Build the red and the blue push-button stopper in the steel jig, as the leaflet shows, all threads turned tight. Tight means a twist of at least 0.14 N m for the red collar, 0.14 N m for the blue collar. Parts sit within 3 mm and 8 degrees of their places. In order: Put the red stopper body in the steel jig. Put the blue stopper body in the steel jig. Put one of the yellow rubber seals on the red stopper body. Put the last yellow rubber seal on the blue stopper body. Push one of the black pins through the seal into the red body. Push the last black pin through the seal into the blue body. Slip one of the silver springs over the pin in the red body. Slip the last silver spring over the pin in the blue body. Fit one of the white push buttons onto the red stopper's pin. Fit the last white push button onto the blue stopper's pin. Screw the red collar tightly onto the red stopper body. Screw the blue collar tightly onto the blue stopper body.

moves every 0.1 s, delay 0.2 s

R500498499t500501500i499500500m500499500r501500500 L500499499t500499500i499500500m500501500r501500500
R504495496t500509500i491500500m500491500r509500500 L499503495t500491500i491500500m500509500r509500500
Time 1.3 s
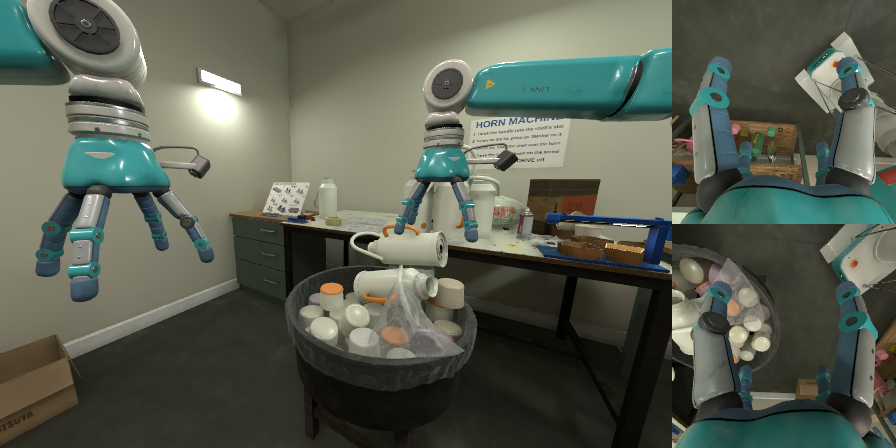C510 R544522345499600500404499471126t500427623i572500623m500572623r428500623e606480309 L444527308500600500596500530126t500573623i573500623m500427623r427500623e390485261 E484510

R511490492t500512500i488500500m500488500r512500500 L497509488t500488500i488500500m500512500r512500500
R520482486t500511500i489500500m500489500r511500500 L495517478t500489500i489500500m500511500r511500500
R528475481t500508499i490500499m500490499r510500499 L492525470t500492500i489500500m500511500r511500500
R534471477t500506500i490500500m500490500r510500500 L490532464t500494500i489500500m500511500r511500500
R537468475t500505500i489500500m500489500r511500500 L489536459t500495500i489500500m500511500r511500500
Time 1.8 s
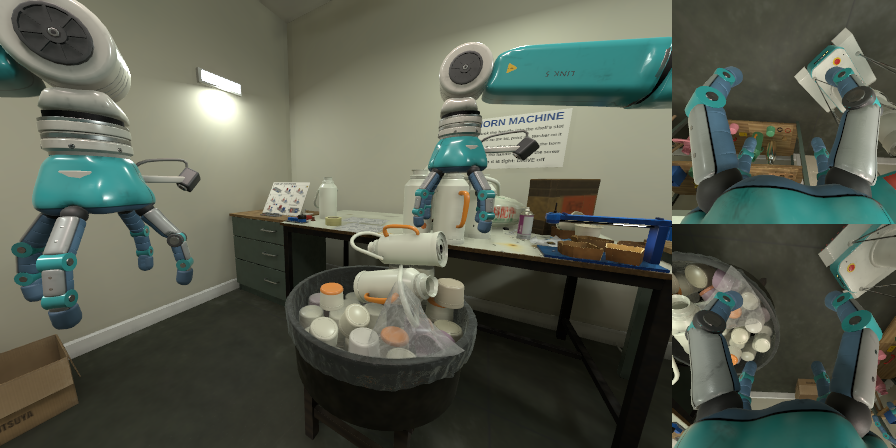C510 R550517341499600500404499471107t500440623i560500624m500560624r440500624e610478306 L443533302500600500596500530108t500561623i561500623m500439623r439500623e387488258 E484510

R537468475t500506500i488500500m500488500r512500500 L488538456t500495500i489500500m500511500r511500500
R534470476t500507500i489500500m500489500r511500500 L488539456t500494500i489500500m500511500r511500500
R528476480t500508500i489500500m500489500r511500500 L488539457t500492500i489500500m500511500r511500500
R521482486t500508500i495500500m500495500r505500500 L489539456t500492500i490500500m500510500r510500500
R514487491t500508500i495500500m500495500r505500500 L488539456t500491500i495500500m500505500r505500500
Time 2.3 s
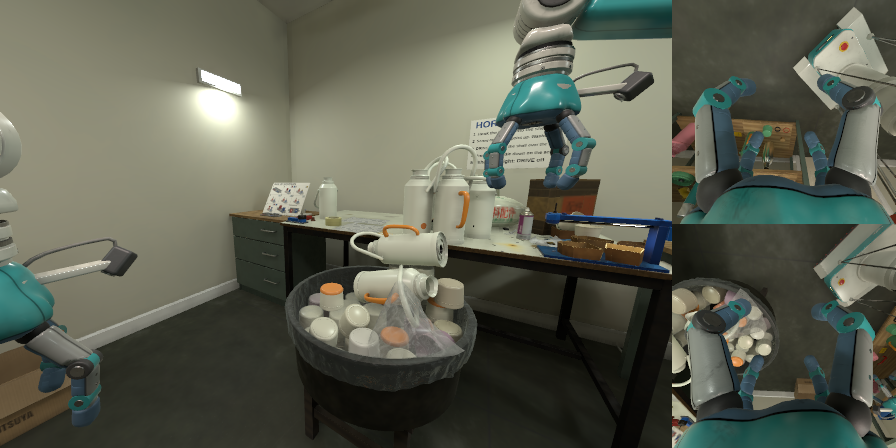C510 R569502329499600500404499470082t500449623i545500623m500545623r455500623e626468291 L437554279501600500596499530083t500552624i545500624m500455624r455500624e375499244 E484510

R509491494t500508500i496500500m500496500r504500500 L488539457t500492500i496500500m500504500r504500500
R505495496t500502500i494500499m500494499r506500499 L488539457500500501500t500497500
Rt500510498i481500495m500481495r519500495 L489539456t500494499i487500497m500513497r513500497
Rt500502499i497500499m500497499r503500499 L488539457t500496500i499500500m500501500r501500500
R500499499t500512498i487500497m500487497r513500497 L488539457t500492499i492500498m500508498r508500498
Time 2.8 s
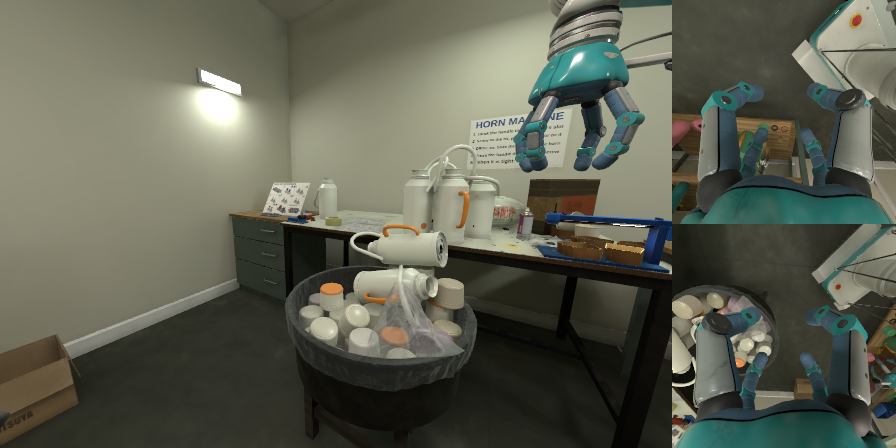C510 R574497325499600500405499470065t500459623i537500623m500537623r463500623e631464284 L431575256500600500596500530065t500541624i537500624m500463624r463500624e367509225 E484510

Rt500500501i508500502m500508502r492500502 L489536459t500498500i505500501m500495501r495500501
L490532463
L491526471
Ri505500501m500505501r495500501 L494519478
L496512485
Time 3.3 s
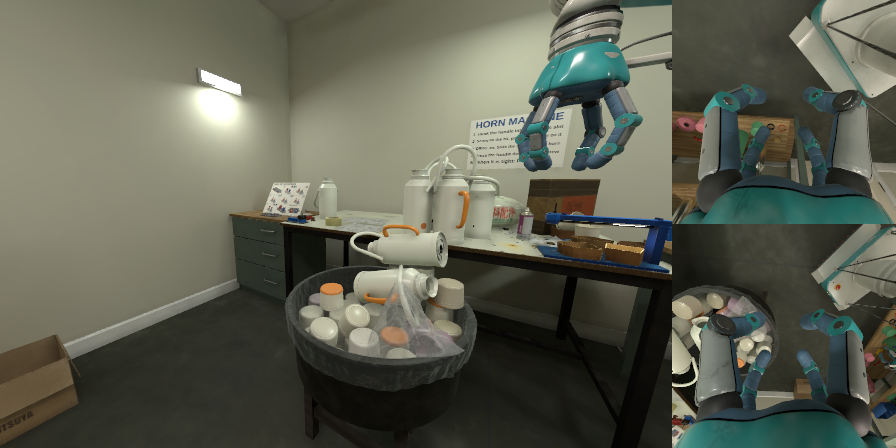C510 R574497325499600500405499470056t500464623i533500623m500533623r467500623e631464284 L425595234500600499596500529057t500536623i535500623m500465623r465500623e365515205 E484510

L498508490i501500500m500499500r499500500
L498504495
hold
hold
hold
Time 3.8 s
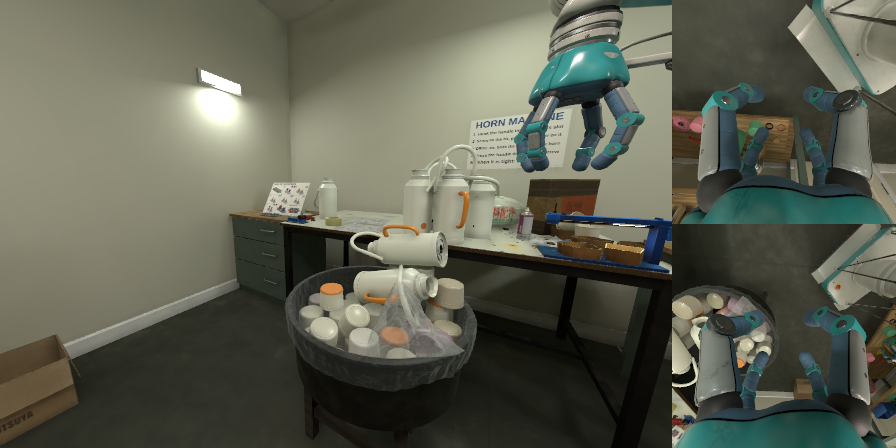C510 R574497325500600500404499470059t500464623i536500623m500536623r464500623e631464284 L424601228500600500596500529059t500536623i536500623m500464623r464500623e364516199 E484510

hold
hold
R500497499 L501498500
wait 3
R500496499 L500496500
R501488499e500496501 L500488500e502496489
R501480499e500490502 L499480500e504492481
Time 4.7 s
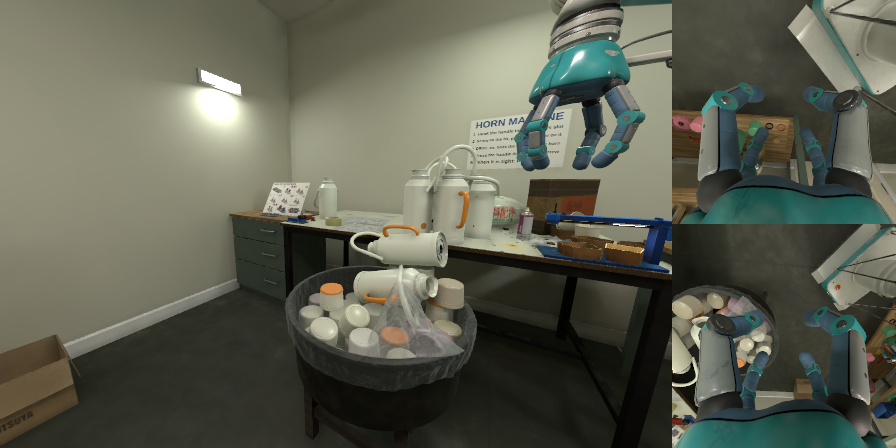C510 R574497325500600500404499470059t500464623i536500623m500536623r464500623e631464284 L424600228500600500596500529060t500536623i537500623m500463623r463500623e364516199 E484510

R500475499e499486503 L500476499e505488481
R500476499e499485503 L500476499e505487484
R500479500e499485502 L500479499e506488485
R500486500e500488501 L500486499e506492487
Re500496501 L500494499e505499491
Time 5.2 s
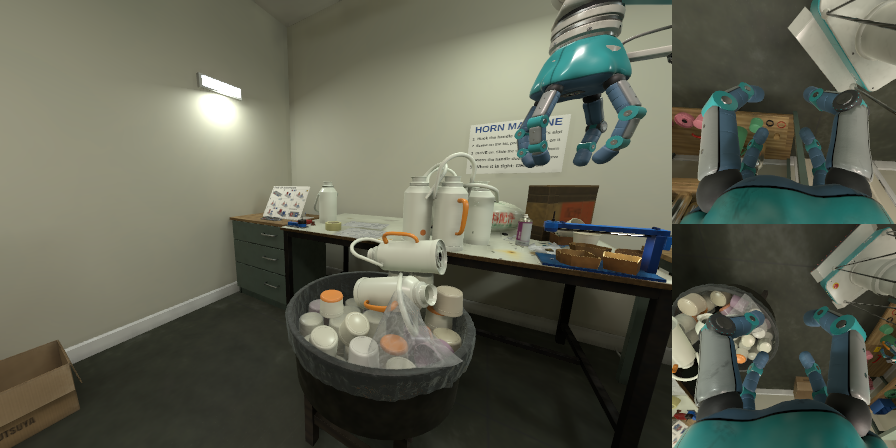C510 R574496325499600500405499470059t500464623i536500623m500536623r464500623e630467286 L424599229500600500596500530060t500536623i537500623m500463623r463500623e366520192 E484510

Le502503495
hold
hold
hold
B501500501
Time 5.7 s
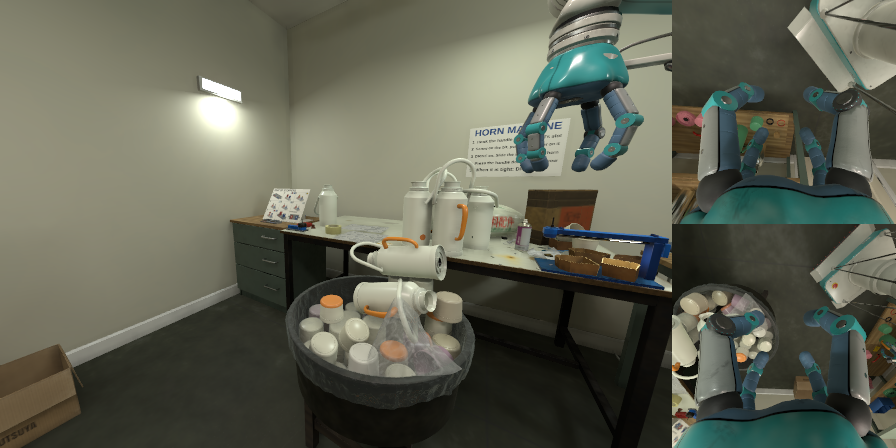C510 R574497325500600500405500470059t500464623i536500623m500536623r464500623e630470286 L424601228500600500596500529060t500536623i537500623m500463623r463500623e368523188 E484510

B508500509
R500499500 B520500522
R498500503 B532501536
L499500501 B543501549
R499499501 B552502560
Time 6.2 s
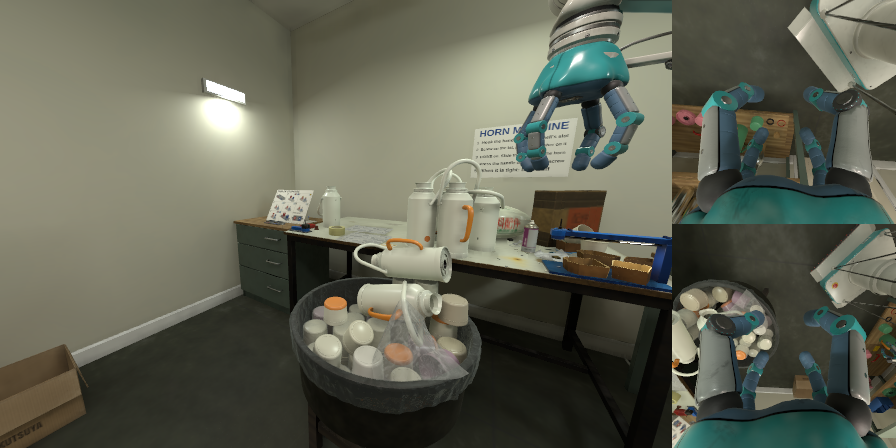C510 R574497325499600500404499470059t500464623i536500623m500536623r464500623e628470290 L423601229500600500596500530060t500536623i537500623m500463623r463500623e367523189 E484510

R499499501 B559504566
B562505570
B564506570
B563507561
B559508550
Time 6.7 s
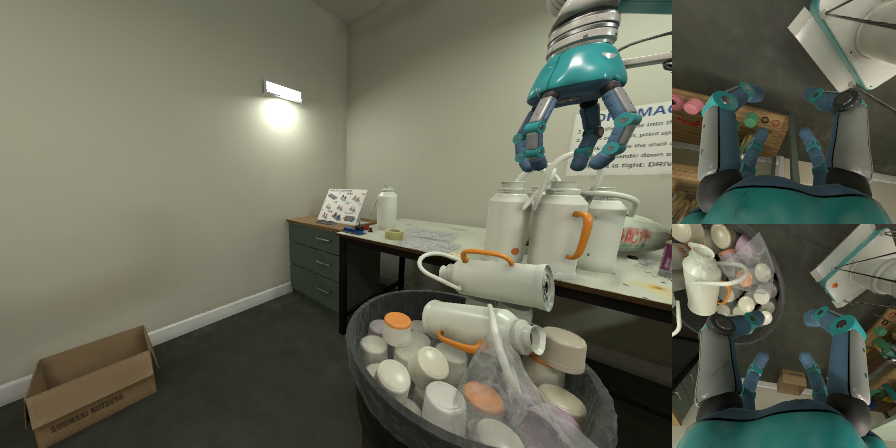C510 R574497325499600500405499470059t500464623i536500623m500536623r464500623e630470287 L424601228500600500596500530060t500536623i537500623m500463623r463500623e368523188 E484510

B551509540
B542510525
B532511511
R502498497 L501498500 B519512498
L501498499
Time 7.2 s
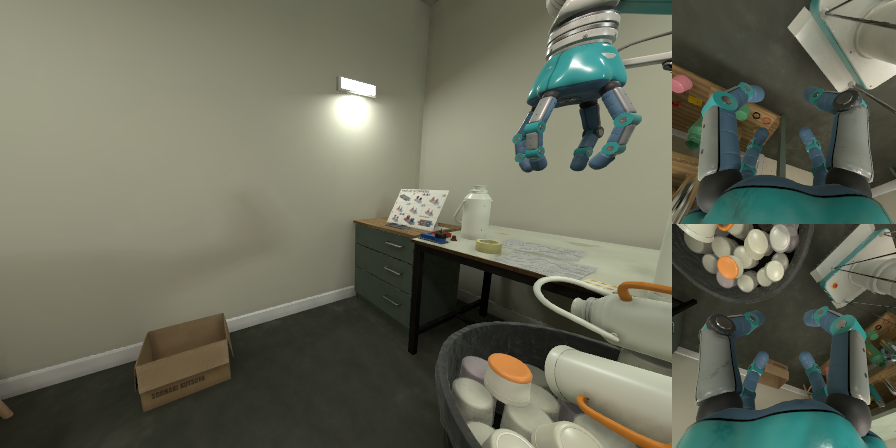C510 R574497325500600499405499470059t500464623i536500623m500536623r464500623e628470290 L424601228500600500596500530060t500536623i537500623m500463623r463500623e368523187 E484510

B501513481
B504512491
B509511493
B513511488
B517510482
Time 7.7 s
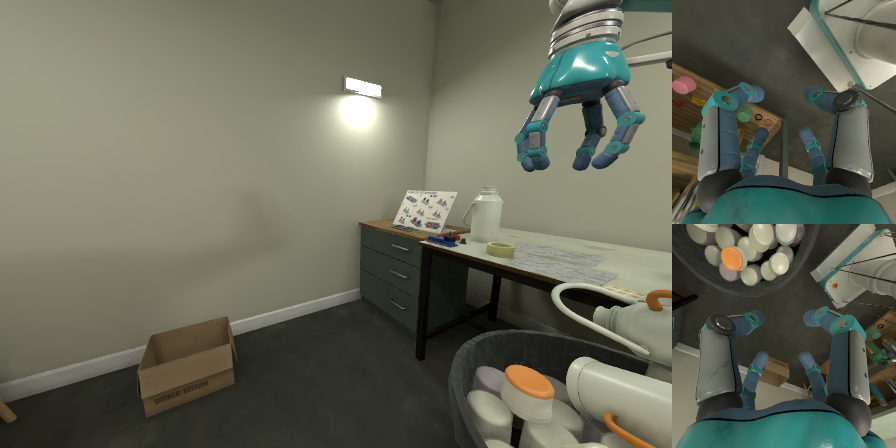C510 R574497325499600500405499470059t500464623i536500623m500536623r464500623e630470287 L424601229500600500596500530060t500536623i537500623m500463623r463500623e368524189 E484510

B522510475
L500499500 B527510470
B531509465
B535508461
B540506459
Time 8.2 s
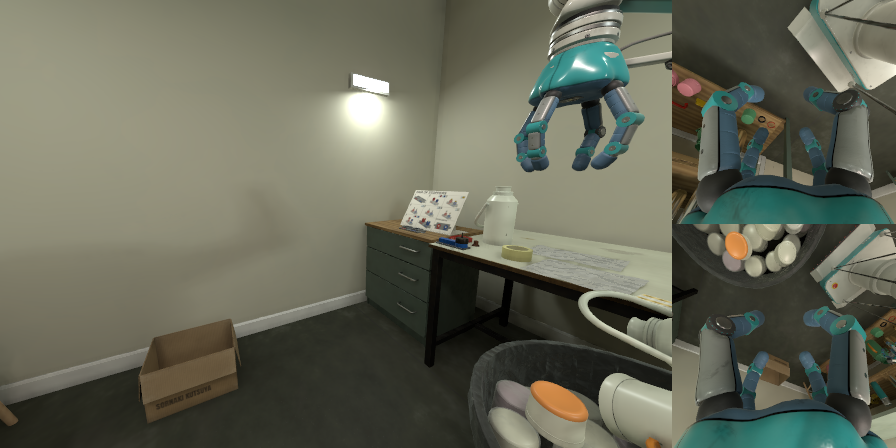C510 R574497325500600500405500470059t500464623i536500623m500536623r464500623e630470287 L424601228500600500596500530060t500536623i537500623m500463623r463500623e368523188 E484510

R501498498 B544504457
B547503457
B551502459
B555500459
B558498460
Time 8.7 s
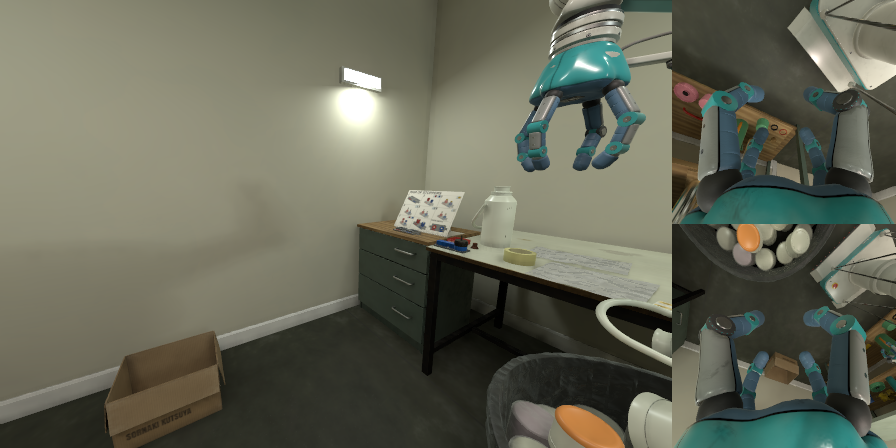C510 R575497325500600500404500470059t500464623i536500623m500536623r464500623e630469286 L424601228500600500596500530060t500536623i537500623m500463623r463500623e368523188 E484510

B561497464
B564496468
B567495470
B569494473
B571494477
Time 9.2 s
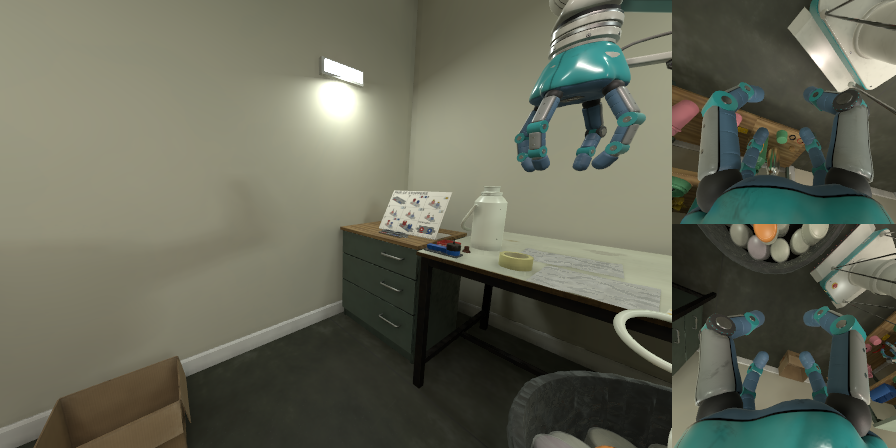C510 R575497325500600500405500470059t500464623i536500623m500536623r464500623e630469286 L424601228500600500596500530060t500536623i537500623m500463623r463500623e368523188 E484510

B572494482
R499499501 B573493485
B575493487
L500499500 B576493491
B576494493
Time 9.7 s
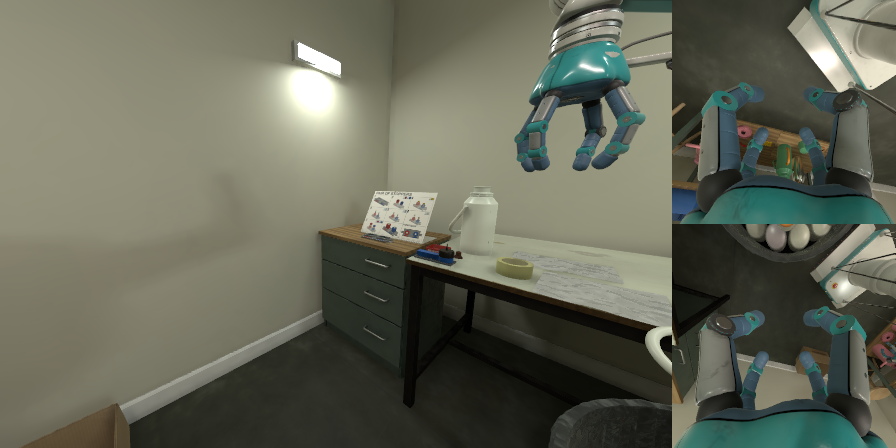C510 R574497325500600500405500470059t500464623i536500623m500536623r464500623e630470287 L424601228500600500596500530060t500536623i537500623m500463623r463500623e368523188 E484510

B576494496
B576494496
B576495497
B576495498
B576495497
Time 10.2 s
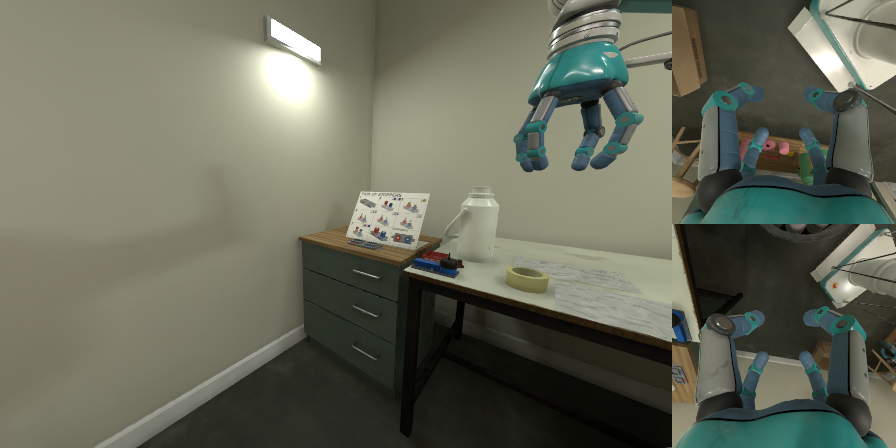C510 R574497325500600500405500470059t500464623i536500623m500536623r464500623e630470287 L424601228500600500596500530060t500536623i537500623m500463623r463500623e368523188 E484510

B575495497
B573496499
B571496499
B570496498
B568496499
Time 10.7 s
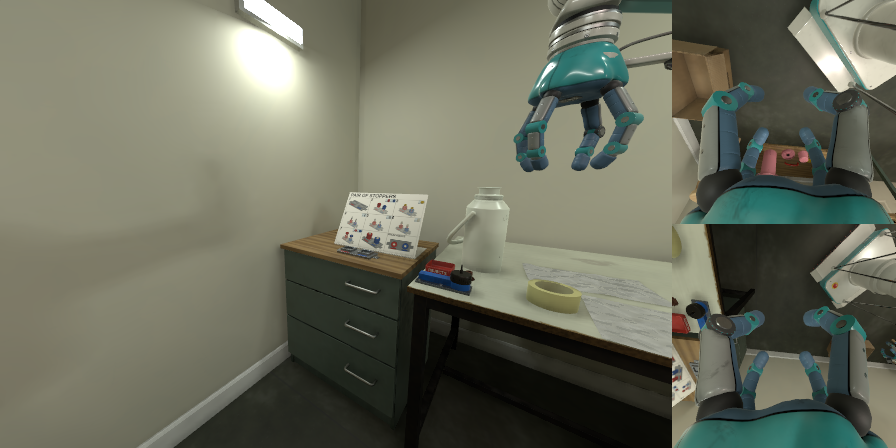C510 R574497325500600500405500470059t500464623i536500623m500536623r464500623e630469286 L424601228500600500596500530060t500536623i537500623m500463623r463500623e368523188 E484510

B565497501
B562497501
B559497501
R501499498 B556497502
B552497504
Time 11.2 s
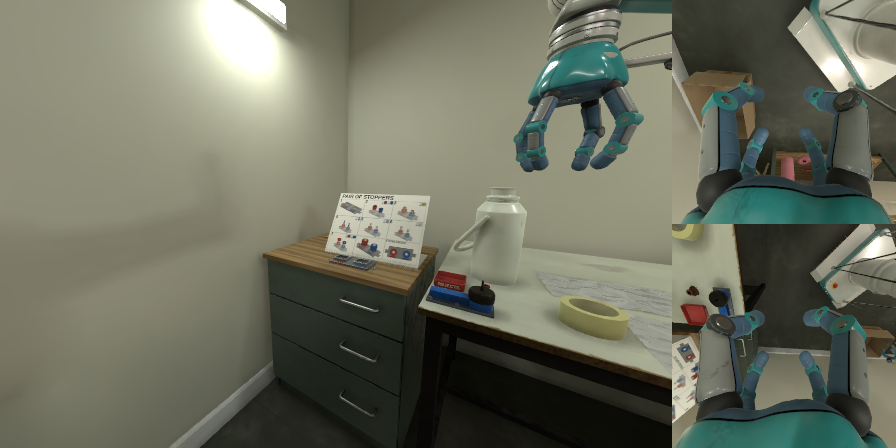C510 R574497325500600500405499470059t500464623i536500623m500536623r464500623e630469288 L424601228500600499596500530060t500536623i537500623m500463623r463500623e367523191 E484510

B549497505
B545497506
B541497508
B537497509
B532497510
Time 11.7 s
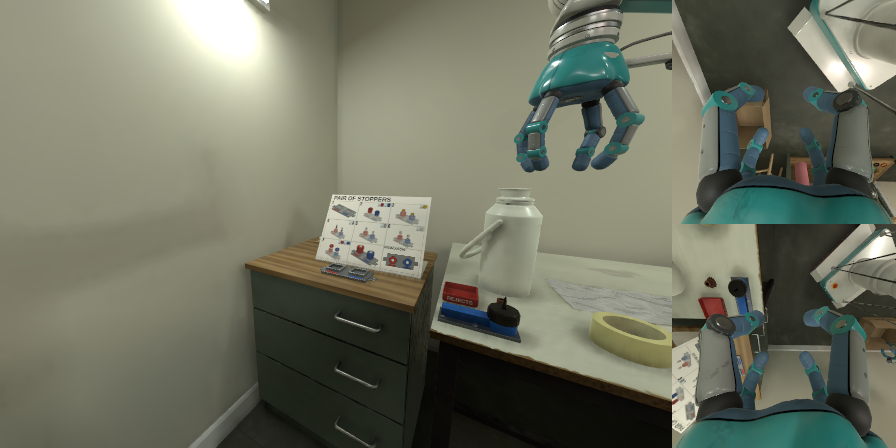C510 R574497325500600500405500470059t500464623i536500623m500536623r464500623e630469286 L424601228500600500596500530060t500536623i537500623m500463623r463500623e368523187 E484510

B528497512
B524497513
B519497513
B514497512
B509497511
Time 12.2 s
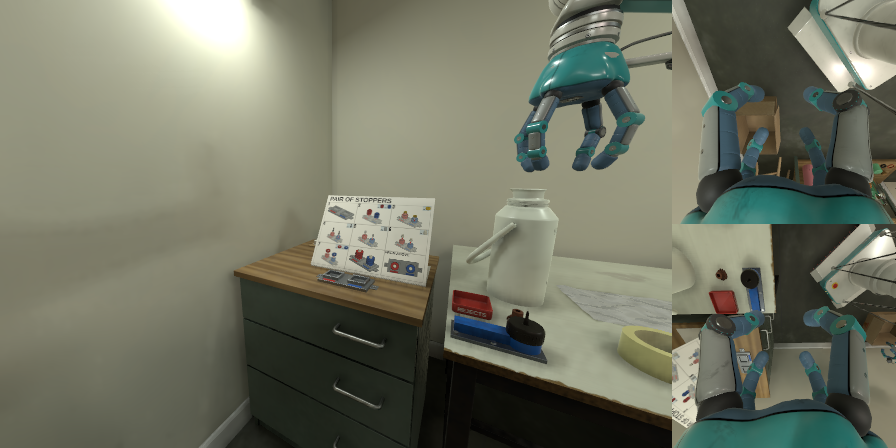C510 R574497325500600500404499470059t500464623i536500623m500536623r464500623e630469287 L424601228500600500596500530060t500536623i537500623m500463623r463500623e368523189 E484510

B505497510
hold
hold
hold
hold
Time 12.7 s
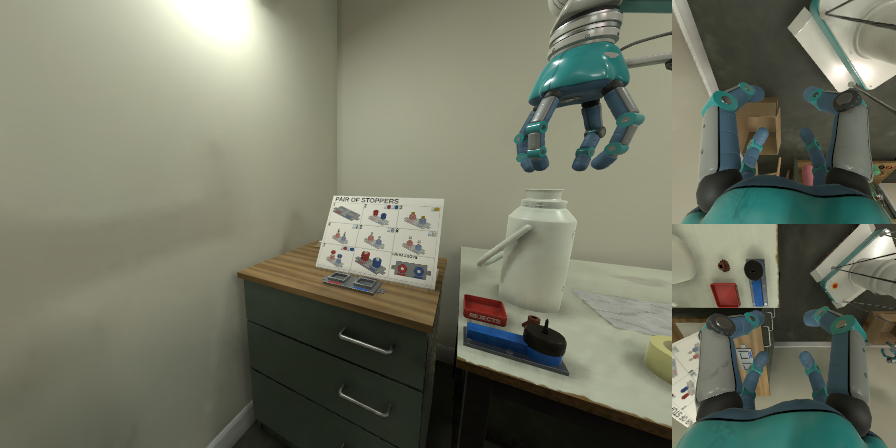C510 R574497325500600500405499470059t500464623i536500623m500536623r464500623e630469286 L424601228500600500596500530060t500536623i537500623m500463623r463500623e368523188 E484510

hold
B502500500
B508500498
B518500496
B529500495
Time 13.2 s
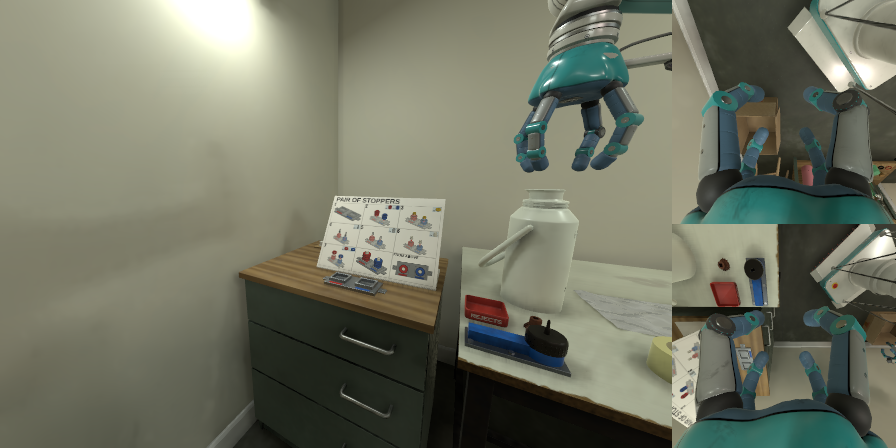C510 R574497325500600500405499470059t500464623i536500623m500536623r464500623e630470287 L424601228500600500596500530060t500536623i537500623m500463623r463500623e368523188 E484510

B539501498
B548501498
B555501495
B561501493
B565500491
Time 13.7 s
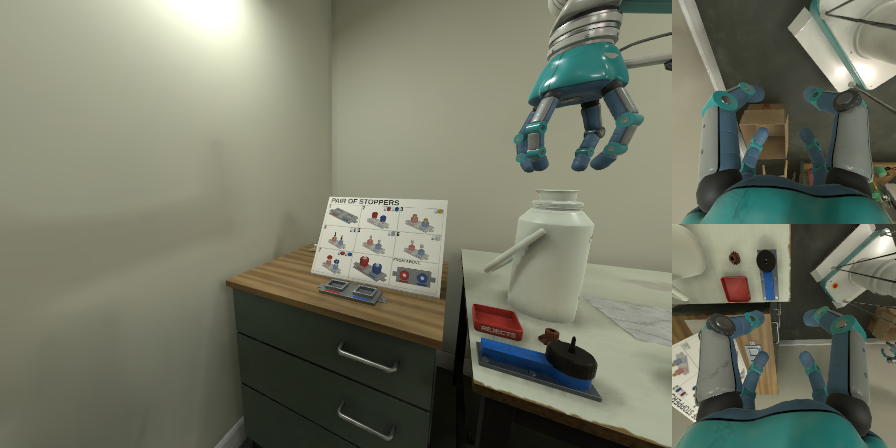C510 R574497325500600500405500470059t500464623i536500623m500536623r464500623e630470287 L424601228500600500596500530060t500536623i537500623m500463623r463500623e368523188 E484510

B567500489
B567500490
B565500491
B561499492
B555499494
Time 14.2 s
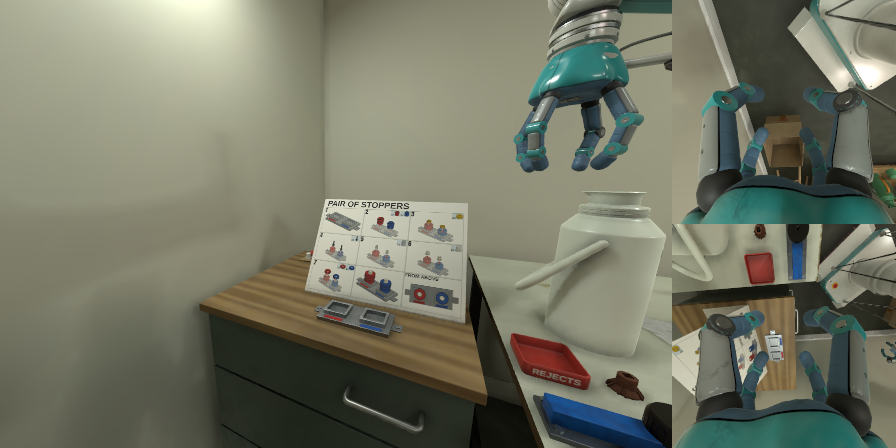C510 R574497325500600500405500470059t500464623i536500623m500536623r464500623e629470289 L424601228500600500596500530060t500536623i537500623m500463623r463500623e367523192 E484510

B548499498
B540499501
B530498504
B519498508
hold
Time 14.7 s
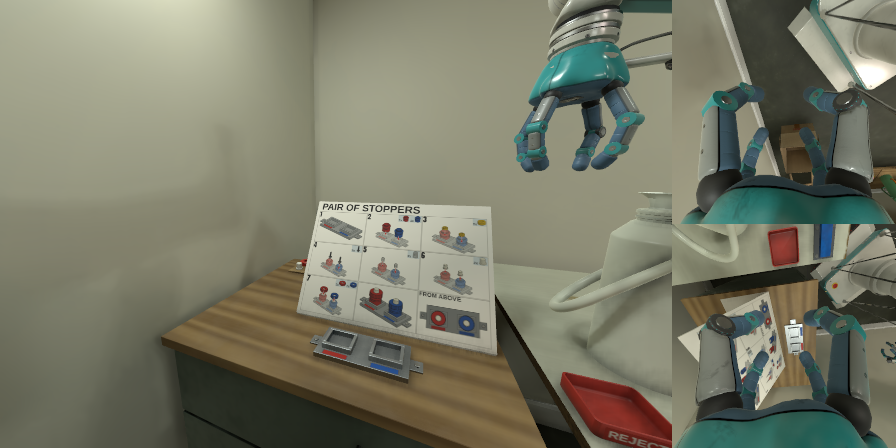C510 R574497325500600500405500470059t500464623i536500623m500536623r464500623e630469286 L424601228500600499596500530060t500536623i537500623m500463623r463500623e368523187 E484510

B501498516
B500499521
L500499499 B500499530
B499500542
R499499500 B499501553
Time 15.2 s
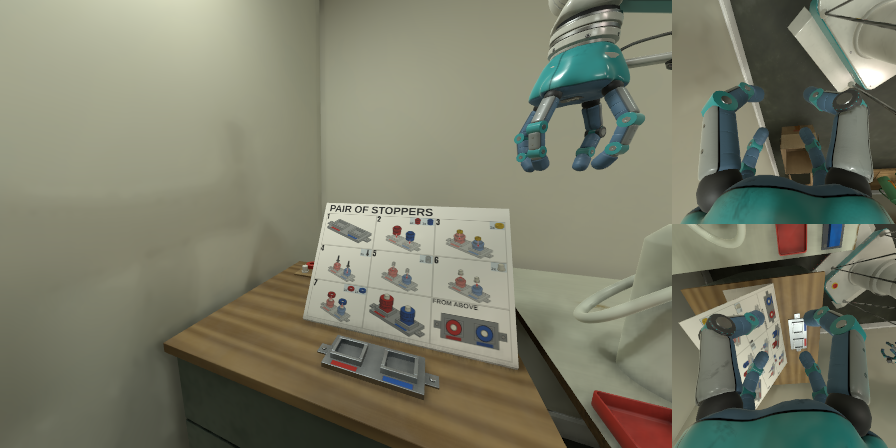C510 R574497325499600500405499470059t500464623i536500623m500536623r464500623e630470287 L424601228500600500596500530060t500536623i537500623m500463623r463500623e368523188 E484510

R499498500 B500502560
B500503568
B500504575
L500499499 B501506578
R500499500 B501508578
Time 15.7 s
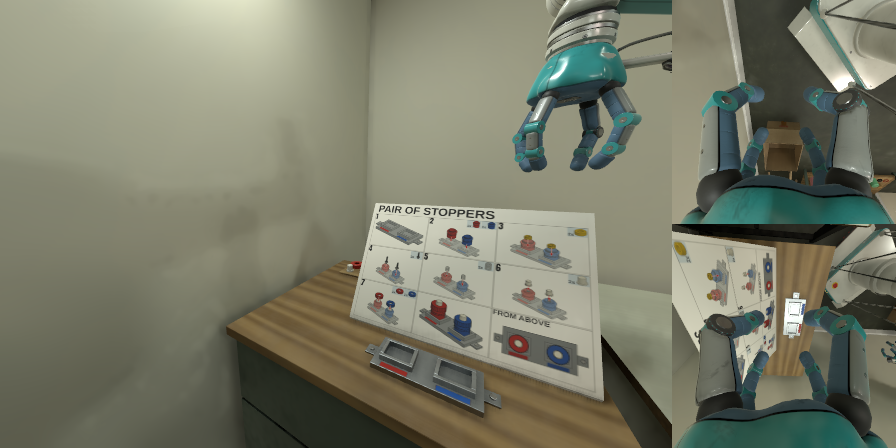C510 R574497325500600500405499470059t500464623i536500623m500536623r464500623e630470287 L424601228500600500596500530060t500536623i537500623m500463623r463500623e368523188 E484510

B501509578
B501511574
B501513566
B500515555
B499517545
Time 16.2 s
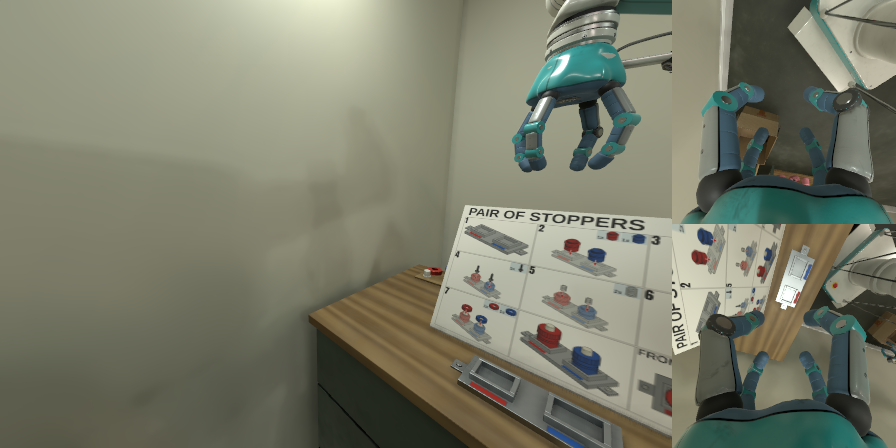C510 R574497325499600500405499470059t500464623i536500623m500536623r464500623e629470287 L423601228500600500596500530060t500536623i537500623m500463623r463500623e368523188 E484510

R501499499 B498519535
B497520526
R501499499 B497521516
hold
L500498500
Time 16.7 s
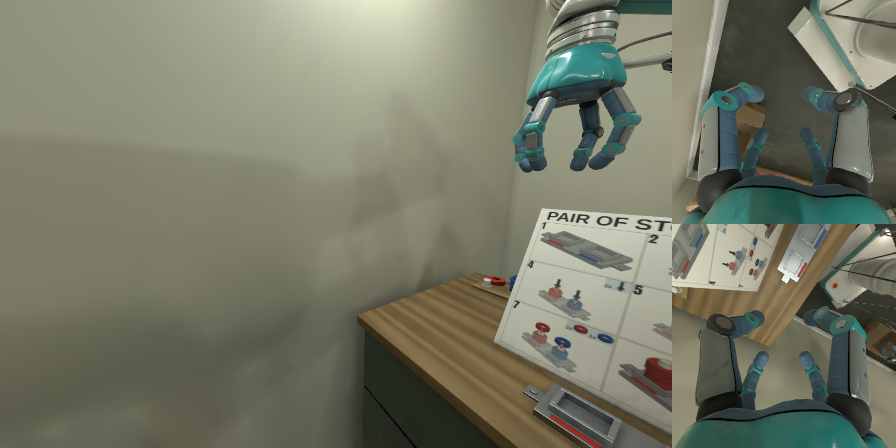C510 R574497325500600500404500470059t500464623i536500623m500536623r464500623e630470287 L424601228500600500596500530060t500536623i537500623m500463623r463500623e368523187 E484510

hold
L500499500
R500499499
hold
hold
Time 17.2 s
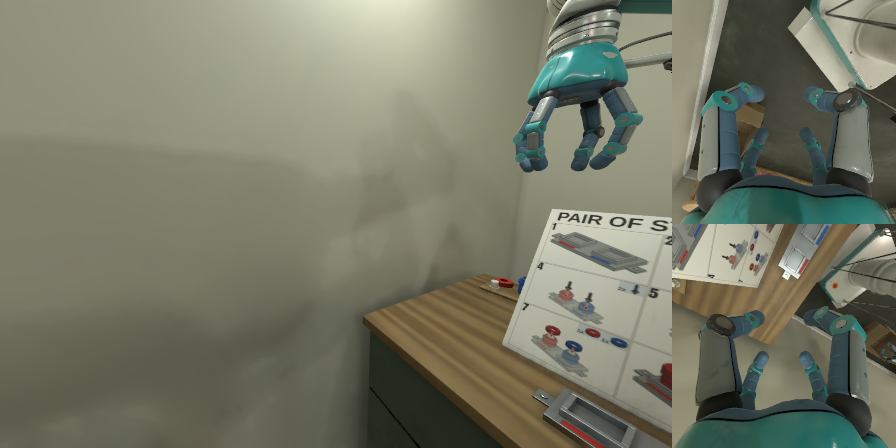C510 R574497325500600500405499470059t500464623i536500623m500536623r464500623e630470287 L423601228500600500596500530060t500536623i537500623m500463623r463500623e368523188 E484510

hold
B500500500 E493502
E472509
E440519
R499498498 L500499497 E407530
R499497497 E384537
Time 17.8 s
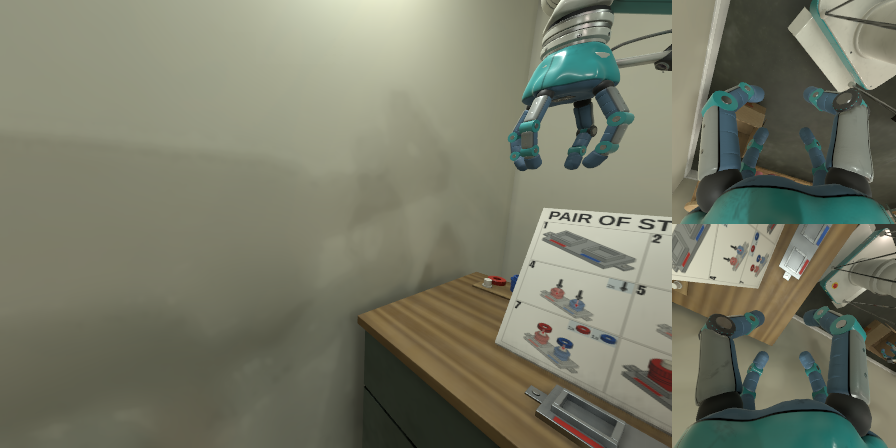C511 R571497327500600500406499467060t500464623i536500623m500536623r464500623e628469290 L423601225500600500595500533060t500536623i537500623m500463623r463500623e369523183 E482511

E378539
E390535
L500498500 E418526
R502498499
R503499500 L500499501
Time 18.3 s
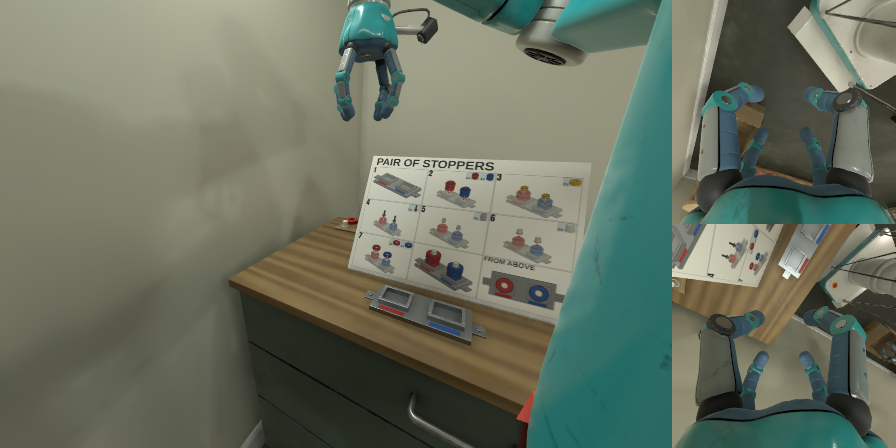C521 R505492347500600499437499422060t500464623i536500623m500536623r464500623e573465347 L435596182500600500563500578060t500536623i537500623m500463623r463500623e412518118 E450521

hold
R501499500
hold
hold
hold
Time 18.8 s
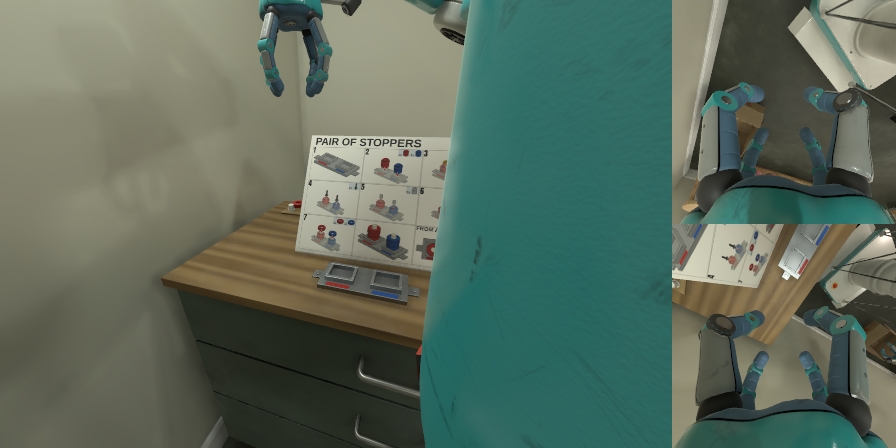C524 R485491346500600500451499413060t500464623i536500623m500536623r464500623e552463357 L442594172500600500549500587060t500536623i537500623m500463623r463500623e430517105 E440524

R504498507500498500500e506495498
R507498516500495500500e512493497
R512499526500493500500e515493496
R516500535500491500500
R519499543500490500500
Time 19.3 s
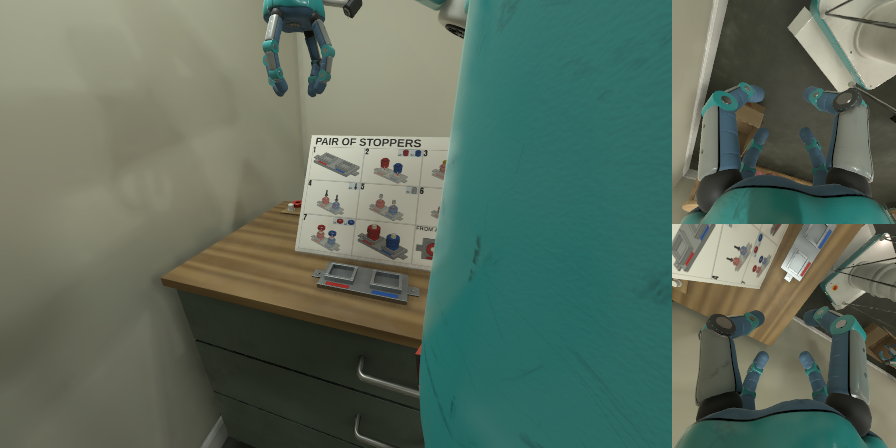C524 R486490350500600499454499411060t500464623i536500623m500536623r464500623e554462356 L442594172500600500549500587060t500536623i537500623m500463623r463500623e430517105 E440524

R521499548501490500500
R523499551501490500500
R523500551501490499500
R522500551500490499500
R522500551500490500500
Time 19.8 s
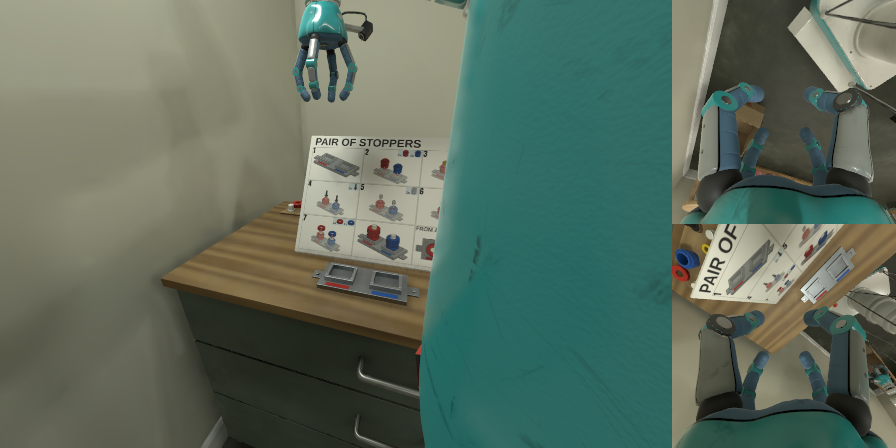C524 R496491373499600499470499405060t500464623i536500623m500536623r464500623e562460354 L442595172500600500549500587060t500536623i537500623m500463623r463500623e430517105 E440524

R522500551501489500500
R522500549501489499500
R518500542501490499500
R514501534501490500500
R510500523501491500500
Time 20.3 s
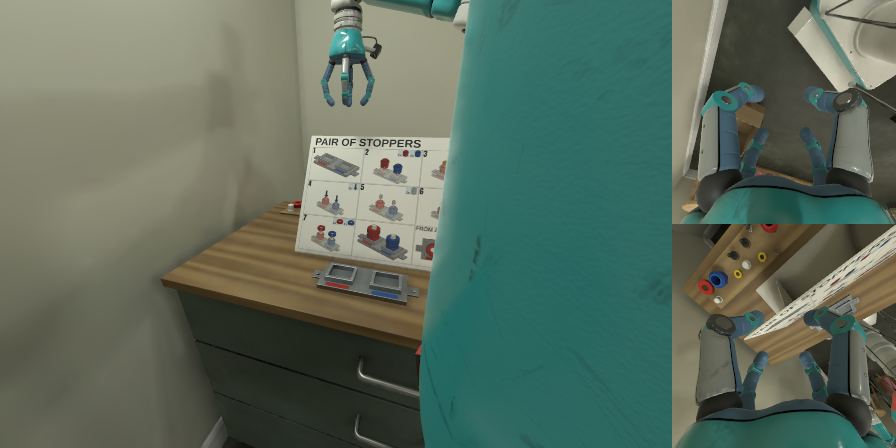C524 R507492401500600499489499401060t500464623i536500623m500536623r464500623e558462355 L442595172500600500549500587060t500536623i537500623m500463623r463500623e430517105 E440524

R507500513501494500500
R503500507501497499500
R502500504
R501499501500500500500
hold
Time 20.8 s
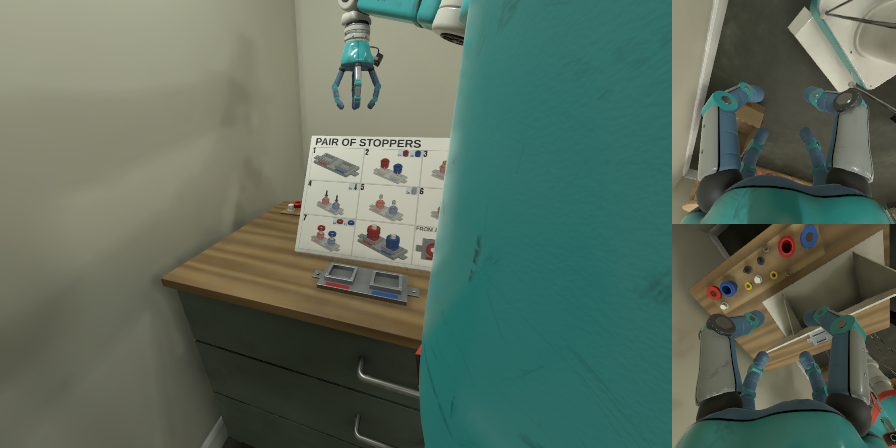C524 R512493412500600500502500400060t500464623i536500623m500536623r464500623e551463357 L442595172500600500549500587060t500536623i537500623m500463623r463500623e430517105 E440524

hold
R500499500
hold
Re502495498
Re502490498
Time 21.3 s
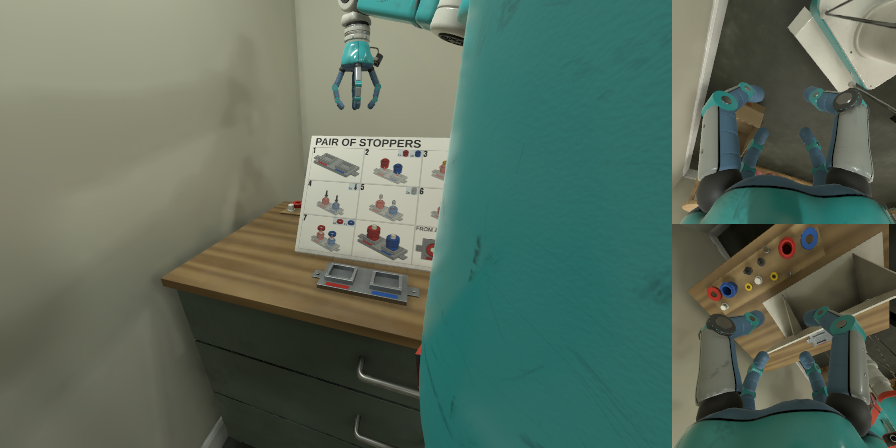C524 R512493413500600500502500400060t500464623i536500623m500536623r464500623e551463357 L442595172500600500549500587060t500536623i537500623m500463623r463500623e430517105 E440524

Re503489497
hold
Re502491497
hold
Re502490496
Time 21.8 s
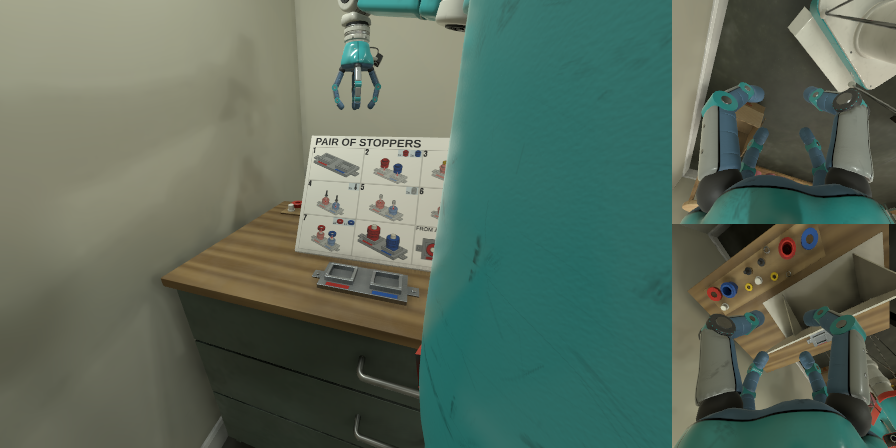C524 R512493413500600500502500400060t500464623i536500623m500536623r464500623e551460356 L442595172500600500549500587060t500536623i537500623m500463623r463500623e430517105 E440524

Re500489497
R501498500
Re500491497
hold
Re499490497
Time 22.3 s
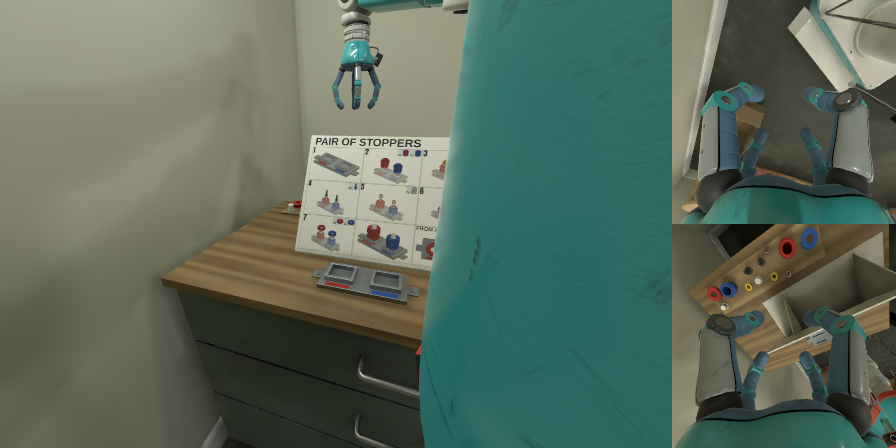C524 R512493413500600500502500400060t500464623i536500623m500536623r464500623e552455355 L442594172500600500549500587060t500536623i537500623m500463623r463500623e430517105 E440524

hold
R501498500e499490496
Re498490497
hold
Re499495498
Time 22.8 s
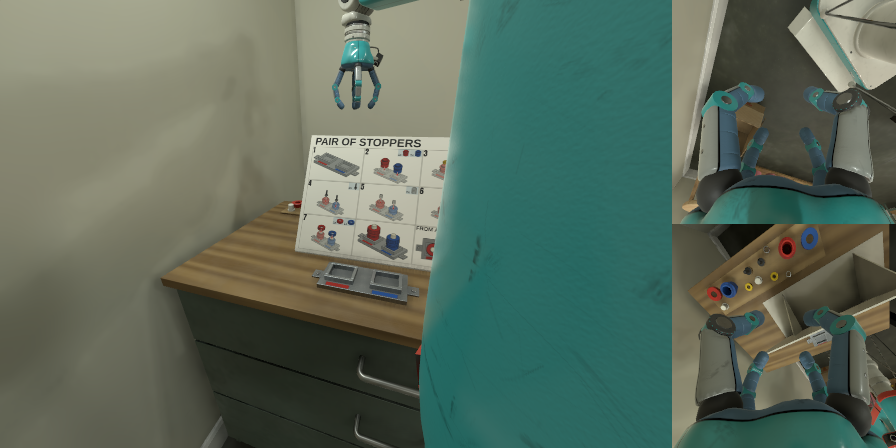C524 R512493413500600500502500400060t500464623i536500623m500536623r464500623e551450353 L442594172500600500549500587060t500536623i537500623m500463623r463500623e430517105 E440524

hold
hold
hold
hold
B505500499
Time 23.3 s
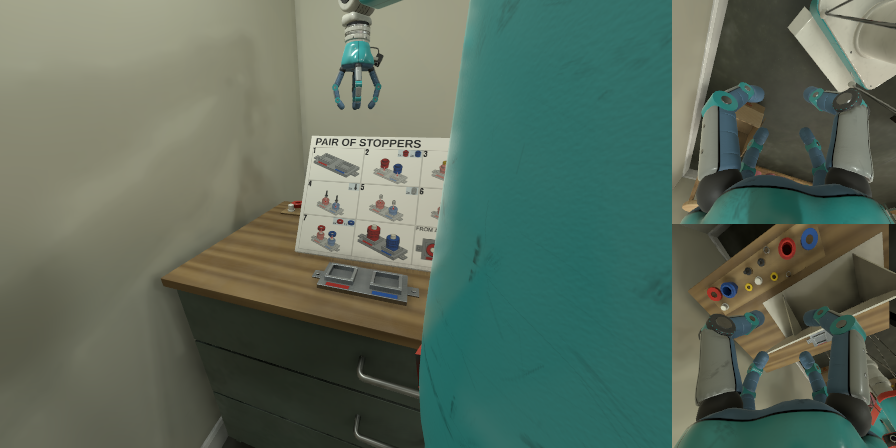C524 R512493413500600500502500400060t500464623i536500623m500536623r464500623e551447352 L442595172500600500549500587060t500536623i537500623m500463623r463500623e430517105 E440524

B518500497
B530500494
B535499488
B529499486
L502498499 B515499488
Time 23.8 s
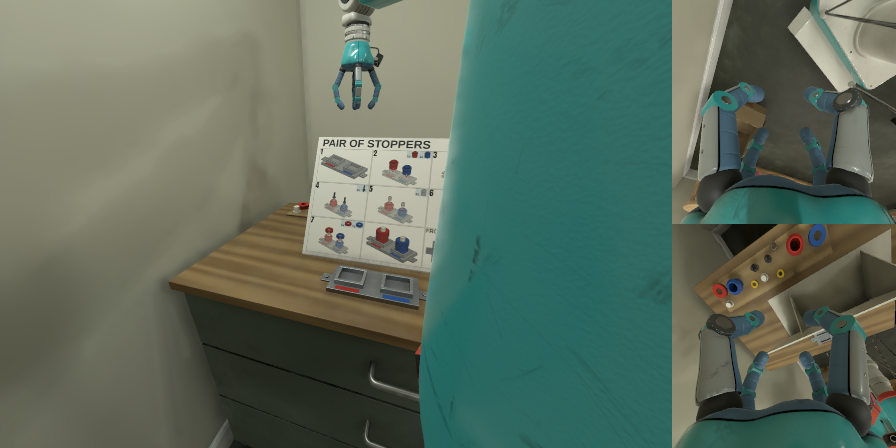C524 R512492413500600500502500400060t500464623i536500623m500536623r464500623e548448354 L442595172500600500549500587060t500536623i537500623m500463623r463500623e427517106 E440524

hold
hold
hold
hold
hold
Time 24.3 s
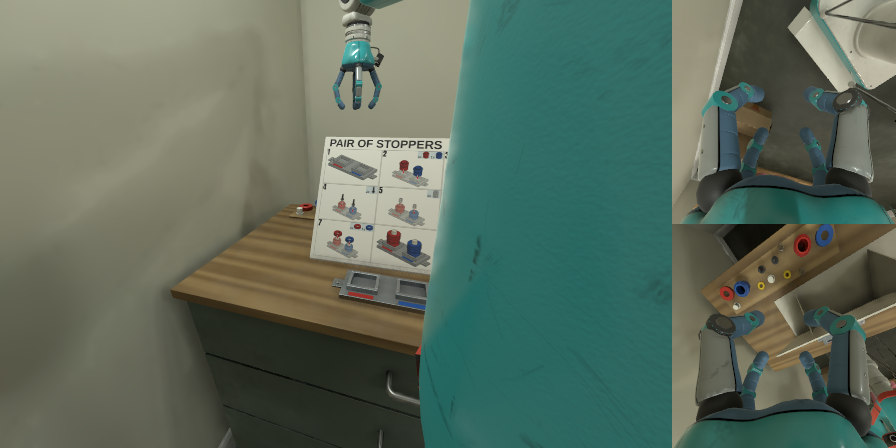C524 R512493413500600500501500400060t500464623i536500623m500536623r464500623e550448353 L442595172500600500549500587060t500536623i537500623m500463623r463500623e429517105 E440524

hold
hold
hold
R510499502 B500500500
R521500505
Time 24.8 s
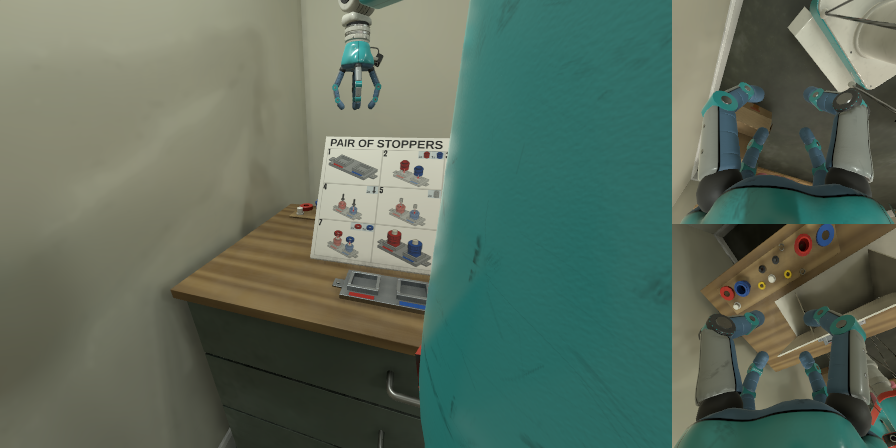C524 R512493413500600500502500400060t500464623i536500623m500536623r464500623e551448352 L442595172500600500549500587060t500536623i537500623m500463623r463500623e430517105 E440524

R533506509
R540513512
R542526512500499500500
R539539510
R530549508
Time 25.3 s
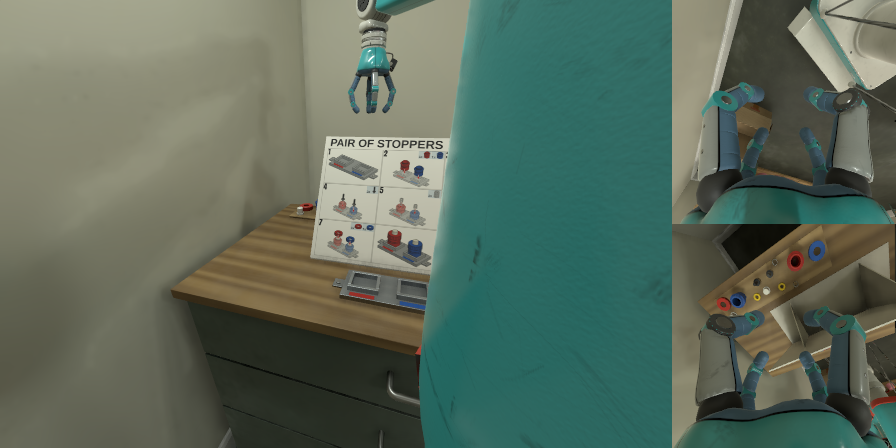C524 R522495416500600500501500400060t500464623i536500623m500536623r464500623e556450352 L442595172500600500549500587060t500536623i537500623m500463623r463500623e430517105 E440524

R521555505500499500500
R513558503
R510559502
R506559501
R504557501e486521507
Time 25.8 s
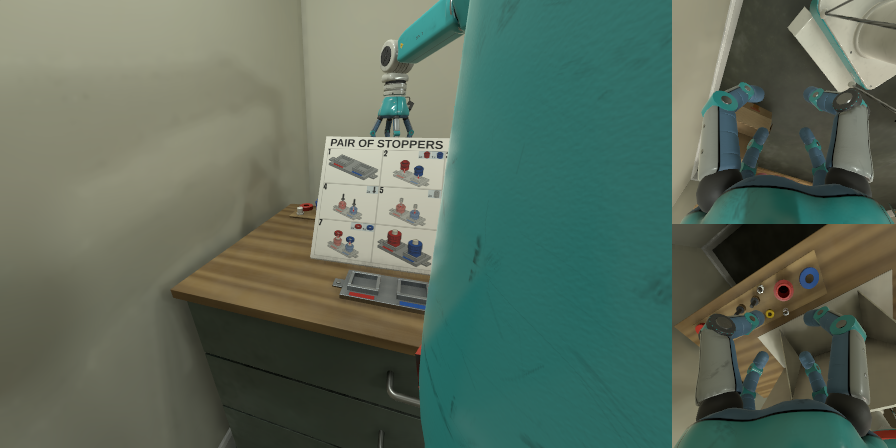C524 R538520421500600500503500400060t500464623i536500623m500536623r464500623e561458353 L442595172500600500549500587060t500536623i537500623m500463623r463500623e430517105 E440524

R502546500500499500500
R501532500
R501519500
R501511499
R500505500
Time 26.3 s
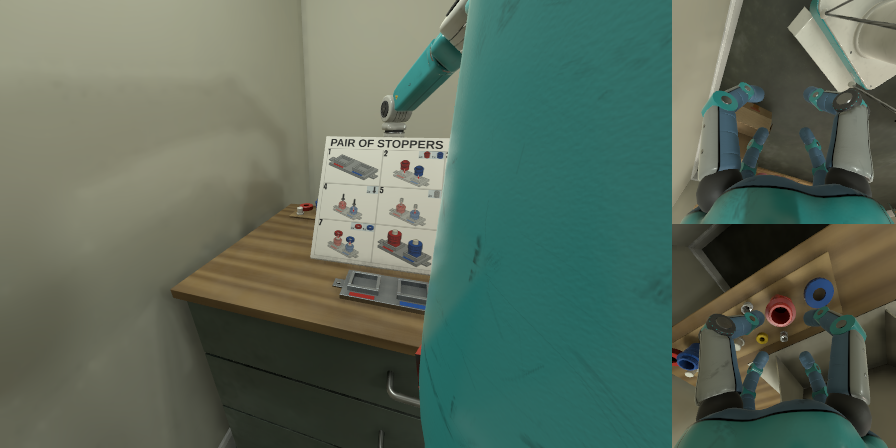C524 R540550421500600499504499400060t500464623i536500623m500536623r464500623e555468357 L442595172500600500549500587060t500536623i537500623m500463623r463500623e430517105 E440524

R500502500
hold
R500499499
R500499499
hold
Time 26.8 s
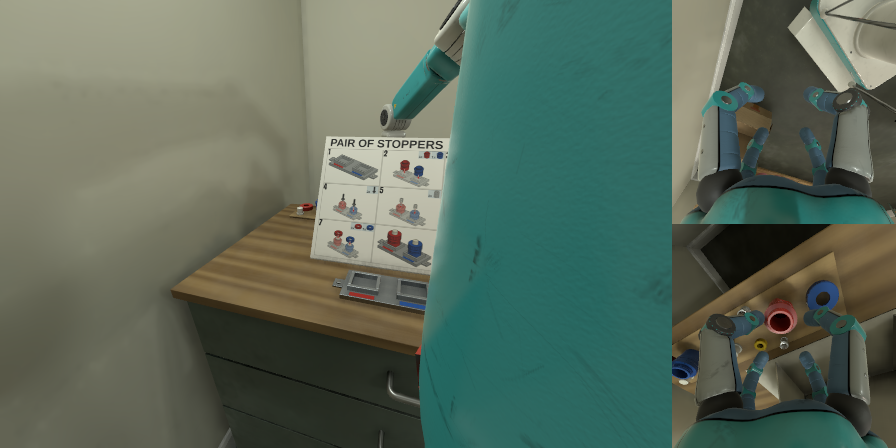C524 R540554422500600500504500400060t500464623i536500623m500536623r464500623e554471357 L442595172500600500549500587060t500536623i537500623m500463623r463500623e430517105 E440524

hold
R500508505500485500500
R499518510500472499500
R498524508500478499500
R499523503
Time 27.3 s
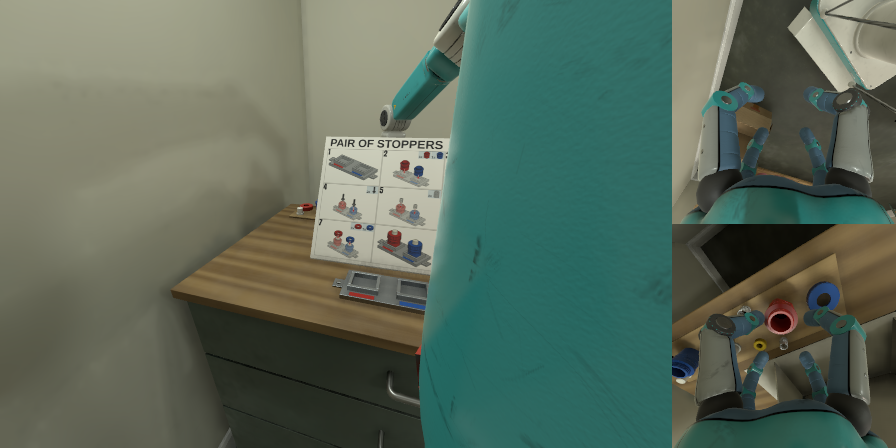C524 R540555422500600500512500401060t500464623i536500623m500536623r464500623e553473358 L442595172500600500549500587060t500536623i537500623m500463623r463500623e430517105 E440524

R501518500
R501514499
R500510500
R500505500
hold
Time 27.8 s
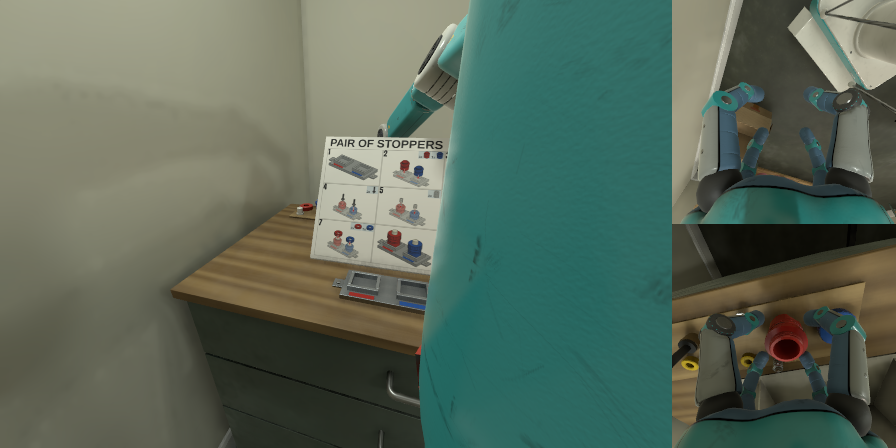C524 R539567424500600500530500405060t500464623i536500623m500536623r464500623e548485358 L442595172500600500549500587060t500536623i537500623m500463623r463500623e430517105 E440524

hold
hold
R501499499t500509500i491500500m500491500r509500500
R500499498t500512500i488500500m500488500r512500500
R500499498t500512500i488500500m500488500r512500500
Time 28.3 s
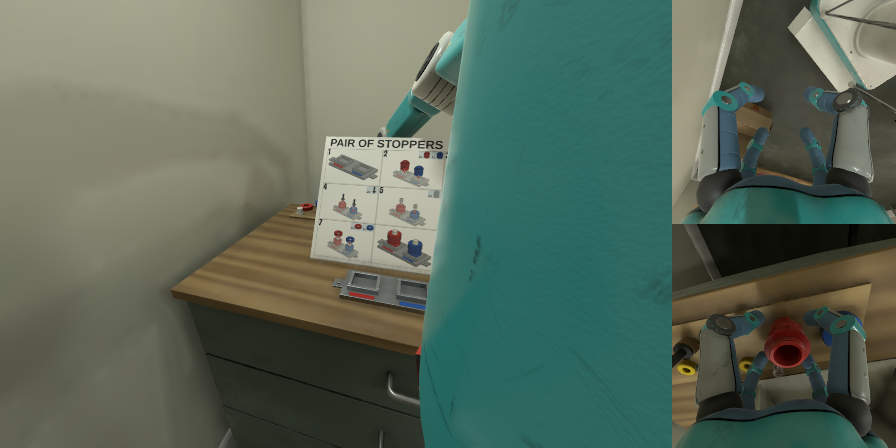C524 R539569424500600500530500405060t500464623i536500623m500536623r464500623e547487358 L442595172500600500549500587060t500536623i537500623m500463623r463500623e430517105 E440524

Rt500504499i494500498m500494498r506500498
Rt500506496i490500495m500489495r511500495
Rt500511494i483500492m500482492r517500492
hold
Rr516500494
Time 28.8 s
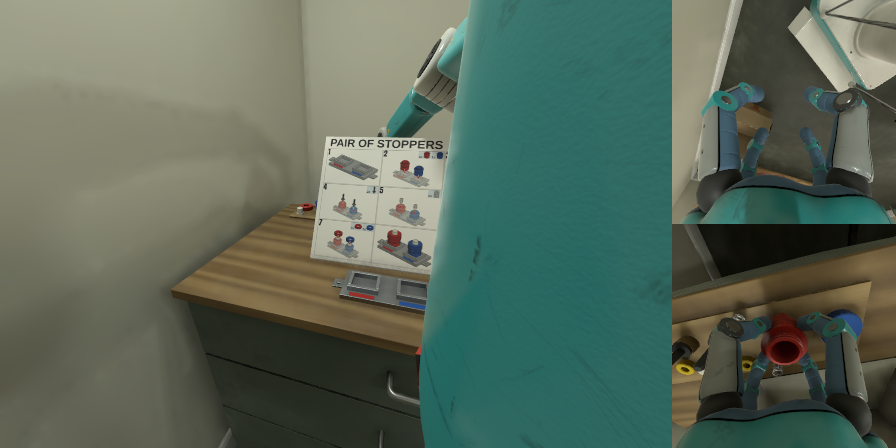C524 R539569424500600500530500405043t500473623i528500623m500528623r472500623e548485358 L442595172500600500549500587060t500536623i537500623m500463623r463500623e430517105 E440524

hold
R501498500
R501494500
R500488500
R500478499
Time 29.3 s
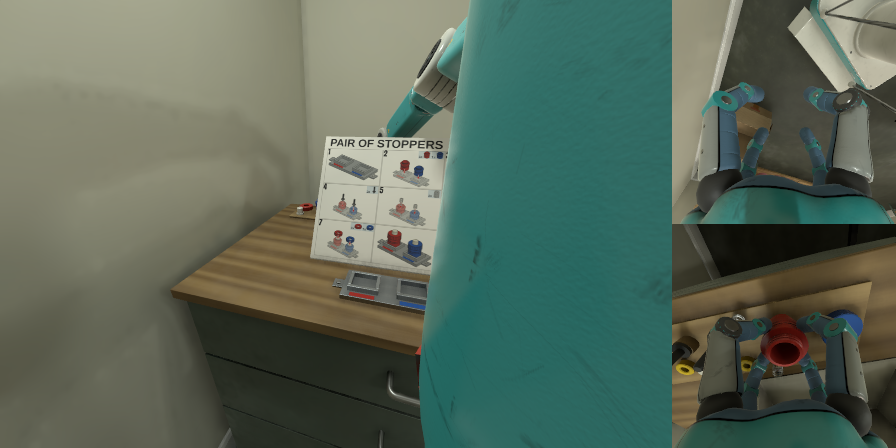C524 R539569424501600500530500405041t500473622i527500622m500528622r473500622e548485358 L442595172500600500549500587060t500536623i537500623m500463623r463500623e430517105 E440524

R500466499
R500452498
R500442497
R499438496
R498437494
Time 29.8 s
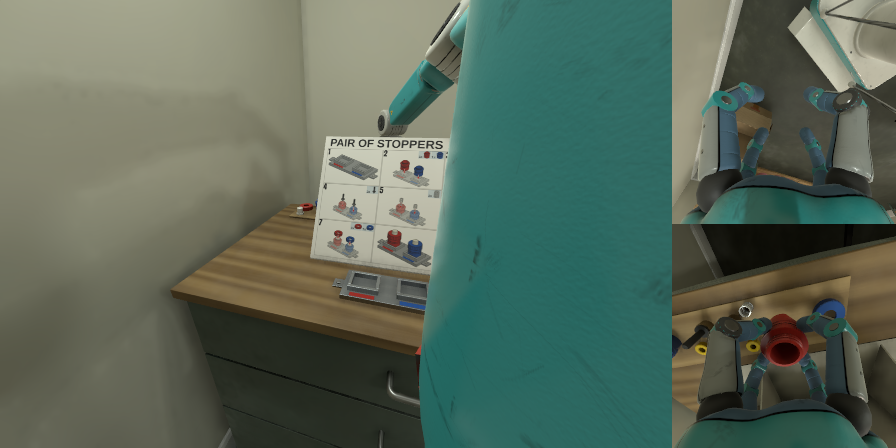C524 R539554423501600500531500405041t500473622i527500622m500528622r473500622e553473358 L442595172500600500549500587060t500536623i537500623m500463623r463500623e430517105 E440524

R497437490500501501500
R496438486
R494440481499501500500
R492444475499501500500
R488452464
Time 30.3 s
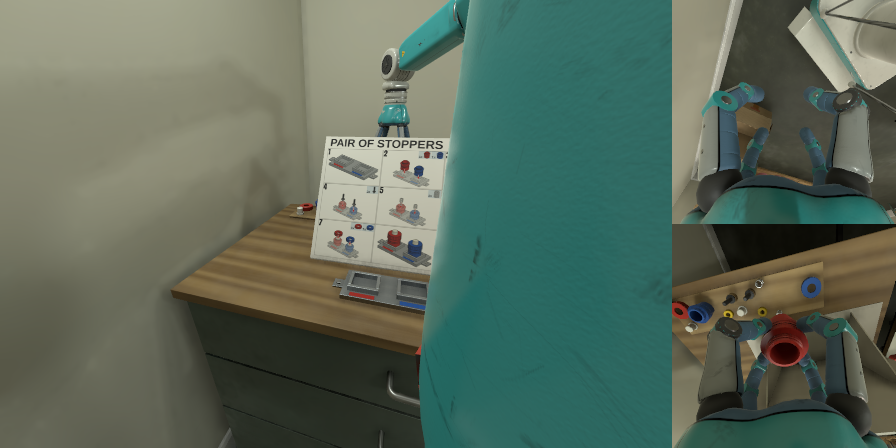C524 R538524420500600501530501405041t500474622i527500622m500528622r473500622e565457352 L442595172500600500549500587060t500536623i537500623m500463623r463500623e430517105 E440524

R486462455500501500500
R484475447
R482487443499501500500e526509487
R482500441
R482511441499501501500
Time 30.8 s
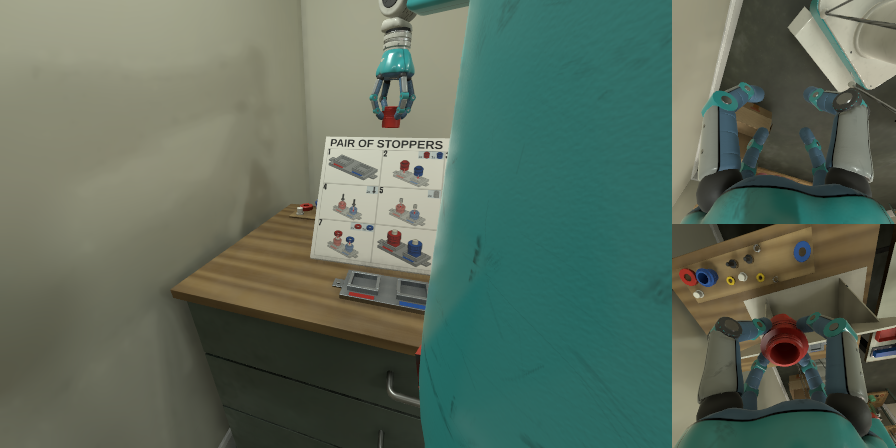C524 R532498398500600501529501404041t500474622i527500622m500528622r473500622e580454344 L442595172500600500549500587060t500536623i537500623m500463623r463500623e430517105 E440524

R483521442
R483528445
R485535449
R487539452e504504498
R488543456499501501500e498503502
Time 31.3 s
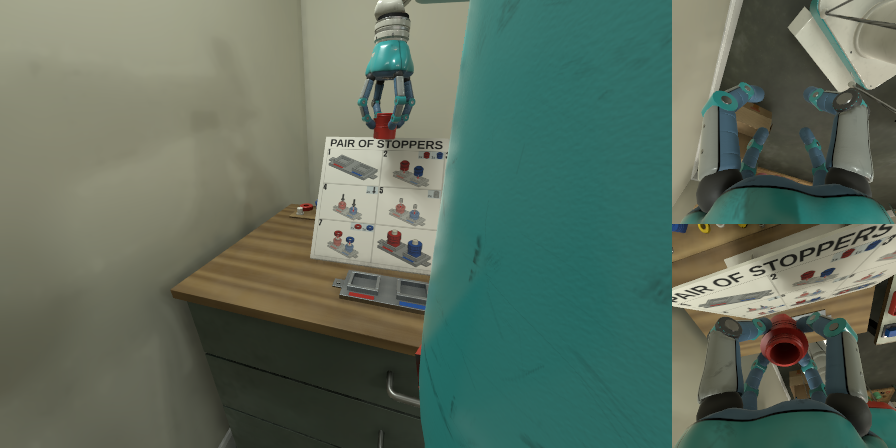C524 R523505368501600501527501404041t500474622i527500622m500528622r473500622e590458339 L442595172500600500549500587060t500536623i537500623m500463623r463500623e430517105 E440524

R488546459
R490549463
R492551467
R493554473
R495554479
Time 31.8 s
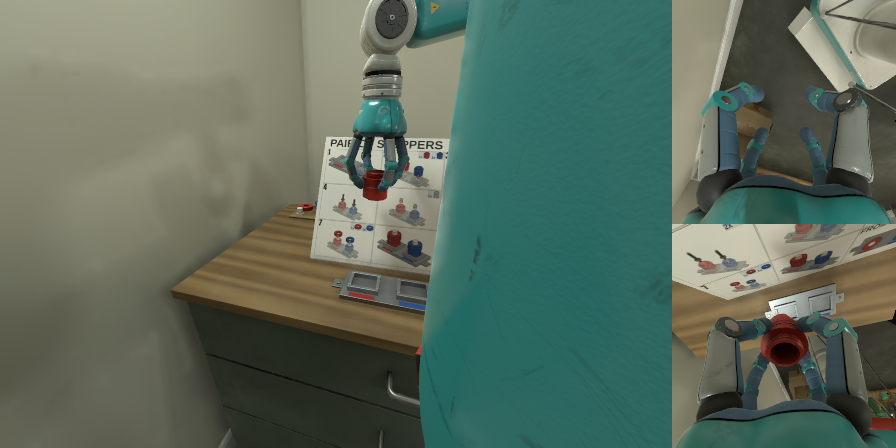C524 R518527346500600501526501403041t500474622i527500622m500528622r473500622e587458341 L442595172500600500549500587060t500536623i537500623m500463623r463500623e430517105 E440524

R497545487
R499532494
R500520498
R501511499e494506504
R500505500
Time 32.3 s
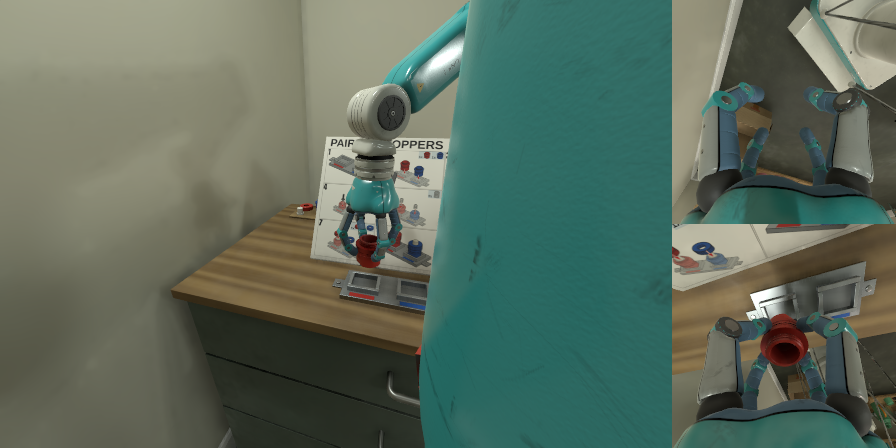C524 R515556335500600500526500403041t500474622i527500622m500528622r473500622e569457351 L442595172500600500549500587060t500536623i537500623m500463623r463500623e430517105 E440524

R501502501t500510497i485500495
R500500501
hold
hold
hold
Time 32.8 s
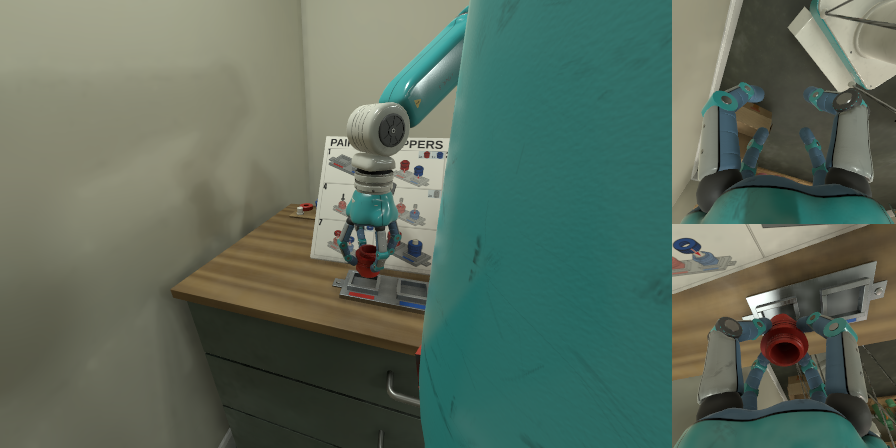C524 R515559335500600501526500403041t500473622i527500622m500528622r473500622e567459352 L442595172500600500549500587060t500536623i537500623m500463623r463500623e430517105 E440524

hold
R498502501503502498500
R496507503506503496500
R497509502508502496500
R499509499508500497500
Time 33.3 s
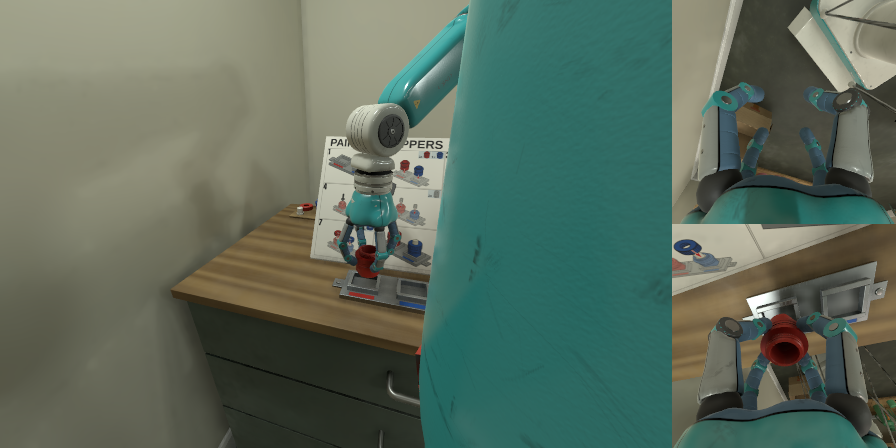C524 R514560335501600502525502403041t500473622i527500622m500528622r473500622e565459353 L442595172500600500549500587060t500536623i537500623m500463623r463500623e430517105 E440524

R501507498
R500506499
R500503499
R500501498
R500500496
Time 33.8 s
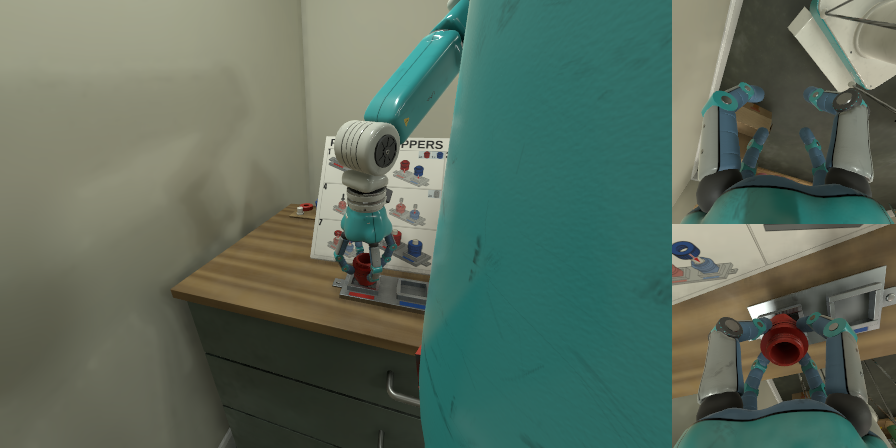C524 R514564336506599512524510403041t500473622i527500622m500528622r473500622e557462356 L442595172500600500549500587060t500536623i537500623m500463623r463500623e430517105 E440524

hold
R500502498496500501500
R501503499493500502500
R501505500491500502500
R501506500492500502500
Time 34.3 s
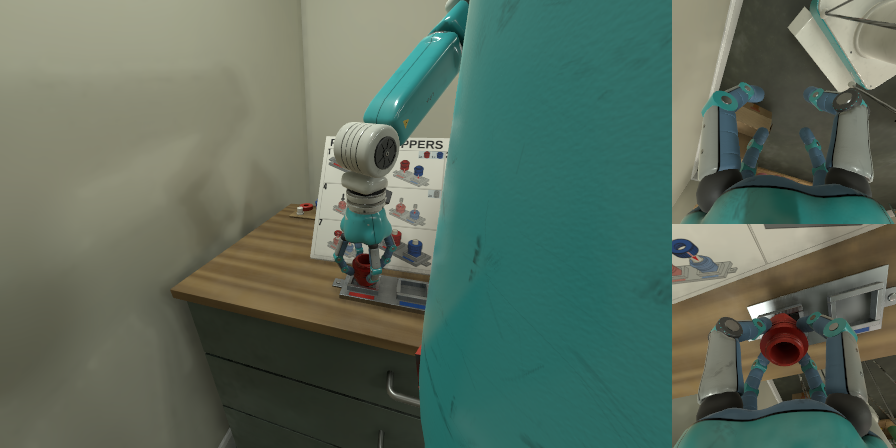C524 R513565336506599512524510403041t500473623i527500622m500527622r473500622e557463356 L442595172500600500549500587060t500536623i537500623m500463623r463500623e430517105 E440524

R501507499495500502500
R501509499497500501500t500511496i484499494m500485495r514499495
hold
R501504501t500509496m500483493r515500494
hold
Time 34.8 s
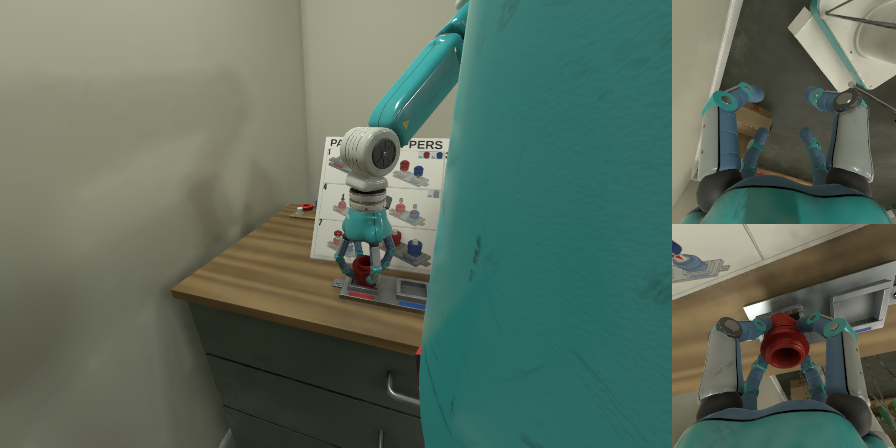C524 R513567336502600501523501403040t500474622i527500622m500527622r474500622e559462355 L442595172500600500549500587060t500536623i537500623m500463623r463500623e430517105 E440524

hold
R501500501
R501496501
R501493501
R501491500499499500500
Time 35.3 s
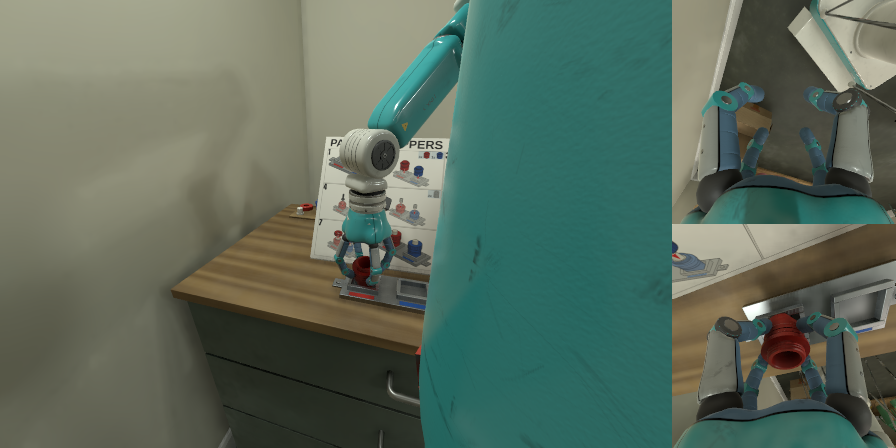C524 R513567336503600501523500403040t500474621i527500622m500527622r474500621e559462355 L442595172500600500549500587060t500536623i537500623m500463623r463500623e430517105 E440524

R500493499498493500500
R500496500497486500500
R500498500496483499500
R500498500495483499500
R500498500495482500500
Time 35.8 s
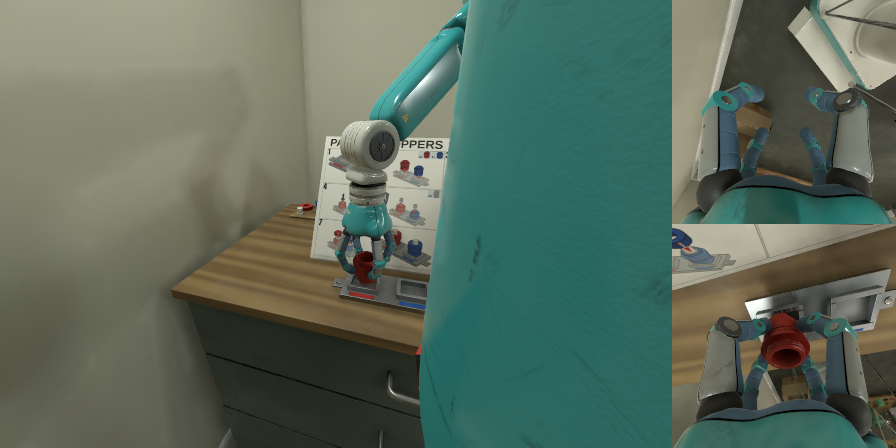C524 R514565336503600498533497406040t500474622i527500622m500527622r474500621e562461354 L442595172500600500549500587060t500536623i537500623m500463623r463500623e430517105 E440524

R500498500496482500500
R500499500496483499500
R500499500496483499500
R500498500496482500500
R500498499496482500500t500509498i484501495r515501495
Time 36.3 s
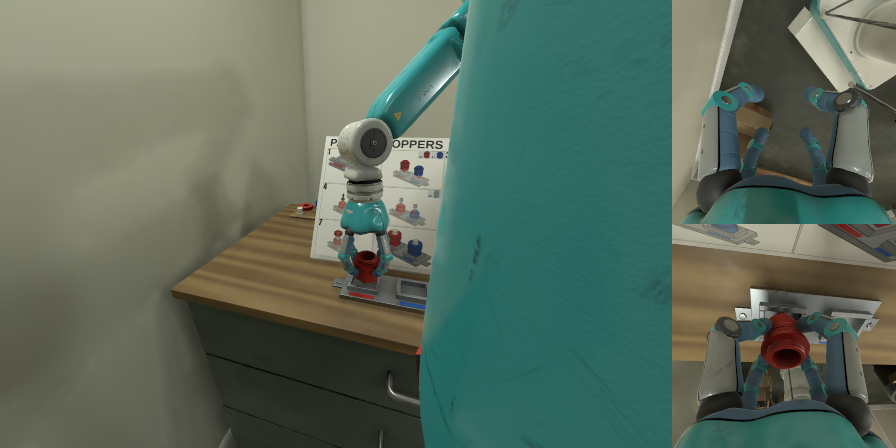C524 R514564336506599491562489422040t500474622i527500622m500527622r474500621e561461354 L442595172500600500549500587060t500536623i537500623m500463623r463500623e430517105 E440524

R500498499496483499500i484501495r515501495
R500498500496483499500t500509497i484501494r515501494
R500498500495483499500i484501494r515501494
R500499500496484500500i484501494r515501494
R500499500498490500500i484502494r515501494
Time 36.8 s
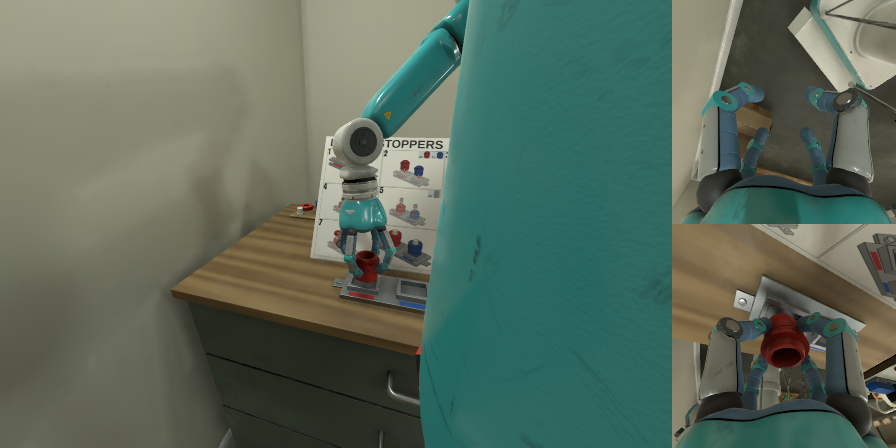C524 R514564336511598486583483447040t500473623i527500622m500527622r474500622e559461355 L442595172500600500549500587060t500536623i537500623m500463623r463500623e430517105 E440524

R500499500499496500500i484502494r515502494
Ri484502494r515502494
Ri484502494r515502494
Ri484502494r515502494
Ri484502494r515502495
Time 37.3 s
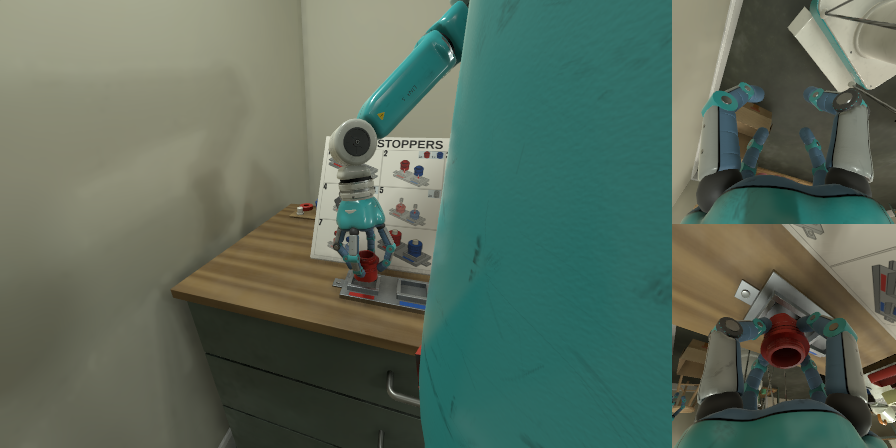C524 R513564336514598484590481462040t500473622i527500622m500527622r474500622e558462355 L442595172500600500549500587060t500536623i537500623m500463623r463500623e430517105 E440524

Ri484502494r515502495
Ri484502494r515502495
R501499499501500500500i484502494r515502494
R501499499508500501500i484502494m499483493r515502494
R500500499514500502500i484502494r515502494
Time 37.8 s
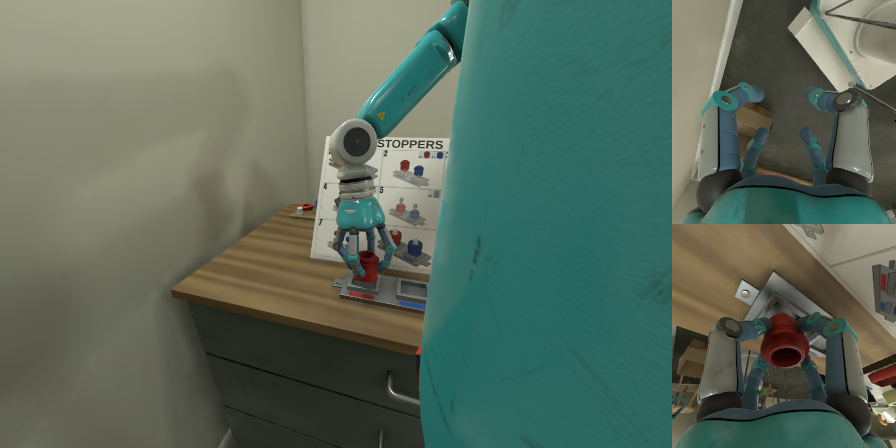C524 R513564336514598484590481462040t500473622i527500622m500527622r474500622e558462355 L442595172500600500549500587060t500536623i537500623m500463623r463500623e430517105 E440524

R499500498514500501500i484502494r515502494
R500501498510500499500i484502494r515502494
R500503499i484502494r515502494
R500504500i484502494r515502495
R500503499i484502494r515502495
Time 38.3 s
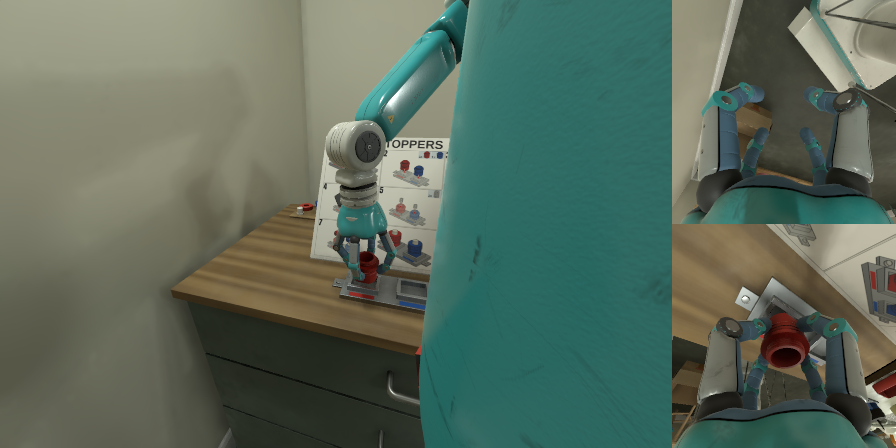C524 R513565336513599503591490459040t500473622i527500622m500527622r474500622e555462356 L442595172500600500549500587060t500536623i537500623m500463623r463500623e430517105 E440524

R500500497i484502494r515502494
R499499497i484502494r515502494
Ri484502494r515502494
R500500500497499501500i484502494r515502494
R501501501494500502500i484502494r515502494
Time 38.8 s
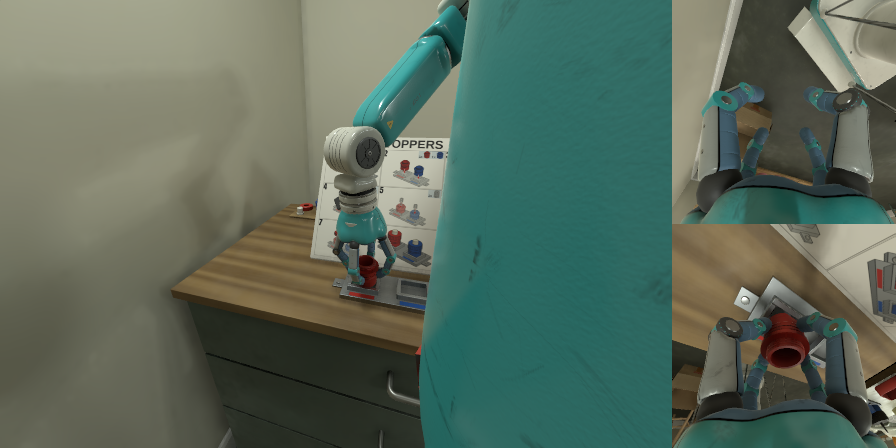C524 R513566335513599504590490459040t500473622i527500622m500527622r474500622e554464356 L442595172500600500549500587060t500536623i537500623m500463623r463500623e430517105 E440524

R502503502492500502500i484502494r515502494
R502503502492500502500i484502494r515502494
R501504501495500502500i484503494r515503494
R501504501i484503494r515503494
Ri484503494r515503494
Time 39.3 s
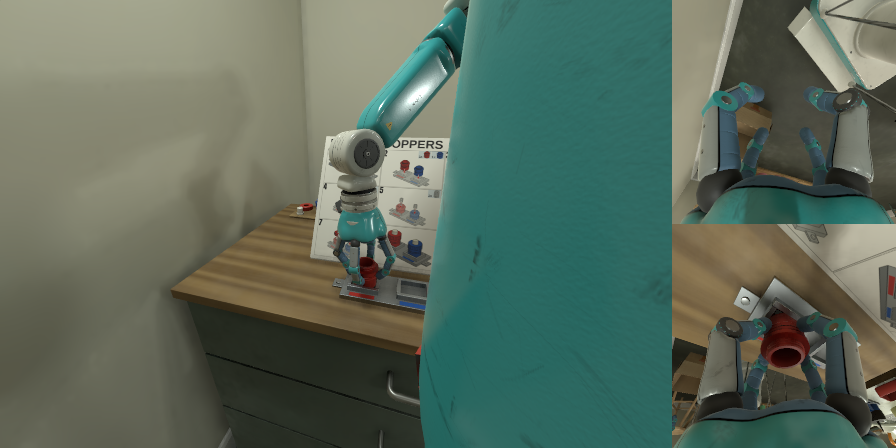C524 R513568335511599493591488460040t500473622i527500622m500527622r474500622e556463356 L442595172500600500549500587060t500536623i537500623m500463623r463500623e430517105 E440524

Ri484503494r515503494
Ri484503494m499482493r515503495
Ri484503494m499482493r515503495
Rt500507498i488502496m500487495r511502496
Rt500502499i496501499m500495499r504501499
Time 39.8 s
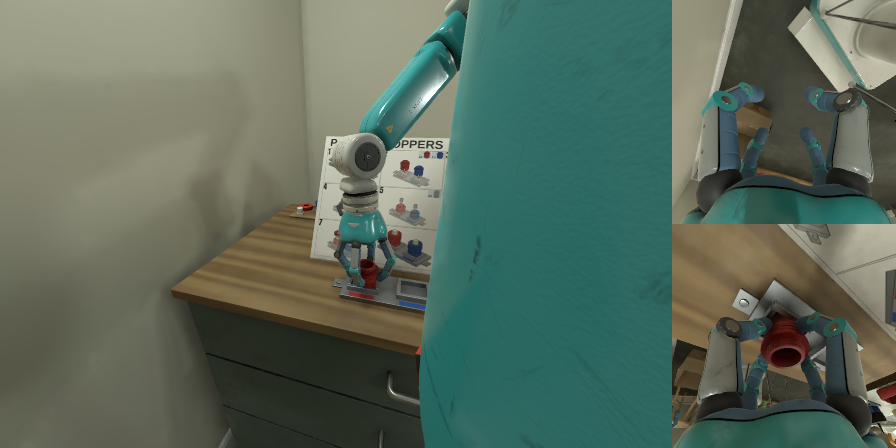C524 R514569336509599492591488461040t500473622i527500622m500527622r474500622e556464356 L442595172500600500549500587060t500536623i537500623m500463623r463500623e430517105 E440524

Rt500499500i501500500m500501500r499500500
Rt500498500i502500500m500502500r498500500
Rt500497500i503500500m500503500r497500500
Rt500496500i504500500m500504500r496500500
Rt500492500i506500500m500507500r493500500
Rt500492501m500506501r493500501
Rt500495501i504500501
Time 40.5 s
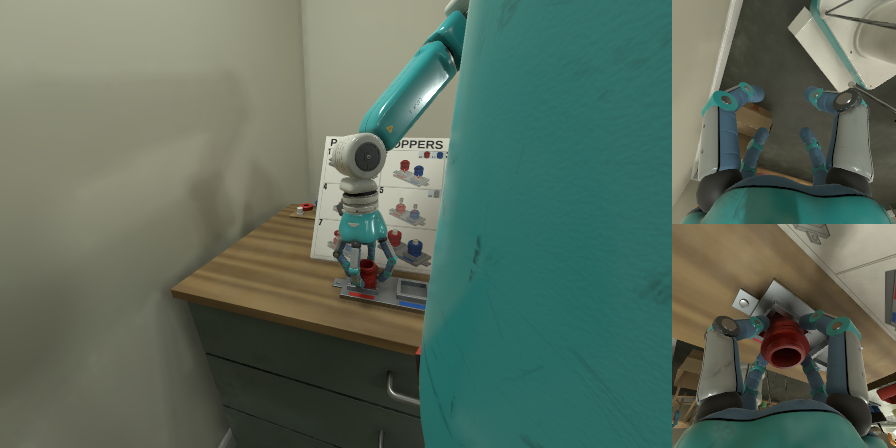C524 R514569336509599492591488461049t500469623i531500623m500531622r470500622e556464356 L442595172500600500549500587060t500536623i537500623m500463623r463500623e430517105 E440524

hold
Ri502500500
hold
Rr499500500
hold
R500498500
R500496499502500502500
R501493499504500505500
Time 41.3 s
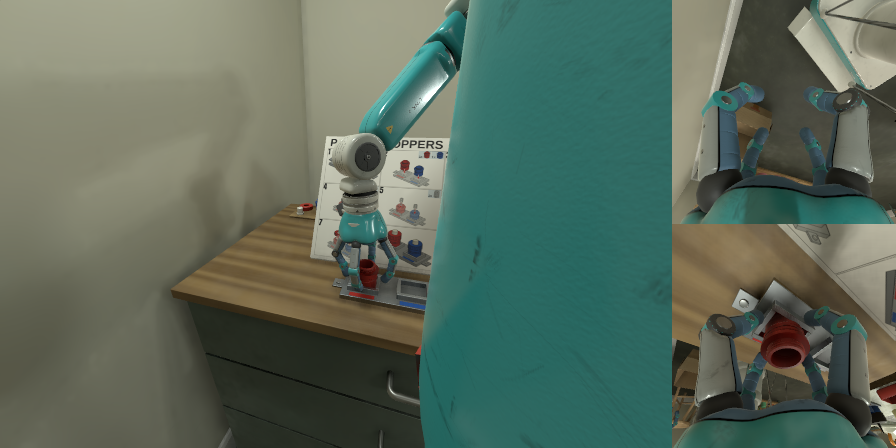C524 R514569336510599492591488460060t500463624i537500623m500536623r464500623e556464356 L442595172500600500549500587060t500536623i537500623m500463623r463500623e430517105 E440524

R502491499505501507500
R501489499505501506500
R500489500503500504500
R500488500
R501479501501500500500
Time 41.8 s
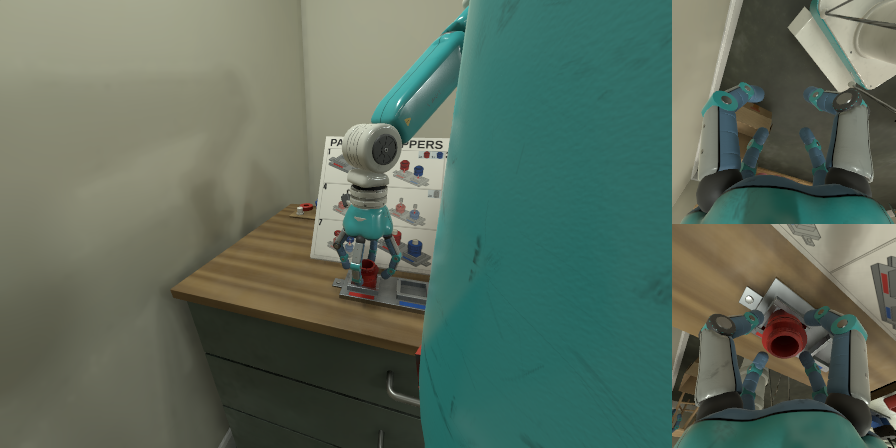C524 R513565336501600499591499459060t500463624i537500623m500536623r463500623e562462354 L442595172500600500549500587060t500536623i537500623m500463623r463500623e430517105 E440524

R500468502
R501456507
R502448513
R503446519
R504448524
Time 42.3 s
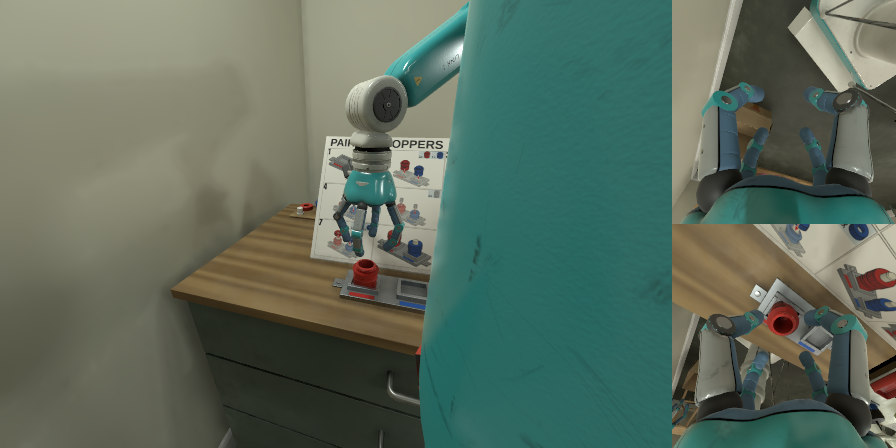C524 R514549338500600500591500459060t500463624i537500623m500536623r463500623e572457350 L442595172500600500549500587060t500536623i537500623m500463623r463500623e430517105 E440524

R505451529
R505453532e514504491
R506455536
R506458539
R507461542500501499500
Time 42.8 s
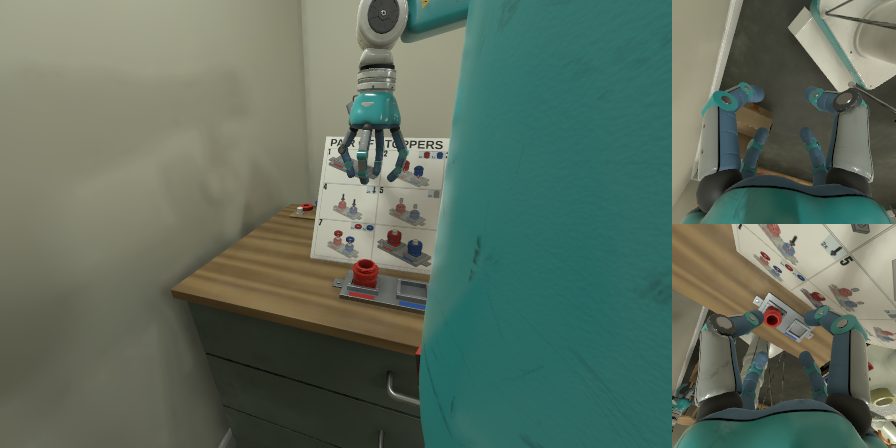C524 R516522352500600500592500460060t500463624i537500623m500536623r463500623e586456341 L442595172500600500549500587060t500536623i537500623m500463623r463500623e430517105 E440524

R507465544
R508472545
R508479543
R506486535
R505492526
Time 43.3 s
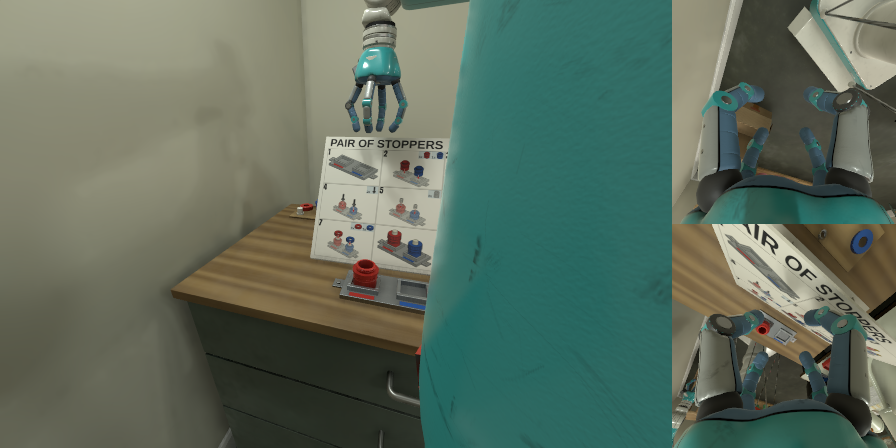C524 R520504376500600499591500459060t500463624i537500623m500536623r463500623e584455342 L442595172500600500549500587060t500536623i537500623m500463623r463500623e430517105 E440524

R503496517
R503498511
R502499506
hold
hold
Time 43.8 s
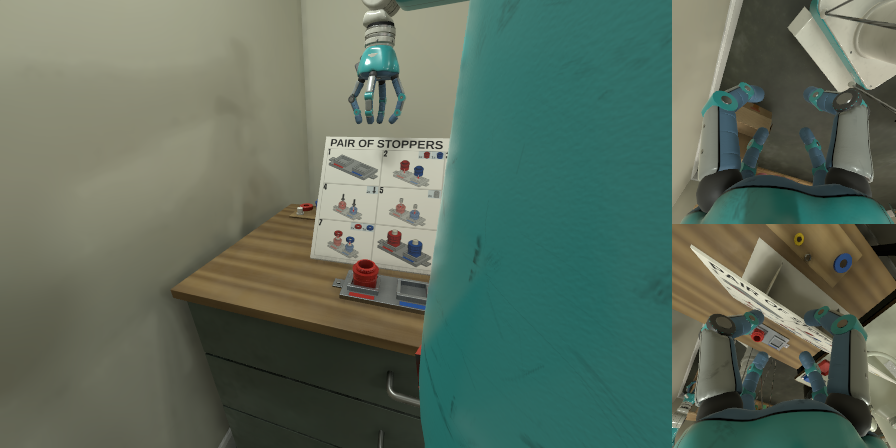C524 R521501387500600499591500459060t500463624i537500623m500536623r463500623e580453344 L442595172500600500549500587060t500536623i537500623m500463623r463500623e430517105 E440524

hold
B504500500
B514500499
B528500497
B541500495
B550500493
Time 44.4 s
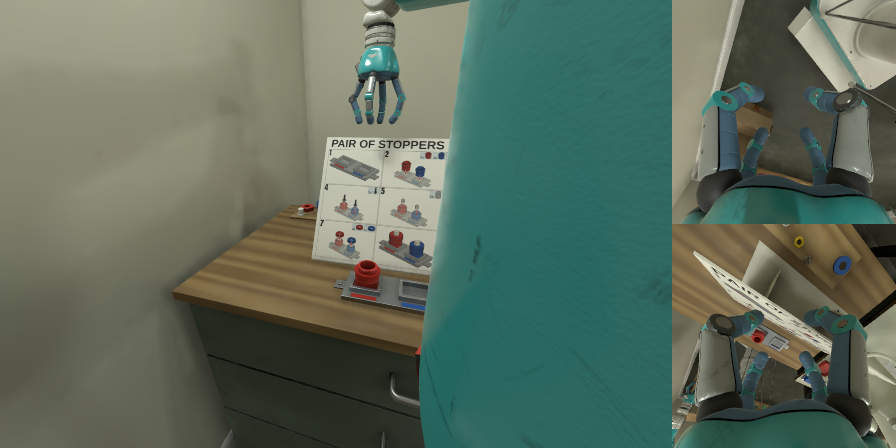C524 R521501387500600500591500459060t500463624i537500623m500536623r463500623e579454345 L442595172500600500549500587060t500536623i537500623m500463623r463500623e429517105 E440524

B556499492
B558499492
B554499495
B546499498
B535499499
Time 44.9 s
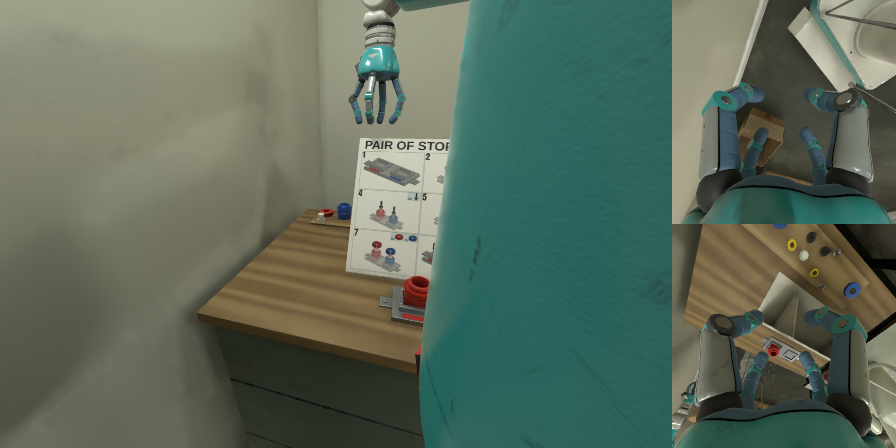C524 R521501387500600500591500459060t500463624i537500623m500536623r463500623e580453344 L442595172500600500549500587060t500536623i537500623m500463623r463500623e430517105 E440524

B521499501
hold
hold
hold
hold
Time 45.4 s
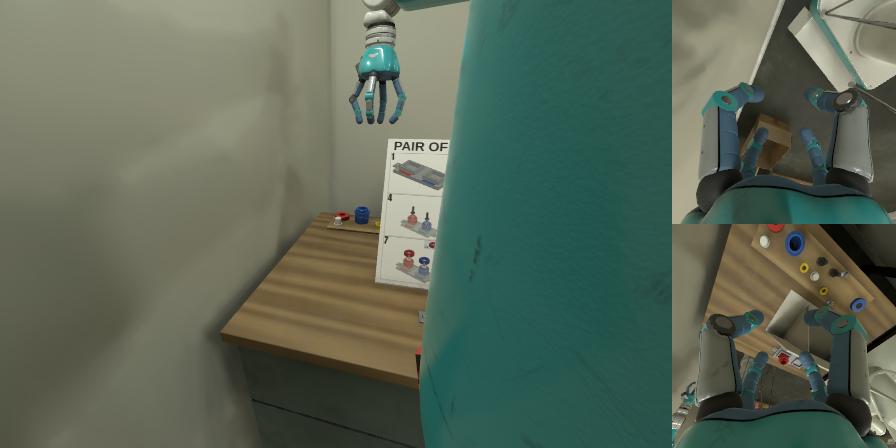C524 R522501387500600499591500459060t500463624i537500623m500536623r463500623e580453344 L442595172500600500549500587060t500536623i537500623m500463623r463500623e430517105 E440524

hold
hold
hold
hold
hold
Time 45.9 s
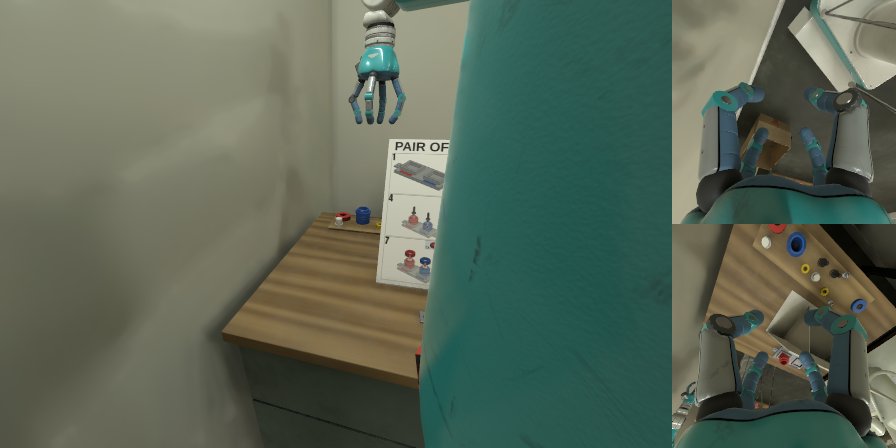C524 R521501387500600500591500459060t500463624i537500623m500536623r463500623e580453345 L442595172500600500549500587060t500536623i537500623m500463623r463500623e430517105 E440524

R499499509
R498501520
R496507532500499500500
R495514540
R496525539
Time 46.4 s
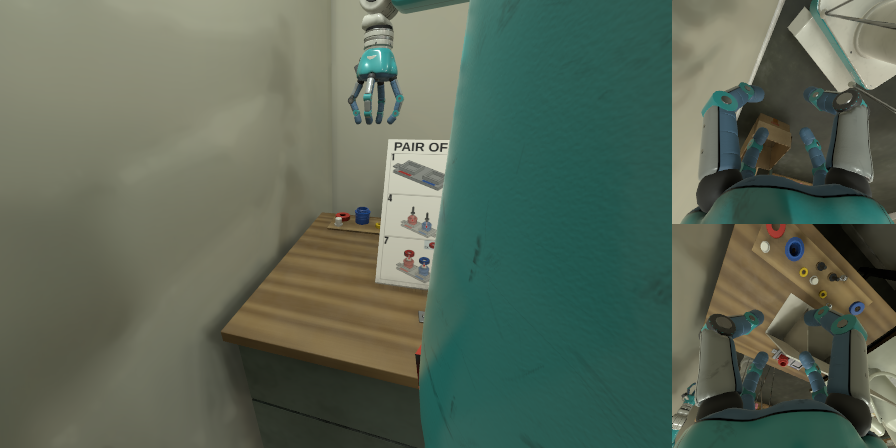C524 R521501390500600500591500459060t500463624i537500623m500536623r463500623e577453346 L442595172500600500549500587060t500536623i537500623m500463623r463500623e430517105 E440524

R497535533501499499500
R499543525
R499547518501499500500
R500549511
R500550507501499500500
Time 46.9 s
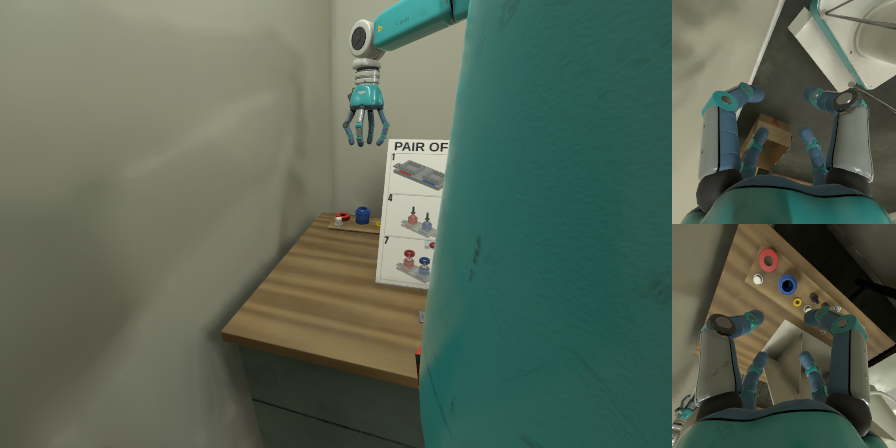C524 R518517409500600499592499461060t500463624i537500623m500536623r463500623e562456353 L442595172500600500549500587060t500536623i537500623m500463623r463500623e430517105 E440524

R500550504
R500549503500499500500e484517505
R500541501
R500531500
R501520499
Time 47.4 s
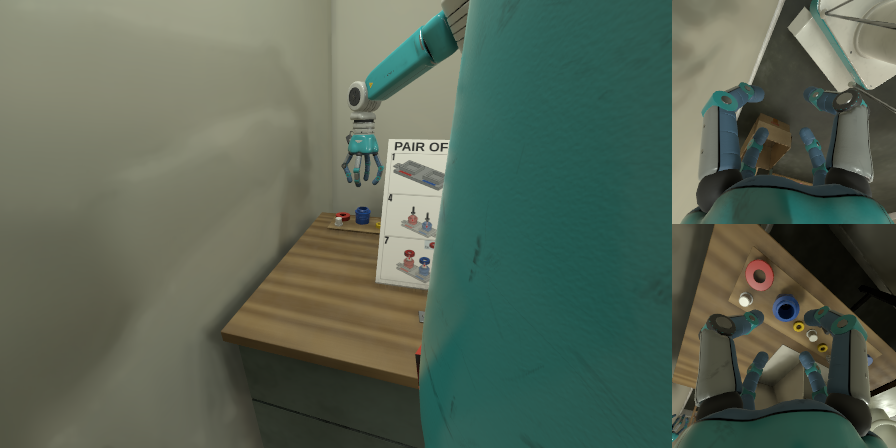C524 R518545414501600500592499462060t500463624i537500623m500536623r463500623e553465357 L442595172500600500549500587060t500536623i537500623m500463623r463500623e430517105 E440524

R501511500
R500505500
R500502500
hold
hold
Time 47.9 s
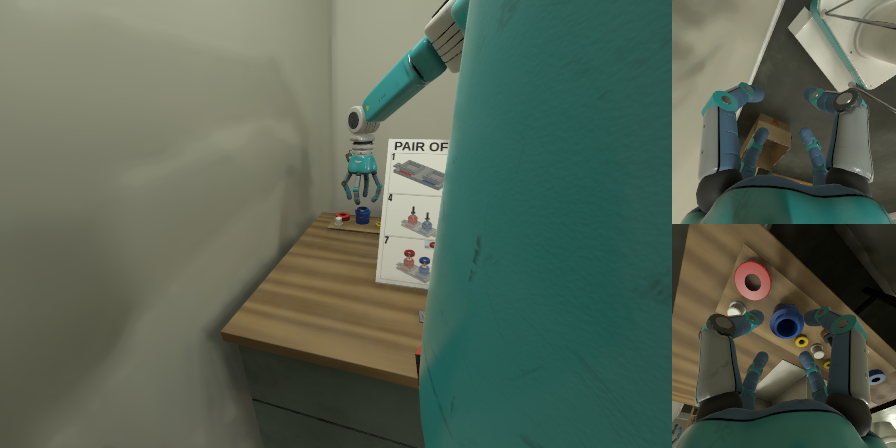C524 R518556414501600500593499462060t500463624i537500623m500536623r463500623e550470358 L442595172500600500549500587060t500536623i537500623m500463623r463500623e430517105 E440524

hold
R503506499
R506513499
R505517499500500501500
R502517500
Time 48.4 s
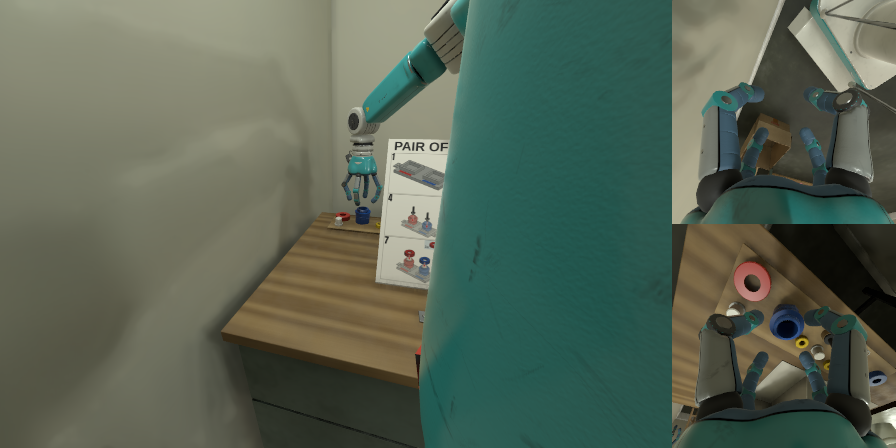C524 R518557414500600500593500462060t500463624i537500623m500536623r463500623e550471358 L442595172500600500549500587060t500536623i537500623m500463623r463500623e430517105 E440524

R500516500
R500513500
R500509499
R501505500
hold
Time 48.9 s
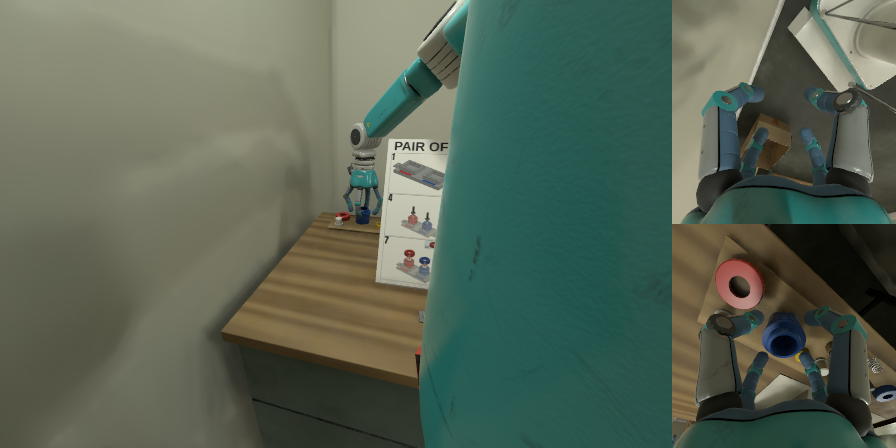C524 R519566414500600500593500462060t500463624i537500623m500536623r463500623e548476358 L442595172500600500549500587060t500536623i537500623m500463623r463500623e430517105 E440524

hold
hold
hold
Rt500505500i496500500m500496500r504500500
Rt500513500i488500500m500488500r512500500
Rt500513500m500488500
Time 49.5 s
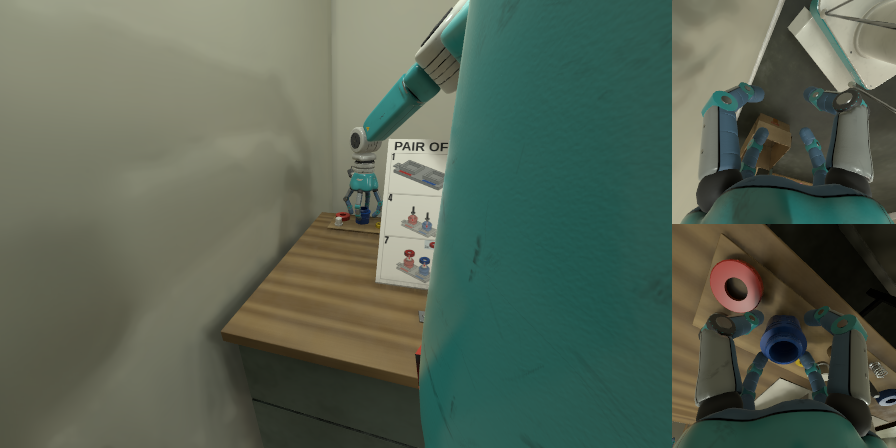C524 R519568414500600500592500462060t500463624i537500623m500536623r463500623e548477358 L442595172500600500549500587060t500536623i537500623m500463623r463500623e430517105 E440524

Rt500506499i490500500m500494500r510500500
Rt500501499i498500500m500500499r499500500
Rt500507497i494500498m500491497r507500497
Rt500513496i487500495m500483494r515500494
Rt500516494i482500492m500478491r521500491
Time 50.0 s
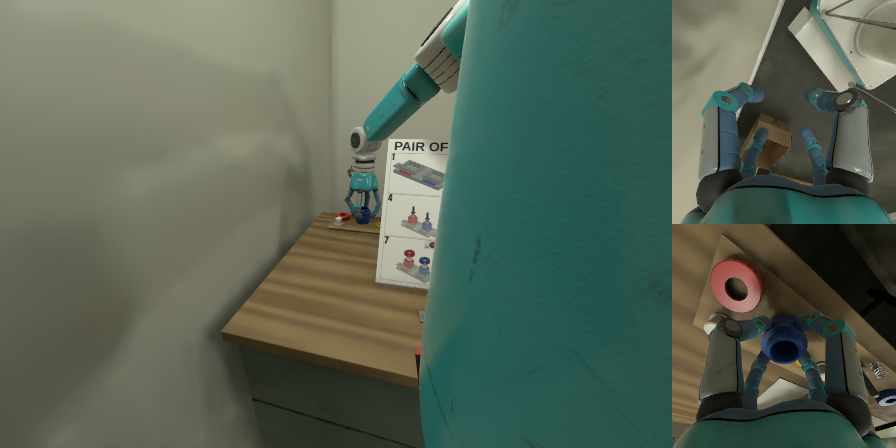C524 R519568414500600500592500462045t500472624i528500624m500530624r471500624e548477358 L442595172500600500549500587060t500536623i537500623m500463623r463500623e430517105 E440524

R500498499m500479492r519500493
R500494499i483500493
R500488500
R501478500
R501466500
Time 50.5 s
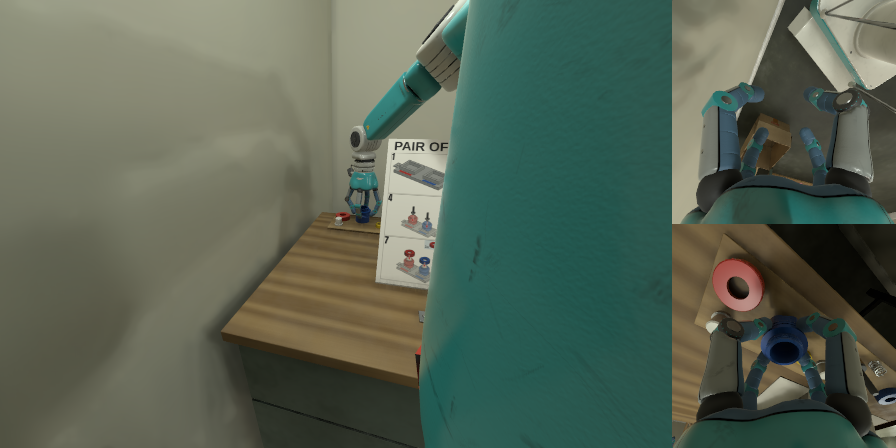C524 R519567414500600500593500462041t500474623i527500622m500528623r472500623e548477358 L442595172500600500549500587060t500536623i537500623m500463623r463500623e430517105 E440524

R500452499500501500500
R500442498500503500500
R500436496500506500500
R500434495500508500500
R500433492500509500500
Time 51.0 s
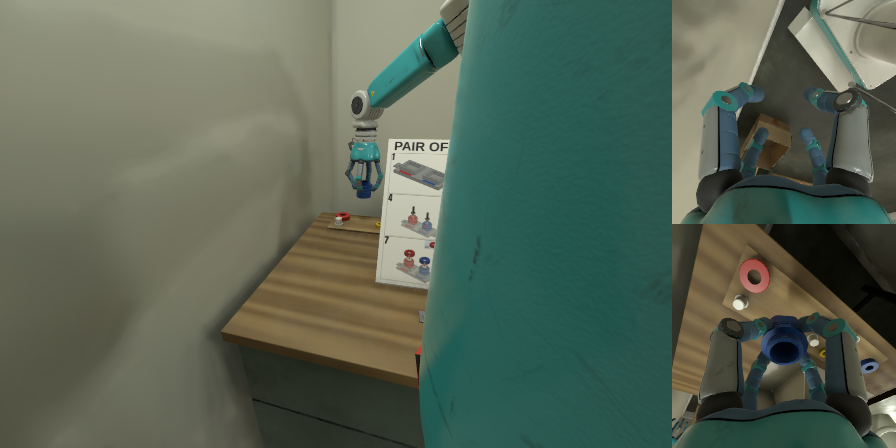C524 R519544413500600500591500459041t500474623i527500622m500528623r472500623e555466357 L442595172500600500549500587060t500536623i537500623m500463623r463500623e430517105 E440524

R500433488500509500500
R500435481500508500500
R500441474499508500500
R500454467499508500500
R500468464500506500500
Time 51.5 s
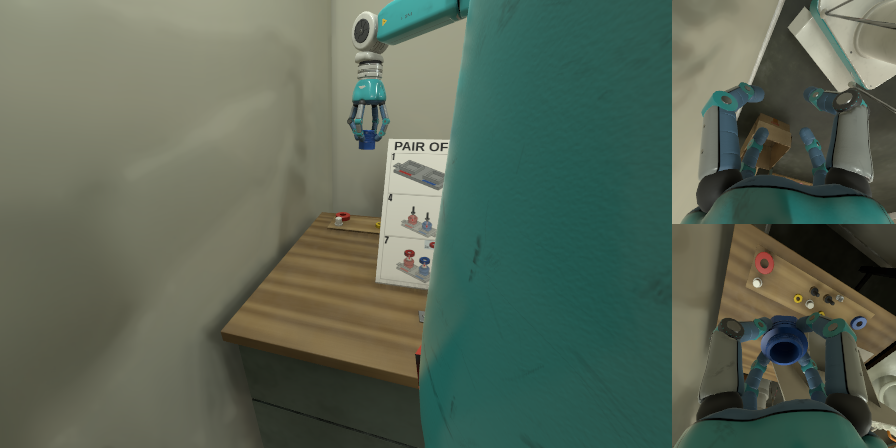C524 R519509406500600501584501446041t500474623i527500622m500528623r472500623e566455351 L442595172500600500549500587060t500536623i537500623m500463623r463500623e430517105 E440524

R501481468500504500500
R500491475499503500500
R499497482499503500500
R500498488
R501499494
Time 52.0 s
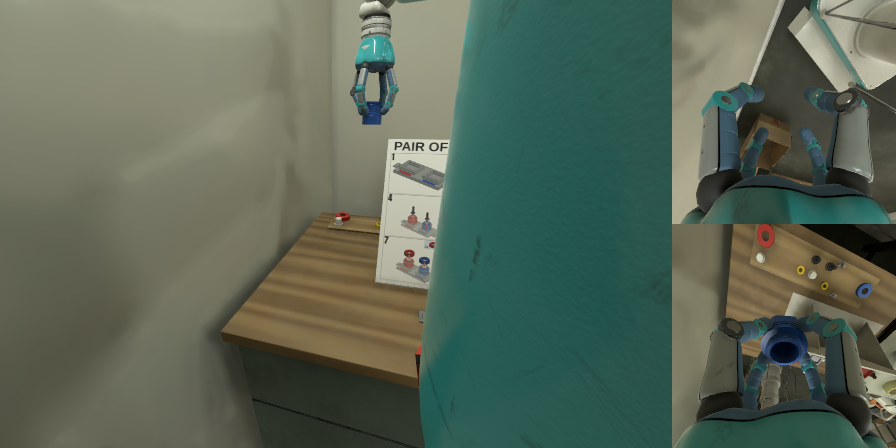C524 R520496390500600500579500438041t500474623i527500622m500528623r472500623e576452346 L442595172500600500549500587060t500536623i537500623m500463623r463500623e430517105 E440524

R501499498
hold
hold
hold
R500499500 B500500500
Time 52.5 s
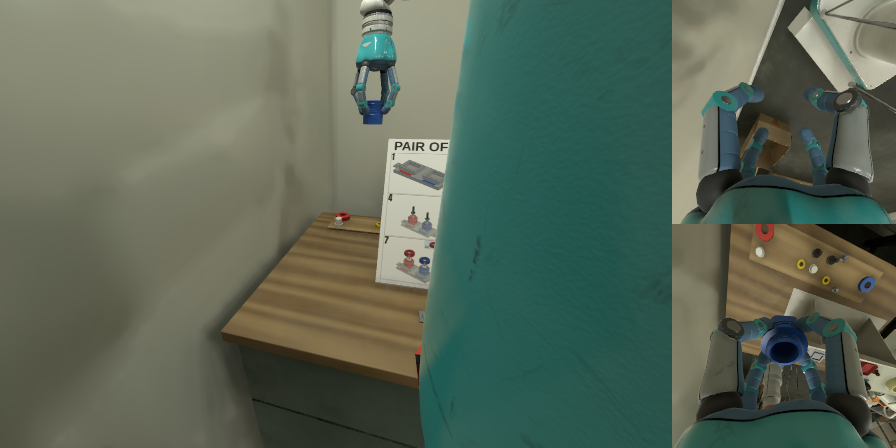C524 R520496388500600500578500437041t500474623i527500622m500528623r472500623e578453345 L442595172500600500549500587060t500536623i537500623m500463623r463500623e430517105 E440524

B494500501
Ri483501493m499480492 B482500503
Ri483501493m499480492 B470500504
Ri483501493m499480492 B459501501
Ri483501493m499480492r519501493 B449502503
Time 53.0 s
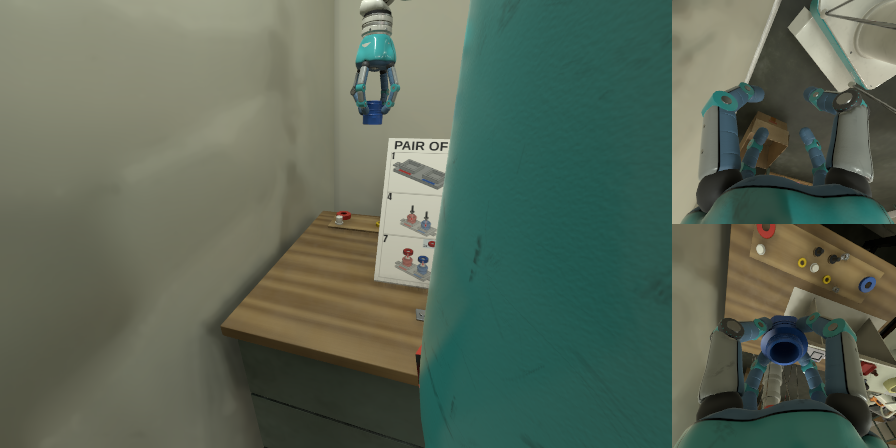C524 R520497388501600500578499437041t500474623i527500622m500528623r472500623e577452346 L442595172501600500549500587060t500536623i537500623m500463623r463500623e429517105 E440524

Ri483501493m499480492r519501493 B442501506
Rt500514495i483501493m498480492r519501493 B439501510
Ri483501493m498480492r518501493 B437501511
Ri483501493m498480492r518501493 B438501513
Ri483501493m498480492r518501493 B442502514
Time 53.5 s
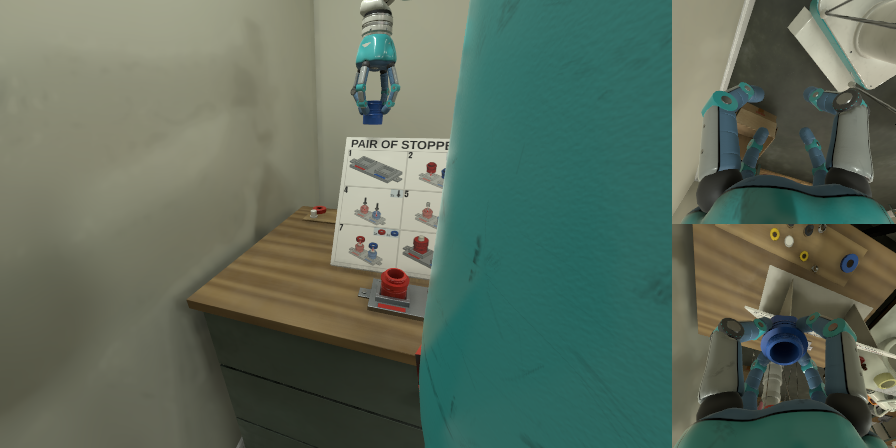C524 R520496388500600500578500437041t500474623i527500622m500528623r472500623e578453345 L442595172500600500549500587060t500536623i537500623m500463623r463500623e430517105 E440524

Ri483501493m498480492r519501493 B449502513
Ri483501493m498480492r519501493 B458502513
Ri483501493m498480492r518501493 B470502511
Ri483501493m498480492r518501493 B483502509
Ri483501493m498480492r518501493
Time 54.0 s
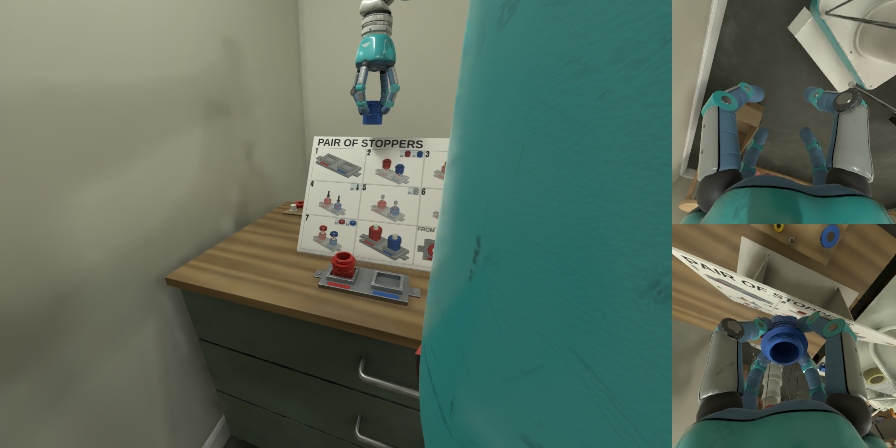C524 R520496388500600500578500437041t500474623i527500622m500528623r472500623e576453347 L442595172500600500549500587060t500536623i537500623m500463623r463500623e428517106 E440524

Ri483501493m498480492r519501493
Ri483501493m498480492r519501493
Ri483501493m498480492r518501493
Ri483501493m498480492r518501493
Ri483501493m498480492r518501493
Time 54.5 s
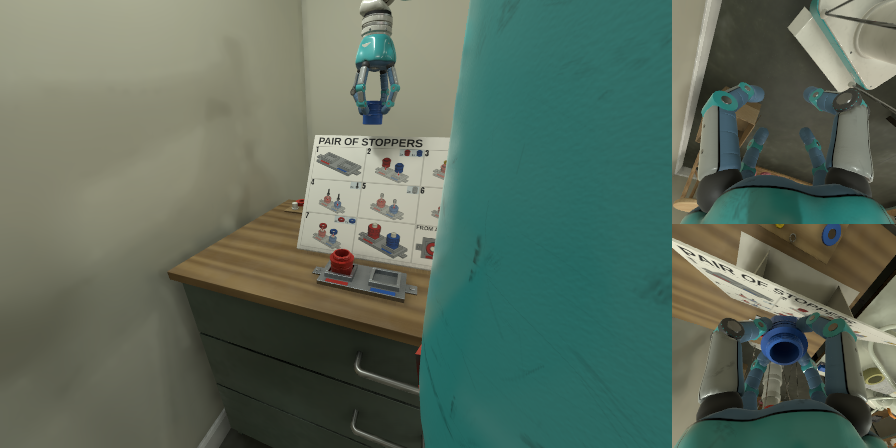C524 R520497388500600500578500437041t500474623i527500622m500528623r472500623e578453345 L442595172500600500549500587060t500536623i537500623m500463623r463500623e430517105 E440524

Ri483501493m498480492r519501493
Ri483501493m498480492r519501493
Ri483501493m498480492r518501493
Ri483501493m498480492r518501493
R500499496500501500500i483501493m498480492r518501493 B500500500
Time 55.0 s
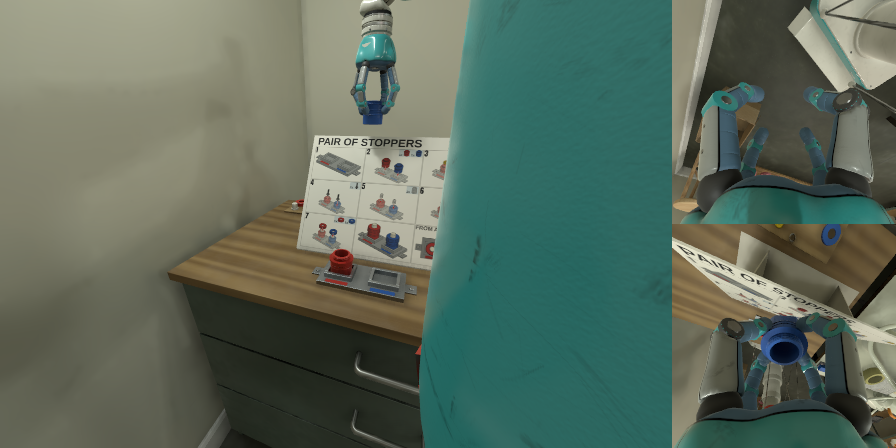C524 R520496388500600500578500437041t500474623i527500622m500528623r472500623e578453345 L442595172500600500549500587060t500536623i537500623m500463623r463500623e430517105 E440524

R501500486500502500500i483501493m498480492r519501493
R503504474500504500500i483501493m498480492r519501493
R503510464500506500500i483501493m498480492r519501493
R504518457500507501500i483501493m498480492r518501493
R504526455500508501500i483501493m497480492r518501493
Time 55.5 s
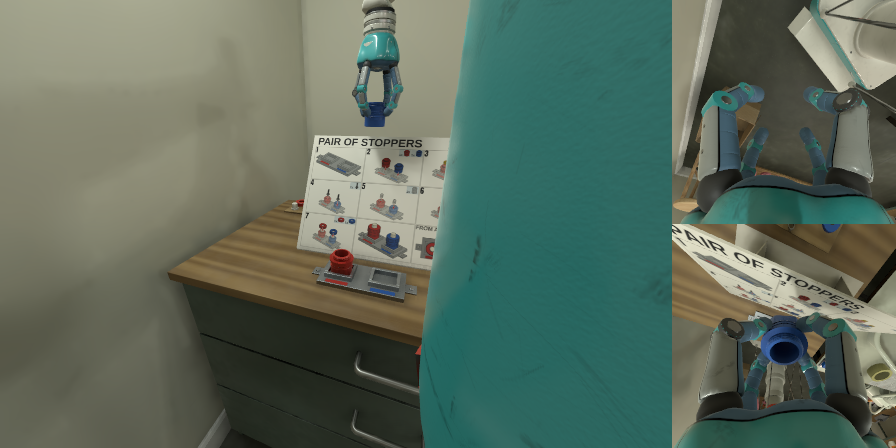C524 R520498380500600500575500434041t500474623i527500622m500528623r472500623e581453344 L442595172500600500549500587060t500536623i537500623m500463623r463500623e430517105 E440524

R504532456500509500500i483501493m497480492r519501493
R503536458499509500500i483501493m497480492r519501493
R503540461499508500500i483501493m497480492r519501493e510504493
R503543465500508501500i483501493m497480492r519501493
R503545468500509501500i483501493m497480492r519501493
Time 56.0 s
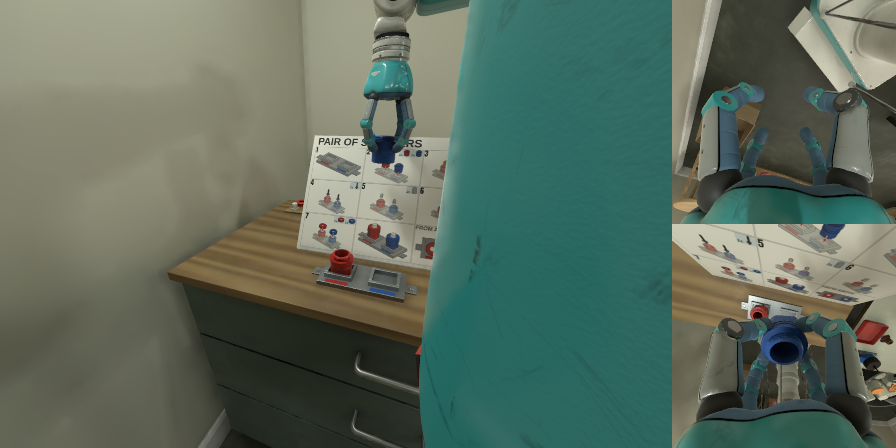C524 R523515357500600500564500423041t500474623i527500622m500528623r472500623e591454337 L442595172500600500549500587060t500536623i537500623m500463623r463500623e430517105 E440524

R503547471500509500500i483501493m497480492r519501493
R502549476500508500500i483501493m497480492r519501493
R502551481500505500500i483501493m497480492r519501493
R502547485499503500500i483501493m497480492r519501493
R501538491i483501493m497480492r519501493
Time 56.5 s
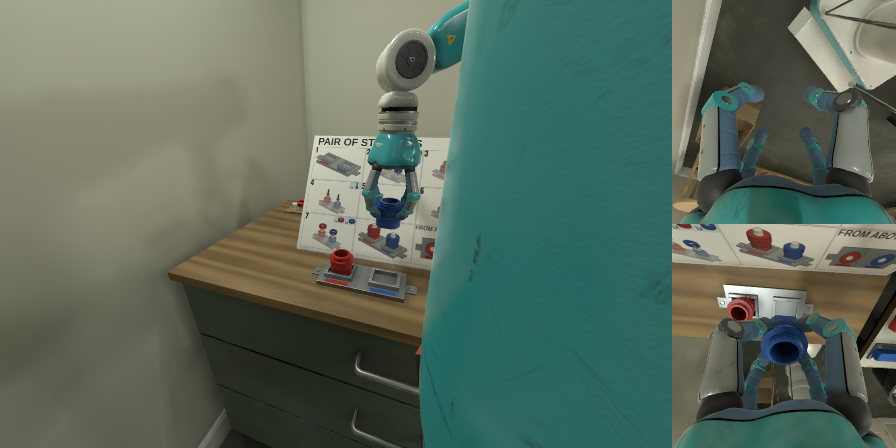C524 R524542342500600501551500414041t500474623i527500622m500528623r472500623e589454338 L442595172500600500549500587060t500536623i537500623m500463623r463500623e430517105 E440524

R501526496i483501493m497480492r519501492
R500516499i483501493m497480492r519501492
R500508500i483501493m497480492r519501492
R500504500i483501493m497480492r519501493
Ri483501493m497480492r519501493
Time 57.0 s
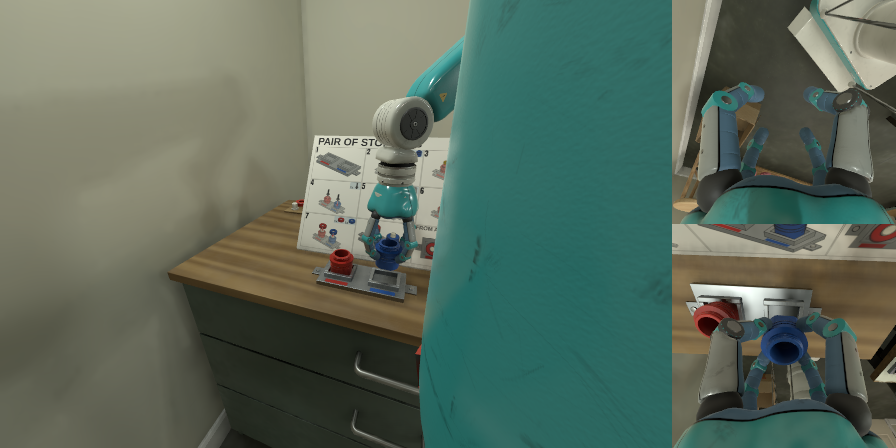C524 R524558339500600500550500413041t500474623i527500622m500528623r472500623e579457346 L442595172500600500549500587060t500536623i537500623m500463623r463500623e430517105 E440524

R501500500i483501493m497480492r519501493
Ri483501493m497480492r519501492
Ri483501493m497480492r519501492
Ri483501493m497480492r519501492
Ri483502493m497480492r519501492
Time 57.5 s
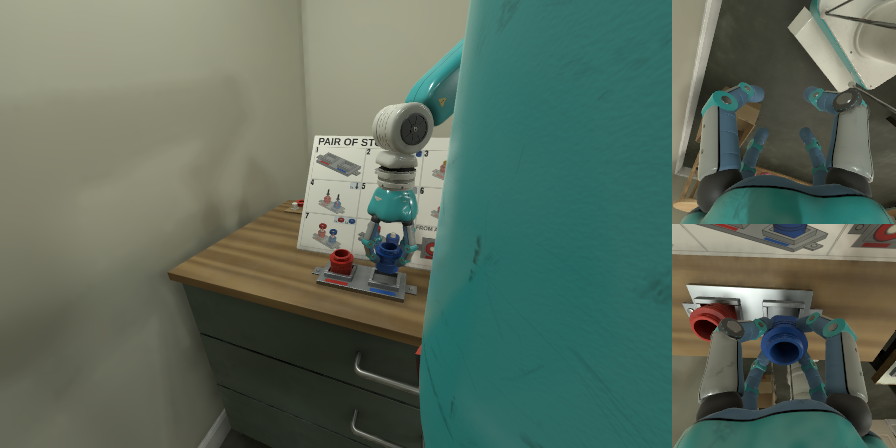C524 R524559339500600500550500413041t500474623i527500622m500528623r472500623e578458347 L442595172500600500549500587060t500536623i537500623m500463623r463500623e430517105 E440524

Ri483502493m497480492r519502492
Ri483502493m497480492r519502492
Ri483502493m497480492r519502492
R499500500502498500500i483502493m497480492r519502492
R498503501505496498500i483502493m497480492r519502492
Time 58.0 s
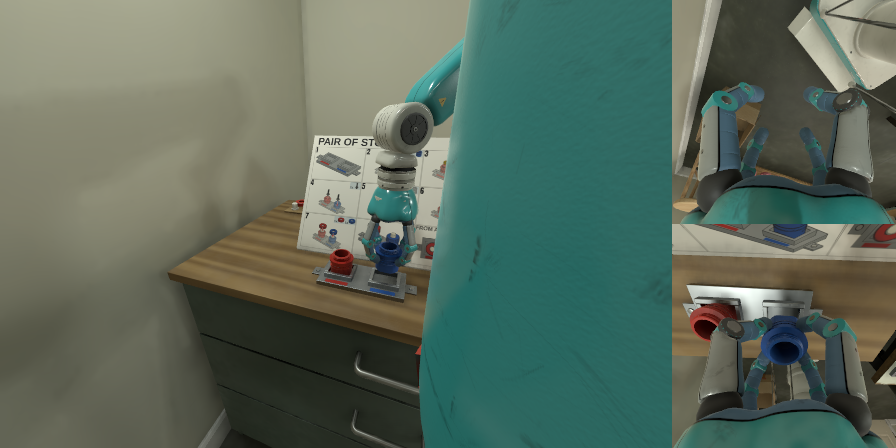C524 R524559339500600500550500413041t500474623i527500622m500528623r472500623e578458347 L442595172500600500549500587060t500536623i537500623m500463623r463500623e430517105 E440524

R499506500507496496500i483502493m497480492r519502492
R499508499508498496500i483502493m497480492r519502492
R500508498507499498500i484502493m497480492r519502492
R500507499i484502493m497480492r519502492
R500505499i484502493m497480492r519502492
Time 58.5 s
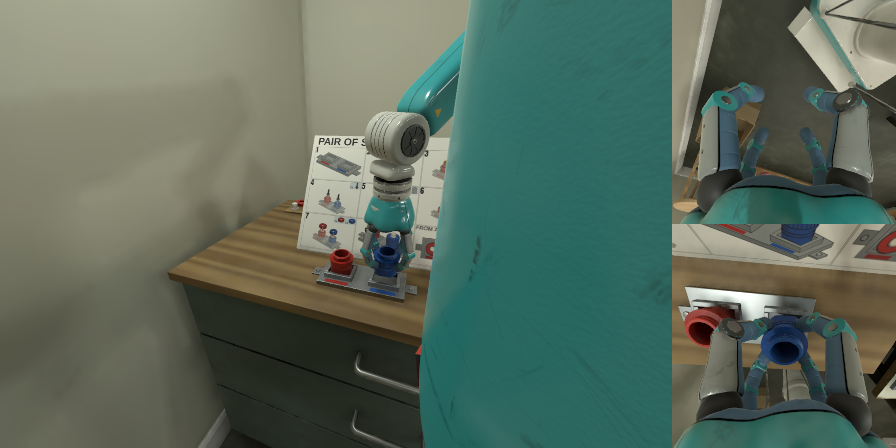C524 R524562339504599509554506416041t500474623i527500622m500528623r472500623e573460350 L442595172500600500549500587060t500536623i537500623m500463623r463500623e430517105 E440524

R500502498i484502494m497480492r519502493
R500500497i484502494m497480492r519502493
Ri484502494m497480492r519502493
R500499499499500500500i484502493m497480492r519502492
R500500501495500501500i484502493m497480492r519502492
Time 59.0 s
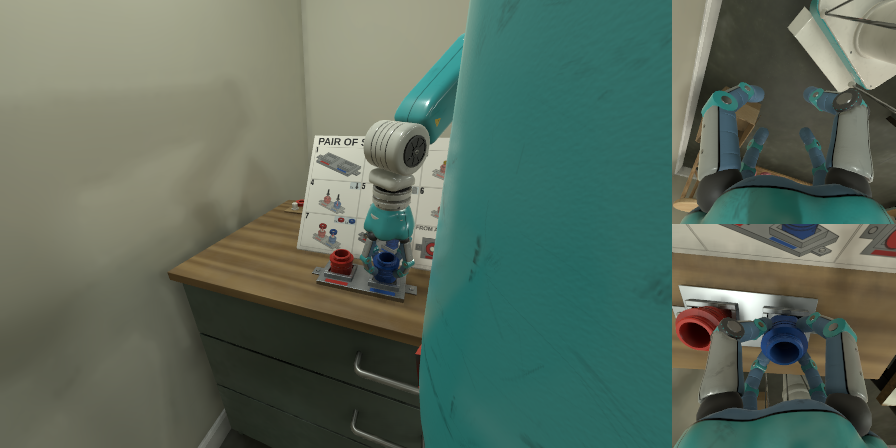C524 R524565338505599512554508416041t500474623i527500622m500528623r472500623e570462352 L442595172500600500549500587060t500536623i537500623m500463623r463500623e430517105 E440524

R501502502493500502500i484502493m497480492r519502492
R502503503492500503500i484502494m497480492r519502492
R502504503494500502500i484502494m497480492r519502492
R501504502497500501500i484502494m497480492r519502492
R500503501i484502494m497480492r519502492
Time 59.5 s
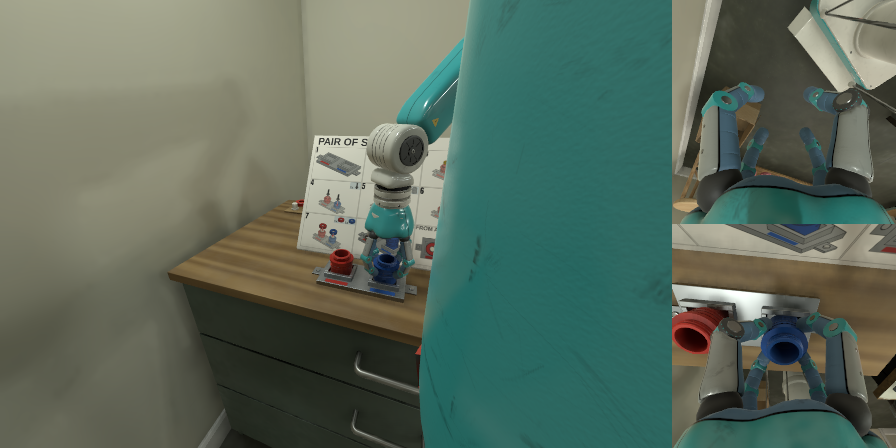C524 R524566339502600502554501416041t500474623i527500622m500528623r472500623e572461351 L442595172500600500549500587060t500536623i537500623m500463623r463500623e430517105 E440524

Ri484502494m497480493r519502493
R501500500i484502494m497480493r519502493
Ri484502494m497480493r519502493
Ri484502494m497480492r520502492
Ri484502494m497480492r520502492
Rt500511496i487501495m497483494r516501494
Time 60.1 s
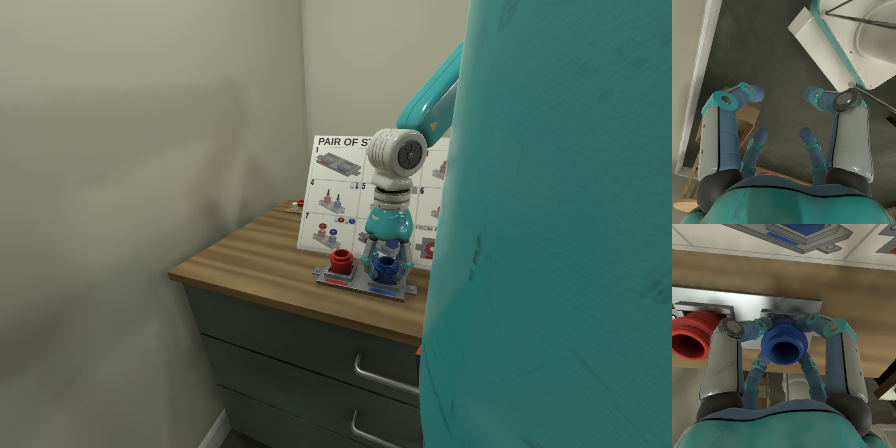C524 R524567339501600501554500416041t500474623i527500622m500528623r472500623e571461351 L442595172500600500549500587060t500536623i537500623m500463623r463500623e430517105 E440524

Rt500504498i495501498m499493498r506501498
R500498500t500499500i501500500m500501500r499500500
Rt500498500i502500500m500502500r498500500
Rt500497500i503500500m500503500r497500500
Rt500496500i504500500m500504500r496500500
R500498500t500493500i506500500m500506500r494500500
R500495500t500495500m500504500r496500500
R501490500
R501480500
R500469500
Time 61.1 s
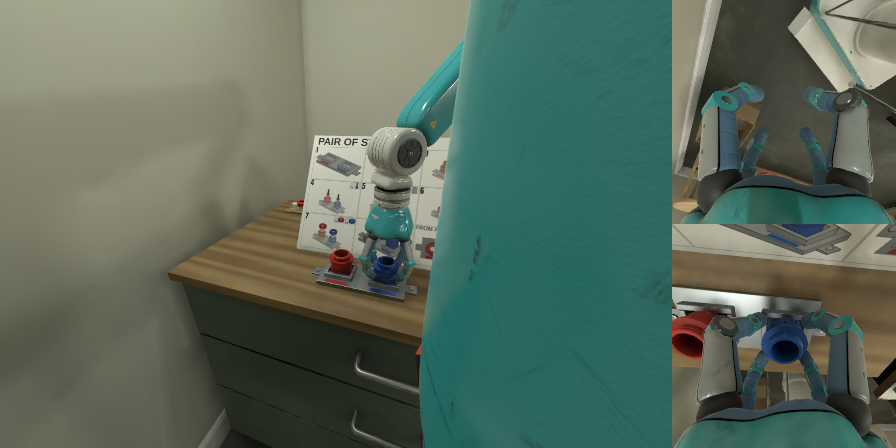C524 R524567339502600501554500416056t500466623i534500623m500535623r465500623e572461351 L442595172500600500549500587060t500536623i537500623m500463623r463500623e430517105 E440524

R501457504500499500500
R502447510500496500500e536489474
R504444516500491500500
R505445522500487500500
R507448528500486500500
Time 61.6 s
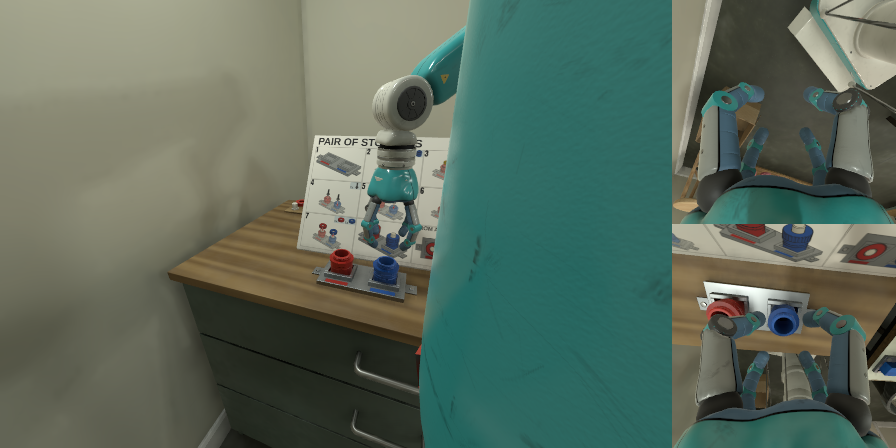C524 R524548341501600501556500417057t500465623i535500623m500535623r465500623e584455342 L442595172500600500549500587060t500536623i537500623m500463623r463500623e430517105 E440524

R508451531499486500500
R509453535499485500500e509504493
R510456539500485500500e504505498
R511460542500485500500
R511464544500486500500
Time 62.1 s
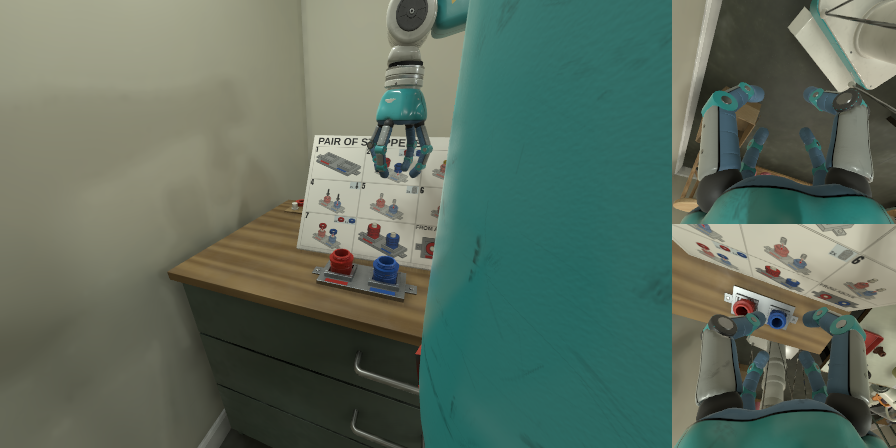C524 R528520356500600500575500434057t500465623i535500623m500535623r465500623e595455333 L442594172500600500549500587060t500536623i537500623m500463623r463500623e430517105 E440524

R511470544500487500500
R511477543500487499500
R509486535500490499500
R507492526501493499500
R505496518501495500500
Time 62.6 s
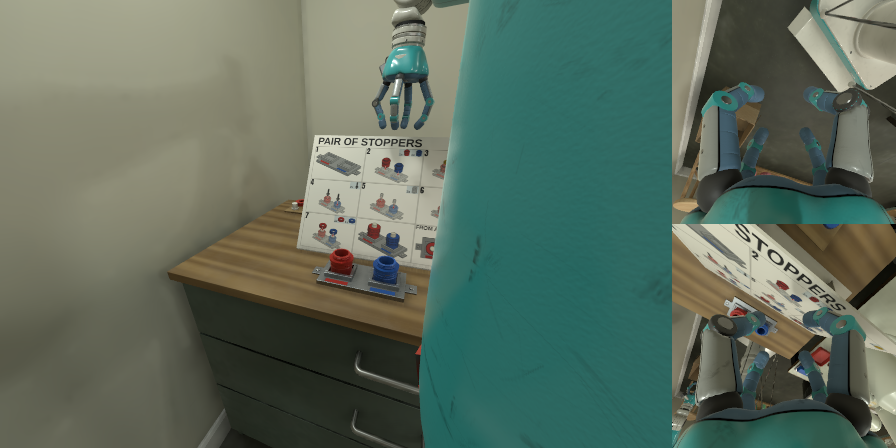C524 R533504377499600500588501453057t500465623i535500623m500535623r465500623e592454336 L442594172500600500549500587060t500536623i537500623m500463623r463500623e430517105 E440524

R504498512500497500500
R502499506
hold
hold
hold
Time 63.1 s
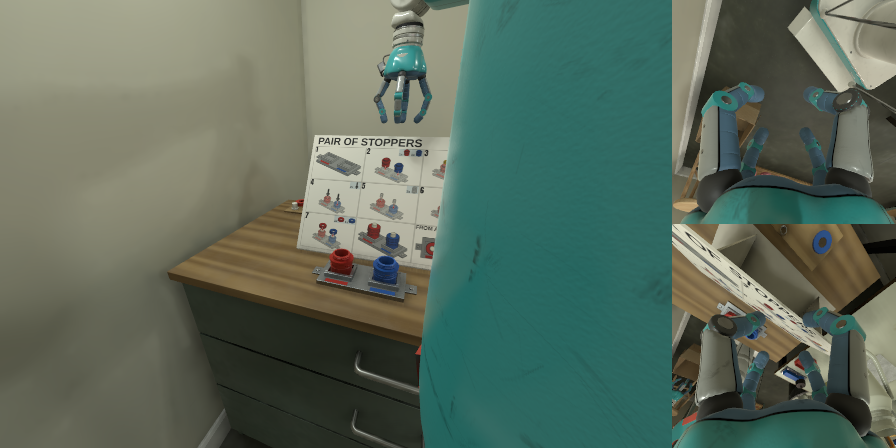C524 R535501388500600500593500463057t500465623i535500623m500535623r465500623e588454339 L442594172500600500549500587060t500536623i537500623m500463623r463500623e430517105 E440524

B506500499
B518500497
B531500494
B543500491
B552499488
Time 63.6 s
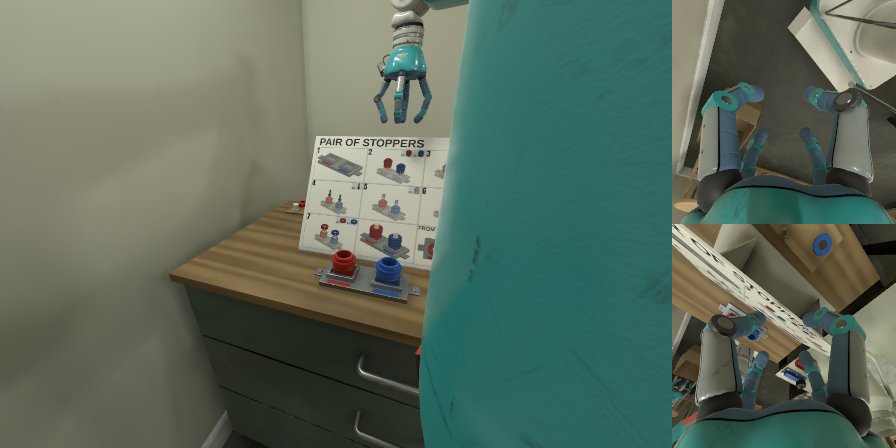C524 R536501388499600500593501463057t500465623i535500623m500535623r465500623e587454339 L442594172500600500549500587060t500536623i537500623m500463623r463500623e429517105 E440524

B558499487
B561499488
B561499489
B557498490
B549498493
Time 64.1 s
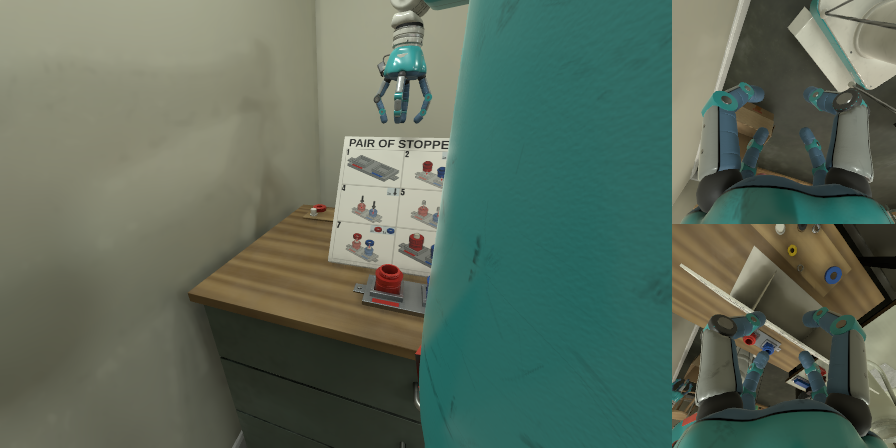C524 R535501388500600500593500463057t500465623i535500623m500535623r465500623e588454339 L442594172500600500549500587060t500536623i537500623m500463623r463500623e430517105 E440524

B539498498
B526497502
B512497504
hold
hold
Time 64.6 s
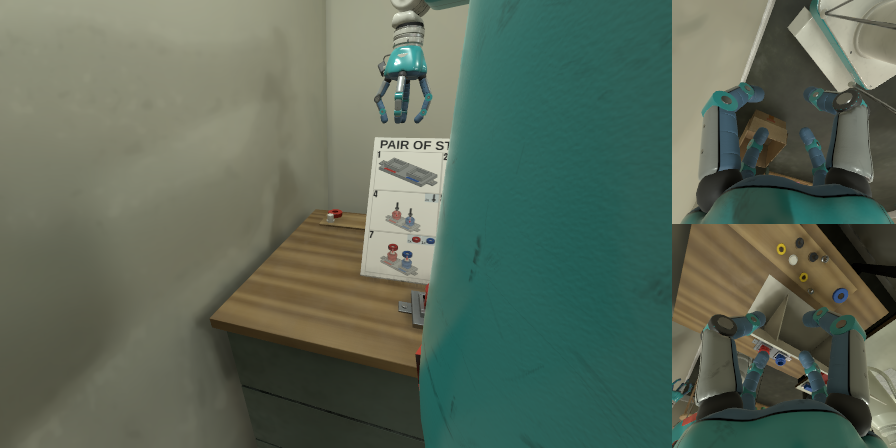C524 R536501388500600500593500463057t500465623i535500623m500535623r465500623e589453338 L442594172501600500549500587060t500536623i537500623m500463623r463500623e430517104 E440524

hold
hold
R497500509500496500500t500506500i493500501m500495500r507500500 B500500500
R494502518500492500500i490500501r510500500
R490510528500487500500t500506500i494500500m500495500r505500500
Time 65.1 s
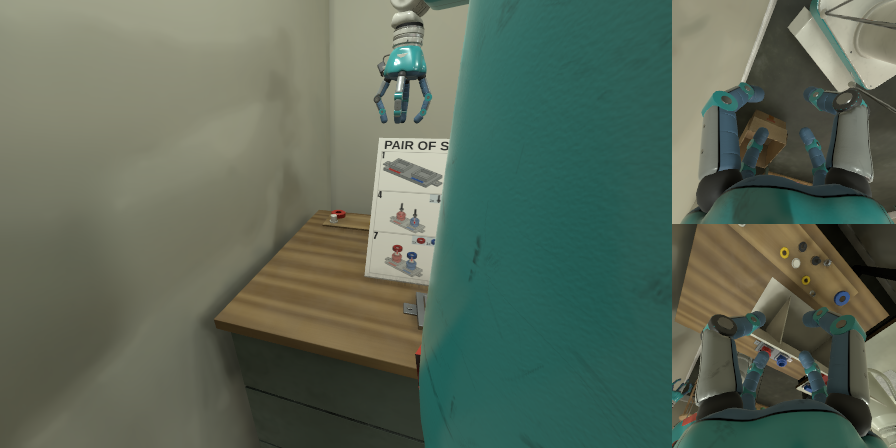C524 R536501388500600500593500463057t500465623i535500623m500535623r465500623e588454339 L442594172500600500549500587060t500536623i537500623m500463623r463500623e430517105 E440524

R488521534500482500500t500506500i494500500m500495500r505500500
R490538532500478500500m500495500r503500500
R492553526500475499500t500503499i496500499m500496499r504500499
R495561518500473500500t500509497i487500496m500487496r513500496
R497564511500474500500t500501500i499500500m500498500r501500500
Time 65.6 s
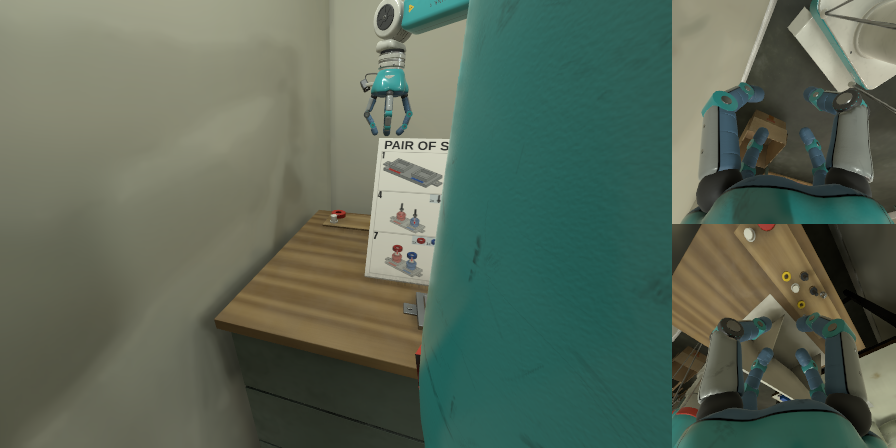C524 R530511403500600499599500489042t500474623i526500623m500529623r473500623e576454347 L442594172500600500549500587060t500536623i537500623m500463623r463500623e430517105 E440524

R499565506501480500500t500499501i502500501
R500562503501486500500
R501549500
R501534500500498501500t500499500e488511505
R500519500
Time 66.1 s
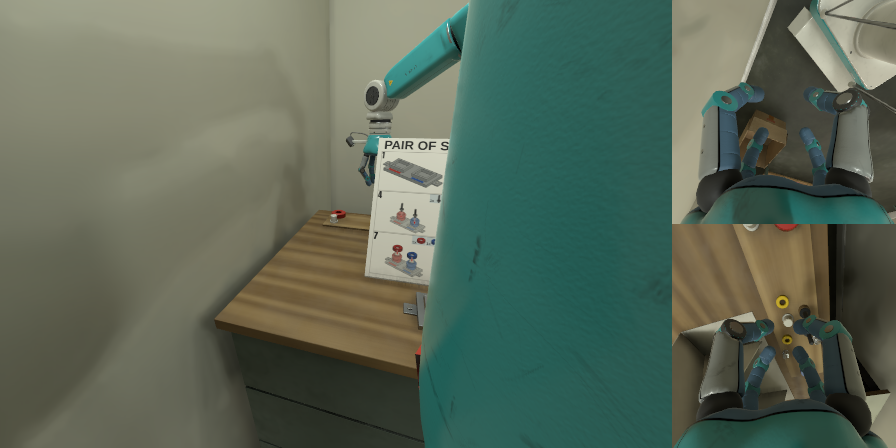C524 R528545409501600500596500529035t500476623i524500623m500524623r476500623e564463354 L442594172500600500549500587060t500536623i537500623m500463623r463500623e430517105 E440524

R499510500
R501506499
hold
R500500500
hold
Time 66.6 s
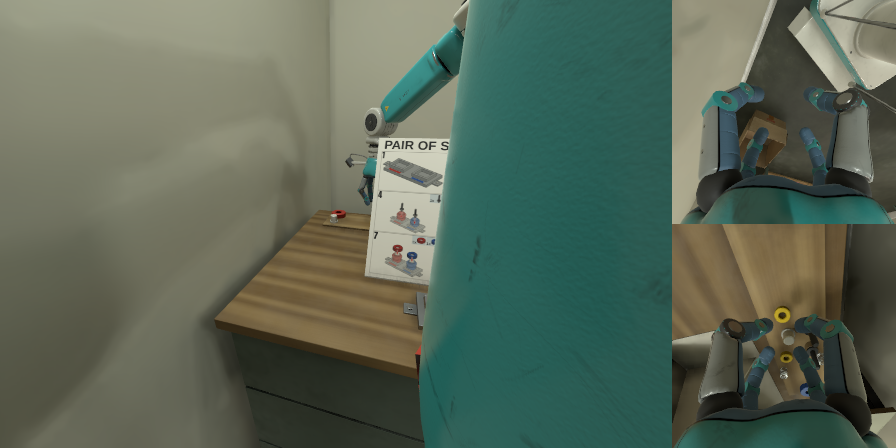C524 R528557409500600500595500530037t500475623i525500623m500525623r475500623e560467356 L442594172500600500549500587060t500536623i537500623m500463623r463500623e430517105 E440524

hold
hold
R499508499t500502499i497500499m500497499r502500499
R497518499t500507498i491500497m500491497r508500497
R498526500t500502499i496500499m500497499r503500499
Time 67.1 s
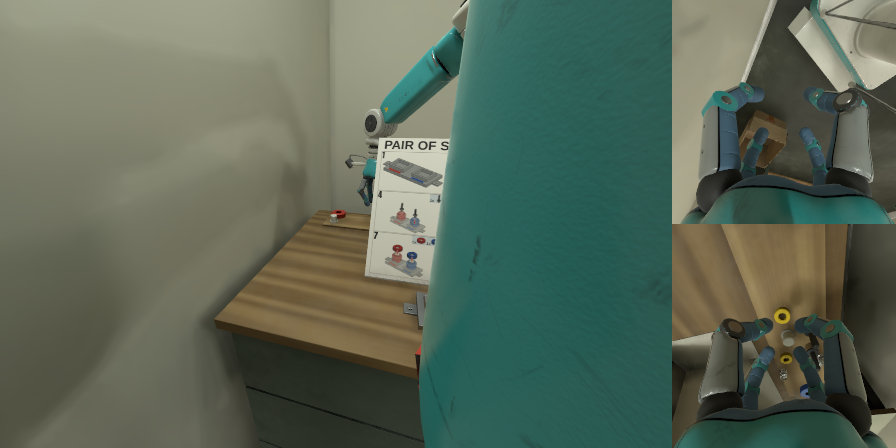C524 R528558409500600500595500530037t500475623i525500623m500525623r475500623e560467356 L442594172500600500549500587060t500536623i537500623m500463623r463500623e430517105 E440524

R500527500t500506498i492500497m500492497r508500498
R501523499t500498501i504500502m500503502r497500502
R500516500
R500509500m500505502
R500505499t500498501
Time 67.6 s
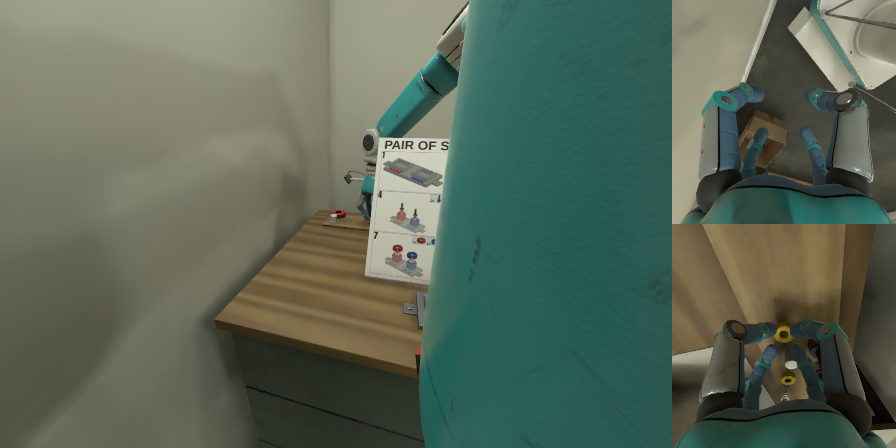C524 R527570409500600500595500530025t500480621i518500621m500518621r482500621e555474357 L442594172500600500549500587060t500536623i537500623m500463623r463500623e430517105 E440524

Ri501500500
R501500500
hold
R500500500500500499500i501500500
hold
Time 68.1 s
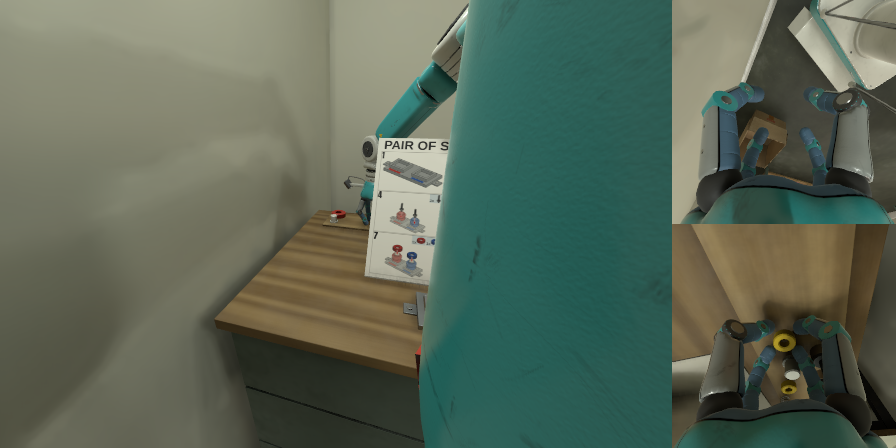C524 R527573409499600500595501530032t500477623i522500623m500523623r477500623e554476358 L442594172500600500549500587060t500536623i537500623m500463623r463500623e430517105 E440524

hold
R501498500t500503500i497500500m500496500r504500500
R501496500t500504500i496500500m500495500r505500500
Rt500505500i495500500
R499497500t500505500i495500500m500495500r505500500
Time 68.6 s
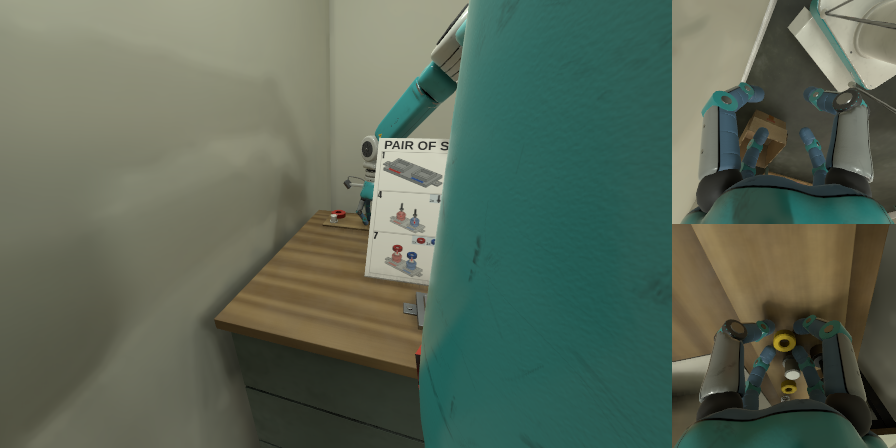C524 R527573409500600500595500530032t500478623i523500623m500523623r477500623e554476358 L442594172500600500549500587060t500536623i537500623m500463623r463500623e430517105 E440524

Rt500504500i495500500m500495500r505500500
R500499500t500499500i495500500m500499500r505500500
Rt500501499i499500499m500497499r502500499
Rt500505497i494500497m500492496r507500496
Rt500509496i490500494m500488494r511500494
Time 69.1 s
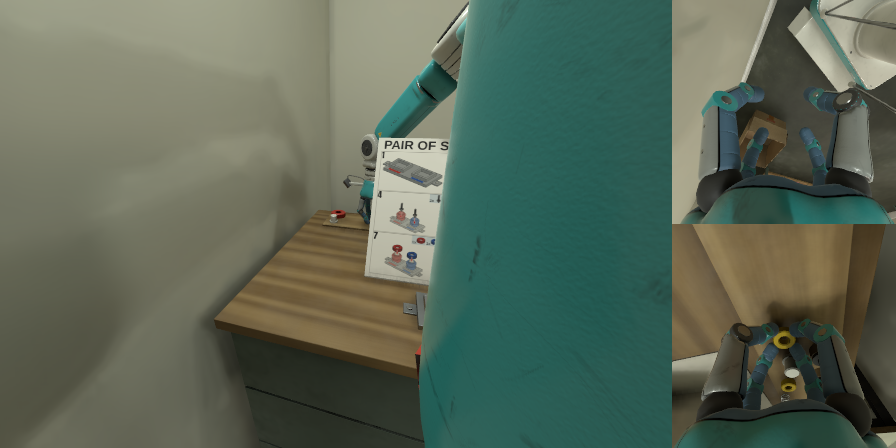C524 R527572409500600500595500530023t500482624i517500624m500519624r482500624e554476358 L442594172500600500549500587060t500536623i537500623m500463623r463500623e430517105 E440524

Rt500508497i490500495
R500494500
R500488500m500490496
R500478499
R500467499
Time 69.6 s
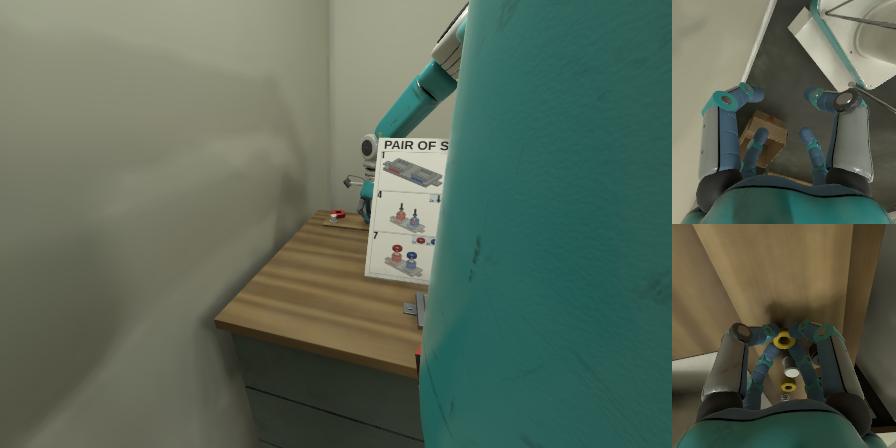C524 R527572409500600500595500530020t500484623i516500622m500517623r484500623e554475358 L442594172500600500549500587060t500536623i537500623m500463623r463500623e430517105 E440524

R500452499
R500442499
R499438497
R499438496
R498438494
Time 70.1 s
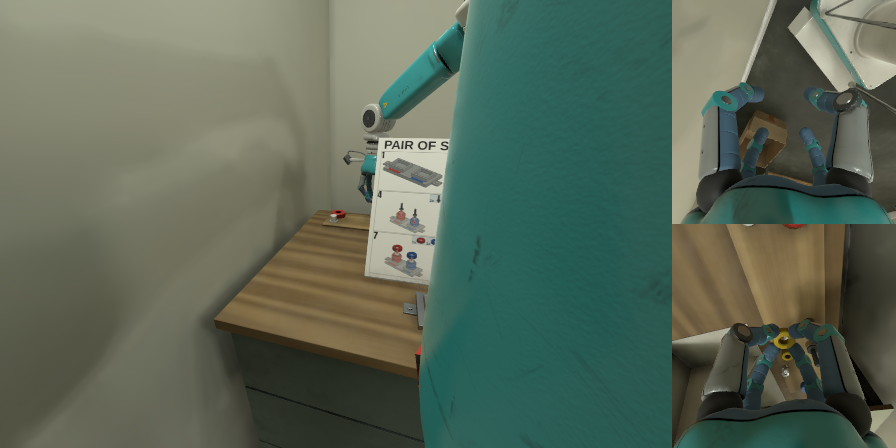C524 R527551409500600500595500530020t500484623i516500622m500517623r484500623e562464355 L442594172500600500549500587060t500536623i537500623m500463623r463500623e430517105 E440524

R498438492
R497439487
R495442482
R494451475
R493463470
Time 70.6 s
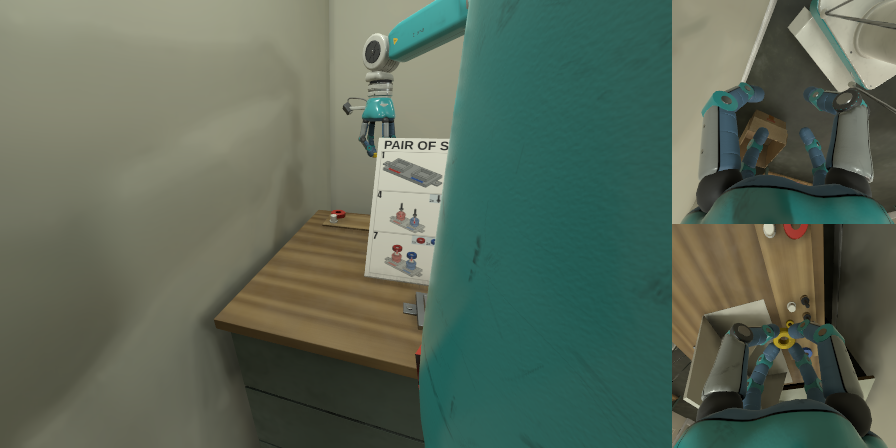C524 R526518404500600500595500531020t500484623i516500622m500517623r484500623e572455349 L442594172500600500549500587060t500536623i537500623m500463623r463500623e430517105 E440524

R494478472
R495489477
R496495483
R497498488500500501500
R498499494
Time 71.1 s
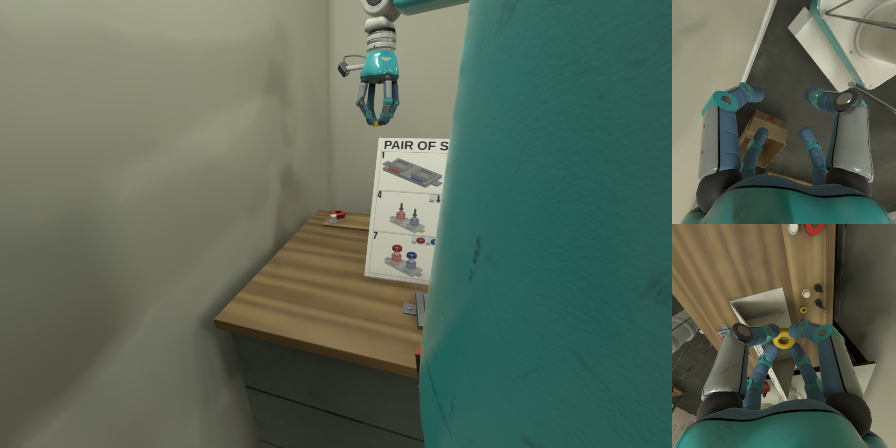C524 R523502392501600500595499531020t500484623i516500622m500517623r484500623e579453345 L442594172500600500549500587060t500536623i537500623m500463623r463500623e430517105 E440524

R500499498
hold
hold
B496500501
Rt500507497i492501497r509501497 B485500504
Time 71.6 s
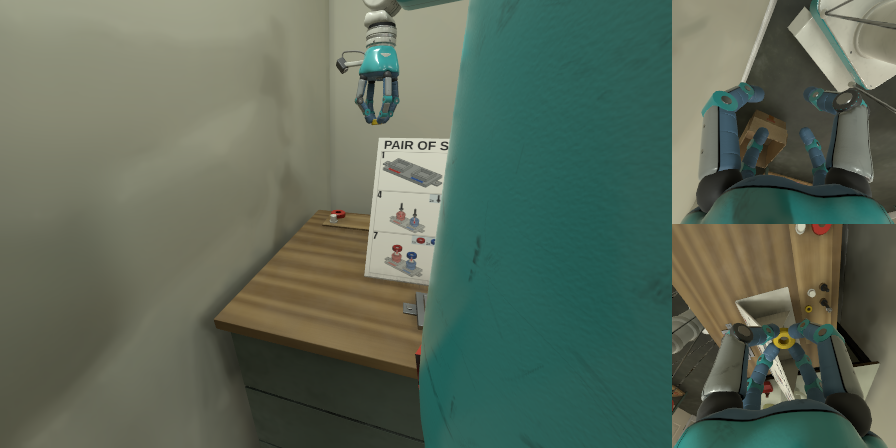C524 R522501387500600500595500531020t500484623i516500622m500517623r484500623e580453344 L442594172500600500549500587060t500536623i537500623m500463623r463500623e430517105 E440524

B471500509
L503498498 B458500514
B448500518
B444500521
R500499499 B445500521
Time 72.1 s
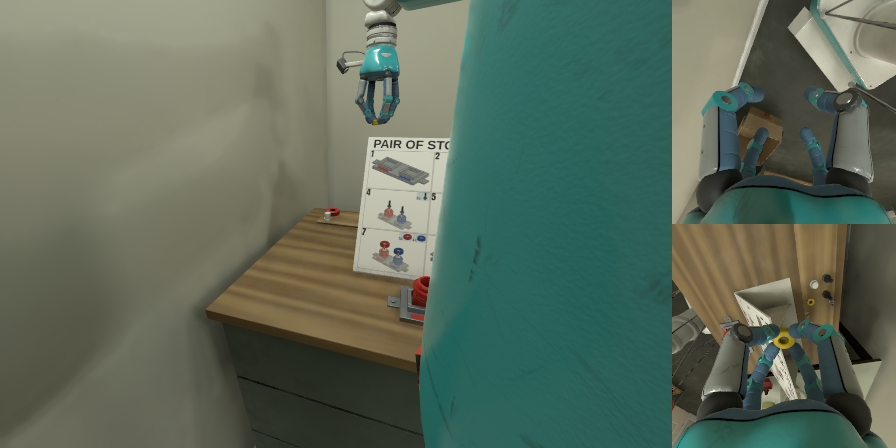C524 R522501387500600500595500531020t500484623i516500623m500517623r484500623e582452343 L442594172501600500549500587060t500536623i537500623m500463623r463500623e433517103 E440524

B451501519
B462501516
B477501513
R497500502
hold
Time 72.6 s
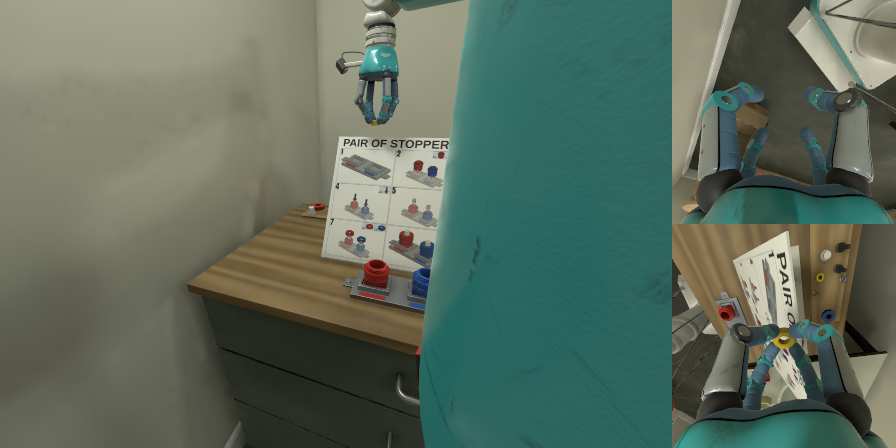C524 R522501387500600501595500531020t500484623i516500623m500517623r484500623e579453345 L442594172500600500549500587060t500536623i537500623m500463623r463500623e429517105 E440524

hold
hold
hold
hold
Ri492501496r509501495
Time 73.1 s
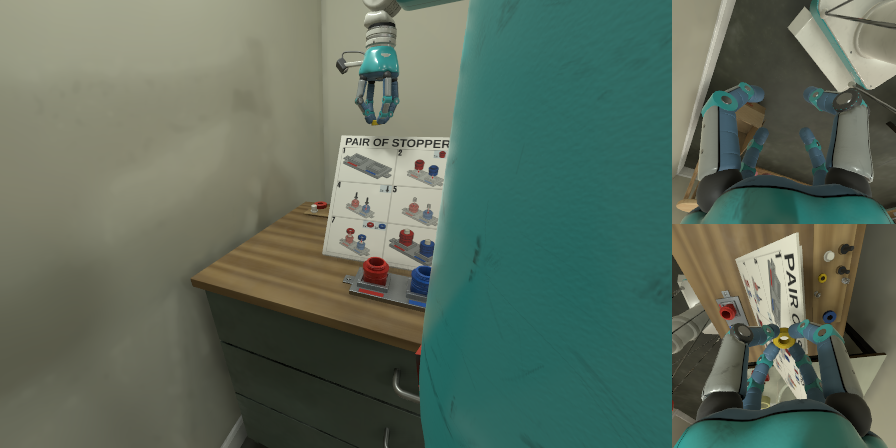C524 R522501387500600500595500531020t500484623i516500623m500517623r484500623e580453344 L442594172500600500549500587060t500536623i537500623m500463623r463500623e430517105 E440524

hold
Ri492501497m501490496r509501496
Rt500507496i492501496r509501496
R500499496i492501496r509501496
R500500487i492501496m501490495r509501496
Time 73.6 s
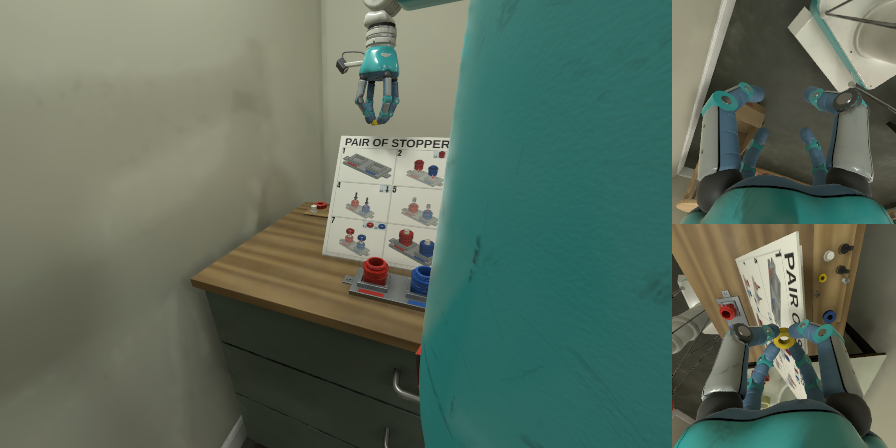C524 R522501387500600500595500531020t500484623i516500623m500517623r484500623e580453344 L442594172500600500549500587060t500536623i537500623m500463623r463500623e430517105 E440524

R499502476500501500500i492501496m501490495r509501496
R498508465500502500500i492501497m501489495r509501496
R497515456500502501500i492501497m501490496r509501497
R497523450500502501500i492501497m501490496r509501497
R497531449499503500500i492501496m501490496r509501496
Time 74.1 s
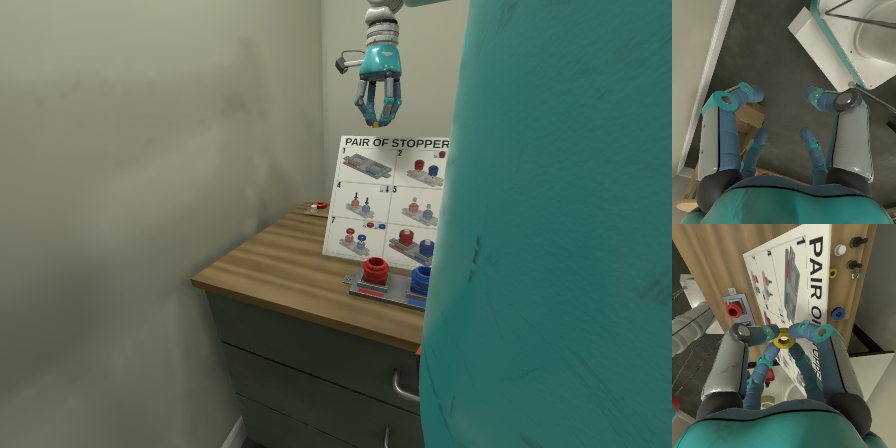C524 R522503378501600500596499530019t500484622i516500622m500517623r484500623e584452341 L442594172500600500549500587060t500536623i537500623m500463623r463500623e430517105 E440524

R497537451499503500500t500507497i492501496m501490495r509501496
R497541455499502501500i492501496m501490495r509501496
R498545459500502501500i492501496m501489495r509502496
R498548464500502500500i492501497m501490496r509501496
R498552470499502500500i492501497m501490496r509502496
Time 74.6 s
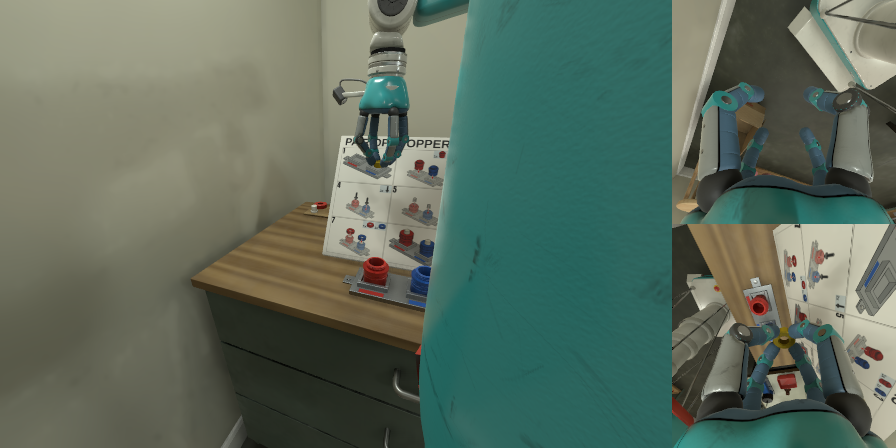C524 R520521352500600500597500525019t500484622i516500623m500517623r484500623e589452337 L442594172500600500549500587060t500536623i537500623m500463623r463500623e430517105 E440524

R499550477i492502497m501490496r509502496
R500540486i491502496m501490495r509502496
R501528494i491502496m501489495r509502496
R501517499i491502496m501489495r509502496
R500509500i491502496m501490496r509502496
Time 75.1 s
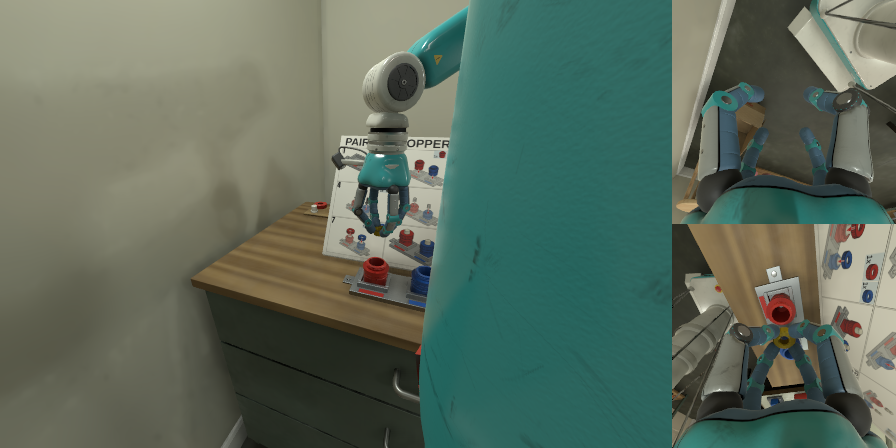C524 R520547338500600500597500522019t500484622i516500623m500517623r484500623e580455345 L442594172500600500549500587060t500536623i537500623m500463623r463500623e430517105 E440524

R500505500i491502496m501490496r509502496
R500502500i491502496m501490495r509502496
Ri492502496m501489495r508502496
Ri492502496m501489495r508502496
Ri491502496m501490495r508502496
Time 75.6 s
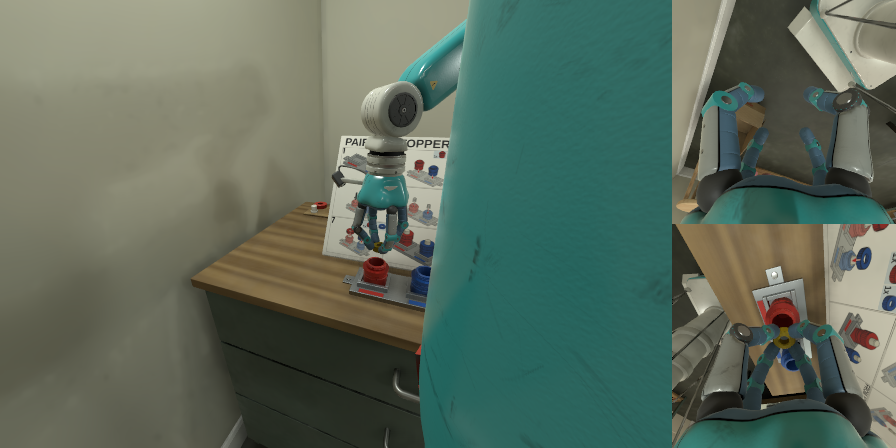C524 R519553338500600500597500522019t500484622i516500623m500517623r484500623e577457347 L442594172500600500549500587060t500536623i537500623m500463623r463500623e430517105 E440524

Ri492502496m501490495r509502496
Ri492502496m501490495r509502496
Ri492502496m501490495r509502496
Ri492502496m501490495r509502496
Ri492502496m501490495r509502496
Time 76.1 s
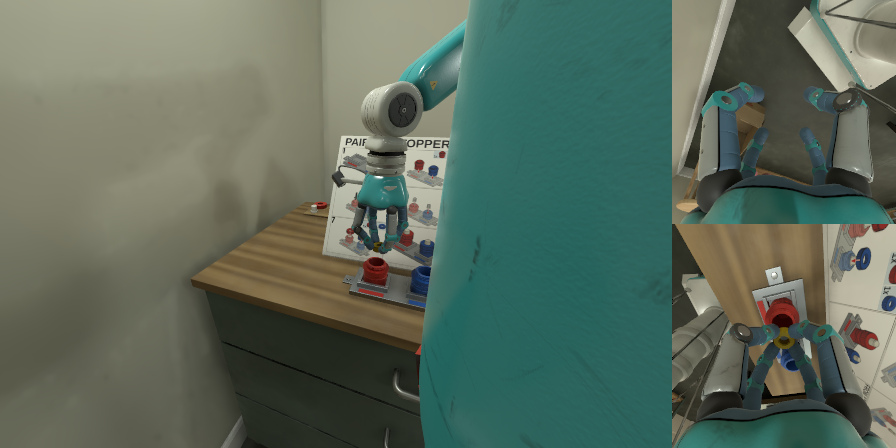C524 R519553338500600500597500522019t500484622i516500623m500517623r484500623e577457347 L442594172500600500549500587060t500536623i537500623m500463623r463500623e430517105 E440524

R500501500i492502496m501490495r509502496
R499505499i492502496m501490496r509502496
R498509498500500501500i492502496m501490496r509502496
R499512499i492502496m501490496r509502496
R500511500i492502496m501489495r509502496
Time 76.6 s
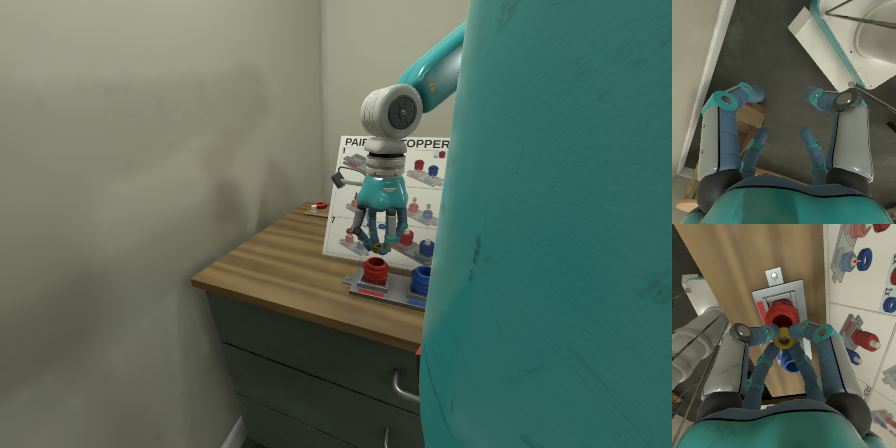C524 R519554338500600500598500522019t500484622i516500622m500517623r484500623e576457348 L442594172500600500549500587060t500536623i537500623m500463623r463500623e430517105 E440524

R500507500i492502496m501489495r508502496
R500503499i492502496m501489495r508502496
R500501500i492502496m501489495r508502496
R501500500i492502497m501489496r509502497
R501500500i492502497m501489496r509502497
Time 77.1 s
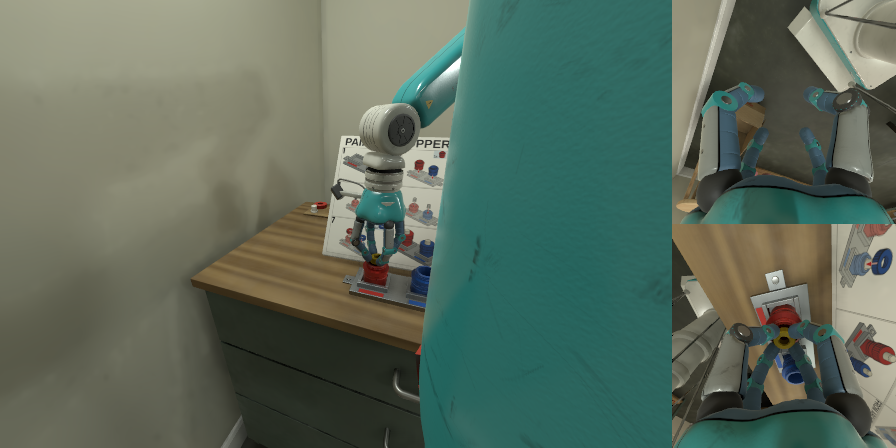C524 R519559337499600500598501522019t500484622i516500622m500517623r484500623e574460350 L442594172500600500549500587060t500536623i537500623m500463623r463500623e430517105 E440524

Ri492502497m501490496r509502497
Ri492502496m501489495r509502496
Ri492502496m501489495r509502496
Rt500504498i495501498m501493497r505501498
Rt500501500i499500500m500499500r501500500
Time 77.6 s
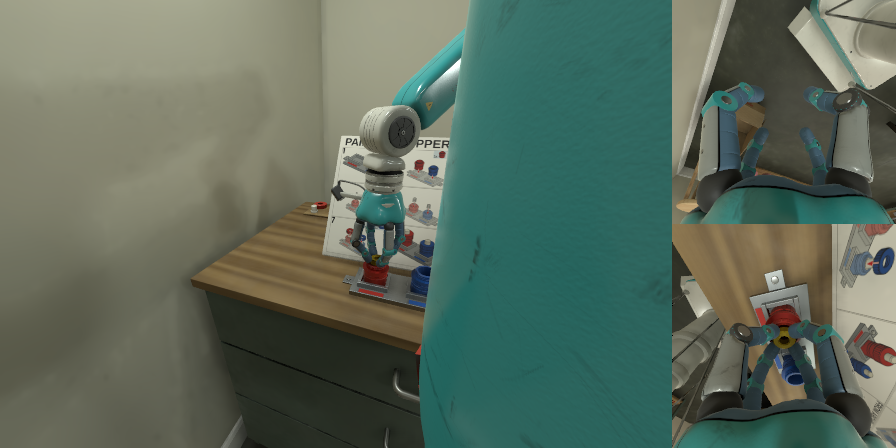C524 R519560337499600500598501522019t500484622i516500623m500517623r484500623e573460350 L442594172500600500549500587060t500536623i537500623m500463623r463500623e430517105 E440524

Rt500499500i501500500m500501500r499500500
Rt500498500i503500500m500502500r498500500
Rt500497499i504500499m500503499r497500499
Rt500494500i507500500m500506500r492500500
Rt500493500m500507499r493500499
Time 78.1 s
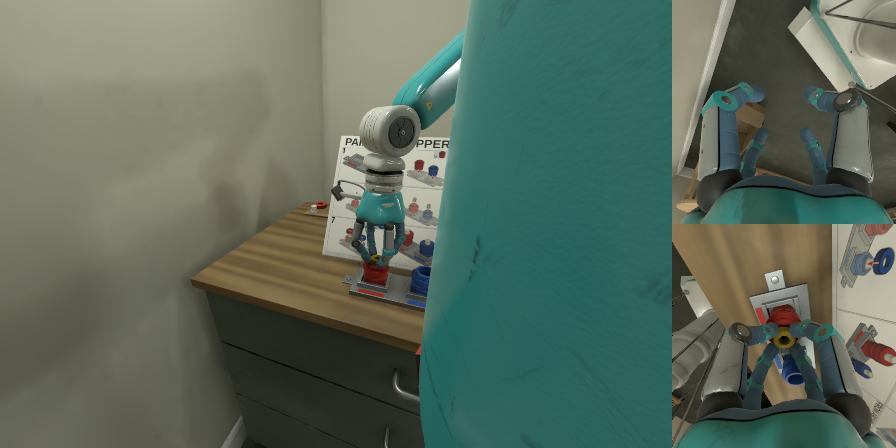C524 R519560337499600500598501522023t500482623i518500623m500519624r482500624e573460350 L442594172500600500549500587060t500536623i537500623m500463623r463500623e430517105 E440524

Rt500495501m500505500
Rr498500500
hold
Ri501500500
hold
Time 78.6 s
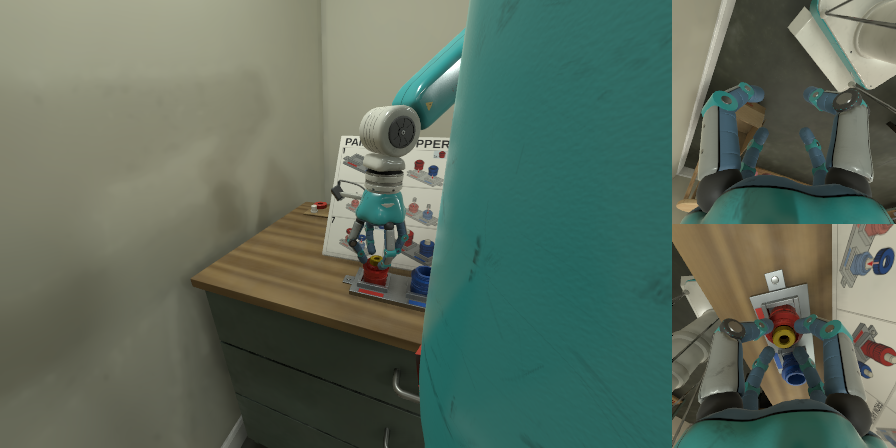C524 R519560337499600500598501522037t500475623i524500623m500525623r475500623e573460350 L442594172500600500549500587060t500536623i537500623m500463623r463500623e430517105 E440524

R500497500
R500494500
R500487500
R501476501
R503465504
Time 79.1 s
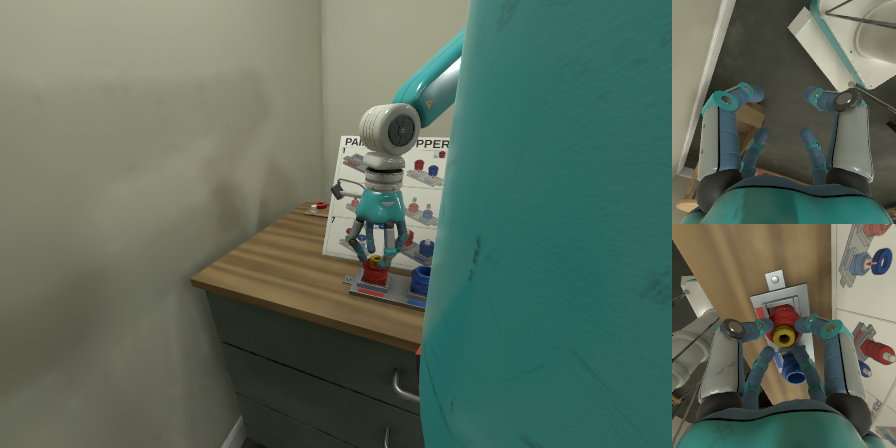C524 R519559337499600500597501522037t500475623i525500623m500525623r475500623e574460349 L442594172500600500549500587060t500536623i537500623m500463623r463500623e430517105 E440524

R506455510e529486478
R509450516
R512450521
R515453525500499499500
R516456528
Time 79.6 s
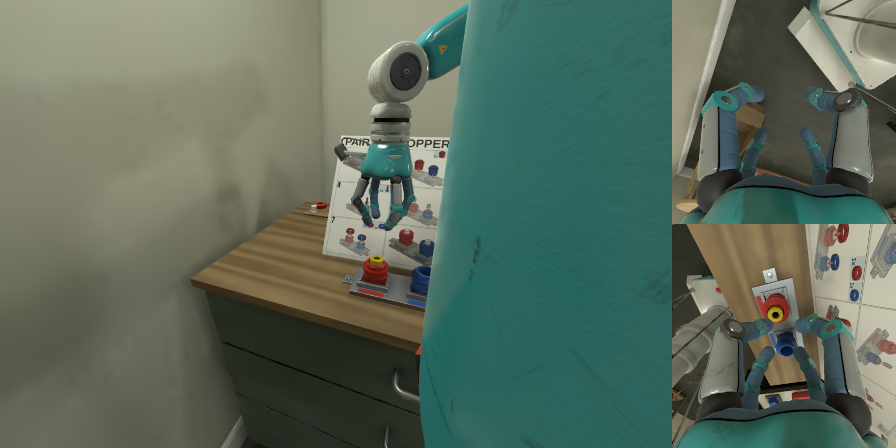C524 R520542341499600500597501522037t500475623i525500623m500525623r475500623e586453340 L442594172500600500549500587060t500536623i537500623m500463623r463500623e430517105 E440524

R517458531
R519460534e512503489
R521463536500499499500
R522467539
R522471540
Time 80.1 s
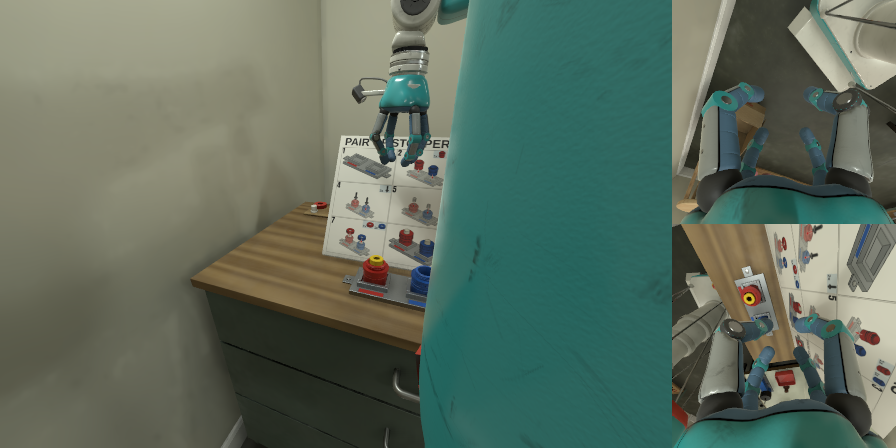C524 R530516357499600500597501523037t500475623i525500623m500525623r475500623e596452330 L442594172500600500549500587060t500536623i537500623m500463623r463500623e430517105 E440524

R523477540
R521483536501499499500
R517489528
R512494520e497503505
R508498514
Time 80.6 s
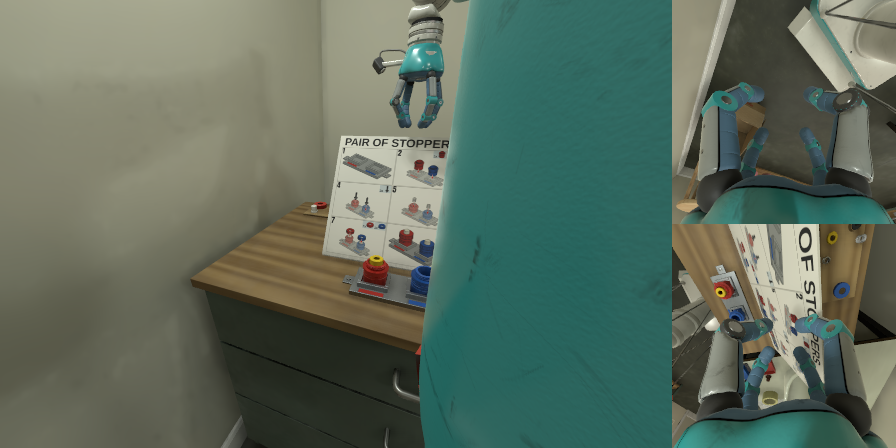C524 R541502378500600500597500525037t500475623i525500623m500525623r475500623e596451331 L442594172500600500549500587060t500536623i537500623m500463623r463500623e430517105 E440524

R505499509
R503499504500500500500
hold
hold
B502500500
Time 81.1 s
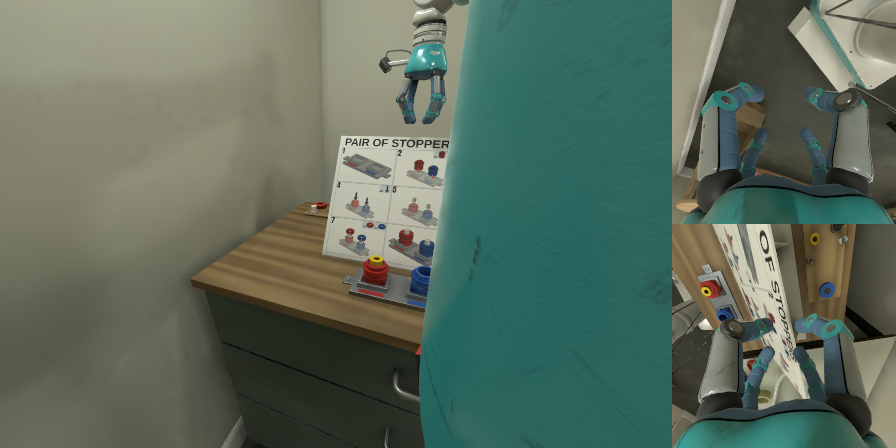C524 R545501385500600500597500525037t500475623i525500623m500525623r475500623e595452332 L442594172500600500549500587060t500536623i537500623m500463623r463500623e430517105 E440524

B512500497
B528500492
B541499486
B550499481
B553499480
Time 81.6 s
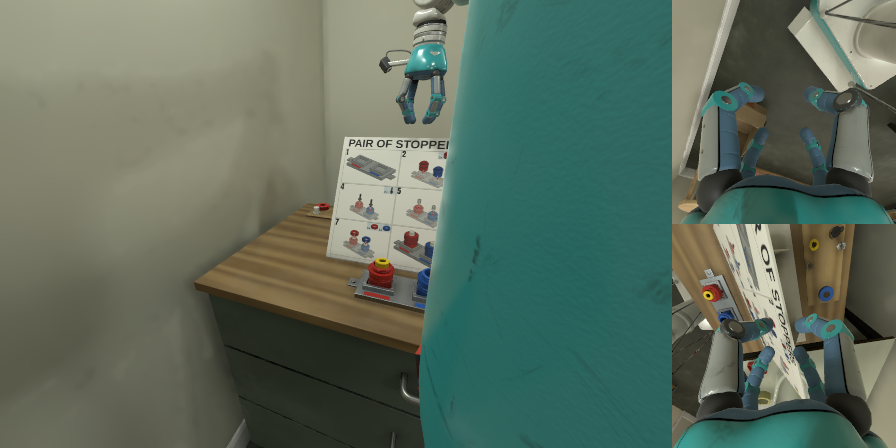C524 R545501385499600500597501526037t500475623i525500623m500525623r475500623e594452333 L442594172500600500549500587060t500536623i537500623m500463623r463500623e429517105 E440524

B550498480
B541498483
B528497492
hold
hold
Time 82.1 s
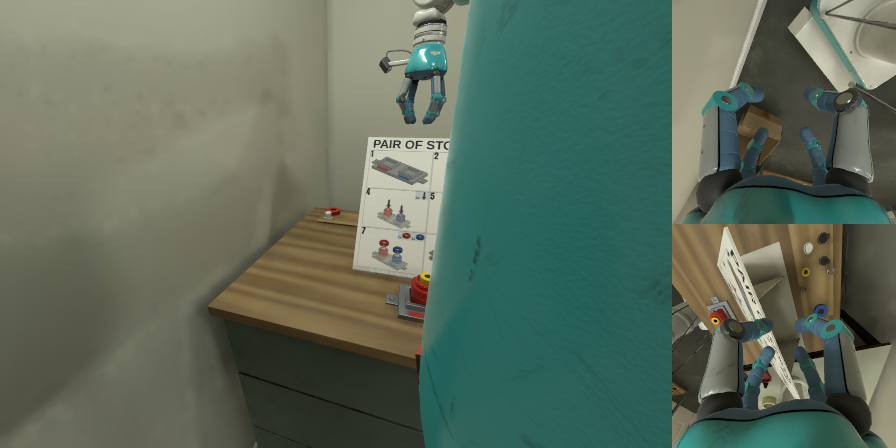C524 R545501385500600500597500525037t500475623i525500623m500525623r475500623e595452332 L442594172500600500549500587060t500536623i537500623m500463623r463500623e430517105 E440524

hold
hold
hold
hold
hold
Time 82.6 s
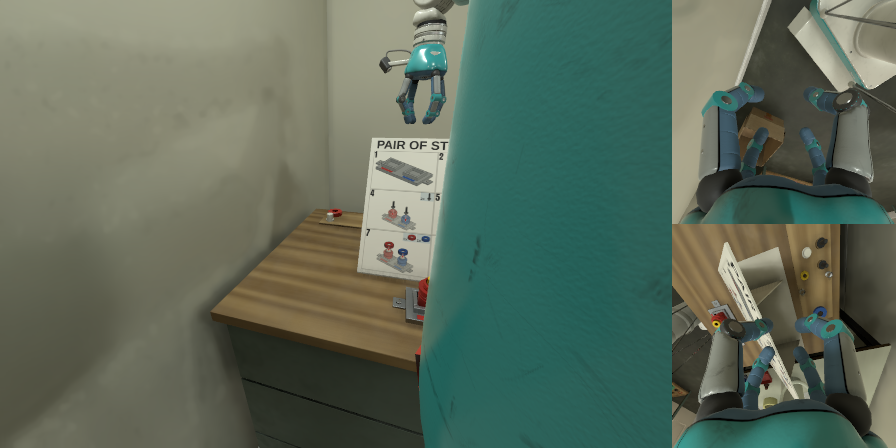C524 R545501385500600500597500525037t500475623i525500623m500525623r475500623e595452332 L442594172500600500549500587060t500536623i537500623m500463623r463500623e430517105 E440524

hold
hold
hold
R502500509 B500500500
R503504519500499500500
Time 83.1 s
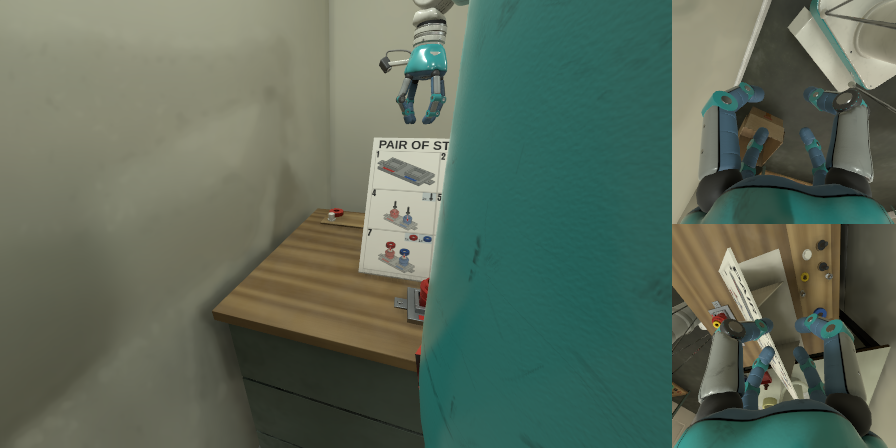C524 R545501385500600500597500525037t500475623i525500623m500525623r475500623e595452332 L442594172500600500549500587060t500536623i537500623m500463623r463500623e430517105 E440524

R504515528500498500500
R504527531500497500500
R504537526500497500500
R504545519500497499500
R503549512501496499500
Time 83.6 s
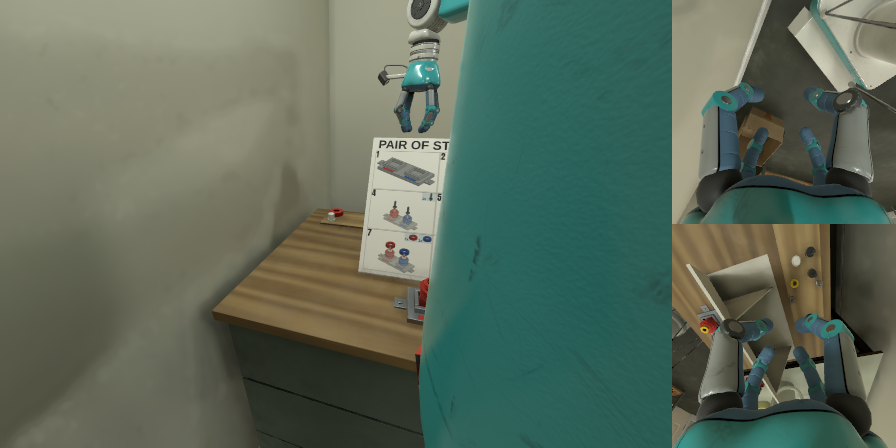C524 R546508396500600500596500528037t500475623i525500623m500525623r475500623e589452338 L442594172500600500549500587060t500536623i537500623m500463623r463500623e430517105 E440524

R502550508501496500500
R502550505500497501500
R501551503500497500500
R501551502
R501549501
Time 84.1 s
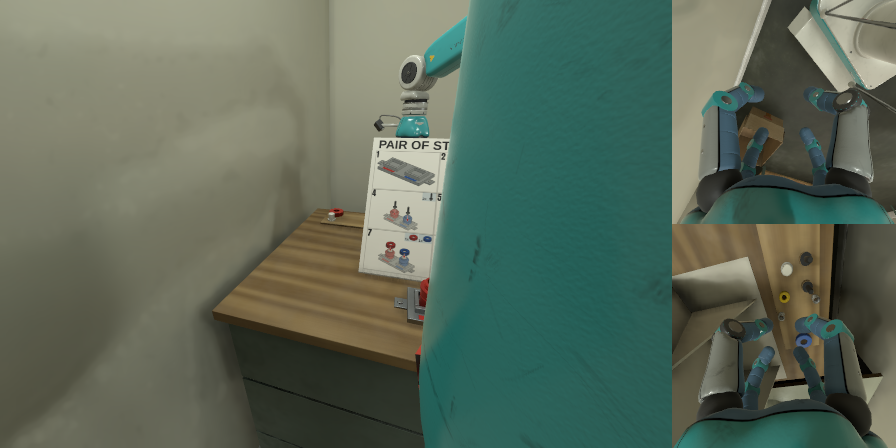C524 R547534403500600500594500534037t500475623i525500623m500525623r475500623e581455344 L442594172500600500549500587060t500536623i537500623m500463623r463500623e430517105 E440524

R501541501
R501531500500499500500
R501519500
R500511499
R500505500
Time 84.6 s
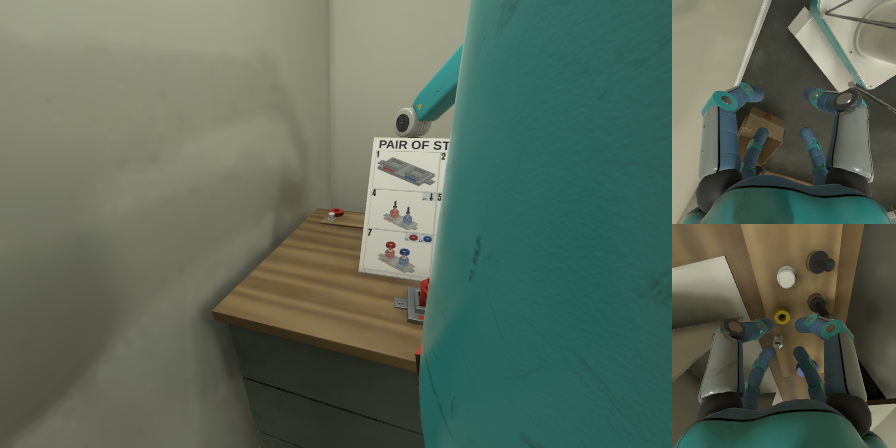C524 R547559404501600500594500535037t500475623i525500623m500525623r475500623e572462351 L442594172500600500549500587060t500536623i537500623m500463623r463500623e430517105 E440524

R500502500
hold
R500500499
hold
hold
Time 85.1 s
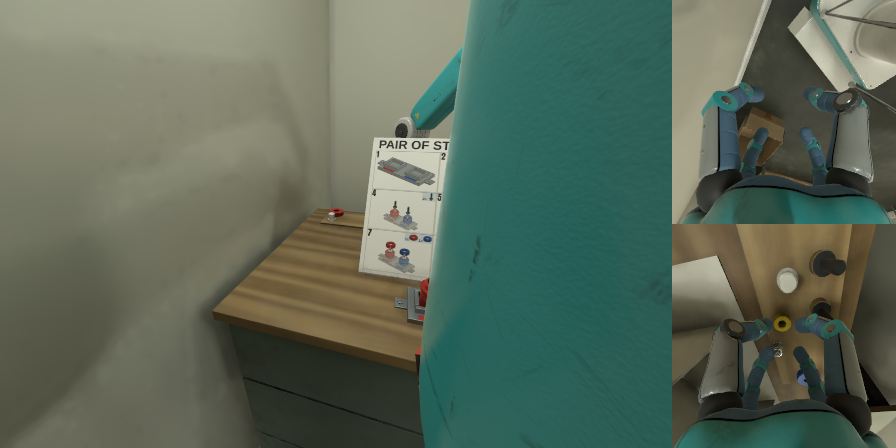C524 R547562404500600500593500535037t500475623i525500623m500525623r475500623e570464352 L442594172500600500549500587060t500536623i537500623m500463623r463500623e430517105 E440524

hold
R500507499500496501500e495500501
R500515498500493501500
R500515499501495500500
R501511499
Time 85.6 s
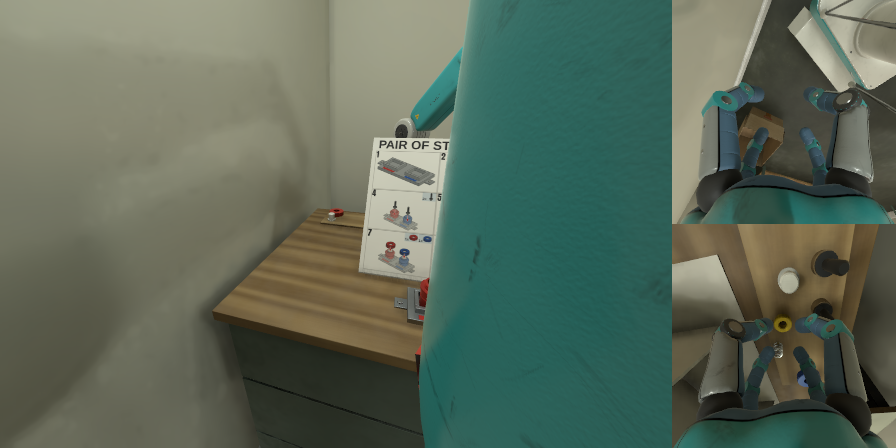C524 R547564403500600500593500538037t500475623i525500623m500525623r475500623e569464353 L442594172500600500549500587060t500536623i537500623m500463623r463500623e430517105 E440524

R501508500500499500500
R501508500
R500507500
R500504500
R500501500
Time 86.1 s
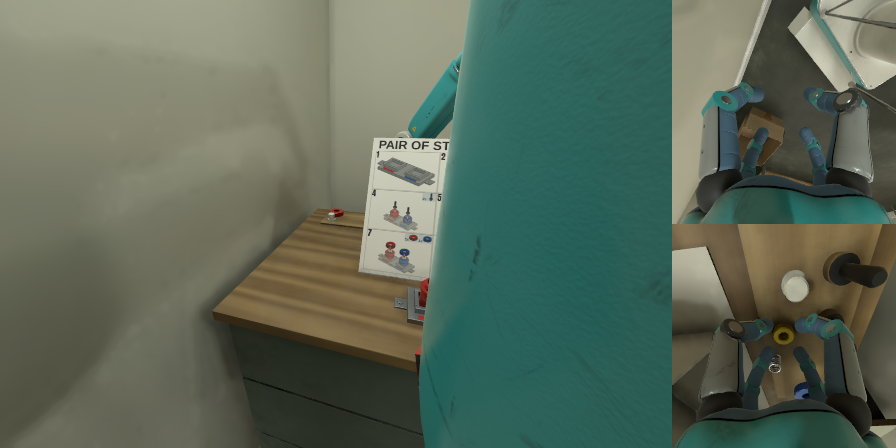C524 R547571403500600500591500542037t500475623i525500623m500525623r475500623e566467354 L442594172500600500549500587060t500536623i537500623m500463623r463500623e430517105 E440524

hold
hold
Rt500505500i496500500m500496500r505500500
Rt500506500i495500500m500495500r506500500
Rt500506500i495500500m500495500
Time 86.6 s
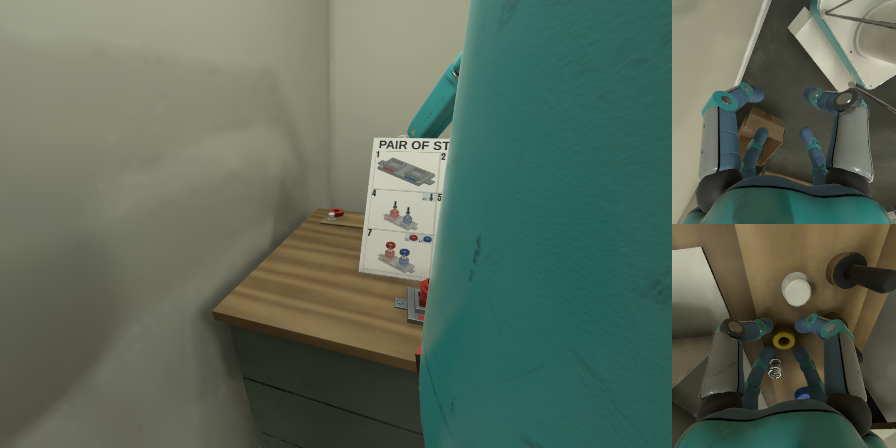C524 R547572403500600500591500542037t500475623i525500623m500525623r475500623e566468354 L442594172500600500549500587060t500536623i537500623m500463623r463500623e430517105 E440524

Rt500506500i495500500m500495500r506500500
Rt500506500i495500500m500495500r506500500
Rt500506500i495500500m500495500r506500500
Rt500501500i495500500m500499500r501500500
Rt500503499i497500499m500496499r504500498
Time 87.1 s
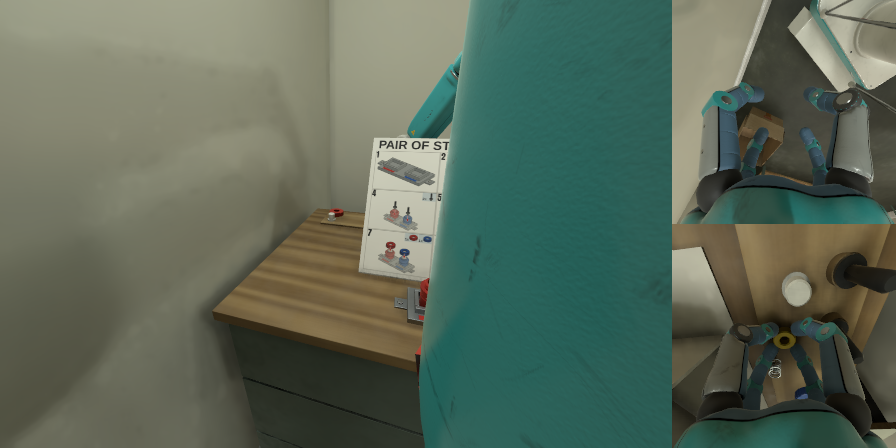C524 R547572403500600500591500542023t500483624i519500623m500520623r482500624e566468354 L442594172500600500549500587060t500536623i537500623m500463623r463500623e430517105 E440524

Rt500506496i493500496m500491496r510500495
Rt500507496i493500496
hold
R500495500
R500489500t500505498
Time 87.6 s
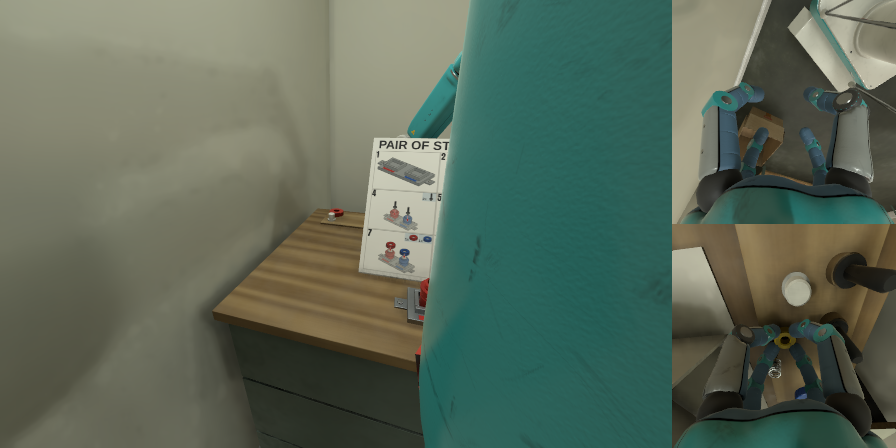C524 R547572403500600500591500542020t500485623i517500623m500518623r484500623e566468354 L442594172500600500549500587060t500536623i537500623m500463623r463500623e430517105 E440524

R500478500
R501466499
R500453499
R499444499500501500500
R498440498
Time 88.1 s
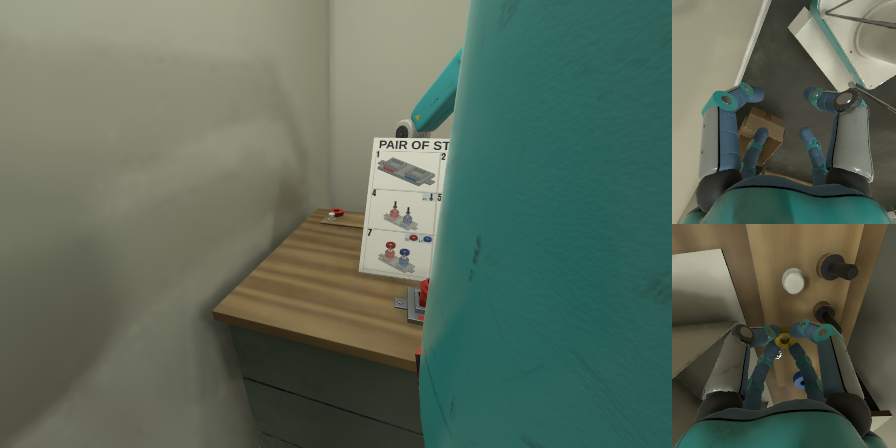C524 R547561403500600500591500542020t500485623i517500623m500518623r484500623e570464352 L442594172500600500549500587060t500536623i537500623m500463623r463500623e430517105 E440524

R498439497
R498439496t500506498i492500497m500490496r509500496
R497440495t500507497i491500496m500489495r510500495
R494440492i490500496r511500495e514497489
R492442488
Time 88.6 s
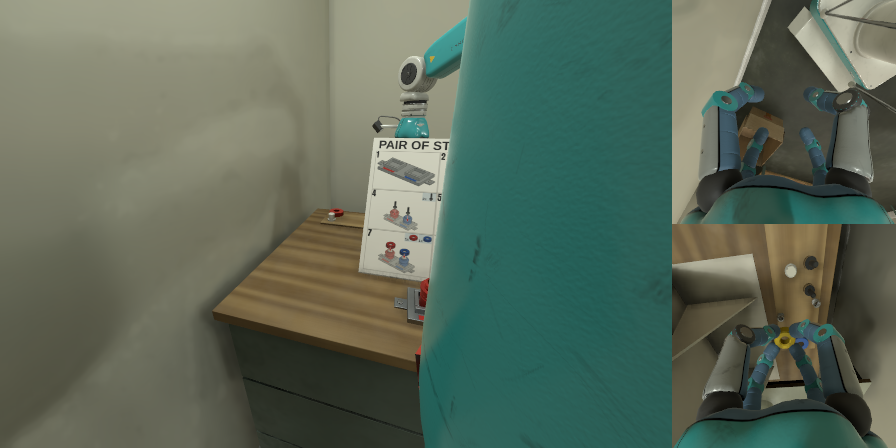C524 R546529401500600500591500542019t500485623i516500623m500518623r484500623e582455343 L442594172500600500549500587060t500536623i537500623m500463623r463500623e430517105 E440524

R489450483
R487459479
R487473480
R488486482
R491494486
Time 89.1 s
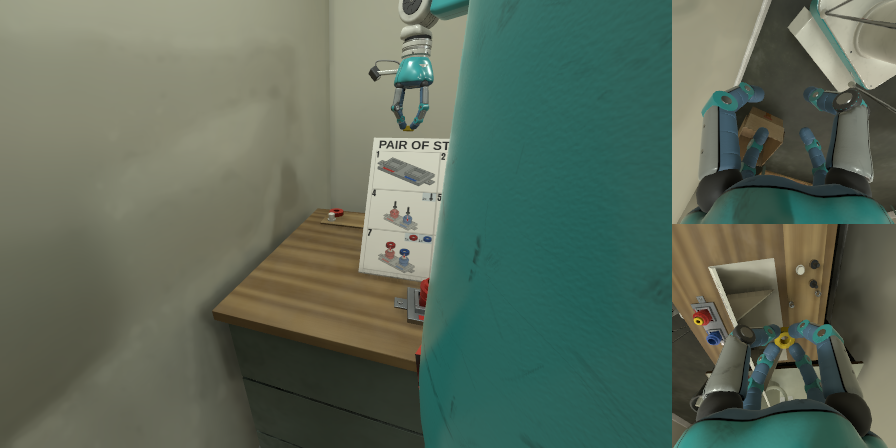C524 R541503393500600501591500542019t500485623i516500623m500517623r484500623e588453338 L442594172500600500549500587060t500536623i537500623m500463623r463500623e430517105 E440524

R494497490
R497499495
R499499498
hold
hold
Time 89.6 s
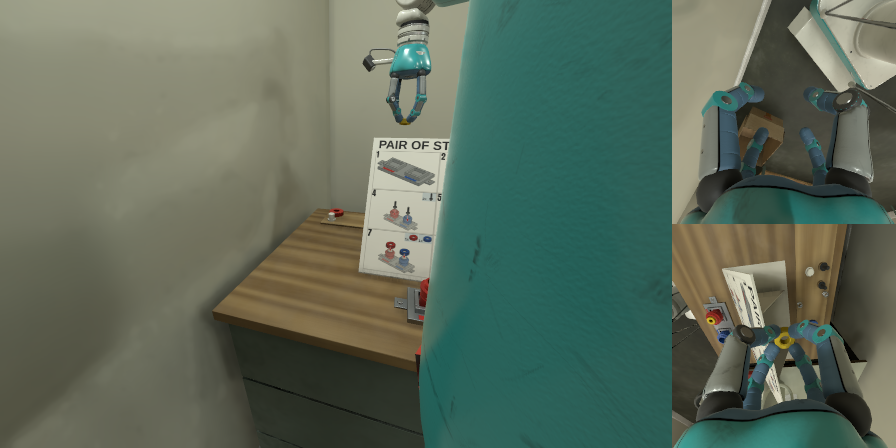C524 R538500387500600500591499542019t500485623i516500623m500517623r484500623e590452337 L442594172500600500549500587060t500536623i537500623m500463623r463500623e430517105 E440524

B497500501
B486500502
B472500505
B460500507
R504498498 B450500510
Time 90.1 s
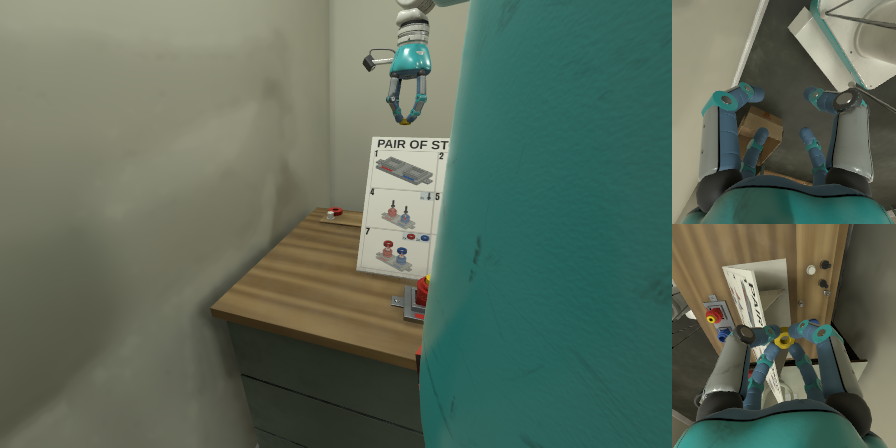C524 R538501387501600500591499542019t500485623i516500623m500517623r484500623e589452337 L442594172501600500549500587060t500536623i537500623m500463623r463500623e429517105 E440524

R501499499500500501500 B443500512
B441500513
B443500513
B449501513
B458501511
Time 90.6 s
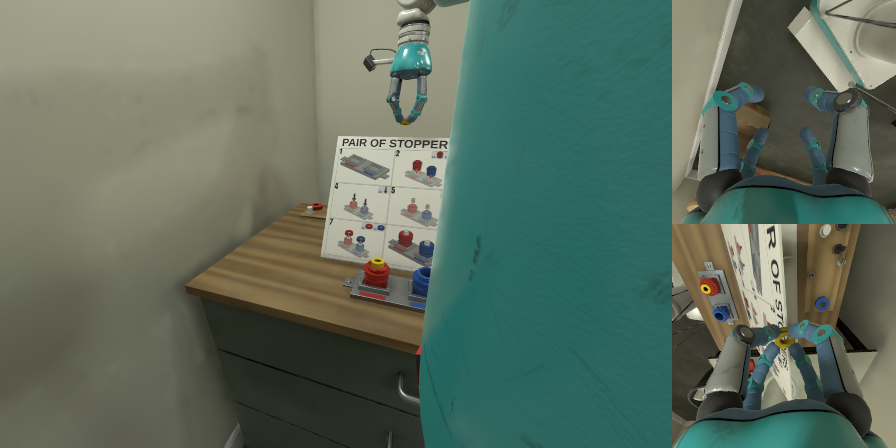C524 R538500387500600500591500542019t500485623i516500623m500517623r484500623e588452338 L442594172500600500549500587060t500536623i537500623m500463623r463500623e426517107 E440524

B471501509
B485500506
hold
hold
hold
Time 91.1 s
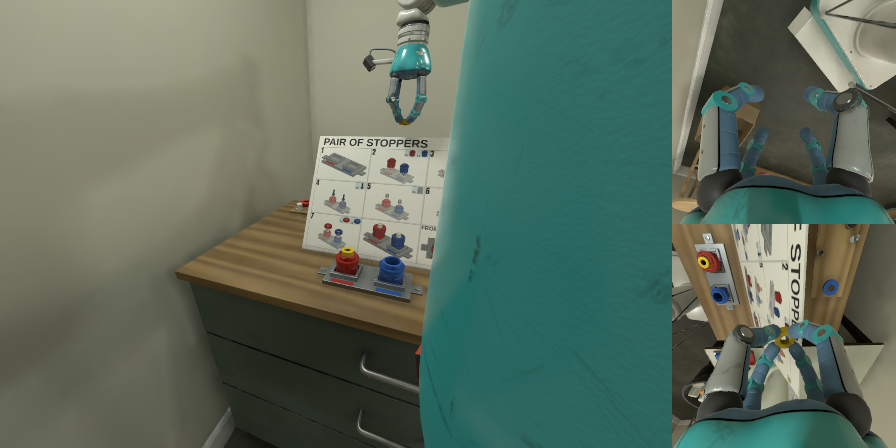C524 R538500387499600500591500542019t500485623i516500623m500517623r484500623e589452337 L442594172500600500549500587060t500536623i537500623m500463623r463500623e429517105 E440524

hold
hold
Rt500507496m499490495r510499496
hold
hold
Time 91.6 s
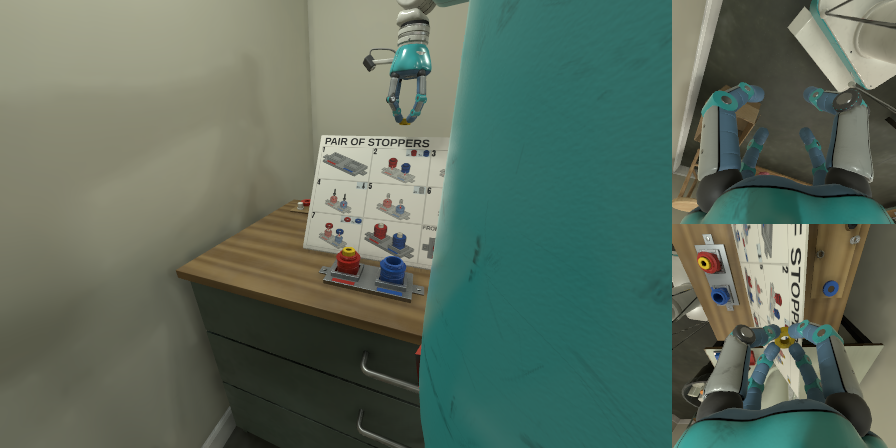C524 R538500387500600500591500542019t500485623i516500623m500517623r484500623e590452337 L442594172500600500549500587060t500536623i537500623m500463623r463500623e430517105 E440524

R498500490m500495498r507500497
R495502480500501500500t500502500
R493506468t500497503i503500503m500505504r497500503
R492512459500501500500t500499503i502500503m500503504r499500503
R490521452500502500500t500500502i501500503m500501503
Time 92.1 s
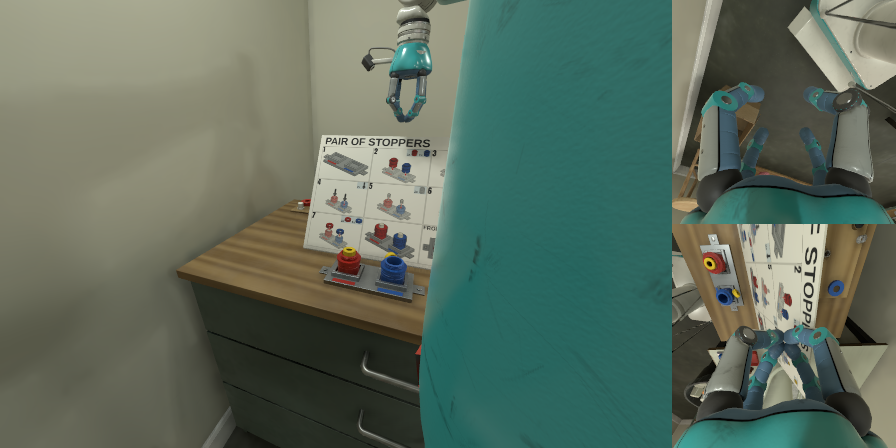C524 R536501381500600500591500541004t500492620i508500620m500509619r492500620e591452336 L442594172500600500549500587060t500536623i537500623m500463623r463500623e430517105 E440524

R489529450t500503501i498500501m500498501r503500501e511502489
R490533455499502501500t500504500i496500500m500496500r504500500
R494521474t500505500i495500500m500495500r505500500
R498506491t500505500i495500500m500495500r505500500
Ri494500500m500495500
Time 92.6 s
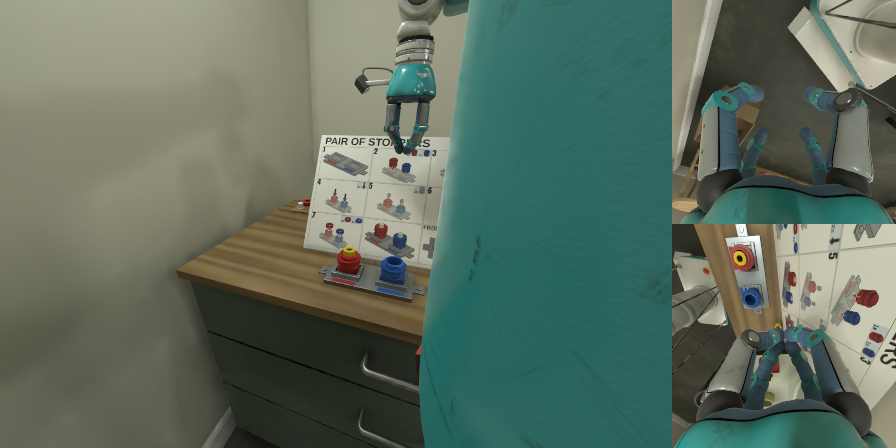C524 R531515358500600500592500539005t500492623i509500623m500510623r492500624e597452330 L442594172500600500549500587060t500536623i537500623m500463623r463500623e430517105 E440524

Rt500505499m500494499
Rt500507496i492500495m500492496r510500495
Ri492500495
Rt500507496m500493496r509500495
Rt500508497i491500496m500492496r510500495
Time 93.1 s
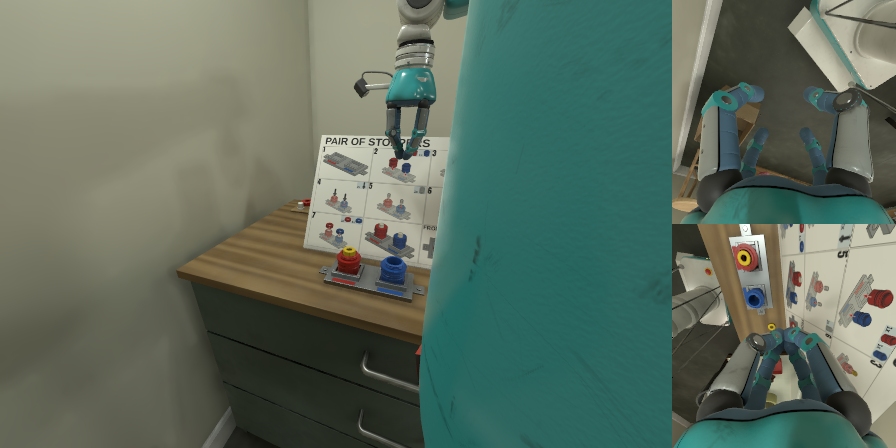C524 R531516357500600500592500538001t500493625i507500625m500508624r493500625e598452329 L442594172500600500549500587060t500536623i537500623m500463623r463500623e430517105 E440524

B493500500
Rt500507496i492500496r509500495 B478500501
Rt500506496i493500496m500493497r508500496 B465500502
R505498497m500494497r507500496 B460500502
Ri492500496m500493496r508500495 B463500502
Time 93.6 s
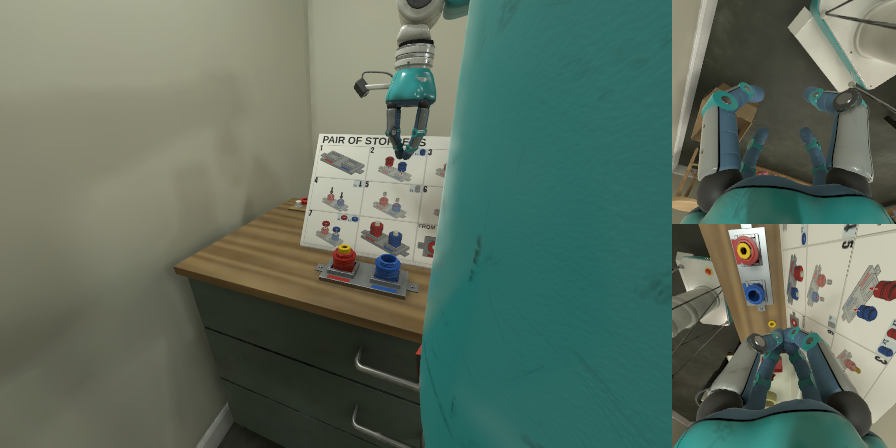C524 R531516357500600499592500538000t500494625i507500625m500507624r493500625e597452330 L442594172501600500549500587060t500536623i537500623m500463623r463500623e429517105 E440524

B474500502
hold
Rr508500496
Ri493500496
hold
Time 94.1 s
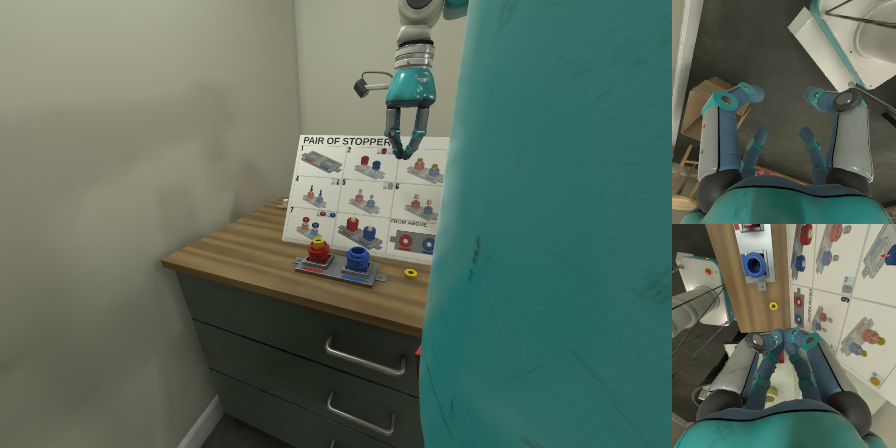C524 R531516357500600500592500539001t500493624i507500624m500507624r493500624e597452329 L442594172500600500549500587060t500536623i537500623m500463623r463500623e429517105 E440524

hold
Rr507500496
Rt500505496
hold
hold
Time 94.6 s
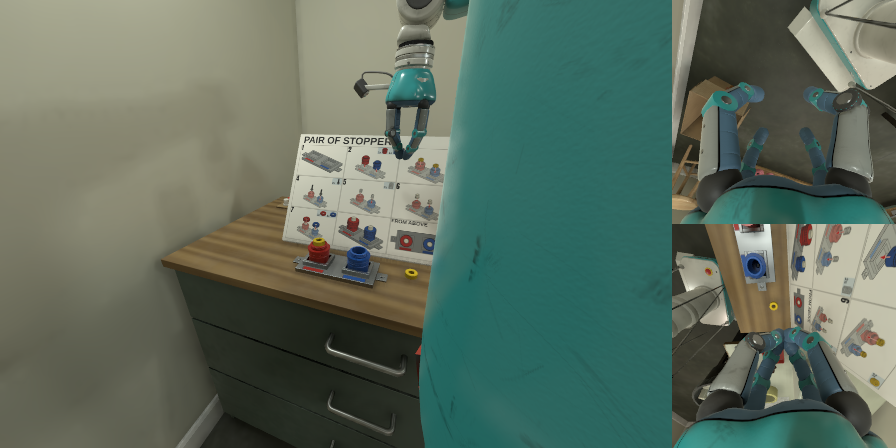C524 R531516357500600500592500539000t500493624i507500624m500507624r493500624e598452329 L442594172500600500549500587060t500536623i537500623m500463623r463500623e430517105 E440524

hold
R503497495t500504498i495500497m500495497r505500497
R507498489t500496500i504500499m500503499r496500499
R511510483t500485500i515500500m500514500r484500500
R512526481t500481500i520500500m500518500r480500500
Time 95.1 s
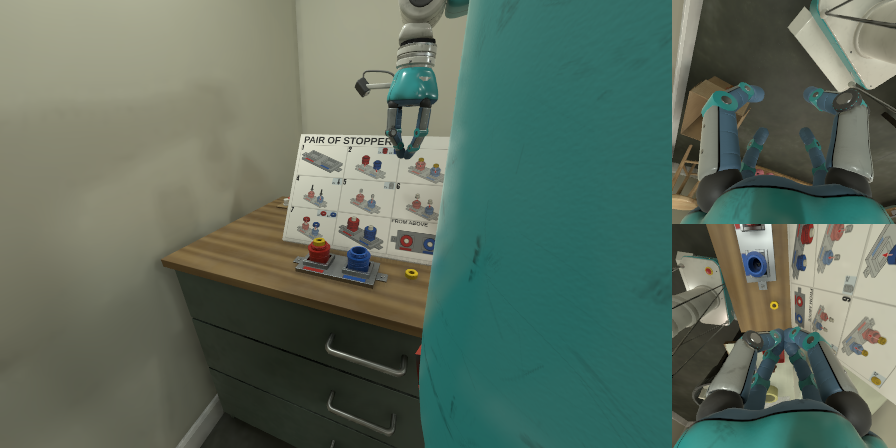C524 R532516355500600500592500539002t500493623i507500624m500508624r493500624e598452329 L442594172500600500549500587060t500536623i537500623m500463623r463500623e430517105 E440524

R511538483t500484499i517500500m500516500
R509545486i510500500r490500500e498500502
R506548490t500497500m500504500e493501510
R504549492i501500500r499500499e487502518
R504550495t500501501
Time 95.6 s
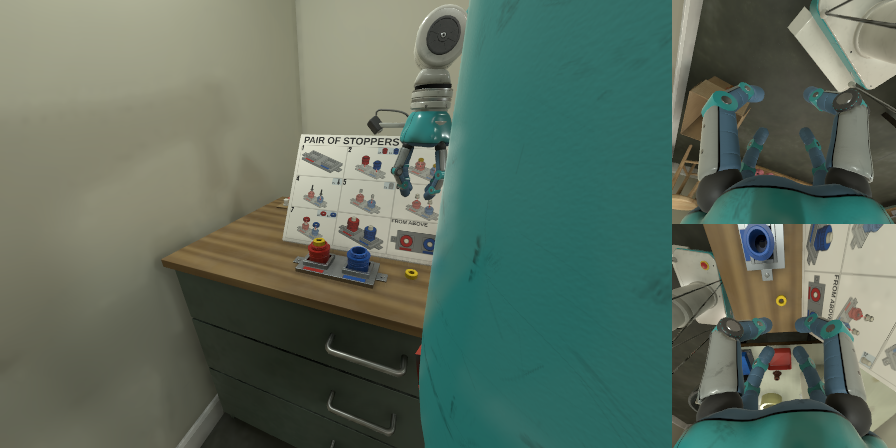C524 R537534347500600500592500538038t500473623i526500623m500525623r474500624e601451325 L442594172500600500549500587060t500536623i537500623m500463623r463500623e430517105 E440524

R503548497t500501500
R502540498r501500500
R501530498i499500500
R501520499t500501500
R500511500
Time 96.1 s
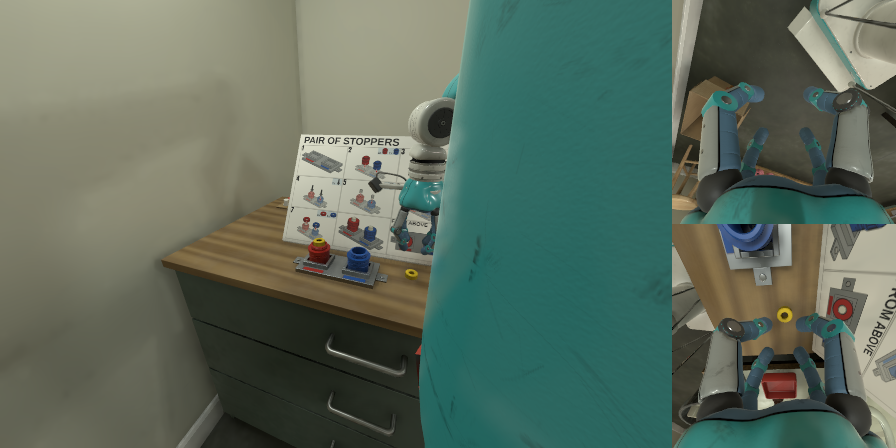C524 R539559345500600500592500538038t500474623i526500624m500526623r474500623e590453337 L442595172500600500549500587060t500536623i537500623m500463623r463500623e430517105 E440524

R500505500
R500502500500499500500
hold
hold
R500499500
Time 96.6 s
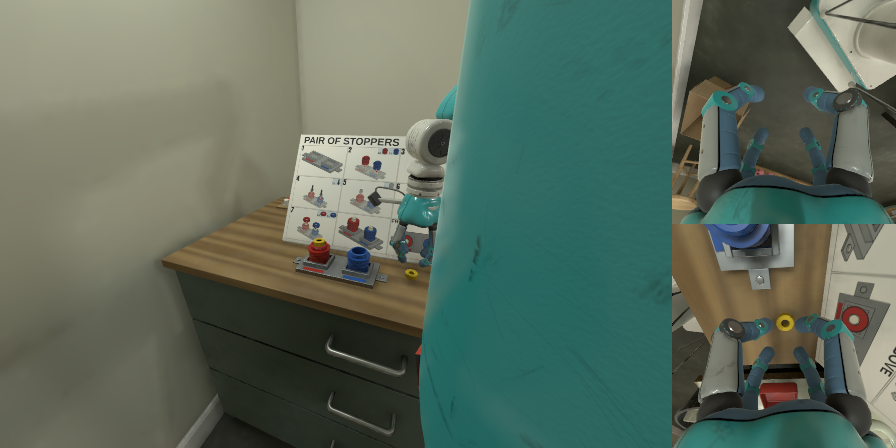C524 R539564345500600500592500539037t500475623i525500623m500526623r474500623e586455342 L442595172500600500549500587060t500536623i537500623m500463623r463500623e430517105 E440524

hold
hold
R500509501
R500517502
R500516501
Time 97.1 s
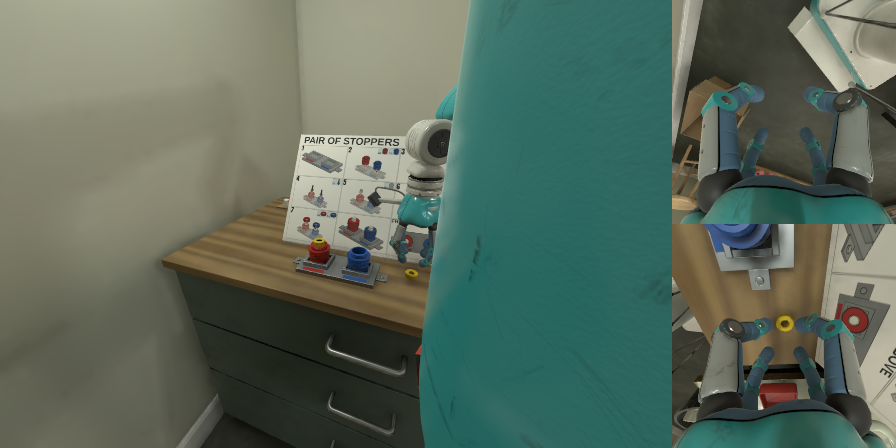C524 R539565346500600500592500539037t500475623i525500623m500526623r475500623e585455342 L442595172500600500549500587060t500536623i537500623m500463623r463500623e430517105 E440524

R501510500
R501507500
R501507500
R500506500
R500504500
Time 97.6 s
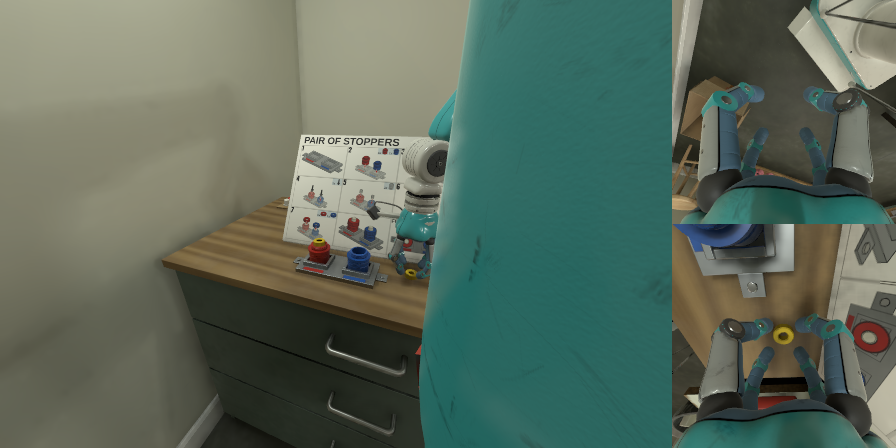C524 R538572346500600500592500539037t500475623i525500623m500526623r475500623e580458346 L442595172500600500549500587060t500536623i537500623m500463623r463500623e430517105 E440524

hold
hold
hold
Rt500505500i494500500m500495500r505500500
hold
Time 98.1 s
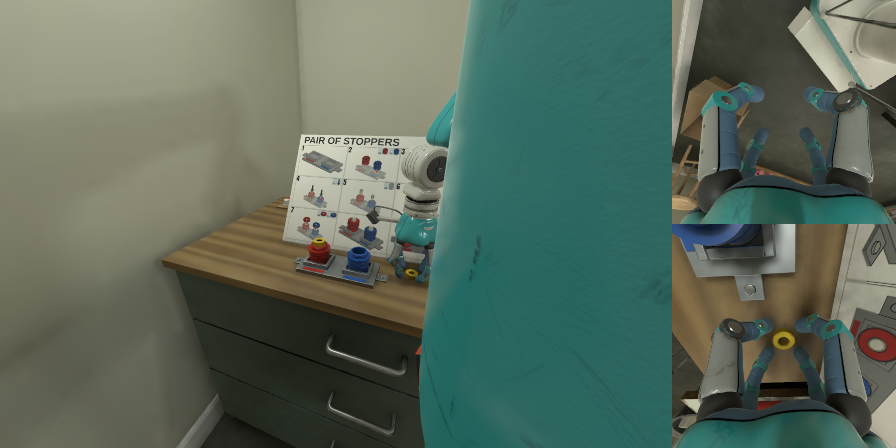C524 R539574346500600500592500539037t500475623i525500623m500526623r475500623e578460348 L442595172500600500549500587060t500536623i537500623m500463623r463500623e430517105 E440524

Rt500505500i494500500m500495500r505500500
Rt500505500i494500500m500494500r505500500
Rt500505500i494500500m500495500r505500500
Rt500505500i494500500m500494500r505500500
Rt500505500i494500500m500496500r501500500
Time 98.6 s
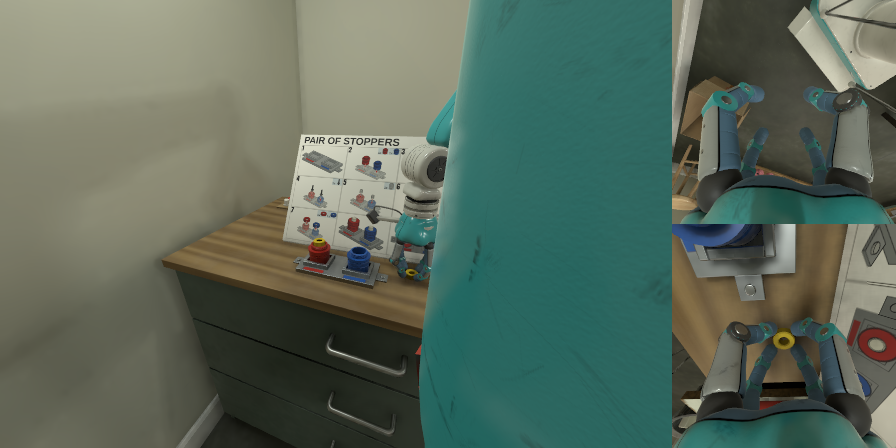C524 R538574346500600500592500539025t500481623i518500624m500520623r480500623e578460347 L442595172500600500549500587060t500536623i537500623m500463623r463500623e430517105 E440524

Rt500502499i495500498m500496498r504500498
Rt500505497i491500495m500491495r509500496
Rt500506496i490500494m500490494r510500495
R501497500t500505498i493500496m500492497r508500497
R500493500t500504498m500493497
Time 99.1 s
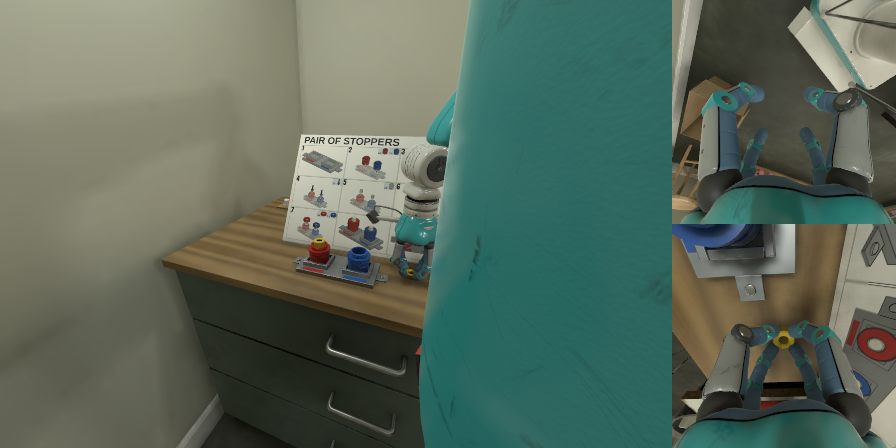C524 R538574346500600500592500539020t500484623i515500624m500517624r482500623e578460347 L442595172500600500549500587060t500536623i537500623m500463623r463500623e430517105 E440524

R499485500
R497474500
R489465500
R478458502
R465461503
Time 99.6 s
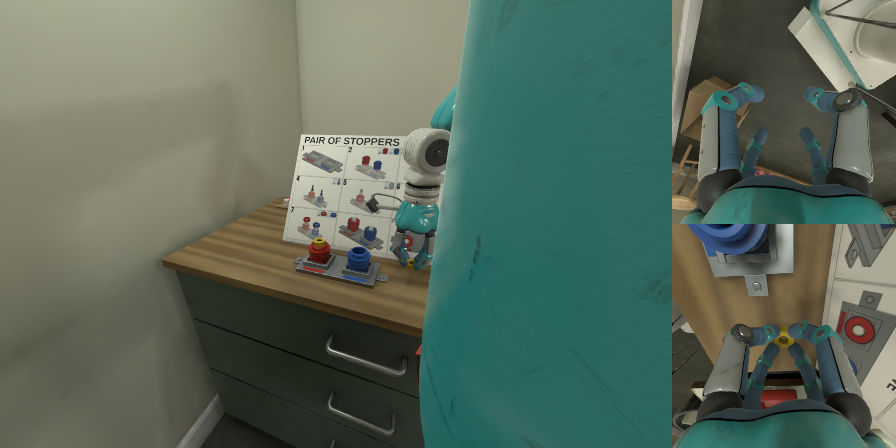C524 R537566346500600500592500539019t500485623i515500623m500517623r483500623e582457344 L442595172500600500549500587060t500536623i537500623m500463623r463500623e430517105 E440524

R454470504
R453482504
R462493503
R475501502
R486504501
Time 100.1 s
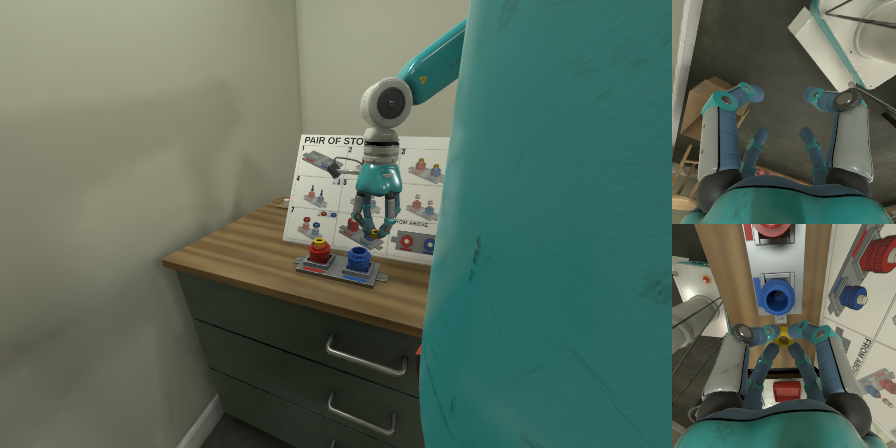C524 R517550347500600500592500539019t500485623i515500623m500517623r483500623e579456346 L442595172500600500549500587060t500536623i537500623m500463623r463500623e430517105 E440524

R494504500
R498503500 L500499500
R500502500
hold
hold
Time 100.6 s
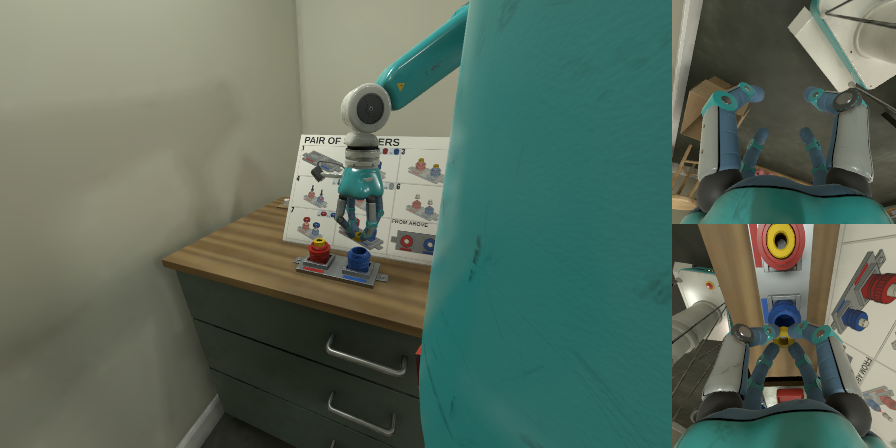C524 R511553348500600500592500539019t500485623i515500623m500517623r483500623e571458350 L442595172500600500549500587060t500536623i537500623m500463623r463500623e430517105 E440524

hold
hold
hold
R501505500
R501511500
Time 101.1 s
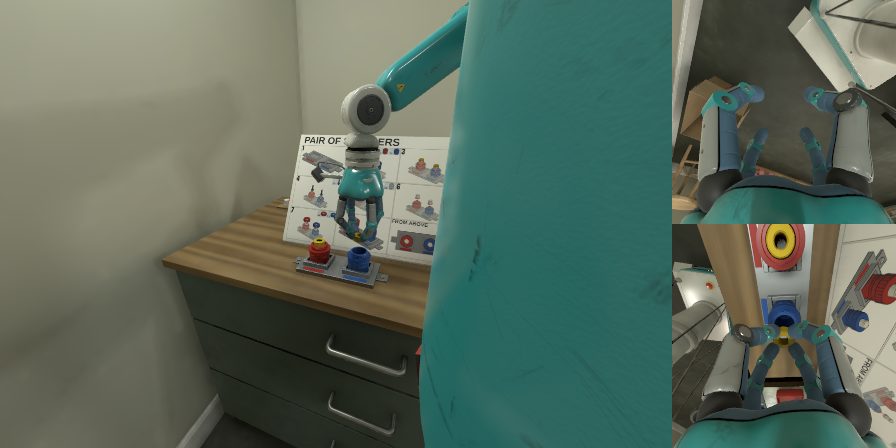C524 R511553348500600500592500539019t500485623i515500623m500517623r483500623e571458350 L442595172500600500549500587060t500536623i537500623m500463623r463500623e430517105 E440524

R501513500
R500512500
R500509500
R500505500
R501502500
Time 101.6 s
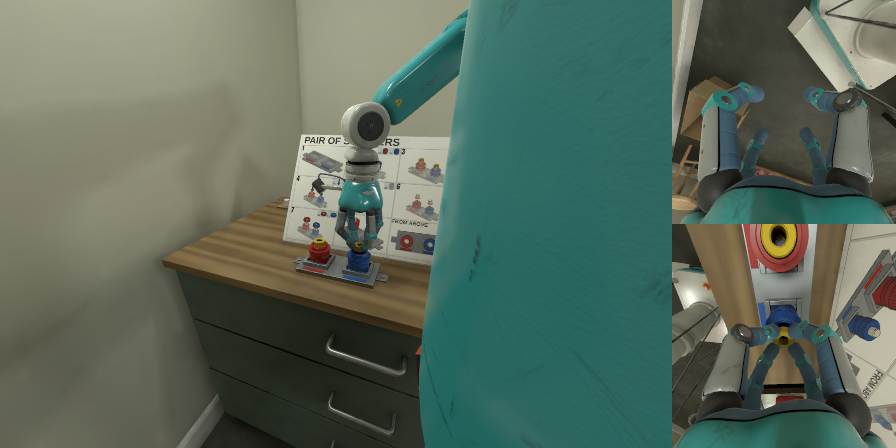C524 R511559348500600500592500539019t500485623i515500623m500517623r483500623e568460352 L442595172500600500549500587060t500536623i537500623m500463623r463500623e430517105 E440524

R501501500
hold
hold
Ri495500498m500495498r505500498
Rt500501499i498500499m500498499r502500499
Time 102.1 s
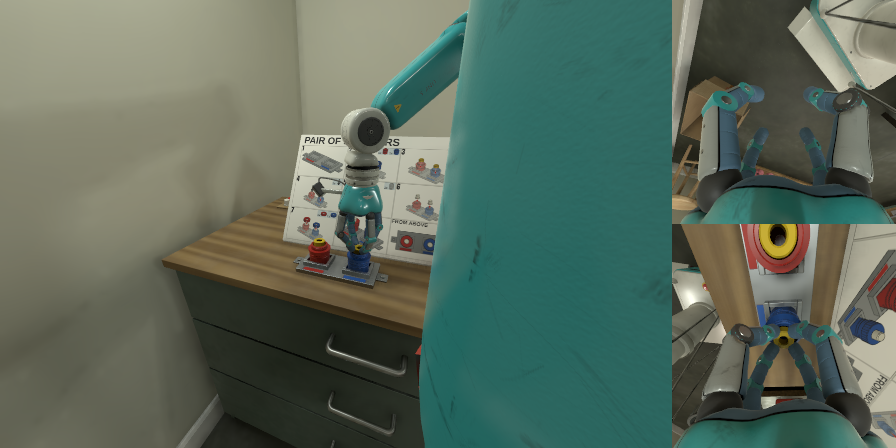C524 R511560348500600500592500539019t500485623i515500623m500517623r483500623e568461352 L442595172500600500549500587060t500536623i537500623m500463623r463500623e430517105 E440524

R500499500t500499500i501500500m500501500r499500500
Rt500498500i502500500m500502500r498500500
Rt500497500i503500500m500503500r497500500
Rt500496500i504500500m500504500r496500500
Rt500495500i506500500m500505500r494500500
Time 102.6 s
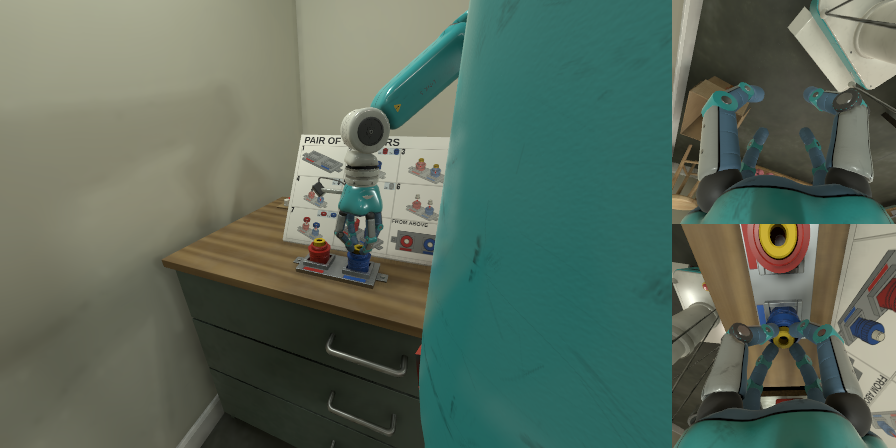C524 R511560348500600500592500539022t500483623i517500623m500518623r481500623e567461352 L442595172500600500549500587060t500536623i537500623m500463623r463500623e430517105 E440524

Rt500496500r497500500
Rm500502500
hold
hold
hold
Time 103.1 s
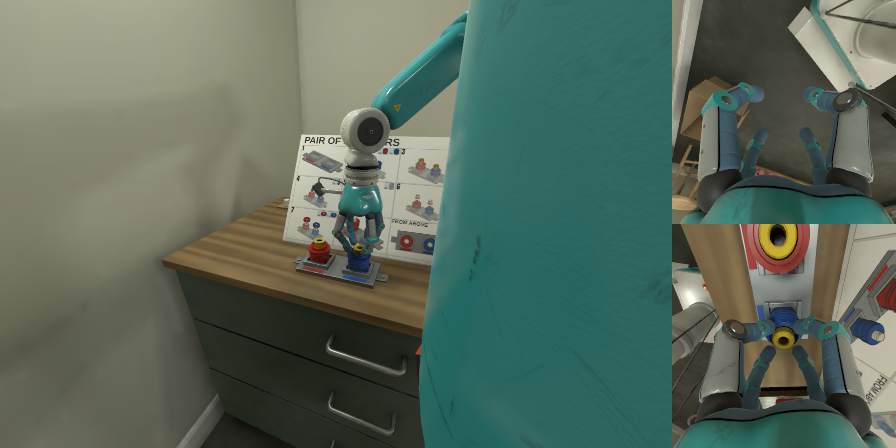C524 R511560348500600500592500539032t500477623i523500623m500523623r477500623e567461352 L442595172500600500549500587060t500536623i537500623m500463623r463500623e430517105 E440524

R501498499
R501494499
R500489500
R500479501
R502468503
R505456509501501500500
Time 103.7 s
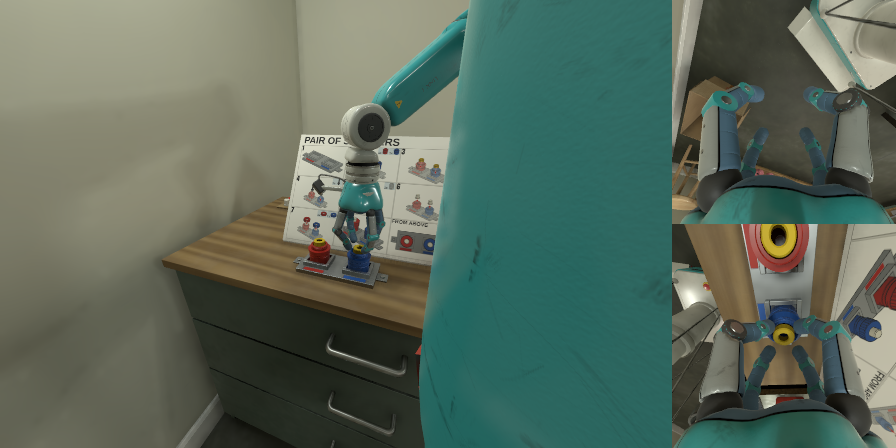C524 R511558348500600500592500539033t500477623i523500623m500523623r477500623e569460352 L442595172500600500549500587060t500536623i537500623m500463623r463500623e430517105 E440524

R508447516
R511443523
R514443529e523496483
R517446535e519500486
R519449539
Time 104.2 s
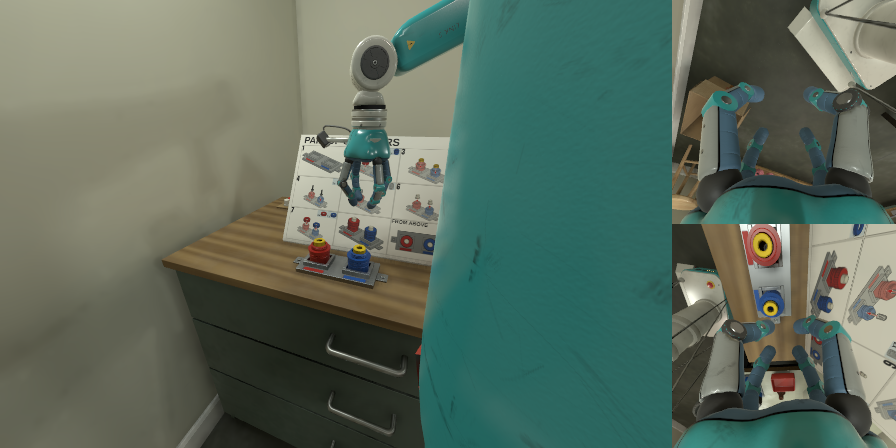C524 R514534354500600501592500538033t500477623i523500623m500523623r477500623e581454344 L442595172500600500549500587060t500536623i537500623m500463623r463500623e430517105 E440524

R521453543500500499500
R522458546
R522468545
R520477540
R516486531
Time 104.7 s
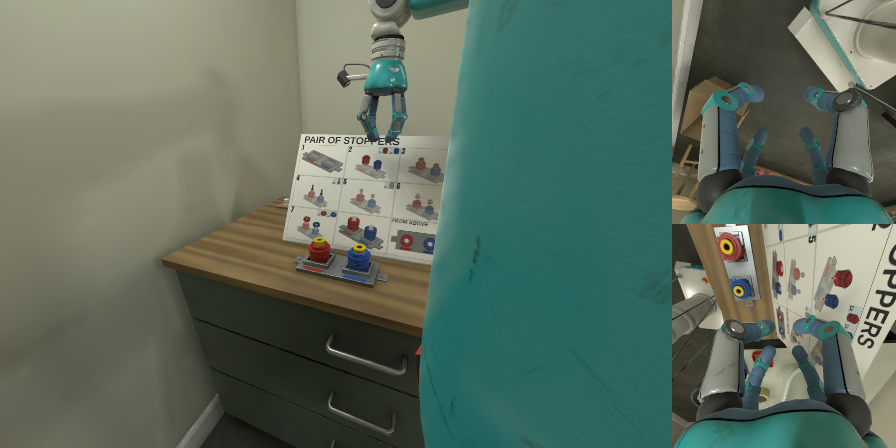C524 R525508376500600500592500538033t500477623i523500623m500523623r477500623e587453339 L442594172500600500549500587060t500536623i537500623m500463623r463500623e430517105 E440524

R512493523
R508497516
R505498511
R503499505
hold
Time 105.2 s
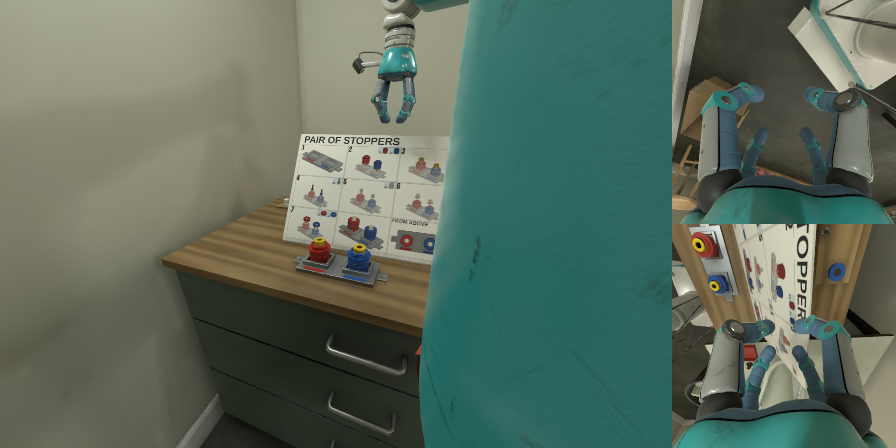C524 R532501392500600500592500539033t500477623i523500623m500523623r477500623e584453341 L442594172500600500549500587060t500536623i537500623m500463623r463500623e430517105 E440524

R501499500
hold
R499499500
B506500498
B518500496
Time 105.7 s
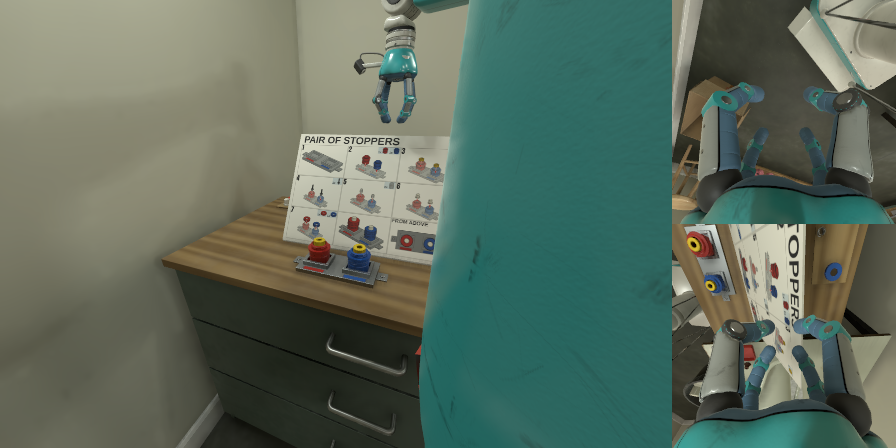C524 R533501393500600500592500539033t500477623i523500623m500523623r477500623e584453342 L442594172500600500549500587060t500536623i537500623m500463623r463500623e430517105 E440524

B530500493
B541500492
B550500489
B557500487
B562499487
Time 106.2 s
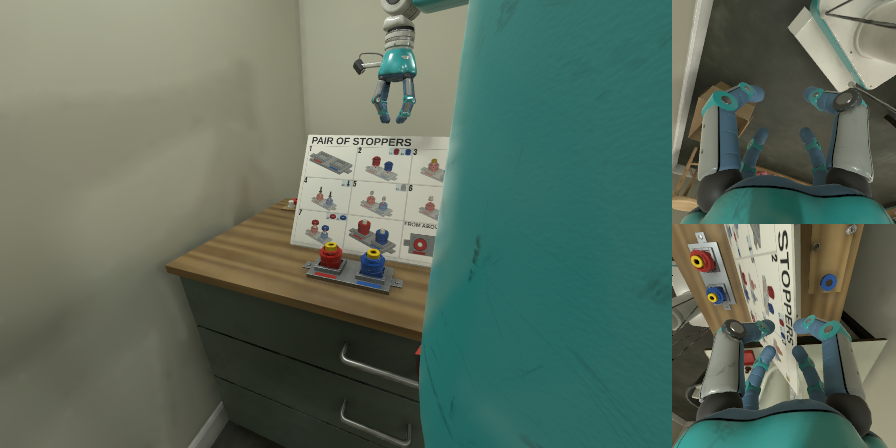C524 R532501393500600500592500539033t500477623i523500623m500523623r477500623e583453342 L442594172500600500549500587060t500536623i537500623m500463623r463500623e429517105 E440524

B564499487
B563499489
B559499491
B552498493
R503498499 B543498496
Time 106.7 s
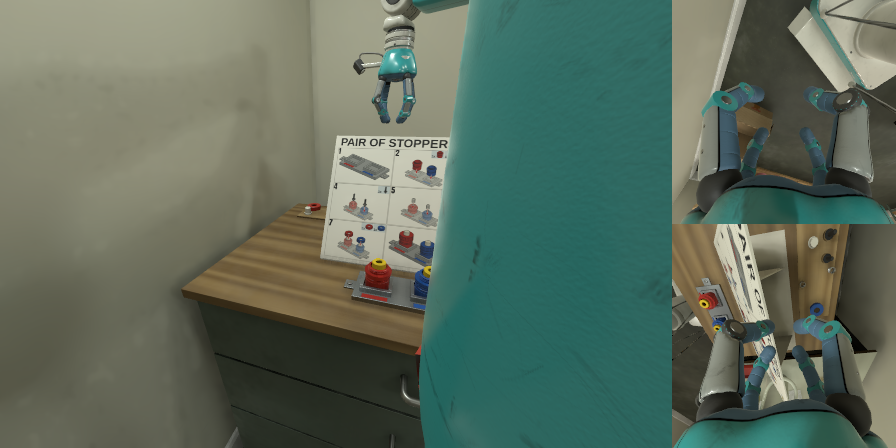C524 R532501393500600500592500539033t500477623i523500623m500523623r477500623e584453342 L442594172500600500549500587060t500536623i537500623m500463623r463500623e430517105 E440524

B532498500
B519498503
hold
hold
hold
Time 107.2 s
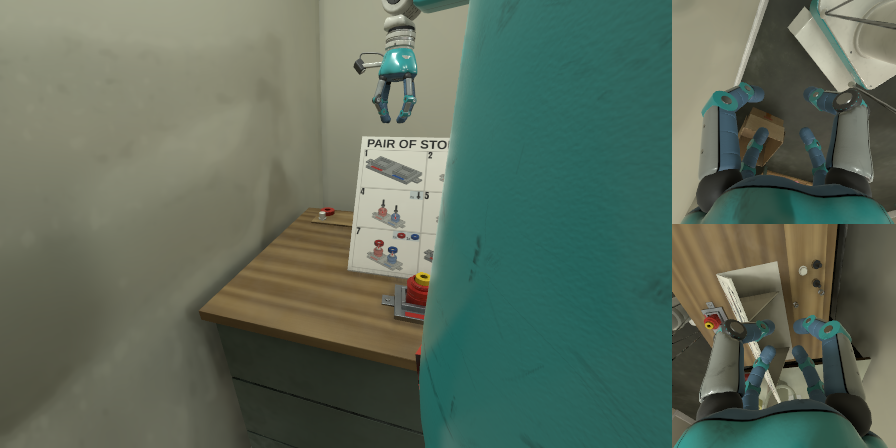C524 R533501393500600500592500539033t500477623i523500623m500523623r477500623e584453342 L442594172501600500549500587060t500536623i537500623m500463623r463500623e430517105 E440524

hold
hold
hold
hold
hold
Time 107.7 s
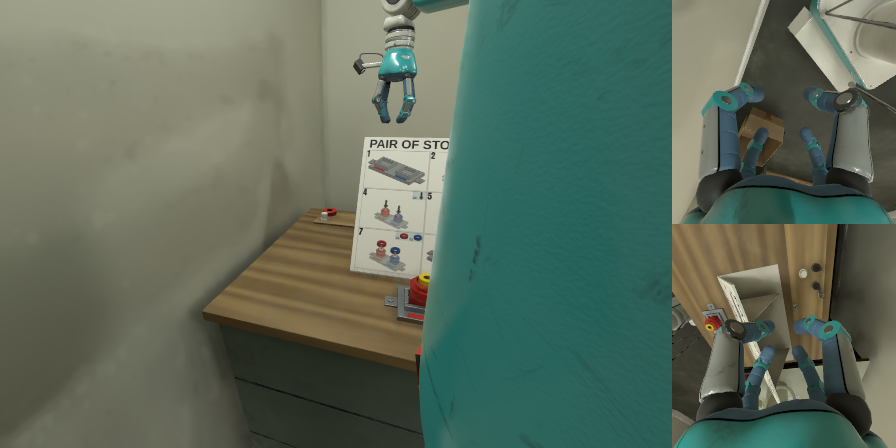C524 R532501393500600500592500539033t500477623i523500623m500523623r477500623e584453342 L442594172500600500549500587060t500536623i537500623m500463623r463500623e430517105 E440524

hold
R500499509t500501500i498500500m500498500r502500500 B500500500
R500501521500499500500t500502500i496500499m500496499r504500499
R499507533500498500500t500510496i485500493m500485494r515500494
R499514541500498500500t500501500i497500499m500498499r502500499
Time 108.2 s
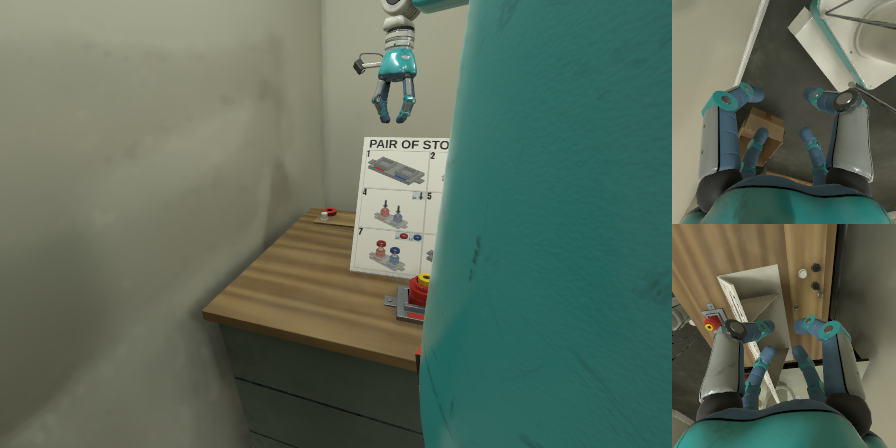C524 R532501395500600500592500539032t500477623i523500623m500523623r477500623e583453343 L442594172500600500549500587060t500536623i537500623m500463623r463500623e430517105 E440524

R499529542500497499500t500509496i487500494m500487494r513500494
R499545539500496499500t500498502i505500503m500504503r496500503
R500558529501496500500t500503499i496500499m500495499r505500499
R501563519501497500500t500496503i507500504m500507504r493500504
R501564510500498500500
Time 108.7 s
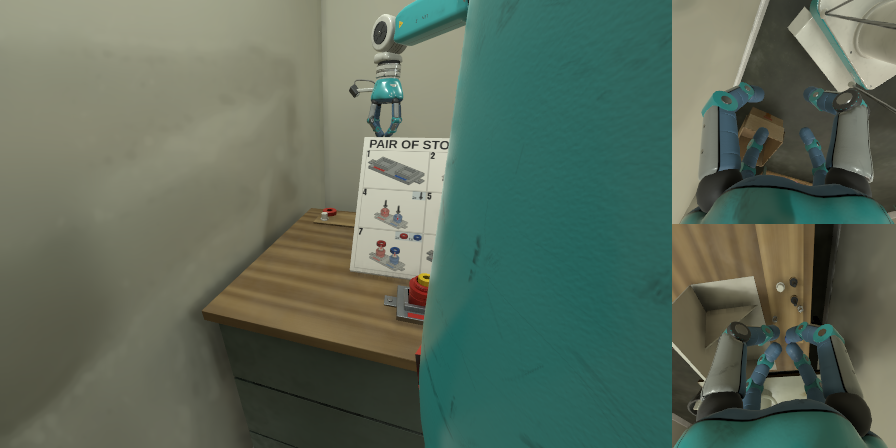C524 R531514415500600499590500543013t500485620i512500619m500512619r488500619e566457352 L442594172500600500549500587060t500536623i537500623m500463623r463500623e430517105 E440524

R500562505500498500500
R501550502
R501534500
R501519500
R500510500
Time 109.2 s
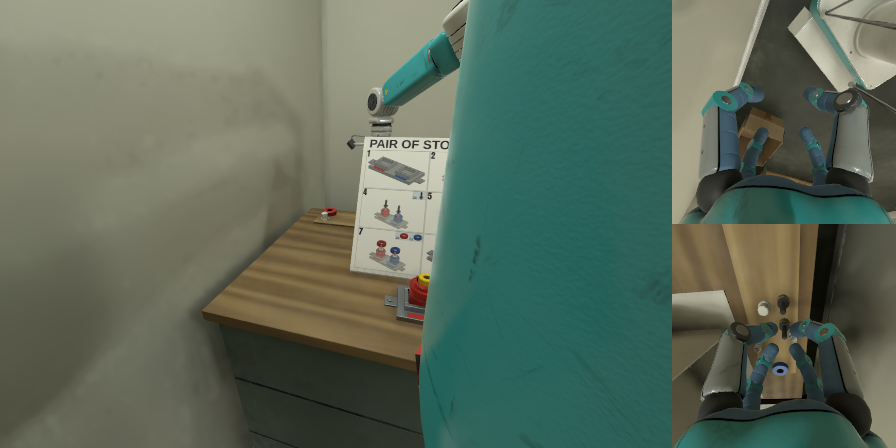C524 R531547421500600499589500546024t500481623i518500623m500518623r482500623e556471357 L442594172500600500549500587060t500536623i537500623m500463623r463500623e430517105 E440524

R500505500
R500502499
hold
hold
R501499500
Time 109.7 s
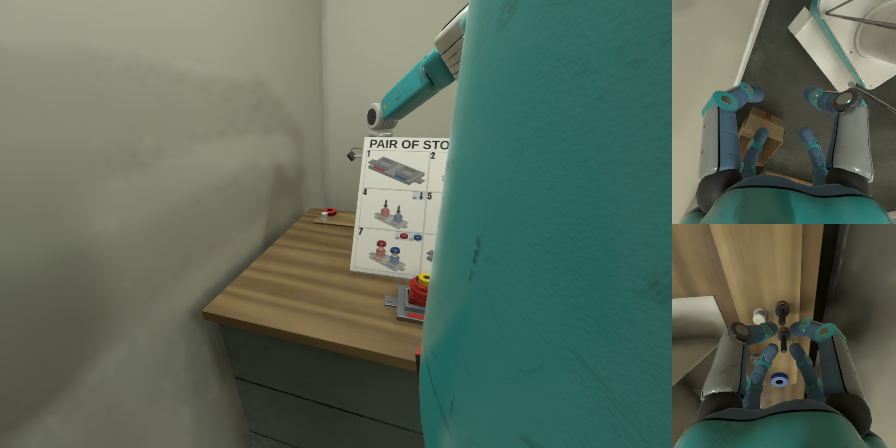C524 R531554421500600500589500546024t500481623i518500623m500519623r481500623e555474358 L442594172500600500549500587060t500536623i537500623m500463623r463500623e430517105 E440524

hold
R500499500
hold
R500500500
R497506500e495502501
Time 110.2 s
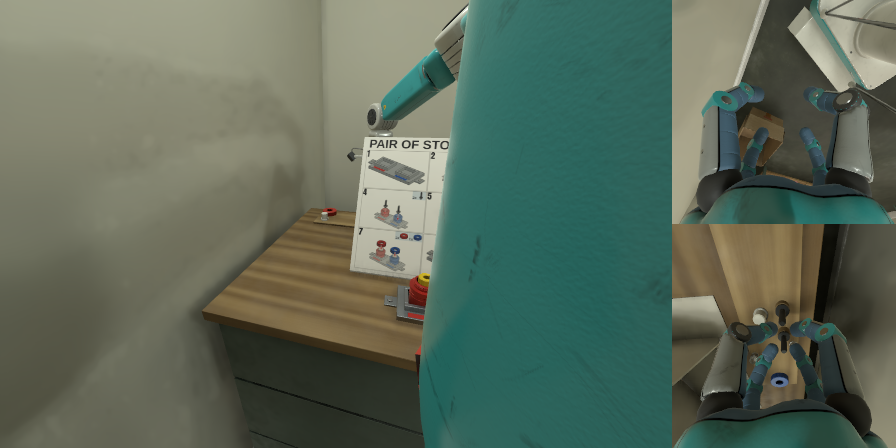C524 R531554421500600500589500546024t500481623i518500623m500519623r481500623e555475358 L442594172500600500549500587060t500536623i537500623m500463623r463500623e430517105 E440524

R495512500e490505502
R496514500e491508501
R498513500e495510500
R501509500
R501505500
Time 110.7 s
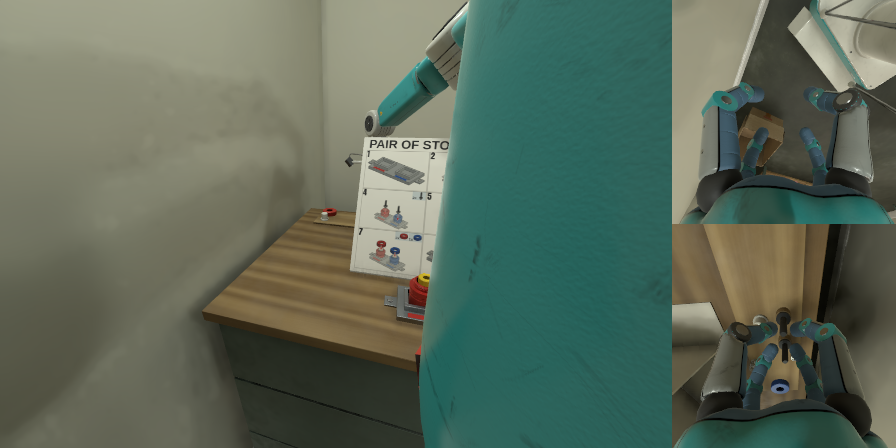C524 R529558421500600499589500546024t500481623i518500623m500519623r481500623e552477358 L442594172500600500549500587060t500536623i537500623m500463623r463500623e430517105 E440524

R500501500
hold
hold
hold
Rt500506500i495500500m500495500r505500500
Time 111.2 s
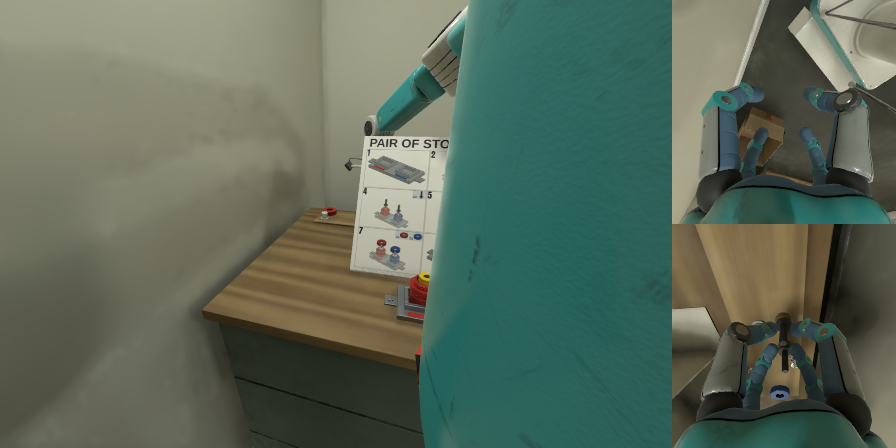C524 R529561421500600500589500546024t500481623i518500623m500519623r481500623e551479358 L442594172500600500549500587060t500536623i537500623m500463623r463500623e429516105 E440524

hold
Rt500506500i495500500m500495500r505500500
Rt500506500i495500500m500495500r505500500
Rt500506500i495500500m500495500r505500500
Rt500506500i495500500m500495500r505500500
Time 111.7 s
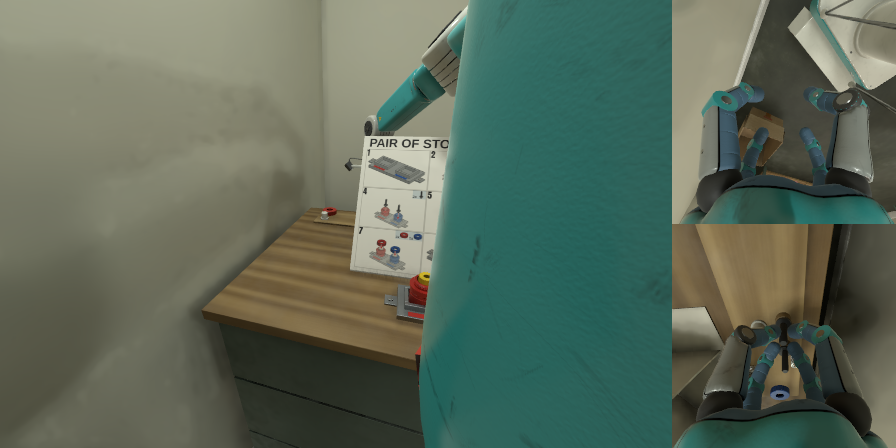C524 R529561421500600500589500546016t500486623i515500623m500515623r485500623e551479358 L442594172500600500549500587060t500536623i537500623m500463623r463500623e429516105 E440524

Rt500506500i494500500m500494500r506500500
Rt500500499i494500499m500499499r501500499
Rt500506497i494500497m500492496r507500496
Rt500514491i483500489m500480488r519500488
Rt500521486i474500480m500471480r528500480
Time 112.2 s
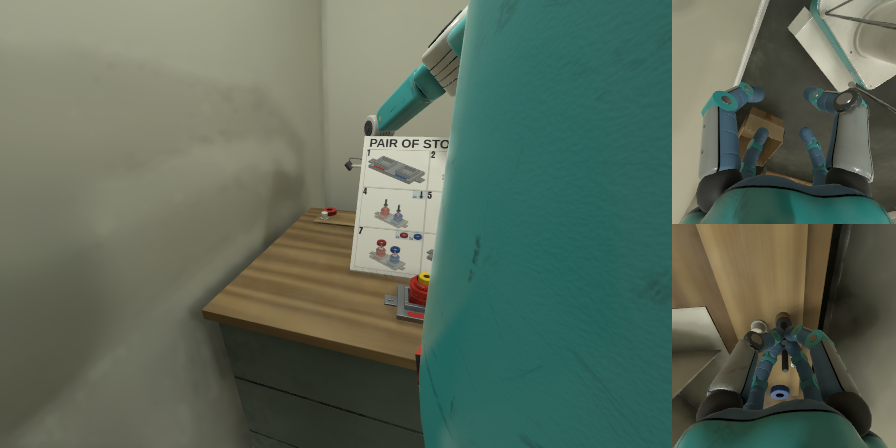C524 R529561421500600500589500546007t500492625i510500624m500512625r489500625e551479358 L442594172500600500549500587060t500536623i537500623m500463623r463500623e429516105 E440524

Rt500517489i478500485m500476484r524500485
R501497500i479500485m500476484r523500485
R501493500
R500483499
R500472499
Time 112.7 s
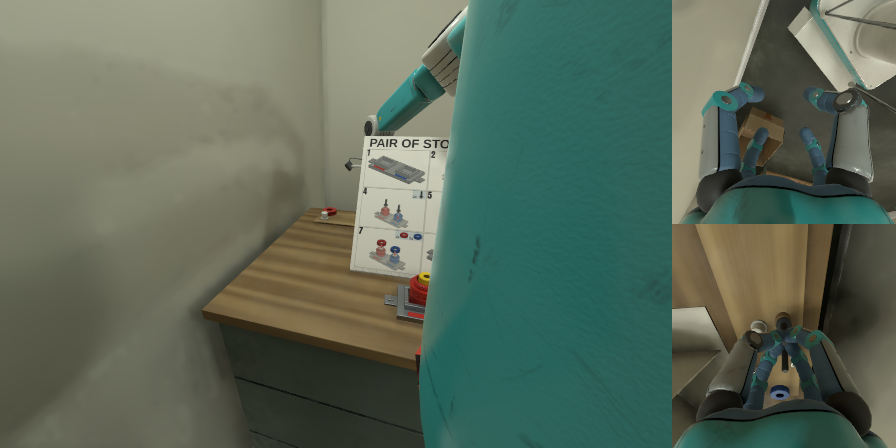C524 R529561421500600500589500546004t500493623i508500623m500510624r491500623e551479358 L442594172500600500549500587060t500536623i537500623m500463623r463500623e429516105 E440524

R500460499
R500450499
R499443498
R499441496
R499442494
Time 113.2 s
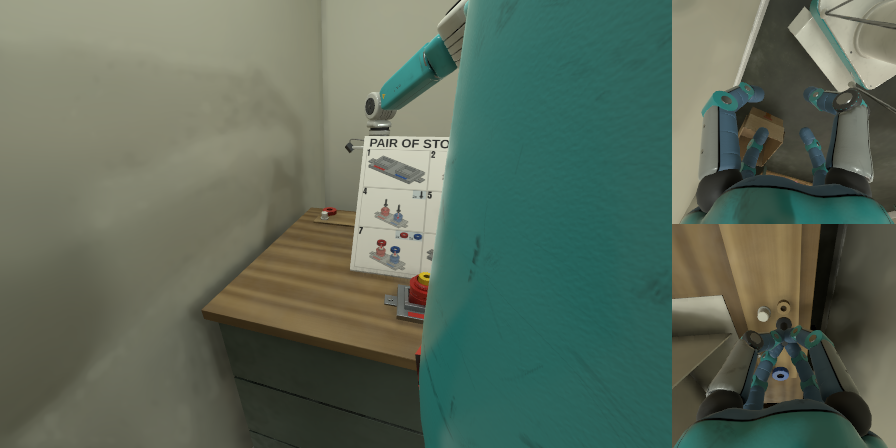C524 R529544421500600500589500547004t500493623i508500623m500510624r491500623e556469357 L442594172500600500549500587060t500536623i537500623m500463623r463500623e429516105 E440524

R499443492500501500500
R497444488
R496445483
R495449477
R494454469
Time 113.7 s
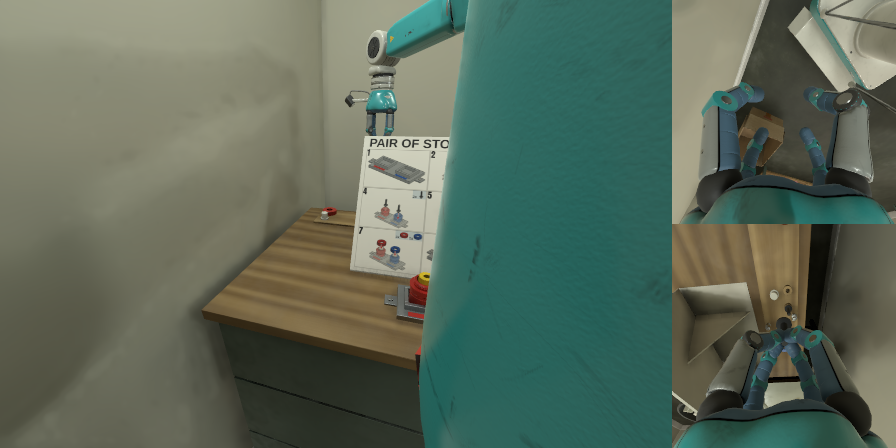C524 R529513417500600500589500546004t500493623i508500623m500510624r491500623e563457353 L442594172500600500549500587060t500536623i537500623m500463623r463500623e429516105 E440524

R492463463t500516490m499475483
R491474458i478500484m499474482r524500484
R491484461500500501500t500519488i475500481m499471479r527500481
R493492469t500521486i473500478m499469476r529500478
R496496479t500519487i474500480m499471478r527500480
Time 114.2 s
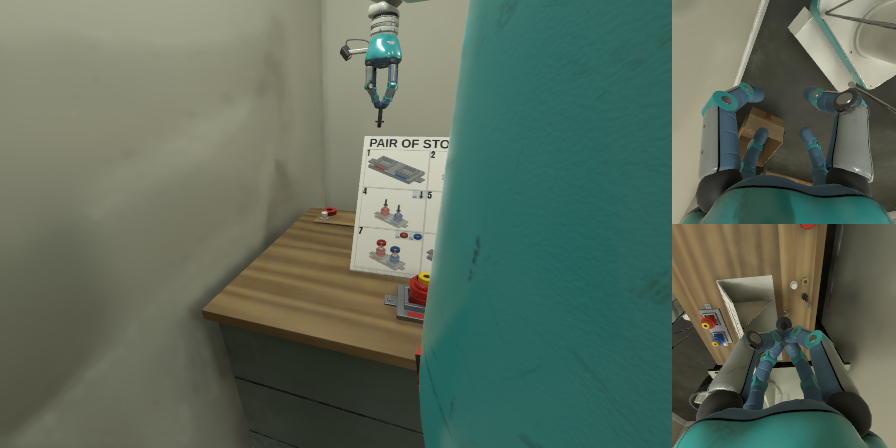C524 R525492399501600500589499546004t500493623i508500623m500510624r491500623e574452347 L442594172500600500549500587060t500536623i537500623m500463623r463500623e429516105 E440524

R497499486t500515490i479501485m499475483r522501485
R498499491m499475484
R499499496499500500500i479501486m499475483r523501485
Ri479501486m499475483r523501485
hold
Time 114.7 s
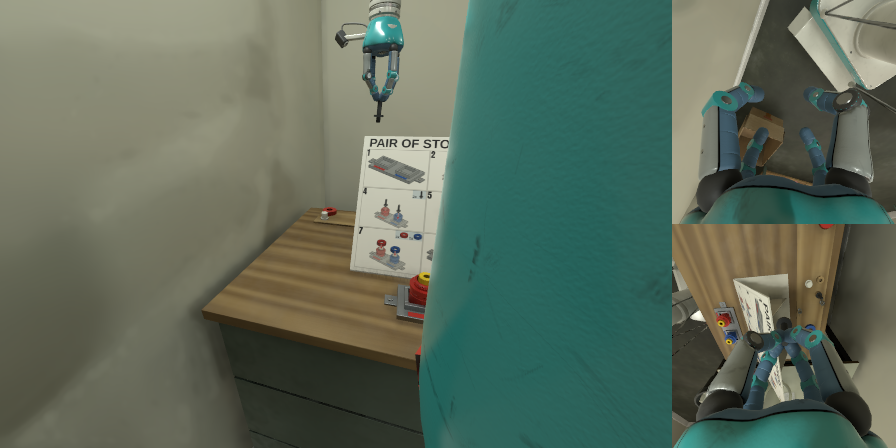C524 R523490388500600501589500546004t500494623i508500623m500511624r491500623e579452345 L442594172500600500549500587060t500536623i537500623m500463623r463500623e429516105 E440524

hold
B496500501
B484500504
B469500509
Ri479501485m499475482r523501485 B457500511
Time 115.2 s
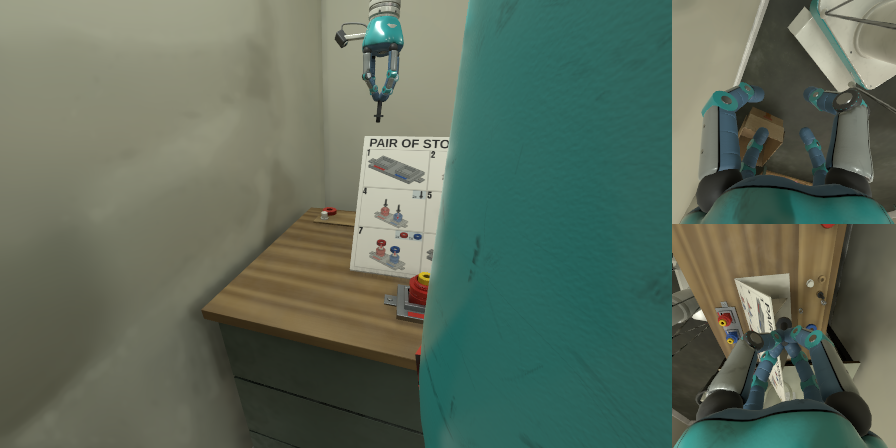C524 R523490388500600500589500546004t500494623i508500623m500511624r491500623e579452344 L442594172500600500549500587060t500536623i537500623m500463623r463500623e430516104 E440524

Ri479501485m499474482r523501485 B451500513
R501499499i479501485m499474482r523501485 B452500515
Ri479501486m499475483r523501485 B460501514
Ri479501486m499475483r523501485 B473501510
Ri479501486m499475483r523501485
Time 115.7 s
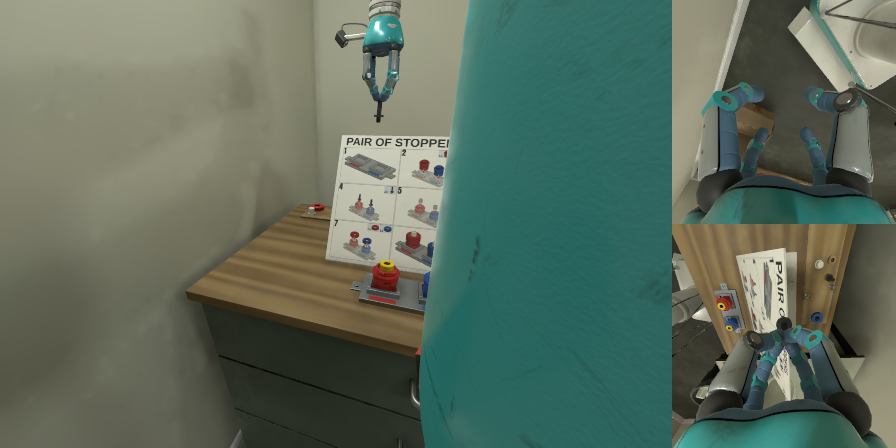C524 R523490388500600500589500546004t500494623i508500623m500511624r491500623e578452345 L442594172500600500549500587060t500536623i537500623m500463623r463500623e429516105 E440524

Ri479501486m499475483r523501485
Ri479501486m499475483r523501485
Ri479501486m499475483r523501485
Rt499515491i479501485m499474482r523501485
Ri479502485m499474482r523502485
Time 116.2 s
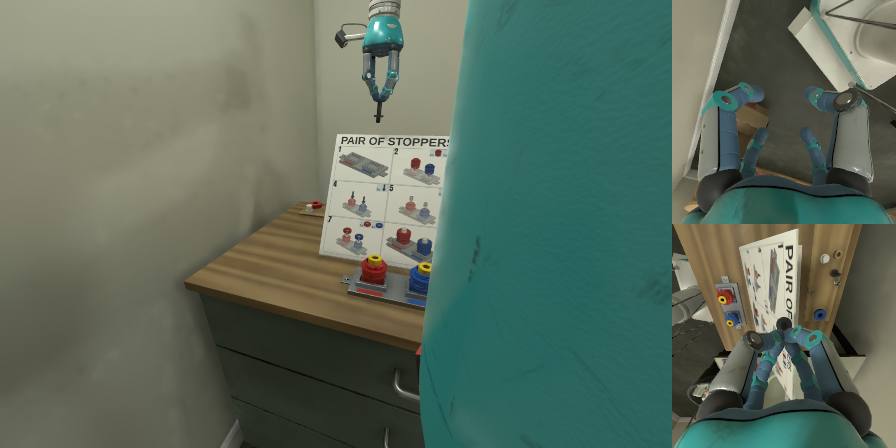C524 R523490388500600500589500546004t500494623i508500623m500511624r491500623e579452344 L442594172500600500549500587060t500536623i537500623m500463623r463500623e430516104 E440524

Ri479502485m499474482r523502485
Ri479502485m498475482r523502484
Ri479502485m498475482r523502484
Ri479502485m498475482r523502485
R500499497i479502486m498475483r523502485
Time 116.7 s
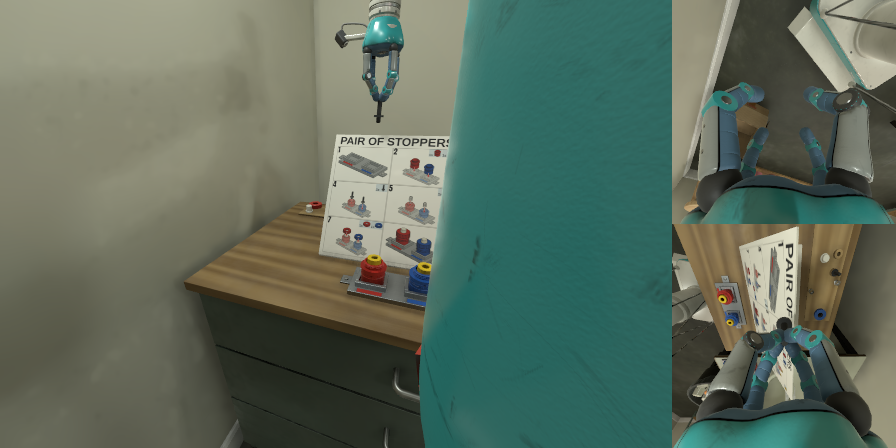C524 R523490388500600500589500546004t500493623i508500623m500510624r491500623e579452345 L442594172500600500549500587060t500536623i537500623m500463623r463500623e429516105 E440524

R499500488i479502486m498475483r523502485
R498502477i479502486m498475483r523502485
R497507466500501500500i479502486m498475483r523502485
R496513456i479502486m498475483r523502485
R495522449500502501500t499516490i478502485m498474482r523502484
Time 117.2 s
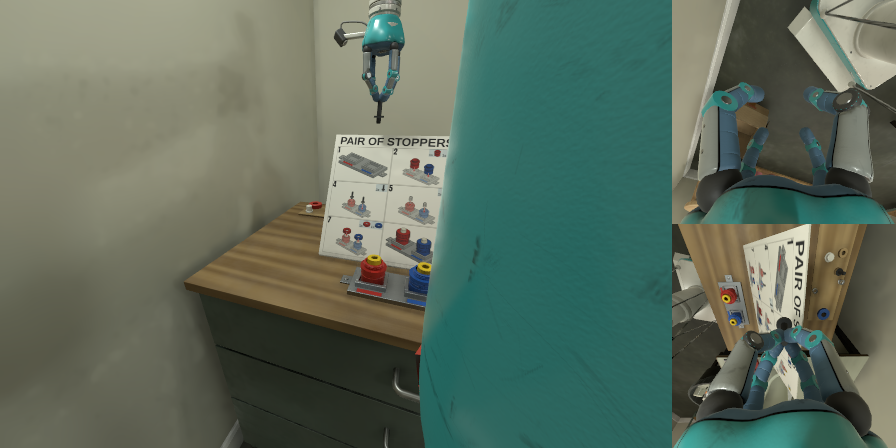C524 R523490383500600500589500546004t500493623i508500623m500510623r491500623e581452343 L442594172500600500549500587060t500536623i537500623m500463623r463500623e429516105 E440524

R495530447t499516490i478502485m498474482r523502484
R495536448499502500500t499518488i476502482m498471479r526502481
R495541451t499520486i473502479m498469476r529502478
R496546456500501500500t499521485i472502477m498468474r530502477e503503499
R497549461500501501500t499521485i472502477m498468473r530502476
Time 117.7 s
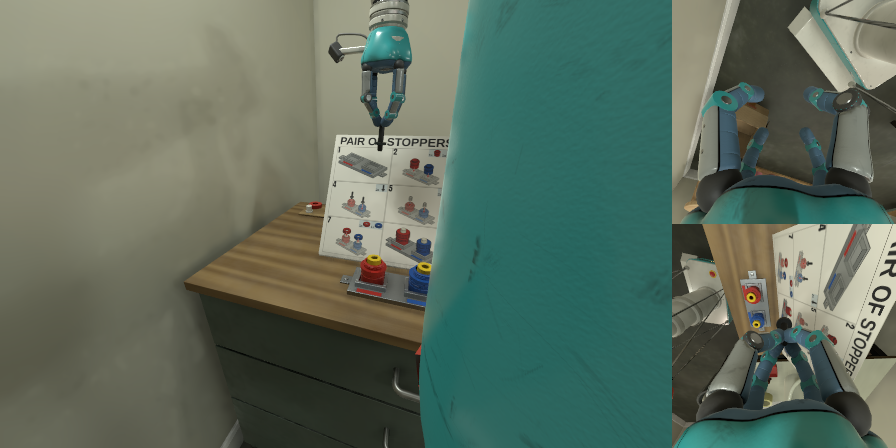C524 R520504357500600500590500543004t500493623i508500623m500510623r491500623e590452337 L442594172500600500549500587060t500536623i537500623m500463623r463500623e429516105 E440524

R497552467t499521485i472502477m498468474r530502476
R498552475499501500500t499520486i472502478m498468474r530502477
R499542485t499520486i472502478m498468474r530502477
R500530493t499520486i472502478m498468474r530502477
R500518498t499520486i473502478m498468474r529502477
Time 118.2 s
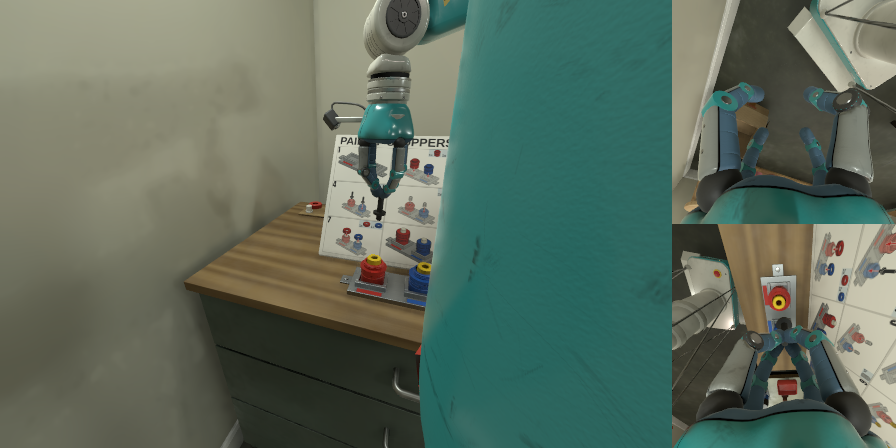C524 R519532338500600500591500541003t500494623i507500622m500510623r491500623e586453340 L442594172500600500549500587060t500536623i537500623m500463623r463500623e429516105 E440524

R500510500t499514491i480502486m498475483r522502485
R501505500t499514491i480502486m498475483r522502485
R500502500t499515491i479502486m498474482r522502485
R500500500t499515491i479502486m498474482r522502485
Rt499515491i479502486m498474482r522502485
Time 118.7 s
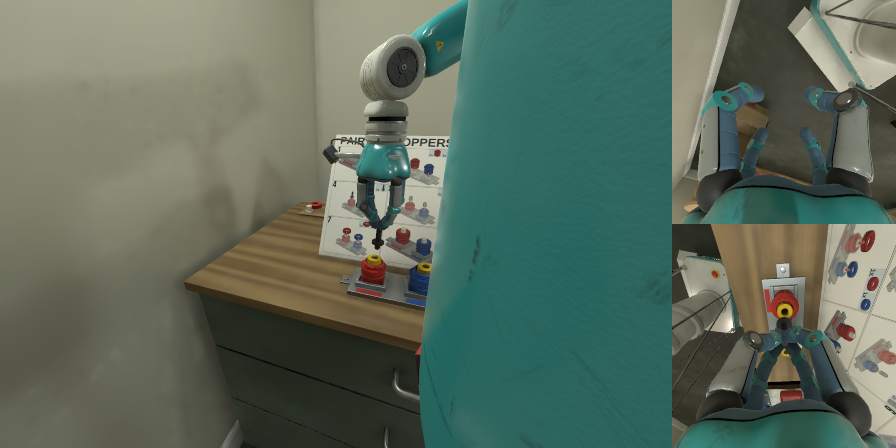C524 R519542336500600500591500541004t500493623i508500623m500510623r491500623e582454344 L442594172500600500549500587060t500536623i537500623m500463623r463500623e429516105 E440524

Rt499515491i479502486m498474482r522502485
Rt499515491i479502486m498474482r522502485
Rt499515491i479502486m498474482r522502485
Rt499515491i479502486m498474482r522502485
Rt499515491i479502486m498474482r522502485
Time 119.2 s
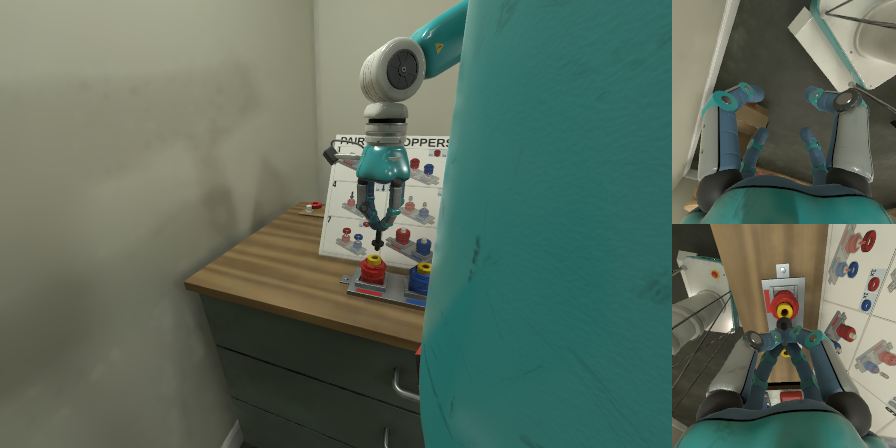C524 R518543336500600500591500541004t500493623i508500623m500510623r491500623e581454344 L442594172500600500549500587060t500536623i537500623m500463623r463500623e429516105 E440524

Rt499515491i479502486m498474482r522502485
R500500500t499515491i479502486m498474482r523502485
R497503502498500500500t499515491i479502486m498474482r523502485
R496506504497500499500t499515491i479502486m498474482r523502485
R498507503t499515491i479502486m498474482r523502485
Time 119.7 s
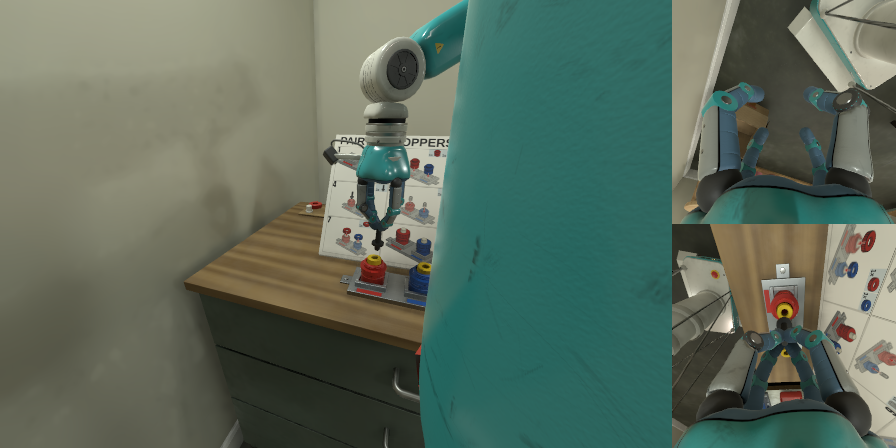C524 R518543336500600500591500541004t500493623i508500623m500510623r491500623e581454344 L442594172500600500549500587060t500536623i537500623m500463623r463500623e429516105 E440524

R500507501t499515491i479502486m498474482r523502485
R500508499t499515491i479502486m498474482r523502485
R500510499t499515491i479502486m498474482r523502485
R501511500t499515491i479502486m498474482r523502485
R501511500t499515491i479502486m498474482r523502485
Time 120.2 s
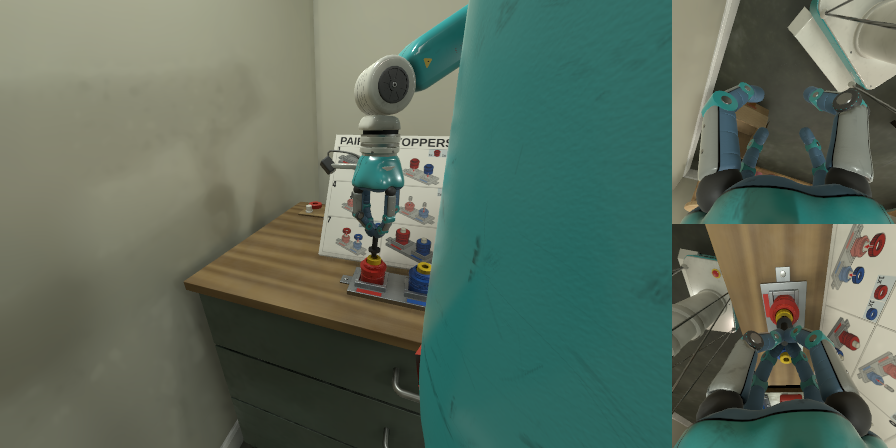C524 R517546337501600497591500541004t500493623i508500623m500510623r491500623e578456346 L442594172500600500549500587060t500536623i537500623m500463623r463500623e429516105 E440524

R500511500500499500500t499515491i479503486m498474482r523502485
R501514500t499517490i477502484m498472480r525502483
R501517500t499519488i475502481m498470477r527502480
R501516500t499520486i472502478m498467473r530502476
R502515500t499521485i472502477m498467473r530502476
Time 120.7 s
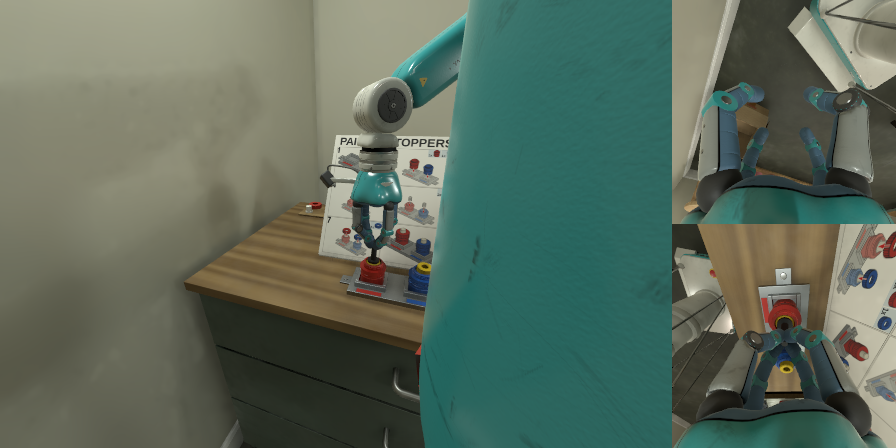C524 R517553337501600497591500542004t500494623i508500623m500510623r491500623e575458349 L442594172500600500549500587060t500536623i537500623m500463623r463500623e429516105 E440524

R501513500t499520486i472502478m498467474r530502477
R501511500t499520486i472502478m498467473r530502477
R501509500t499519486i473502478m498467473r529502477
R501508500t499519487i473503479m498467473r530503477
R501507500t499519487i473503479m498467473r530503477
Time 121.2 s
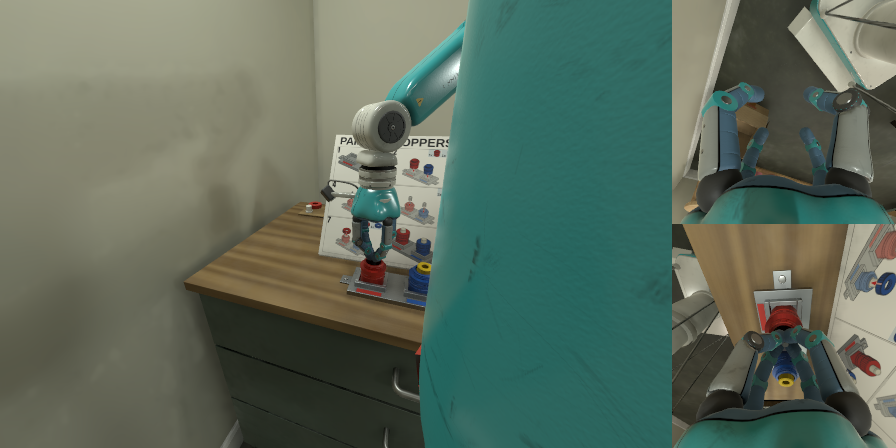C524 R517559337501600498591500542003t500494623i507500622m500511624r491500623e572460351 L442594172500600500549500587060t500536623i537500623m500463623r463500623e429516105 E440524

Rt499519487i473503479m498467473r529503477
Rt500521485i472500478m500468476r530500477
hold
hold
R502502501t500514491i480500487m500477486r521500487
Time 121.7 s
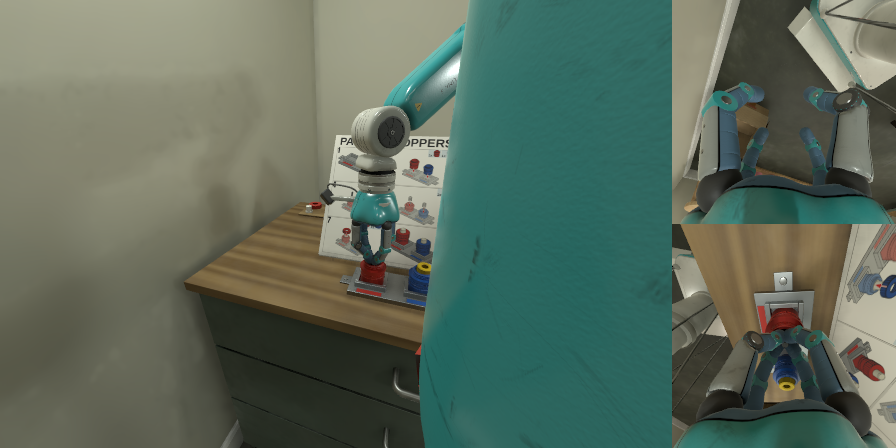C524 R517560337501600498591500542003t500494623i507500622m500511623r491500623e571461351 L442594172500600500549500587060t500536623i537500623m500463623r463500623e429516105 E440524

R502499500t500503498i495500497m500494497r506500497
R502496500t500499500i501500500m500501500r499500500
R501491500t500498500i502500500m500502500r498500500
R500479501t500497499i503500499m500503499r497500499
R501467503t500494499i505500499m500504499r496500499
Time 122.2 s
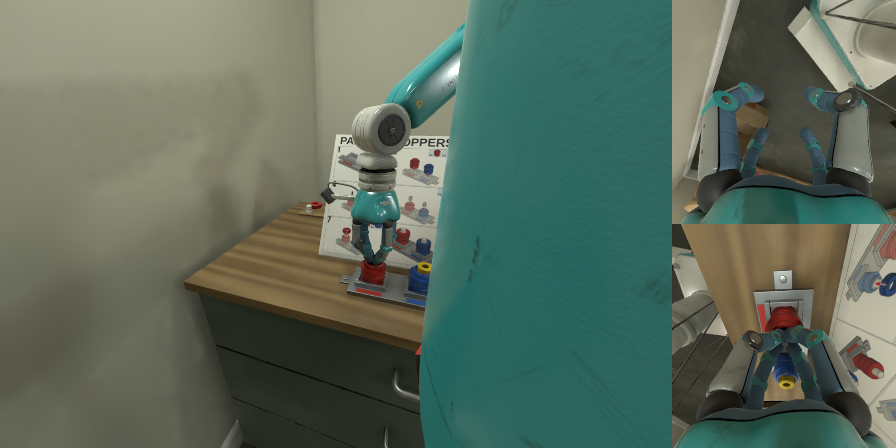C524 R517559337502600497591500542006t500493623i509500623m500512624r490500623e572460351 L442594172500600500549500587060t500536623i537500623m500463623r463500623e429516105 E440524

R504457509t500487500i512500500m500510499r489500499
R506450515i510500501m500507500r491500500
R508449520500501500500t500493500i507500501m500504500r494500500e529491478
R510451525t500498500r498500501
R511454530501500500500
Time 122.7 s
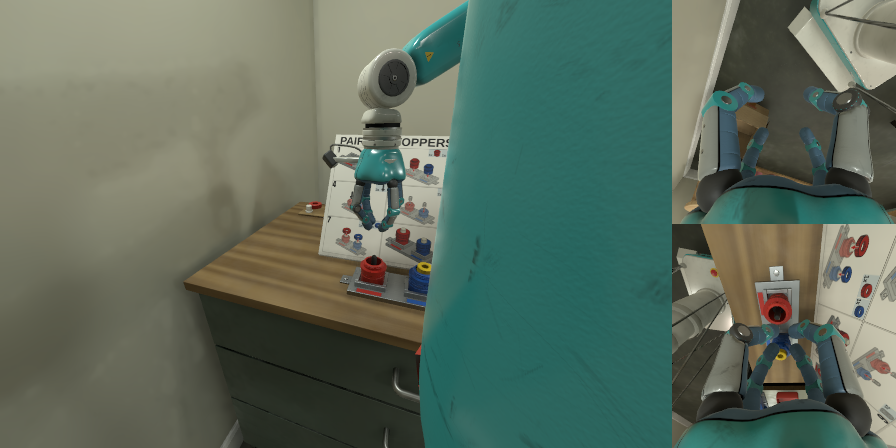C524 R519541341501600497591500542025t500482623i518500622m500520623r481500622e582454343 L442594172500600500549500587060t500536623i537500623m500463623r463500623e429516105 E440524

R513456533
R513459535501500500500
R515462538
R516465541
R517469542501500500500
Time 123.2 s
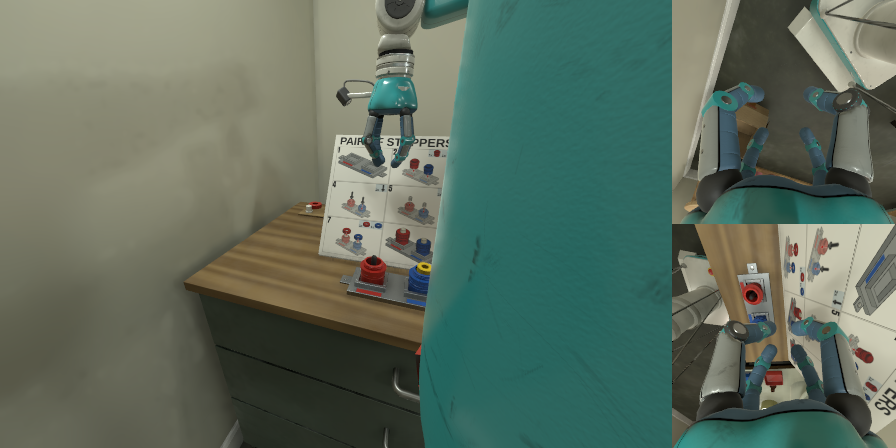C524 R524519355501600498591500541028t500479623i520500623m500521623r479500623e592452335 L442594172500600500549500587060t500536623i537500623m500463623r463500623e429516105 E440524

R517475543e496503505
R516481541
R513488533
R510494524
R506497516
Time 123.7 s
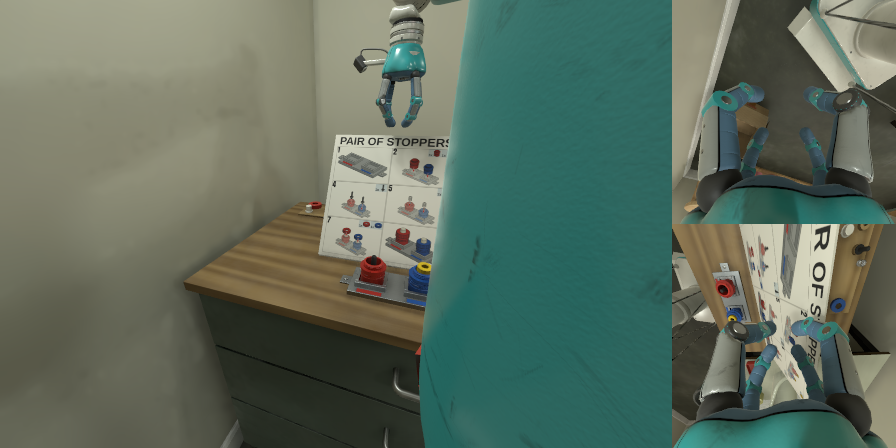C524 R533502379500600499591501542028t500479623i520500623m500521623r479500623e591452336 L442594172500600500549500587060t500536623i537500623m500463623r463500623e429516105 E440524

R504498511501500500500
R502499506
hold
hold
hold
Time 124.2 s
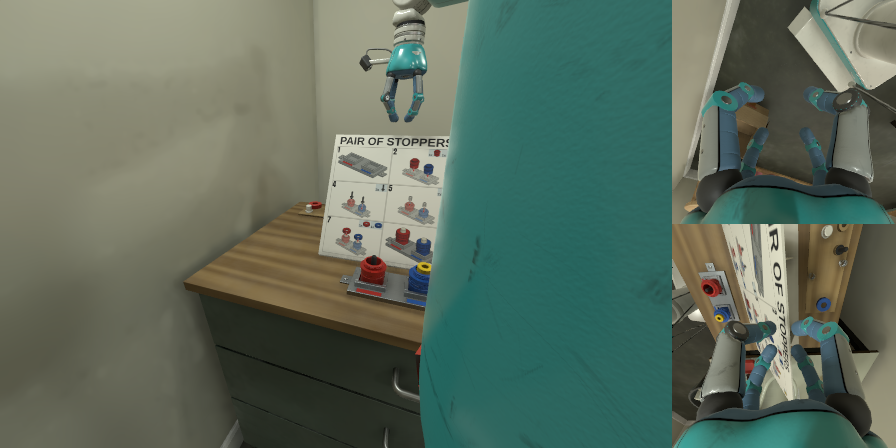C524 R536500388500600500591501542028t500479623i520500623m500521623r479500623e588452338 L442594172500600500549500587060t500536623i537500623m500463623r463500623e429516105 E440524

R501499499 B504500500
B517500497
B532500492
B543499485
R497500502 B546498480
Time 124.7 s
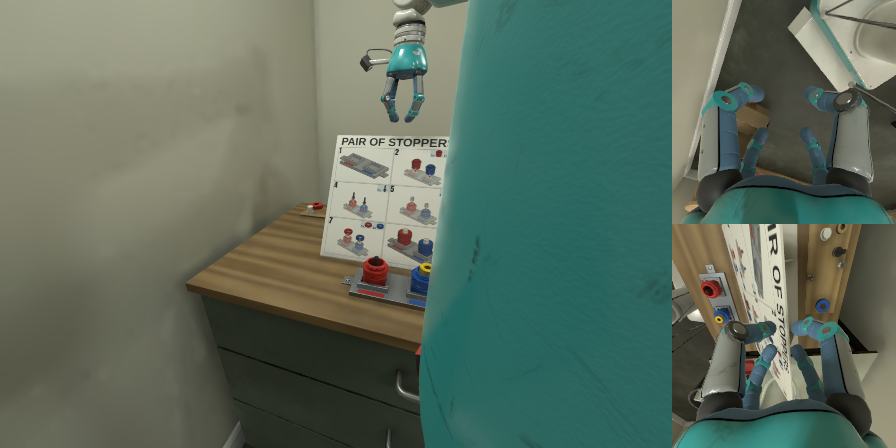C524 R536500388499600500591501542028t500479623i520500623m500521623r479500623e587452339 L442594173500600500549500587060t500536623i537500623m500463623r463500623e428517105 E440524

B542498480
B531497486
B515497493
hold
hold
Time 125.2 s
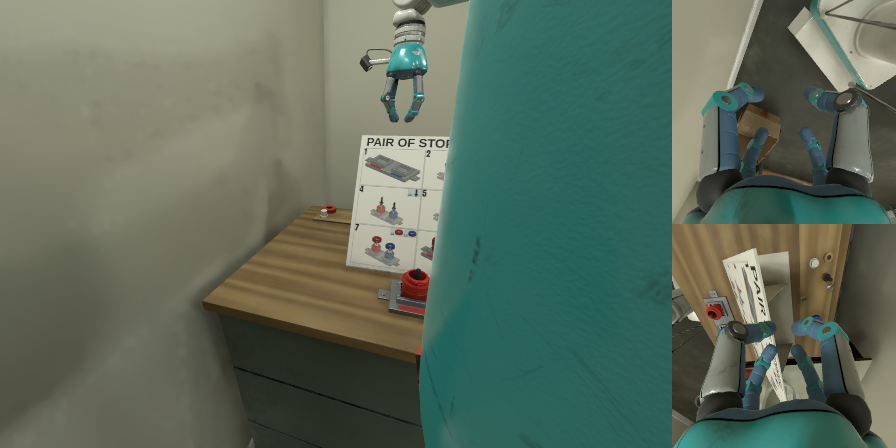C524 R536500388500600500591500542028t500479623i520500623m500521623r479500623e589452338 L442594172501600500549500587060t500536623i537500623m500463623r463500623e430516104 E440524

hold
hold
hold
hold
hold
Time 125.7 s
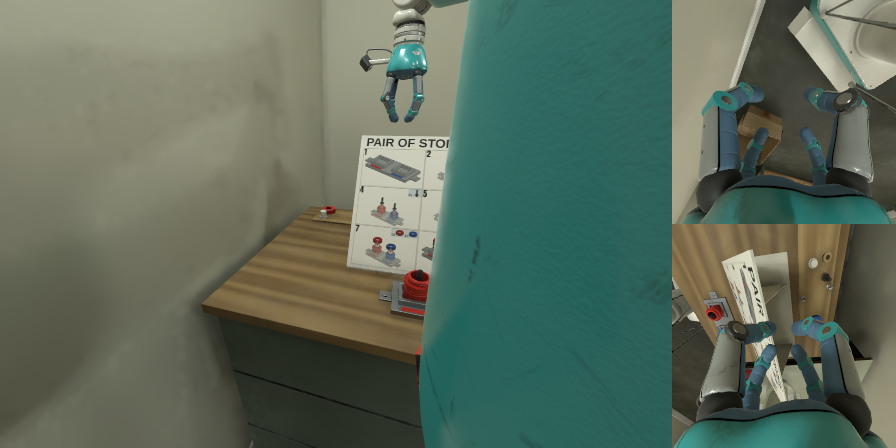C524 R536500388500600500591500542028t500479623i520500623m500521623r479500623e589452338 L442594172500600500549500587060t500536623i537500623m500463623r463500623e430516105 E440524

hold
hold
R503499509r501500500 B500500500
R504500520t500504499i494500498m500493498r507500498
R506504533500499500500t500502500i498500500m500498500r502500500
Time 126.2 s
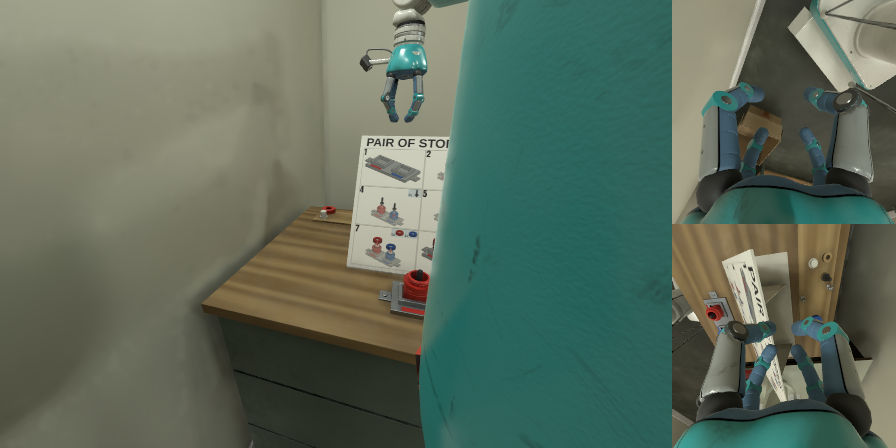C524 R536500388500600500591500542028t500479623i520500623m500521623r479500623e588452338 L442594172500600500549500587060t500536623i537500623m500463623r463500623e430516105 E440524

R507509542t500506498i492500497m500492497r509500497
R509518544500499499500t500499501i502500501m500501501r499500501
R509528541t500499501i502500501r498500501
R507538534501499500500 L500499500
R506545526501499500500
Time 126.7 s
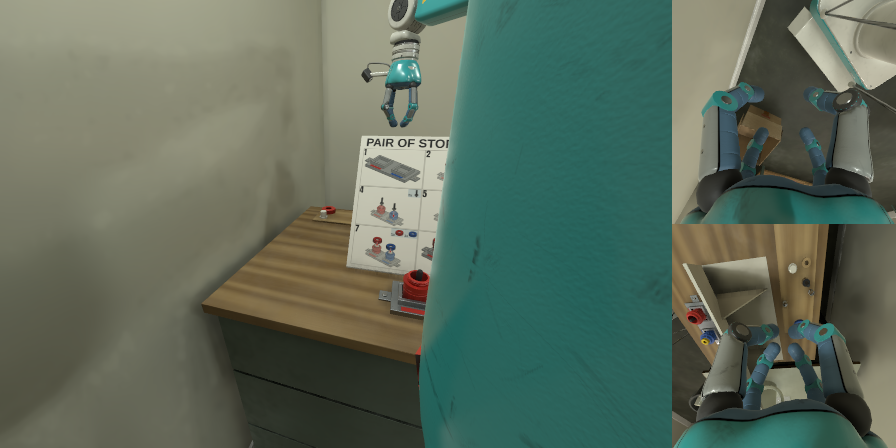C524 R539505406500600499590501543018t500484622i515500621m500515621r485500622e578453345 L442594172500600500549500587060t500536623i537500623m500463623r463500623e429516105 E440524

R505550518501499500500
R503552512501498500500
R502552507
R502551504
R502543501
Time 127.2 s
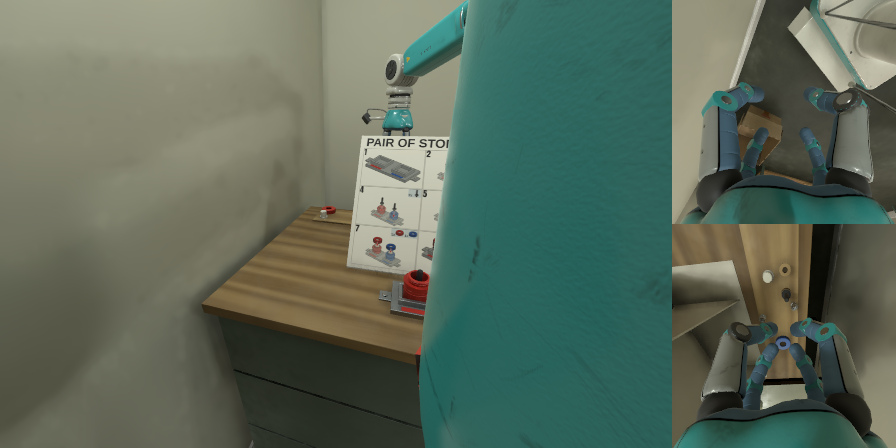C524 R541530419500600500589500545023t500481623i519500623m500518623r482500623e566461353 L442594172500600500549500587060t500536623i537500623m500463623r463500623e429516105 E440524

R501532500
R500519500
R500511500e493504502
R500505500e495500501
R499501500e498501501
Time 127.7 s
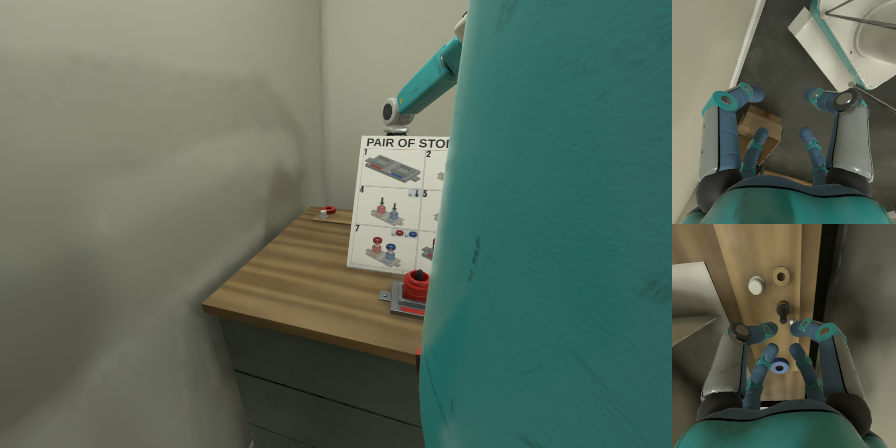C524 R541551420500600500589500545023t500481623i519500623m500518623r482500623e561471356 L442594172500600500549500587060t500536623i537500623m500463623r463500623e429516105 E440524

R501500500
hold
hold
hold
R499505499
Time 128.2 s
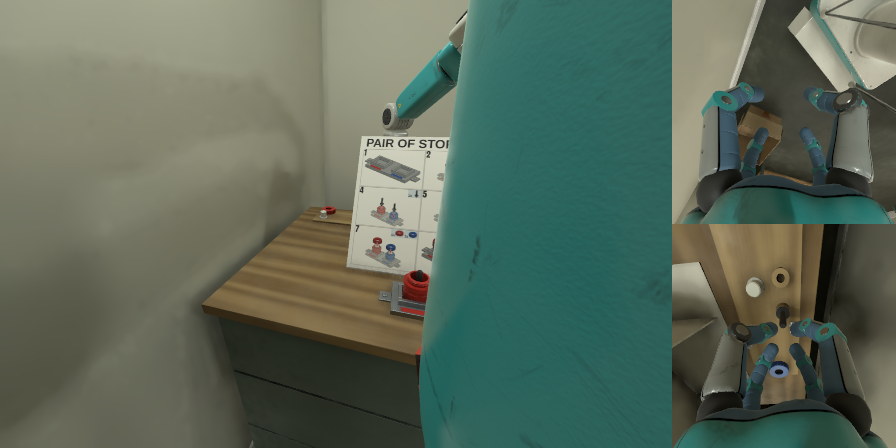C524 R541553420500600500589500545023t500481623i519500623m500518623r482500623e560471356 L442594172500600500549500587060t500536623i537500623m500463623r463500623e429517105 E440524

R498512500
R499512500
R500508500
R500506500
R500506500
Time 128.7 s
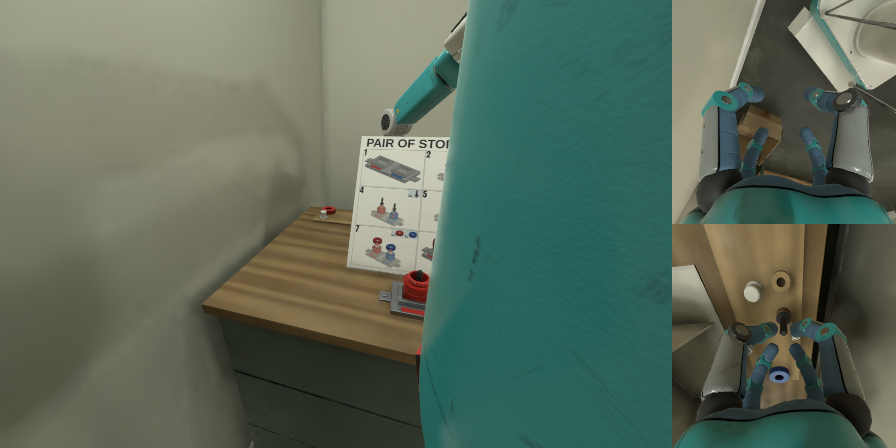C524 R541558420500600500589500545023t500481623i519500623m500518623r482500623e558474357 L442594172500600500549500587060t500536623i537500623m500463623r463500623e430516105 E440524

R500506499
R500504499
hold
R501499500500500499500
hold
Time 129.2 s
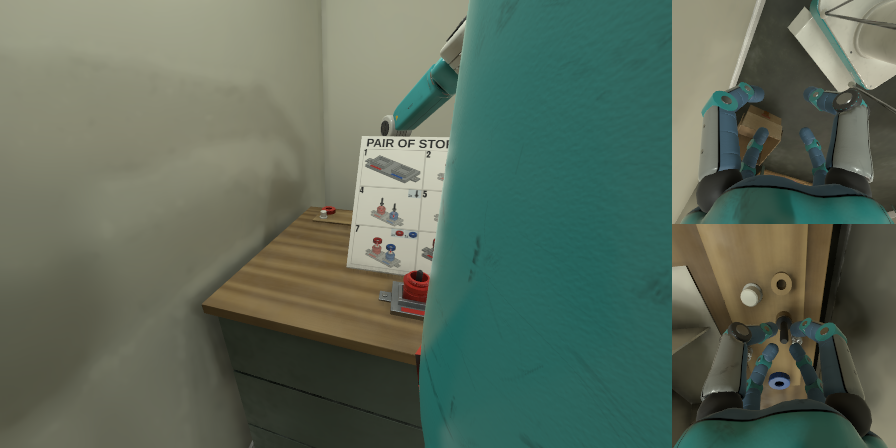C524 R541561420500600500590500545023t500481623i519500623m500518623r482500623e557476357 L442594172500600500549500587060t500536623i537500623m500463623r463500623e429516105 E440524

hold
R500499500t500505500i496500500m500496500r504500500
Rm500495500r505500500
R499499500t500505500i495500500r506500500
Rt500505500i495500500m500495500r506500500
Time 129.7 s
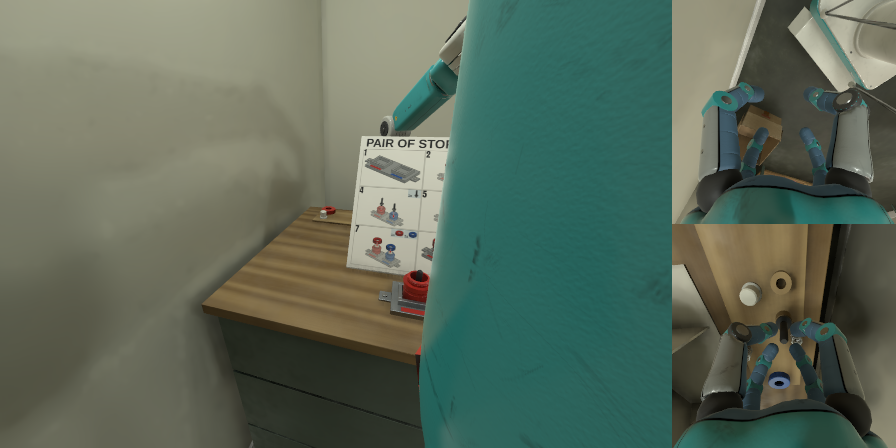C524 R541561420501600500590499545022t500482623i518500623m500518623r482500623e557476357 L442594172500600500549500587060t500536623i537500623m500463623r463500623e429516105 E440524

Rt500505500i495500500m500495500r506500500
Rt500505500i495500500m500495500r506500500
Rt500506500i495500500m500495500r506500500
Rt500501499i495500500m500499499r502500499
Rt500505497i493500496m500492496r509500495
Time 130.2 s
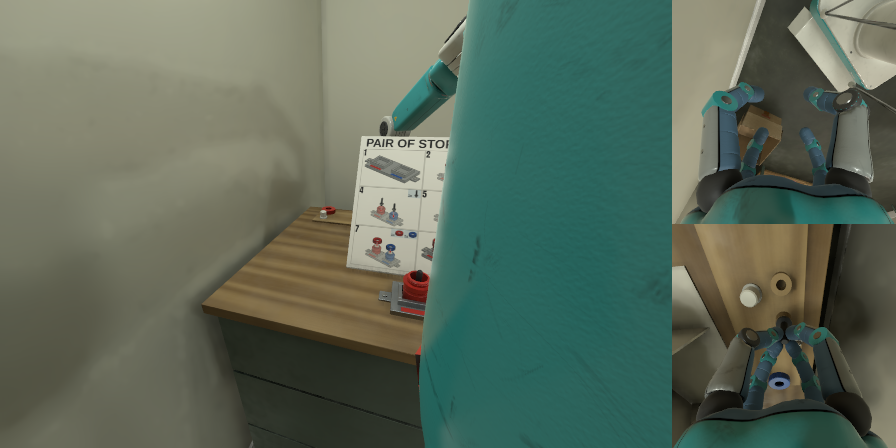C524 R540561420501600500590499545008t500490624i512500623m500511624r490500624e557476357 L442594172500600500549500587060t500536623i537500623m500463623r463500623e430516105 E440524

Rt500513491i481500488m500480487r521500486
Rt500520486i474500479m500472479r529500478
Rt500516490i479500485m500477485r524500484
R500498500r523500484
R500494500t500515491
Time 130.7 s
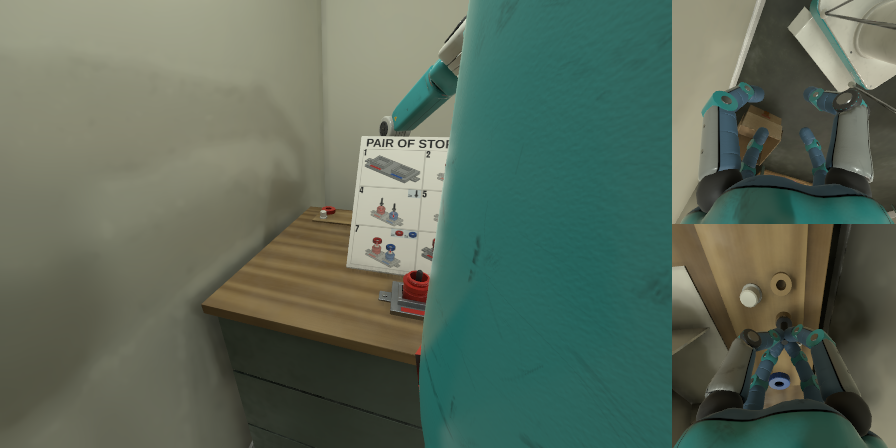C524 R540561420501600500590499545004t500492623i509500623m500509623r492500623e557476357 L442594172500600500549500587060t500536623i537500623m500463623r463500623e429517105 E440524

R500488500
R501477500
R500467499
R500455499
R500447498
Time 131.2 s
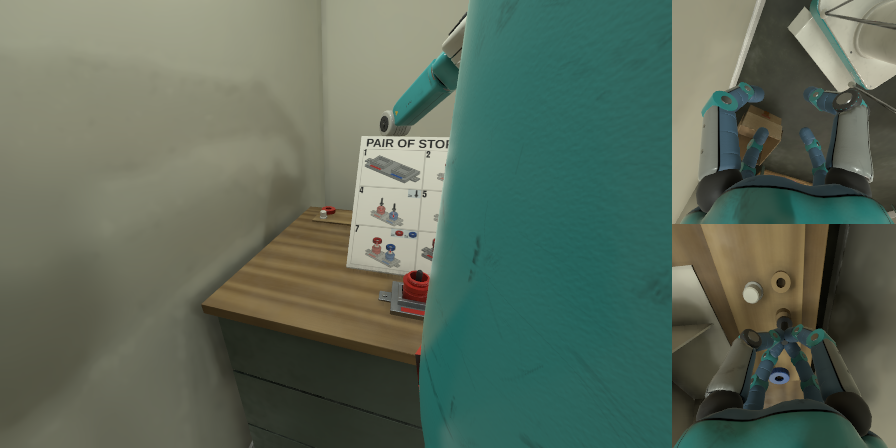C524 R540556420501600500589499545004t500492623i509500623m500509623r492500623e558473357 L442594172500600500549500587060t500536623i537500623m500463623r463500623e430516105 E440524

R500443497
R499443496
R498444494
R497444491
R497445487
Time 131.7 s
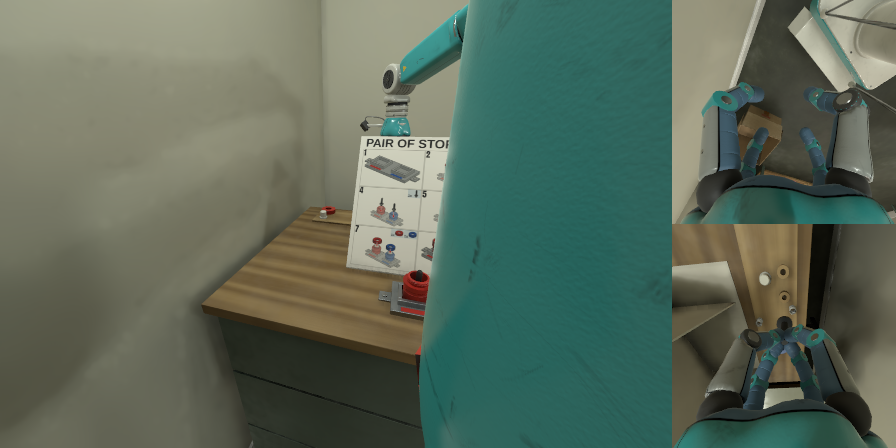C524 R540529419501600500589499545004t500492623i509500622m500509623r492500623e566461353 L442594172500600500549500587060t500536623i537500623m500463623r463500623e429517105 E440524

R496447483
R494451475
R492456468499500501500t500516490i478500485m500477484r524500483
R491467462
R491478460t500518488i475500482m500474481r527500480
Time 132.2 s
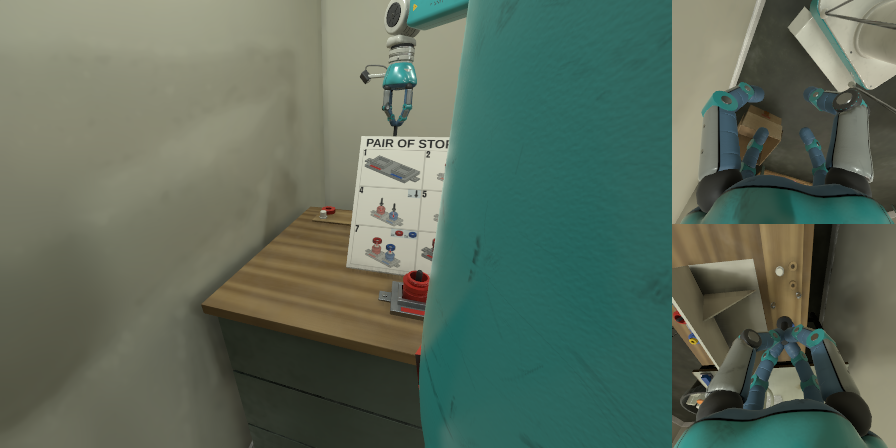C524 R538503412501600500589499545004t500492623i509500622m500509623r492500623e574454348 L442594172500600500549500587060t500536623i537500623m500463623r463500623e429517105 E440524

R492488466t500520486i473500479m500472478r529500477e517501489
R494494474i472500477m500471477r530500475e512503493
R496498483t500518488i475500481m500474481r527500479
R497499489t500514491i480500486m500478486r523500484
R499499494
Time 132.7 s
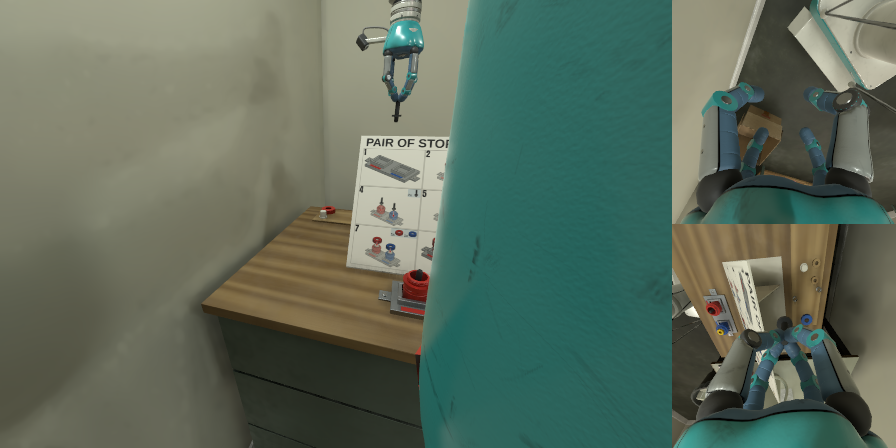C524 R534490392500600500589500545004t500492623i509500622m500509623r492500623e583452342 L442594172500600500549500587060t500536623i537500623m500463623r463500623e429516105 E440524

hold
Ri479500486
hold
B499500500
B492500502
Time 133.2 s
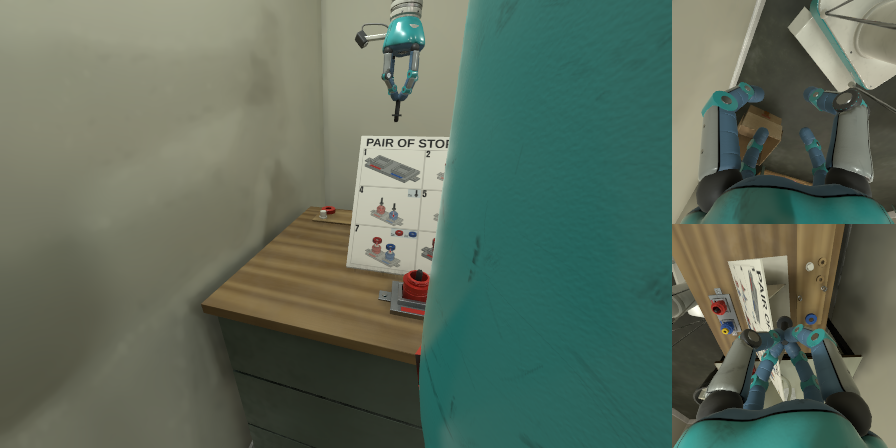C524 R534490389500600500589500545004t500492623i509500622m500509623r492500623e585452341 L442594172500600500549500587060t500536623i537500623m500463623r463500623e429516105 E440524

B478500505
R503498498 B464500509
B453500512
B446500515
B444500516
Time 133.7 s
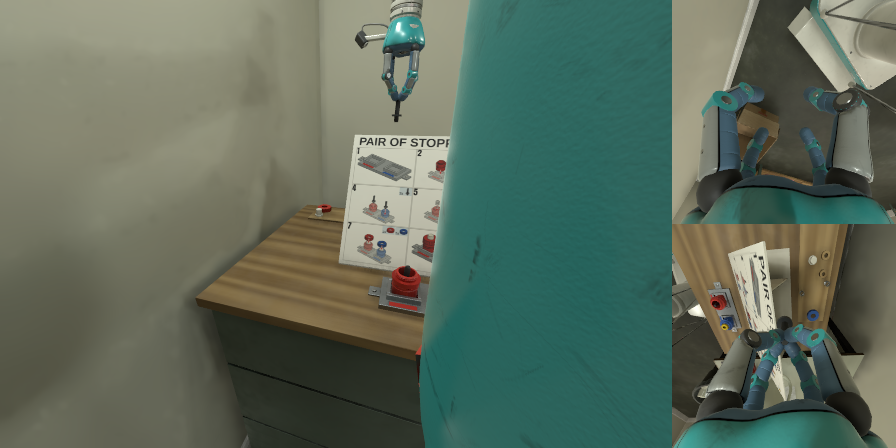C524 R534490389501600499589500545004t500492623i509500622m500509623r492500623e585452341 L442594172501600500549500587060t500536623i537500623m500463623r463500623e430516104 E440524

B447500516
B455501514
B468501511
B483501509
hold
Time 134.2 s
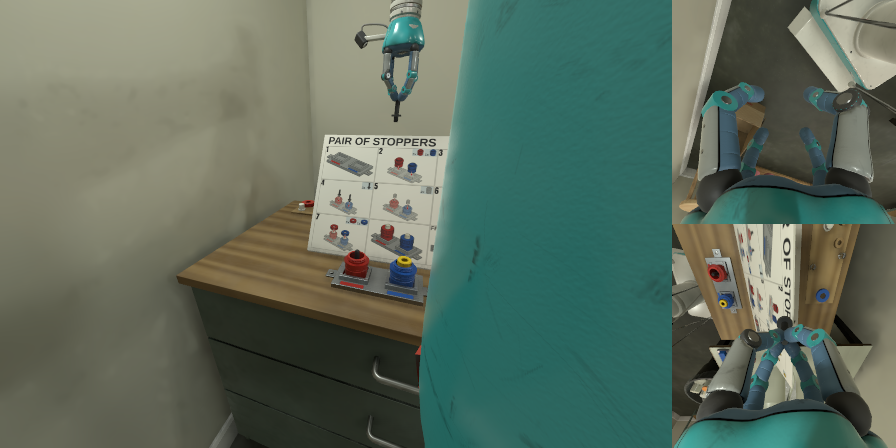C524 R533490389500600500589500545004t500492623i509500622m500509623r492500623e584453342 L442594172500600500549500587060t500536623i537500623m500463623r463500623e429517105 E440524

hold
hold
hold
hold
hold
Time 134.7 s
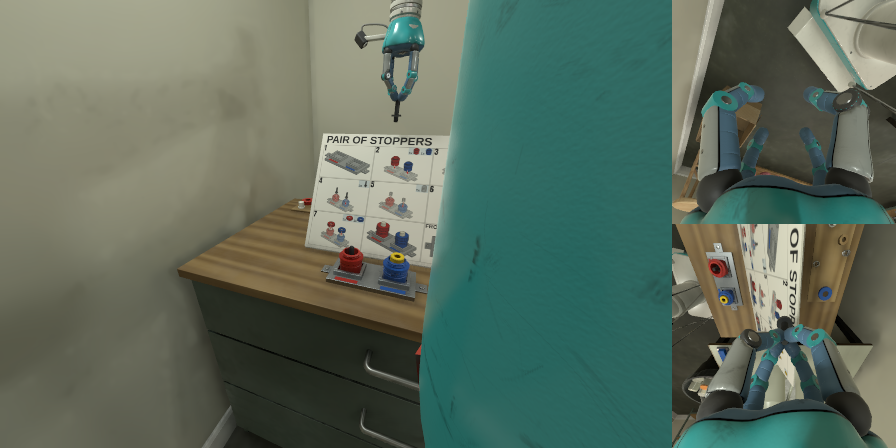C524 R533490389500600499589500545004t500492623i509500622m500509623r492500623e585452341 L442594172500600500549500587060t500536623i537500623m500463623r463500623e430516105 E440524

hold
hold
R499500490
R498502479500501500500
R497506467
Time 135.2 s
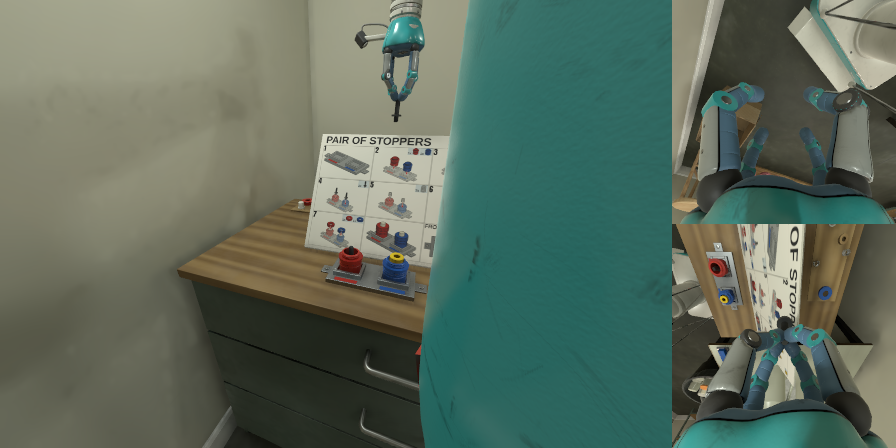C524 R533490389500600500589500545004t500492623i509500622m500509623r492500623e585452341 L442594172500600500549500587060t500536623i537500623m500463623r463500623e429516105 E440524

R496511458500501501500
R495520451500502501500
R494529448t500516490i478500484m499477484r524500483
R494536449500502500500m499477484e515505486
R494540453500502500500t500517488i475500481m499474481r526500480e513505489
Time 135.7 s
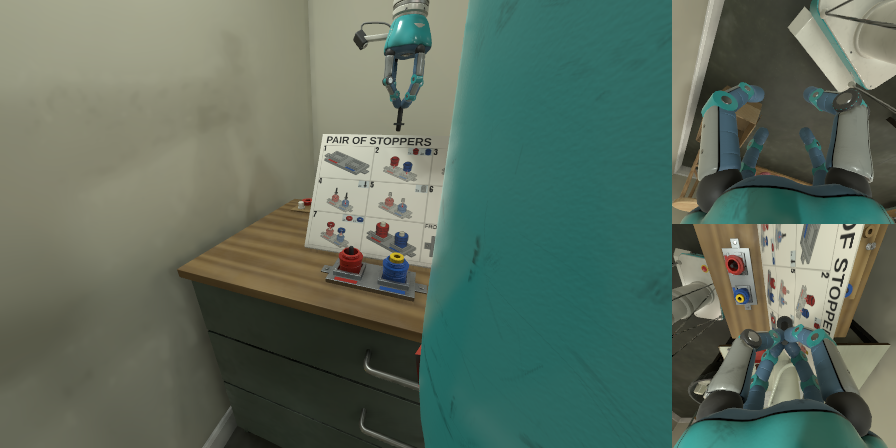C524 R532496371500600500590500543004t500492623i509500622m500509623r492500623e593453334 L442594172500600500549500587060t500536623i537500623m500463623r463500623e429516105 E440524

R495544457499502501500t500519486i473500479m499472478r529500477e507502492
R496548461499502500500t500520486i472500478m499471477r530500476e502500498
R497552467m499471477
R498553474500501501500m499471477
R499544484
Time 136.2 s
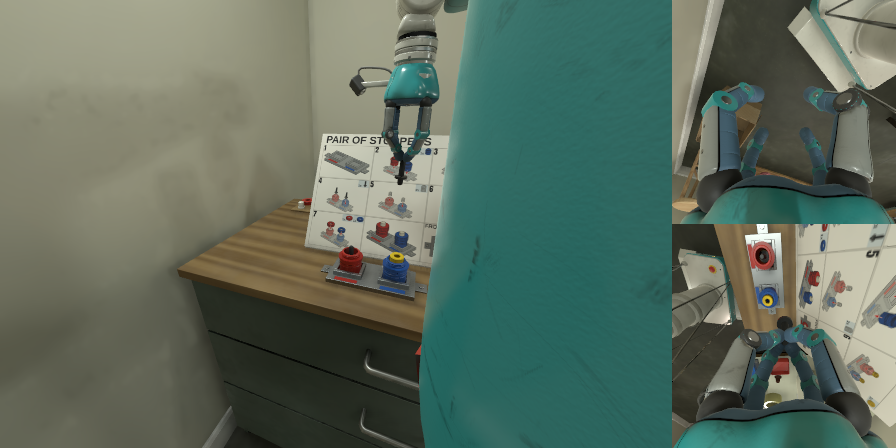C524 R529519346500600500592500540003t500492622i509500622m500509623r492500623e598454329 L442594172500600500549500587060t500536623i537500623m500463623r463500623e429516105 E440524

R500532492
R500520498
R500511499t500515491i479500485m499477485r523500484
R500505500t500514492i479500486m499478486
R501503500t500514491
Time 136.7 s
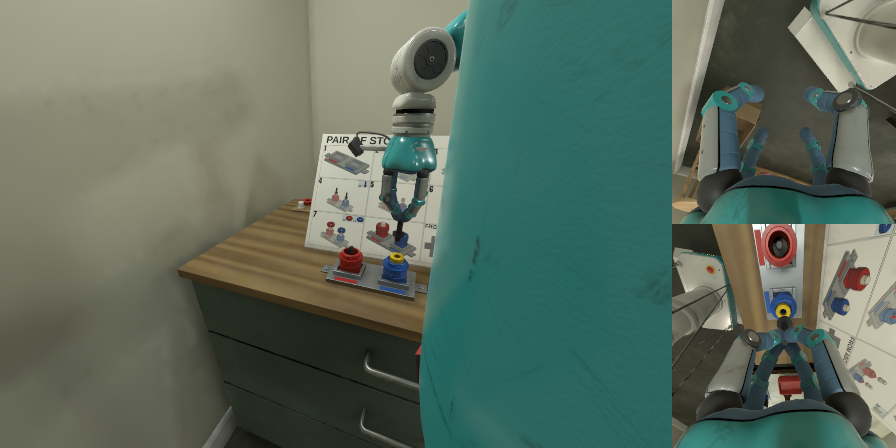C524 R528540339500600500592500538003t500492622i509500622m500509623r492500623e593453335 L442594172500600500549500587060t500536623i537500623m500463623r463500623e429516105 E440524

Rm499478486
hold
hold
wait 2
R500502500497500499500
R499506500495500498500
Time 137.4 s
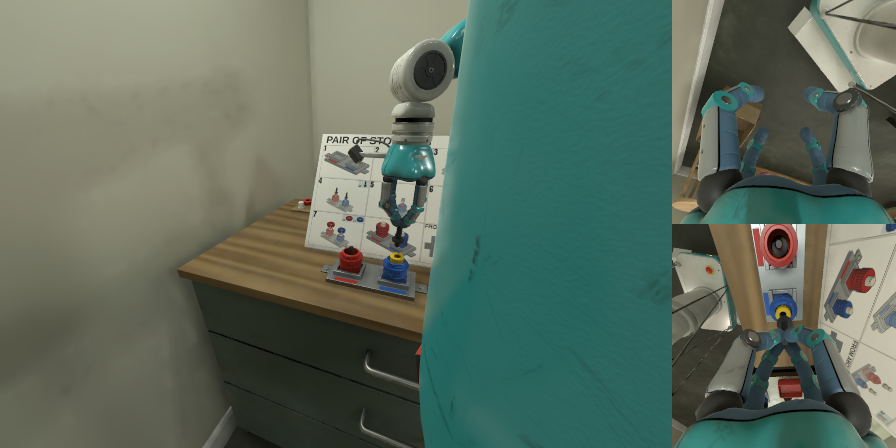C524 R528542339500600500592500539004t500492623i509500622m500509623r492500623e592453336 L442594172500600500549500587060t500536623i537500623m500463623r463500623e429516105 E440524

R499508500
R500508500
R501508499
R501510499
R500510500
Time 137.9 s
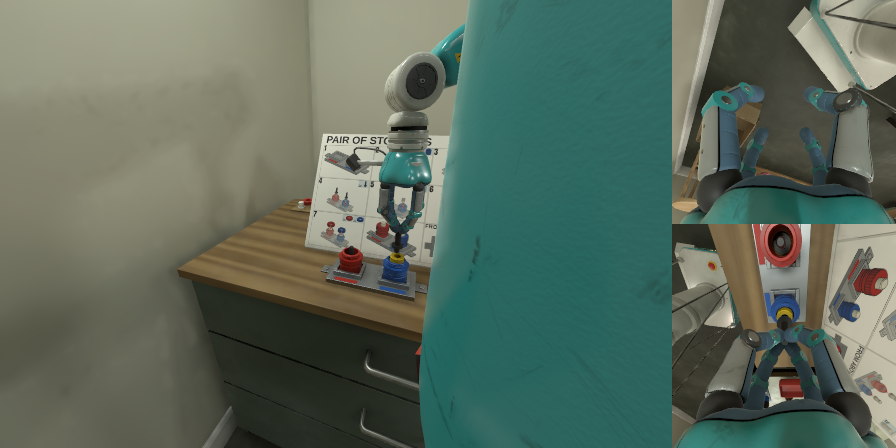C524 R528545339502600496592500539004t500492623i509500622m500509623r492500623e589454338 L442594172500600500549500587060t500536623i537500623m500463623r463500623e429516105 E440524

R500510500
R501511500
R501513500
R501515500t500516490i477501484m499475483r525501482
R501515500t500518488i474501481m499473480r528501479
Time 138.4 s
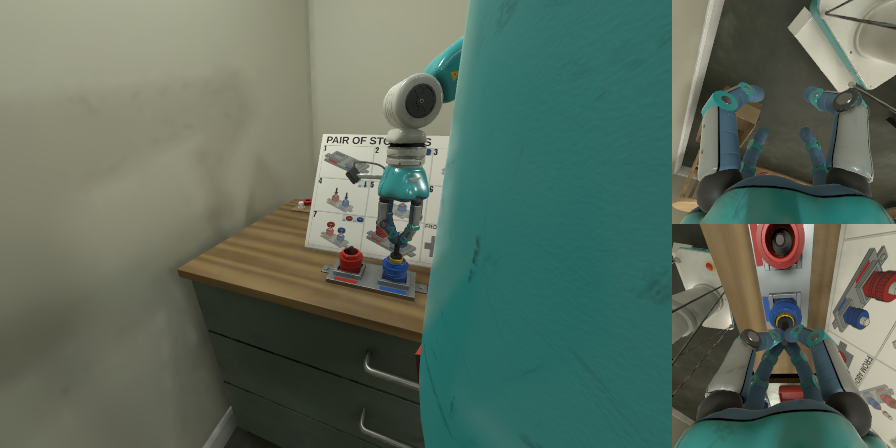C524 R528551339501600496592500539004t500492623i509500622m500509623r492500623e585455341 L442594172500600500549500587060t500536623i537500623m500463623r463500623e429516105 E440524

R501514499t500520486i472500478m499470477r530500476
R501512500m499471477
R501511500m499471477
R502509500m499471477
R501507501
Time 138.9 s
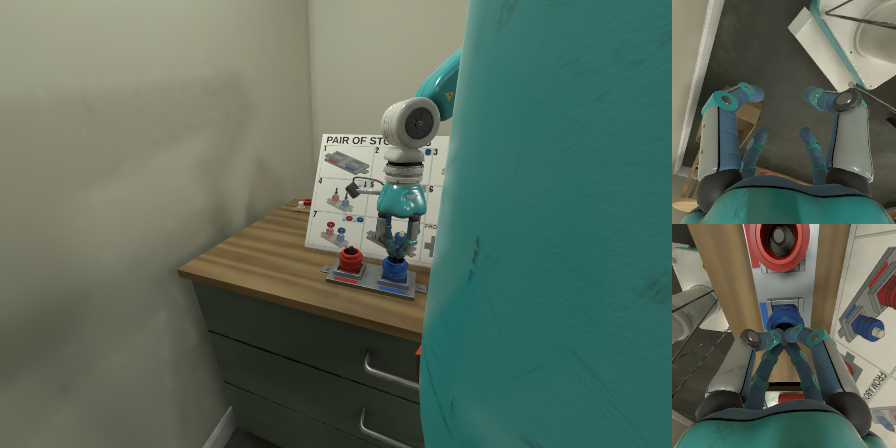C524 R528558339501600496592500539003t500492623i509500622m500509623r492500623e581456345 L442594172500600500549500587060t500536623i537500623m500463623r463500623e429516105 E440524

R501506500
hold
hold
R502502500499500499500t500515490i478500485m499477484r524500483
R502499500t500505497i492500496m500491496r509500495
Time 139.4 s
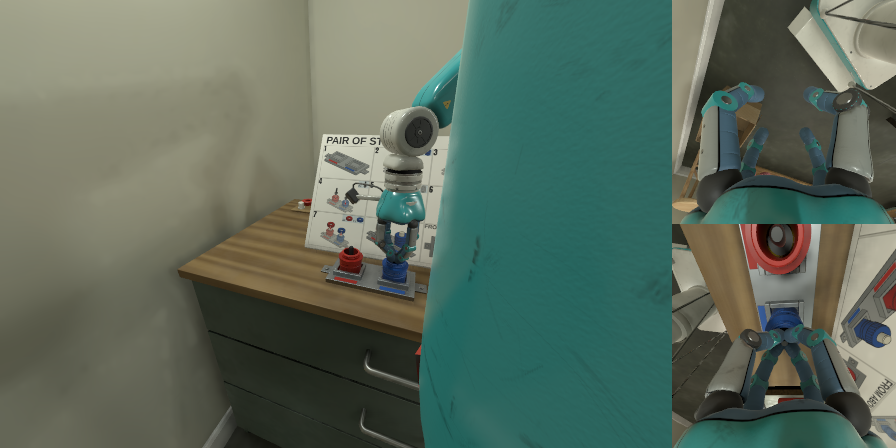C524 R528560339501600496592500538003t500492622i509500622m500509622r492500623e580457346 L442594172500600500549500587060t500536623i537500623m500463623r463500623e429516105 E440524

R501496500t500499500i501500500m500501500r499500500
R501490500t500498500i502500500m500502500r498500500
R501479501t500497500i503500500m500503500r497500500
R501468503t500496499i503500499m500503499r497500499e522494483
R504458507500499500500t500490500i510500500m500510500r489500500e528495477
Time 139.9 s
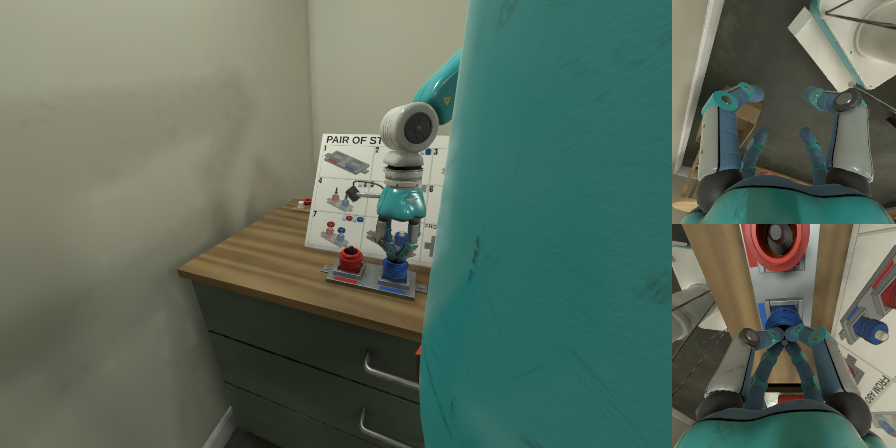C524 R528558339502600495592500538008t500490623i511500623m500511623r490500624e581456345 L442594172500600500549500587060t500536623i537500623m500463623r463500623e429516105 E440524

R507451512500497500500i508500501m500508500r491500500e531496473
R511450518501494500500
R513452522501492500500
R514454525501492500500
R516456528501492500500i501500500r499500500
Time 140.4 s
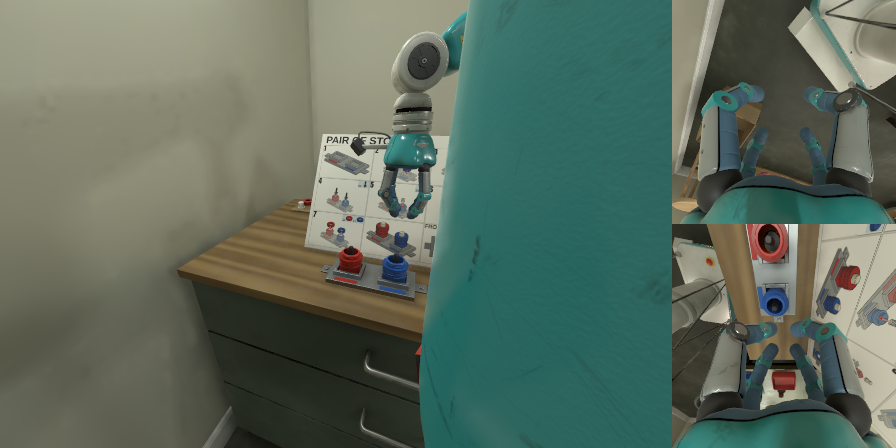C524 R531536344502600496590500543026t500480623i519500623m500519623r481500623e595454333 L442594172500600500549500587060t500536623i537500623m500463623r463500623e429516105 E440524

R518459531501491500500e511505489
R520461533501491500500
R521465536501491500500
R522468538501491500500
R522474539501492500500
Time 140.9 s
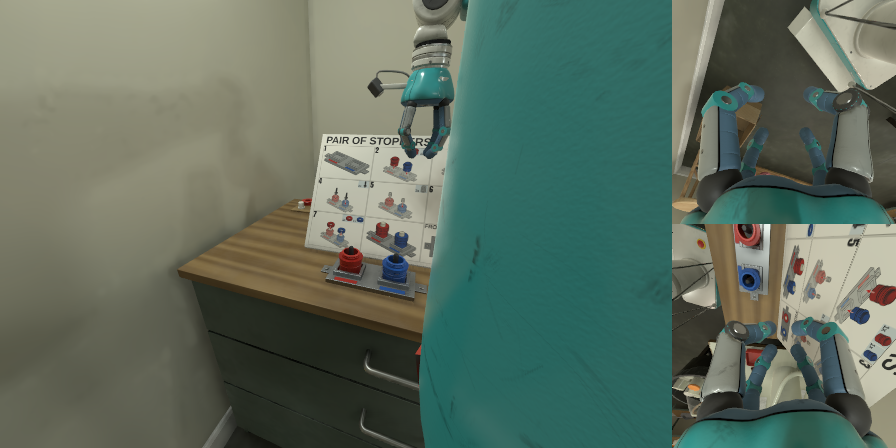C524 R539516358501600498583500556027t500480623i520500623m500520623r479500623e602455325 L442594172500600500549500587060t500536623i537500623m500463623r463500623e429516105 E440524

R522480537501492500500e495502507
R518487530501494500500
R513493522500496500500
R509497515500497500500
R507499510501498500500
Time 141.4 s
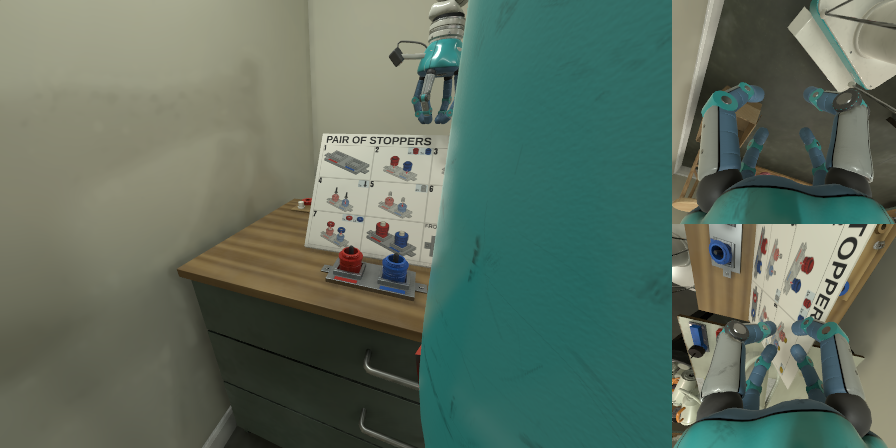C524 R551501379500600500573500568027t500480623i520500623m500520623r479500623e600455327 L442593172500600500549500587060t500536623i537500623m500463623r463500623e429516105 E440524

R504499505501499500500
hold
hold
hold
R500499500 B507500498
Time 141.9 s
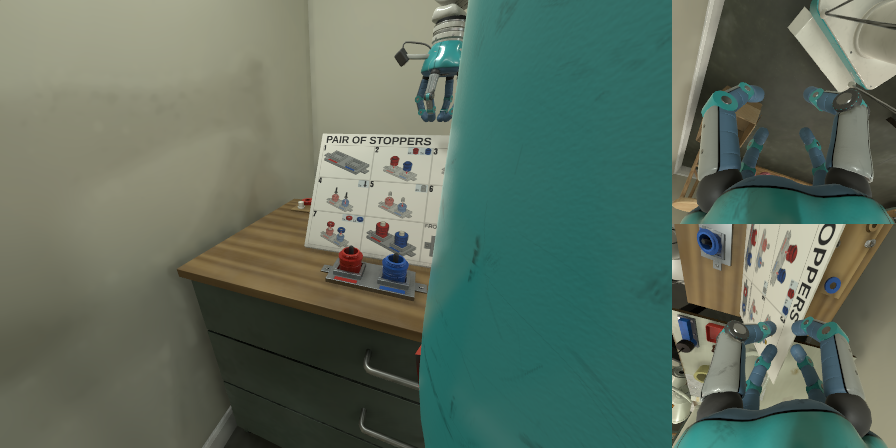C524 R554500384500600500571500570027t500480623i520500623m500520623r479500623e599454328 L442593172500600500549500587060t500536623i537500623m500463623r463500623e429516105 E440524

B520500496
B533500492
B544499485
B553498479
R501499500 B559497477
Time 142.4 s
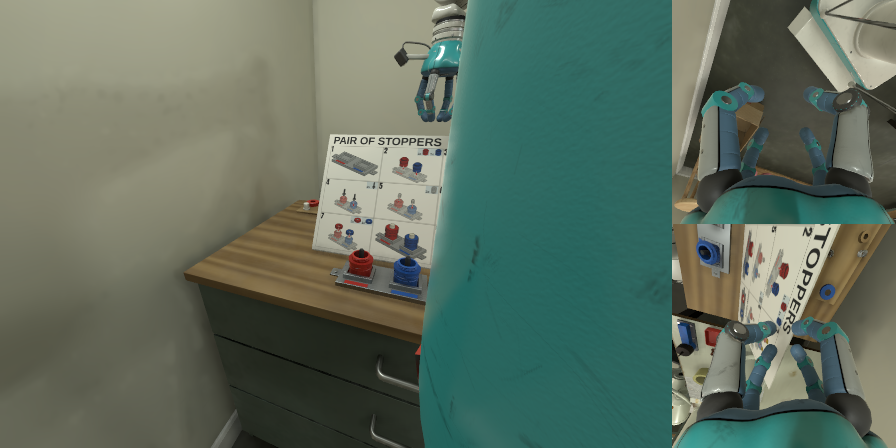C524 R554500384500600500571500570027t500480623i520500623m500520623r479500623e599454328 L442593172500600500549500587060t500536623i537500623m500463623r463500623e429516105 E440524

B561497478
B559497480
B554496483
B546496488
B535496497
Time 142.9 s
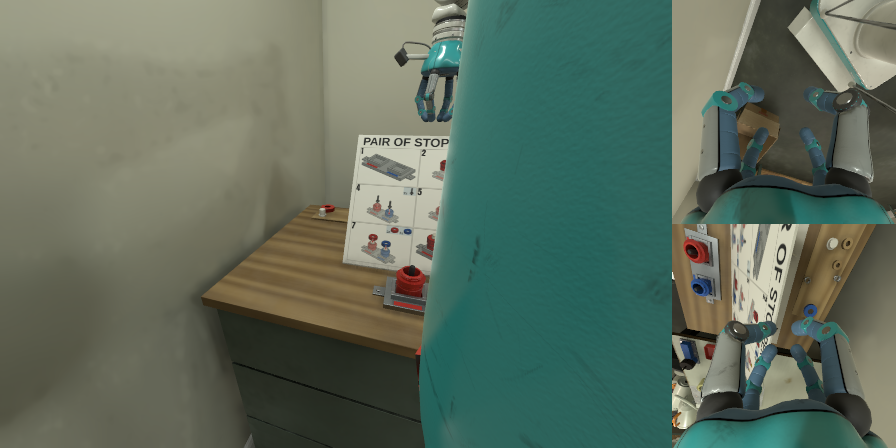C524 R554500384500600500571500571027t500480623i520500623m500520623r479500623e600454328 L442593172500600500549500587060t500536623i537500623m500463623r463500623e430516105 E440524

B521495503
hold
R503498498
hold
hold
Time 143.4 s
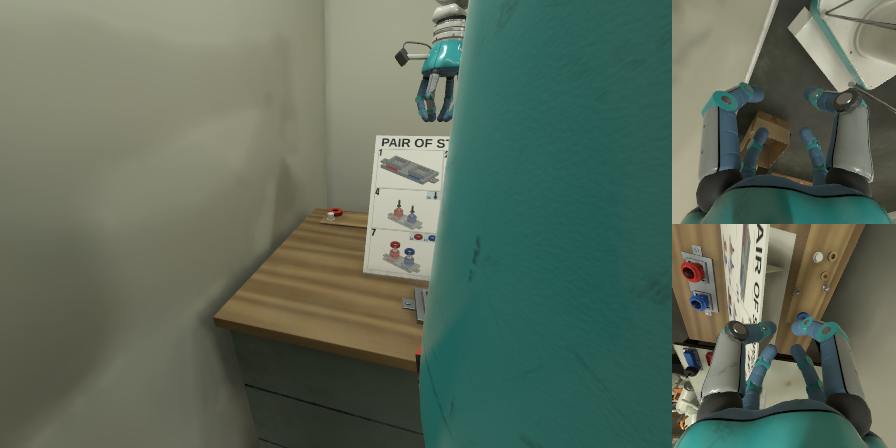C524 R554500384500600500571500570027t500480623i520500623m500520623r479500623e600454328 L442593172501600500549500587060t500536623i537500623m500463623r463500623e430516105 E440524

hold
hold
hold
hold
hold
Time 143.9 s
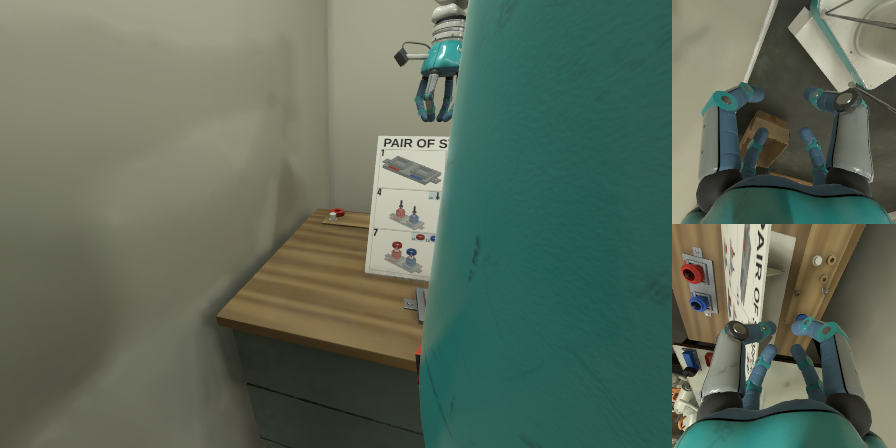C524 R554500384500600500571500570027t500480623i520500623m500520623r479500623e599454328 L442593172500600500549500587060t500536623i537500623m500463623r463500623e429516105 E440524

R502499509500498500500 B500500500
R504500521500495500500
R505504534500493500500
R505509543500491500500
R507520548500488499500
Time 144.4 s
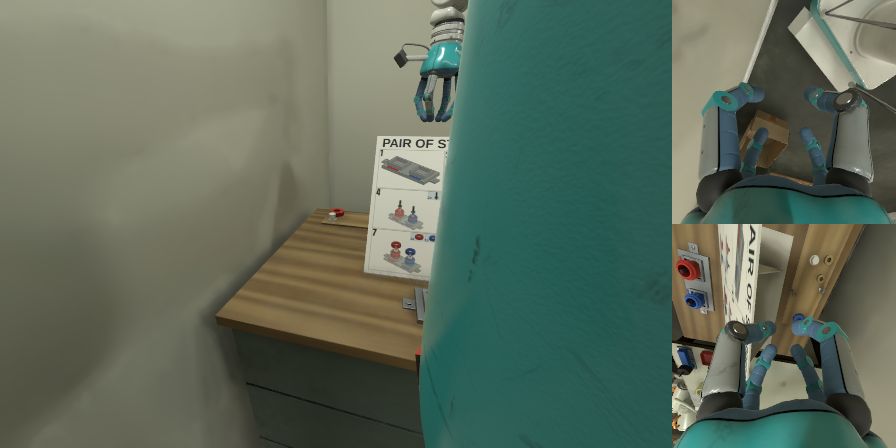C524 R554500388500600500569500573027t500480623i520500623m500520623r479500623e597454330 L442593172500600500549500587060t500536623i537500623m500463623r463500623e429516105 E440524

R508531548500486499500
R507543540500486500500
R505552530500486500500
R505558520501486500500
R503561513501487500500
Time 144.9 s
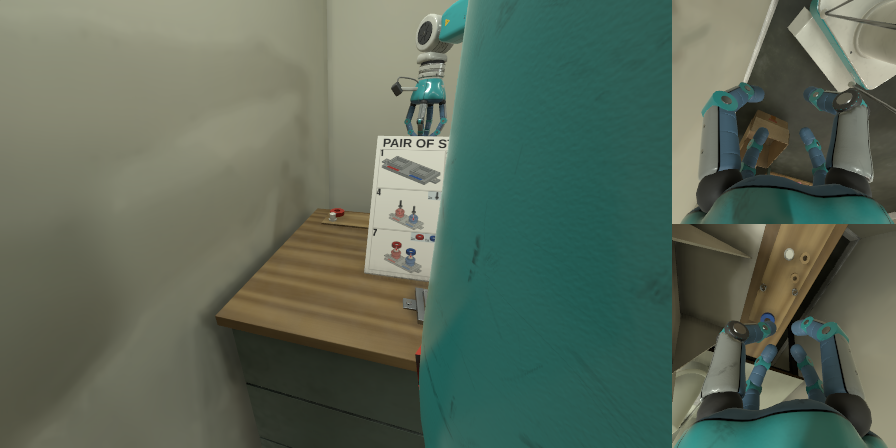C524 R557514412500600499551501586027t500480623i520500623m500520623r479500623e581455344 L442593172500600500549500587060t500536623i537500623m500463623r463500623e429516105 E440524

R502562508501489500500
R502559505500493500500
R502547502500497500500
R501534500e487517506
R500520499e489509504
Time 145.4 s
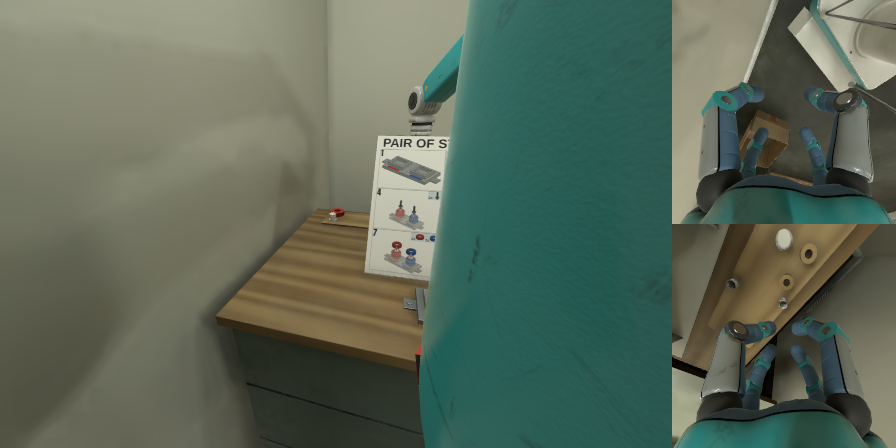C524 R558547419500600500533501595027t500480623i520500623m500520623r479500623e567465353 L442593172500600500549500587060t500536623i537500623m500463623r463500623e429516105 E440524

R499511500e494507502
R500505500
R501502500
hold
hold
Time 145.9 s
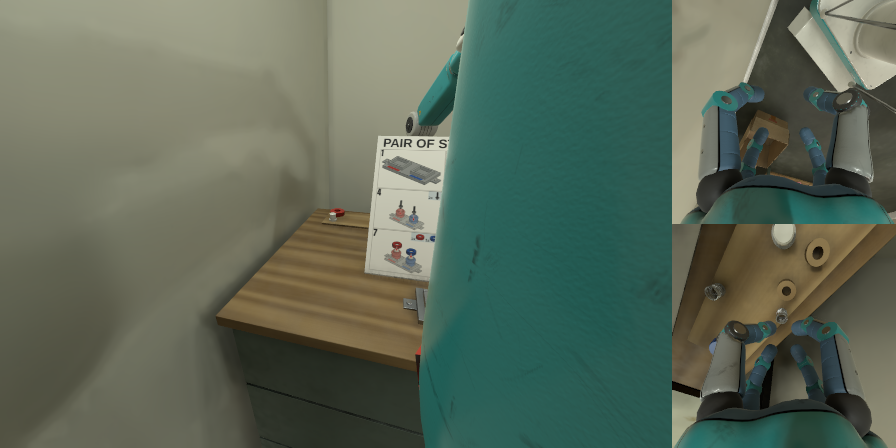C524 R558559419500600500532500595027t500480623i520500623m500520623r479500623e563471356 L442593172500600500549500587060t500536623i537500623m500463623r463500623e429516105 E440524

hold
R498509497
R495517495
R495517496
R498512499
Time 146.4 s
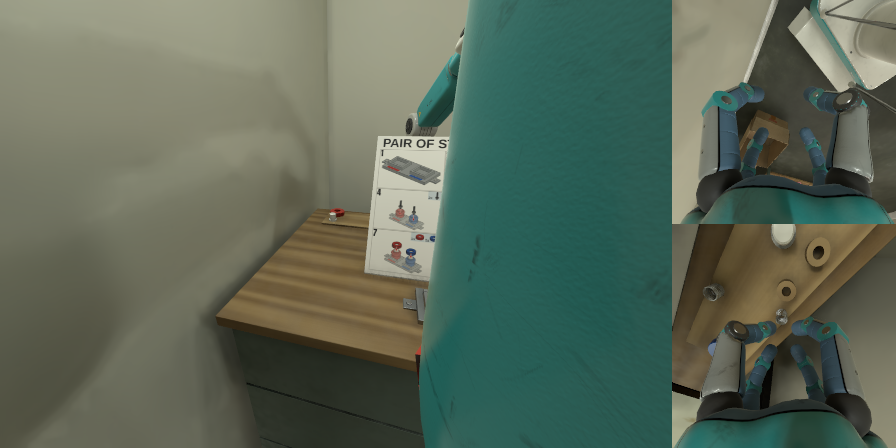C524 R558561419500600500532500595027t500480623i520500623m500520623r479500623e562472356 L442594172500600500549500587060t500536623i537500623m500463623r463500623e429516105 E440524

R500509500
R500509500500499500500
R500507500
R500504499
R501501500
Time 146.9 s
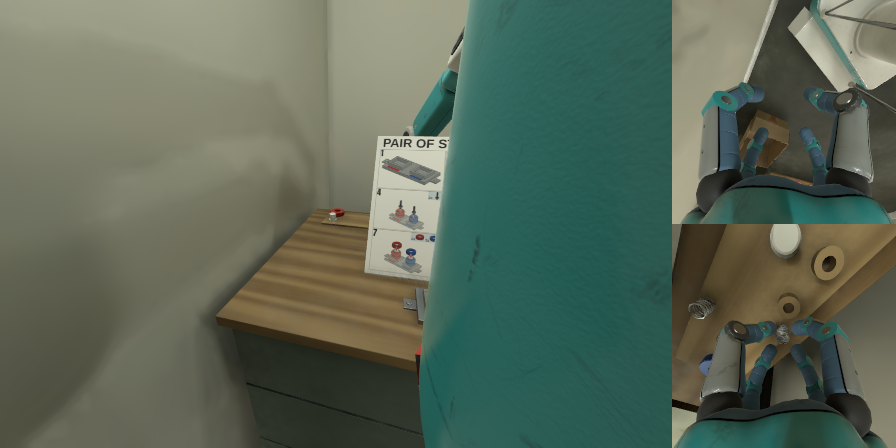C524 R556568418500600500532500595027t500480623i520500623m500520623r479500623e560477357 L442593172500600500549500587060t500536623i537500623m500463623r463500623e429516105 E440524

hold
hold
hold
Rt500505500i495500500m500496500r505500500
hold
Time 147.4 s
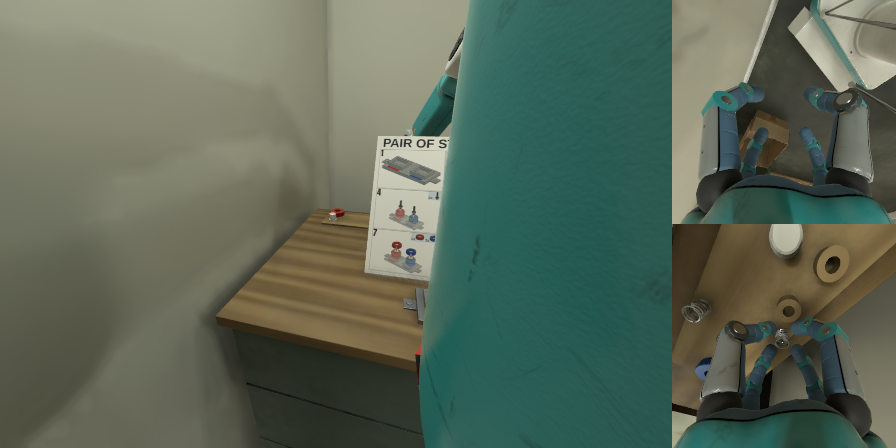C524 R556570418500600500531500595027t500480623i520500623m500520623r479500623e560478357 L442593172500600500549500587060t500536623i537500623m500463623r463500623e429516105 E440524

Ri495500500m500496500r505500500
Rt500505500i495500500m500495500r506500500
Rt500504500i495500500m500495500r505500500
Rt500505500i495500500m500495500r506500500
Rt500502500i499500499m500499500r502500499
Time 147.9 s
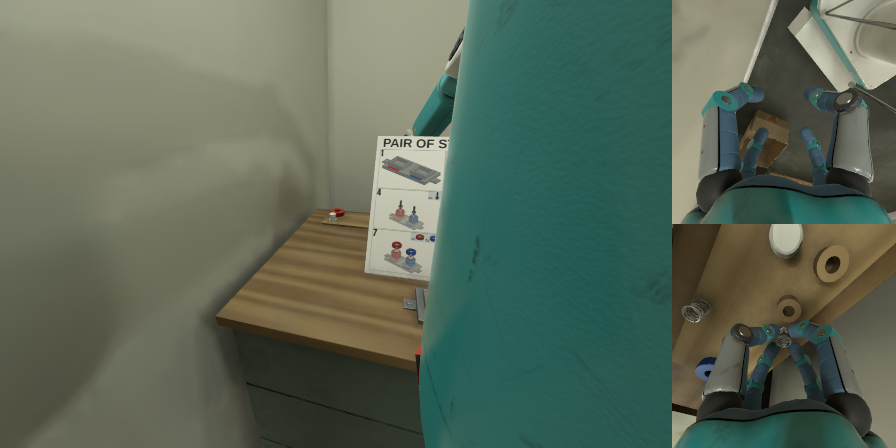C524 R556570418500600500531500595019t500484623i516500623m500517623r484500623e560478357 L442594172500600500549500587060t500536623i537500623m500463623r463500623e429516105 E440524

Rt500503498i494500496m500494497r507500496
Rt500504497i492500496m500493496r508500495
hold
R500496499i493500497r507500497
R500492499
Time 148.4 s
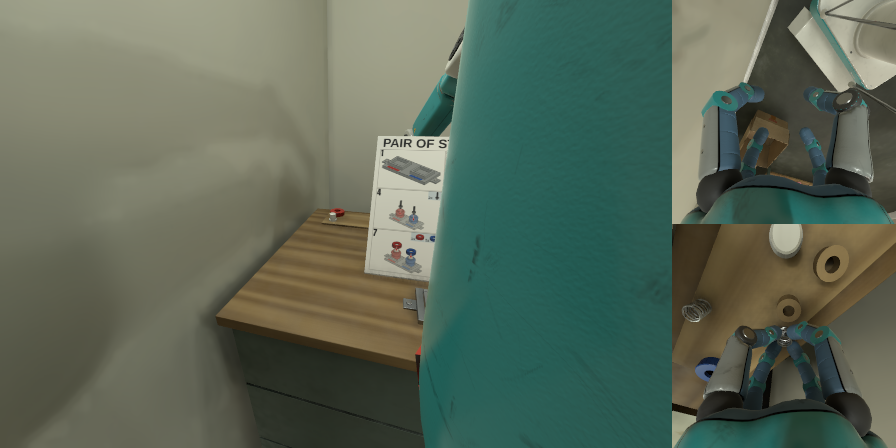C524 R556570418500600500531500595013t500487623i514500623m500514623r487500623e560478357 L442593172500600500549500587060t500536623i537500623m500463623r463500623e429516105 E440524

R500484500
R500473500
R500459499
R499447498
R498441497500501500500
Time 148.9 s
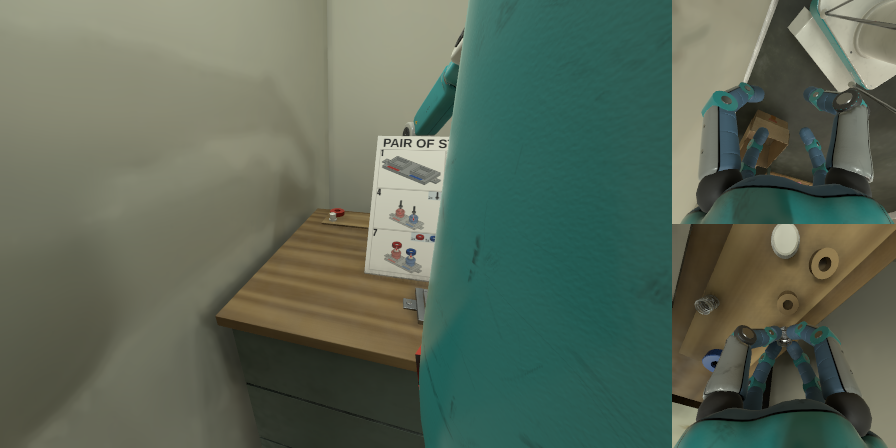C524 R556563418500600500531500595013t500487623i513500623m500514623r487500623e562473356 L442593172500600500549500587060t500536623i537500623m500463623r463500623e429516105 E440524

R497440495
R496440493
R494440491
R491442487
R487444482
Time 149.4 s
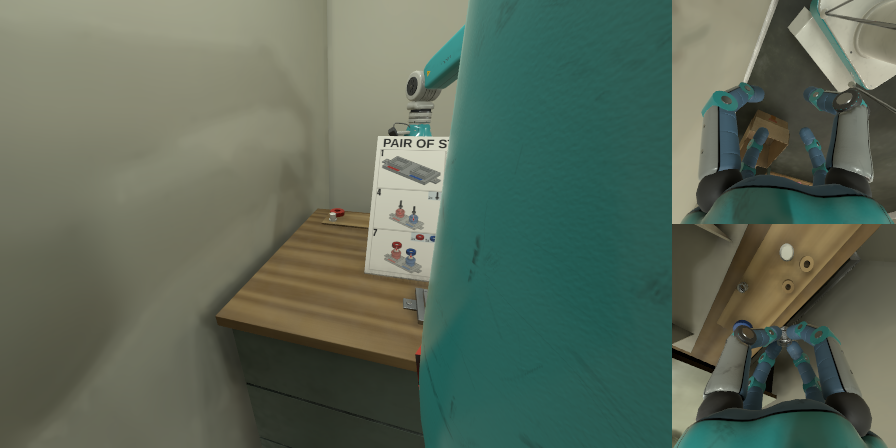C524 R555533416500600500532500595013t500487623i513500623m500514623r487500623e574458349 L442594172500600500549500587060t500536623i537500623m500463623r463500623e429516105 E440524

R483449476
R478456469e517499488
R475466463e516502489
R473478461
R477488466
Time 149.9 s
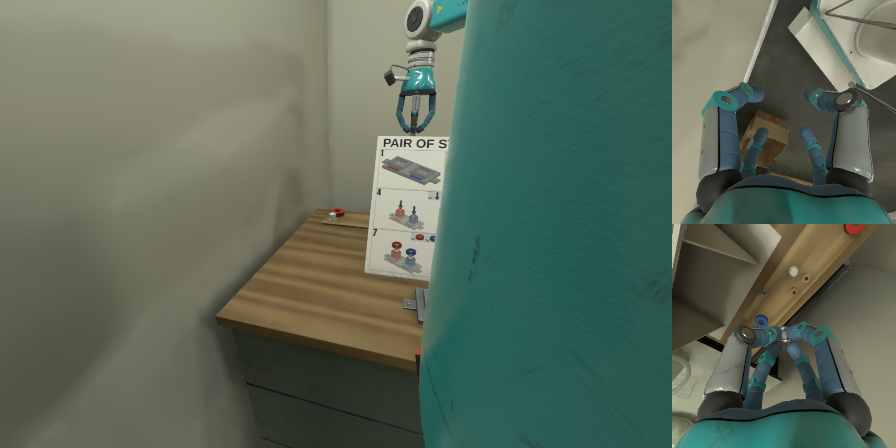C524 R547505404500600500531500595013t500487623i513500623m500514623r487500623e584454342 L442593172500600500549500587060t500536623i537500623m500463623r463500623e429516105 E440524

R482494474499500501500
R488497482
R492498488
R495499492
hold
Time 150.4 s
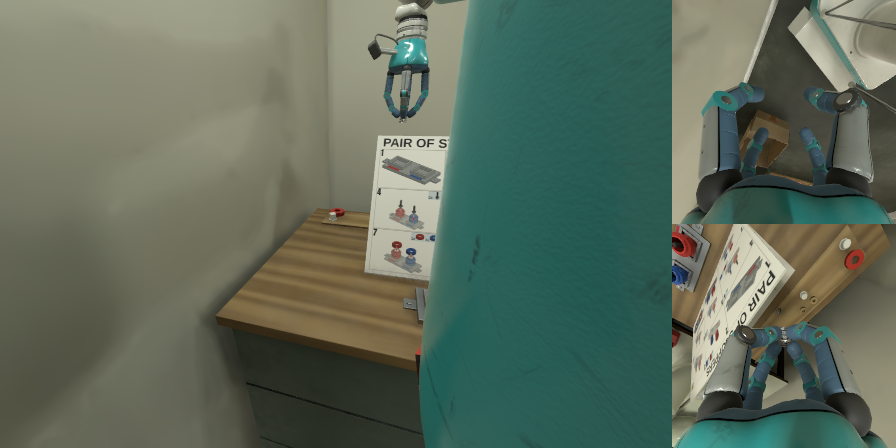C524 R537498388500600500531500595013t500487623i513500623m500514623r487500623e589454339 L442593172500600500549500587060t500536623i537500623m500463623r463500623e429516105 E440524

hold
hold
hold
B499500500
B492500502
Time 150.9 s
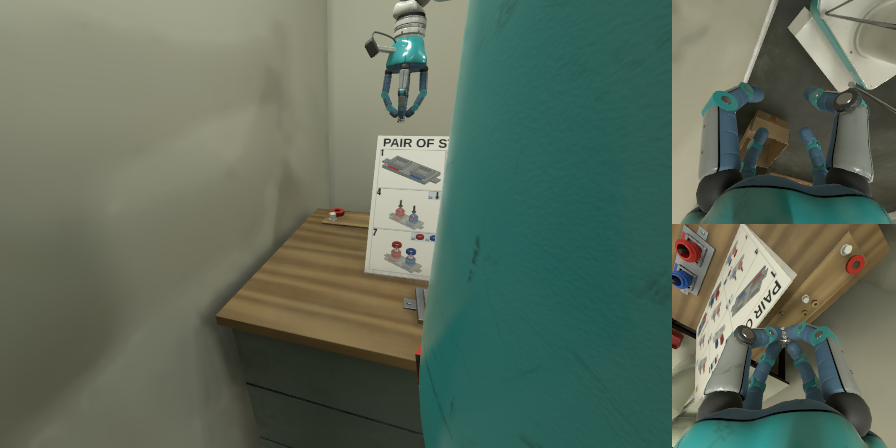C524 R536498386500600500531500595013t500487623i513500623m500514623r487500623e589454338 L442593172500600500549500587060t500536623i537500623m500463623r463500623e429516105 E440524

B479500506
B464500510
B453500512
B446500515
B444500518
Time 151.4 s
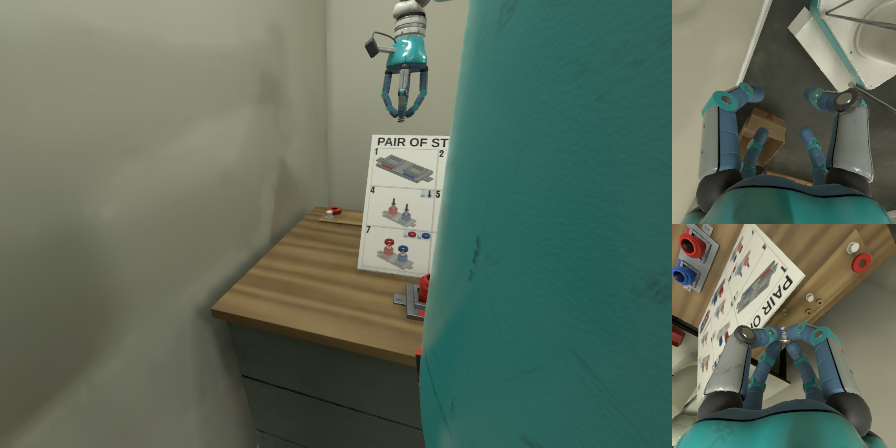C524 R536498386500600499531500595013t500487623i513500623m500514623r487500623e590454338 L442593172501600500549500587060t500536623i537500623m500463623r463500623e430516104 E440524

B447500518
B455501516
B467501513
B481501510
hold
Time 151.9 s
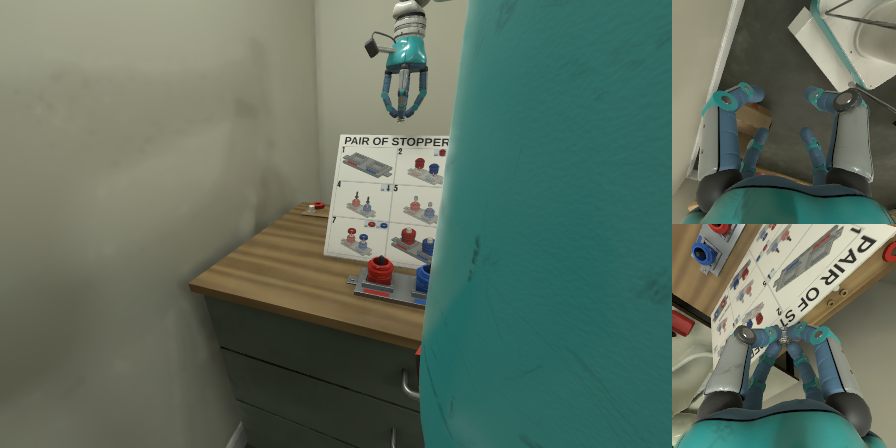C524 R535498386500600500531500595013t500487623i513500623m500514623r487500623e588454339 L442593172500600500549500587060t500536623i537500623m500463623r463500623e429516105 E440524

hold
hold
hold
hold
hold
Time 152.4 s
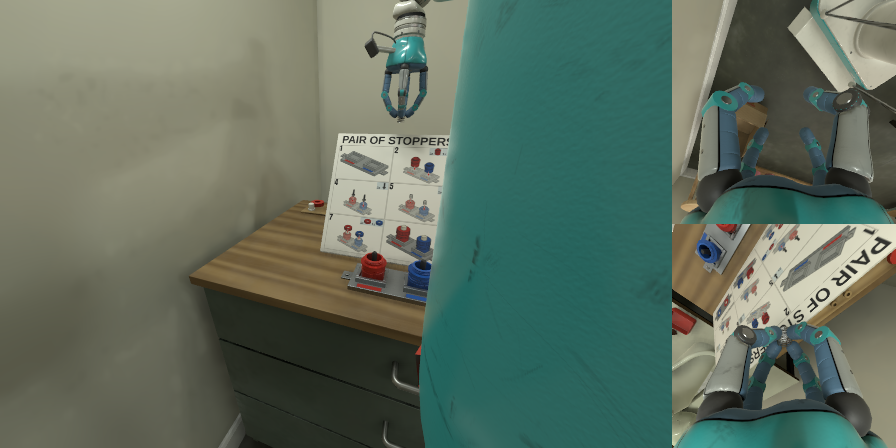C524 R535498386500600500531500595013t500487623i513500623m500514623r487500623e589454338 L442593172500600500549500587060t500536623i537500623m500463623r463500623e430516105 E440524

hold
hold
R500499498
R497500491
R493501481500501500500
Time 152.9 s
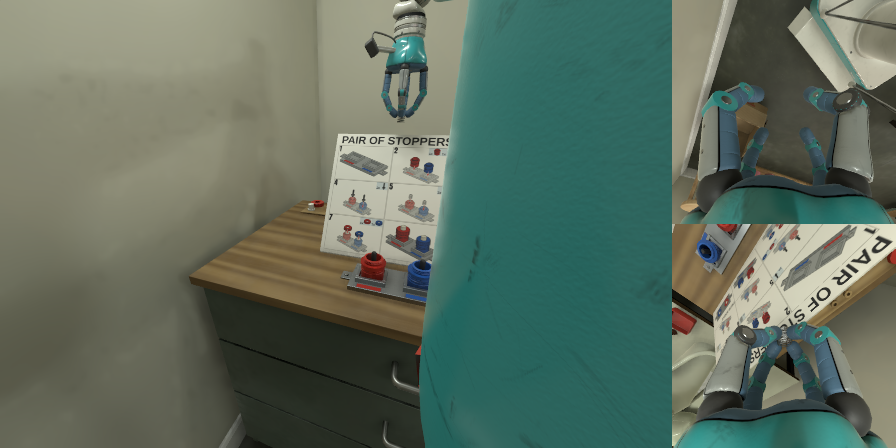C524 R536498386500600500531500595013t500487623i513500623m500514623r487500623e589454338 L442593172500600500549500587060t500536623i537500623m500463623r463500623e429516105 E440524

R489506469
R486513460500502501500
R484522455500502501500
R483529453500502500500
R483536454500503500500e502503499
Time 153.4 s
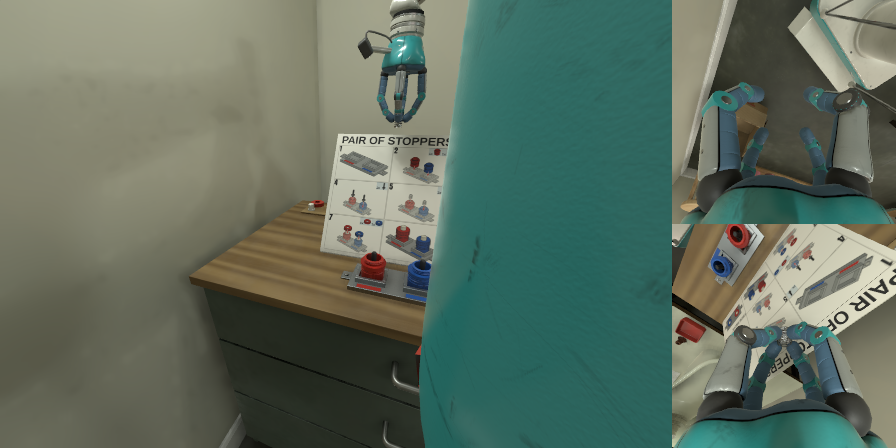C524 R531501374500600500533500594013t500487623i513500623m500514623r487500623e592454336 L442593172500600500549500587060t500536623i537500623m500463623r463500623e429516105 E440524

R484540457
R486544461499502501500
R488548465499503501500
R490552471
R492552477
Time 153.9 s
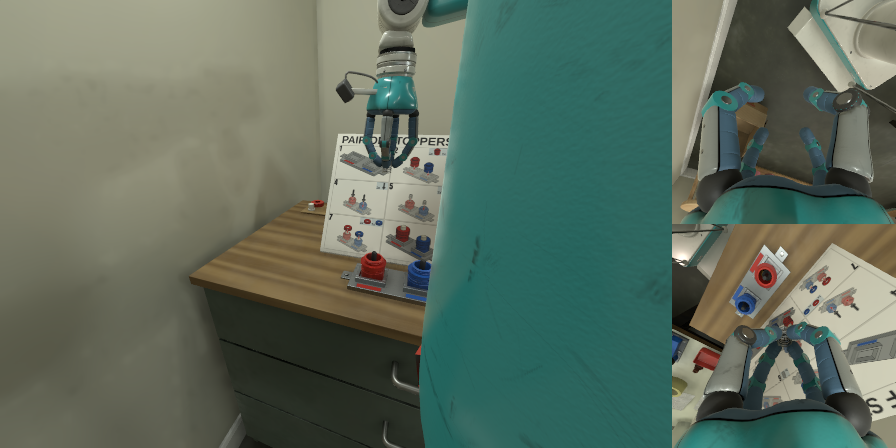C524 R523522350500600500537500593013t500487623i513500623m500514623r487500623e592454336 L442593172500600500549500587060t500536623i537500623m500463623r463500623e429516105 E440524

R495543485
R498532492
R500520498
R501511500
R501505500
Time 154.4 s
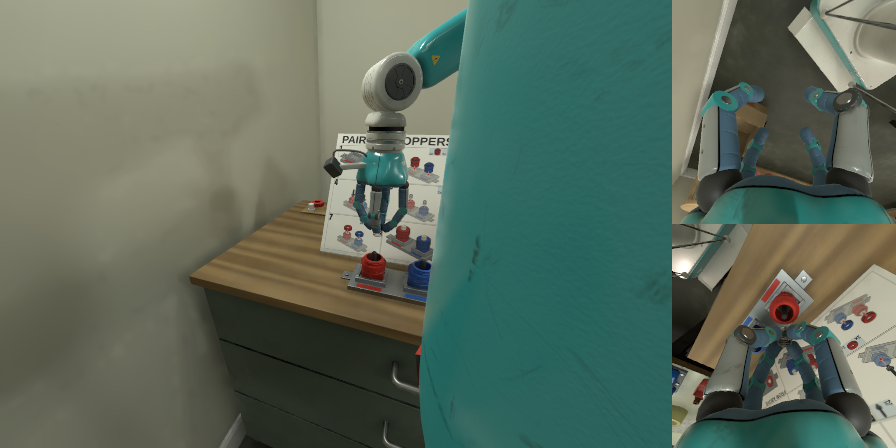C524 R519547340500600500539500592013t500487623i513500623m500514623r487500623e581455345 L442593172500600500549500587060t500536623i537500623m500463623r463500623e429516105 E440524

R501502500
R500500500
hold
R500499500
hold
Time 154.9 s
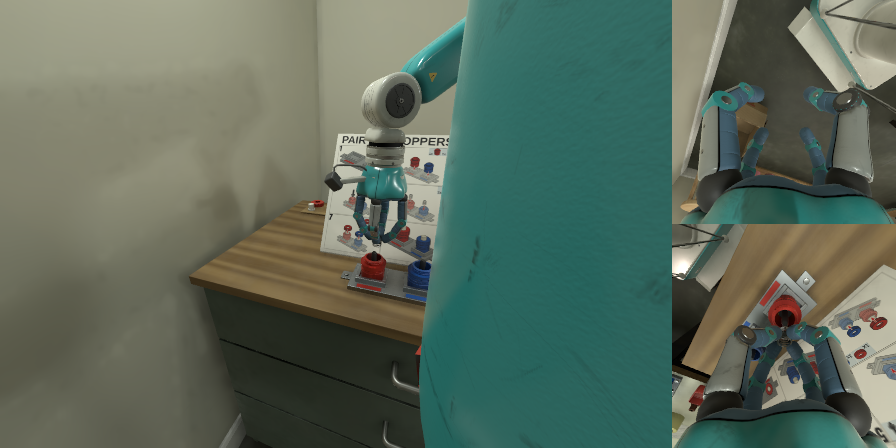C524 R519551340500600500539500592013t500487623i513500623m500514623r487500623e579456346 L442593172500600500549500587060t500536623i537500623m500463623r463500623e429516105 E440524

hold
R498502499
R496504499501500499500
R497505500
R499505500
R501506499
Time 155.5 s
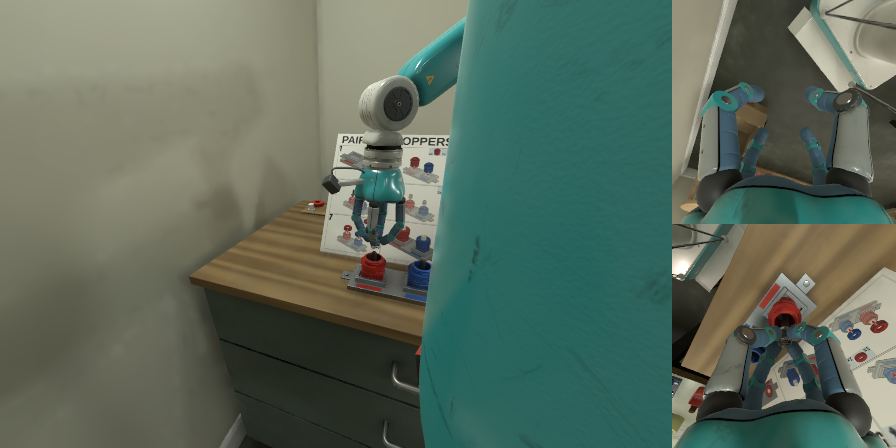C524 R518552340500600500539500592013t500487623i513500623m500514623r487500623e577457347 L442593172500600500549500587060t500536623i537500623m500463623r463500623e429516105 E440524

R501508500
R500508500
R500506500
R501506500
R501506499
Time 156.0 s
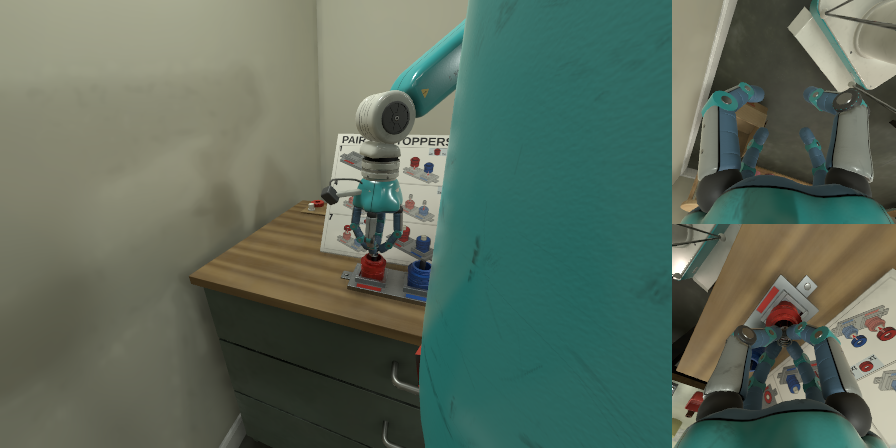C524 R518556340500600501539499592013t500487623i513500623m500514623r487500623e574458349 L442593172500600500549500587060t500536623i537500623m500463623r463500623e429516105 E440524

R500503499
R500500500
hold
hold
Rt500502499i496499498m500497498r503499498
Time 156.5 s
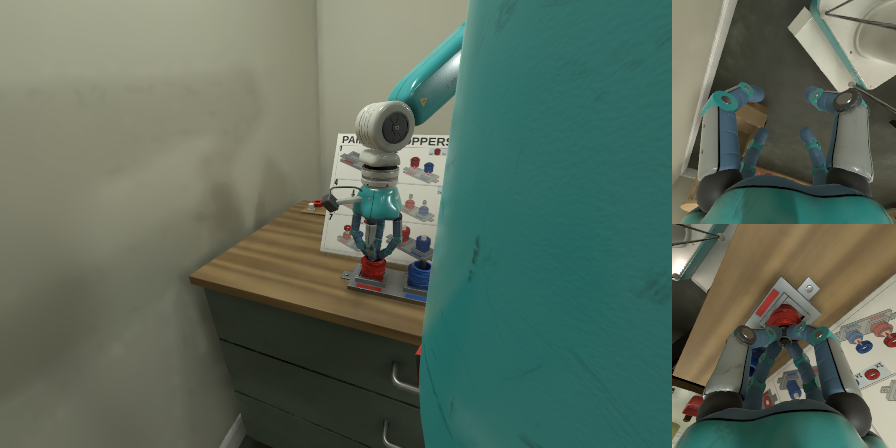C524 R518559339500600501539499592013t500487623i513500623m500514623r487500623e573459350 L442593172500600500549500587060t500536623i537500623m500463623r463500623e429516105 E440524

R500498500t500499500i499500500m500499500r501500500
Rt500498500i502500500m500501500r498500500
R500497500t500497500i503500500m500503500r497500500
R500494500t500496500i504500500m500504500r496500500
R500490500t500495500i506500500m500506500r494500500
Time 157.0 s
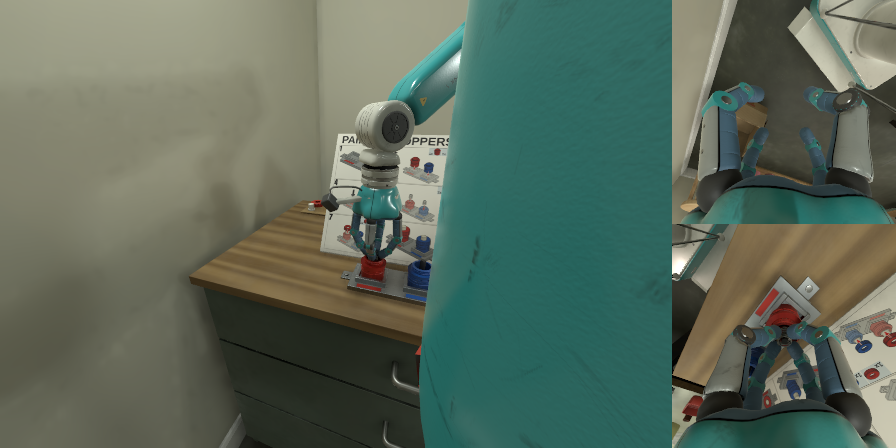C524 R518558340500600501539499592015t500486623i514500623m500514623r486500623e573459350 L442593172500600500549500587060t500536623i537500623m500463623r463500623e429516105 E440524

R501479501t500496500m500504500
R502468503t500497500m500503500
R505458509500501500500
R508451515e530494478
R512450520500502500500
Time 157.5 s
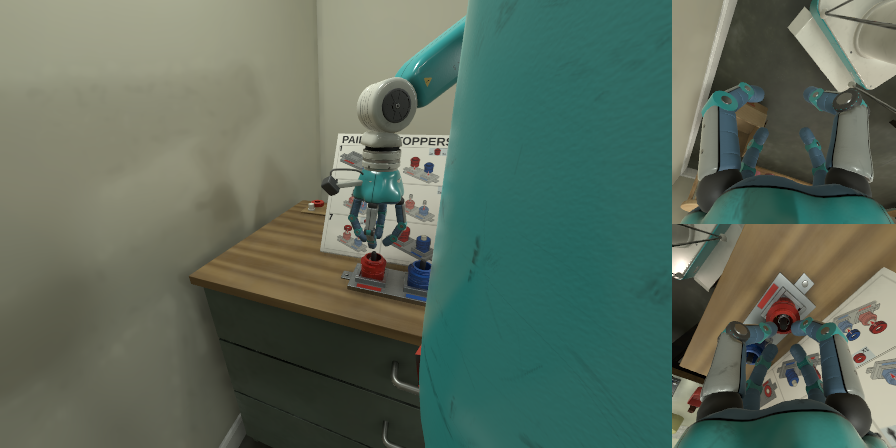C524 R518550340500600501539499592026t500480623i520500623m500520623r480500623e578456346 L442593172500600500549500587060t500536623i537500623m500463623r463500623e429516105 E440524

R514452524499503500500
R516455528499504500500
R517457531500503500500
R519460534500503499500
R520463537500503499500e506503495
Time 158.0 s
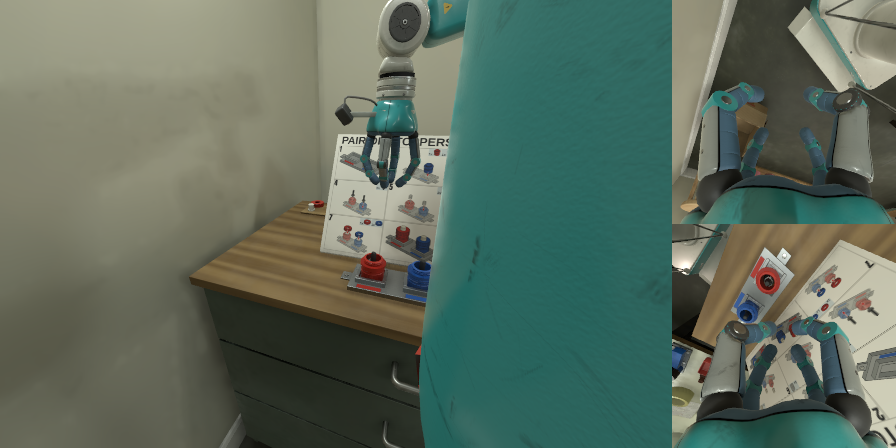C524 R524525352500600500543500590028t500480623i521500623m500521623r479500623e593455335 L442594172500600500549500587060t500536623i537500623m500463623r463500623e429516105 E440524

R522467539500504500500e503504498
R523470540500504500500
R523476540501503499500
R522482539501502499500
R518489531500502499500
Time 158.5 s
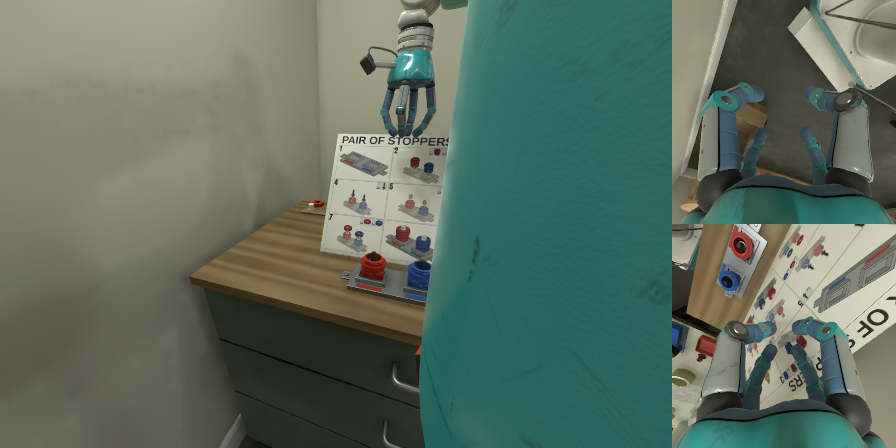C524 R535506372499600499549501587028t500480623i521500623m500521623r479500623e596455332 L442593172500600500549500587060t500536623i537500623m500463623r463500623e429516105 E440524

R513493523500502500500
R509496515
R506498510
R503499505
R501499502
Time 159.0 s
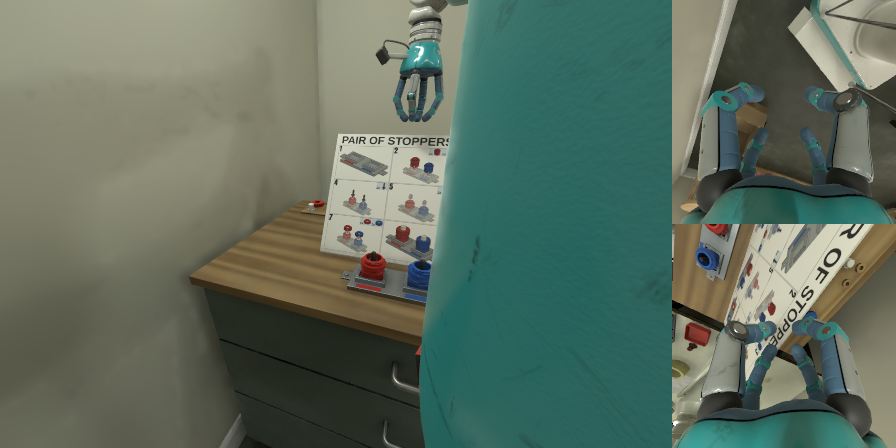C524 R543500387500600499551501586028t500480623i521500623m500521623r479500623e593454335 L442593172500600500549500587060t500536623i537500623m500463623r463500623e429516105 E440524

hold
hold
hold
B509500498
B525500494
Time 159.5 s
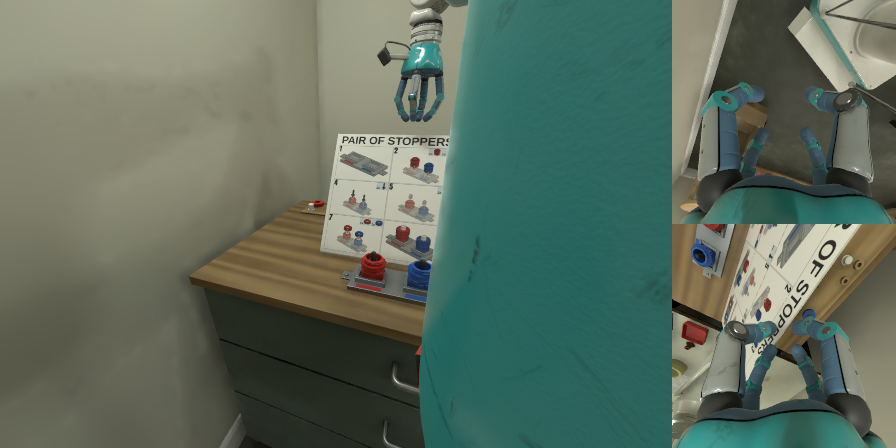C524 R544500388500600500551500586028t500480623i521500623m500521623r479500623e593454335 L442593172500600500549500587060t500536623i537500623m500463623r463500623e429516105 E440524

B539500490
B545499485
B545498481
B537498484
B523497491
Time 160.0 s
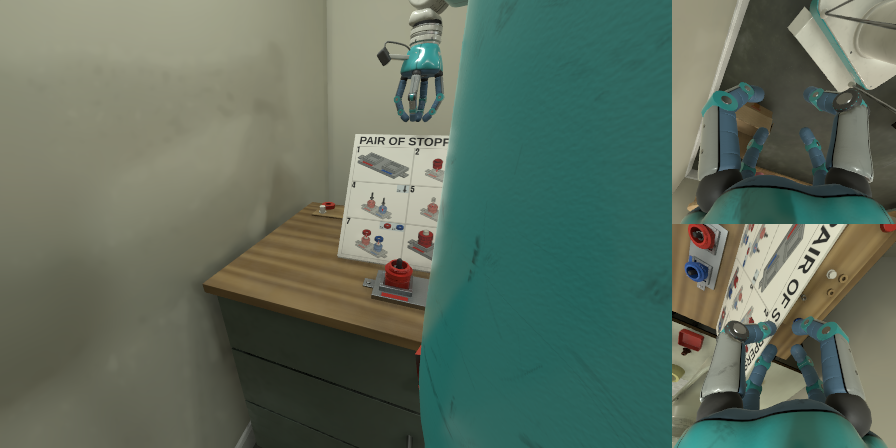C524 R544500388500600500551500586028t500480623i521500623m500521623r479500623e593454335 L442593172501600500549500587060t500536623i537500623m500463623r463500623e430516104 E440524

hold
hold
hold
hold
hold
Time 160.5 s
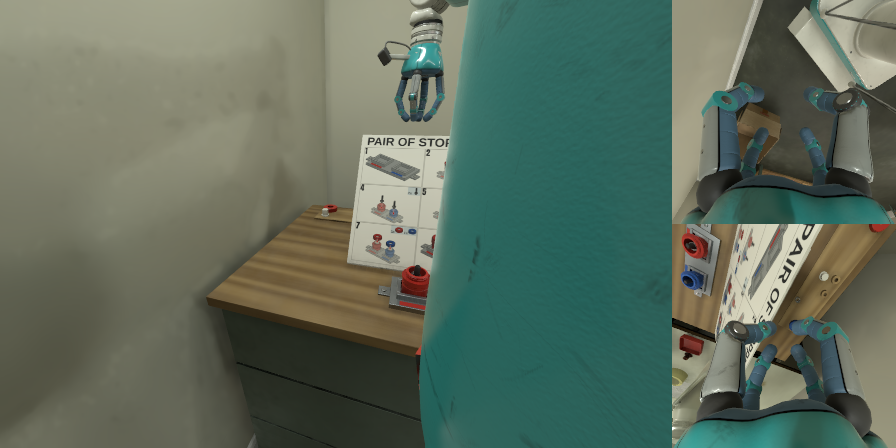C524 R544500388500600500551500586028t500480623i521500623m500521623r479500623e592454335 L442593172500600500549500587060t500536623i537500623m500463623r463500623e429516105 E440524

hold
hold
hold
hold
hold
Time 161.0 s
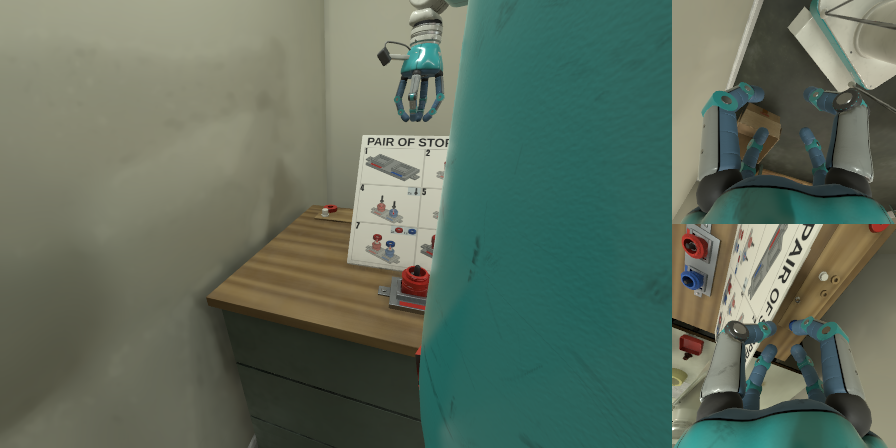C524 R544500388500600500551500586028t500480623i521500623m500521623r479500623e593454335 L442593172500600500549500587060t500536623i537500623m500463623r463500623e429516105 E440524

R505500508 B500500500
R510504517500501500500
R512517523500502500500
R513531525500503500500
R513545521500503500500 L500499500
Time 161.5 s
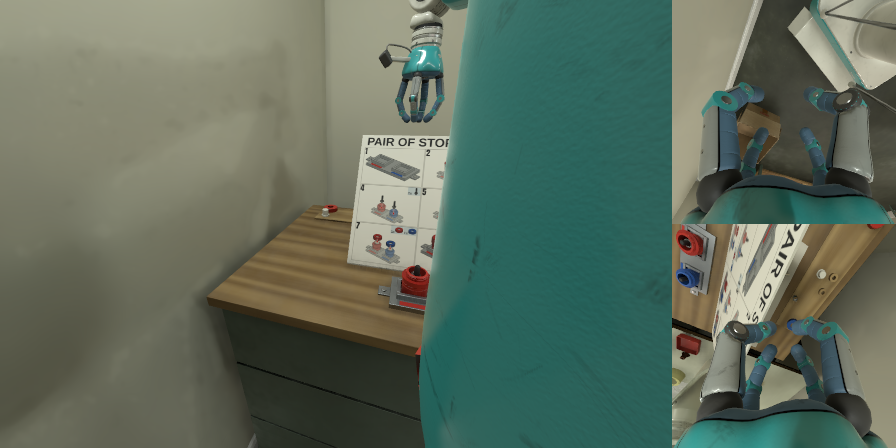C524 R546501392500600500552500586028t500480623i521500623m500521623r479500623e591454336 L442593172500600500549500587060t500536623i537500623m500463623r463500623e429516105 E440524

R510556515501503499500
R506561509501504499500
R504563506501504500500
R503563503
R503560502500502500500
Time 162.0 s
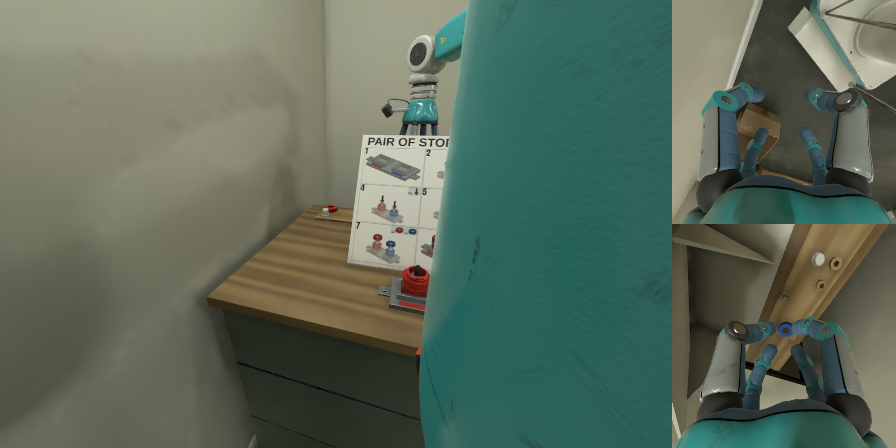C524 R551527402500600500557500582028t500480623i521500623m500521623r479500623e585454341 L442593172500600500549500587060t500536623i537500623m500463623r463500623e429516105 E440524

R502548500500501500500
R501533500
R500519500
R500511500
R500506499
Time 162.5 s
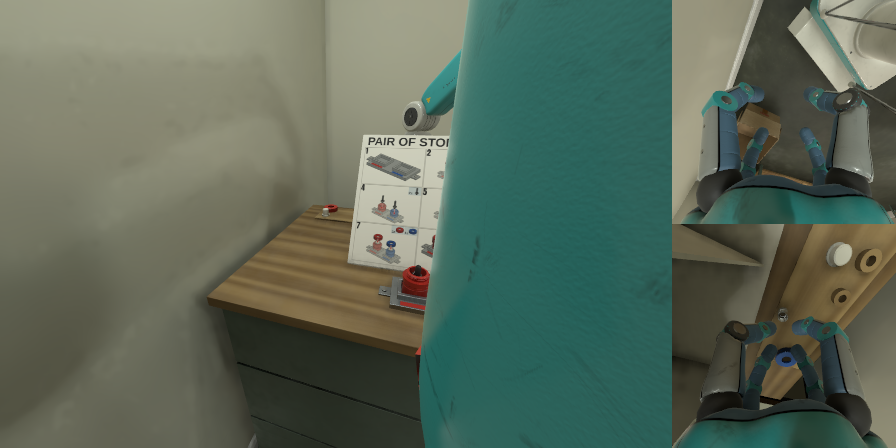C524 R552555403500600500560500580028t500480623i521500623m500521623r479500623e575459349 L442593172500600500549500587060t500536623i537500623m500463623r463500623e429516105 E440524

R500502500
R500500500
hold
hold
hold
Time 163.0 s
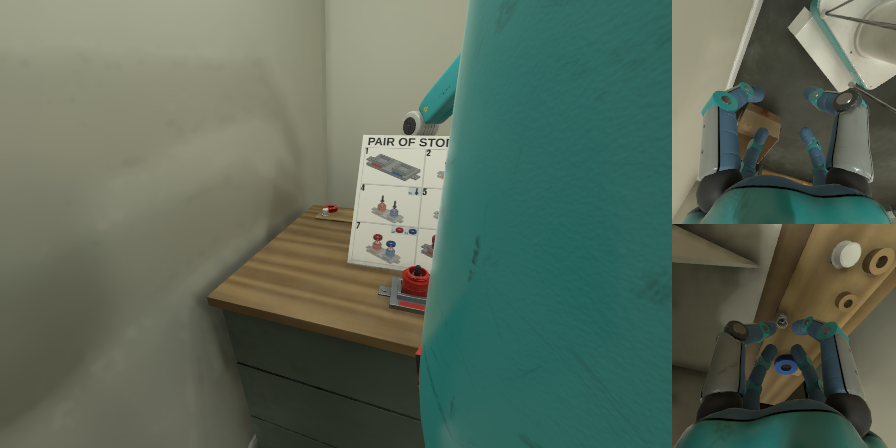C524 R552559403500600500560500580028t500480623i521500623m500521623r479500623e573461350 L442593172500600500549500587060t500536623i537500623m500463623r463500623e429516105 E440524

R501508499
R501516498
R501516499
R501512499
R501510499
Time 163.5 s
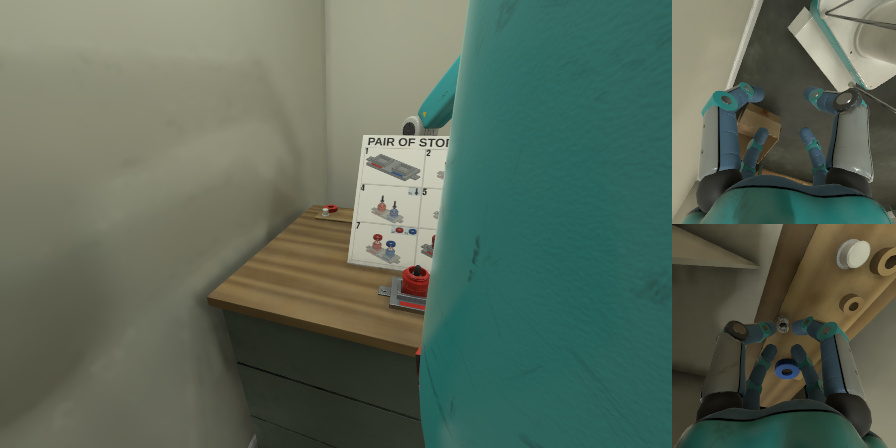C524 R552562403500600500560500580028t500480623i521500623m500521623r479500623e571462351 L442593172500600500549500587060t500536623i537500623m500463623r463500623e429516105 E440524

R500509500
R500507500
R500504500 L500499500
hold
hold
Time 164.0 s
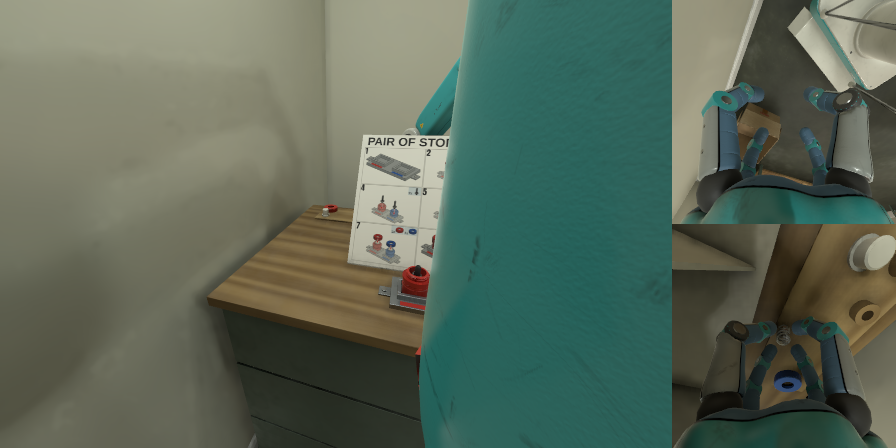C524 R552569403500600500560500580028t500480623i521500623m500521623r479500623e569465353 L442593172500600500549500587060t500536623i537500623m500463623r463500623e429516105 E440524

R500499500
hold
hold
Rt500504500i494500500m500495500r506500500
hold
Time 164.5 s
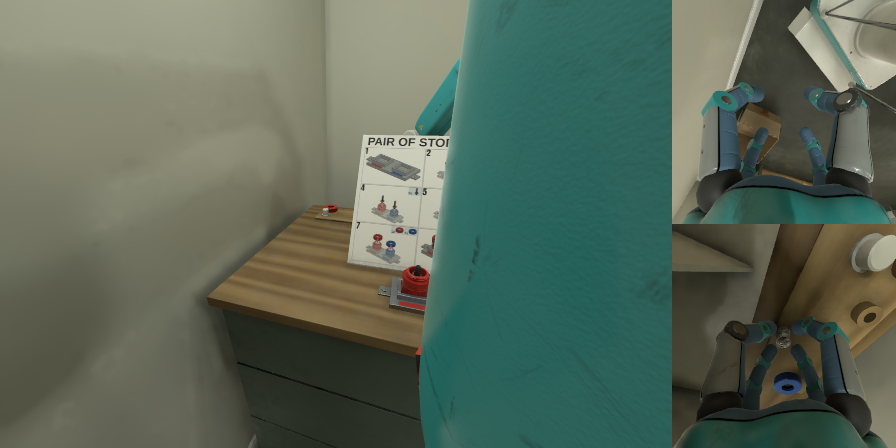C524 R552570403500600500560500580028t500480623i521500623m500521623r479500623e568466353 L442593172500600500549500587060t500536623i537500623m500463623r463500623e429516105 E440524

Rt500504500m500495500
Rt500504500i494500499m500495500r506500499
Rt500504500i494500499m500495500r506500499
Rt500504500m500495500r506500500
Rt500501500i499500499m500499499r501500499
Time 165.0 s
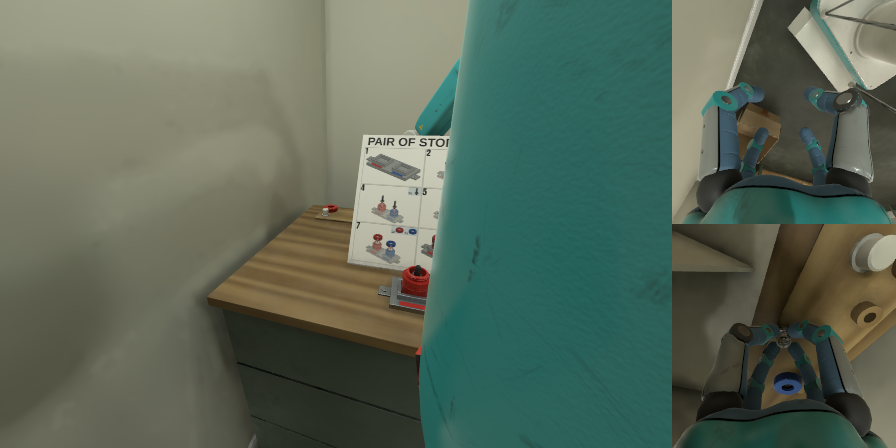C524 R552570403500600500560500580018t500484623i515500623m500516623r485500623e568466353 L442593172500600500549500587060t500536623i537500623m500463623r463500623e429516105 E440524

Rt500503498i494500497m500494497r506500497
Rt500504497i492500496m500493496r508500495
hold
R500497500i493500497r507500497
R500493500t500503499
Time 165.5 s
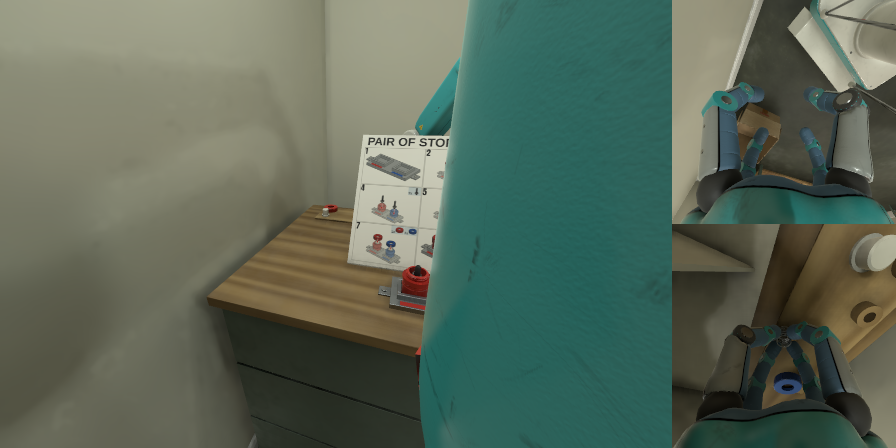C524 R552570403500600500560500580014t500486623i513500623m500513623r487500623e568466353 L442593172500600500549500587060t500536623i537500623m500463623r463500623e429516105 E440524

R500483500
R500472499
R500460499
R500449499
R499443499
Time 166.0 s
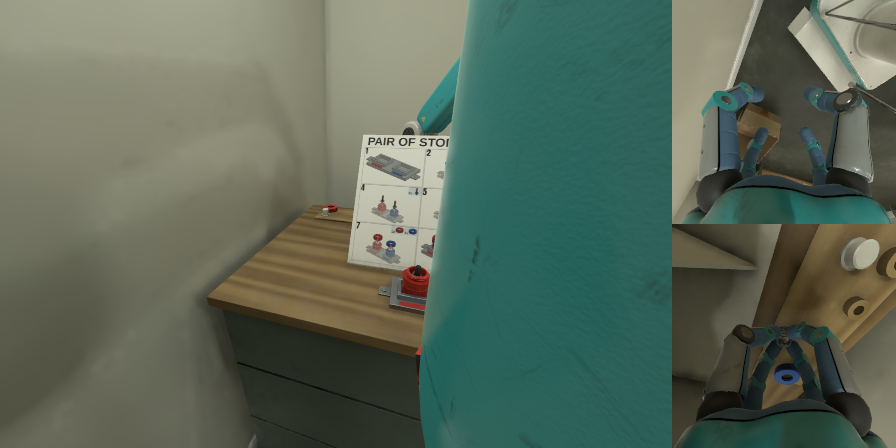C524 R552565403500600500560500580014t500486623i513500623m500513623r487500623e572462351 L442593172500600500549500587060t500536623i537500623m500463623r463500623e429516105 E440524

R499441498
R498441497
R497441497e517495486
R495441495e514498489
R494442493
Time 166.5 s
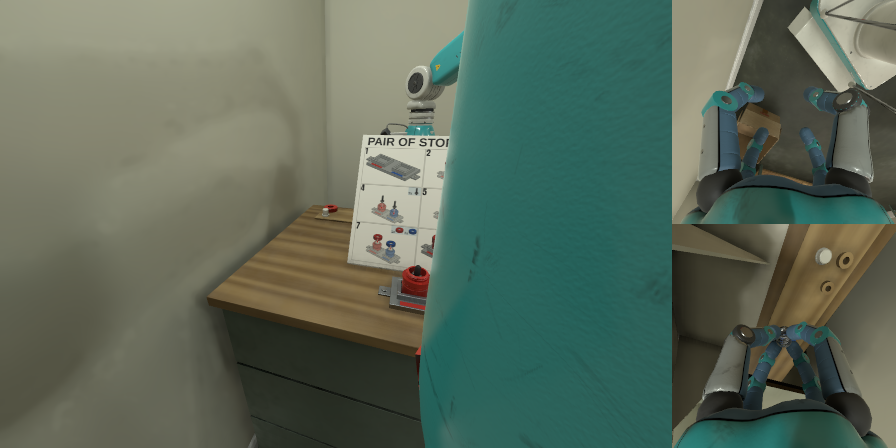C524 R551537402500600500560500580014t500486623i513500623m500513623r487500623e584454342 L442593172500600500549500587060t500536623i537500623m500463623r463500623e429516105 E440524

R491446489500501500500
R488452485
R486464483
R487478483
R489489485
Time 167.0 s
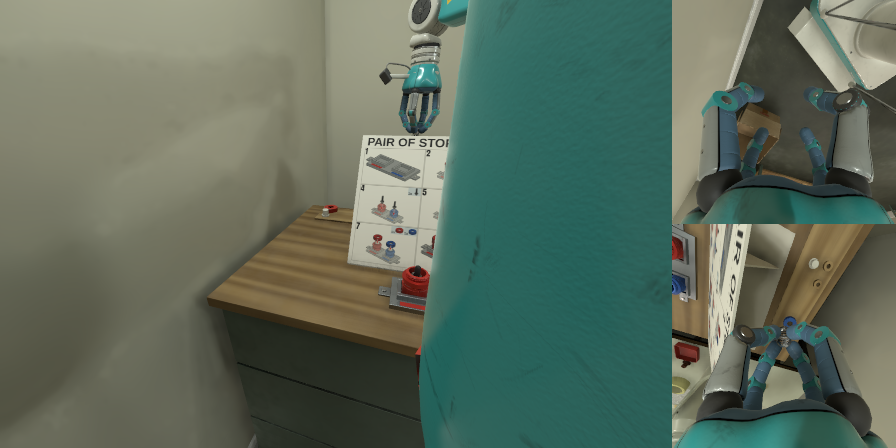C524 R547504397500600501560499580014t500486623i513500623m500513623r487500623e589453338 L442594172500600500549500587060t500536623i537500623m500463623r463500623e429516105 E440524

R491495489
R494498493
hold
hold
hold
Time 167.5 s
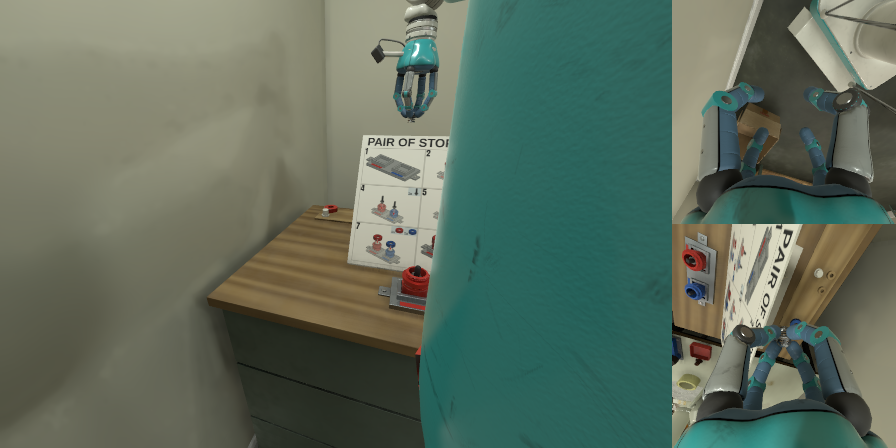C524 R542498390500600501560499580014t500486623i513500623m500513623r487500623e590452336 L442594172500600500549500587060t500536623i537500623m500463623r463500623e429516105 E440524

R500499500
hold
R499499500
hold
hold
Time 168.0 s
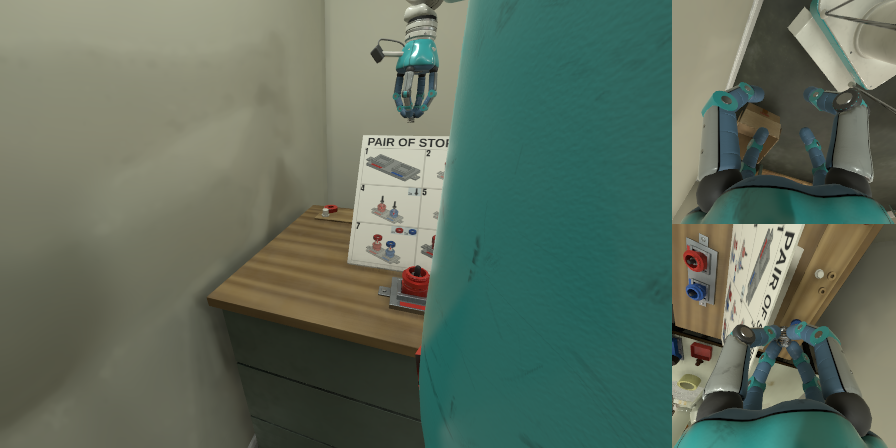C524 R542498390500600500560499580014t500486623i513500623m500513623r487500623e590452336 L442594172500600500549500587060t500536623i537500623m500463623r463500623e429516105 E440524

hold
R500499500 B496500500
B485500502
R502498499500500501500 B471500506
L503498498 B458500510
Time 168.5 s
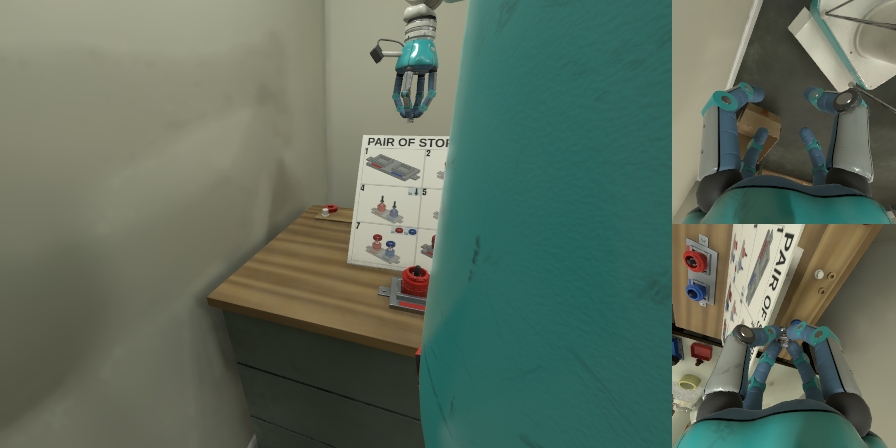C524 R542498390501600500560499580014t500486623i513500623m500513623r487500623e591452336 L442594172500600500549500587060t500536623i537500623m500463623r463500623e430516105 E440524

B449500513
B445500515
B447500515
Rt500504498i493499497m500495498r507499496 B454500514
B465500511
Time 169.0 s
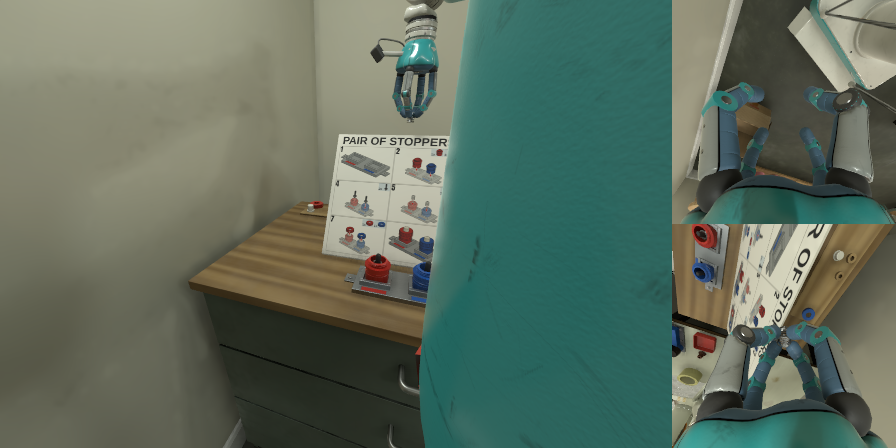C524 R542498390500600500560500580014t500486623i513500623m500513623r487500623e590452336 L442594172500600500549500587060t500536623i537500623m500463623r463500623e430516105 E440524

B479500507
hold
hold
hold
hold
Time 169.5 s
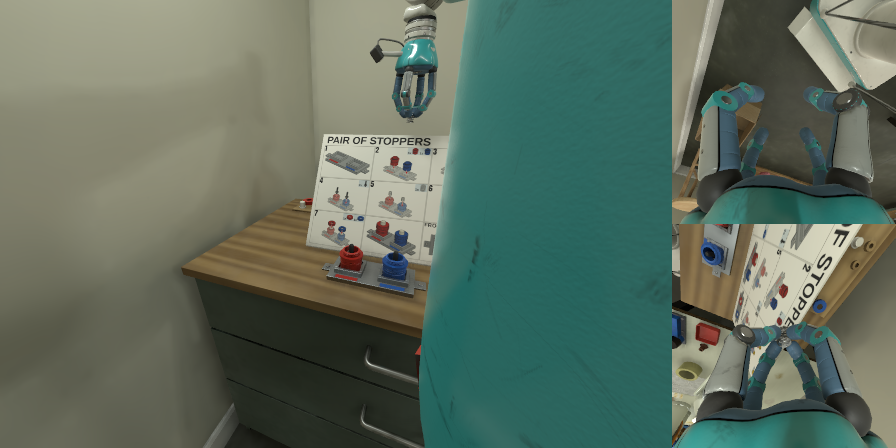C524 R541498390499600500560500580014t500486622i513500623m500513623r487500623e590452337 L442594172500600500549500587060t500536623i537500623m500463623r463500623e429516105 E440524

hold
hold
hold
hold
hold
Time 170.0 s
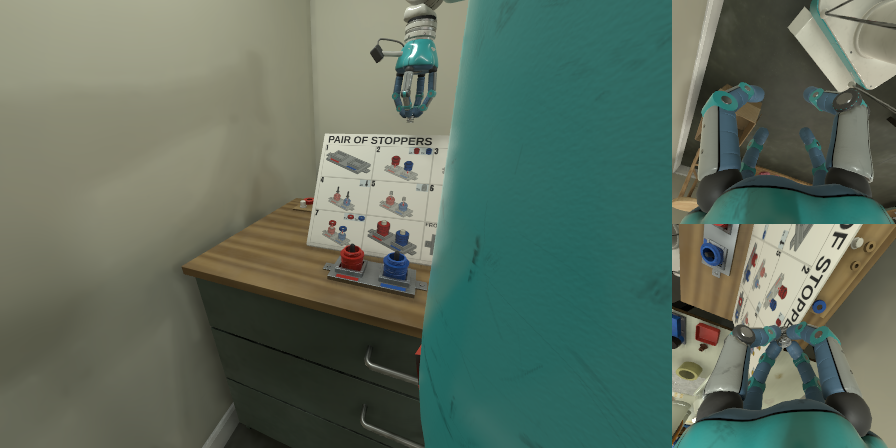C524 R542498390500600500560500580014t500486622i513500623m500513623r487500623e590452336 L442594172500600500549500587060t500536623i537500623m500463623r463500623e429516105 E440524

hold
R498500491i492499496m501494497r506499497
R495501480
R492506467500501500500
R489512459
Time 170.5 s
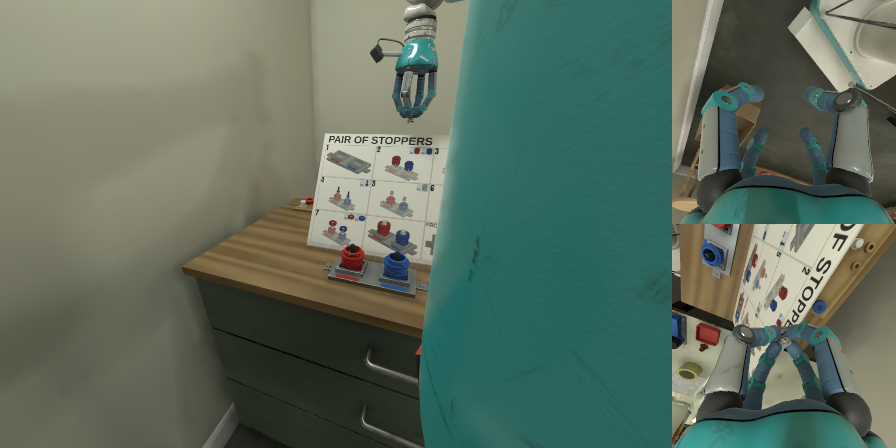C524 R541498388500600500560500580014t500486622i513500623m500513623r487500623e591452336 L442594172500600500549500587060t500536623i537500623m500463623r463500623e429516105 E440524

R487521452500502501500i493499497m501495498r507499497
R486528449e512502487
R487535451499501500500e510503491
R488540454499501500500
R489545458499502500500
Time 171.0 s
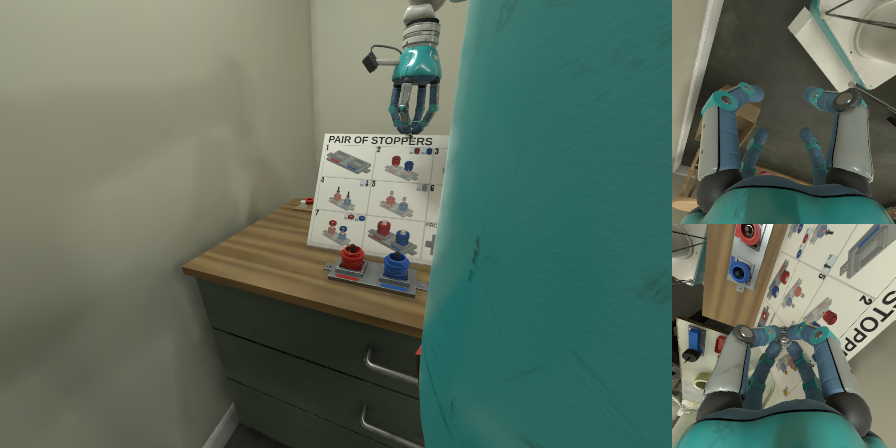C524 R535508366500600501562499579014t500486622i513500623m500513623r487500623e598452329 L442594172500600500549500587060t500536623i537500623m500463623r463500623e429516105 E440524

R490548462
R492552468
R494553474500501501500
R496545484
R498532492
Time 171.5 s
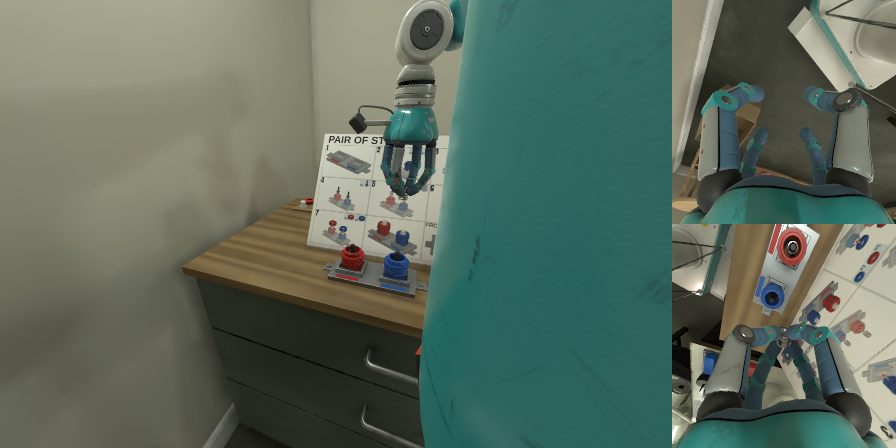C524 R530533345501600500564500577014t500486622i513500623m500513623r487500623e595451332 L442594172500600500549500587060t500536623i537500623m500463623r463500623e429516105 E440524

R500520498
R501511500
R501505501
R500503500
hold
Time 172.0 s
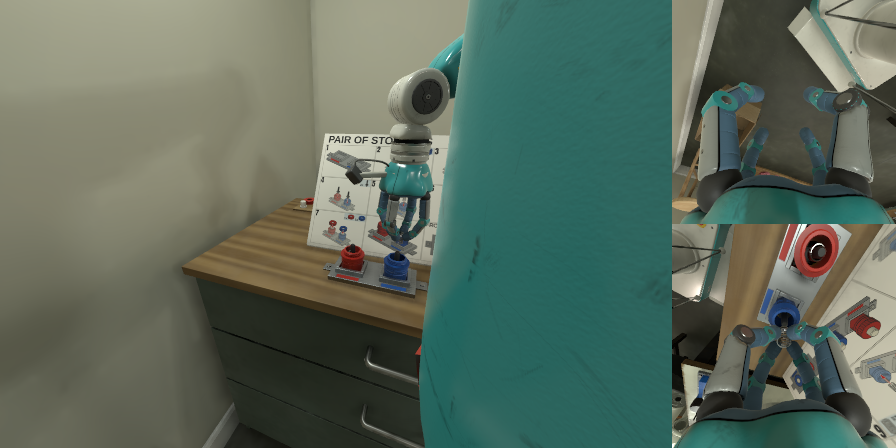C524 R529550340500600500564500576014t500486622i513500623m500513623r487500623e587453339 L442594172500600500549500587060t500536623i537500623m500463623r463500623e429516105 E440524

hold
hold
hold
hold
hold
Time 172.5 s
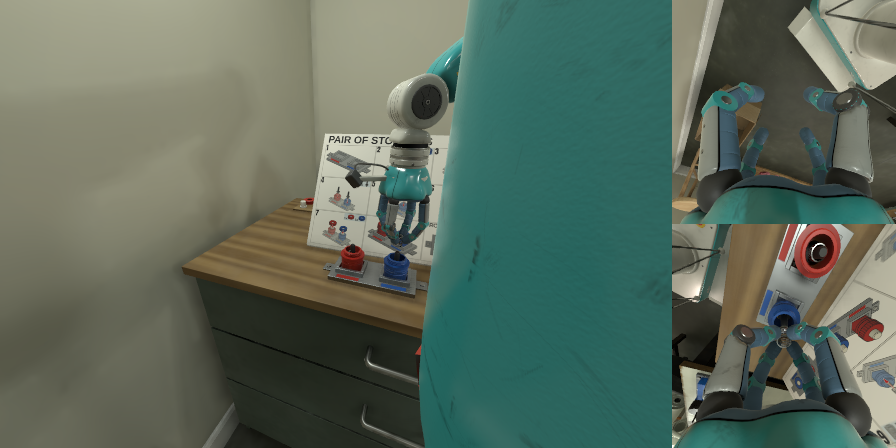C524 R529551340500600500564500576014t500486622i513500623m500513623r487500623e586453340 L442594172500600500549500587060t500536623i537500623m500463623r463500623e429516105 E440524

hold
R501498500
hold
R501499499
hold
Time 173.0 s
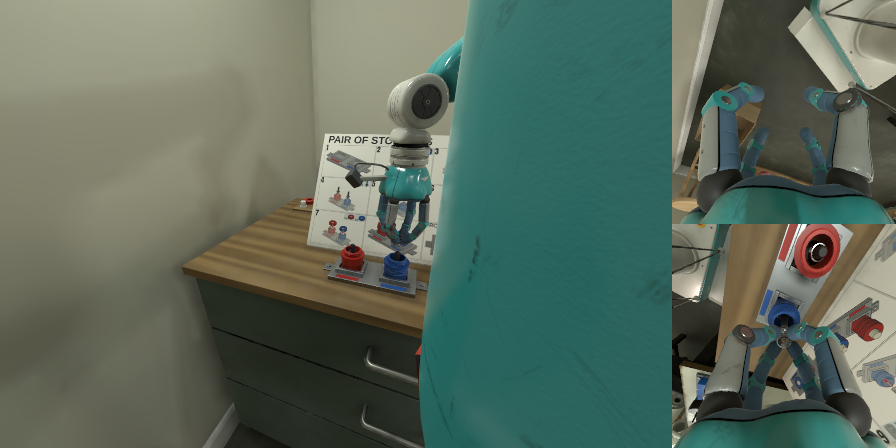C524 R529551340500600500564500576014t500486622i513500623m500513623r487500623e587453340 L442594172500600500549500587060t500536623i537500623m500463623r463500623e429516105 E440524

hold
R501502500i492499496m501494497r506499497
R501504500
R501505500
R500506500
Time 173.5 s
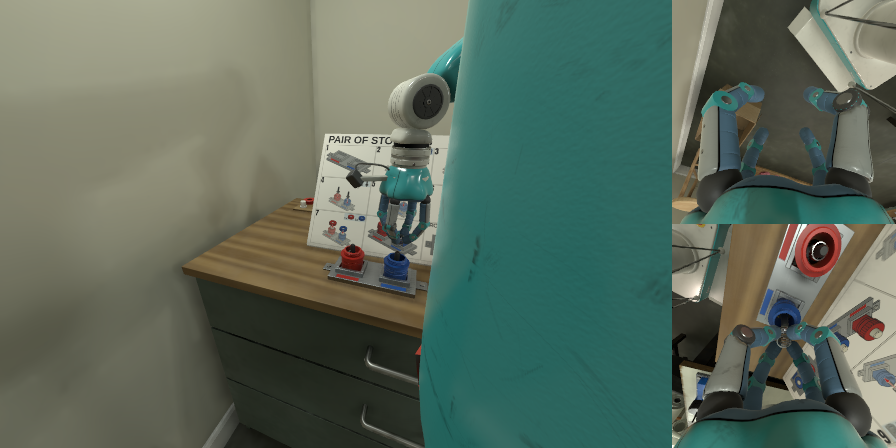C524 R529551340500600500564500576014t500486622i513500623m500513623r487500623e587453340 L442594172500600500549500587060t500536623i537500623m500463623r463500623e429516105 E440524

R500507500
R500507500
R500507500i493499497m501495498r507499498
R501507499i493499497m501495498r507499498
R501507499i493499496r507499497
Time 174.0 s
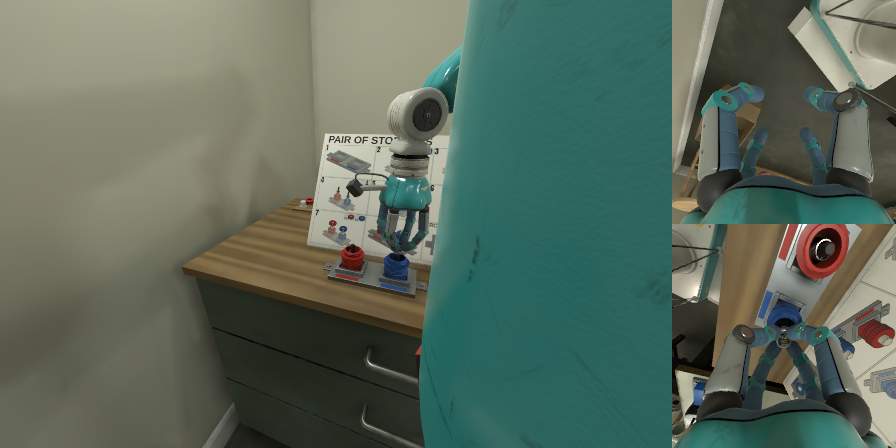C524 R529555340500600500564500576014t500486622i513500623m500513623r487500623e584454342 L442594172500600500549500587060t500536623i537500623m500463623r463500623e429516105 E440524

R500506500
R500503500
Ri493499497r507499497
hold
hold
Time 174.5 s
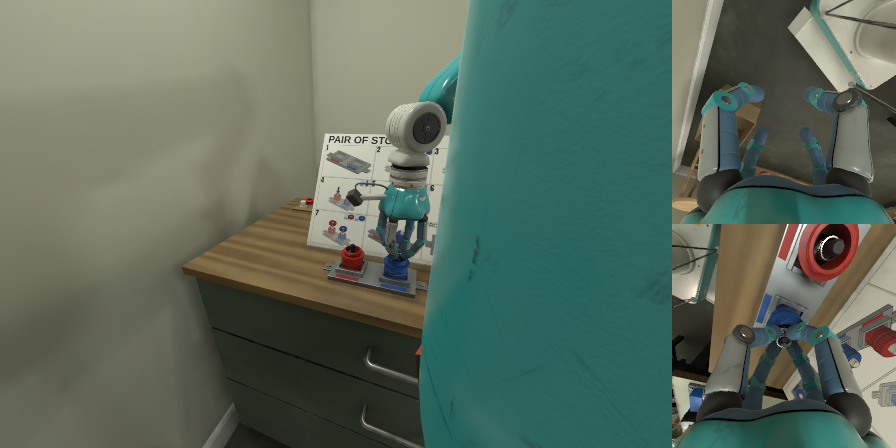C524 R529559340500600500565500576014t500486622i513500622m500513623r487500623e582456344 L442594172500600500549500587060t500536623i537500623m500463623r463500623e429516105 E440524

Rt500502499i496499498m500497498r503499498
R500498500t500501500i500500499m500499500r500500499
Rt500498500i501500500m500502500r498500500
R500497500t500497500i503500500m500503500r497500500
R500494500t500496500i504500500m500504500r496500500
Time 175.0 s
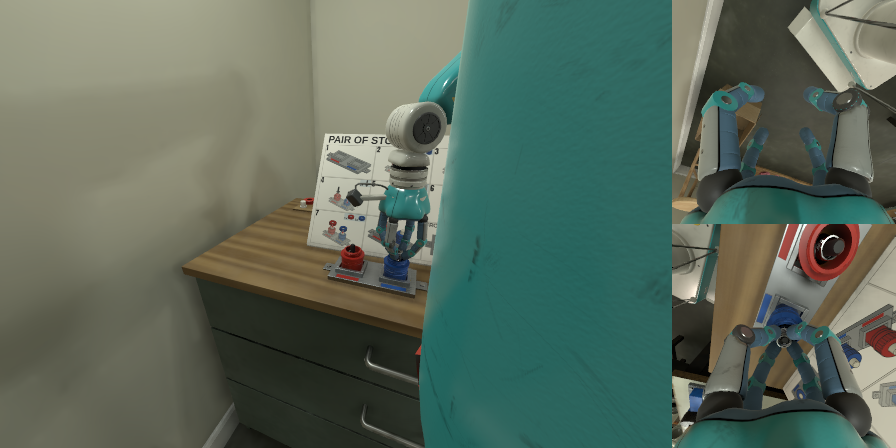C524 R529559340500600500565500576014t500486623i513500623m500514623r487500623e582456344 L442594172500600500549500587060t500536623i537500623m500463623r463500623e429516105 E440524

R500490500t500492500i508500500m500508500r491500500
R500480501m500508500
R500468504i506500500m500506500e520494483
R501456511500501500500e526495477
R501447518500502500500e525496476
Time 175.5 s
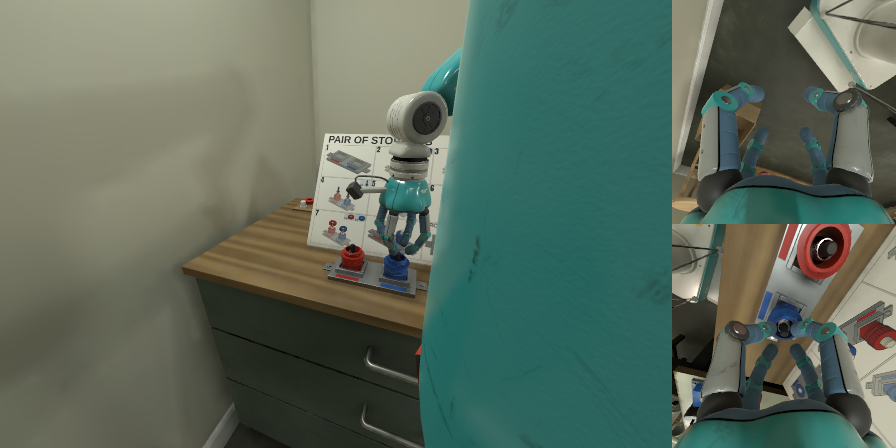C524 R529556340500600500564500576026t500480623i519500623m500519623r481500623e585454342 L442594172500600500549500587060t500536623i537500623m500463623r463500623e429516105 E440524

R502443527500504500500e519498480
R502443535500506500500e511501488
R503446542500507500500
R503449547500508499500
R503454551500508499500
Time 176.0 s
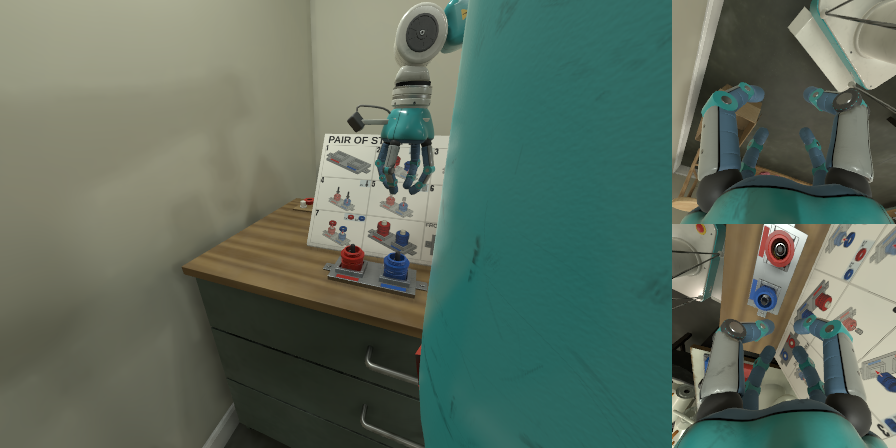C524 R530527352499600500569500573034t500477623i523500623m500524623r476500623e596452331 L442594172500600500549500587060t500536623i537500623m500463623r463500623e429516105 E440524

R503460553500507499500
R503469551500506500500
R503478546500505500500
R503487536501504499500
R503494526501503499500
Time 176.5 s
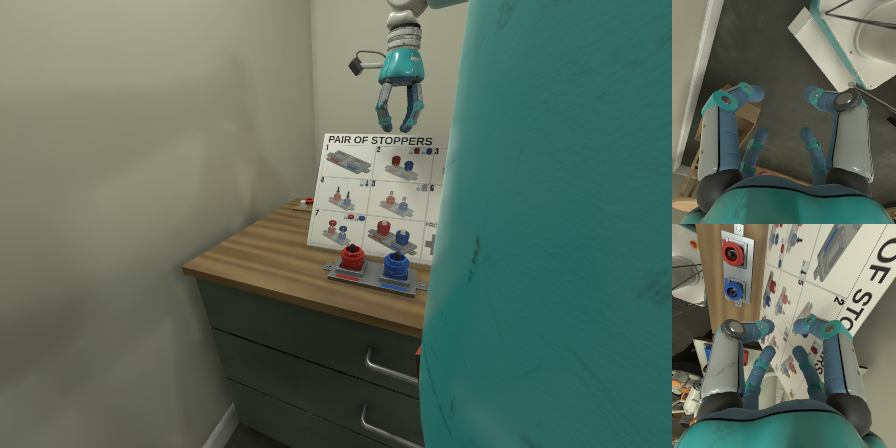C524 R531504378500600499577501563034t500477623i523500623m500524623r476500623e590452337 L442594172500600500549500587060t500536623i537500623m500463623r463500623e429516105 E440524

R502497518501502500500
R501498512501502500500
R500499506
hold
R501499500
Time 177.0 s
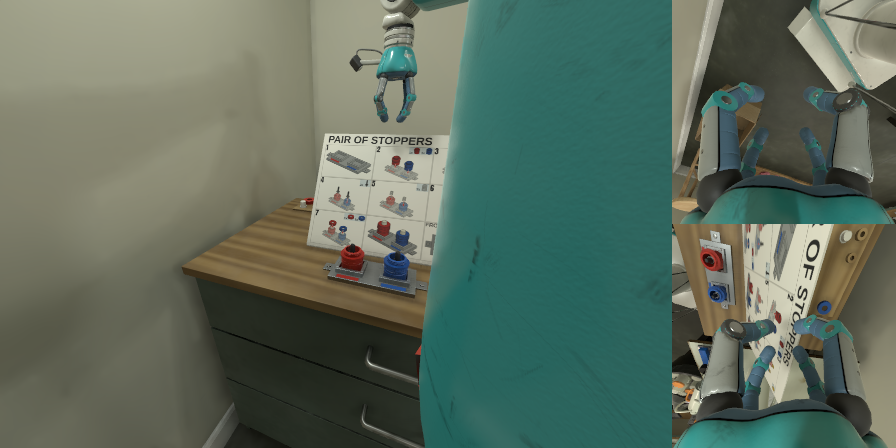C524 R532500392500600500581500559034t500477623i523500623m500524623r476500623e583452342 L442594172500600500549500587060t500536623i537500623m500463623r463500623e429516105 E440524

hold
hold
B506500499
B518500497
B531500497
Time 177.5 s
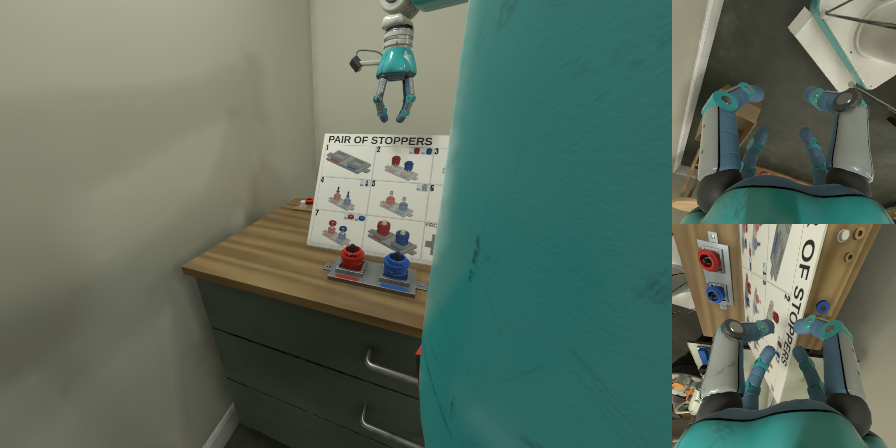C524 R532500392500600500581500559034t500477623i523500623m500524623r476500623e583452342 L442594172500600500549500587060t500536623i537500623m500463623r463500623e429516105 E440524

B542501499
B551502497
B557501493
B562501488
B564501487
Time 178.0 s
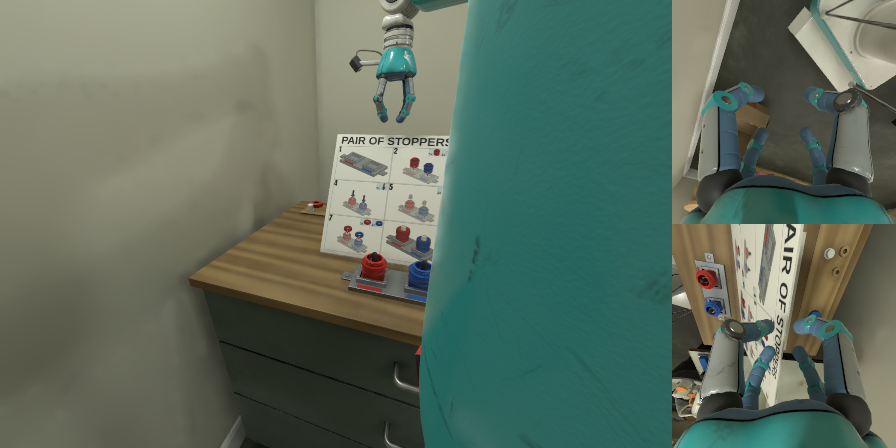C524 R532500392500600500581500559034t500477623i523500623m500524623r476500623e583452342 L442594172500600500549500587060t500536623i537500623m500463623r463500623e429516105 E440524

B562500487
B558500487
B551499491
B541499494
B530499498
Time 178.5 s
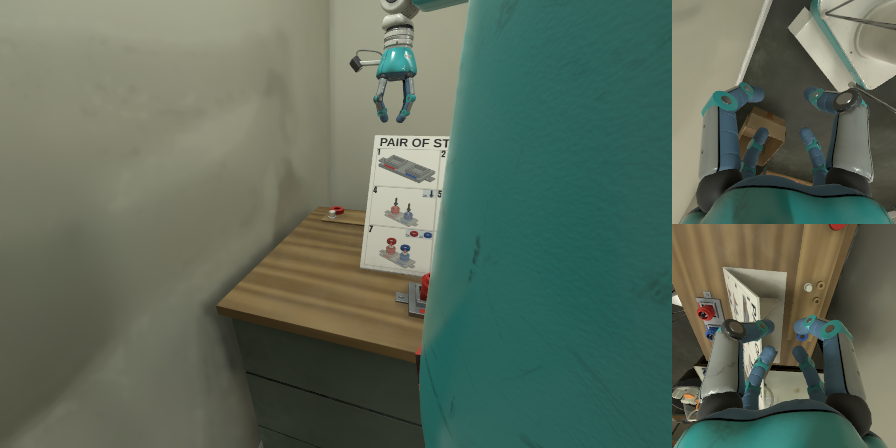C524 R532501392500600500581500559034t500477623i523500623m500524623r476500623e584452342 L442594172500600500549500587060t500536623i537500623m500463623r463500623e430516105 E440524

B518498502
hold
hold
hold
hold
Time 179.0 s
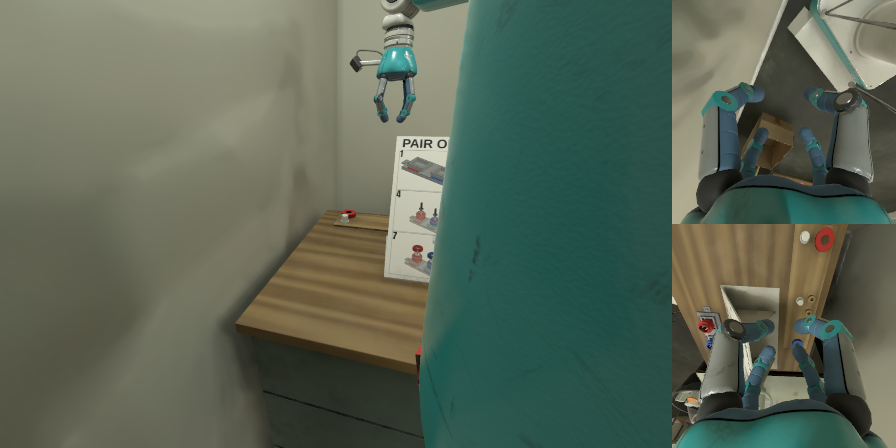C524 R532501392500600500581500559034t500477623i523500623m500524623r476500623e584452342 L442594172501600500549500587060t500536623i537500623m500463623r463500623e430516104 E440524

hold
hold
hold
hold
hold
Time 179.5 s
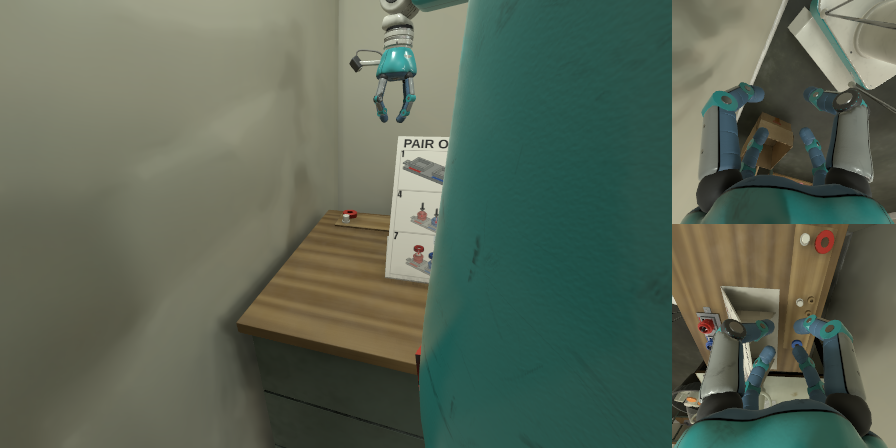C524 R532501392500600500581500559034t500477623i523500623m500524623r476500623e583452342 L442594172500600500549500587060t500536623i537500623m500463623r463500623e430516105 E440524

R493499506500501500500 B500500500
R485500513500502500500
R474505522500502500500
R468511527500503500500
R466523529500504500500
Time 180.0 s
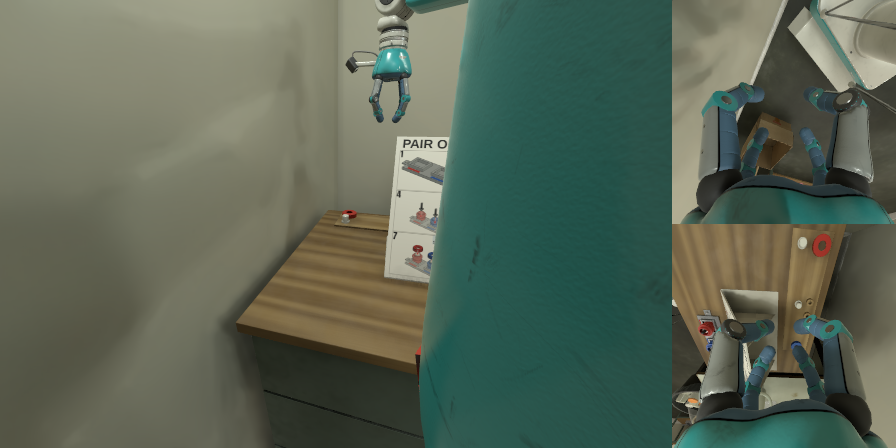C524 R529501395500600500582500558034t500477623i523500623m500524623r476500623e580452344 L442594172500600500549500587060t500536623i537500623m500463623r463500623e429516105 E440524

R468535527501505500500
R475545522501505500500
R482552516501504500500
R489555510501504500500
R492557506500504500500
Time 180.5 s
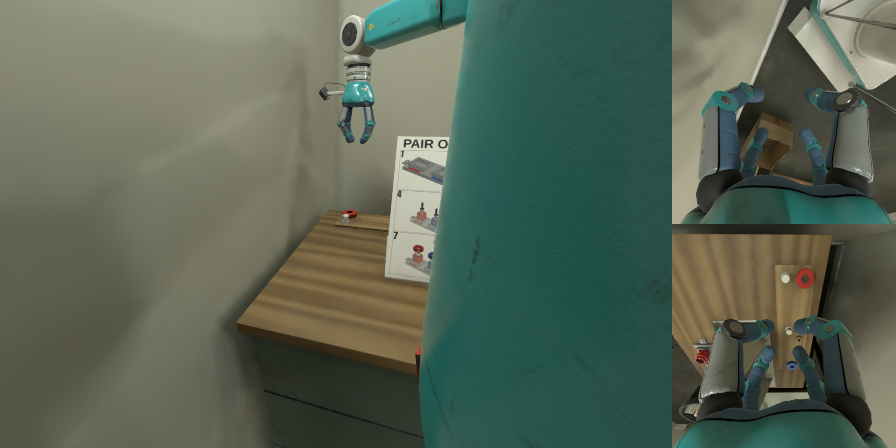C524 R512516409500600500586500551034t500477623i523500623m500524623r476500623e559459354 L442594172500600500549500587060t500536623i537500623m500463623r463500623e430516105 E440524

R496558504500503500500e483521505
R498556502500502500500
R499545501
R501533500
R501520500501500501500
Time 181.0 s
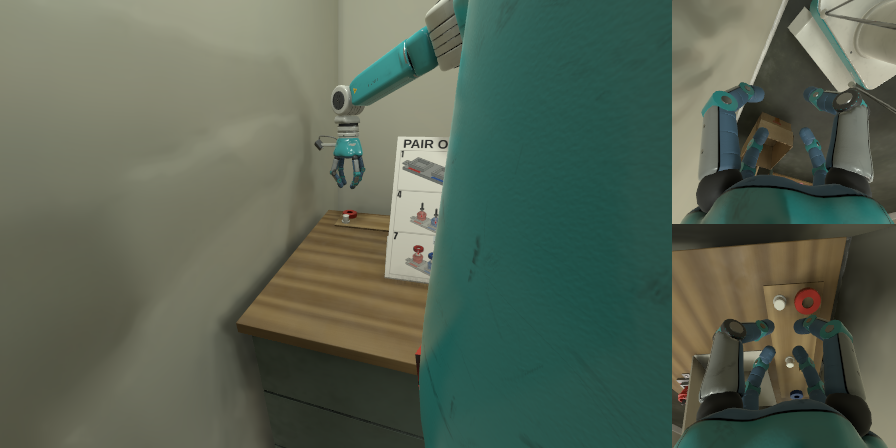C524 R507544413501600499589500546034t500477623i523500623m500524623r476500623e549471358 L442594172500600500549500587060t500536623i537500623m500463623r463500623e429516105 E440524

R500511499
R500505499
R500502500
hold
hold
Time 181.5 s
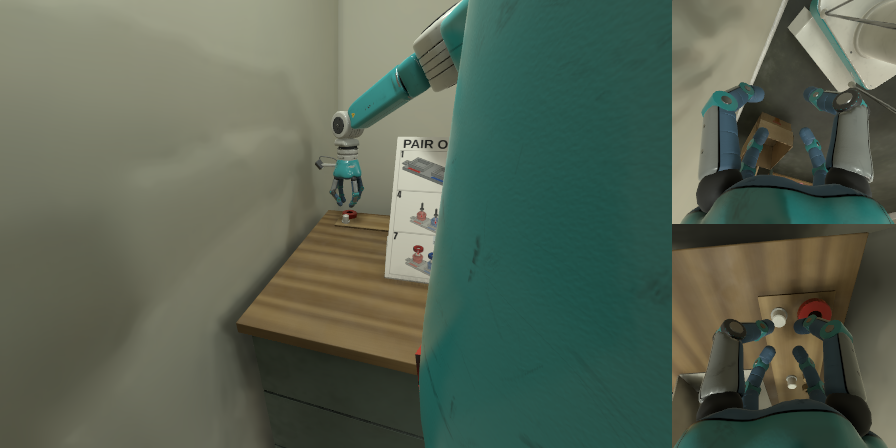C524 R507559413500600500589500545034t500477623i523500623m500524623r476500623e546477358 L442594172500600500549500587060t500536623i537500623m500463623r463500623e429516105 E440524

hold
R499508496
R497517494
R497517495
R499512498
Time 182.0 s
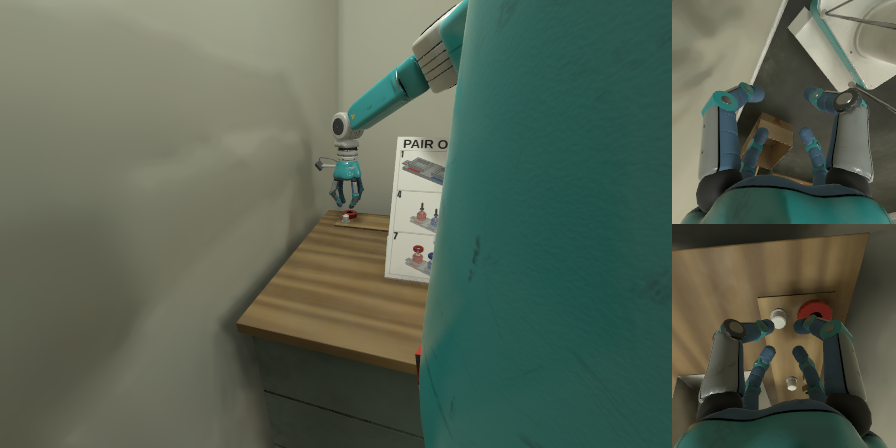C524 R507560412500600500589500545034t500477623i523500623m500524623r476500623e546478359 L442594172500600500549500587060t500536623i537500623m500463623r463500623e429516105 E440524

R501510500
R501509500
R500507499
R500504500
R500501500
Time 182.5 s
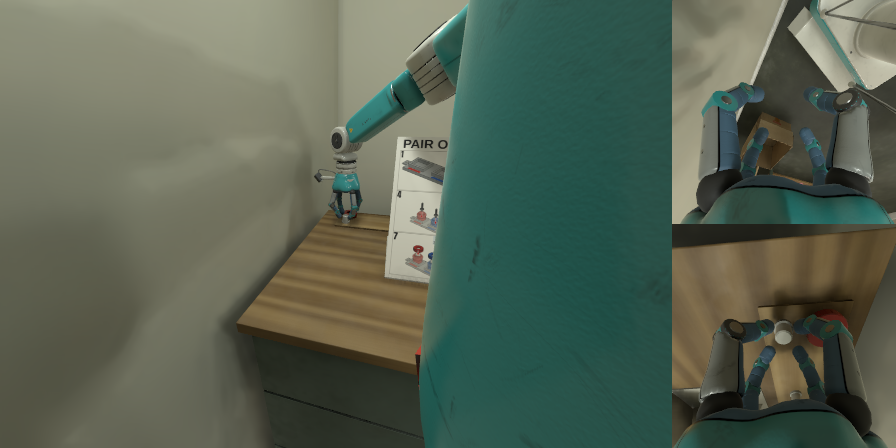C524 R506568411500600500589500545034t500477623i523500623m500524623r476500623e544482358 L442594172500600500549500587060t500536623i537500623m500463623r463500623e429516105 E440524

hold
hold
hold
Rt500504501i496500501m500495500r505500500
hold
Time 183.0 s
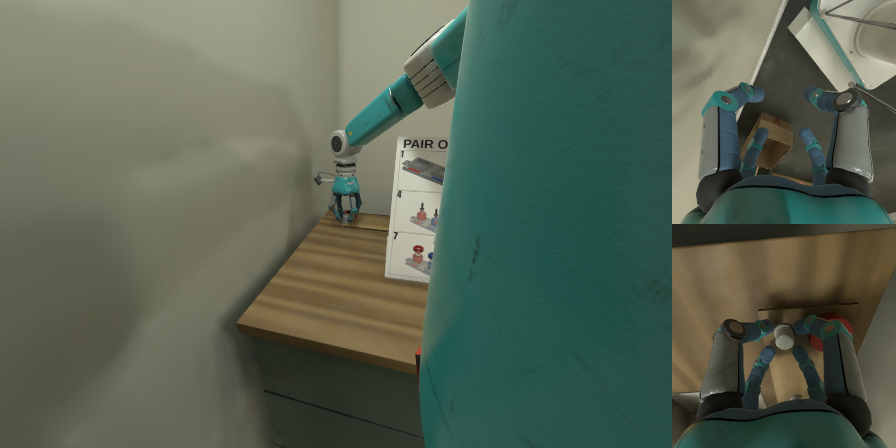C524 R506570411500600500589500545034t500477623i523500623m500524623r476500623e544483358 L442594172500600500549500587060t500536623i537500623m500463623r463500623e429516105 E440524

Rt500504500i496500500m500495500r506500500
Rt500506500i494500500m500495500r506500500
Rt500506500i494500500m500495500r506500500
Rt500505500m500495500r506500500
Rt500506500i494500500m500494500r506500500
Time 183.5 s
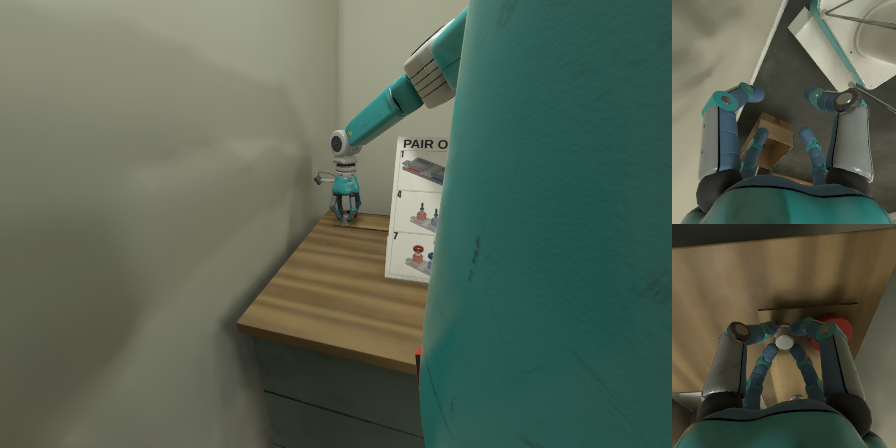C524 R506570411500600500589500545024t500482623i519500623m500519623r482500624e544483358 L442594172500600500549500587060t500536623i537500623m500463623r463500623e429516105 E440524

Rt500502499i498500499m500498499r502500499
Rt500505497i493500496m500493496r507500496
Rt500508495i488500493m500488493r511500493
R501497500i489500494m500489494r511500494
R501492500r510500495
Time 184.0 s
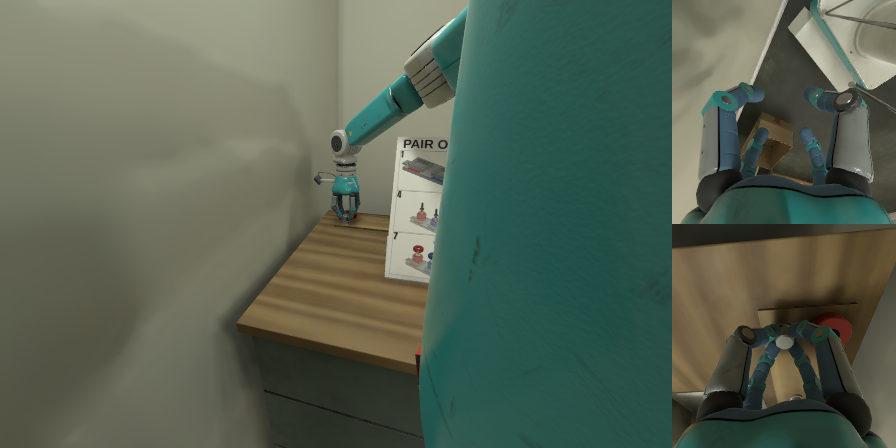C524 R506570411500600500589500545017t500486624i515500624m500516624r486500624e544483358 L442594172500600500549500587060t500536623i537500623m500463623r463500623e429516105 E440524

R500483500
R500472500t500507497
R500460499
R500447499
R501440498
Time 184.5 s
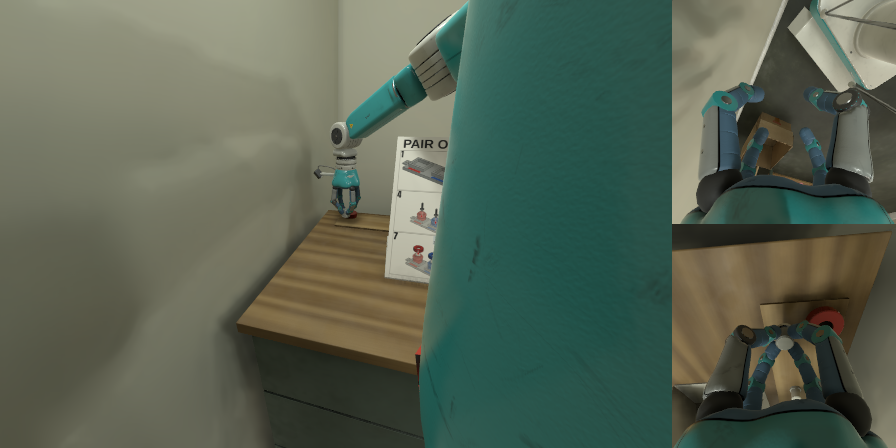C524 R506565411500600500589500545015t500487623i515500623m500515623r487500623e546479358 L442594172500600500549500587060t500536623i537500623m500463623r463500623e429516105 E440524

R501438497
R501437496
R502437494
R504438491
R505440487
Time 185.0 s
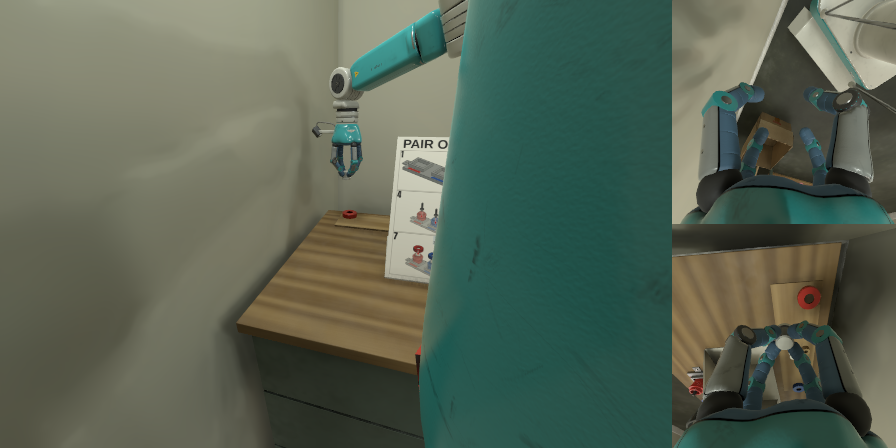C524 R506532410500600500589500545015t500486623i515500623m500515623r487500623e554465357 L442594172500600500549500587060t500536623i537500623m500463623r463500623e429516105 E440524

R506446481499501500500
R508455475
R510468473
R509482476
R507492481500500500500
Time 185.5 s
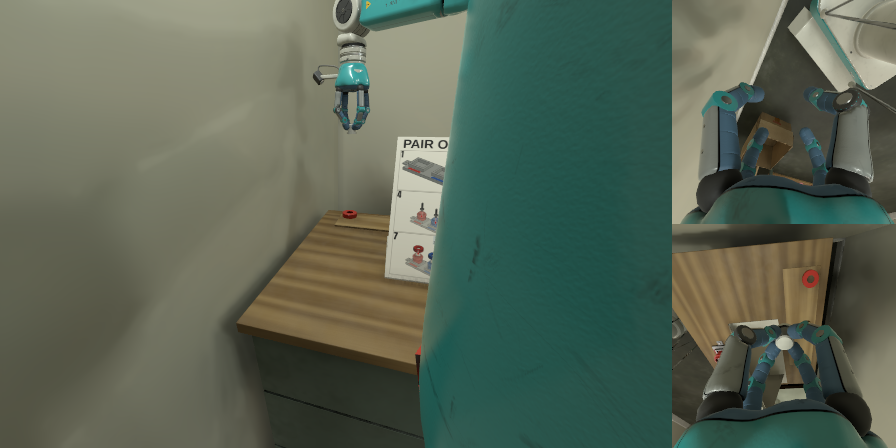C524 R509503401500600500589500545015t500486623i515500623m500515623r487500623e563455353 L442594172500600500549500587060t500536623i537500623m500463623r463500623e430516105 E440524

R505497486
R503498491
hold
hold
hold
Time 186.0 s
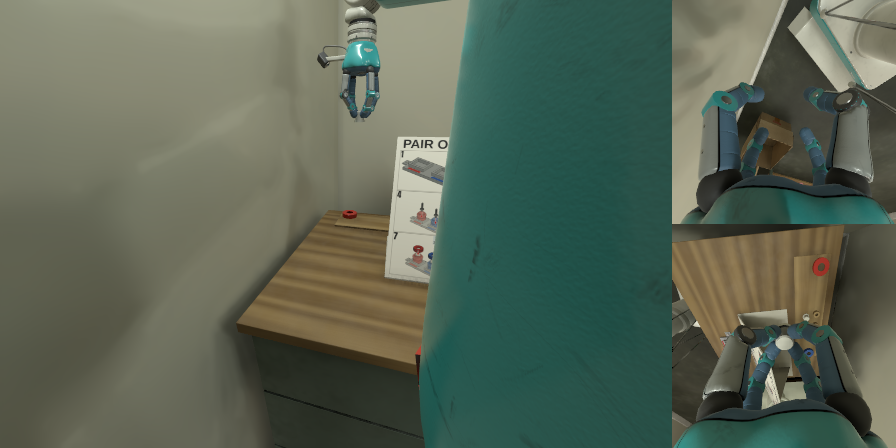C524 R513498392500600500589500545015t500486623i515500623m500515623r487500623e571453349 L442594172500600500549500587060t500536623i537500623m500463623r463500623e429516105 E440524

B497500501
B487500503
B473500508
B460500511
B450500513
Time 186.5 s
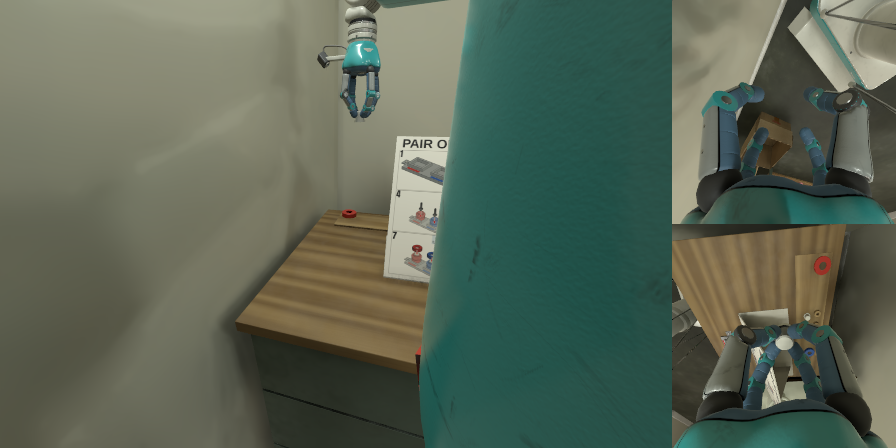C524 R513498392500600500589500545015t500486623i515500623m500515623r487500623e571453349 L442594172501600500549500587060t500536623i537500623m500463623r463500623e430516104 E440524

Rt500507496m501490496r509500496 B443500517
B441500519
B442501519
B447501519
B455501519
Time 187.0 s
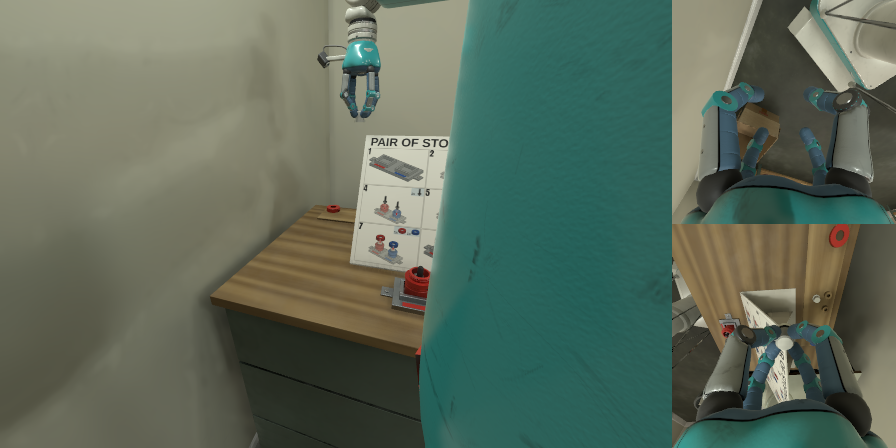C524 R513498392500600500589500545015t500487623i515500623m500515623r487500623e573453348 L442594172500600500549500587060t500536623i537500623m500463623r463500623e433516103 E440524

B467501516
B482501512
hold
hold
hold
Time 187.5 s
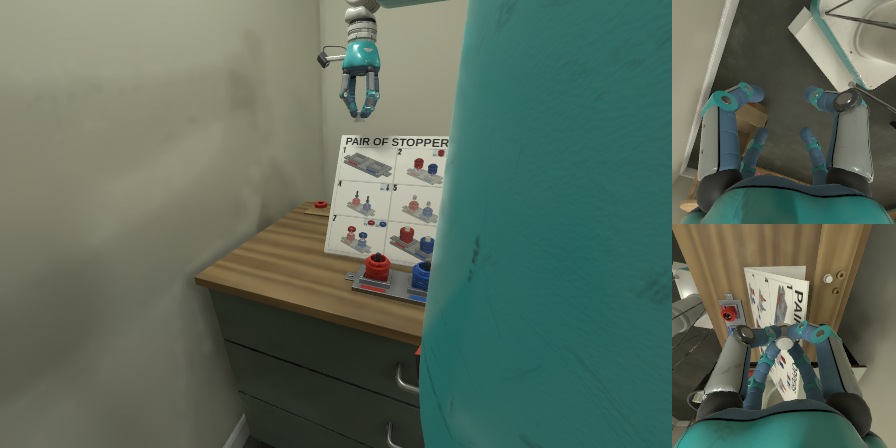C524 R513498392500600500589500545015t500487623i515500623m500515623r486500623e570453350 L442594172500600500549500587060t500536623i537500623m500463623r463500623e429517105 E440524

hold
hold
hold
hold
hold
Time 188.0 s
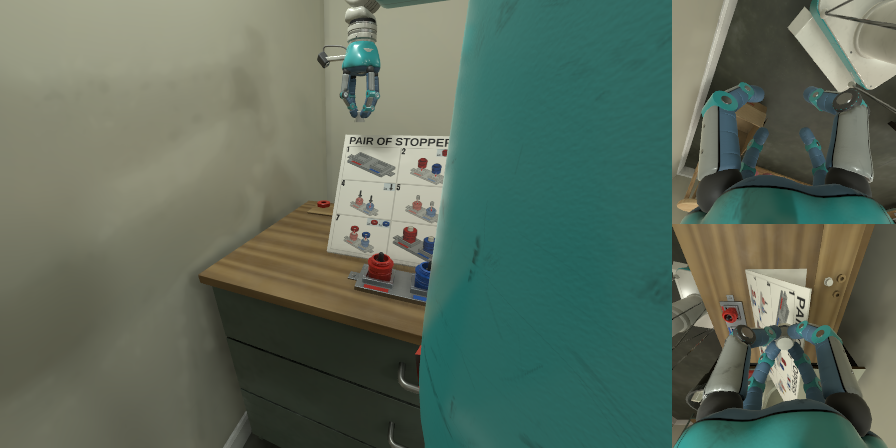C524 R513498392500600500589500545015t500487623i515500623m500515623r486500623e570453349 L442594172500600500549500587060t500536623i537500623m500463623r463500623e429516105 E440524

hold
hold
R502500490
R504501479500501500500
R506505467500502500500
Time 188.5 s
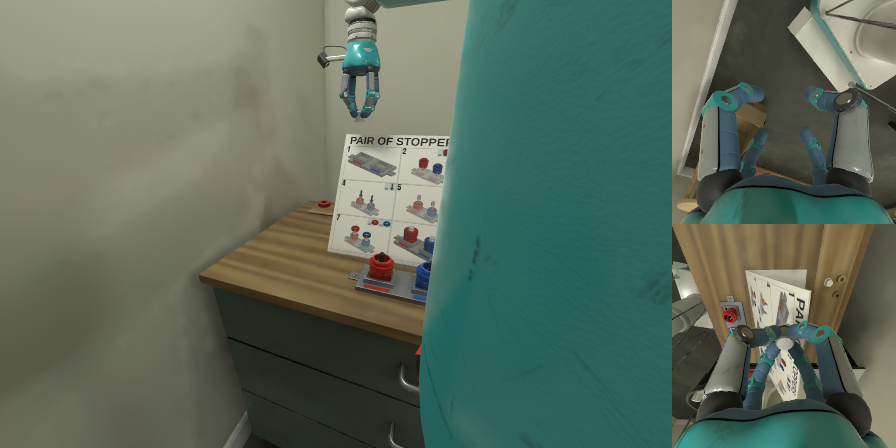C524 R513498392500600500589500545015t500487623i515500623m500515623r486500623e571453349 L442594172500600500549500587060t500536623i537500623m500463623r463500623e429516105 E440524

R507511458t500507497m501489495r510500495
R509520451500502501500
R509528447500503501500
R509536447499503500500
R508541450499503500500
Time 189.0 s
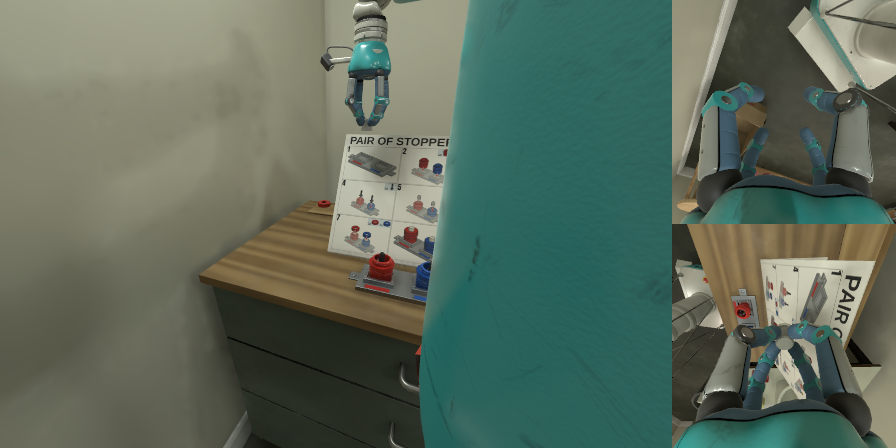C524 R516504374500600501590500543015t500486623i515500623m500515623r486500623e582452342 L442594172500600500549500587060t500536623i537500623m500463623r463500623e429516105 E440524

R508545455
R507549459499502500500
R506553466499502500500
R505554473
R503544483
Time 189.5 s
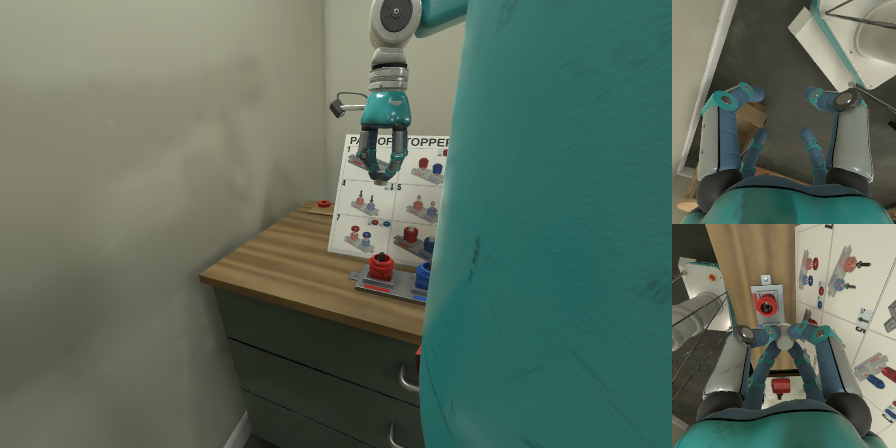C524 R521527348500600500593499538015t500486623i515500623m500515623r486500623e588450337 L442594172500600500549500587060t500536623i537500623m500463623r463500623e429516105 E440524

R502532491500500501500
R501520497
R501512499
R500505501
R500502500
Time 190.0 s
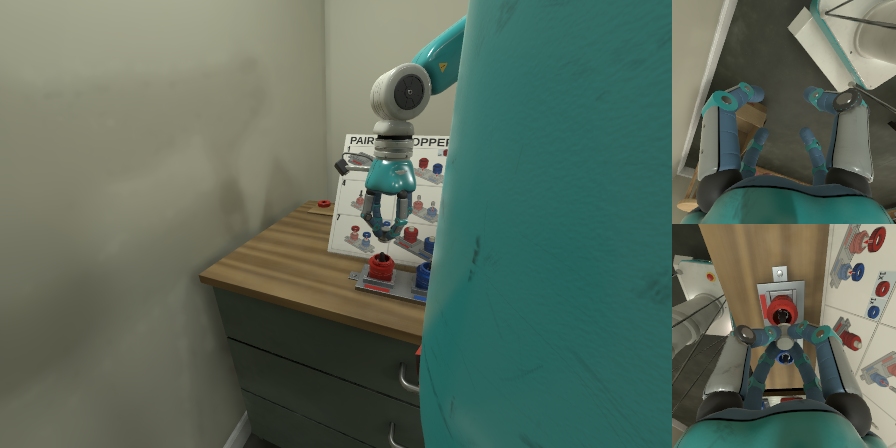C524 R522549340500600500593500536015t500486623i515500623m500515623r486500623e582454343 L442594172500600500549500587060t500536623i537500623m500463623r463500623e429516105 E440524

hold
hold
hold
Ri490500496m501489495
Rm501489495
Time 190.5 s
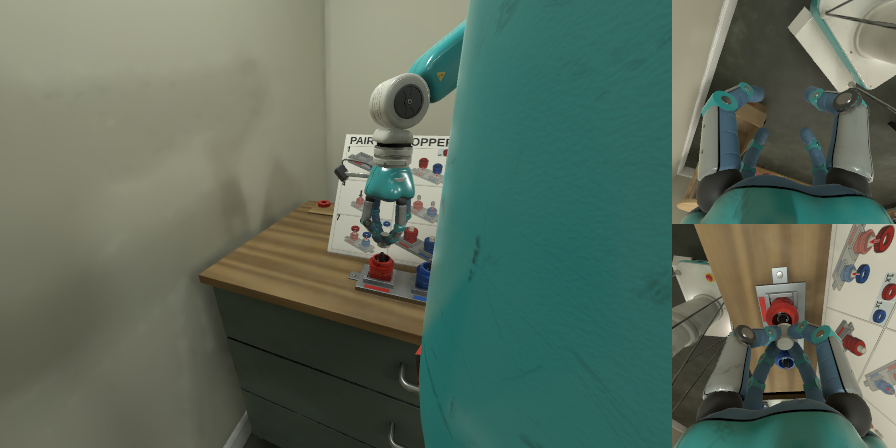C524 R522551340500600500593500536015t500486623i515500623m500515623r486500623e581454344 L442594172500600500549500587060t500536623i537500623m500463623r463500623e429516105 E440524

Rm501489495
Rm501489495
Ri490500495m501489495
R500500500m501489495
R499502499500500498500m501489495
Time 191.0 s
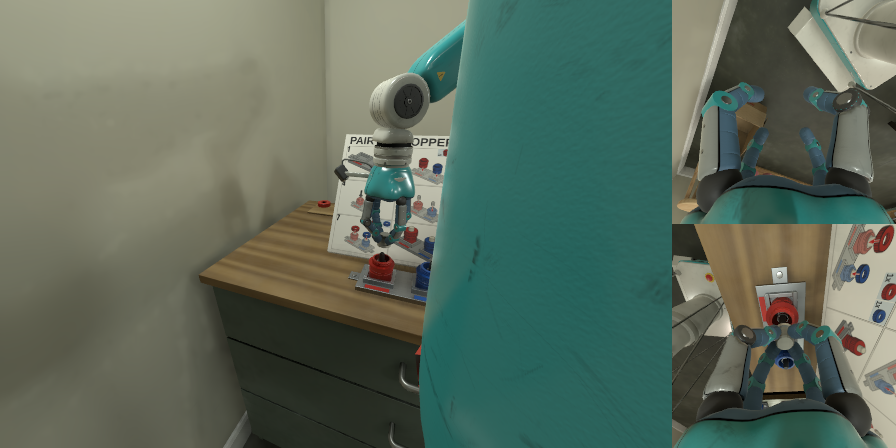C524 R522551340500600500593500536015t500486623i515500623m500515623r487500623e581454344 L442594172500600500549500587060t500536623i537500623m500463623r463500623e429516105 E440524

R499505497500500497500m501489495
R499506498m501489495
R500506499m501489495
R500508499m501489495
R500509499m501489495r509500496
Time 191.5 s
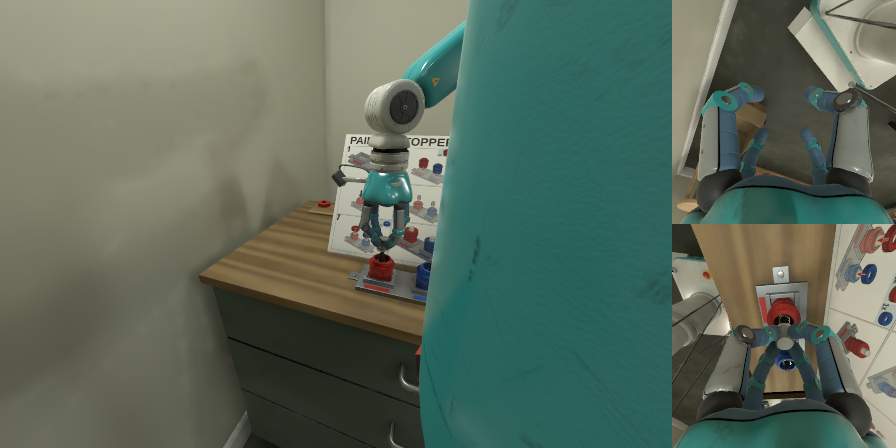C524 R522553339503600500593498536015t500486623i515500623m500515623r487500623e578456346 L442594172500600500549500587060t500536623i537500623m500463623r463500623e429516105 E440524

R500508500m502489495
R501506500m502489495
R501505500m502489494
R500504500m502489494
R500502500m502489494
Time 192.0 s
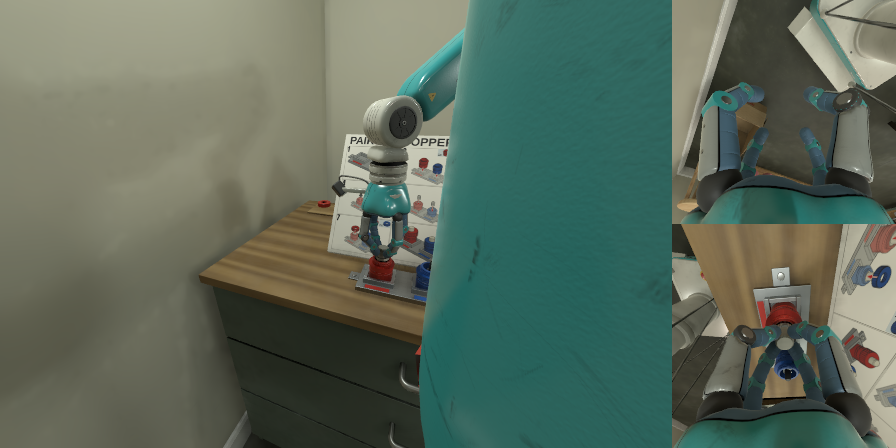C524 R522557339503600500593498536015t500486623i515500623m500515623r486500623e576458348 L442594172500600500549500587060t500536623i537500623m500463623r463500623e429516105 E440524

Rm501490495
Rm501490495
Rm501490495
Rt500505498i493500497m501492497r507500497
Rt500502499i497500499m500497499r502500499
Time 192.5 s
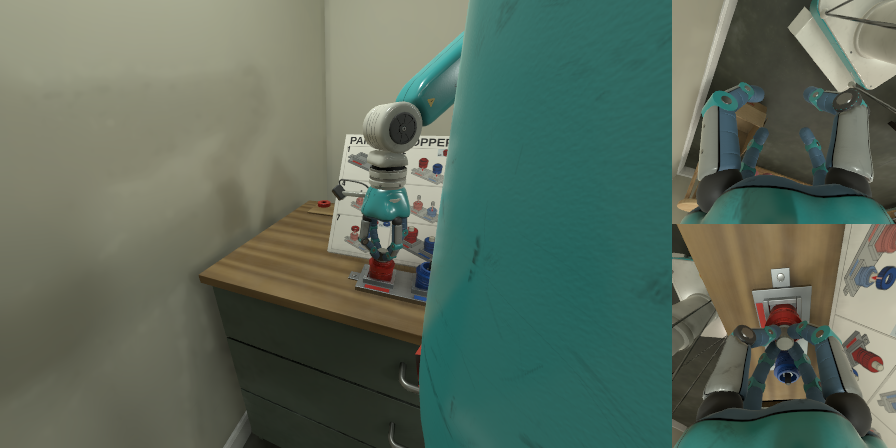C524 R522559340502600500593498536015t500486623i514500623m500515623r486500623e575459349 L442594172500600500549500587060t500536623i537500623m500463623r463500623e429516105 E440524

R500498500t500499500i501500500m500501500r499500500
Rt500498500i502500500m500502500r498500500
R500497500t500497500i503500500m500503500r497500500
R501494499t500496500i504500500m500504500r496500500
R501490500t500492500i507500500m500507500r492500500
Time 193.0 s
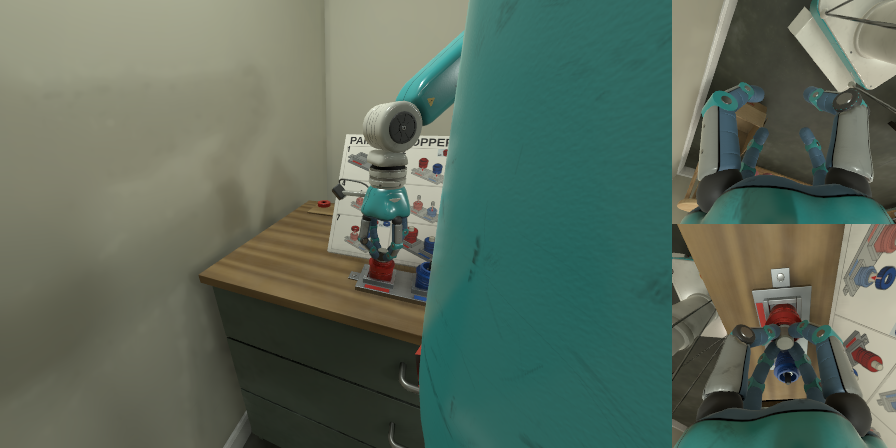C524 R522559340502600500593498536019t500485623i516500624m500517623r485500623e575459349 L442594172500600500549500587060t500536623i537500623m500463623r463500623e429516105 E440524

R500480501m500505500
R501468503m500504500
R504457509e523486480
R506452515
R508451520500499500500
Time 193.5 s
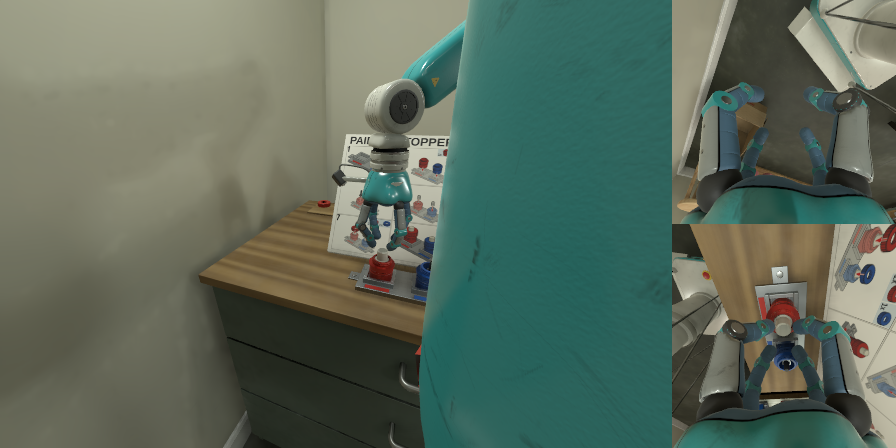C524 R522550340502600500593498536033t500477623i523500623m500523623r477500623e580455345 L442594172500600500549500587060t500536623i537500623m500463623r463500623e430516105 E440524

R511453525500498500500
R512455529500498500500
R513457532500498500500
R514460535500497500500e509501492
R515463537500497500500e506503496
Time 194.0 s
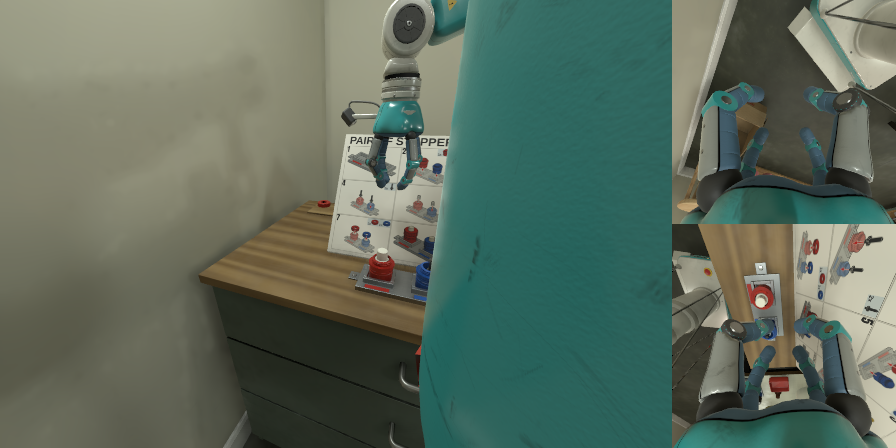C524 R527525352502600500592498539034t500476623i524500624m500524623r476500623e592449333 L442594172500600500549500587060t500536623i537500623m500463623r463500623e429516105 E440524

R517467540500498500500e501502500
R518471542500498500500e498501503
R518476542500498500500
R517481540500498500500
R514488533501498500500
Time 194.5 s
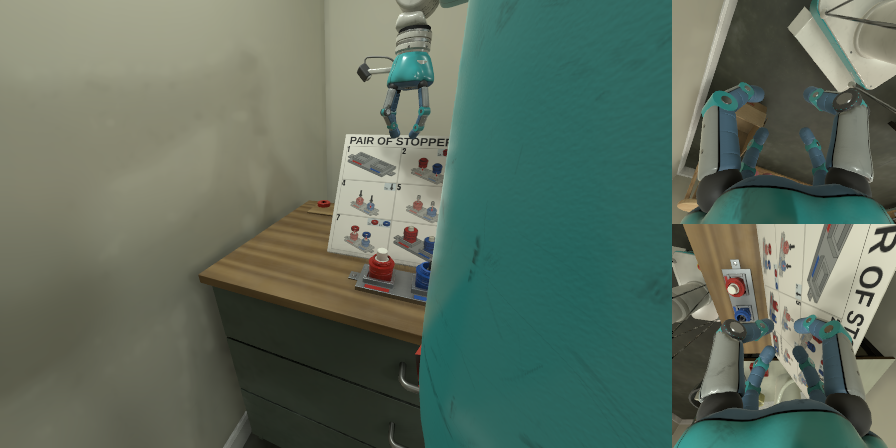C524 R535506372501600500590500543034t500476623i524500624m500524623r476500623e594450332 L442594172500600500549500587060t500536623i537500623m500463623r463500623e429516105 E440524

R510493524
R508497516
R505498511500499500500
hold
R501499501
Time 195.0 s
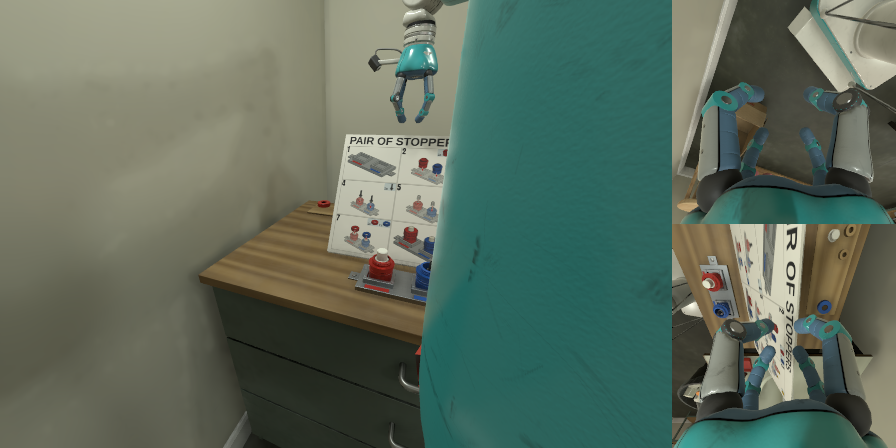C524 R541501388500600500589500545034t500476623i524500624m500524623r476500623e591450335 L442594172500600500549500587060t500536623i537500623m500463623r463500623e429516105 E440524

hold
hold
R500499500
B509500498
B523500494
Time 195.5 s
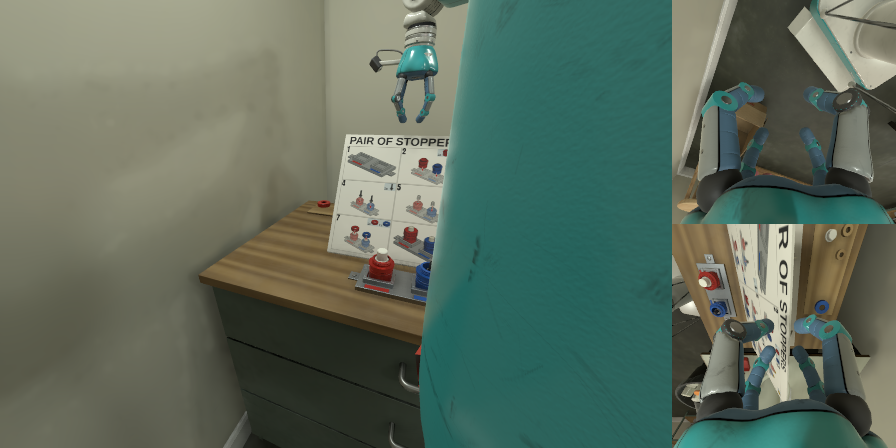C524 R542501389500600500589500546034t500476623i524500624m500524623r476500623e590450336 L442594172500600500549500587060t500536623i537500623m500463623r463500623e429516105 E440524

B537499488
B547499481
B553498477
R501499500 L500499500 B552498476
B546497479
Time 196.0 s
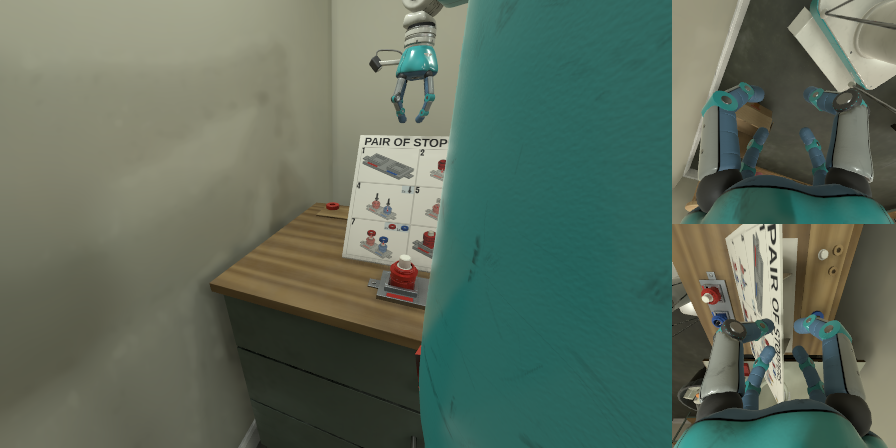C524 R542501389500600500589500546034t500476623i524500624m500524623r476500623e590450336 L442594172500600500549500587060t500536623i537500623m500463623r463500623e430516105 E440524

B535497485
B520496494
hold
L503498498
hold
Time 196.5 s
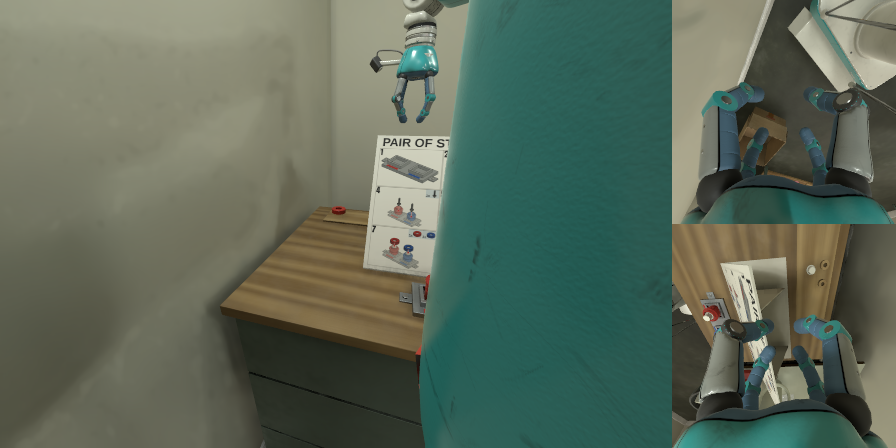C524 R542501389500600500589500546034t500476623i524500624m500524623r476500623e591450335 L442594172501600500549500587060t500536623i537500623m500463623r463500623e430516105 E440524

hold
R499499500
hold
hold
hold
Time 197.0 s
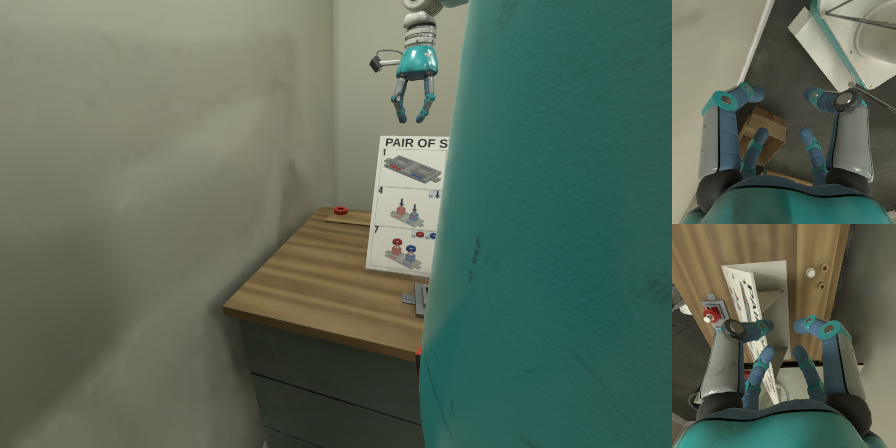C524 R542501389500600500589500546034t500476623i524500624m500524623r476500623e590450336 L442594172500600500549500587060t500536623i537500623m500463623r463500623e430516104 E440524

hold
R500499501 B500500500
R500500509500499500500
R499502519500498500500
R497510531500497500500
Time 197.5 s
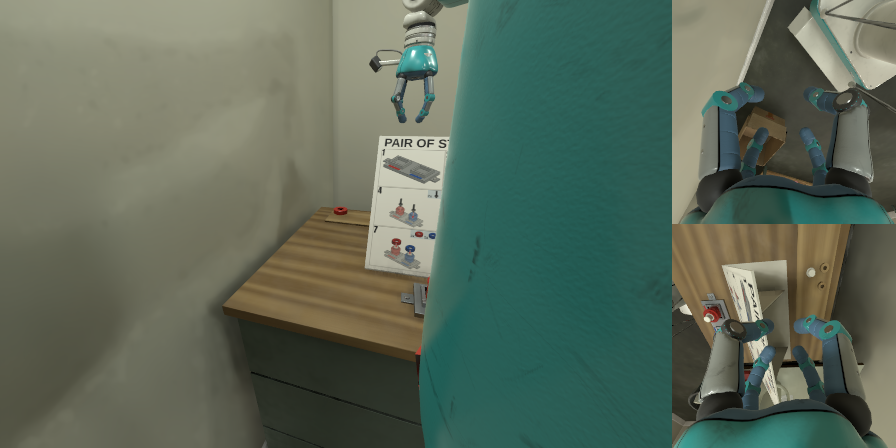C524 R542501390500600500589500546034t500476623i524500624m500524623r476500623e590450336 L442594172500600500549500587060t500536623i537500623m500463623r463500623e429516105 E440524

R496519537500496500500
R497531534500495499500
R498540527501495500500
R499547519501495500500
R500549513500495500500
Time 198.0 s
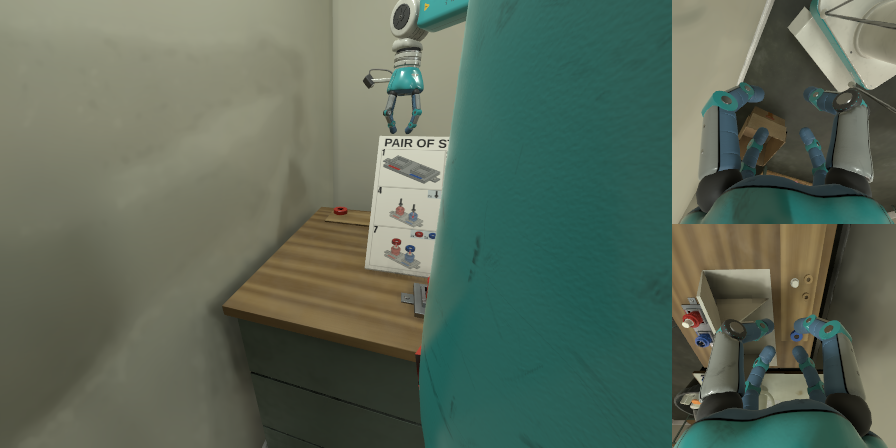C524 R540509405500600499586500551034t500476623i524500624m500524623r476500623e579453345 L442594172500600500549500587060t500536623i537500623m500463623r463500623e429516105 E440524

R500551508500495500500
R500551505501495500500
R500551503501496500500
R500550502
R501542501
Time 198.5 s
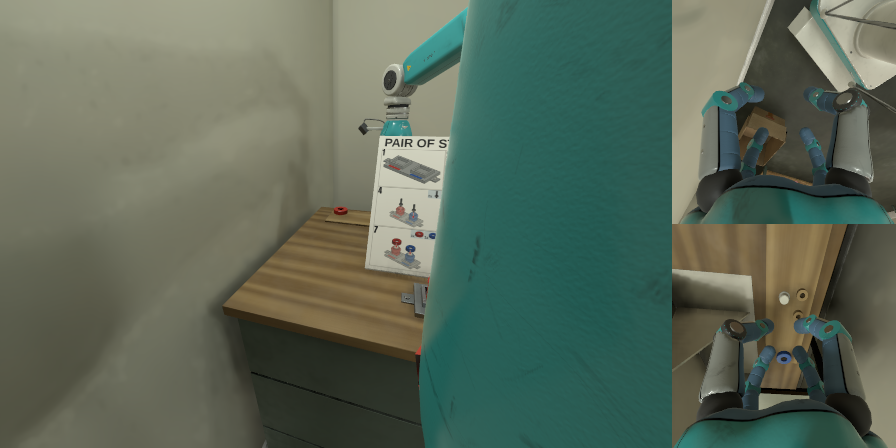C524 R539537412500600500581500559034t500476623i524500624m500524623r476500623e571460351 L442594172500600500549500587060t500536623i537500623m500463623r463500623e430516105 E440524

R501531500
R501519499
R500511499
R500505500
R500502500e496501502
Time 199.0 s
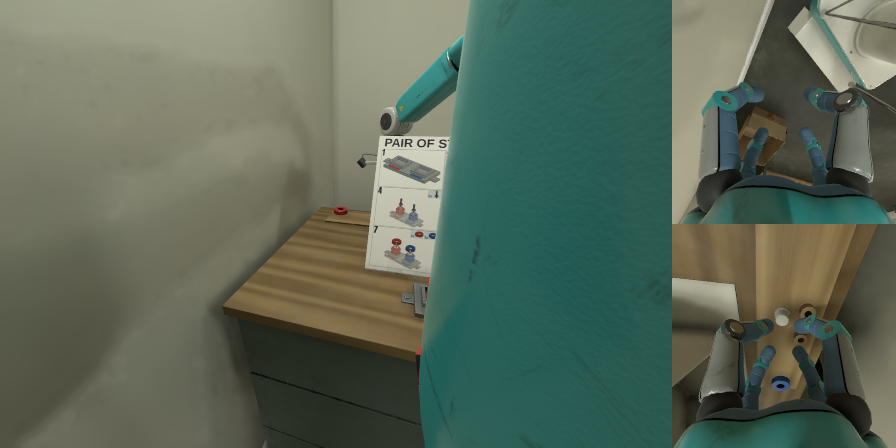C524 R539556413500600500580500560034t500476623i524500624m500524623r476500623e565469355 L442594172500600500549500587060t500536623i537500623m500463623r463500623e429516105 E440524

R501500500e497499501
R500499500e498498500
hold
hold
hold
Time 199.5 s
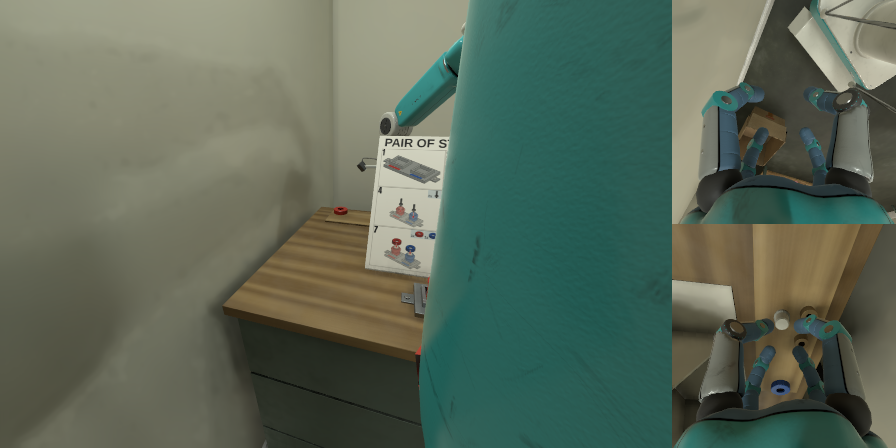C524 R539559413500600500580500560034t500476623i524500624m500524623r476500623e564469355 L442594172500600500549500587060t500536623i537500623m500463623r463500623e430516105 E440524

R501508498
R501517497
R500517498
R500513499500499500500
R500510500
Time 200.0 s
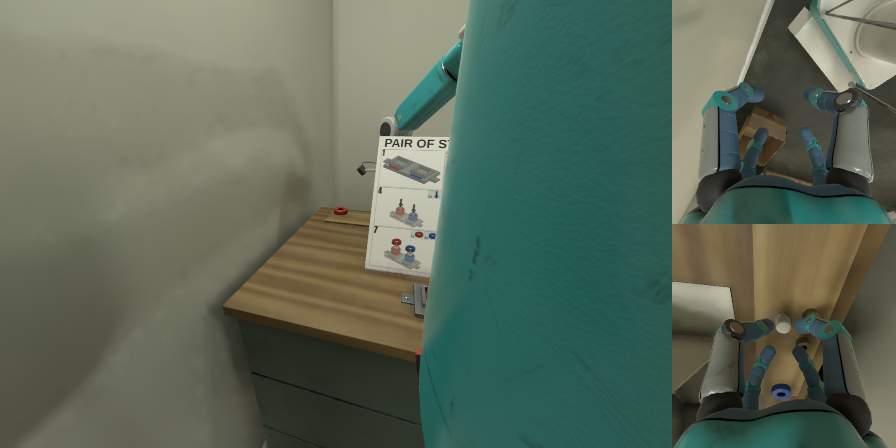C524 R539563412500600500580500560034t500476623i524500624m500524623r476500623e563471356 L442594172500600500549500587060t500536623i537500623m500463623r463500623e429516105 E440524

R500510500
R500507500
R500504500
hold
hold
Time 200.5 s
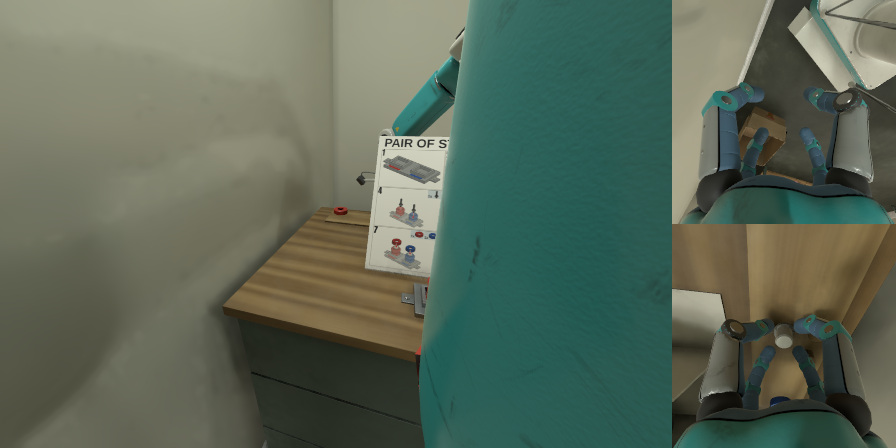C524 R539569412500600500579500561034t500476623i524500624m500524623r476500623e561475356 L442594172500600500549500587060t500536623i537500623m500463623r463500623e430516105 E440524

hold
R501499499t500506500i494500500m500495500r506500500
hold
Rt500506500i494500500m500495500
Rt500506500i494500500m500495500r506500500
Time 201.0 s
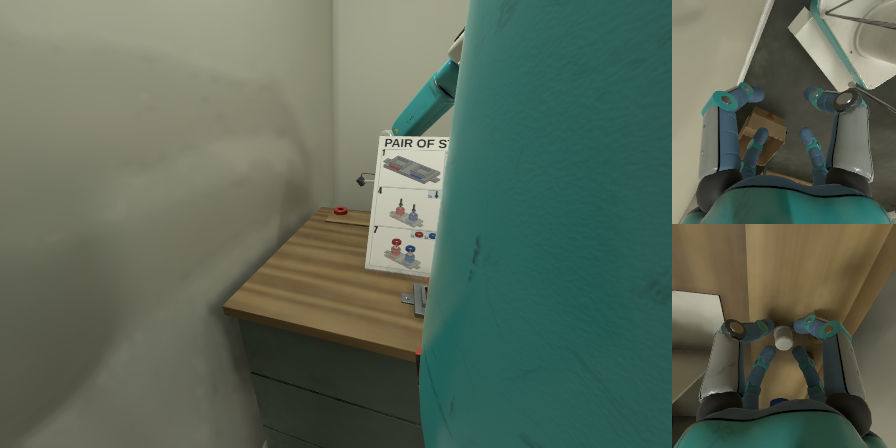C524 R539570412500600500579500561033t500477623i523500624m500523623r477500623e561475356 L442594172500600500549500587060t500536623i537500623m500463623r463500623e430516105 E440524

Rt500506500i494500500m500495500r506500500
Rt500506500i494500500m500495500r506500500
Rt500506500i493500500m500494500r506500500
Rt500503498i495500497m500495498r505500497
R500499500t500506496i490500494m500490495r510500494
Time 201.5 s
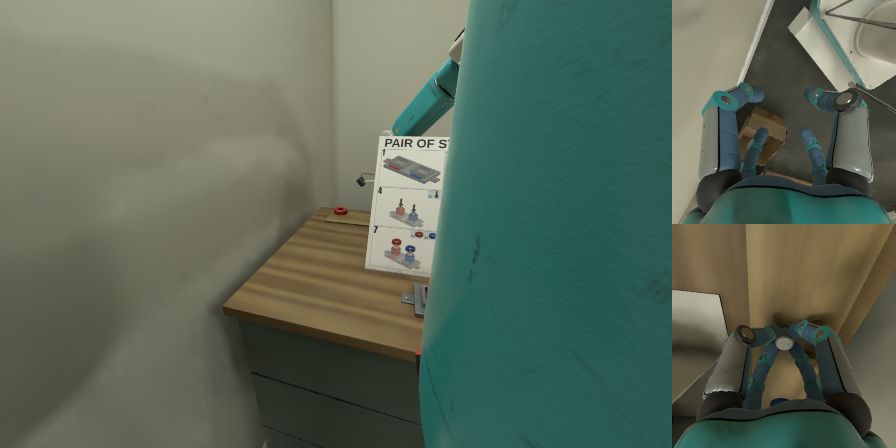C524 R539570412500600500579500561018t500486624i515500624m500517624r484500624e561475356 L442594172500600500549500587060t500536623i537500623m500463623r463500623e430516105 E440524

Rt500507495i488500493m500488493r512500493
R500497500m500489494r511500494
R500492500m500490495
R500483500
R501473500r510500495
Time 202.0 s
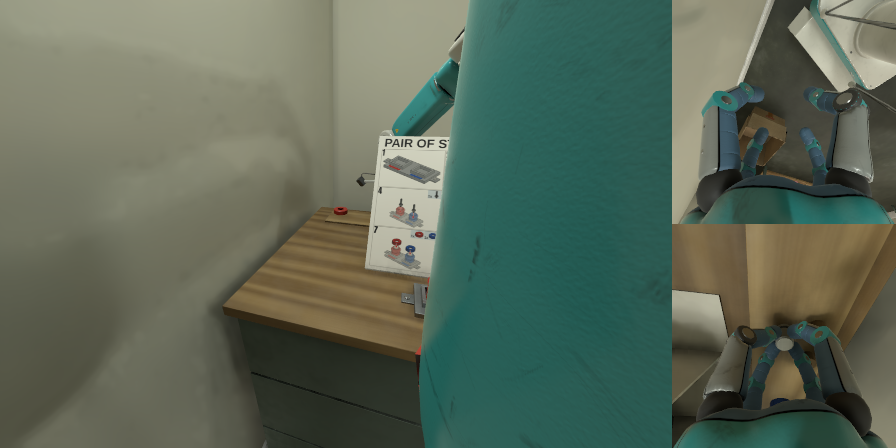C524 R539570412500600500579500561015t500487623i514500624m500515623r486500623e561475356 L442594172500600500549500587060t500536623i537500623m500463623r463500623e430516105 E440524

R500459499
R500447499
R499439498
R499437497499501500500
R499437495
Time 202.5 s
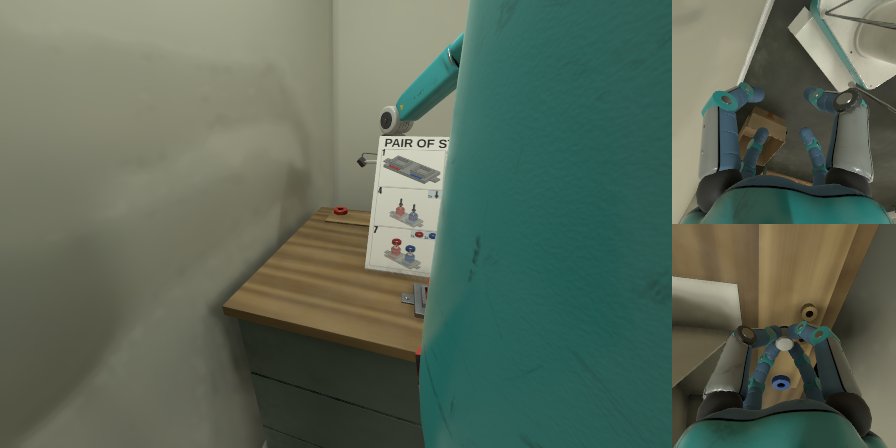C524 R539552412500600500579500561015t500487623i514500624m500515623r486500623e566466354 L442594172500600500549500587060t500536623i537500623m500463623r463500623e430516105 E440524

R499438493
R498438490500500500500
R497439486
R495446479
R494456473
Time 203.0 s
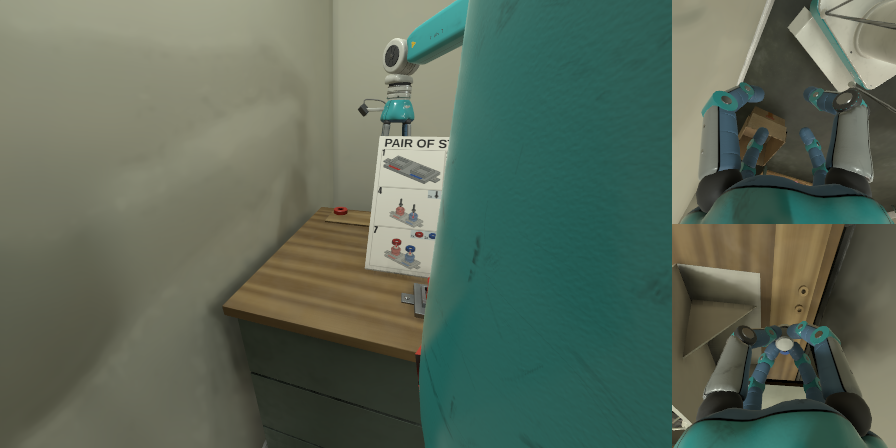C524 R538519409500600500580500560015t500487623i514500624m500515623r486500623e576455347 L442594172500600500549500587060t500536623i537500623m500463623r463500623e429516105 E440524

R494469471
R495483474
R496493480e510501493
R497497486
R497499491
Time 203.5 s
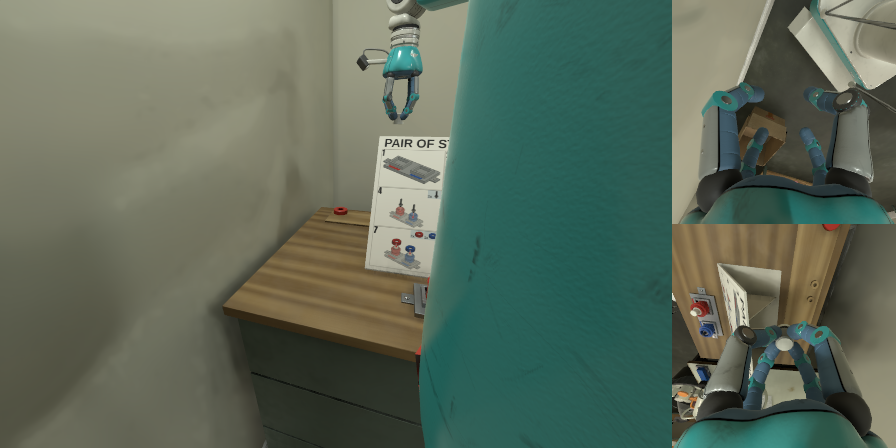C524 R536499395500600500580499561015t500487623i514500624m500515623r486500623e583451341 L442594172500600500549500587060t500536623i537500623m500463623r463500623e429516105 E440524

hold
hold
hold
hold
B499500500
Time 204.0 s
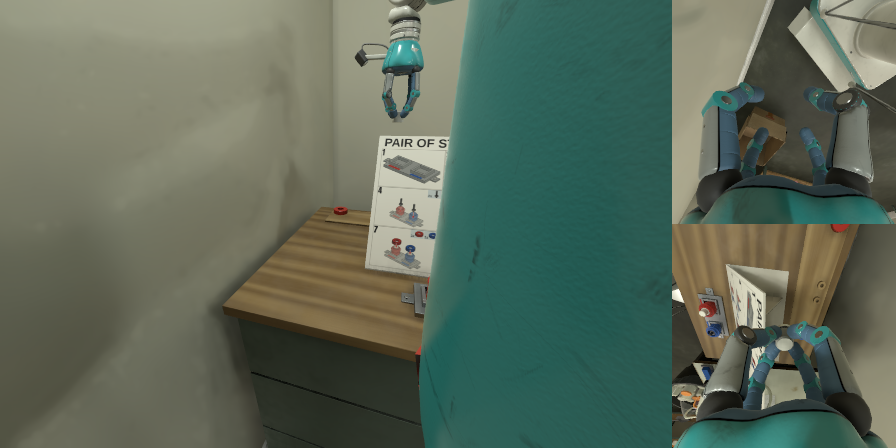C524 R535498391500600500580500561015t500487623i514500624m500515623r486500623e585451340 L442594172500600500549500587060t500536623i537500623m500463623r463500623e429516105 E440524

B492500502
B480500505
B467500509
R505497498 B455500511
B446500515
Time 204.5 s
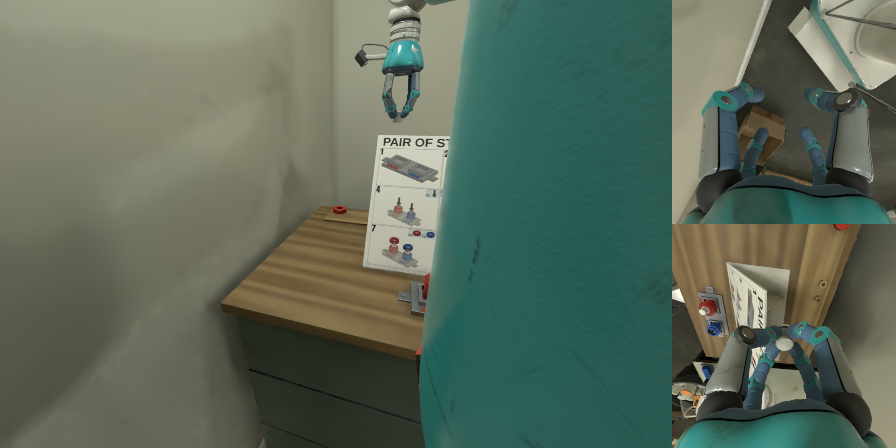C524 R535498391501600500580500561015t500487623i514500624m500515623r486500623e586451340 L442594172501600500549500587060t500536623i537500623m500463623r463500623e430516104 E440524

B441500517
B440500518
B442501519
B448501518
B458501517
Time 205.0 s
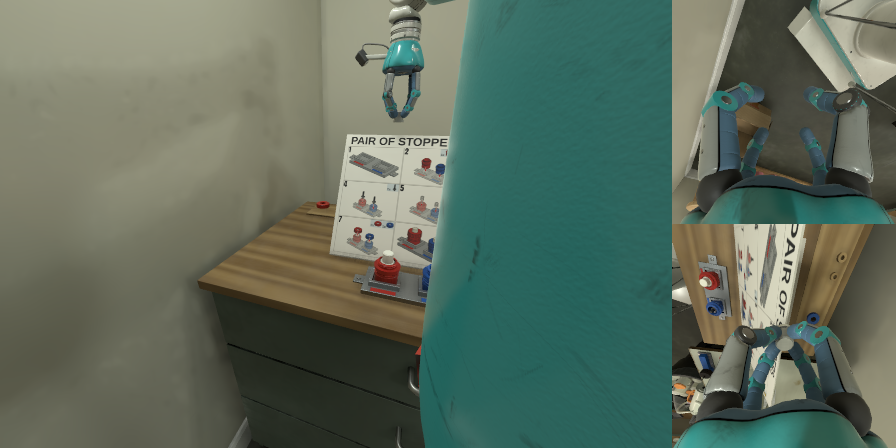C524 R535498391500600500580500561015t500487623i514500624m500515623r486500623e585451340 L442594172500600500549500587060t500536623i537500623m500463623r463500623e430516105 E440524

B471501514
R497500501500500500500 B485501511
hold
hold
hold
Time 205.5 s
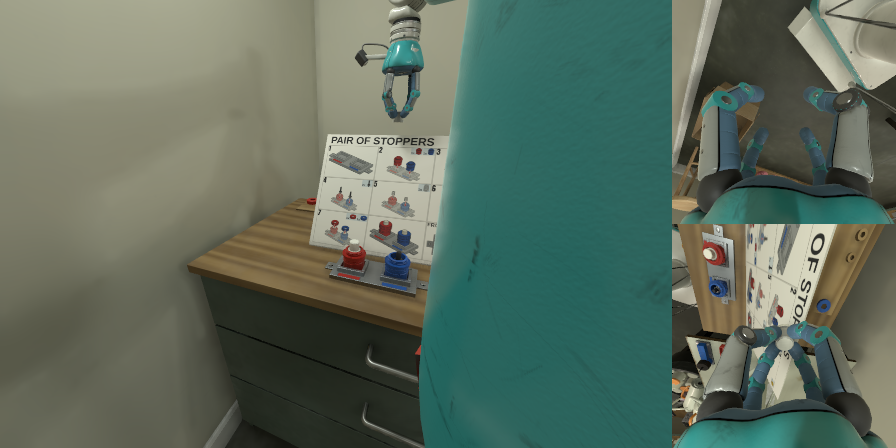C524 R535498391500600500580500561015t500487623i514500624m500515623r486500623e584451341 L442594172500600500549500587060t500536623i537500623m500463623r463500623e429516105 E440524

hold
hold
hold
hold
hold
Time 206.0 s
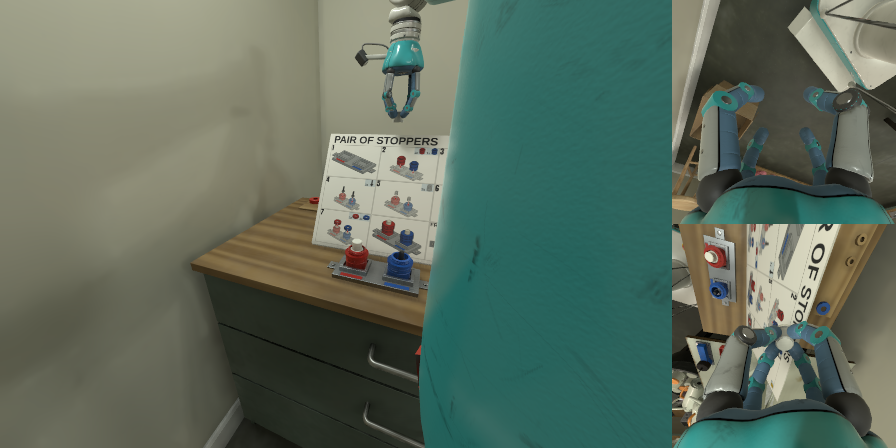C524 R535498391500600500580500561015t500487623i514500624m500515623r486500623e585451340 L442594172500600500549500587060t500536623i537500623m500463623r463500623e429516105 E440524

R500500490
R499502479500501500500
R498506467500502500500
R497512458500502501500
R497521452500502501500
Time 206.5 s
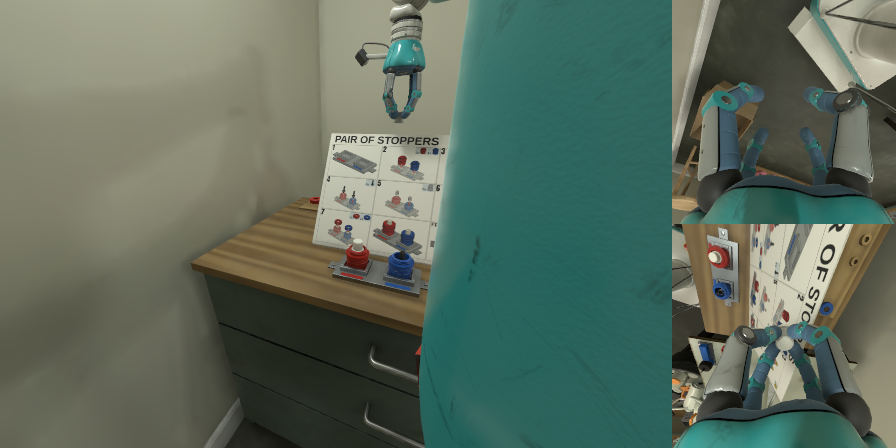C524 R534499387500600500580500560015t500487623i514500624m500515623r486500623e588451338 L442594172500600500549500587060t500536623i537500623m500463623r463500623e429516105 E440524

R497529449500503500500
R497536450500503500500e513500485
R497540454499503501500e509501490
R497544458499502501500e504500496
R498548462500502500500e497499503
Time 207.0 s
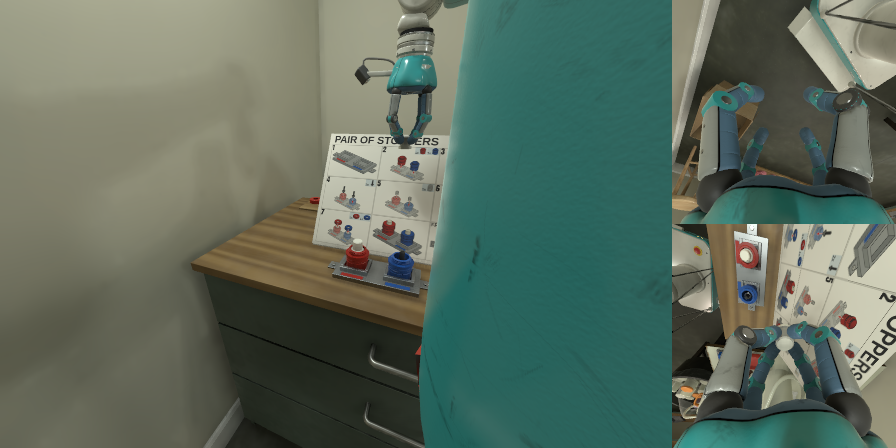C524 R533512362501600501583499556015t500487623i514500624m500515623r486500623e597449329 L442594172500600500549500587060t500536623i537500623m500463623r463500623e429516105 E440524

R498552468500502500500
R498552475
R499544484t500506497i488500494m500489494r509500496
R500532492
R500520497
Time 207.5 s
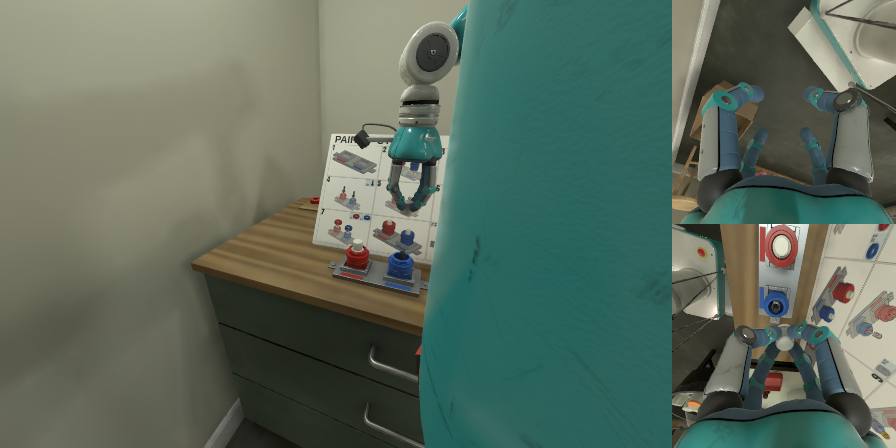C524 R532539344500600501585499553015t500487623i514500624m500515623r486500623e594449332 L442594172500600500549500587060t500536623i537500623m500463623r463500623e429516105 E440524

R501511500
R501505500
R500502500
R500501500
hold
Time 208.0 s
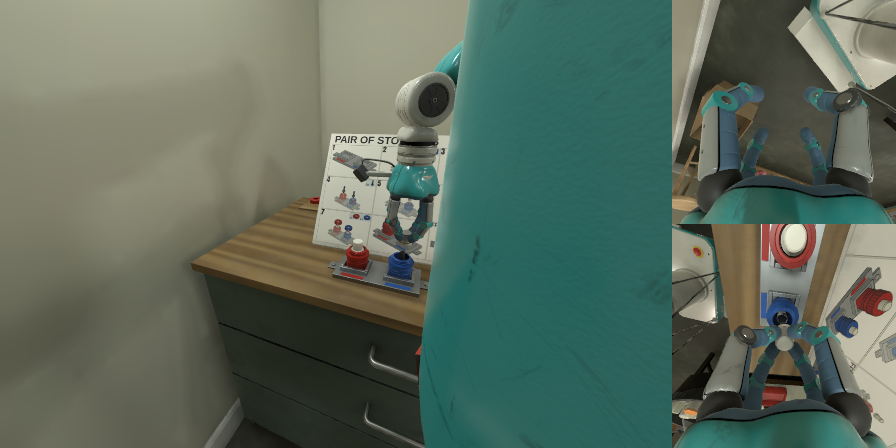C524 R532550341500600500585500553015t500487623i514500623m500515623r486500623e588451338 L442594172500600500549500587060t500536623i537500623m500463623r463500623e429516105 E440524

hold
hold
hold
R499501500
R498504499500500499500
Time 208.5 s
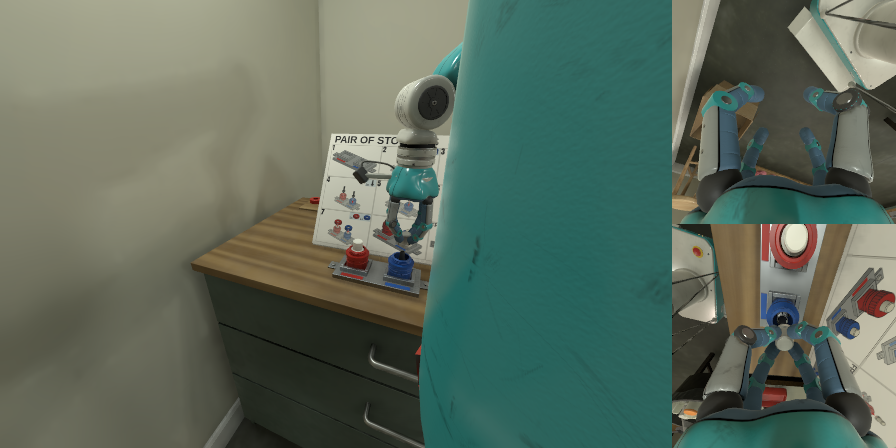C524 R532551341500600500585500553015t500487623i514500623m500515623r486500623e588452338 L442594172500600500549500587060t500536623i537500623m500463623r463500623e429516105 E440524

R498505499
R499506499
R501507499
R501509500
R500509500m500490496
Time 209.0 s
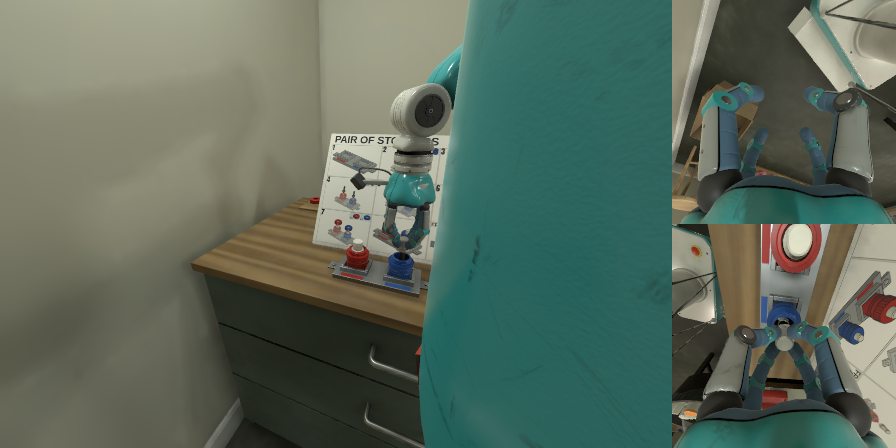C524 R531554341501600500585499553015t500487623i514500623m500515623r486500623e586453340 L442594172500600500549500587060t500536623i537500623m500463623r463500623e429516105 E440524

R500507500
R500505499
R501503499
R501501500
hold
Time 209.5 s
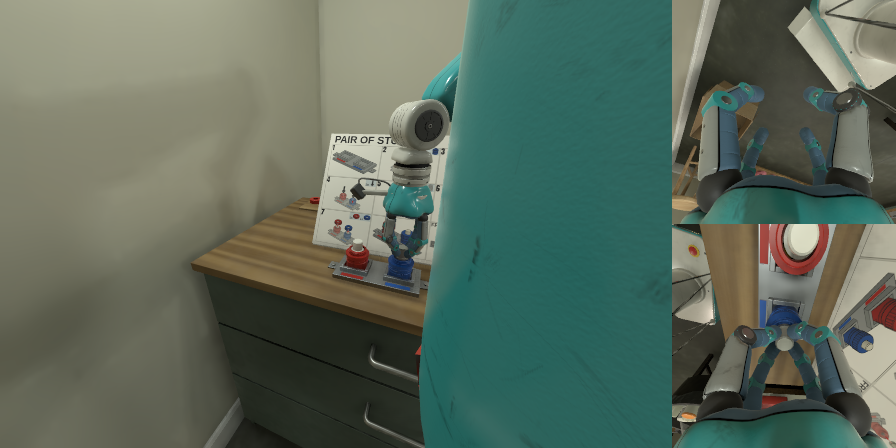C524 R531558341501600500585499553015t500487623i514500623m500515623r486500623e583455343 L442594172500600500549500587060t500536623i537500623m500463623r463500623e429516105 E440524

R500499500
hold
Rt500505498i491499496m500492496r507499497
R500498500t500502499i497500499m500497499r502500499
Rt500499500i501500500m500501500r499500500
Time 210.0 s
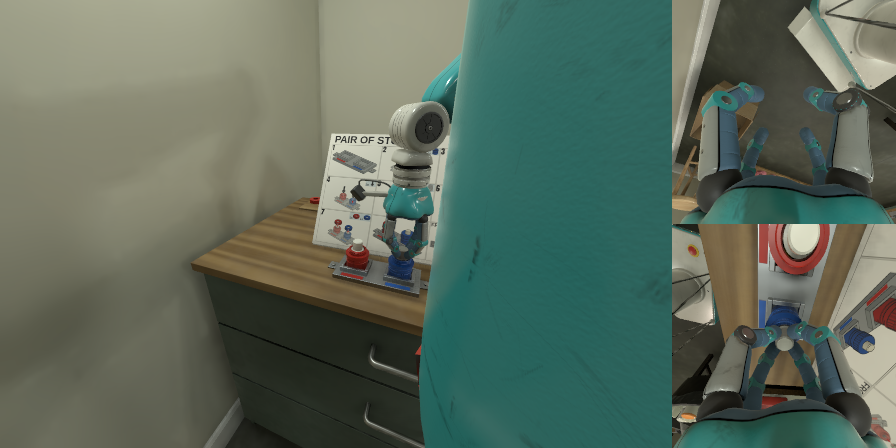C524 R531559341501600501585499553015t500487623i514500623m500515623r486500623e583455343 L442594172500600500549500587060t500536623i537500623m500463623r463500623e429516105 E440524

R500498500t500498500i502500500m500502500r498500500
R500497500t500497500i503500500m500503500r497500500
R500494500t500496500i504500500m500504500r496500500
R501490500t500488500i512500500m500511500r489500500
R501480501t500481500i519500500m500518500r482500500
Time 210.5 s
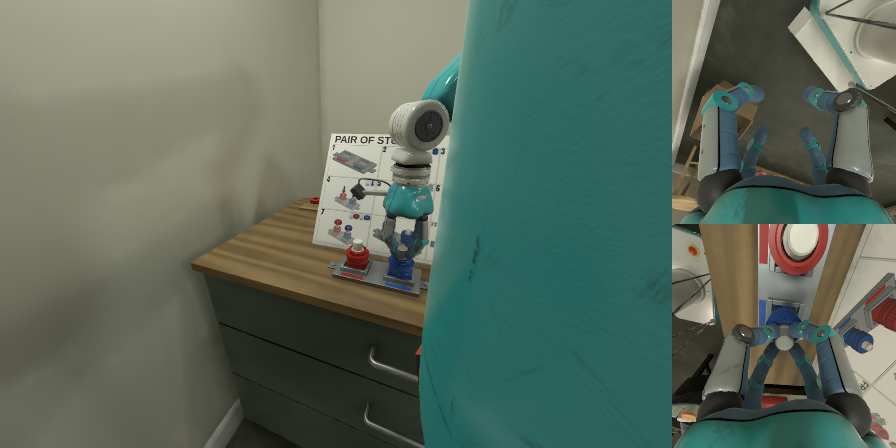C524 R531558341501600500585499553021t500484623i517500624m500518623r483500624e583455343 L442594172500600500549500587060t500536623i537500623m500463623r463500623e429516105 E440524

R500468503m500515500
R501455509500498500500e524491476
R503447517500495500500i505500499e526494473
R504444525499492500500
R505445531499488500500
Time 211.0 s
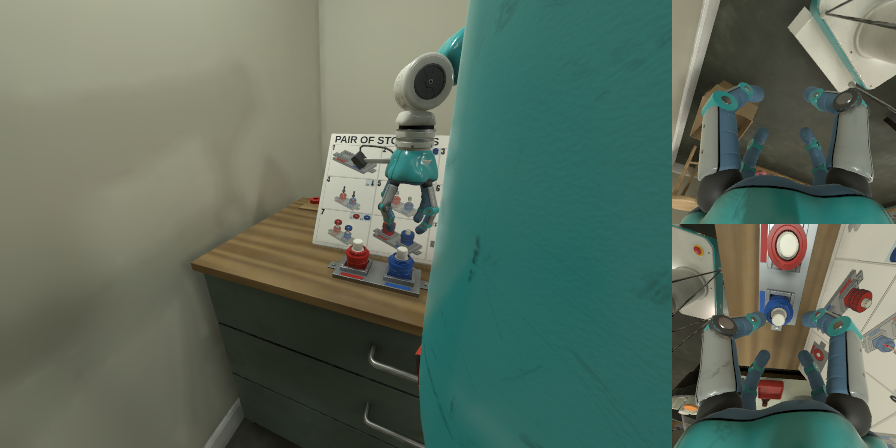C524 R532542344501600501584499555056t500465623i535500624m500535623r466500624e590450336 L442594172500600500549500587060t500536623i537500623m500463623r463500623e429516105 E440524

R506447537500486500500
R507450542500486500500
R507455547500486500500e496505508
R507461549500486500500
R507469548500487500500
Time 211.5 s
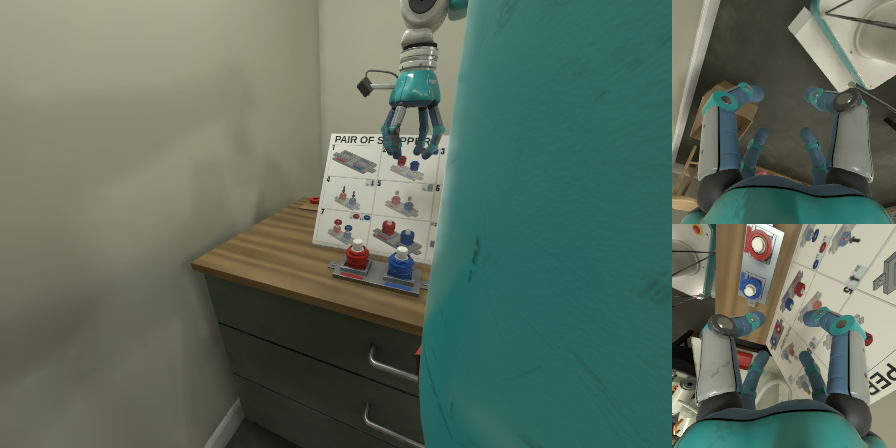C524 R534513363500600500569500572058t500465623i536500623m500536623r465500624e597449328 L442594172500600500549500587060t500536623i537500623m500463623r463500623e429516105 E440524

R507477543500489499500
R506486535501492499500
R505493526501494500500
R504497517500496500500
R502498511500497500500
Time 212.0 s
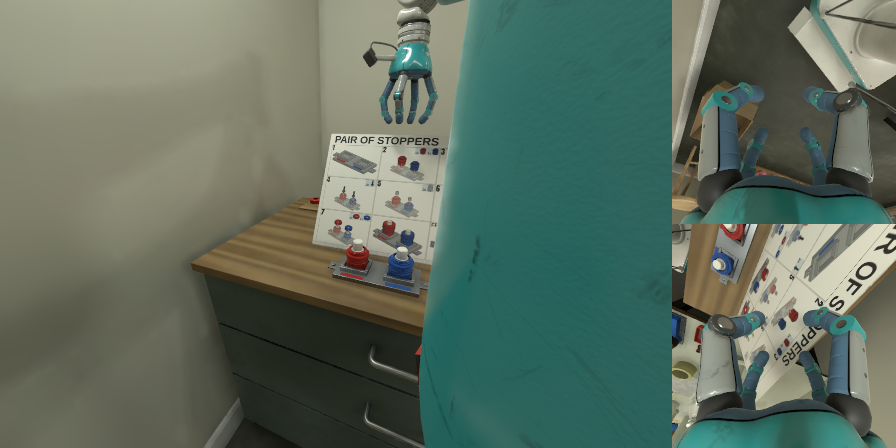C524 R537501385500600500553500584058t500465623i536500623m500536623r465500624e591451335 L442594172500600500549500587060t500536623i537500623m500463623r463500623e430516105 E440524

R501499506
hold
hold
hold
B504500496
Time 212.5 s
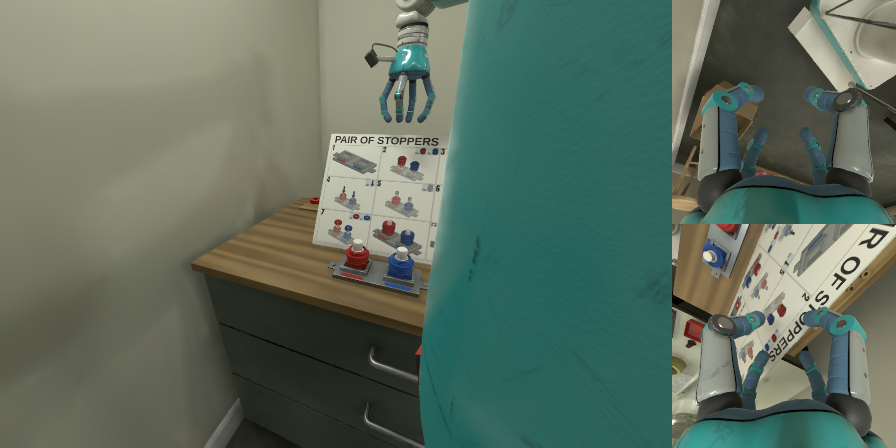C524 R538501390500600500550501586058t500465623i536500623m500536623r465500624e588451338 L442594172500600500549500587060t500536623i537500623m500463623r463500623e429516105 E440524

B515500486
B530499469
R497500502 B543498450
R500501502 L498499503 B551497440
B554496435
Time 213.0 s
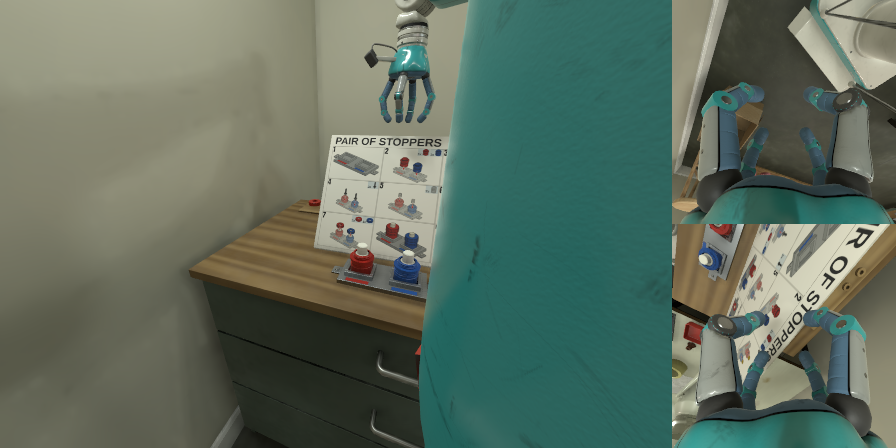C524 R538500390499600500550500586058t500465623i536500623m500536623r465500624e588451338 L442594172500600500549500587060t500536623i537500623m500463623r463500623e433516102 E440524

L500499500 B550495441
B540495456
R501498499 B526494475
R501497499 B514492500
R500498499 L503499498 B514492519
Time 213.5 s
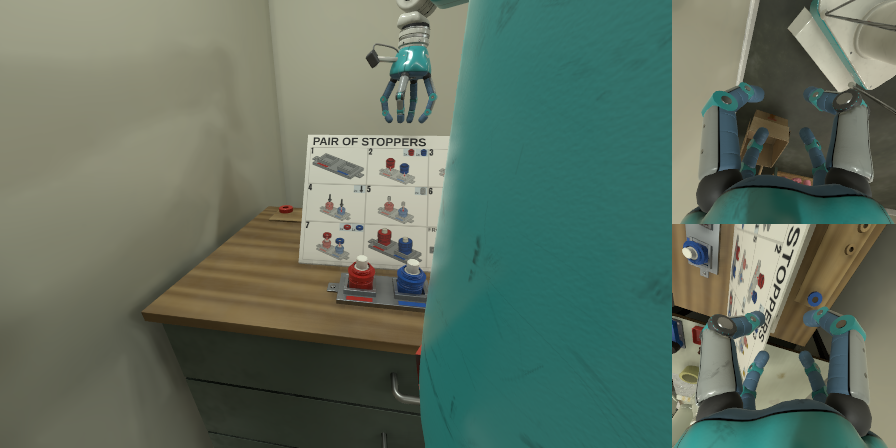C524 R539501390500600500550500586058t500465623i536500623m500536623r465500624e589451337 L442594173500600500549500587060t500536623i537500623m500463623r463500623e433516103 E440524

B526493532
R497500501 L499499500 B539494551
R493501503 B549496570
R496499501 B554497578
L501499499 B553499578
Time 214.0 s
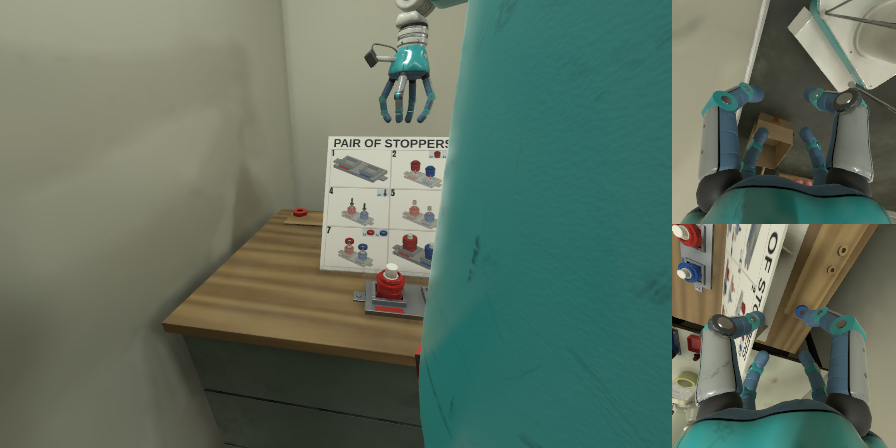C524 R538501390499600500550500586058t500465623i536500623m500536623r465500624e592451335 L442594172500600500549500587060t500536623i537500623m500463623r463500623e430516105 E440524

B546501568
B535501552
B520503528
R505498498 L501498500
R507498497 L502498500
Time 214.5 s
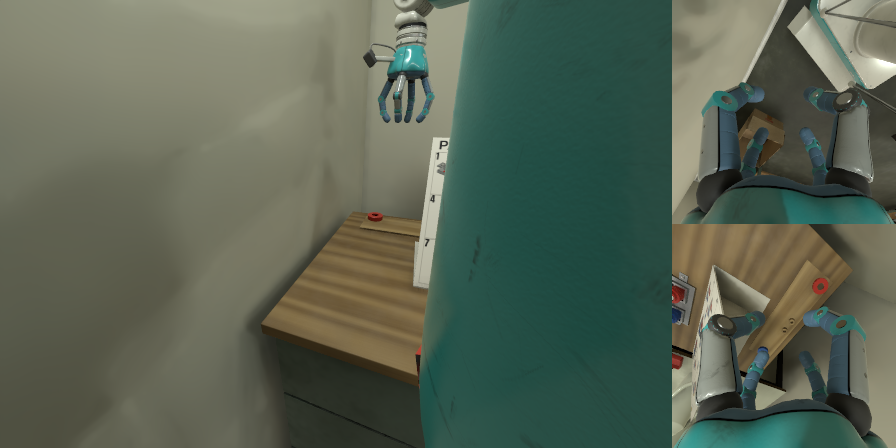C524 R537501390500600500550500586058t500465623i536500623m500536623r465500624e591451336 L442594172501600500549500587060t500536623i537500623m500463623r463500623e430516104 E440524

hold
hold
hold
R501498499
hold
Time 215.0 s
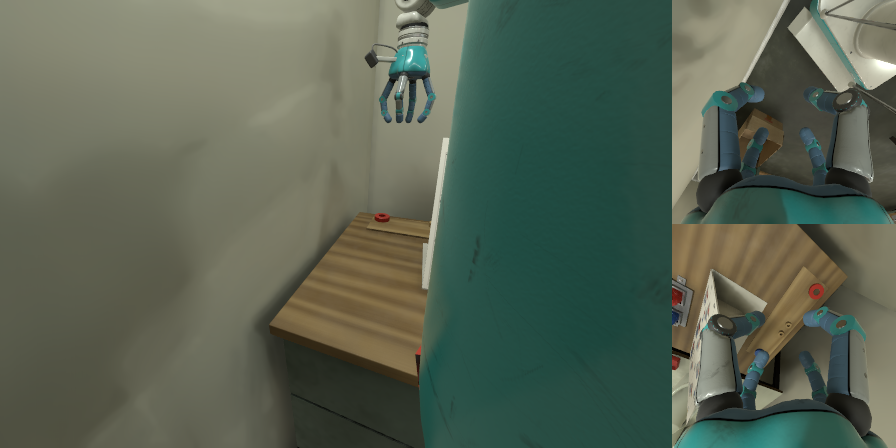C524 R538501390500600500550500586058t500465623i536500623m500536623r465500624e589451337 L442594172500600500549500587060t500536623i537500623m500463623r463500623e430516105 E440524

hold
hold
R501499509500498500500 B500500500
R501501520500495500500
R500508533500492500500
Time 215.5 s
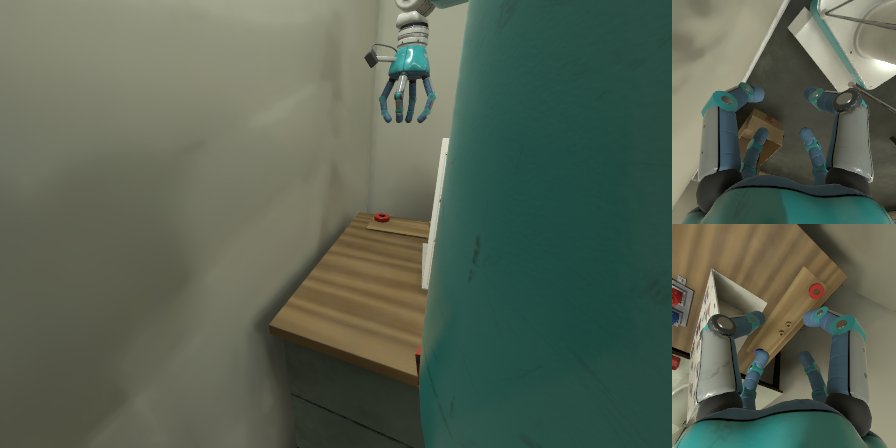C524 R538501390500600500550500586058t500465623i536500623m500536623r465500624e588451338 L442594172500600500549500587060t500536623i537500623m500463623r463500623e429516105 E440524

R500515540500489500500
R500527540500487499500
R500540536500486499500
R500549527501486500500
R501553519501486500500
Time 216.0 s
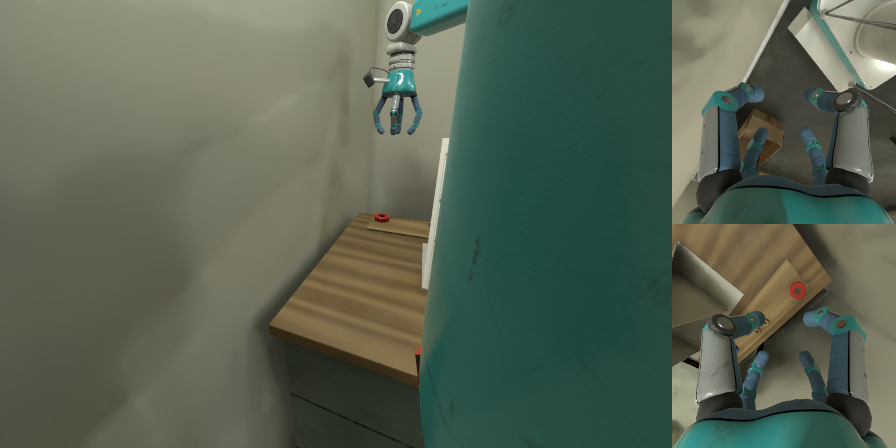C524 R537510409500600499533501594058t500465623i536500623m500536623r465500624e577454346 L442594172500600500549500587060t500536623i537500623m500463623r463500623e429516105 E440524

R501555511501485500500
R501557507500486500500
R501558505500490500500
R501556503501494500500
R500545501501497500500
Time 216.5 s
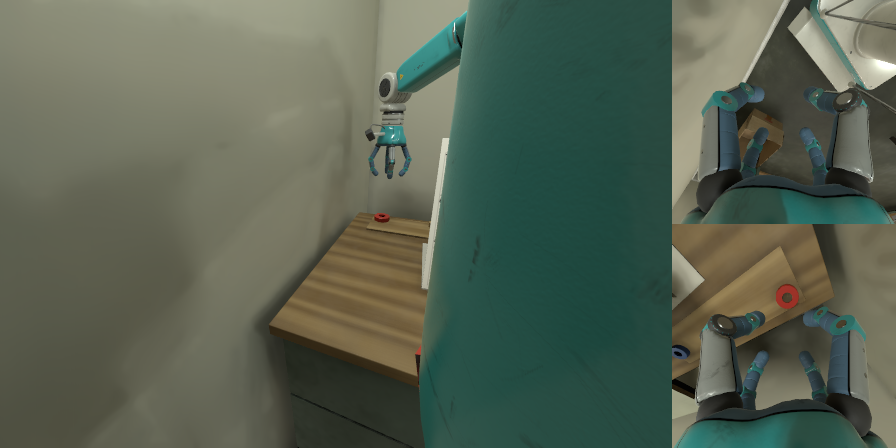C524 R537540417500600499508501600058t500465623i536500623m500536623r465500624e566463353 L442594172500600500549500587060t500536623i537500623m500463623r463500623e429516105 E440524

R501532500e488515505
R501519500
R500510500
R500506499
R500502499
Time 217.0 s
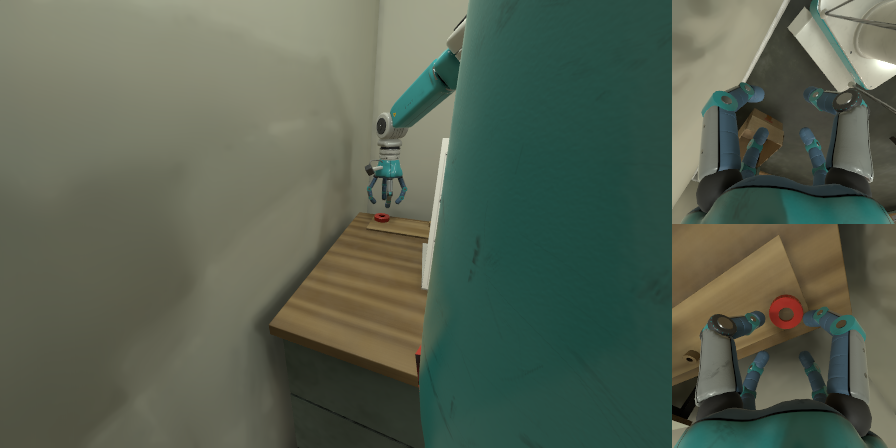C524 R537560418500600500505500600058t500465623i536500623m500536623r465500624e559473357 L442594172500600500549500587060t500536623i537500623m500463623r463500623e430516105 E440524

R500500500
hold
hold
hold
R496508498
R492517497
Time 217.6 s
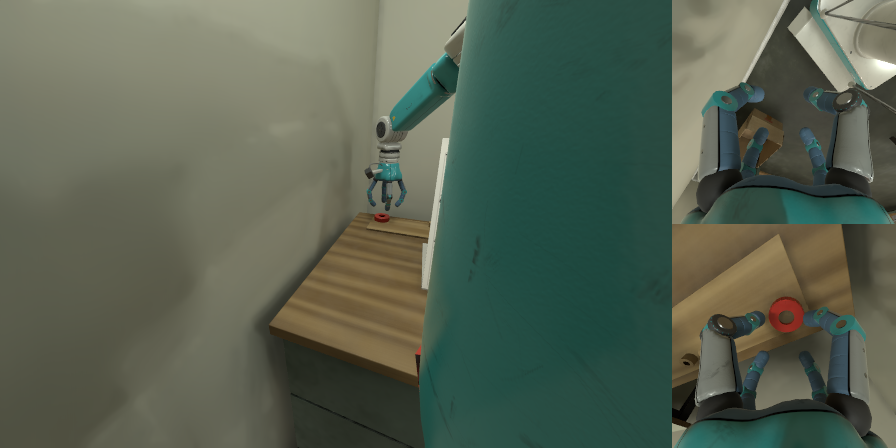C524 R537561418500600500505500600058t500465623i536500623m500536623r465500624e559475357 L442594172500600500549500587060t500536623i537500623m500463623r463500623e429517105 E440524

R493517498499499500500
R498511500
R500509499500500500500
R501509499
R500507500
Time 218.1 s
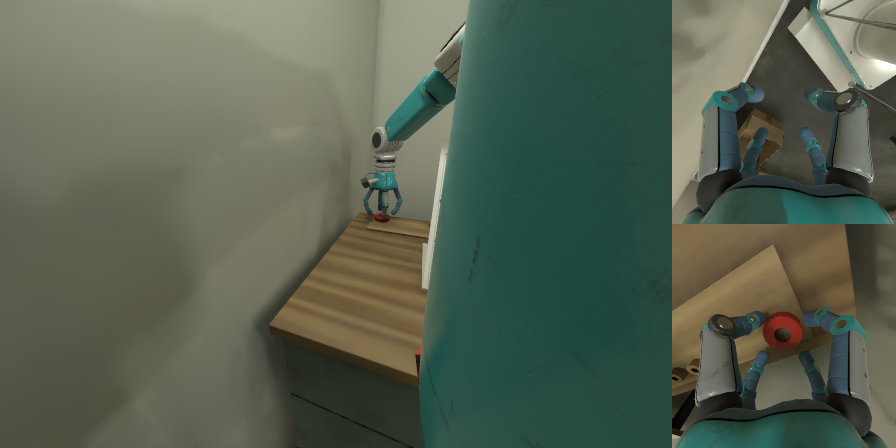C524 R535569417500600500504500600058t500465623i536500623m500536623r465500624e556479357 L442594172500600500549500587060t500536623i537500623m500463623r463500623e430517105 E440524

R500504500
hold
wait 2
Rt500509500i492500500m500491500r509500500
Rt500512500i488500500m500488500r512500500
Ri488500500
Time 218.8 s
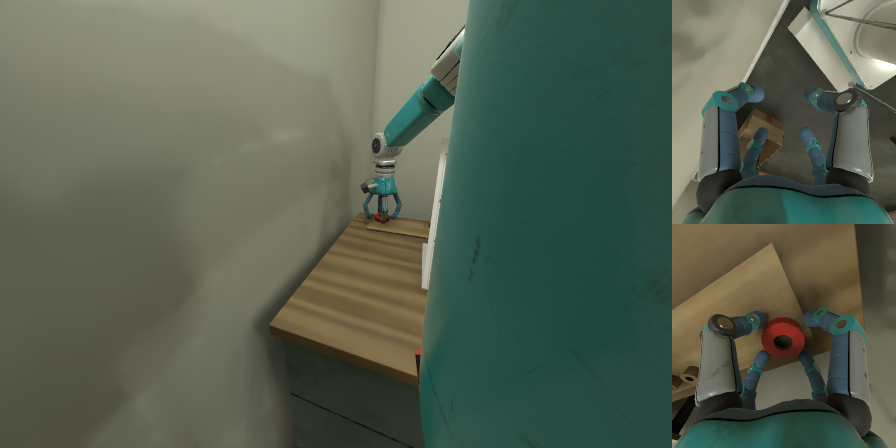C524 R535572417500600500504500600058t500465623i536500623m500536623r465500624e555482358 L442594172500600500549500587060t500536623i537500623m500463623r463500623e429517105 E440524

Rt500504498i494500498m500493497r507500497
Rt500510495i486500494m500483493r516500493
Rt500517492i477500489m500475488r525500488
R500497500
R501493500
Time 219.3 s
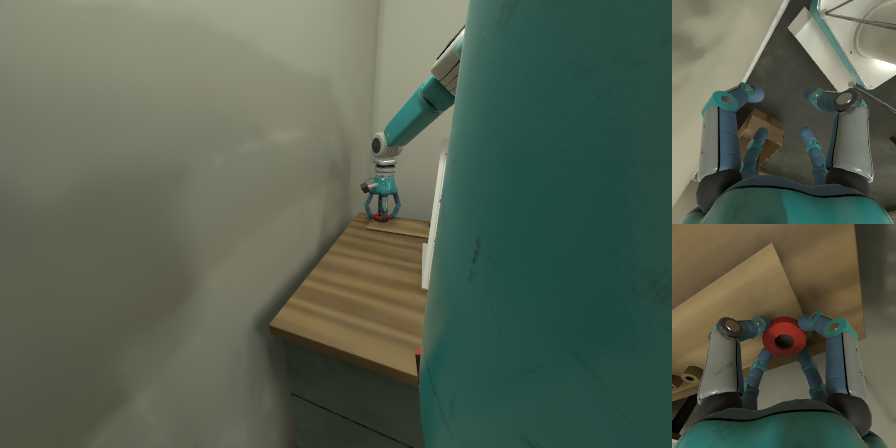C524 R535572417500600500504500600044t500472623i529500623m500529623r472500623e555482358 L442594172500600500549500587060t500536623i537500623m500463623r463500623e429517105 E440524

R501483500
R500472500
R499460499500498500500
R500450498500496500500
R500444497500491500500
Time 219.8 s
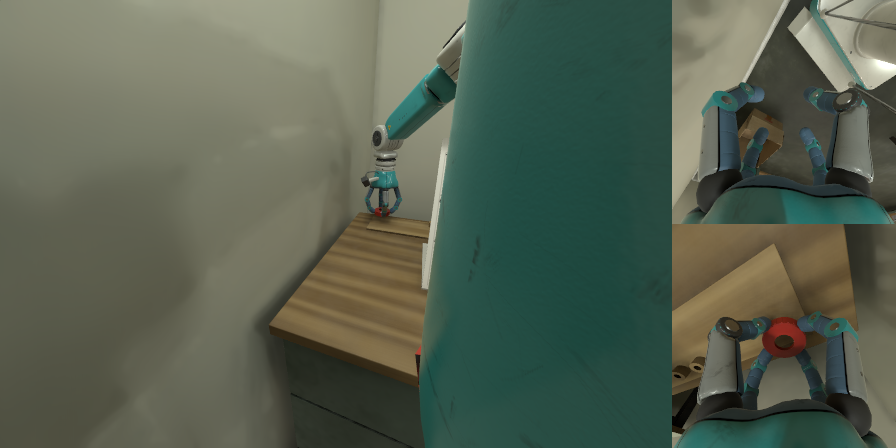C524 R535565417500600500504500600042t500473623i528500622m500528623r472500623e557477357 L442594172500600500549500587060t500536623i537500623m500463623r463500623e429516105 E440524

R500443496500486500500
R500443495499483500500
R499443493499482500500
R499445489499483500500
R499446485500485500500
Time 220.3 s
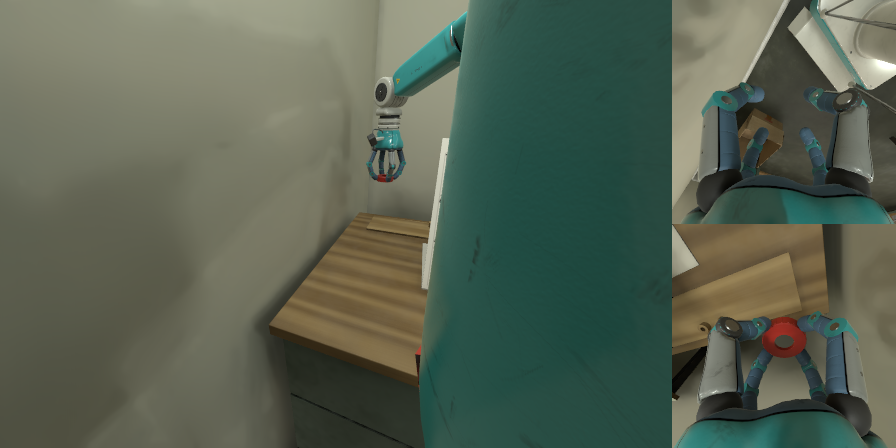C524 R535537415500600500485500599042t500473623i528500622m500528623r472500623e566462353 L442594172500600500549500587060t500536623i537500623m500463623r463500623e429517105 E440524

R498448479500486500500
R497452471499487500500
R496460464499487500500
R496471460500486500500
R497483462500487500500e521495484
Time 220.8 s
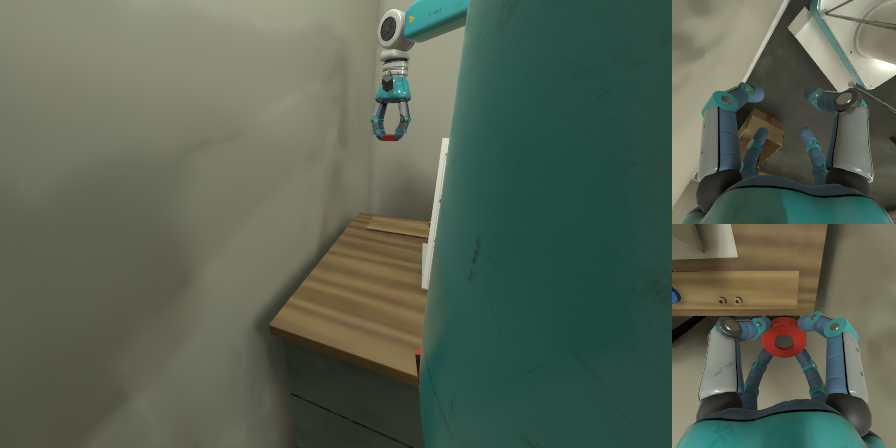C524 R534508405500600500457500590042t500473623i528500622m500528623r472500623e576454346 L442594172500600500549500587060t500536623i537500623m500463623r463500623e429517105 E440524

R498491469499489500500e516499488
R498496478499493501500e511501492
R499498485499495501500
R500499491
R500499497
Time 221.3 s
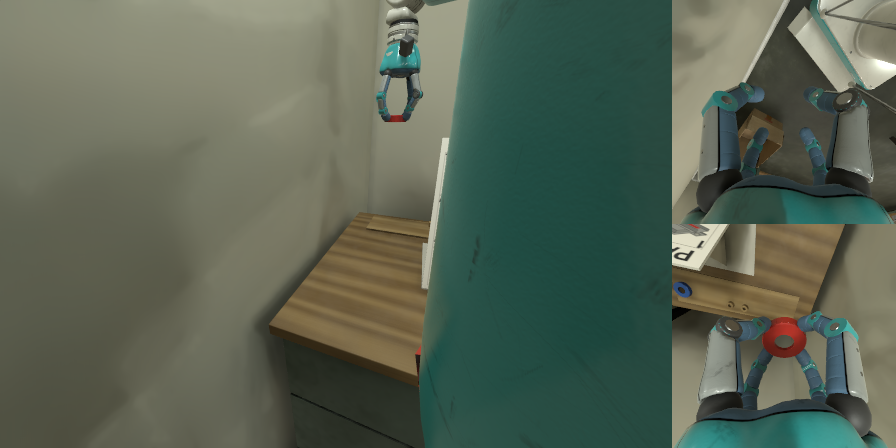C524 R533500388500600501439500579042t500473623i528500622m500528623r472500623e587451339 L442594172500600500549500587060t500536623i537500623m500463623r463500623e429516105 E440524

hold
hold
hold
B497500499
B487500498
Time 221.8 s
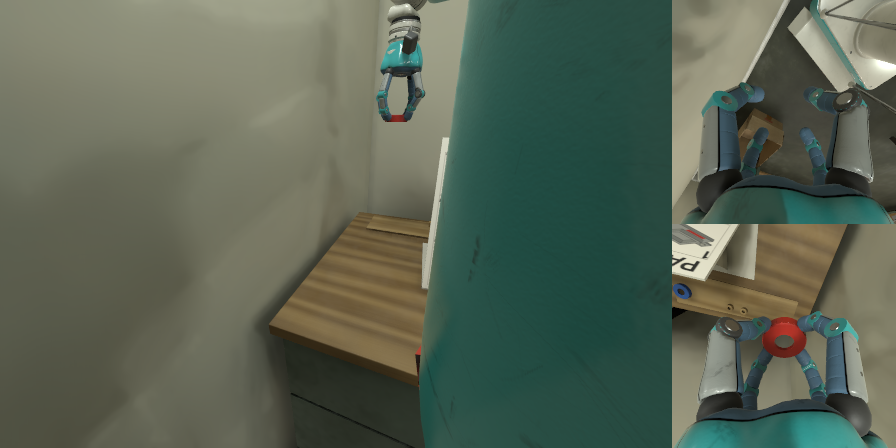C524 R533500385500600500437500578042t500473623i528500622m500528623r472500623e588451338 L442594172500600500549500587060t500536623i537500623m500463623r463500623e429516105 E440524

B474500495
B462500494
B451500492
B444500490
B440500488
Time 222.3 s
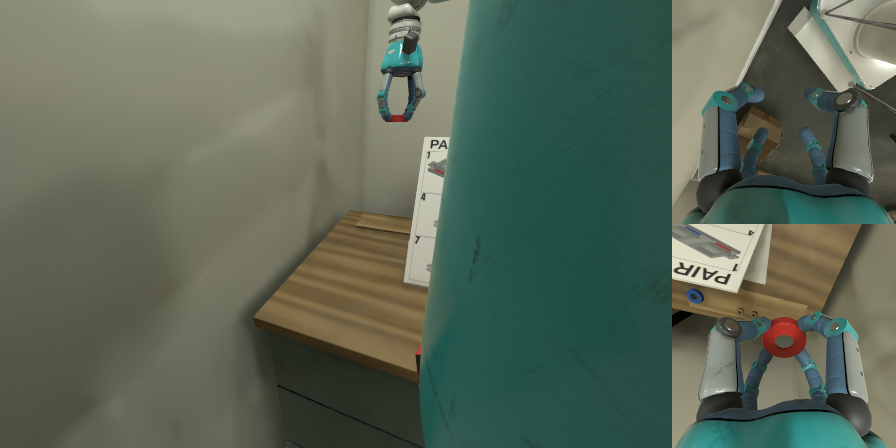C524 R533500385500600500437500578042t500473623i528500622m500528623r472500623e588451338 L442594172500600500549500587060t500536623i537500623m500463623r463500623e430516105 E440524

B439500487
B441499487
B447499488
B457499488
B469499489
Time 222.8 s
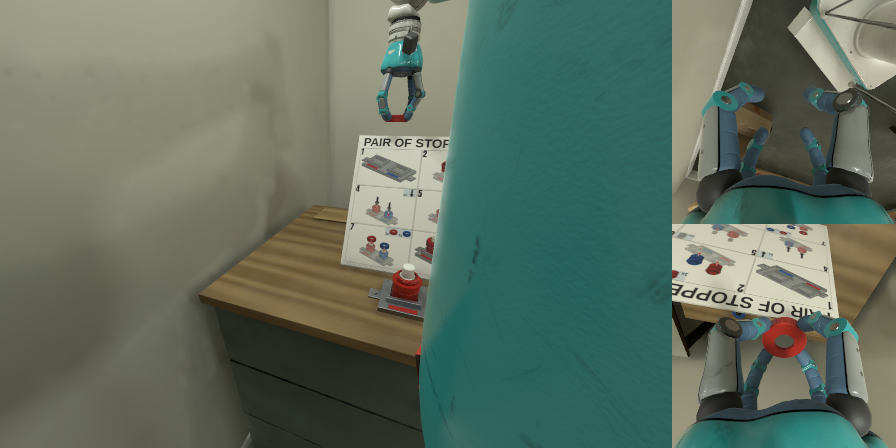C524 R533500385499600500437500578042t500473623i528500622m500528623r472500623e588451338 L442594172500600500549500587060t500536623i537500623m500463623r463500623e429516105 E440524

B482499492
hold
hold
hold
hold
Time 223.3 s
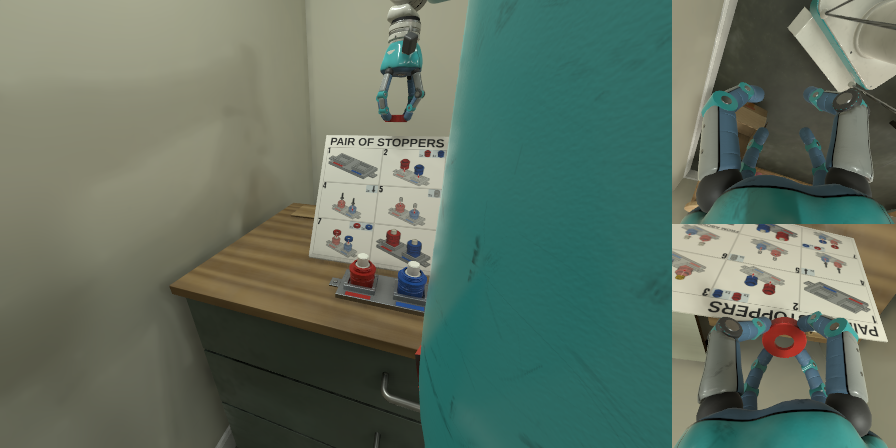C524 R533500385499600500437500578042t500473623i528500622m500528623r472500623e587451338 L442594172500600500549500587060t500536623i537500623m500463623r463500623e429517105 E440524

hold
hold
hold
hold
hold
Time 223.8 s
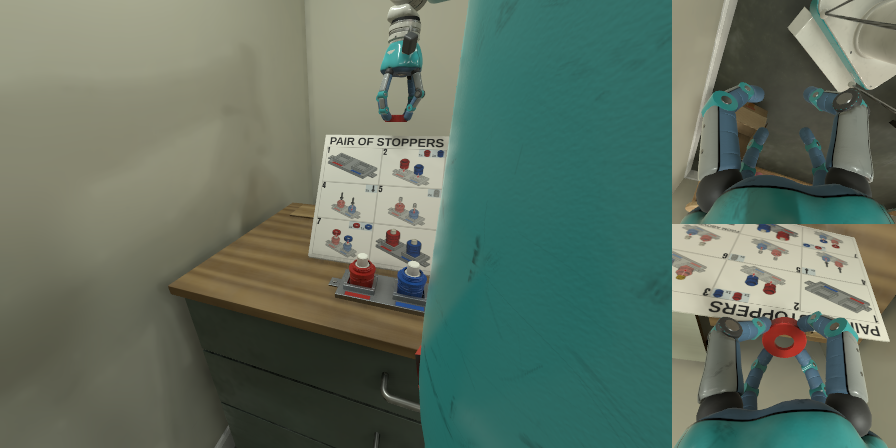C524 R533500385500600500437500578042t500473623i528500622m500528623r472500623e588451338 L442594172500600500549500587060t500536623i537500623m500463623r463500623e429516105 E440524

R497500491500496500500
R492501481500492500500
R487504469500488500500
R483510460500484500500
R480519453500480500500
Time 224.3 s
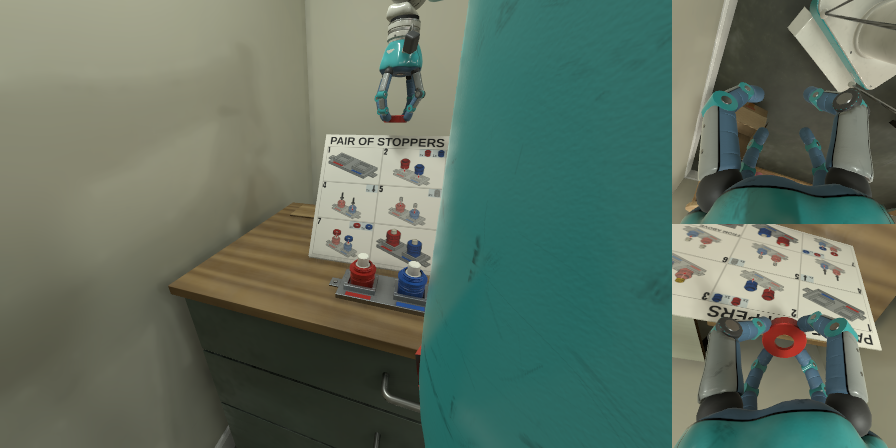C524 R531500381500600500433500574042t500473623i528500622m500528623r472500623e589451337 L442594172500600500549500587060t500536623i537500623m500463623r463500623e429516105 E440524

R479526449499478500500
R479533448499477500500
R480538451499476501500
R482543455499475501500
R484547460500475500500
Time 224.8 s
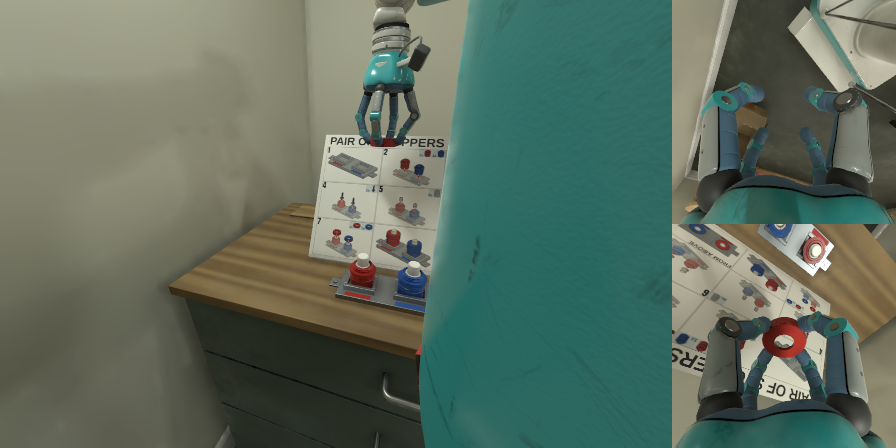C524 R521512357500600500411500545042t500473623i528500622m500528623r472500623e590450336 L442594172500600500549500587060t500536623i537500623m500463623r463500623e429516105 E440524

R486552466500475500500
R489554472499477500500
R493545482499484500500t500516493i478499490m499477490r523499490
R497532491500492501500
R500519498
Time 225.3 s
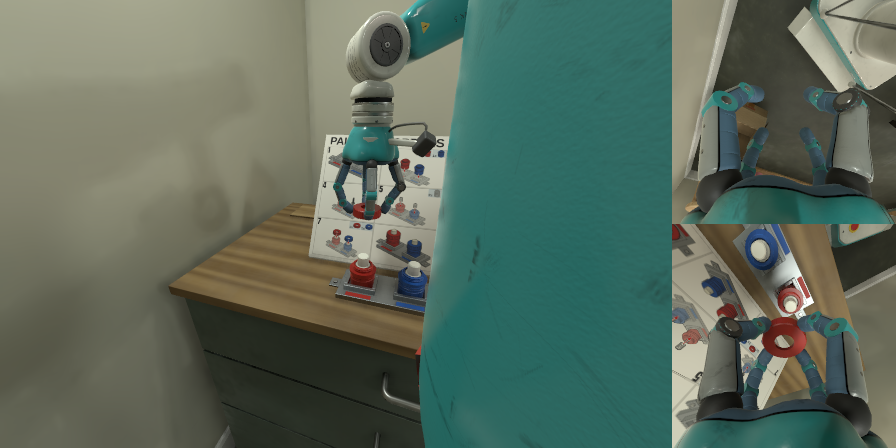C524 R513539336501600500400501501042t500473623i528500622m500528623r472500623e577455346 L442594172500600500549500587060t500536623i537500623m500463623r463500623e429516105 E440524

R501511500
R501506500500500500500
R500502500
R500500500
Ri478499491m499476490r523499490
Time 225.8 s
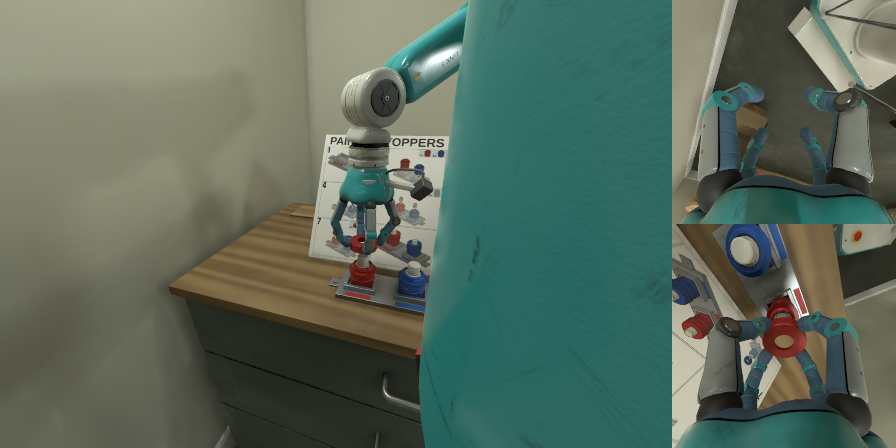C524 R512550334500600500400500494042t500473623i528500622m500528623r472500623e572459350 L442594172500600500549500587060t500536623i537500623m500463623r463500623e429516105 E440524

Ri478499491m499476490r523499490
Ri478499491m499476490r523499490
Ri478499491m499476490r523499490
Ri478499491m499476490r523499490
Ri478499491m499476490r523499490
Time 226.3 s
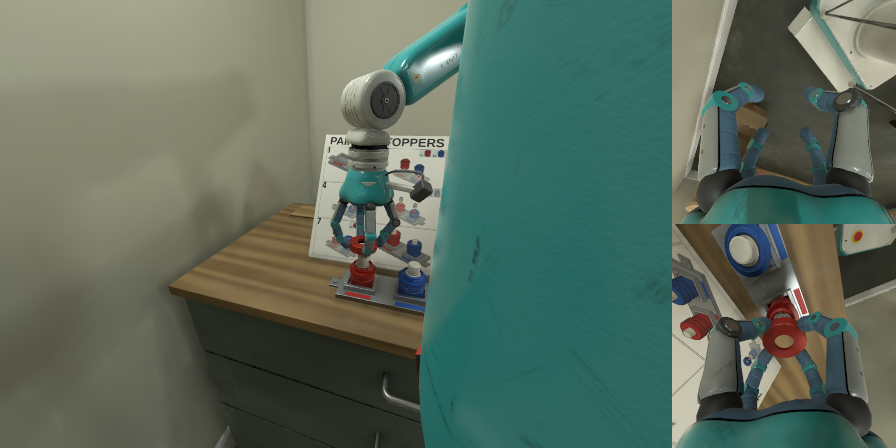C524 R512551334500600500400500493042t500473623i528500622m500528623r472500623e572459350 L442594172500600500549500587060t500536623i537500623m500463623r463500623e429516105 E440524

Ri478499491m499476490r523499490
Ri478499491m499476490r523499490
R501503501i478499491m499476490r523499490
R502508501501500500500i478499491m499476490r523499490
R502511500i478499491m499476490r523499490
R501511500i478499491m499476490r523499490
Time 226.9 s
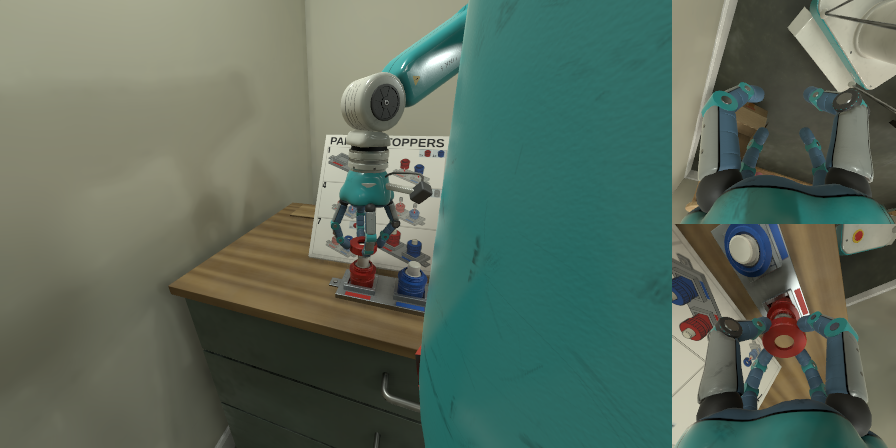C524 R512552335500600500400500493042t500473623i528500622m500528623r472500623e572459351 L442594172500600500549500587060t500536623i537500623m500463623r463500623e429516105 E440524

R501511500i478499491m499476490r523499490
R501509500i478499491m499476490r523499490e492502503
R500506500i478499491m499476490r523499490e493502502
R499504500i478499491m499476490r523499490
R501505499i478499491m499476490r523499490
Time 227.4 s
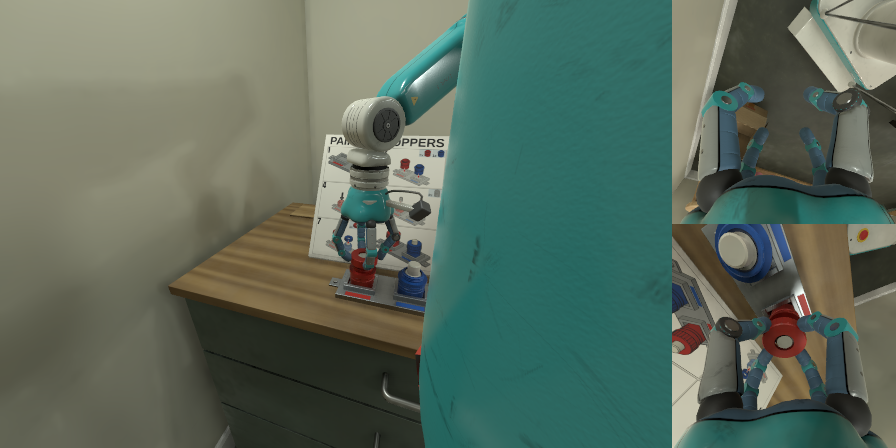C524 R513558335500600501400500494042t500473623i528500622m500528623r472500623e569462352 L442593172500600500549500587060t500536623i537500623m500463623r463500623e429516105 E440524

R501504500500502500500i478499491m499476490r523499490
R501502500500512500500i478499491m499476490r523499490
R501500500500524500500i478499491m499476490r523499490
R501500500500540500500i478499491m499476490r523499490
R501500500500553500500i478499491m499476490r523499490
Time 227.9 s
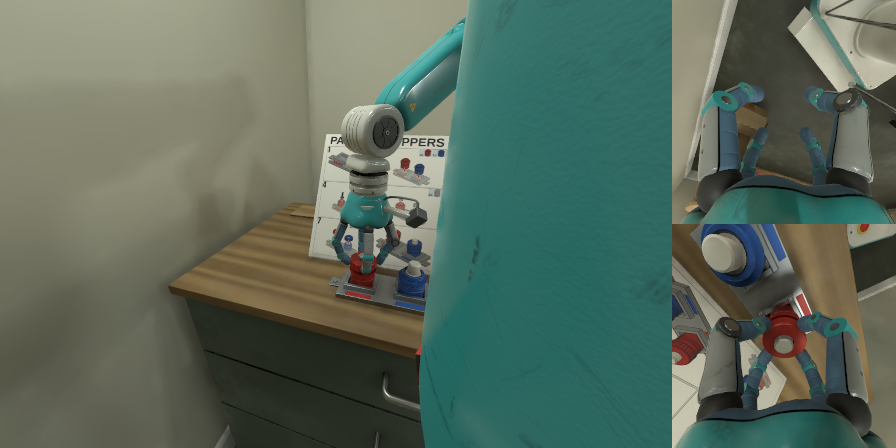C524 R513560335500600501400500505042t500473622i528500622m500528623r472500623e567463353 L442593172500600500549500587060t500536623i537500623m500463623r463500623e429516105 E440524

R501500500500559500500i478499491m499476490r523499490
R501500500500560500500i478499491m499476490r523499490
R501500500500561500500i478499491m499476490r523499490
R501500500500561500500i478499491m499476490r523499490
R501500500500560500500i478499491m499476490r523499490e499498501
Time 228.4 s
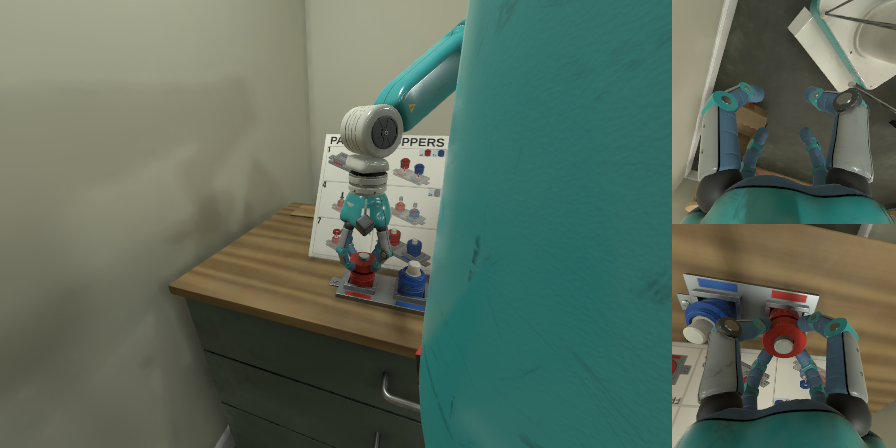C524 R512560335500600501449500586042t500473622i528500622m500528623r472500623e568464353 L442593172500600500549500587060t500536623i537500623m500463623r463500623e429516105 E440524

R501500500500560500500i478499491m499476490r523499490
R501500500500560500500i478499491m499476490r523499490
R501500500500560500500i478499491m499476490r523499490
R501500500500560500500i478499491m499476490r523499490
R501500500500560500500i478499491m499476490r523499490
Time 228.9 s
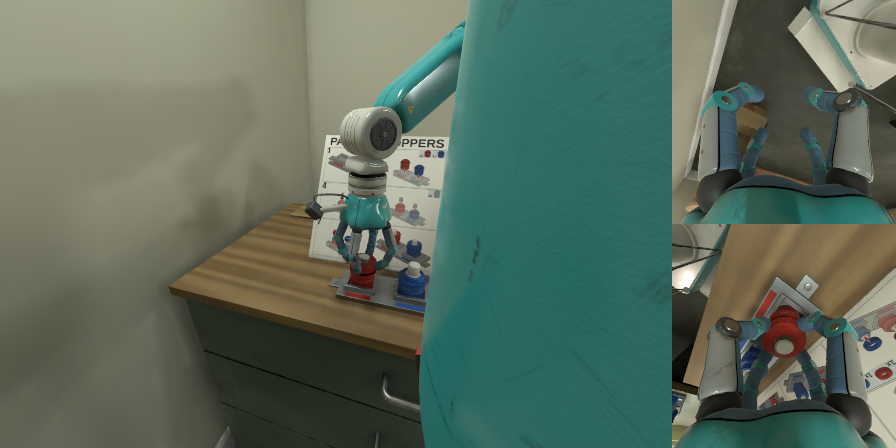C524 R512561335500600500555500584042t500473622i528500622m500528623r472500623e568464353 L442594172500600500549500587060t500536623i537500623m500463623r463500623e430517105 E440524

R502500500500559500500i478499491m499476490r523499490
R502500500500559500500i478499491m499476490r523499490
R501500500500560500500i478499491m499477490r523499490
R501500500500560500500i478499491m499477490r523498490
R502500499500560500500i478498491m499477490r523498490e500498500
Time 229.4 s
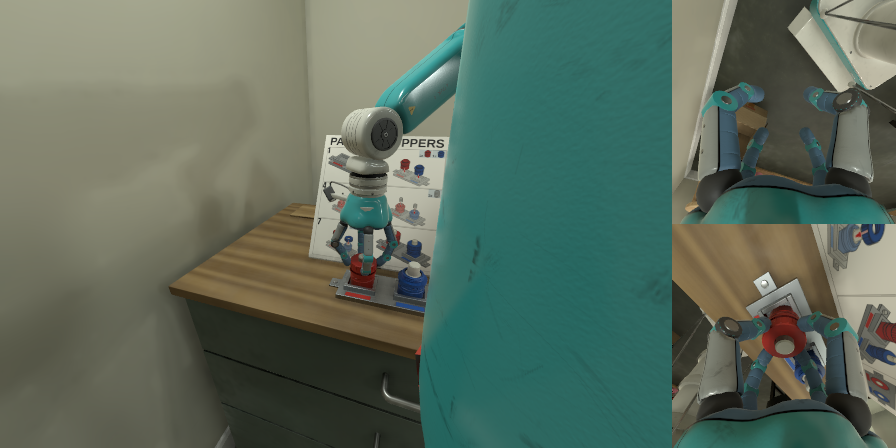C524 R512561335500600499599500489042t500473623i528500622m500528623r472500623e569465353 L442594172500600500549500587060t500536623i537500623m500463623r463500623e430517105 E440524

R502500499500560500500i478498491m498477490r523498490
R501500499500560500500i478498491m498477490r523498490
R501500499500560500500i478498491m498477490r523498490
R501500499500560500500i478498491m498477490r523498490
R501500499500559500500i478498491m498477490r523498490
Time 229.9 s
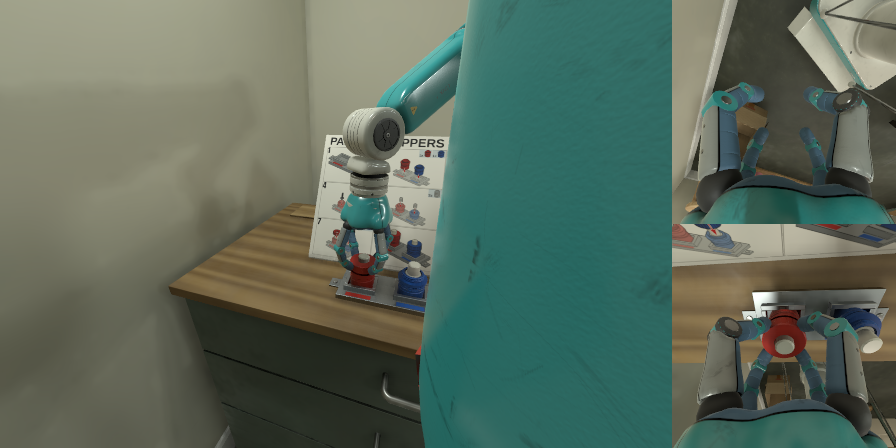C524 R512561335499600500534501406042t500473623i528500622m500528623r472500623e569464353 L442594172500600500549500587060t500536623i537500623m500463623r463500623e429516105 E440524

R501500499500554500500i478498491m498477490r523498490
R501500499500548500500i478498491m498477490r523498490
R501500500499539500500i478498491m498477490r523498490
R501500500499530500500i478498491m498477490r523498490e497500500
R501500499500517499500i478498491m498477490r523498490
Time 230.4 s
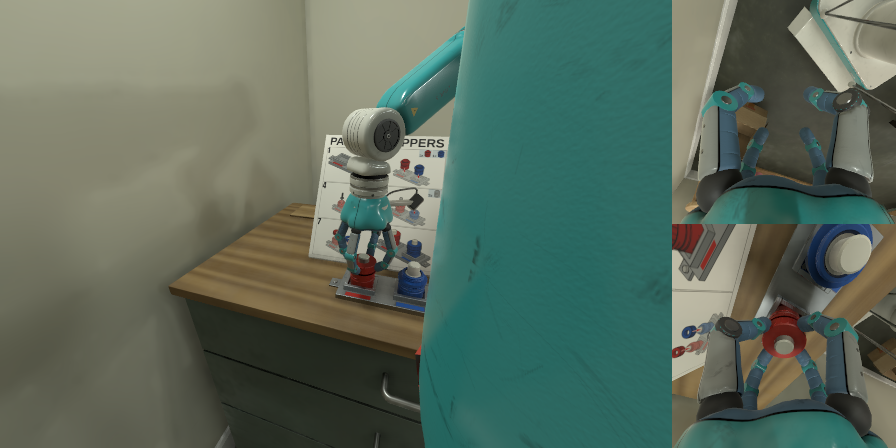C524 R512561335499600501441500419042t500473622i528500622m500528623r472500623e569465353 L442594172500600500549500587060t500536623i537500623m500463623r463500623e429516105 E440524

R501500499500506499500i478498491m498476490r523498490
Ri478498491m498476490r523498490
R501500499500500500500i478498491m498477490r523498490
Ri478498491m498477490r523498490
Ri478498491m498477490r523498490
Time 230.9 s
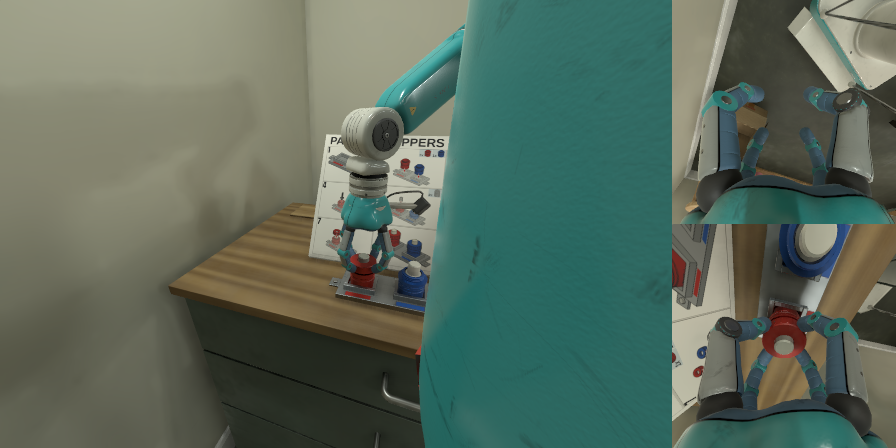C524 R512561335500600501425500434042t500473622i528500622m500528623r472500623e568465353 L442593172500600500549500587060t500536623i537500623m500463623r463500623e429516105 E440524

Rt500512495i483499493m499482493r518499493
Rt500504498i494499498m499494498r506499498
Rt500499500i501500500m500501500r499500500
R501500500500498500500t500498500i502500500m500502500r498500500
R501500500500496500500t500497500i503500500m500503500r497500500
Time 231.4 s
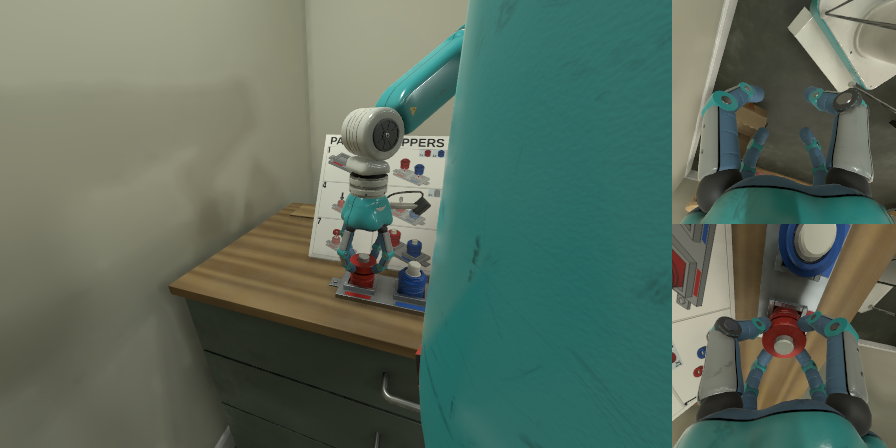C524 R512561335500600501425500434044t500472622i528500622m500529623r471500623e569465353 L442593172500600500549500587060t500536623i537500623m500463623r463500623e429516105 E440524

R501500500500488500500t500497500i503500500m500503500r497500500
R501499500500477500500i503500500
R500498500500462500500i501500500
R500498499500451500500t500499500i501500500m500501500r498500500
R500499500500446500500t500498500i501500500m500501500
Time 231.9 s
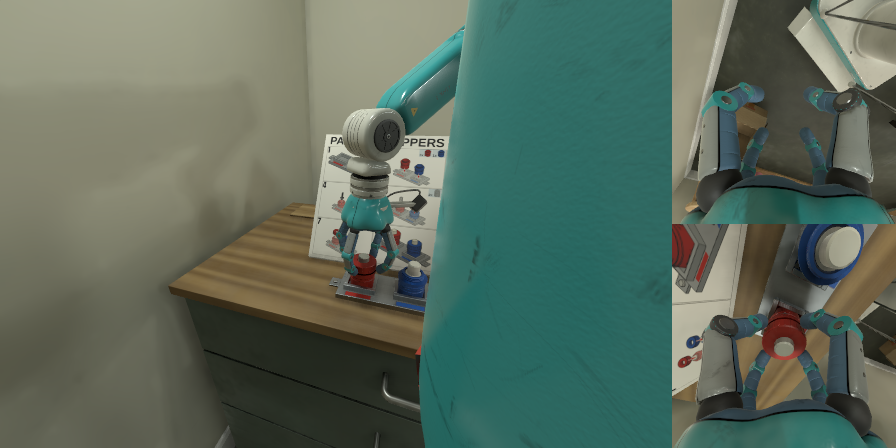C524 R513561335499600501444500417051t500468623i532500622m500533623r468500623e569465353 L442593172500600500549500587060t500536623i537500623m500463623r463500623e429516105 E440524

R500499500500445500500m500501500
R500499500500445500500
R500498500500445500500i501500501
R500498500500445500500e497497500
R501499500500445500500
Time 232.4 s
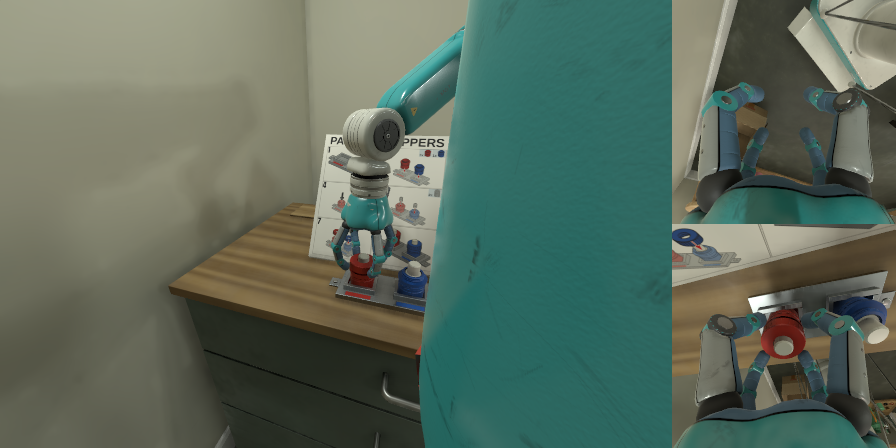C524 R513561335499600500530500405054t500466623i533500622m500534623r466500623e569465353 L442593172500600500549500587060t500536623i537500623m500463623r463500623e429516105 E440524

R500499500500444500500t500500501
R501499500500444500500
R500499500500445500500
R500499500500445500500
R500499499500445500500
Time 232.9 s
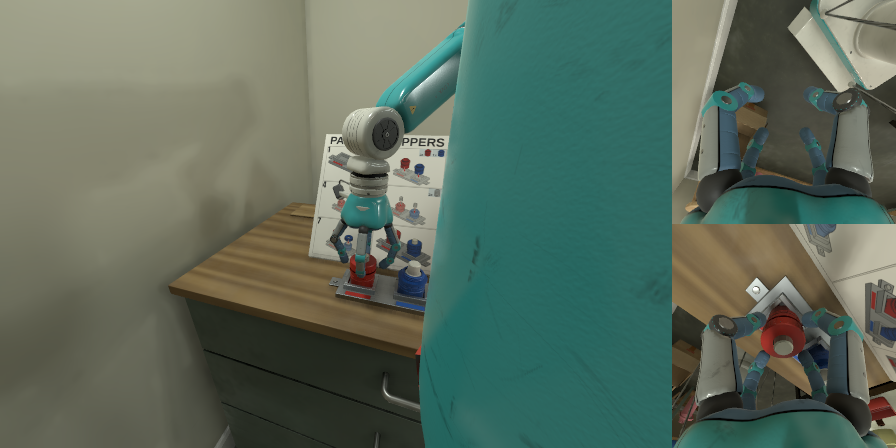C524 R513561335499600499597500476055t500466623i534500623m500534623r466500623e568464353 L442593172500600500549500587060t500536623i537500623m500463623r463500623e429516105 E440524

R501498499500445500500
R501498500500444500500
R500499500500444500500
R500499500500445500500e496498501
R500499500500445500500
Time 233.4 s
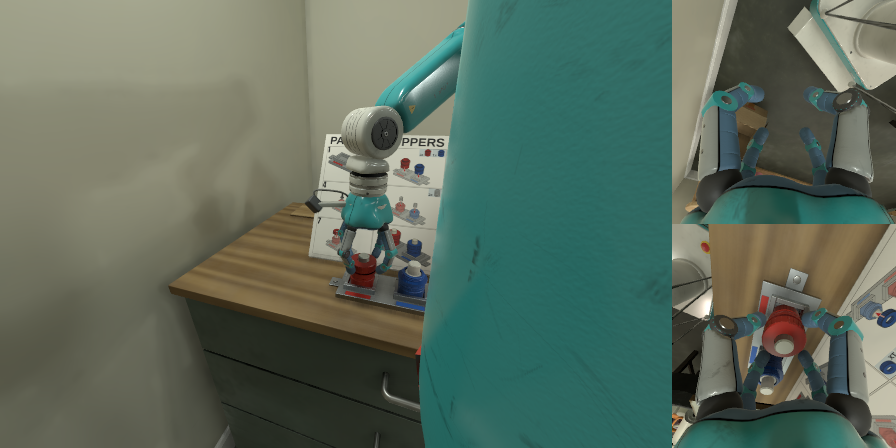C524 R513560335500600499571500571055t500466624i534500623m500534623r466500623e568464353 L442593172500600500549500587060t500536623i537500623m500463623r463500623e429516105 E440524

R500499500500445500500
R501499499500445499500
R500498499500444500500
R500499500500444500500
R501499500500445500500
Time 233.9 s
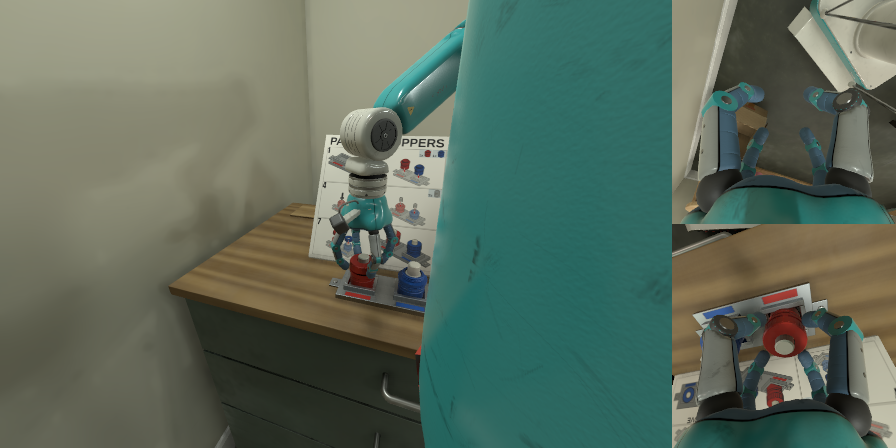C524 R513561335501600500466500594055t500466624i534500623m500534623r466500623e567464353 L442594172500600500549500587060t500536623i537500623m500463623r463500623e429516105 E440524

R500499500500446499500
R500499500500449500500
R500499500500453500500
R501498500500461500500
R500498500500470500500
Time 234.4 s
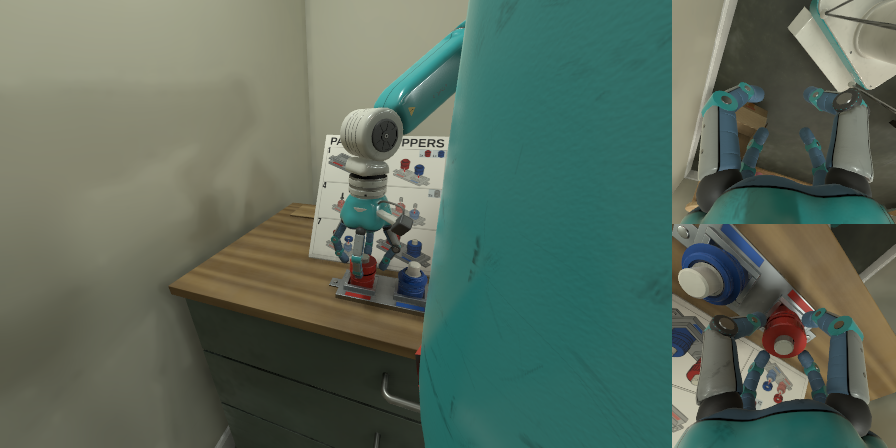C524 R513561335500600501403500524055t500466624i534500623m500534623r466500623e567464353 L442594172500600500549500587060t500536623i537500623m500463623r463500623e430516105 E440524

R500499500500483500500
R500499500500494500500
hold
hold
Rt500506500i494500500m500495500r505500500
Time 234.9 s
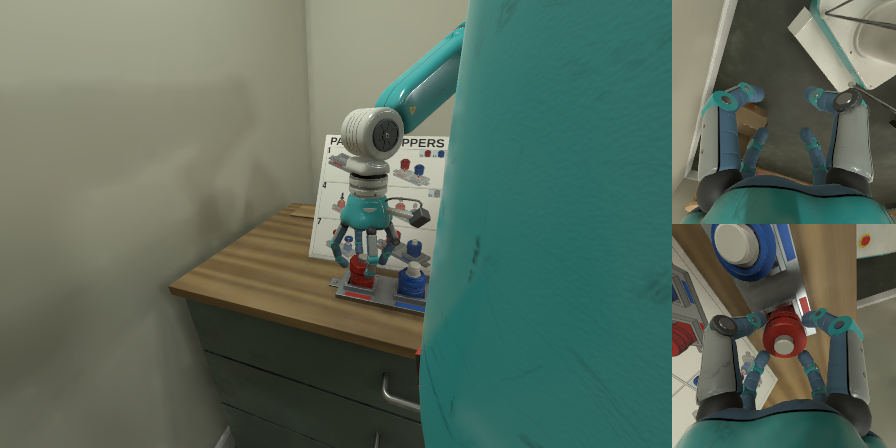C524 R513561335500600501401500487055t500466624i534500623m500534623r466500623e568464353 L442594172500600500549500587060t500536623i537500623m500463623r463500623e429516105 E440524

hold
Rt500506500i494500500r505500500
R501499500500501500500t500506500i494500500m500495500r505500500
Rt500501499i499500499m500500501r505500500
R501499499500503500500t500503499i497500499m500498500r502500500e496498500
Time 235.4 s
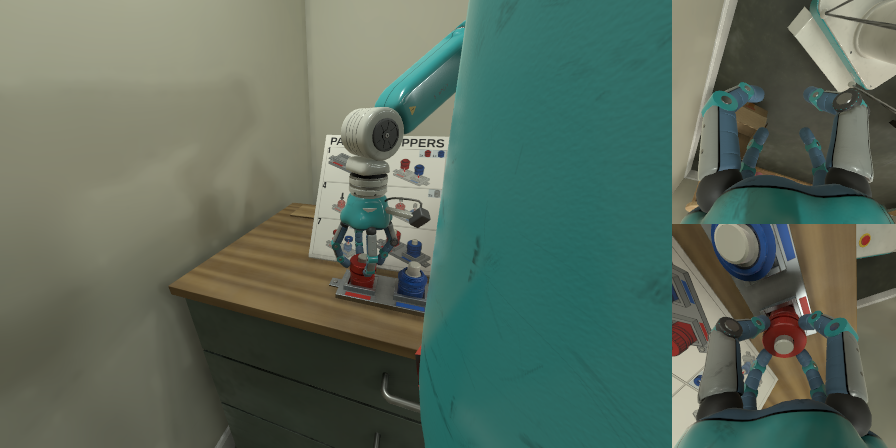C524 R512561335500600501401500488046t500471624i530500624m500530623r470500623e568464353 L442594172500600500549500587060t500536623i537500623m500463623r463500623e429516105 E440524

R500499499500511500500t500507497i490500496m500491497r508500497
R500499500500523500500t500511496i484500494m500484494r514500494
R501500500500539500500t500513495i481500493m500481493r517500493
R500499500500552500500
R500499500500558500500m500483494
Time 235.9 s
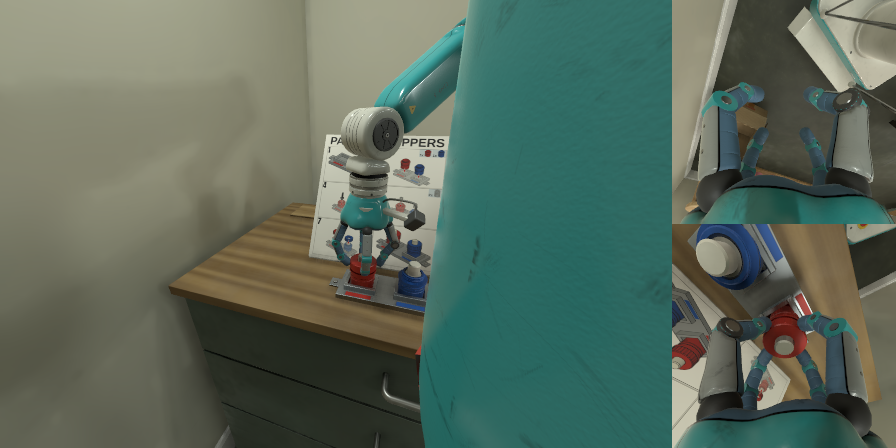C524 R513561335500600501401500513043t500473623i528500623m500529623r472500623e567463353 L442594172500600500549500587060t500536623i537500623m500463623r463500623e429516105 E440524

R500499500500559500500
R501499500500560500500
R501499500500560500500
R501499500500560500500
R501499500500560500500
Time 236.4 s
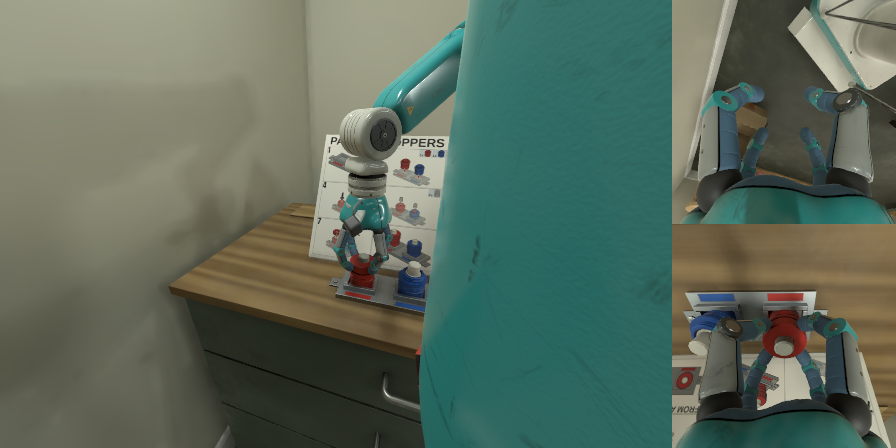C524 R513561335501600500464500593042t500473623i528500623m500529623r472500623e567464353 L442594172500600500549500587060t500536623i537500623m500463623r463500623e429516105 E440524

R501499500501560500500e499498500
R501499500501559500500
R501499500500559500500
R501499500500560500500
R501499500500560500500
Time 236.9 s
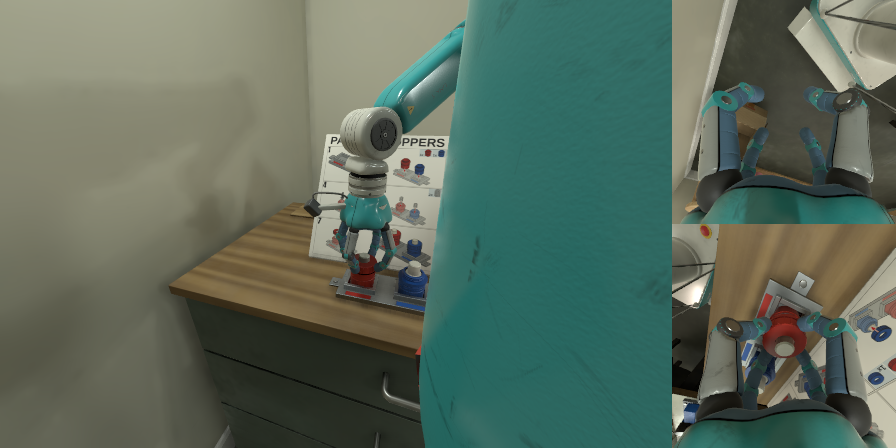C524 R512561335500600500559500581042t500473623i528500623m500529623r472500623e567464353 L442593172500600500549500587060t500536623i537500623m500463623r463500623e429516105 E440524

R502499500500559500500
R502499500500560500500
R501499499500560499500
R501499499500559499500
R501499499500560500500e498499500
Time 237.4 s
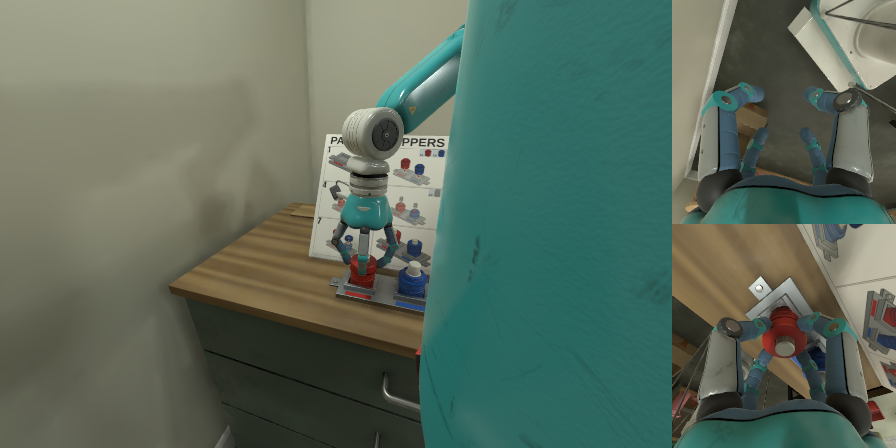C524 R512561335499600499596501473042t500473623i528500623m500529623r472500623e569464353 L442593172500600500549500587060t500536623i537500623m500463623r463500623e429516105 E440524

R501499499500560500500
R501499499500560500500
R501499499500559500500
R501499499500559500500
R501499499500554500500
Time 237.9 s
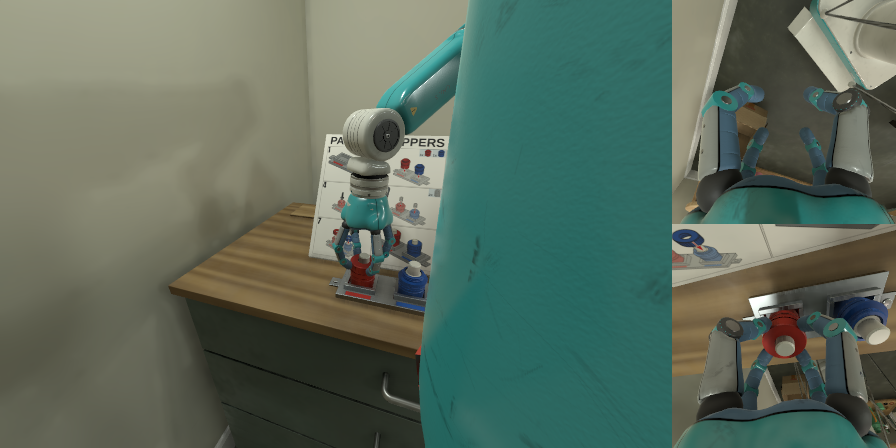C524 R513561335499600500519500402042t500473623i528500623m500529623r472500623e569464353 L442593172500600500549500587060t500536623i537500623m500463623r463500623e429516105 E440524

R500499499500548500500
R500499499500540499500
R500499499500530500500
R500499500500517500500
hold
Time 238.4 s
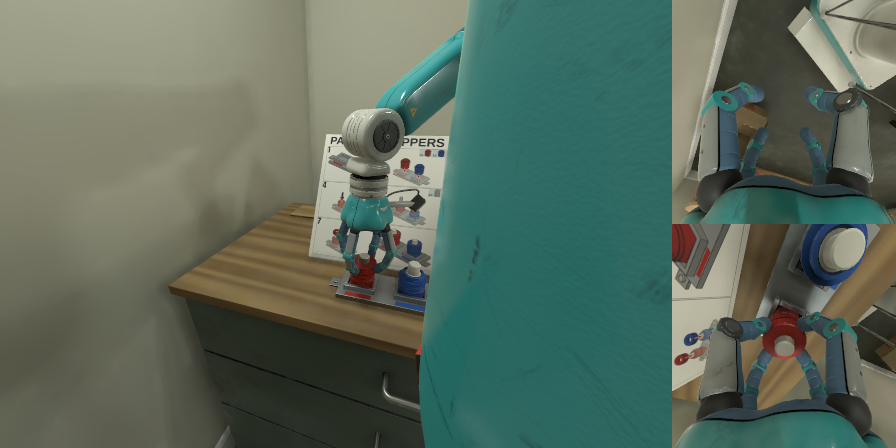C524 R513561335500600501437501422042t500473623i528500623m500529623r472500623e569465353 L442593172500600500549500587060t500536623i537500623m500463623r463500623e429516105 E440524

hold
Rt500509497i487500496m500487495r512500496
Rt500503499i495500499m500495499r504500499
R501499499500499500500t500499500i501500500m500501500r499500500
R501499499500497500500t500498500i502500500m500502500r498500500
R500499500500488500500t500497500i503500500m500503500r497500500
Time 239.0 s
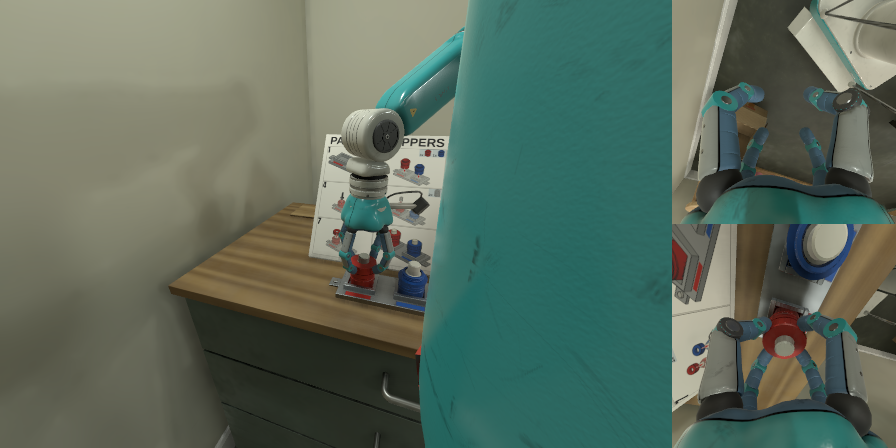C524 R513561335500600501430501429043t500473623i528500623m500529623r472500623e569465353 L442593172500600500549500587060t500536623i537500623m500463623r463500623e429516105 E440524

R500499500500477500500t500496500i504500500m500504500r496500500
R500499500500463500500t500495500i504500500m500504500r496500500e497498500
R501499500500452500500m500502500r497500500
R500499500500447500500t500498500
R501499500500446500500
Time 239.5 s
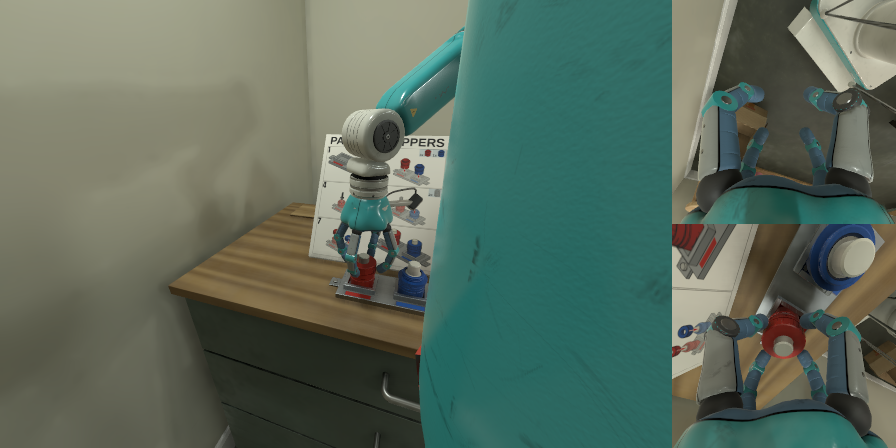C524 R513561335499600501457501410052t500468623i532500623m500533623r467500623e568465353 L442593172500600500549500587060t500536623i537500623m500463623r463500623e429516105 E440524

R500499500500446500500
R500499500500446500500
R500499500500446500500
R501498500500447500500
R501498500500449500500
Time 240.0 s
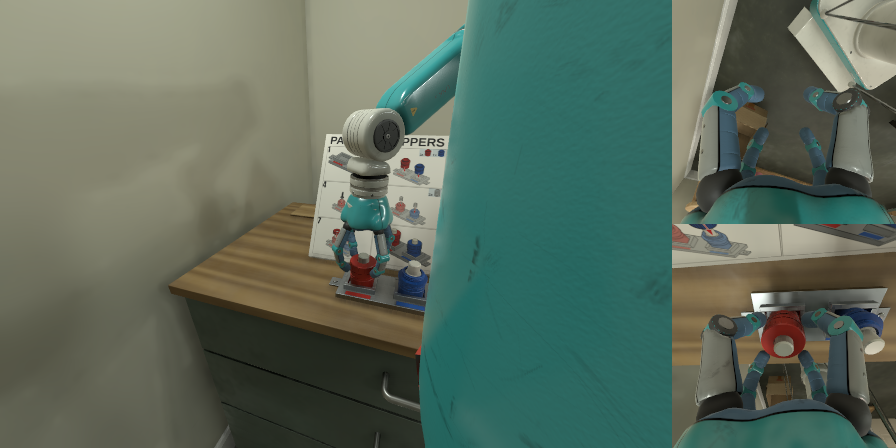C524 R513561335499600500552501415055t500466623i534500623m500534623r466500623e569465353 L442593172500600500549500587060t500536623i537500623m500463623r463500623e429516105 E440524

R500499499500453500500e497498501
R500499500500461500500
R500499500500470500500
R501499500500483499500
hold
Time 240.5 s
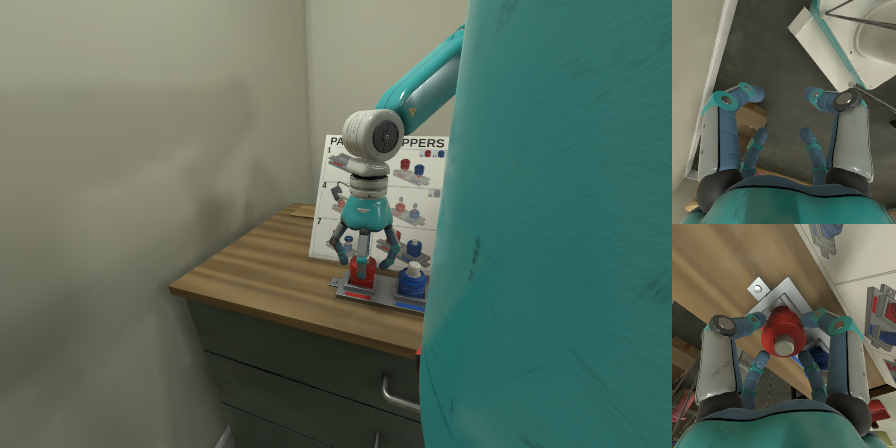C524 R512561335499600499599501487055t500466623i534500623m500534623r466500623e568464353 L442594172500600500549500587060t500536623i537500623m500463623r463500623e429516105 E440524

hold
R500499499
hold
Rt500504500i495500500m500496500r504500500
Rt500505500m500495500r505500500
Rt500505500i495500500m500495500
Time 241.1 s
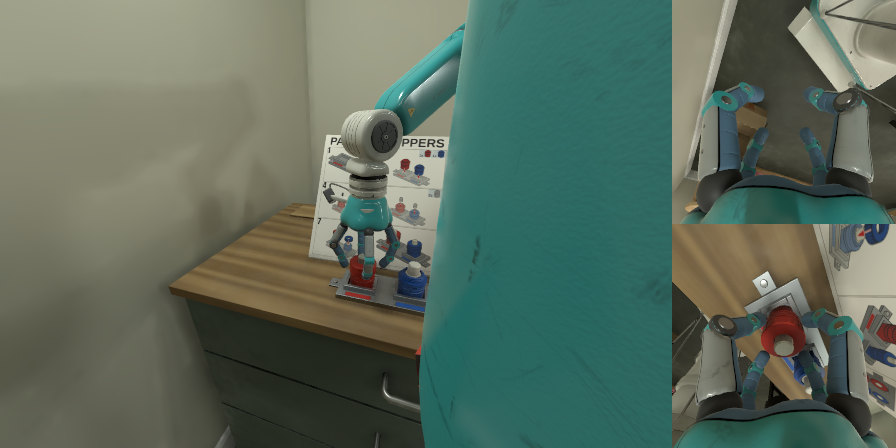C524 R513561335500600499600500501055t500466623i534500623m500534623r466500623e568465353 L442594172500600500549500587060t500536623i537500623m500463623r463500623e429516105 E440524

Rt500501500i495500500m500495500r505500500
R500499500500501500500i499500500m500495500r505500500
Rt500502499i498500499m500498499r501500499
R500499500500503500500t500509497i489500496m500491497r509500497
R500499500500511501500t500514495i481500492m500483493r517500493
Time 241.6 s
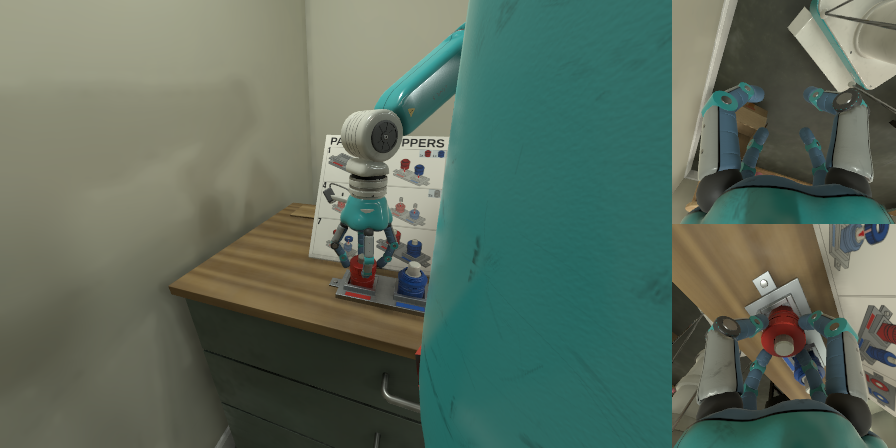C524 R513561335500600499600500501047t500469624i530500624m500529623r470500623e568465353 L442594172500600500549500587060t500536623i537500623m500463623r463500623e429516105 E440524

R501499500500522501500t500517494i477500490m500478491r522500491
R501499500500537500500i478500491
R501498500500548500500
R501498500500553500500
R501499500500554500500
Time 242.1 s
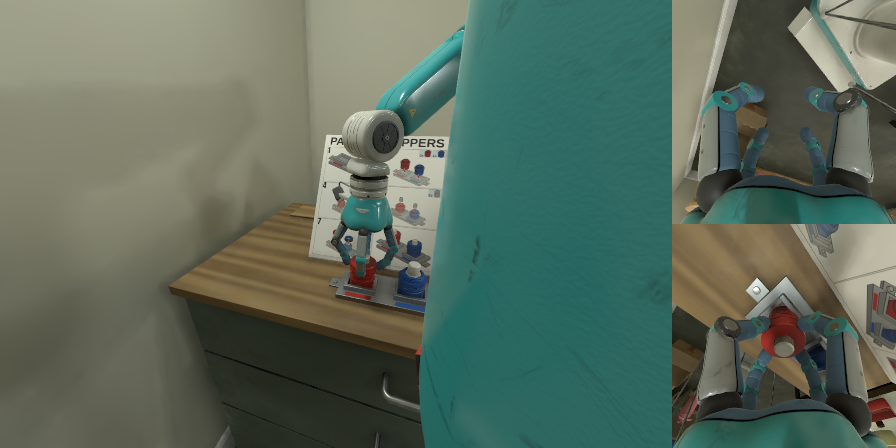C524 R513561335499600499597501477043t500471623i528500622m500528623r472500622e568465353 L442594172500600500549500587060t500536623i537500623m500463623r463500623e429516105 E440524

R501499500500555500500
R500498500500555500500
R500498500500555499500e497499501
R501499500500554499500
R501499500501551500500
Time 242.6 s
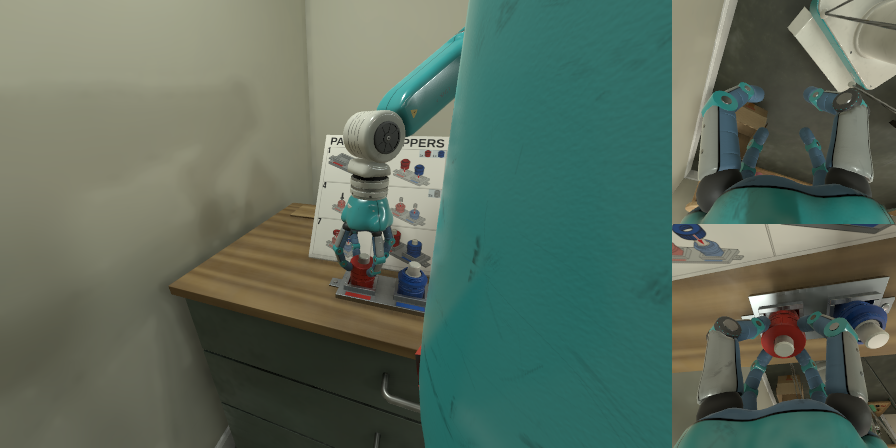C524 R513561335499600500525500403043t500472623i528500622m500528623r472500622e569465353 L442594172500600500549500587060t500536623i537500623m500463623r463500623e429516105 E440524

R501499500501547500500
R501499500500541500500
R501499500500533500500
R500499501500520500500i482500492
hold
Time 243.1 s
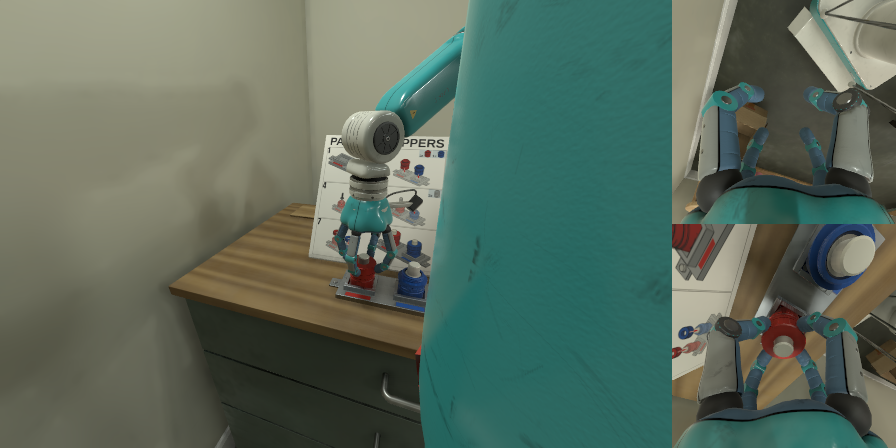C524 R513562334500600501443500418043t500471623i526500622m500527623r470500623e568466353 L442594172500600500549500587060t500536623i537500623m500463623r463500623e429517105 E440524

hold
R500499501500493500500
R500499501500484500500
R501499501500481500500
R501499500500482500500
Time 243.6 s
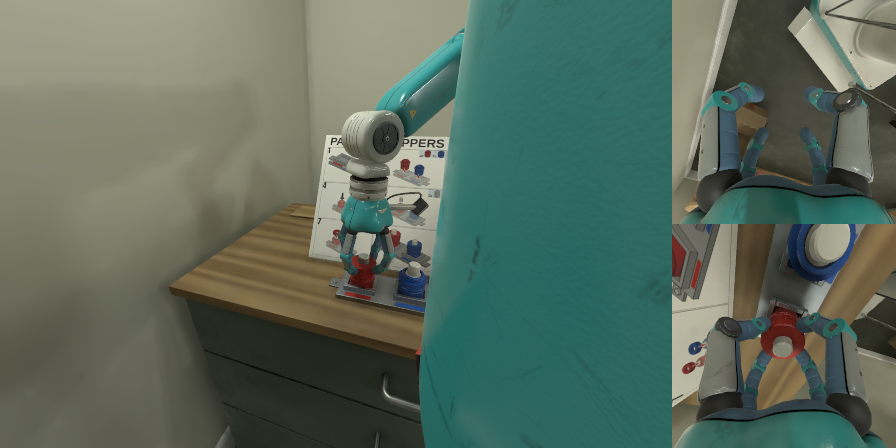C524 R513562334500600501435500424042t500472623i526500622m500528623r471500623e568466353 L442594172500600500549500587060t500536623i537500623m500463623r463500623e429517105 E440524

R500499500500489500500
Ri482500493m499479491r522500491
Rm499479491
Rm498479491
Rt500511496i486500495m499484494r517500494
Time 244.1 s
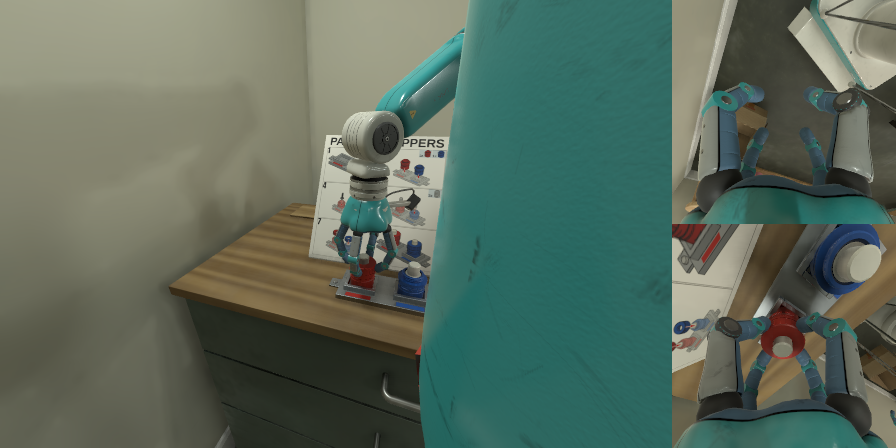C524 R513562335500600500455500411042t500472623i527500622m500528623r471500623e568466353 L442594172500600500549500587060t500536623i537500623m500463623r463500623e429517105 E440524

Rt500504499i495500499m500494499r506500499
R501497500t500499500i501500500m500501500r499500500
Rt500498500i502500500m500502500r498500500
Rt500497500i503500500m500503500r497500500
R500495500t500496500i504500500m500504500r496500500
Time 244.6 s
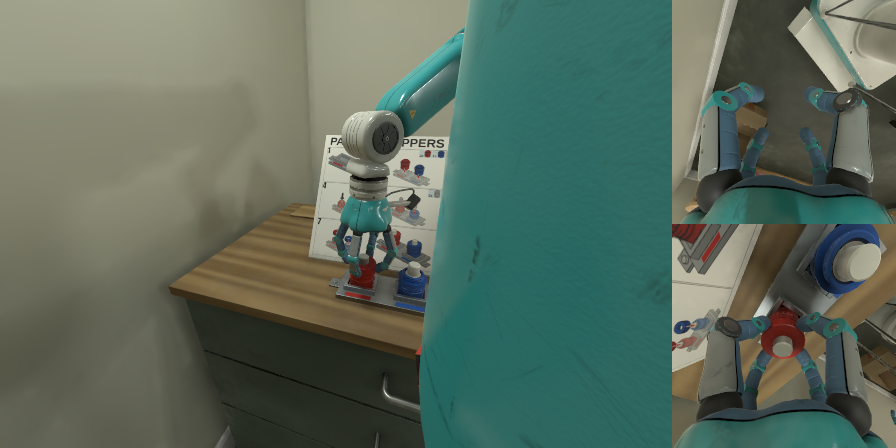C524 R513561335500600500455500411045t500471623i528500623m500529623r470500623e569466353 L442594172500600500549500587060t500536623i537500623m500463623r463500623e429517105 E440524

R500489500t500495500i506500500m500505500r495500500
R500479500r497500500
R501468501
R503456506500495500500
R506447514500489500500
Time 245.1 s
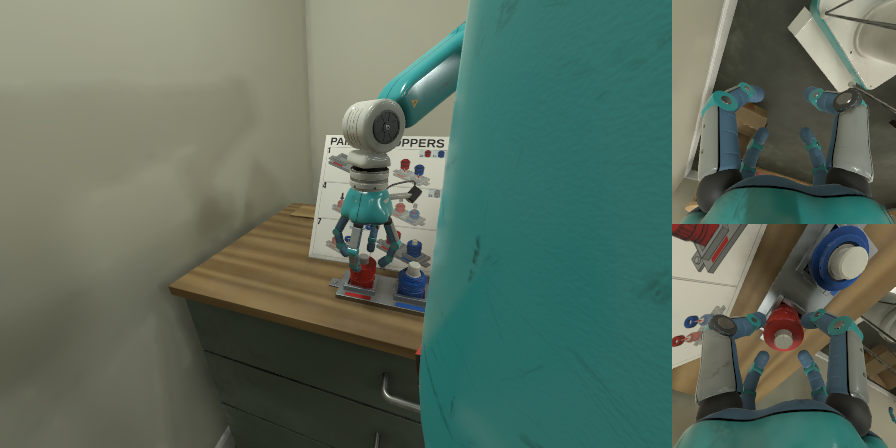C524 R513558335500600500455500411055t500466623i533500623m500534623r465500623e570463352 L442594172500600500549500587060t500536623i537500623m500463623r463500623e429516105 E440524

R511443522500480500500i501500500e531476473
R514445528500472500500
R516449534500468500500
R519452539500467499500
R521456542500467499500
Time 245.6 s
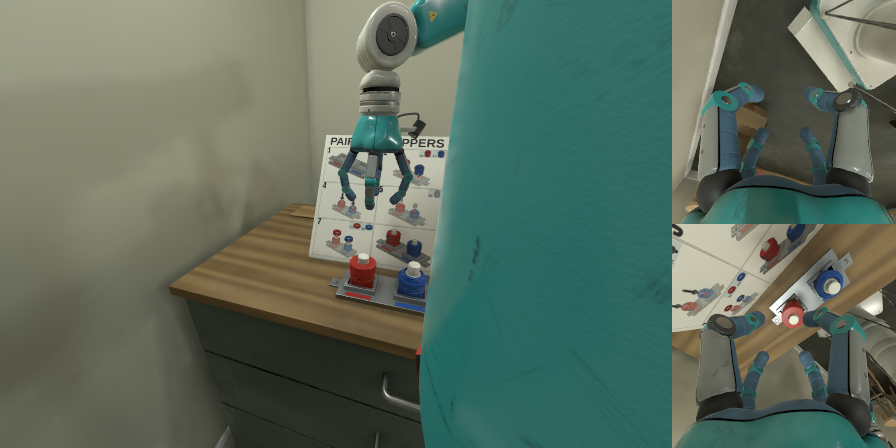C524 R517530344499600501481500402058t500464623i535500623m500535623r464500623e585450340 L442594172500600500549500587060t500536623i537500623m500463623r463500623e429517105 E440524

R522460545500467499500
R524465548500467499500
R525470551500467499500e500505503
R527478553500467499500
R528486555500467499500
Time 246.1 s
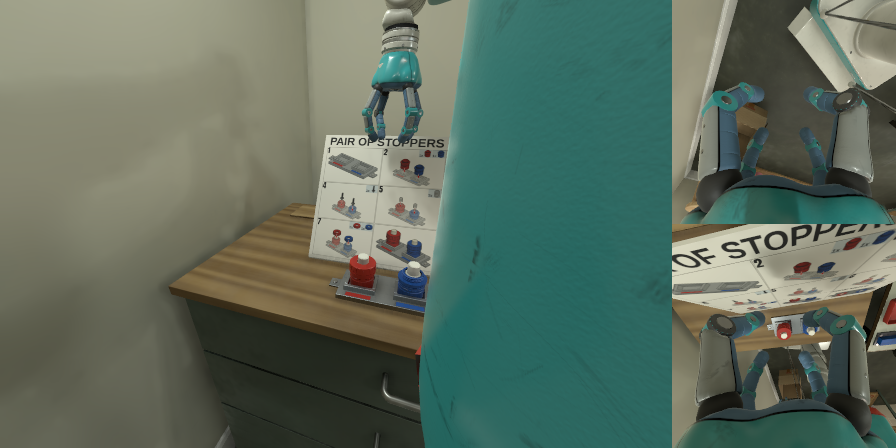C524 R526509364499600500534500406058t500464623i536500623m500535623r464500623e592448333 L442594172500600500549500587060t500536623i537500623m500463623r463500623e429516105 E440524

R531497555500464499500
R533508552500461500500
R532523547500460500500
R527536541501460499500
R521547531501460499500
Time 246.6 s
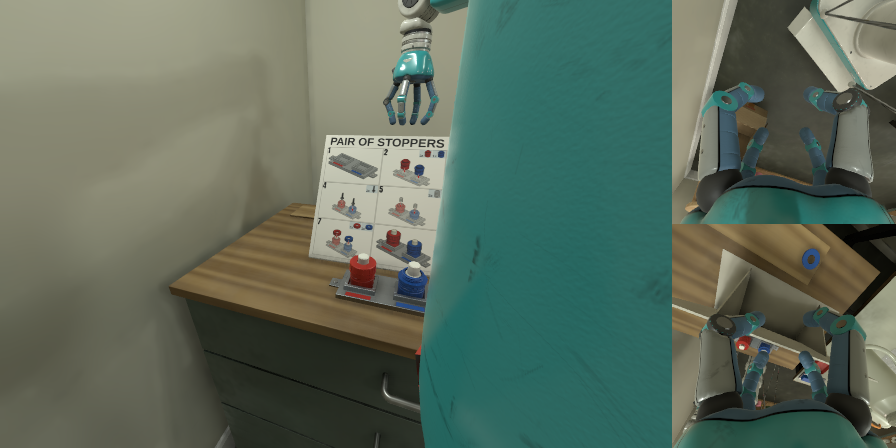C524 R541502393500600499583500445058t500464623i536500623m500535623r464500623e587450339 L442594172500600500549500587060t500536623i537500623m500463623r463500623e430516105 E440524

R516554522500460500500
R511559514500460500500
R507561509501462500500
R504562505500470500500
R503560503500480500500
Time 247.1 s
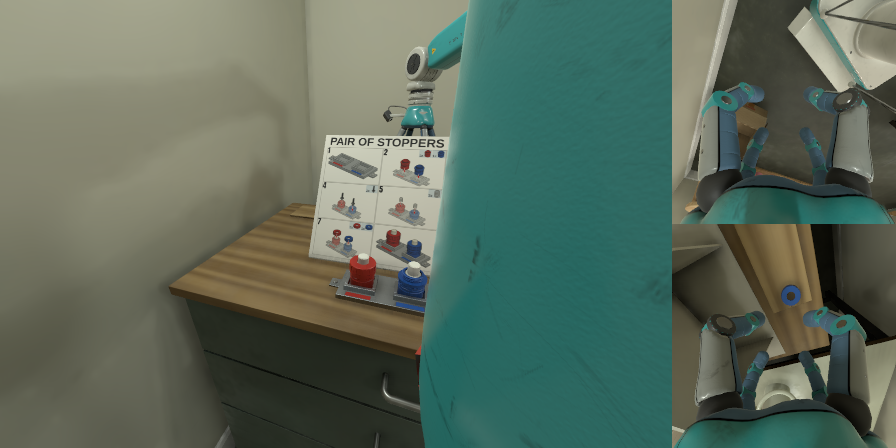C524 R553529411500600499598500522058t500464623i536500623m500535623r464500623e578456347 L442594172500600500549500587060t500536623i537500623m500463623r463500623e429516105 E440524

R502548502500490500500
R501533500
R501520499
R500511499501500500500
R500505500
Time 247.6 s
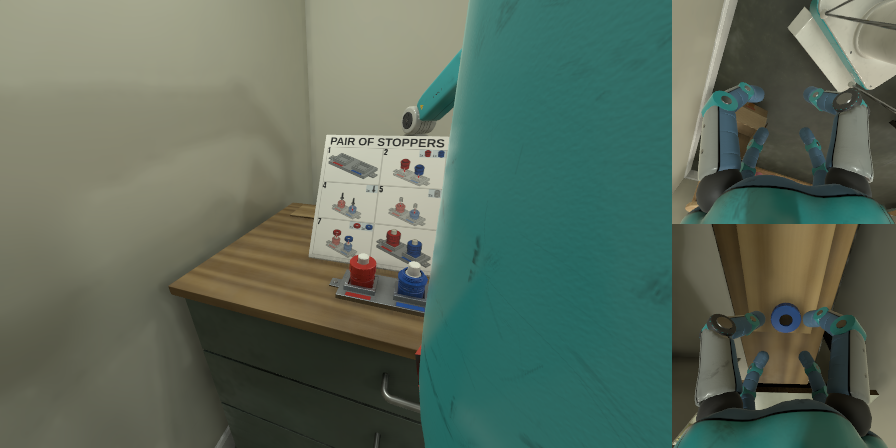C524 R554556413500600499586500551058t500464623i536500623m500535623r464500623e569467353 L442594172500600500549500587060t500536623i537500623m500463623r463500623e429516105 E440524

R500502500
R500500500
hold
hold
hold
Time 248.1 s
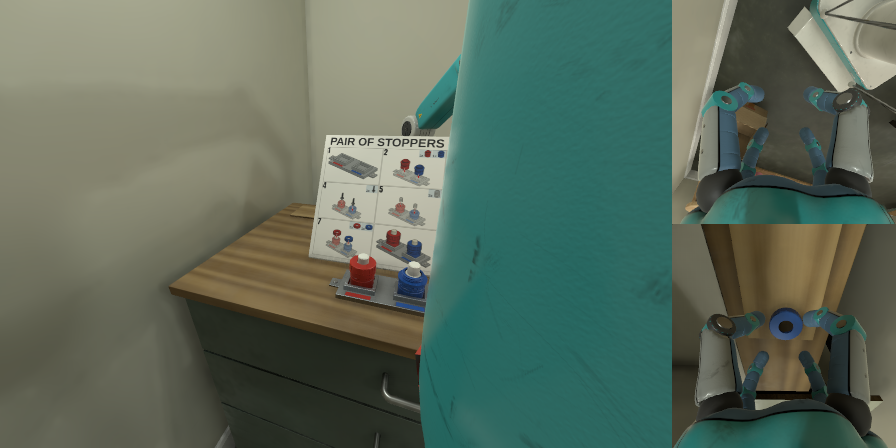C524 R554561413500600500586500551058t500464623i536500623m500535623r464500623e568469354 L442594172500600500549500587060t500536623i537500623m500463623r463500623e429516105 E440524

R503508501e494505503
R506517502e491512505
R504517502e493513504
R502513500e496510502
R501509499e496508503
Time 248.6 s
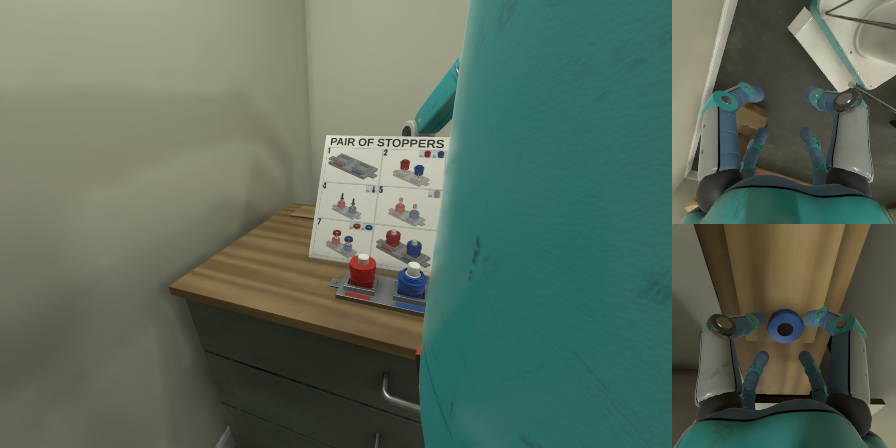C524 R555565414500600500586500551058t500464623i536500623m500535623r464500623e566471355 L442594172500600500549500587060t500536623i537500623m500463623r463500623e429517105 E440524

R500508499
R500506500
R500504500
R500502500
hold
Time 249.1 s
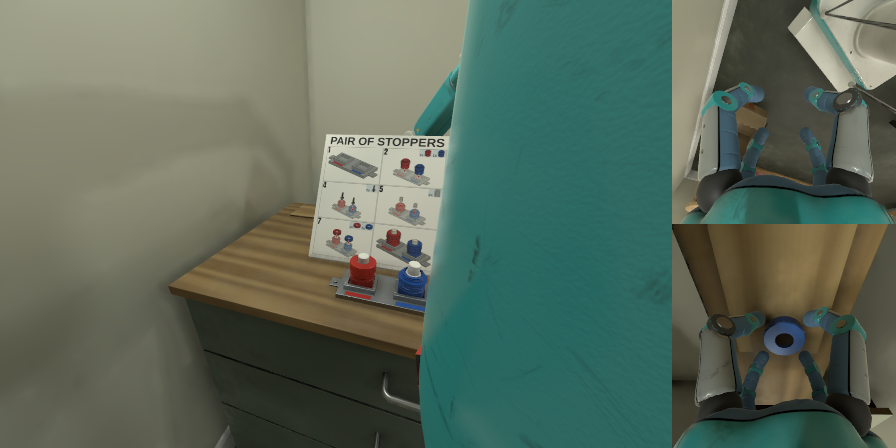C524 R555571414500600500586500551058t500464623i536500623m500535623r464500623e564475355 L442593172500600500549500587060t500536623i537500623m500463623r463500623e429516105 E440524

hold
hold
Rt500508500i492500500m500491500r508500500
Rt500512500i489500500m500488500r512500500
Rt500511500i489500500
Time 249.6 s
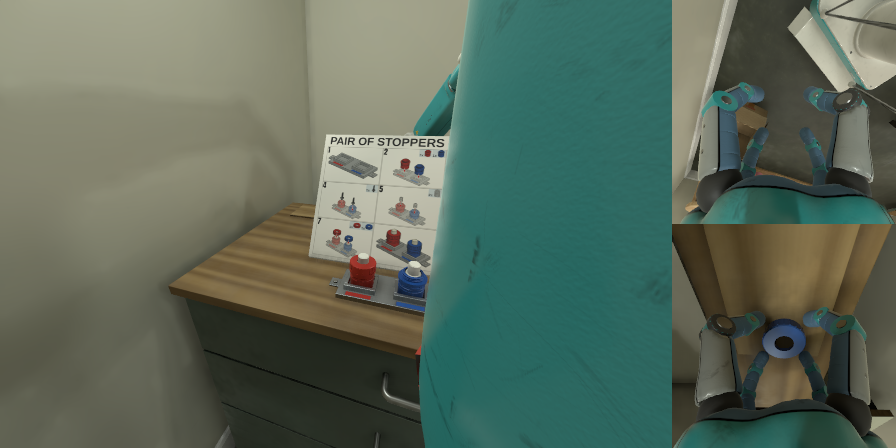C524 R555572414500600500586500551058t500464623i536500623m500535623r464500623e564476356 L442593172500600500549500587060t500536623i537500623m500463623r463500623e429516105 E440524

Rt500503499i496500499m500495498r505500498
Rt500508496i488500495m500485493r514500494
Rt500514493i479500490m500476488r523500489
R501497499t500516493i478500490m500476489r524500489
R501492499i479500491r523500490
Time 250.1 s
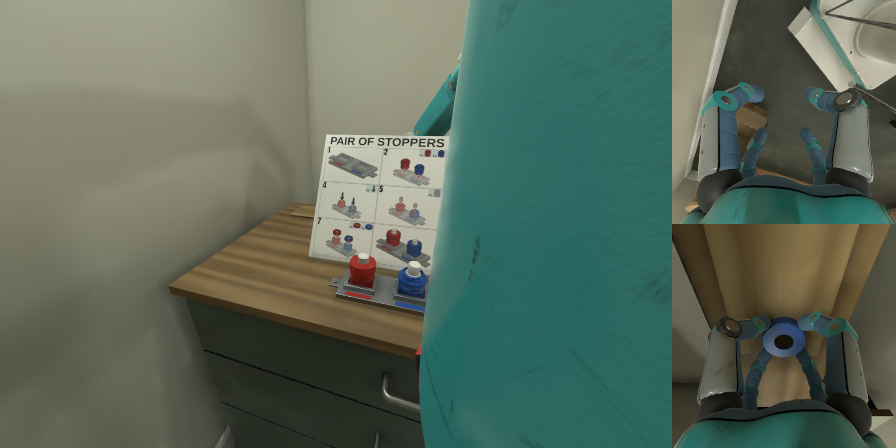C524 R555571414500600500586500551045t500471623i529500623m500529623r470500623e564476356 L442593172500600500549500587060t500536623i537500623m500463623r463500623e429516105 E440524

R500483500r522500491
R500473500
R500461500500498500500
R499451499499493500500
R499445498499486500500
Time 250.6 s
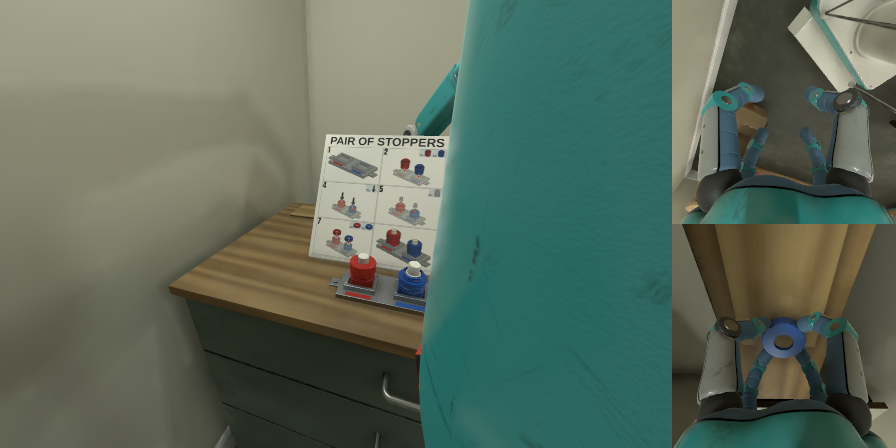C524 R555565414500600500586500551043t500472623i528500622m500528622r472500622e566471354 L442593172500600500549500587060t500536623i537500623m500463623r463500623e429516105 E440524

R498444497499478500500
R498444495499472500500
R497444493499471500500
R495445491500471500500
R493446488500471500500
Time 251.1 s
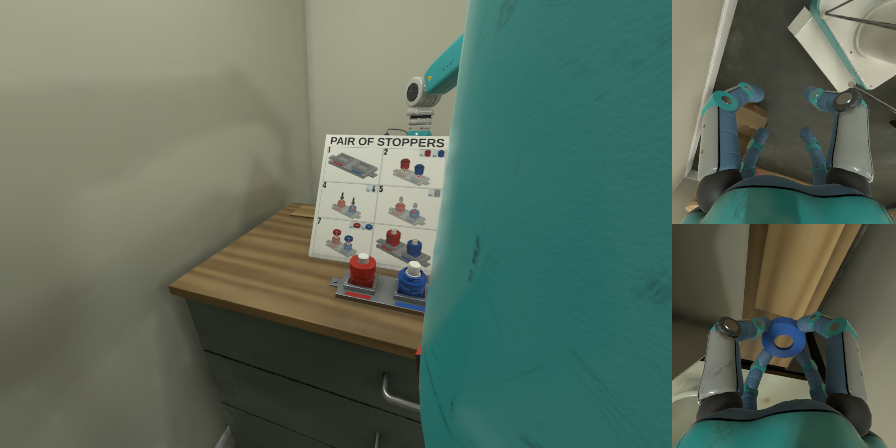C524 R555537413500600500565500576043t500472623i528500622m500528622r472500622e576458348 L442594172500600500549500587060t500536623i537500623m500463623r463500623e429516105 E440524

R491449483499471500500
R487452477499471500500
R484460471499471500500e516495486
R481470465499473500500e516498487
R482482467499477501500
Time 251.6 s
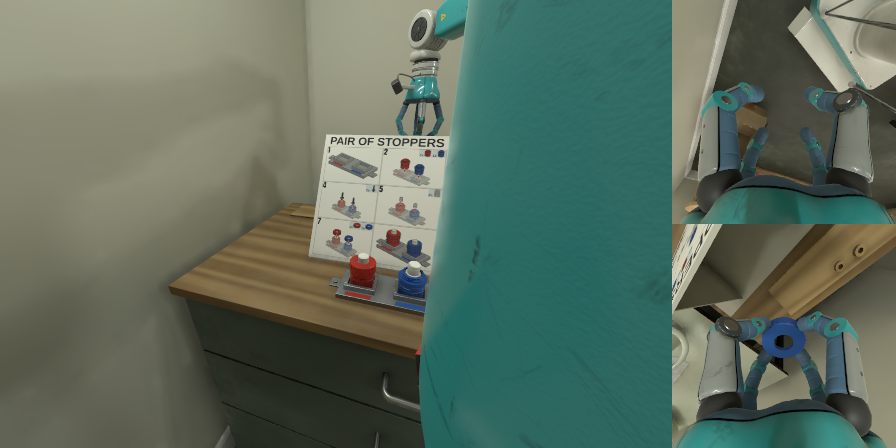C524 R550509404500600500516500599043t500472623i528500622m500528622r472500622e585451340 L442593172500600500549500587060t500536623i537500623m500463623r463500623e429516105 E440524

R486491473499483500500
R490496481499489500500
R493498487500492500500
R496499492500495501500
hold
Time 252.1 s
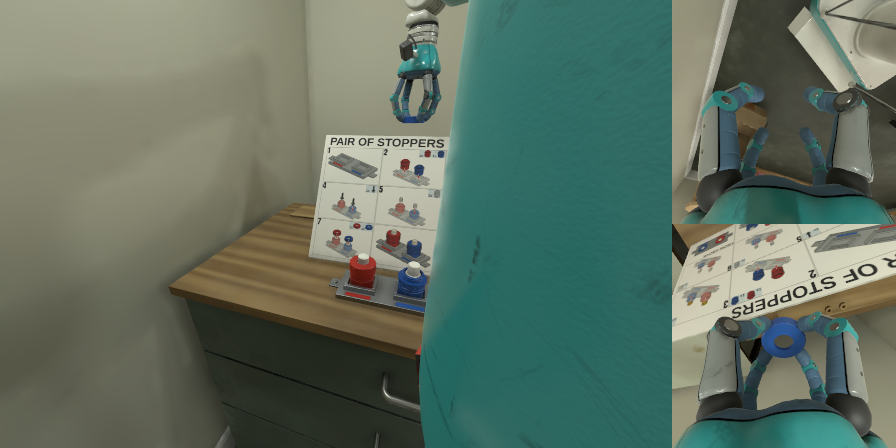C524 R543500389501600500478500598043t500472623i528500622m500528622r472500622e591450335 L442594172500600500549500587060t500536623i537500623m500463623r463500623e429517105 E440524

hold
hold
B495500499
B483500497
B471500493
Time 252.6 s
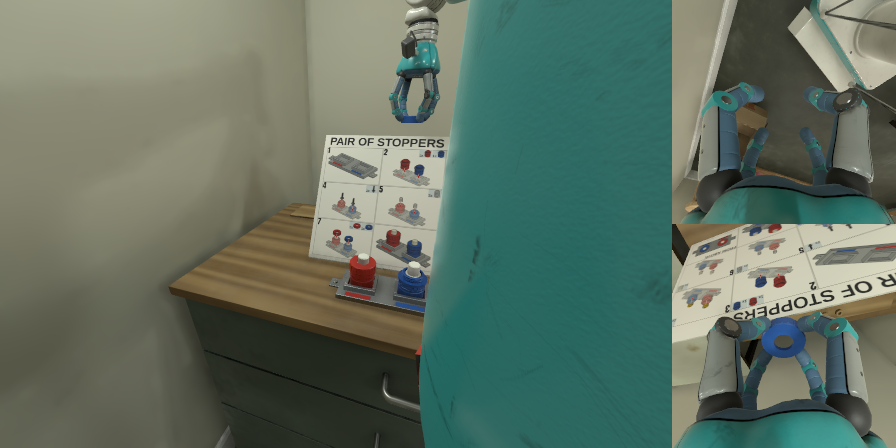C524 R542500387500600500474500596043t500472623i528500622m500528622r472500622e592450334 L442594172500600500549500587060t500536623i537500623m500463623r463500623e429517105 E440524

R505497497 B465501487
Rm499478491 B470501485
B484501486
hold
hold
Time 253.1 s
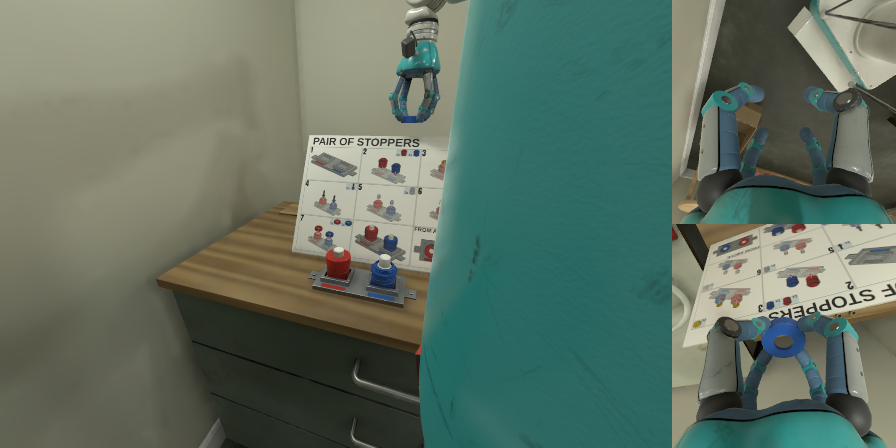C524 R542500387500600500474500597043t500472623i528500622m500528622r472500622e592450334 L442594172500600500549500587060t500536623i537500623m500463623r463500623e430517105 E440524

hold
hold
hold
hold
hold
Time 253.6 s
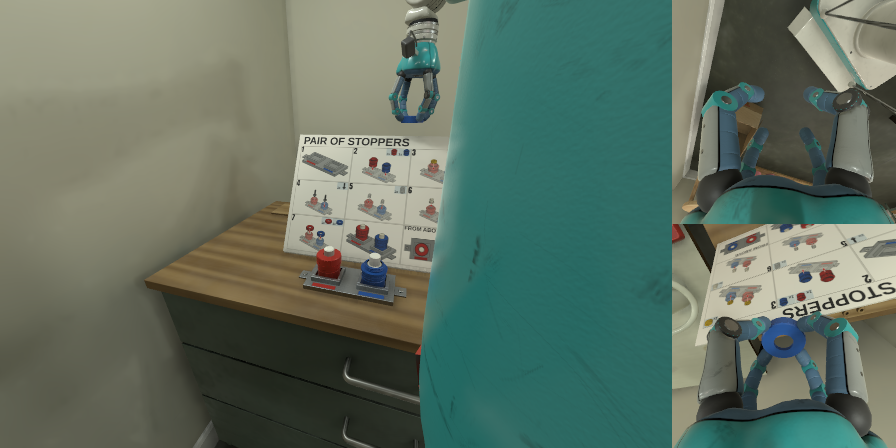C524 R542500387500600500474500597043t500472623i528500622m500528622r472500622e591450334 L442594172500600500549500587060t500536623i537500623m500463623r463500623e429517105 E440524

hold
hold
R496500491500494500500 B500500500
R491501481500488500500
R486504469500481500500
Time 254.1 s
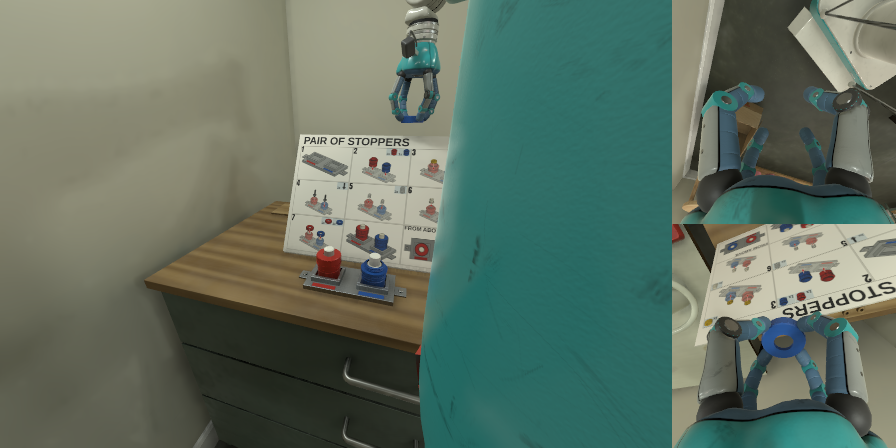C524 R542500387500600500474500597043t500472623i528500622m500528622r472500622e592450334 L442594172500600500549500587060t500536623i537500623m500463623r463500623e429517105 E440524

R482509461500474500500
R477518453499467500500
R475526448499463500500
R475534448499463500500e500505503
R477539450499464500500
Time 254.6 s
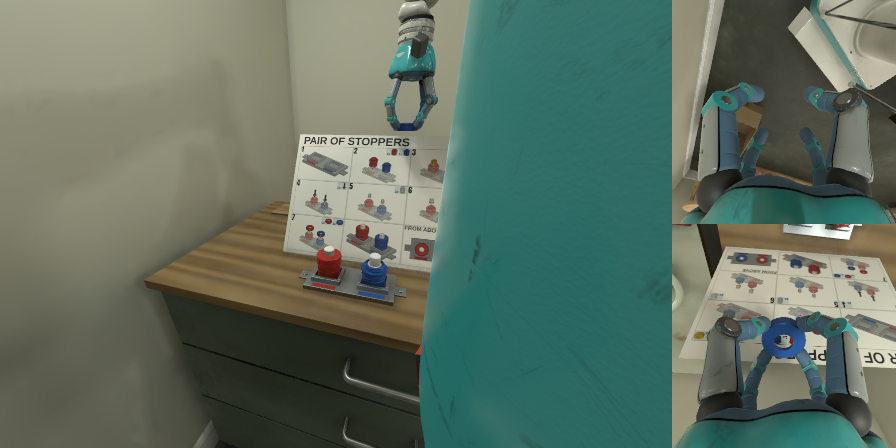C524 R533505369500600500438500578043t500472623i528500622m500528622r472500622e595449331 L442594172500600500549500587060t500536623i537500623m500463623r463500623e429517105 E440524

R478543454499468501500
R481548458500472501500
R483552465500474500500
R487553472499475500500
R492544482499482501500
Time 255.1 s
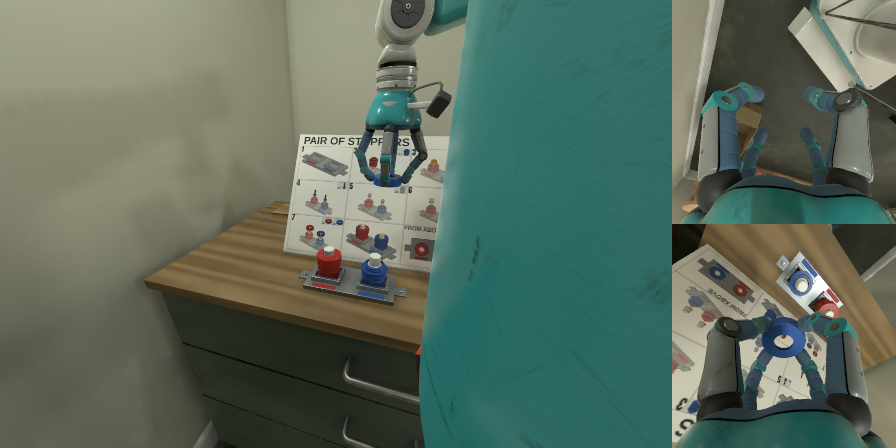C524 R522528343500600501404500527043t500472623i528500622m500528622r472500622e590451336 L442594172500600500549500587060t500536623i537500623m500463623r463500623e429517105 E440524

R497532491500490501500
R500520497
R501512500500499500500
R500505501
R500502500
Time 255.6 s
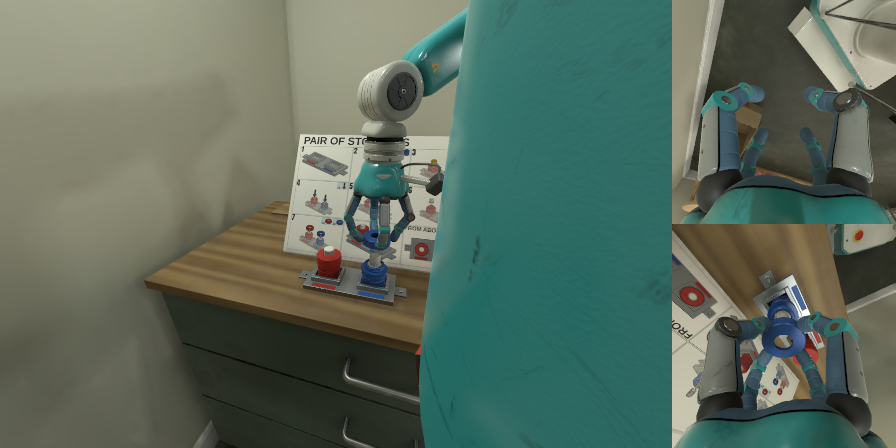C524 R518549335500600500400500499043t500472623i528500622m500528622r472500622e577456347 L442594172500600500549500587060t500536623i537500623m500463623r463500623e429516105 E440524

hold
hold
hold
hold
hold
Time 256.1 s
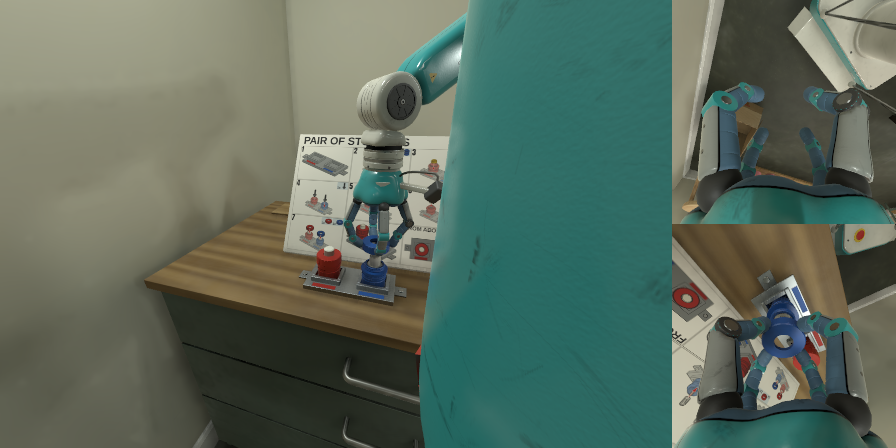C524 R518551335500600500400500499043t500472623i528500622m500528622r472500622e576457348 L442594172500600500549500587060t500536623i537500623m500463623r463500623e429516105 E440524

R501503500
R501508501t500516493i479499491m499478492r522499491
R501511501
R501511500
R500510499i479499491m499478491r522499491
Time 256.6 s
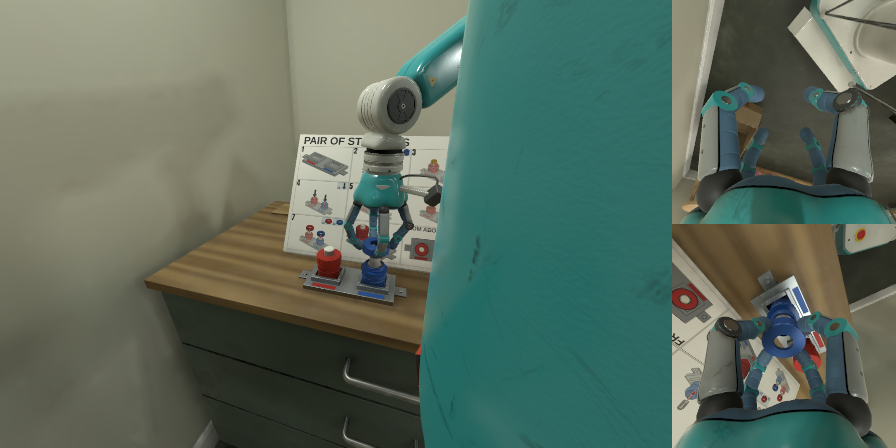C524 R518553335500600500400500499043t500472623i528500622m500528622r472500622e576457348 L442594172500600500549500587060t500536623i537500623m500463623r463500623e429516105 E440524

R500509499m499477490r522499491
R501507500m499477490r522499491
R501505500m499477490r522499491
R500504500m499478490r522499491
R500504500500502500500m499478490r522499491
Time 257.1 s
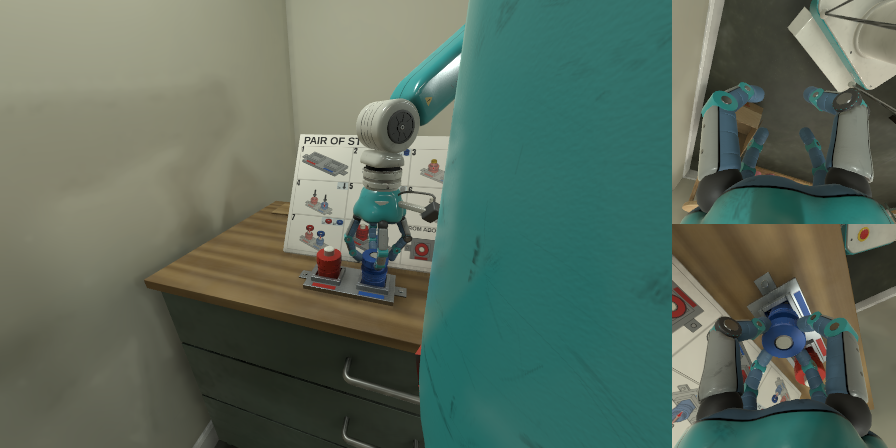C524 R518559335500600500400500499043t500473622i528500622m500528623r472500622e573460350 L442594172500600500549500587060t500536623i537500623m500463623r463500623e429516105 E440524

R500502500500512499500m499478490r522499491
R501500500500524500500m499478491r522499491
R501500500500540500500m499478491r522499491
R501500500500553500500m499478491
R500500500500559500500m499478491r522499491
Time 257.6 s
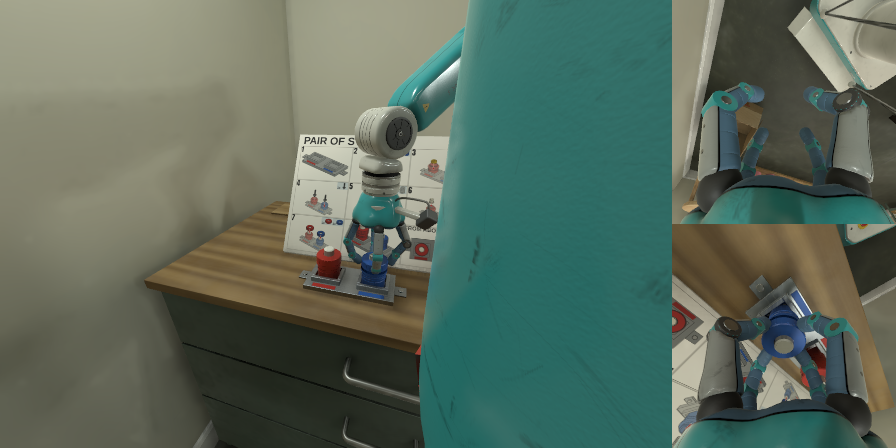C524 R518560335500600500401500516043t500472622i528500622m500528622r472500622e572461351 L442594172500600500549500587060t500536623i537500623m500463623r463500623e430516105 E440524

R501500500500560500500m499478491r522499491
R501500500500560500500m499478491r522499491
R501500500500560499500m499478491r522499491
R501500500500560499500m499478491
R501500500500561500500m499478491r522499491e497499500
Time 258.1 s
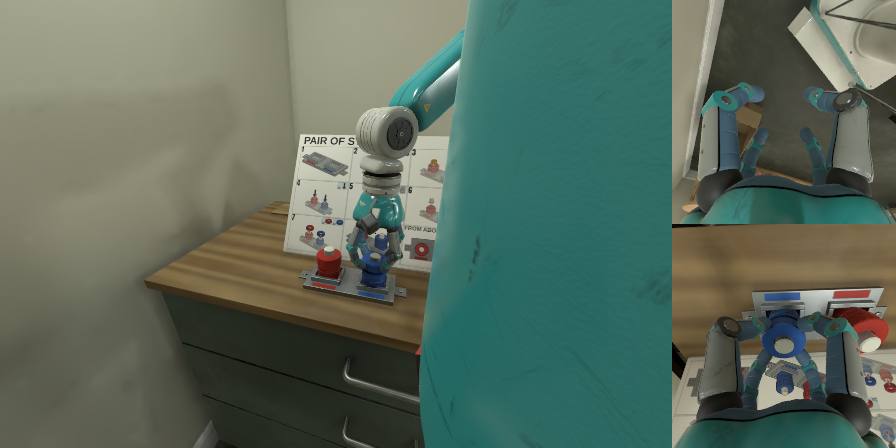C524 R518560335500600500464500593042t500472622i528500622m500528622r472500622e572462351 L442594172500600500549500587060t500536623i537500623m500463623r463500623e429517105 E440524

R501500500500561500500m499478491r522499491
R501500500500560500500m499478491r521499491
R501500499500560500500m499478491r522499491
R501500499500560500500m498478491r522499491
R501500499500560500500m498478491r521499491
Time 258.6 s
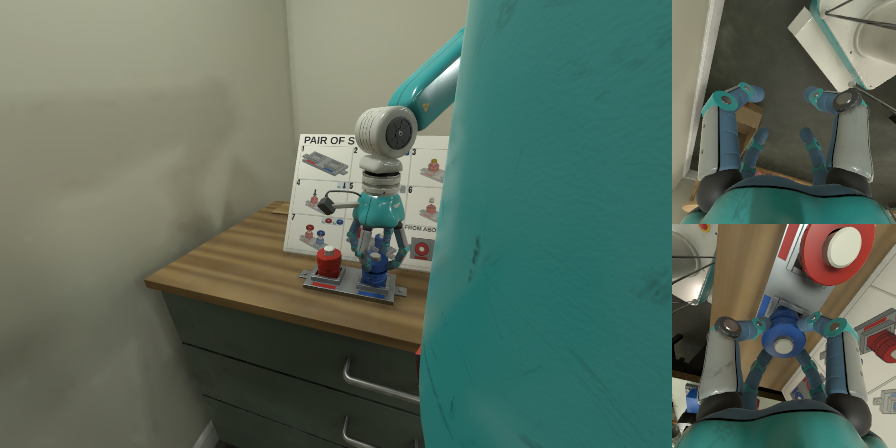C524 R518560335500600500567500574042t500472622i528500622m500528622r472500622e572461351 L442593172500600500549500587060t500536623i537500623m500463623r463500623e429516105 E440524

R501500499500560500500m498478491r521499491
R501500499500560500500m498478491r521499491
R500500499500560500500m498478491
R500500499500560500500m498479491
R500500499500560500500m498478491
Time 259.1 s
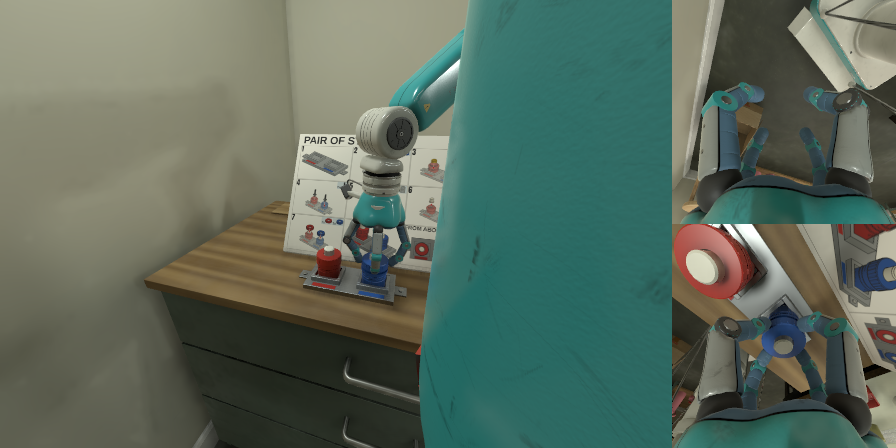C524 R518560335500600500596500473042t500472622i528500622m500528622r472500622e572461351 L442593172500600500549500587060t500536623i537500623m500463623r463500623e429516105 E440524

R500500499500560500500i479499491m498478492r521499492
R500500499500560500500i479499491m498478492r521499492
R500500499500560500500m498478491e497499501
R500500499500559500500m498478491
R500500500500555500500m498478491
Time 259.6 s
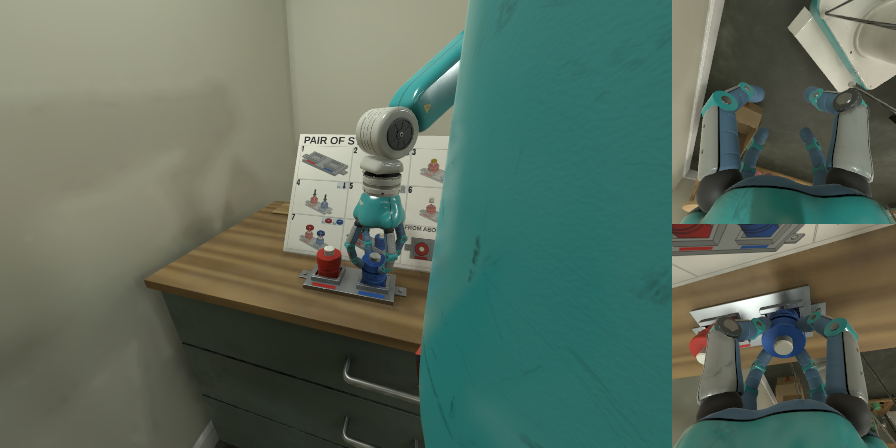C524 R518561335500600500530500405043t500472622i528500622m500528622r472500622e572462351 L442593172500600500549500587060t500536623i537500623m500463623r463500623e429516105 E440524

R500500500500548500500m498478491r521499491
R500500500501540500500m498478491
R500500500501531500500m498478491r521499491
R500500500500517500500m498478491
R500500500500506500500m498478491
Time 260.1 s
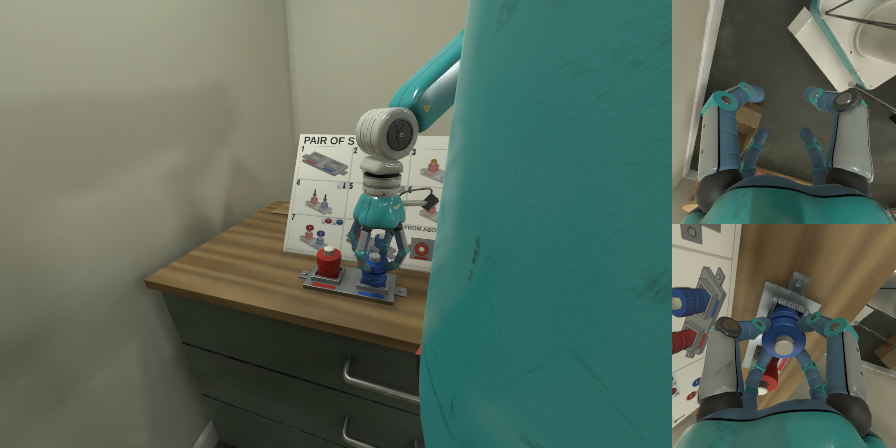C524 R518561335500600500432500426043t500472622i527500622m500528622r472500622e572462351 L442594172500600500549500587060t500536623i537500623m500463623r463500623e429516105 E440524

Rm498478491
Rm498478491
Rt500512495i484499493m499483494r516499494
Rt500504499i494500499m499494499r506500499
Rt500499500i501500500m500501500r499500500
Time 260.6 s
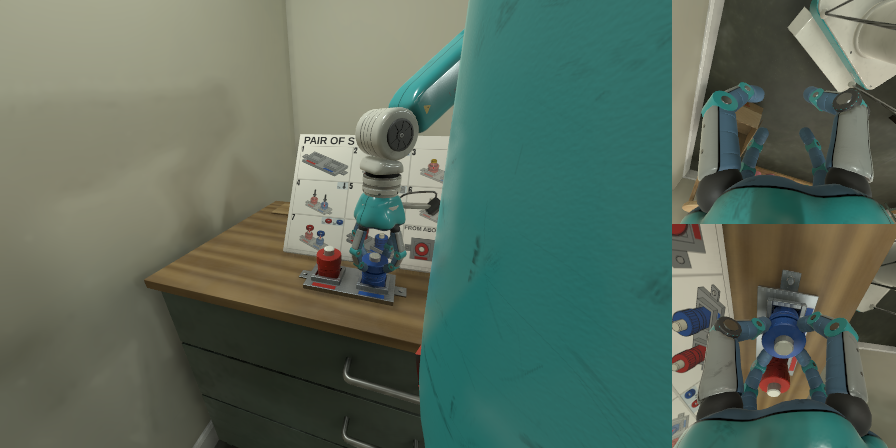C524 R518561335500600501422500438043t500472622i528500622m500528622r472500622e572462351 L442594172500600500549500587060t500536623i537500623m500463623r463500623e429516105 E440524

R500500500500499500500t500498500i502500500m500502500r498500500
R500500500500496500500t500497500i503500500m500503500r497500500
R500500500500488500500
R500499500500477500500i502500500m500502500
R500499500500463500500i501500500
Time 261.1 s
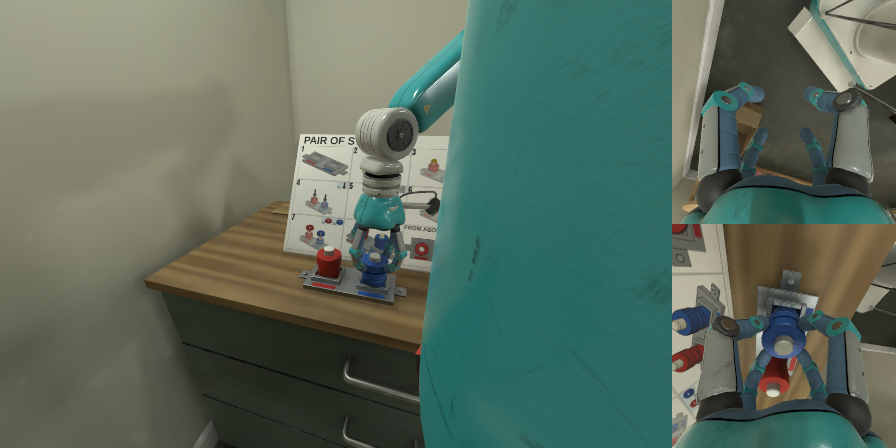C524 R518561335500600500422500437047t500470623i530500622m500530623r469500623e572462351 L442594172500600500549500587060t500536623i537500623m500463623r463500623e429516105 E440524

R501499500500451500500t500499500i501500500m500502500r499500500
R501499500500446500500t500498500i502500500
R500498500500445500500r498500500
R500498499500444500500i502500500
R500499500500444500500i501500500m500501500
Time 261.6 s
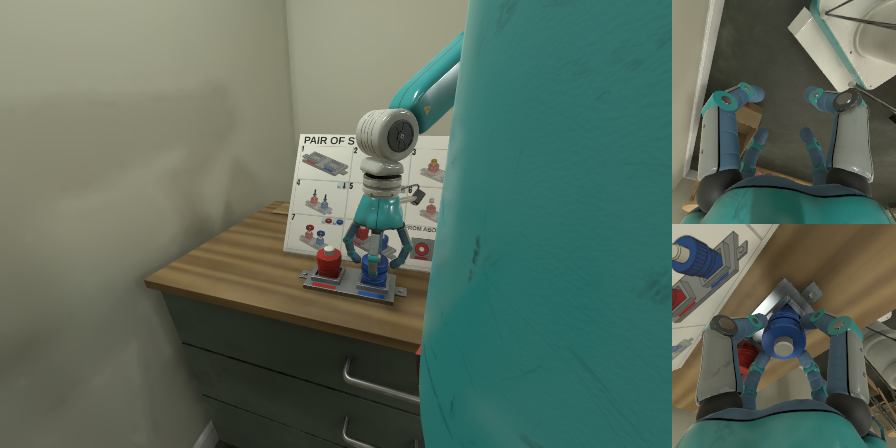C524 R518561335500600500484500401052t500467623i532500622m500533623r467500623e572462351 L442594172500600500549500587060t500536623i537500623m500463623r463500623e429516105 E440524

R500499500500445500500i501500500
R500499500499445500500i501500500
R501499500500445500500i500500501e498497500
R501499500500445500500i500500501
R500498500500444500500
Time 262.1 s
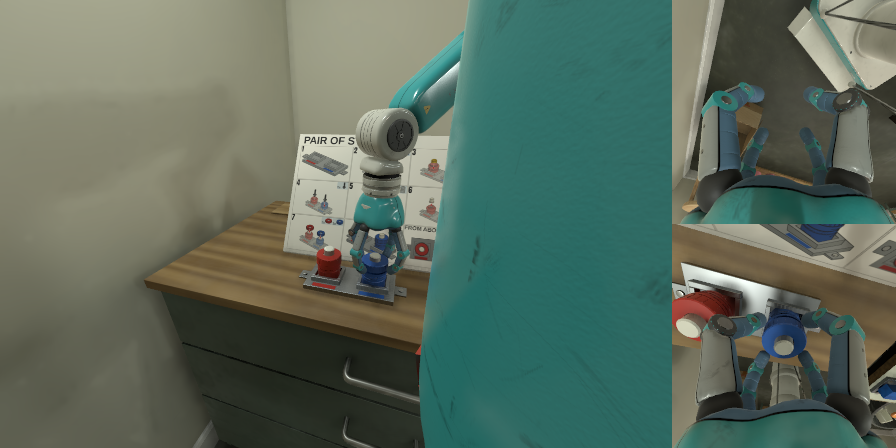C524 R518561335500600500576500435055t500466623i534500622m500534623r466500623e572462351 L442594172500600500549500587060t500536623i537500623m500463623r463500623e429516105 E440524

R501499500500444500500
R500499500500445500500
R500498499500445500500
R500498500500445500500
R500499500500445500500
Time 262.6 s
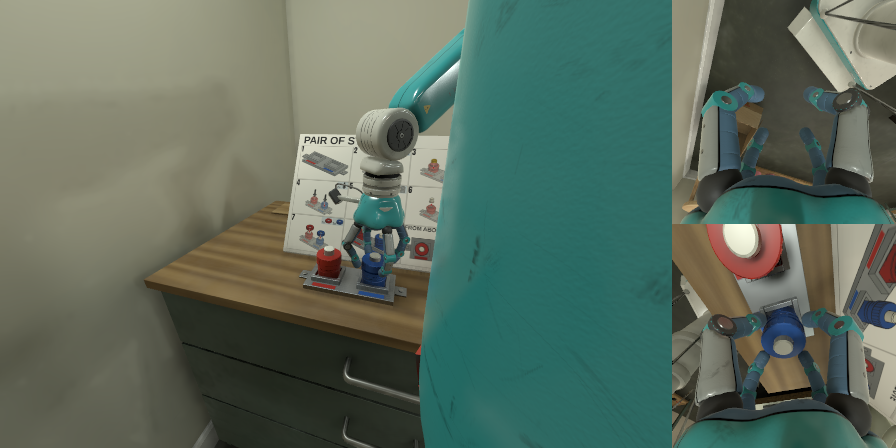C524 R518561335500600500595500532055t500466623i534500623m500534623r466500623e572461351 L442593172500600500549500587060t500536623i537500623m500463623r463500623e429516105 E440524

R501499500500445500500
R501499500499444500500
R500499500499444500500
R500499500500444500500
R500499500500445500500
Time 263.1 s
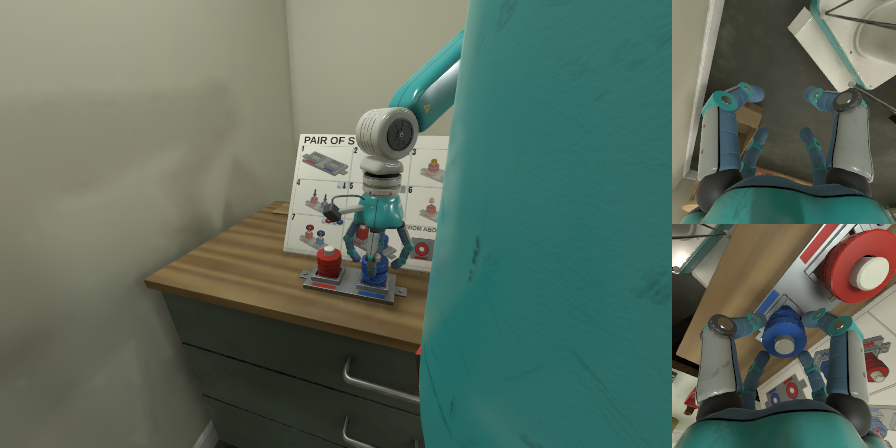C524 R518561335500600500522500598055t500466623i534500623m500534623r466500623e572461351 L442594172500600500549500587060t500536623i537500623m500463623r463500623e429516105 E440524

R500499499500445500500
R500499499500445500500e497498501
R500498500500445500500
R500498500500448500500
R501499500500453500500
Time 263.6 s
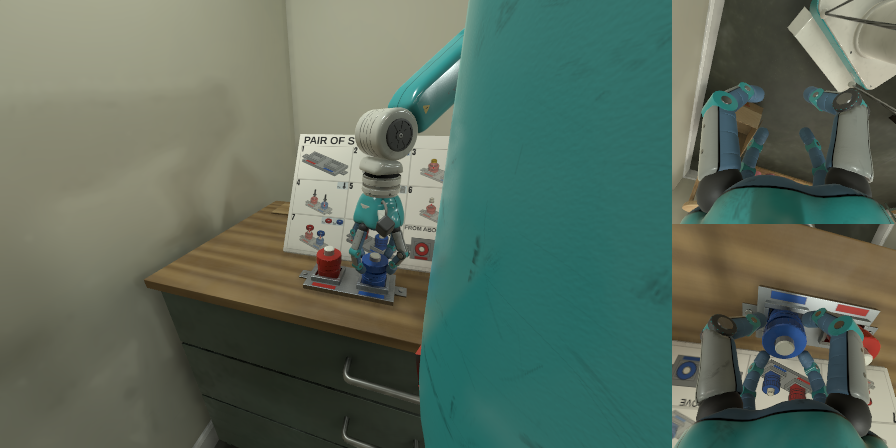C524 R518561335501600500428500569055t500466623i534500623m500534623r466500623e571461351 L442594172500600500549500587060t500536623i537500623m500463623r463500623e429516105 E440524

R501499500500461500500
R500499500500470500500
R500499500500483500500
R500499500500494500500
hold
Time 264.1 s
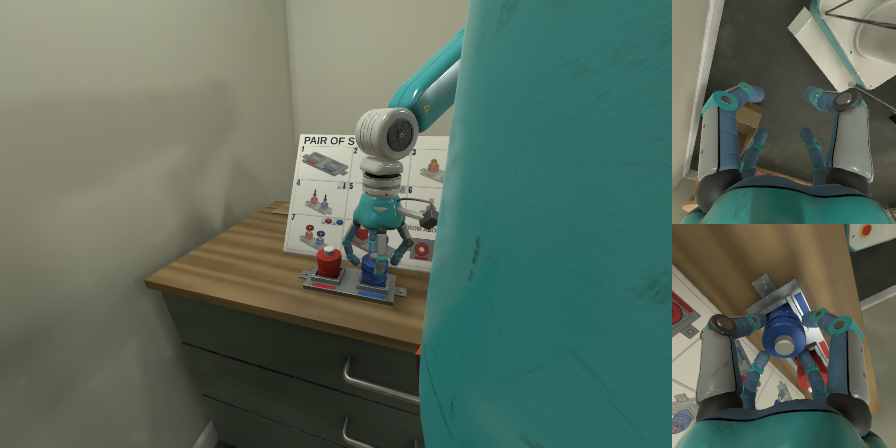C524 R518561335500600500400500502055t500466623i534500623m500534623r466500623e571461351 L442594172500600500549500587060t500536623i537500623m500463623r463500623e429516105 E440524

hold
Rt500504501i495500500m500496501r504500501
hold
R500499499500501500500t500504500i495500500m500495500r504500500
Rt500506500i495500500m500494500r505500500
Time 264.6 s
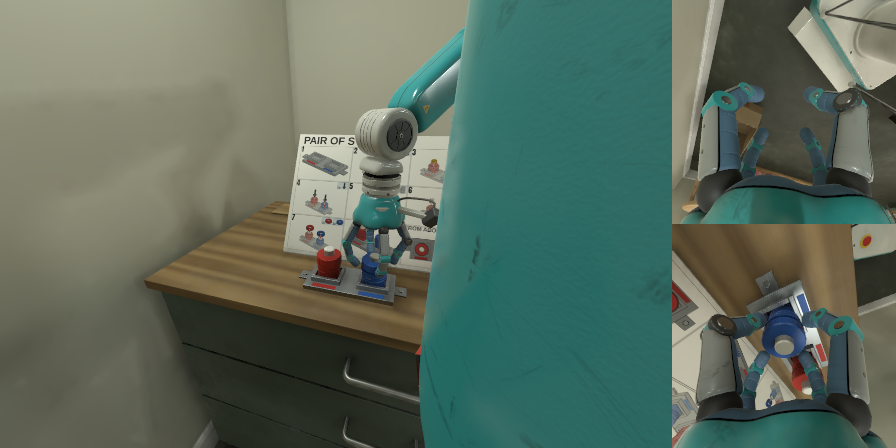C524 R518561335500600500400500492054t500467623i534500623m500534623r466500623e571461351 L442594172500600500549500587060t500536623i537500623m500463623r463500623e429516105 E440524

R501499500500501500500t500506500i495500500m500494500r506500500
R501499500500503500500t500501500i499500500m500497500r502500500
R500499500500512500500t500504498i493500498m500493497r507500498
R500499500500523500500t500509496i486500495m500486494r513500495
R500499500500538500500t500513495i481500493m500482493r518500493
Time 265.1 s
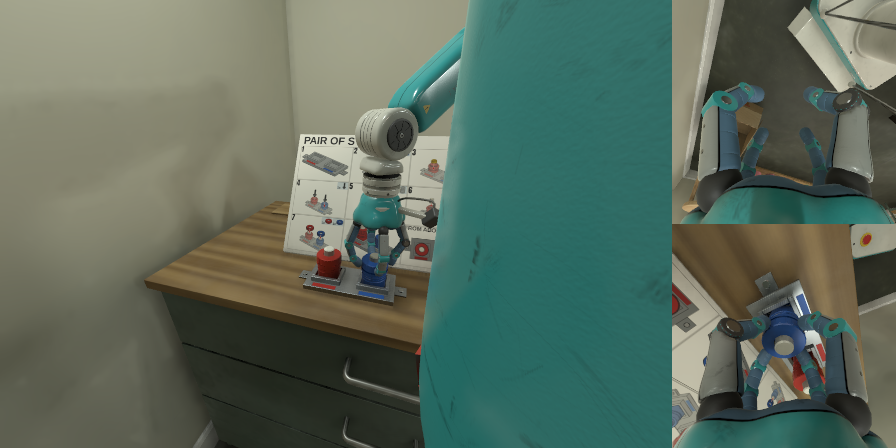C524 R518561335500600500400500495045t500471624i529500624m500529624r470500624e571461351 L442594172500600500549500587060t500536623i537500623m500463623r463500623e429516105 E440524

R500499500500552500500i482500493r517500493
R500499500500558500500i483500493r516500494
R501499500500560500500
R501498500501560500500
R500498500501560500500
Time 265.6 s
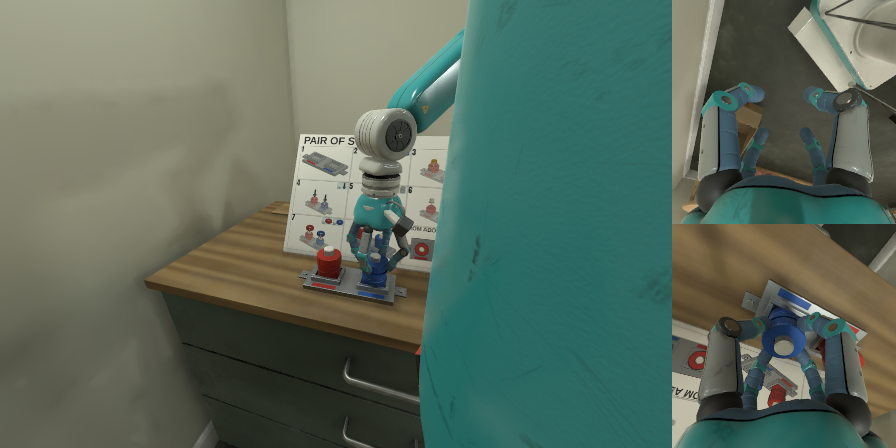C524 R518561335501600500423501564043t500472623i527500623m500528623r472500623e571462351 L442594172500600500549500587060t500536623i537500623m500463623r463500623e429516105 E440524

R500499500500559500500
R500499500500559500500e498496501
R501499499500560500500
R500499499501560500500
R501499499500560500500
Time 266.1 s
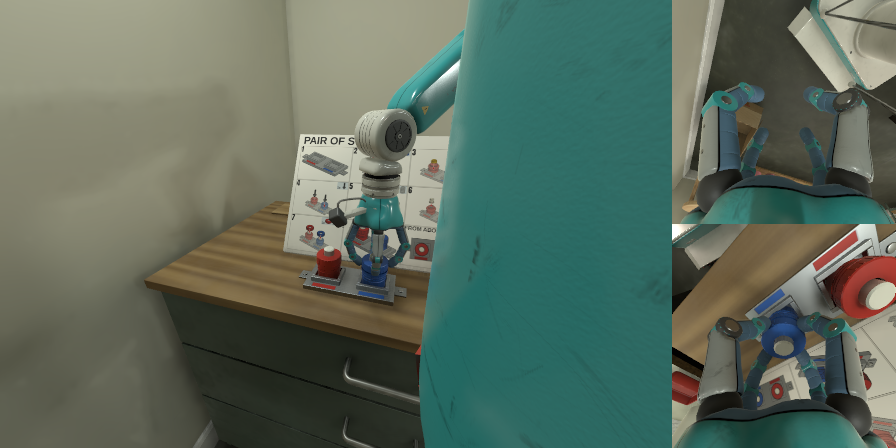C524 R518561335501600500512500599043t500472623i527500623m500528623r472500623e571462351 L442594172500600500549500587060t500536623i537500623m500463623r463500623e429516105 E440524

R501499499500560500500
R501499500500560500500
R500499500500559500500
R500499499500559500500
R500499499501560500500
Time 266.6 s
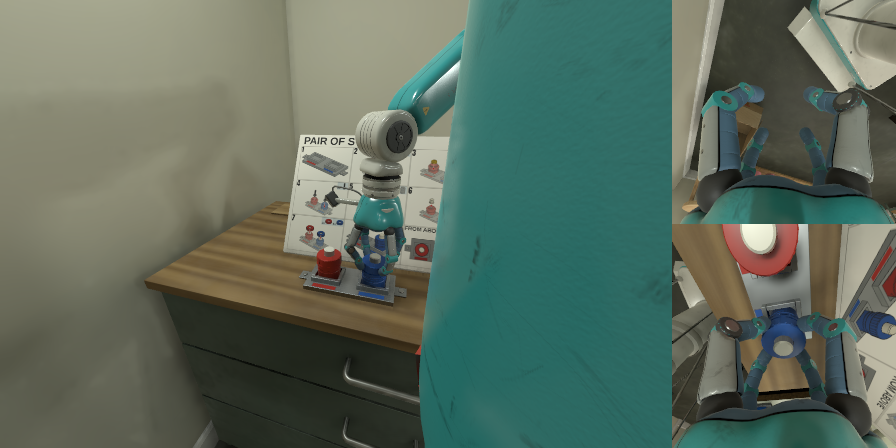C524 R518561335500600499597500523042t500472623i527500623m500528623r472500623e572462351 L442594172500600500549500587060t500536623i537500623m500463623r463500623e430517105 E440524

R500499499500560500500
R500499500500560500500
R500499500500560500500
R500499500500559500500
R500499500500559500500
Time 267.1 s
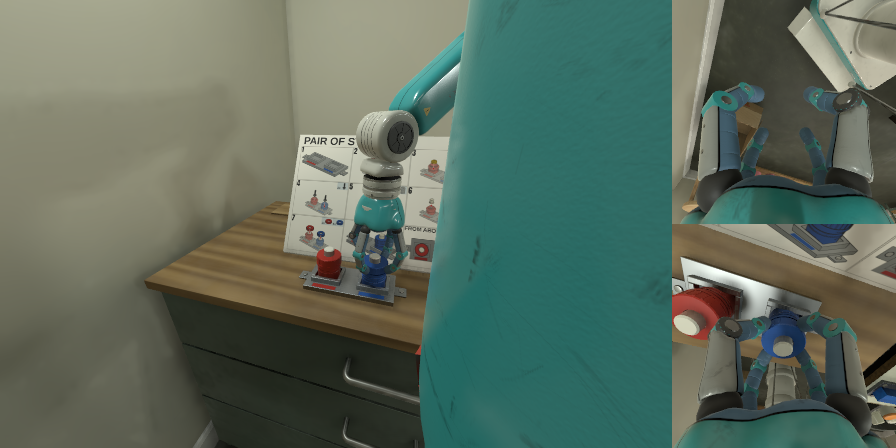C524 R518562335500600500564500423042t500472623i527500623m500528623r472500623e572462351 L442594172500600500549500587060t500536623i537500623m500463623r463500623e429517105 E440524

R500499500500559500500
R500499500500555500500
R500499500500548500500e497499500
R500499500500539500500
R500498500500530500500
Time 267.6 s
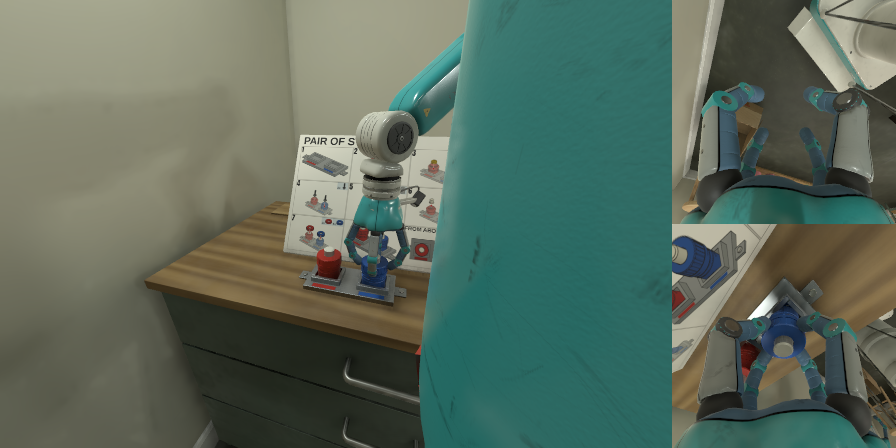C524 R518562335500600500464500407042t500472623i527500623m500528623r472500623e572463351 L442594172500600500549500587060t500536623i537500623m500463623r463500623e430517105 E440524

R501499500500518500500
hold
hold
hold
Rt500506498i491500497m500491497r508500497
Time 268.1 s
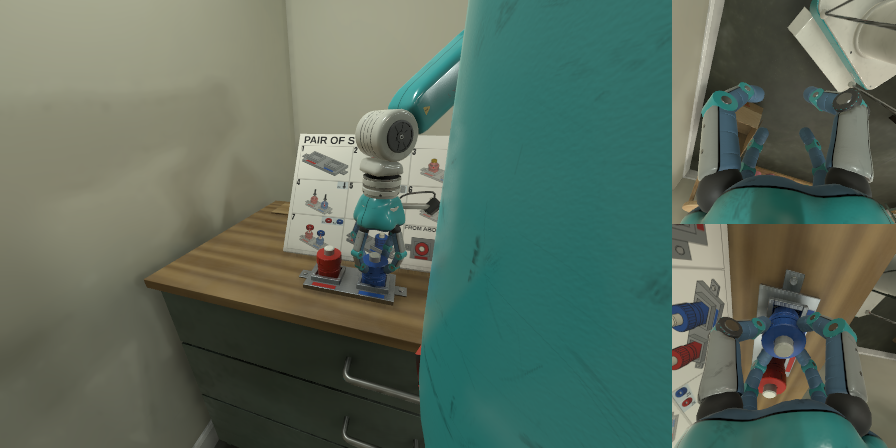C524 R518561335500600500426500433042t500472623i527500623m500528623r472500623e572462351 L442593172500600500549500587060t500536623i537500623m500463623r463500623e429516105 E440524

Rt500499500i499500500m500499500r501500500
R500498500500499500500t500498500i501500500m500501500r499500500
R500499500500496500500t500497500i503500500m500503500r497500500
R500499500500488500500t500497500i503500500m500504500r496500500
R500499499500478500500t500496500i504500500m500504500r496500500
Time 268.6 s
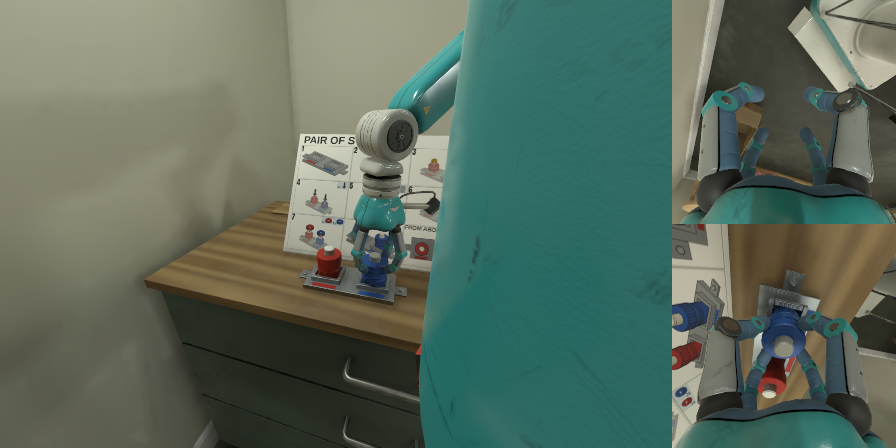C524 R518561335500600500427500432046t500470623i529500623m500529623r470500623e572462351 L442593172500600500549500587060t500536623i537500623m500463623r463500623e429516105 E440524

R501499499500463500500t500498500
R501499500500451500500t500499500
R500498500500447500500t500499500
R500499500500446500500i501500500
R500499500500445500500
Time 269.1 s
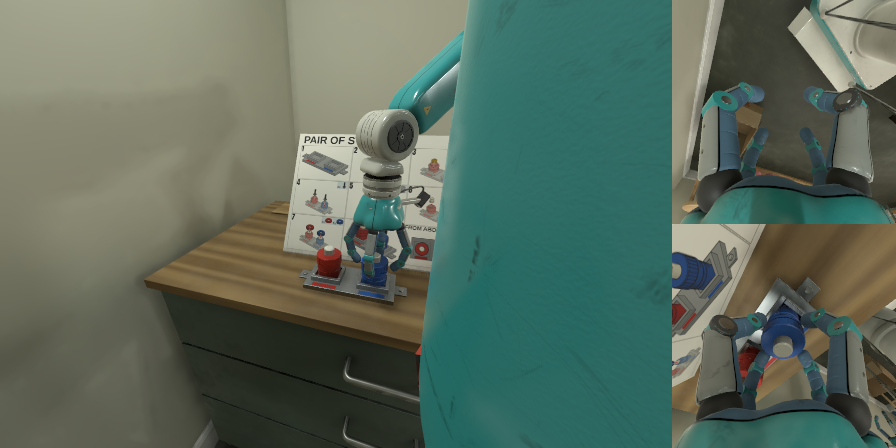C524 R518561335500600500471500404054t500467623i533500623m500533623r466500623e572462351 L442593172500600500549500587060t500536623i537500623m500463623r463500623e429516105 E440524

R500499500500446500500
R500499500499446500500
R501499500499446500500
R500499500500449500500
R500498500500453500500e497497501
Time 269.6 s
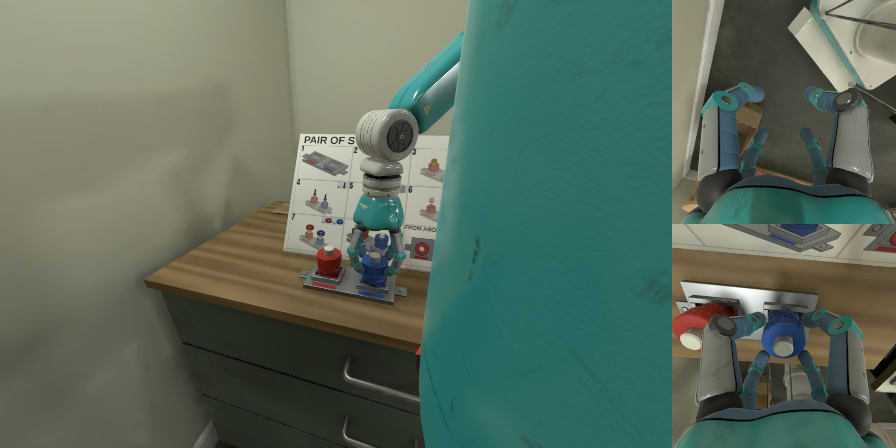C524 R518561335500600500565500424055t500466623i534500623m500534623r466500623e572462351 L442593172500600500549500587060t500536623i537500623m500463623r463500623e429516105 E440524

R500498499500461500500
R500499500500470501500
R501500500500483500500
R501499500500494500500
hold
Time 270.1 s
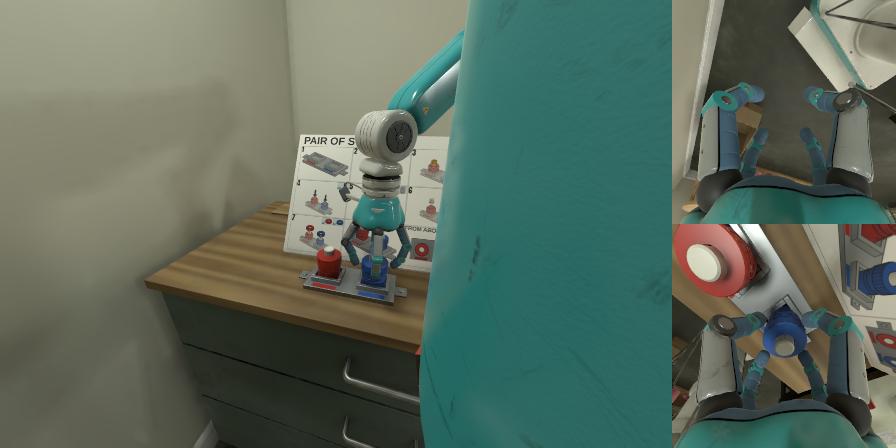C524 R518562335500600500600500492055t500466623i534500623m500534623r466500623e571462351 L442594172500600500549500587060t500536623i537500623m500463623r463500623e430517105 E440524

hold
Rt500504500i495500500m500495500r504500500
Rt500505500r505500500
Rt500505500i495500500m500494500r505500500
R500499500500501500500t500505500i495500500m500494500r505500500
Rt500501500i499500500m500499500r505500500
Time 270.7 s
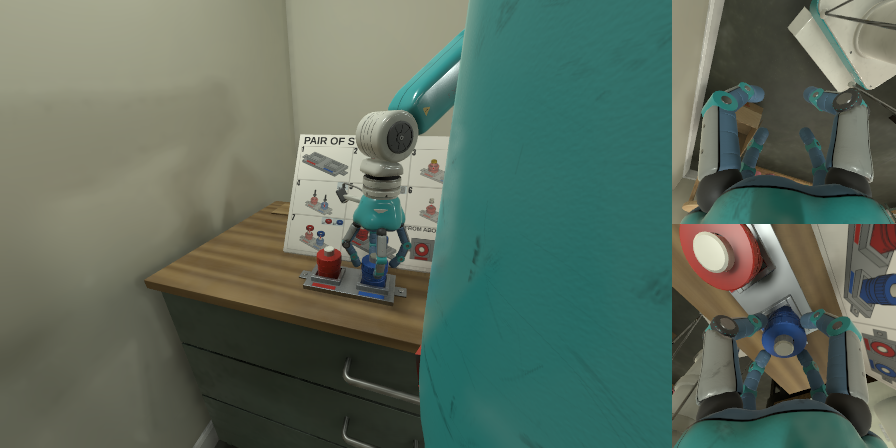C524 R518562335500600500600500498049t500469623i531500623m500531623r468500623e571462351 L442594172500600500549500587060t500536623i537500623m500463623r463500623e429517105 E440524

R500499500500503500500i498500499m500498499r501500499
R500499500500512500500t500507498i489500497m500489496r509500497
R500499500500522500500t500513495i481500493m500481492r517500493
R500499500500536500500t500517493i477500490m500476490r522500491
R500498500501548500500
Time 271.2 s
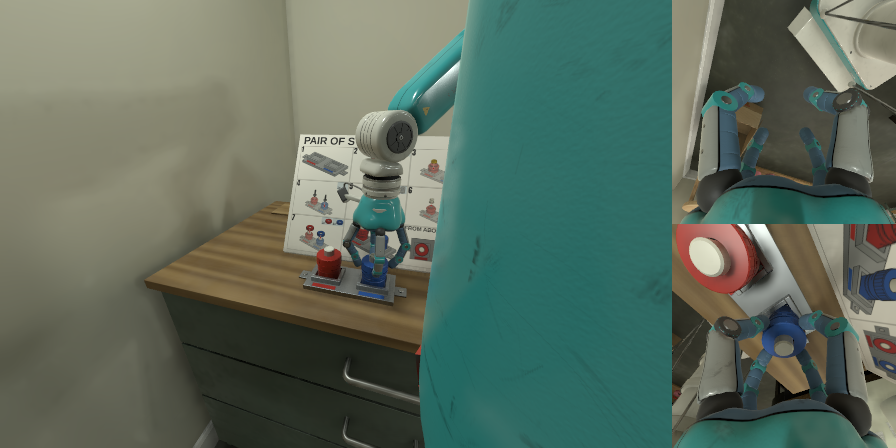C524 R518562335500600499599500489045t500470623i530500623m500529623r471500623e571462351 L442594172500600500549500587060t500536623i537500623m500463623r463500623e429516105 E440524

R500498500501554500500t500515494i478500491
R500498500500554500500m500478491
R501498500500554500500
R501498500500555500500
R501498500500555500500
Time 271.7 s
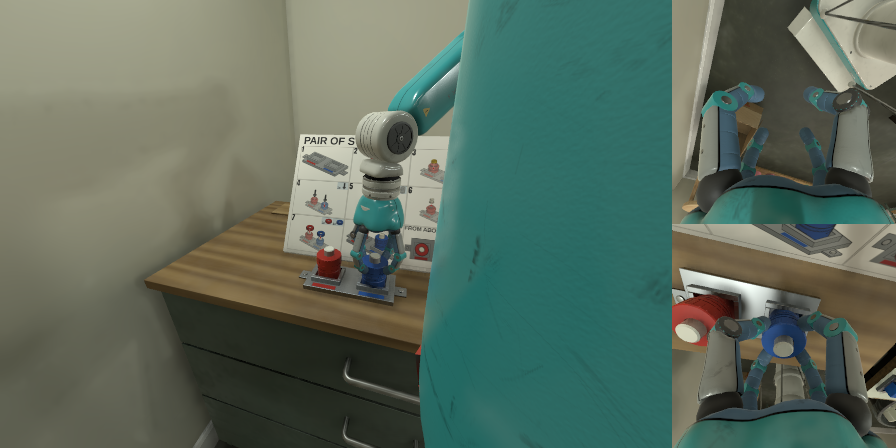C524 R518562335500600500558500419042t500472623i528500623m500528623r472500623e572462351 L442594172500600500549500587060t500536623i537500623m500463623r463500623e429516105 E440524

R500498500500554500500
R500498500500551500500
R501499500500548500500
R501499500500541500500
R501499500500532500500
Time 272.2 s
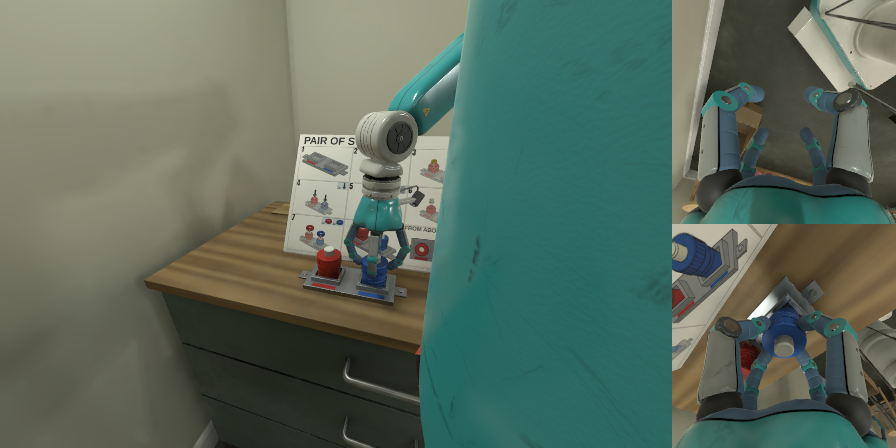C524 R518562335500600500465500406042t500472623i528500623m500528623r472500623e572463351 L442594172500600500549500587060t500536623i537500623m500463623r463500623e430516105 E440524

R500499500500520500500
hold
R501499500500504500500
hold
hold
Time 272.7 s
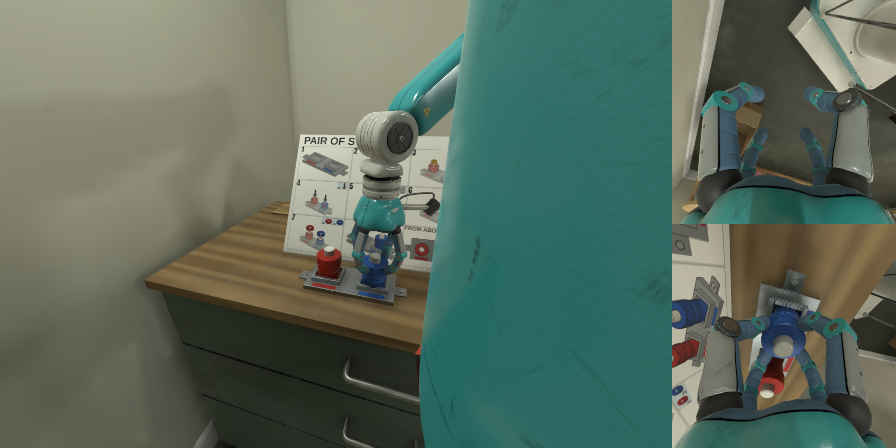C524 R518562335500600500428500430043t500471623i528500623m500527623r472500623e572463351 L442594172500600500549500587060t500536623i537500623m500463623r463500623e429517105 E440524

R501499500500493500500
R501499500500483500500
R501499500500480500500
R500499501500482500500
R500499500500489500500
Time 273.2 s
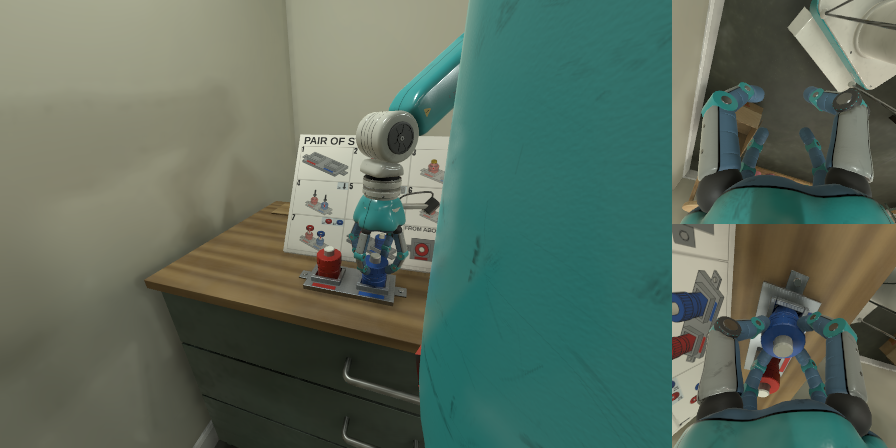C524 R518562335500600500437500422043t500471623i528500623m500527623r471500623e572463351 L442594172500600500549500587060t500536623i537500623m500463623r463500623e430517105 E440524

R500499500
hold
hold
R500498500t500508497i489500496m499489496r512500496
Rt500501500i499500500m500499500r501500500
R500498500t500499500i501500500m500501500r499500500
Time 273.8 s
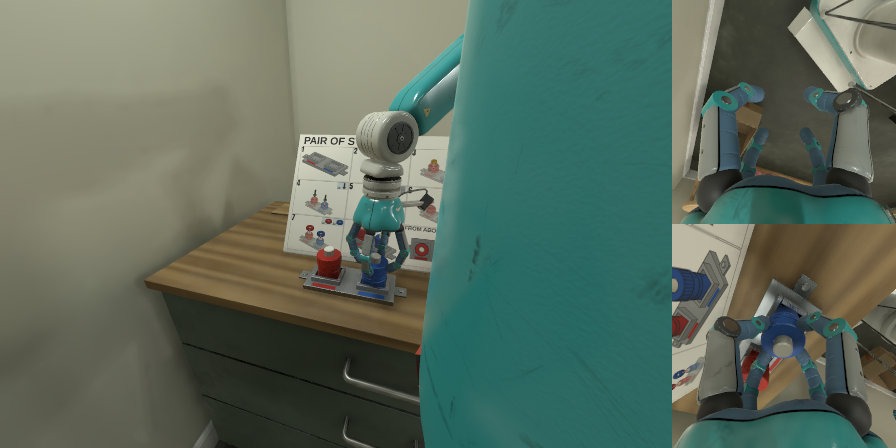C524 R518562335500600500451500413043t500471623i528500623m500527623r471500623e572463351 L442594172500600500549500587060t500536623i537500623m500463623r463500623e429517105 E440524

R500497500t500497500i502500500m500502500r498500500
R500494500t500497500i503500500m500503500r497500500
R500490500t500492500i509500500m500509500r492500500
R500481500t500491500i511500500m500512500r489500500
R500473500r491500500
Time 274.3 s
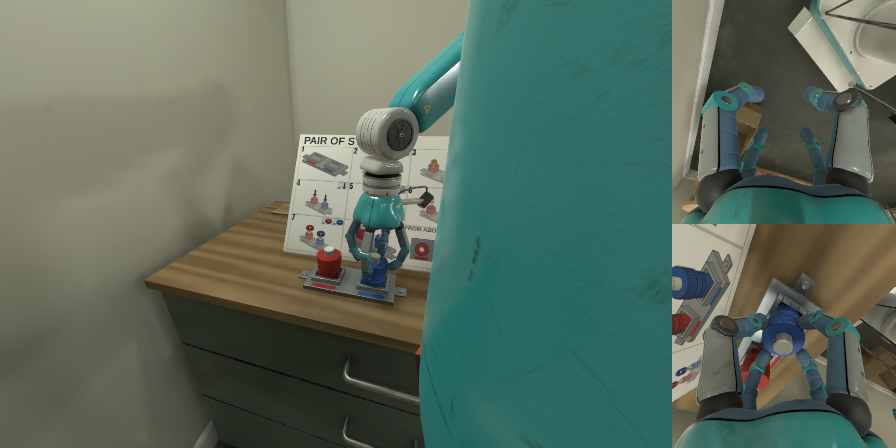C524 R518561335500600500451500413049t500468623i531500623m500530623r469500623e573462351 L442594172500600500549500587060t500536623i537500623m500463623r463500623e429516105 E440524

R500470500
R499470500
R496470501m500501500
R494470502
R490472503
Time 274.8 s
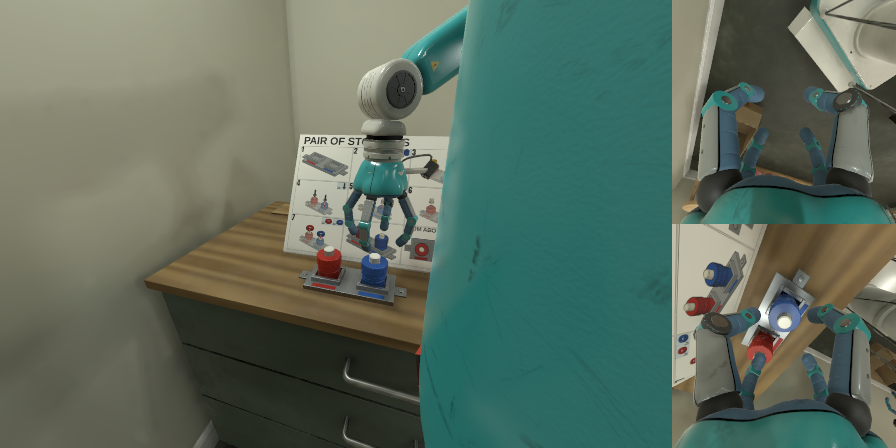C524 R517546335500600500451500413069t500459623i541500623m500542623r459500623e578455346 L442594172500600500549500587060t500536623i537500623m500463623r463500623e429517105 E440524

R488475504
R488483504
R491491503
R494496502
hold
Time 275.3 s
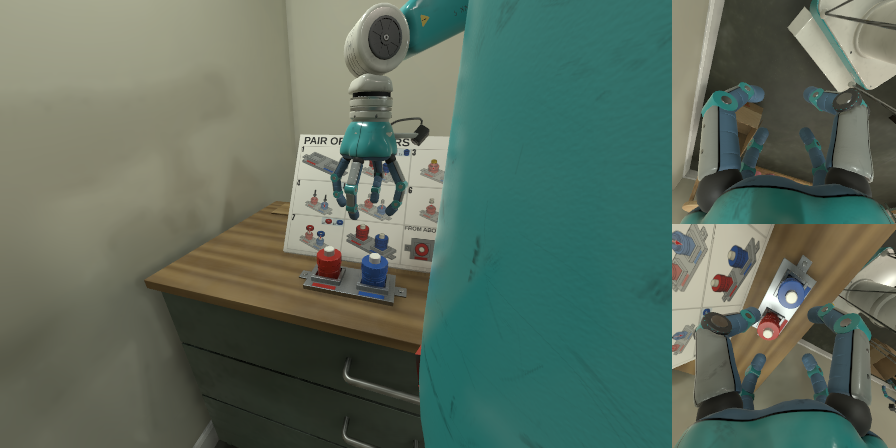C524 R512534337500600500451500413070t500459623i541500623m500542623r458500623e579453345 L442594172500600500549500587060t500536623i537500623m500463623r463500623e430517105 E440524

R499499500
hold
hold
hold
hold
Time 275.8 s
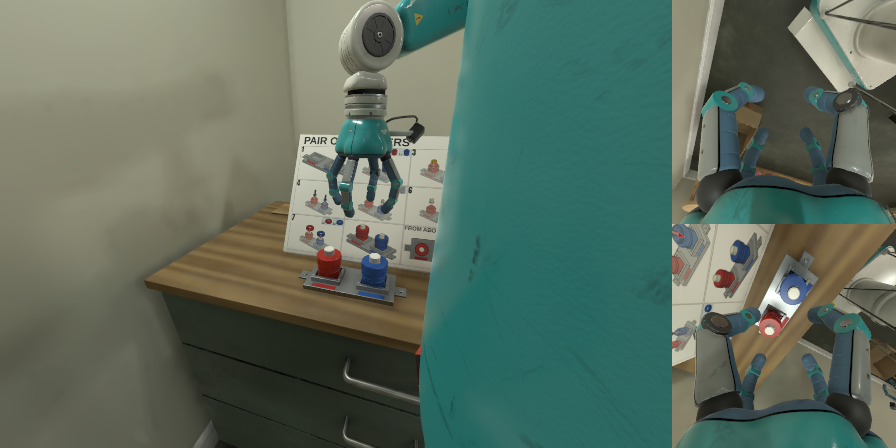C524 R511534337500600500451500413070t500459623i541500623m500542623r458500623e578453346 L442594172500600500549500587060t500536623i537500623m500463623r463500623e429517105 E440524

hold
hold
hold
hold
hold
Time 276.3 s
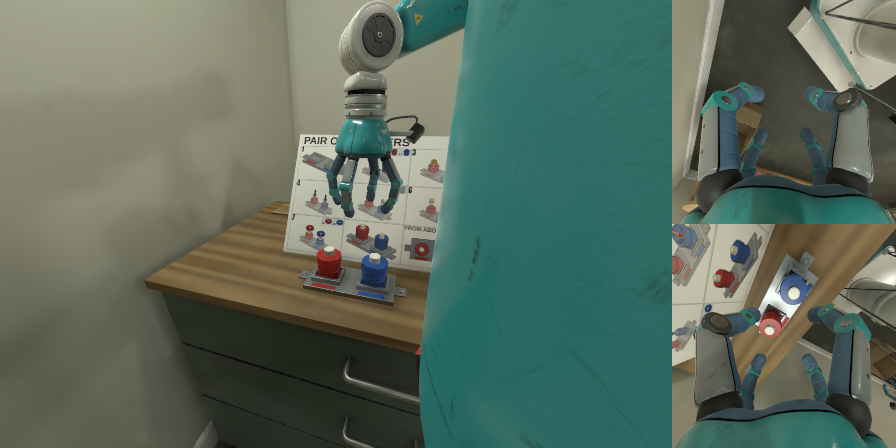C524 R511534337500600500451500413070t500459623i541500623m500542623r458500623e578453346 L442594172500600500549500587060t500536623i537500623m500463623r463500623e429516105 E440524

done
